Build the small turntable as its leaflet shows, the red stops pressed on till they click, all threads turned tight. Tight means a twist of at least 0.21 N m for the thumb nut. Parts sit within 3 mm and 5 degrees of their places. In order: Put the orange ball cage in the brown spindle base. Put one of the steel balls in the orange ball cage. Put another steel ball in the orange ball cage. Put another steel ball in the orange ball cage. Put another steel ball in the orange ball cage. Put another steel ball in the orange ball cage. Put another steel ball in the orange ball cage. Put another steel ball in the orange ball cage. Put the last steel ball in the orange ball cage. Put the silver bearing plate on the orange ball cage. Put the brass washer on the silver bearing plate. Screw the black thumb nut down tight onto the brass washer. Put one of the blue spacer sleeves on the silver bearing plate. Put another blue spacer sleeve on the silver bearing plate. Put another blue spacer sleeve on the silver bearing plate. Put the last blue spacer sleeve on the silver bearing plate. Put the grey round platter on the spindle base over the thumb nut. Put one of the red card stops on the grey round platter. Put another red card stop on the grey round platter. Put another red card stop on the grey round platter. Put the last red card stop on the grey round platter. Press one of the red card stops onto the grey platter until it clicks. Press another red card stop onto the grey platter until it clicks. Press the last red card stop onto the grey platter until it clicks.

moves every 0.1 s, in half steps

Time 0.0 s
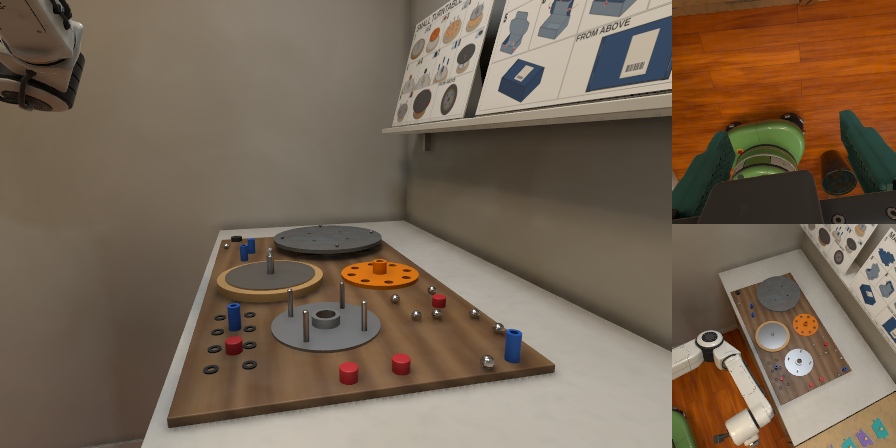C511 R420512314500600500530500404094e400474392

R500500500500500500460
R496500507500500500460e497492510
R490500518500500500460e495474526
R480502540e483456551
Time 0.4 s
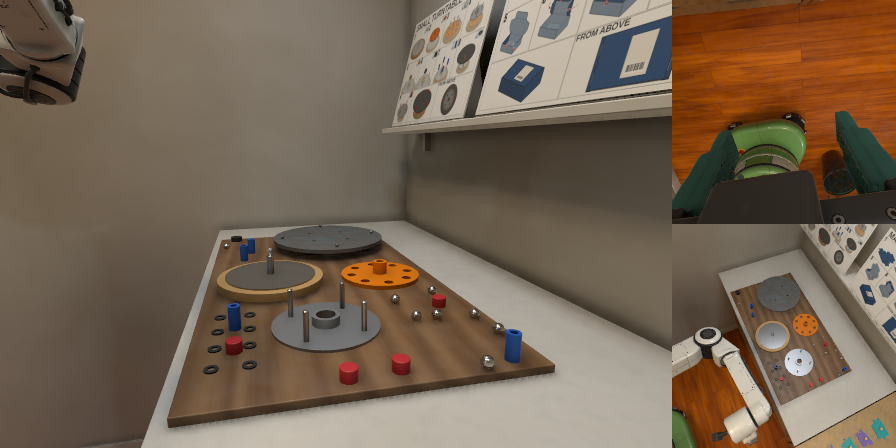C511 R419512316500600500529500404087e400471394

R470504566500500500460e467438578
R460506584500500500466e446450592
R453508595e427478591
R453508597e414498587
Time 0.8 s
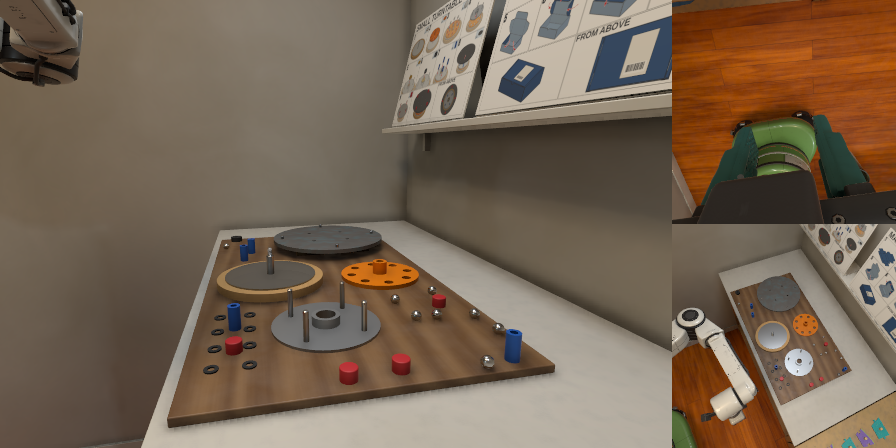C511 R411513333501600500530500404051e389462412

R452508598e402504584
R453508597e396502576
R453508597e390496570
R455508597
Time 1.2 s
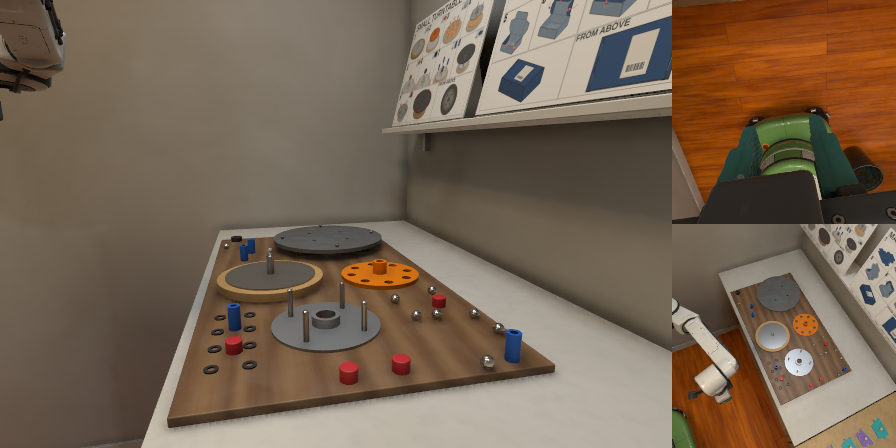C511 R401515354500600500530500404044e366462429

R454508599
R454508599
R455508597
R453508597e368484524
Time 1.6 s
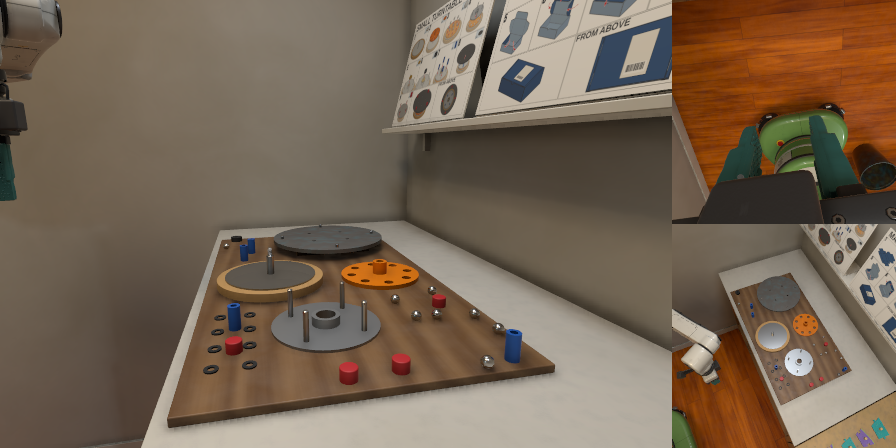C511 R390517378500600500529500404044e338462438

R453508597e371478514
R455508595
R459508588
R467506569
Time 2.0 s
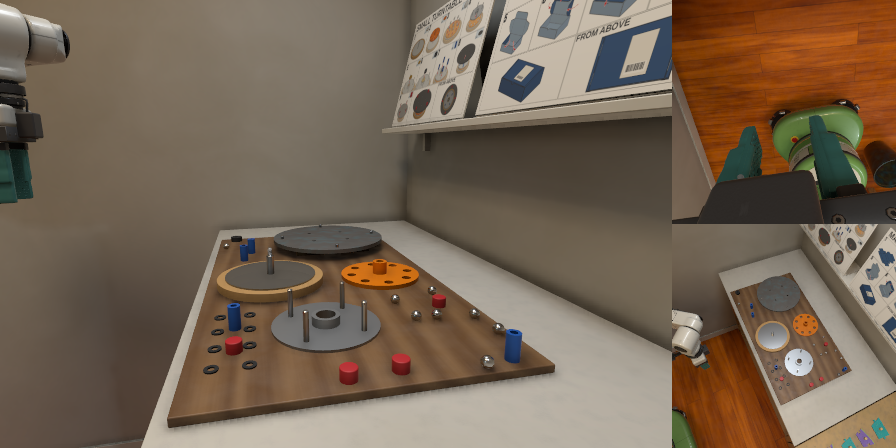C511 R381519397500600500530500404044e312458440

R478502548
R488500526
R495500509
hold
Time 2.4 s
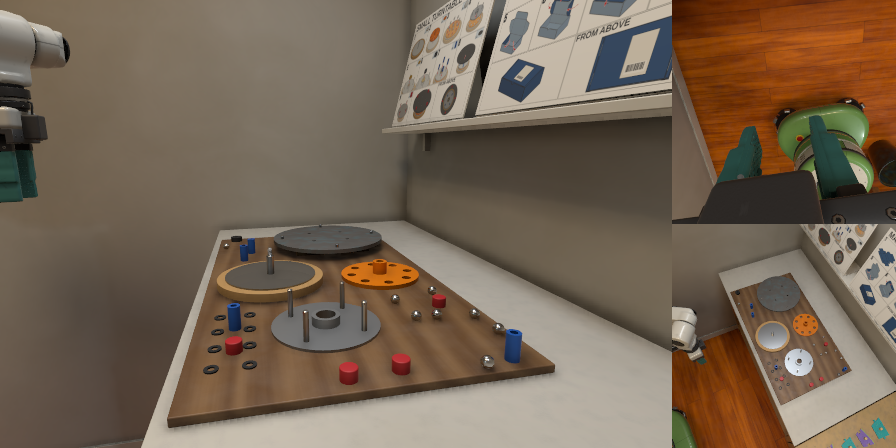C511 R379520402500600500529500404044e305458438

hold
hold
E498490
E494468
E489444
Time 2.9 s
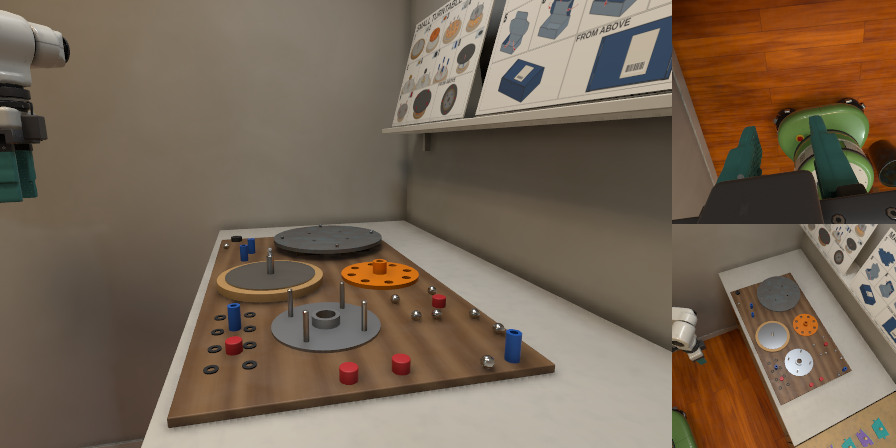C511 R379520402500600500529500404044e305458439

E487434
E490447
hold
hold
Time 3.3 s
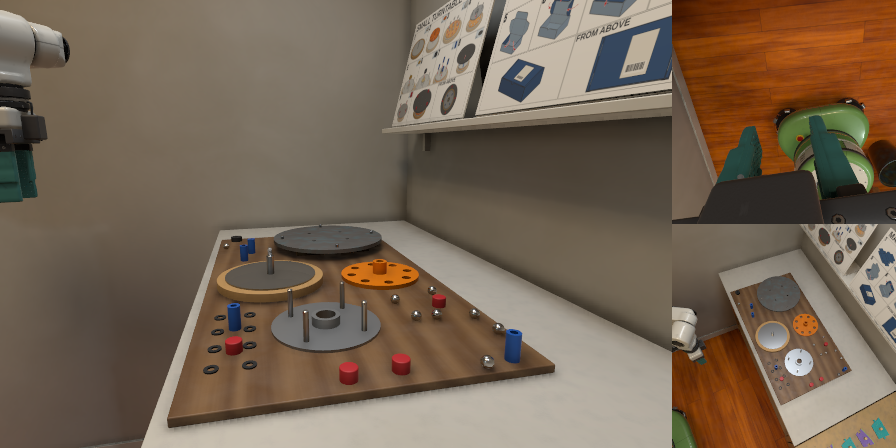C511 R379520402500600500529500404044e305458439

hold
hold
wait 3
B501500500
B505502499
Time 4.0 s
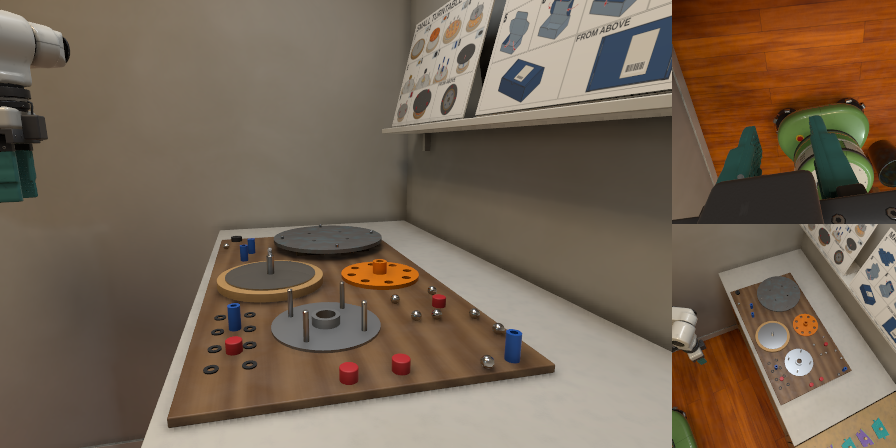C511 R379519402500600500529500404044e305458439

B509503498
B514505498
B518506497
B522508496
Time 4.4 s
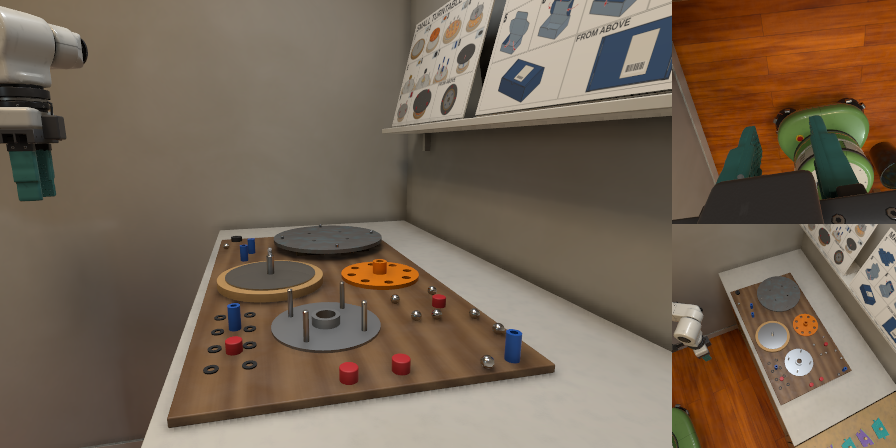C511 R386520405500600500529500404044e311458442

B526509496
B530510496
B533511495
B536512494
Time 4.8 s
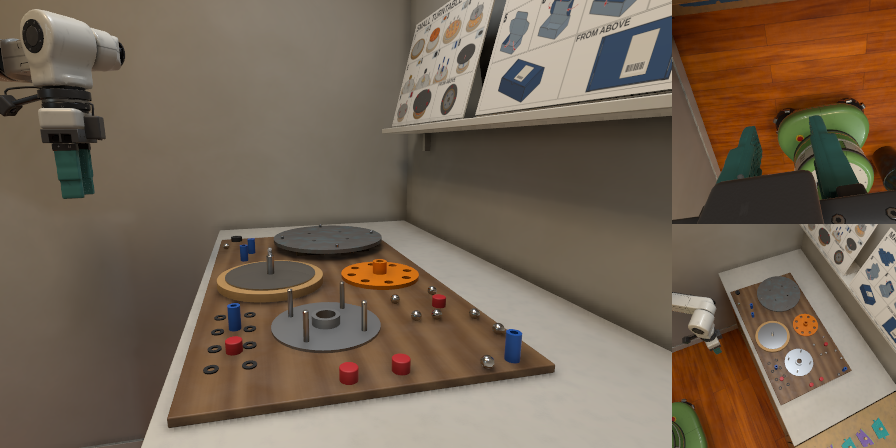C511 R398520411500600500527500404044e323458449

B538513493
B540514493
B541514493
B542514493
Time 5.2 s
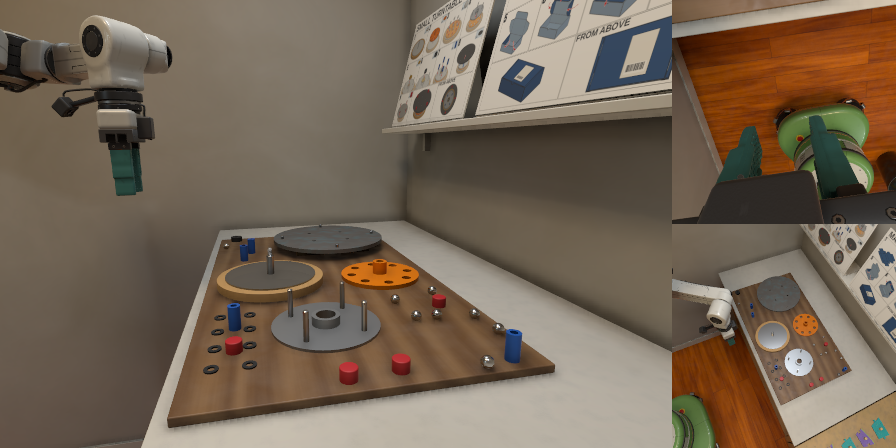C511 R413520418500600500525500403044e341458458

B542514493
B541514494
B541514494
B540513493
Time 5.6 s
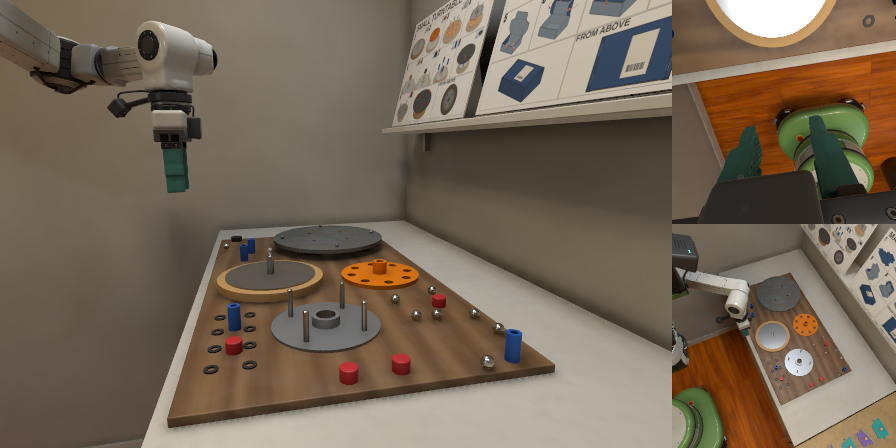C511 R433520427500600500523500403044e360458467

B538513493
B535512494
B533511495
B530510495
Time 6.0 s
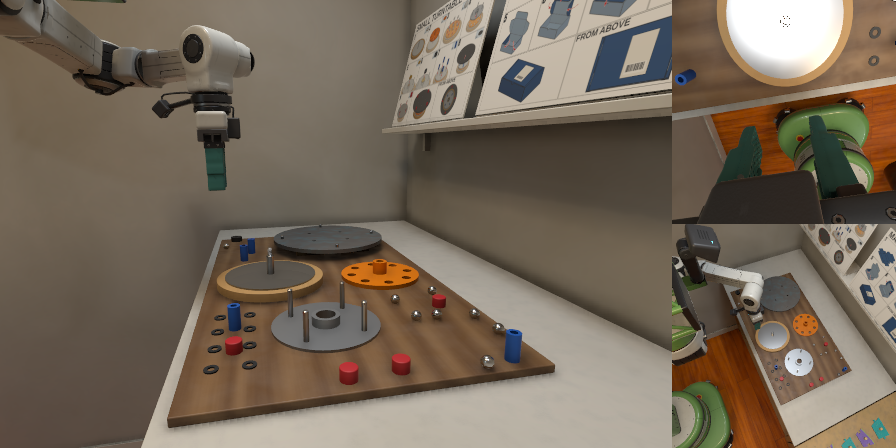C511 R447520432500600500522500402044e376458475

B526509496
B522508497
B518506497
B514505497
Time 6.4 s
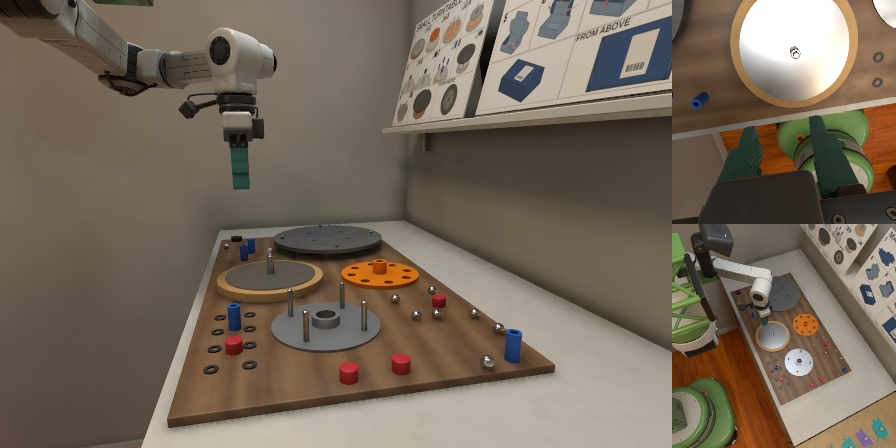C511 R457520437500600500520500402044e386458480

B509503498
B505502499
hold
hold
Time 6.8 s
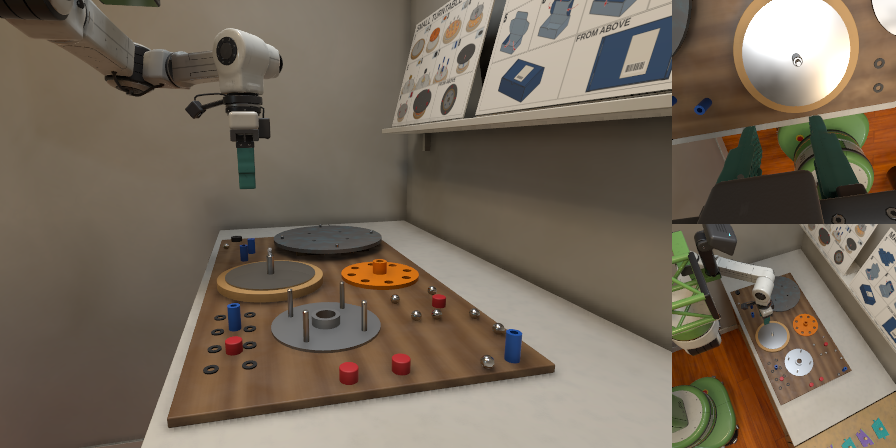C511 R459520437500600500520500402044e389458481

hold
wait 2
E501509
E503534
E506567
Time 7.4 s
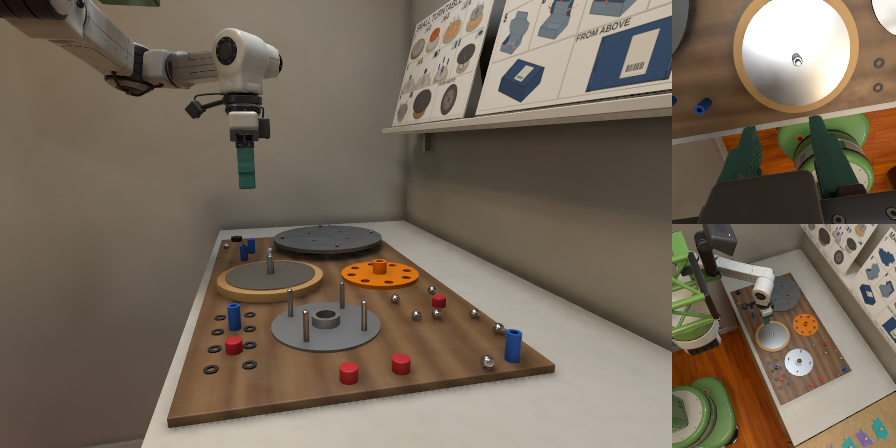C511 R459520437500600500520500402044e389458481

E509598
E512615
E512616
E510598
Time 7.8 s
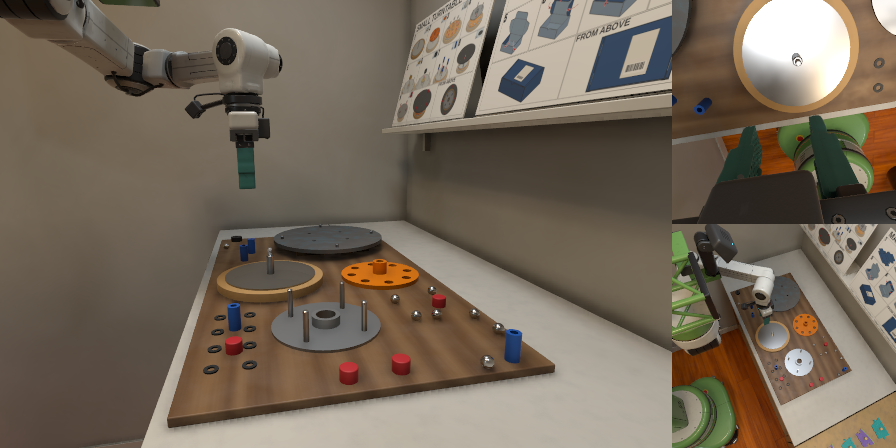C511 R459520437500600500520500402044e389458481

E507566
hold
hold
hold
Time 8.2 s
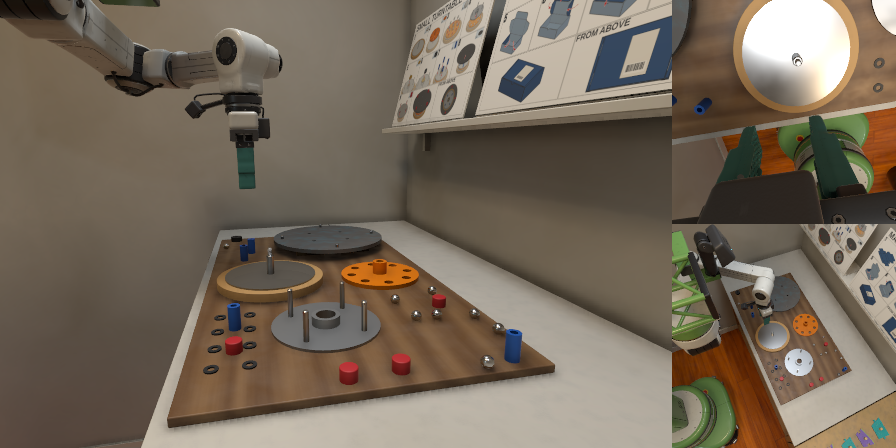C511 R459520437500600500520500402044e389458481

hold
hold
hold
R508490500
R520484500
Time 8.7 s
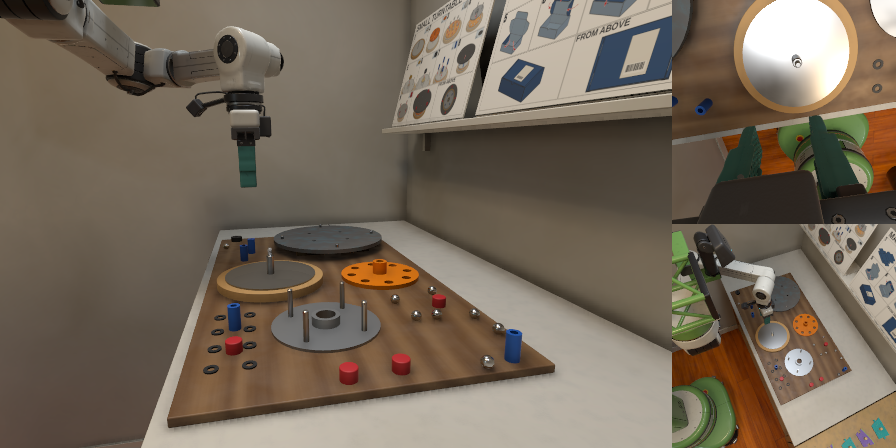C511 R460518437500600500520500402044e390457481

R548494504
R576510506
R595524506
R603532507e594516491
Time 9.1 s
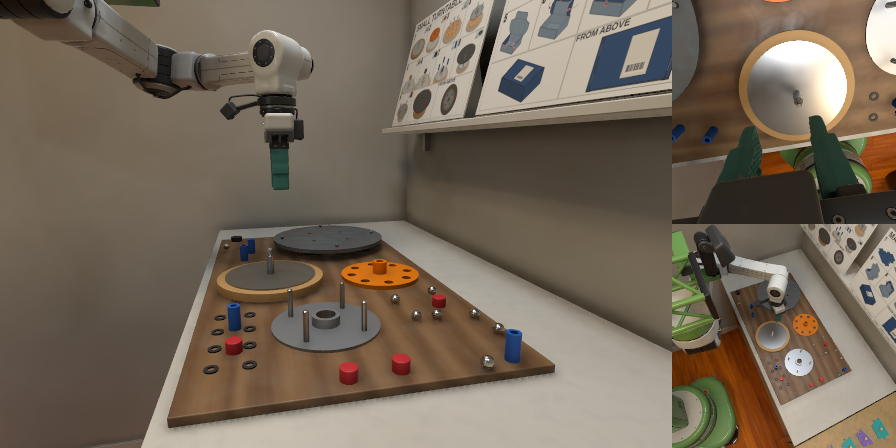C511 R477521438500600500520500402044e404459481

R607538508e593516487
R607540508e592518481
R605540506e589520476
R605538506e586520471
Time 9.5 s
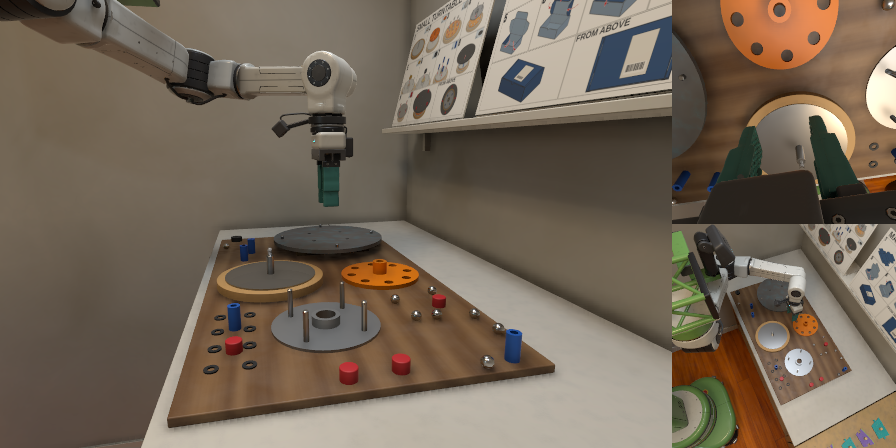C511 R500530440499600500520500402044e424463477

R605542508e585522465
R600548509e582522460
R587558506e570526460
R571564505e557530461
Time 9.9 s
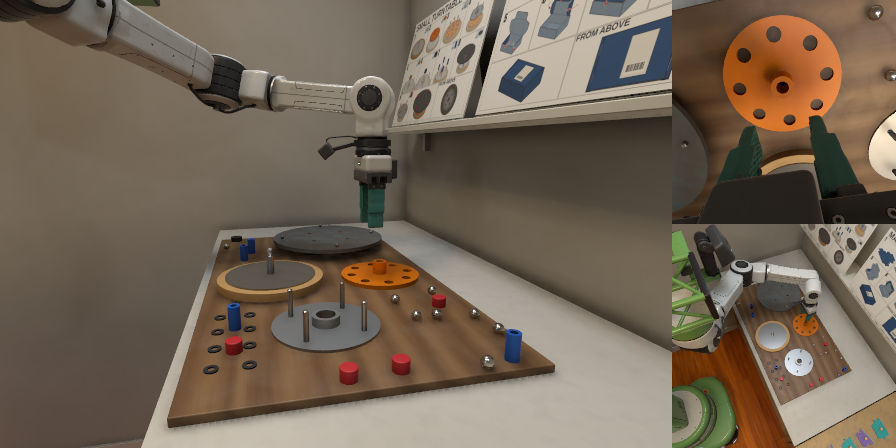C511 R520541441499600500520500402044e441468469

R542556505
R516540503
R504520501
hold
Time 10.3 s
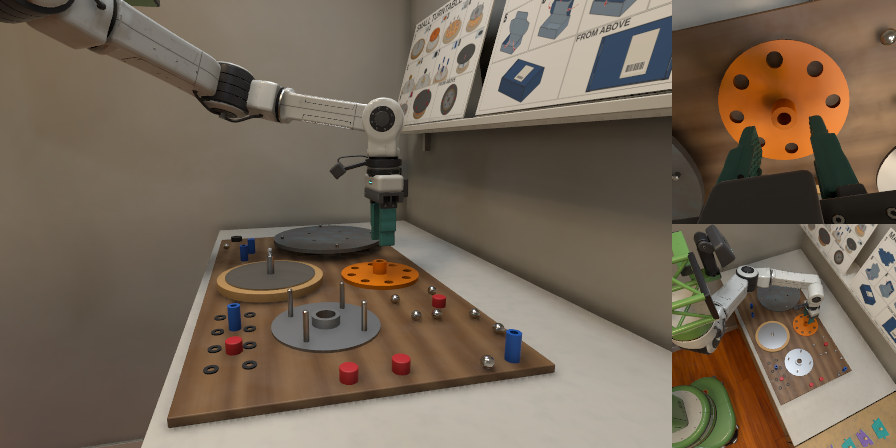C511 R523548442500600500520500402044e446472464

hold
hold
hold
R496506501
R492518500
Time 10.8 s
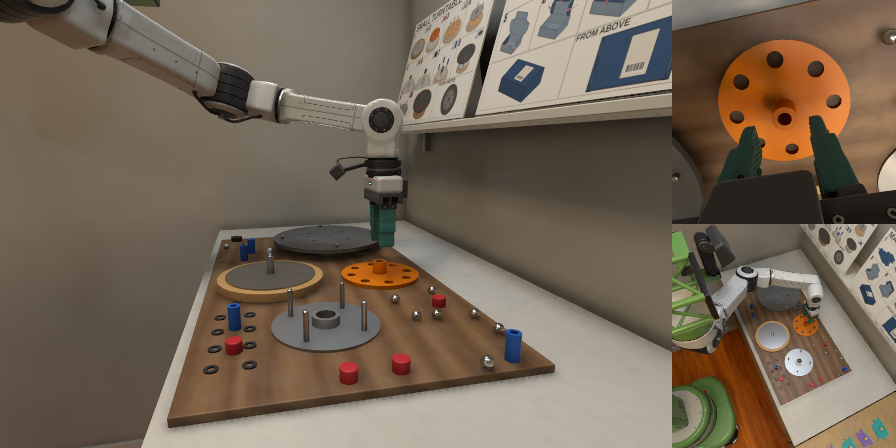C511 R523549442500600500520500402044e446473465

R492532500
R494542501
R496546499
R500544498
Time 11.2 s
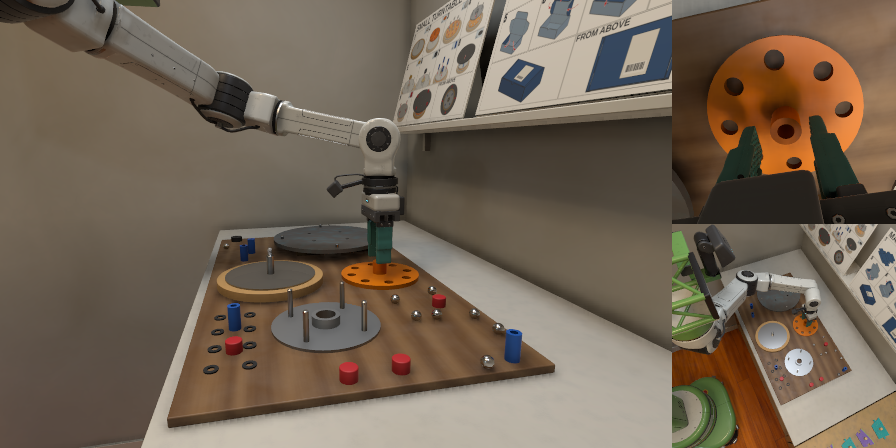C511 R522558442500600500520500402044e445477463

R500534500e506512491
R500522502
R500512500
hold
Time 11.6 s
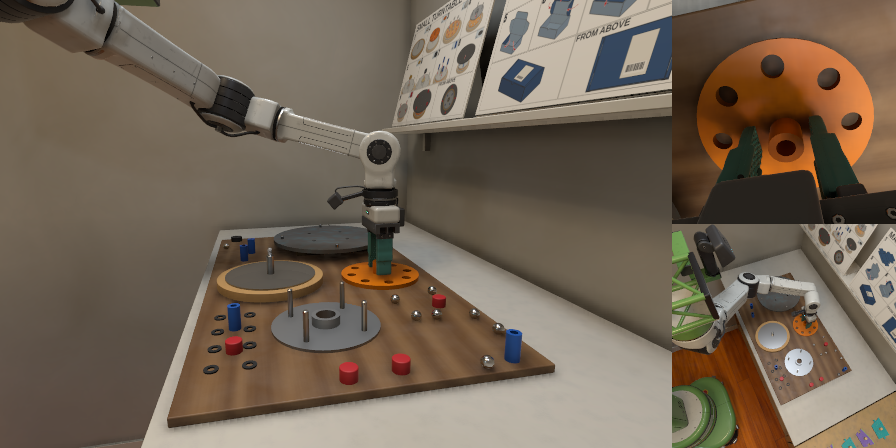C511 R522563442500600500520500402044e445480462

hold
R498498500500500500476
hold
hold
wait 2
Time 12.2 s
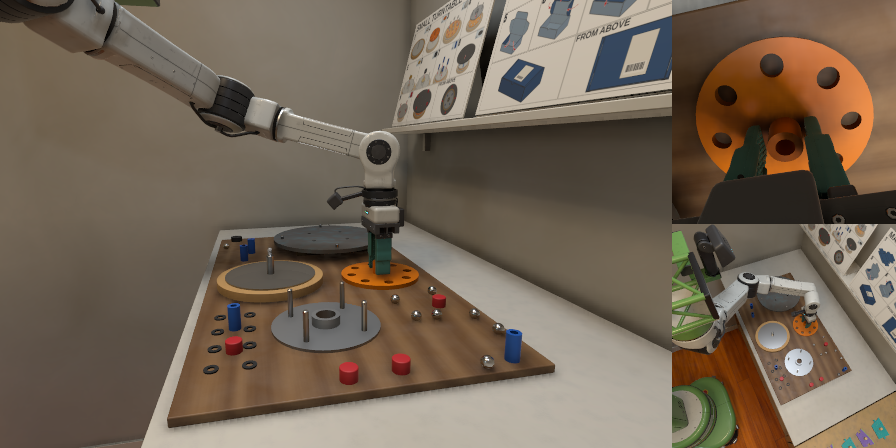C511 R522563442500600500520500402031e445480462

R500500500
hold
hold
hold
R500500500500500500490
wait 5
R500488500
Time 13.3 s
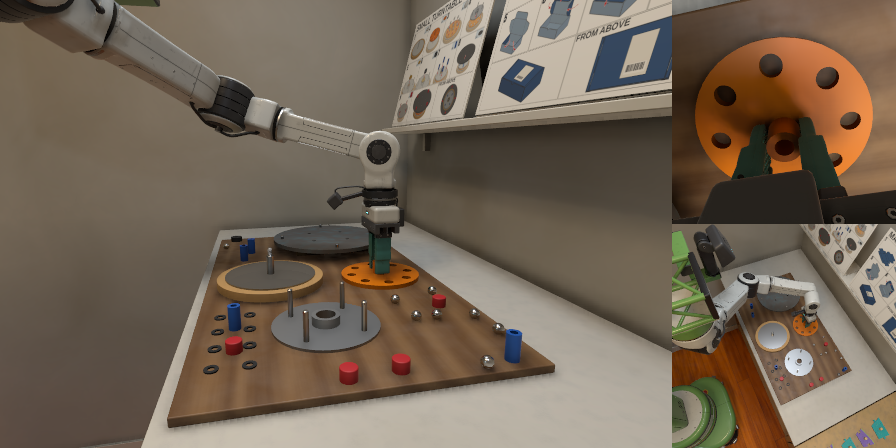C511 R522563442500600500520500402027e445480462

R500470500500502500500
R500442500500504500500
R496424499500508500500
R480422498500512500500e484456527
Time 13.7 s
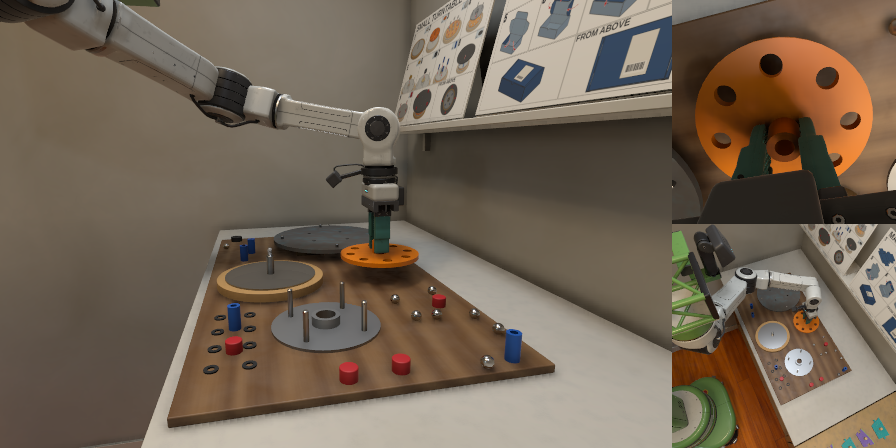C511 R521550442500600500516500401027e444475465

R458430493500516502500
R431448487500518502500
R410466483498518500500
R397480482498516500500e419490536
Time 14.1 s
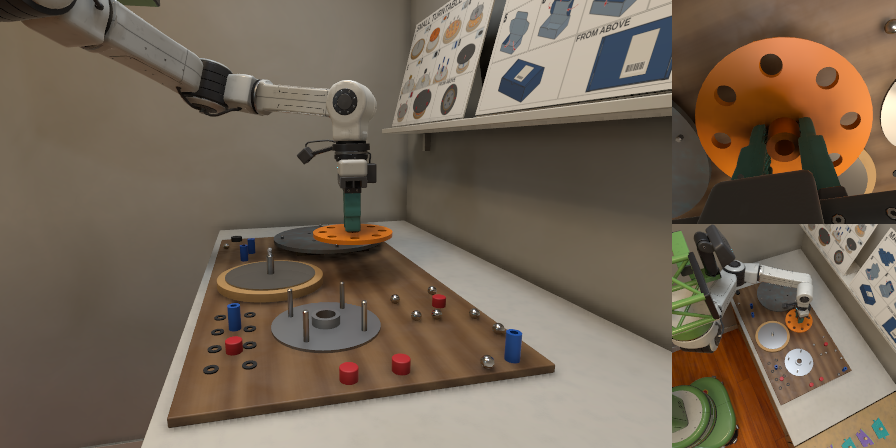C511 R505540439501600500503500400027e433469472

R394488482500516502500e420486532
R394492480500516502500e421492524
R394494482500516502500e420494520
R397496482500514502500e421490518
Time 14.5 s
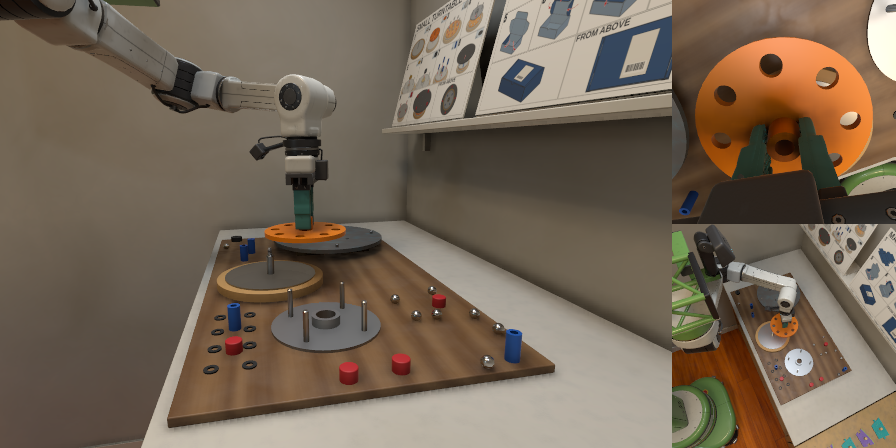C511 R483539435500600500491500400027e416467478

R406498482500510502500
R427502487500510502500
R451510492500508500500
R477518495500506500500
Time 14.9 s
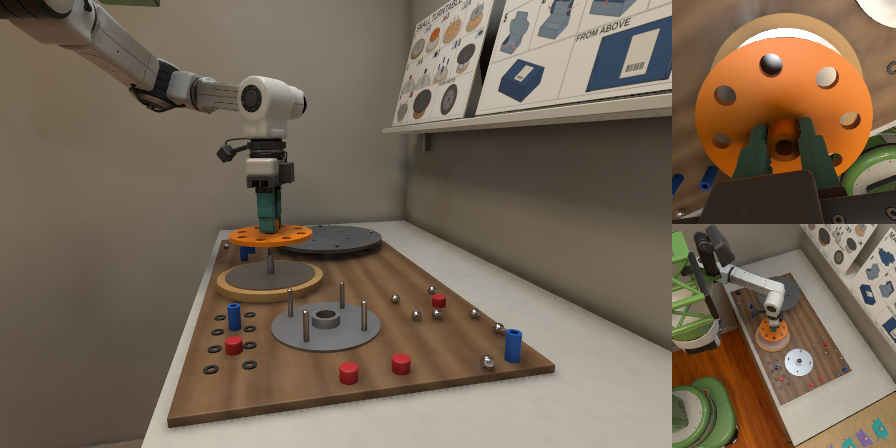C511 R470539433500600500485500401027e403466480

R491522496
R500514500
hold
hold
hold
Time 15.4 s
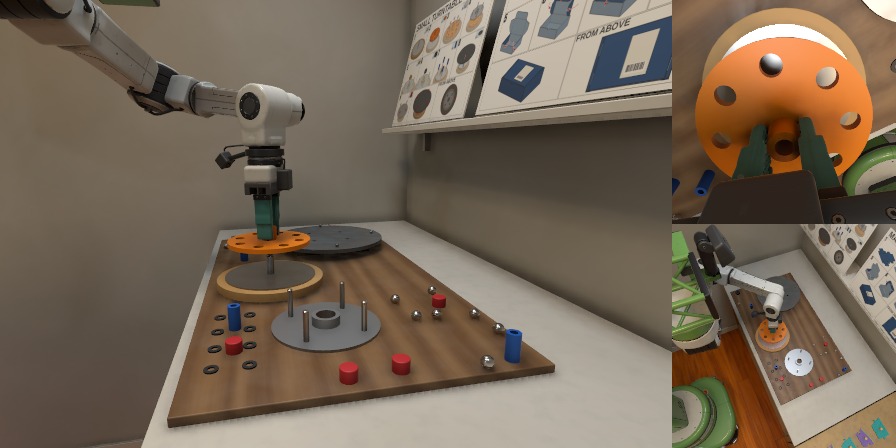C511 R469543433500600500484500401027e402468479

R500508498
R500518498
R500526498
R500526500
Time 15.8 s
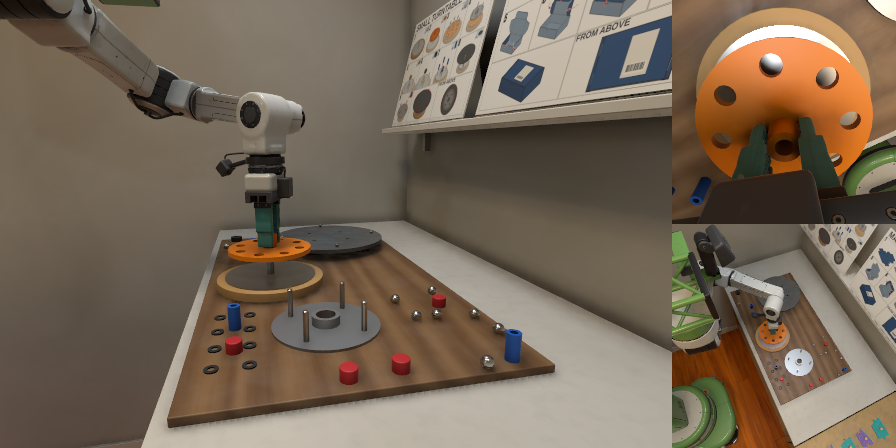C511 R469547432500600500484500401027e403470479

R500524500
R498522500
R500530500
R500536500
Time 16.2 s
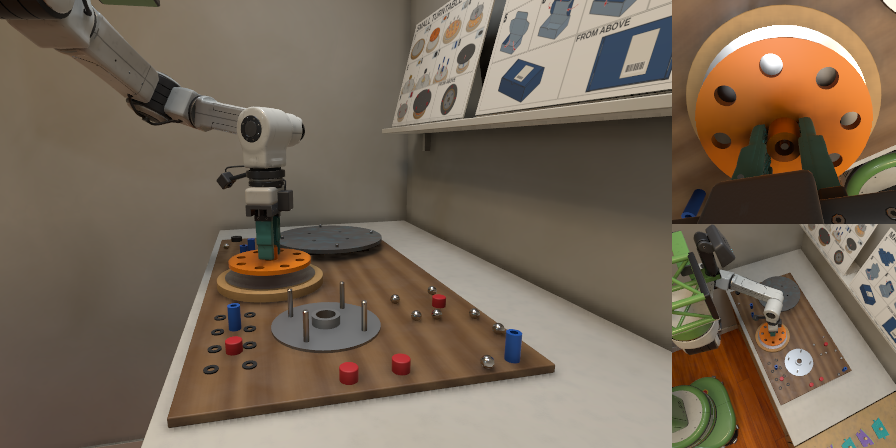C511 R469552433500600500484500401027e403473478

R500532500
R500522500500500500511
R500510500
hold
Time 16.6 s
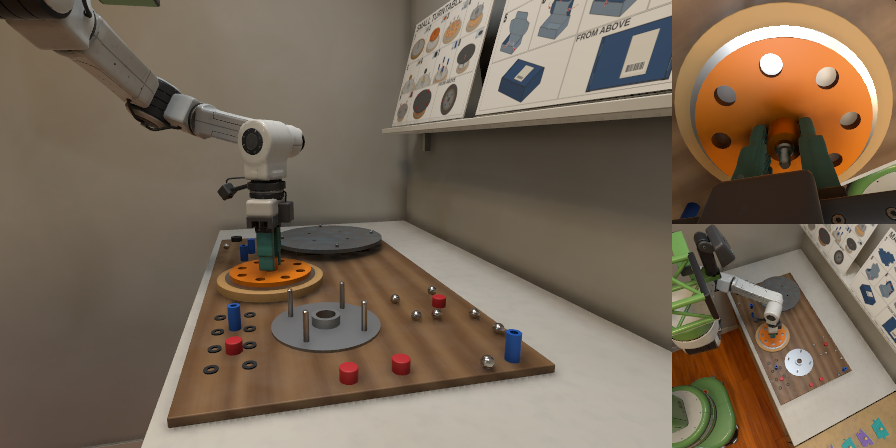C511 R469557433500600500484500401027e402476477

R500500500
hold
hold
hold
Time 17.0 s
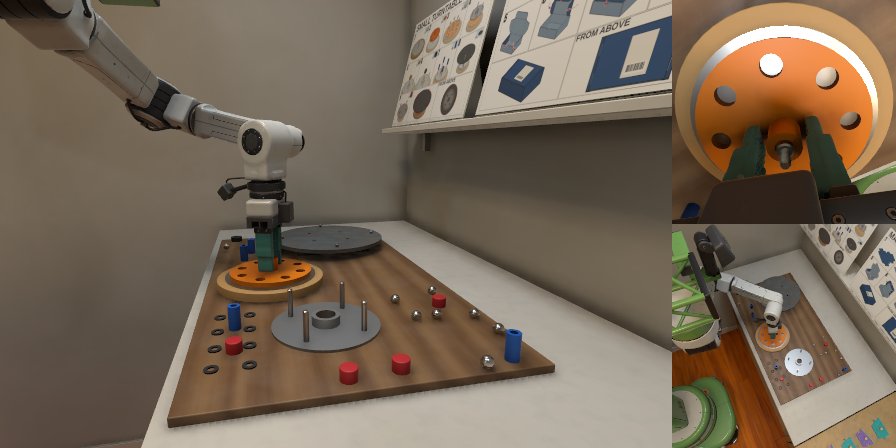C511 R469557433500600500484500401038e402476477

hold
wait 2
R498486500
R498468500
R500448500e502468511
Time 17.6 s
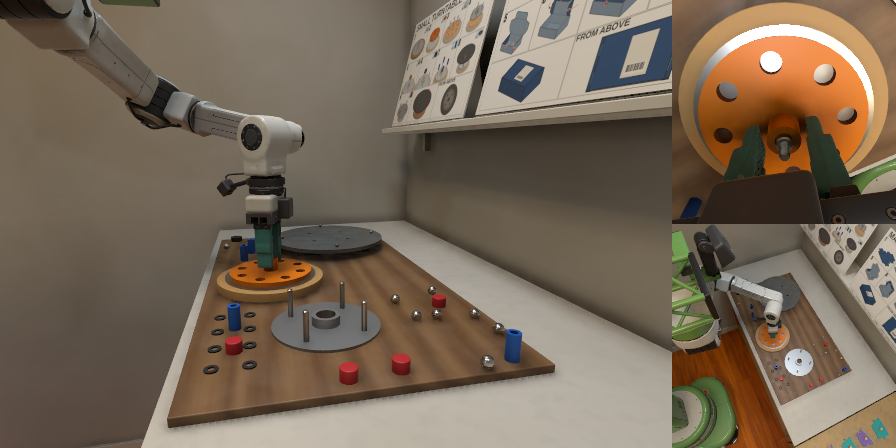C511 R469554433500600500484500401038e402475477

R504434499500498500491e505460513
R519440490500496500500
R536456475500494500500
R562476460500492500500
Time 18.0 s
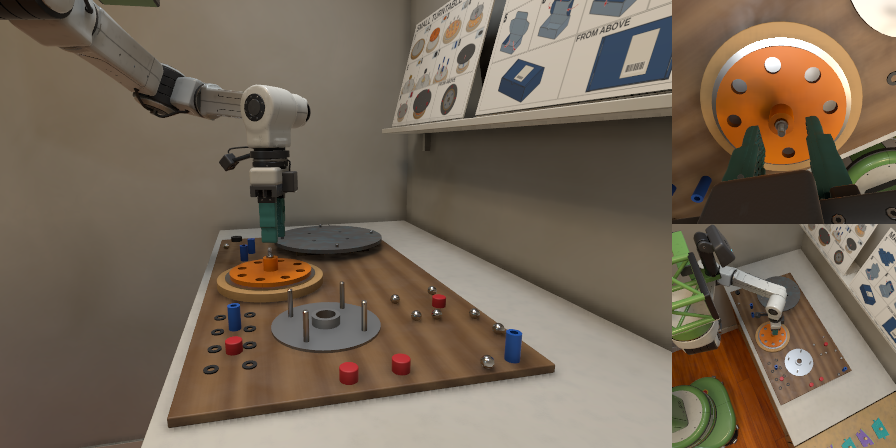C511 R473542430500600500487500401038e407469479

R582490450500492500500
R594498442500492500500
R594498440500492500500e610510464
R594498440500490500500e605506459
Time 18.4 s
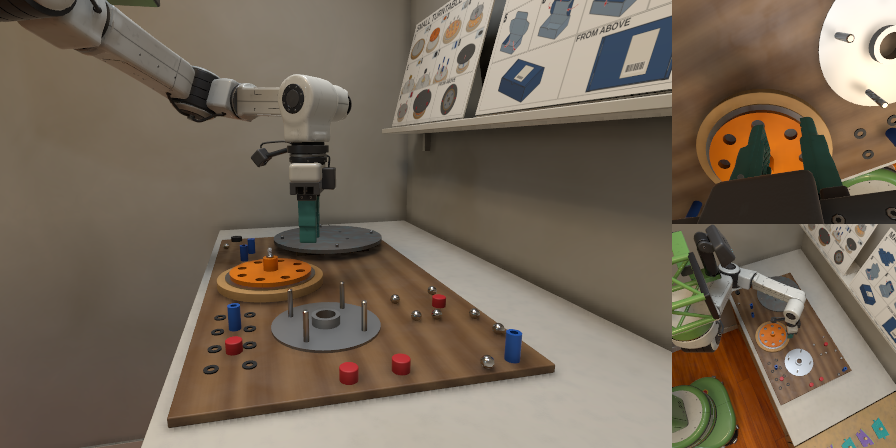C511 R489541420499600500492500400029e430472472

R594500442500488498500e598508451
R594500442500488498500e593508446
R594500442500490498500e590502441
R594500442500490500500e587498437
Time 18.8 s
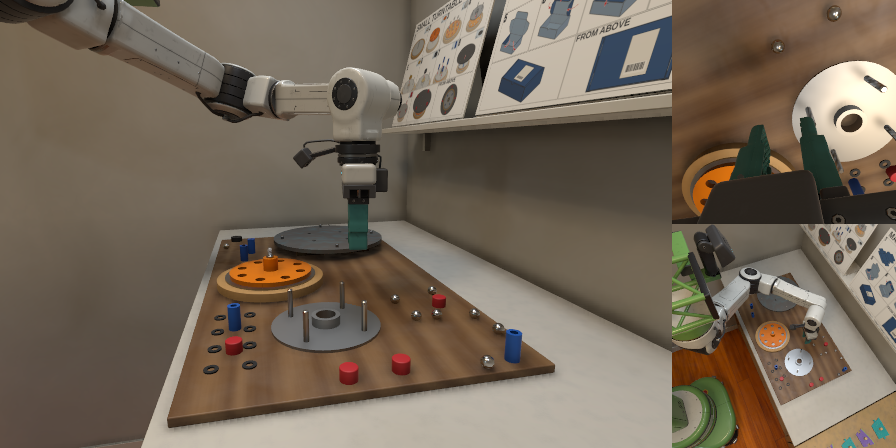C511 R509541407499600500501500400029e451474461

R594498442500488498500
R594498442500488498500
R594500442498490498500
R596500443498490498500
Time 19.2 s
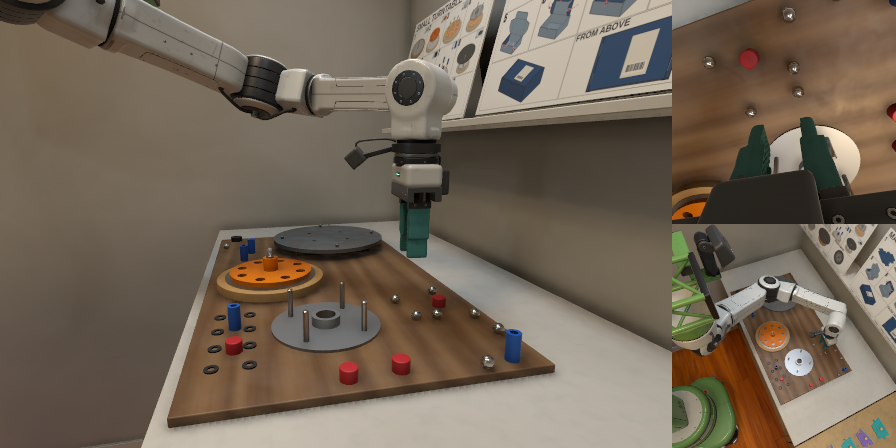C511 R532541393499600500510500400029e468473444

R596500445500490498500
R593504446500490498500e564484401
R586512449500492498500
R568532461500492498500
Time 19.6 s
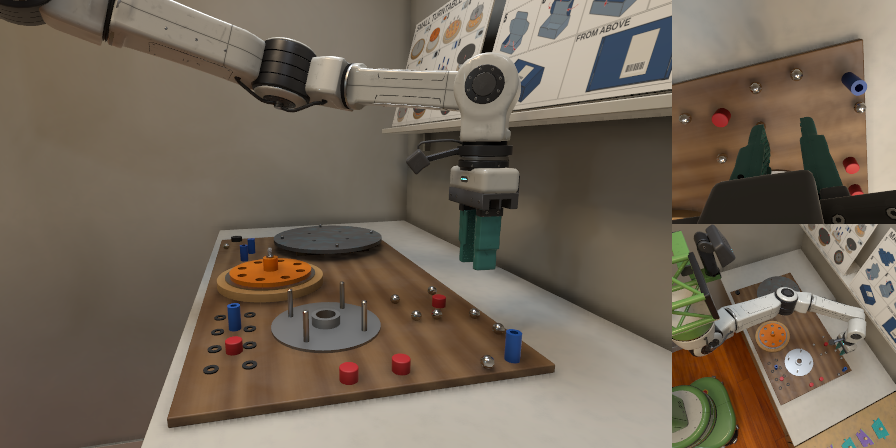C511 R551542381499600499517500401029e481471423

R546552475500494498500
R524552491500496498500
R509538498
R503518503
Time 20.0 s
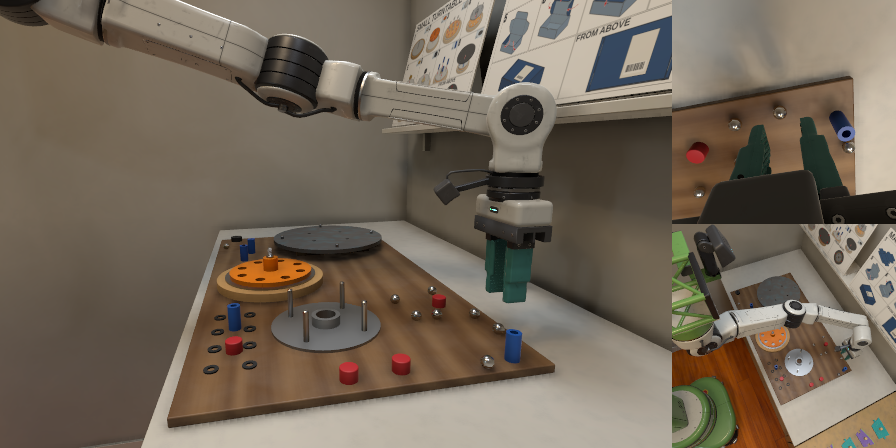C511 R557552377499600499520500402029e484474410

hold
hold
hold
R495510503
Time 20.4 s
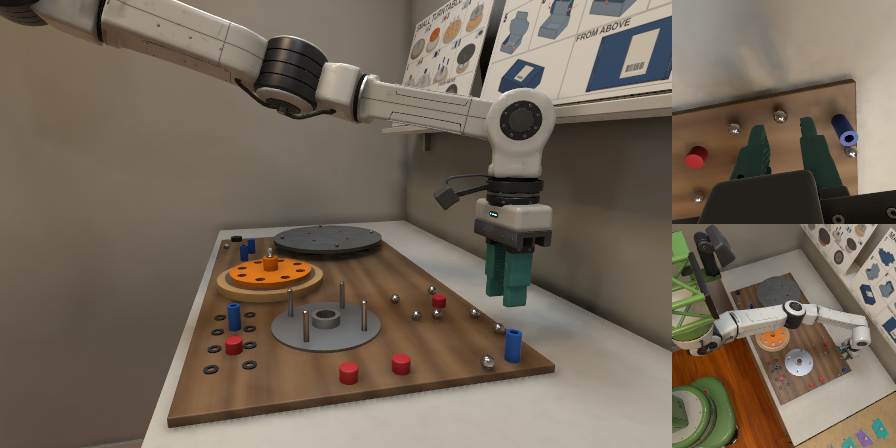C511 R558553377500600500520500402029e484475410

R493524505
R495538505
R497544503
R498540502
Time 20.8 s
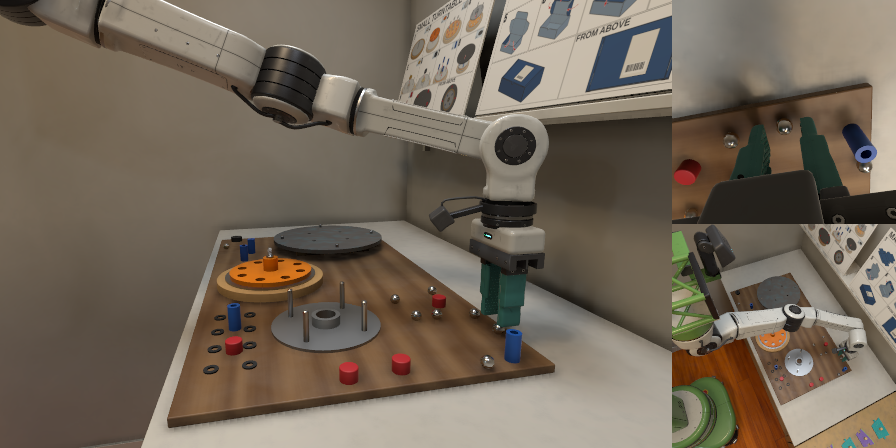C511 R556561378500600499520500402029e483478408

R498530500
R500514500
hold
hold
R500498500500498500482
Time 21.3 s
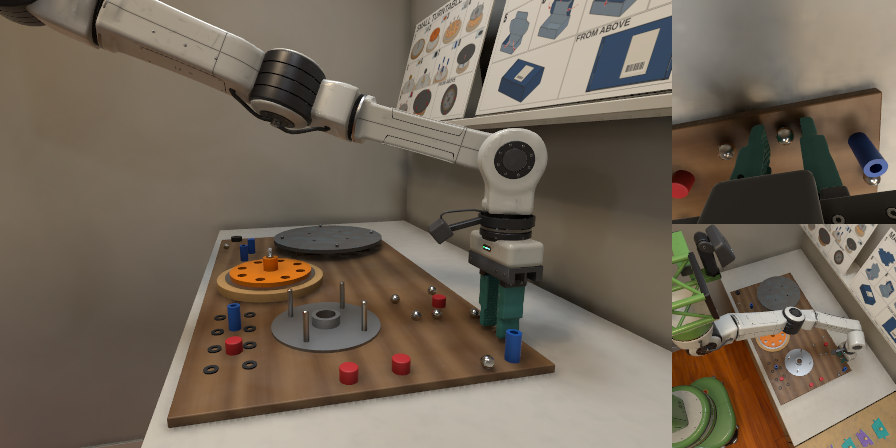C511 R557564378500600500520500402029e483480406

hold
R500500500
hold
hold
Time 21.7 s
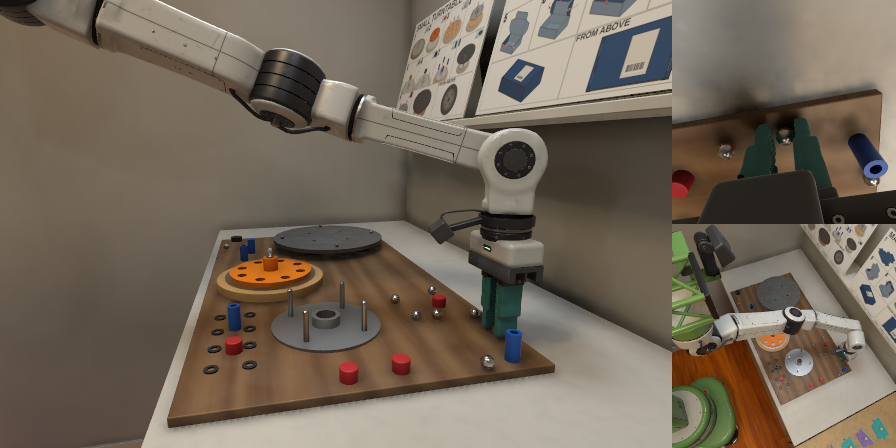C511 R557564378500600500521500402019e483480406

hold
hold
hold
R498486500500500500496
R498472500500500500505
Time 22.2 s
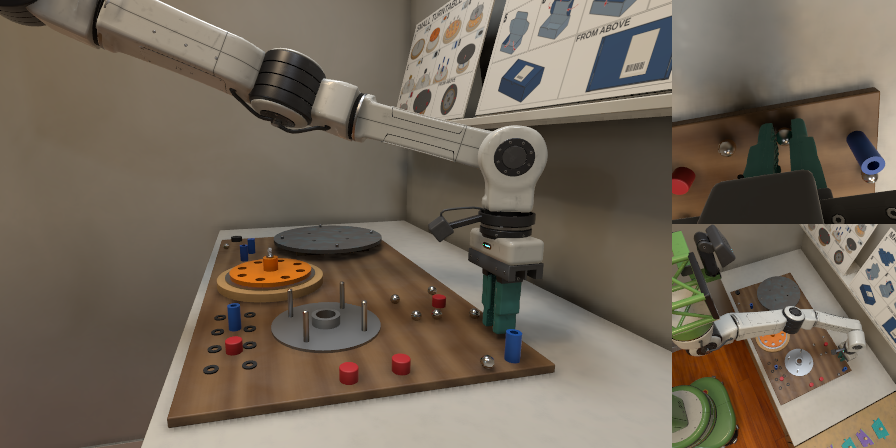C511 R556563378500600500521500402015e483480407

R498456502
R489450506e499476543
R465454519
R440466534
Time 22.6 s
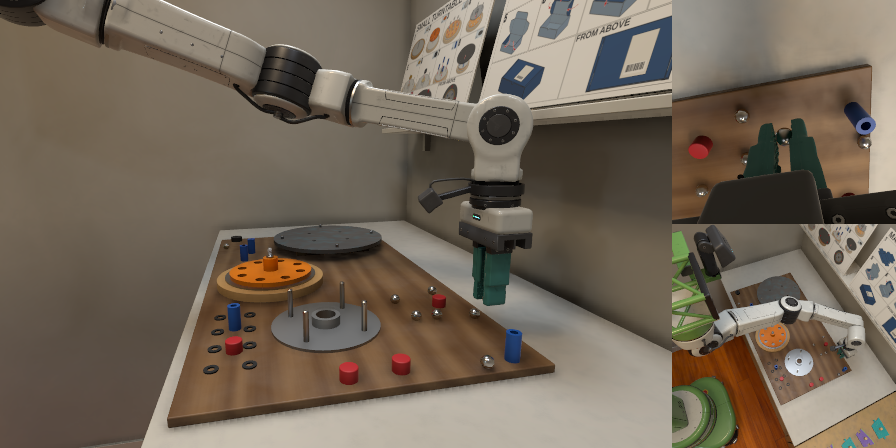C511 R552553381500600500521500402014e482476417

R420476542500500500500
R408486548
R406494550e437508595
R405496552e435504586
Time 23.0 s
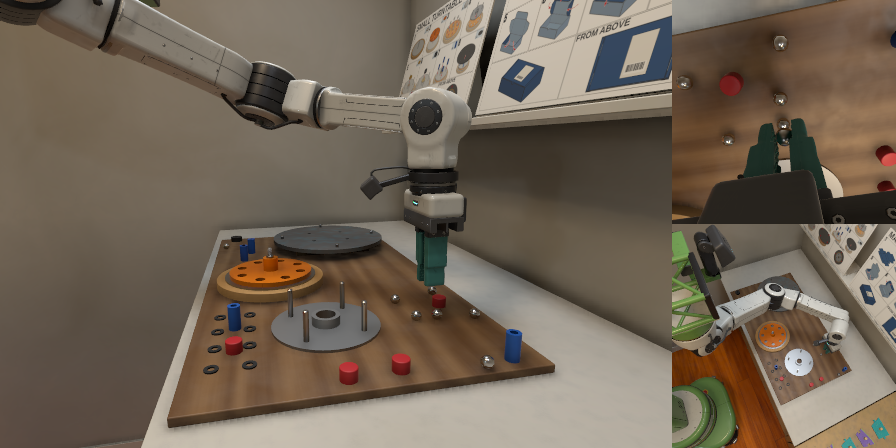C511 R535551390501600500521500402014e470478439

R403496551e430506579
R403496551e425508574
R406496550e424506568
R406496550e421502563
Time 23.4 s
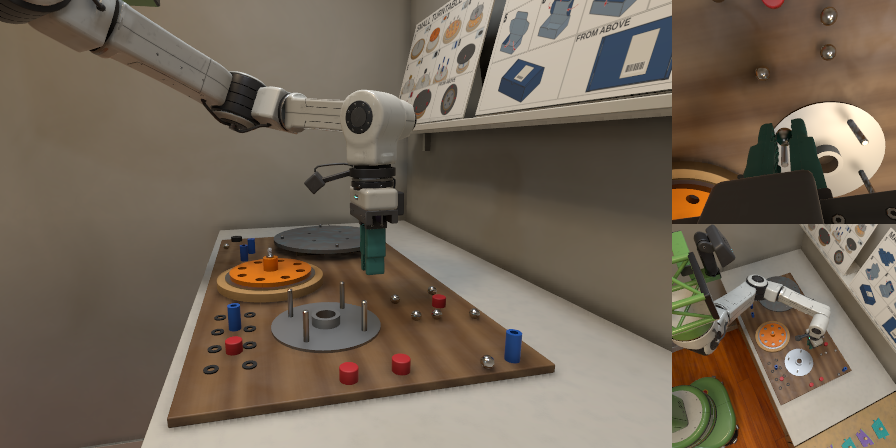C511 R515550400501600500521500402014e454479456

R406496550e416500560
R405496552e413496555
R405496552
R408496550
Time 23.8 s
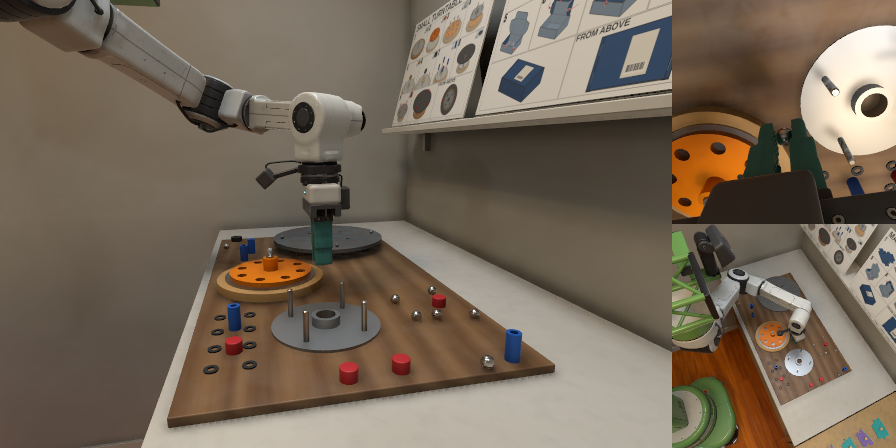C511 R492549413501600500521500402014e435478468

R412502547
R423508543
R447512530
R470516514
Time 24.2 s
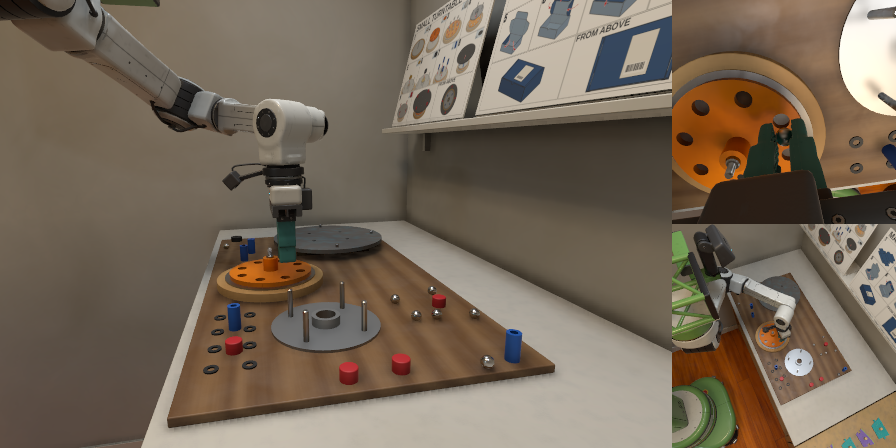C511 R478551420500600500521500402014e417478474

R489512506
hold
hold
hold
R500506500
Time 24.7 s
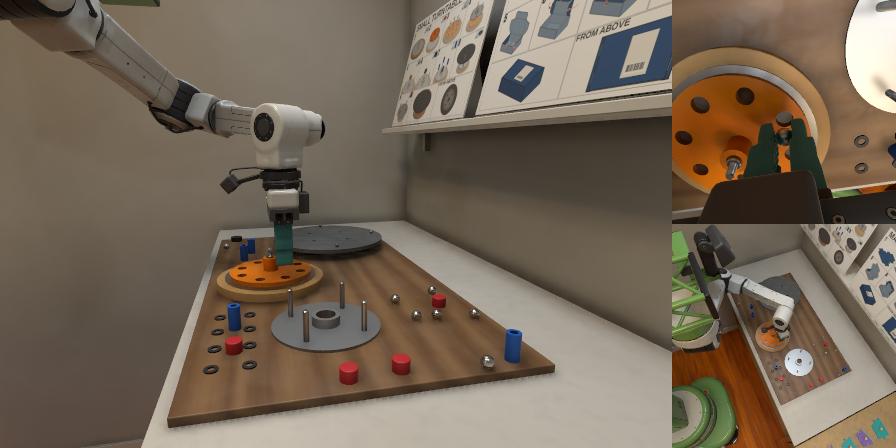C511 R477552421500600500521500402014e416478474

R502516500e504502499
R502522500
R502524500
R500520498
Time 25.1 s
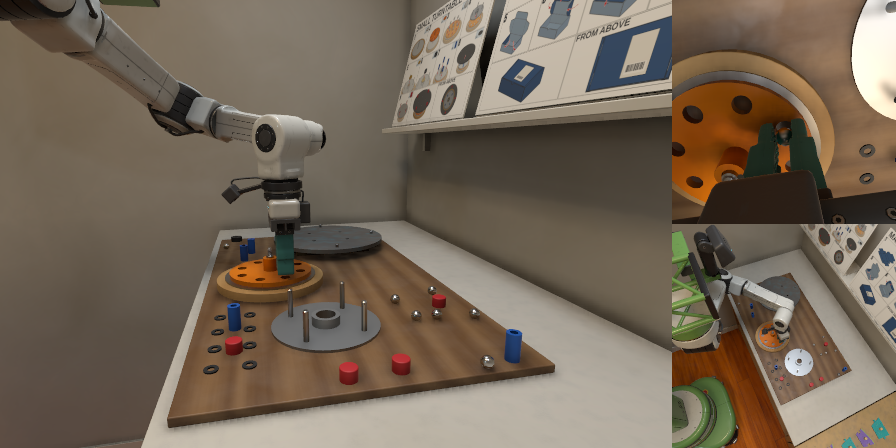C511 R478557421500600500521500402014e416480474

R500514500500500500511
R500506500
R500502500
hold
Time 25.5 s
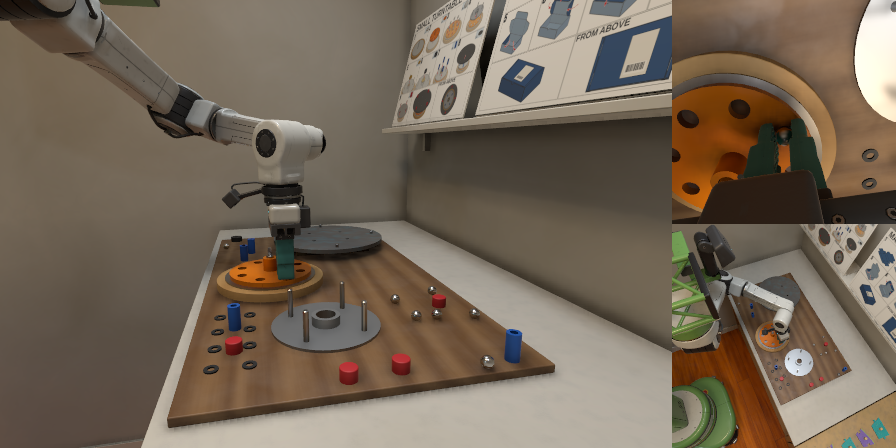C511 R478558421500600500521500402014e416481473

hold
hold
hold
hold
R500486500
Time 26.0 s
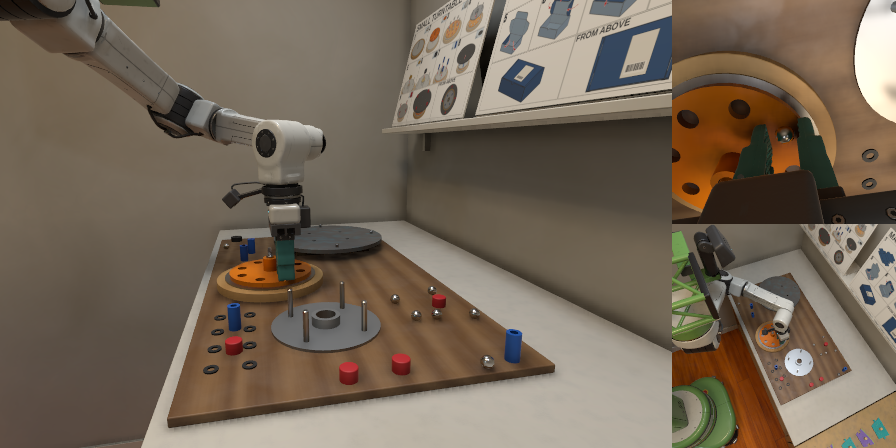C511 R478558421500600500521500402025e416481473

R500474500500500500504
R507470497
R518472494
R543478482
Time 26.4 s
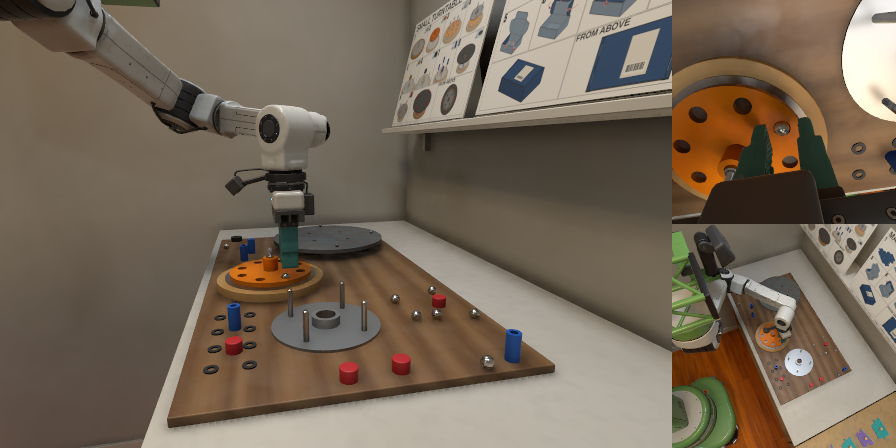C511 R480552420500600500521500402025e418478474

R565484473
R585492465e588500470
R596496461e596498461
R600496460e595500455
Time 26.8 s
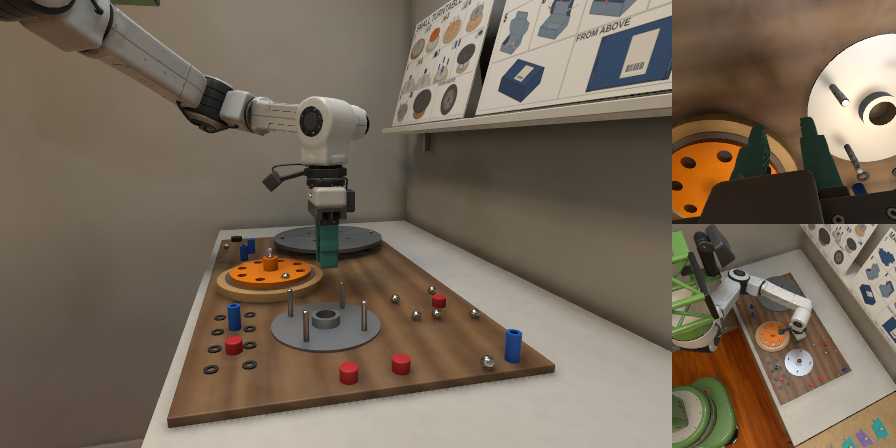C511 R499550412500600500521500402029e436478468

R600498460e590500450
R600498462
R600498462
R600498460
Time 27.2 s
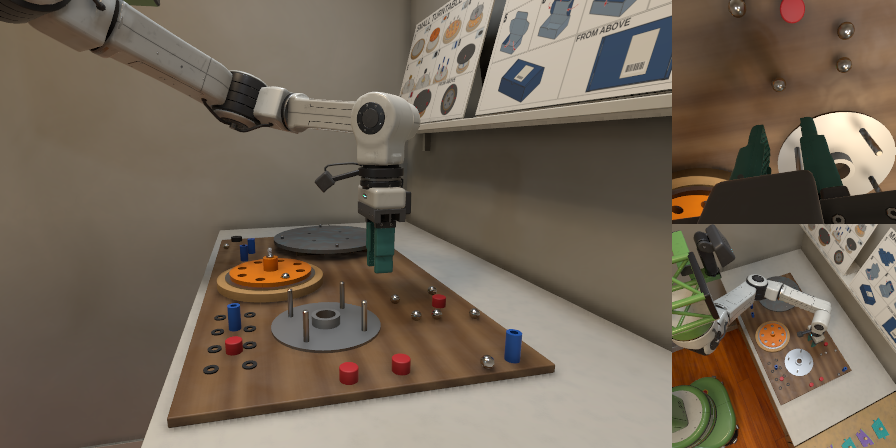C511 R521550404499600500521500402029e454478456

R600496460
R600496460e575484426
R600498462e572482419
R595504465e565486416
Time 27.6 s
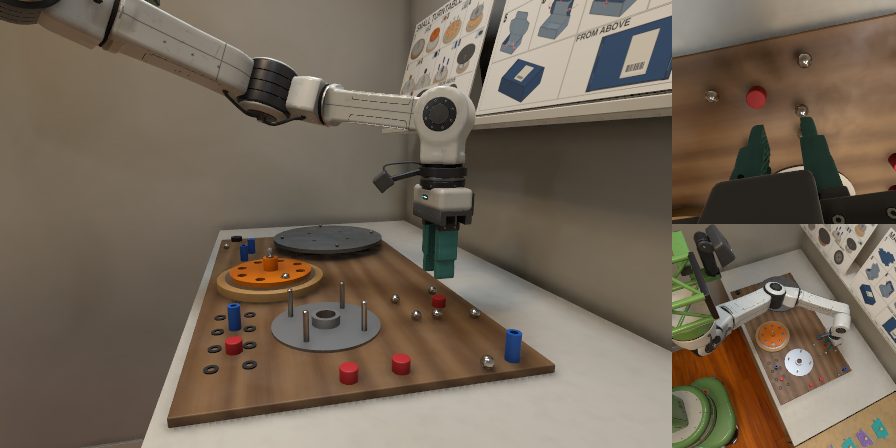C511 R539549396499600500521500402029e471476439

R584510469
R558514477
R531516490
R513512499
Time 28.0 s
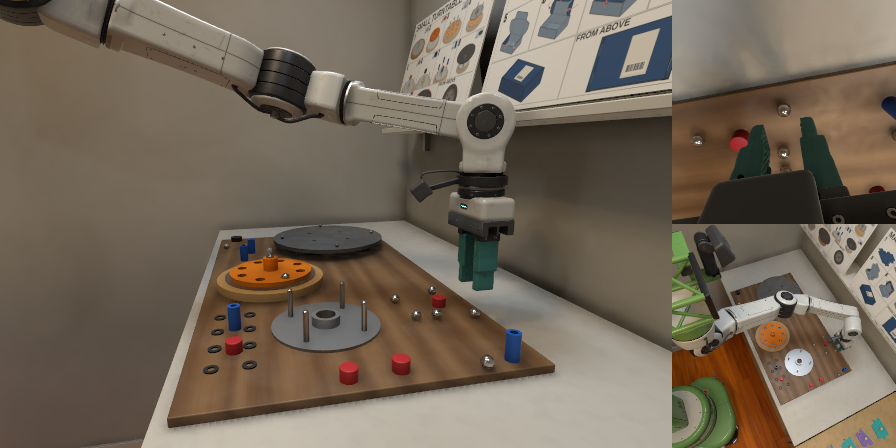C511 R552553391499600500521500402029e479475425

hold
hold
hold
hold
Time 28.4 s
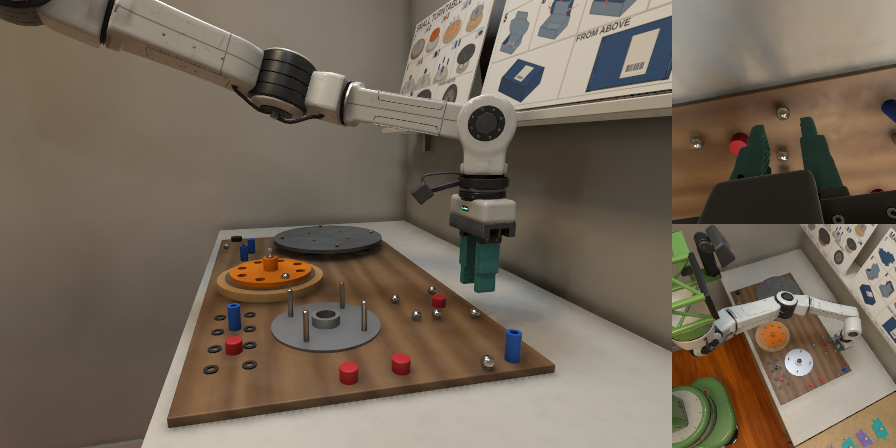C511 R553553391500600500521500402029e479475424

R500510502
R500522502
R500536500
R502546500
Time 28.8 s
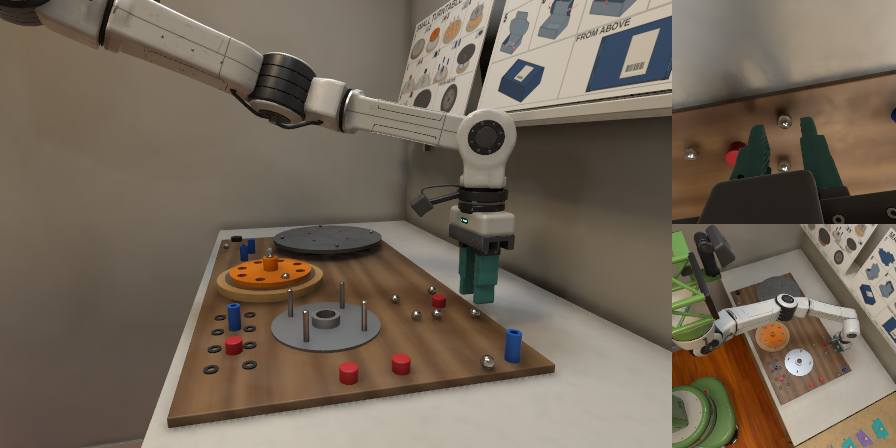C511 R553557391500600500521500402029e479478422

R500542500
R500528500
R500512500
hold
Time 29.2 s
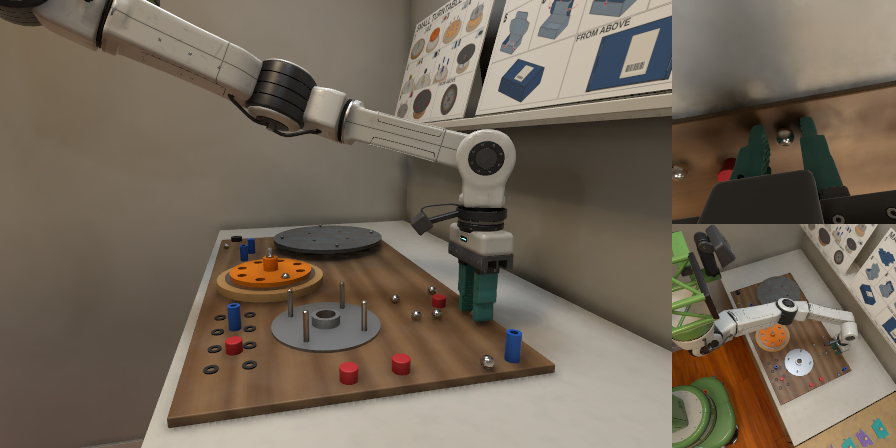C511 R553564391500600500521500402029e479481419

hold
R500498500500500500482
hold
hold
R500500500
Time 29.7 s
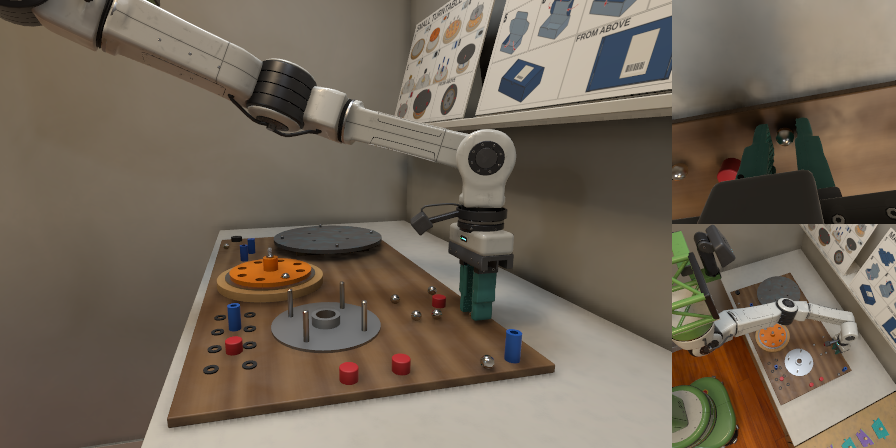C511 R553564391500600500521500402018e479481419

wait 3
R500500500500500500495
hold
hold
R498488500
R498474500
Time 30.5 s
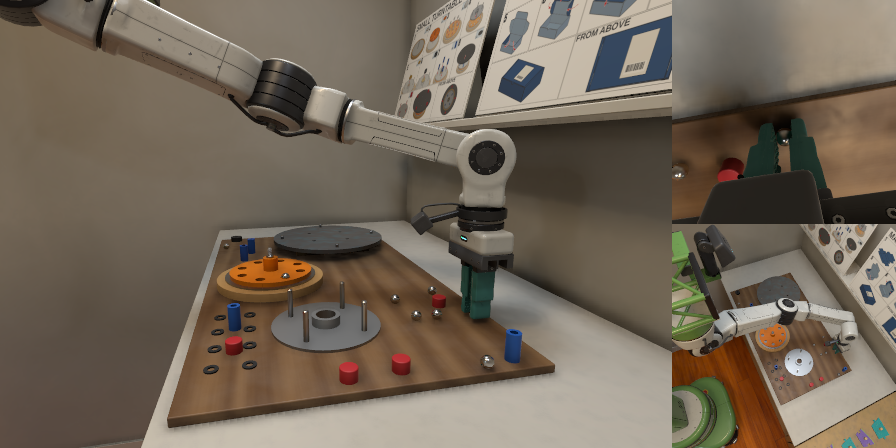C511 R553564391500600500521500402014e479481420

R497458503
R492448507e497474532
R471450520e481478559
R447462538e463490580
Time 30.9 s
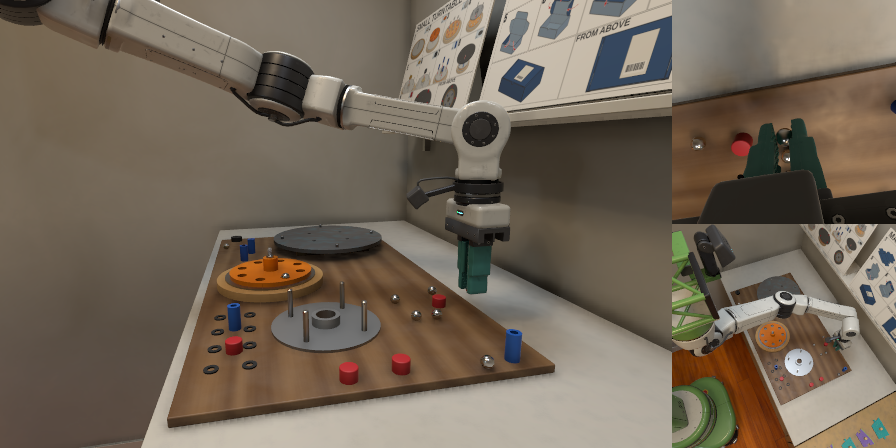C511 R550554393500600500521500402014e477476428

R428478550e446500591
R419486556
R412494559
R412496559
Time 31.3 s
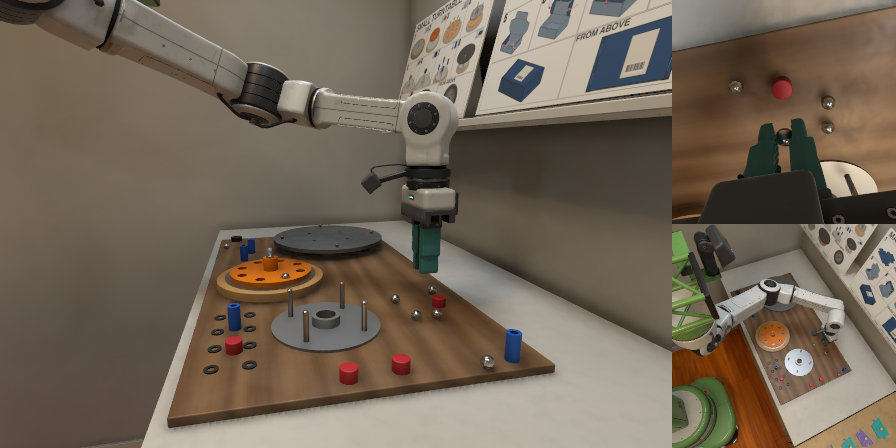C511 R534550405501600500521500402014e464477447

R414496559e423500574
R413496561
R411494561
R412496559
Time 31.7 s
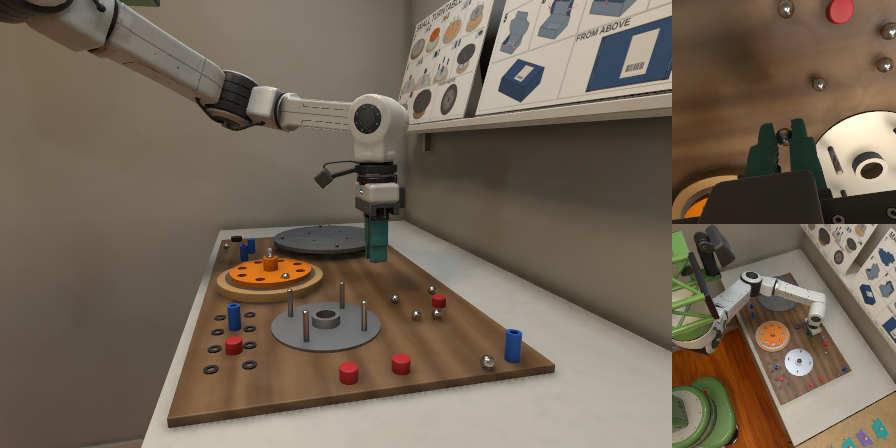C511 R515549417501600500521500402014e446477462

R414496559
R414496559e410490546
R414496559
R416498560
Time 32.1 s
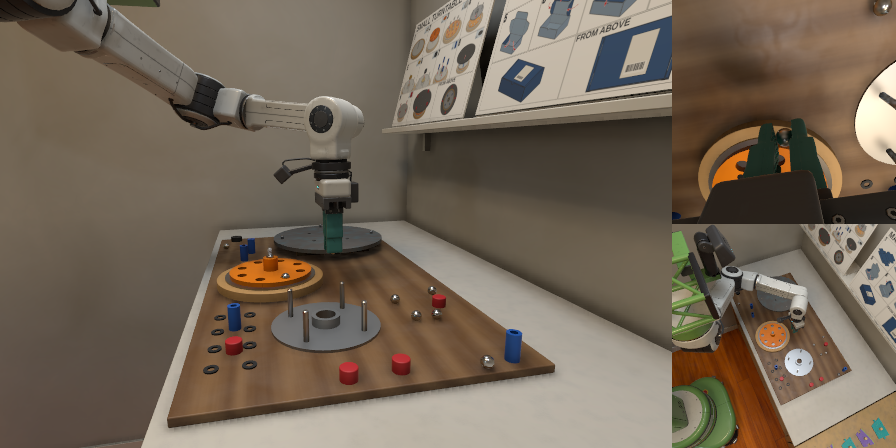C511 R499549429500600500521500402014e427476472

R421502555
R430506549
R452512533
R474516519
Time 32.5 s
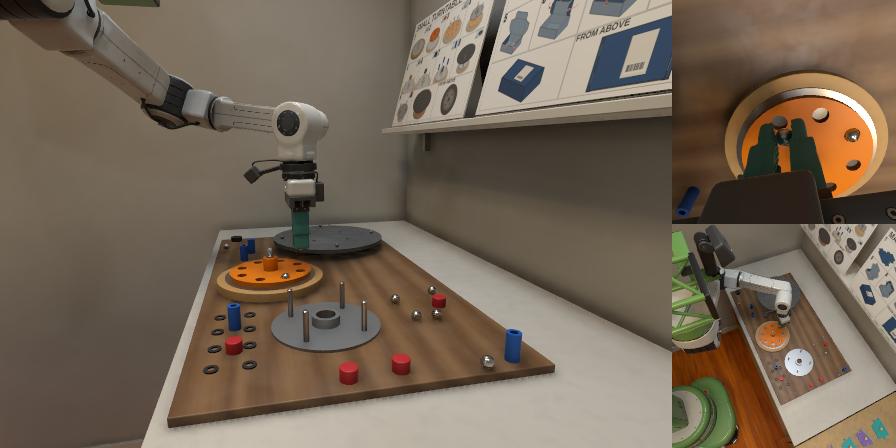C511 R482550440500600500521500402014e409476476

R491512506
R498504502
hold
hold
R500506500
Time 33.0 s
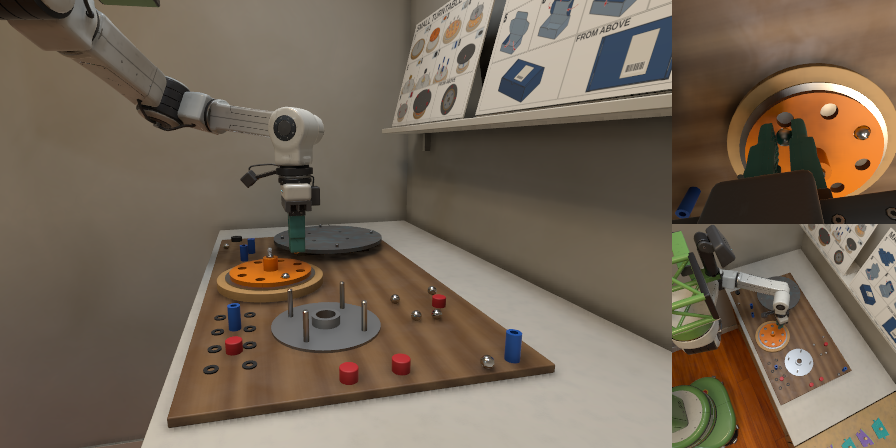C511 R481552441500600500521500402014e408476476

R500516500e504500499
R500522498
R500524498
R500520498
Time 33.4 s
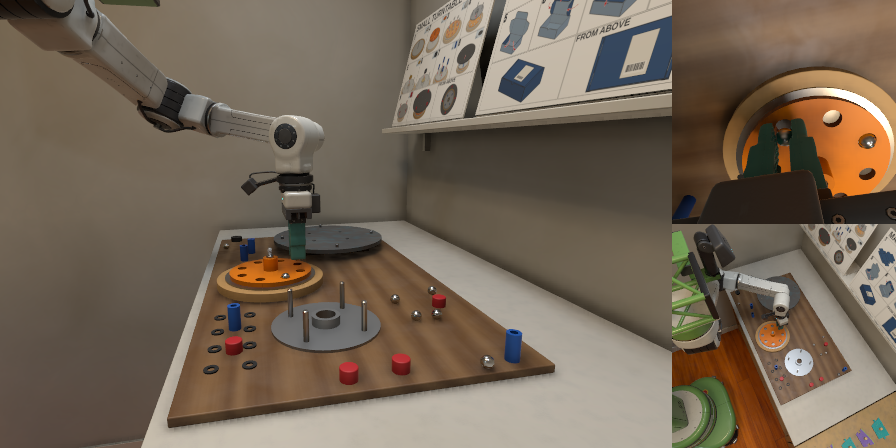C511 R481555441500600500521500402014e409478476

R500514500500500500511
R500508500
hold
hold
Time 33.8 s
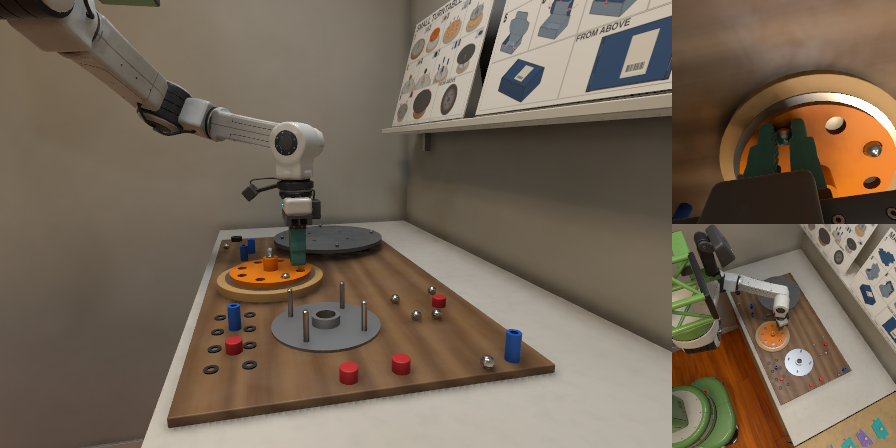C511 R481558441500600500521500402014e409479475

hold
hold
hold
hold
R500486500
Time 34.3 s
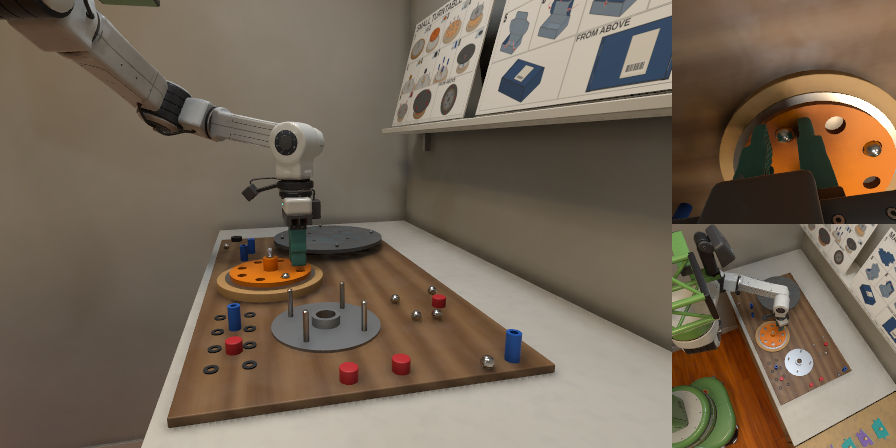C511 R481558441500600500521500402025e409479475

R500474500500500500504
R505468495
R512472484
R529478461
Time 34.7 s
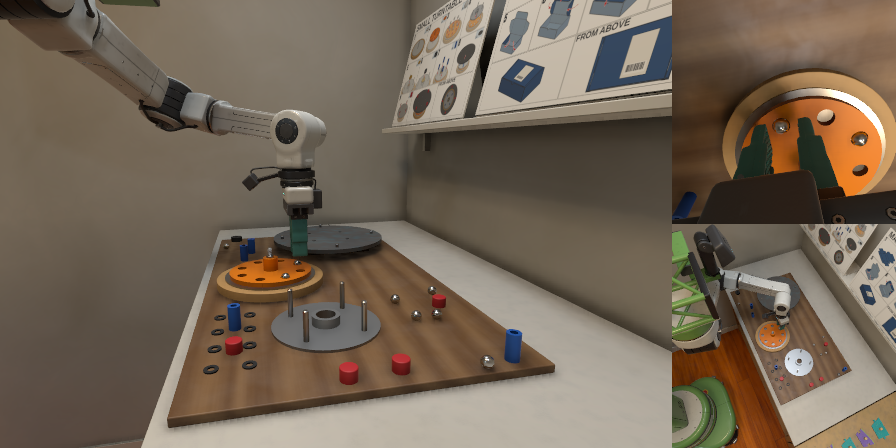C511 R482552439500600500521500402025e410477476

R545486440
R557494422e587508477
R563496415
R565496414
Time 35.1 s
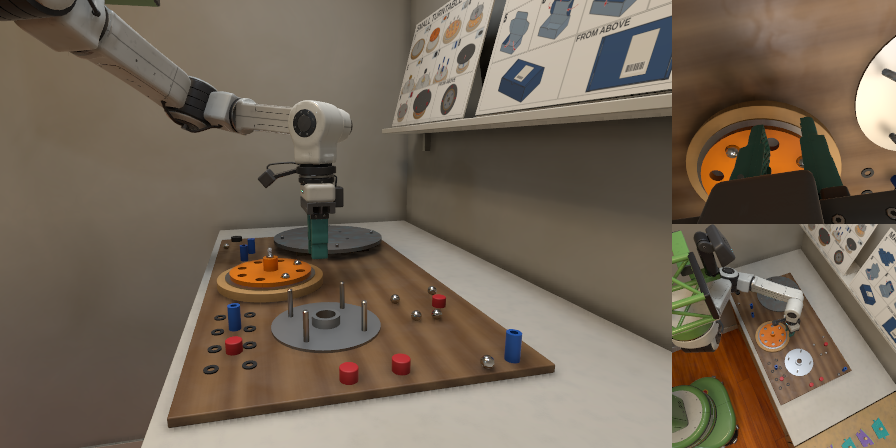C511 R494550424500600500521500402029e427478471

R565498414
R565498414
R566498412e591502446
R566498412
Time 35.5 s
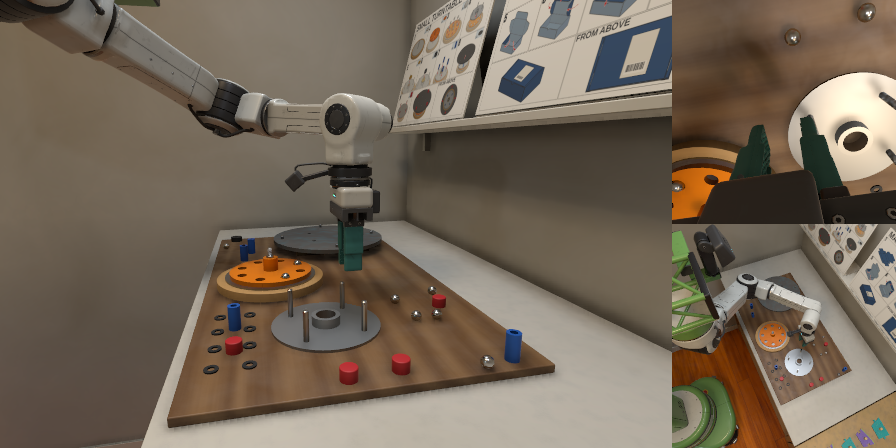C511 R508550406499600500521500402029e447481460

R565498414
R565498414
R565498414
R566498412e572490421
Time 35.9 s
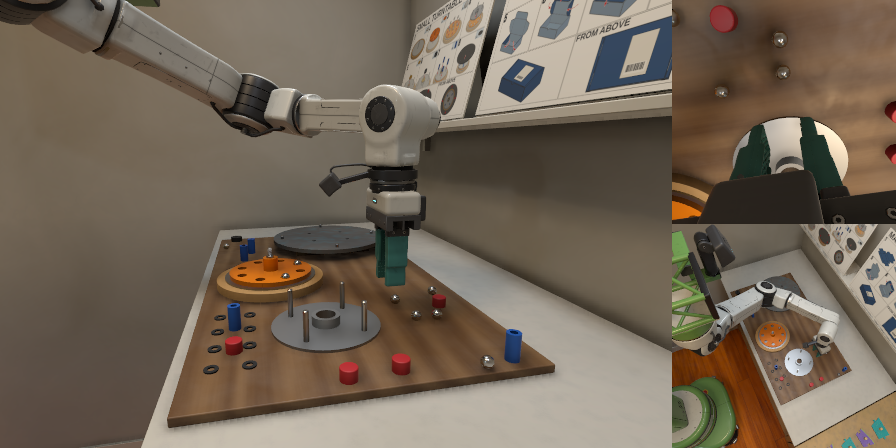C511 R520550389499600500521500402029e464481445

R566498412
R565496414
R565498416
R562504419
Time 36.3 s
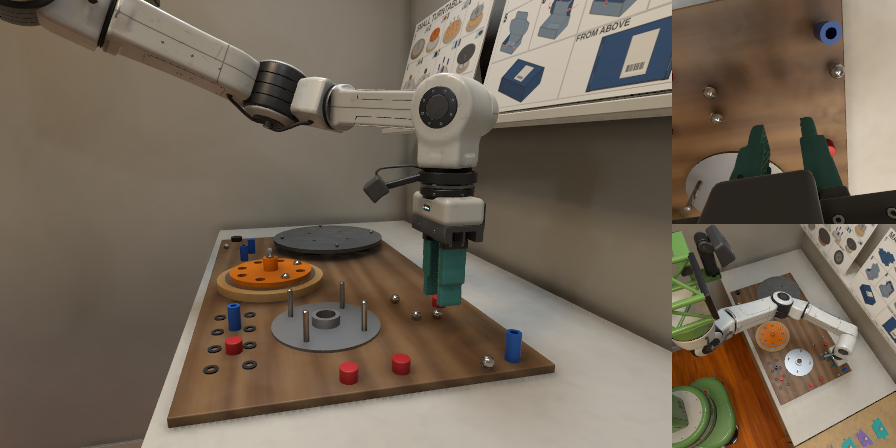C511 R536549368499600500521500402029e477479425

R556510428
R539514451e524492434
R522516474
R510510492
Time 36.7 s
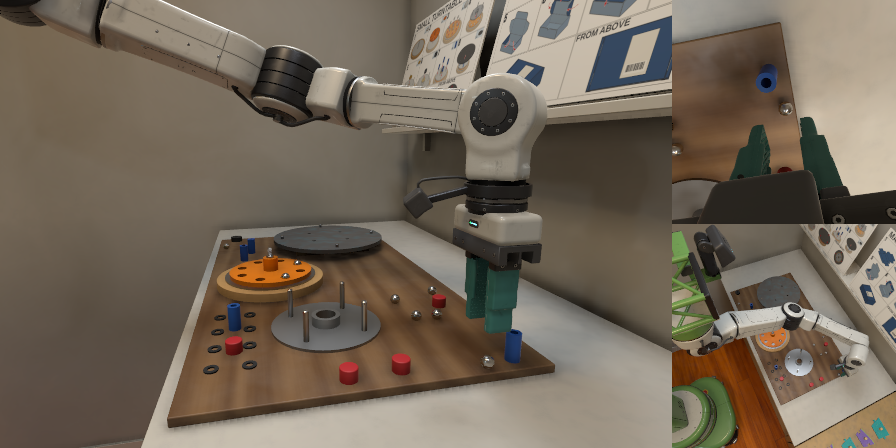C511 R545552357499600500521500402029e483478410

hold
hold
hold
R500510500
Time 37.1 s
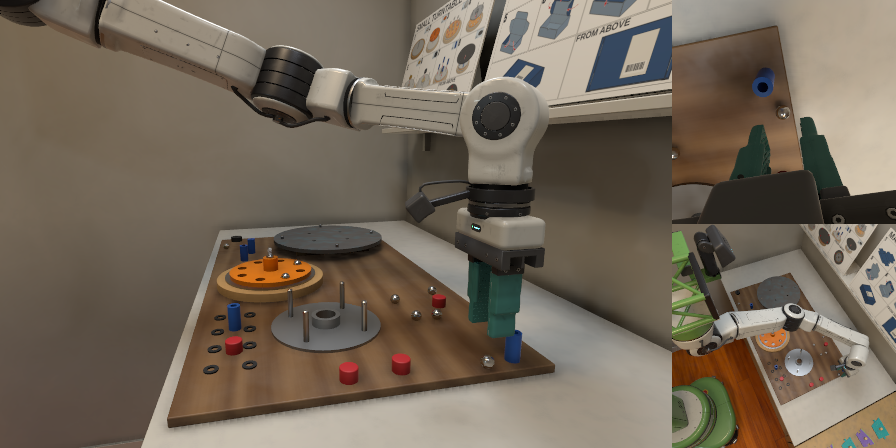C511 R545553356500600500521500402029e483478409

R500522500
R498538500
R500548500
R500542500
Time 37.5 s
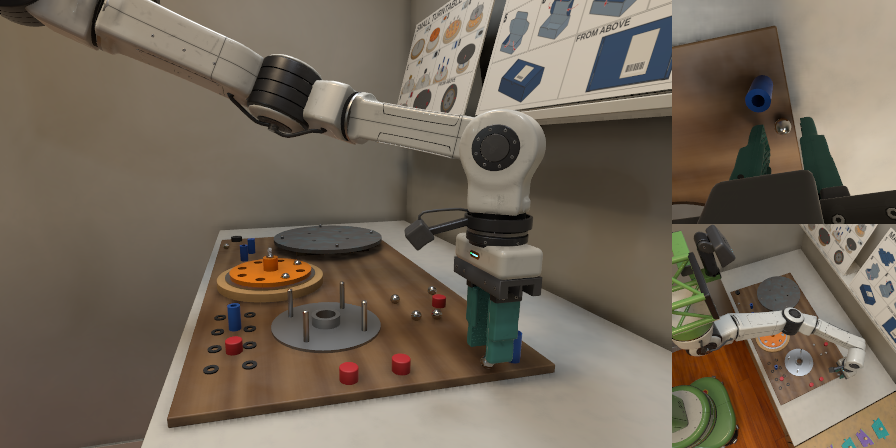C511 R545562356500600500521500402029e482482407

R500528500
hold
R500504500
hold
R500500500500502498482
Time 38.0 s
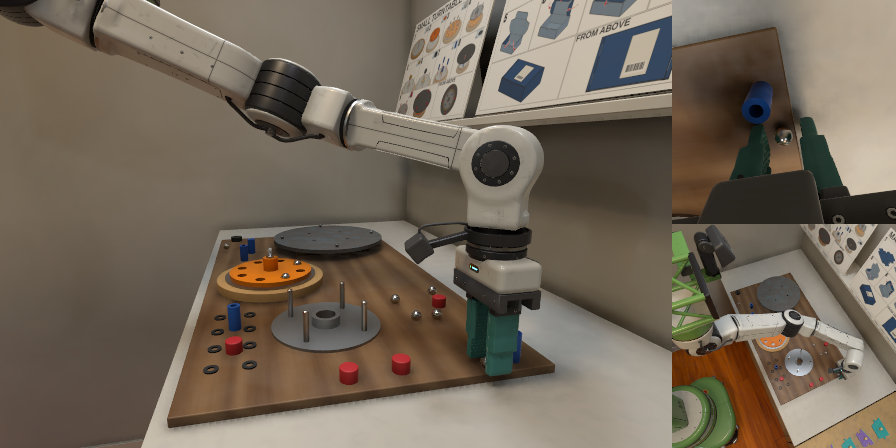C511 R545564356500600500521500402029e482483405

hold
R498500500500500500500
hold
hold
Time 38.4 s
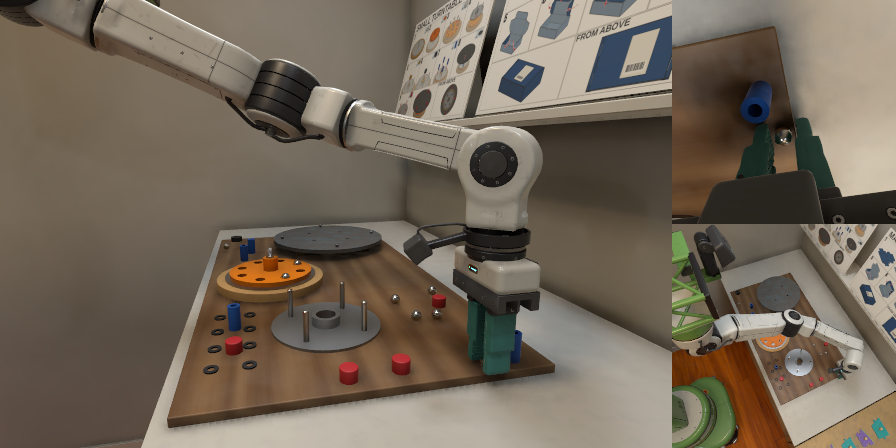C511 R545564356500600500520500402022e482484405

R500498500
hold
hold
R500500500500500500495
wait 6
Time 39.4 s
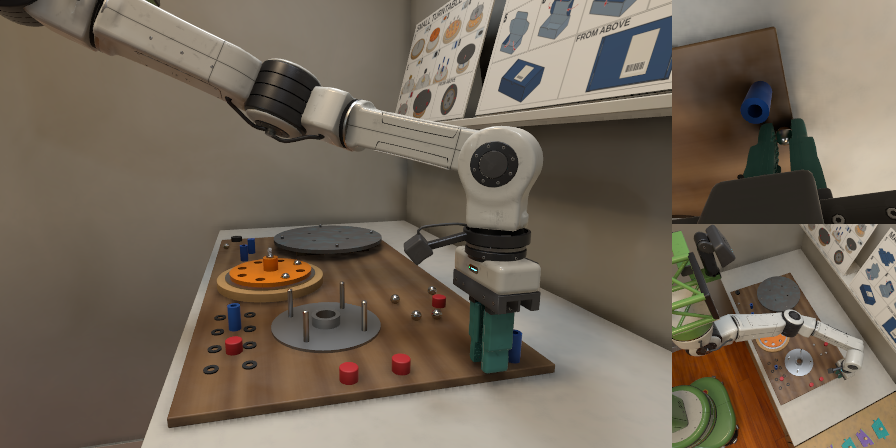C511 R545564356500600500520500402014e482484405

R500486500
R500470500
R498452502e508474520
R492442507
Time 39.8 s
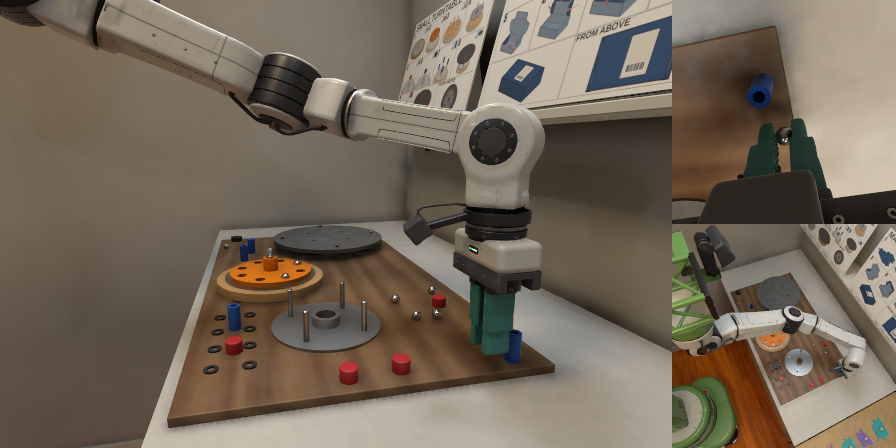C511 R545559356500600500520500402014e482481408

R473444521
R451458537
R434474553
R421486563
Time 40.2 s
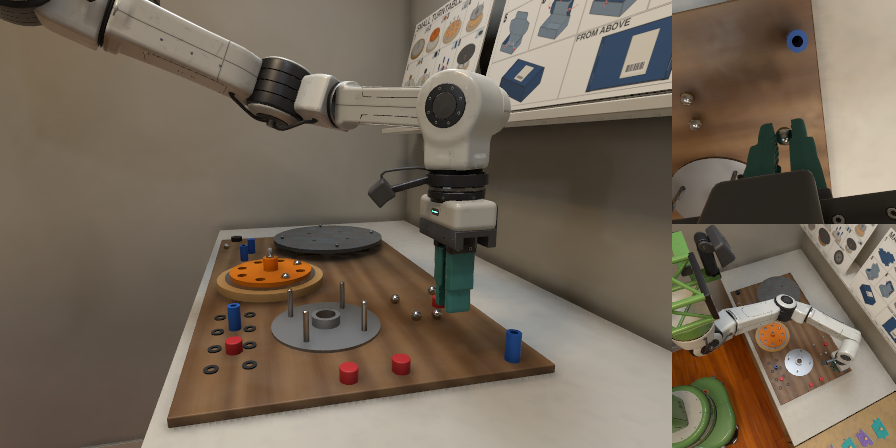C511 R534549365501600500520500402014e478479423

R415494566e448510591
R415498566e443508586
R415500566e438508581
R415500566e432508578
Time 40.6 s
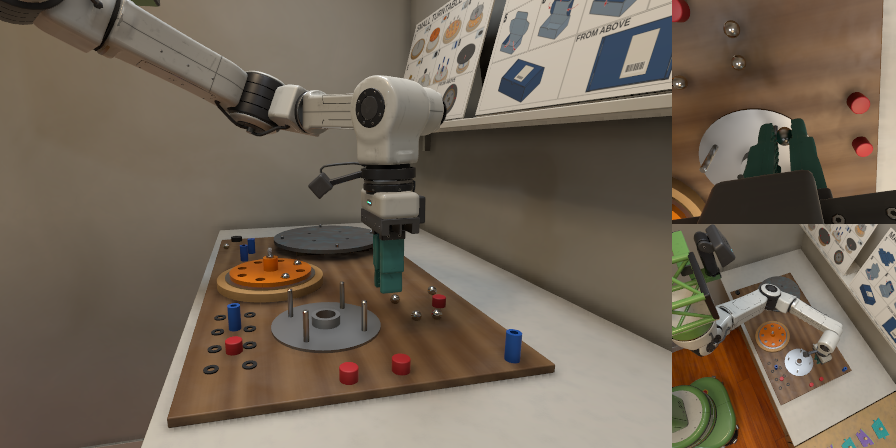C511 R516548379501600500520500402014e466481442

R415500566
R415500566
R415500566
R415500566e417494562
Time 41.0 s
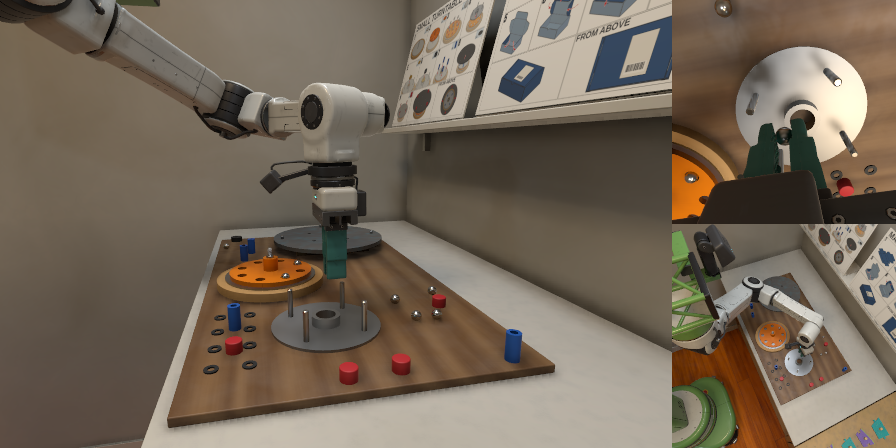C511 R498548394501600500520499402014e449483457

R415500566
R417498566
R417498566
R417500566
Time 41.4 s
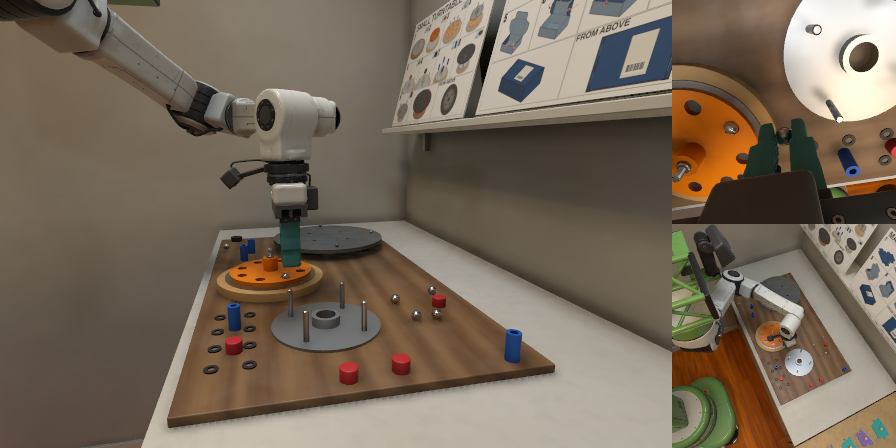C511 R480548408501600500520499402014e429480470

R422506561e404478537
R432510553
R453514537
R473516521
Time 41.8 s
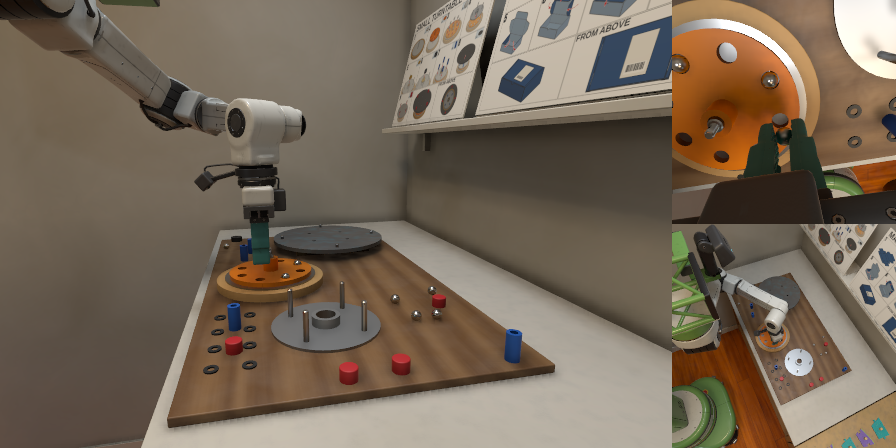C511 R467551418501600500520500402014e410477476

R490512508
hold
hold
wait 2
R500506500
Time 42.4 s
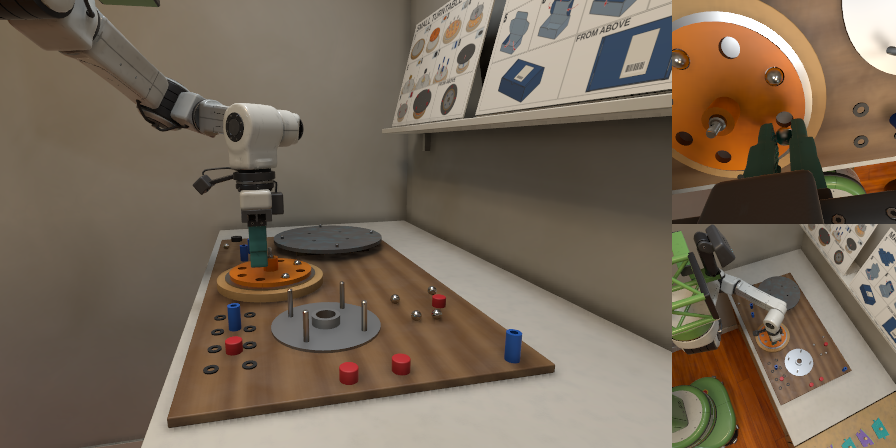C511 R467552418500600500520500402014e409477476

R500516500
R500522500
R500524500
R500520498
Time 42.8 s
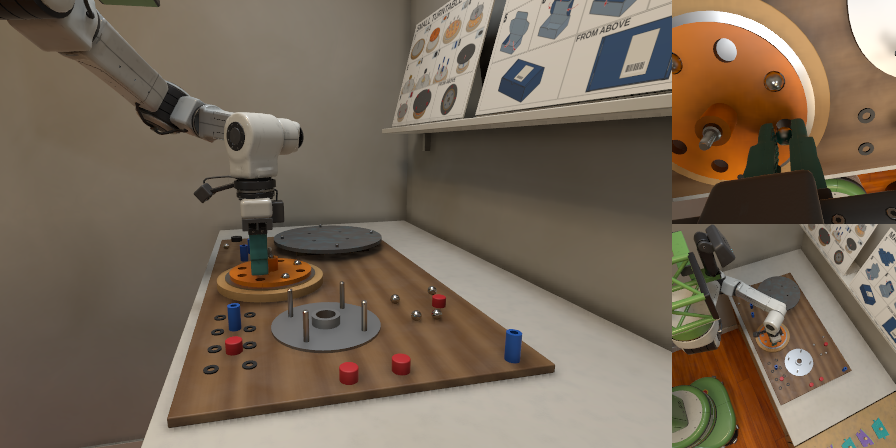C511 R467556418500600500520500402014e408479475

R500514498500500500511
R500508500
hold
hold
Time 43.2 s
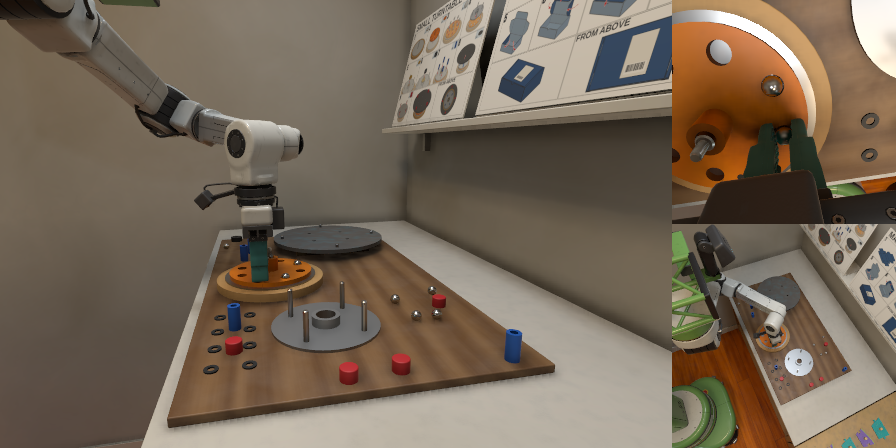C511 R467558418500600500520500402016e408481474

hold
hold
hold
hold
R500488500
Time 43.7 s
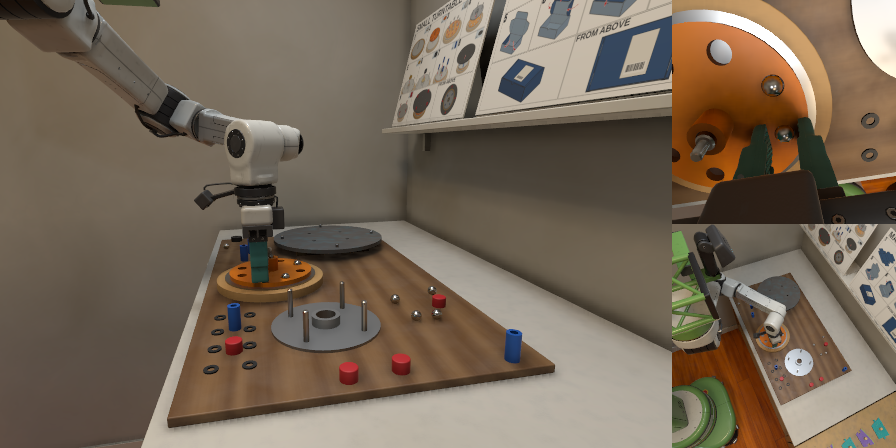C511 R467558418500600500520500402025e408481474

R500476500500500500504
R506470499
R515470499
R539478498
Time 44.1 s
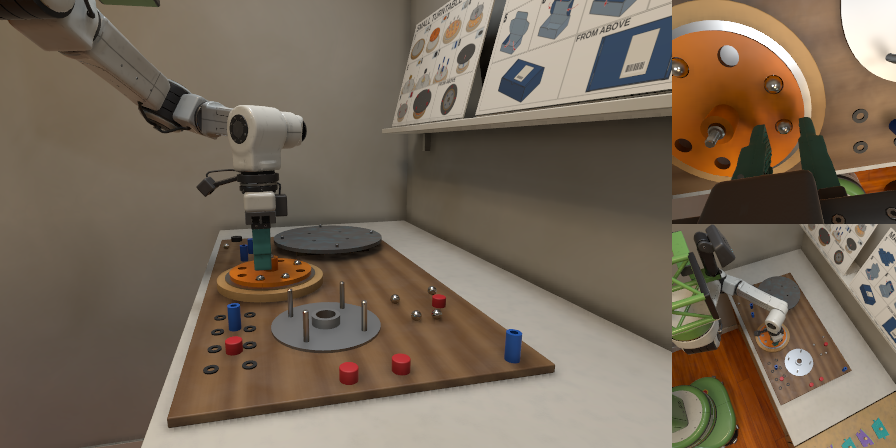C511 R469552418500600500520500402029e410478475

R564486497
R585492495e575498485
R597494496e584496479
R603496497e583498475
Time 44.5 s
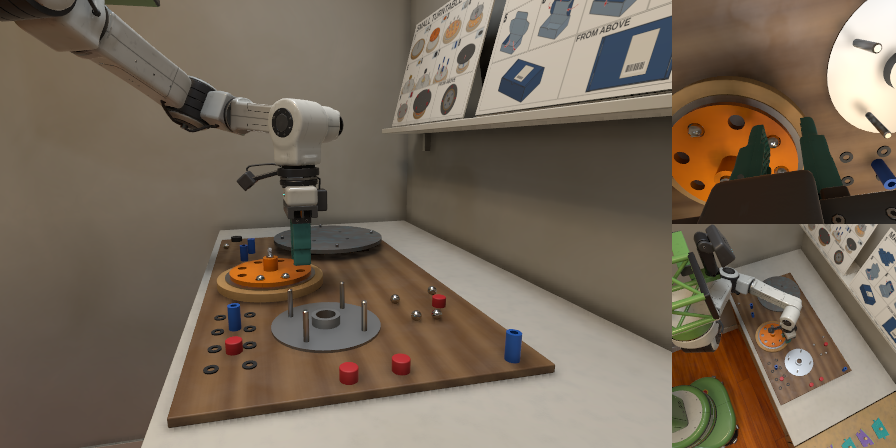C511 R488550418500600500520500402029e424478472

R603496495e580500470
R603496497e579498466
R603498497e577494463
R603498497
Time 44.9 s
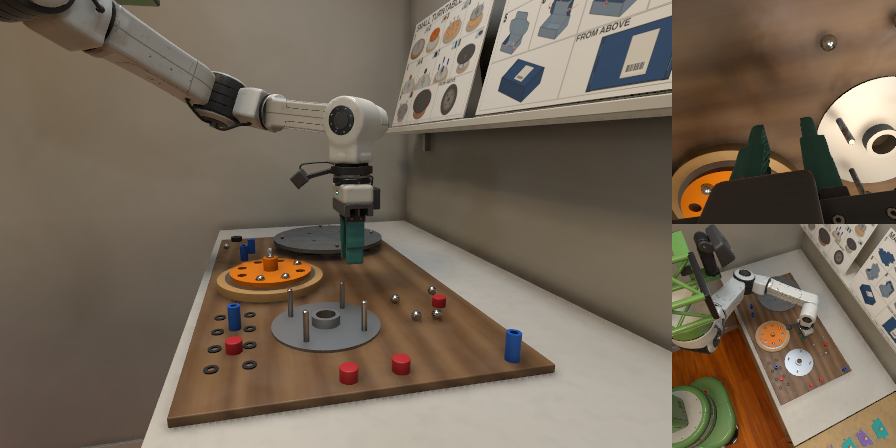C511 R507550417499600500520500402029e442477465

R603498495
R603498497
R603500497
R597504498e569488443
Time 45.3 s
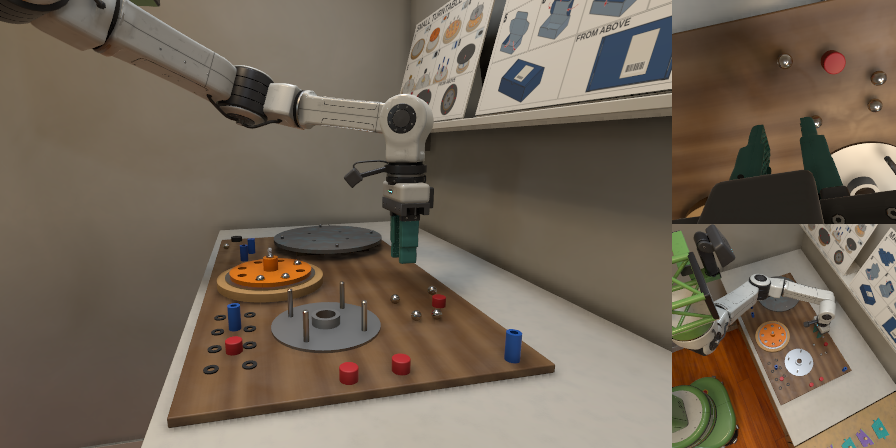C511 R529550416499600499520499402029e458476454

R582508499
R557514500
R531516500
R512512502
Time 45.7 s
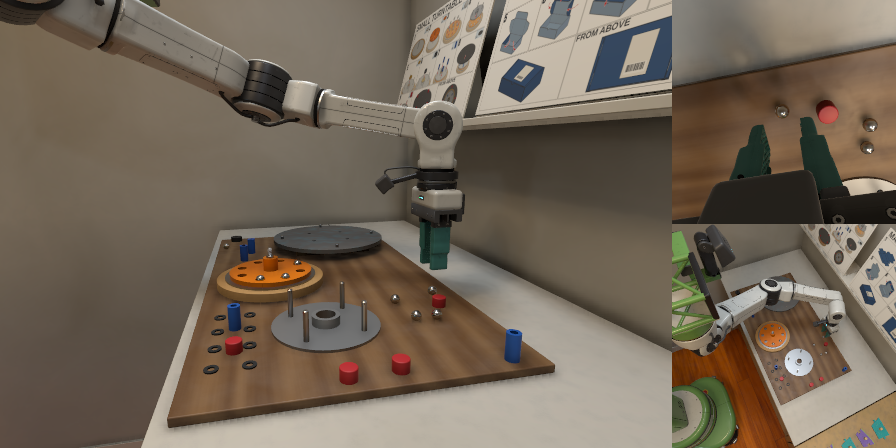C511 R543553415500600499520500402029e467476444

hold
hold
hold
R500508500
R500520500
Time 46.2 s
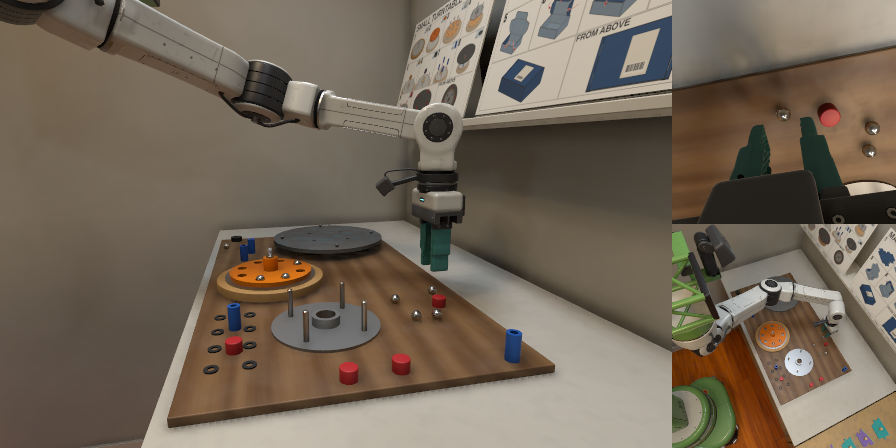C511 R543554416500600500520500402029e467476444

R498538500
R498546500
R498542500
R500528502
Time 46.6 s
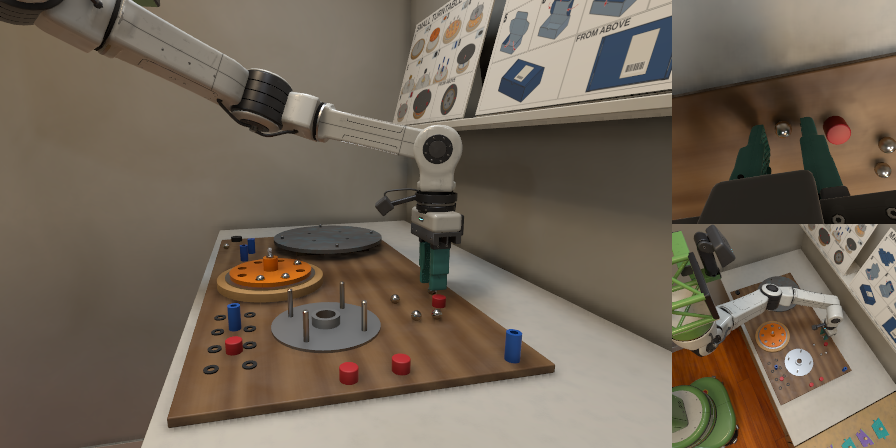C511 R543561416500600500520500402029e467481441

R500512500
hold
hold
R500500502502500500482
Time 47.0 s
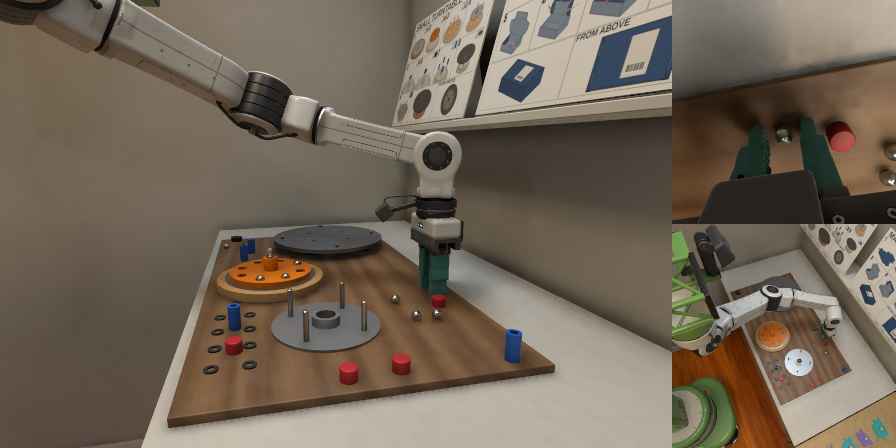C511 R543564416500600500520500402029e467482440

hold
R500500500500500500500
hold
hold
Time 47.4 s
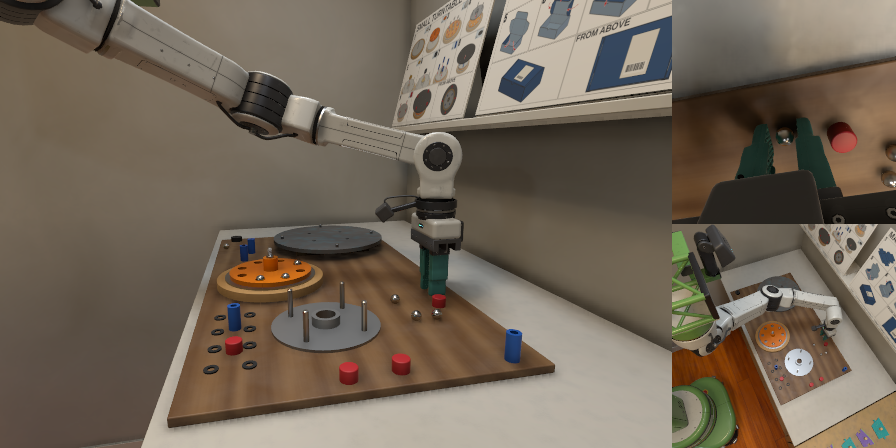C511 R543564416500600500520500402019e467482440

hold
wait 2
R498498500500500500495
hold
R500500500
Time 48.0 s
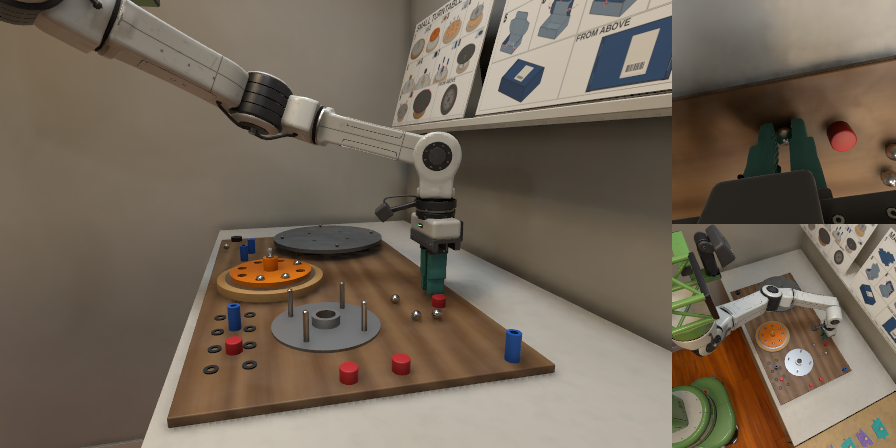C511 R542564416500600500520500402014e467482440

hold
hold
R500486500
R498472500e499482512
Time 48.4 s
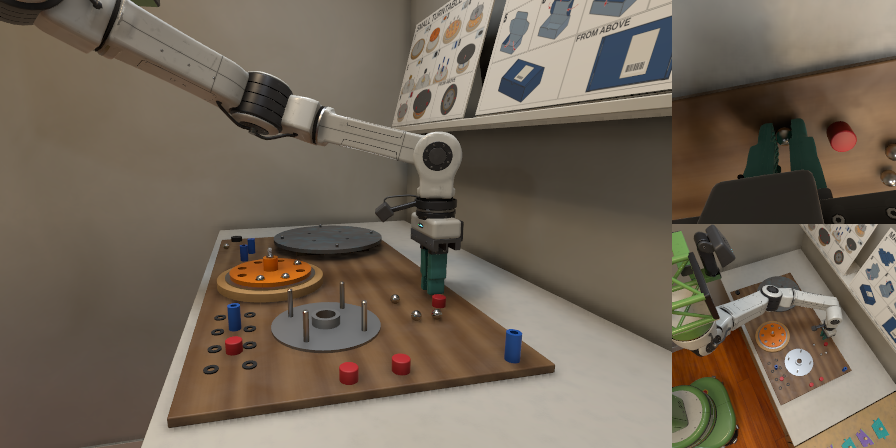C511 R542564416500600500520500402014e467481441

R496456501e498474520
R489450504e492474527
R466452515
R439462526
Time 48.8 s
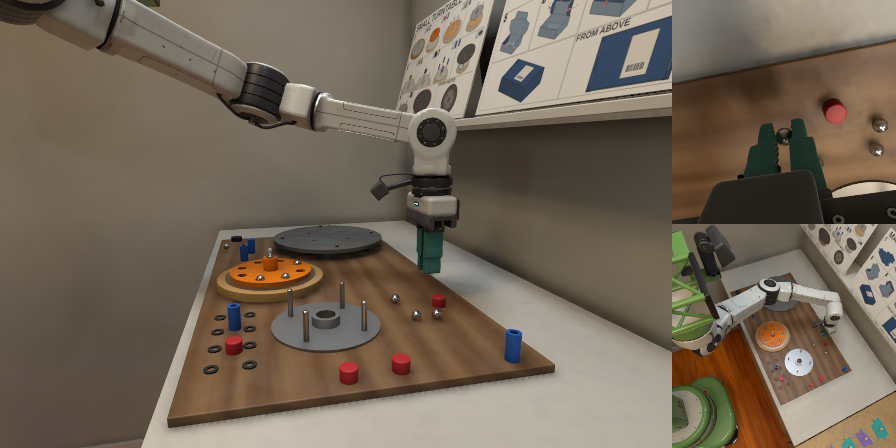C511 R539554417500600500520500402014e464476447

R419476536
R408488540
R403492541e415500564
R401494542e412496559
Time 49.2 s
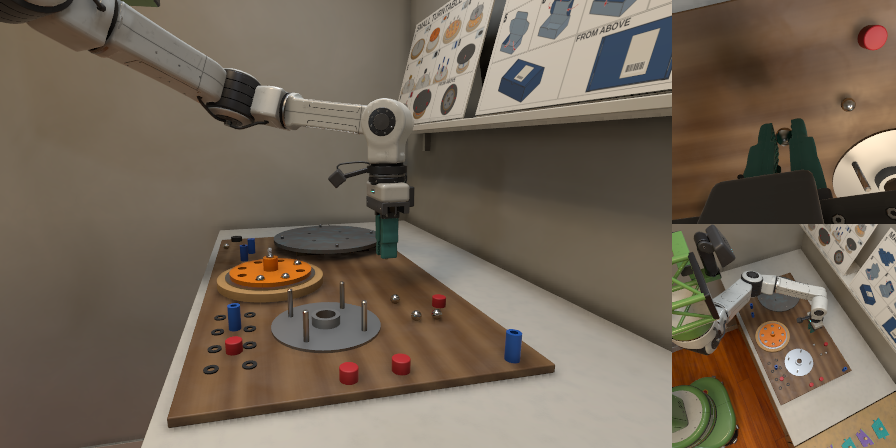C511 R521550425501600500520500402014e448476462

R401496542e409496552
R401496542e408496546
R403494543e403496541
R403494543e403494535
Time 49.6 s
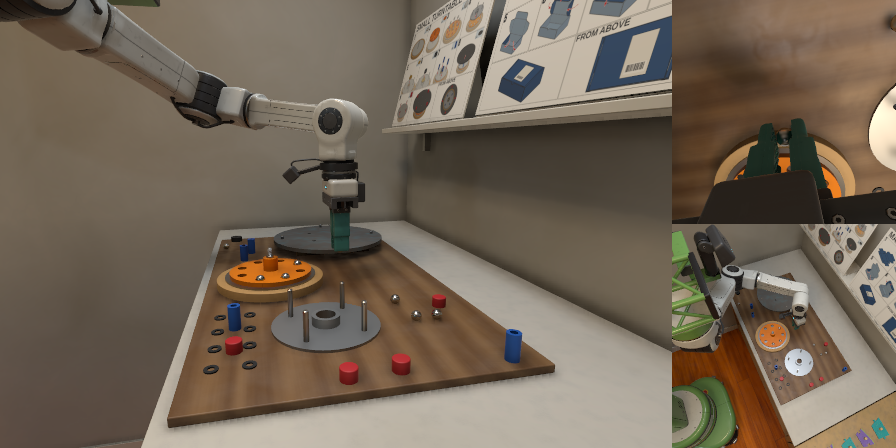C511 R502549433501600500520500402014e427475472

R403496541e400490530
R403498541e399488524
R410502538e403490516
R421506534e414494508
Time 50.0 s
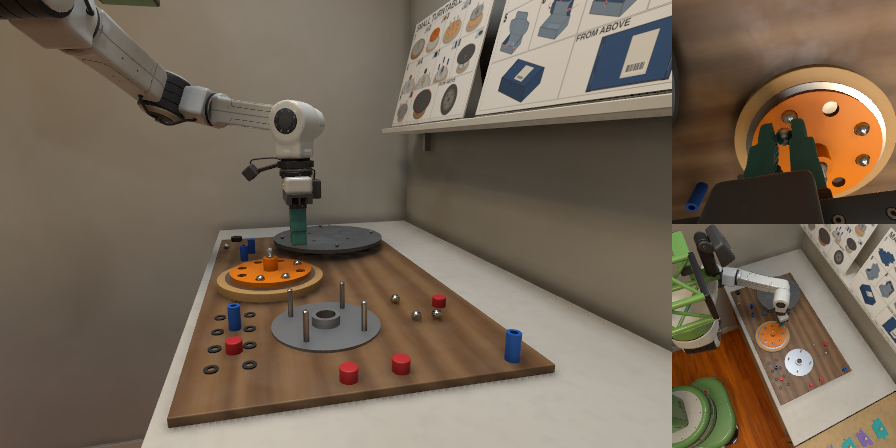C511 R480549443501600500520500402014e406473477

R444512523e442498502
R469516512
R489512506
hold
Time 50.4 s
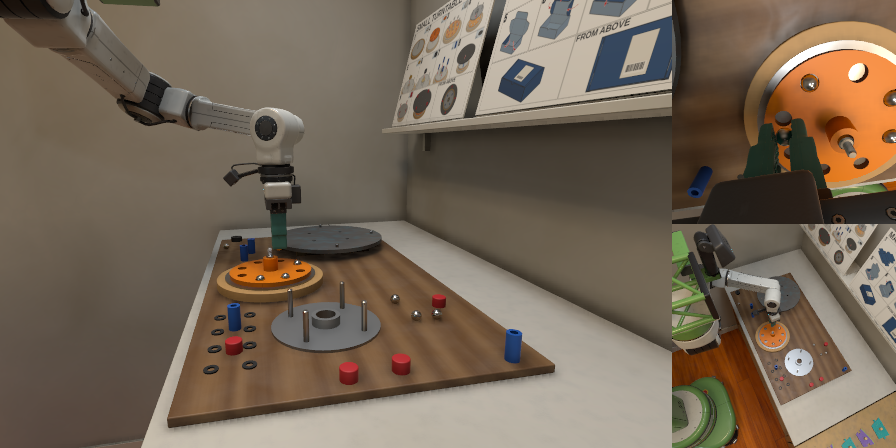C511 R471551447500600500520500402014e397473478

hold
hold
R500506500
R500516500
R502524500
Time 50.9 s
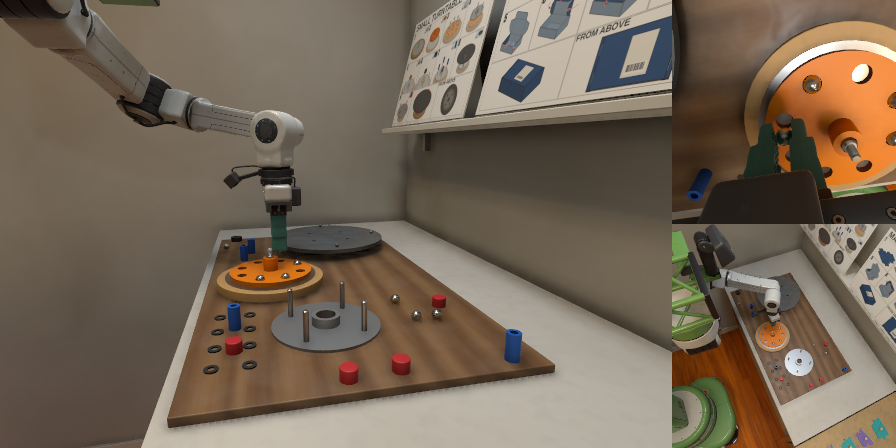C511 R471553447500600500520500402014e397474477

R502524500
R500520500
R500514500500500500511
R500508500
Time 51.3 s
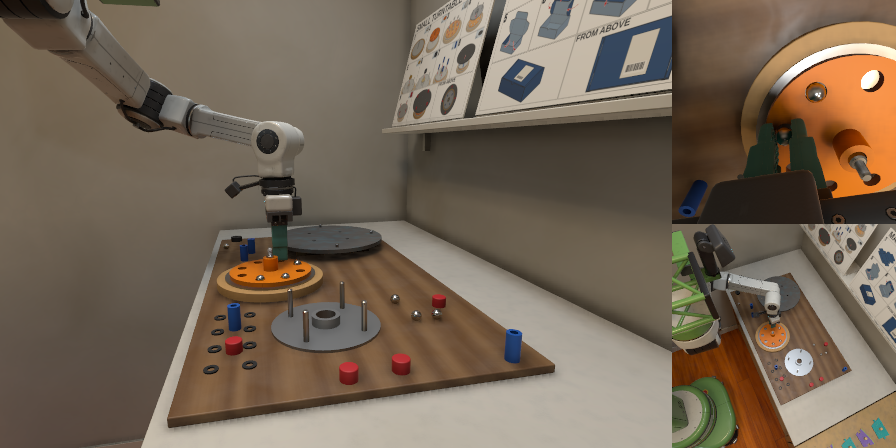C511 R472558447500600500520500402014e398477476

hold
hold
hold
hold
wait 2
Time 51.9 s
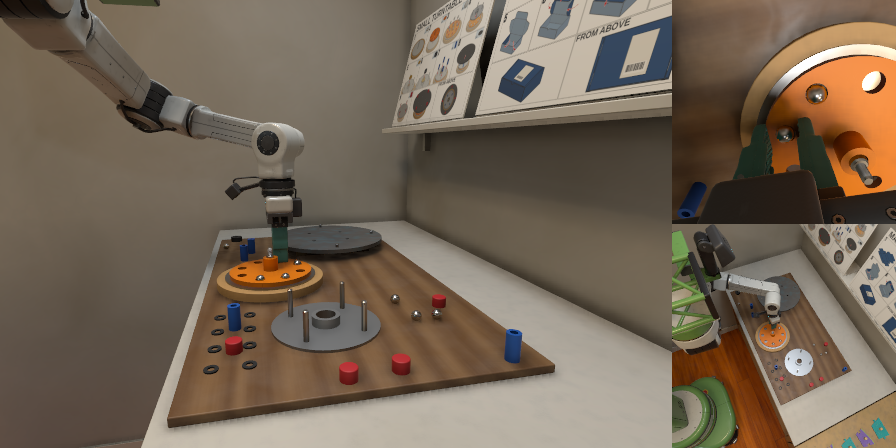C511 R472558447500600500520500402025e398477476

R500486500
R500472498500500500504
R508468493
R517472485
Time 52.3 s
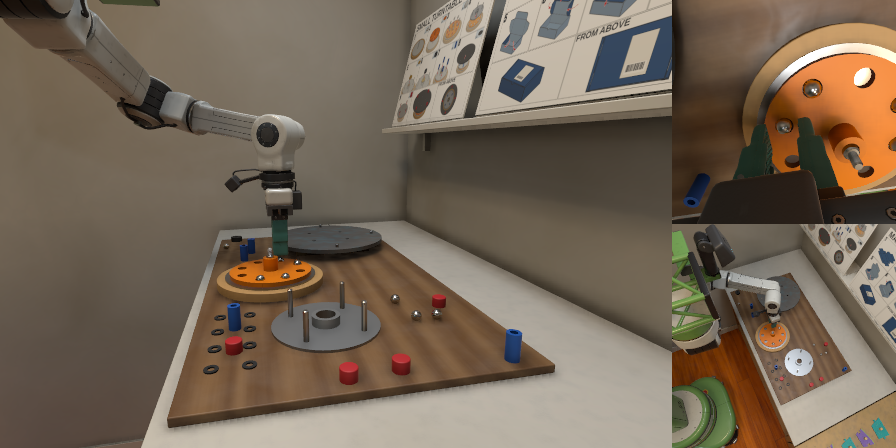C511 R472553447500600500520500402025e398475477

R540478466
R563486446e581504495
R580494433e601508487
R585496428e607514476
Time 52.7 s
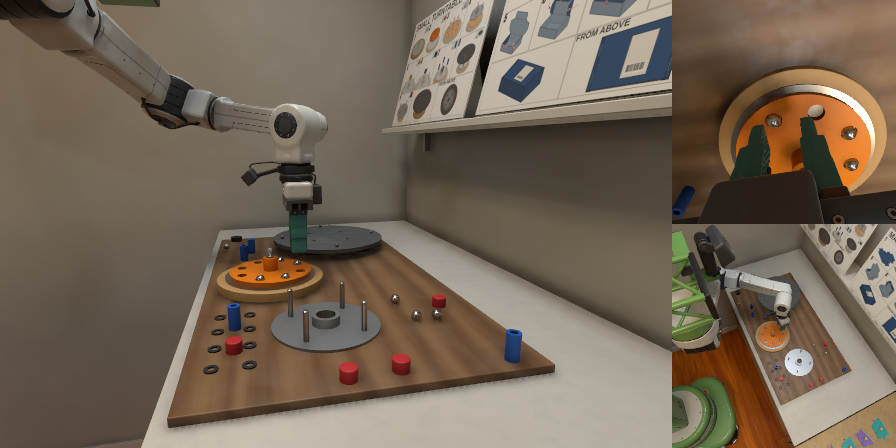C511 R484550436500600500520500402029e414476476

R587496426e607514467
R587498426e604512463
R587498426e601508456
R585498426e597508449
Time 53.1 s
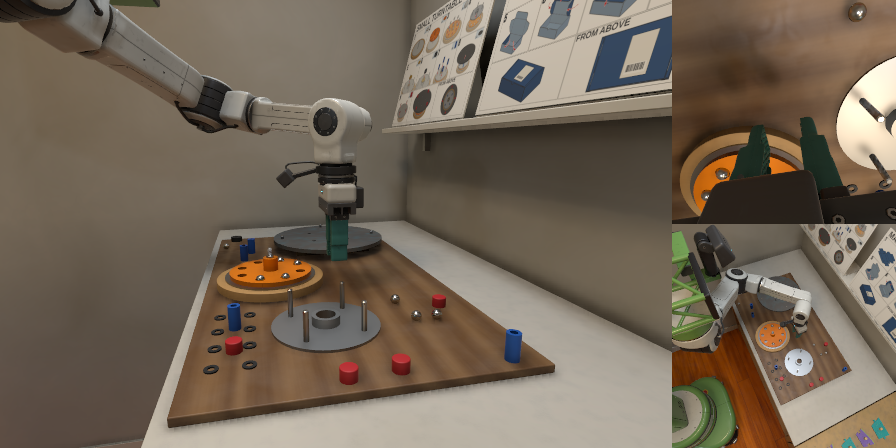C511 R503550421499600500520500402029e436478467

R587496428e594502444
R587498428e590500439
R587498426e588498433
R585500426e583496428
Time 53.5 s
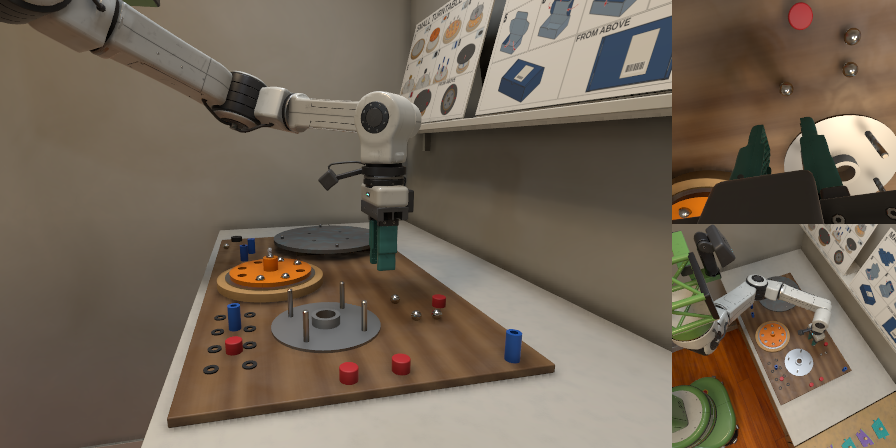C511 R519550407499600500520500402029e457479454

R582502431e573496425
R574508440e562498427
R552514458e540502445
R530518476e522504466
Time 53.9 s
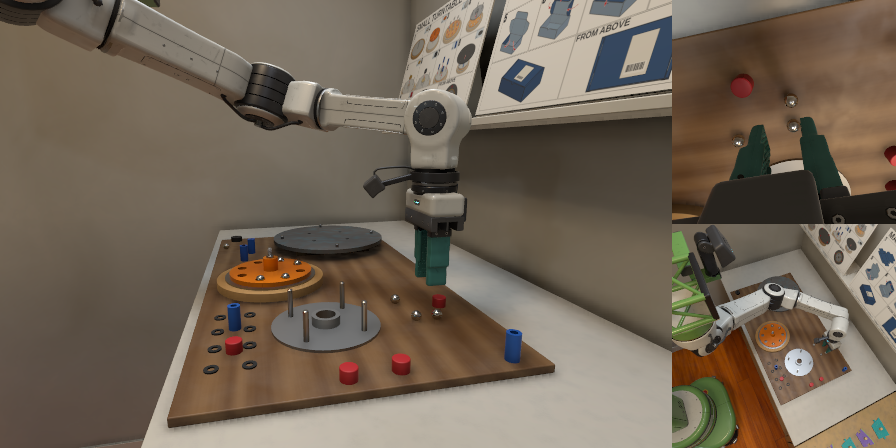C511 R536551393499600500520500402029e470478438

R512512492
hold
hold
hold
hold
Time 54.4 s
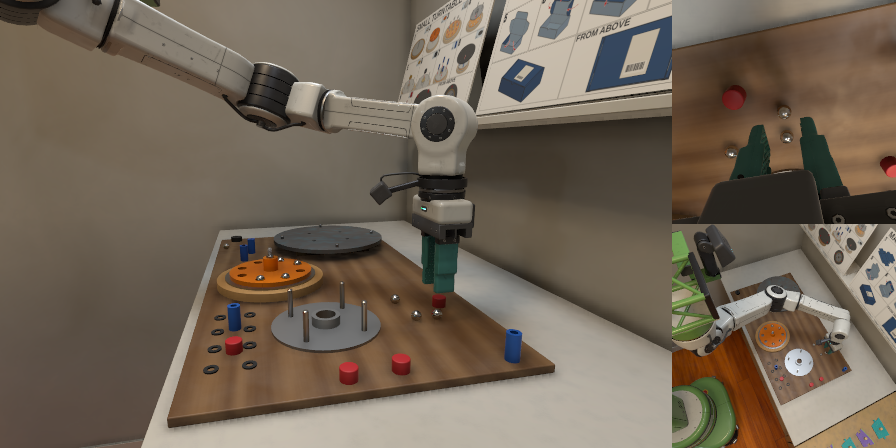C511 R538553391500600500520500402029e471479437

R500510500
R500522500
R500538500
R500546500
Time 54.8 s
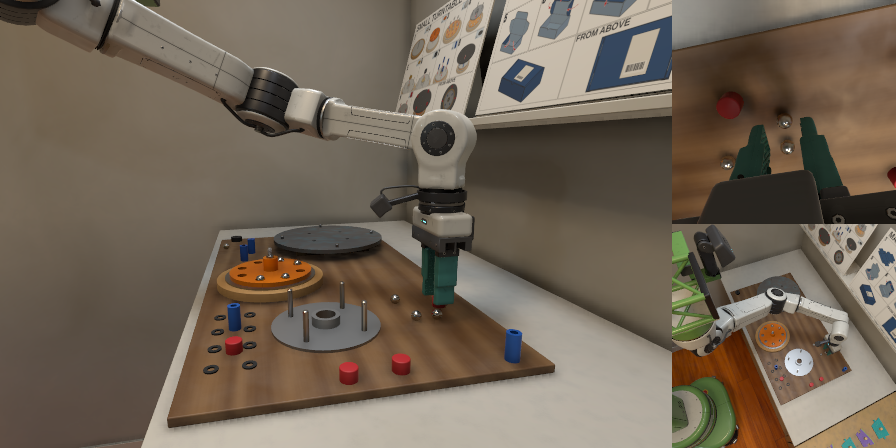C511 R538559391500600500520500402029e471481435

R500542500
R502528500
R500512500
hold
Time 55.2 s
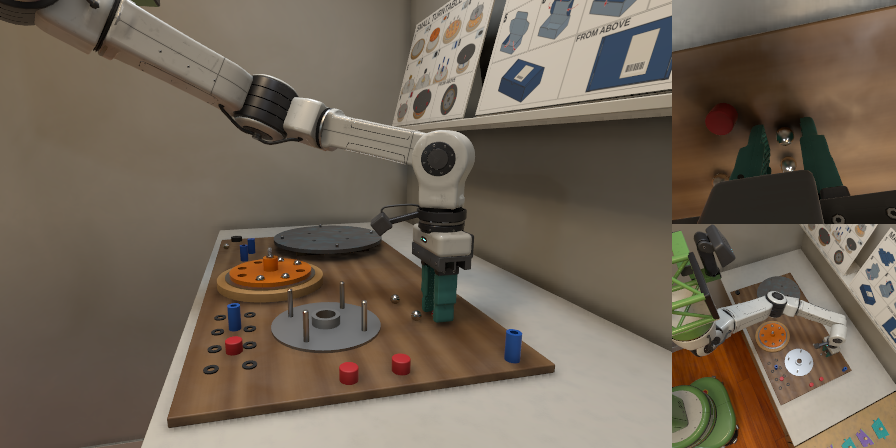C511 R538564391500600500520500402029e471484433

hold
R500498500500500500482
R500500500
hold
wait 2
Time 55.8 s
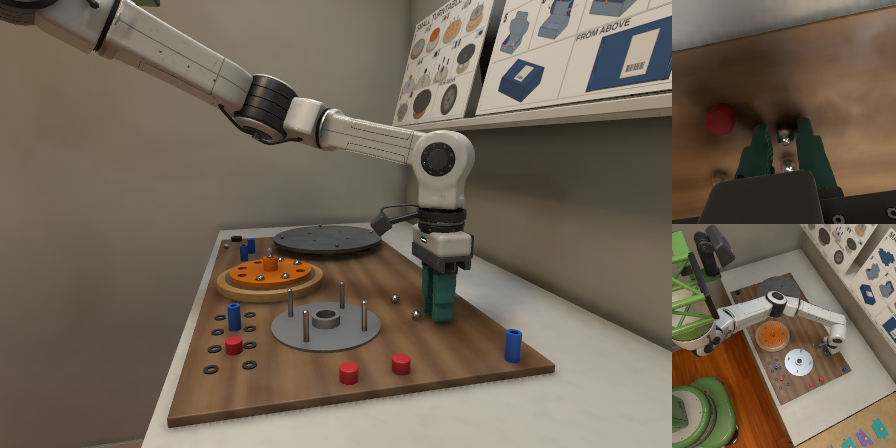C511 R538564391500600500520500402020e471484433

hold
hold
hold
R500498500500500498495
hold
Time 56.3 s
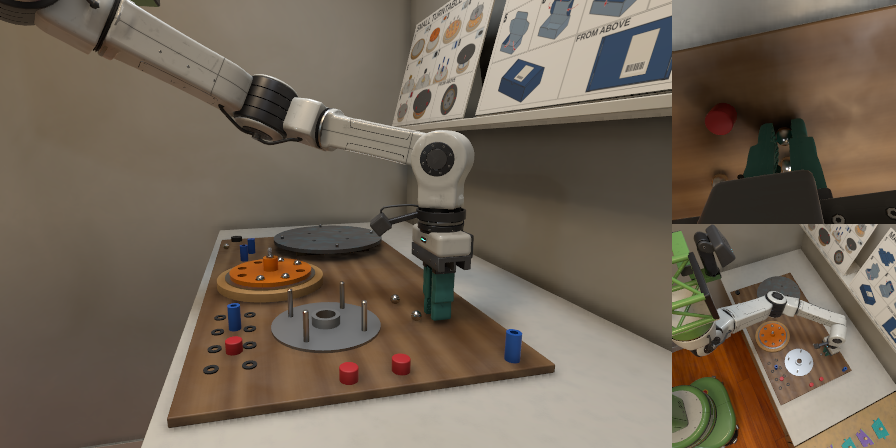C511 R538564391501600500520500402014e470484433

R500500500500500500500
hold
hold
R500484500
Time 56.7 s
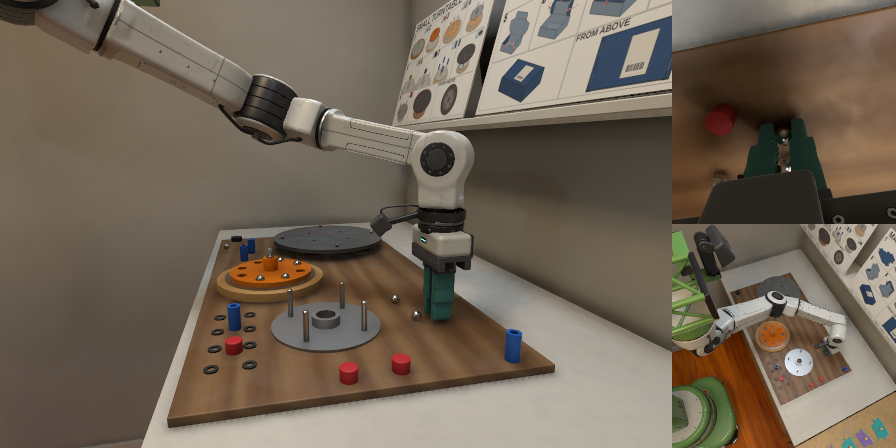C511 R538564391500600500520500402014e471484433

R500466500
R498440500e504468519
R493420503e502458529
R479416512
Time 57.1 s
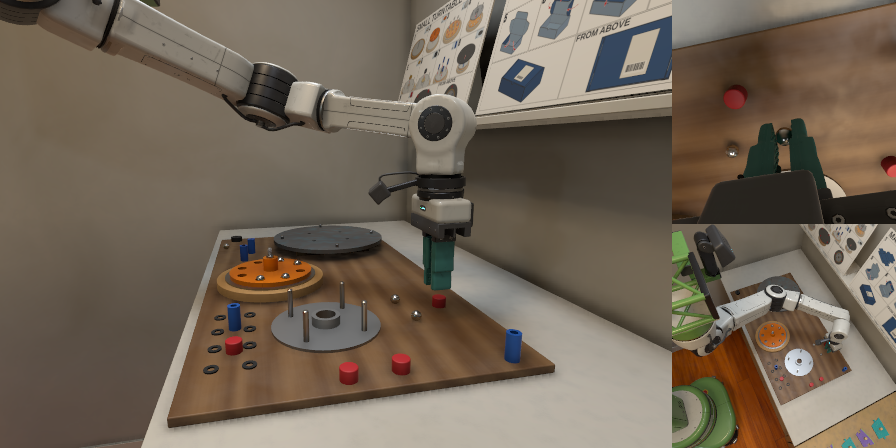C511 R538550391501600500520500402014e471478437

R459430522
R433454535
R412474547e435496574
R401490553e423500576
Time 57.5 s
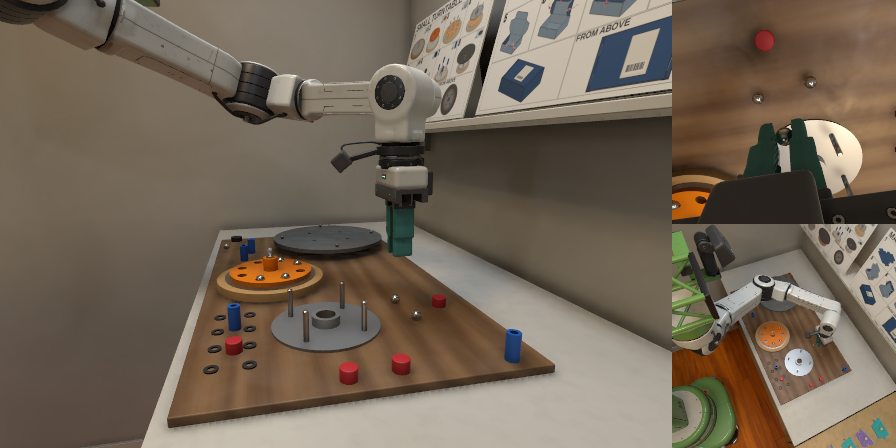C511 R522541399501600500520500402014e461475451

R399496552e418502570
R399500552
R399502552
R399502552
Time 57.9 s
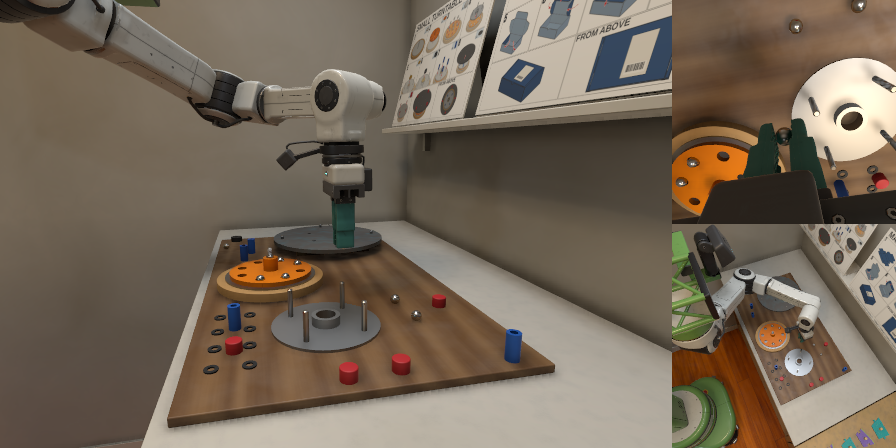C511 R501541411501600500520500402014e442476465

R399502552e400496548
R401500553e397490544
R401500553e392490536
R401500553e385488531
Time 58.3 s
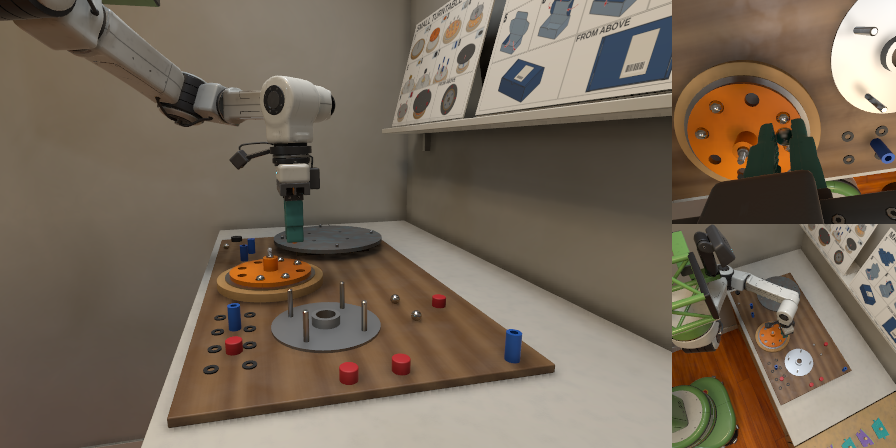C511 R482541421501600500520500402014e420475475

R401502553e382484524
R403508551e382482516
R408516548
R429528536
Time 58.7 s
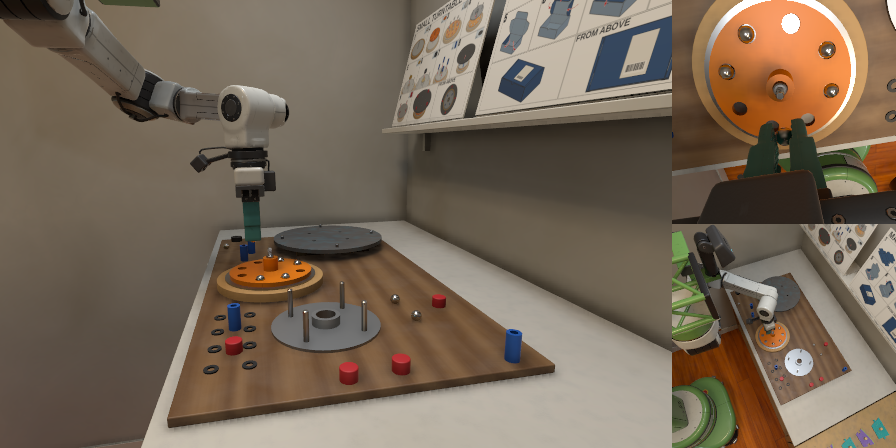C511 R460544433501600500520500402014e394472478

R452536525
R475536513
R488532508
R497518504
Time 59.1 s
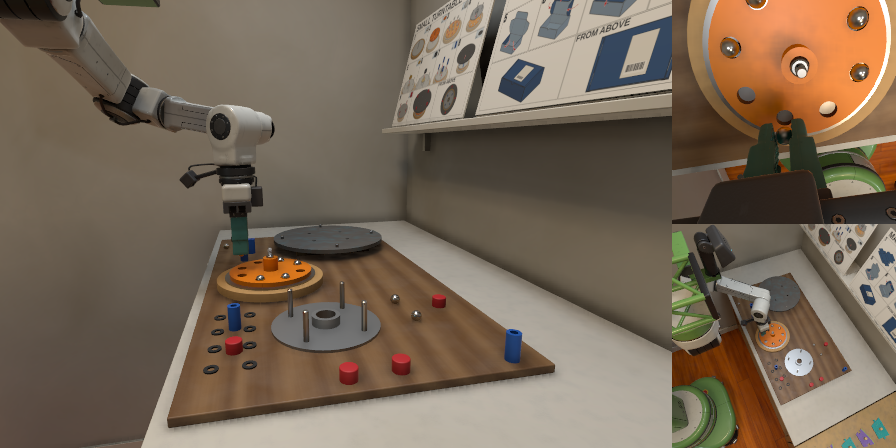C511 R455551435500600500520500402014e385474477

R500506500
hold
hold
R500508498
R502516498
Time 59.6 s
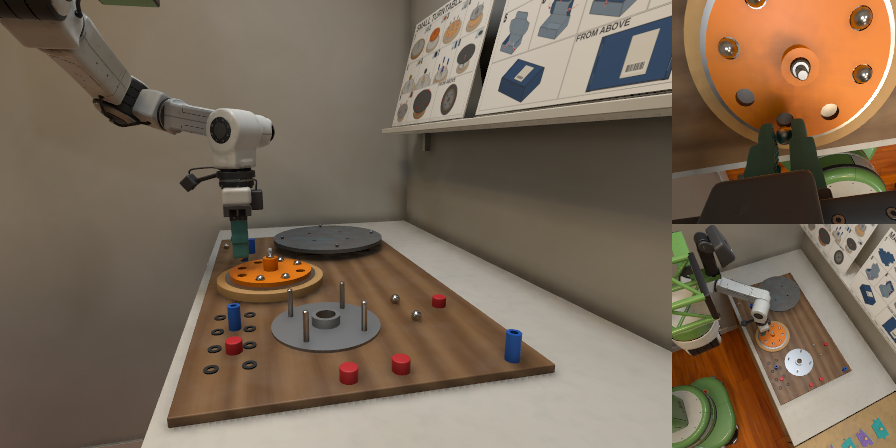C511 R455552435500600500520500402014e386474476

R502522498
R502524500
R500520500
R500514500500500500511
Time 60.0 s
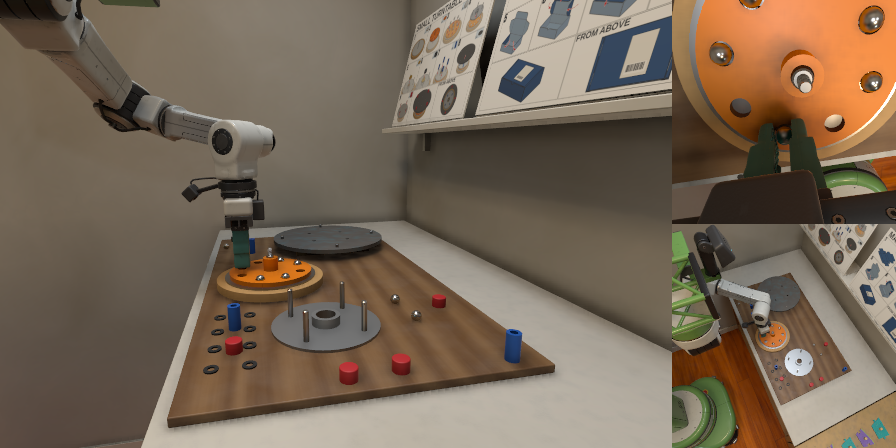C511 R455557435500600500520500402014e386477475

hold
R500502500
hold
hold
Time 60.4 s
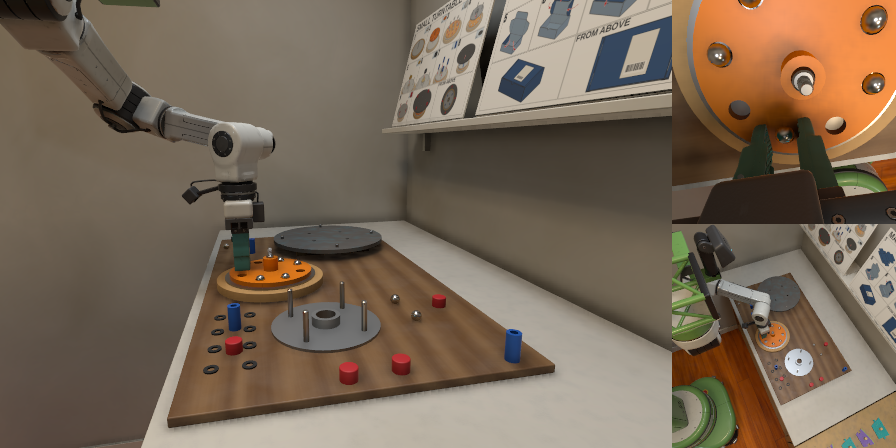C511 R455558435500600500520500402025e386478475

hold
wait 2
R500486500
R500470498
R500452498
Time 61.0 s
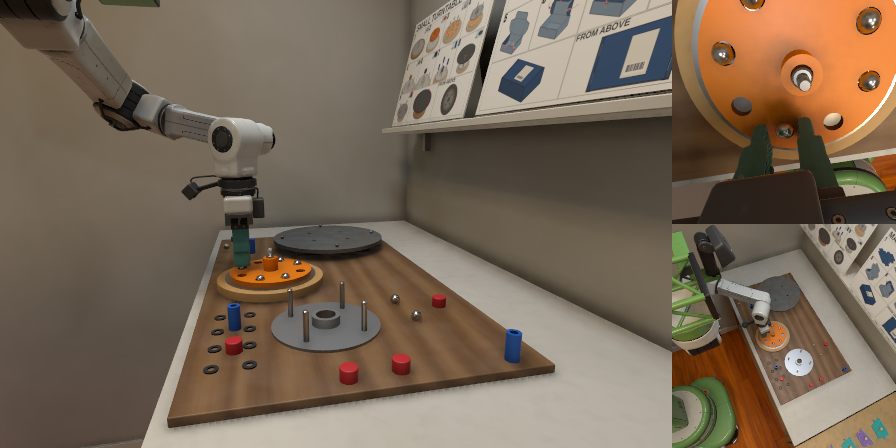C511 R455555435500600500520500402025e386476476

R505442495500500500504
R528446483e538478512
R554460468
R575478455
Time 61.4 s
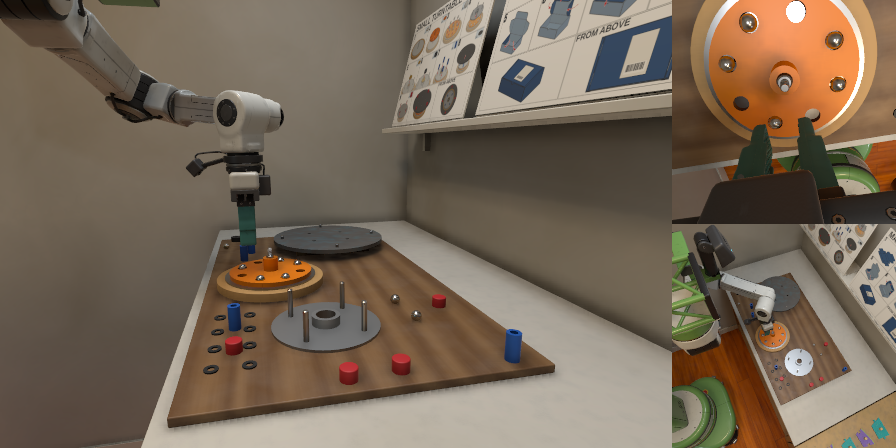C511 R461544431500600500520500402029e394472478

R587490445
R594496442
R596498445
R594500444e613510467
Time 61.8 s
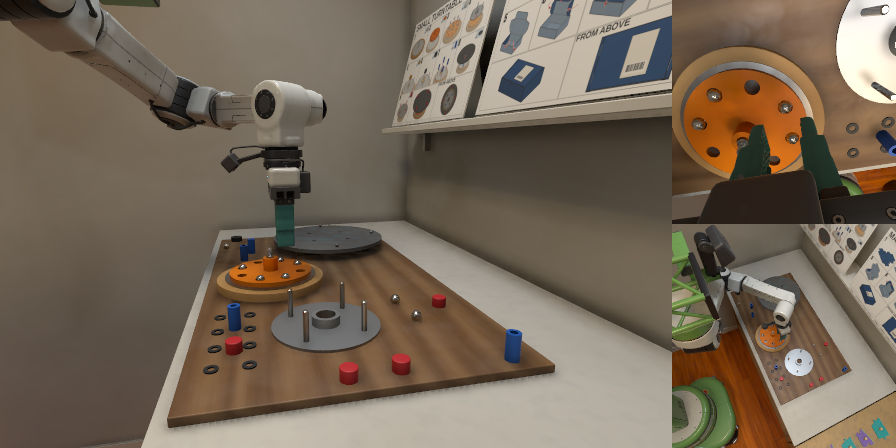C511 R481543420500600500520500402029e419477474

R594500442e610504462
R594500442
R594500442
R594498444
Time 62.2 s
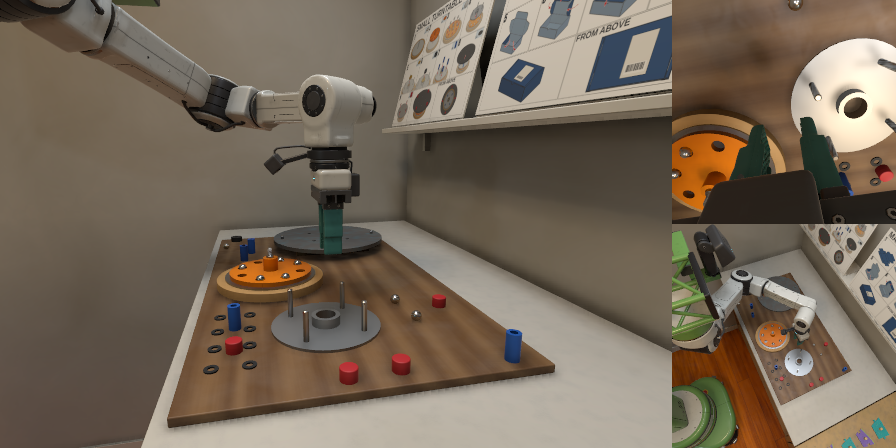C511 R501543407500600500520500402029e442479464

R594500444
R594504444e587494437
R591510446e580494433
R581524454e565502434
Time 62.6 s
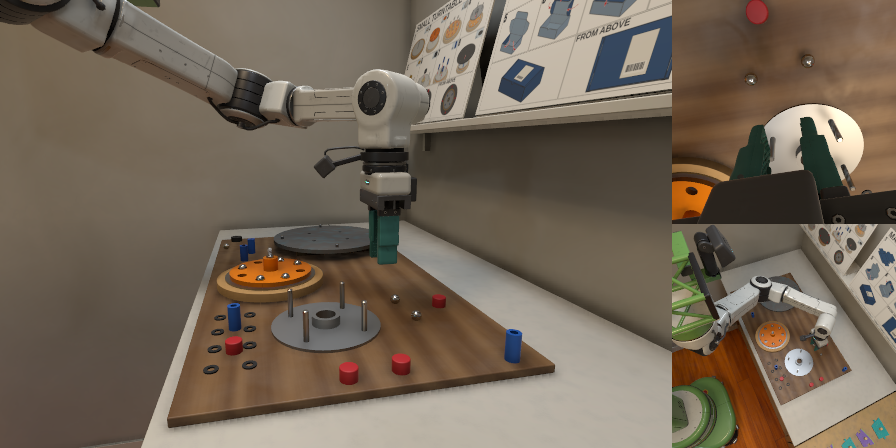C511 R518544396500600500520500402029e460478451

R563540464e547510442
R539542480
R518534494
R504518501
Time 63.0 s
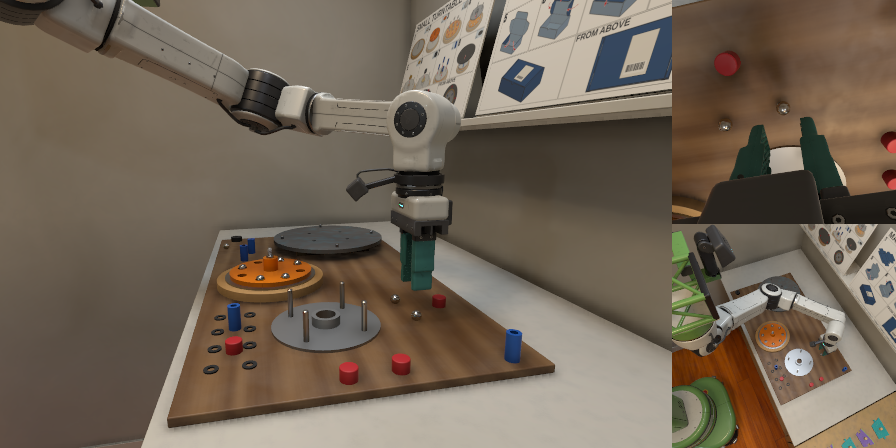C511 R530552389500600500520500402029e467481441

hold
hold
hold
R500510500
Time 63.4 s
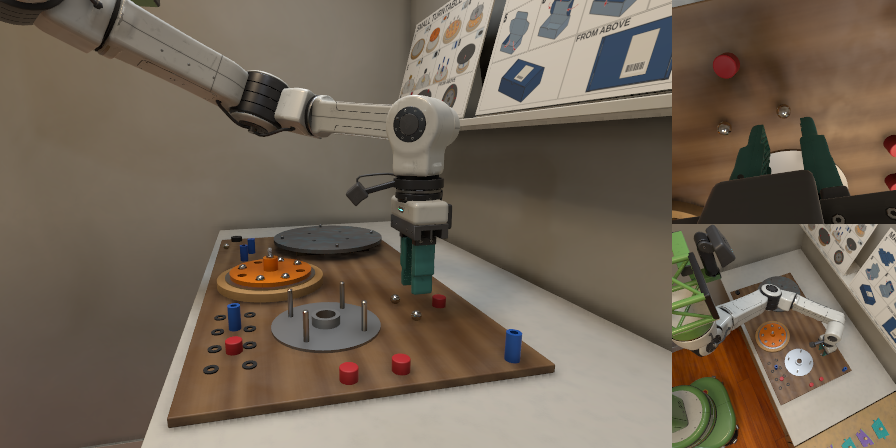C511 R530553390500600500520500402029e467481441

R502522500
R502538500
R502546500
R500540500
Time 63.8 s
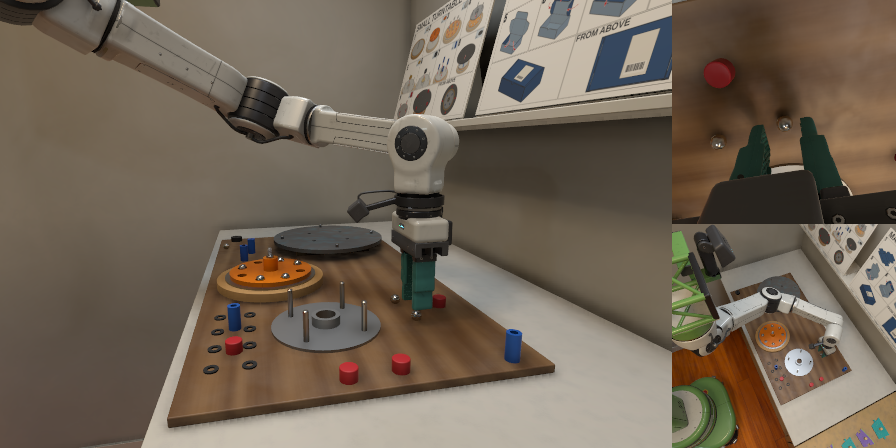C511 R530560390500600500520500402029e466485439

R500528500
hold
R500504500
hold
R500500500500500500482
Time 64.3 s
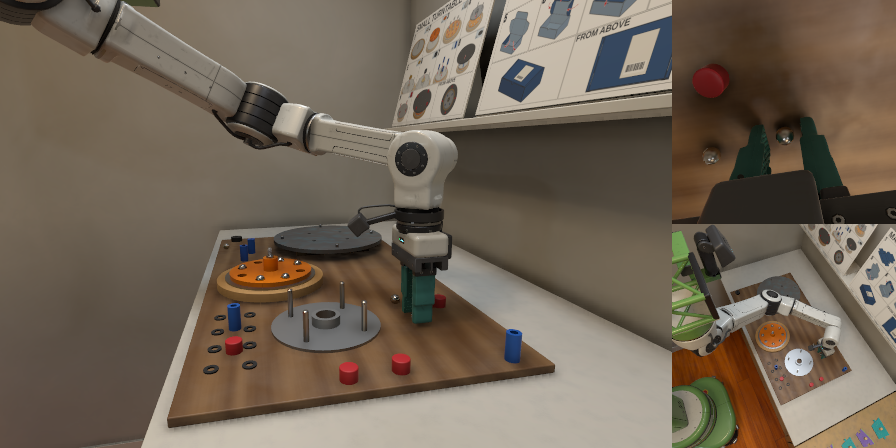C511 R530564390500600500520500402029e466487438

hold
hold
hold
hold
hold
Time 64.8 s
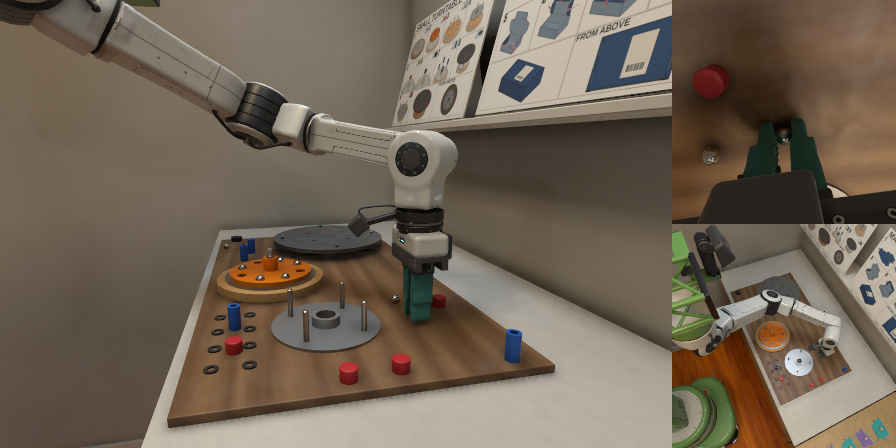C511 R531564390500600500520500402014e466487438

hold
hold
R500500500500500500495
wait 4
R498486500
R498470500
R498450502e505472515
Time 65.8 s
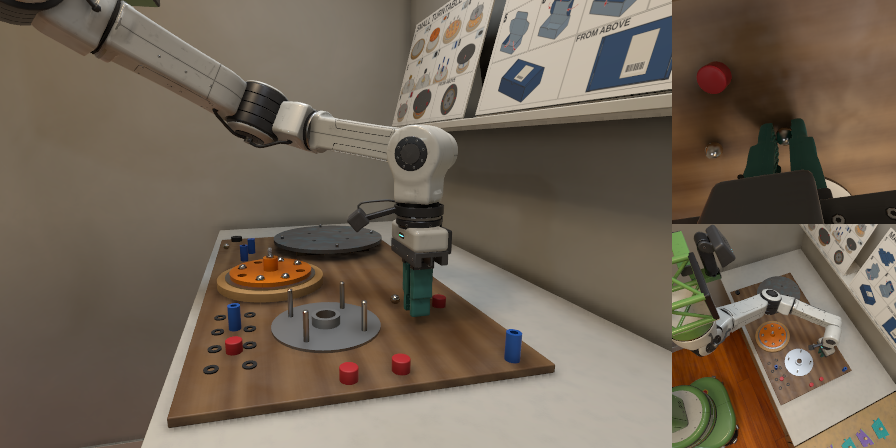C511 R530562390500600500520500402014e466486439

R491440504
R466444515
R439458528
R418474538
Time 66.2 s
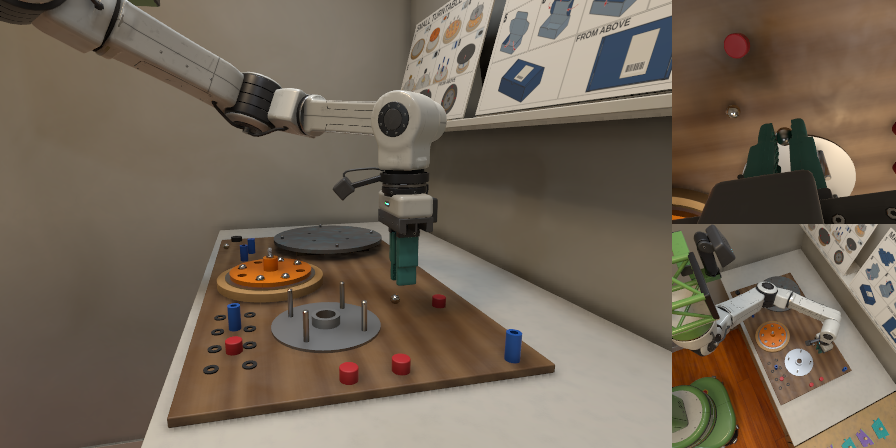C511 R525551392501600500520500402014e462481447

R407486544e429500567
R400494546e421500565
R398498548e416500560
R398500546e411500555
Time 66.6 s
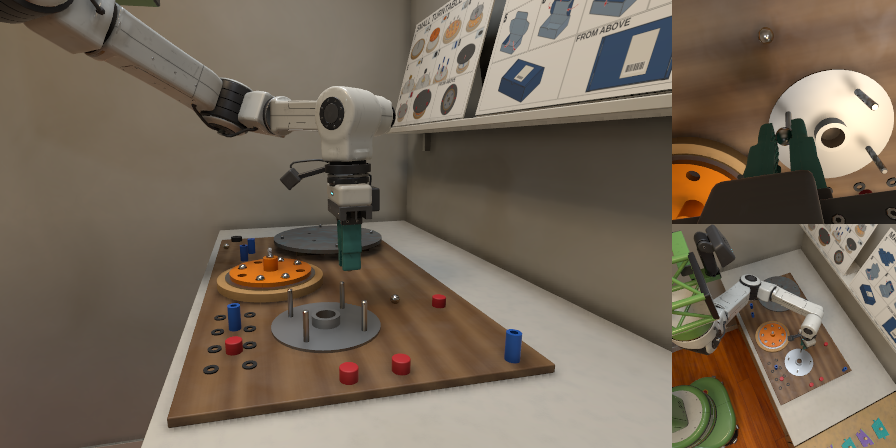C511 R503548403501600500520500402014e445481461

R398500546e406500550
R398498548e402494547
R400498548e399488542
R400500546
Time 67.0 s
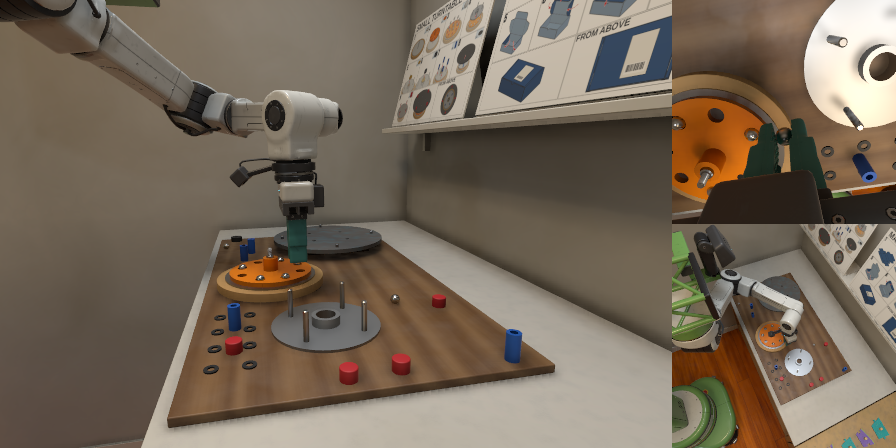C511 R482548413501600500520500402014e424480472

R400500546
R405504545
R416510539
R443516527
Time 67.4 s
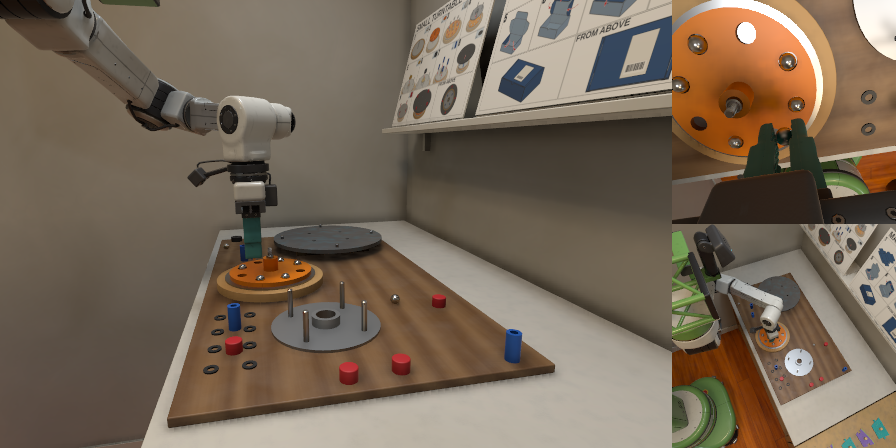C511 R462549422501600500520500402014e400477476

R468516514
R487512505
hold
hold
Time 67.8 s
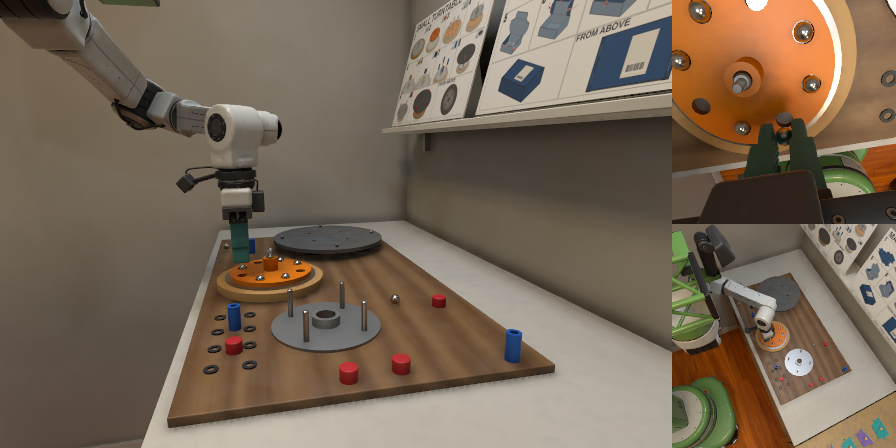C511 R457552424500600500520500402014e395477476

hold
hold
R500506500
R500516500
R500522500
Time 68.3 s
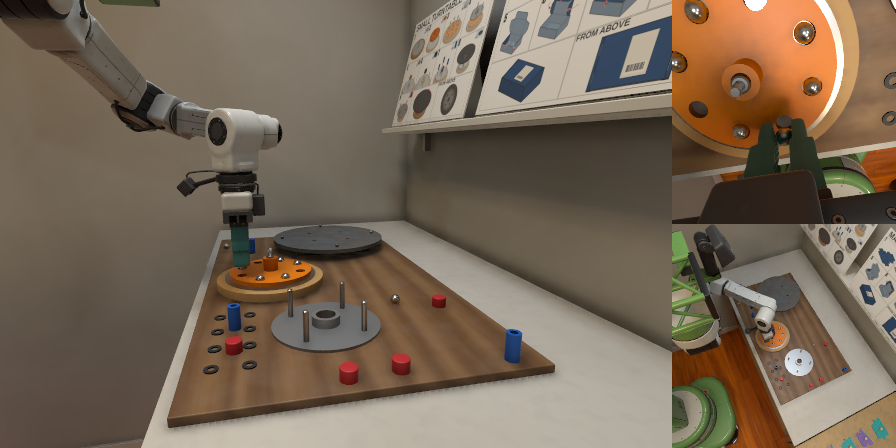C511 R457553424500600500520500402014e395477476

R500524500
R500520500
R500514500500500500511
hold
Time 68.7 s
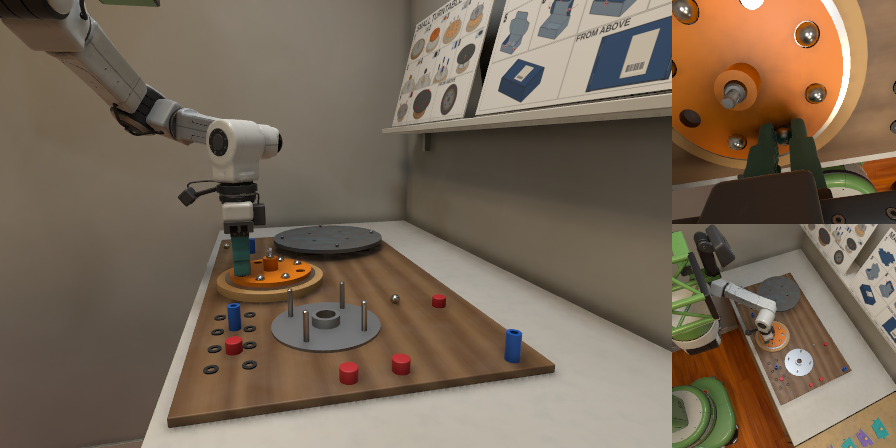C511 R458558424500600500520500402014e395480475

R500502500
hold
hold
hold
R500488500e505488505
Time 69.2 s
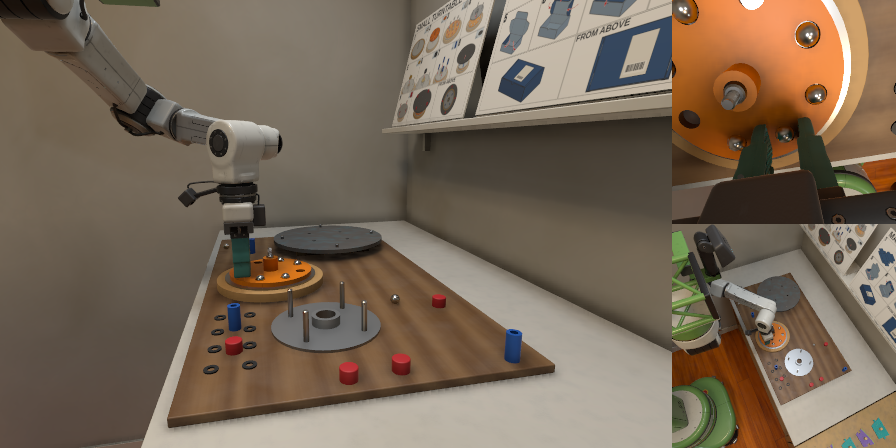C511 R458558424500600500520500402025e395480475

R500474500
R502454498
R507442497500500500504
R524448493
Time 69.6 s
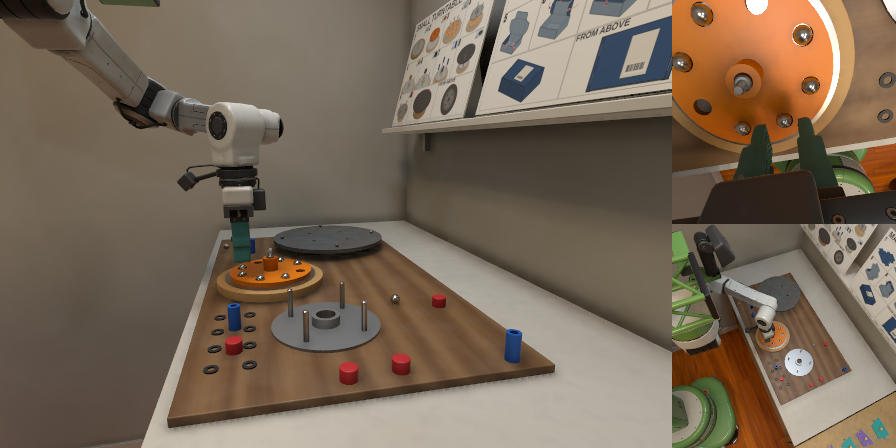C511 R458549424500600500520500402025e396475477

R548460488
R574474481
R591486474
R600494472e607508480
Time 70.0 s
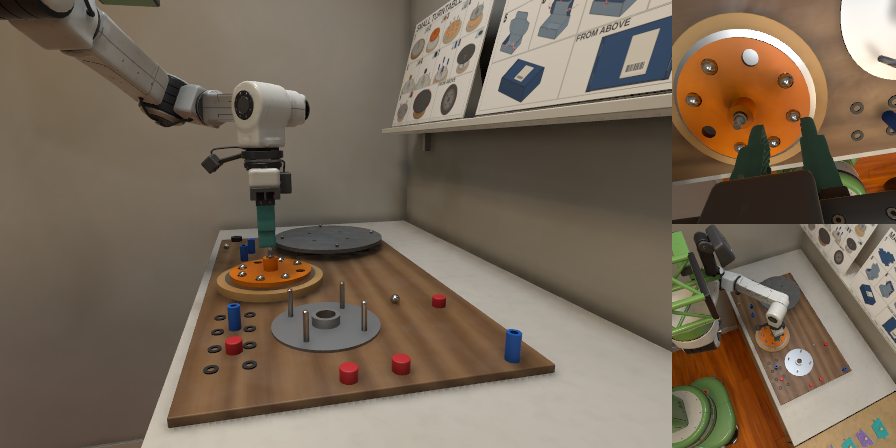C511 R470543421500600500520500402029e412475476

R602498472e603504475
R602500472e596504469
R600500472e591502464
R600500474e588500461
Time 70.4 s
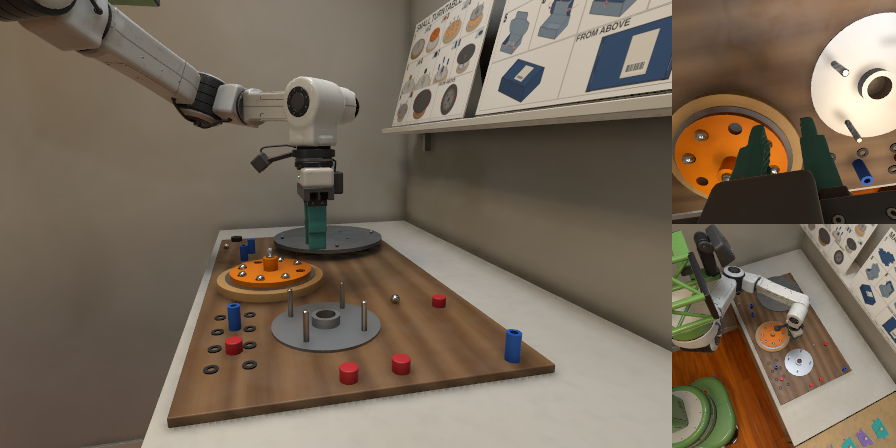C511 R494543414500600500520500402029e434476469

R601500474e584498459
R601504474e582500452
R597512476e576500449
R580530478
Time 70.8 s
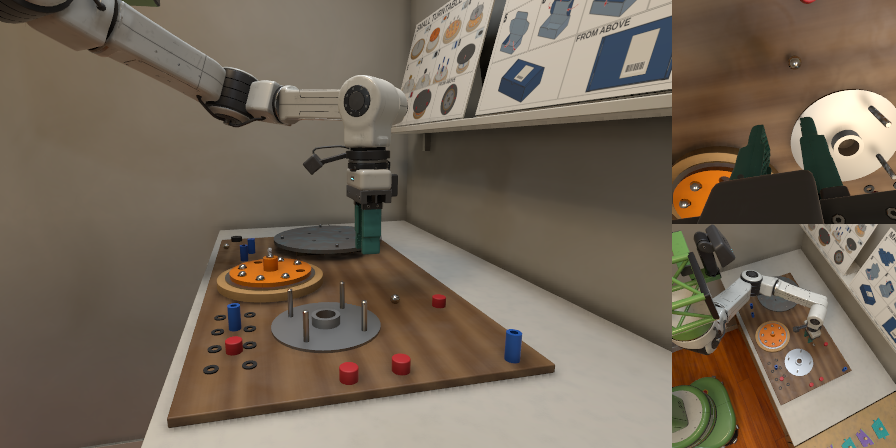C511 R513543409499600500520500402029e451476459

R563542485
R537542491
R515532499
R502516500
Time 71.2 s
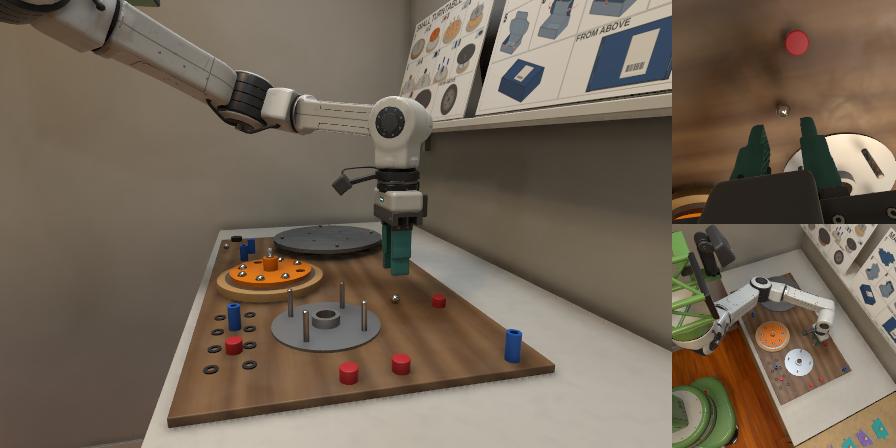C511 R525552406500600500520500402029e458479452

hold
hold
hold
hold
R500510500
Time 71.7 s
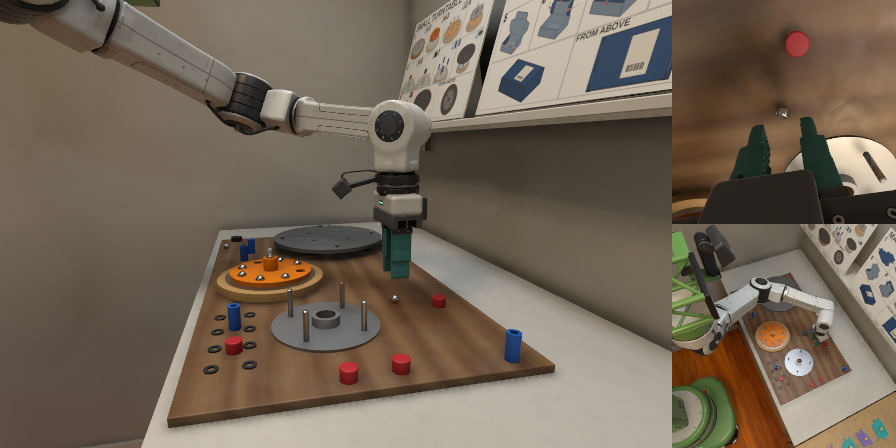C511 R525553406500600500520500402029e457480452

R500524500
R498540500
R498546502
R500540502e500516490
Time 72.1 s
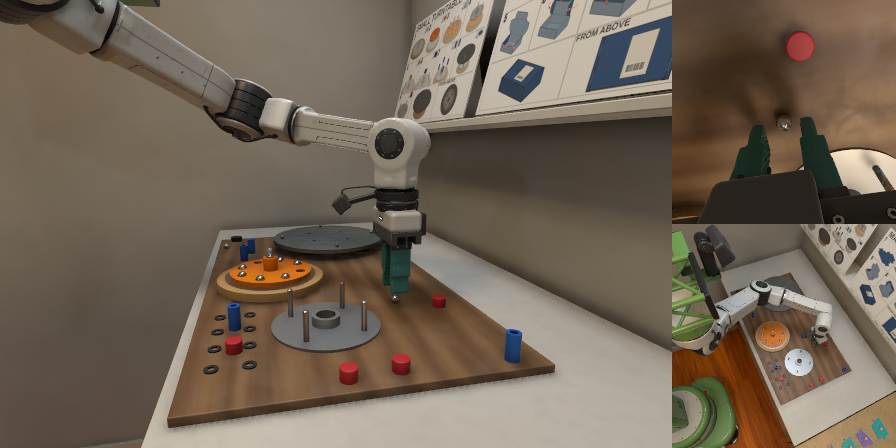C511 R525559406500600500520500402029e457484450

R500528500e501506494
R500514500
hold
hold
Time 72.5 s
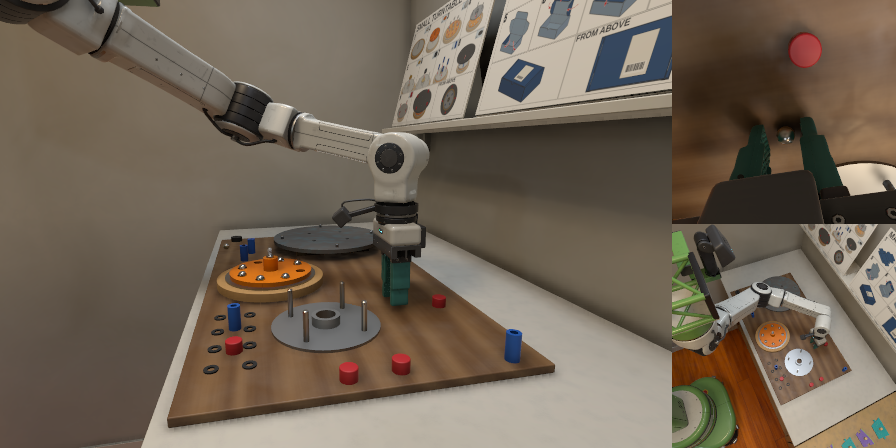C511 R525564407500600500520500402029e457485450

R500498500500500500482
R500500500
hold
hold
hold
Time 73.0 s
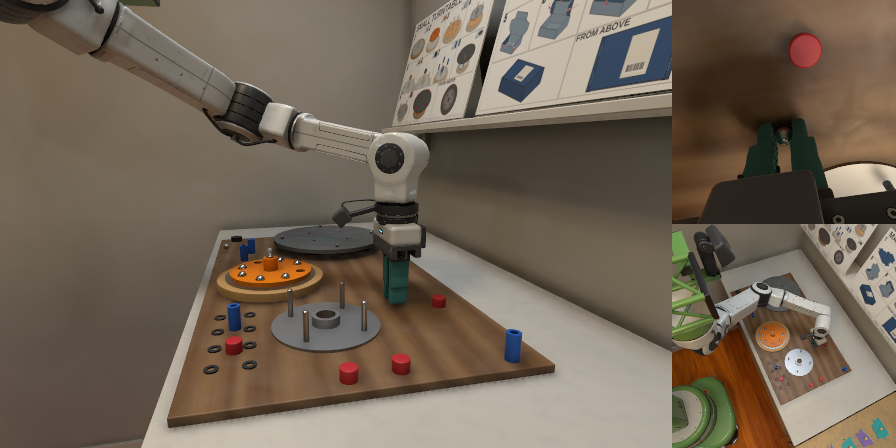C511 R525564407500600500520500402015e457485449

hold
hold
R500500500500500500495
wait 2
R500486500
R498470500
R495454503
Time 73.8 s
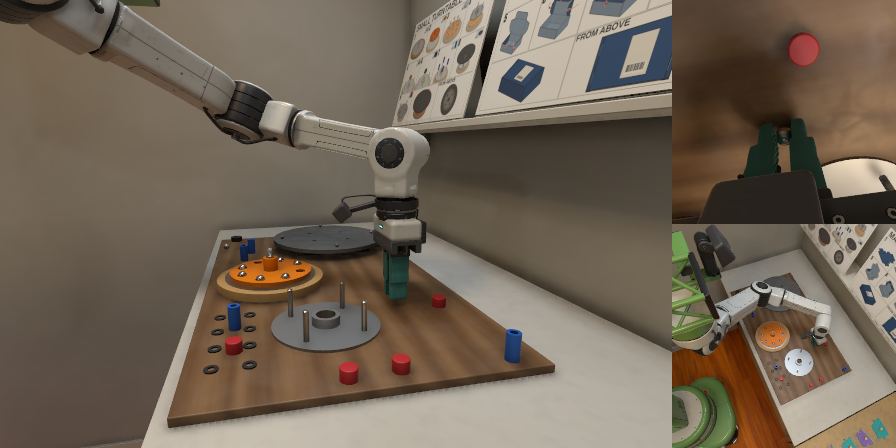C511 R525562407500600500520500402014e457484450

R486448507
R461452522
R433462537e443482555
R416474550e424486562
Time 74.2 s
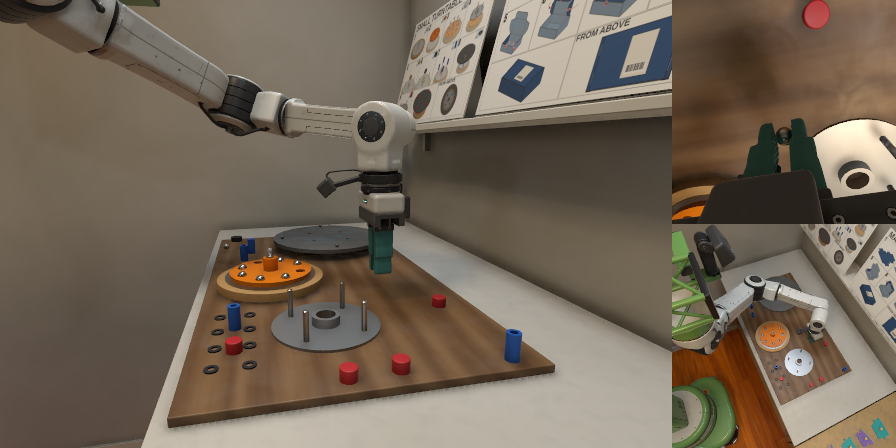C511 R517552411501600500520500402014e450480459

R407484552e412492559
R403490553e405494553
R403494555e402492547
R409498552e404492539
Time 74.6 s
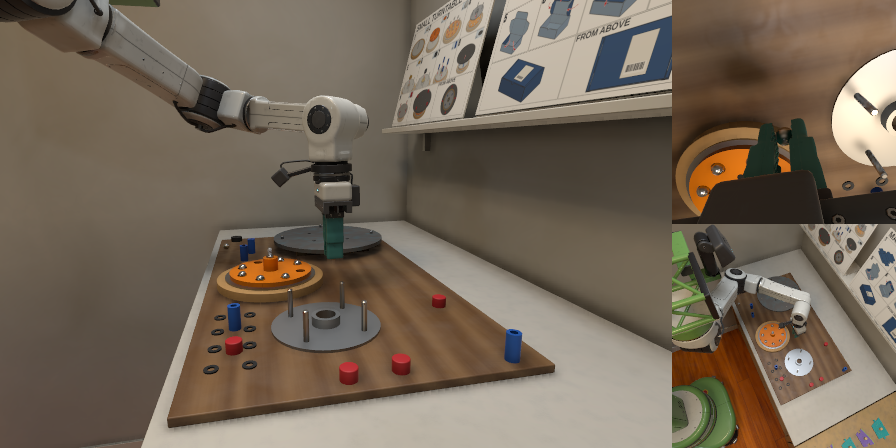C511 R497549423501600500520500402014e430478470

R419504546e412492530
R442510533
R468514518
R486512507
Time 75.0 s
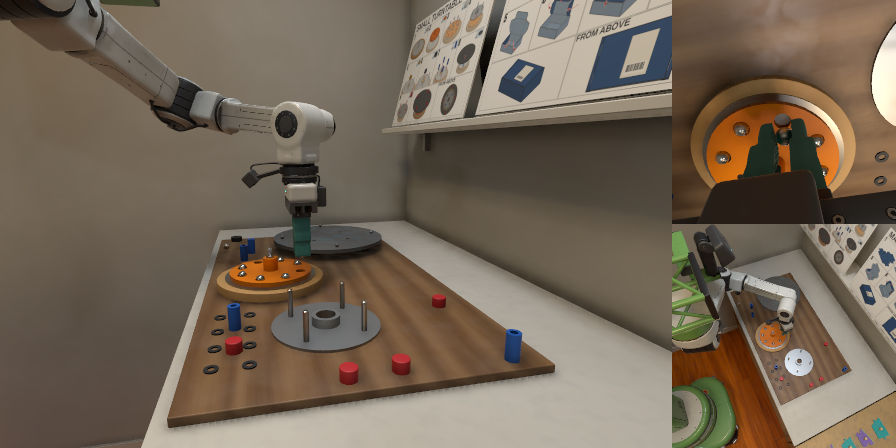C511 R485550430500600500520500402014e416477475

hold
hold
hold
R500508500
R500516500
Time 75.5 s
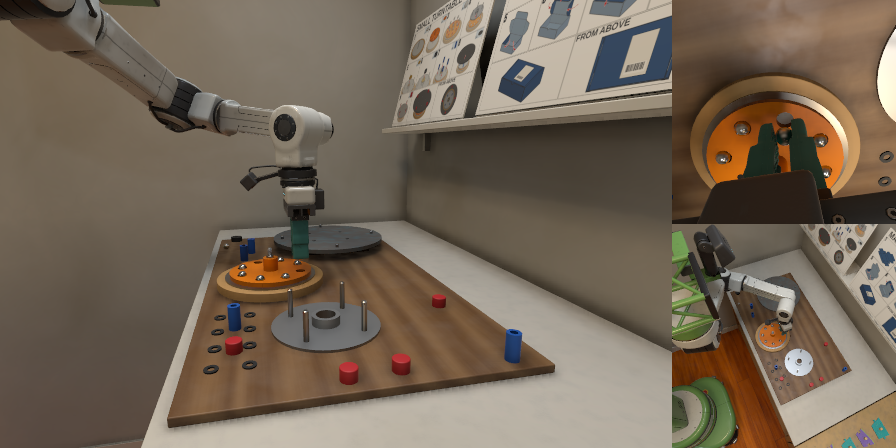C511 R483552430500600500520500402014e415478474

R500522500
R500524500
R500522500
R500514500500500500511
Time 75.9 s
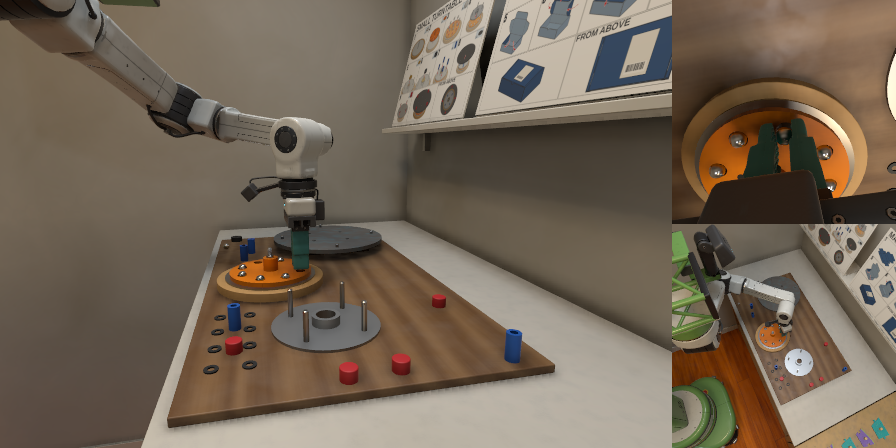C511 R484557430500600500520500402014e415481473

R500506500
hold
hold
hold
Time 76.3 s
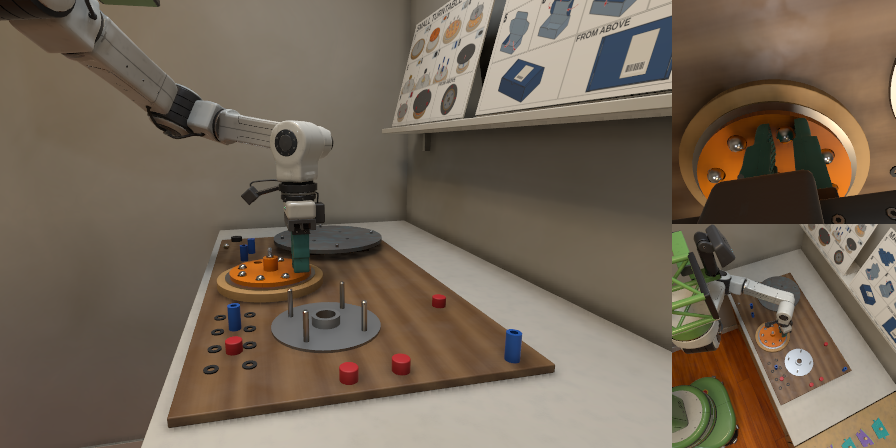C511 R484558430500600500520500402020e415481473

hold
hold
hold
R498486500
R498470500
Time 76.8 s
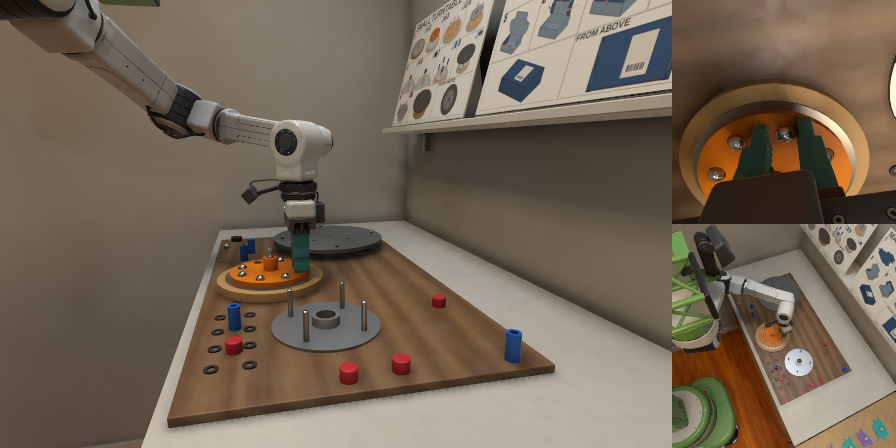C511 R483557430500600500520500402025e415481473

R498452502
R494442507500500500504
R480448526e474462519
R463462547
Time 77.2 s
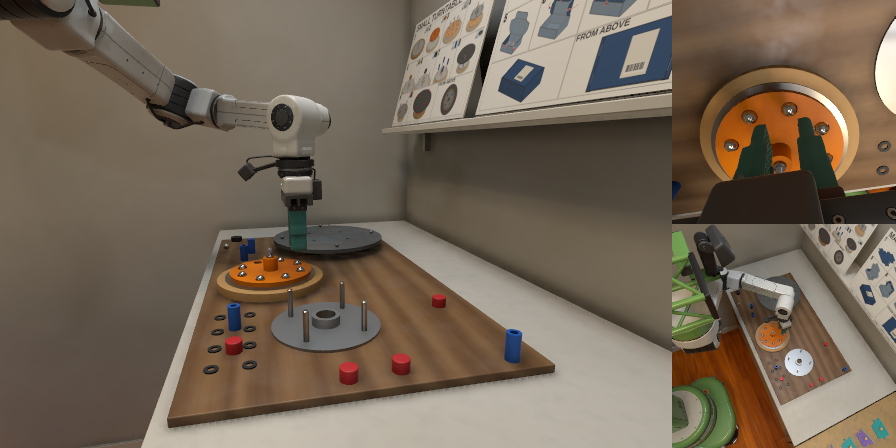C511 R482547432500600500520500402025e412475476

R447476568
R436488580
R430496587
R430500587e404474500
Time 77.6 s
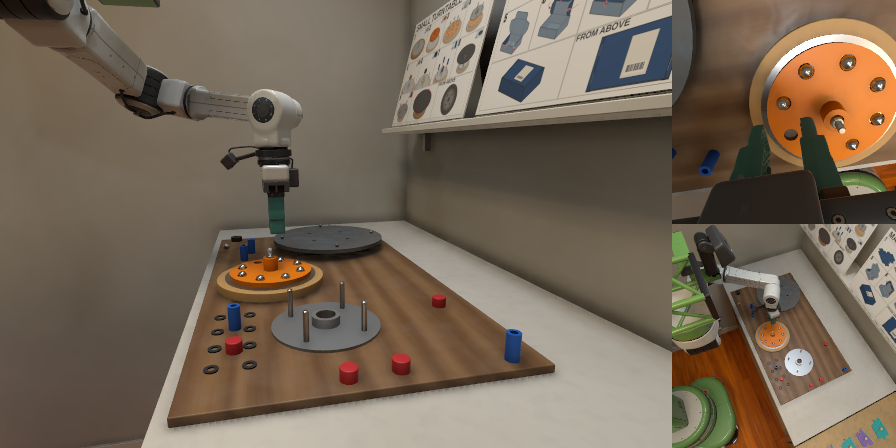C511 R471543447500600500520500402029e393469479

R433500586e411472495
R432500588e416474490
R432500588
R432500588
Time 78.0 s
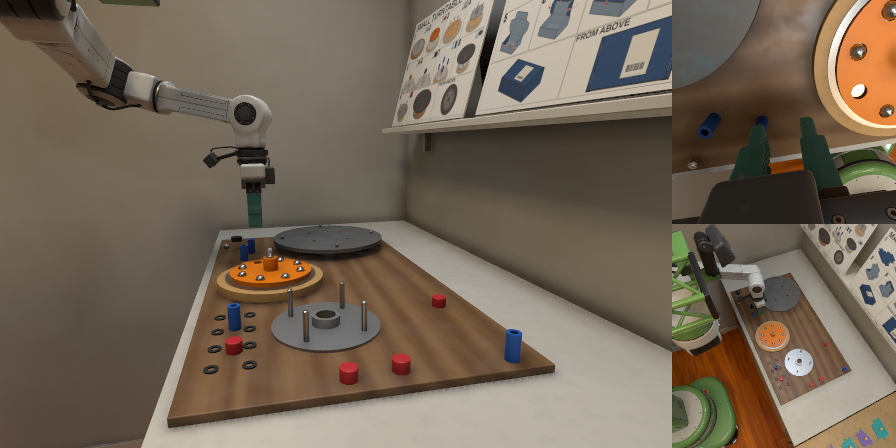C511 R456543466500600500520500402029e375464477

R433500586
R431500586
R432502588e450484483
R435508584e462488486
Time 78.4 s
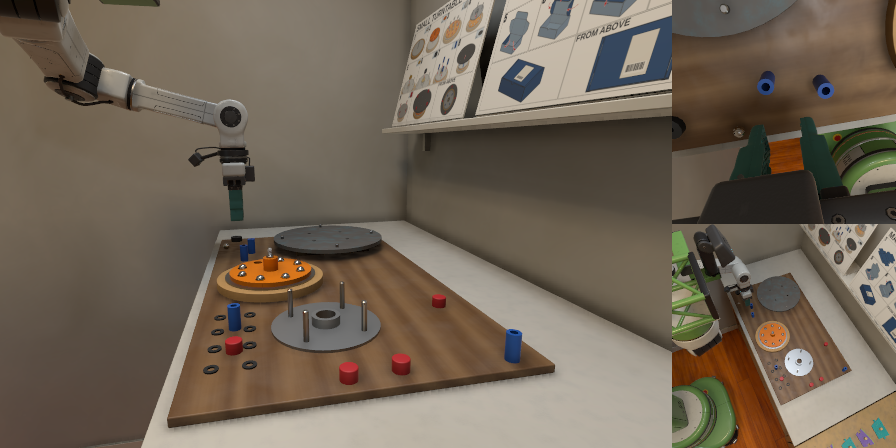C511 R441543484500600500520500402029e362461473

R442526573
R455540558
R472542535
R489534514
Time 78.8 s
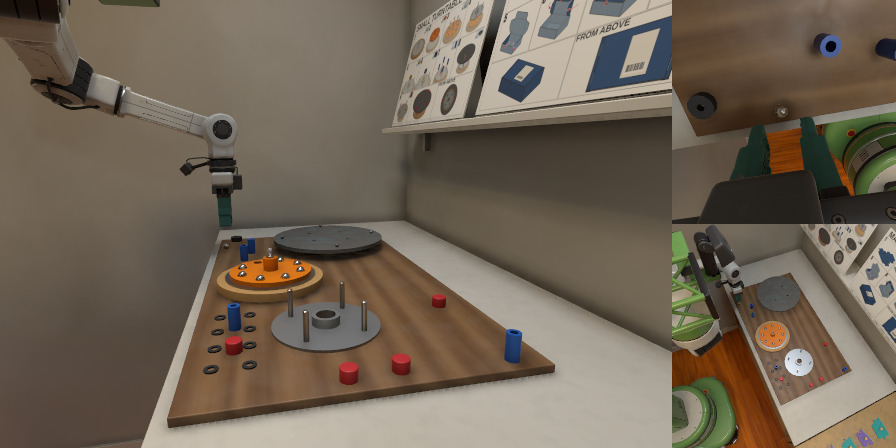C511 R430550499500600499520499402029e358464470

R497518503
hold
hold
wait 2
R500510498
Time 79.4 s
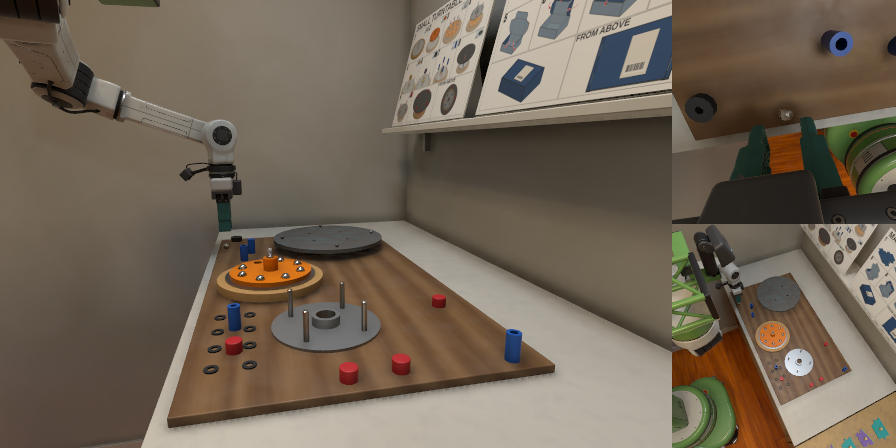C511 R430553500500600500520500402029e358466470

R500522498
R498538498
R497546497
R498542498
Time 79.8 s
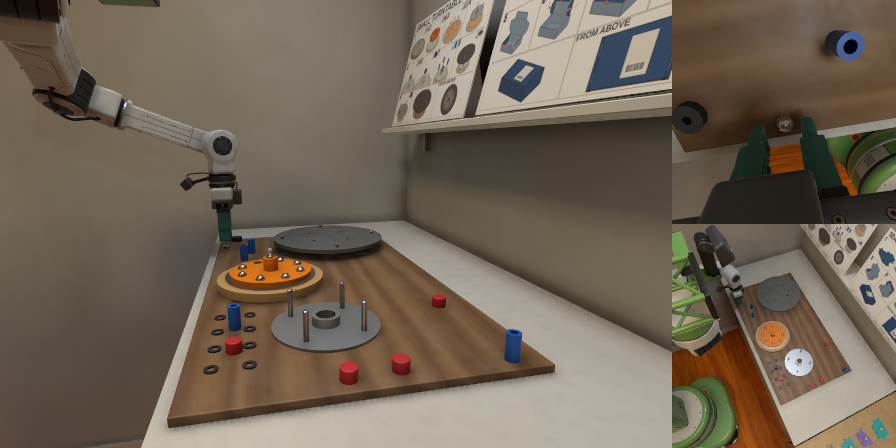C511 R429560499500600500520500402029e359470469

R500528498e506510499
R500514498
R498502500
hold
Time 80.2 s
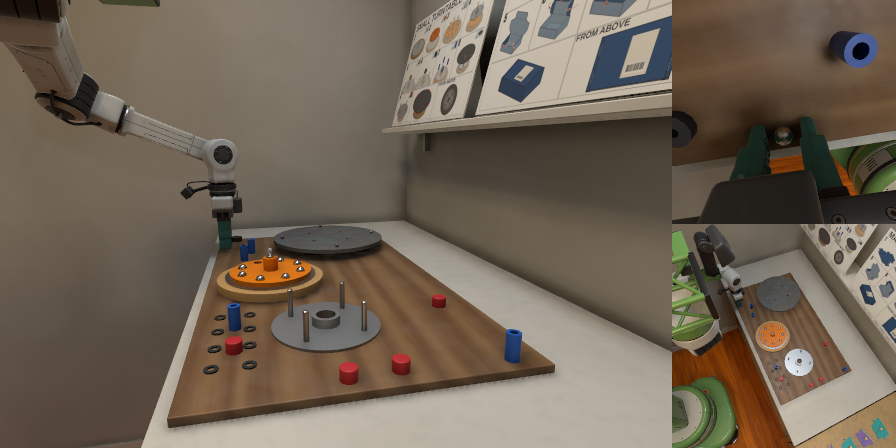C511 R429564499500600500520500402029e360472469

R500498500500500500482
R500500500
hold
hold
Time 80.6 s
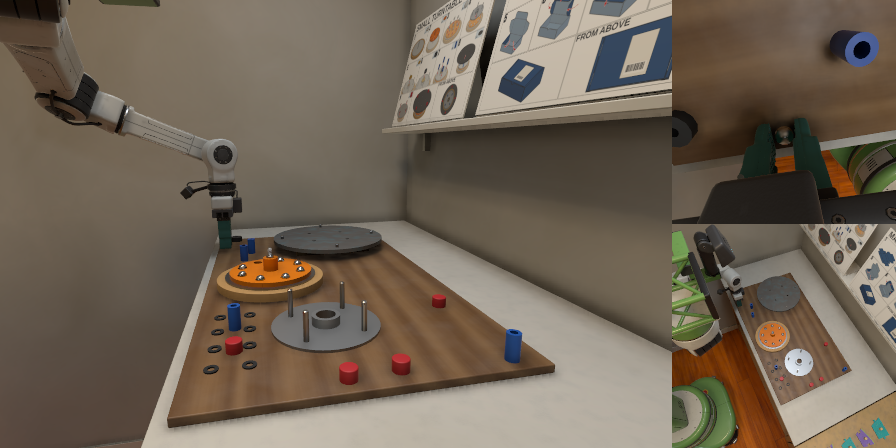C511 R429564499500600500520500402016e360472469

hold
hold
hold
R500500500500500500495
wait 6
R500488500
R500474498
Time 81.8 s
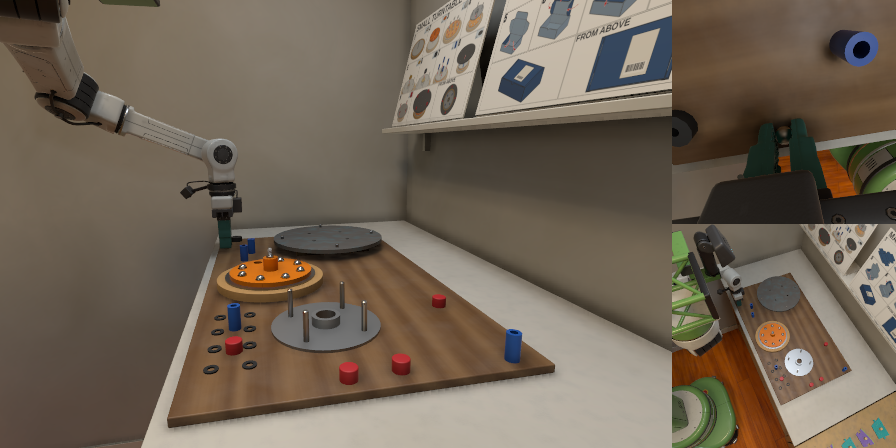C511 R429563499500600500520500402014e360471469

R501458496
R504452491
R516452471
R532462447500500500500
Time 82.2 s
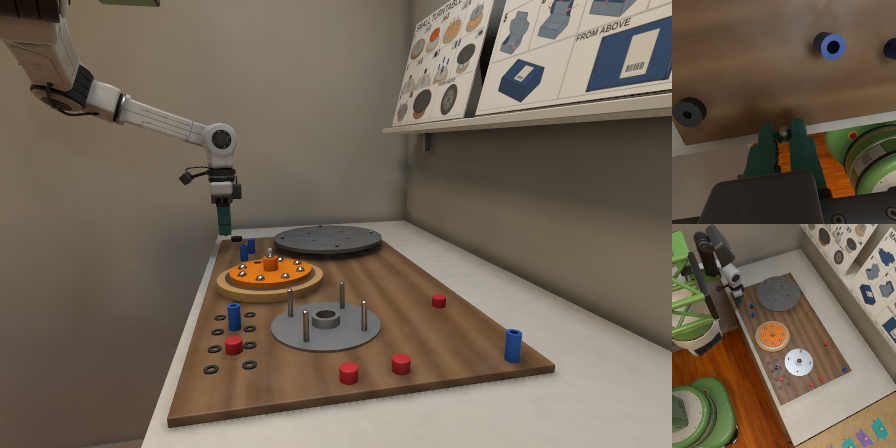C511 R431554496500600500520500402014e358466470

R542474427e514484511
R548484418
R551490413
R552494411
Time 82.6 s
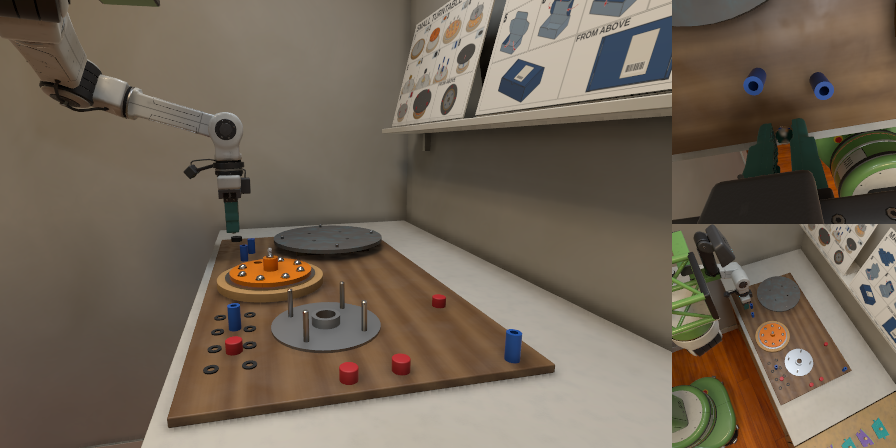C511 R441550480500600500520500402016e362465472

R552494411
R552494411
R552494411e558518514
R549496412e565516514
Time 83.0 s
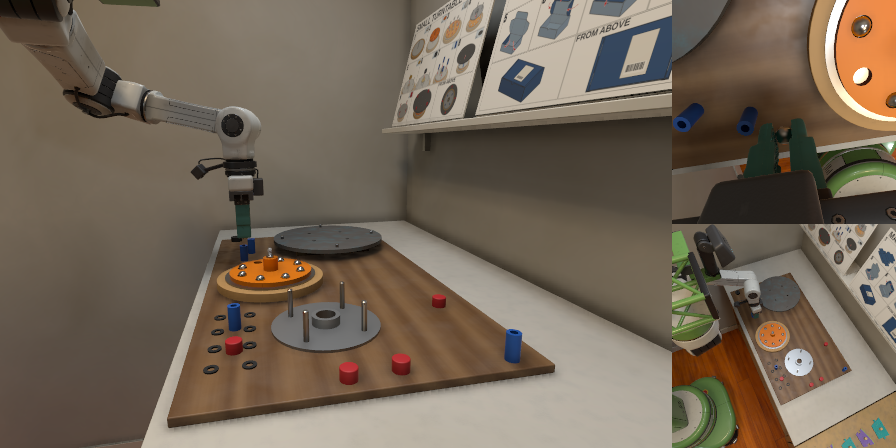C511 R450549463500600500520500402014e373469475

R546500418
R542506427
R529512451
R516516475
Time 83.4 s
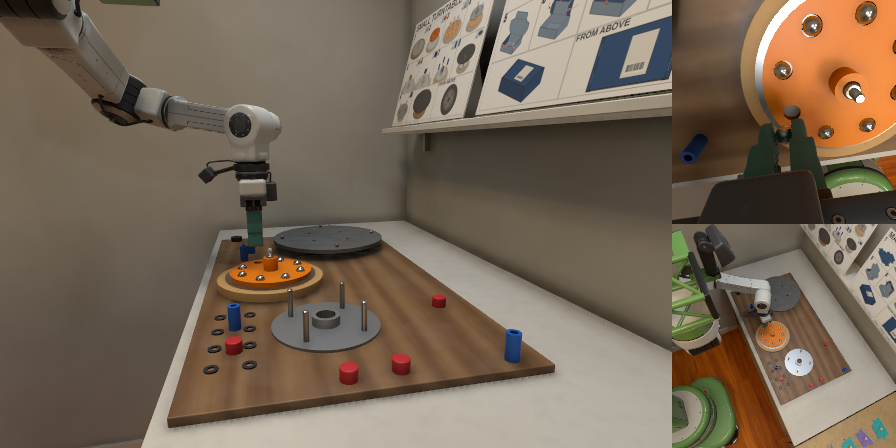C511 R460550446500600500520500402014e385474476

R504510491
hold
hold
R500508500
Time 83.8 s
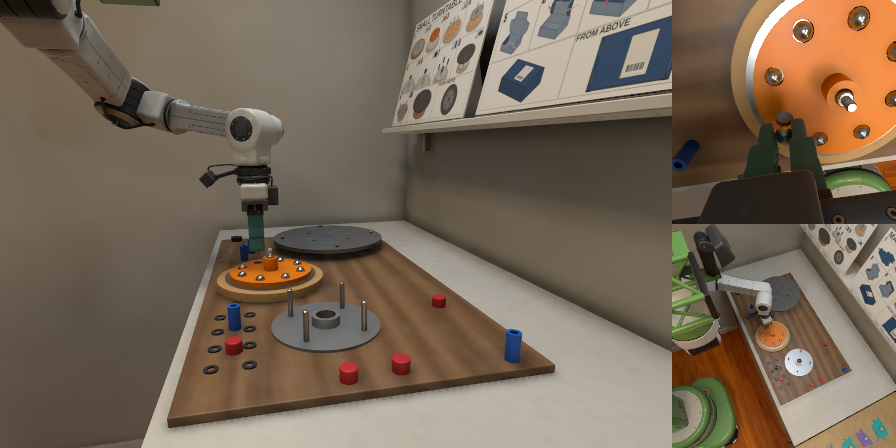C511 R461552444500600500520500402014e386475476

R500516498
R500524498
R500524500
R500520500
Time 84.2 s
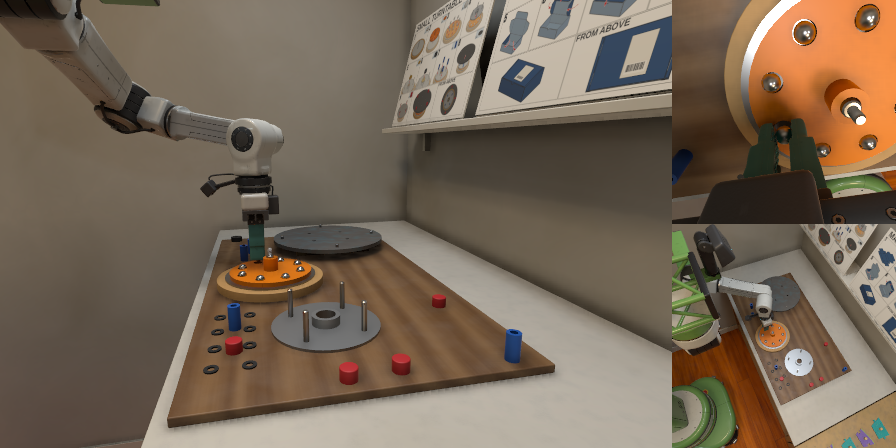C511 R461556444500600500520500402014e386478475

R500514500500500500511
R500508500
hold
hold
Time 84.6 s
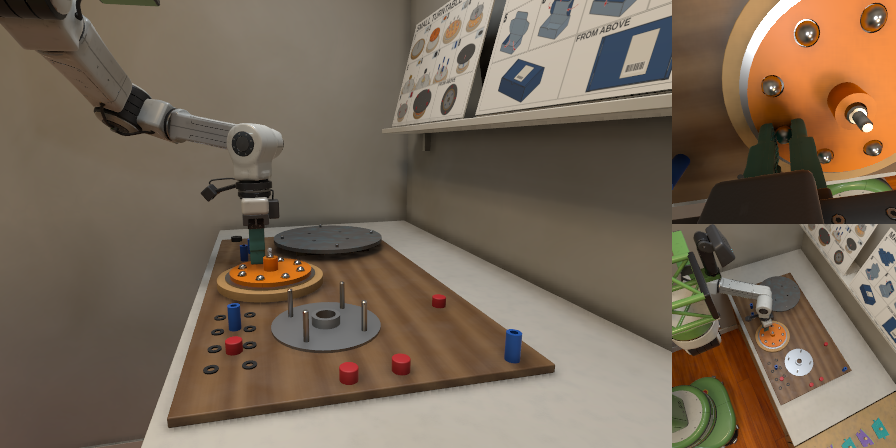C511 R461558444500600500520500402014e386479475

hold
hold
hold
hold
R500486500
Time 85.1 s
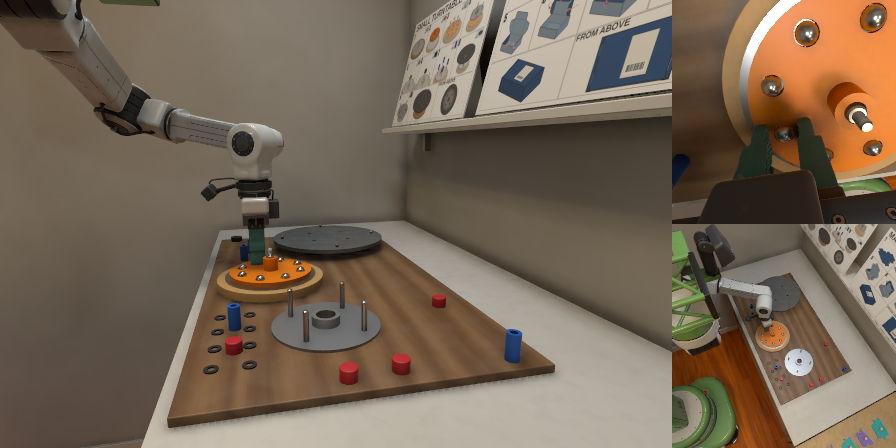C511 R461558444500600500520500402025e386479475

R500472500
R500448498
R503432497500500500532e503462515
R509436486e517466514
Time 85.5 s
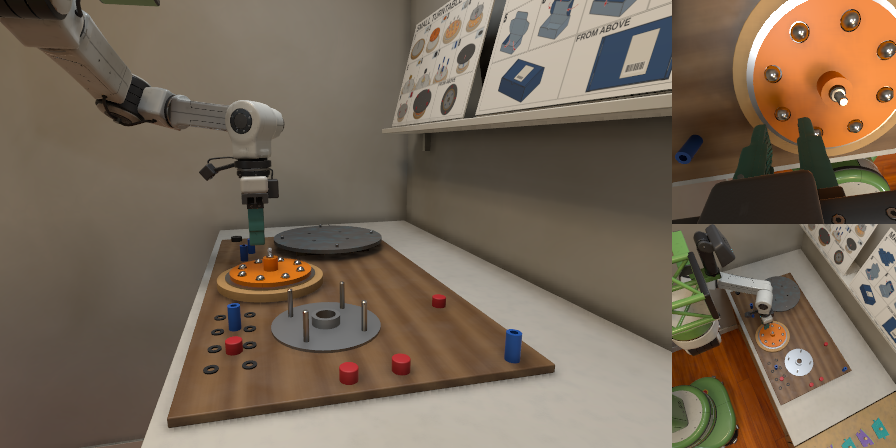C511 R461546444500600500520500402025e386474477

R519454469
R534474444
R545490424
R553500415
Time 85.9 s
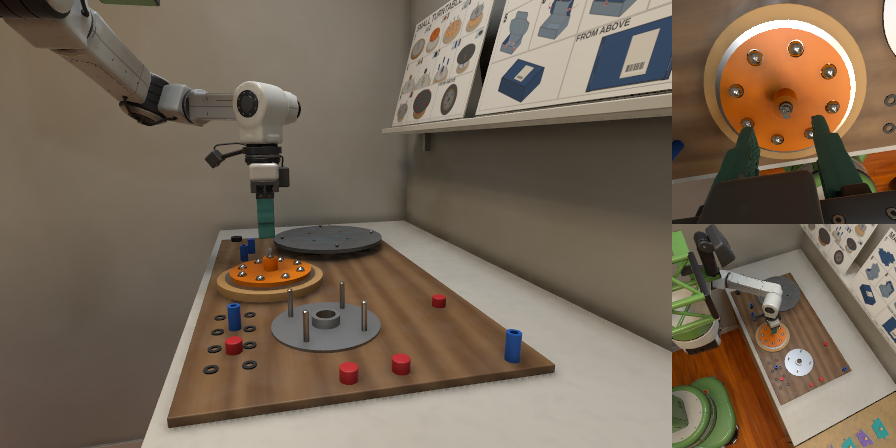C511 R469542431500600500520500402052e398474477

R554500411
R556500410e609524478
R556500410e608520472
R554500411e604520463
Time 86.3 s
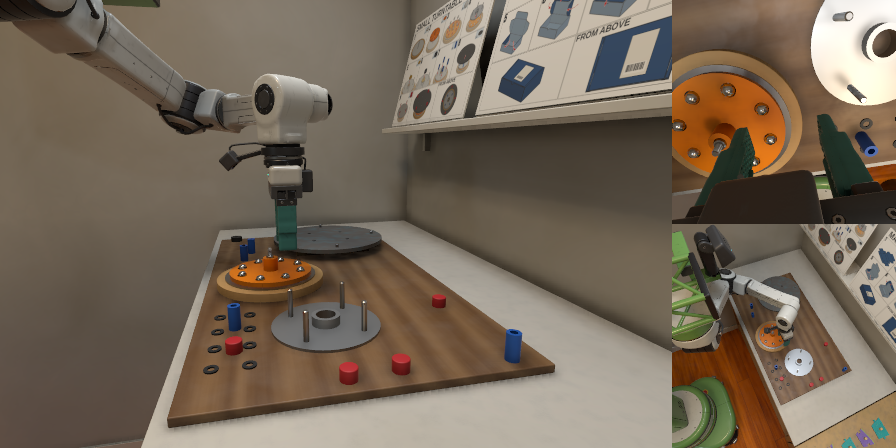C511 R481542412500600500520500402057e421480472

R554498409
R554500409
R553502413
R546508426
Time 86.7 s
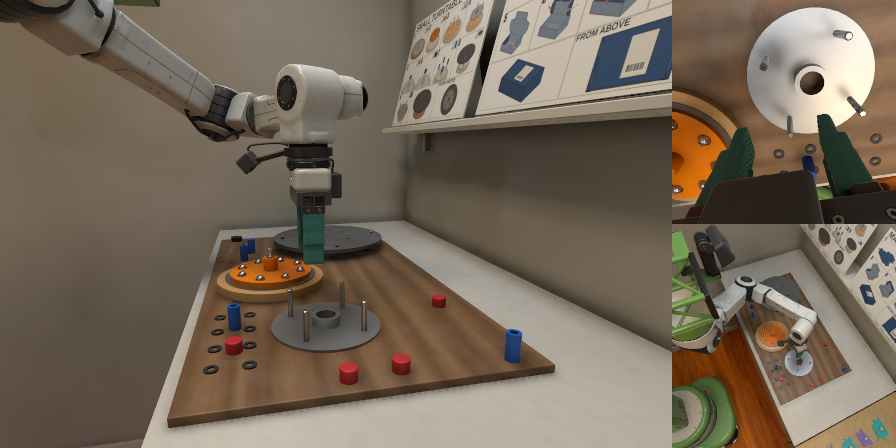C511 R492542393500600500520500402057e442484461

R537514440e556508457
R522520464
R510524484
R503516497
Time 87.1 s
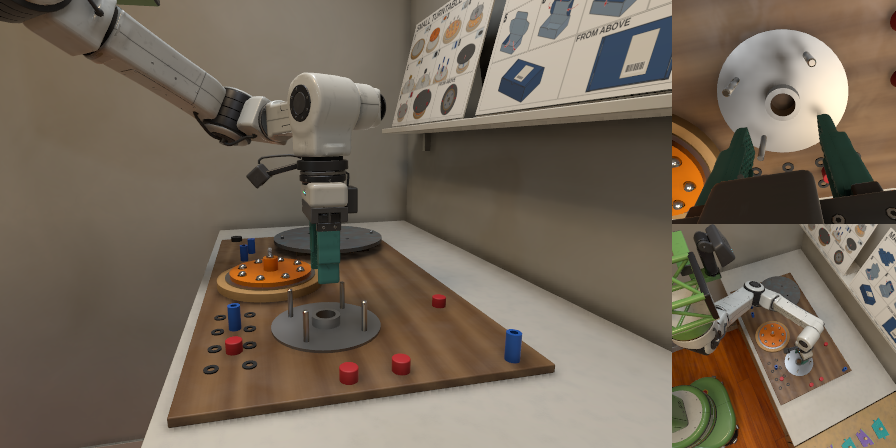C511 R496547386500600500520500402057e450486454

hold
hold
hold
R500510500
R500522500
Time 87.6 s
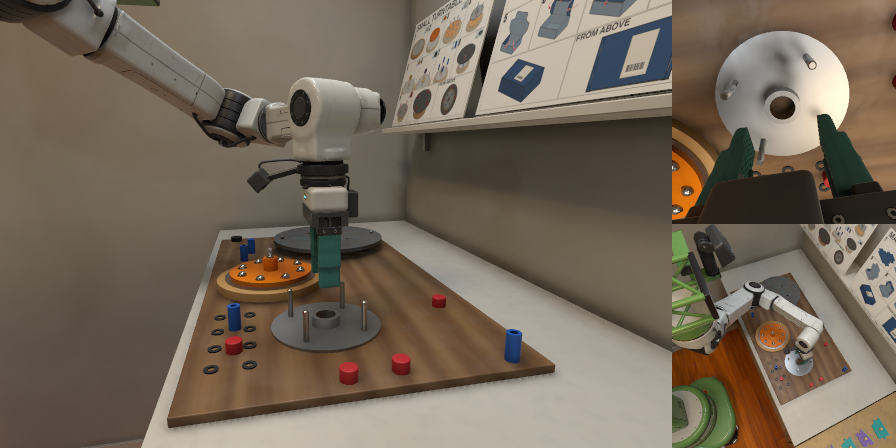C511 R496548386500600500520500402057e450487454

R500536500
R500548502
R500556502
R500554502
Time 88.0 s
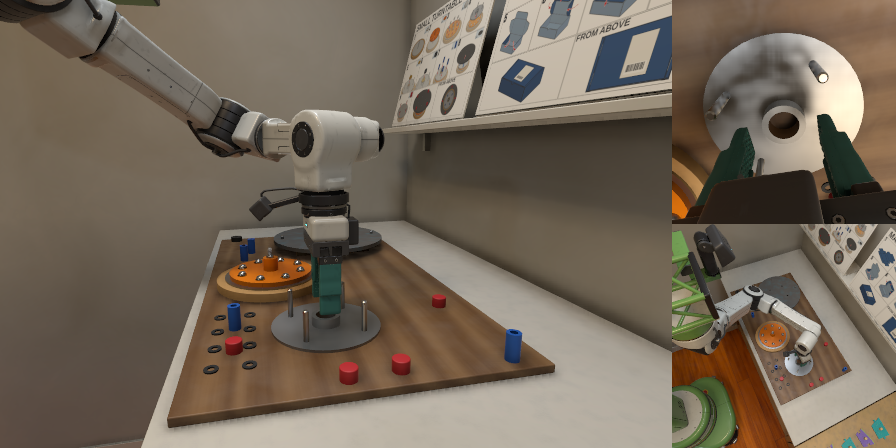C511 R497557386500600500520500402057e448492453

R500542500e495512495
R500526500
R500512500
hold
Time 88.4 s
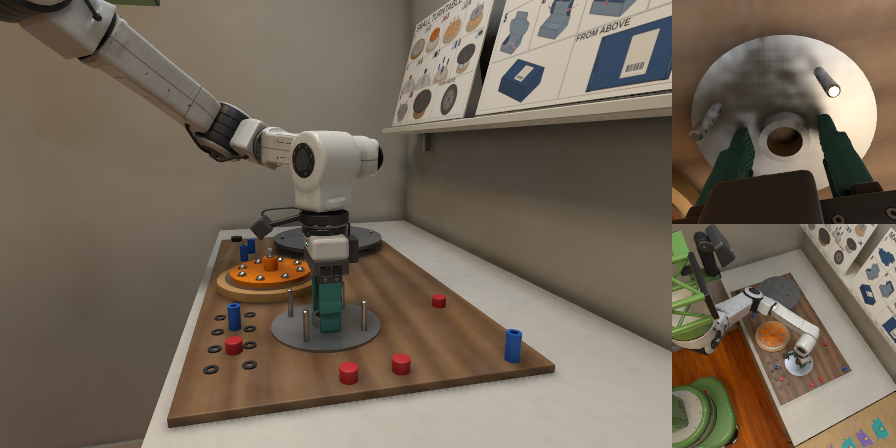C511 R497564386500600500520500402057e447494452

hold
R500500500500500500473
hold
hold
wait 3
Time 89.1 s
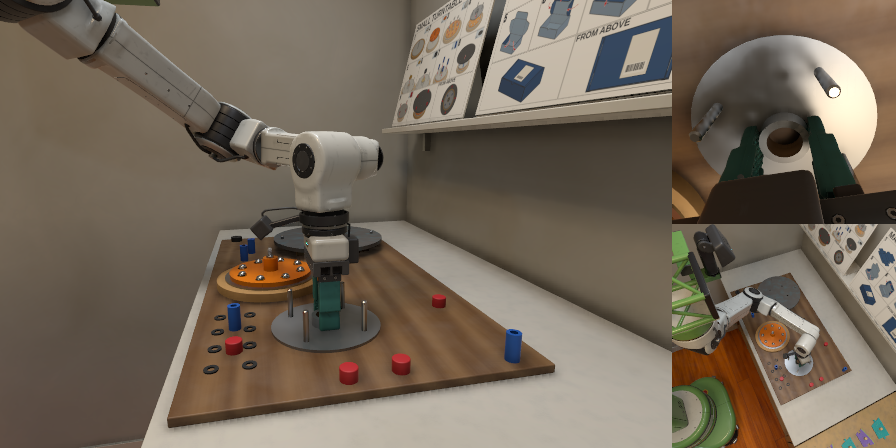C511 R497564386500600500520500402041e447494452

hold
hold
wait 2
R498486500500498500500
R498470500500496500500
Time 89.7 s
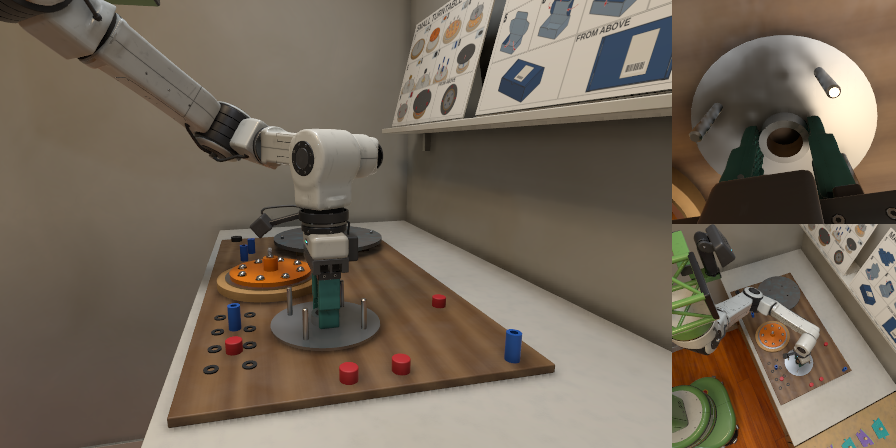C511 R496562386500600500521500402041e447494452

R500444500500490500500
R499424504500484500500
R490420518500476500500e495474523
R478430536500470500500e474476535
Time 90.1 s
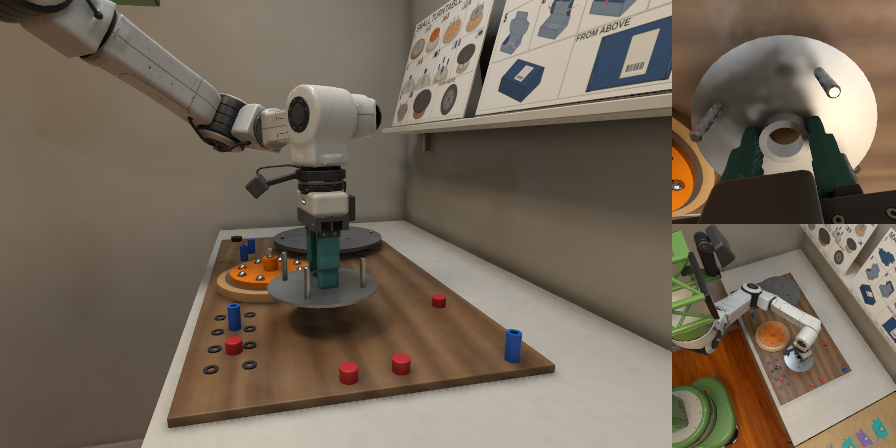C511 R495548389500600500535500406041e447489455

R462450562500466500500e445484546
R452466580500466500500
R444480588500466500500
R444488590500466500500
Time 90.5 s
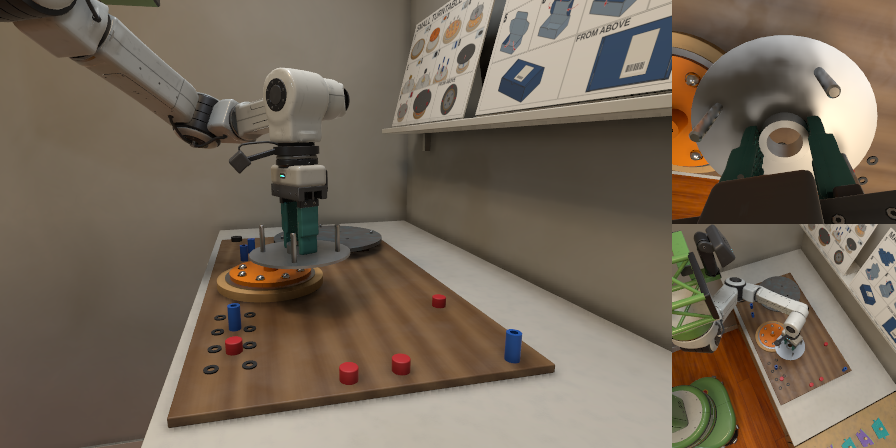C511 R486541404501600500555499416041e431487465

R446492591500468502500e398490538
R446492591500470502500e399484532
R447494587502474500500e399484526
R450496579502480500500e406486517
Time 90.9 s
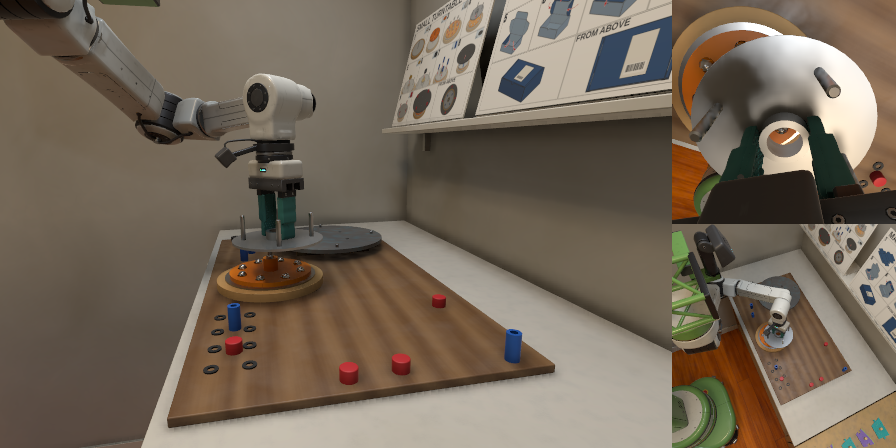C511 R473540425501600500573500432041e408485472

R465502560500482500500e431492508
R477508540500484500500
R488516518500490500500
R497520505500496500500
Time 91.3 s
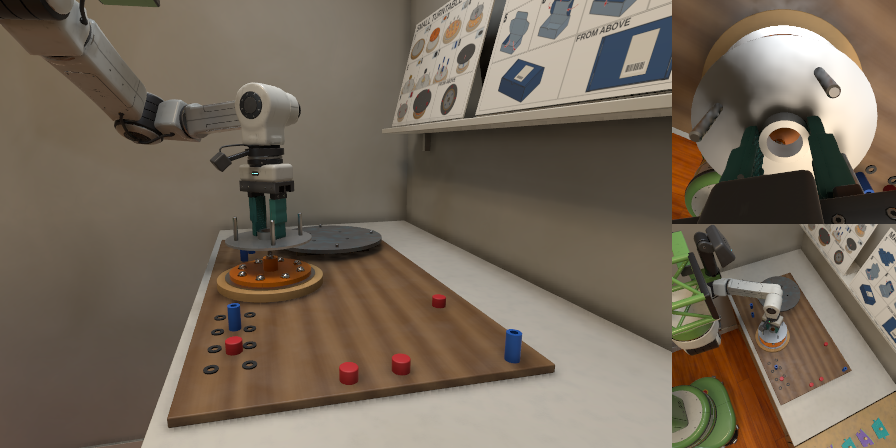C511 R469542432501600500579500439041e397485473

R500514500
hold
hold
hold
R500502502497500497500
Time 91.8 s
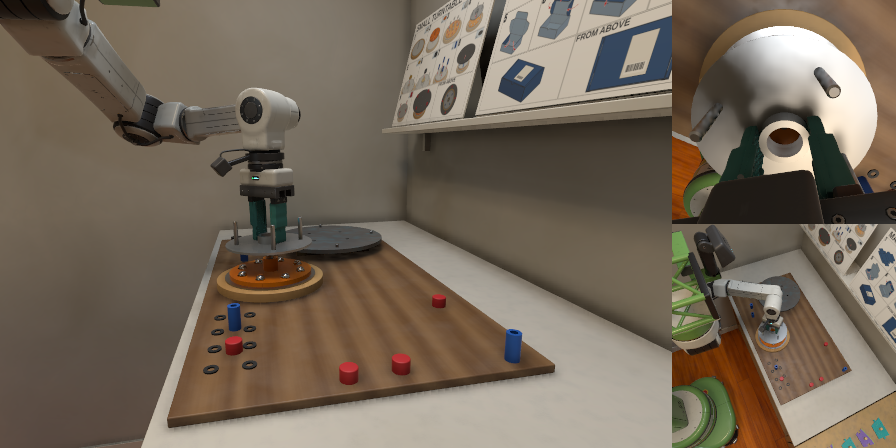C511 R469544433501600500579500439041e396486473

R498508502493500492500
R495514503492498488500
R497518503494498491500
R498520502495500495500
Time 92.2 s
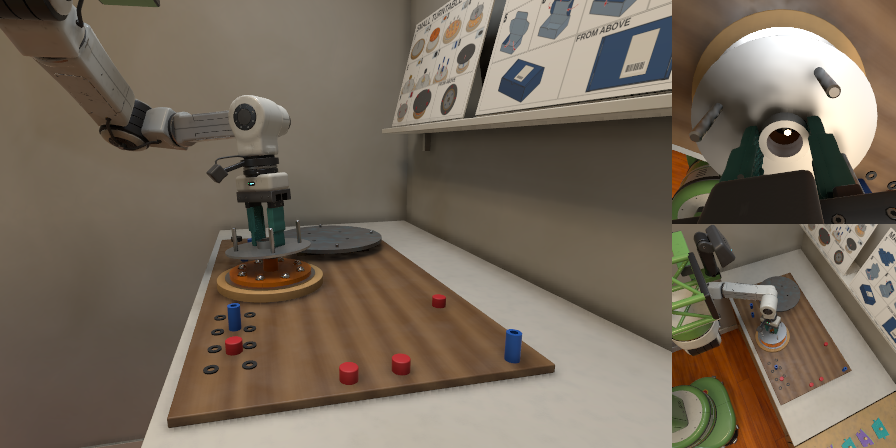C511 R468547433507600495580492440041e389489471

R498518500
R500508500
R500502500
hold
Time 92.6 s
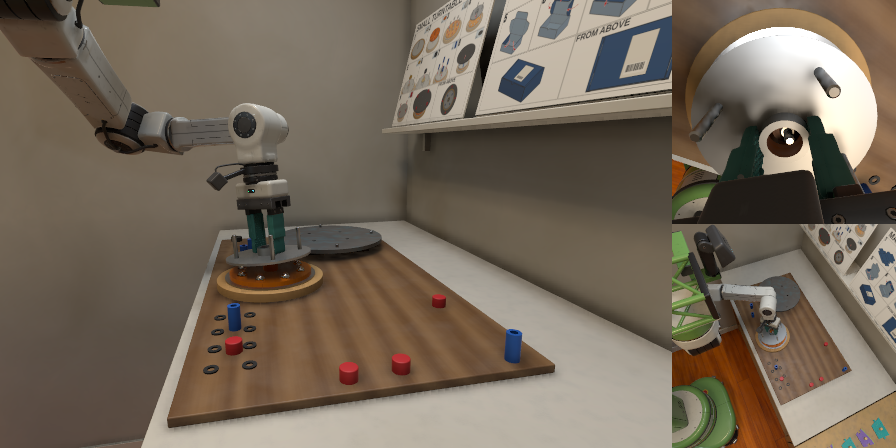C511 R468550433508600494579490440041e388490470

hold
hold
R500498498
R502500498
R502500498
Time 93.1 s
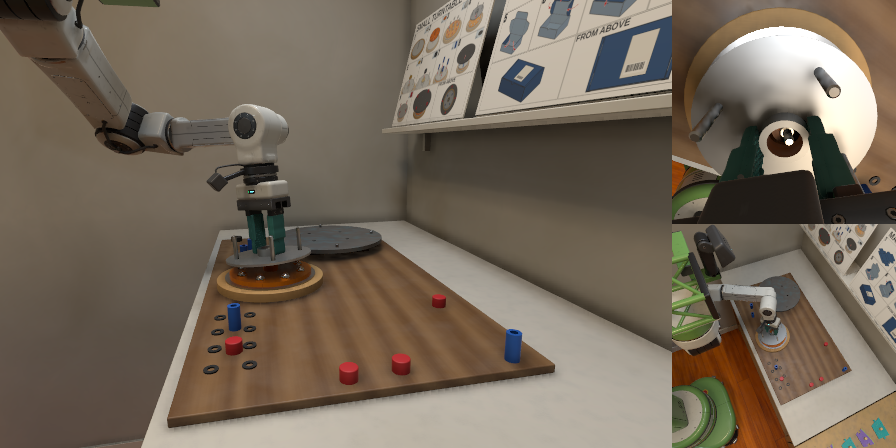C511 R469551433508600494579490440041e388490470

R502500498
R503498497
R505498497
hold
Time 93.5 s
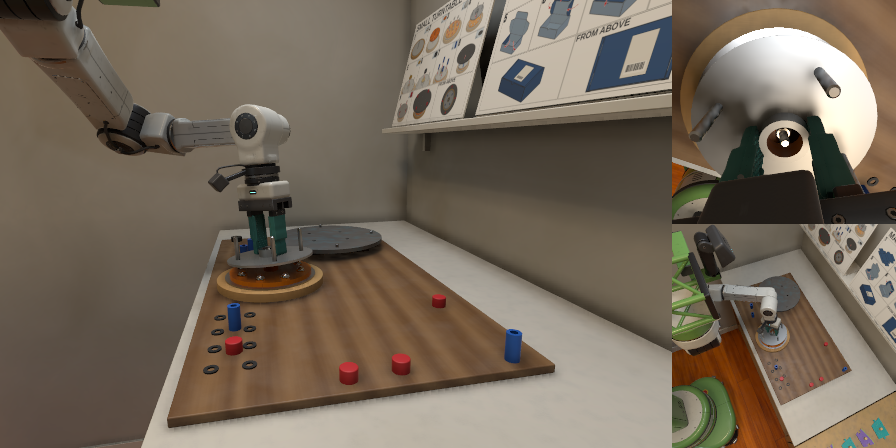C511 R469551433507600494579491440041e389490470

R502500498
R502500498502500500500
R500502498503500503500
R500504500505500505500
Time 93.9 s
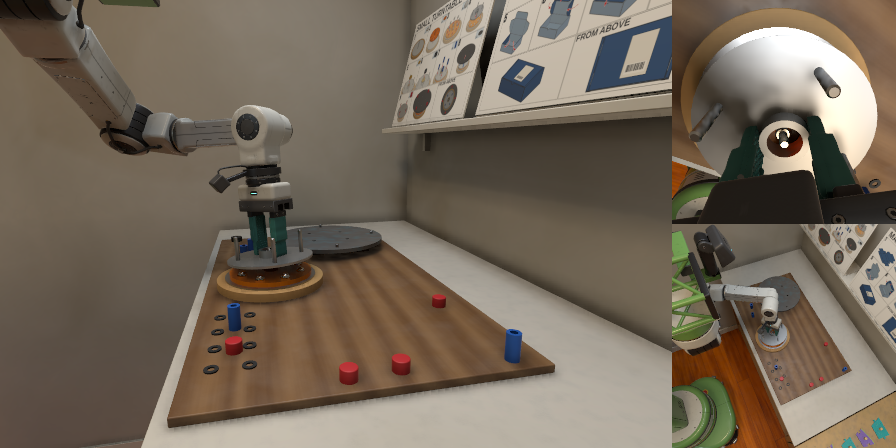C511 R469551432506600495579492440041e391490470

R500508500505500505500
R500508500505500507500
R500508500505500507500
R500508500505500505500
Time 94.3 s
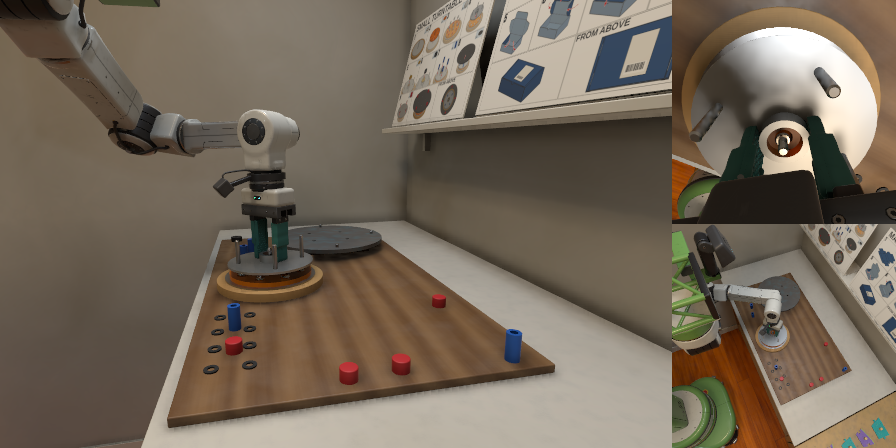C511 R469553432501600499580499439041e395490470

R498508502502500502512
R498506500500500500500
hold
hold
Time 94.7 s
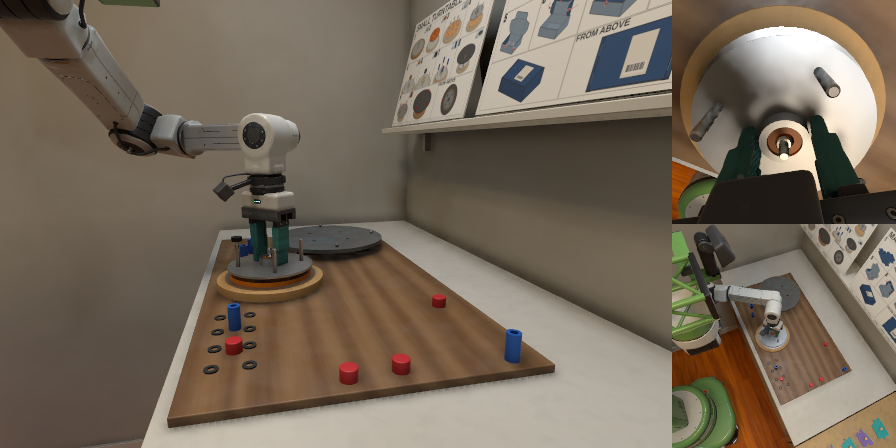C511 R469555432500600500580500439050e395491470

hold
hold
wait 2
R500488500501502496500
R502472502504504493500
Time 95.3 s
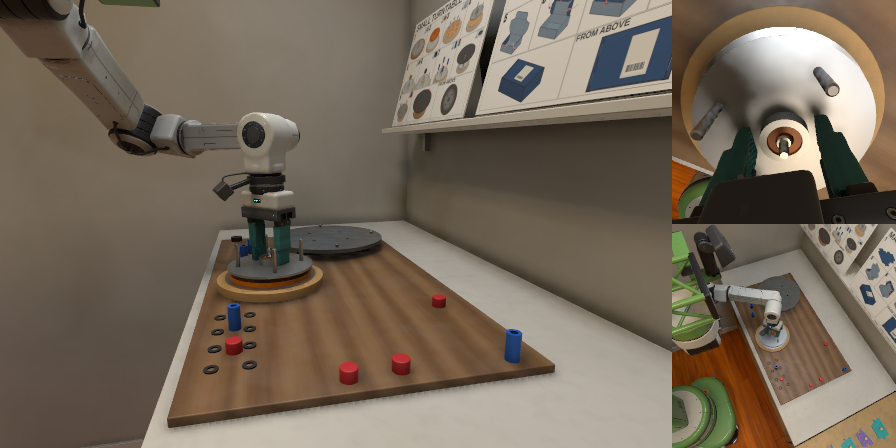C511 R469554432501600500579499439053e395491470

R503446505507508487500
R503426513510512480540e475458519
R500424541520520465540e431446518
R493434570529528451540e379446503
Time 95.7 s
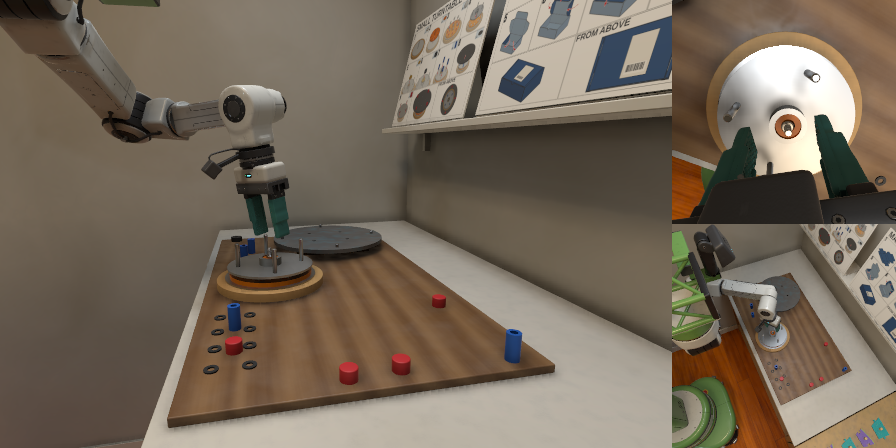C511 R470542435514599506574494433053e387483473

R490456588534534446540e345456479
R489478592538536447540e341462458
R487488589545540452533
R487490583551544460500
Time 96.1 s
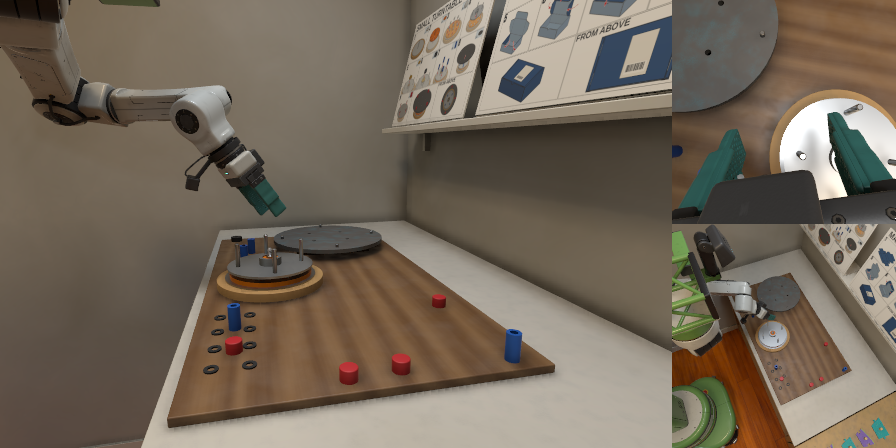C511 R468534456557579523547492412079e356473466

R488490577555544465500
R487490571558542465500
R486488567562540468500
R489488563565538473500
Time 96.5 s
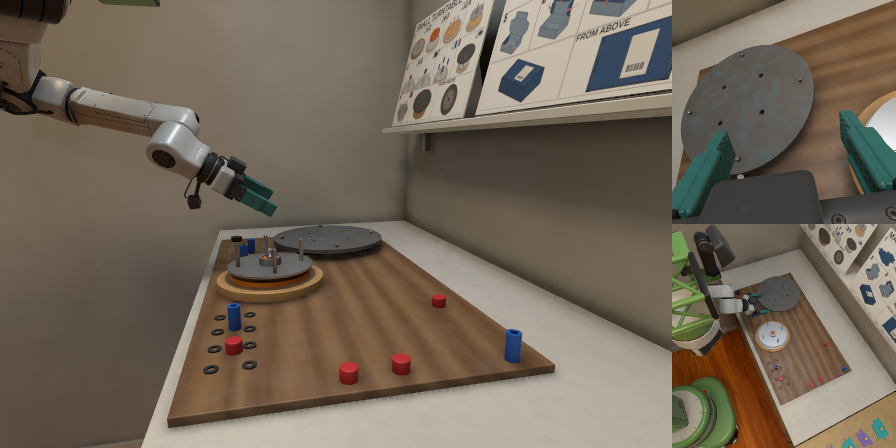C511 R465532471582549529519524405094e340469457

R489490561569536476500
R488490557568534478500
R486490554569534482500
R485492554570534486500
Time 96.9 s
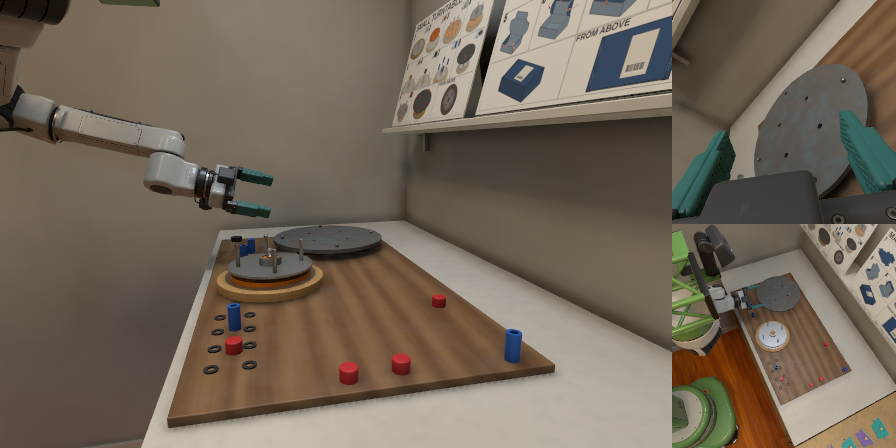C511 R462529484595521523503567425094e335478448

R485494554571534491500
R485496554573534495500
R482500557572536499500
R481506561567536502500
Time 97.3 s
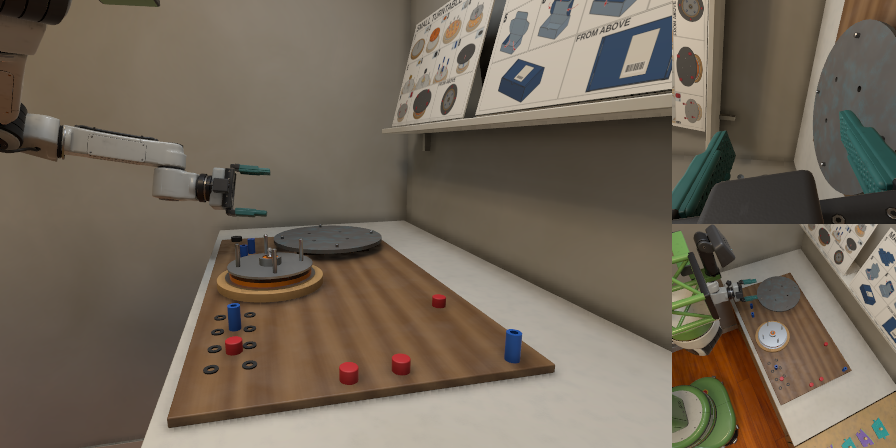C511 R459529496599509505492595471094e339488446

R481520561554528503500
R482532556538518504500
R488532536517508506500
R497526516
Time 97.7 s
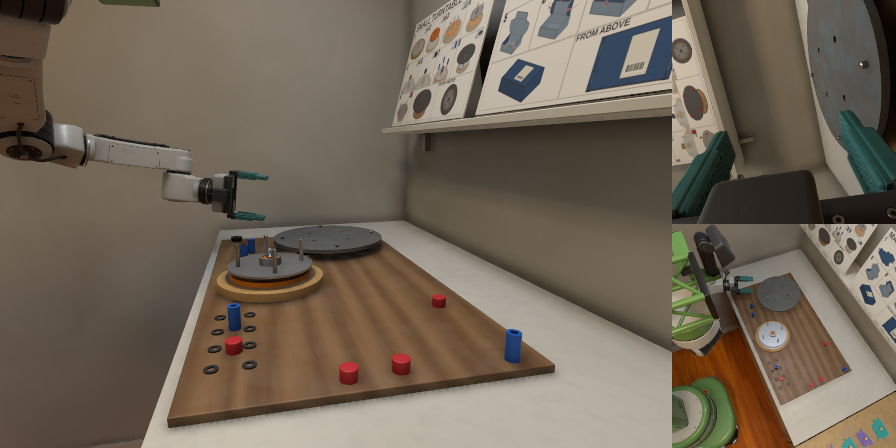C511 R455535507599513493487599502094e348492451

R499514504
hold
hold
hold
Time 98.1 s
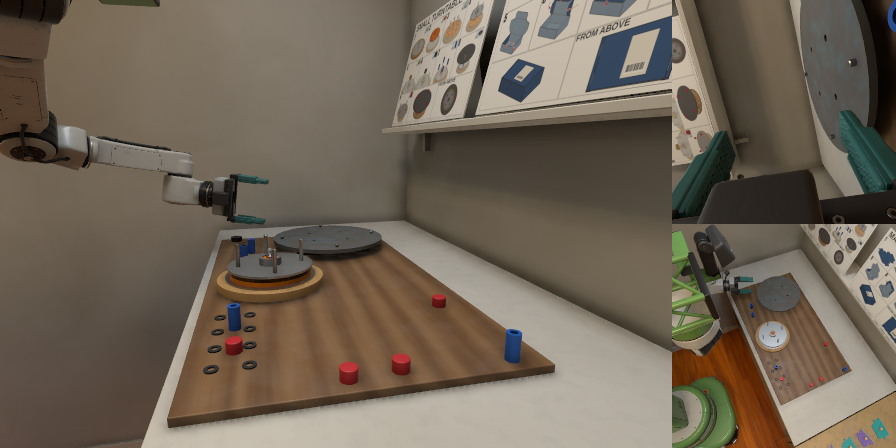C511 R455537508599514493487599501094e349493451

R502512498
R505528497
R507550495
R509562494
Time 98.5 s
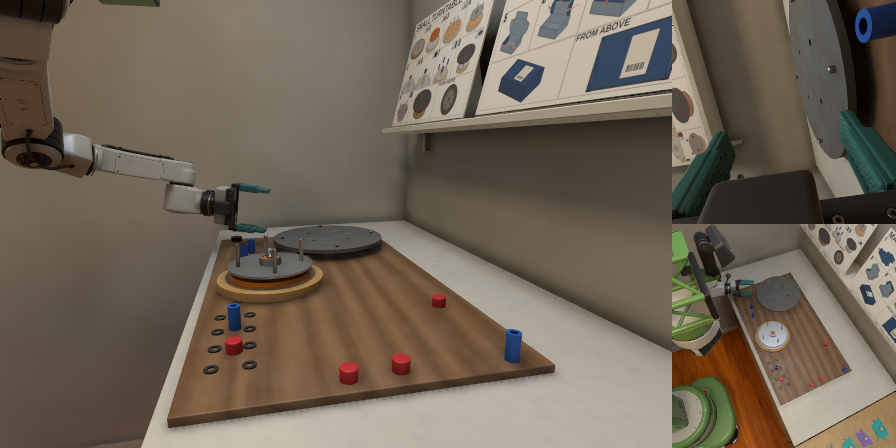C511 R456544507599513493487599501094e352496451

R520552494
R527530498
R533512497
R537504498
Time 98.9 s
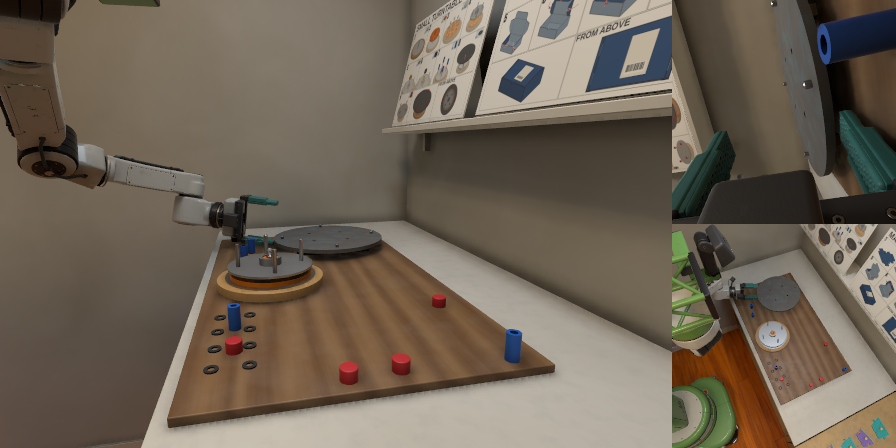C511 R462550507599513493487599501094e358501451

R535500497
R527498498
R515498499
hold
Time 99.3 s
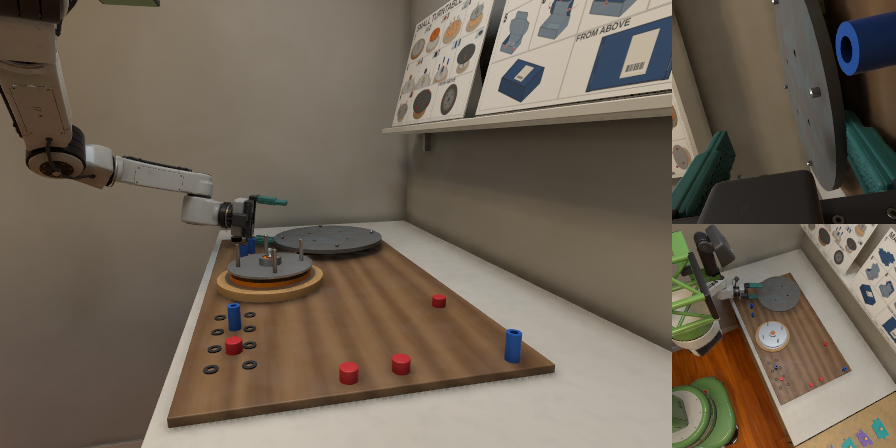C511 R467550506599514493486599501094e361501453

hold
R500498500500498500460
R500498498500498500460
R500498498500500500460
hold
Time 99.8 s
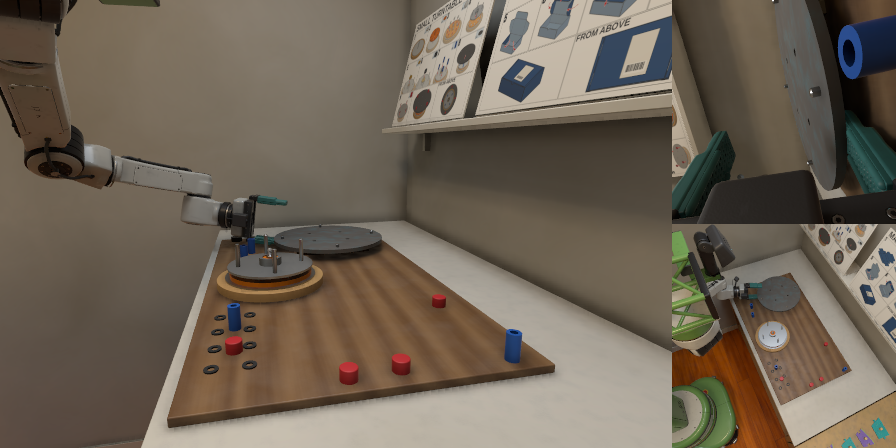C511 R467550506599514494486599501094e361501452

hold
hold
hold
R500500500500500500460
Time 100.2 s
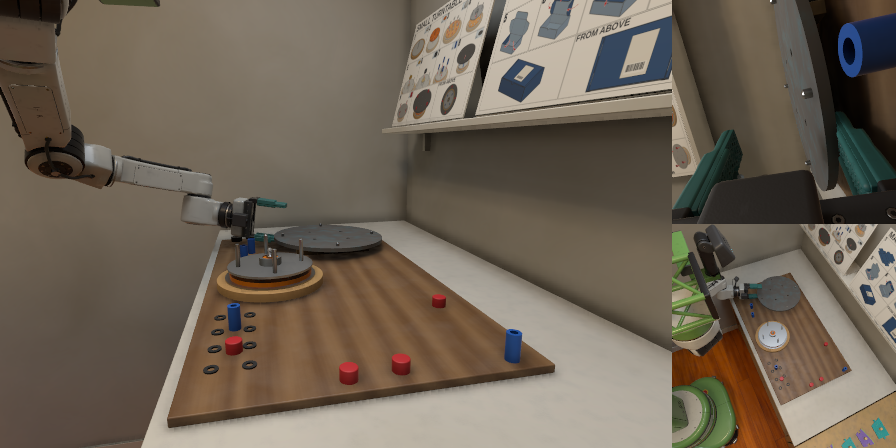C511 R467550506599514494486599501076e361501452

R500500500500500500460
R500498500500500500460
R500498500500500500460
R500498500500500500460
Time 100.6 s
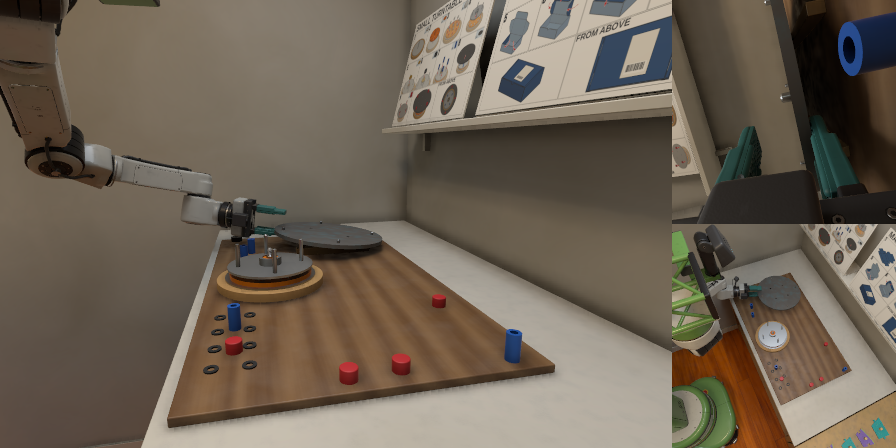C511 R467550506599514494486599501040e361501453

R500500498500500500460
R500500498500500500464
hold
hold
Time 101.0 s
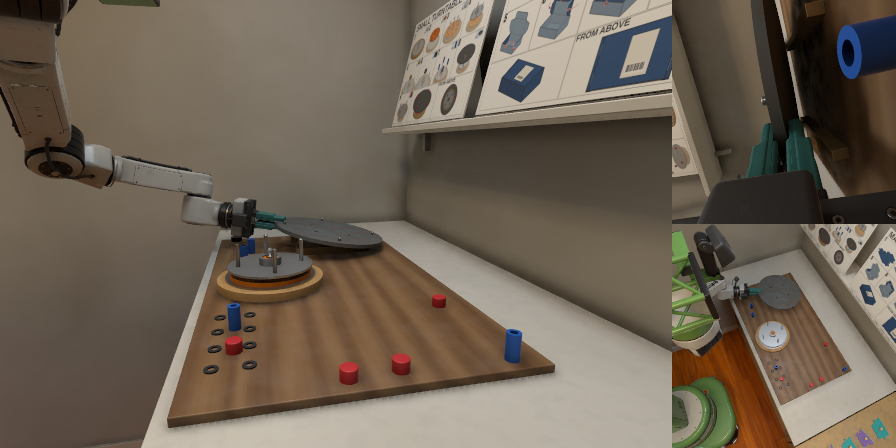C511 R467550506599514494486599501010e361501452

hold
hold
hold
hold
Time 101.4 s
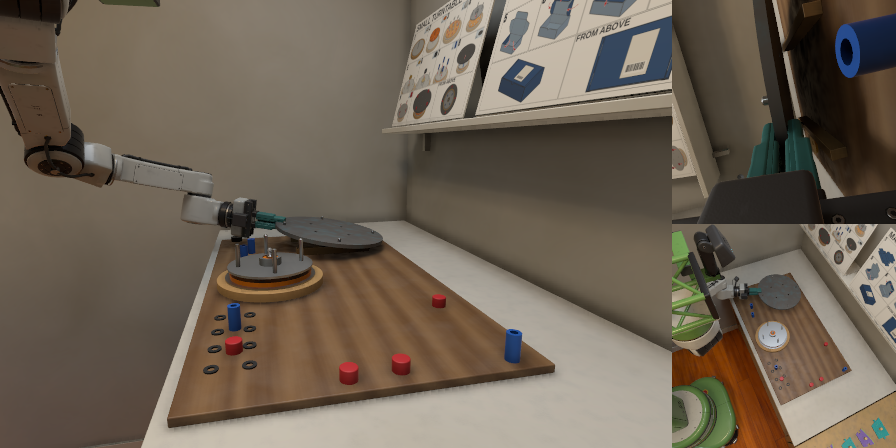C511 R467551506599516494484599501009e360500453

hold
R500494500
R500492500
hold
hold
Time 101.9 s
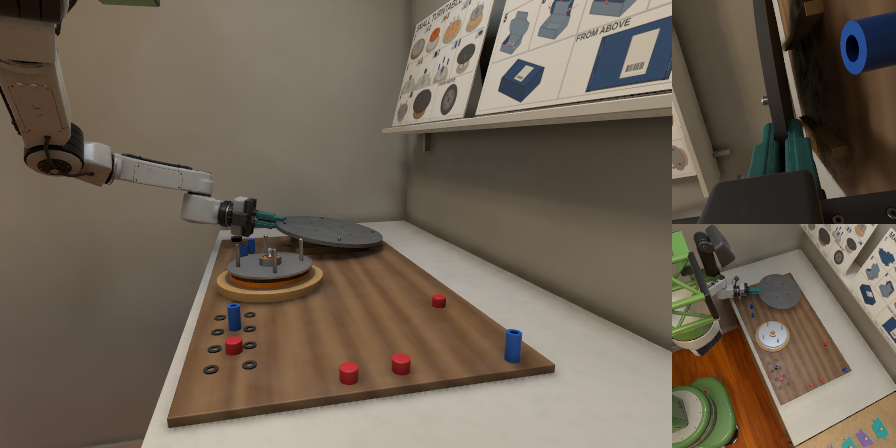C511 R467550506599516494484599501009e360500453

hold
R500488498
R500474498500500492500
R500454500499500487500
R500436500499500484500
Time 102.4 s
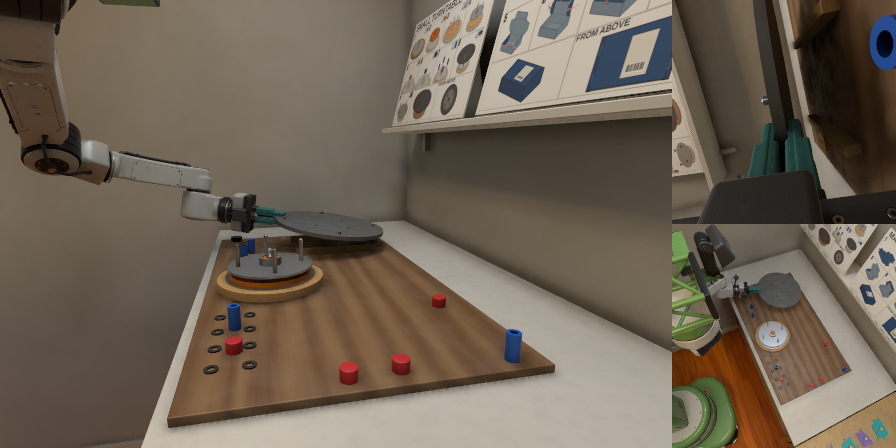C511 R467546506599513494487599500009e359499453

R500426498500500482500
R500430498500500482500
R500448500499500485500
R500466500
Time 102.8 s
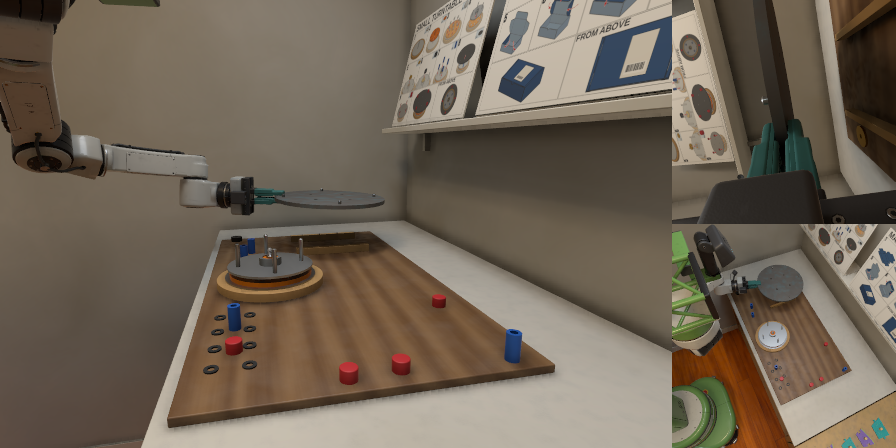C511 R467532506600503494497600500009e355498452

R498482500
hold
R500498498499502494500
hold
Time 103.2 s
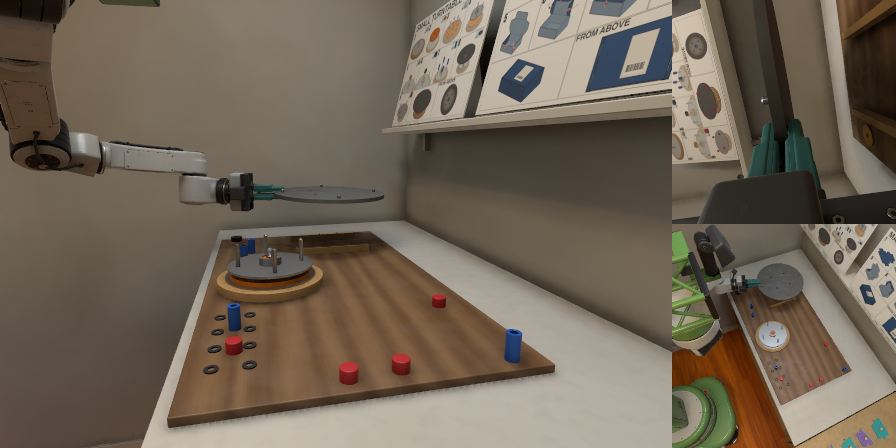C511 R467530506600502493498600500009e355497452

hold
R498502491
R494510480500504498500
R492524461501510504500
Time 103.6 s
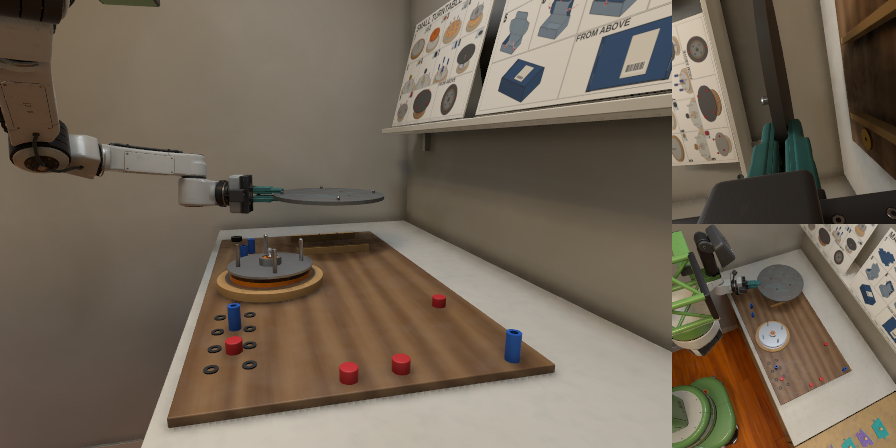C511 R466532504600502492498600500009e354498451

R488534448502516509500
R486538440502520509500
R486536442501520506500
R489526455501514504500
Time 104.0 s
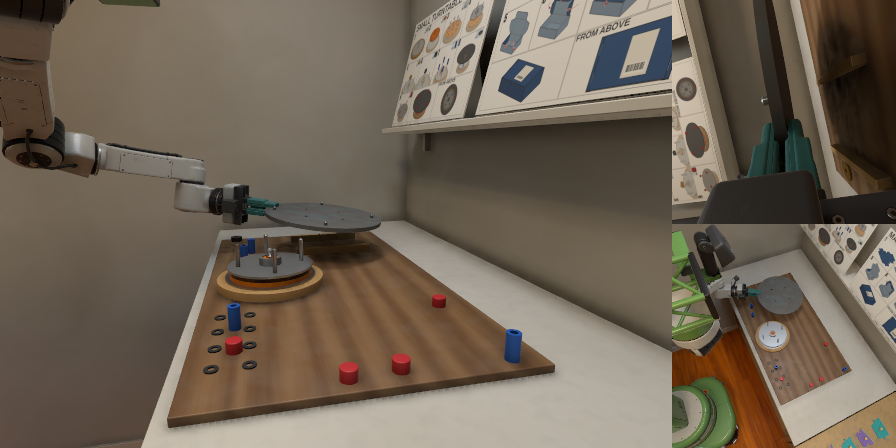C511 R464540493597512479489599503009e352496451

R494516472
R497506487498502498500
hold
hold
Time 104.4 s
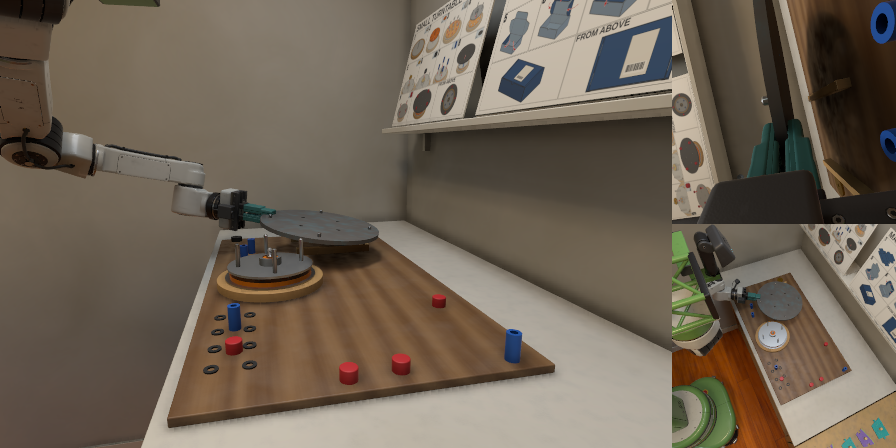C511 R463543489596514476486599503009e351496451

R499498506499496496500
R496498511499494496500
R492500519499488496500
R491502523499484496500
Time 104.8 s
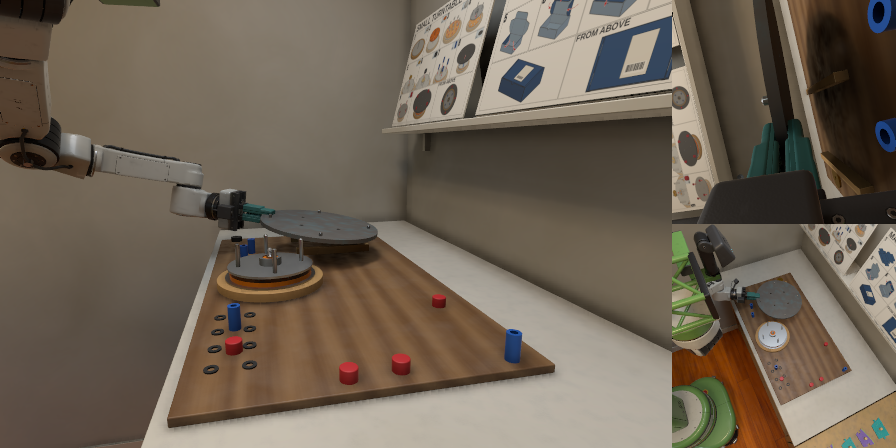C511 R462543491597514480486599503009e351496450

R489504524499482496500
R489506524499482496500
R492510519499488496500
R494514511
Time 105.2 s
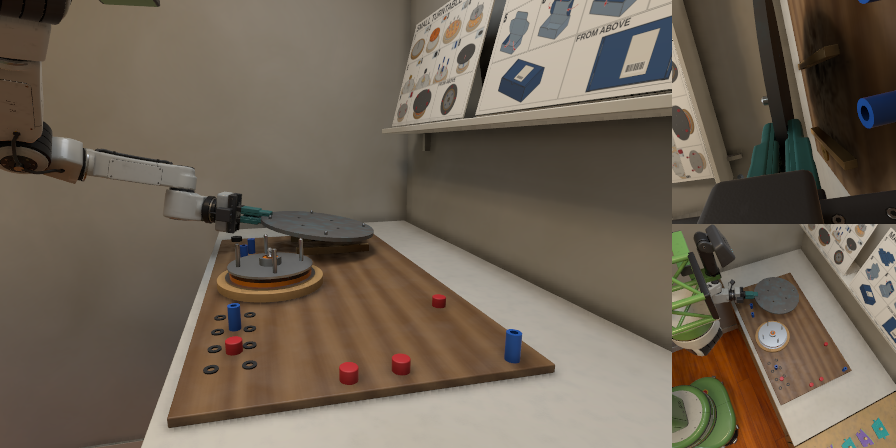C511 R460545496599513493487599501009e349498446

R497518503501498496500
R500520500
R500518500
R500514500
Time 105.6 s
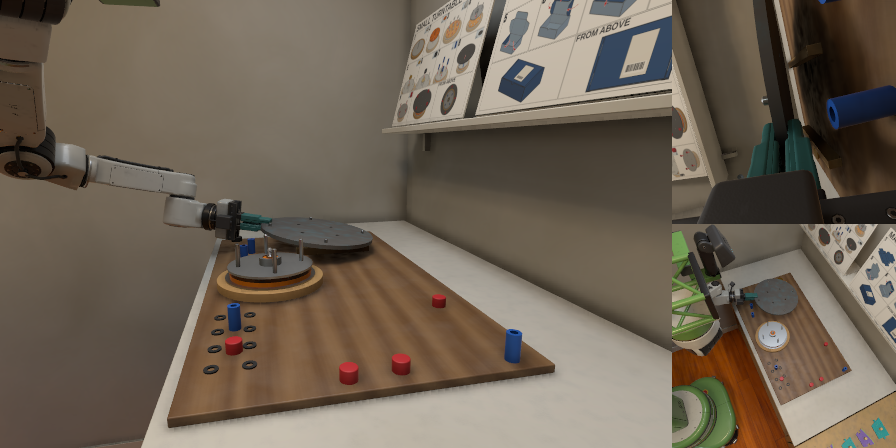C511 R459550497599514494486599501009e351501445

R500506500
hold
hold
hold
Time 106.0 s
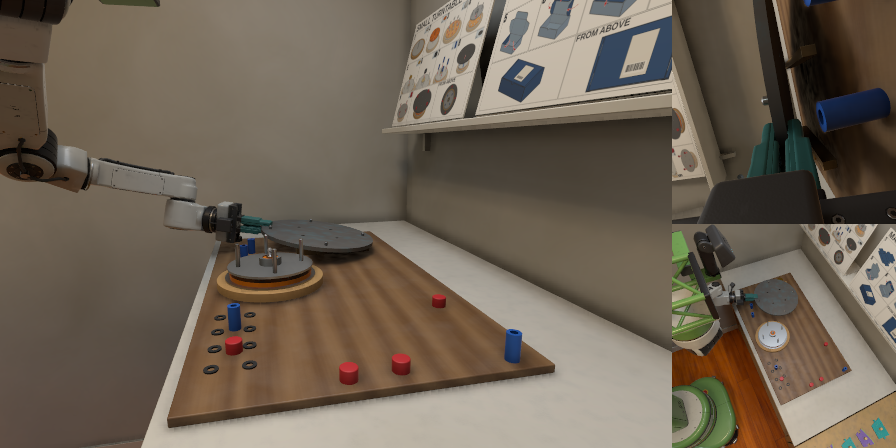C511 R459551497599514494486599501009e352502445

R500498500500500500540
R500498500500500500540
R500500498500500500540
R500500498500500500540
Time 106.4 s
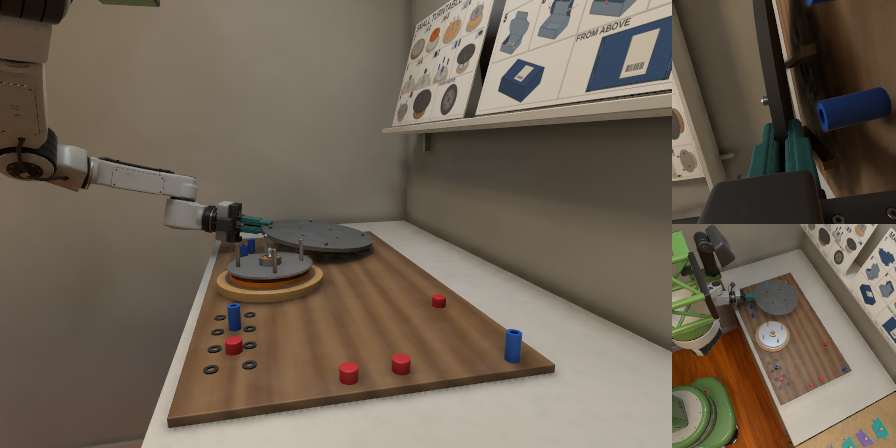C511 R459551497599514494486599501009e351501445

R500498500500500500540
R500498500500500500540
R498498500500500500540
R498498500500500500540
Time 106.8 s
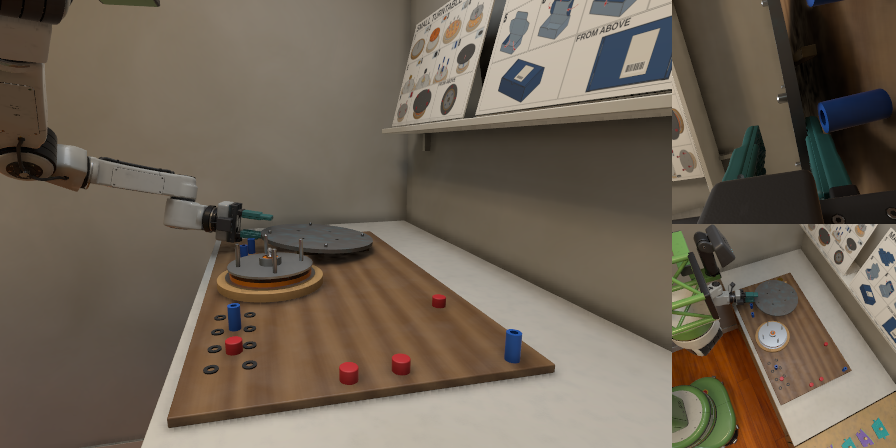C511 R459551497599514494486599501042e351501446

R500498500500500500540
R500498500500500500536
hold
hold
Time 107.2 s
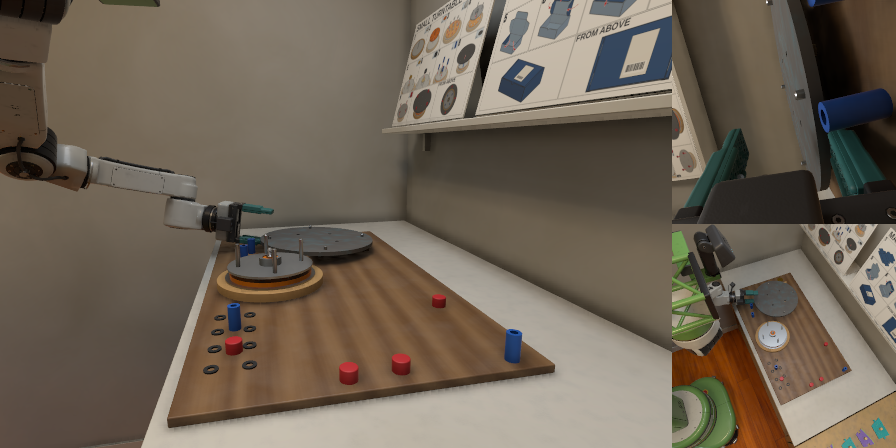C511 R459551497599514494486599501069e351501446

hold
hold
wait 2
R498500500
R496502499
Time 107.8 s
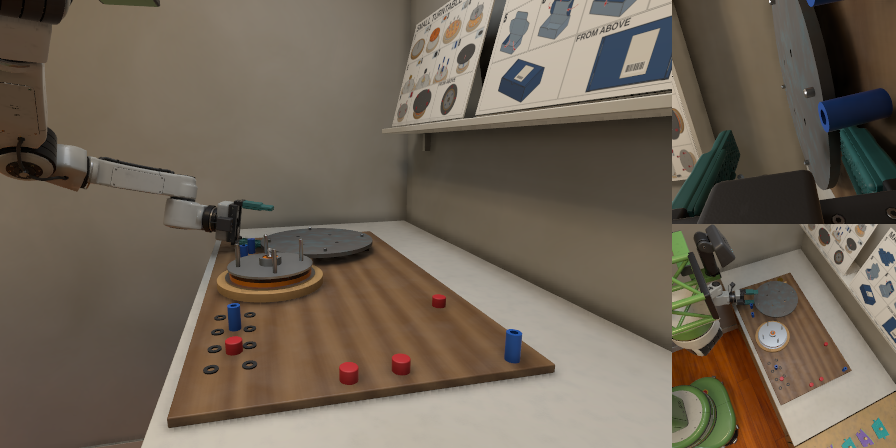C511 R459551497599514494486599501085e351501446

R487502501
R477500501
R465498503
R457492501
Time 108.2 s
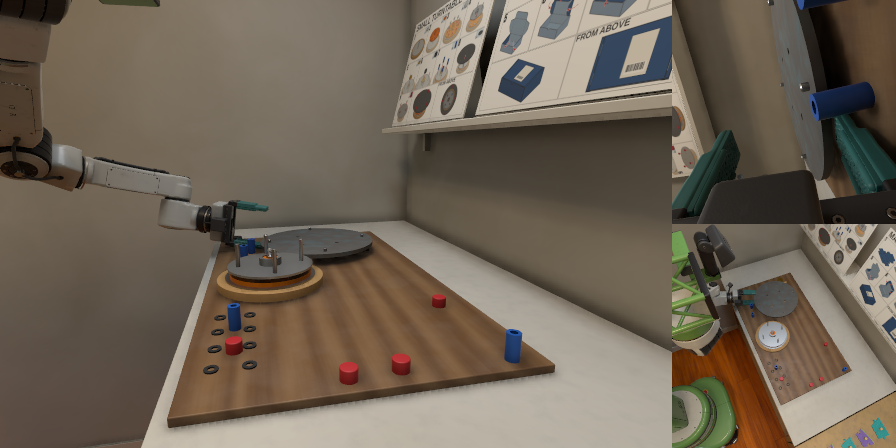C511 R455551497599514494486599501085e349501444

R465478501
R482458500
R492442500
R498434500
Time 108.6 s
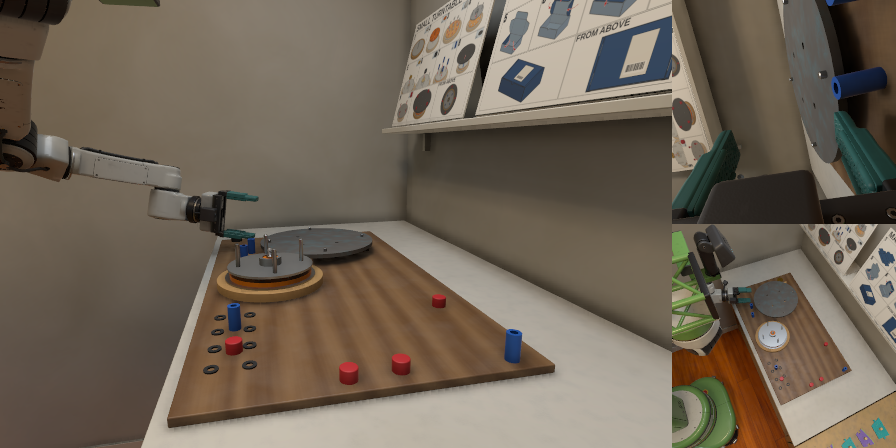C511 R450543498599514494486599501085e343495443

R500446500
R500464500
R500484500
R500494500
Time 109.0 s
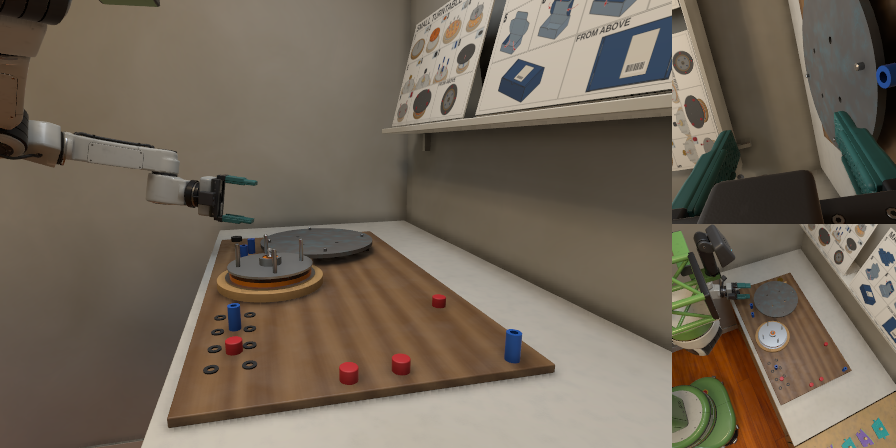C511 R450535498599514494486599501085e340490444

hold
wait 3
R500502500
hold
R500502500
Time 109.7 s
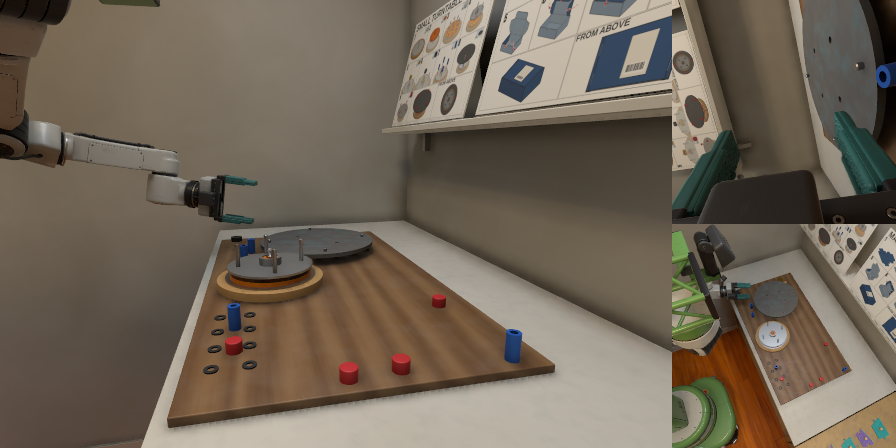C511 R450535498599514494486599501085e340491444

hold
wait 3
R499498496 B501502500
R498498489 B502504500
R497500487 B503506500
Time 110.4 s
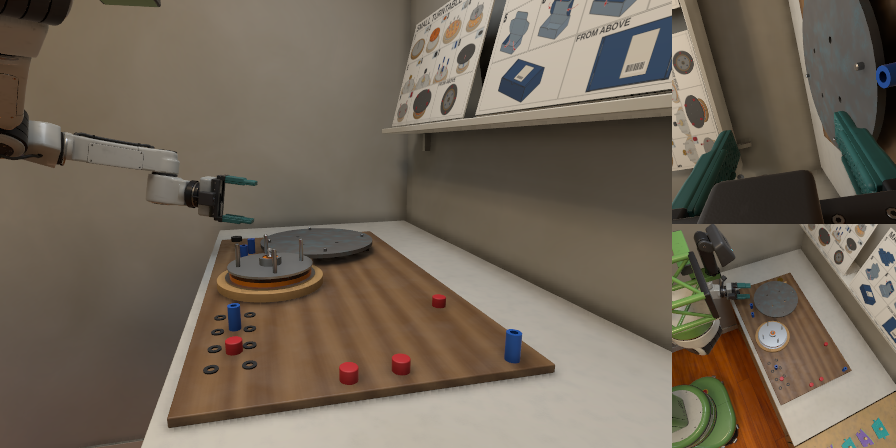C511 R450535498599514494486599501085e339490445

R495500483 B504507500
R496500481 B504508500
R495500476 B505510500
R494498472 B506512500
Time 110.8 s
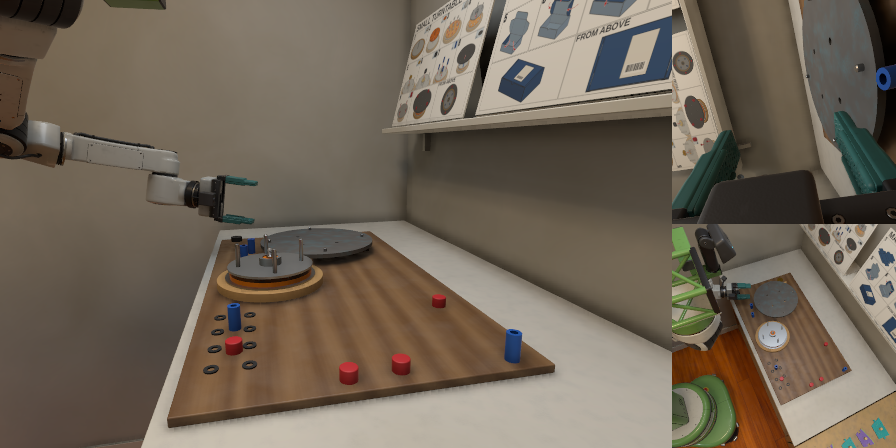C511 R450535497599514494486599501085e338490446

R494500470 B506513501
R494500468 B506513501
R493498468 B507513500
R493500466 B507514500
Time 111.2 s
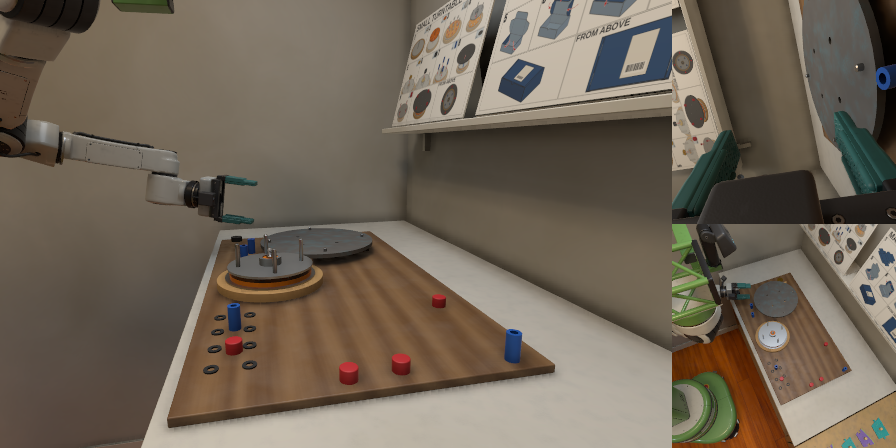C511 R450535497599514494486599501085e336489448

R493500468 B507514500
R492500470 B507514500
R494500470 B507513500
R494500470500502500500 B506512500
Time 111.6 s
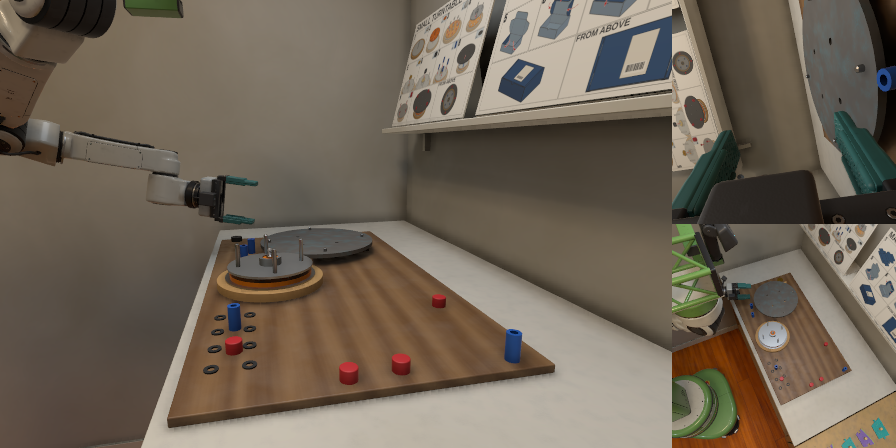C511 R450536497599514494486599501085e334489451

R494498472 B505511500
R494498478e490504479 B505510501
R496500481e494506482 B504509501
R497500483e494502489 B503507500
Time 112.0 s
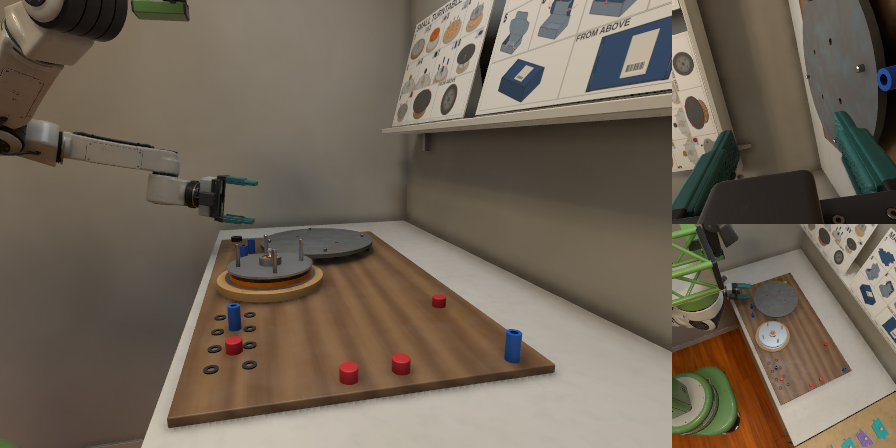C511 R450536497599514494486599501085e333489452

R497498487e495498493 B503505500
R498500491e497498495 B502503500
Re498500498
hold
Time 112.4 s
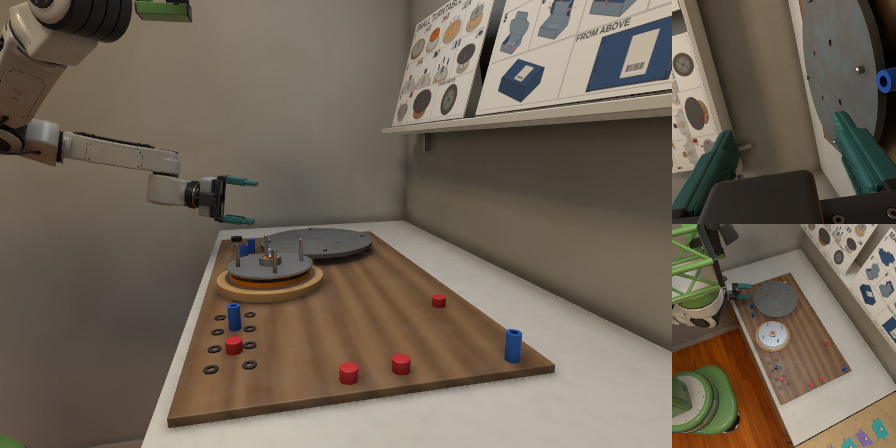C511 R450536497599514493486599501085e333489452

R500498500
hold
hold
hold
R503488503496496499500
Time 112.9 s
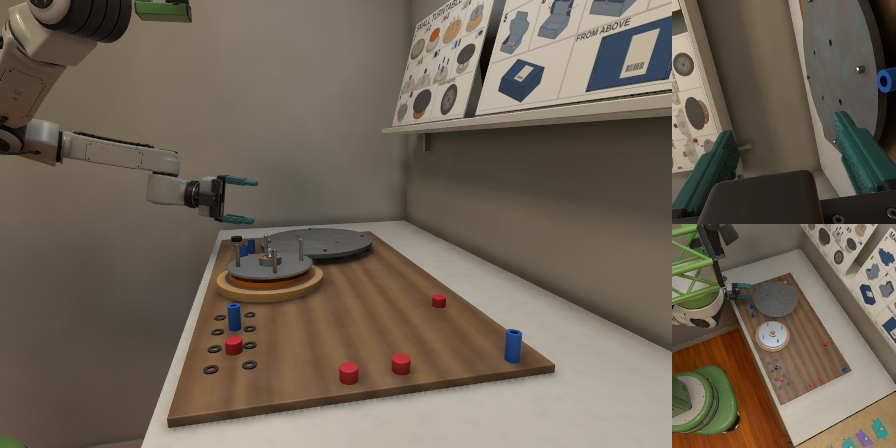C511 R450535497599514494486599500085e333489452

R509476506492492498465
R526470520480484498500
R548472535464474494500
R560480544450464493500
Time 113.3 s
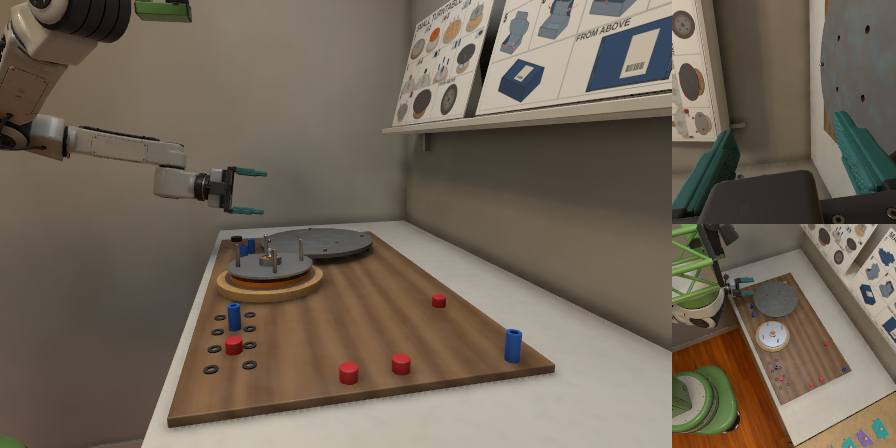C511 R457529502599511506490597479083e334487456

R560492546442458494500
R554498544440456493500
R550502541439456491500
R548504541438458493500
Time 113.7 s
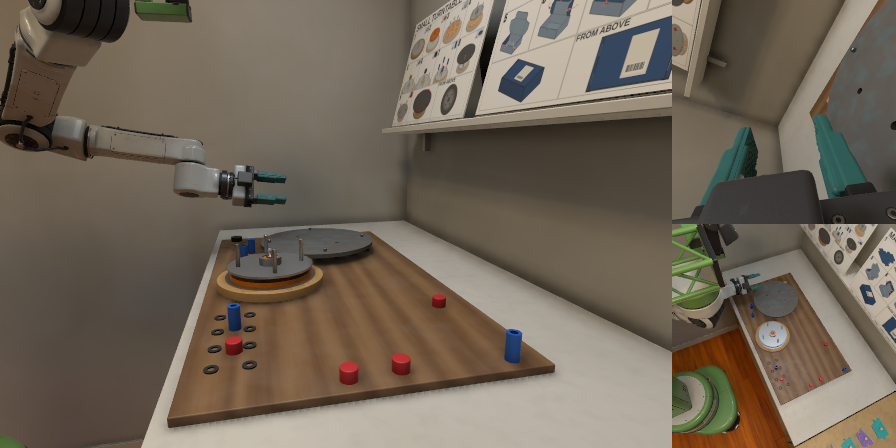C511 R469529511594514531508578438050e340487464

R547506539437458497500
R547506537436460501500
R548508535436460503500
R547508537437460507500
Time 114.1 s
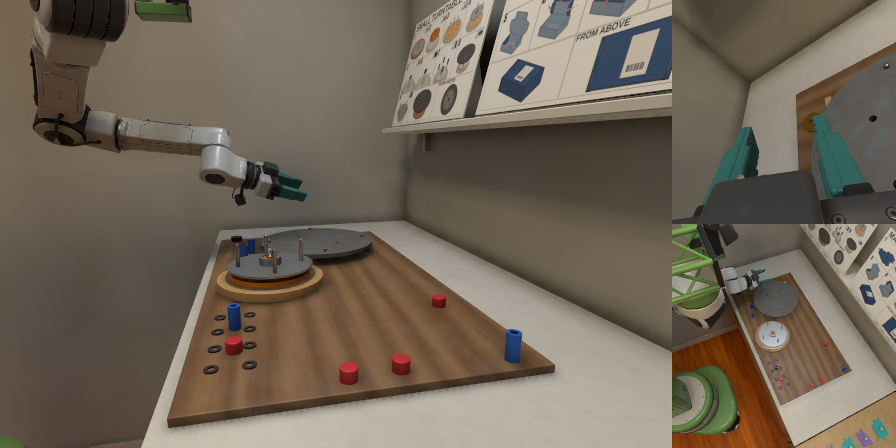C511 R478531519584531545528547416050e351485477

R545508536437460509500
R546510534438460513500
R546512532440460520500e602448577
R549510531442460524500
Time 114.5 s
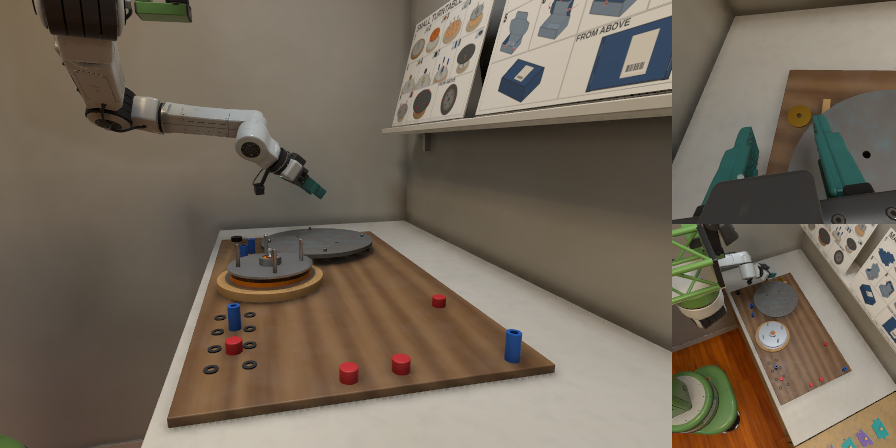C511 R489533527562564546554508416050e369476493

R547508530445458527500
R545510528447456528500
R542514525447454526500
R539520521448452524500
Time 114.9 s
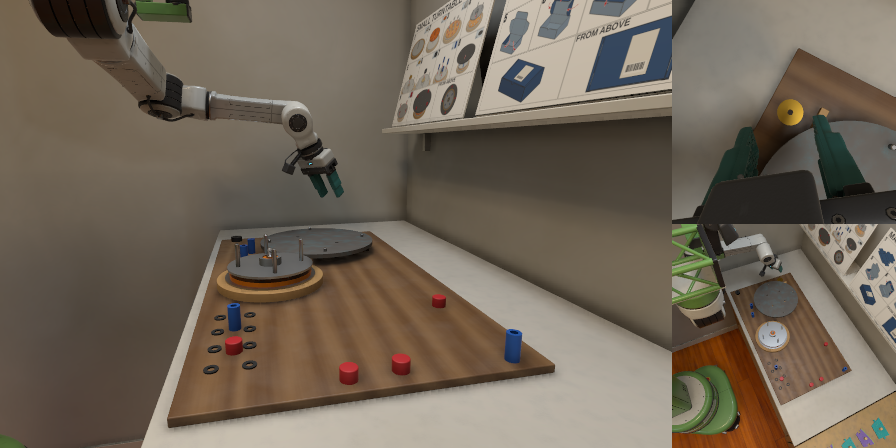C511 R498535532537587533576493435050e395470503

R533526517450450524500
R526536514453450527500
R518546510460452526500
R509554504471460522500
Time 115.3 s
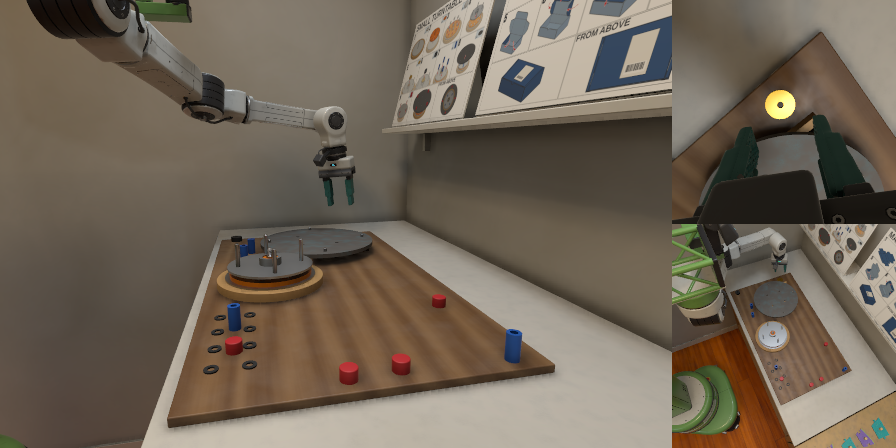C511 R504544535509599506596493473050e421471501

R503556503482472519500
R500544502491482512500
R498530502496490507500
R497514503
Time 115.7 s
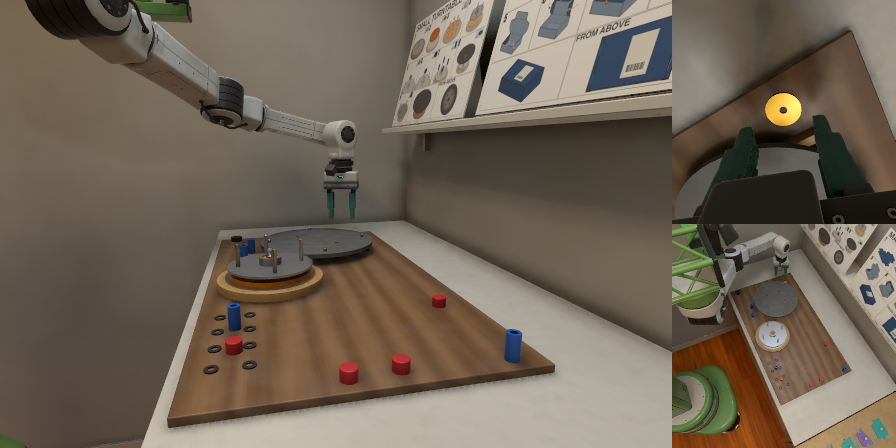C511 R504553535500600500599500485050e434474497

hold
hold
R498498500
hold
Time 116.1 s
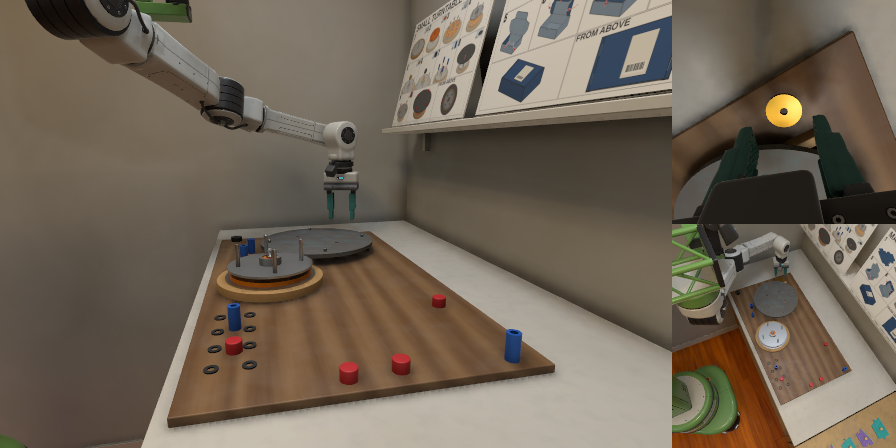C511 R504553535500600500599500485050e434474497

hold
R500510500e506498499
R500524500
R500542500
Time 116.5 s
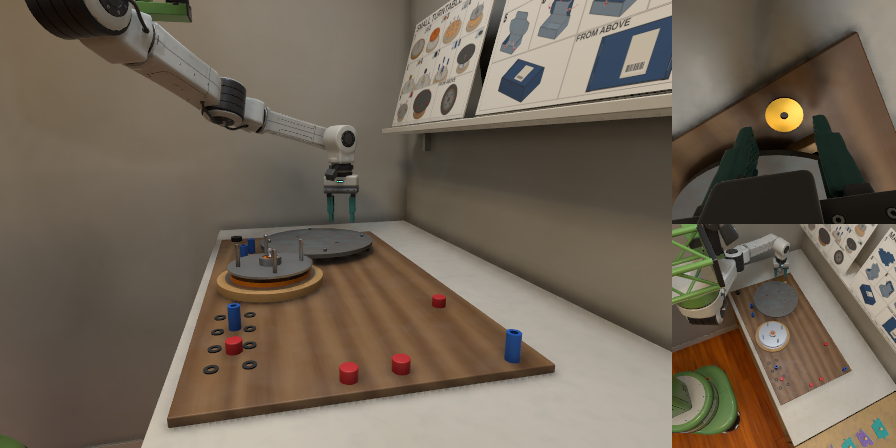C511 R504557535500600500599500485050e435475496

R500552500
R500546498
R500530500
R498514500
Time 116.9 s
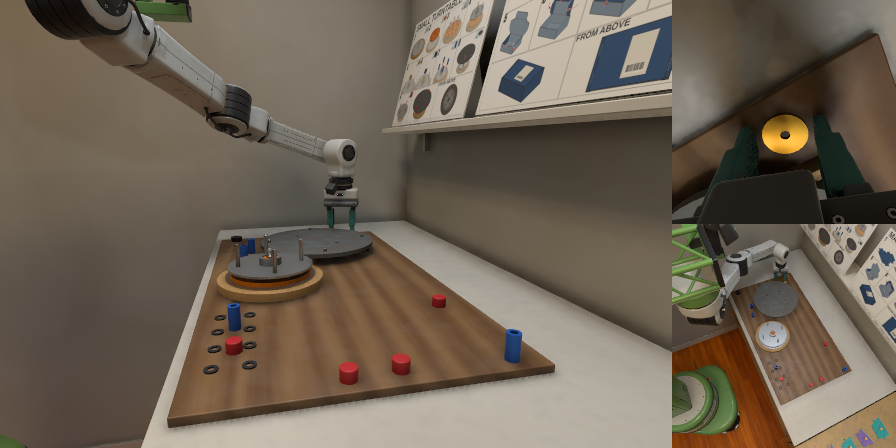C511 R504565535500600500599500485050e438479493

hold
hold
R500500500500500500482
hold
hold
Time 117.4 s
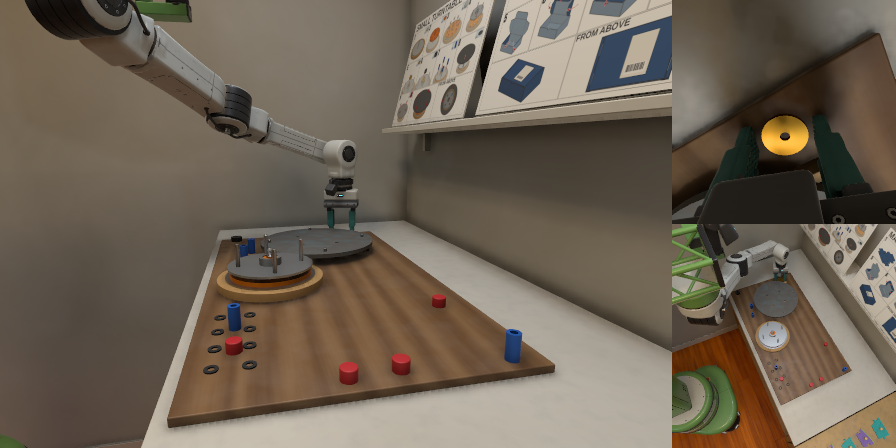C511 R504565535500600500599500485045e439480493

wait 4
R500498500500500500493
R500498500500500500504
hold
R500500500
hold
hold
hold
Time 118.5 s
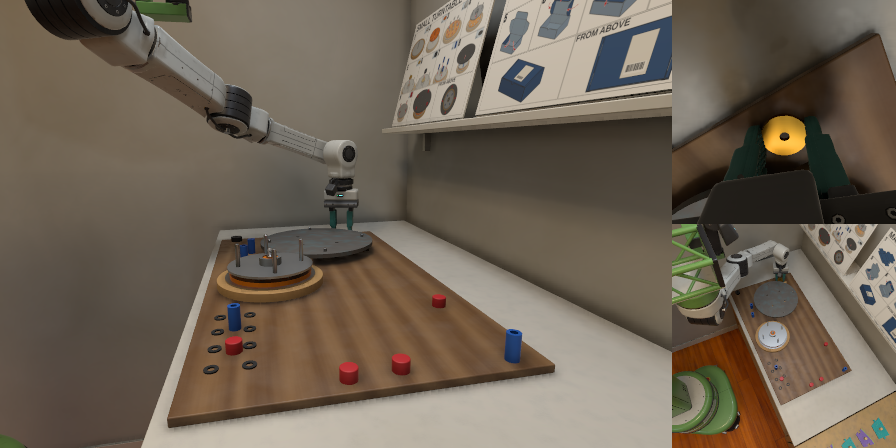C511 R504565535500600500599500485036e439480493

R500484500
R500466500
R498438500
R497420493e467460528
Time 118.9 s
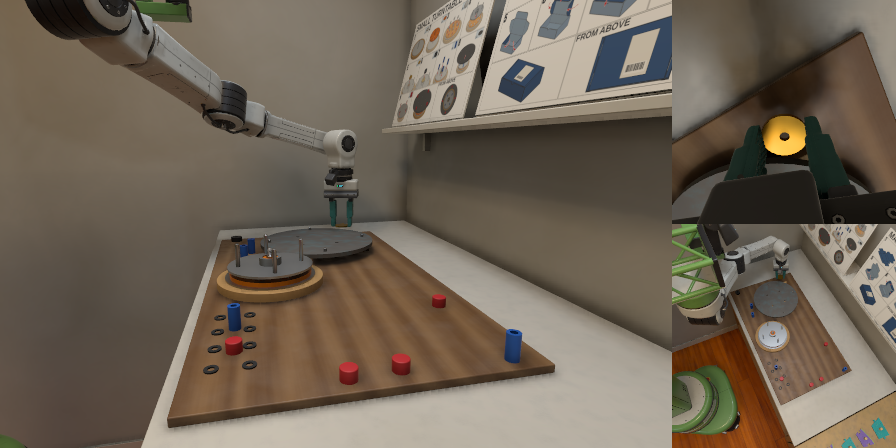C511 R504556535500600500599500485036e435477495

R491418474
R482434449
R472456422
R466474403
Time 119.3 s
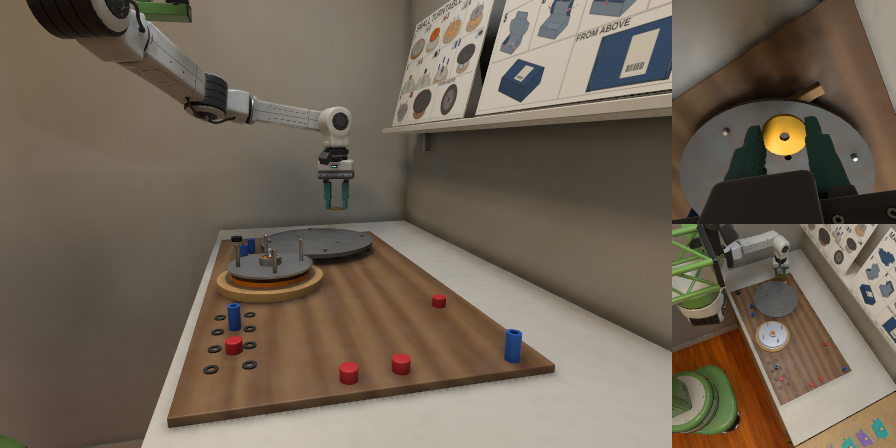C511 R500544523500600501599500485036e423471501

R464488392e441506508
R464494390e450502506
R464496392
R464496392
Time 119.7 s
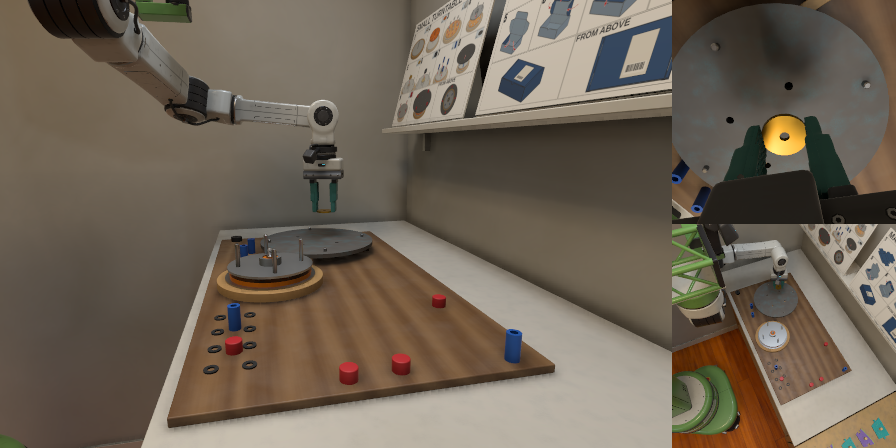C511 R493542503500600501599500485036e411472502

R464496390
R464496390e478514495
R462498390e484512497
R464496390e493514494
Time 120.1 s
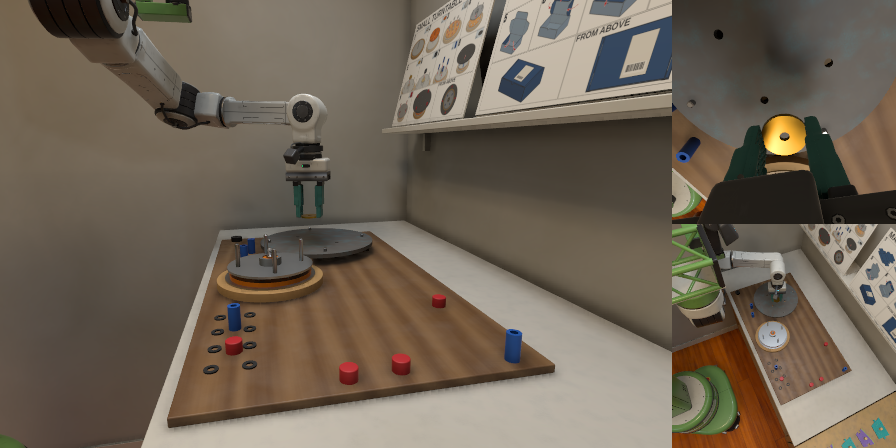C511 R485541480500600501599500485036e406475501

R464496390e499518494
R464496392e508520491
R464496392e514524491
R464494392e525526489
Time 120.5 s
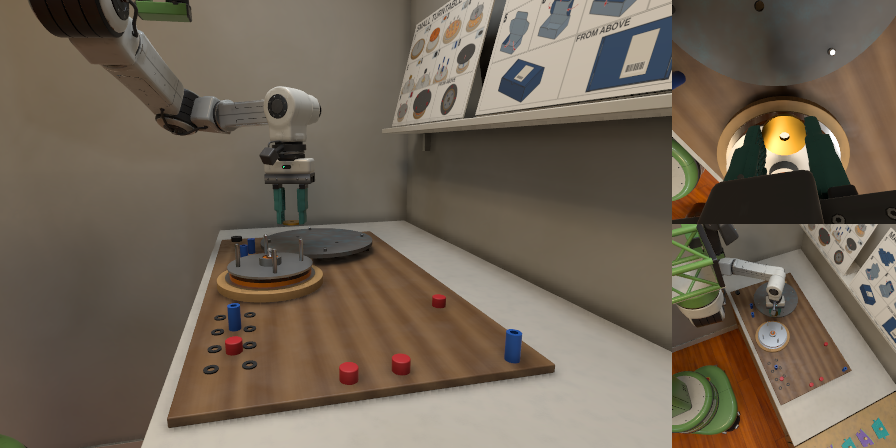C511 R476541453500600501599500485036e407479500

R463498394e532530486
R468500403e536532483
R474504423e532528484
R483512447
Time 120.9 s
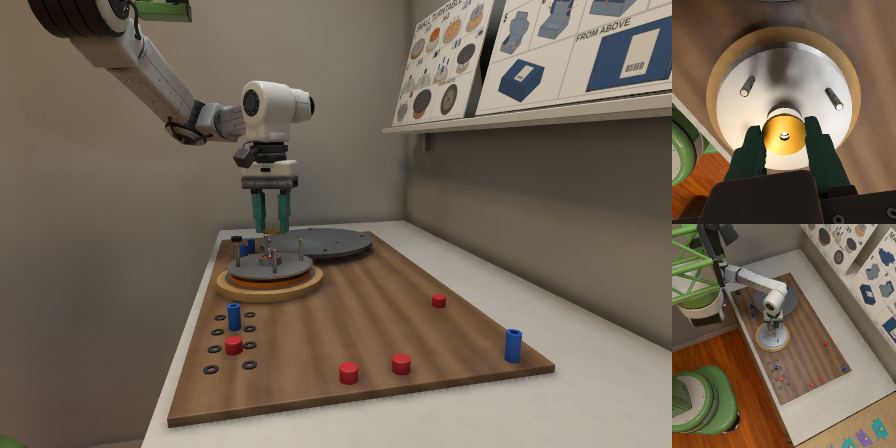C511 R470541435500600500599500485036e414486496

R491520474
R498524491
R500516500
hold
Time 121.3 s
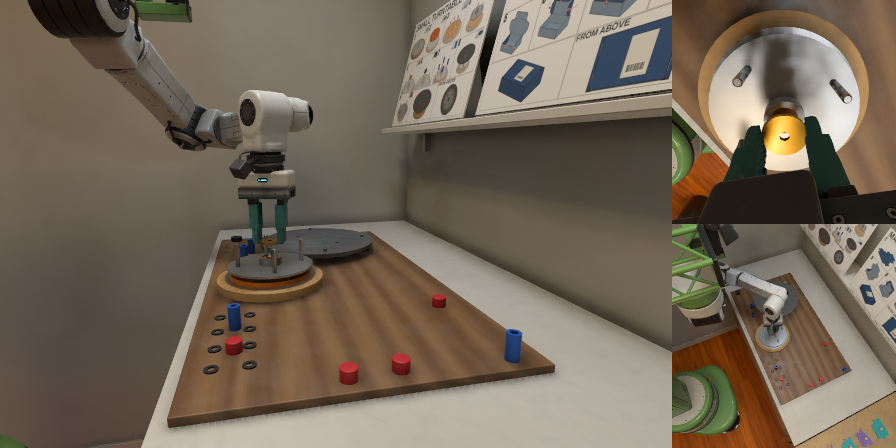C511 R469545433500600500599500485036e415489495

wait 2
R500500500
R498504500
R498508500
R500508500
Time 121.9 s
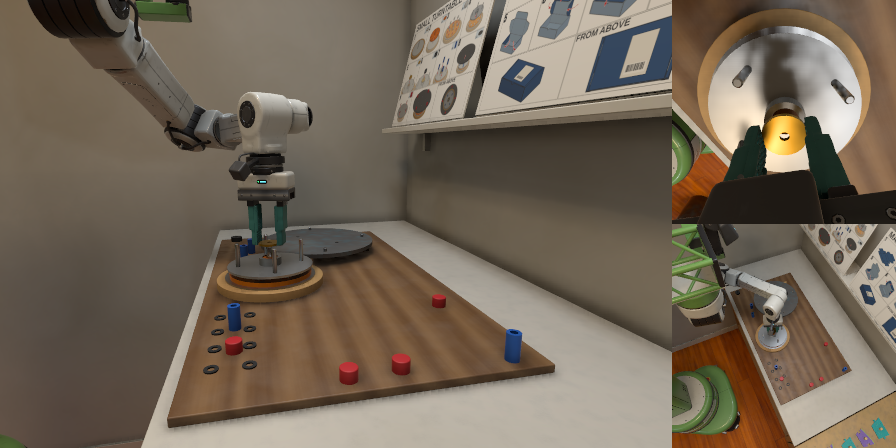C511 R469546433500600500599500485036e414489495

R500508500
R500508500
R500508500
R500508500
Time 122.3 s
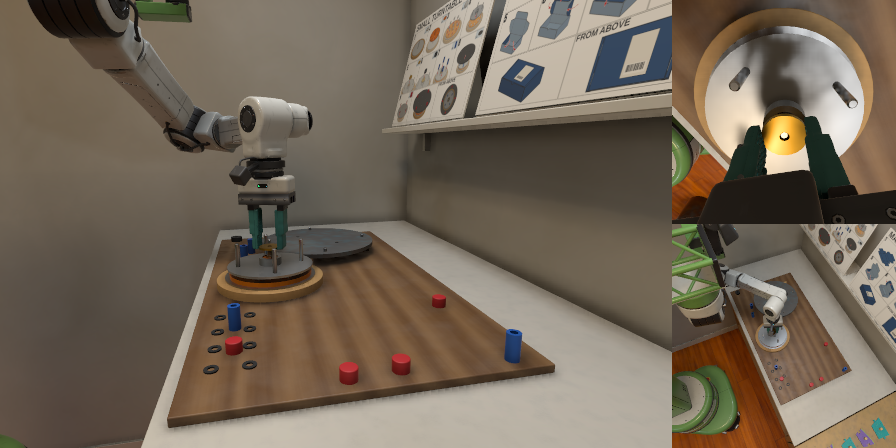C511 R469548433500600500599500485036e414490494

R500508500
R500508500
R500508500
R500508500
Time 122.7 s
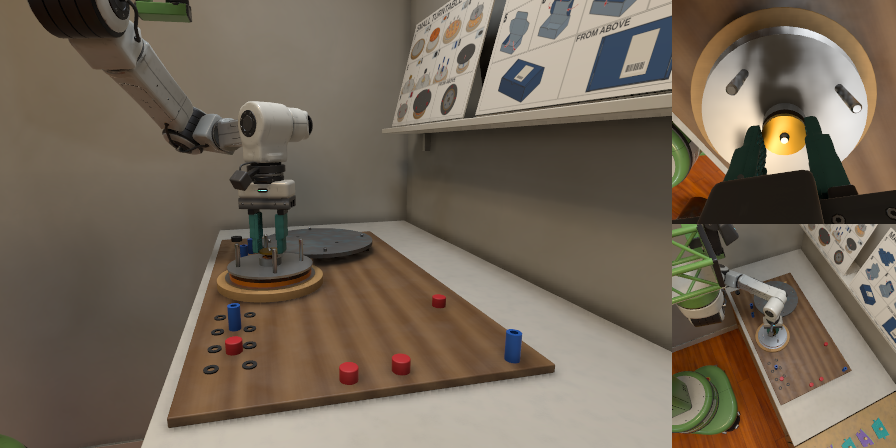C511 R469550433500600500599500485036e413491494

R500506500500500500513
R498504500
hold
hold
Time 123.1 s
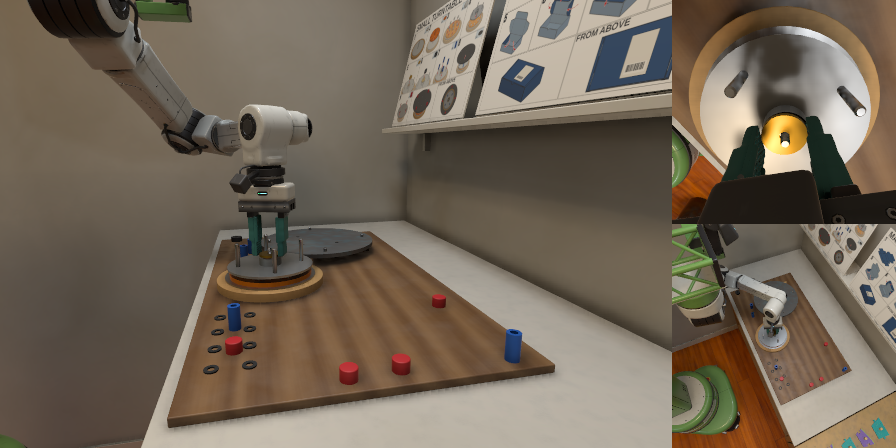C511 R469551433500600500599500485043e413491494

hold
hold
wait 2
R500486500
R500472500500500500492
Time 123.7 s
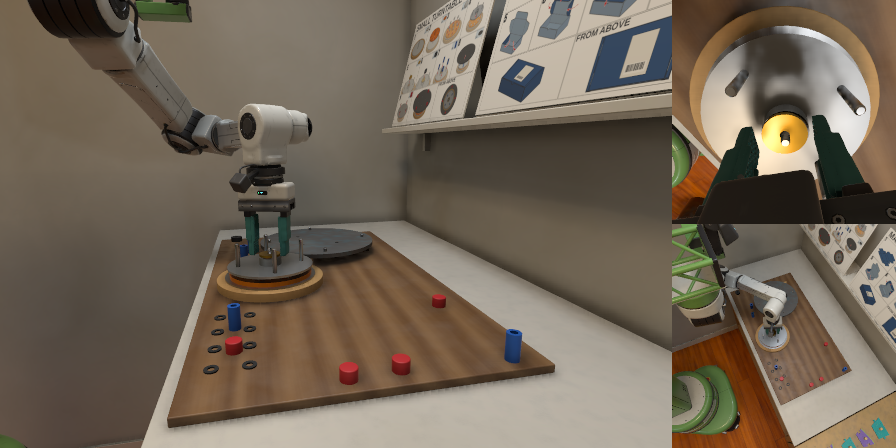C511 R469551433500600500599500485049e413491494

R500462502500502500500
R496460509500506500500e501474515
R487470532500512500500e475462523
R475482558500516500500e441454526
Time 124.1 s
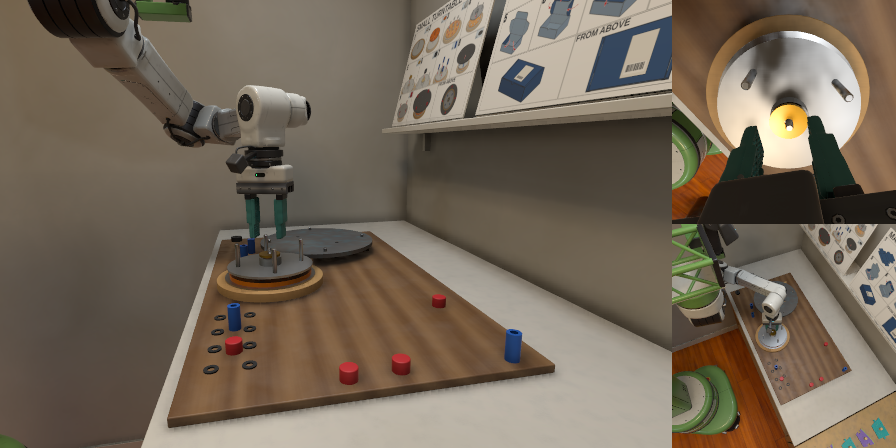C511 R468543436500600500598500481041e412486497

R464492582500520500500e411446526
R457496595500524500500e397438521
R456500601500528500500e395436512
R456500601500530500500e403436504
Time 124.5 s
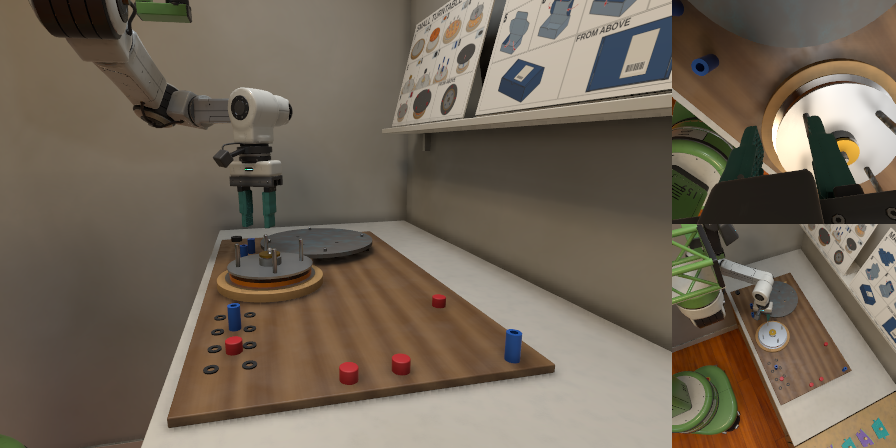C511 R460541452500600500594500466041e391473501

R456500601500534500500
R455500603500536500500
R455498603500536500500
R456498601500536500500
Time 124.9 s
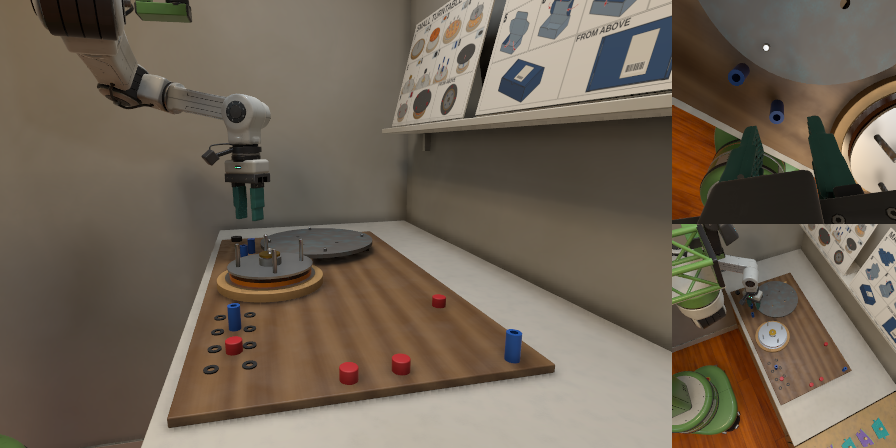C511 R450541477500600500581500442041e373461500

R456500601500538500500
R456500601500538500500e456460486
R455500603502536500500
R455500603502534500500
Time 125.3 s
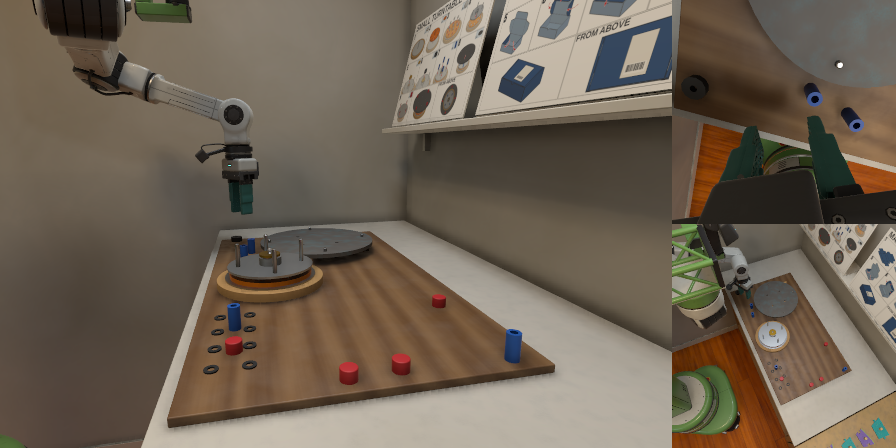C511 R440542499500600500563500422041e363453496

R456504599500532500500
R459510594500530500500
R468530575502526500500e498512498
R478546553502522500500e508520502
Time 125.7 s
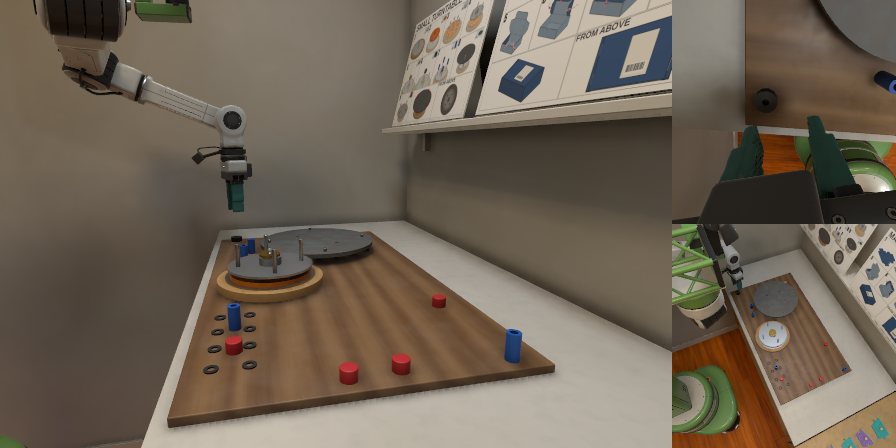C511 R432545518500600500545500410041e360453495

R488548528500516500500
R496538509500510500500
R500520502
hold
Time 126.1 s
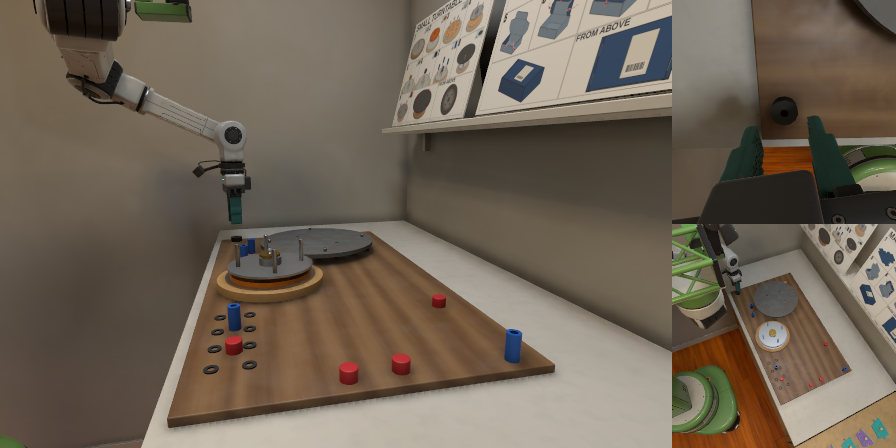C511 R431553522500600499537499407041e362458495

hold
hold
hold
R500510498
R500524498
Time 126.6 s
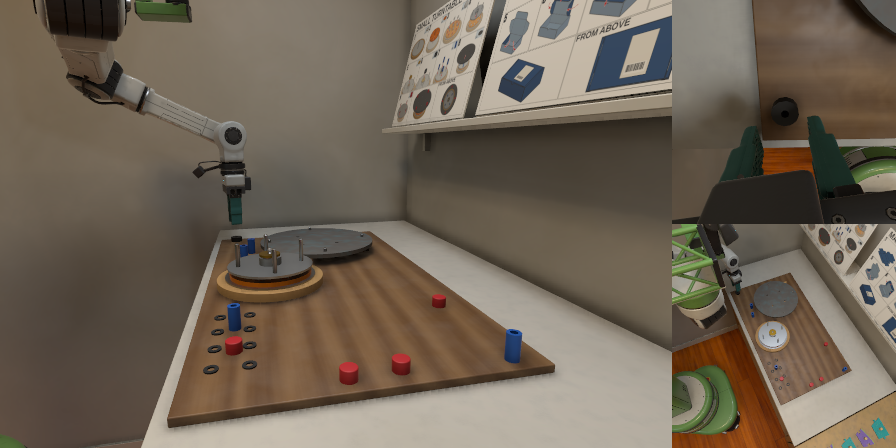C511 R431553522500600500537500407041e362459495

R500542498
R498552498
R498544498
R500530500
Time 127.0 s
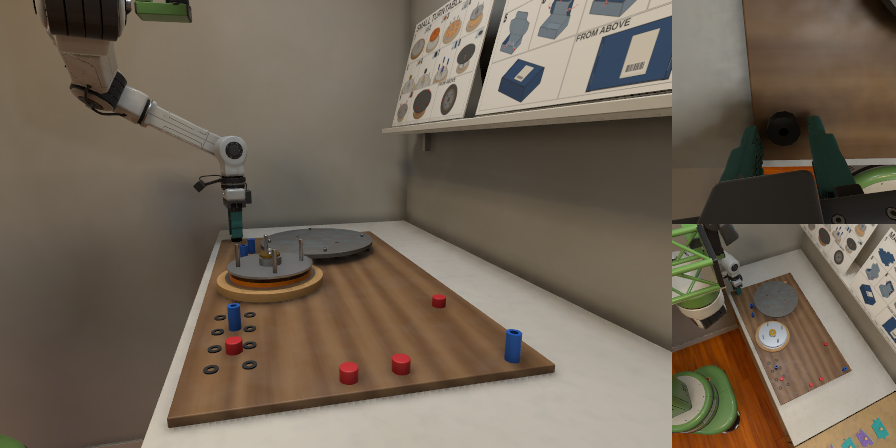C511 R430563522500600499537499407041e363465494

R500516500
hold
hold
R500498500502500500479
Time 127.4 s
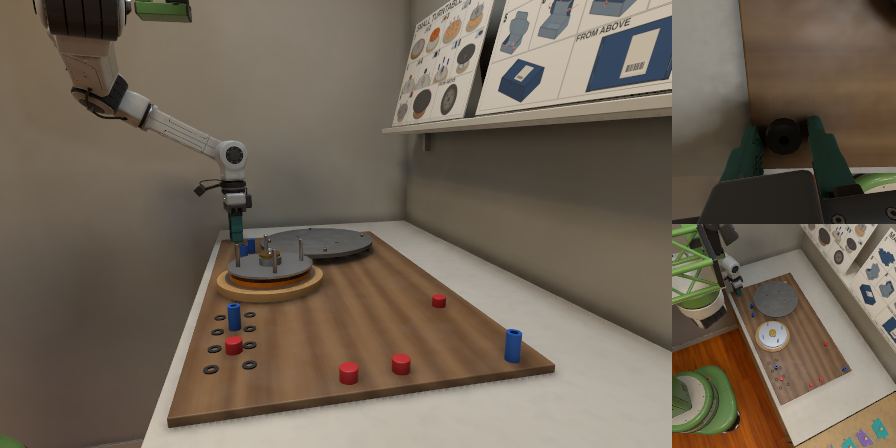C511 R430565522500600500537500407041e364467494

hold
R500500500500500500500
hold
hold
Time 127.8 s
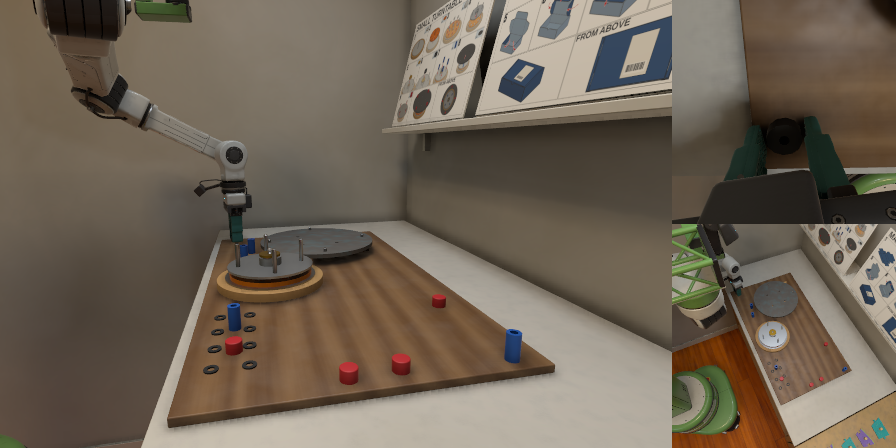C511 R430565522500600500537500407036e364467494

hold
hold
hold
R500486500500498500500
R500470500500496500500e493476503
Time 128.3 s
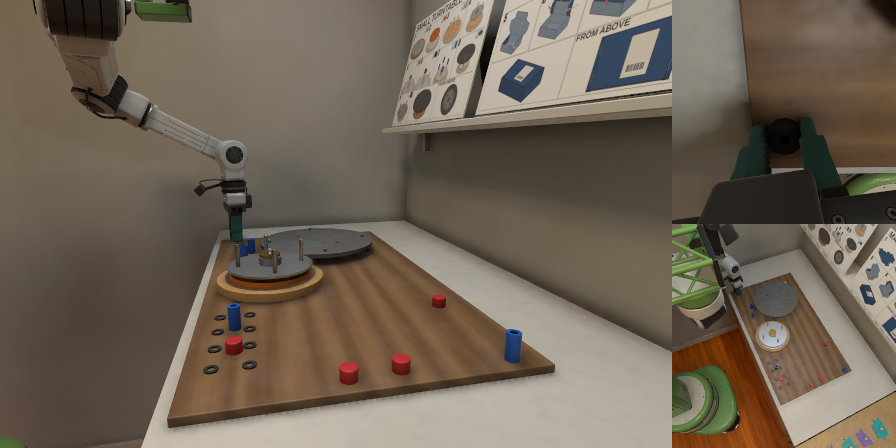C511 R431564522500600500538500407029e363466494

R500446500500488500500e489460504
R501428496500478500500
R508424481500468500500
R516434463498462500500
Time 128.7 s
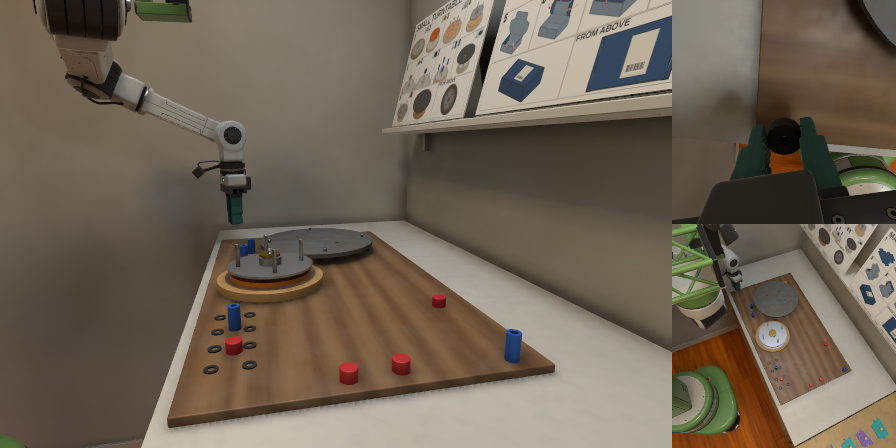C511 R431551520500600500551500414029e361457494

R528452438498458500500
R536468418500456500500e507486506
R541482406500454500500e518496510
R541492403500452500500e524510511
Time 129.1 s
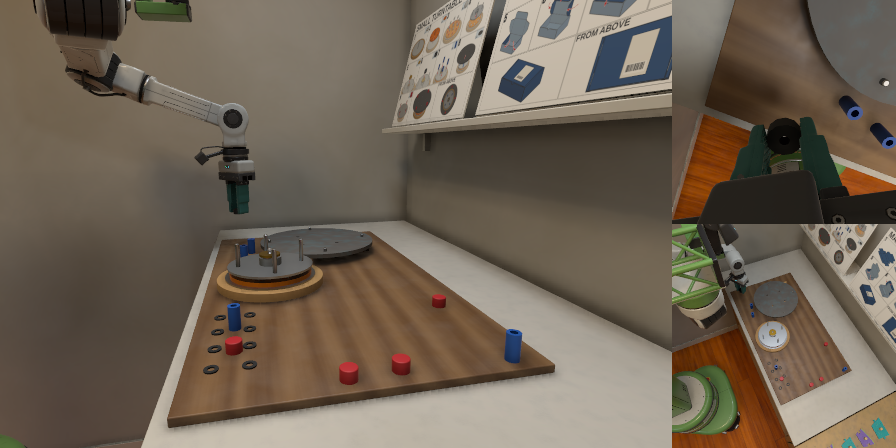C511 R437543507500600501573500431029e362454495

R542496401498450500500e530526511
R543496403498448500500e538532512
R543496403498446500500e544536514
R541496403500446500500
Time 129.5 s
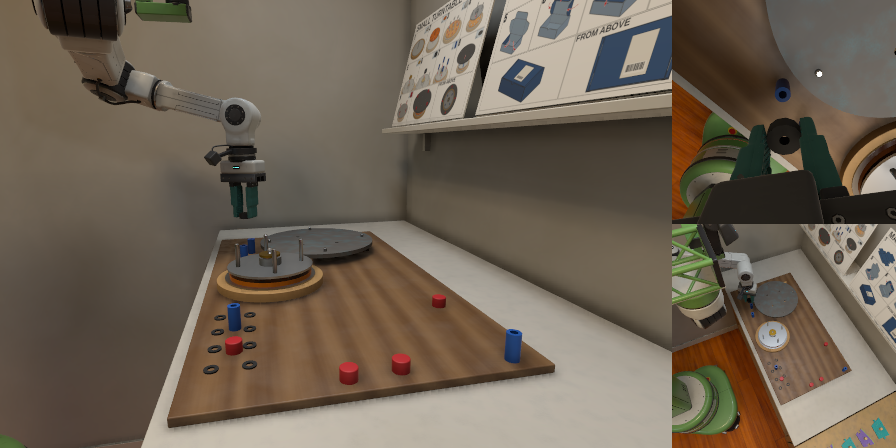C511 R447542483500600500595500467029e369460498

R541496403500448500500
R543496403500450500500
R543494403500450500500
R541494403498452500500e584558500
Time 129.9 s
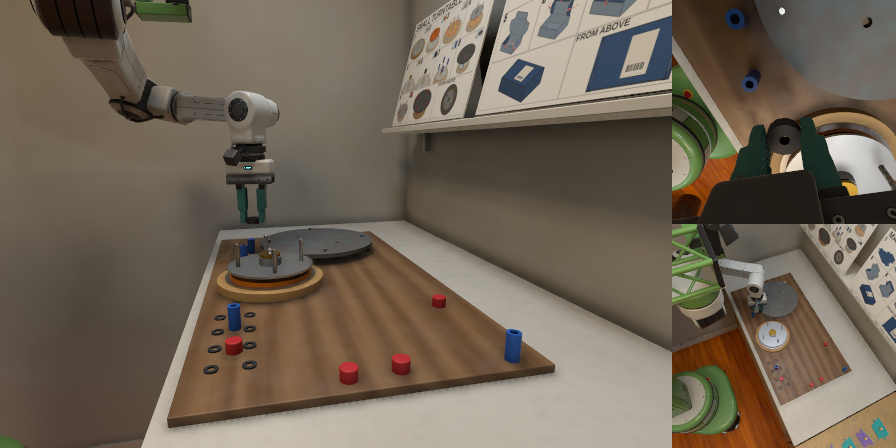C511 R456541462500600500600500504029e383473500

R541496403498458500500
R541498404500464500500
R541498406500468500500
R536500416500472500500
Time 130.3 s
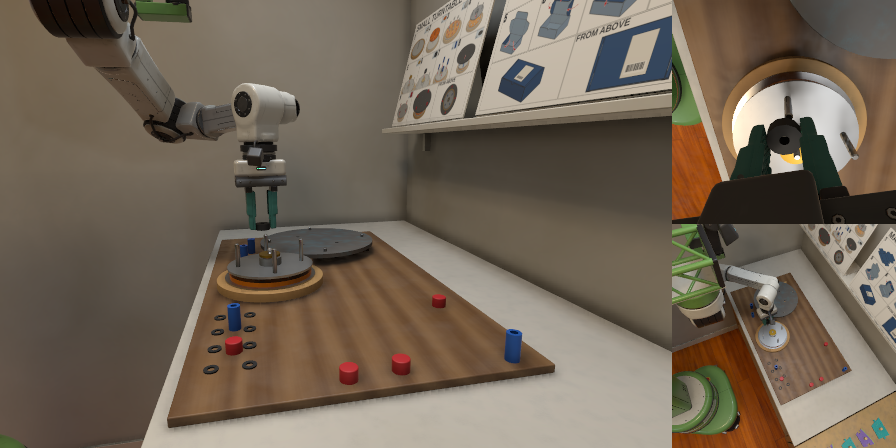C511 R465541442500600500595500532029e403486497

R526506438500476500500
R516514463500478500500e537530481
R508520483500486498500
R501522494500494500500
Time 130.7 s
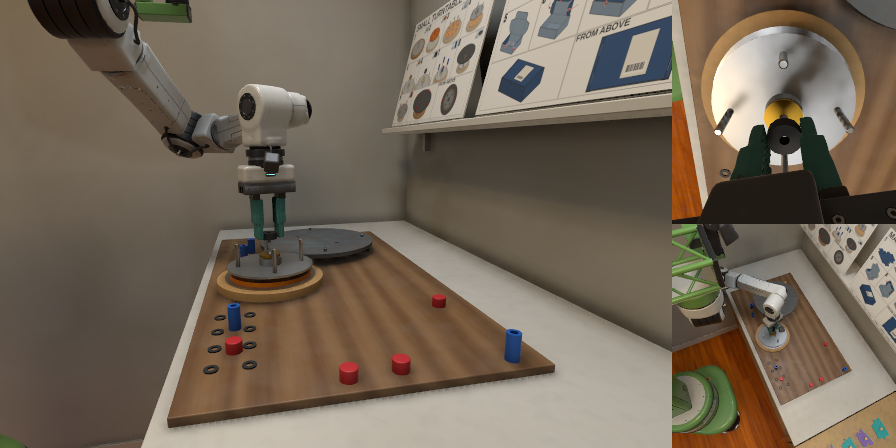C511 R469543433500600500589500545029e413493493

R500514500
hold
hold
hold
R500502500
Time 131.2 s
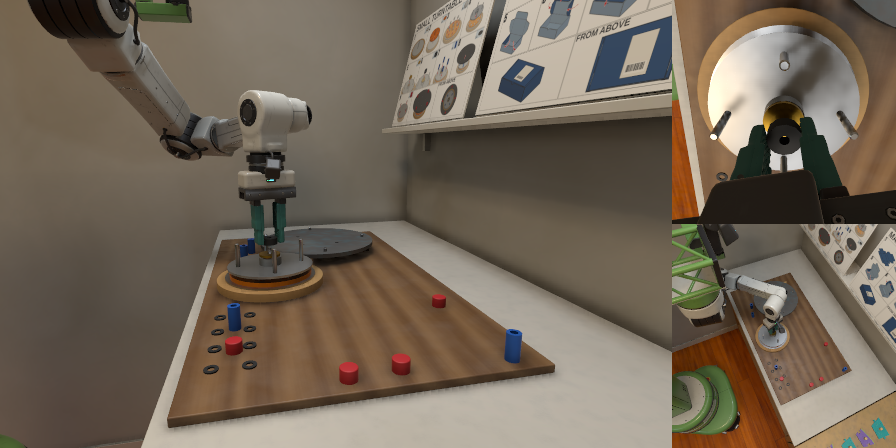C511 R469545432500600500589500546029e412494492

R498504500
R498506500
R500506500
R500508500
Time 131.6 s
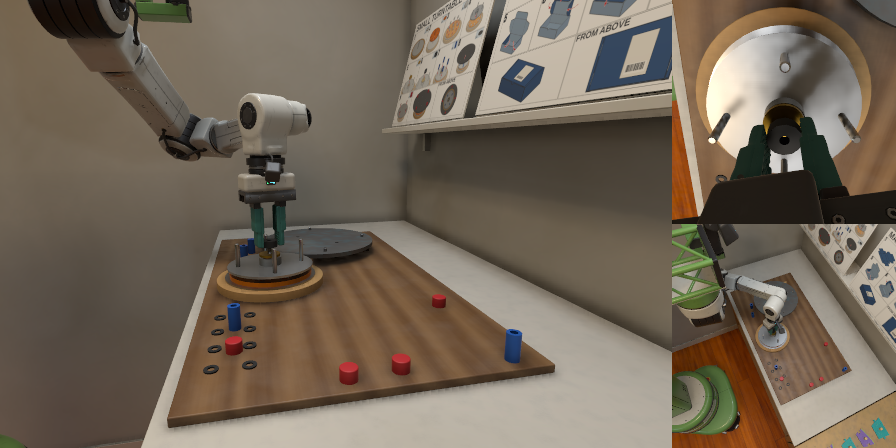C511 R469547432500600500589500546029e412495492

R500506500
R500506500
R500506500
R500508500
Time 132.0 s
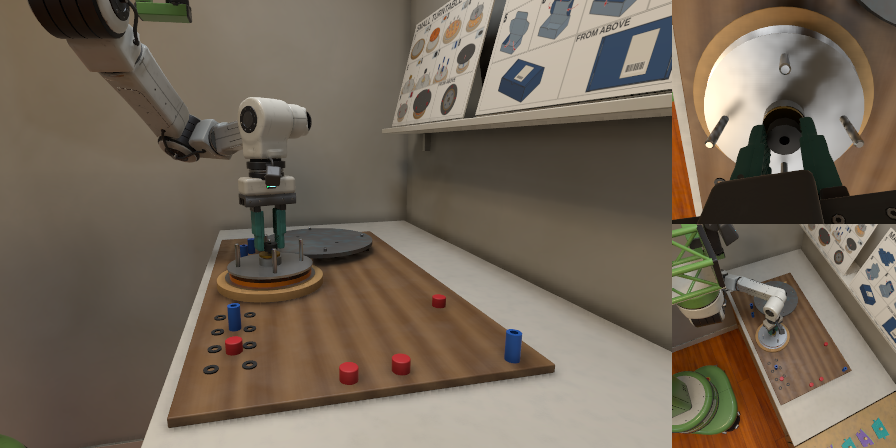C511 R469548432500600500589500546029e411495491

R500508500
hold
R500500500
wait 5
R500500500500522500500
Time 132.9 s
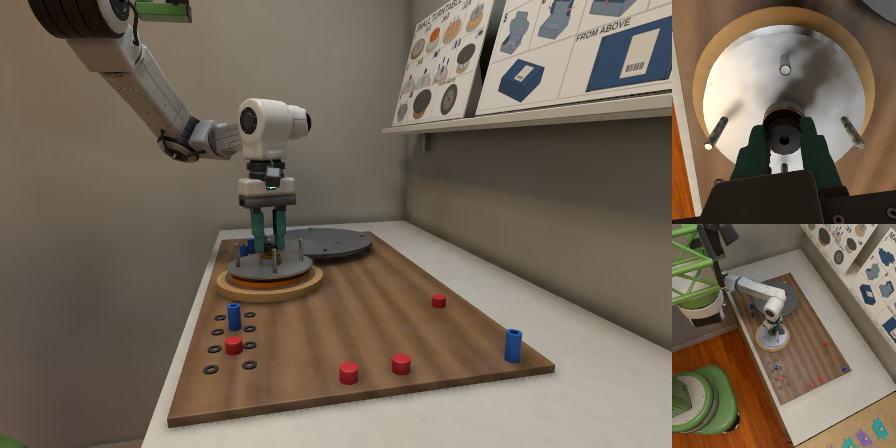C511 R469549432500600500589500545029e411495491

R500500500500548500500
R500500500500574500500
R500500500500596500500e532440531
R500500500500606500500
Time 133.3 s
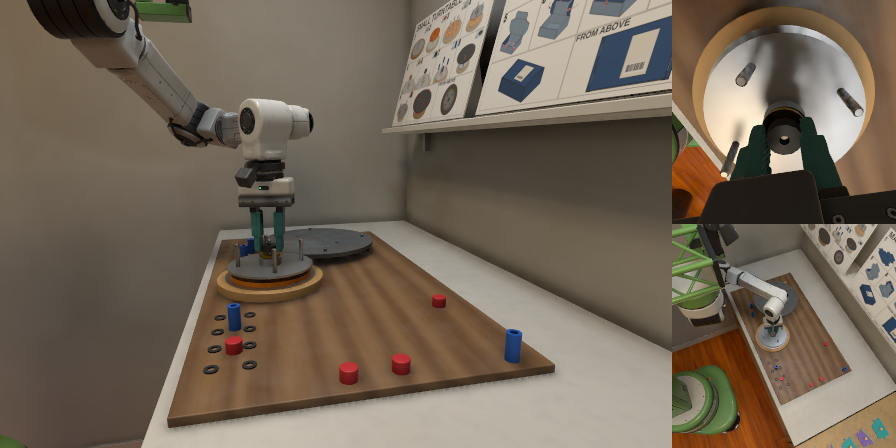C511 R469549432500600500599500487029e416487496

R500500500500608500500e540432525
R500500500500608500500
R500500500500608500500
R500500500500608500500e543438511
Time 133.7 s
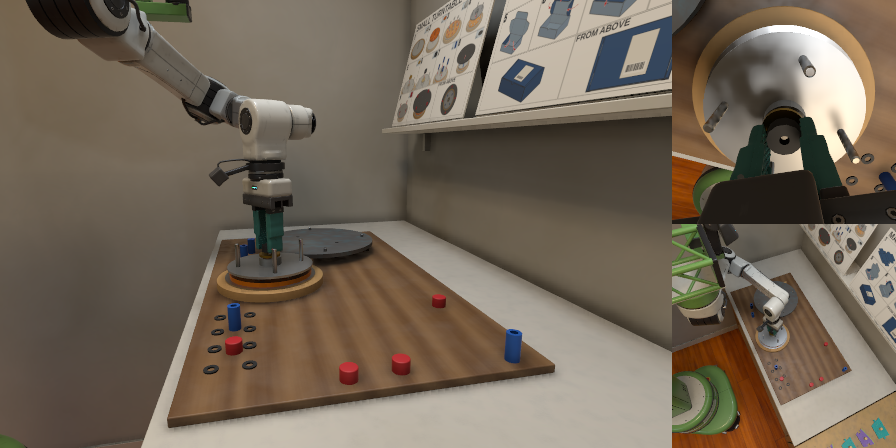C511 R469549432500600500560500420029e424473500

R500498500500608500500
R500498500500608500500e544436503
R500498500500608500500
R500498500500608500500e518472500
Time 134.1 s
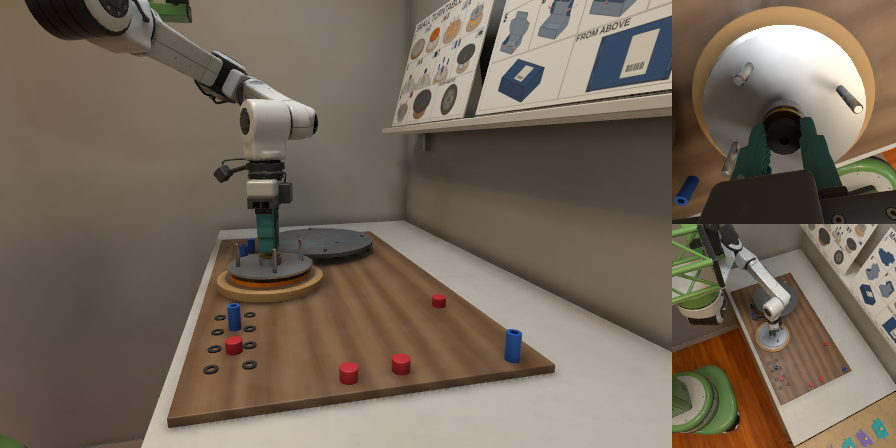C511 R469549433500600500484500401029e434460501

R500498500500608500500e502496500
R500498500500608500500e500500500
R500498498500608500500e502498500
R500498498500608500500e500498502
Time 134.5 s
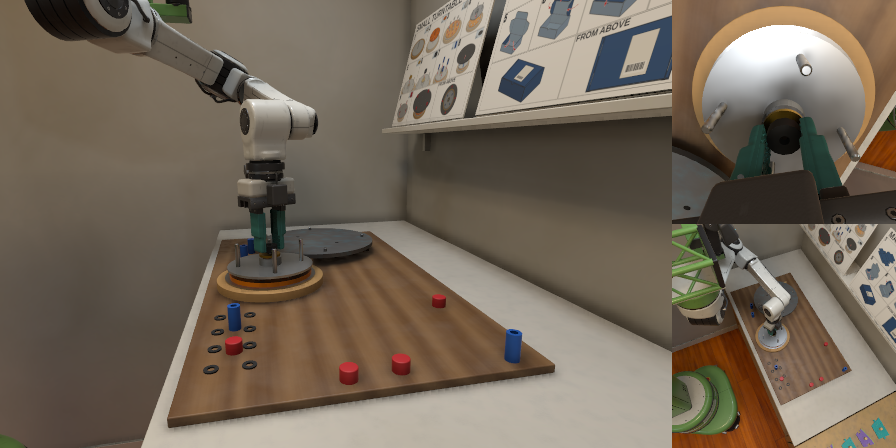C511 R469549433500600500424500435029e434459501

R500498498500608500500e500498502
R500498498500608500500e500500500
R500498498500608500500e496506501
R500498498500608500500e504494501
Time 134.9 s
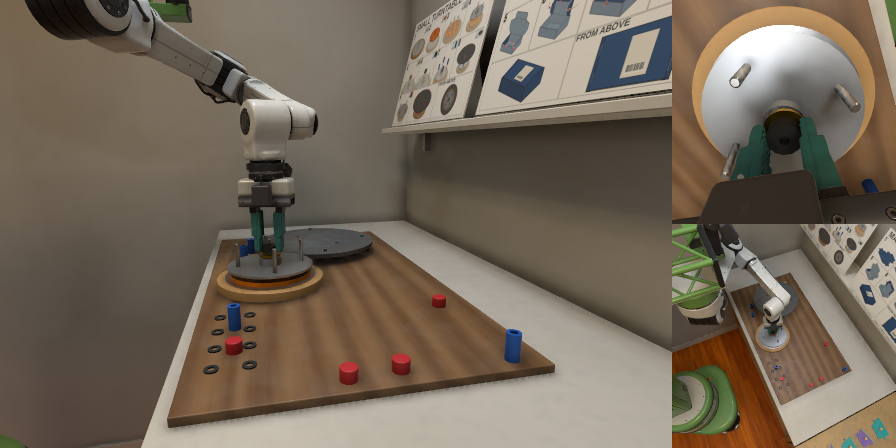C511 R469549433500600500400500508029e434460501

R500498498500608500500e504494501
R500498498500608500500e498502502
R500498498500608500500e494510501
R500498500500608500500e502496500
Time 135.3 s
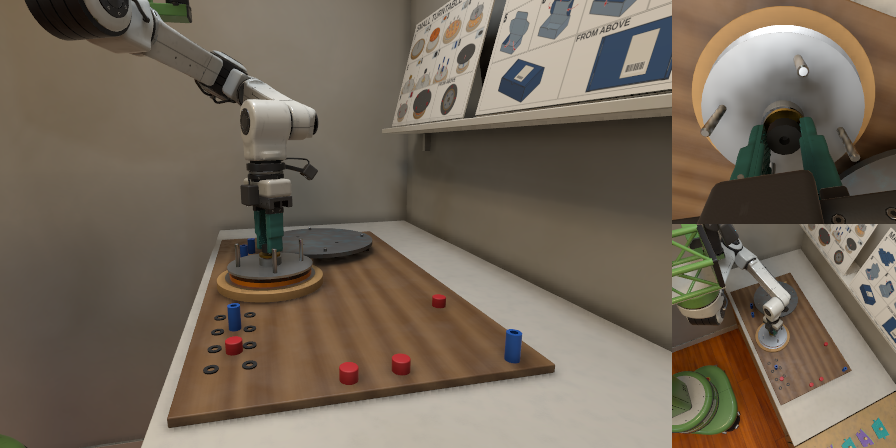C511 R469549433500600500436500577029e434460501

R500498500500608500500e500496502
R500498500500608500500e498502500
R500498500500608500500e498502500
R500498500500608500500e500500500
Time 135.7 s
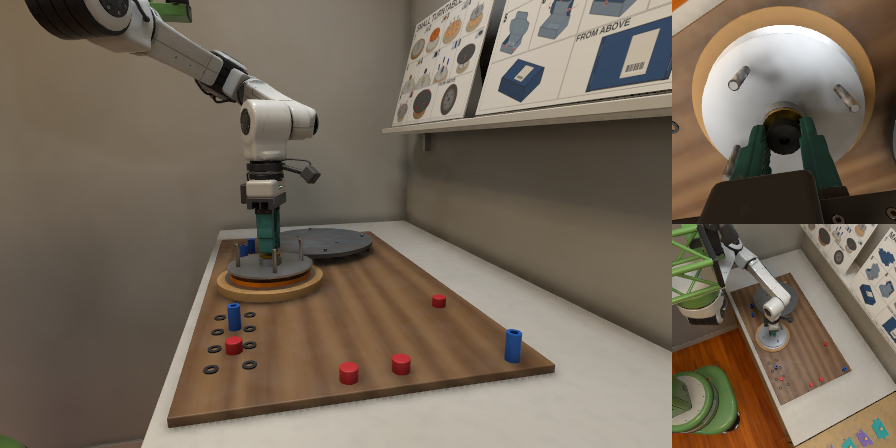C511 R469549433500600500511500599029e434459501

R500498500500606500500e507494497
R500498500500586500500e502496500
R500498500500562500500
R500498500500534500500e502496500
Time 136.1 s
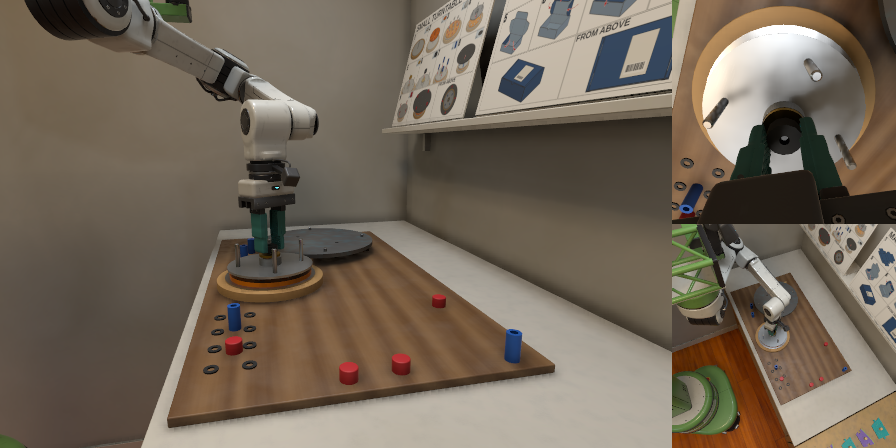C511 R469549432500600500570500571029e435458501

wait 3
R500498500500500500510
R500498500500500500507
hold
hold
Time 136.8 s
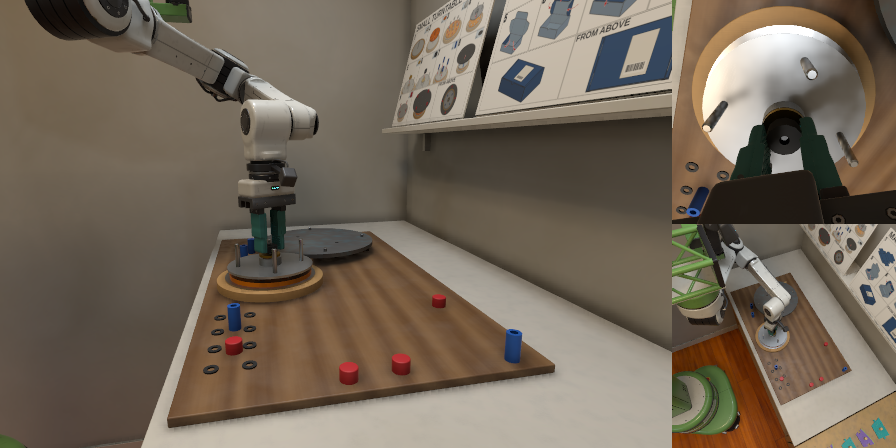C511 R469549432500600500572500570029e435458501

hold
hold
R498498500500488500500
R498498500500468500500
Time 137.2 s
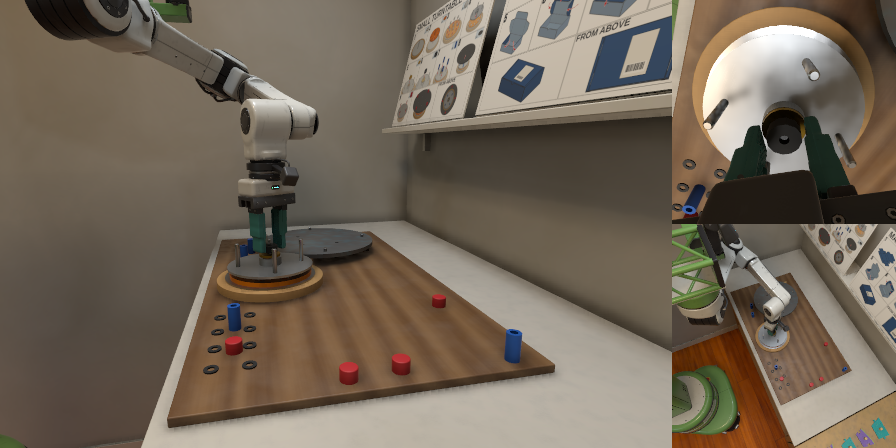C511 R469549433500600500567500574036e434459501

R500500500500440500500
R500500500500414500500
R500500500500398500500
R500500498500392500500e459562493
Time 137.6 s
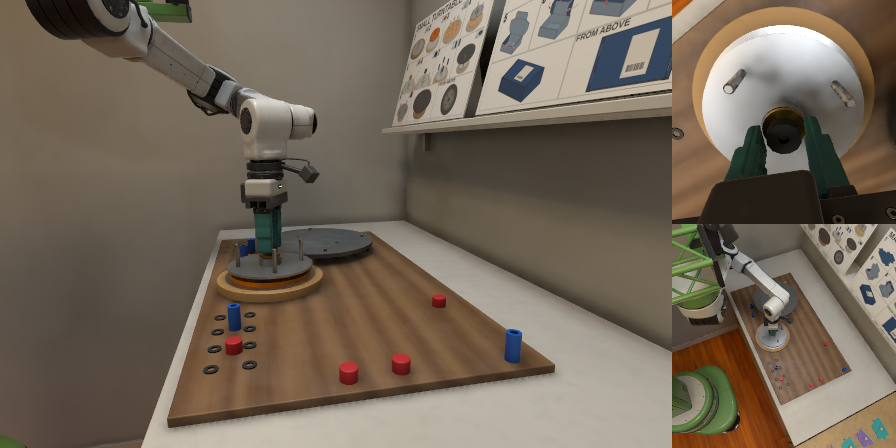C511 R469549433500600500518500598036e428467501

R500500498500392500500
R500500500502392500500
R500500500502392500500e463566482
R500500500500392500500
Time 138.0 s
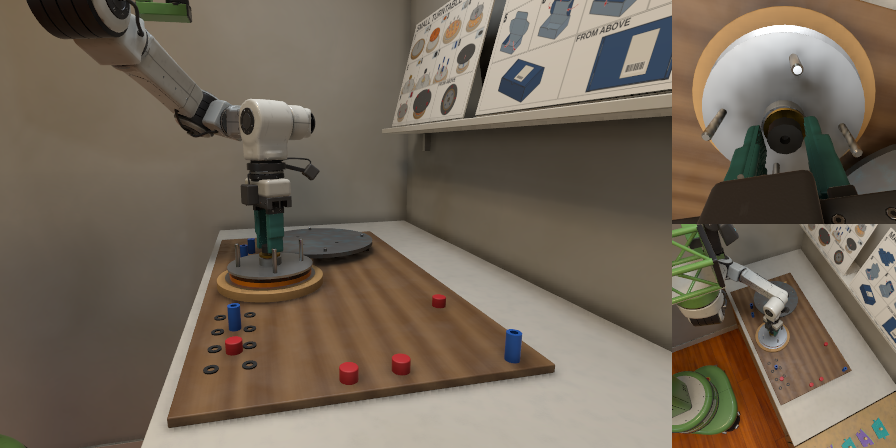C511 R469549432500600500434500575036e420481498

R498498500500392500500
R500498500500392500500
R500500500500392500500e463568461
R500500500502392500500e476550470
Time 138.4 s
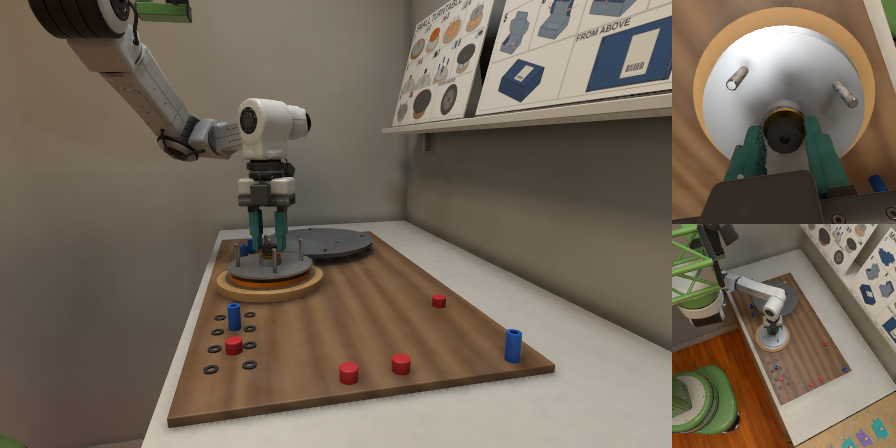C511 R469549433500600499400500505036e411495492

R500500500502392500500e489526483
R500500500500394500500e498504498
R500500500500392500500e500502500
R500500500500392500500e502500500
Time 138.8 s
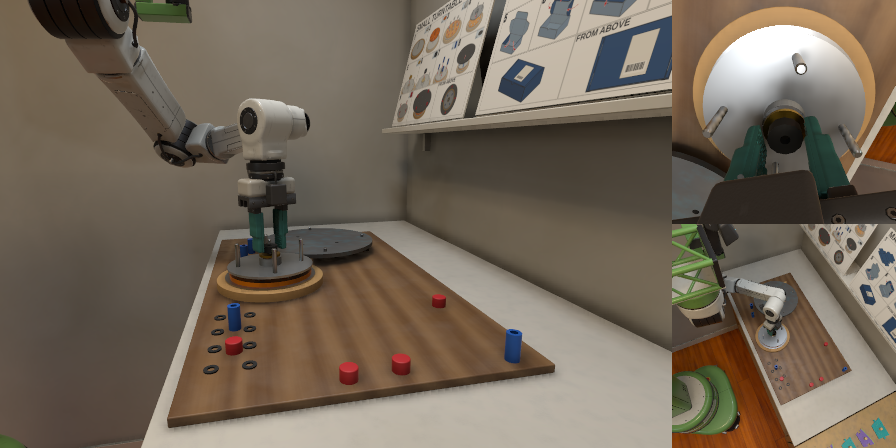C511 R469549433500600500420500440036e409498490

R500500498500392500500e500500500
R498498500500392500500e500500500
R498500500500392500500e502496502
R500500500500392500500e500500500
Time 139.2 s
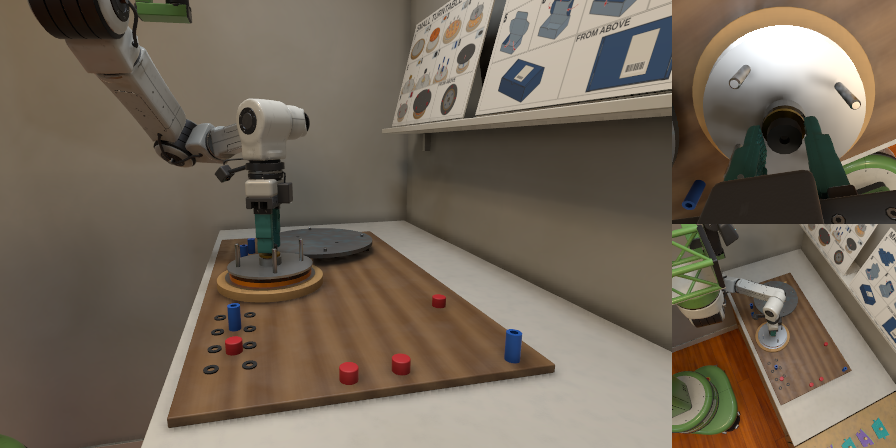C511 R469549433500600500498500400036e409498490

R500500500500392500500e500500498
R500498500500392500500e497504497
R500498500500392500500e498504498
R500500498498392500500e500502500
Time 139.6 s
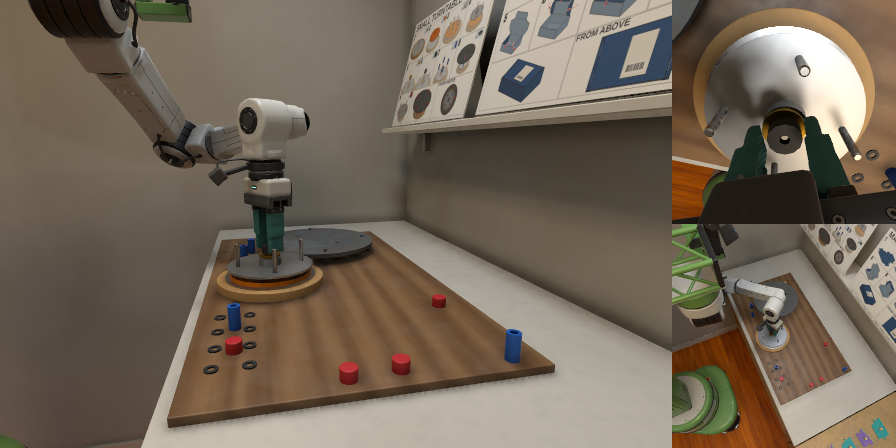C511 R469548433500600500563500422036e409498489

R500500498498392500500e500500500
R500500500500392500500e502496502
R500500500500392500500e498502498
R500500500500392500500e492514490
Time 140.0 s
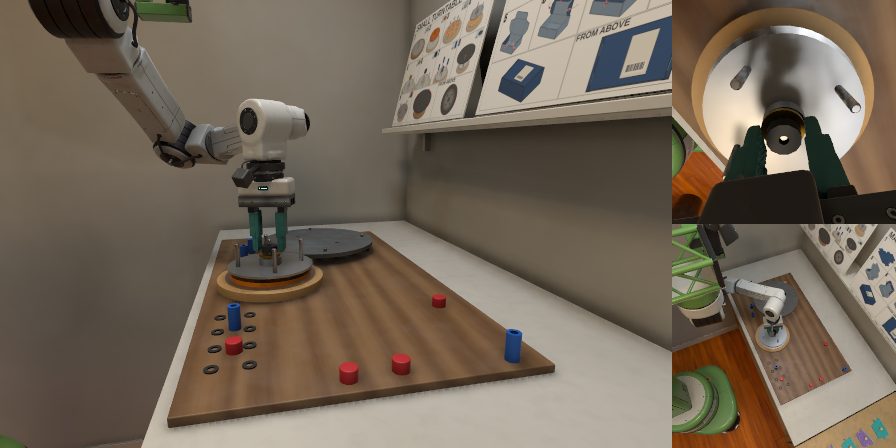C511 R469549433500600500600500500036e409499489

R500498500500392500500e481538473
R498498500500392500500
R500500500500404500500
R500500500500424500500e482542459
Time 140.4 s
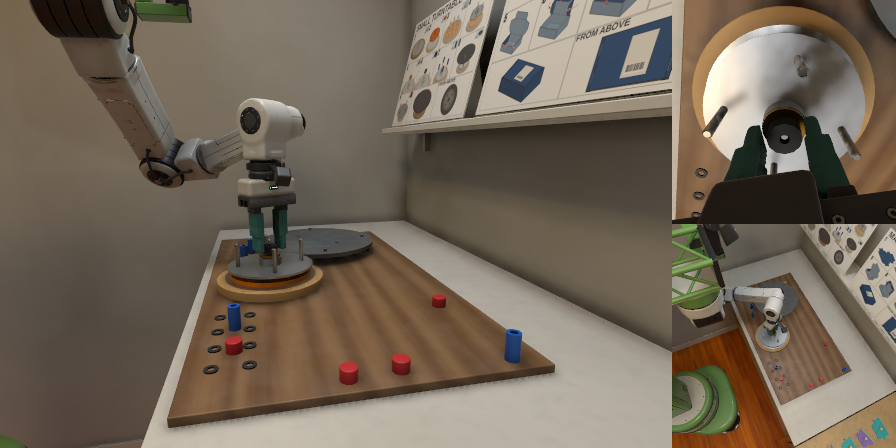C511 R469549432500600500574500568036e404509481

R500500500500452500486
R500502500500480500500
R500502502
hold
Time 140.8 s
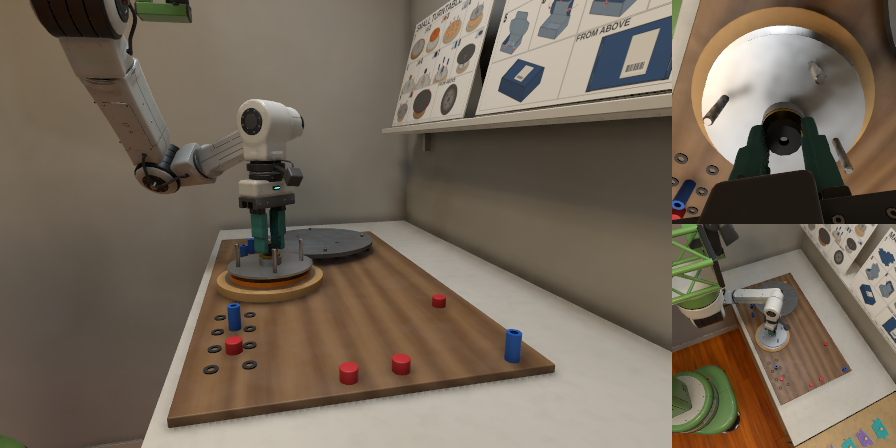C511 R469549433500600500563500578029e403512478

R500500500500512500500
R500500500500532500500
R500500500500560500500
R500500500500588500500e526444551
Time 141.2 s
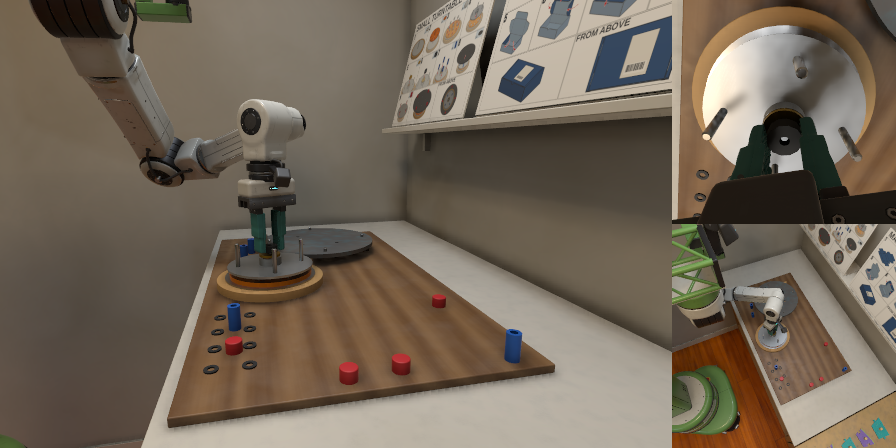C511 R469549433500600500579500561029e404508481

R500500500500604498490
R500500500500608498500
R500500500500608500500e537432545
R500500500502608500500
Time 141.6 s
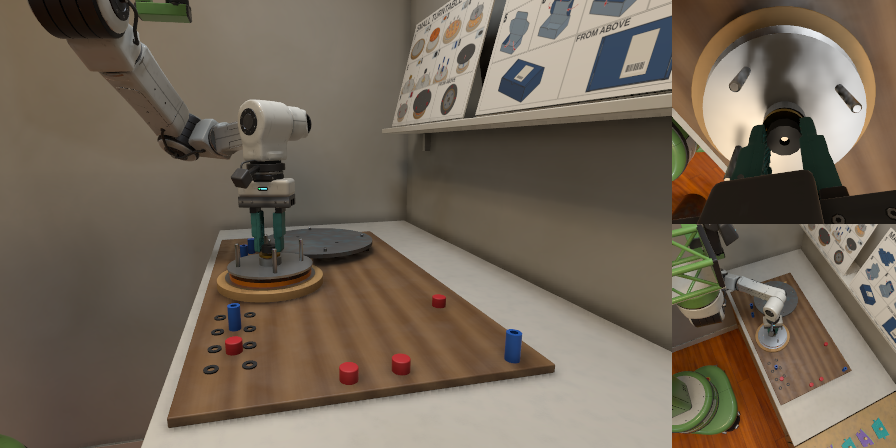C511 R469549433500600500598500478028e411494492

R500500500500606498500
R500498500500606500500e538432531
R500498500500608500500
R500498500500608500500
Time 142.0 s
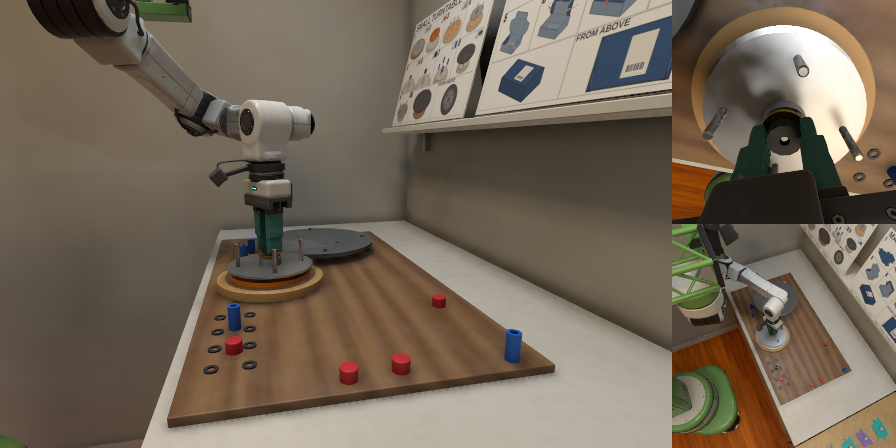C511 R469549433500600500561500421028e420480498

R500498500500608500500e541436517
R500498500500608498500
R500498500500606500500
R500498500500606500500e544436505
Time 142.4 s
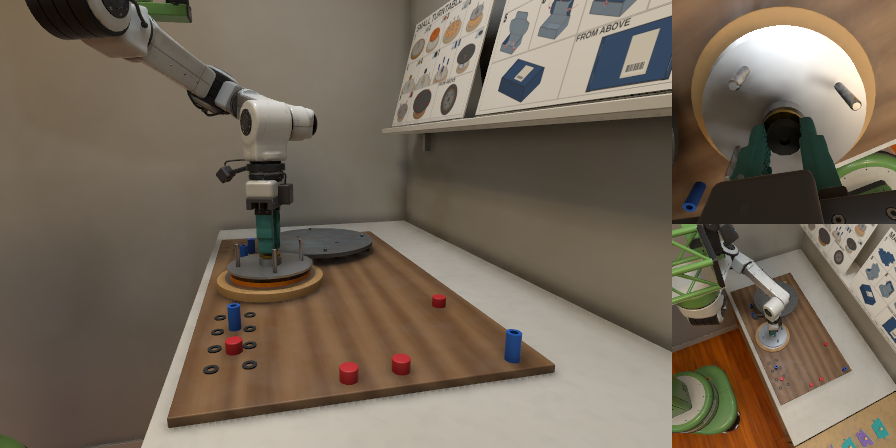C511 R469549433500600500477500403028e428467501

R500498500500608500500
R500498500500608500500e525466499
R500498500500608500500e503490503
R500498500500606500500e502496500
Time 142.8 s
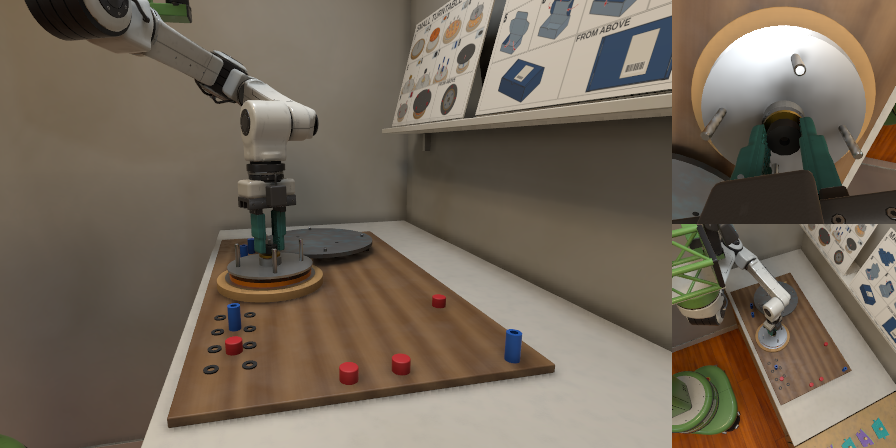C511 R469549433500600500414500448028e434460501

R500498500500606500500e502496500
R500498500500608500500e497498503
R500498500500608500500e497498503
R500498500500608500500e495502503
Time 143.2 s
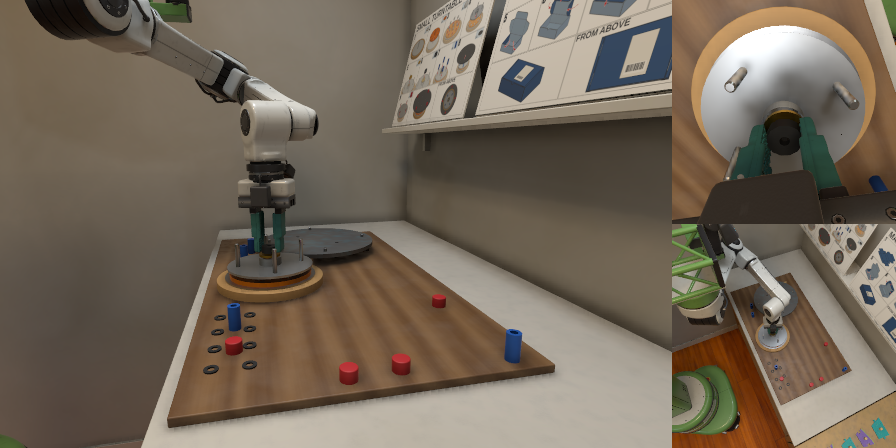C511 R469549433500600500401500515028e434459501

R500498500500608500500e500500500
R500498500500608500500e502494502
R500498500500608500500e497498503
R500498500500606500500e494508501
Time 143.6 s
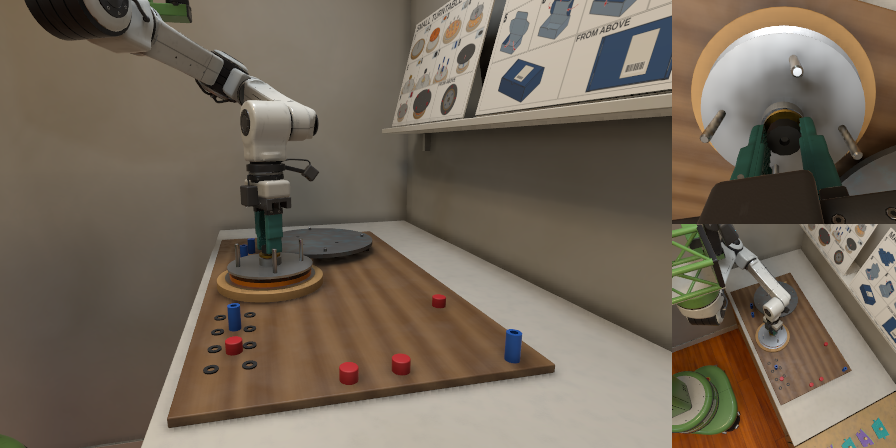C511 R469549433500600500450500587028e434459501

R500498500500606500500e502496500
R500498500500608500500e504492501
R500498500500608500500e498500502
R500498500500608500500e498500502
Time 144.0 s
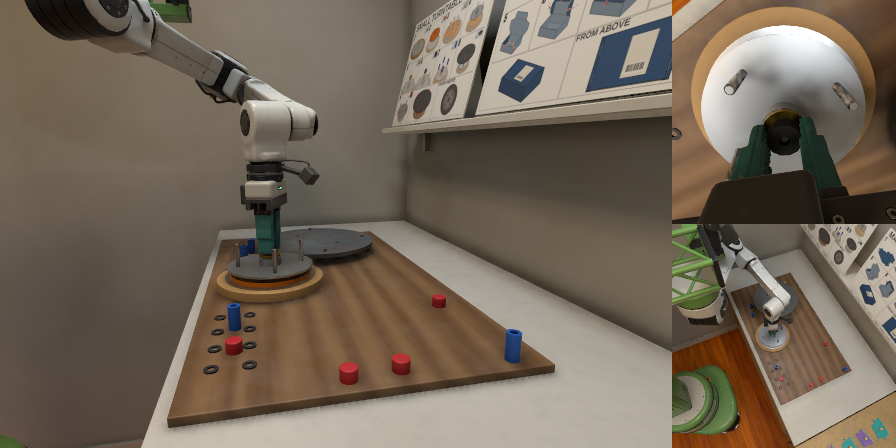C511 R469549433500600500517500599028e434459501

R500498500500596500500e506488501
R500498500500574500500e506488501
R500496500500548500500
R500496500500522500500
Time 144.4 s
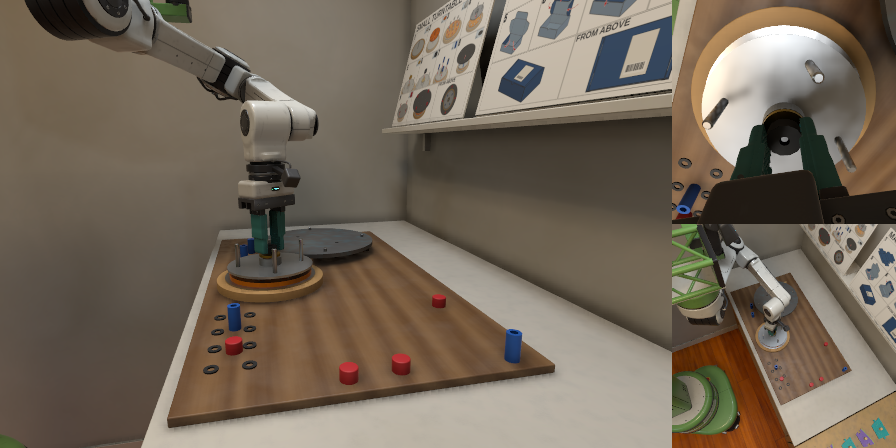C511 R469549433500600500568500574028e436458501

hold
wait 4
R500494500e496502501
hold
hold
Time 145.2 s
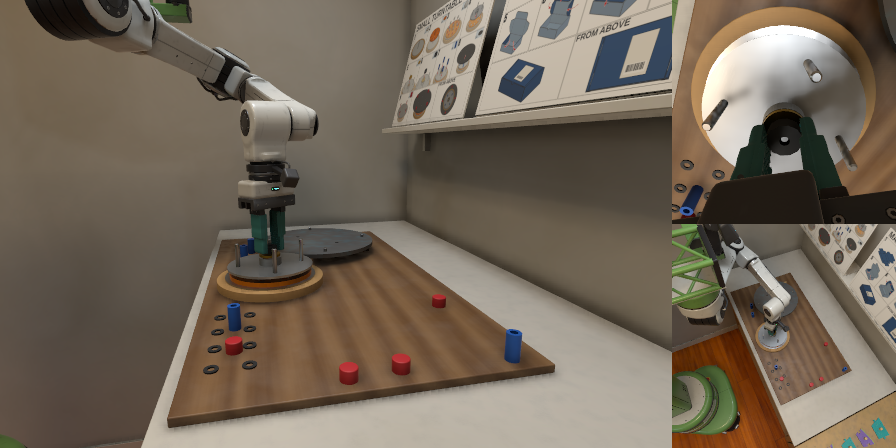C511 R469549433500600500568500573028e435458501

R500500500
hold
hold
hold
R500500500500500500510
R500500500500500500508
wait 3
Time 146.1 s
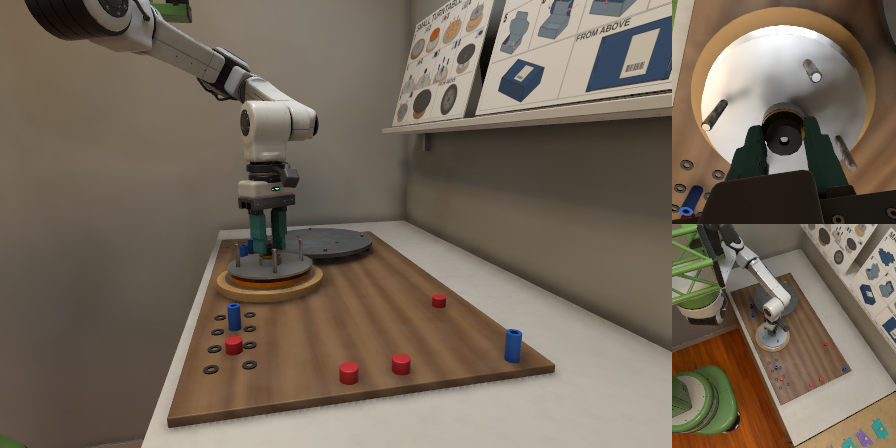C511 R469549433500600500568500573036e435458501

hold
R498498500500498500500
R500496500500482500500
R500494500500460500500
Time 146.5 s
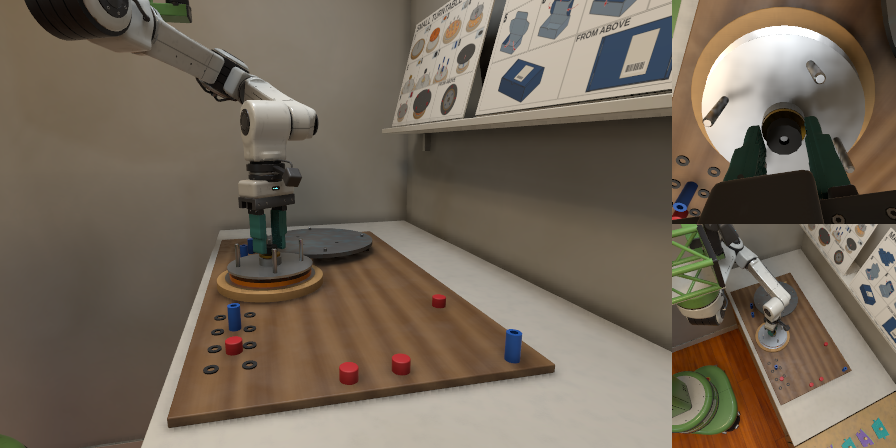C511 R469549433500600500561500579036e435458501

R500496500500432500500
R500498500500408500500
R500498500500396500500
R500498500500394500500e456562495
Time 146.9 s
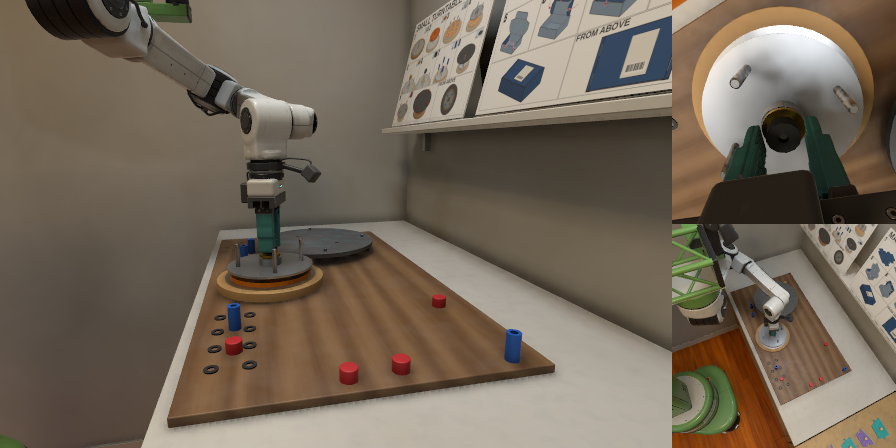C511 R469548433500600500498500600036e428467501

R498500500500394500500
R500500500500394500500
R500500498500392500500
R500500500502392500500e462566478
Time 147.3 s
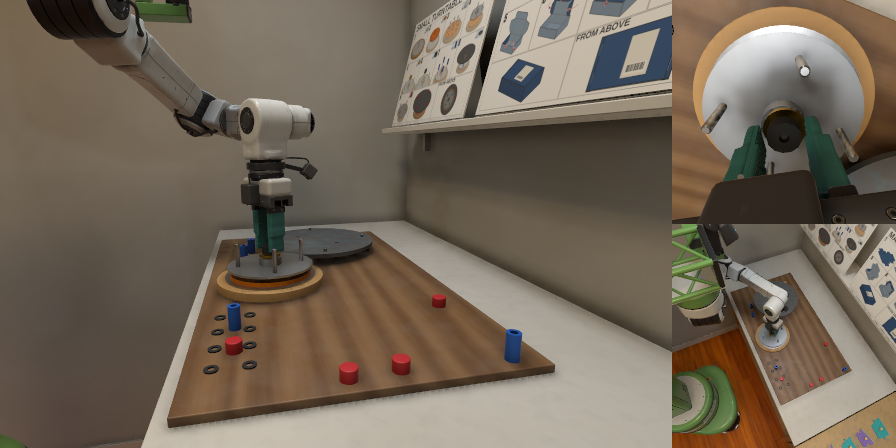C511 R469549433500600499427500569036e419480498

R500500500502394500500
R500500500500394500500
R500500500500394500500
R500498500500394500500e477546473
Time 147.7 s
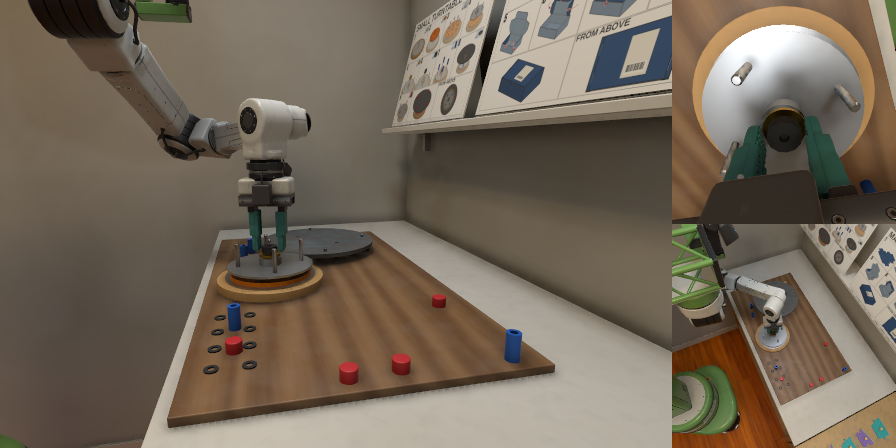C511 R469548433500600500400500497036e411494492

R500500498500392500500e489528483
R500500500500392500500e497508493
R500500500502394500500e500502498
R500500500500394500500e502498500
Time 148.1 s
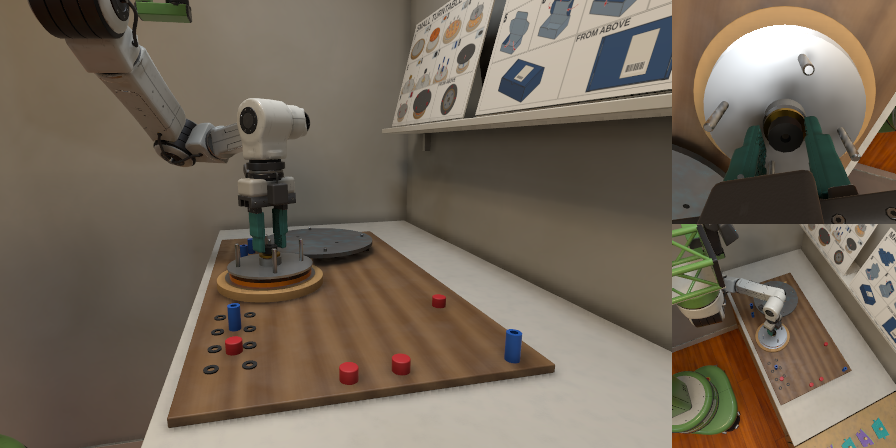C511 R469549433500600500432500427036e409498490

R498500498500394500500e502498502
R498498500500392500500e502498500
R500498500500392500500e499506496
R500500500500394500500e498504498
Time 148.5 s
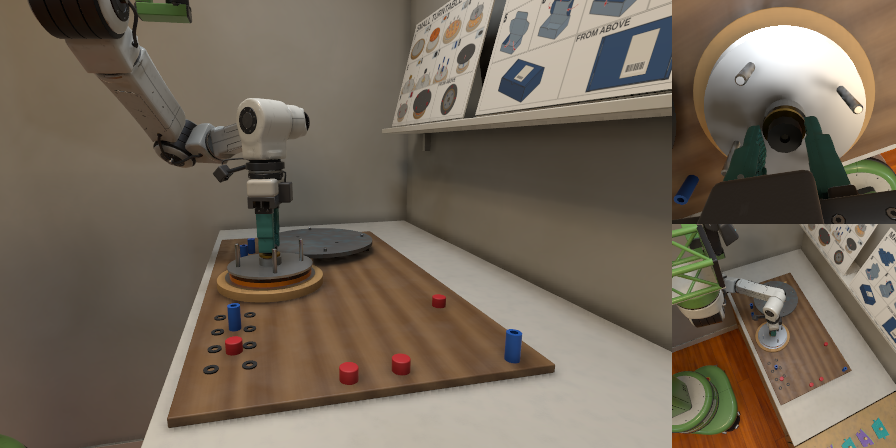C511 R469548433500600500495500400036e409498490

R500500500500394500500e498504498
R500500500500392500500e500500500
R500500500498392500500e500498502
R500498500498394500500e500498502
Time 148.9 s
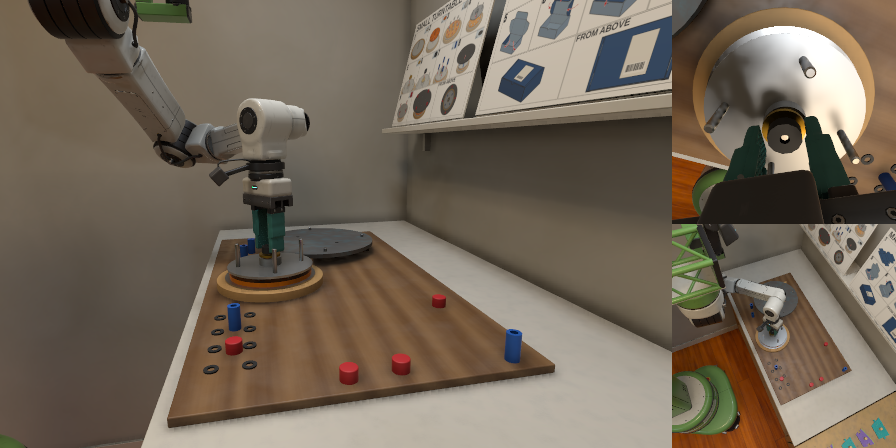C511 R469549433500600500574500433036e409498490

R500498500500394500500e502498502
R500500500500392500500e500502498
R500500500500392500500e500500500
R500500500500392500500e495506495
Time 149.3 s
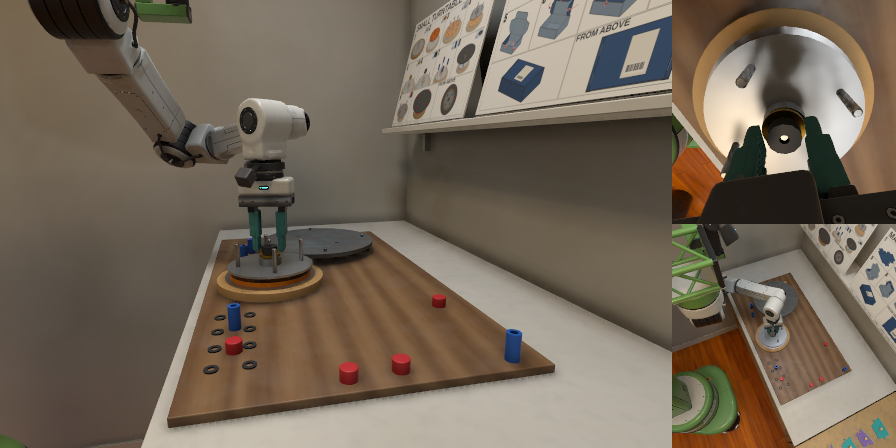C511 R469548433500600500600500506036e409498490

R500500500500394500500
R498500500500394500500e472554457
R500498500500410500500
R500498500500434500486
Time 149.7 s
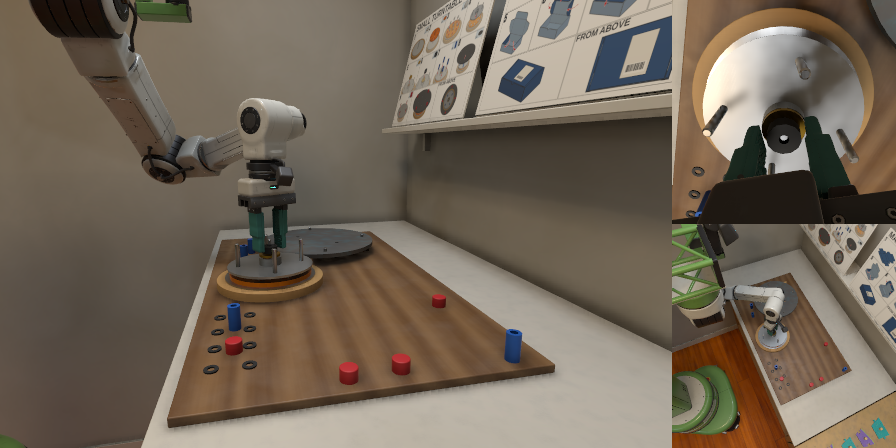C511 R469548433500600500572500569036e405507482

R500500498500462500500
R500502500
R500502500500498500500
R500502502500502500500
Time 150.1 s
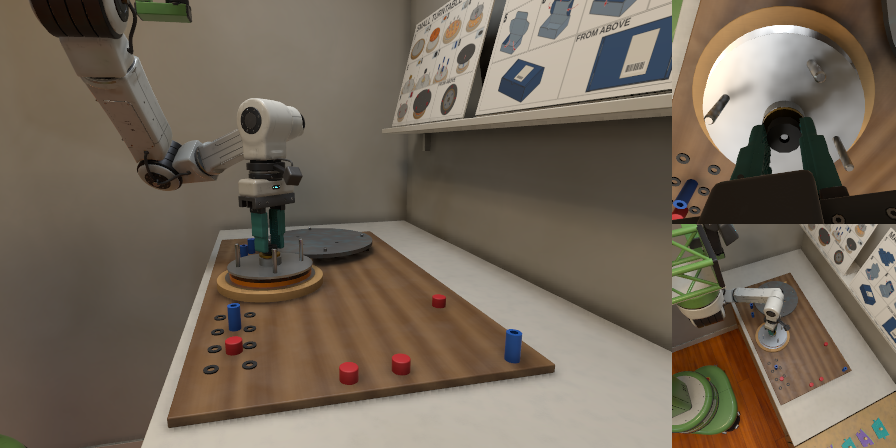C511 R469549432500600500564500577028e404510479

R500502500500518500500
R500502500500542500500e512472529
R500502500500570500490
R500502502500594500500
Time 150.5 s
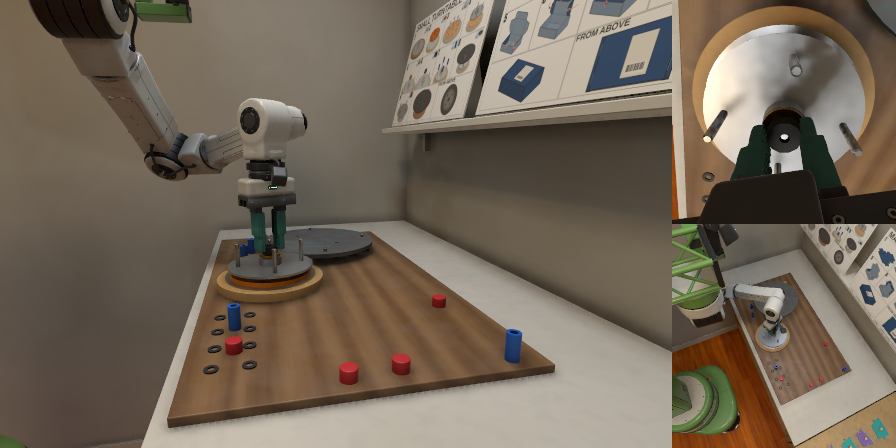C511 R469549432500600500587500549028e406505484

R500502502502606500500e532432552
R500502502502610500500
R500502502500610500500
R500502502500610500500e539430537
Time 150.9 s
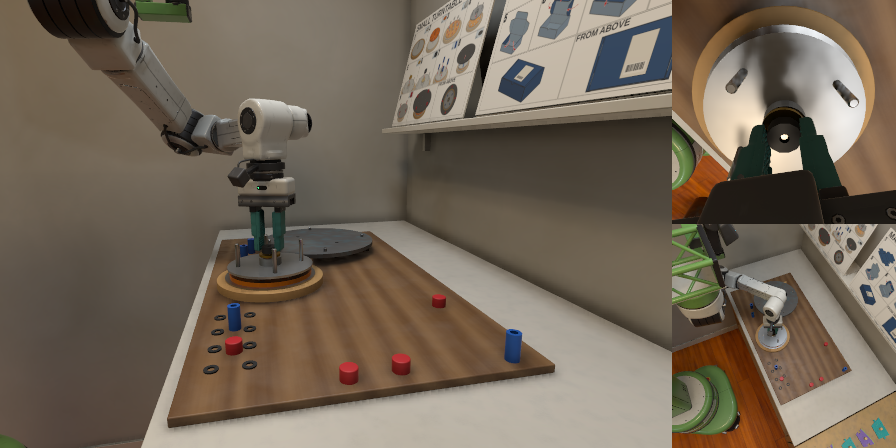C511 R469549432500600499596500473028e413492493

R500502502502610498500
R500500502500610498500
R500500500500610500500
R500500500500610500500e545430518
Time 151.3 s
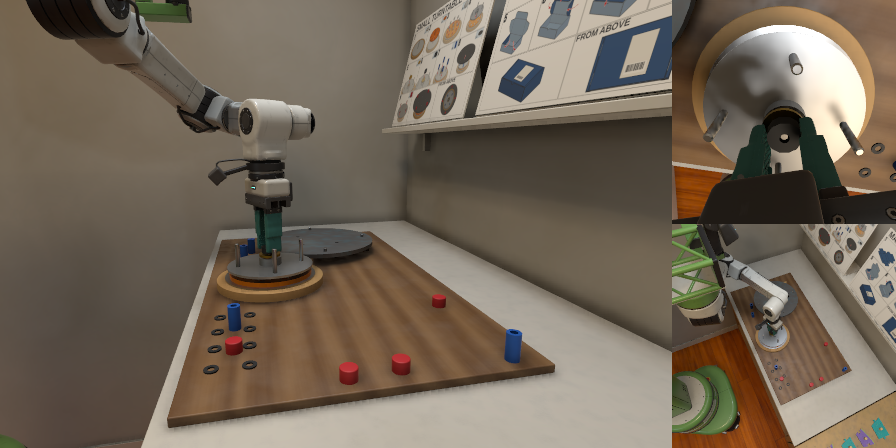C511 R469549433500600500547500412028e421478499

R500500500500610500500
R500500500500608500500
R500500500500608500500
R500500500500608500500e545438501
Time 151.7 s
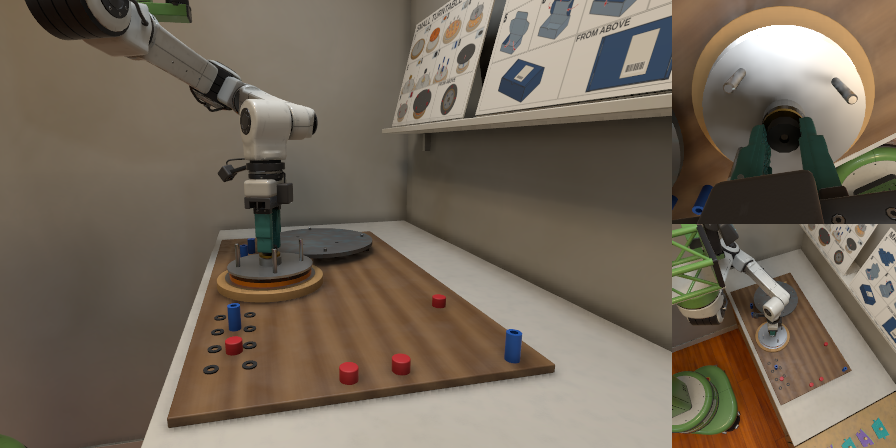C511 R469549433500600500470500405028e430465501

R500500500500608500500e529460500
R500500500500606500500e508488500
R500500500500606498500e502498498
R500500500500608498500e498500502
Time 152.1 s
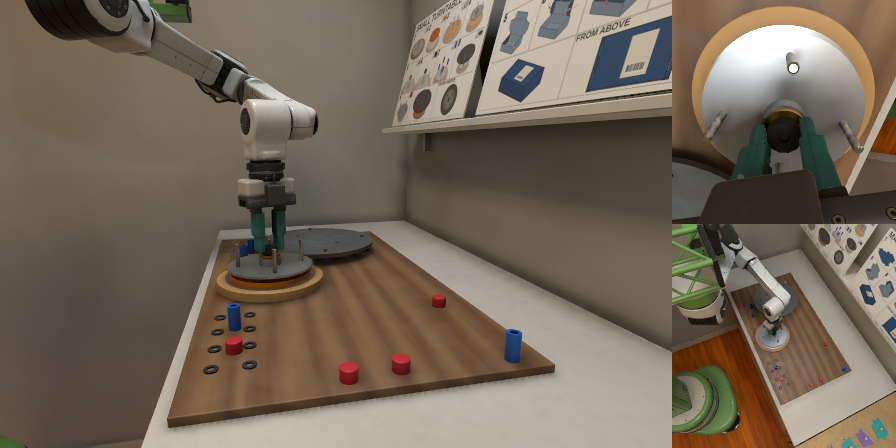C511 R469549433500600500411500454028e434459501

R500500500500608500500e498502502
R500500500500608500500e498502502
R500500500500608500500e498502502
R500500500500608500500e500498502
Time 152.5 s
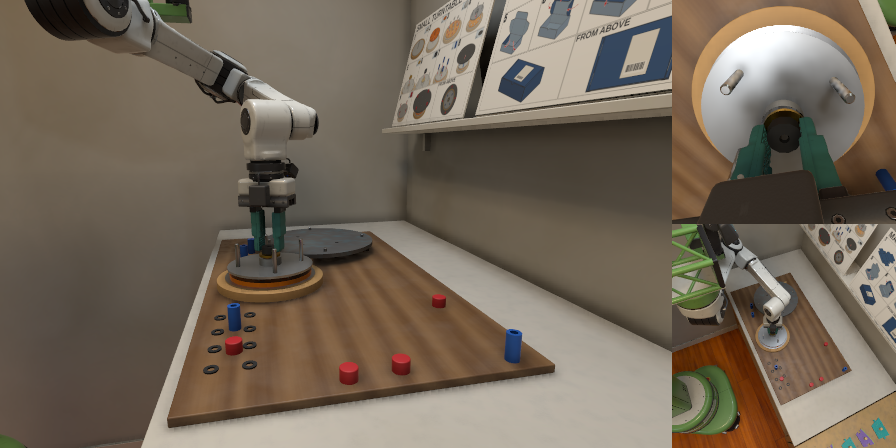C511 R469549433500600500405500532028e434459501

R500500500500606500500e504496499
R500500500500606500500e498502502
R500500500500608500500e500498502
R500500500500608500500e500498502
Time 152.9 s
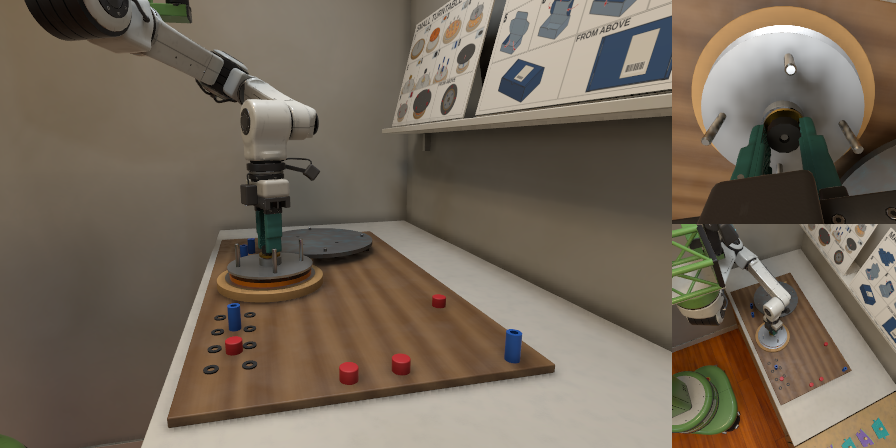C511 R469549433500600500447500585028e434459501

R500500500500608500500e495502503
R500500500500608500500e493506503
R500500500500608500500e502496500
R500500500500606500500e504492501
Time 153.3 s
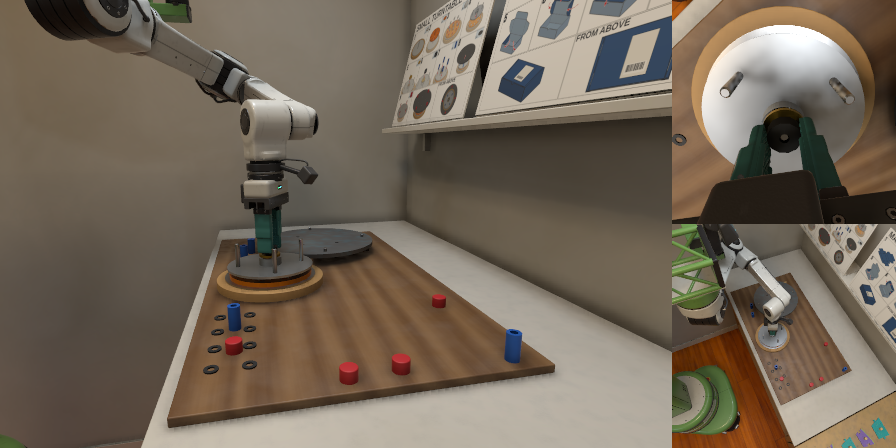C511 R469549433500600500533500594028e434459501

R500500500500590500500e502496500
R500498500500568500500e497498503
R500498500500538500500
R500498502500514500500
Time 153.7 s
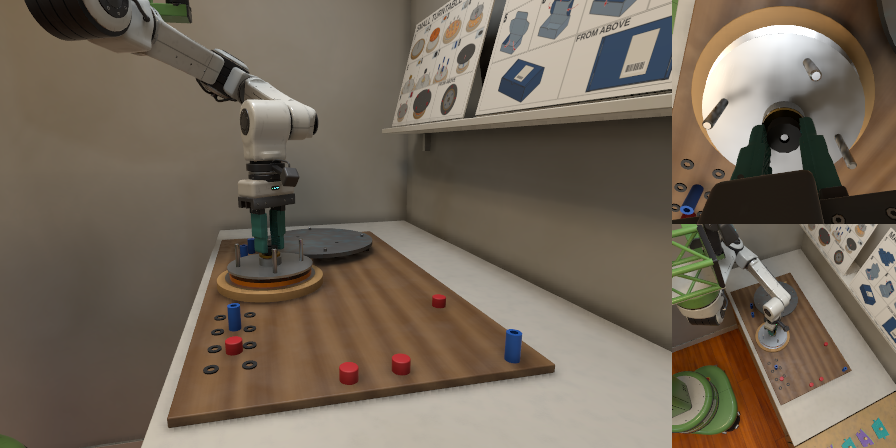C511 R469549432500600500569500573028e435459501

hold
hold
R500500500500500500500
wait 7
R500500500500500500510
R500500500500500500508
hold
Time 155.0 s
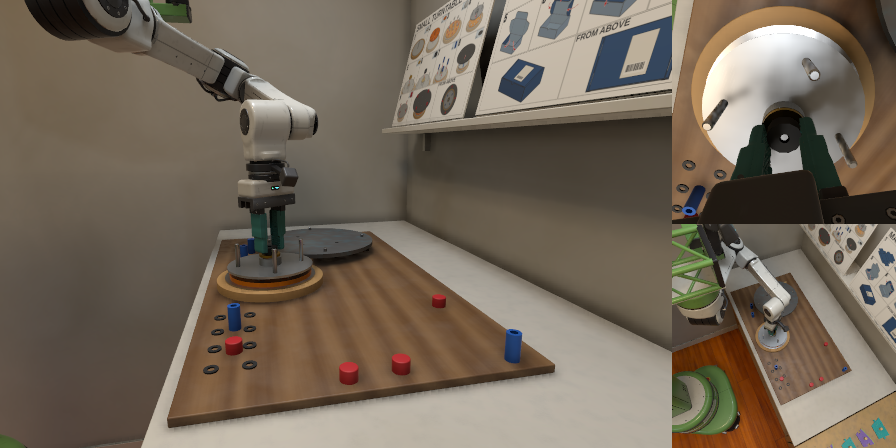C511 R469549433500600500569500572030e435458501

hold
R498498500500498500500
R498498500500480500500
R500498500500456500500
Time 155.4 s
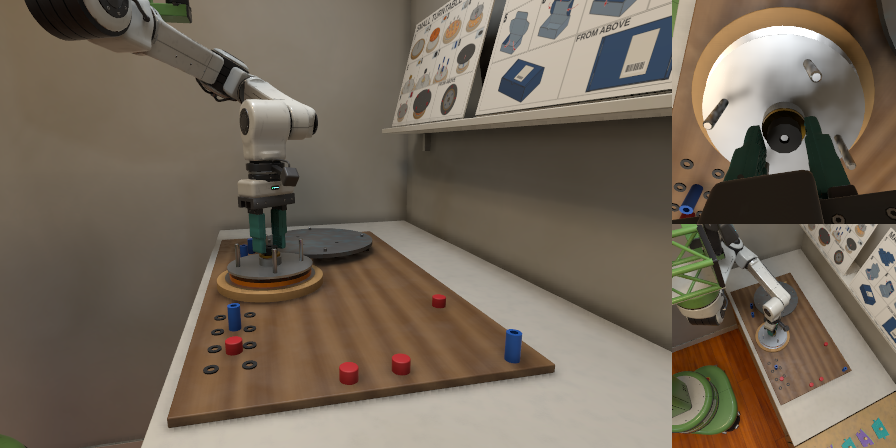C511 R469549433500600500568500574036e434459501

R500500500500428500500
R500500500500406500500
R500500500500396500500
R500500500500394500500e455566492
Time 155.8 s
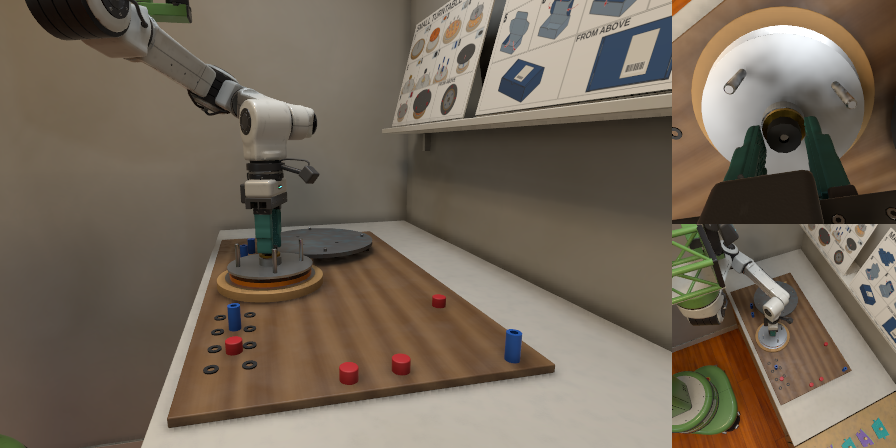C511 R469549433500600500507500600036e427468501

R500500500500392500500
R500500500500392500500
R500500500500394500500
R500500500500394500500
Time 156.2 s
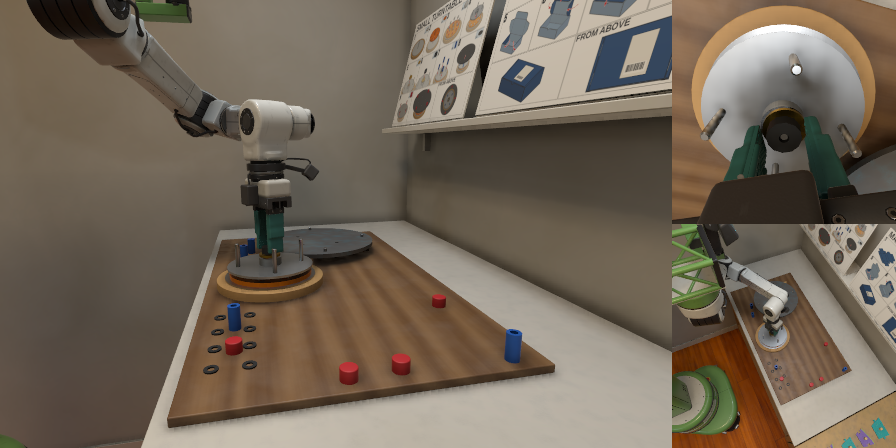C511 R469549433500600500434500575036e418482498

R498498500500392500500e460568469
R500498498502392500500
R500500498502392500500
R500500500500394500500e480538477
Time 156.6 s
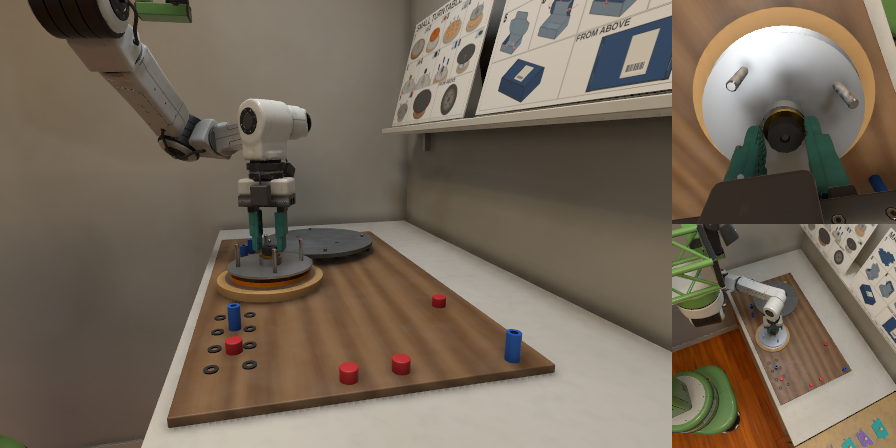C511 R469549432500600500400500505036e410496491

R500500500500394500500e493512494
R500500500500394500500e503496503
R500500500500392500500e500498500
R500500500500392500500e495508495
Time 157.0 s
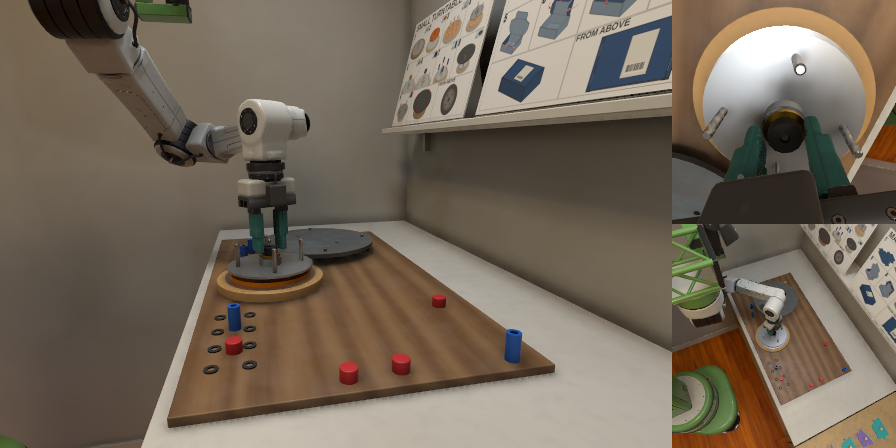C511 R469549433500600500420500440036e409498490

R500500500500392500500e497506495
R500500500500392500500e503496503
R498498500500394500500e503494503
R498500500500394500500e502498500
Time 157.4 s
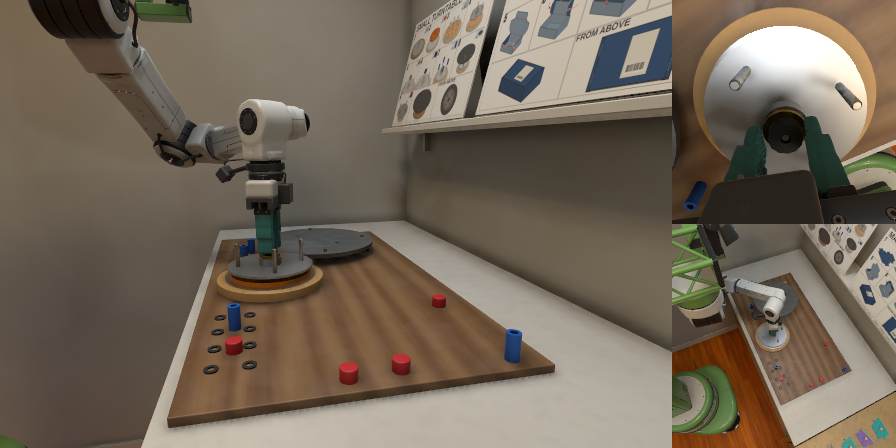C511 R469549433500600500496500400036e409498490

R500500500500392500500e502496502
R500500500498392500500e500500500
R500498500498392500500e500500500
R500498500500392500500e498504498
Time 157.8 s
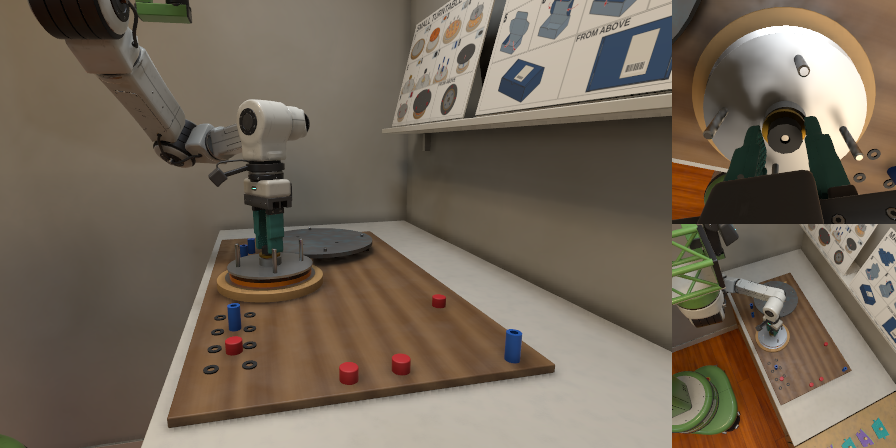C511 R469549433500600500569500428036e409498490

R500498500500394500500e500502498
R500500498500394500500e500502498
R500500500500392500500e500500500
R500500500500392500500e489520485
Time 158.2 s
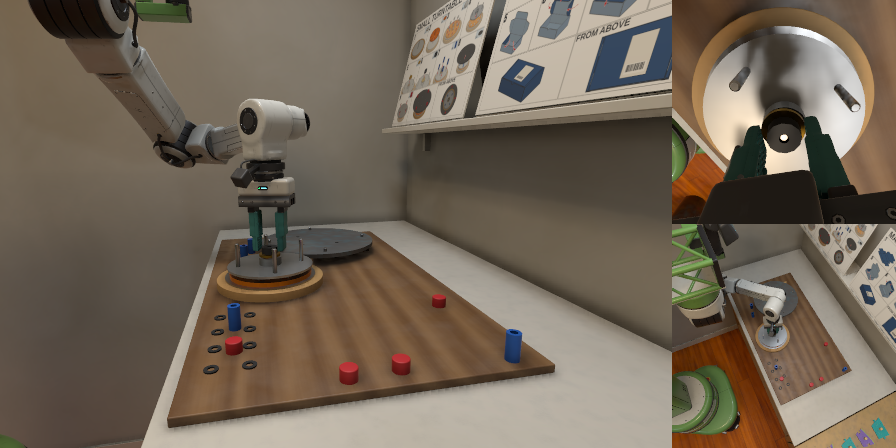C511 R469549433500600500599500488036e409498489

R500500500500392500500
R500500498498394500500e470560451
R500500500500412500500
R498500500500436500486
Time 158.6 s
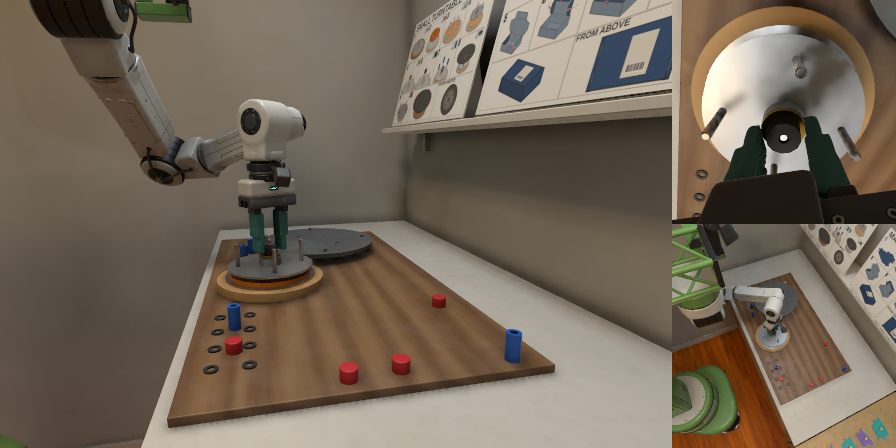C511 R469549433500600500575500566036e404509481

R500500500500466500500
R500500500500488500500
hold
hold
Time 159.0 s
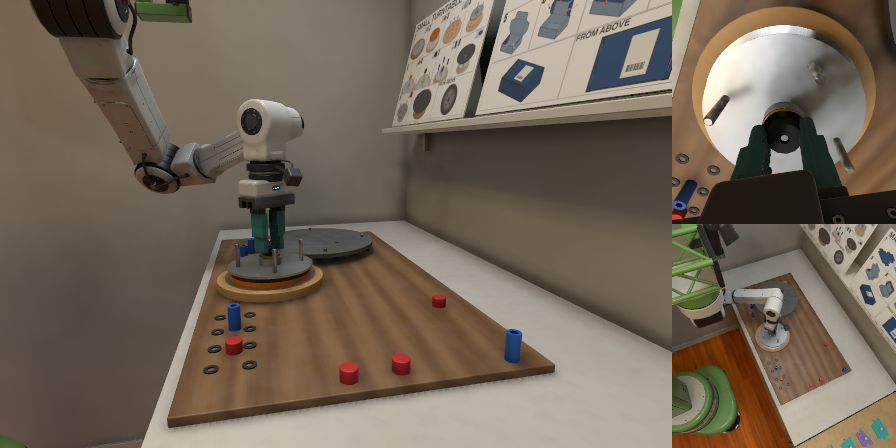C511 R469549433500600500563500577028e403512478

hold
R500500500500522500500
R500500500500546500500
R500500500500574500490e521452545
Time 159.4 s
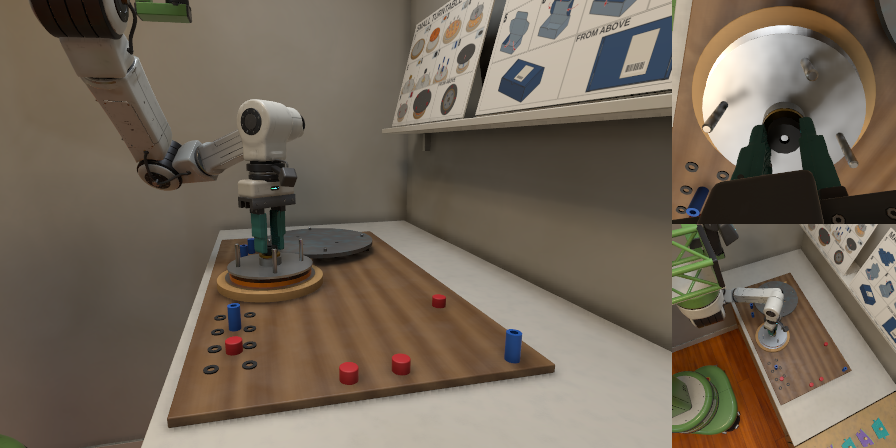C511 R469549433500600500571500570028e404509480

R500500500502594498500
R500500500502602498500
R500500500500604500500e535434546
R500500500500604500500
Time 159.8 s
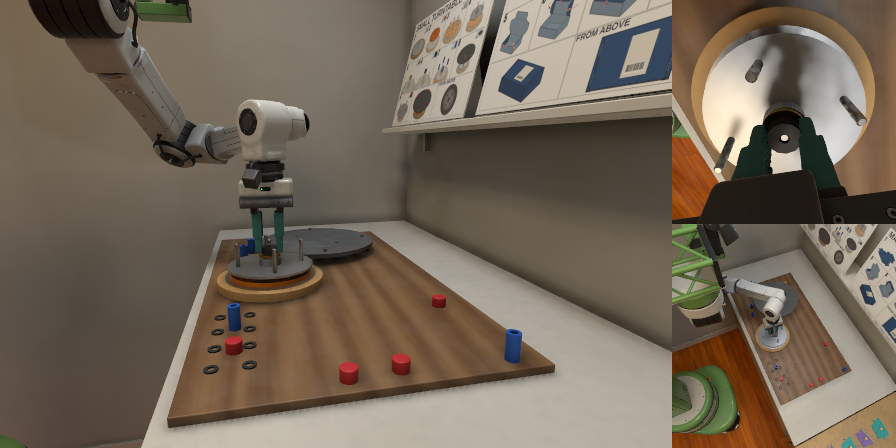C511 R469549432500600500600500510027e410496491

R500500500500604500500
R500500500500604500500e538434531
R500500500500604500500
R500500500500604500500
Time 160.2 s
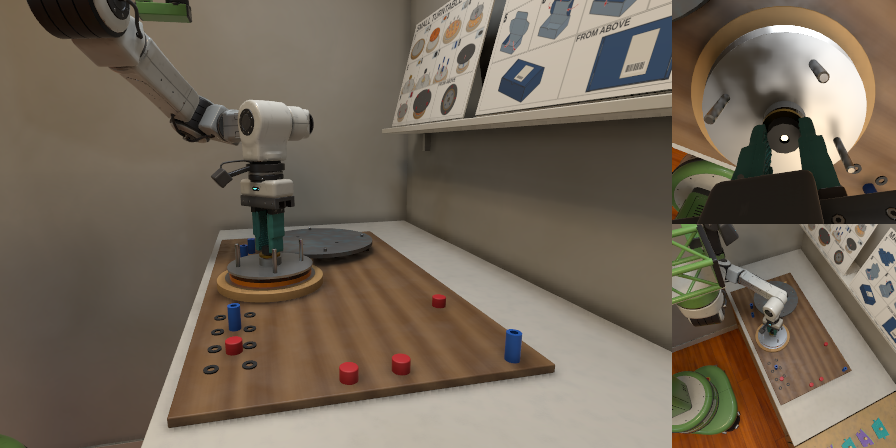C511 R469549432500600500578500437027e418482498

R500500500500604500500
R500500500500604500500e544436516
R500500500500604500500
R500500500500604498500
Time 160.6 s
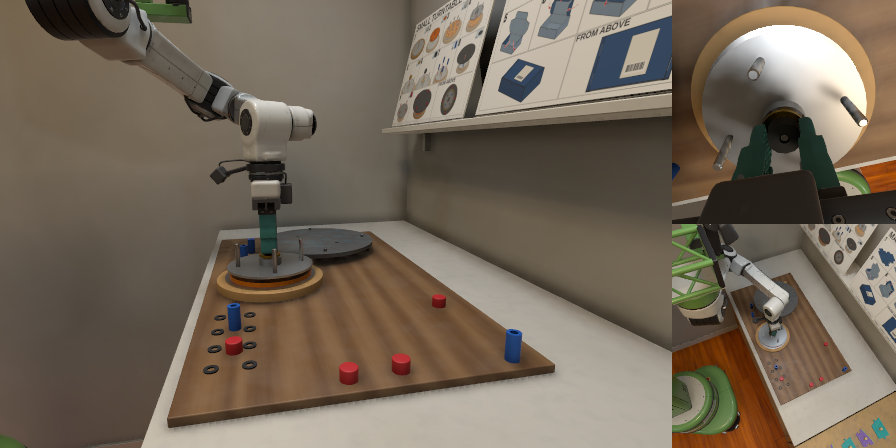C511 R469549433500600500503500400027e427469501

R500500500500604498500
R500500500500604500500
R500500500502604500500e527466500
R500500500502604500500e511492498
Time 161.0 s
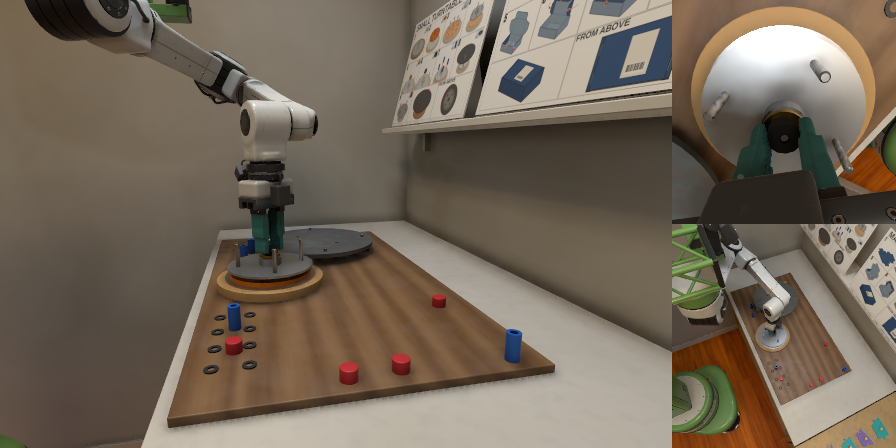C511 R469549433500600500432500426027e434459501

R500500500500606500500e504494501
R500498500500606500500e500500500
R500498500500604498500e496504499
R500498500500604498500e502494500
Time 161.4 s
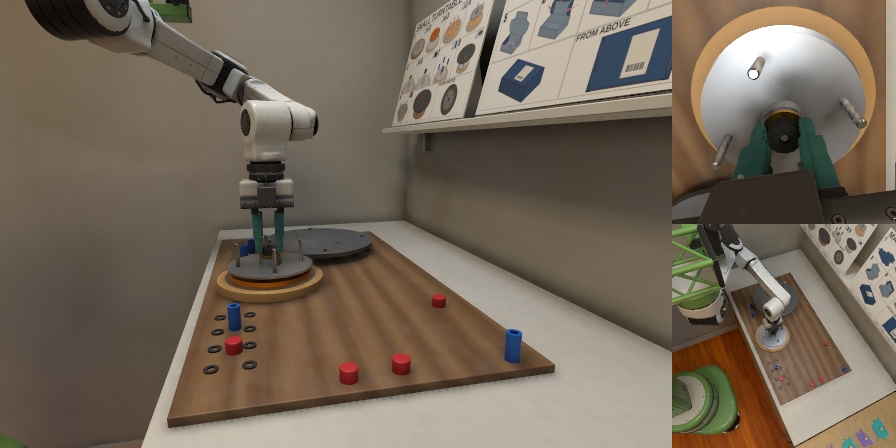C511 R469549433500600500400500495027e434460501

R500498500500604500500e502496500
R500498500500604500500e496504501
R500498500500604500500e500500500
R500498500500604500500e498500502
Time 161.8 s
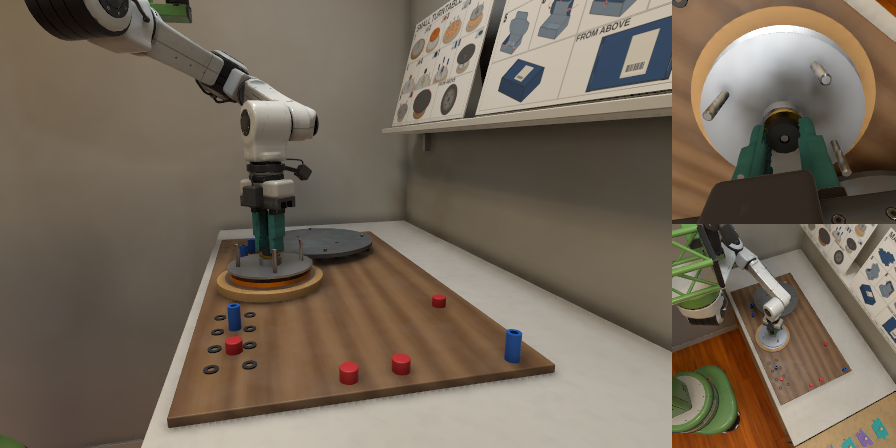C511 R469549433500600500419500558027e435459501

R500498500500602500500e498500502
R500498500500584500500e496504501
R500498500500564500500
R500498500500550500500e504492501
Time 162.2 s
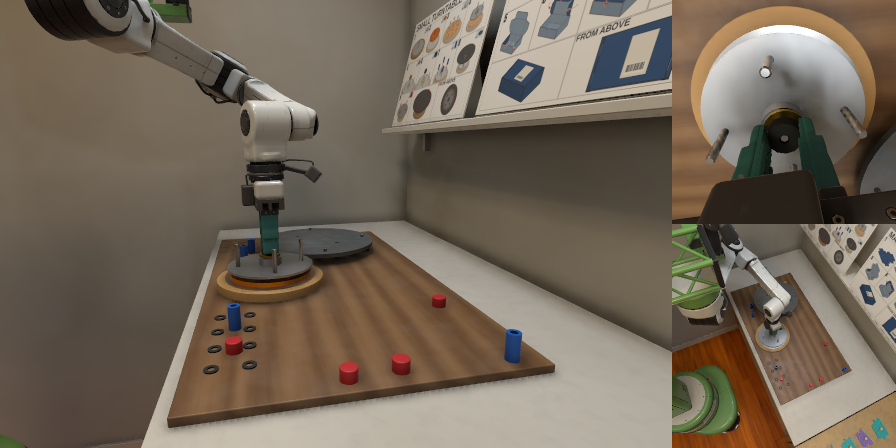C511 R469549433500600500477500597027e435459501

R500498500500544500500e491508502
R500498500500542500500
R500498500500542500500e504492501
R500498500500542500500e491508502
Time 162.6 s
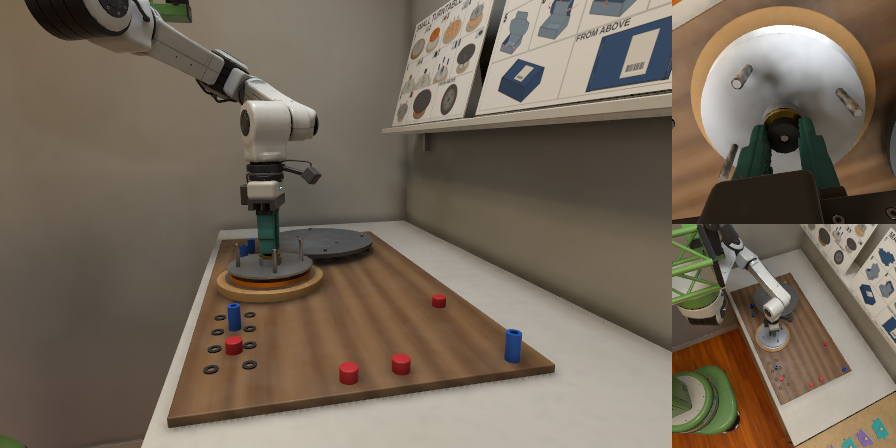C511 R469549433500600500509500600027e435459501

R500498500500542500500
R500498500500542500500e504492501
R500498500500542500500
R500498500500542500500e502496500
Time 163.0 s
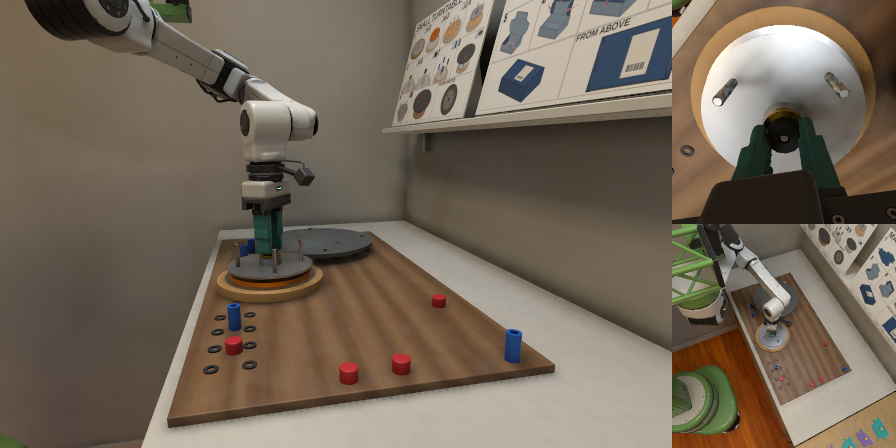C511 R469549433500600500540500592027e435458501

R500498500500542500500e491506504
R500498500500542500500
R500498500500540500500e498500502
R500498500500526500500
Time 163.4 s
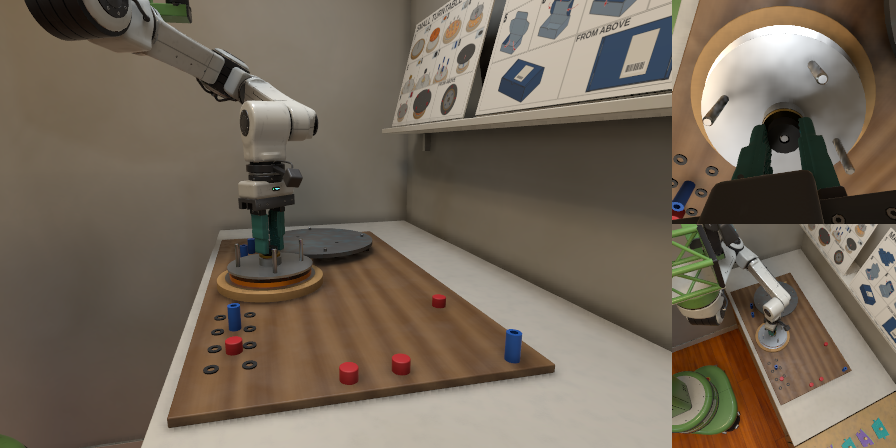C511 R469549433500600500563500578027e435459501

R500500500500496500500e500498502
Re507494497
hold
hold
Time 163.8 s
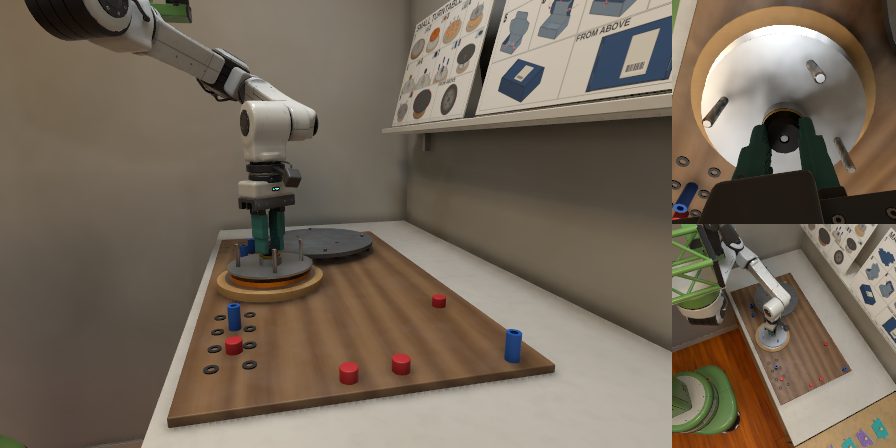C511 R469549433500600500565500576027e435458501

hold
R500500500500506500500e493506503
R500500500500512500500e494508501
R500500500500518500500
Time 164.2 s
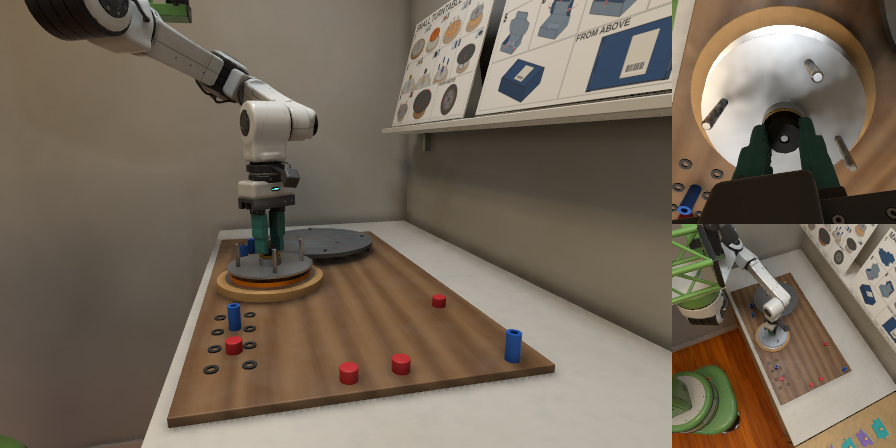C511 R469549432500600500568500573027e434459501

R500500500500520500500
R500500500500514500500
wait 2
R500500500500504500511
hold
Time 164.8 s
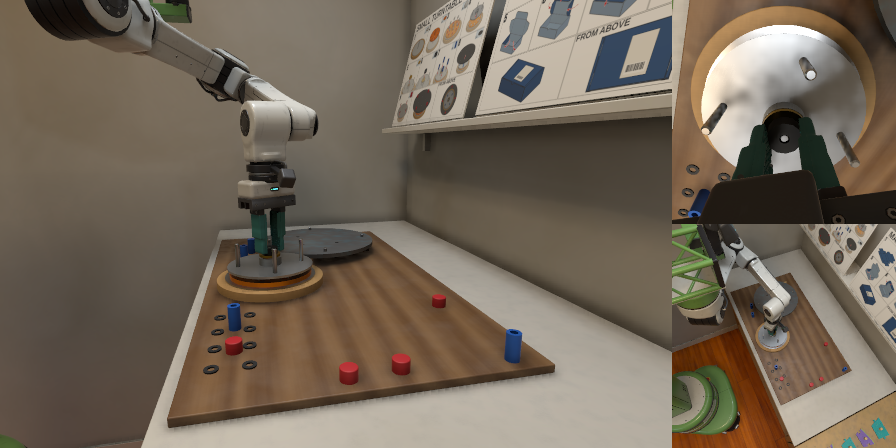C511 R469549432500600500573500568027e435458501

hold
hold
hold
hold
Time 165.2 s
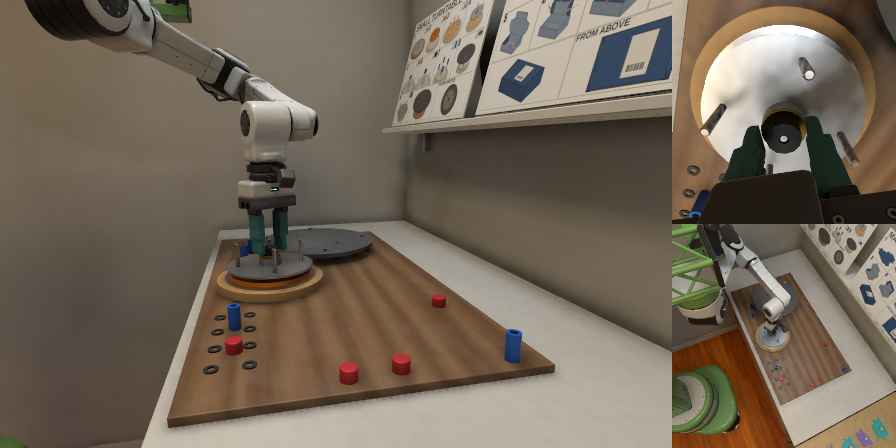C511 R469549433500600500574500568038e435458501

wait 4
R498502500
hold
hold
hold
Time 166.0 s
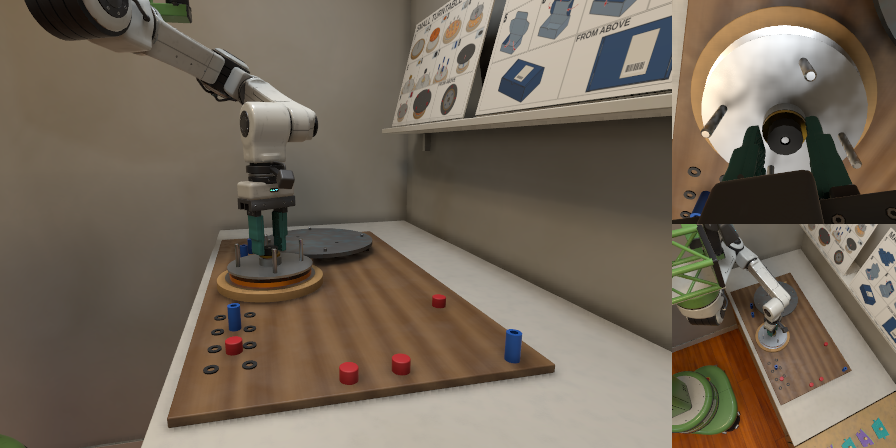C511 R469550433500600500574500567038e435458501

R500486498500490500500
R503472497500476500492
R515454487500456500500
R532446474500440500500
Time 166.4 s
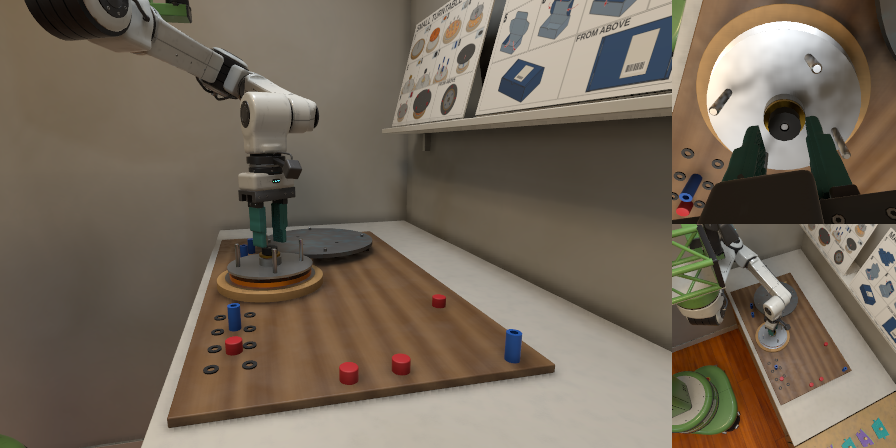C511 R470544431500600500561500579038e435458501

R554460456500428500500
R569482443500422500500
R577496437500418500500
R577502435500418500500
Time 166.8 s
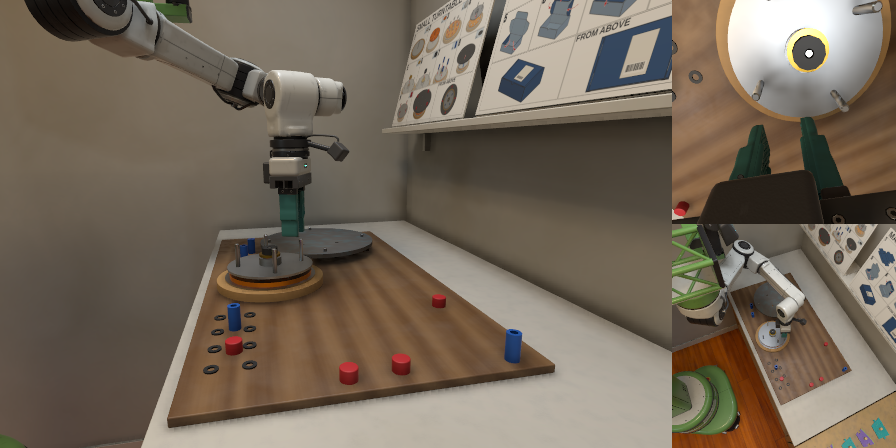C511 R484539420500600500509500600030e448466493

R577502435500418500500
R577502437500420498500
R577502437500420498500
R577502437500418498500
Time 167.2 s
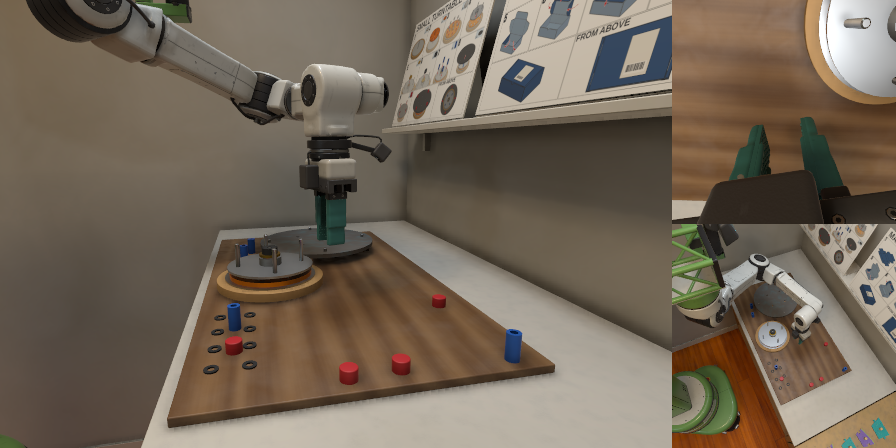C511 R500539407500600500451500587030e463475480

R577502437500418500500
R577502437500418500500
R579502437500420498500
R579502437500420498500
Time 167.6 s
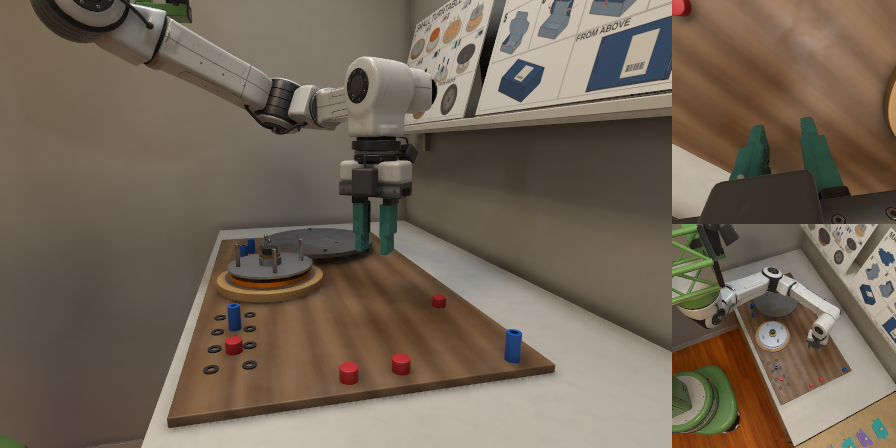C511 R517540393499600500410499544030e475481464

R579502437500418498500e548504420
R577502437500418498500e546498418
R579500435500418498500e543494415
R579500435500420498500e540490408
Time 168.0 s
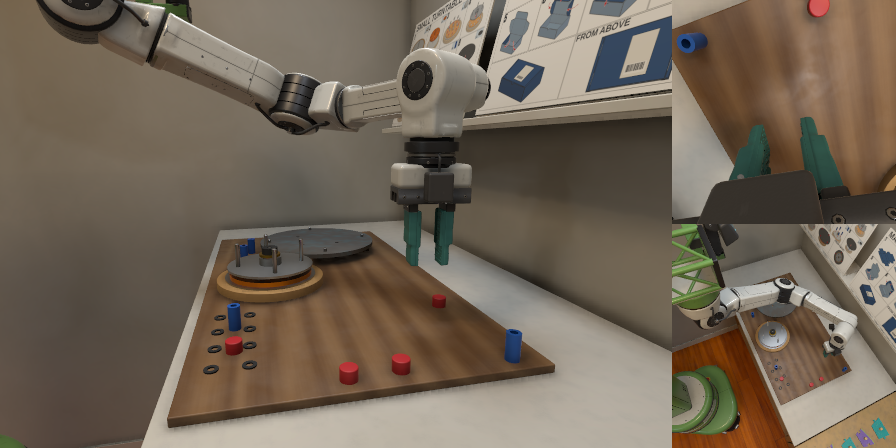C511 R531541381499600500400499492030e485481445

R579502437500420498500
R579506439500420498500
R571518444500424498500
R559528453501432496500
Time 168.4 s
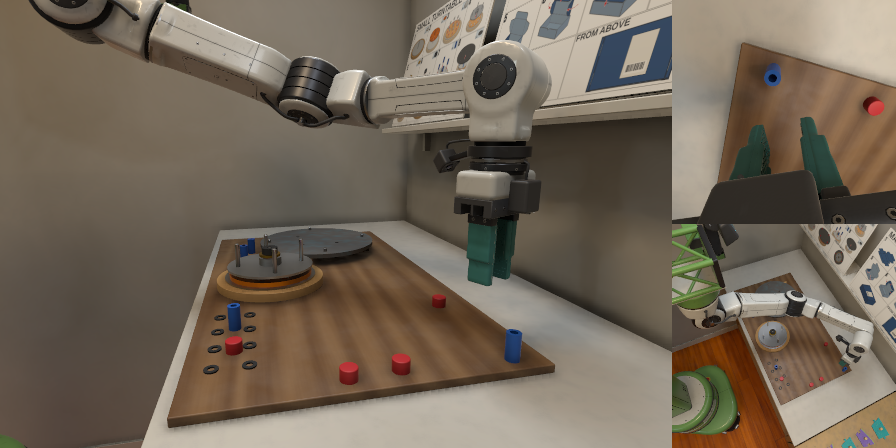C511 R549543366498600500426499433030e491479423

R539530472499452496500
R521524490499470496500
R508512500500486498500
hold
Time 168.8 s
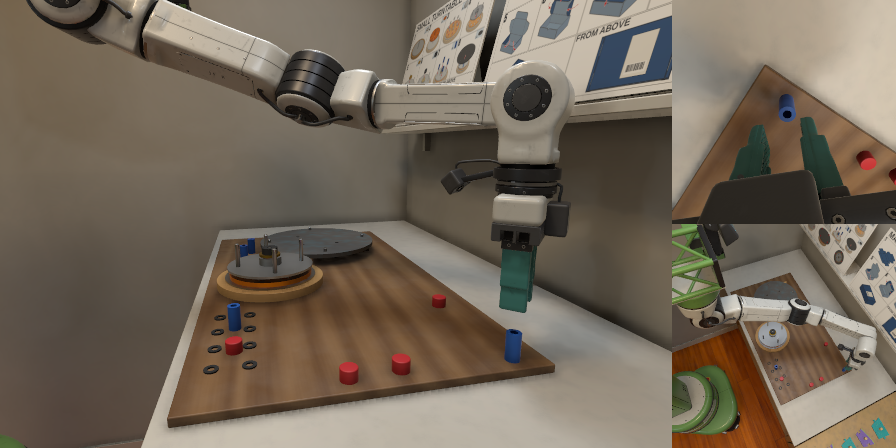C511 R554548362499600500446500416030e492479415

hold
hold
hold
hold
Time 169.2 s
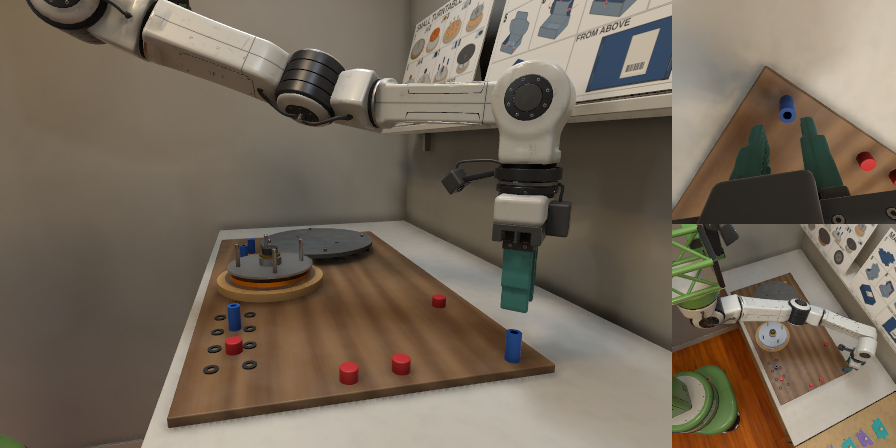C511 R555548362500600500446500416030e492479415

R500512500
R498528498
R497544497
R498552498
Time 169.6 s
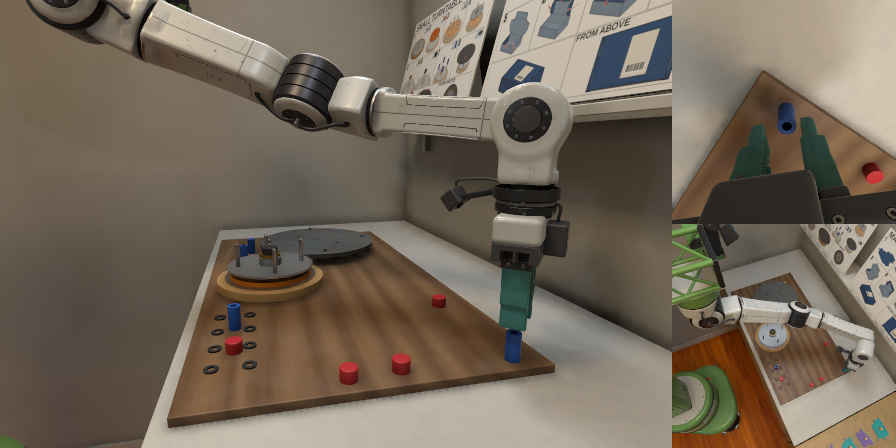C511 R554553362500600500446500416030e491481413

R498548498
R498534498
R500516500498500498500
hold
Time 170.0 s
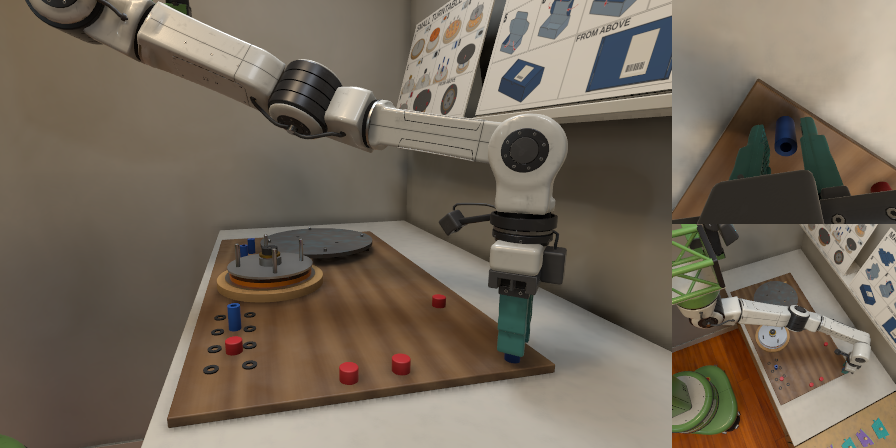C511 R554561361500600500446500416030e490483410

R500500500
R500500500500500500481
hold
hold
hold
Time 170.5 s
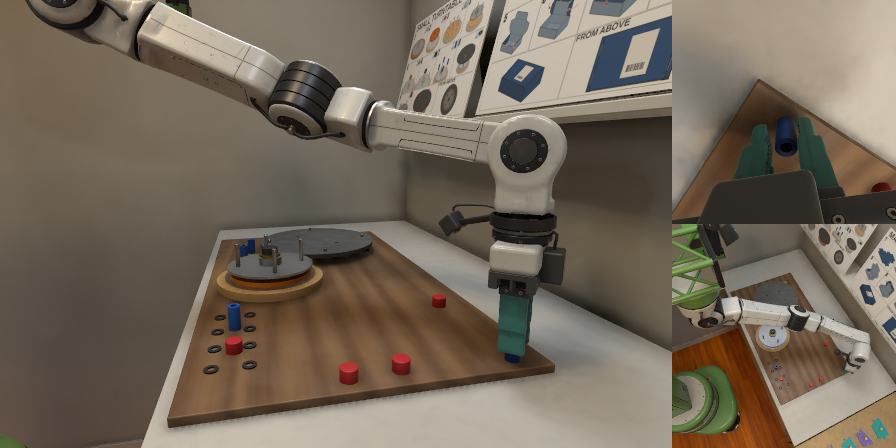C511 R554561361500600499446500416021e490484410

hold
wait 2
R498500500500500500493
hold
R500500500
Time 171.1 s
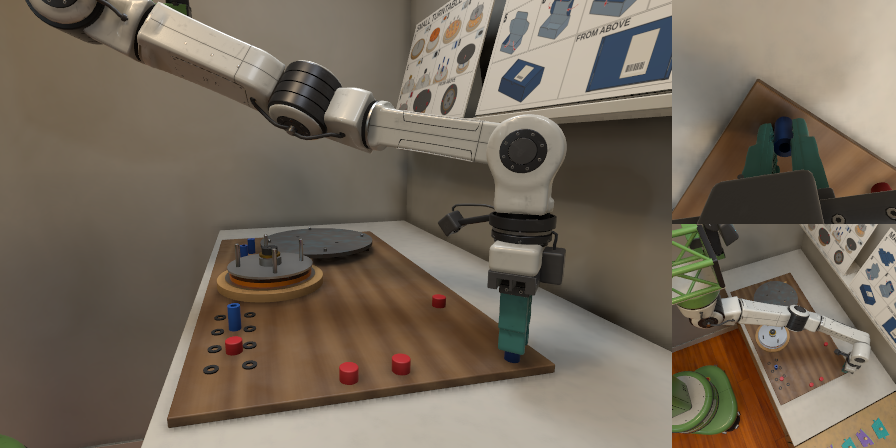C511 R554561361501600499446500416016e490484410

hold
hold
R500486500
R500466500
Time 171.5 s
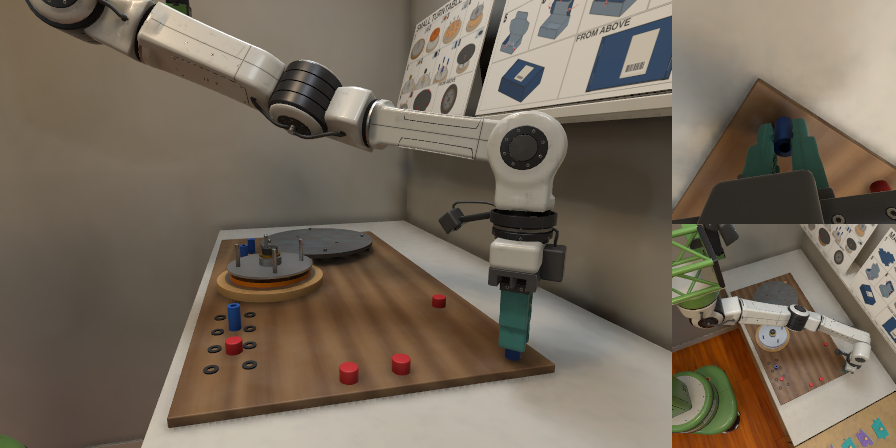C511 R554560361500600499446500416016e490484411

R500436500e513472525
R498414502
R487404514
R472412527
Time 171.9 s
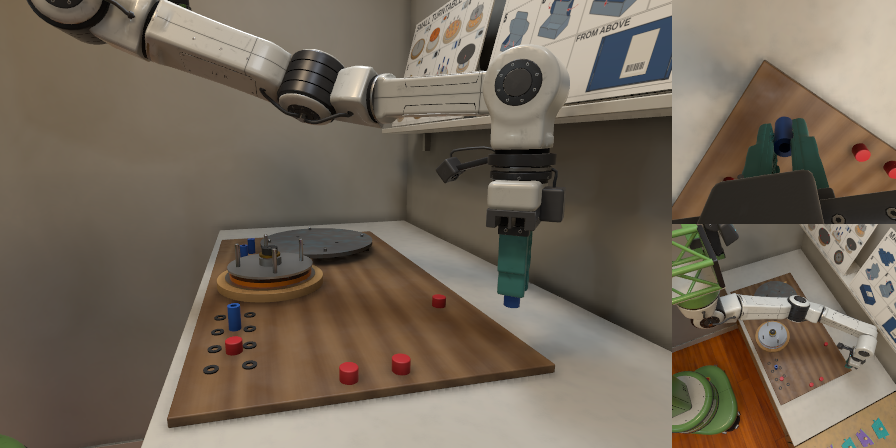C511 R553544362501600499446500416016e492478418

R453434549
R436458568
R426480580e462524609
R421492583e455524603
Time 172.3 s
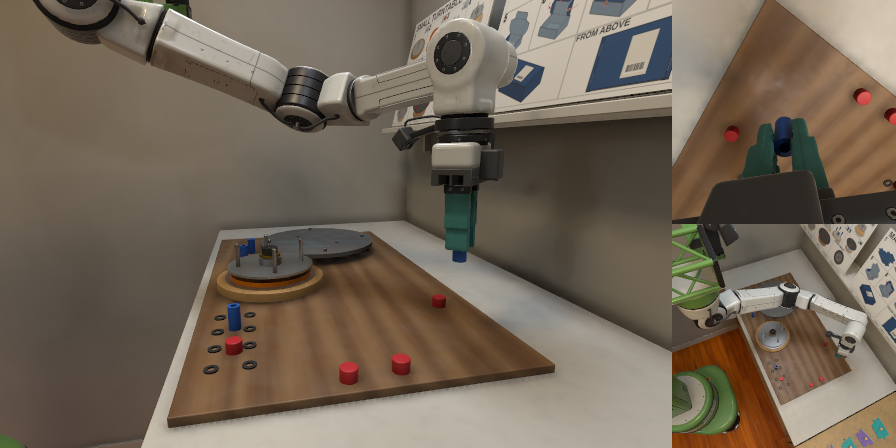C511 R539534378501600499446500416016e487480439

R419496583
R419498583
R419498583
R421496583e438504589
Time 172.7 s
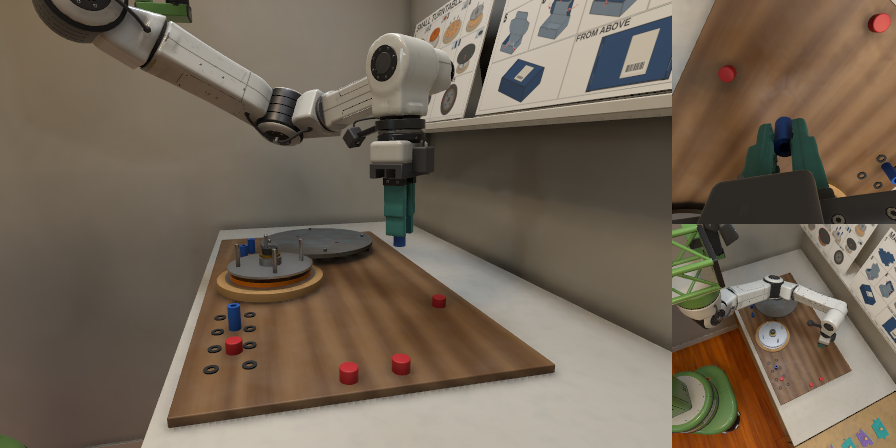C511 R524533393501600499446500416016e475486459

R421496583e438486591
R421496583e430486587
R419498583e425476584
R421498583e420474579
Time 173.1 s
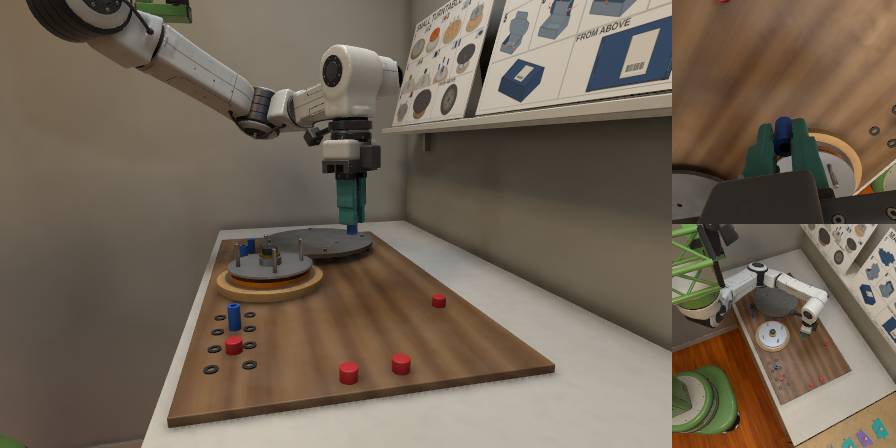C511 R507532411501600500446500416016e460483479

R421496583e409484571
R421496581
R424498578
R431502573
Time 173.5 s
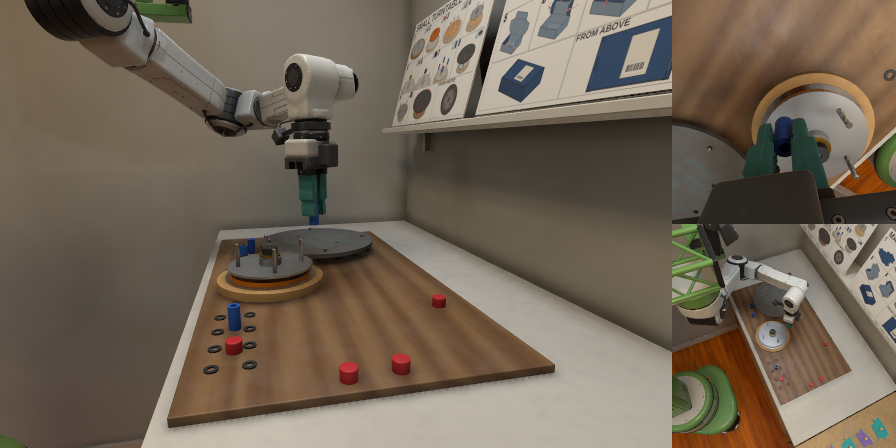C511 R489532430501600499446500416016e438481493

R449510555
R471518533
R487524514
R495526505
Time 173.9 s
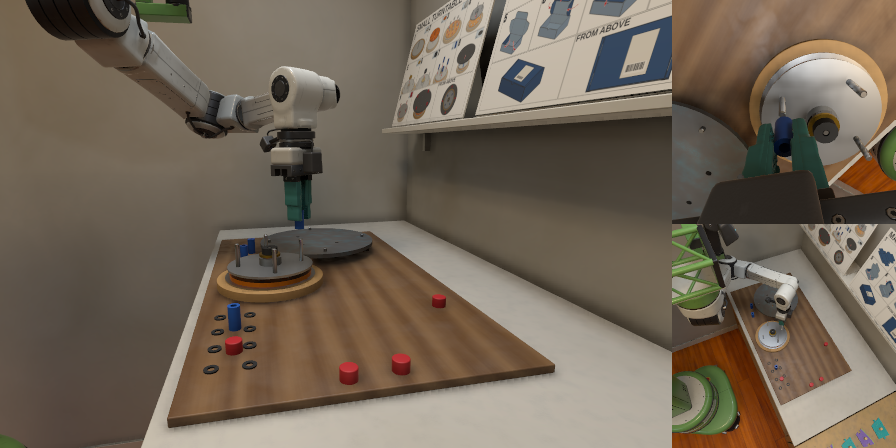C511 R483536437500600499446500416016e426482496

R500518500
hold
hold
hold
R502506500
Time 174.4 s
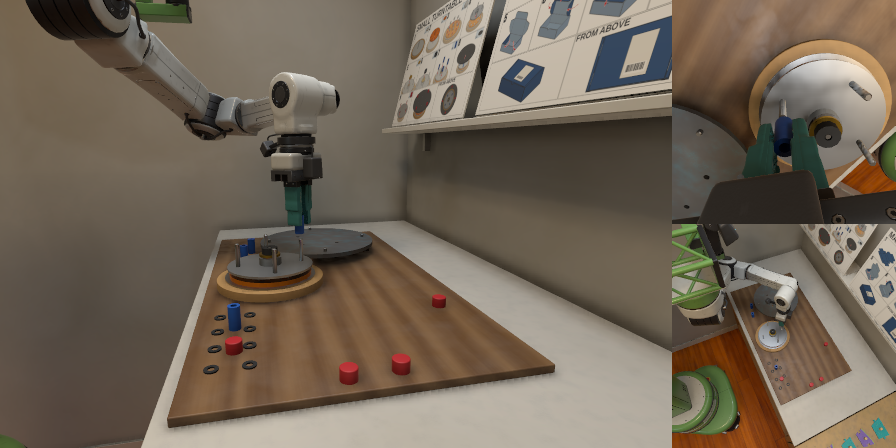C511 R483538437500600500446500416016e425483496

R502512500
R502516500
R500516500
R500522500
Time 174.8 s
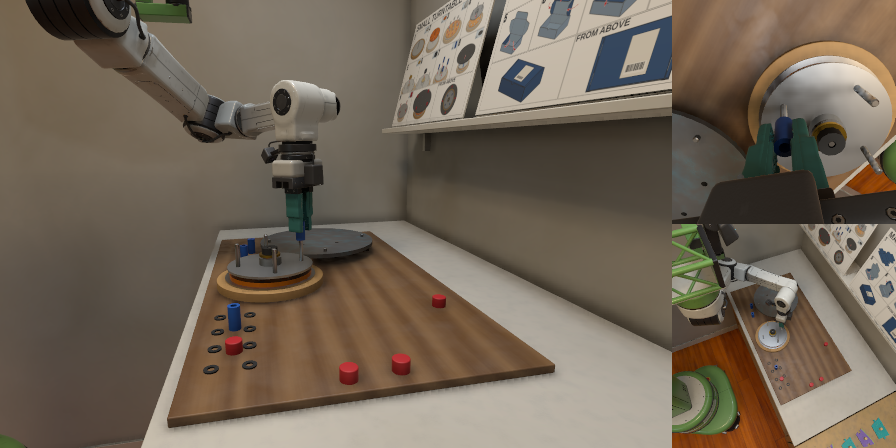C511 R483541437500600499446500416016e425484495

R500528500
R500536498e499508496
R500540500e497510495
R500532500
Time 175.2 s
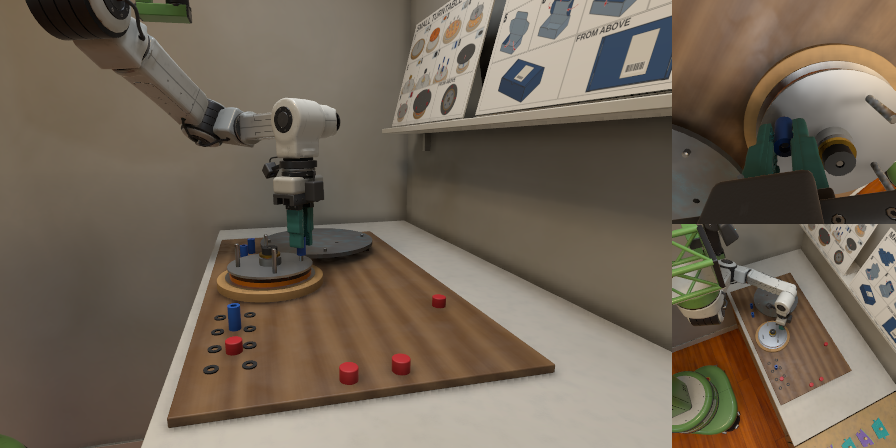C511 R484548437500600500446500416016e424487495

R498520500500500500511
R500508500
hold
R500500500
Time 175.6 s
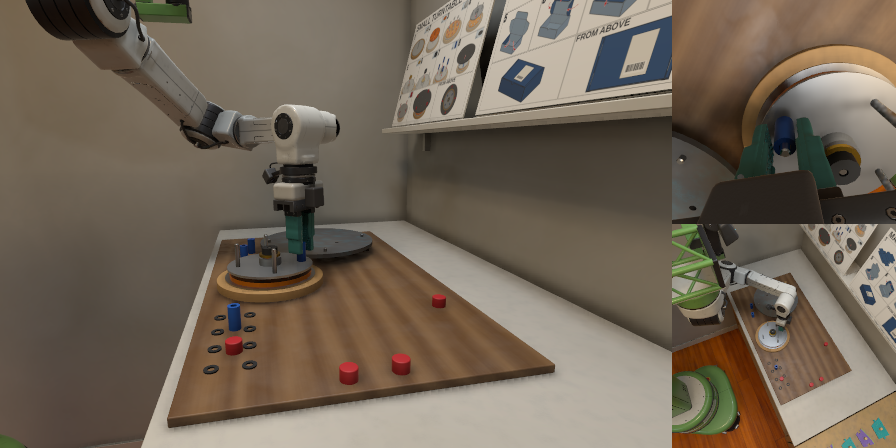C511 R483551437500600500446500416027e424488494

hold
hold
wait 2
R500488500
R500476500
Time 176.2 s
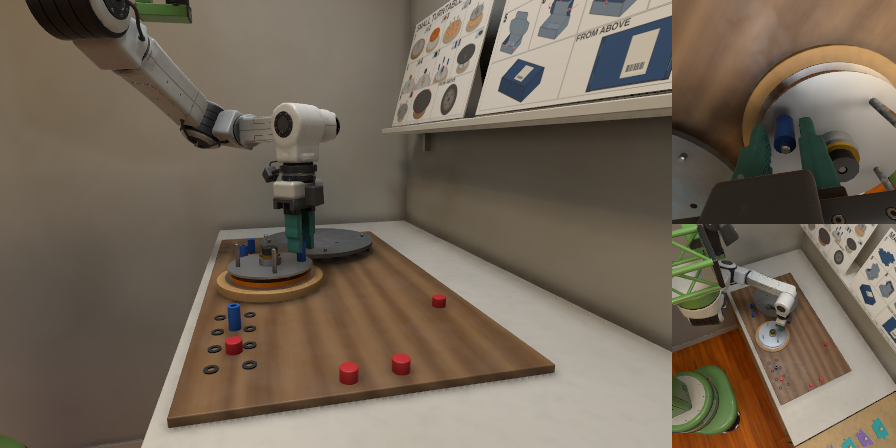C511 R483549437500600500446500416027e424488494

R500458500
R500444500
R498452500
R498468500
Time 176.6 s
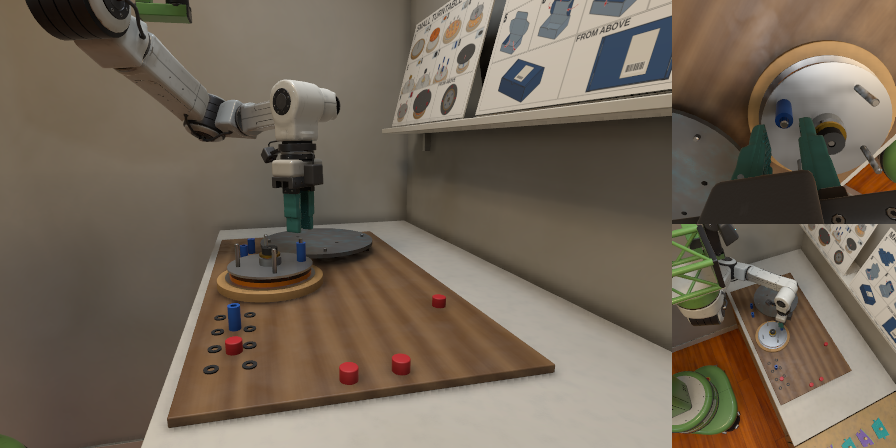C511 R483540437500600500446500416027e425484496

R500484498
hold
R500500500
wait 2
R502500502
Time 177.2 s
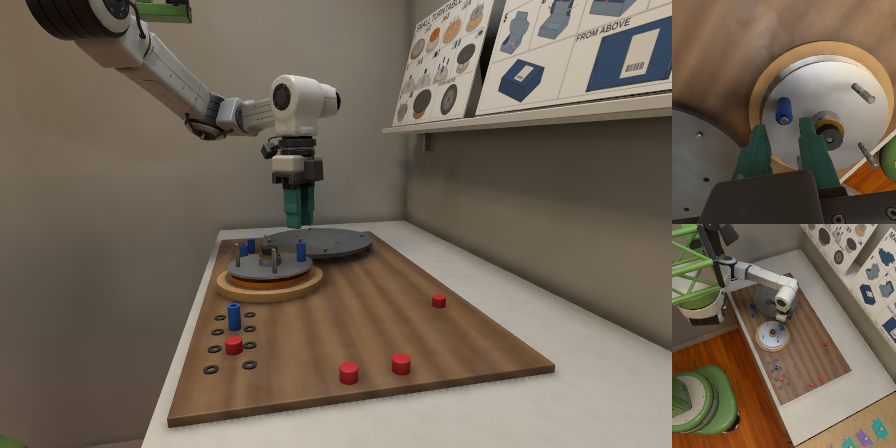C511 R483539437500600500446500416027e426483496

R503498505 B498498500
R504498509 B497496500
R504498511 B496495500
R507500514 B495494500
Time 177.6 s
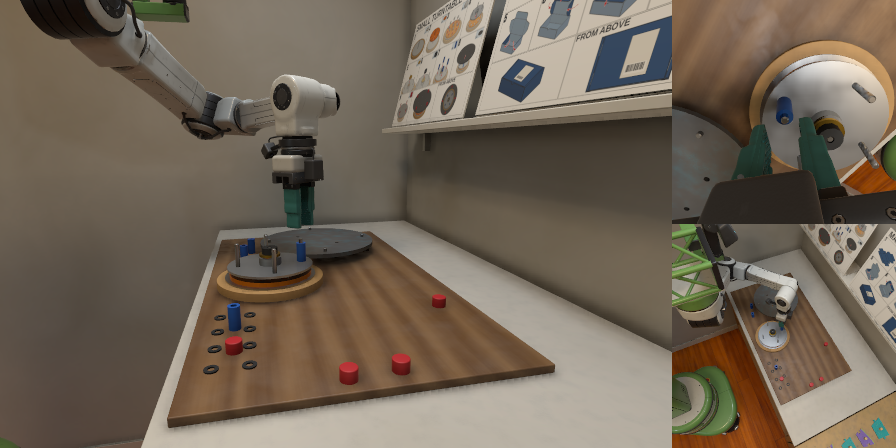C511 R483538437500600500446500416027e424482495

R509500516 B494493500
R510500519 B493491500
R511500523 B493490500
R511498525 B492490500
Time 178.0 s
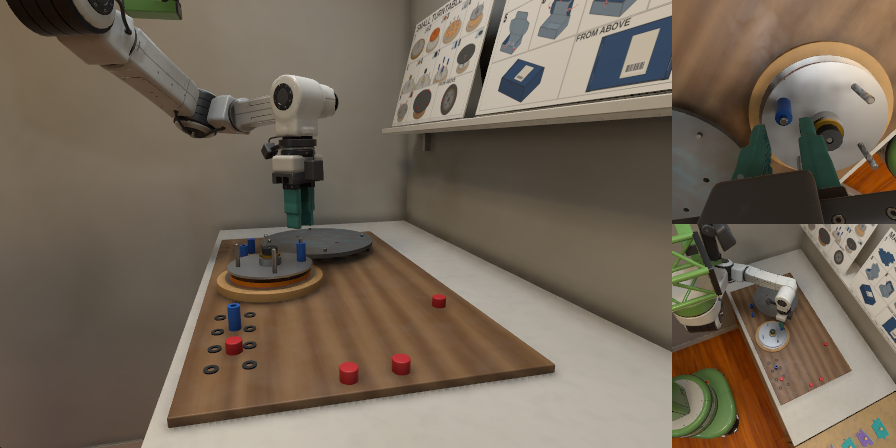C511 R484538436500600499446500416027e421482491

R513498527 B491489500
R513500527 B491488500
R513500527 B491488500
R514500530 B490488500
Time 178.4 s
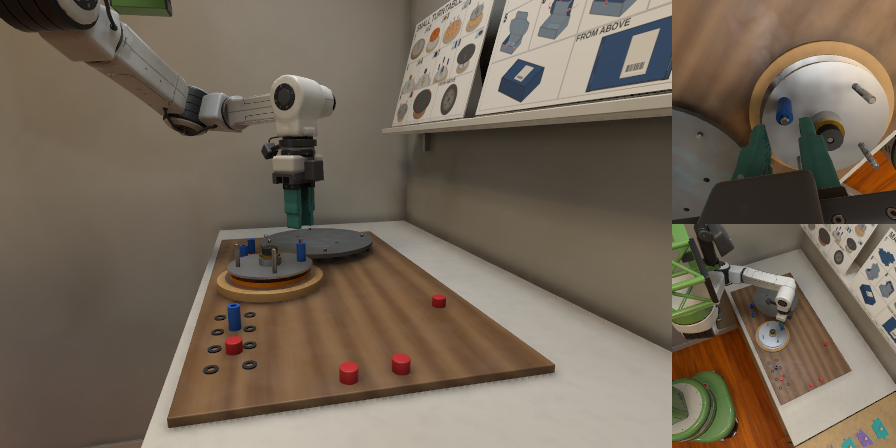C511 R483539437500600500446500416027e417480486

R514498530 B490488500
R515498528 B490488500
R515500528 B490488500
R513500527 B490488500
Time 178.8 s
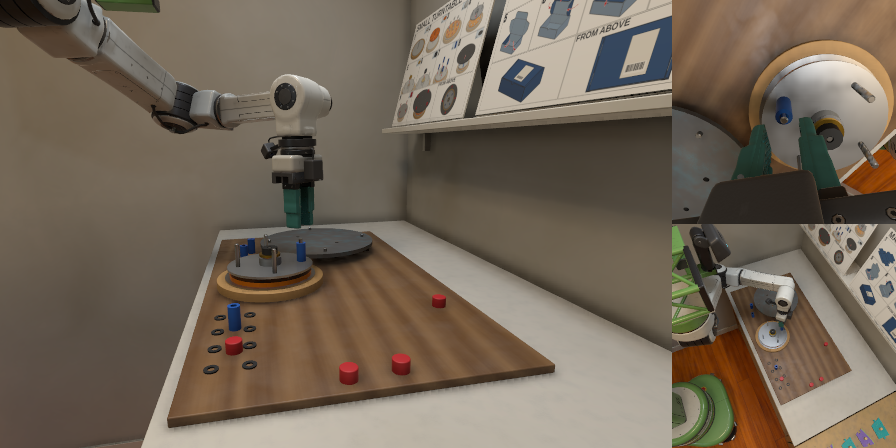C511 R483538437500600499446500416027e413479481

R513500527502498500500 B491488500
R511500525 B492489500
R511500523 B492490500
R510498521 B493491500
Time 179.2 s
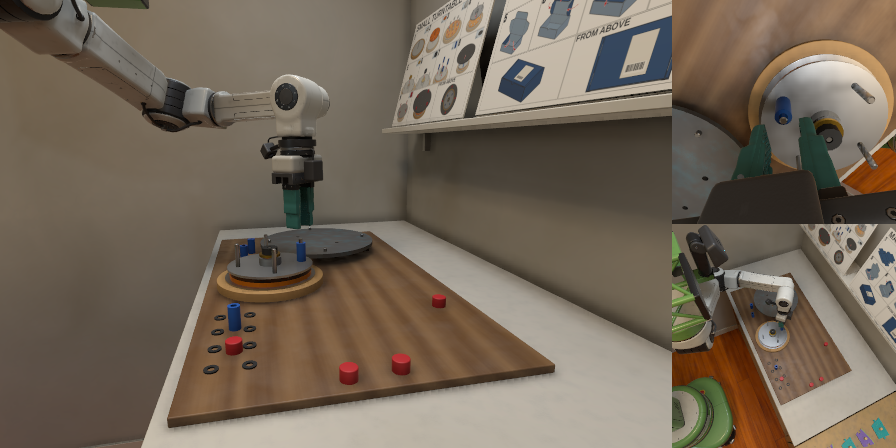C511 R483539437500600500446500416027e410478476

R508498518e499490504 B494492500
R507500514e499490504 B495494500
R506500511 B496495500
R504500509 B497496500
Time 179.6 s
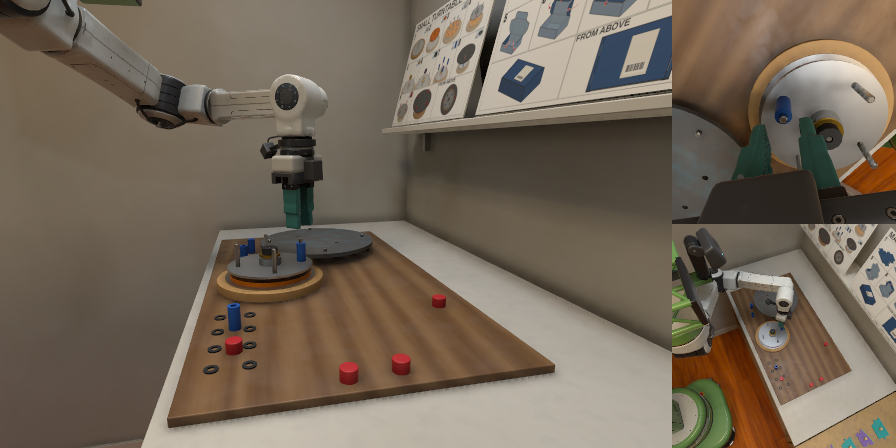C511 R483539437500600500446500416027e409476473

R503498505 B498497500
hold
hold
R497490505500496500503
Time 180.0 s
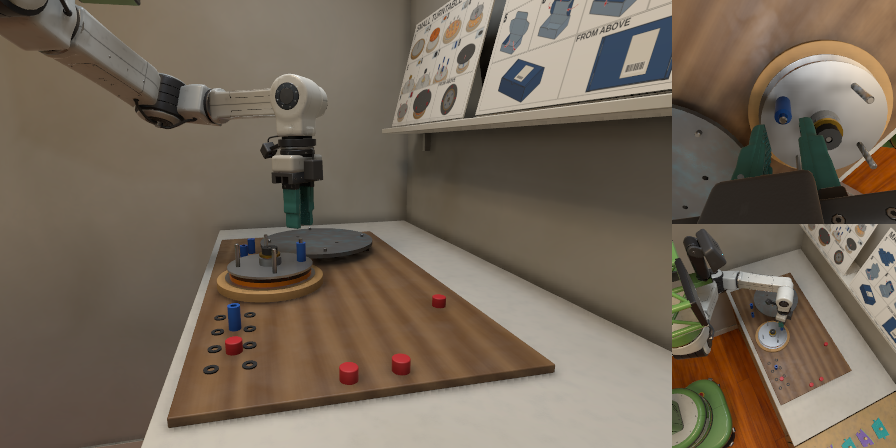C511 R483538436500600500447500415027e409476472

R489480514500490500500
R474480537500484500500
R458486561500480500500
R448494579500478500500
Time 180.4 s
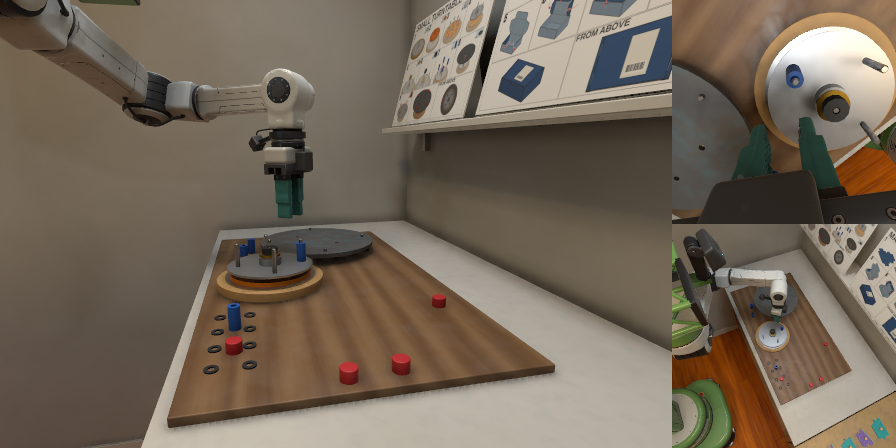C511 R477535446500600500457500410027e401475474

R443500586500476500500e419492507
R440506587500472500500e422492502
R440508587500468500500
R441508585500468500500
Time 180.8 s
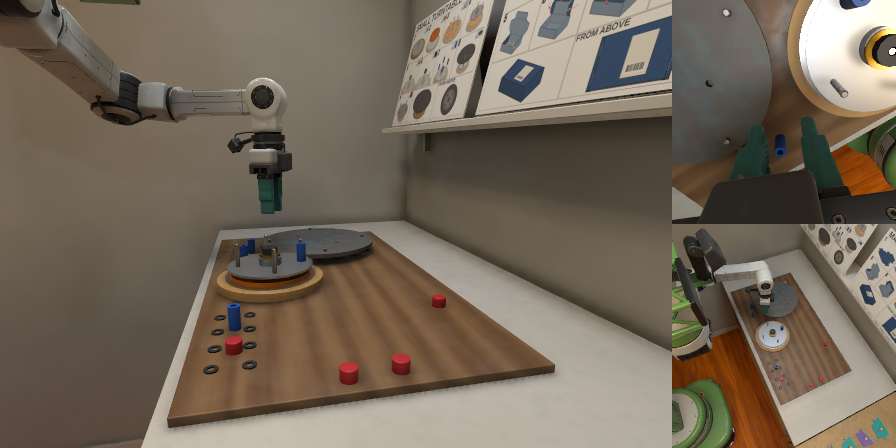C511 R466536463500600500475500403030e384474474

R440508587500468500500
R442510588500470500500
R443518584500472502500e453498492
R452532572500472502500
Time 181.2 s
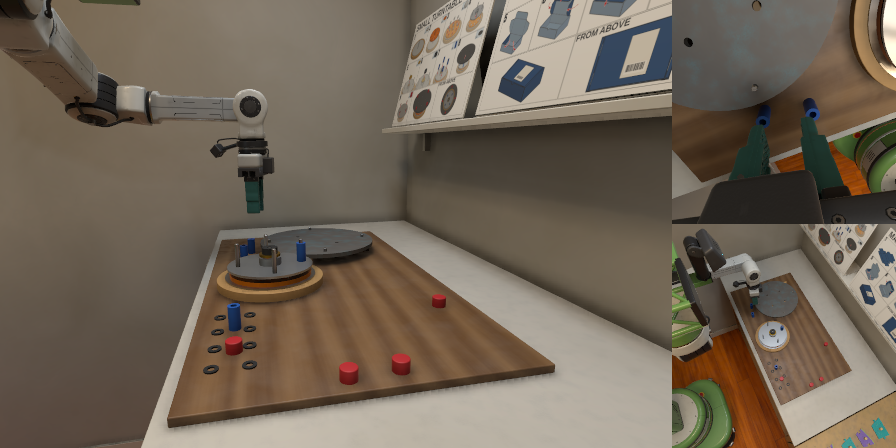C511 R453539481500600499497499400030e371474472

R464544556502474500500
R479542532502482500500
R489532514502490500500
R497518503
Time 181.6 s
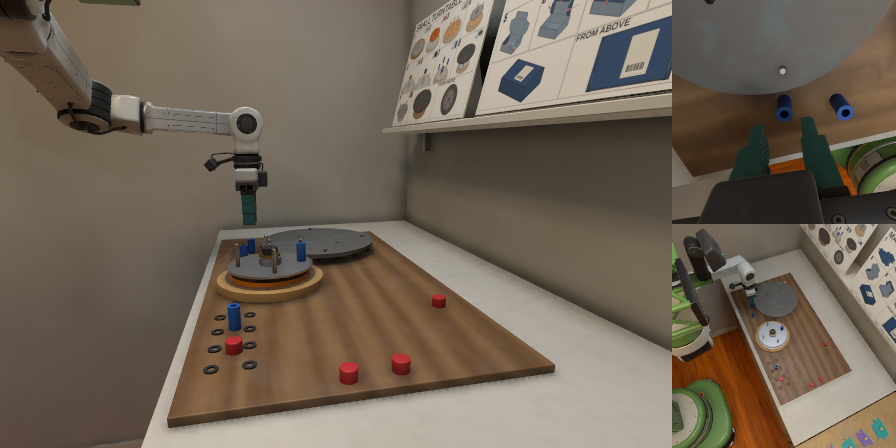C511 R448548489500600500512500401030e368478470

hold
hold
hold
R500510498
R500526498
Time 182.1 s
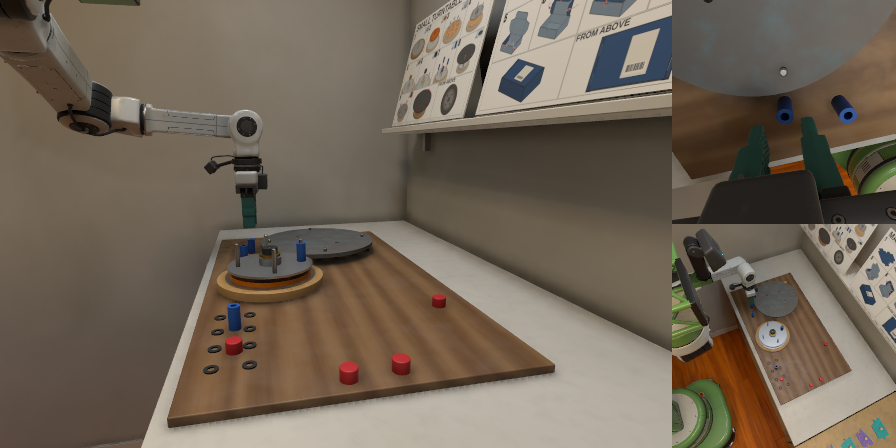C511 R448549489500600500511500401030e368479470

R500546498
R500556498
R500548500
R500534500500500498500e503512495
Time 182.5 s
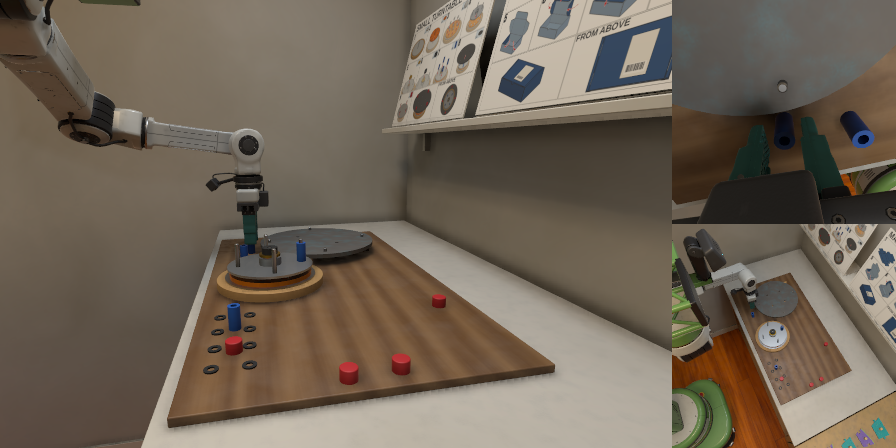C511 R448559489500600500511500401030e370484467

R500518500
hold
hold
R500498500500500500481
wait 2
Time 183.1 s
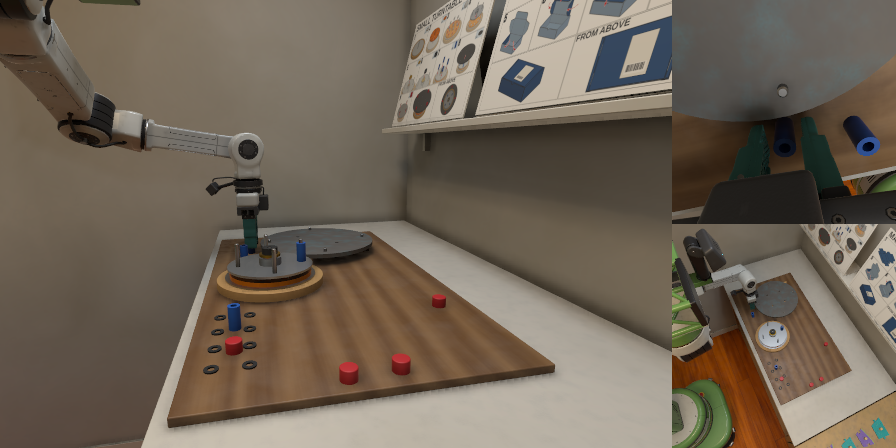C511 R448561489500600500511500401030e370485467

hold
hold
R498500500500500500493
hold
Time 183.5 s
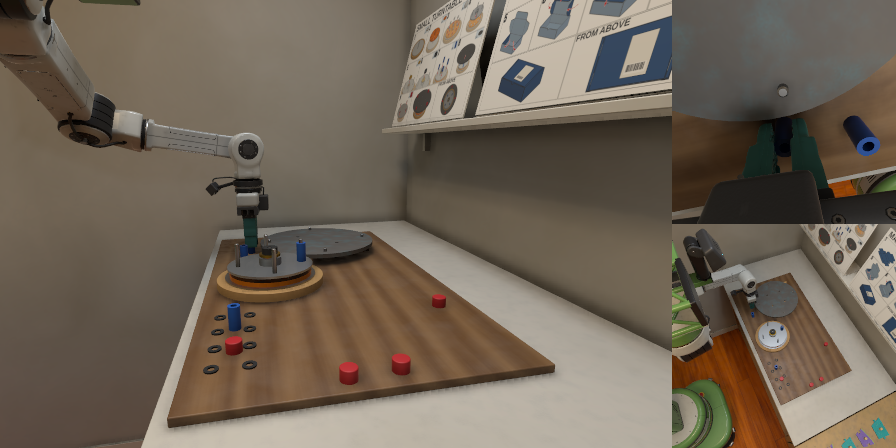C511 R448561489500600500511500401016e370485467

R500500500500500500493
hold
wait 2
R500488500
R500472498
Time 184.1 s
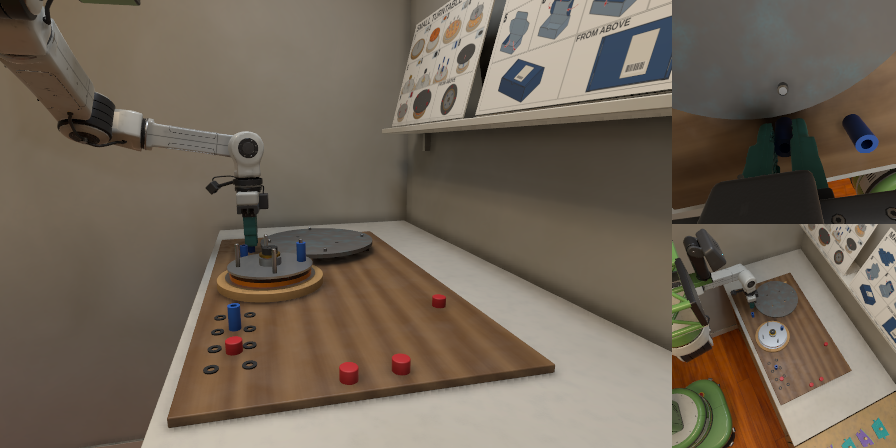C511 R448560489500600500511500401016e370485467

R498448500
R500428498
R505420485
R513424468e501464515
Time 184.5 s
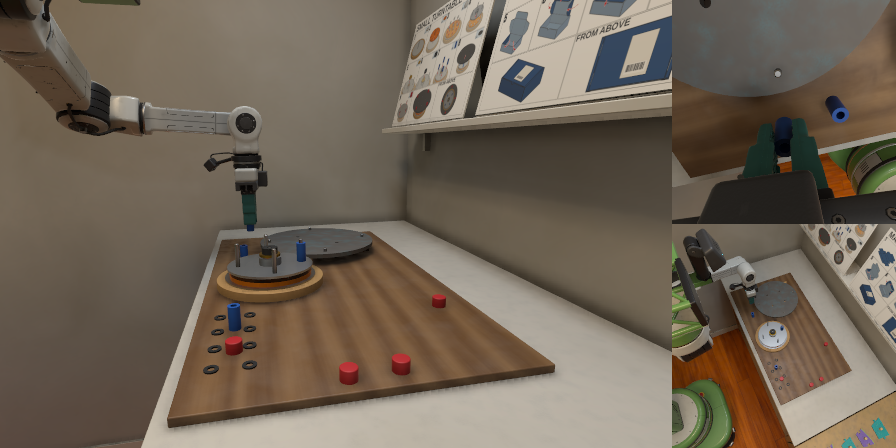C511 R448547488500600500511500401016e368479469

R522438445e509470514
R530452425
R535466411
R536476408
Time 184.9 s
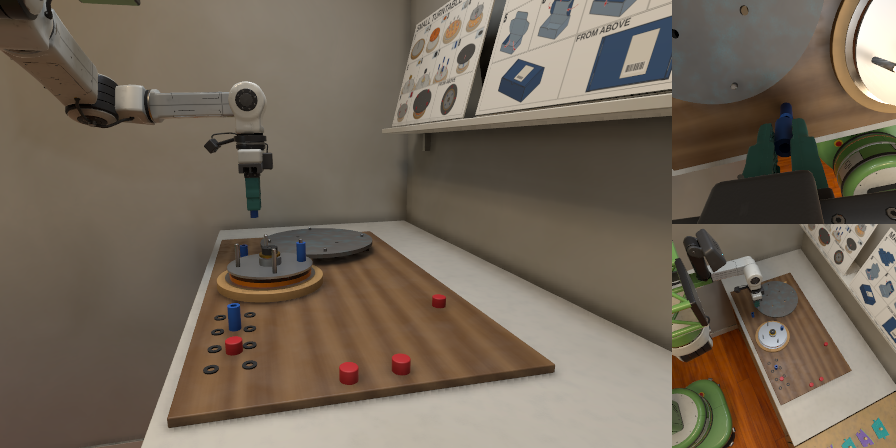C511 R455535471500600501511501401016e371475472

R539482406
R538482408e550506507
R535486415e552504505
R530492427e549508502
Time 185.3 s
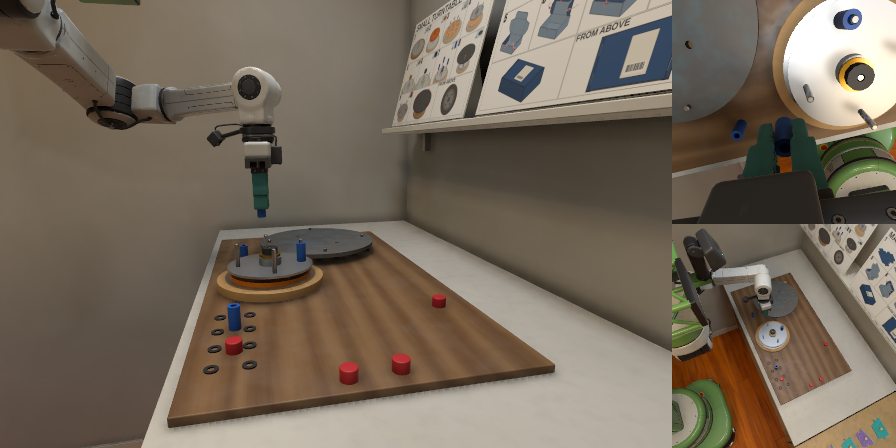C511 R463532452500600501511501401016e382477473

R519504449
R510514472
R504520489
R503524497
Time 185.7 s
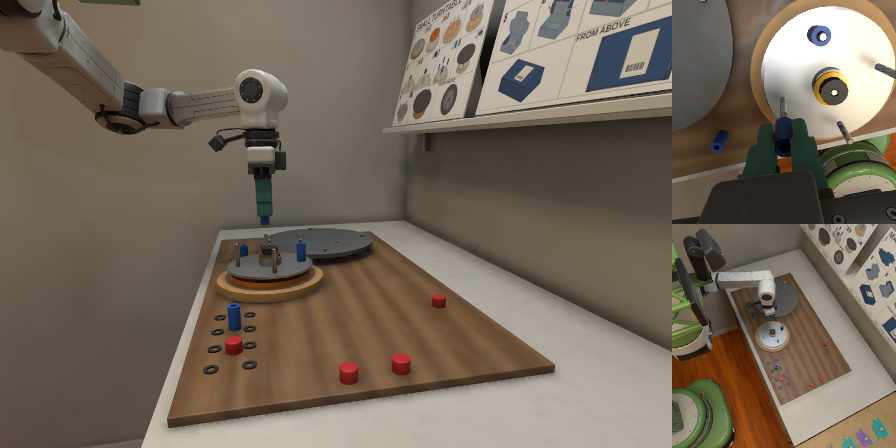C511 R465535446500600500511500401016e387479472

R500516500
hold
hold
R500508502
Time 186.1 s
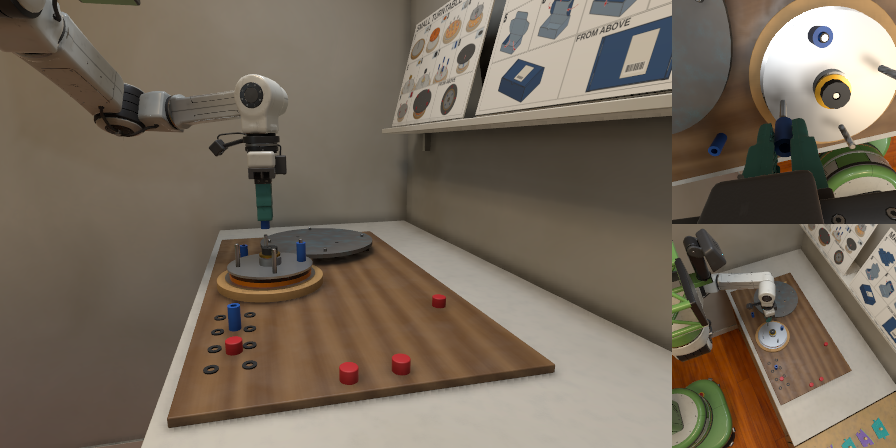C511 R465537446500600500511500401016e386481472

R498514502
R498516502
R500516500
R500522500
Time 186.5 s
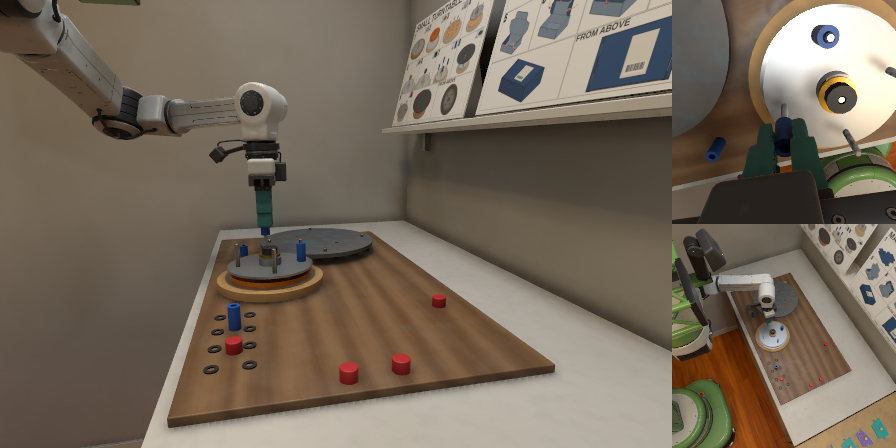C511 R465541447500600500511500401016e386482471

R500528500
R500536500
R500540500
R500534498
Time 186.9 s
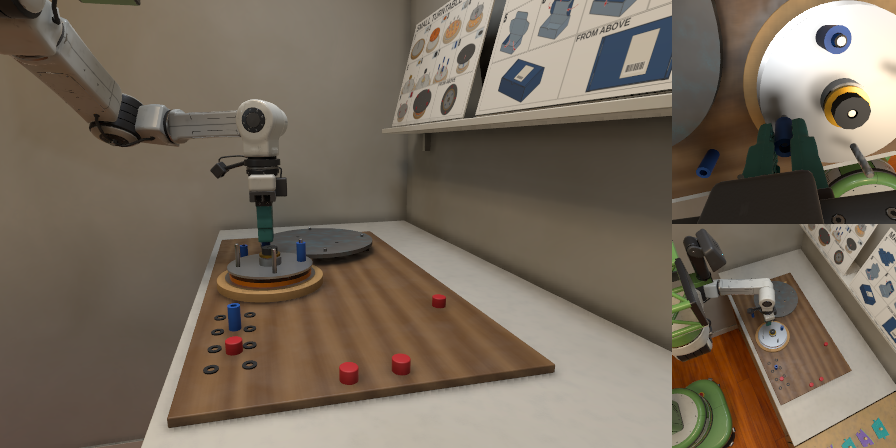C511 R465549447500600500511500401016e385486469

R500522500500500500511
R500510500
hold
hold
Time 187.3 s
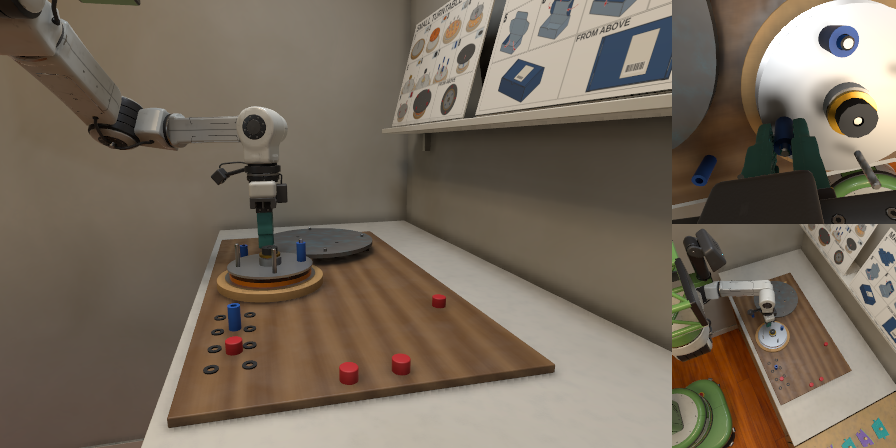C511 R465551447500600500511500401022e385487468

hold
hold
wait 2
R500488500
R500474500e502484509
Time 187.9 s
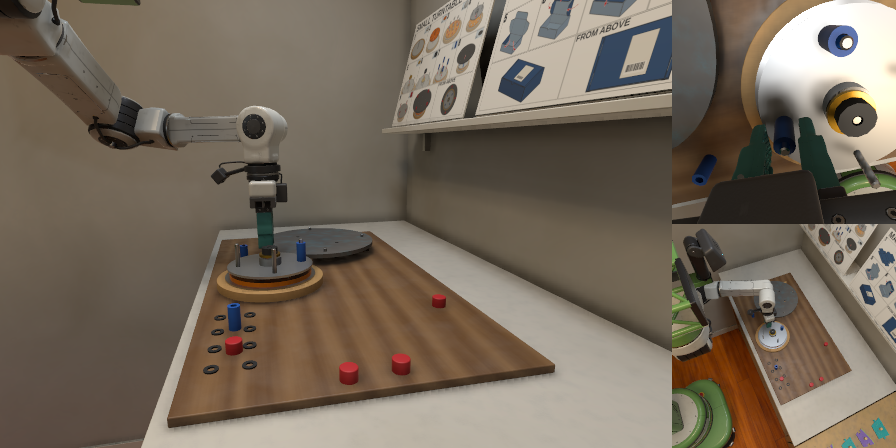C511 R465550447500600500511500401027e385487469

R500458500e503476513
R500450502500498500503e501474513
R494460509
R486476519500496500500
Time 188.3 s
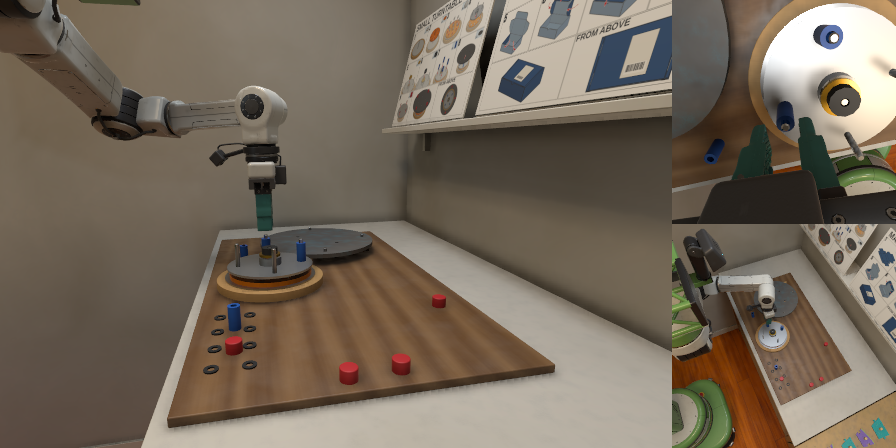C511 R465541448500600500512500401027e385482471

R471490541
R456500560500496500500
R447508575500494500500
R446514578500494500500
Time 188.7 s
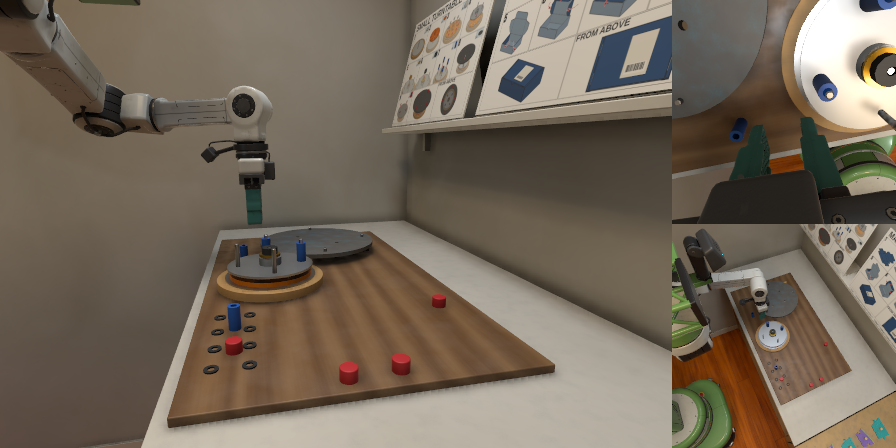C511 R456540459500600500516500401030e374480470

R449522575500494500500
R456526562500494500500
R471526539e475500493
R486524519500498500500
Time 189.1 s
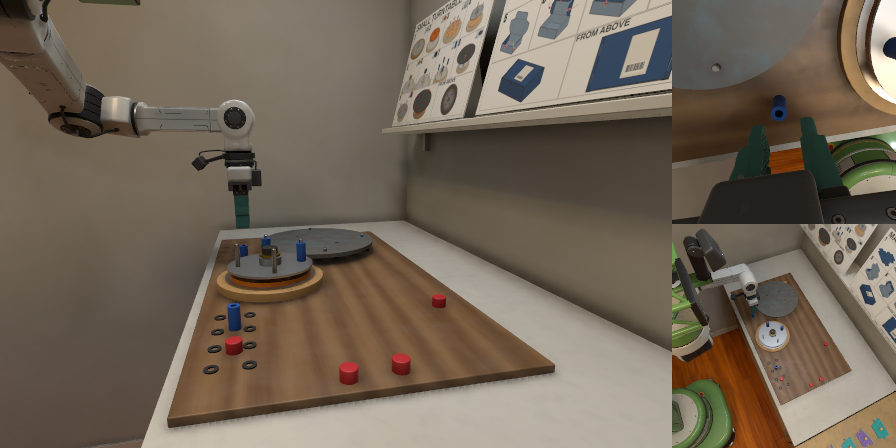C511 R447546472500600500519500402030e365480468

R494514507
hold
hold
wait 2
R500512500
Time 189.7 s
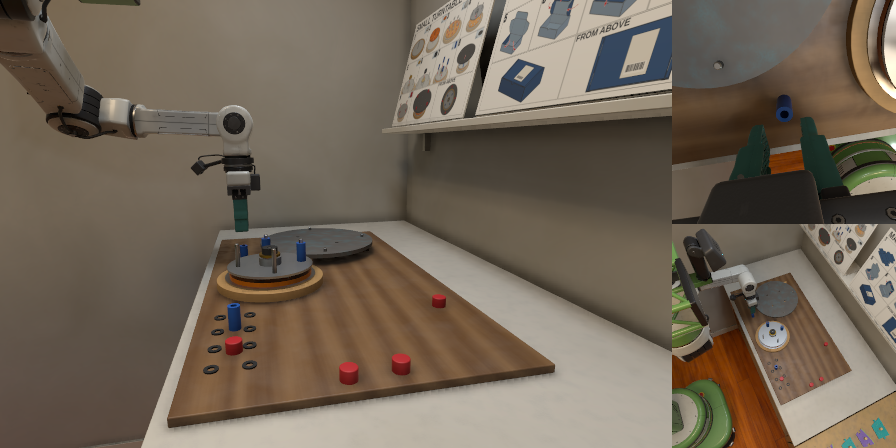C511 R447547473500600500520500402030e364481468

R502528500
R502546498
R500556498
R500550498
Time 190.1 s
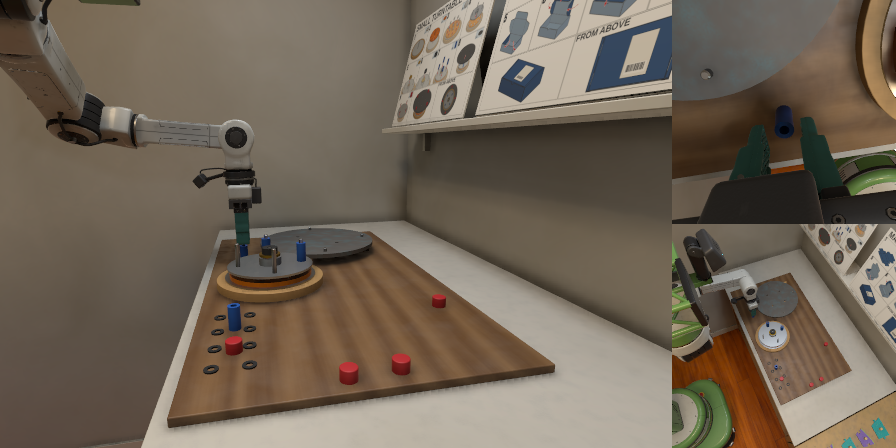C511 R447556473500600500520499402030e365485466

R500534500
R500518500
hold
hold
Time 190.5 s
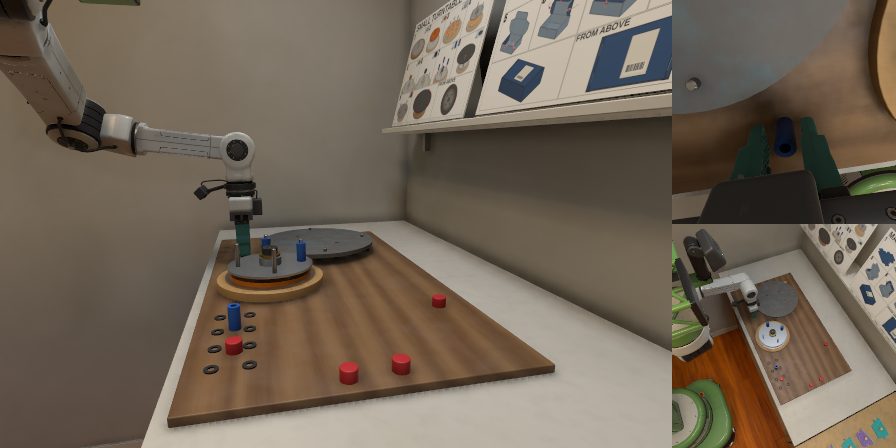C511 R447561473500600500520500402030e366488465

R500498500500500500481
hold
hold
hold
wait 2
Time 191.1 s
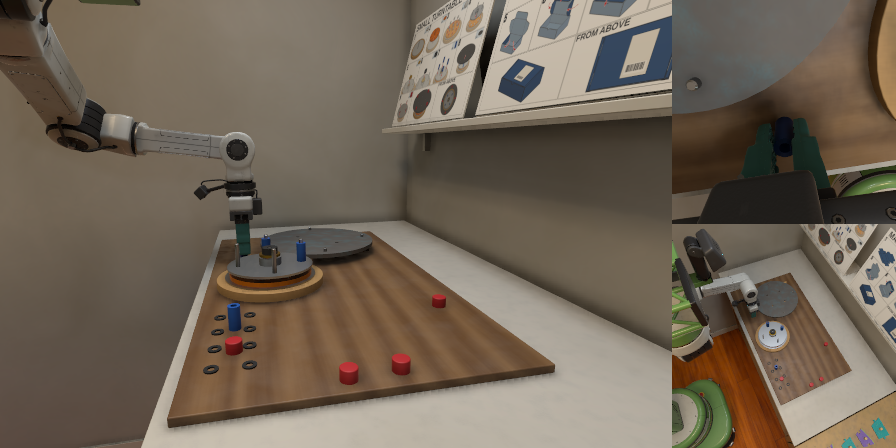C511 R447561473500600500520500402017e366488465

hold
hold
hold
R500500498500500500490
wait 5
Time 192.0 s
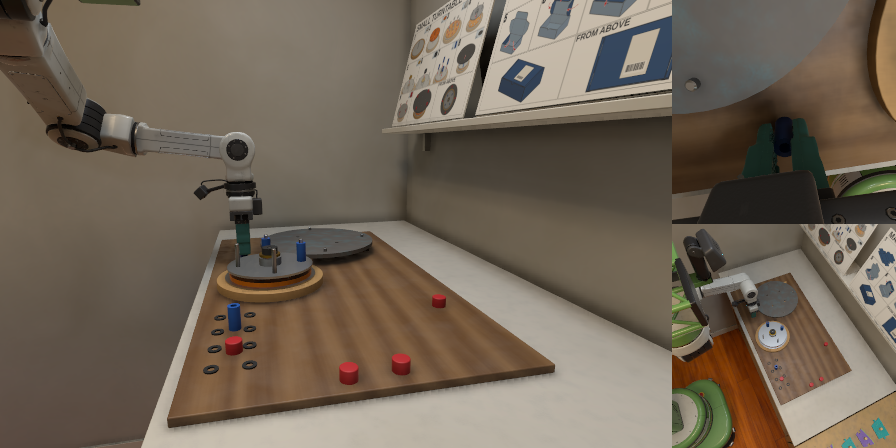C511 R447561473500600500520500402017e366488465

R498488500
R498474500
R500448502e497470514
R500428498
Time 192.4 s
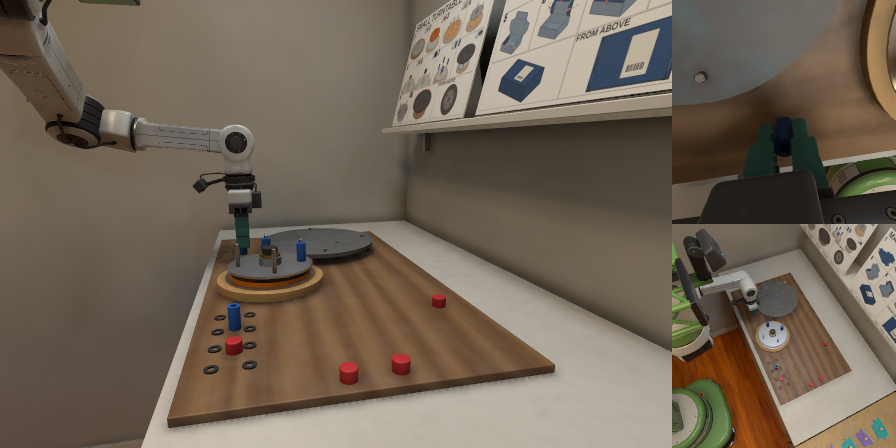C511 R447555473500600500520500402017e365485466

R503422484
R505426466
R510438443
R515452421
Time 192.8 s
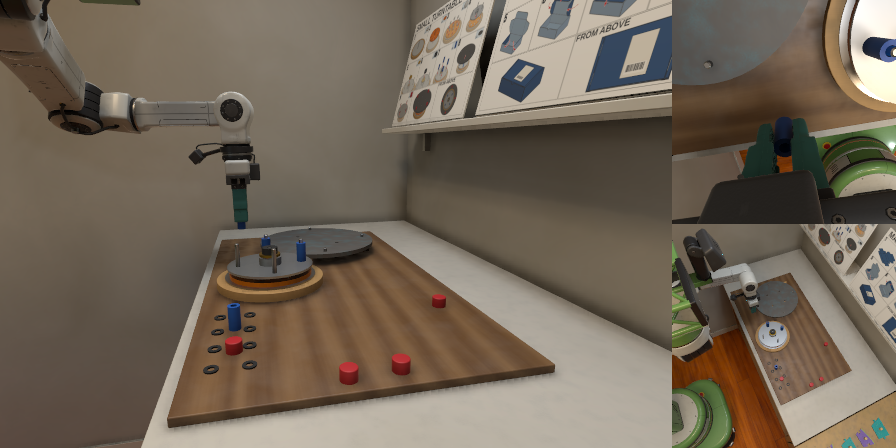C511 R448541468501600500520500402017e365479469

R518466408e533498509
R517476401
R517480401
R519482402
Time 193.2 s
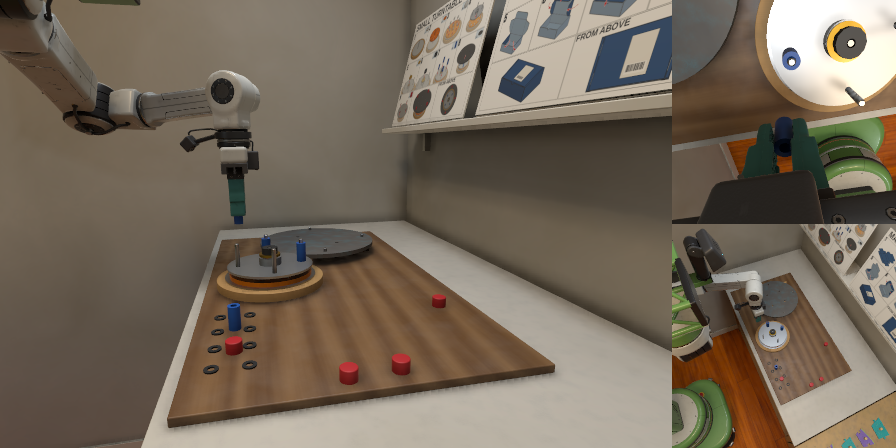C511 R452534446500600500520500402017e373480470

R515486409
R512492423e556498508
R509504449e543484511
R506514473e523488507
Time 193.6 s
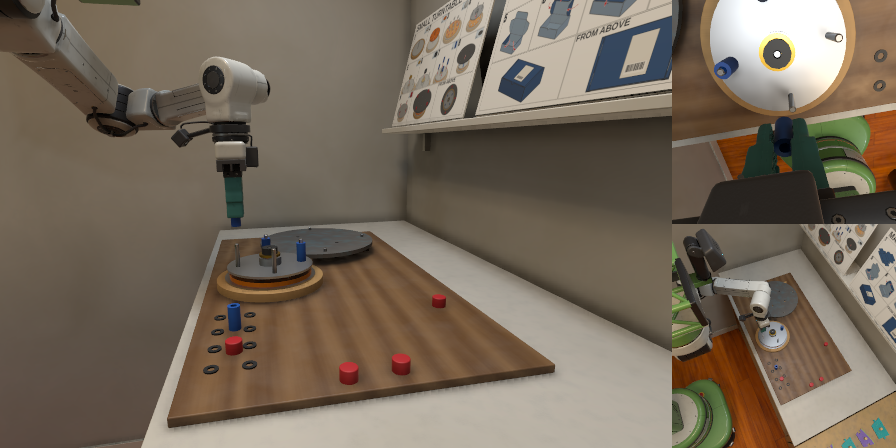C511 R455533430500600500520500402017e384480472

R503522488e508500500
R501524496
R498516500500500500500
hold
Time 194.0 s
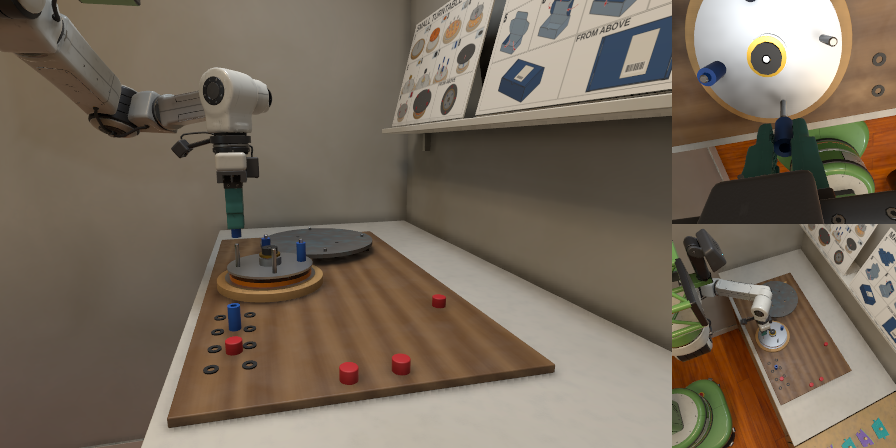C511 R455537428500600500520500402017e384481471

R500498500
hold
hold
R500500500
R500504500
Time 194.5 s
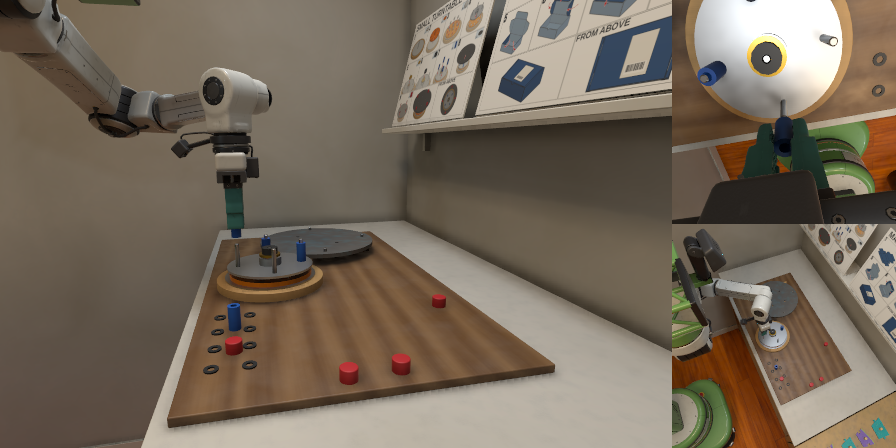C511 R455537428500600500520500402017e384481471

R500512500
R500516500
R500516500
R500518500
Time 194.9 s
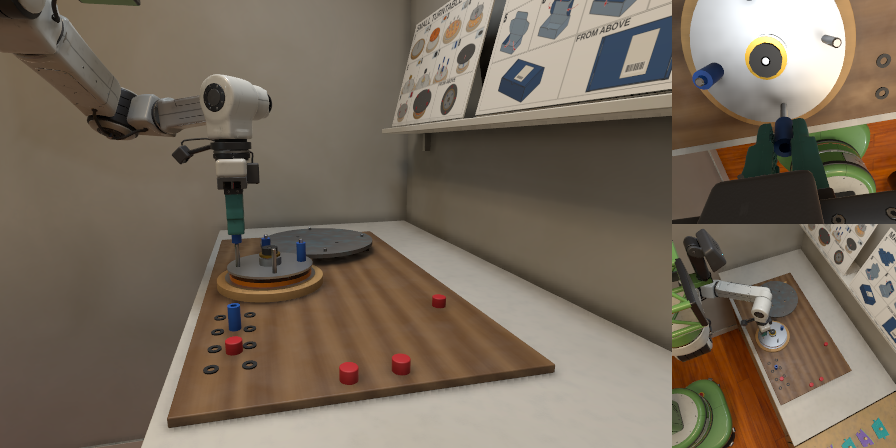C511 R455540428500600500520500402017e384483471

R500524500
R500532500
R498540500
R500538500
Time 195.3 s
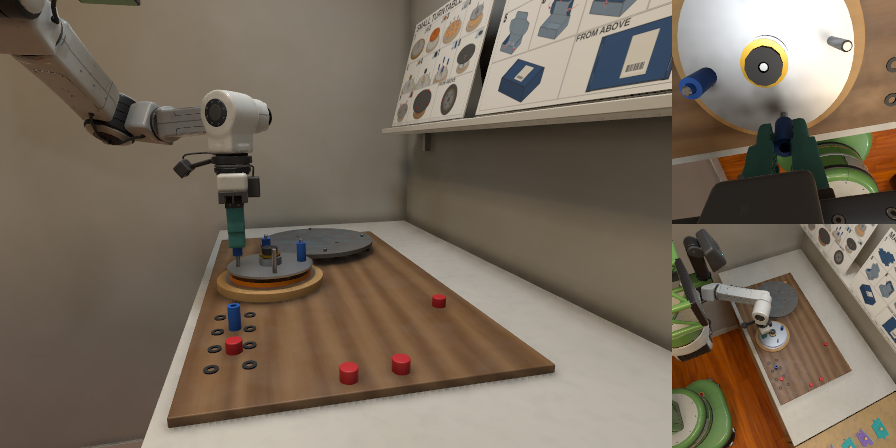C511 R455545428500600500520500402017e383486469

R500528500
R500514498500500500510
R500506498
R500502500
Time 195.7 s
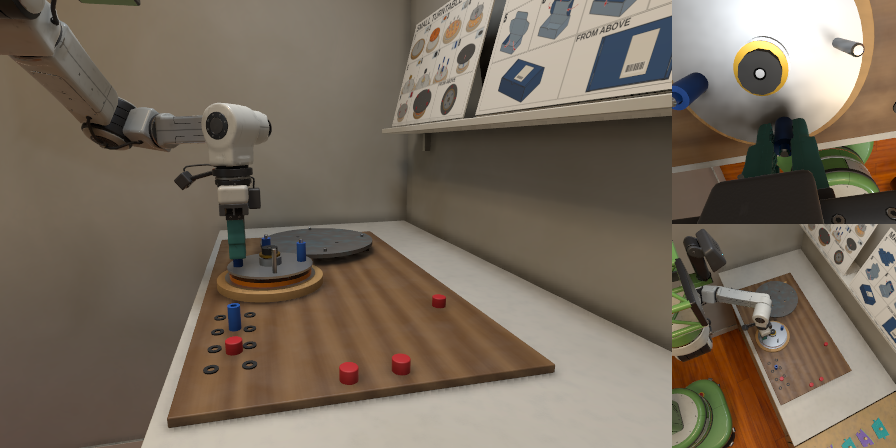C511 R455551428500600500520500402017e383488468

hold
hold
hold
hold
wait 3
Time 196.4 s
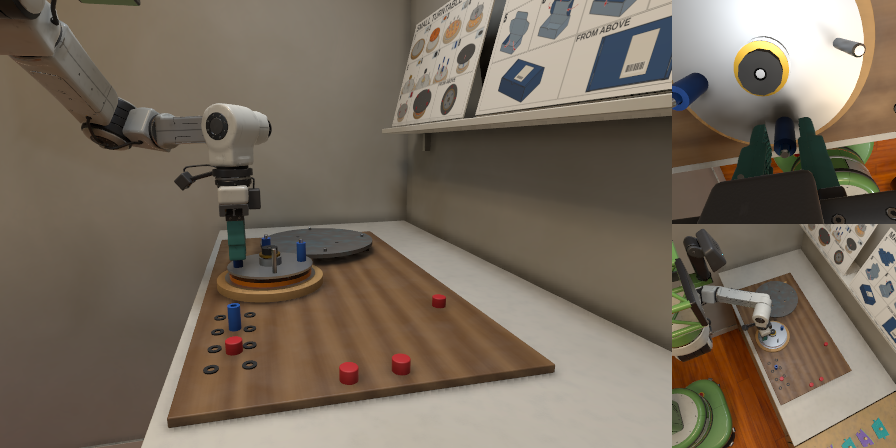C511 R455551428500600500520500402027e382488468

R500486500
R500472500
R500458500
R499450496500500500503
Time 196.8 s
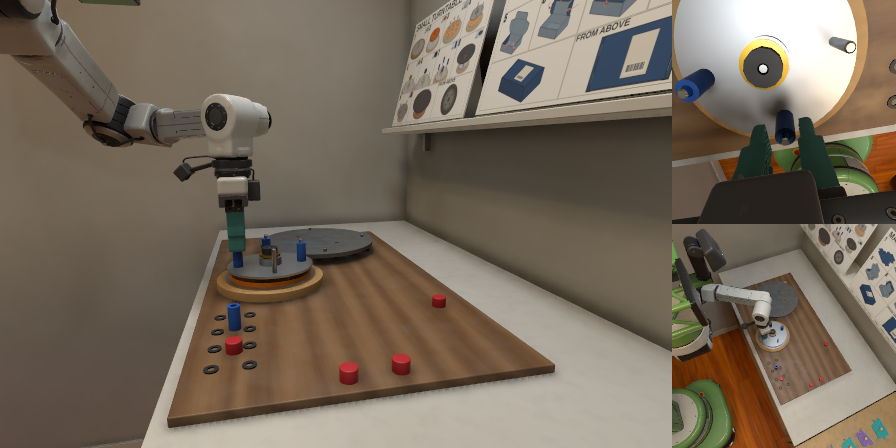C511 R455547428500600500520500402027e383485469

R501458486
R506474473
R511488447
R515494421
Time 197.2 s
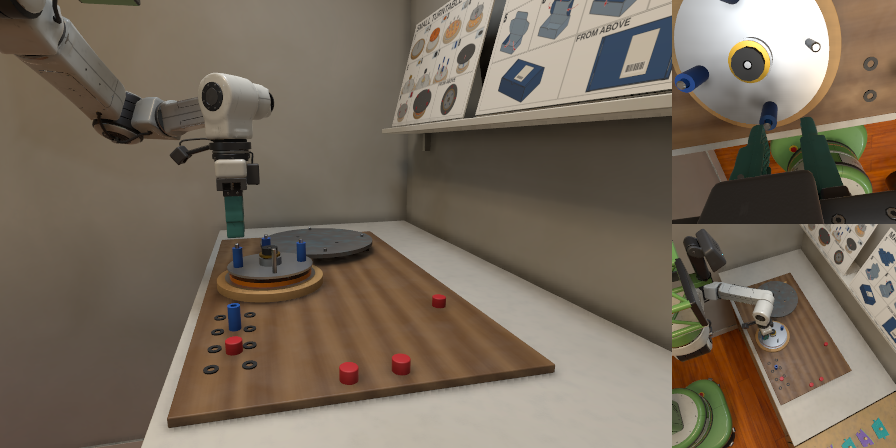C511 R456539424500600500520500402030e389485470

R518500406e586528482
R519504400e602514483
R520508398e611506479
R519512400e604518465
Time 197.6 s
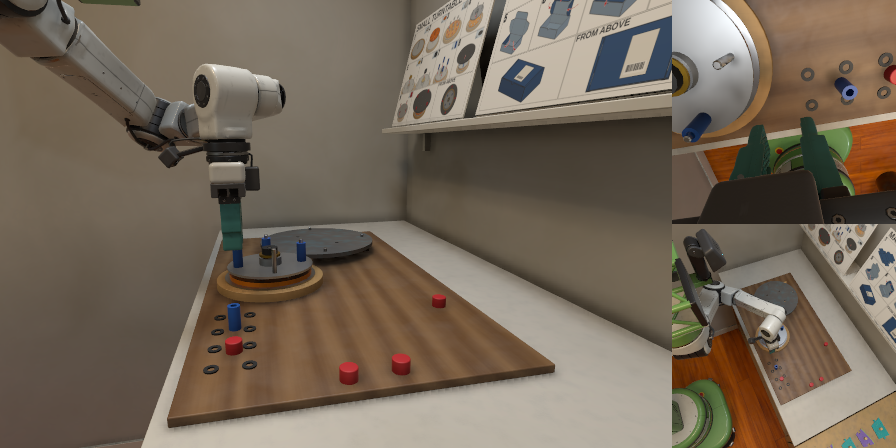C511 R460540404500600500520500402030e409489466

R518520408e583534454
R514528423e561538454
R510530451e533528468
R505526478
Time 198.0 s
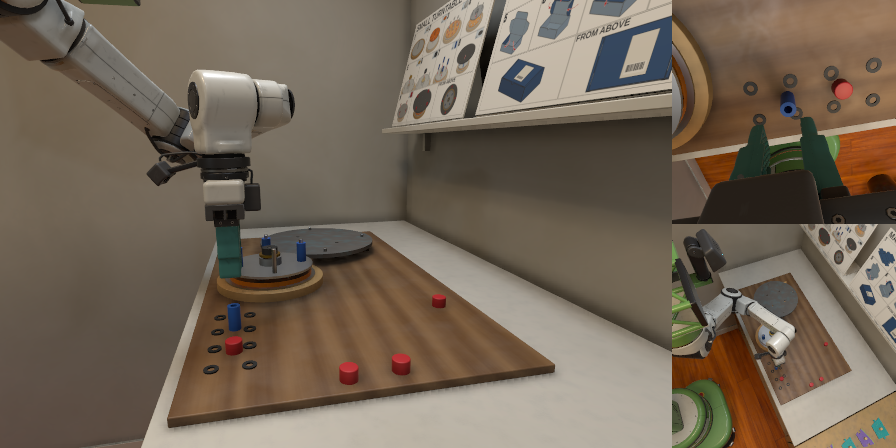C511 R463546385500600500520500402030e423496457

R501516494
hold
hold
hold
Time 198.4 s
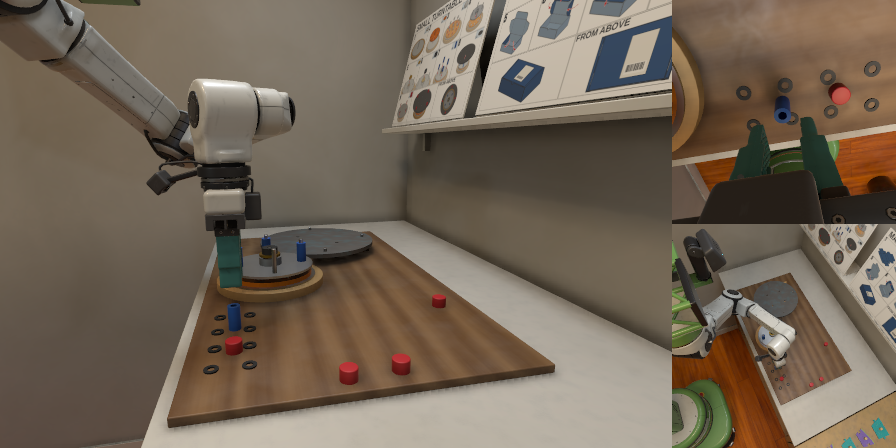C511 R463548384500600500520500402030e423497456

R500512500
R500528500
R500544502
R500554502
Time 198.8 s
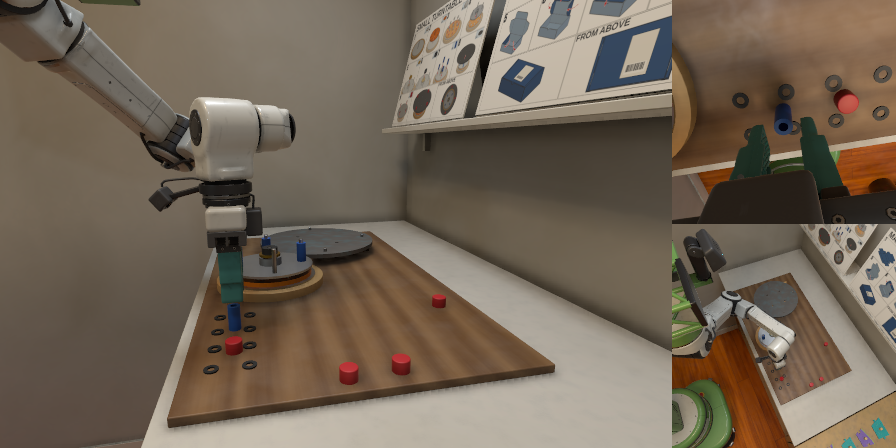C511 R464555385500600500520500402030e421498456

R500548502
R500534500
R500518500
R500506500
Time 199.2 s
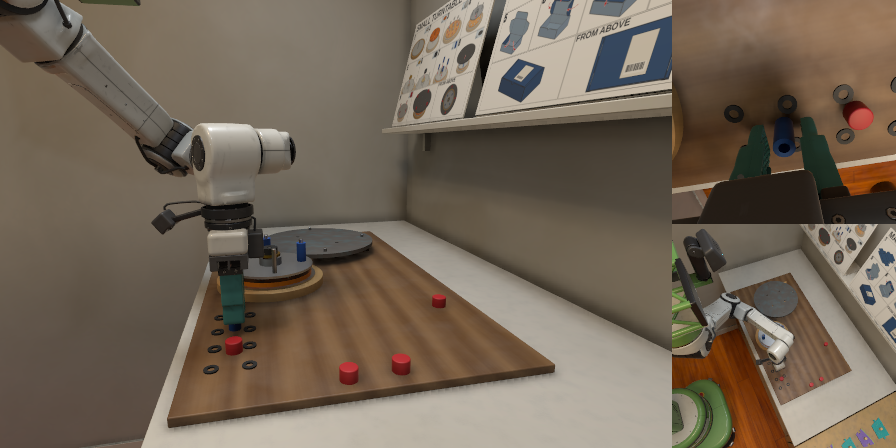C511 R464561385500600500520500402030e419501455

hold
R498498500500500500481
hold
R500500500
hold
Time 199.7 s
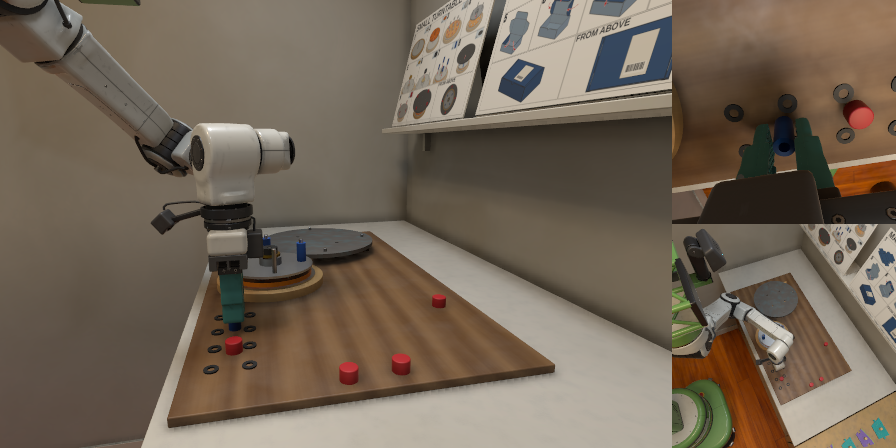C511 R463561385500600500520500402017e419501455

hold
hold
R500500500500500500493
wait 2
R500488500
R500474500
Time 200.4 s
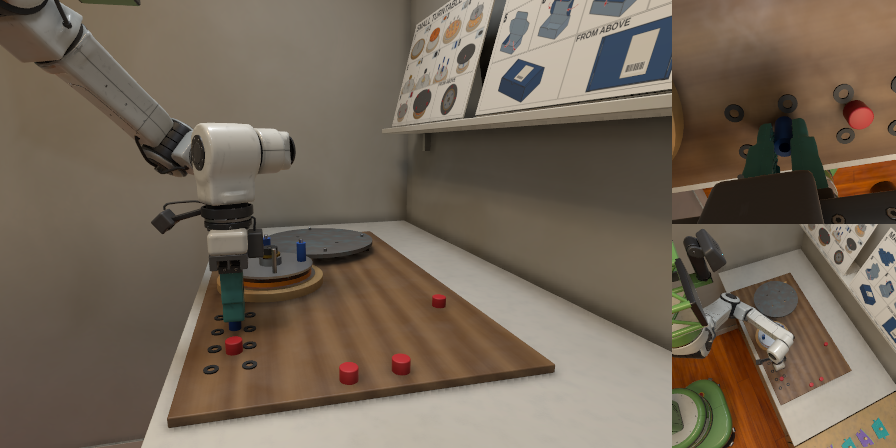C511 R463561385500600500520500402016e419501455

R500452500
R501436504
R504428519e512466519
R510430539
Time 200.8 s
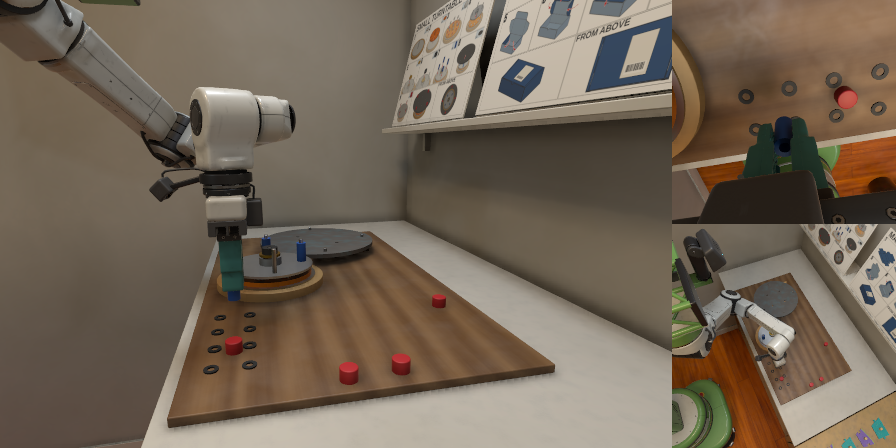C511 R464548386500600500520500402016e422496457

R520440561
R524450579
R526460587
R526466587
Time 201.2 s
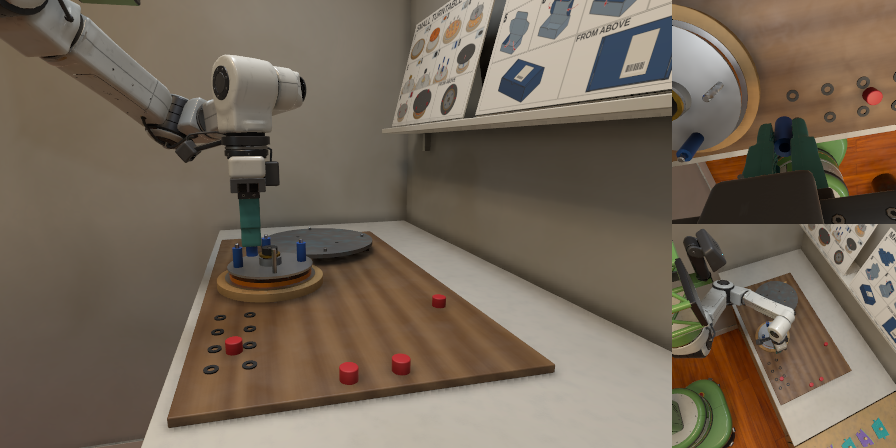C511 R469537402500600500520500402016e416487465

R524474581
R519480572
R514494550
R508510528
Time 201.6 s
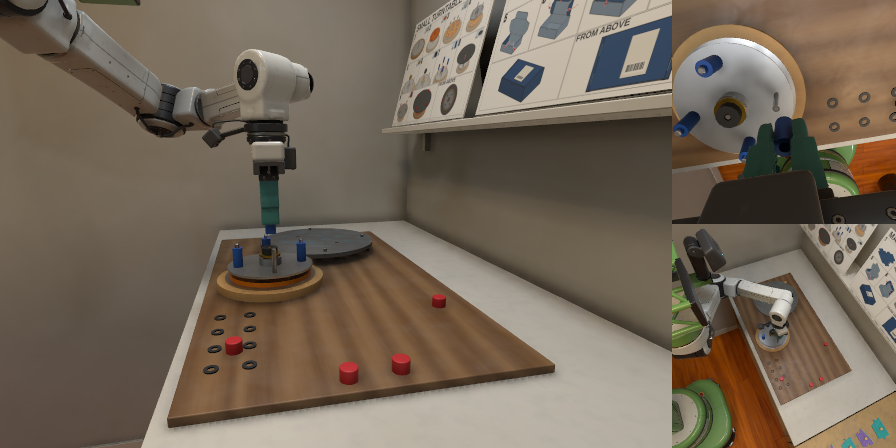C511 R473533416500600500520500402016e410482470

R504520511e494500501
R502522502
R500514500
hold
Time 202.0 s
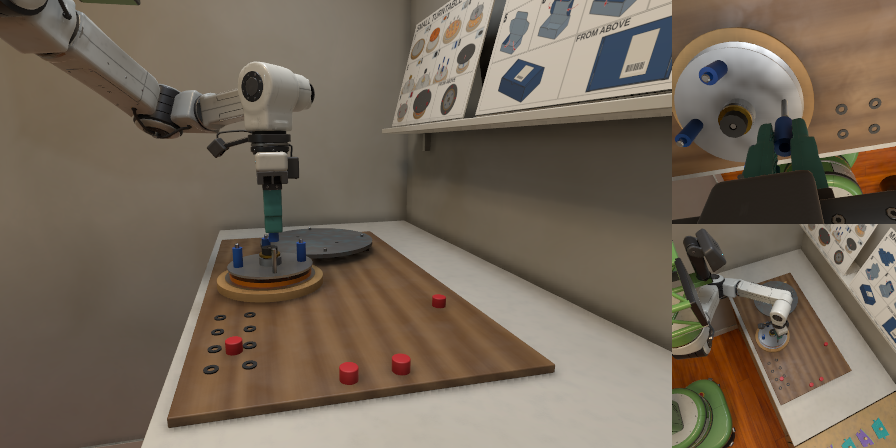C511 R474537418500600500520500402016e409482469

R498500498
hold
hold
hold
R500508500
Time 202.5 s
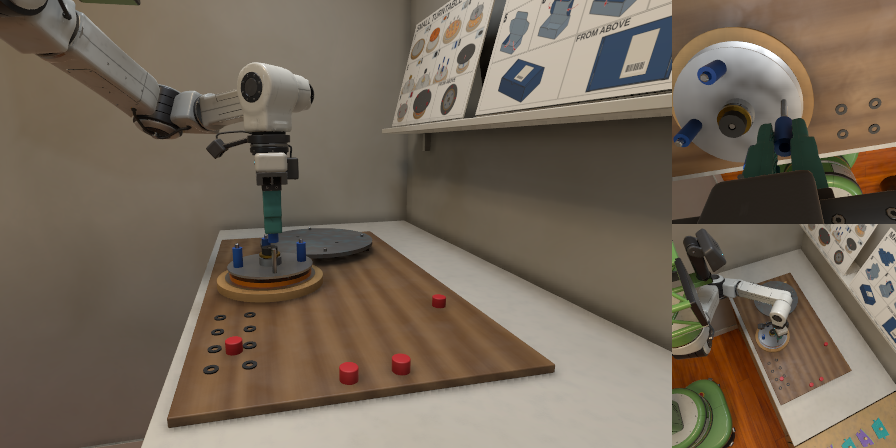C511 R473537418500600500520500402016e409482469

R500514500
R498516500
R498516500
R500520500
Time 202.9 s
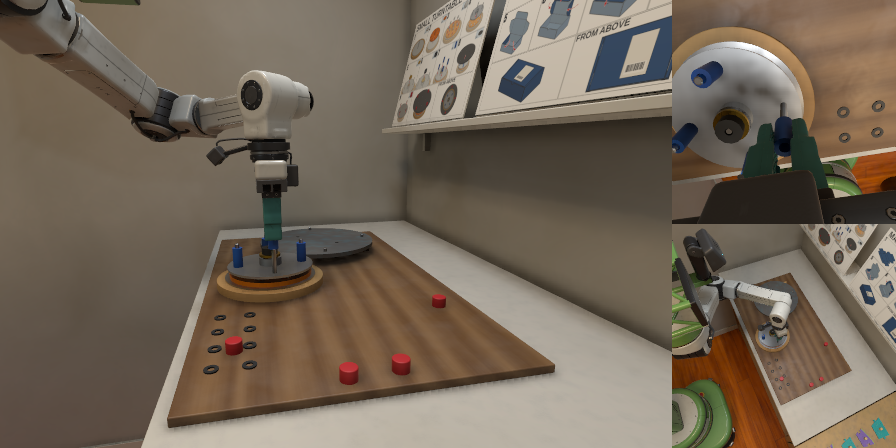C511 R473540418500600500520500402016e408484469

R500528500
R500536500
R500540500
R500534500
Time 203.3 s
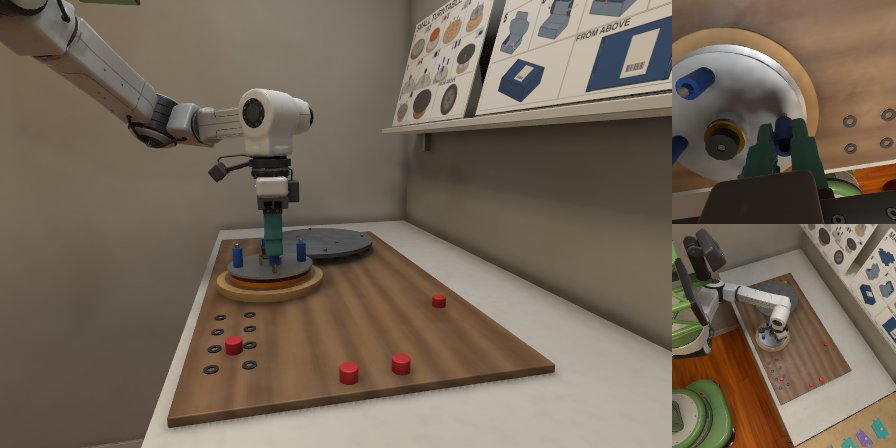C511 R473547418500600500520500402016e407487467

R500522500500500500511
R500510500
hold
hold
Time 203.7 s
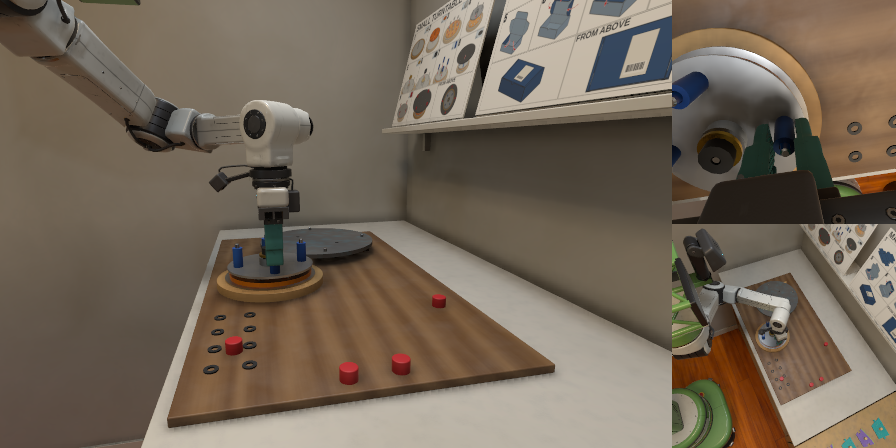C511 R473551418500600500520500402026e406489466

hold
hold
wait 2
R500488500501502496500
R500472500502506492500
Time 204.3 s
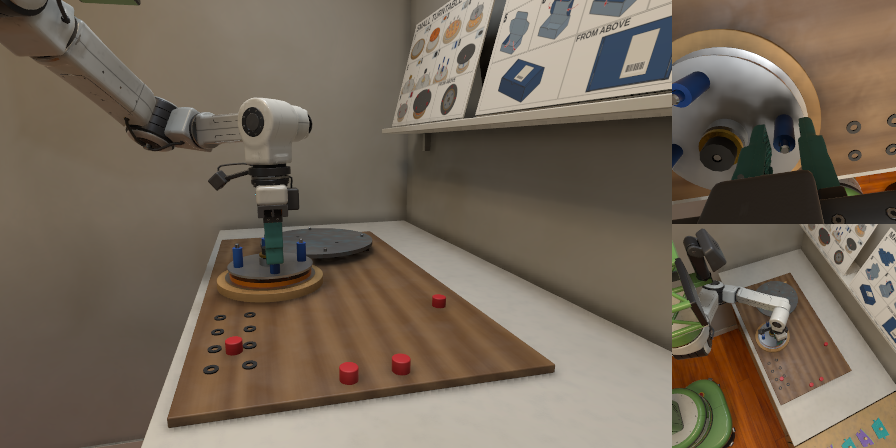C511 R473550418501600500519500402027e406489467

R502450509505512478500e471470520
R501436523508518463540
R493440550513520448540
R484452574517520438540
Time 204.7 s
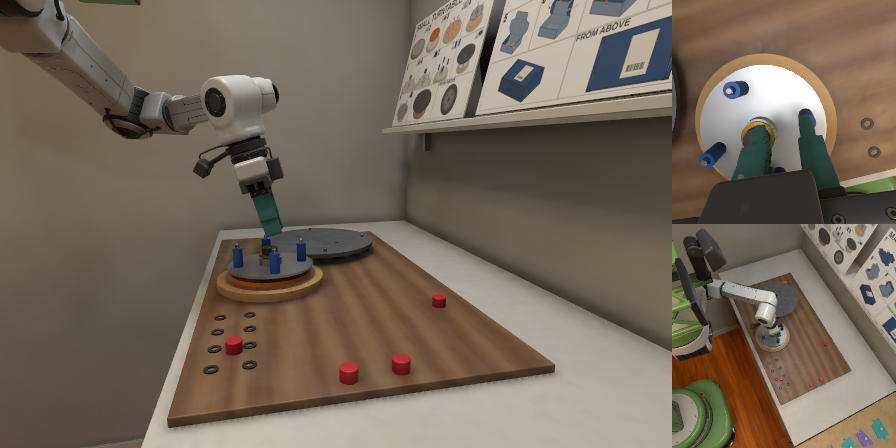C511 R473537426532595506506504400027e392482471

R480468586522520437540
R477482589525520440540
R476490585532522446540e337472451
R474488582538524449540e366466449
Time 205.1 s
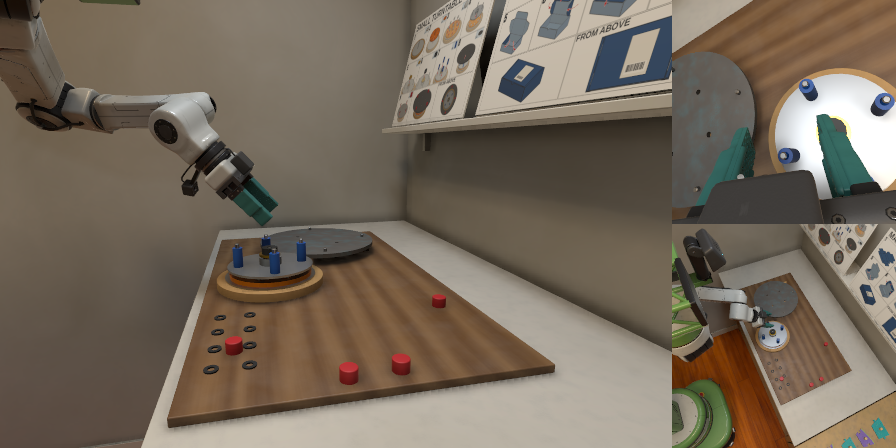C511 R468533444570570514496524403061e353477464

R475488579543526452538e391474446
R475488579548528455500e412490442
R474486574556528457500e431504442
R472486572560528460500e447520444
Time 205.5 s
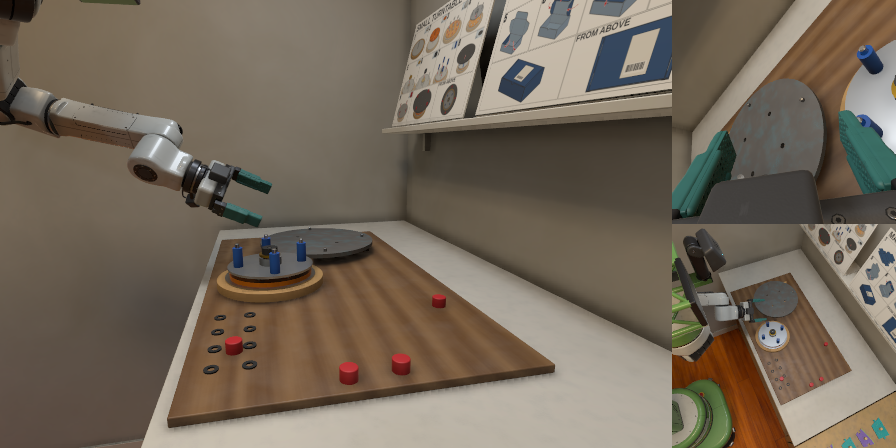C511 R463531459589541518491556418092e334474453

R473488570562530466500e462532449
R471490569567532472500e480540459
R469492567570534478500e496530479
R469492569571536485500e509518498
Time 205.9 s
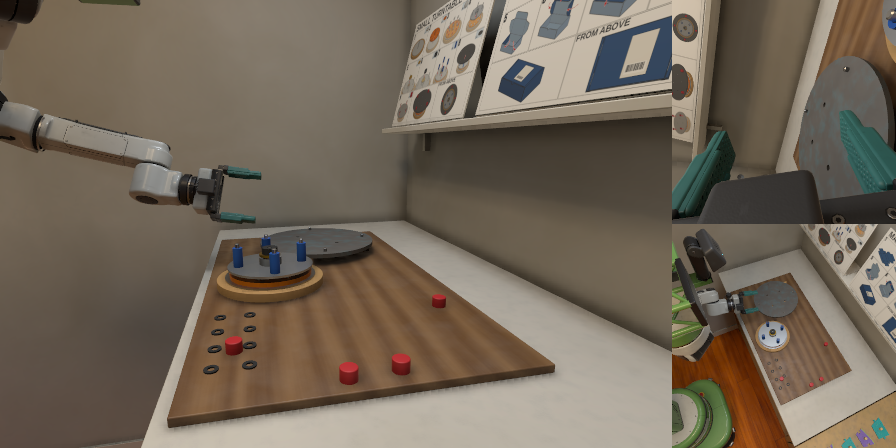C511 R456529476599512506491592463094e329481445

R466498574567536492500e520512512
R462504582562532497500
R465518578543516501500
R472530566517500506500
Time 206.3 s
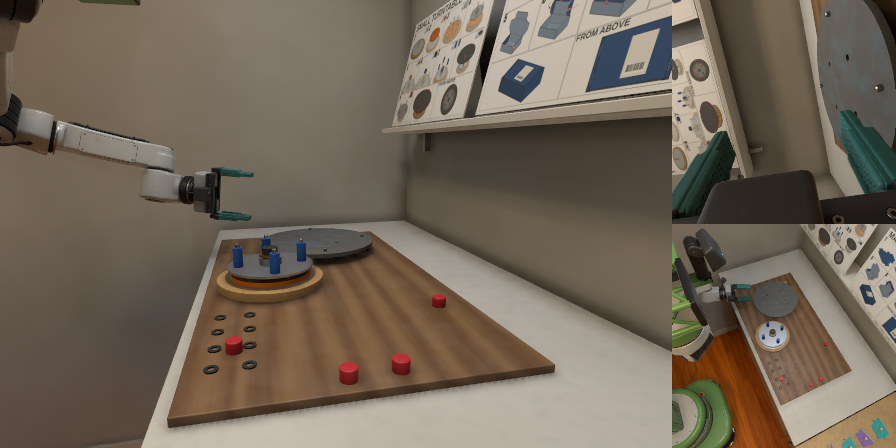C511 R449531491599511493489599501094e334483448

R483532541503494507500
R494526519497494503500
R499518504
hold
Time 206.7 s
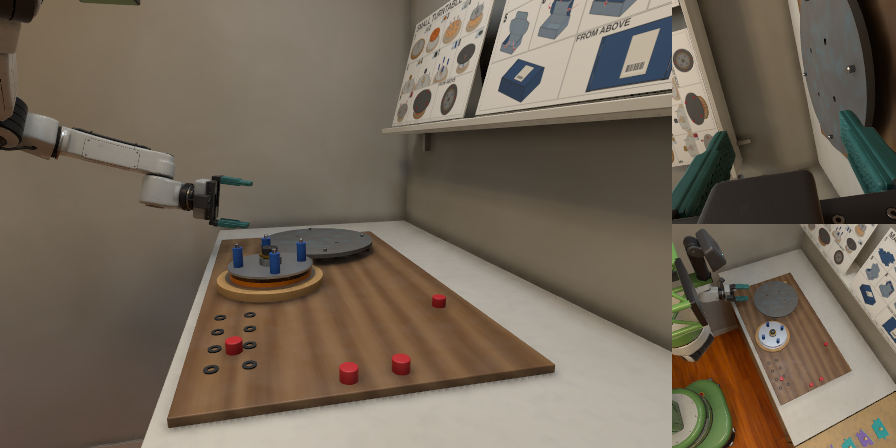C511 R447537497599514496486599500094e336485449

hold
hold
R502512500
R506528501
R510548500
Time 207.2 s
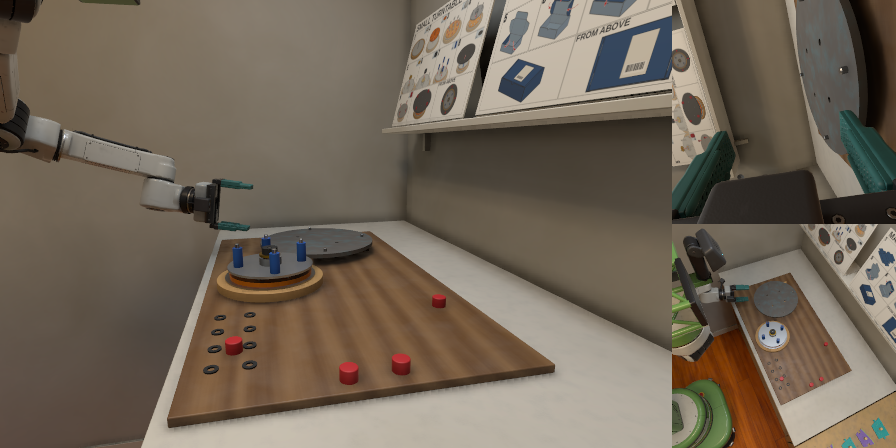C511 R447540497599514496486599500094e337487449

R515560499
R523552499
R531532498
R535512499
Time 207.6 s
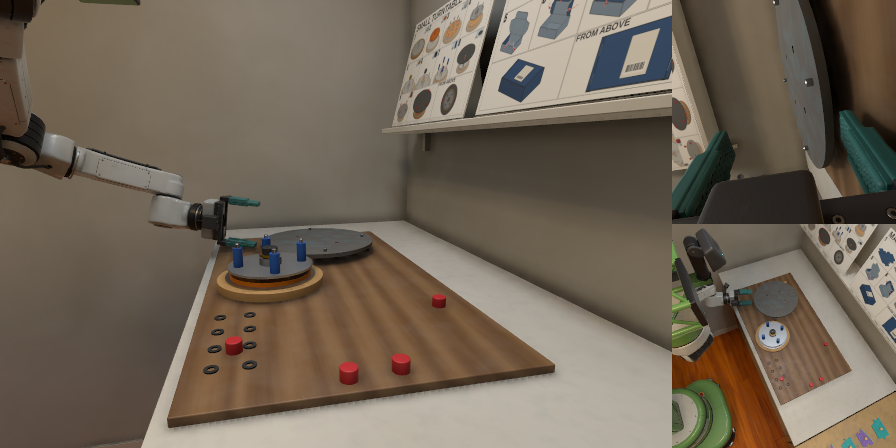C511 R452550497599513496487599500094e344495449

R537504500
R535500499
R529498498
R516498499
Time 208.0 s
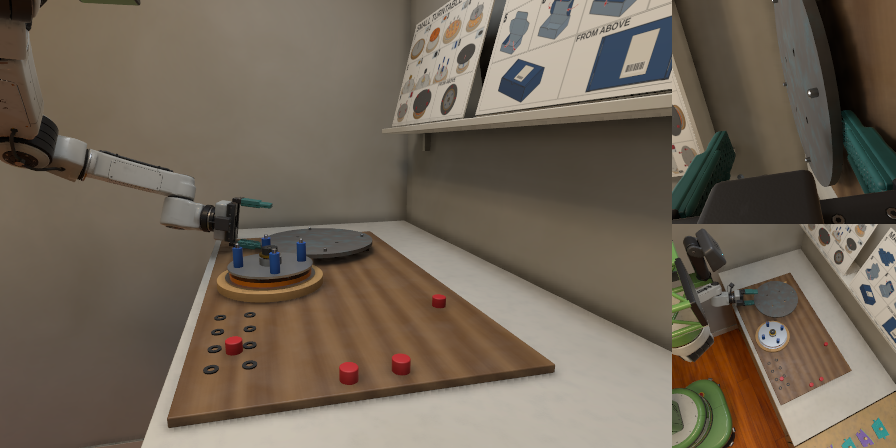C511 R459550496599514496486599500094e348496451

hold
hold
R500498498500500500460
R500498498500500500460
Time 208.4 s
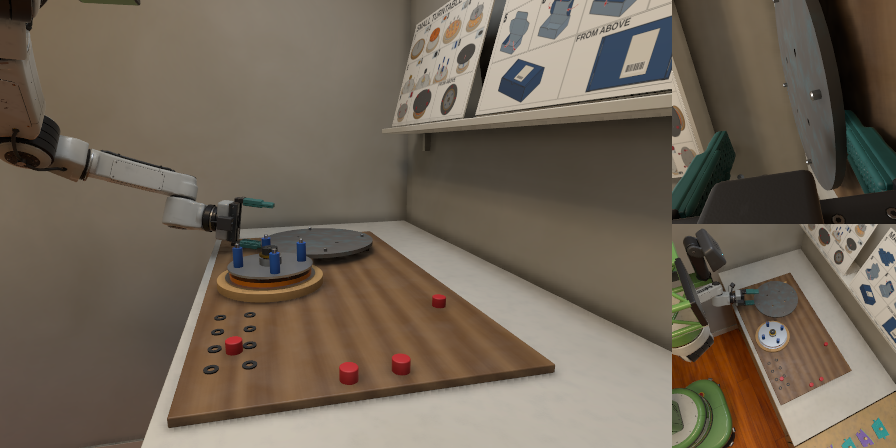C511 R460550496599514496486599500094e349496451

R498500500500500500460
hold
R500498500500500500460
R500498500500500500460
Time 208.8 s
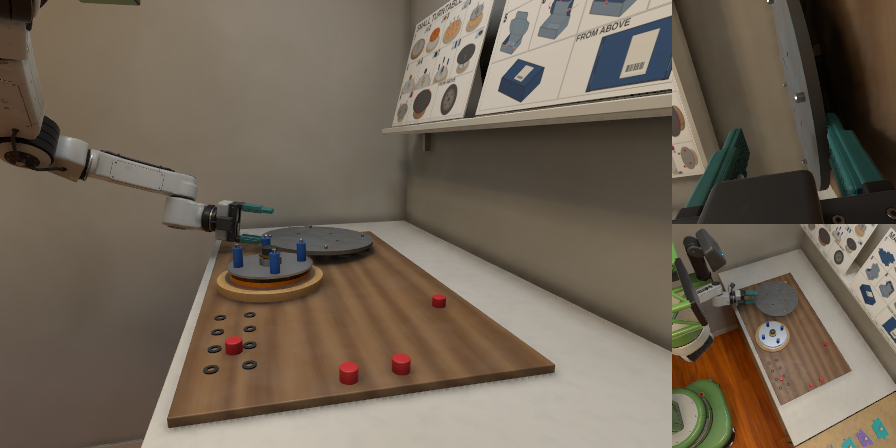C511 R460550496599514496486599500067e349496451

R500498500500500500460
R500498500500500500460
R500498500500500500460
R500500500500500500460
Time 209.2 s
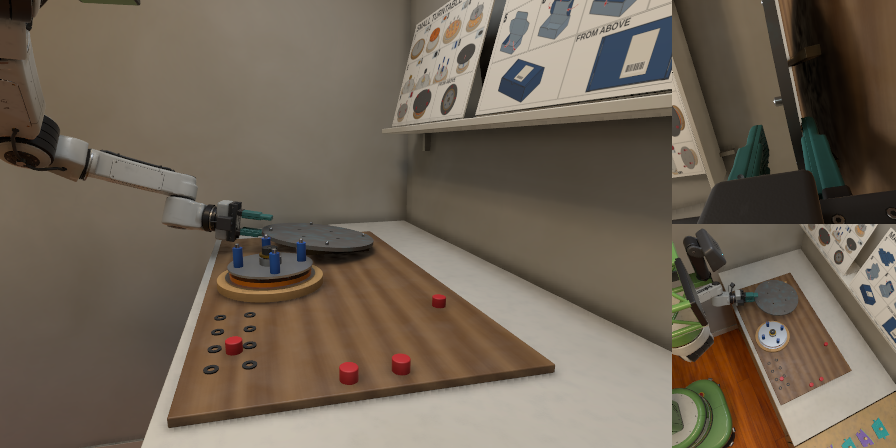C511 R460550496599514496486599500031e349496451

hold
hold
hold
hold
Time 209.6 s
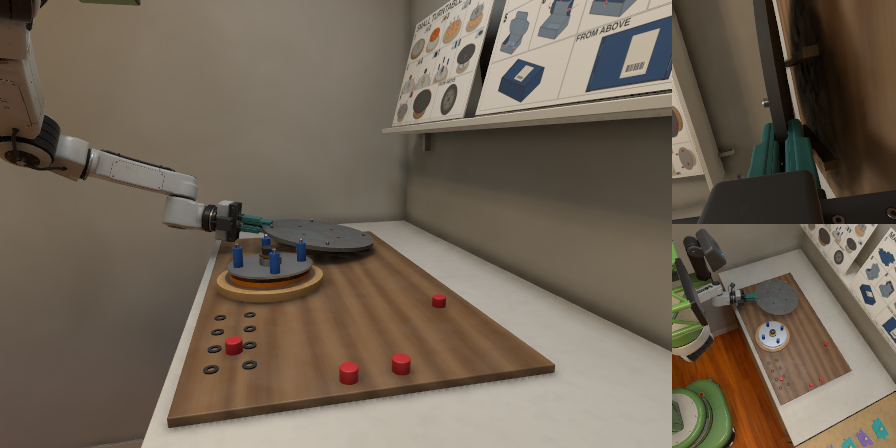C511 R460551496599515496485599500009e349495451

hold
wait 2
R500496498
R500496500
R500496500
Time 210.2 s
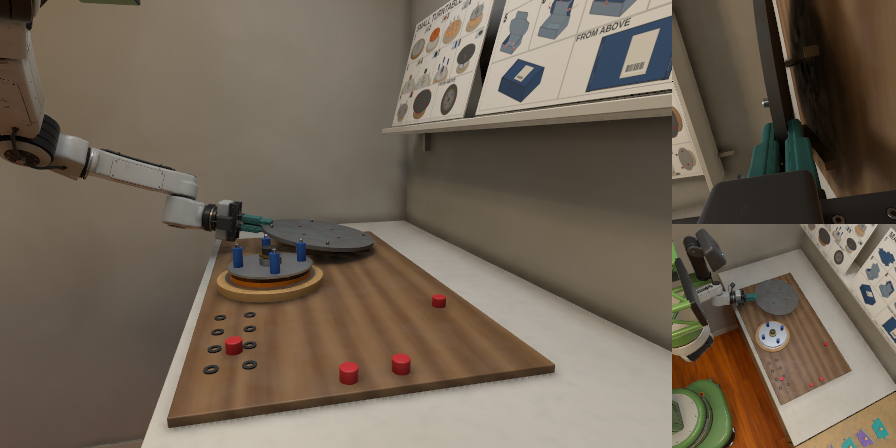C511 R460550496599515496485599500009e348495451

R500496500
hold
hold
R500486500501500494500
R500474498500500492500
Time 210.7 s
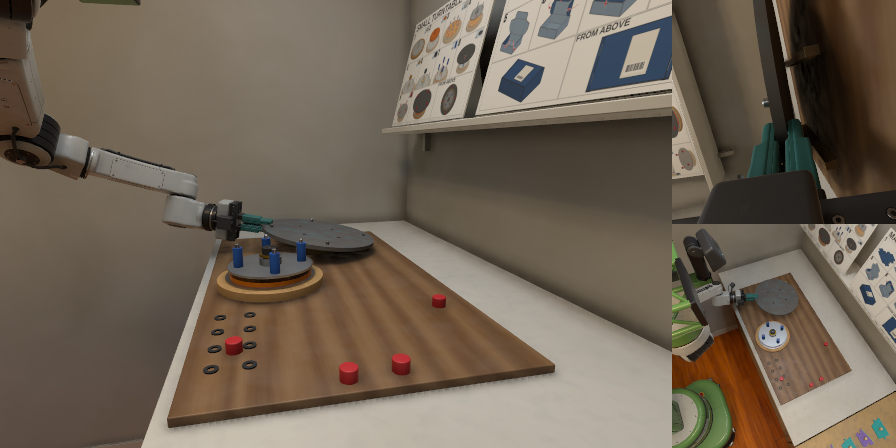C511 R460550496599515496485599500009e348495452

R499458496499500485500
R498448491499502477500
R495454485500504480500
R494464472499508485500
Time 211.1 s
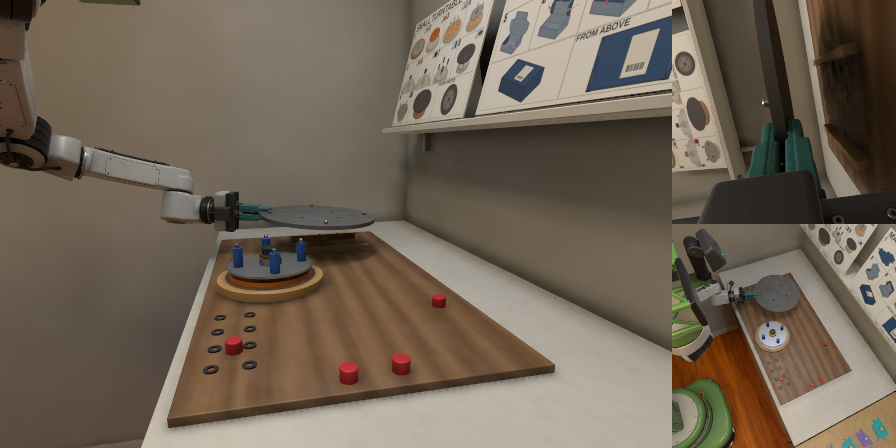C511 R459541495600505495495600500009e346496449

R491476455500516492500
R488486442499526494500
R484494433499532496500
R482496431499534496500
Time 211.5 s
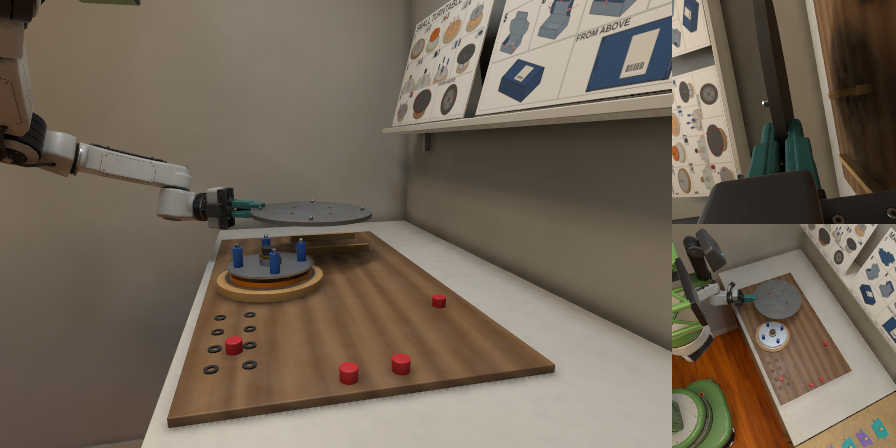C511 R457538485598502480498600501009e344493449

R484496433499534496500
R483498435497534495500
R482498433497536495500
R480496432497534495500
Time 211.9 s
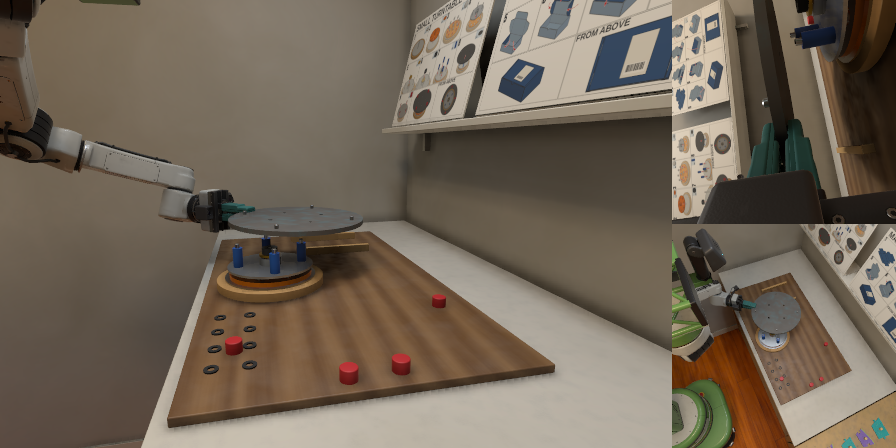C511 R453538469588502452498600500009e345491452

R481496437499530496500
R482498441499526496500
R485502448497522495500
R489508457497516495500
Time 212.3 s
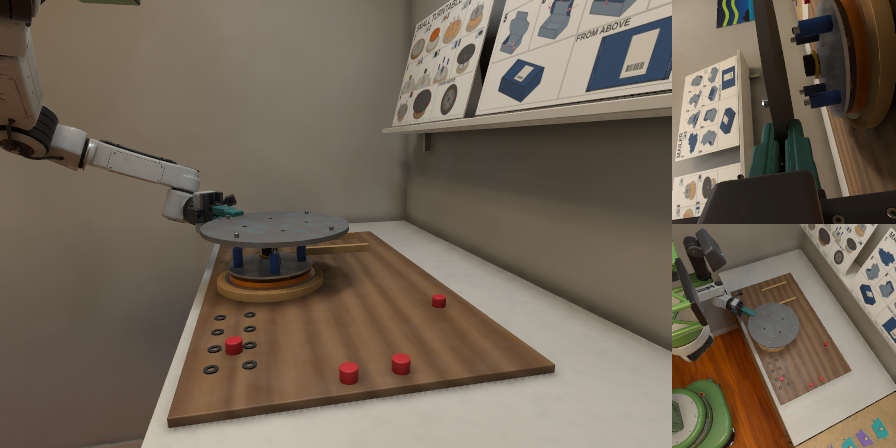C511 R449538456576501435499600501009e346490454

R494514472497508495500
R497514487
R499508496497500497500
hold
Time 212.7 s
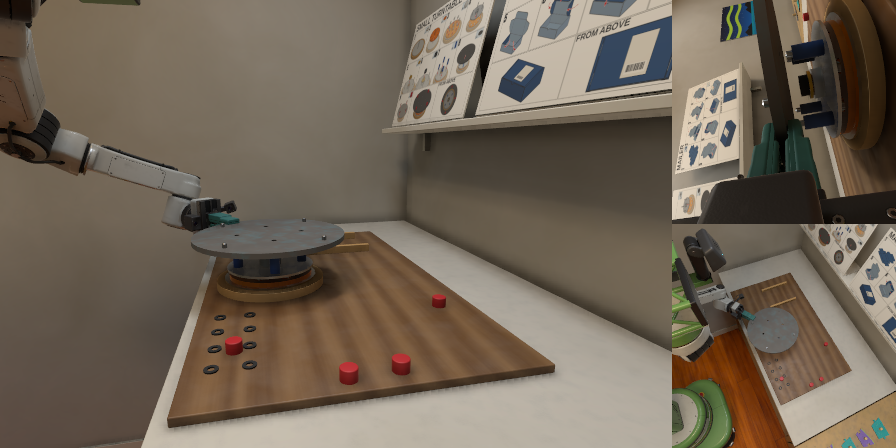C511 R448541453574501432500600501009e347492453

R500498498
R500498498495500497500
hold
R500496500
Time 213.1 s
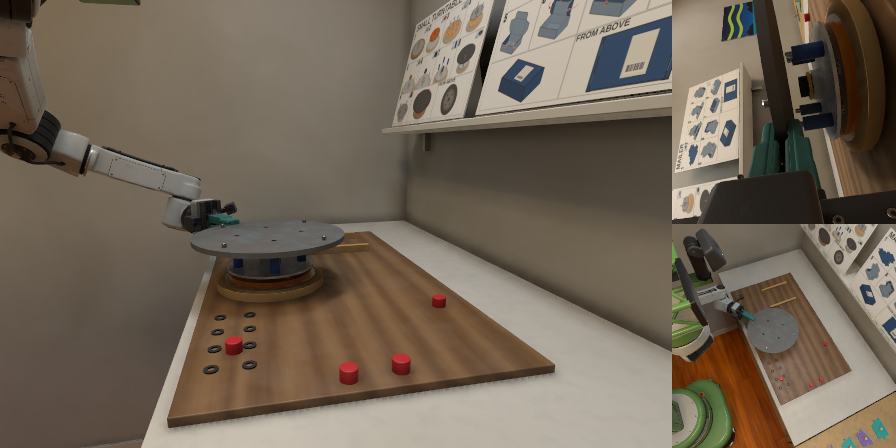C511 R448542452573500432500600499009e348492453

hold
R500500502
R499504504497500495500
R500506502
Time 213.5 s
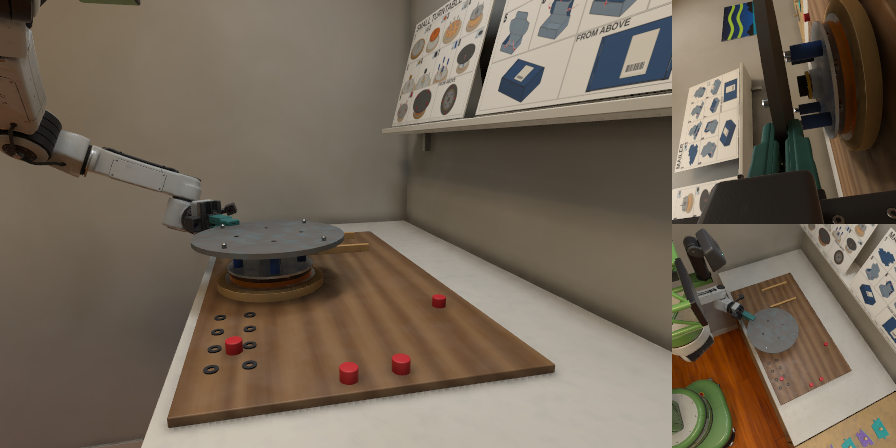C511 R448542453573500432500600499009e348493453

R500508500
R500508500
R500506500
hold
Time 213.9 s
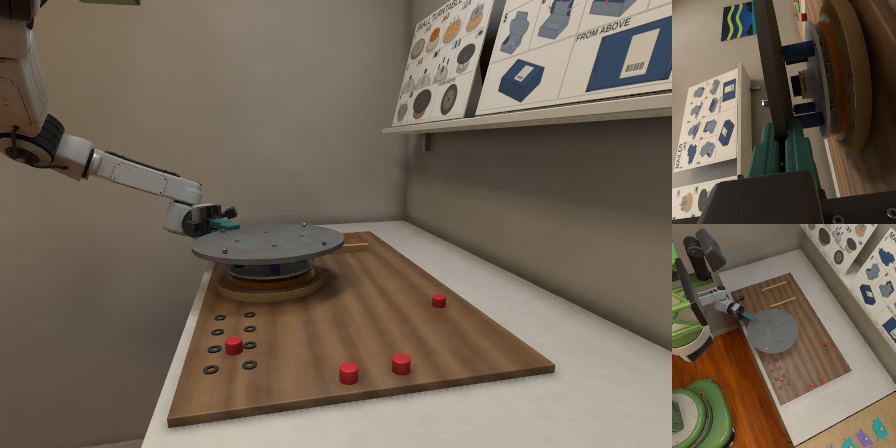C511 R448545453573499432501600499009e349494453

hold
hold
R500498500
R500500500500500500525
hold
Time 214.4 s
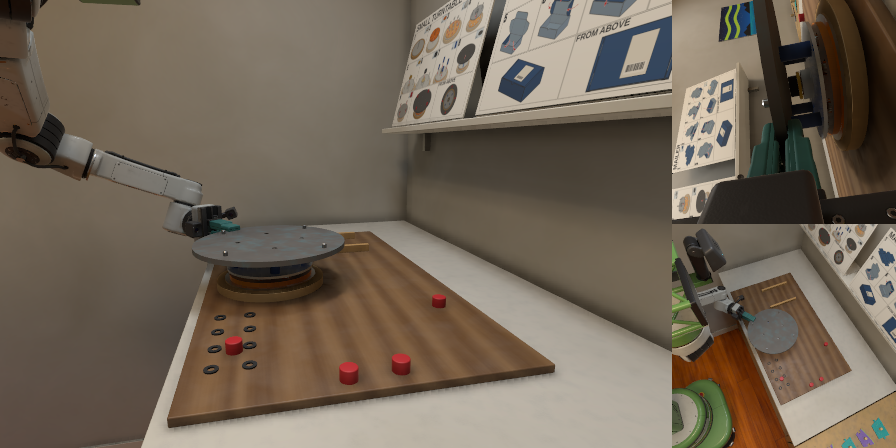C511 R448545453573501432500600500009e349494453

hold
hold
hold
hold
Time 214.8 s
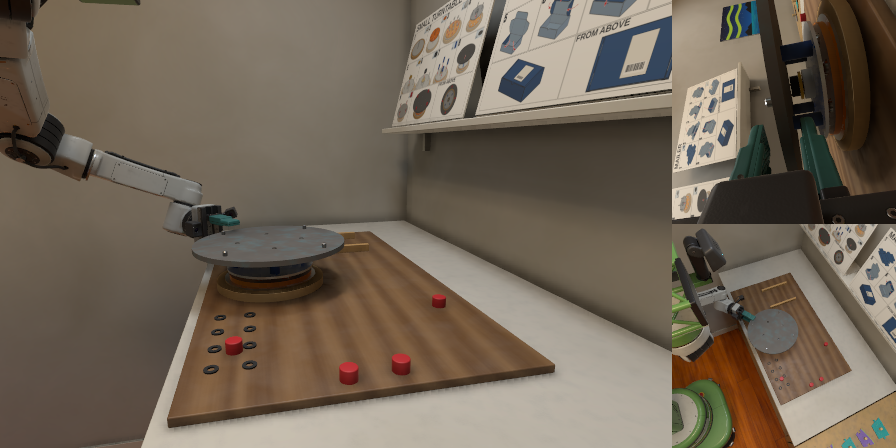C511 R448545453573499432500600500033e349494453

hold
hold
R498500500
R492500507
R485500513
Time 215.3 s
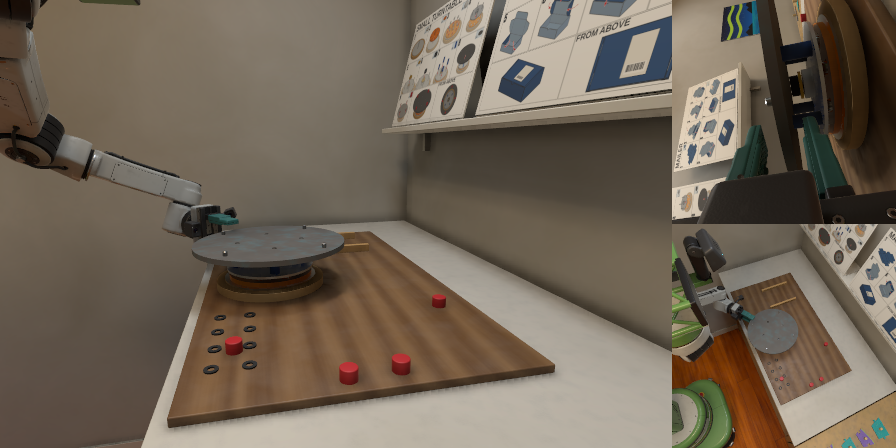C511 R447545454573499432501600499034e349494453

R472500525
R464500533
R467498530
R477498520
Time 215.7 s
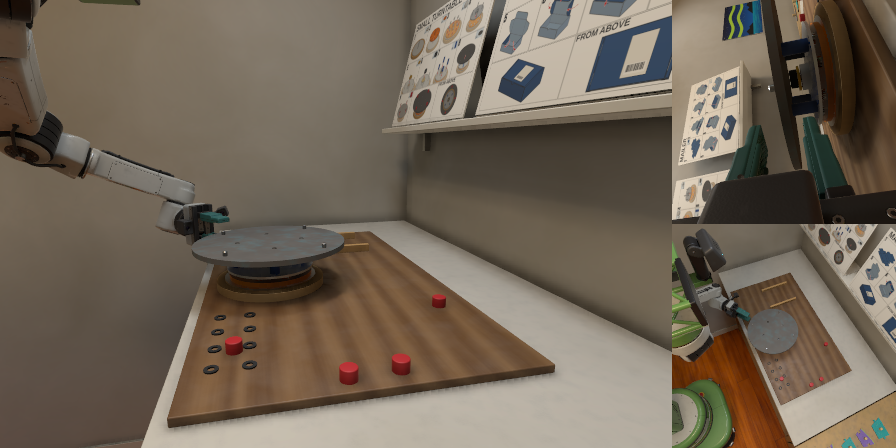C511 R440545460573499432501600499034e349493453

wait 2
R500500500
hold
R500498500
R500488500500498500500
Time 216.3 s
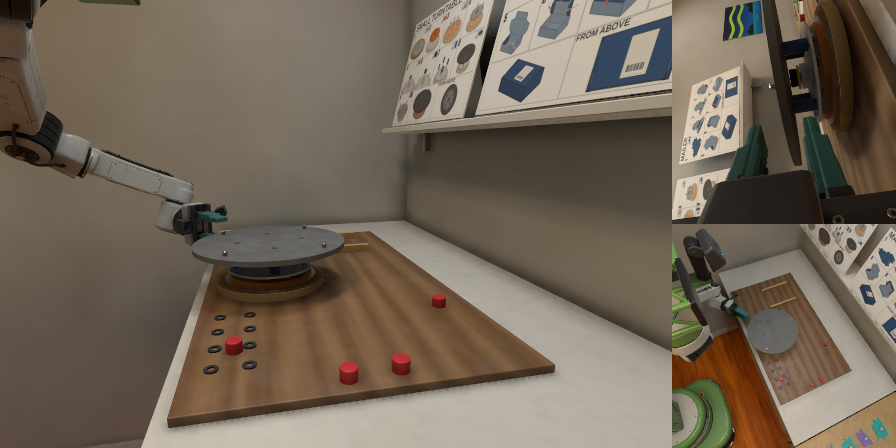C511 R439545461573499432501600499034e349493453

R500472500500496500500
R502446502502490502500
R508424502500484502500
R521410498493478503500
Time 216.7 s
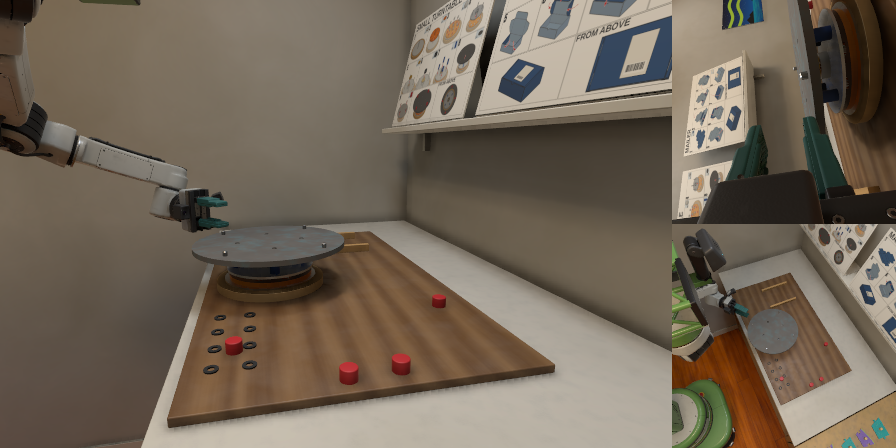C511 R440534461578500437500600500034e341487452

R542410495487474505500
R572436489475472511500
R596468482466470515500
R609490476457468519500
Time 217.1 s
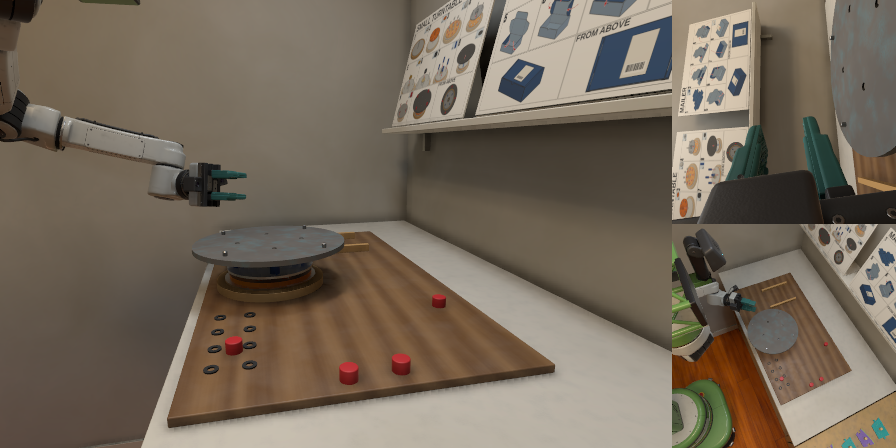C511 R454521459589498455493598483034e336481451

R611498477450466522500
R611502479446464525500
R611504479445462529500
R609506476448466534500
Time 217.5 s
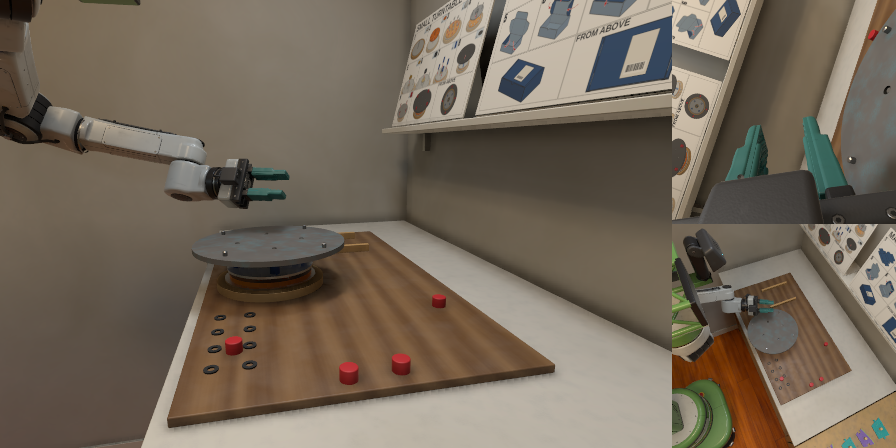C511 R478520454598503479486582445034e345483457

R606510472451472539500
R603512467456474544500
R603514461461476549500
R600514454467480550500
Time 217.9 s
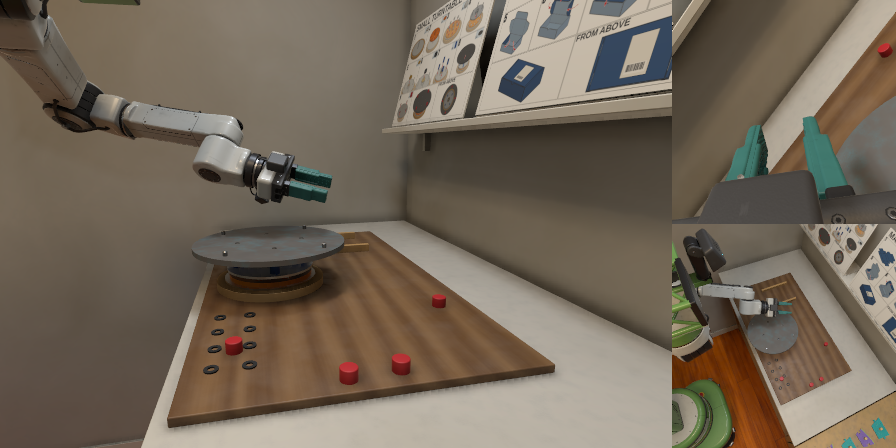C511 R500523447596529493478553418034e368476471

R595514449473480551500e670438545
R587512445477480552500e677438524
R583510438478480553500e682436502
R578510433482478553500
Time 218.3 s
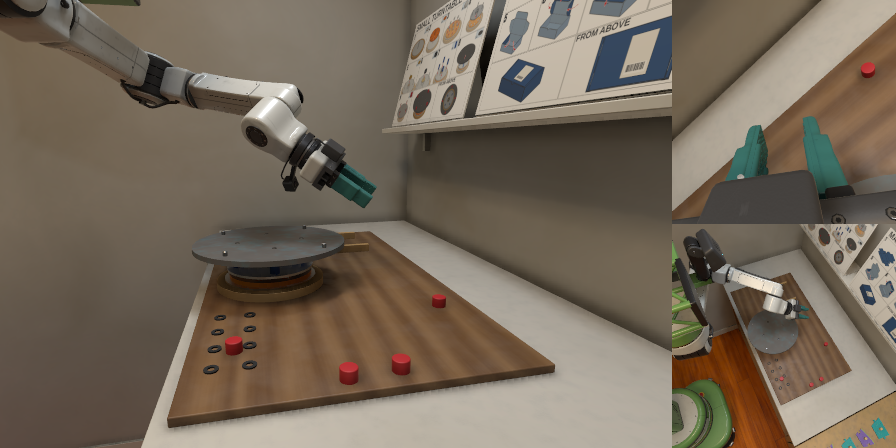C511 R519525435579562498476527407034e405462477

R573508426484478554500e668470458
R566508420486478554500e656494441
R559508415486476554500
R557516414484470554500
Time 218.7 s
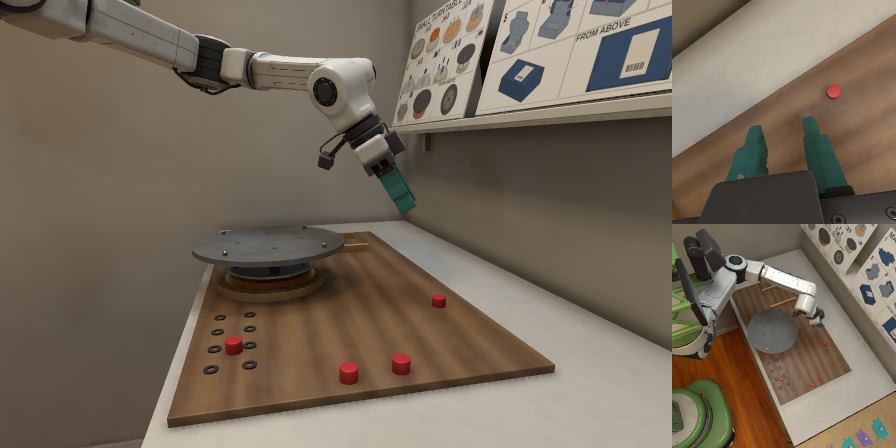C511 R534527419548588500485509401034e439458465

R552528419483466552500
R539556435488466548500
R524576456493470543500e585536398
R509586477497474534500e557538416
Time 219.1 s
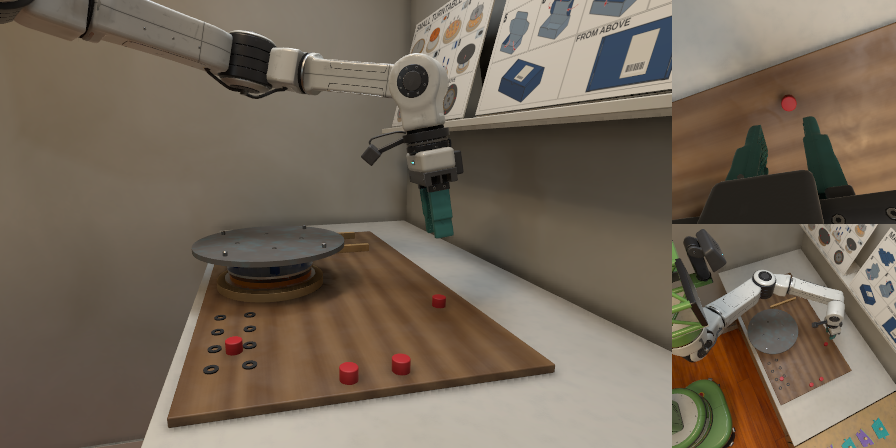C511 R542536405517599499506498400034e463464443

R499580496501480523500
R495558503501486515500
R498534502500492508500
R500514502
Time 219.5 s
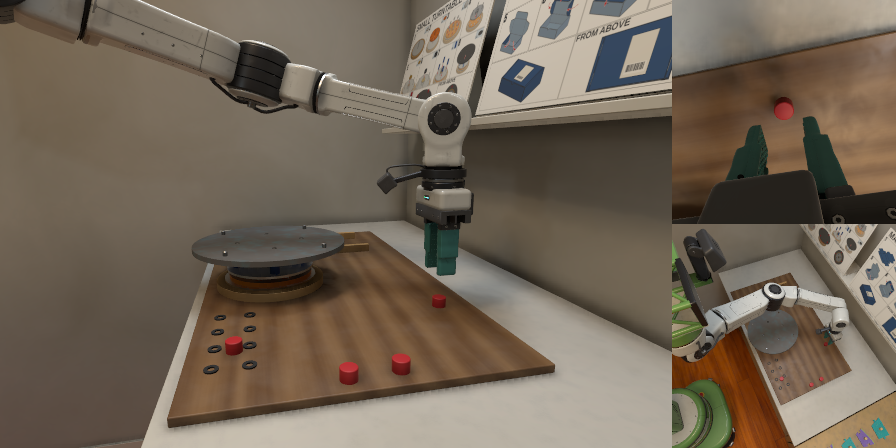C511 R542551404500600500520500402034e468470432

R500504500
hold
hold
R500510500
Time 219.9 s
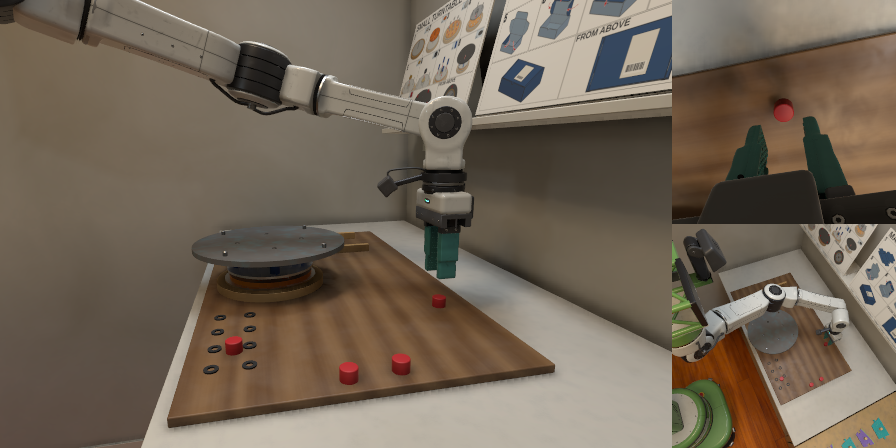C511 R542552403500600500520500402034e468471432

R500524502
R500542500
R502550500
R502544500
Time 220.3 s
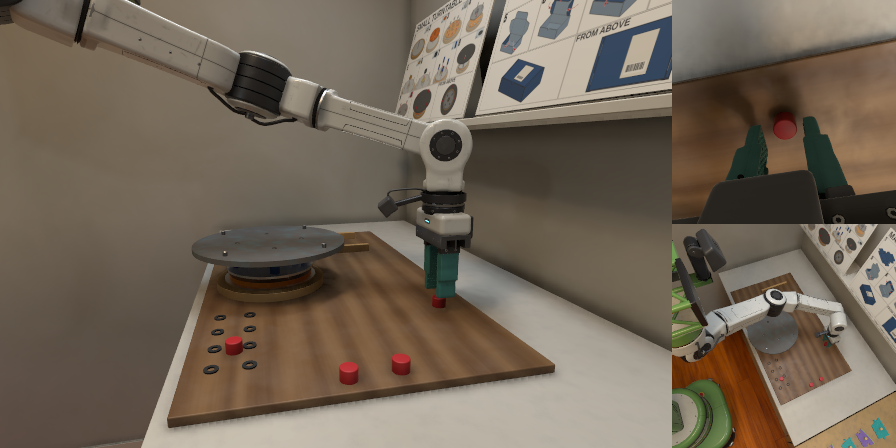C511 R542561404500600500520500402034e468475429

R500532500
hold
R498504500
hold
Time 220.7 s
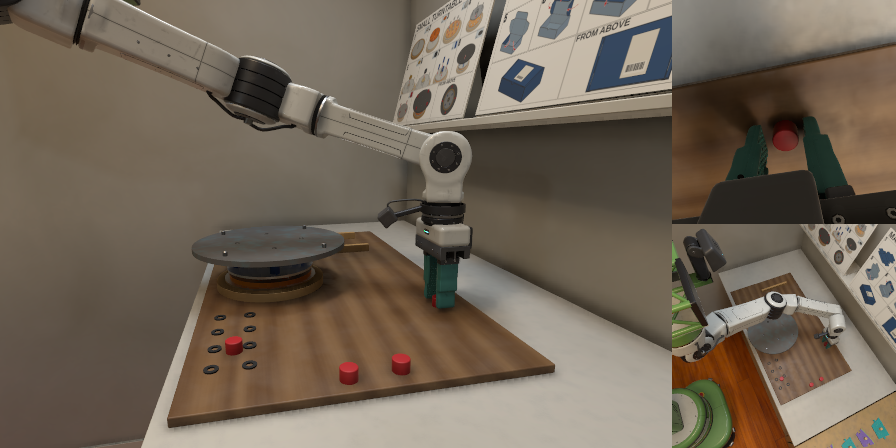C511 R542564404500600500520500402034e468478427

R500500500500498500480
hold
hold
hold
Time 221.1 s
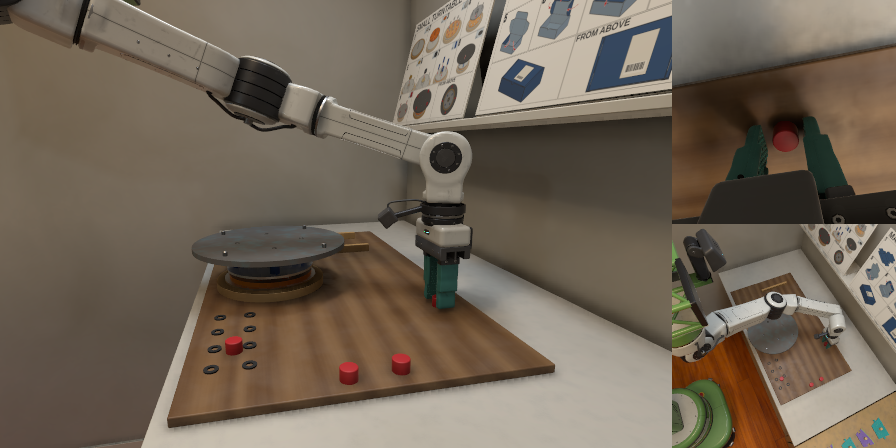C511 R542564404500600500521500402032e468478427

hold
hold
hold
hold
hold
R500500500500500500490
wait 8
R498502500
hold
hold
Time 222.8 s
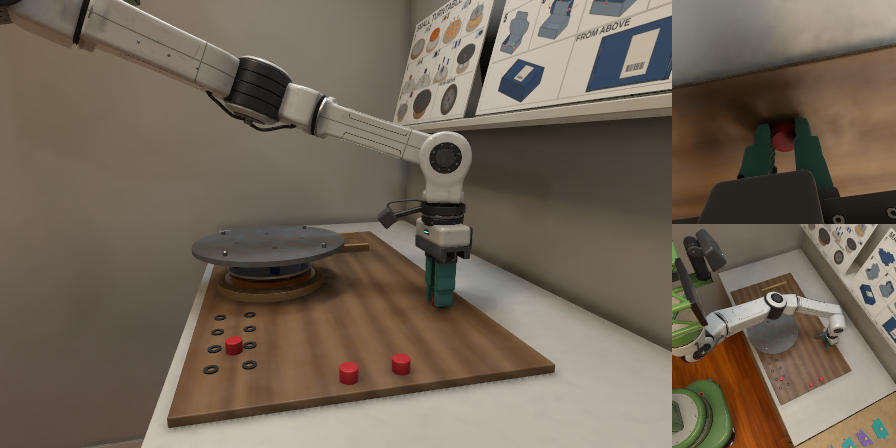C511 R542564404500600500521500402021e468478427

R500490500
R500472500
R500444500e501464523
R498424502
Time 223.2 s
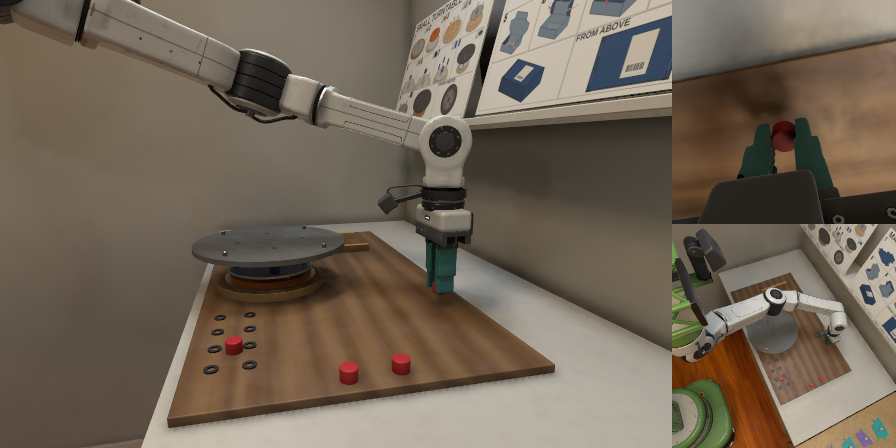C511 R542556404500600500521500402021e468474430

R492410507
R483410515
R466424534
R446446552e456464572
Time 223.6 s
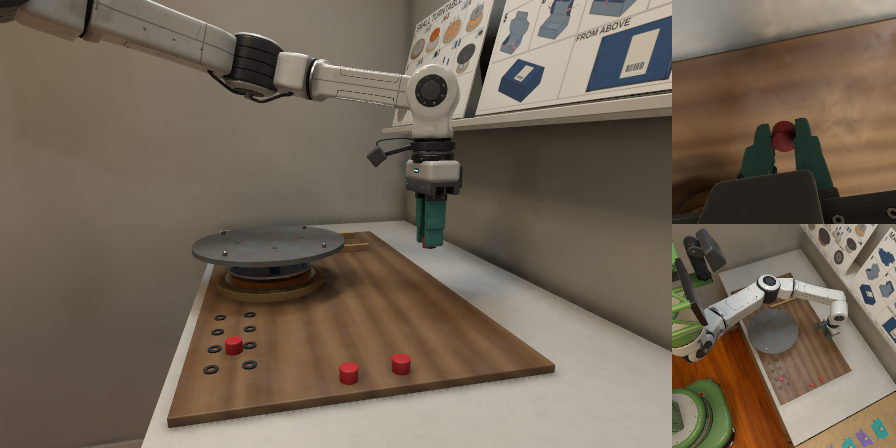C511 R537539409500600500521500402021e464465440

R433468563
R428482570
R425492572
R423494573
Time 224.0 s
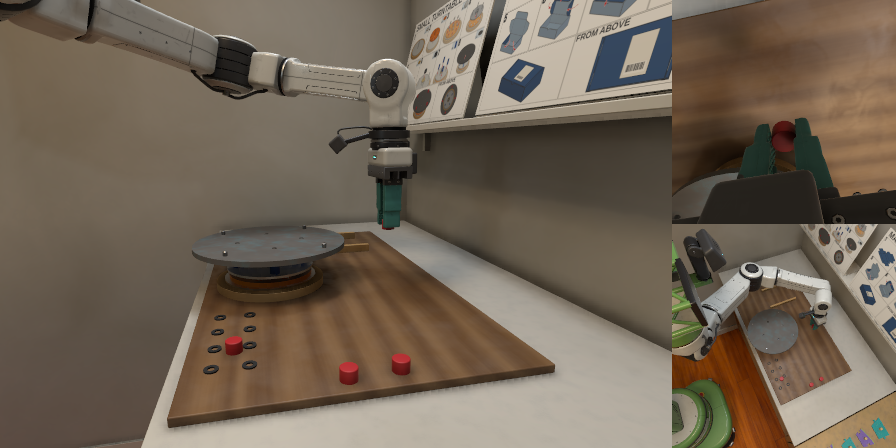C511 R524536422500600500521500402021e450462457

R423496572e420492559
R423496572e421486553
R425494572e418486548
R425494572
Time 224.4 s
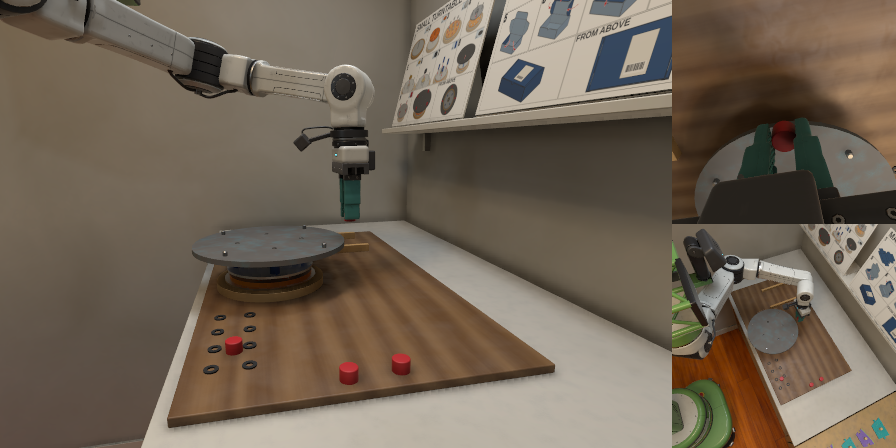C511 R507535438500600500521500402021e432460468

R425494572
R425496572
R428502566e419490526
R438508558
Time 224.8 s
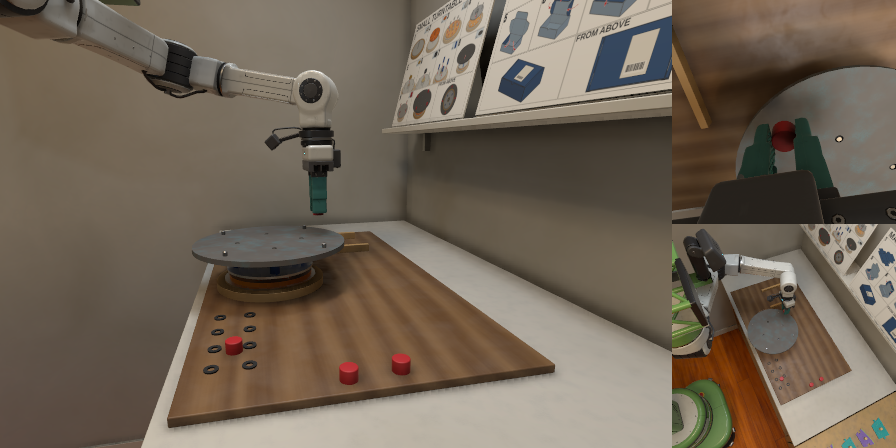C511 R490534454500600500521500402021e414458475

R459512540
R477516522
R490510508
hold
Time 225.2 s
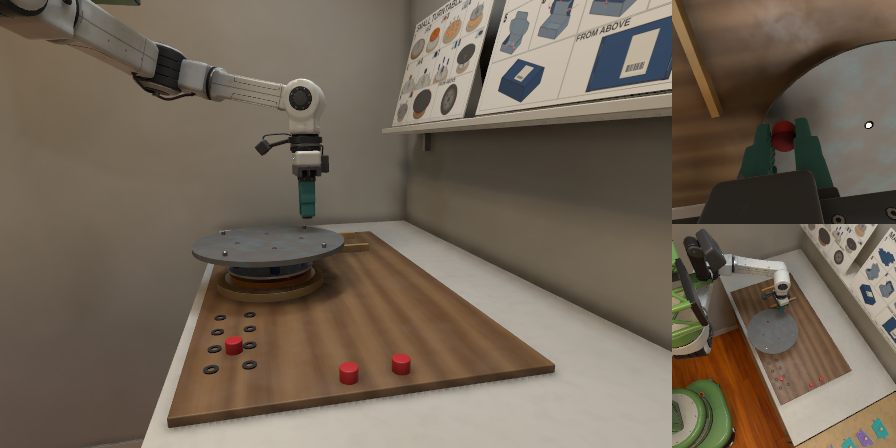C511 R485537459500600500521500402021e407459477

R500500500
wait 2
R497508497
R493516496
R492518498
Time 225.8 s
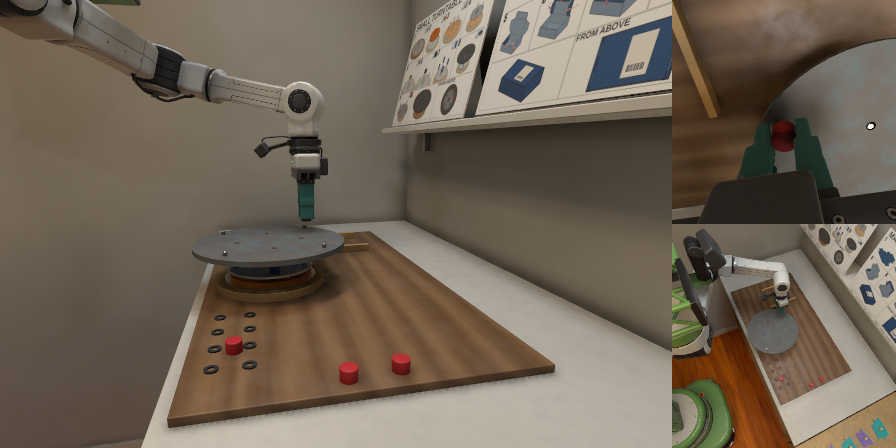C511 R484539458500600500521500402021e406460477

R494516499
R498514500
R500510500
R500506500
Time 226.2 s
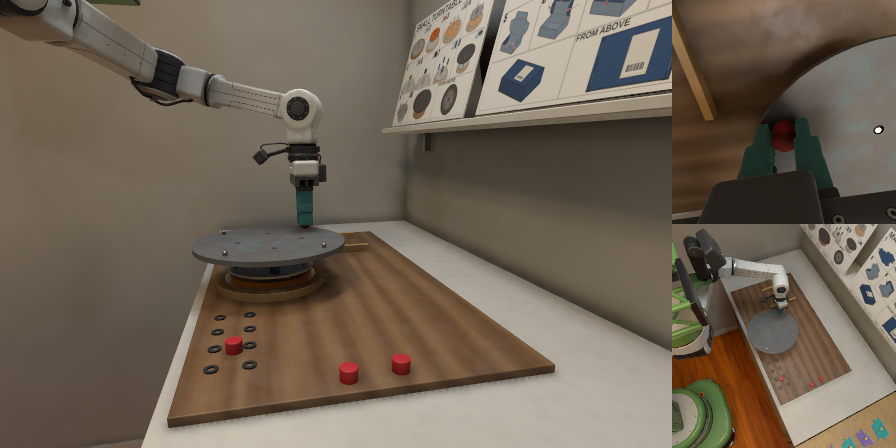C511 R484542458500600500521500402021e406462476

hold
hold
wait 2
R500500500500500500511
hold
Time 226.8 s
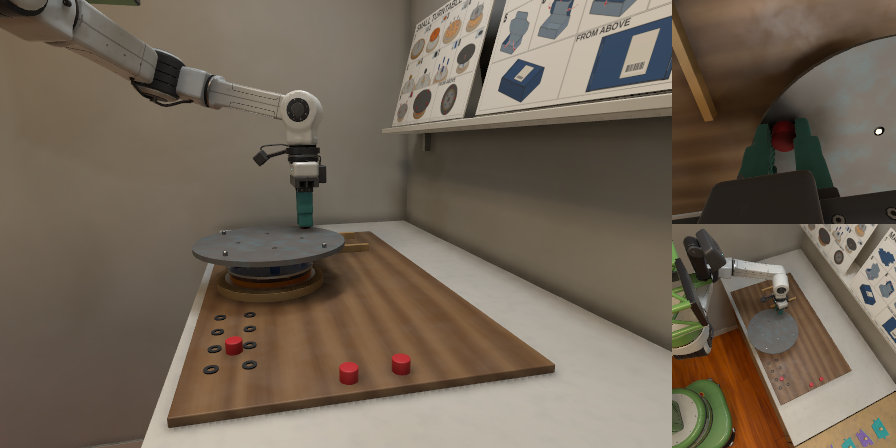C511 R484542458500600500521500402021e406463476

hold
hold
hold
hold
R498486500
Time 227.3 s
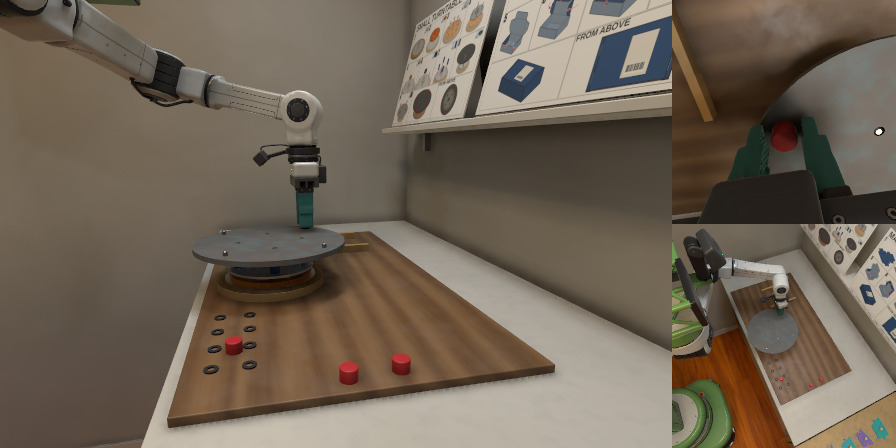C511 R484542458500600500521500402032e406463476

R500472498
R501464496500500500503
R503466486e505476503
R512474464
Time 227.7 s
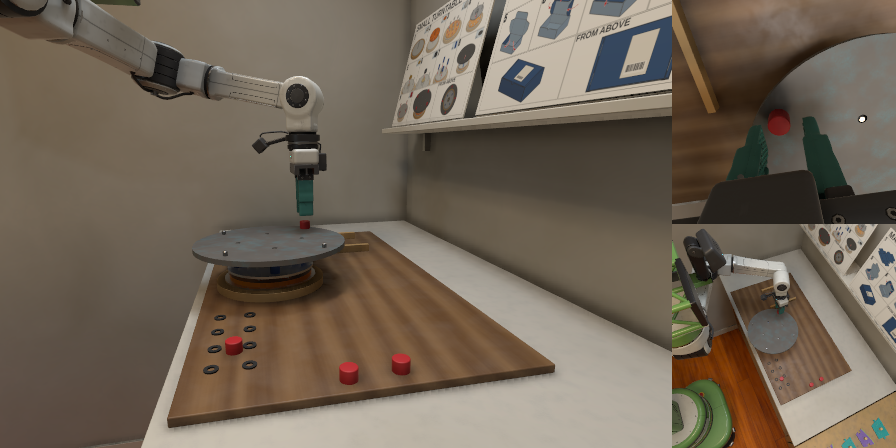C511 R484535456500600500521500402035e406459477

R524484436
R531494411
R536498399e569502482
R537500395
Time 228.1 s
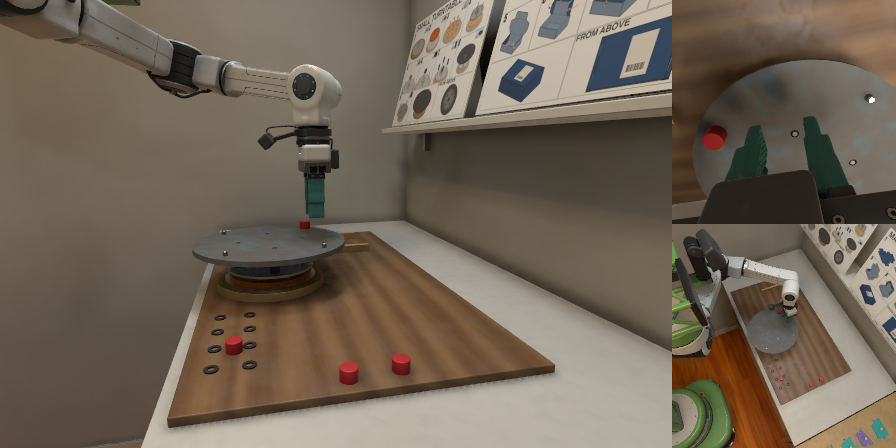C511 R491534437500600500521500402035e417459474

R537502393
R537502393
R537502393e582508460
R537502393e583504454
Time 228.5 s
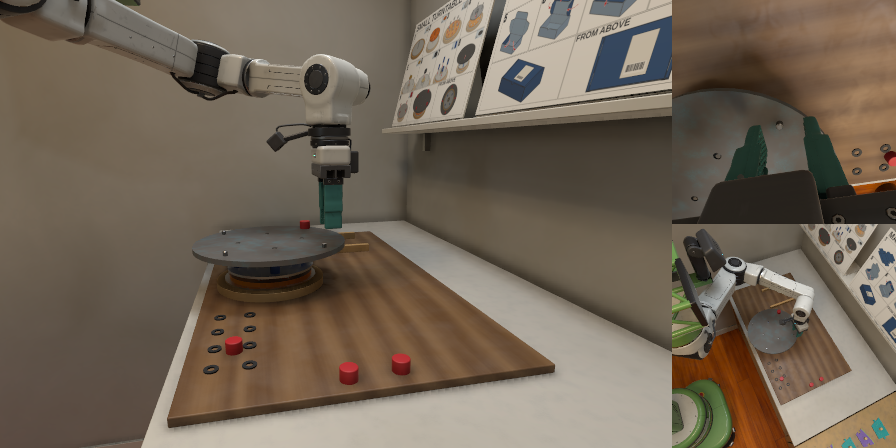C511 R499535414500600500521500402035e434461467

R537500393
R537500393
R539502396
R537502395e576506430
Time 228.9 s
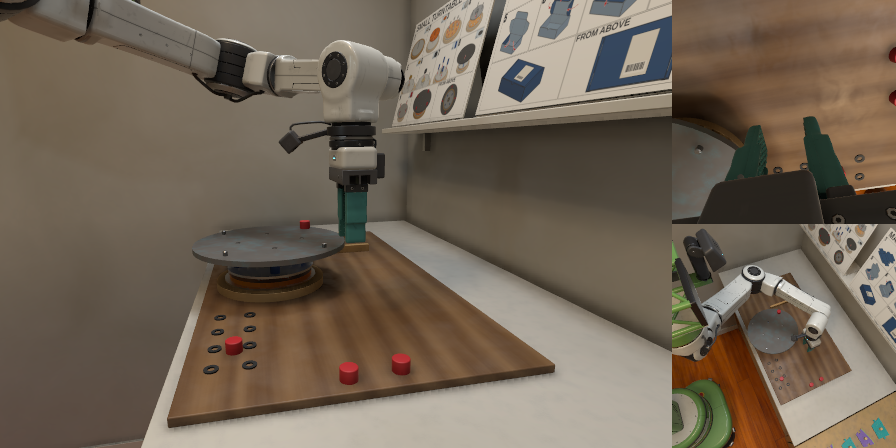C511 R506535394500600500521500402035e451464455

R537502393e573502426
R537500393e568506421
R537504395e563508417
R536516399e555514414
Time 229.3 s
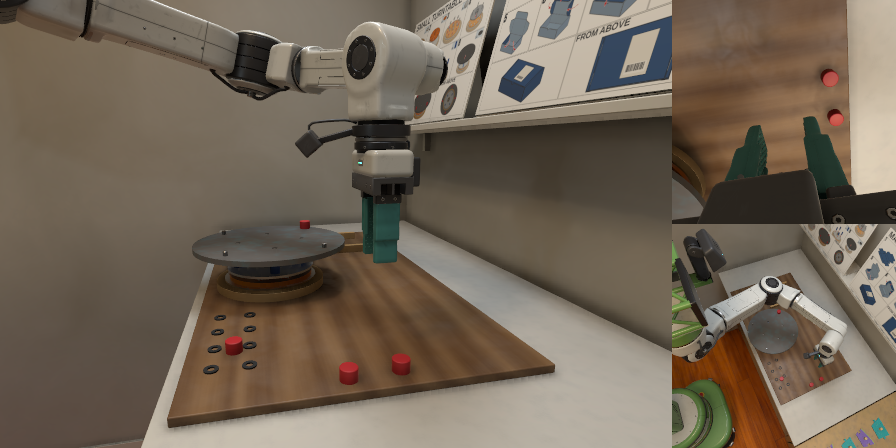C511 R515536369499600500521500402035e466465438

R532532407e548520412
R523556429e530530429
R516572454e516538444
R509562477
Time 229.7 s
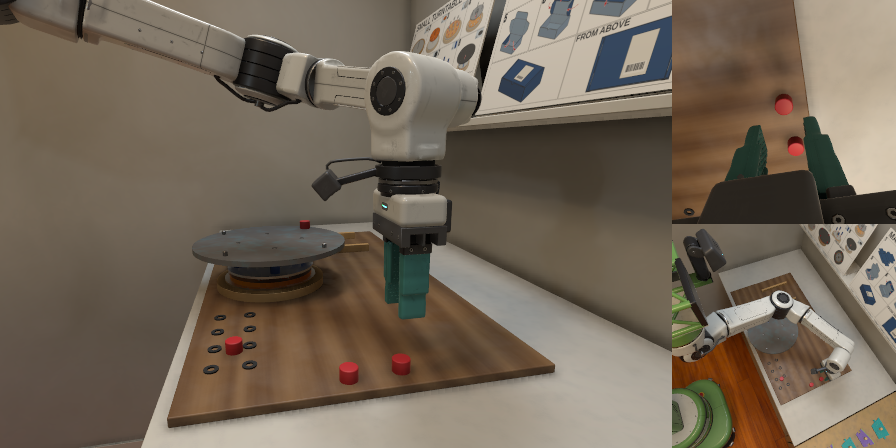C511 R520548355499600500521500402035e473471422

R502540492500502498500
R500520500
hold
hold
hold
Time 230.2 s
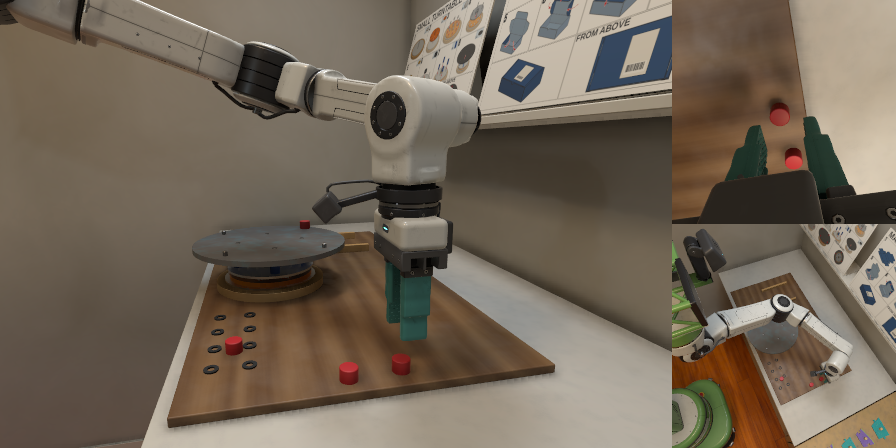C511 R520552355500600500520500402035e473474420

hold
hold
R500498502
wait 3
R498510502
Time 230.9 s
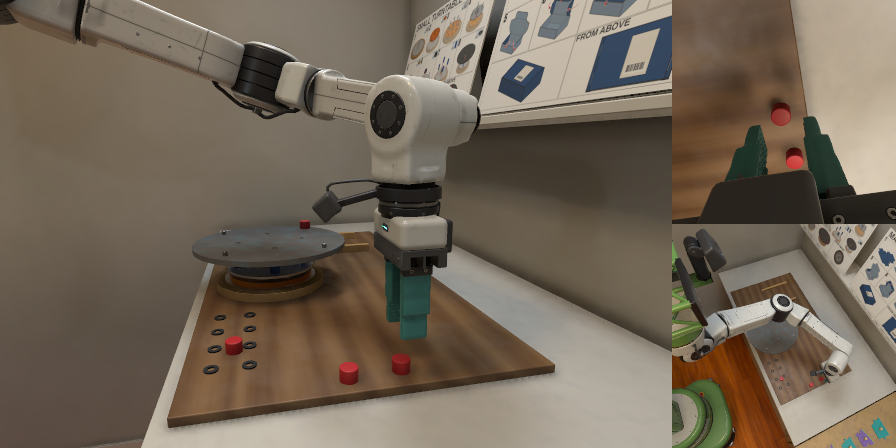C511 R520552355500600500520500402035e473474420

R495524505
R495540505
R497550503
R498544502
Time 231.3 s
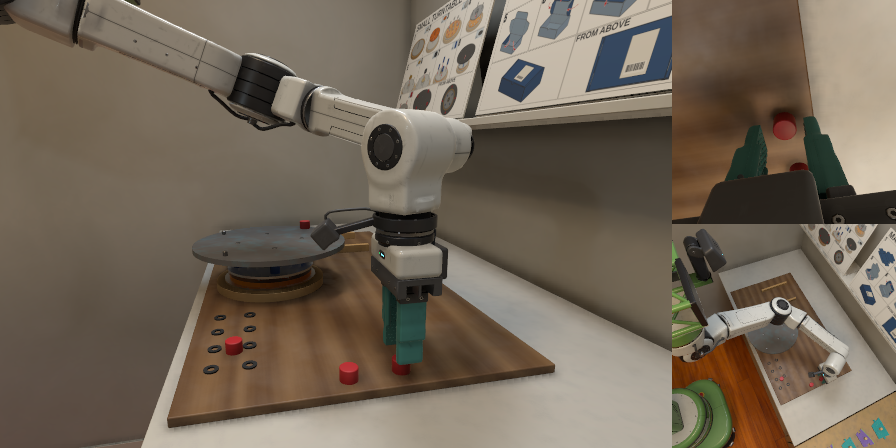C511 R519561356500600500520500402035e472478419

R498532502
R500516500
hold
hold
R500498500500500500479
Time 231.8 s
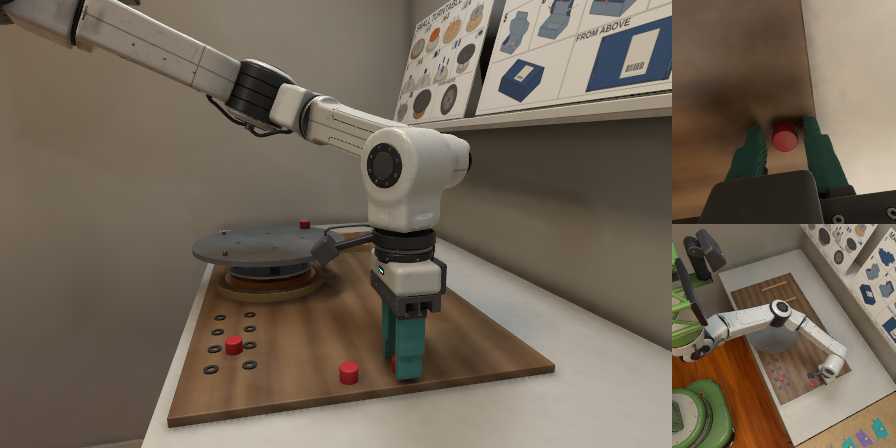C511 R519564356500600500520500402035e471481418

hold
hold
hold
hold
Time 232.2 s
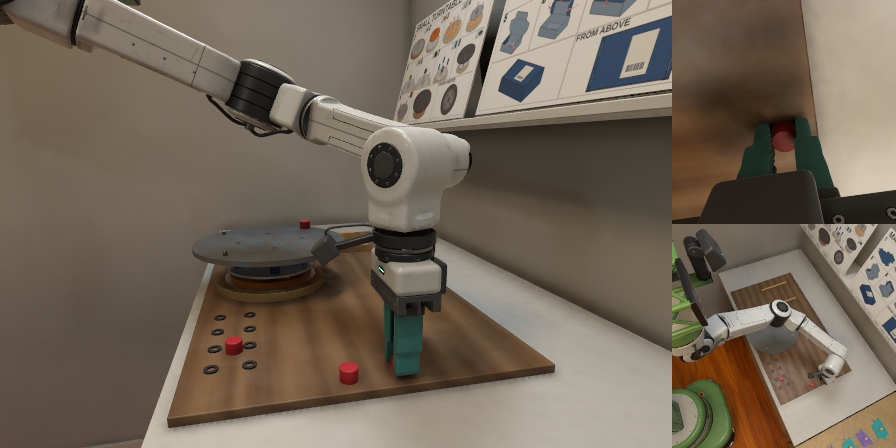C511 R519564356500600500520500402021e471481418

hold
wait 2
R498488500500500500490e503488503
R498472500e507480508
R500448502e507470514
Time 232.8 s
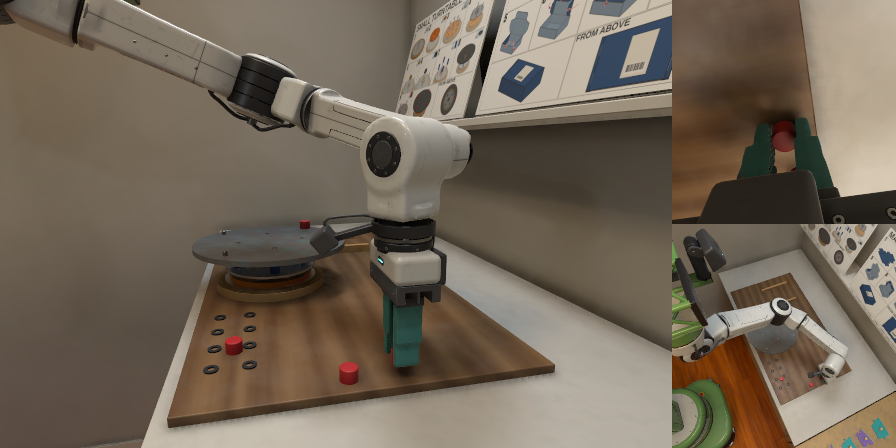C511 R519560356500600500520500402021e472478419

R500426502e506462520
R498410508e505454526
R494410519e499456535
R484424544e487460552
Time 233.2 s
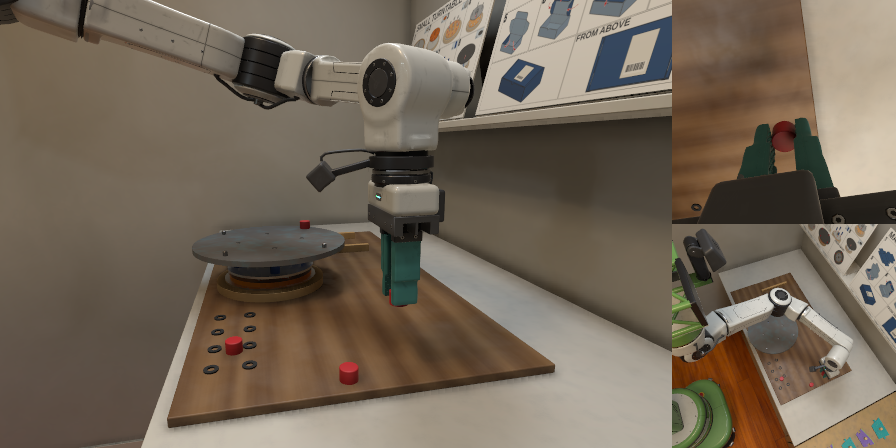C511 R518542359500600500520500402021e472470425

R476444566e474468566
R470464584e459480577
R468480593e448488581
R465492597e442492578
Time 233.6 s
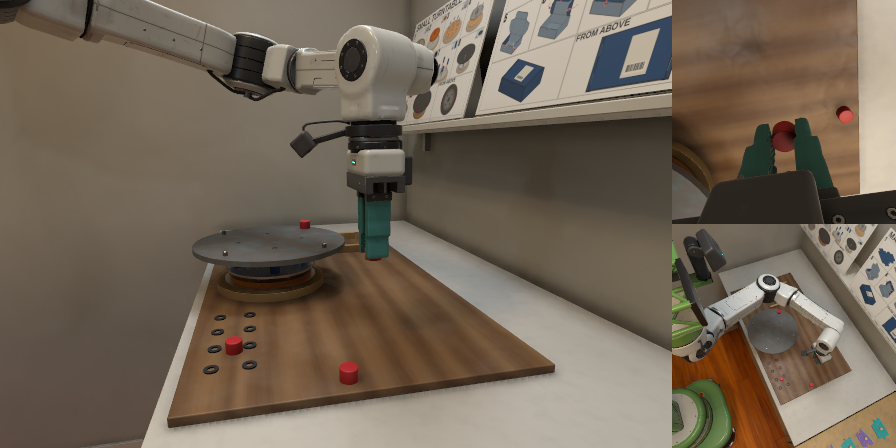C511 R513536375500600500520500402021e464465441

R465494597e439490573
R465494597e436490568
R465494597e433488565
R465494597e430490561
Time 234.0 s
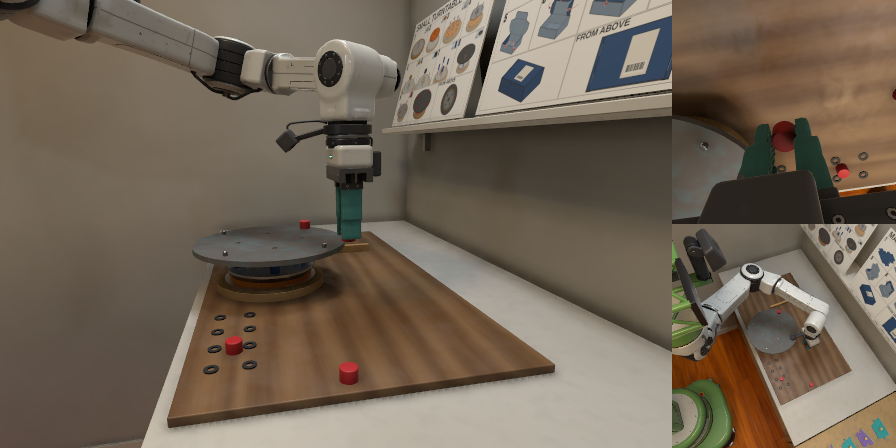C511 R504534398500600500520500402021e450462456

R465496595e429492554
R469500589e433490547
R473506578
R480512553
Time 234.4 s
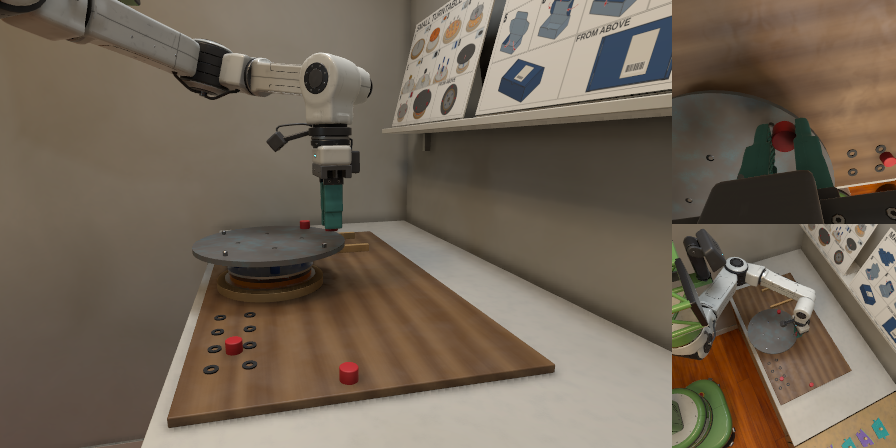C511 R498535416500600500520500402021e436461466

R490516528
R496510511
hold
R500500500
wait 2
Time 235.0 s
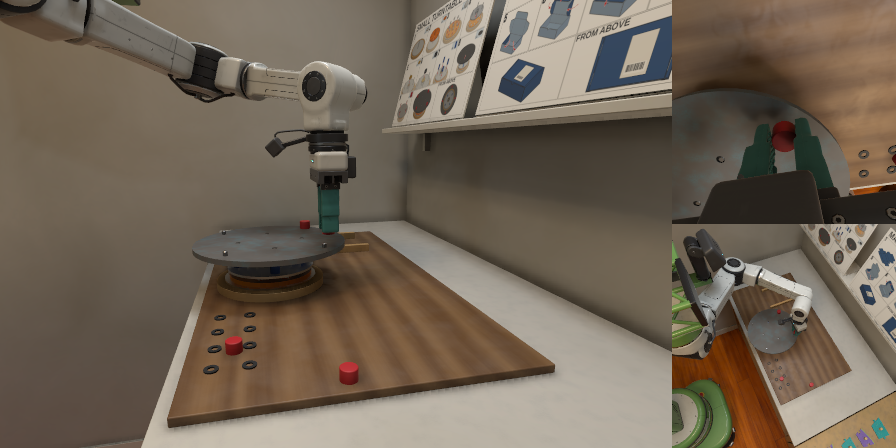C511 R497537419500600500520500402021e433462468

hold
R494508499
R488516497
R490518498
R494516499
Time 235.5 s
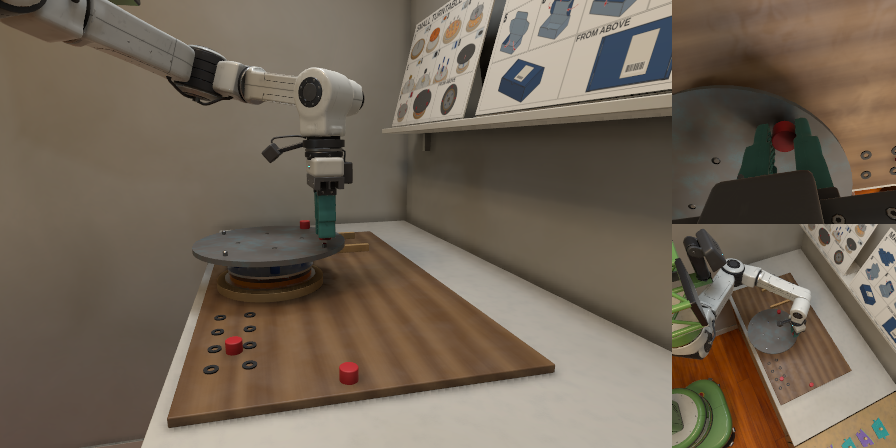C511 R496539419500600500520500402021e432464468

R498514500
R498512498
hold
R500502500
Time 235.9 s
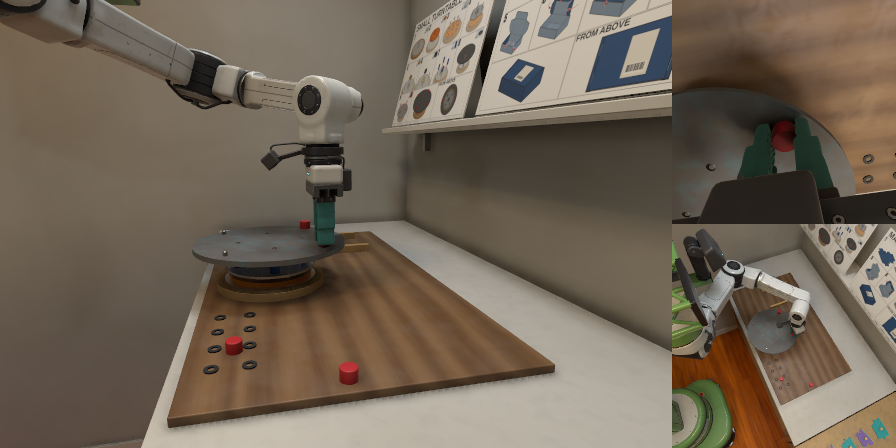C511 R495542418500600500520500402021e432465467

hold
hold
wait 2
R500500500500500500511
hold
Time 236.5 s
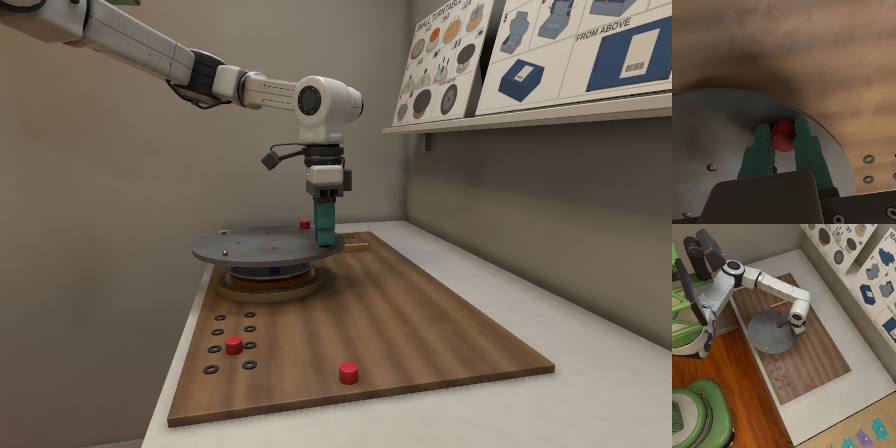C511 R496542418500600500520500402021e432465467

hold
hold
hold
hold
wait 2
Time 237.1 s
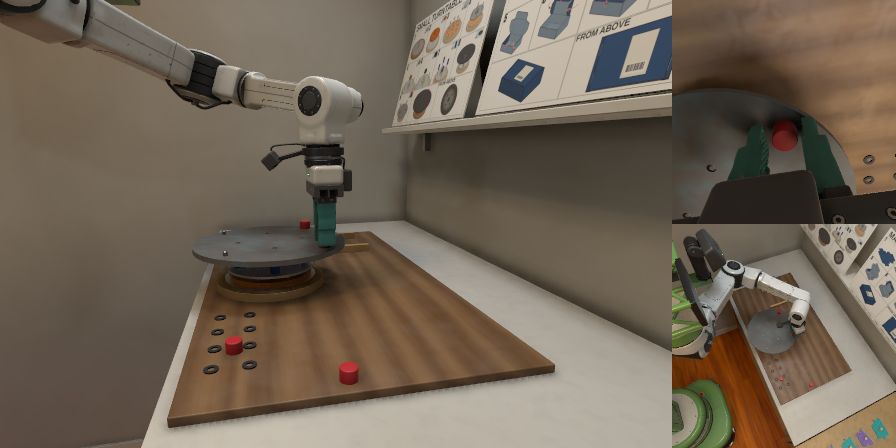C511 R496542418500600500520500402032e432465467

R500488500
R498476500500500500503
R498466498
R502464492e508474502
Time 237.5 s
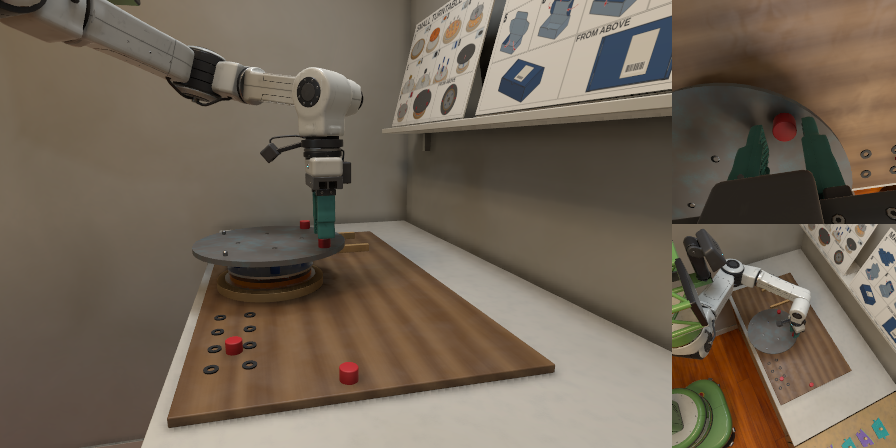C511 R495539418500600500520500402032e431463468

R504474472
R507488448
R510502422
R512506406
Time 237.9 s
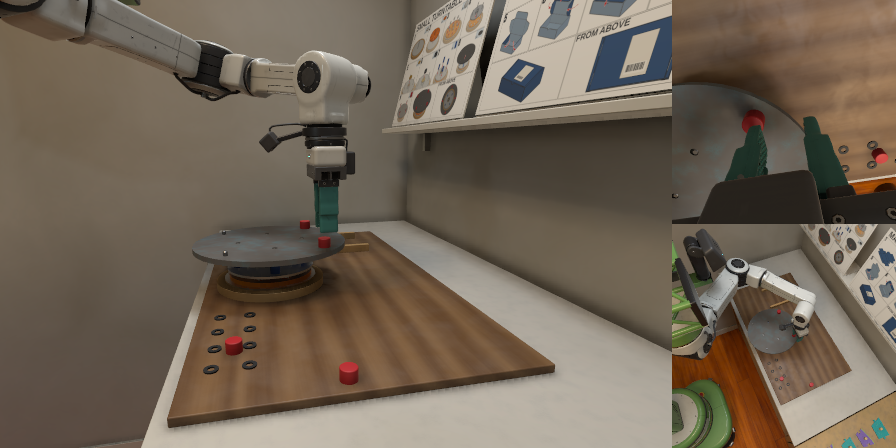C511 R497535411500600500520500402035e438462464

R514510399e568514451
R514512399e569512445
R514512397e566514442
R514510397e562516438
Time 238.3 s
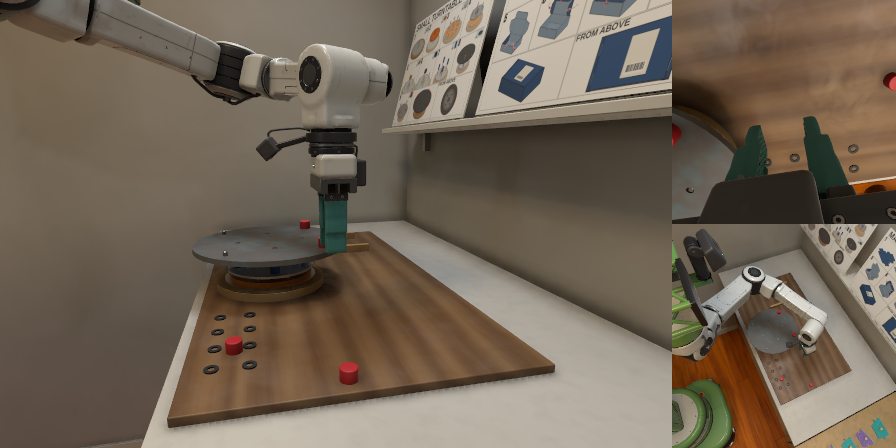C511 R500537386500600500520500402035e453465453

R514510399e559516433
R514514399e556516428
R512518398e553518423
R513524403e547520422
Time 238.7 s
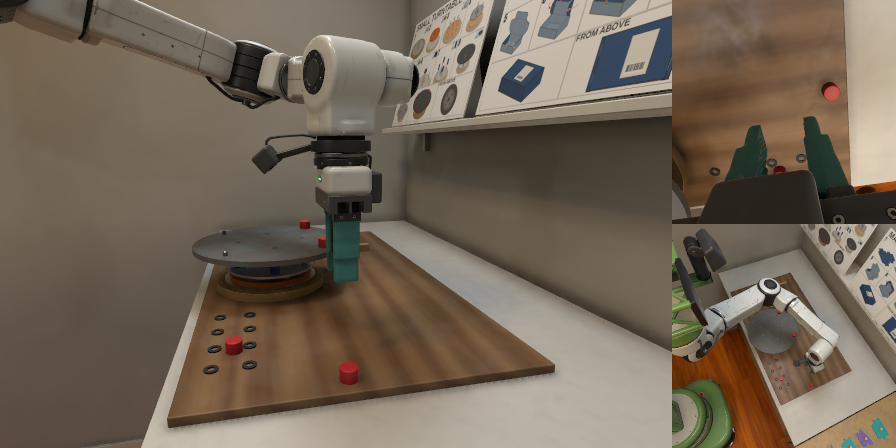C511 R503540364500600500520501402035e466469437

R511538419e533526431
R509550440e520530445
R503546466
R501532486
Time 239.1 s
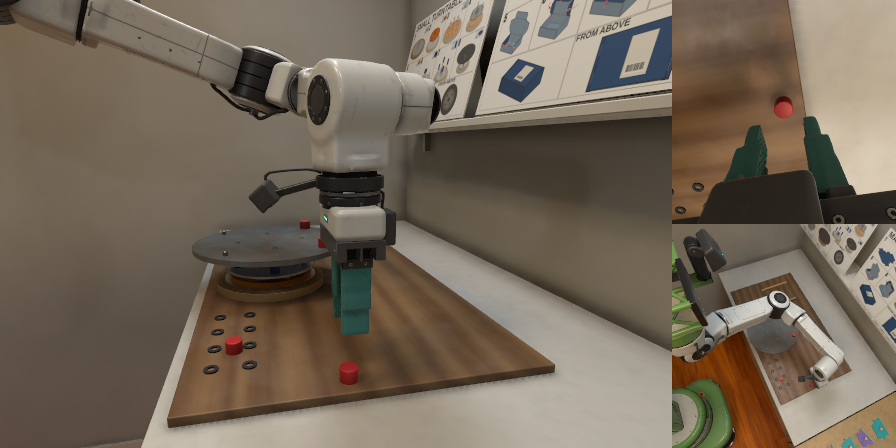C511 R504550351500600500520501402035e471475424

R500516498
hold
hold
hold
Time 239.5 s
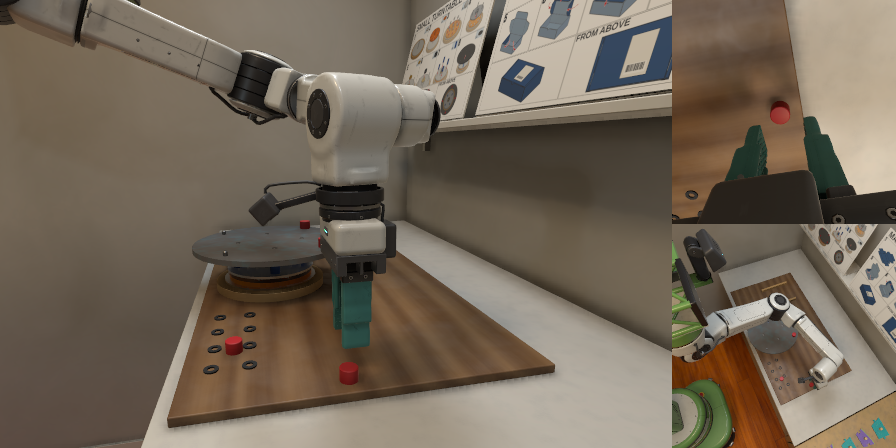C511 R504552351500600500520500402035e471476424

R497510503
R497524505
R497542505
R497550503
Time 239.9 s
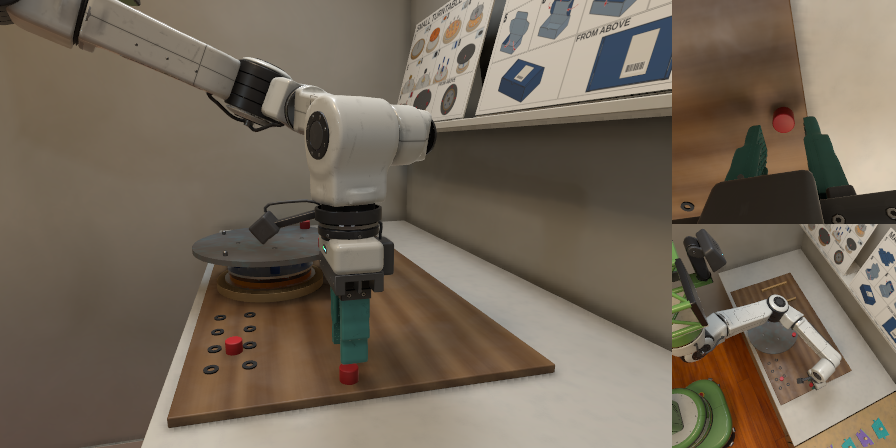C511 R504558352500600500520500402035e469479424

R498544502e496518491
R498530500
R500516500
hold
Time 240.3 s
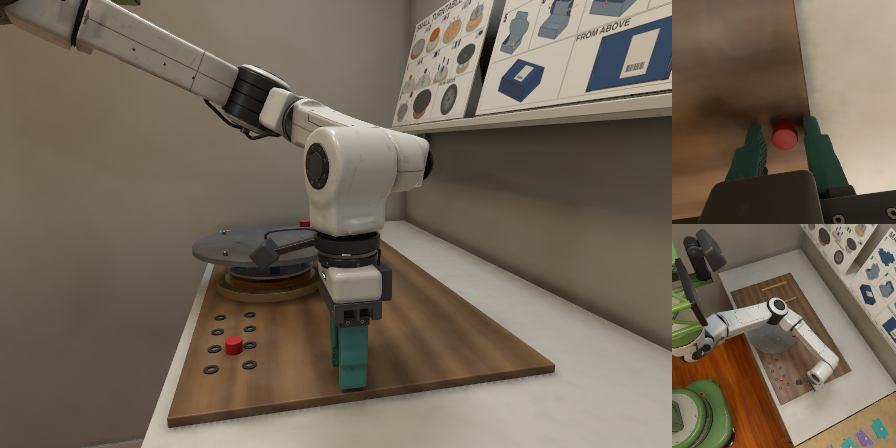C511 R504564352500600500520500402035e468482423

hold
R500498500500500500479
hold
R500500500
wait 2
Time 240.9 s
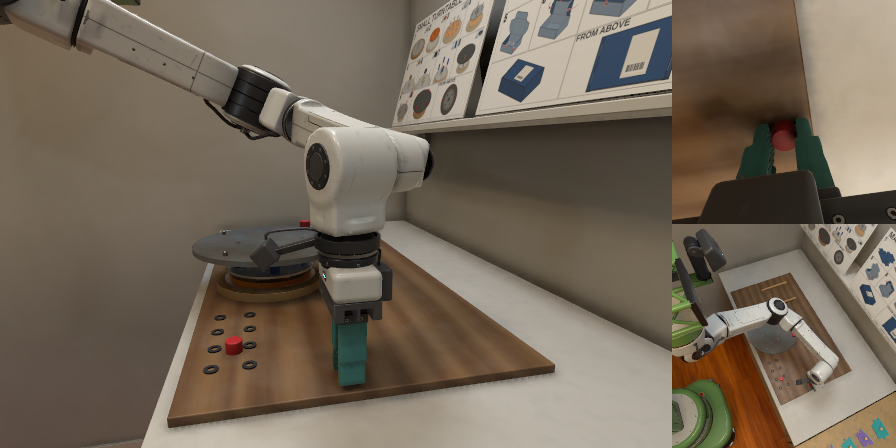C511 R504564352500600500520500402021e468482423

hold
hold
hold
R500486500500500500490
R500468500
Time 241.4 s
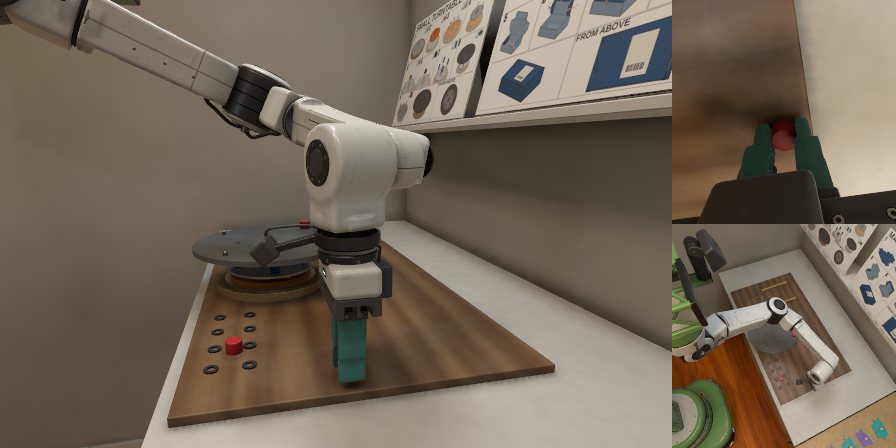C511 R504562352500600500520500402021e468482423

R500438500
R498414502e510456519
R491404512e506448528
R484410527e496452540
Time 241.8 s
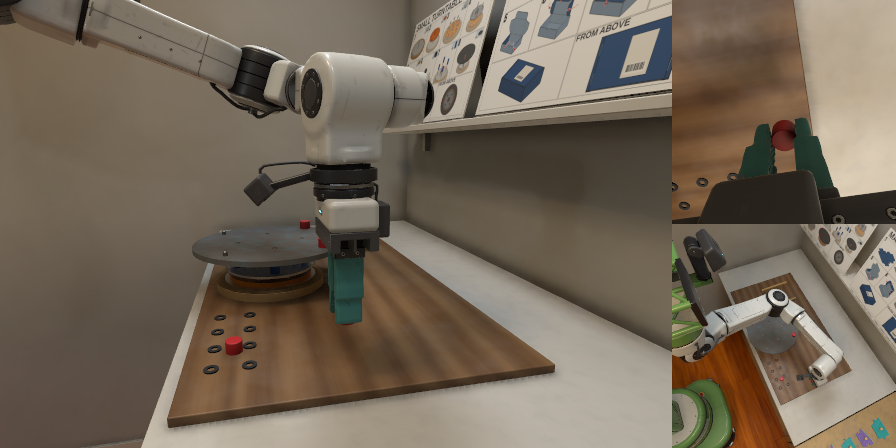C511 R503547353500600500520500402021e470473427

R468432553e476462562
R453454574e458474579
R444476590e442482588
R441488594e430490589
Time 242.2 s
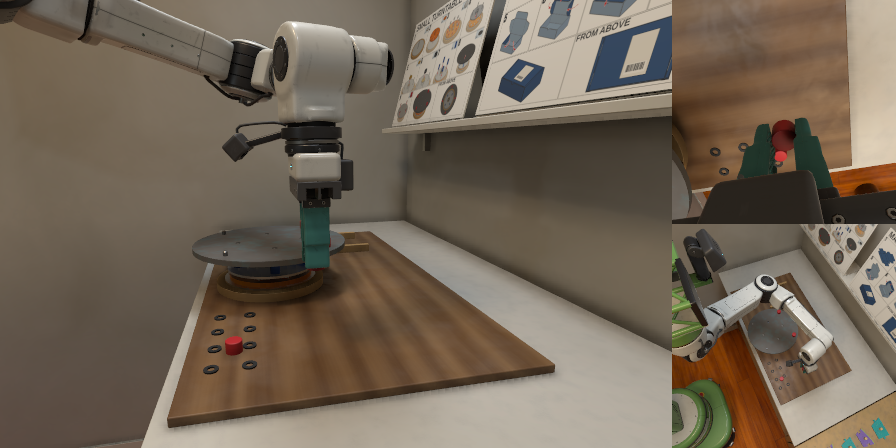C511 R494536367500600500520500402020e462467443

R441494596e422490586
R441498596e415488582
R441498596e410484575
R441496596e403482571
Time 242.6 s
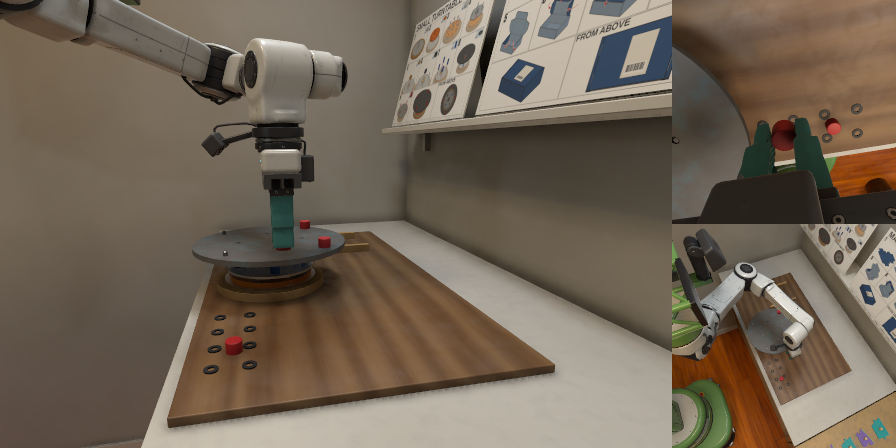C511 R480535391500600500520500402020e444464460

R441496596e396480566
R443496594e391474560
R443496596
R441496594e375494541
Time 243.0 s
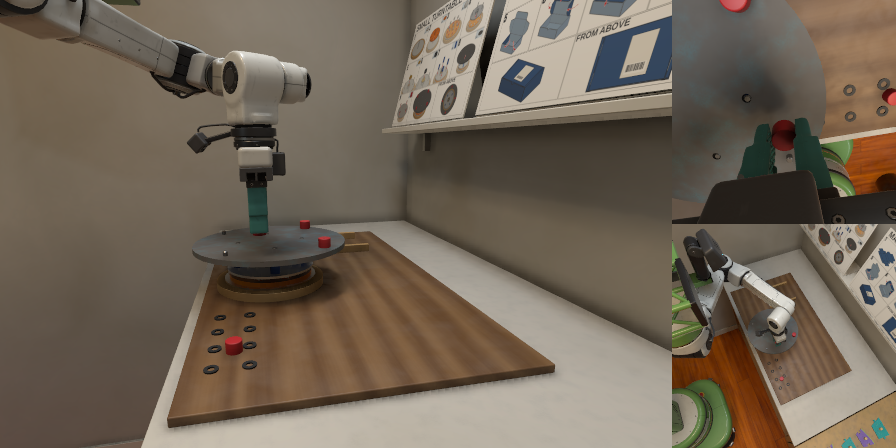C511 R469534409500600500520500402020e420460473

R441496596e365506530
R441496596
R443496594e371498509
R443496594e374506497
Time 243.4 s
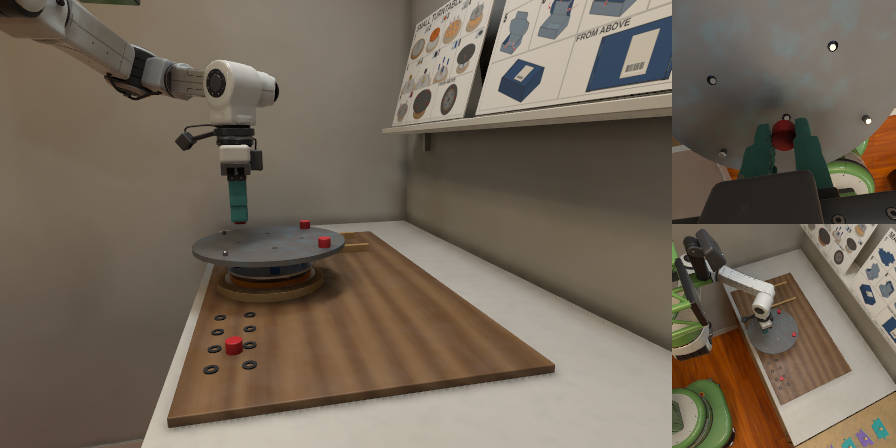C511 R455534432500600500520500402020e392460478

R444502590
R450506581
R465514556
R481518531
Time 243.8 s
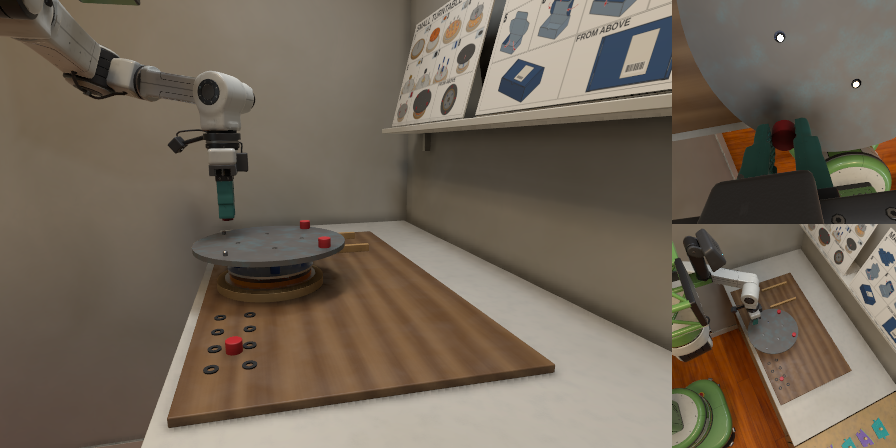C511 R446536446500600500520500402020e371459476

R494512511
hold
hold
hold
R494508499
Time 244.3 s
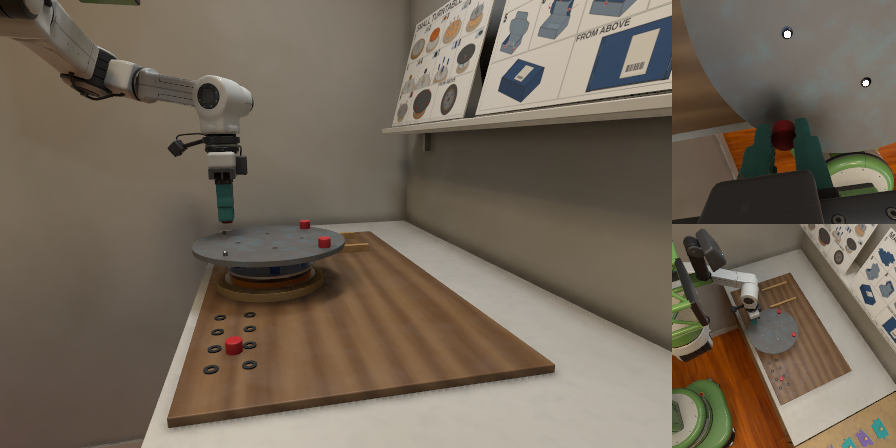C511 R445537447500600500520500402020e370459476

R488516497
R490518498
R494516499
R498514500
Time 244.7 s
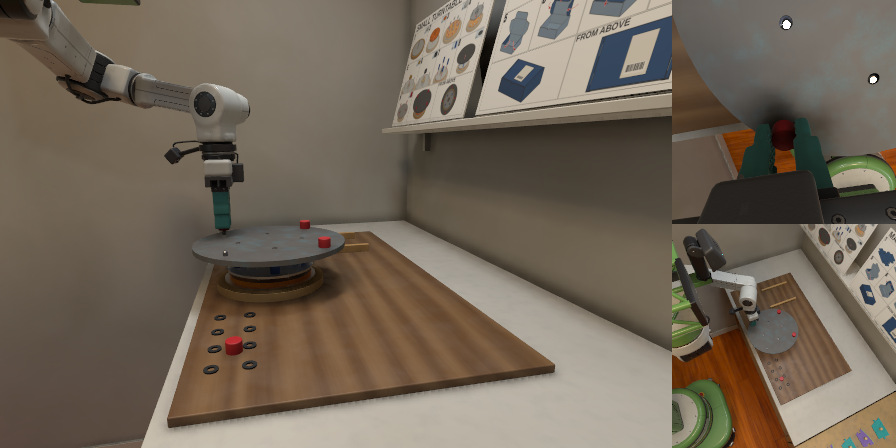C511 R444541447500600500520500402020e369461475

R500512500
hold
R500502498
hold
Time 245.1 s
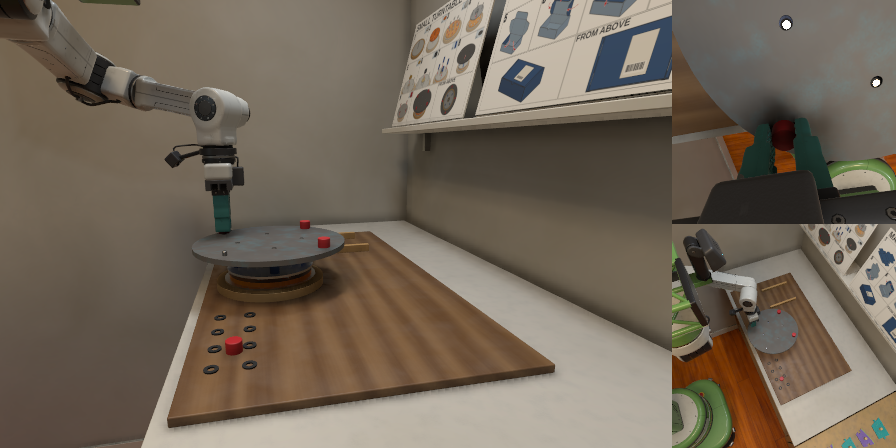C511 R444542447500600500520500402020e369462475

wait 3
R500500500500500500511
hold
R500502500
hold
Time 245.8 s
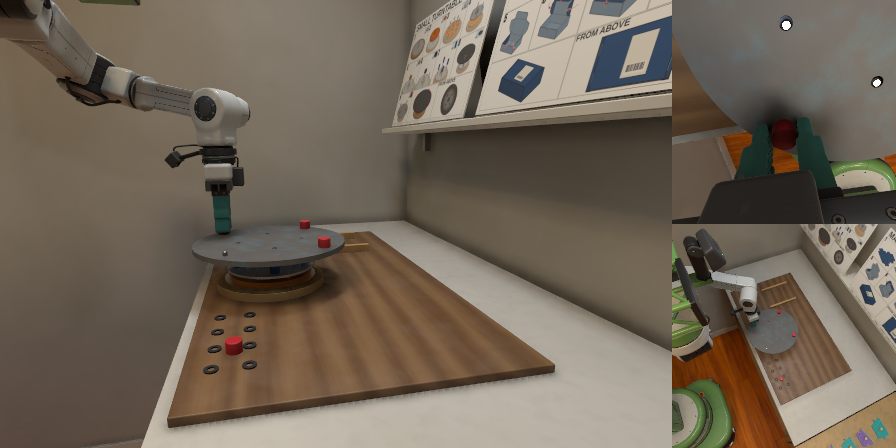C511 R444542447500600500520500402028e369463475

hold
hold
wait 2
R500486500
R500472500500500500503
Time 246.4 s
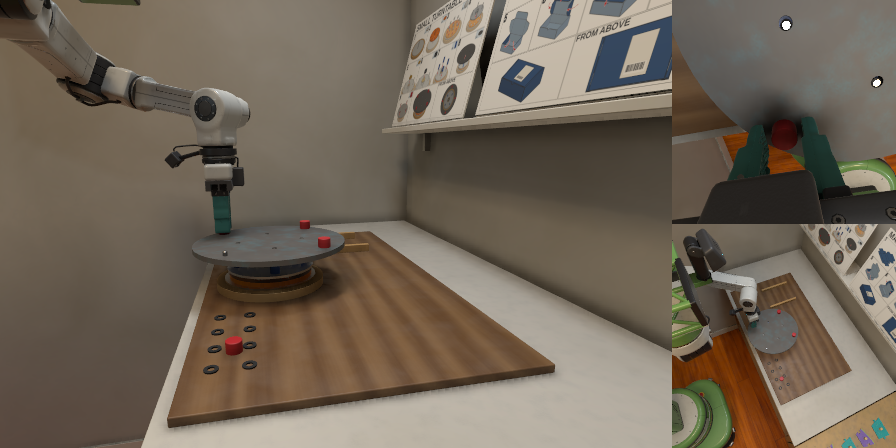C511 R444541447500600500520500402031e369462475

R500464498
R502466490
R509476469e521486509
R516488444
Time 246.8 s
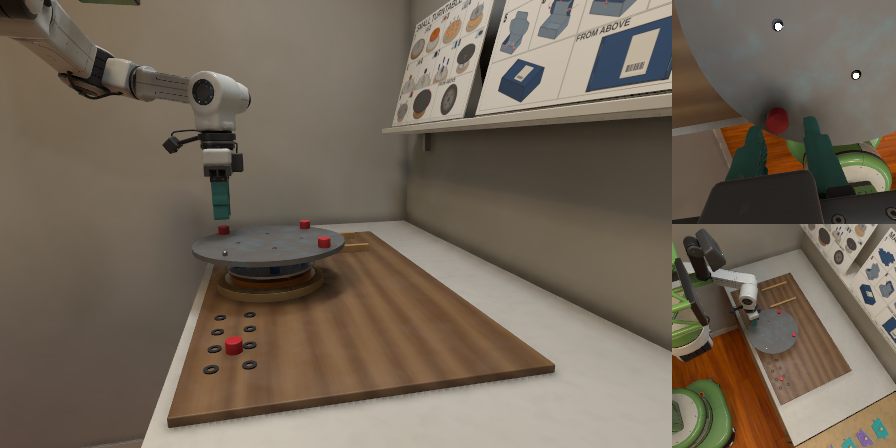C511 R444535444500600500520500402034e370459476

R523496419
R529502404
R532506398
R532508398
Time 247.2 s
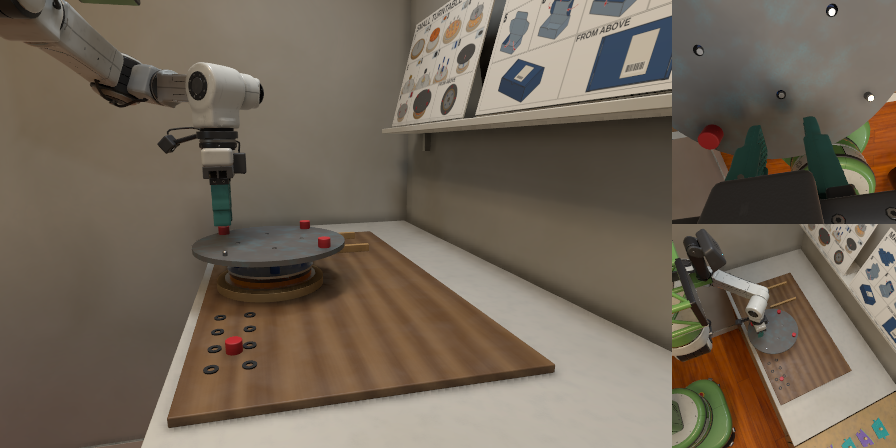C511 R450535425500600500520500402034e387465477

R530508398
R530508396e613544479
R530506396e617540470
R530506396e617540458
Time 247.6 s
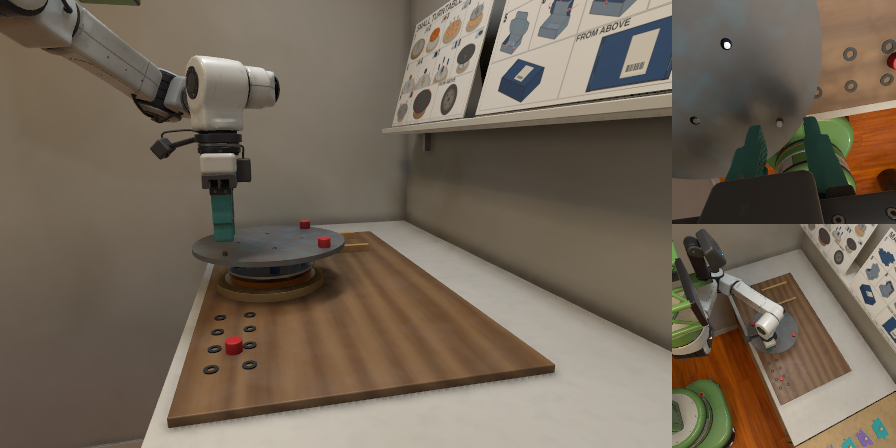C511 R457537403500600500520500402034e412474472

R530508398e612542446
R530510398e608542437
R530516400e597542431
R529526404e583542428
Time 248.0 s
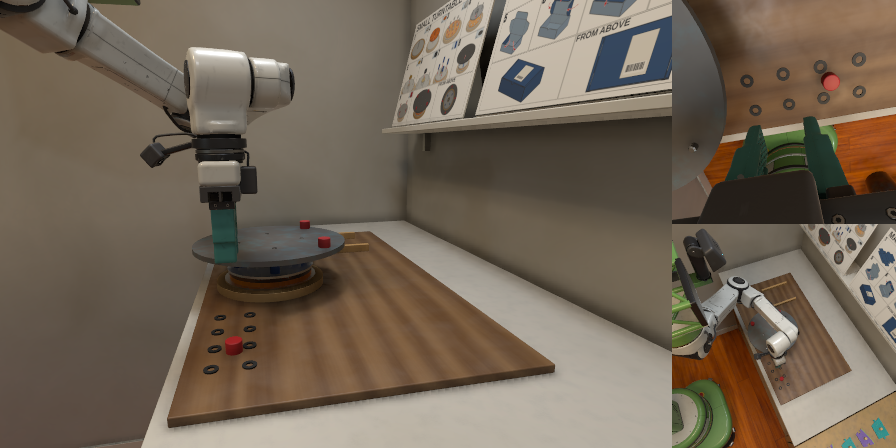C511 R463539381500600500520501402034e435483458

R523544423e556540438
R518556445e532536454
R508550471
R503534488
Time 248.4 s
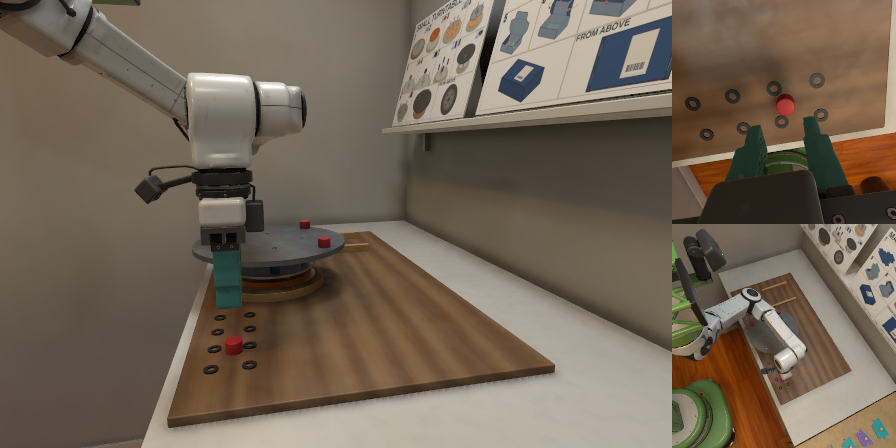C511 R467548369499600500520501402034e444491448

R500516498
R500506500
hold
hold
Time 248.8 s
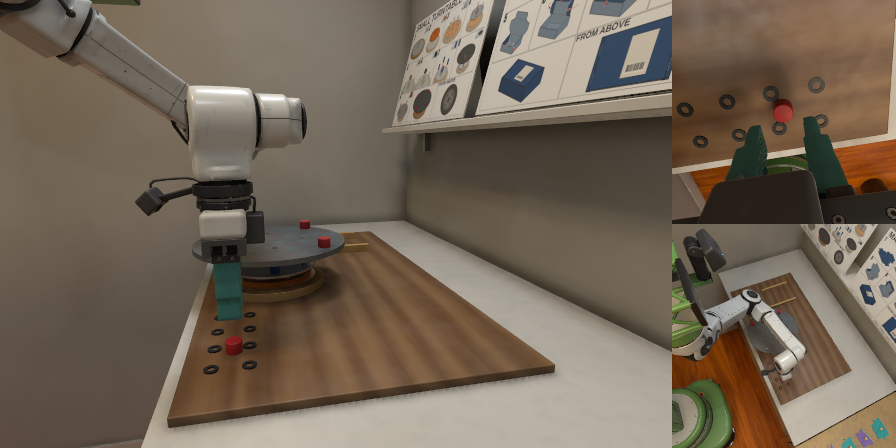C511 R467552368500600500520500402034e443492447

R500510500
R500524502
R500540502
R500550500
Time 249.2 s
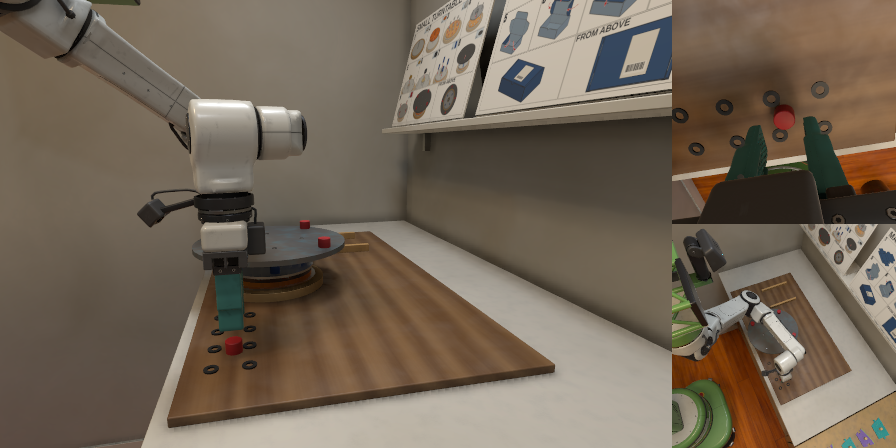C511 R467557368500600500520500402034e442494447

R498546500
R498532500
R500514500
R500504500
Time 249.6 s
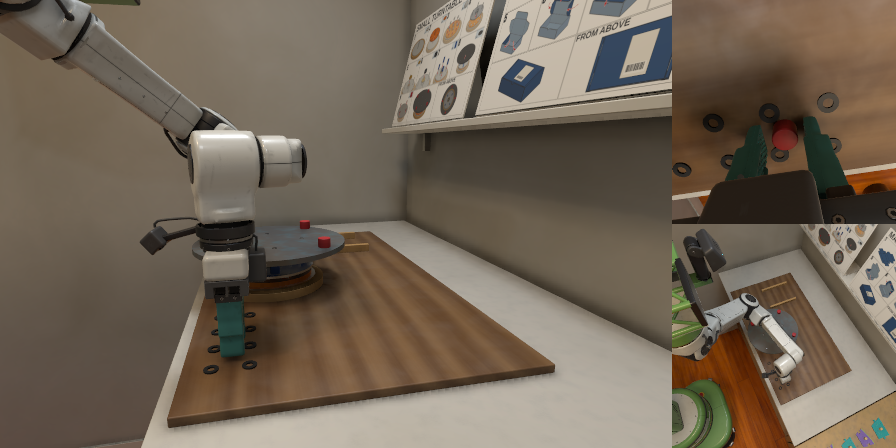C511 R467564368500600500520500402034e440497446

hold
R500500500500498500479
hold
hold
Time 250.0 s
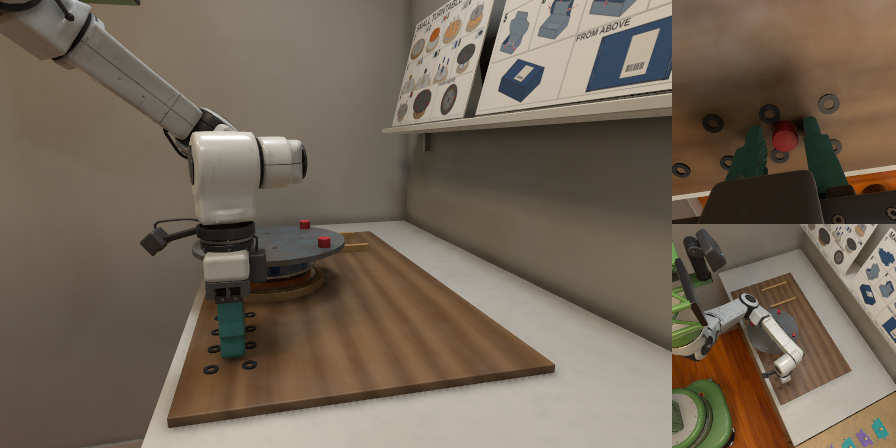C511 R467564368500600500521500402034e440497446

hold
hold
hold
hold
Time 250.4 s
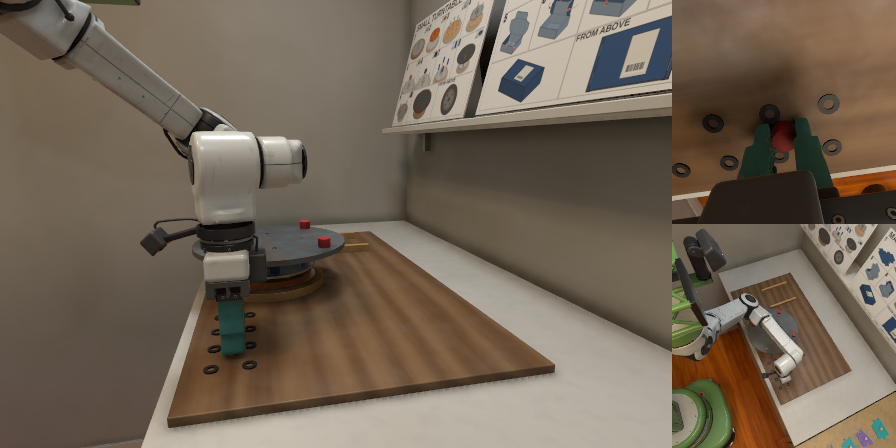C511 R467564368500600500521500402021e440497446

hold
hold
R500500500500500500490
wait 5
R500486500e505490503
R500470500e509484506
R498444500e512478509
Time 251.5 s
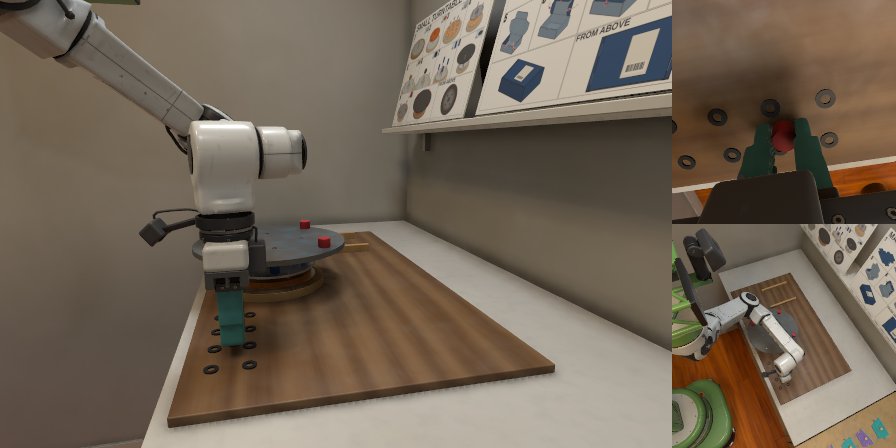C511 R467560368500600500521500402020e441495447

R499426506e514472513
R493420525e500464529
R488426548e480458545
R481440572500500500500e454454562
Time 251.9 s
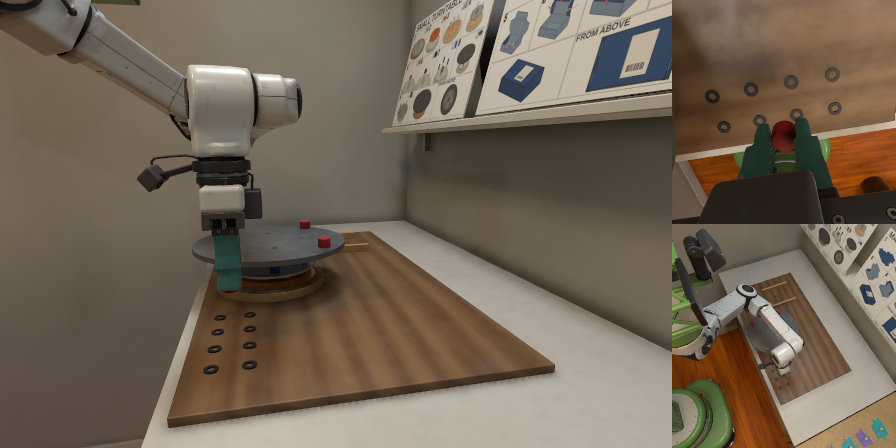C511 R465544376500600500521500402020e440488452

R477454587
R475464597
R475470599
R476478595
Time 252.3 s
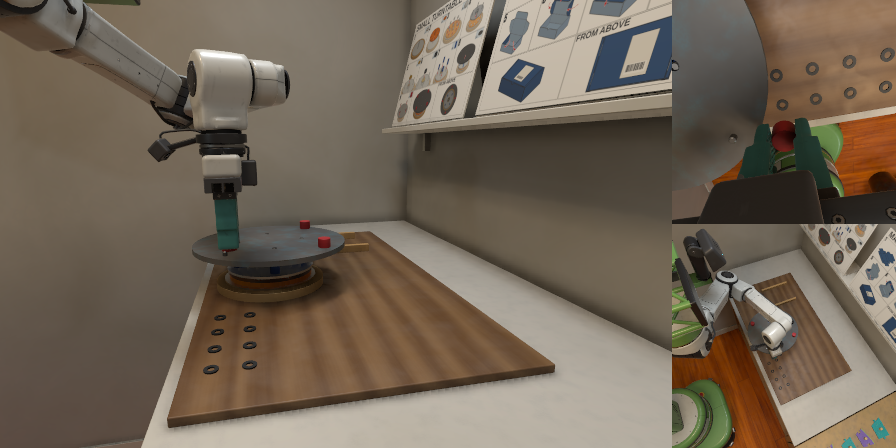C511 R460536396500600500521500402020e422478467

R478486585
R485500558e437472527
R491510533
R497508514
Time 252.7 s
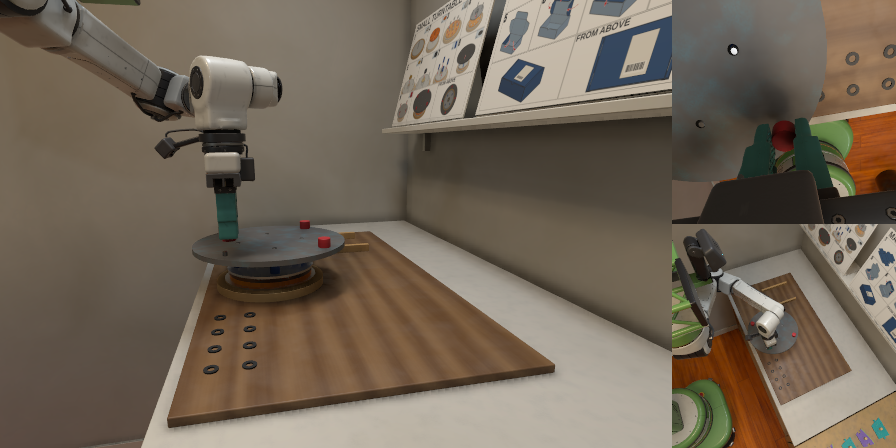C511 R457537407500600500521500402020e408473473

R499502504
hold
hold
R495508497
R489518496
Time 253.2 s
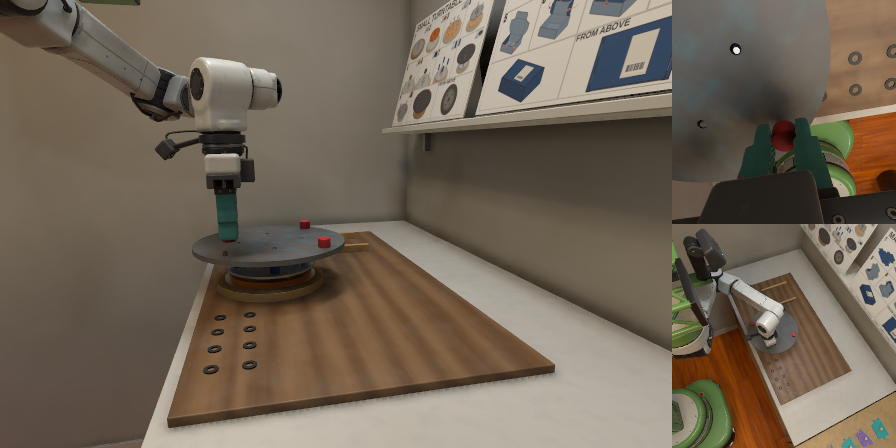C511 R457537407500600500521500402020e407473473

R490520498
R494516499
R496512499
R498510500
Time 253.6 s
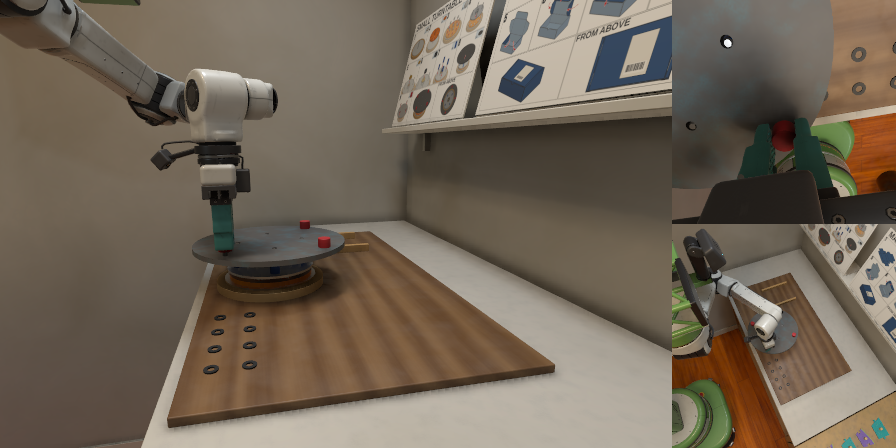C511 R455541407500600500521500402020e406475473

R500506500
hold
hold
R500500500
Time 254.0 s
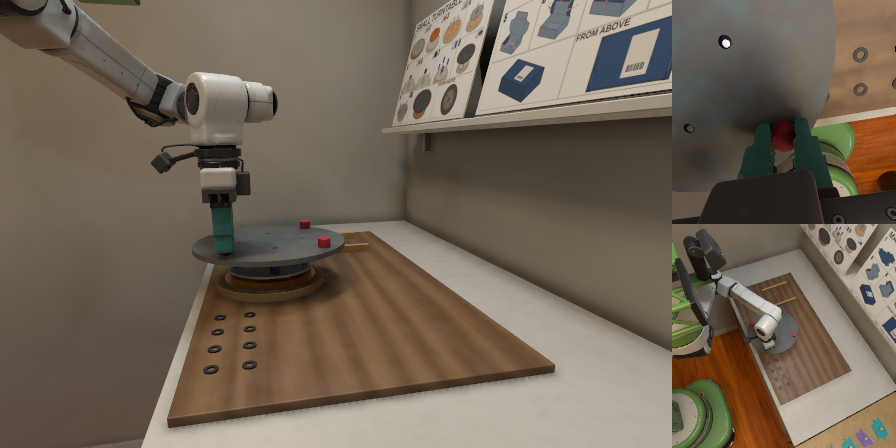C511 R455542407500600500521500402020e406475473

R500502500500500500511
hold
hold
hold
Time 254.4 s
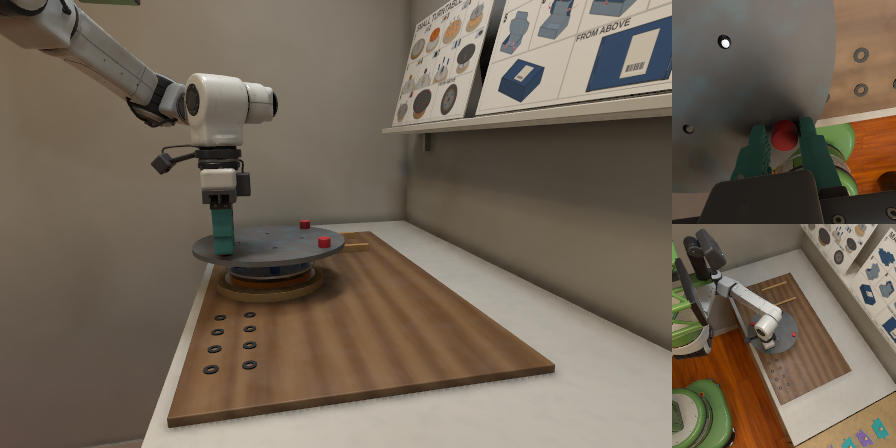C511 R455542407500600500521500402028e406476473

hold
hold
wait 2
R499488504501502496500
R497476512503502495511
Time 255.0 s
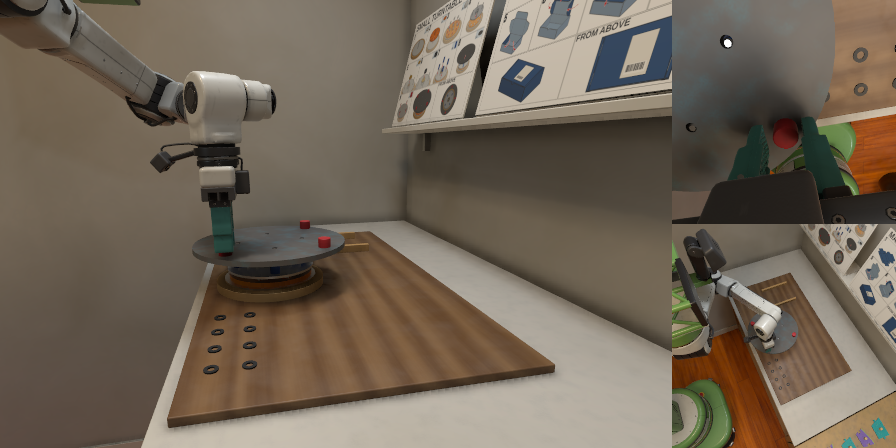C511 R455541408502600501520500402031e405475473

R492468537509498494500
R484470564515494495500
R477480589518488500500
R472490600518484502500e435450515
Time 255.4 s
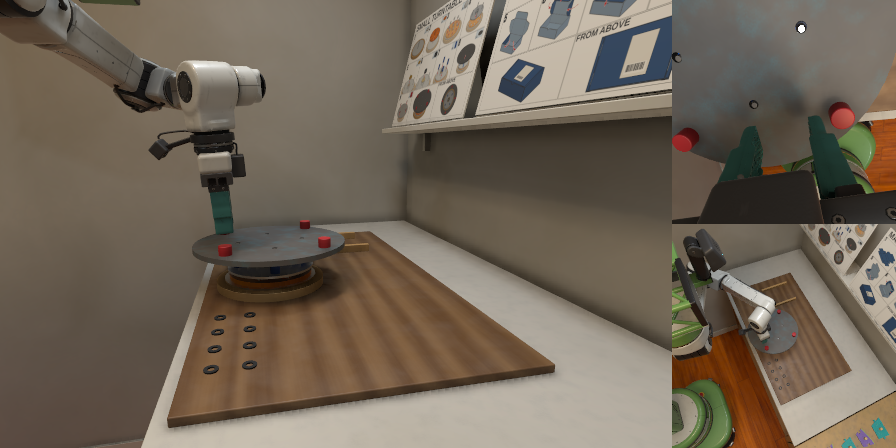C511 R452536420504599510524509403042e397467476

R477498595513492488500
R485498581506506471500
R492498564505522458500
R499496551507534450500
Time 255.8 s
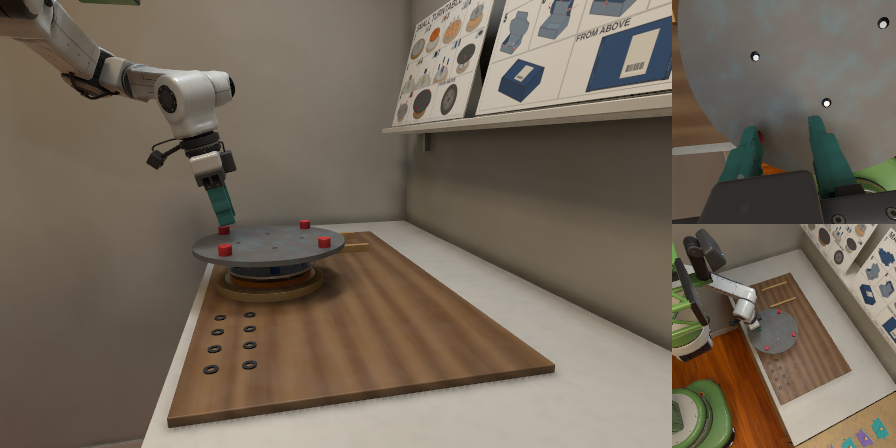C511 R449535438522596516523510403042e371460476

R501494543509542449500
R502492539512544452500e376462451
R503492535516544452500e403458455
R503490533519542449500e423464457
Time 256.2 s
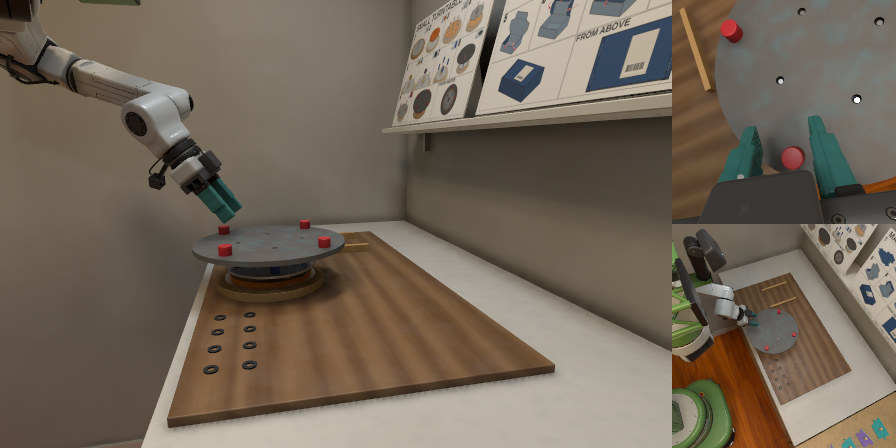C511 R449534447562577510494517402042e344452466

R502488531522540447500e435480459
R500488531526540446500
R498488530534542448500
R496488528540544449500
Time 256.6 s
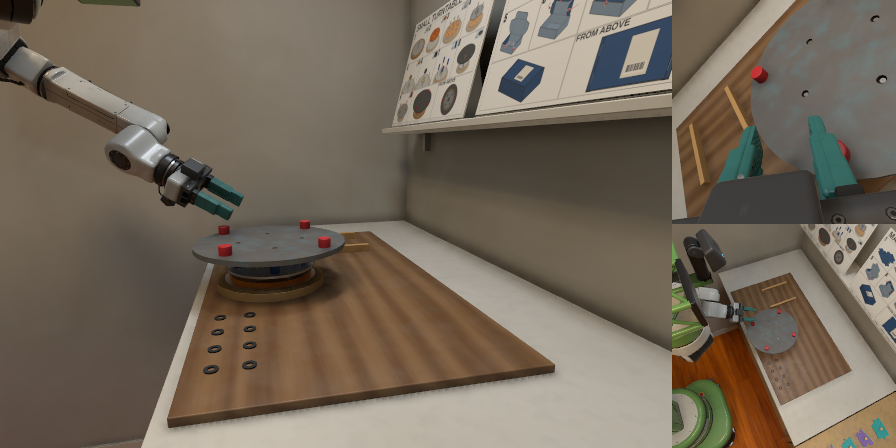C511 R449532454588547500476544413042e333451458

R497490524543544452500
R495492523545544452500
R493494523547544453500
R491496523549542453500
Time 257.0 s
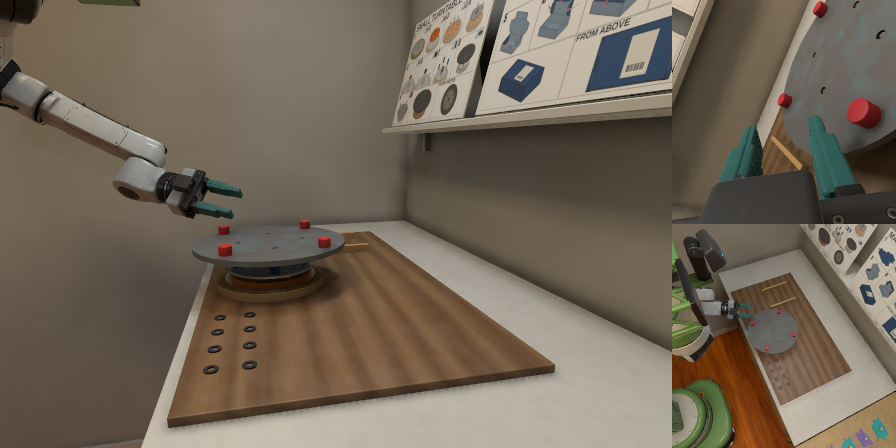C511 R448530459596517480474578444042e330463454

R491502521551540454500
R490510520550540456500
R488520518550546460500
R489530514548550465500
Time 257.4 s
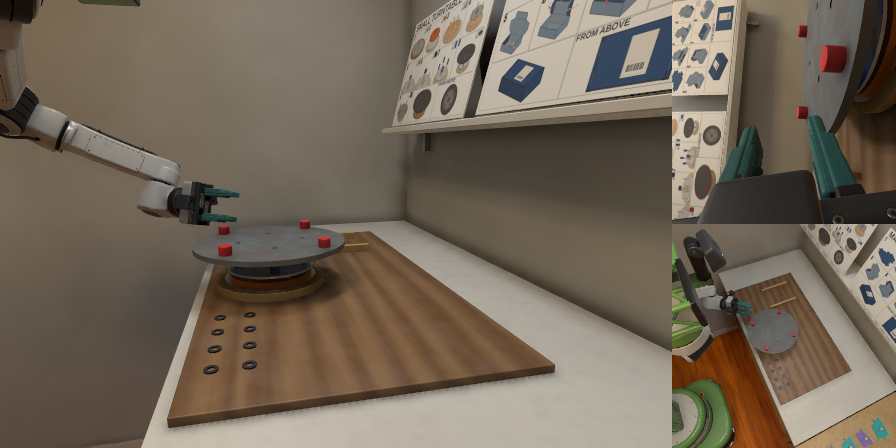C511 R445533463590501456488597479042e337479454

R490540508538546473500
R491544504527536481500
R496538501512518490500
R500526500500504498500
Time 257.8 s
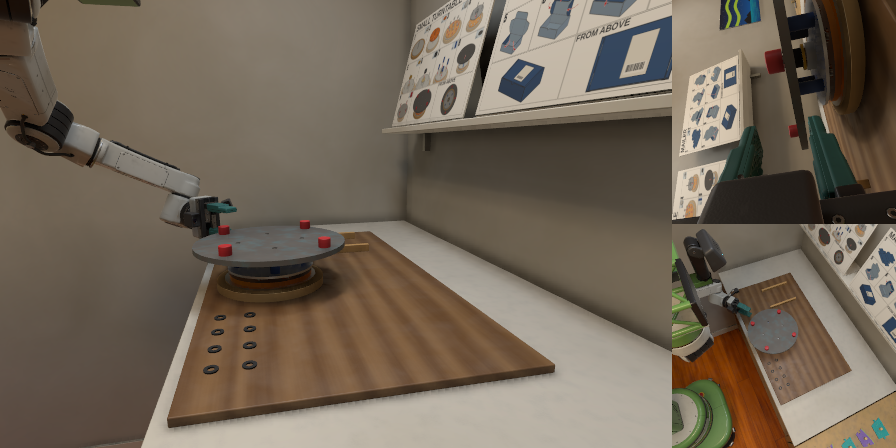C511 R444542465576500435501600501042e351487458

R500512500
R500504500
hold
hold
R510498500500502500500
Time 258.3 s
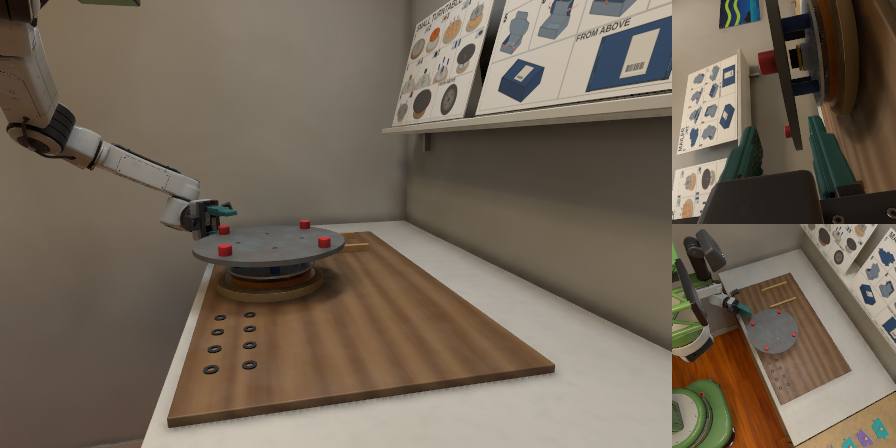C511 R444543465576500435500600500042e352489458

R520498500500506500500
R539498500500512500500e550496525
R555498500500516500500
R571500493500522500500
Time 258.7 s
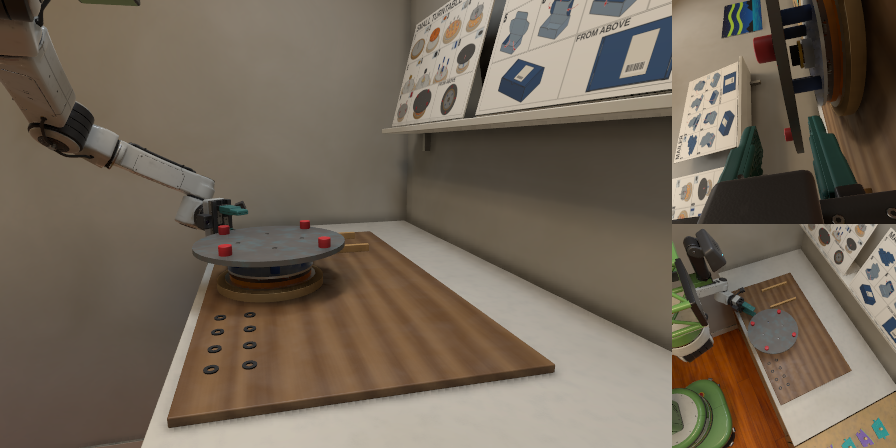C511 R451543465571500429500600500042e362489463

R581500485500526500500
R584500481502528500500
R581500483502530500500
R577500486500532500500
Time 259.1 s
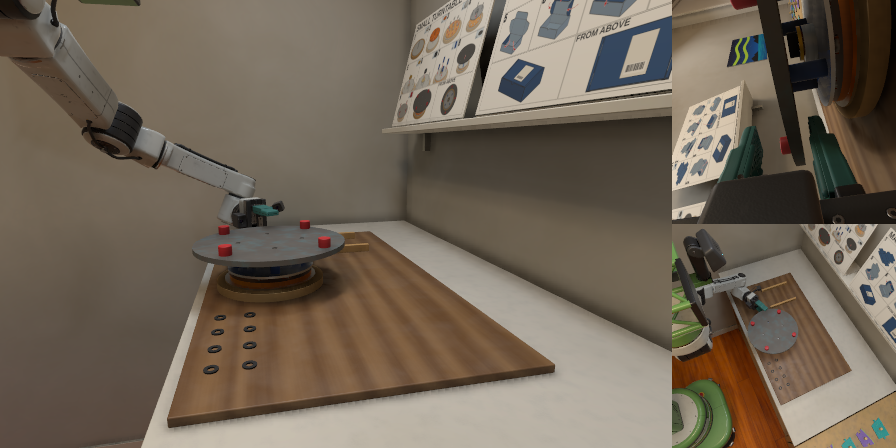C511 R467543462557500418500600500042e387490467

R570500486500532500500
R559500484500530500500
R547500481500524500500
R532500484500516500500
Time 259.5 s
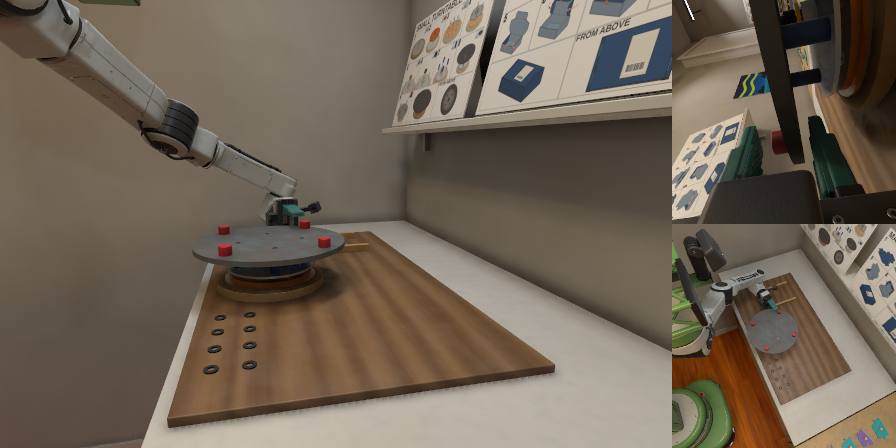C511 R482543459535500406500600500042e418490463

R519498490500510500470
R508498493
R503500497500502500500
hold
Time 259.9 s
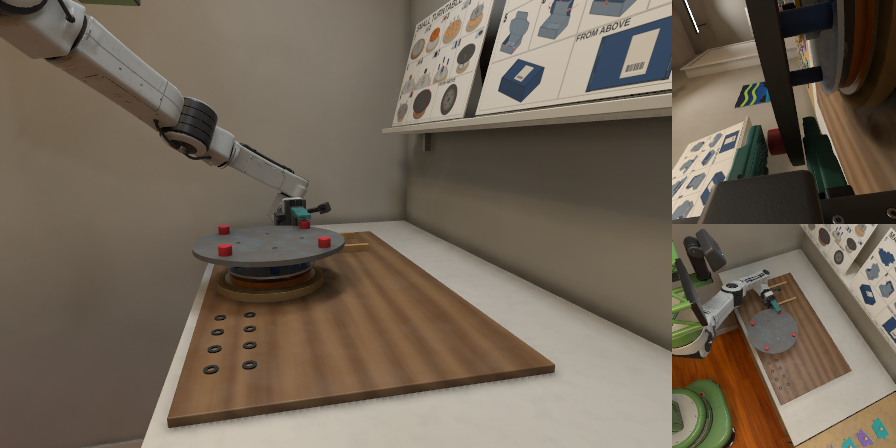C511 R484543457530500405500600500029e427490459

hold
Re498504498
Re498504500
R502500500e500502502
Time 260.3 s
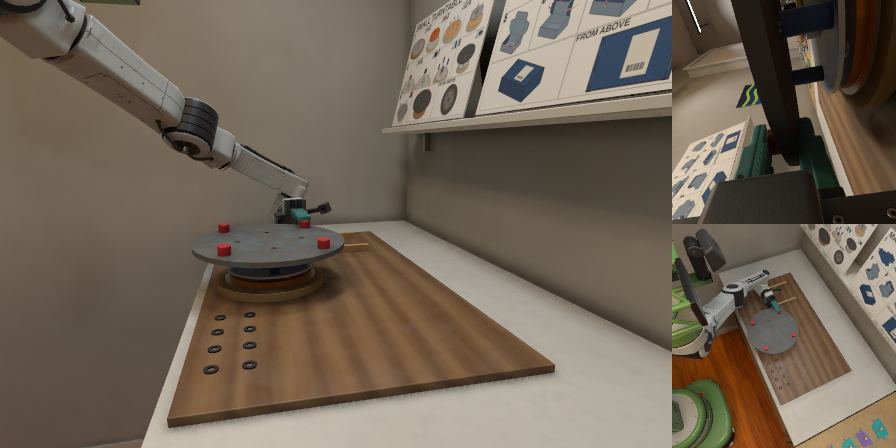C511 R484543457530499405501600499025e427491458

Re497502503
Re498502502
R500502502502502502517e498502498
Re502500498
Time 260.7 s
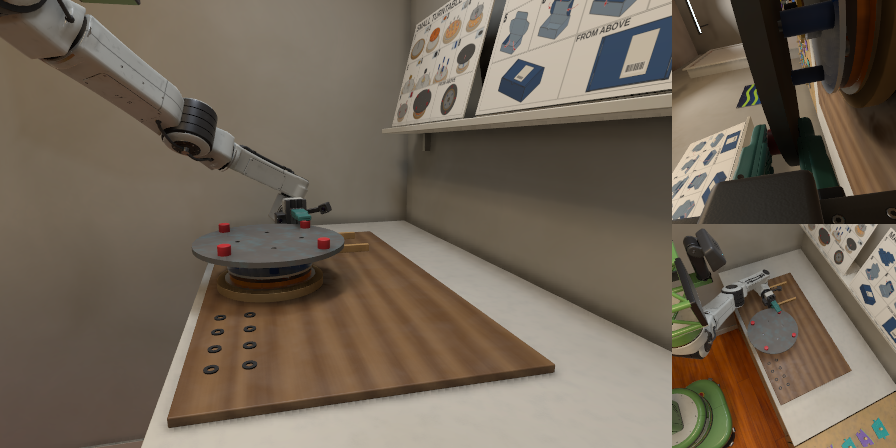C511 R484543457530499405501600499025e427491458

R502500500502500500500e502498500
Re500496502
hold
hold
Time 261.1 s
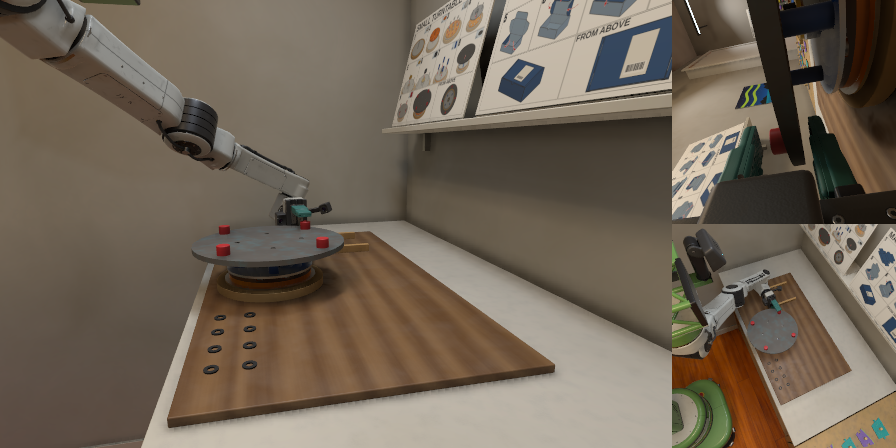C511 R484543457529500404500600500042e427491458

hold
hold
R495500505500496500500
R488500508500490500500
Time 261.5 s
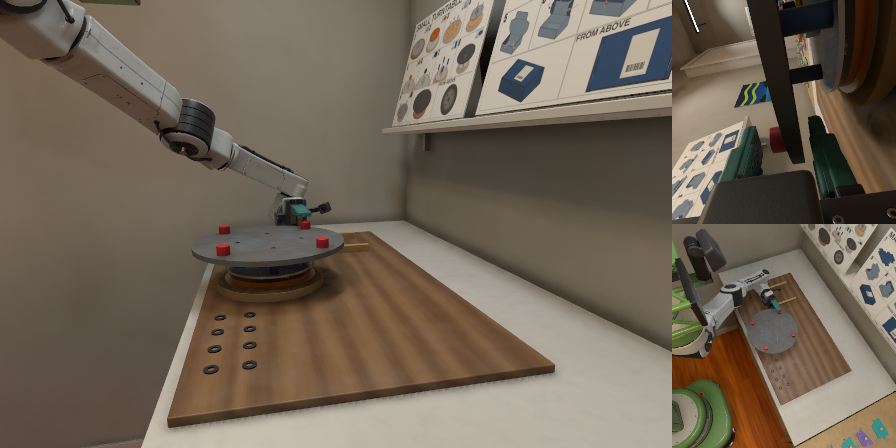C511 R484543458531500405500600500042e426491459

R475500513500480500500
R464500515500470500500e352508532
R452500514500460500500e330508521
R442500512500454500500
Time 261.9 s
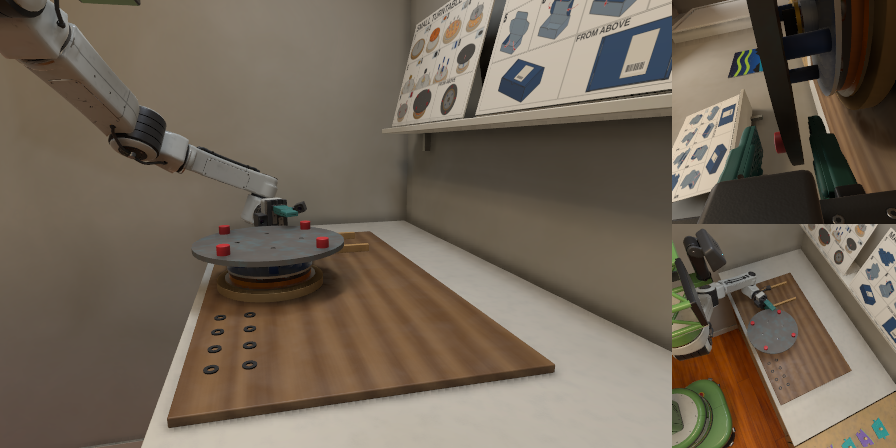C511 R476543460553500415500600500042e397493465

R437500507500450500500
R438498503500450500500
R438498495500450500500
R439498487500452500500
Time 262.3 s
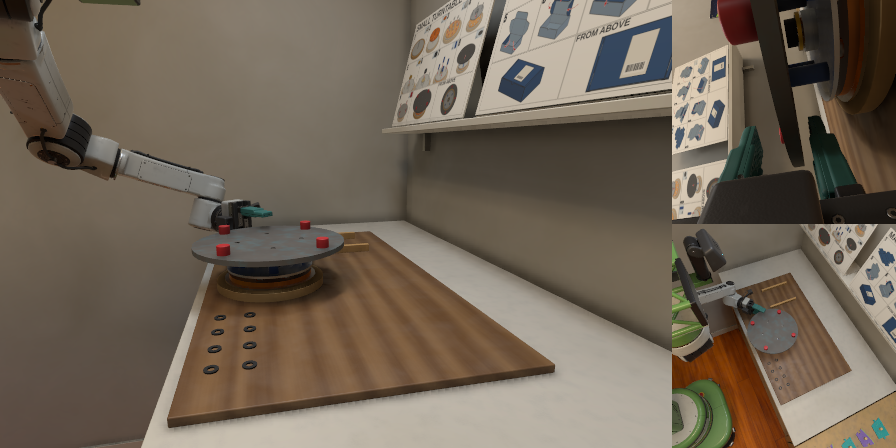C511 R462543460580500440500600500042e361495458

R441498479500452500500
R444500474500452500500
R448500466500452500500
R455500464500454500500
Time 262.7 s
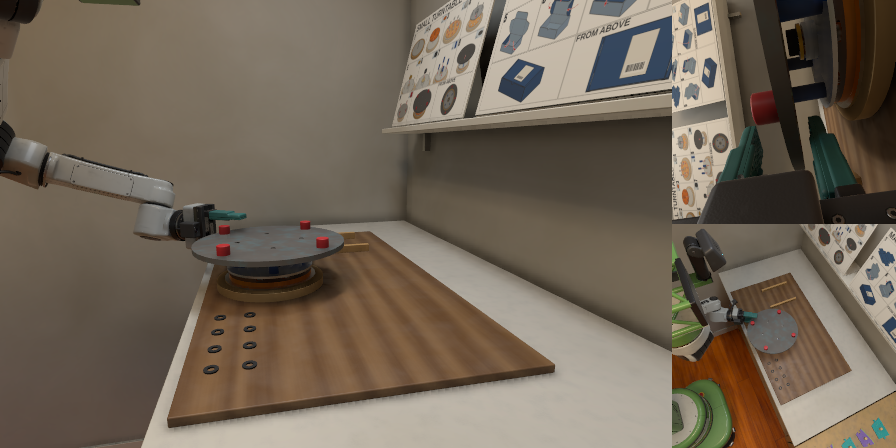C511 R451543454596500472500600500042e335497438

R462498465500458500500
R472498469500466500500
R483500476500478500500
R491500486500488500470
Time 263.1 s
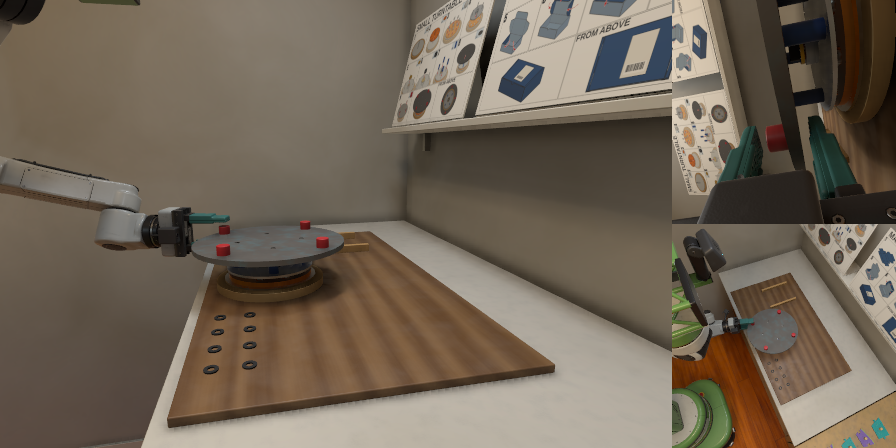C511 R446543448600500493500600500042e323498420

R495500493500494500500
R498500498
hold
hold
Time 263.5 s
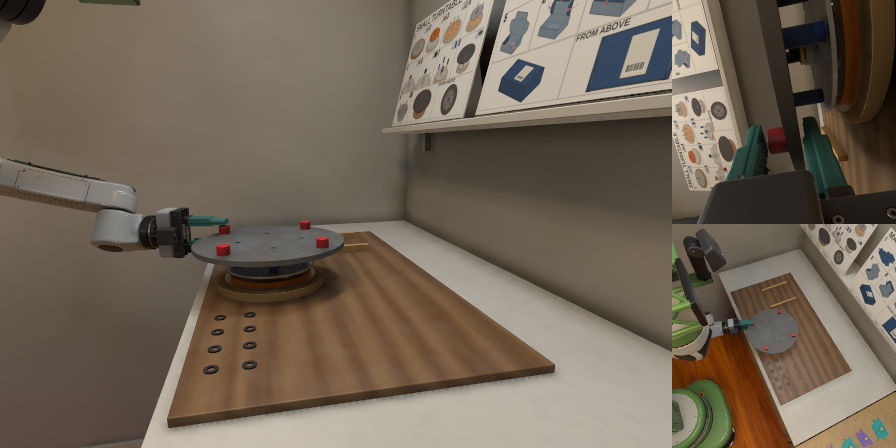C511 R445543448600500496500600500029e322498417

hold
hold
hold
R500502500500502502500
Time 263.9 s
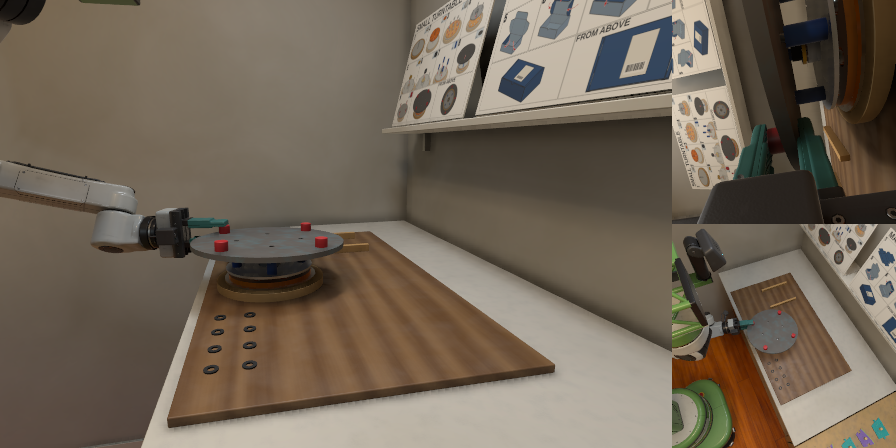C511 R445543448600499496501600500025e322499417

hold
R500502500500502502508
R502500502499504504500
R505500507499510504500
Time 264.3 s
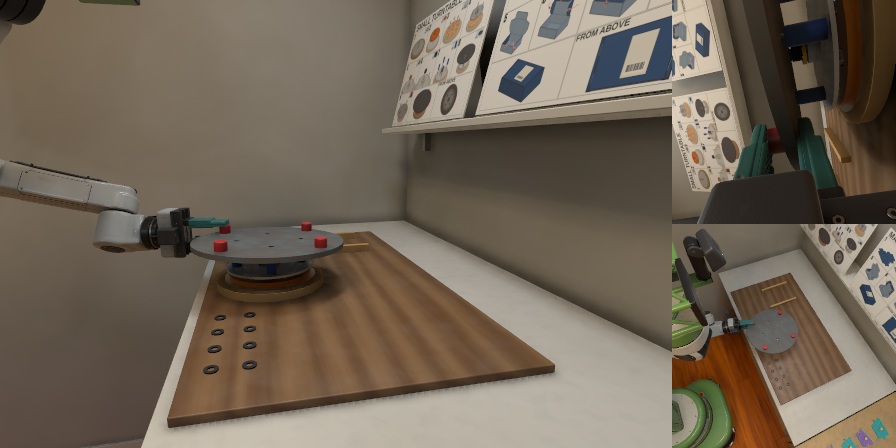C511 R446543448600499495501600500025e323499418

R511502515499518504500
R516500520500526502500
R521500525500534502500
R525500528500538502500
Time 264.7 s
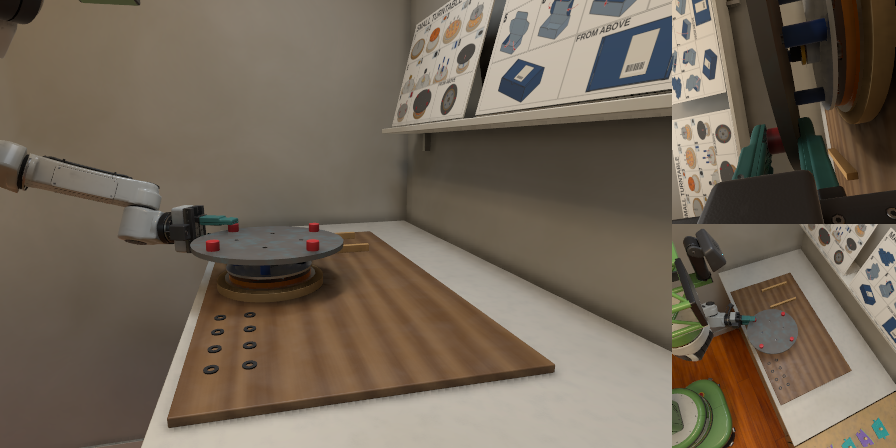C511 R449543453596499472501600500026e329497432

R529500527500540502500
R532500523502540502500
R534500522502540502500
R537500520500540502500
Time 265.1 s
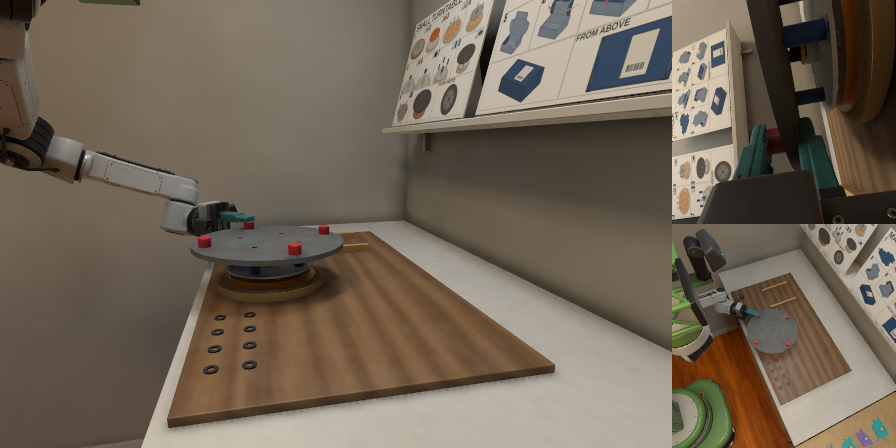C511 R456543458583499445501600500026e346496449

R537500516500540502500
R538500512502540502500
R539500510502540502500
R541502509502540502500
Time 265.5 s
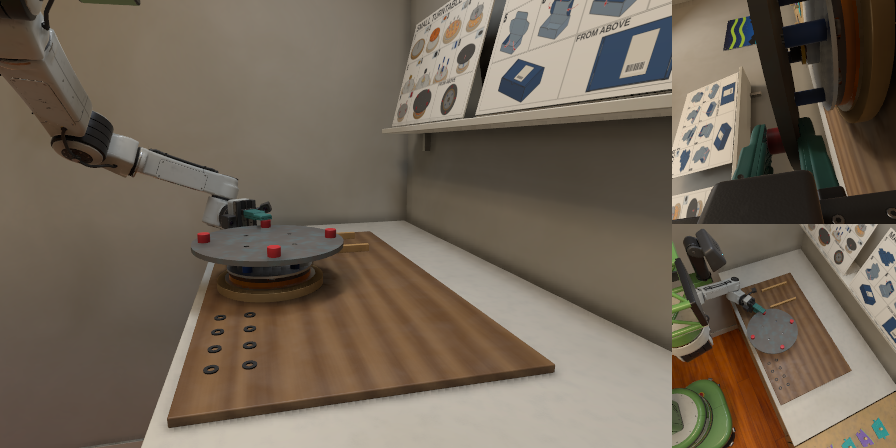C511 R463543460565499424501600500026e370494462

R540502504502540502500
R540500503502540502500
R535500499502534502500
R529502496502528500500
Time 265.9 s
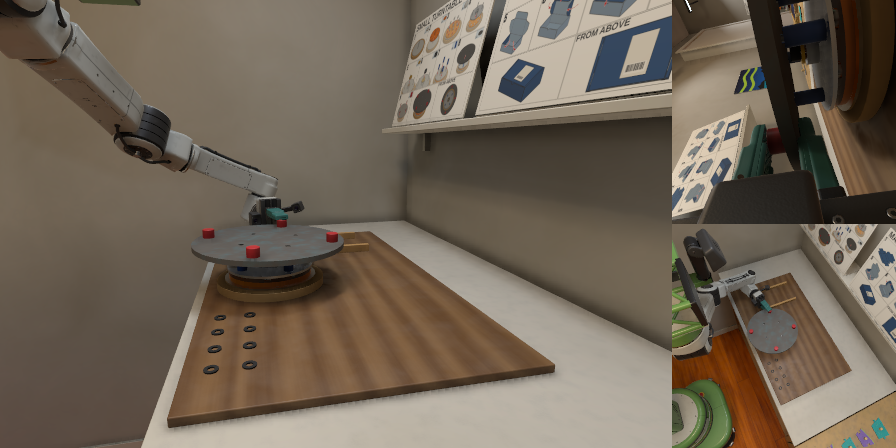C511 R472543461539500408500600500026e399492465

R519502498500518500500
R511500498502510502517
R504500499502504502500
hold
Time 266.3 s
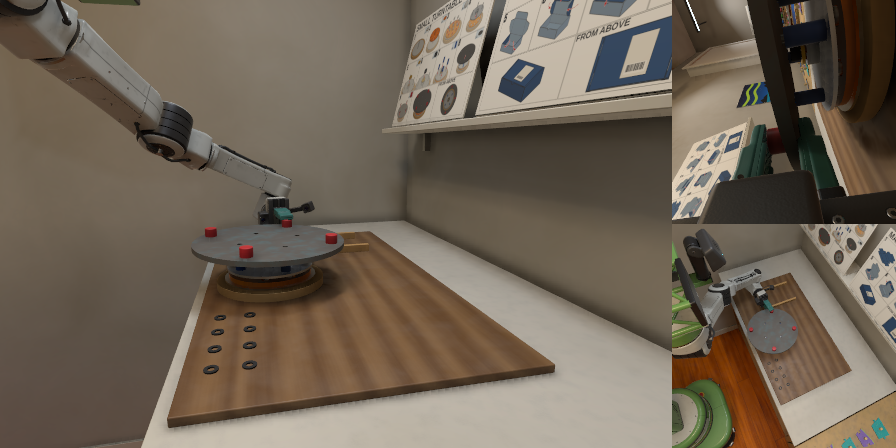C511 R474543460532500405500600500026e412492464

hold
hold
hold
hold
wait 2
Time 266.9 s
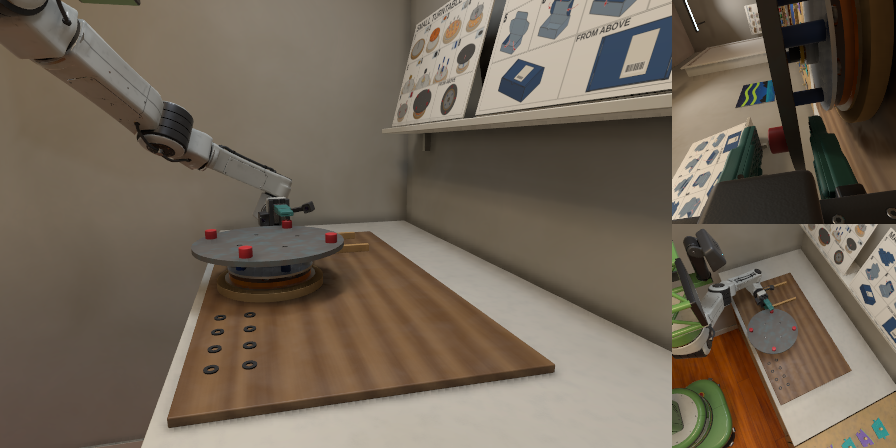C511 R474543460532500405500600500043e412492464

R494500501500496500500
R487500501500490500500
R473500502500480500500
R461500502500472500500
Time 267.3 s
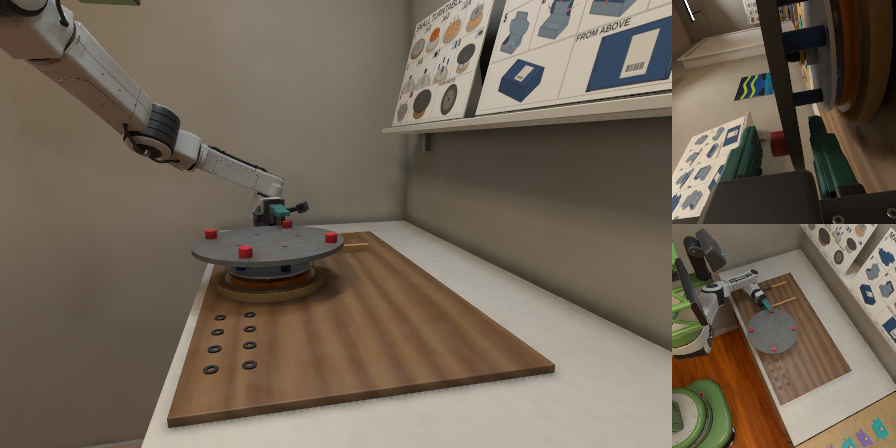C511 R472543461539500408500600500043e401492465

R449498497500462500500
R444498492500456500500e331506478
R440498485500452500500e333504460
R441500479500452500500e343504442
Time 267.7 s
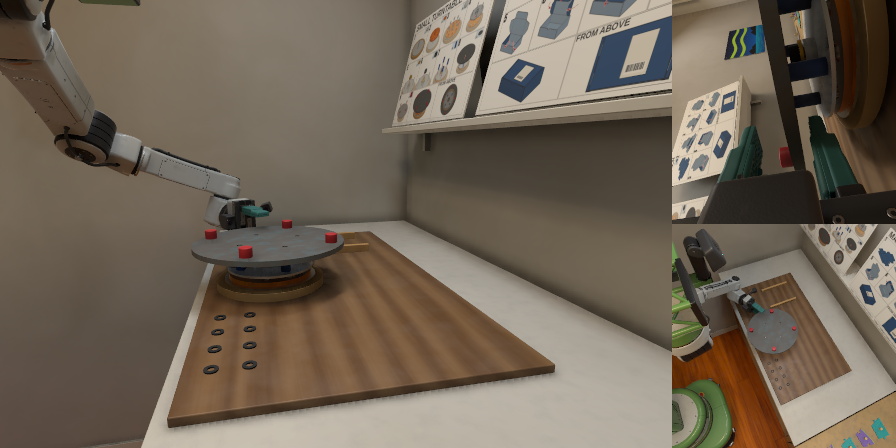C511 R462543460562500421500600500043e367494461

R445500472500452498500e355506424
R448500464500452500500e369504415
R452500459500452500500
R457500454500452500500
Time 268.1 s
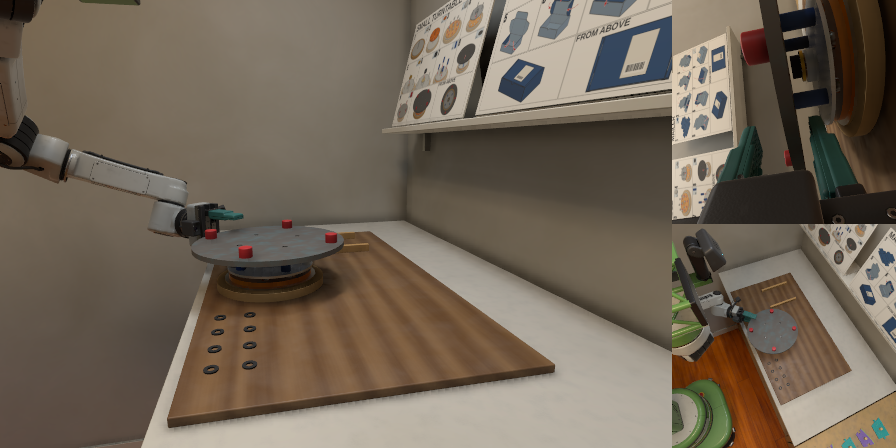C511 R450543453586500449500600500043e338495443

R465498452500454500500
R470498449500456500500
R478500452500460500500
R486500460500466500500
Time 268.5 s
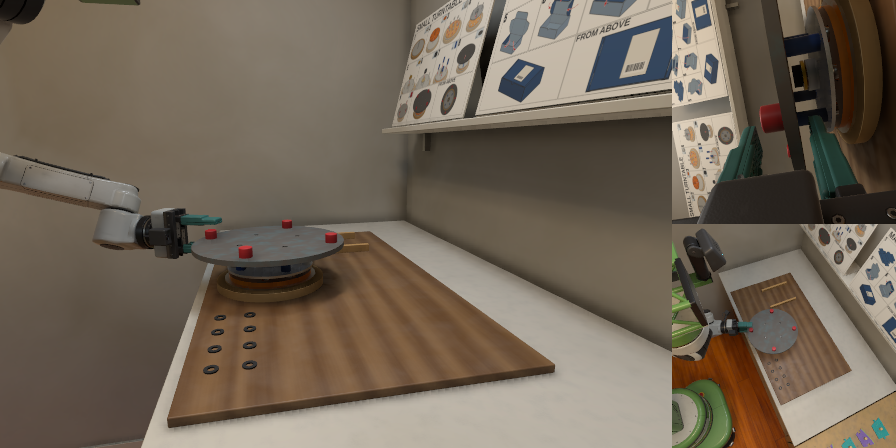C511 R443543441599500484500600500043e321496419

R494498472500478500500
R497498483500488500469
R497500493500494500500
hold
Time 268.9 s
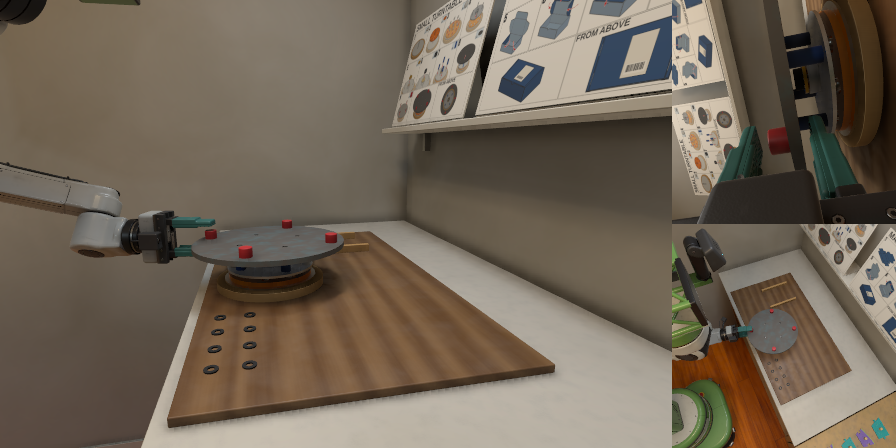C511 R442543437600500496500600500043e318497410

hold
R500500500500502500500
hold
hold
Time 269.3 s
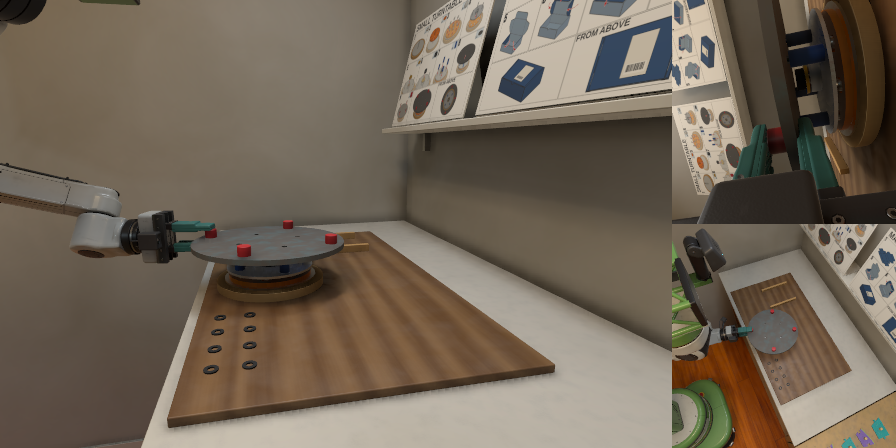C511 R441543437600499495501600500025e318497409

hold
hold
hold
R500502502499502504508
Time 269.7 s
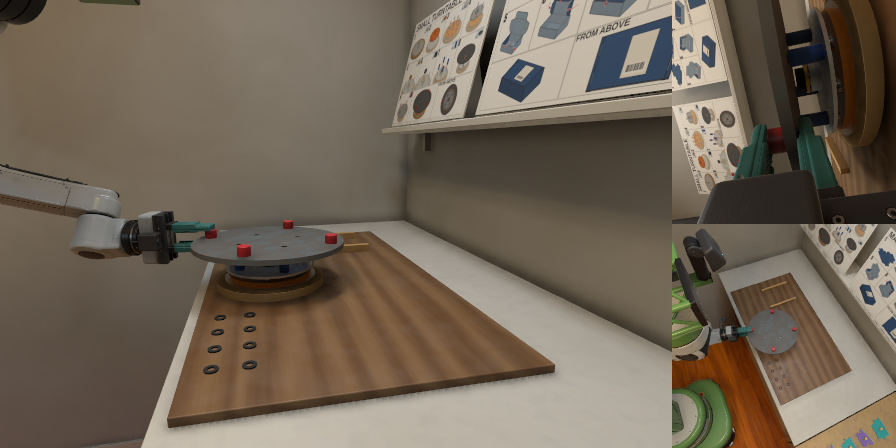C511 R441543437600498495502600501025e318498409

R501502504499506504500
R502502509499510504500
R505502515499516504500
R507500524500524502500
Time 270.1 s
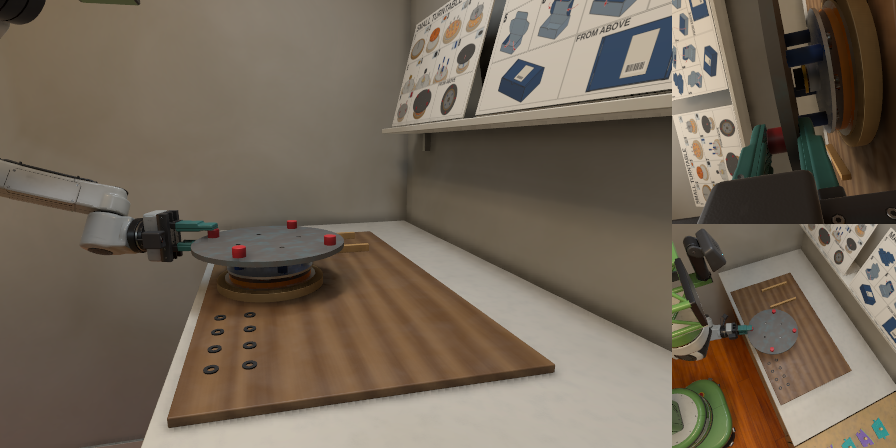C511 R442543439599499488501600501026e320497415

R510500531498534502500
R513500535500538502500
R517500534500540502500
R522500533500540502500
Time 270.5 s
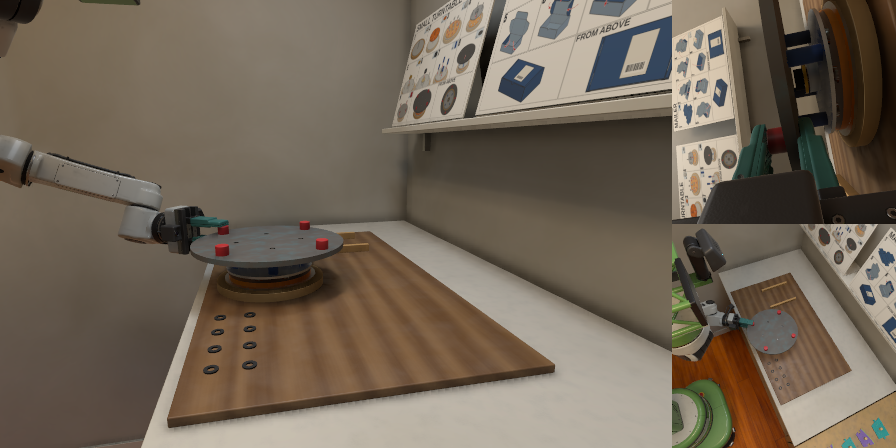C511 R445543447591499458501600500026e330495435

R523500534500540502500
R526500532500540502500
R529500529500540502500
R531500525500540502500
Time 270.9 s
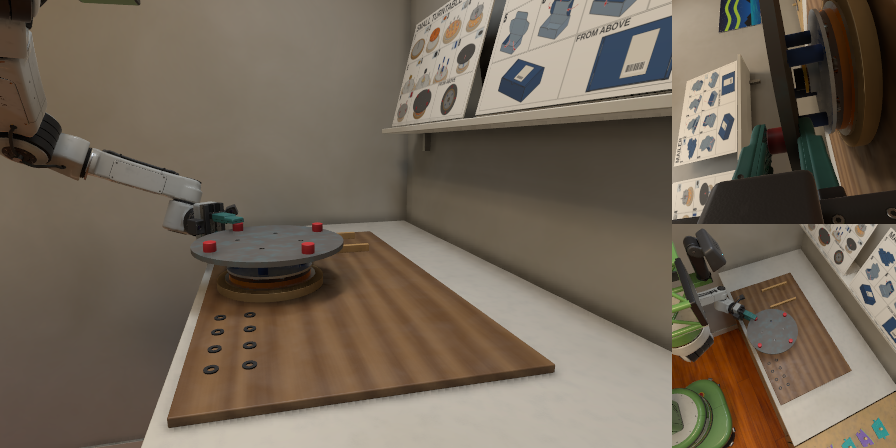C511 R451543454574499432501600500026e348494452

R534500524502540502500
R534500522502542502500
R535502518502540502500
R535502516502538500500
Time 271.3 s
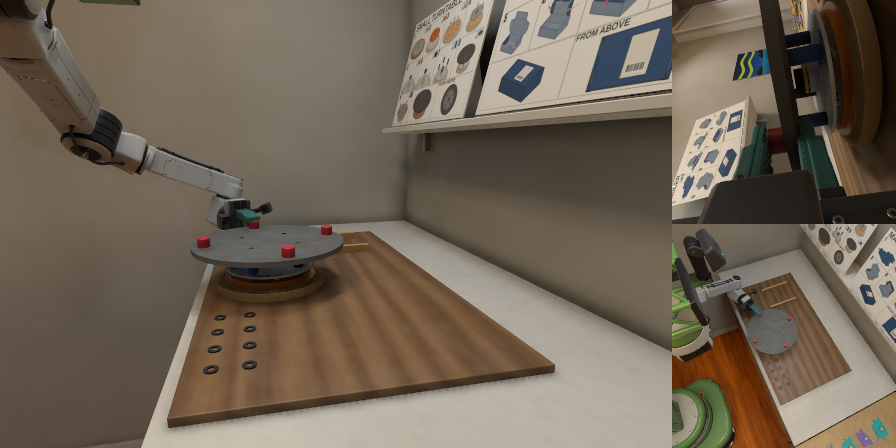C511 R457543458553499415501600500026e374493464

R532500511502534500500
R527500508500528502500
R518500504500518502500
R512500501502510500517
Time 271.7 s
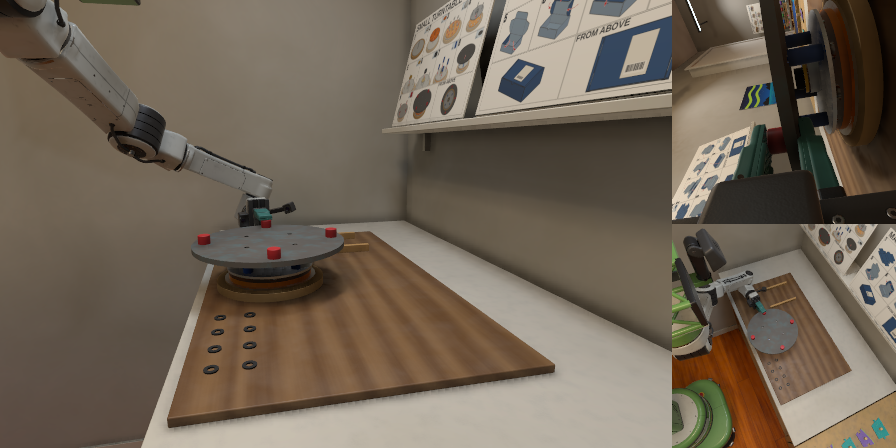C511 R463543460533499406501600499026e396492466

R504500501502506500500
R502502500
hold
hold
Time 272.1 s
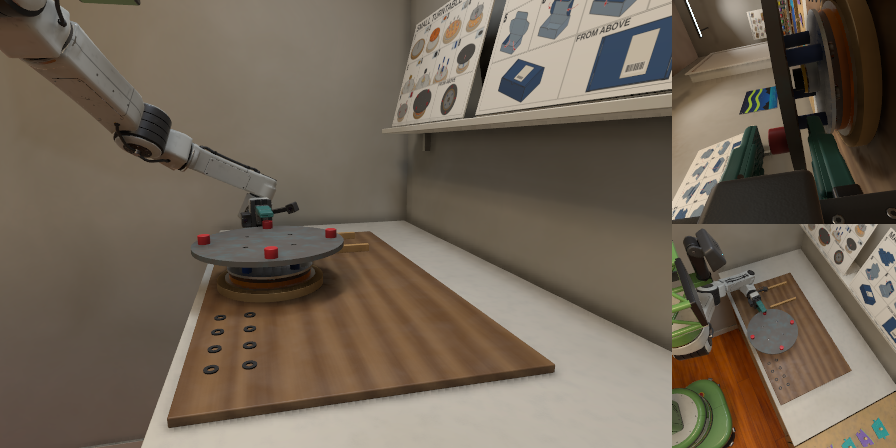C511 R464543460531500405500600500043e399492466

hold
hold
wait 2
R492498498500496500500
R484498497500490500500
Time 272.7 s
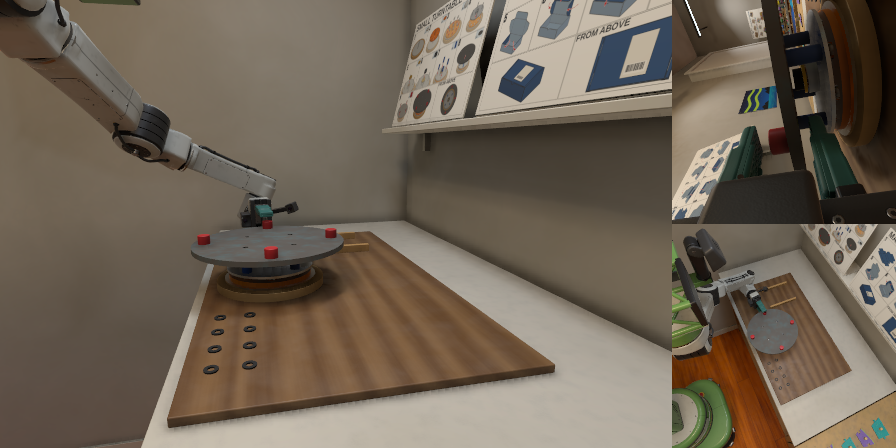C511 R464543460531500405500600500043e397492466

R471500492500480500500
R458500485500472502500
R446500474500464500500
R442500463500460500500
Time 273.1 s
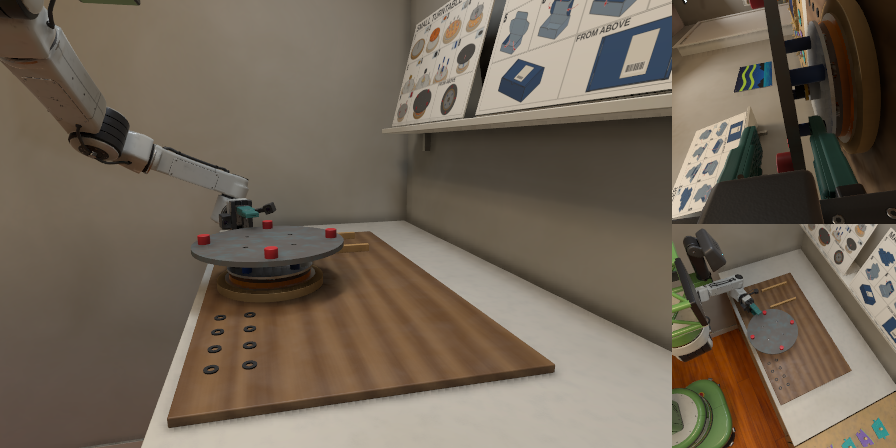C511 R455543457550500413500600500043e373493463

R445498453500456500500
R450498446500454500500
R460498440500454500500
R467500436500456500500
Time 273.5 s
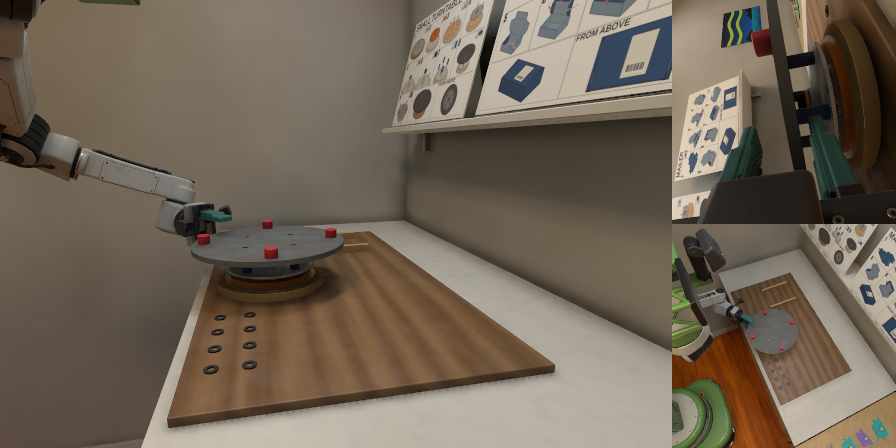C511 R444543445576500434500600500043e341494447

R476500431500456500500
R486500432500458500500
R495498440500464500500
R500498451500470500500
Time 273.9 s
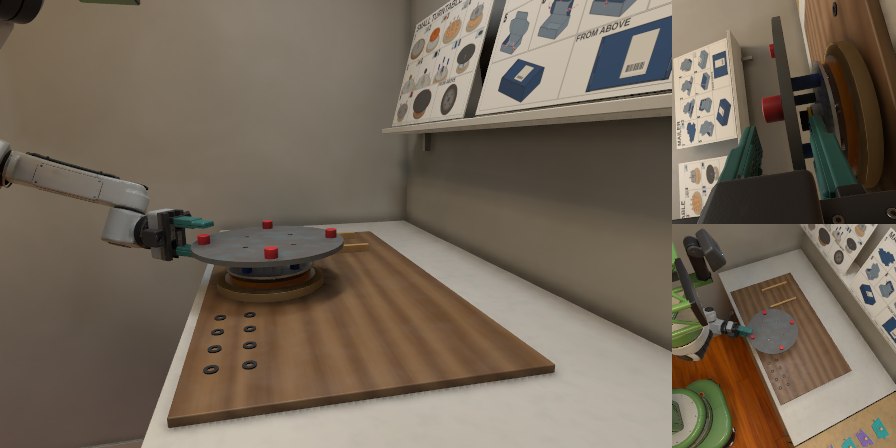C511 R441543431592500460500600500043e323494426

R503500466500478500500
R503500478500488500469
hold
hold
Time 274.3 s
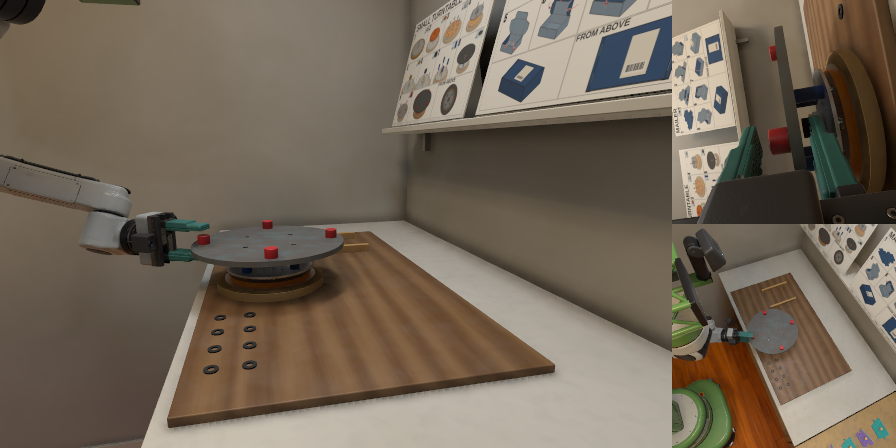C511 R441543426596500471500600500043e320495418

R500500502500500500500
hold
hold
hold
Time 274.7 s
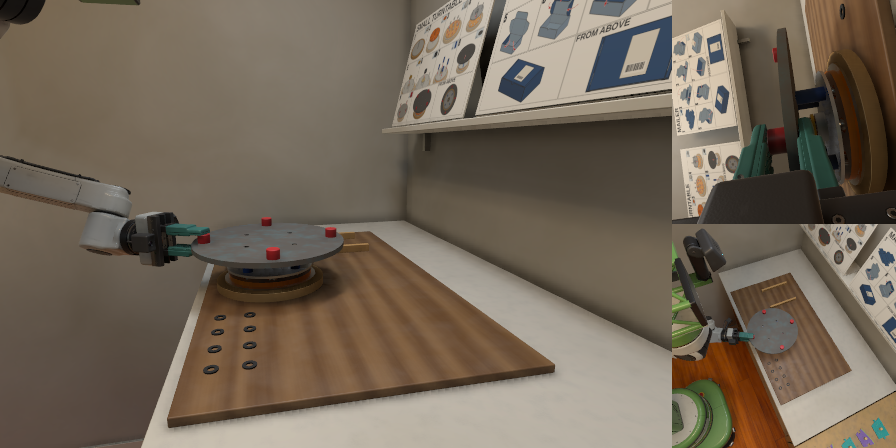C511 R441543426596499471501600500025e320495418

hold
hold
R500502502502500502500
R500502502502500502509
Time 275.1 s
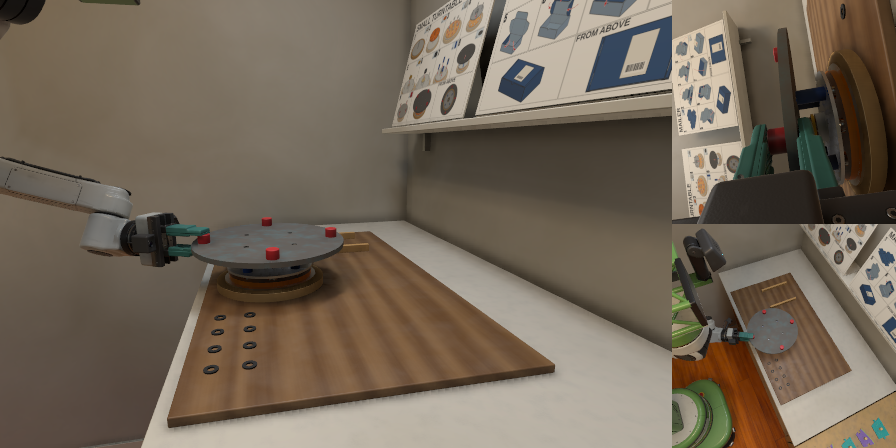C511 R441543426595498470501600499025e320496417

hold
hold
hold
hold
hold
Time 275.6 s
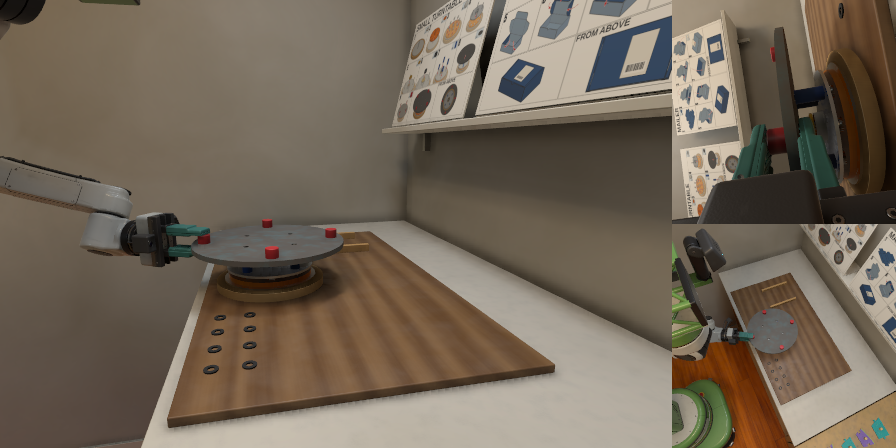C511 R441543426596499470501600500026e320495418

hold
R500500498
R501500496
R501500496502500502517
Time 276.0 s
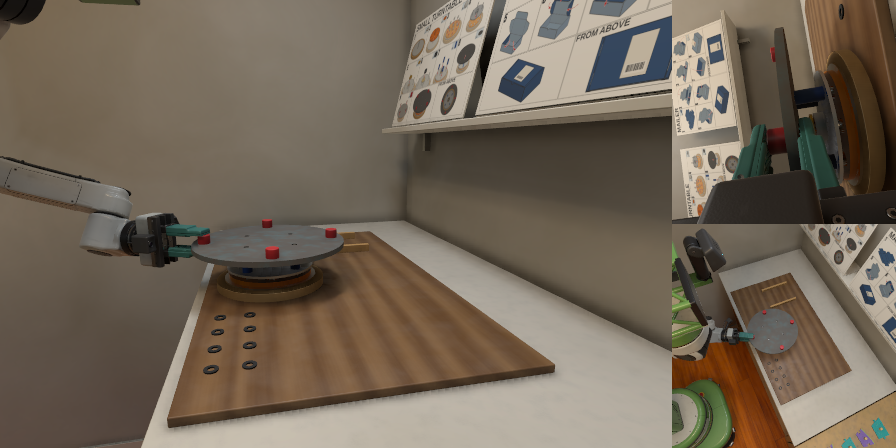C511 R442543426596499471501600500026e320495418

hold
hold
hold
hold
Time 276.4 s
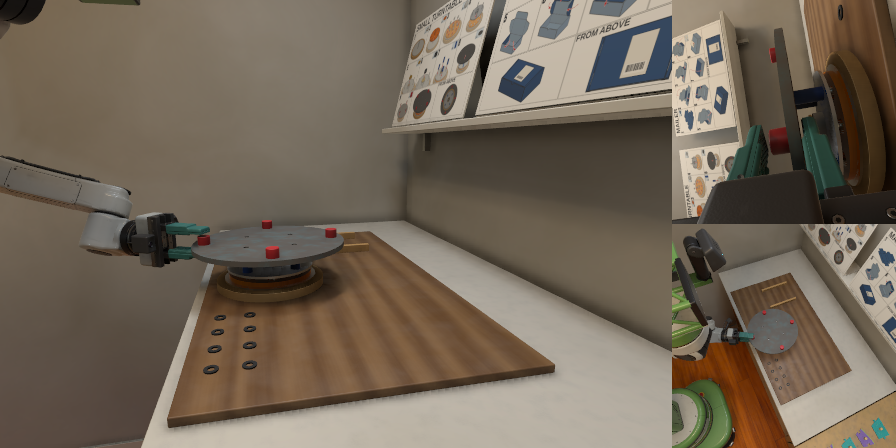C511 R442543426596500471500600500033e320495418

R500498500500500500500
hold
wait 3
R498500500
hold
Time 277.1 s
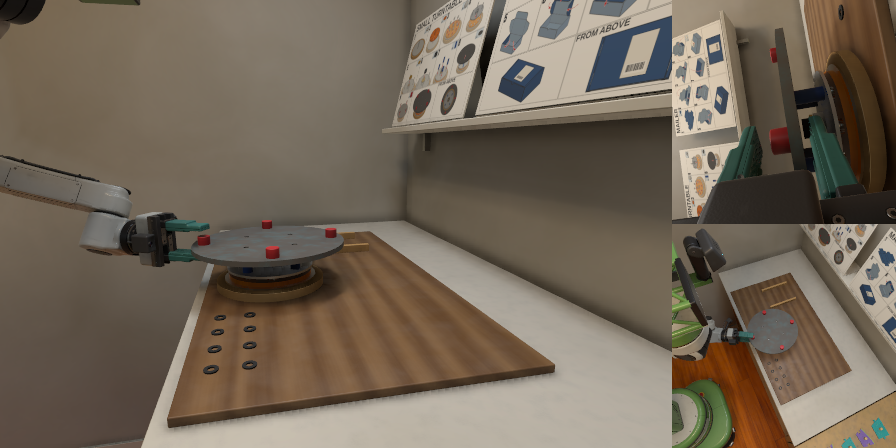C511 R441543426596500470500600500043e320495418

R496500501
R487500505
R472500508
R450498514
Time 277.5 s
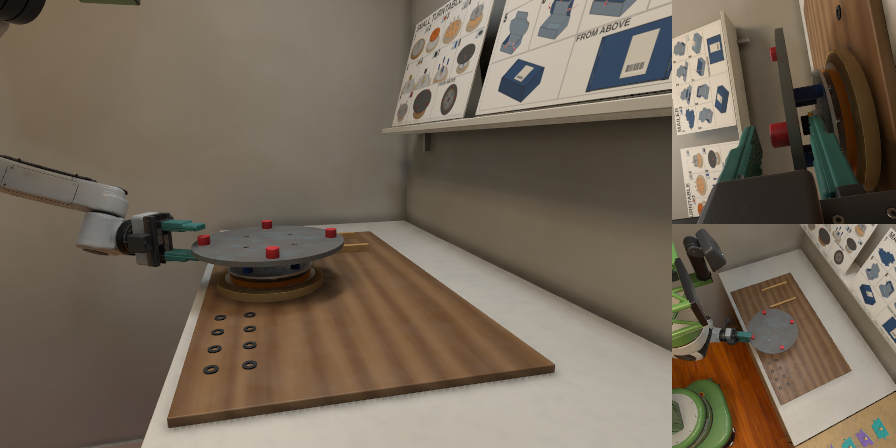C511 R439543427596500471500600500043e319494417

R434496521500500500540
R436482521500500500540
R448466515500500500540
R463462510500500500540
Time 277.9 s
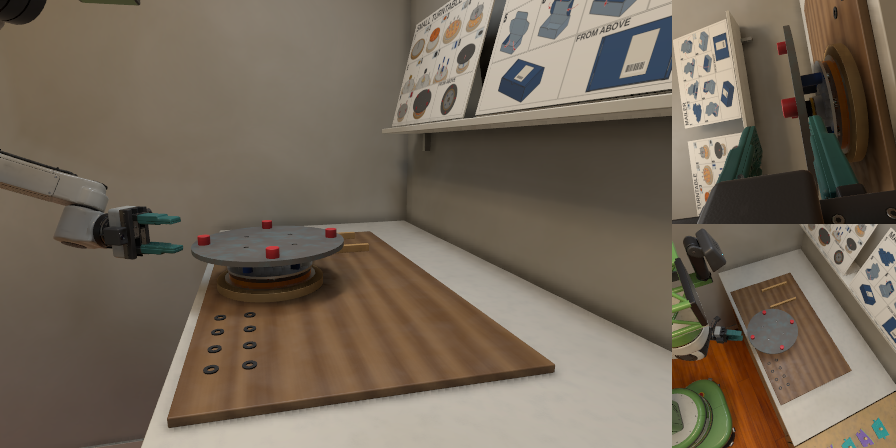C511 R426539431596500471500600500048e313486413

R476472507500502500540
R489484504500502500537
R496494501
hold
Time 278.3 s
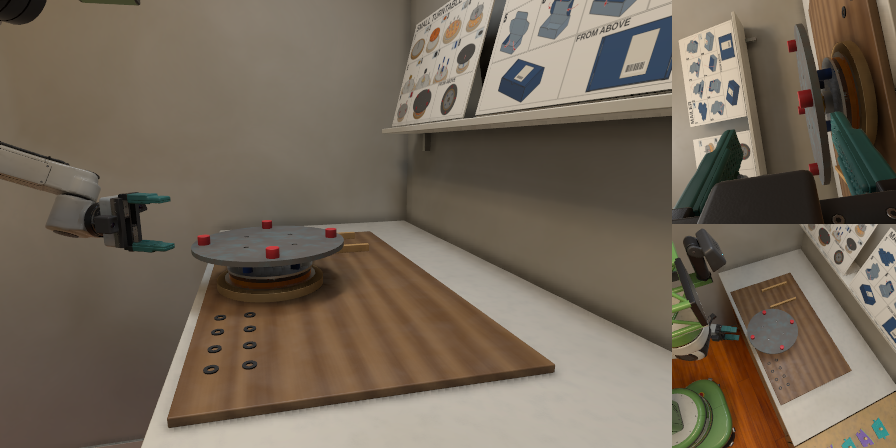C511 R422535432595501470499600500083e311482413

hold
hold
hold
hold
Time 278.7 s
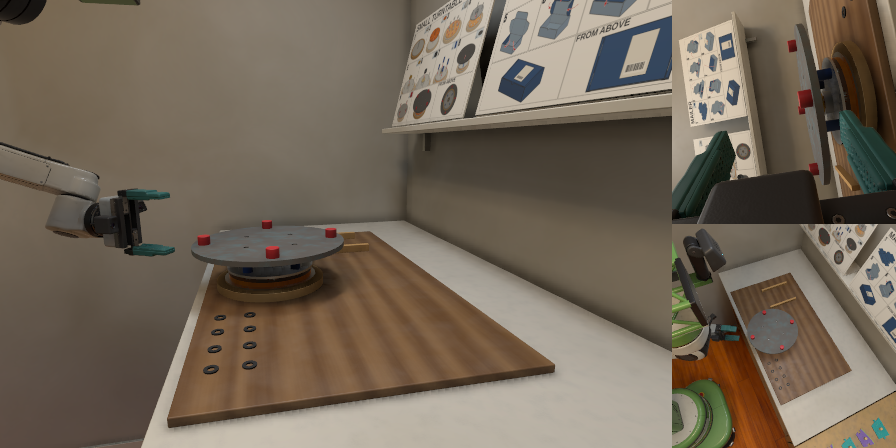C511 R422536432595500470500600500094e311482413

hold
hold
hold
hold
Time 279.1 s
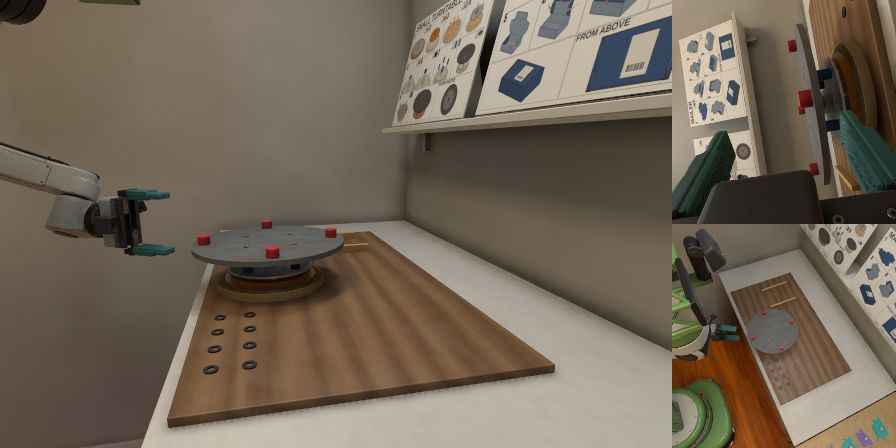C511 R422536432595500470500600500094e311482413

hold
hold
hold
hold
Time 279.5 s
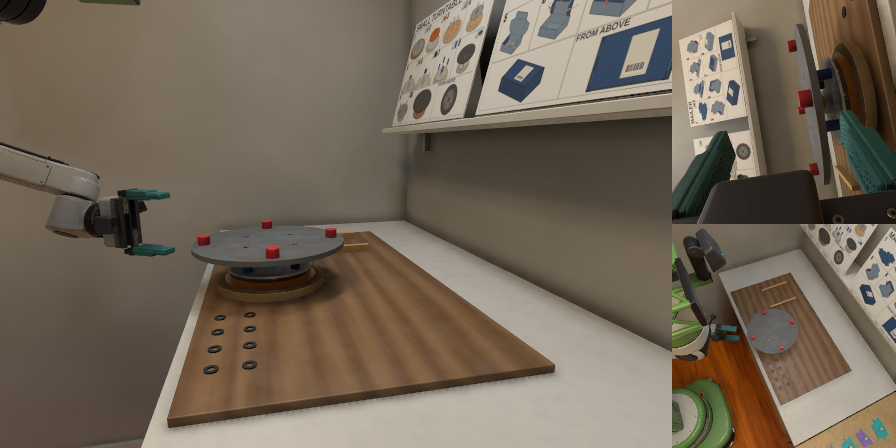C511 R422536432595500470500600500094e311482413

done
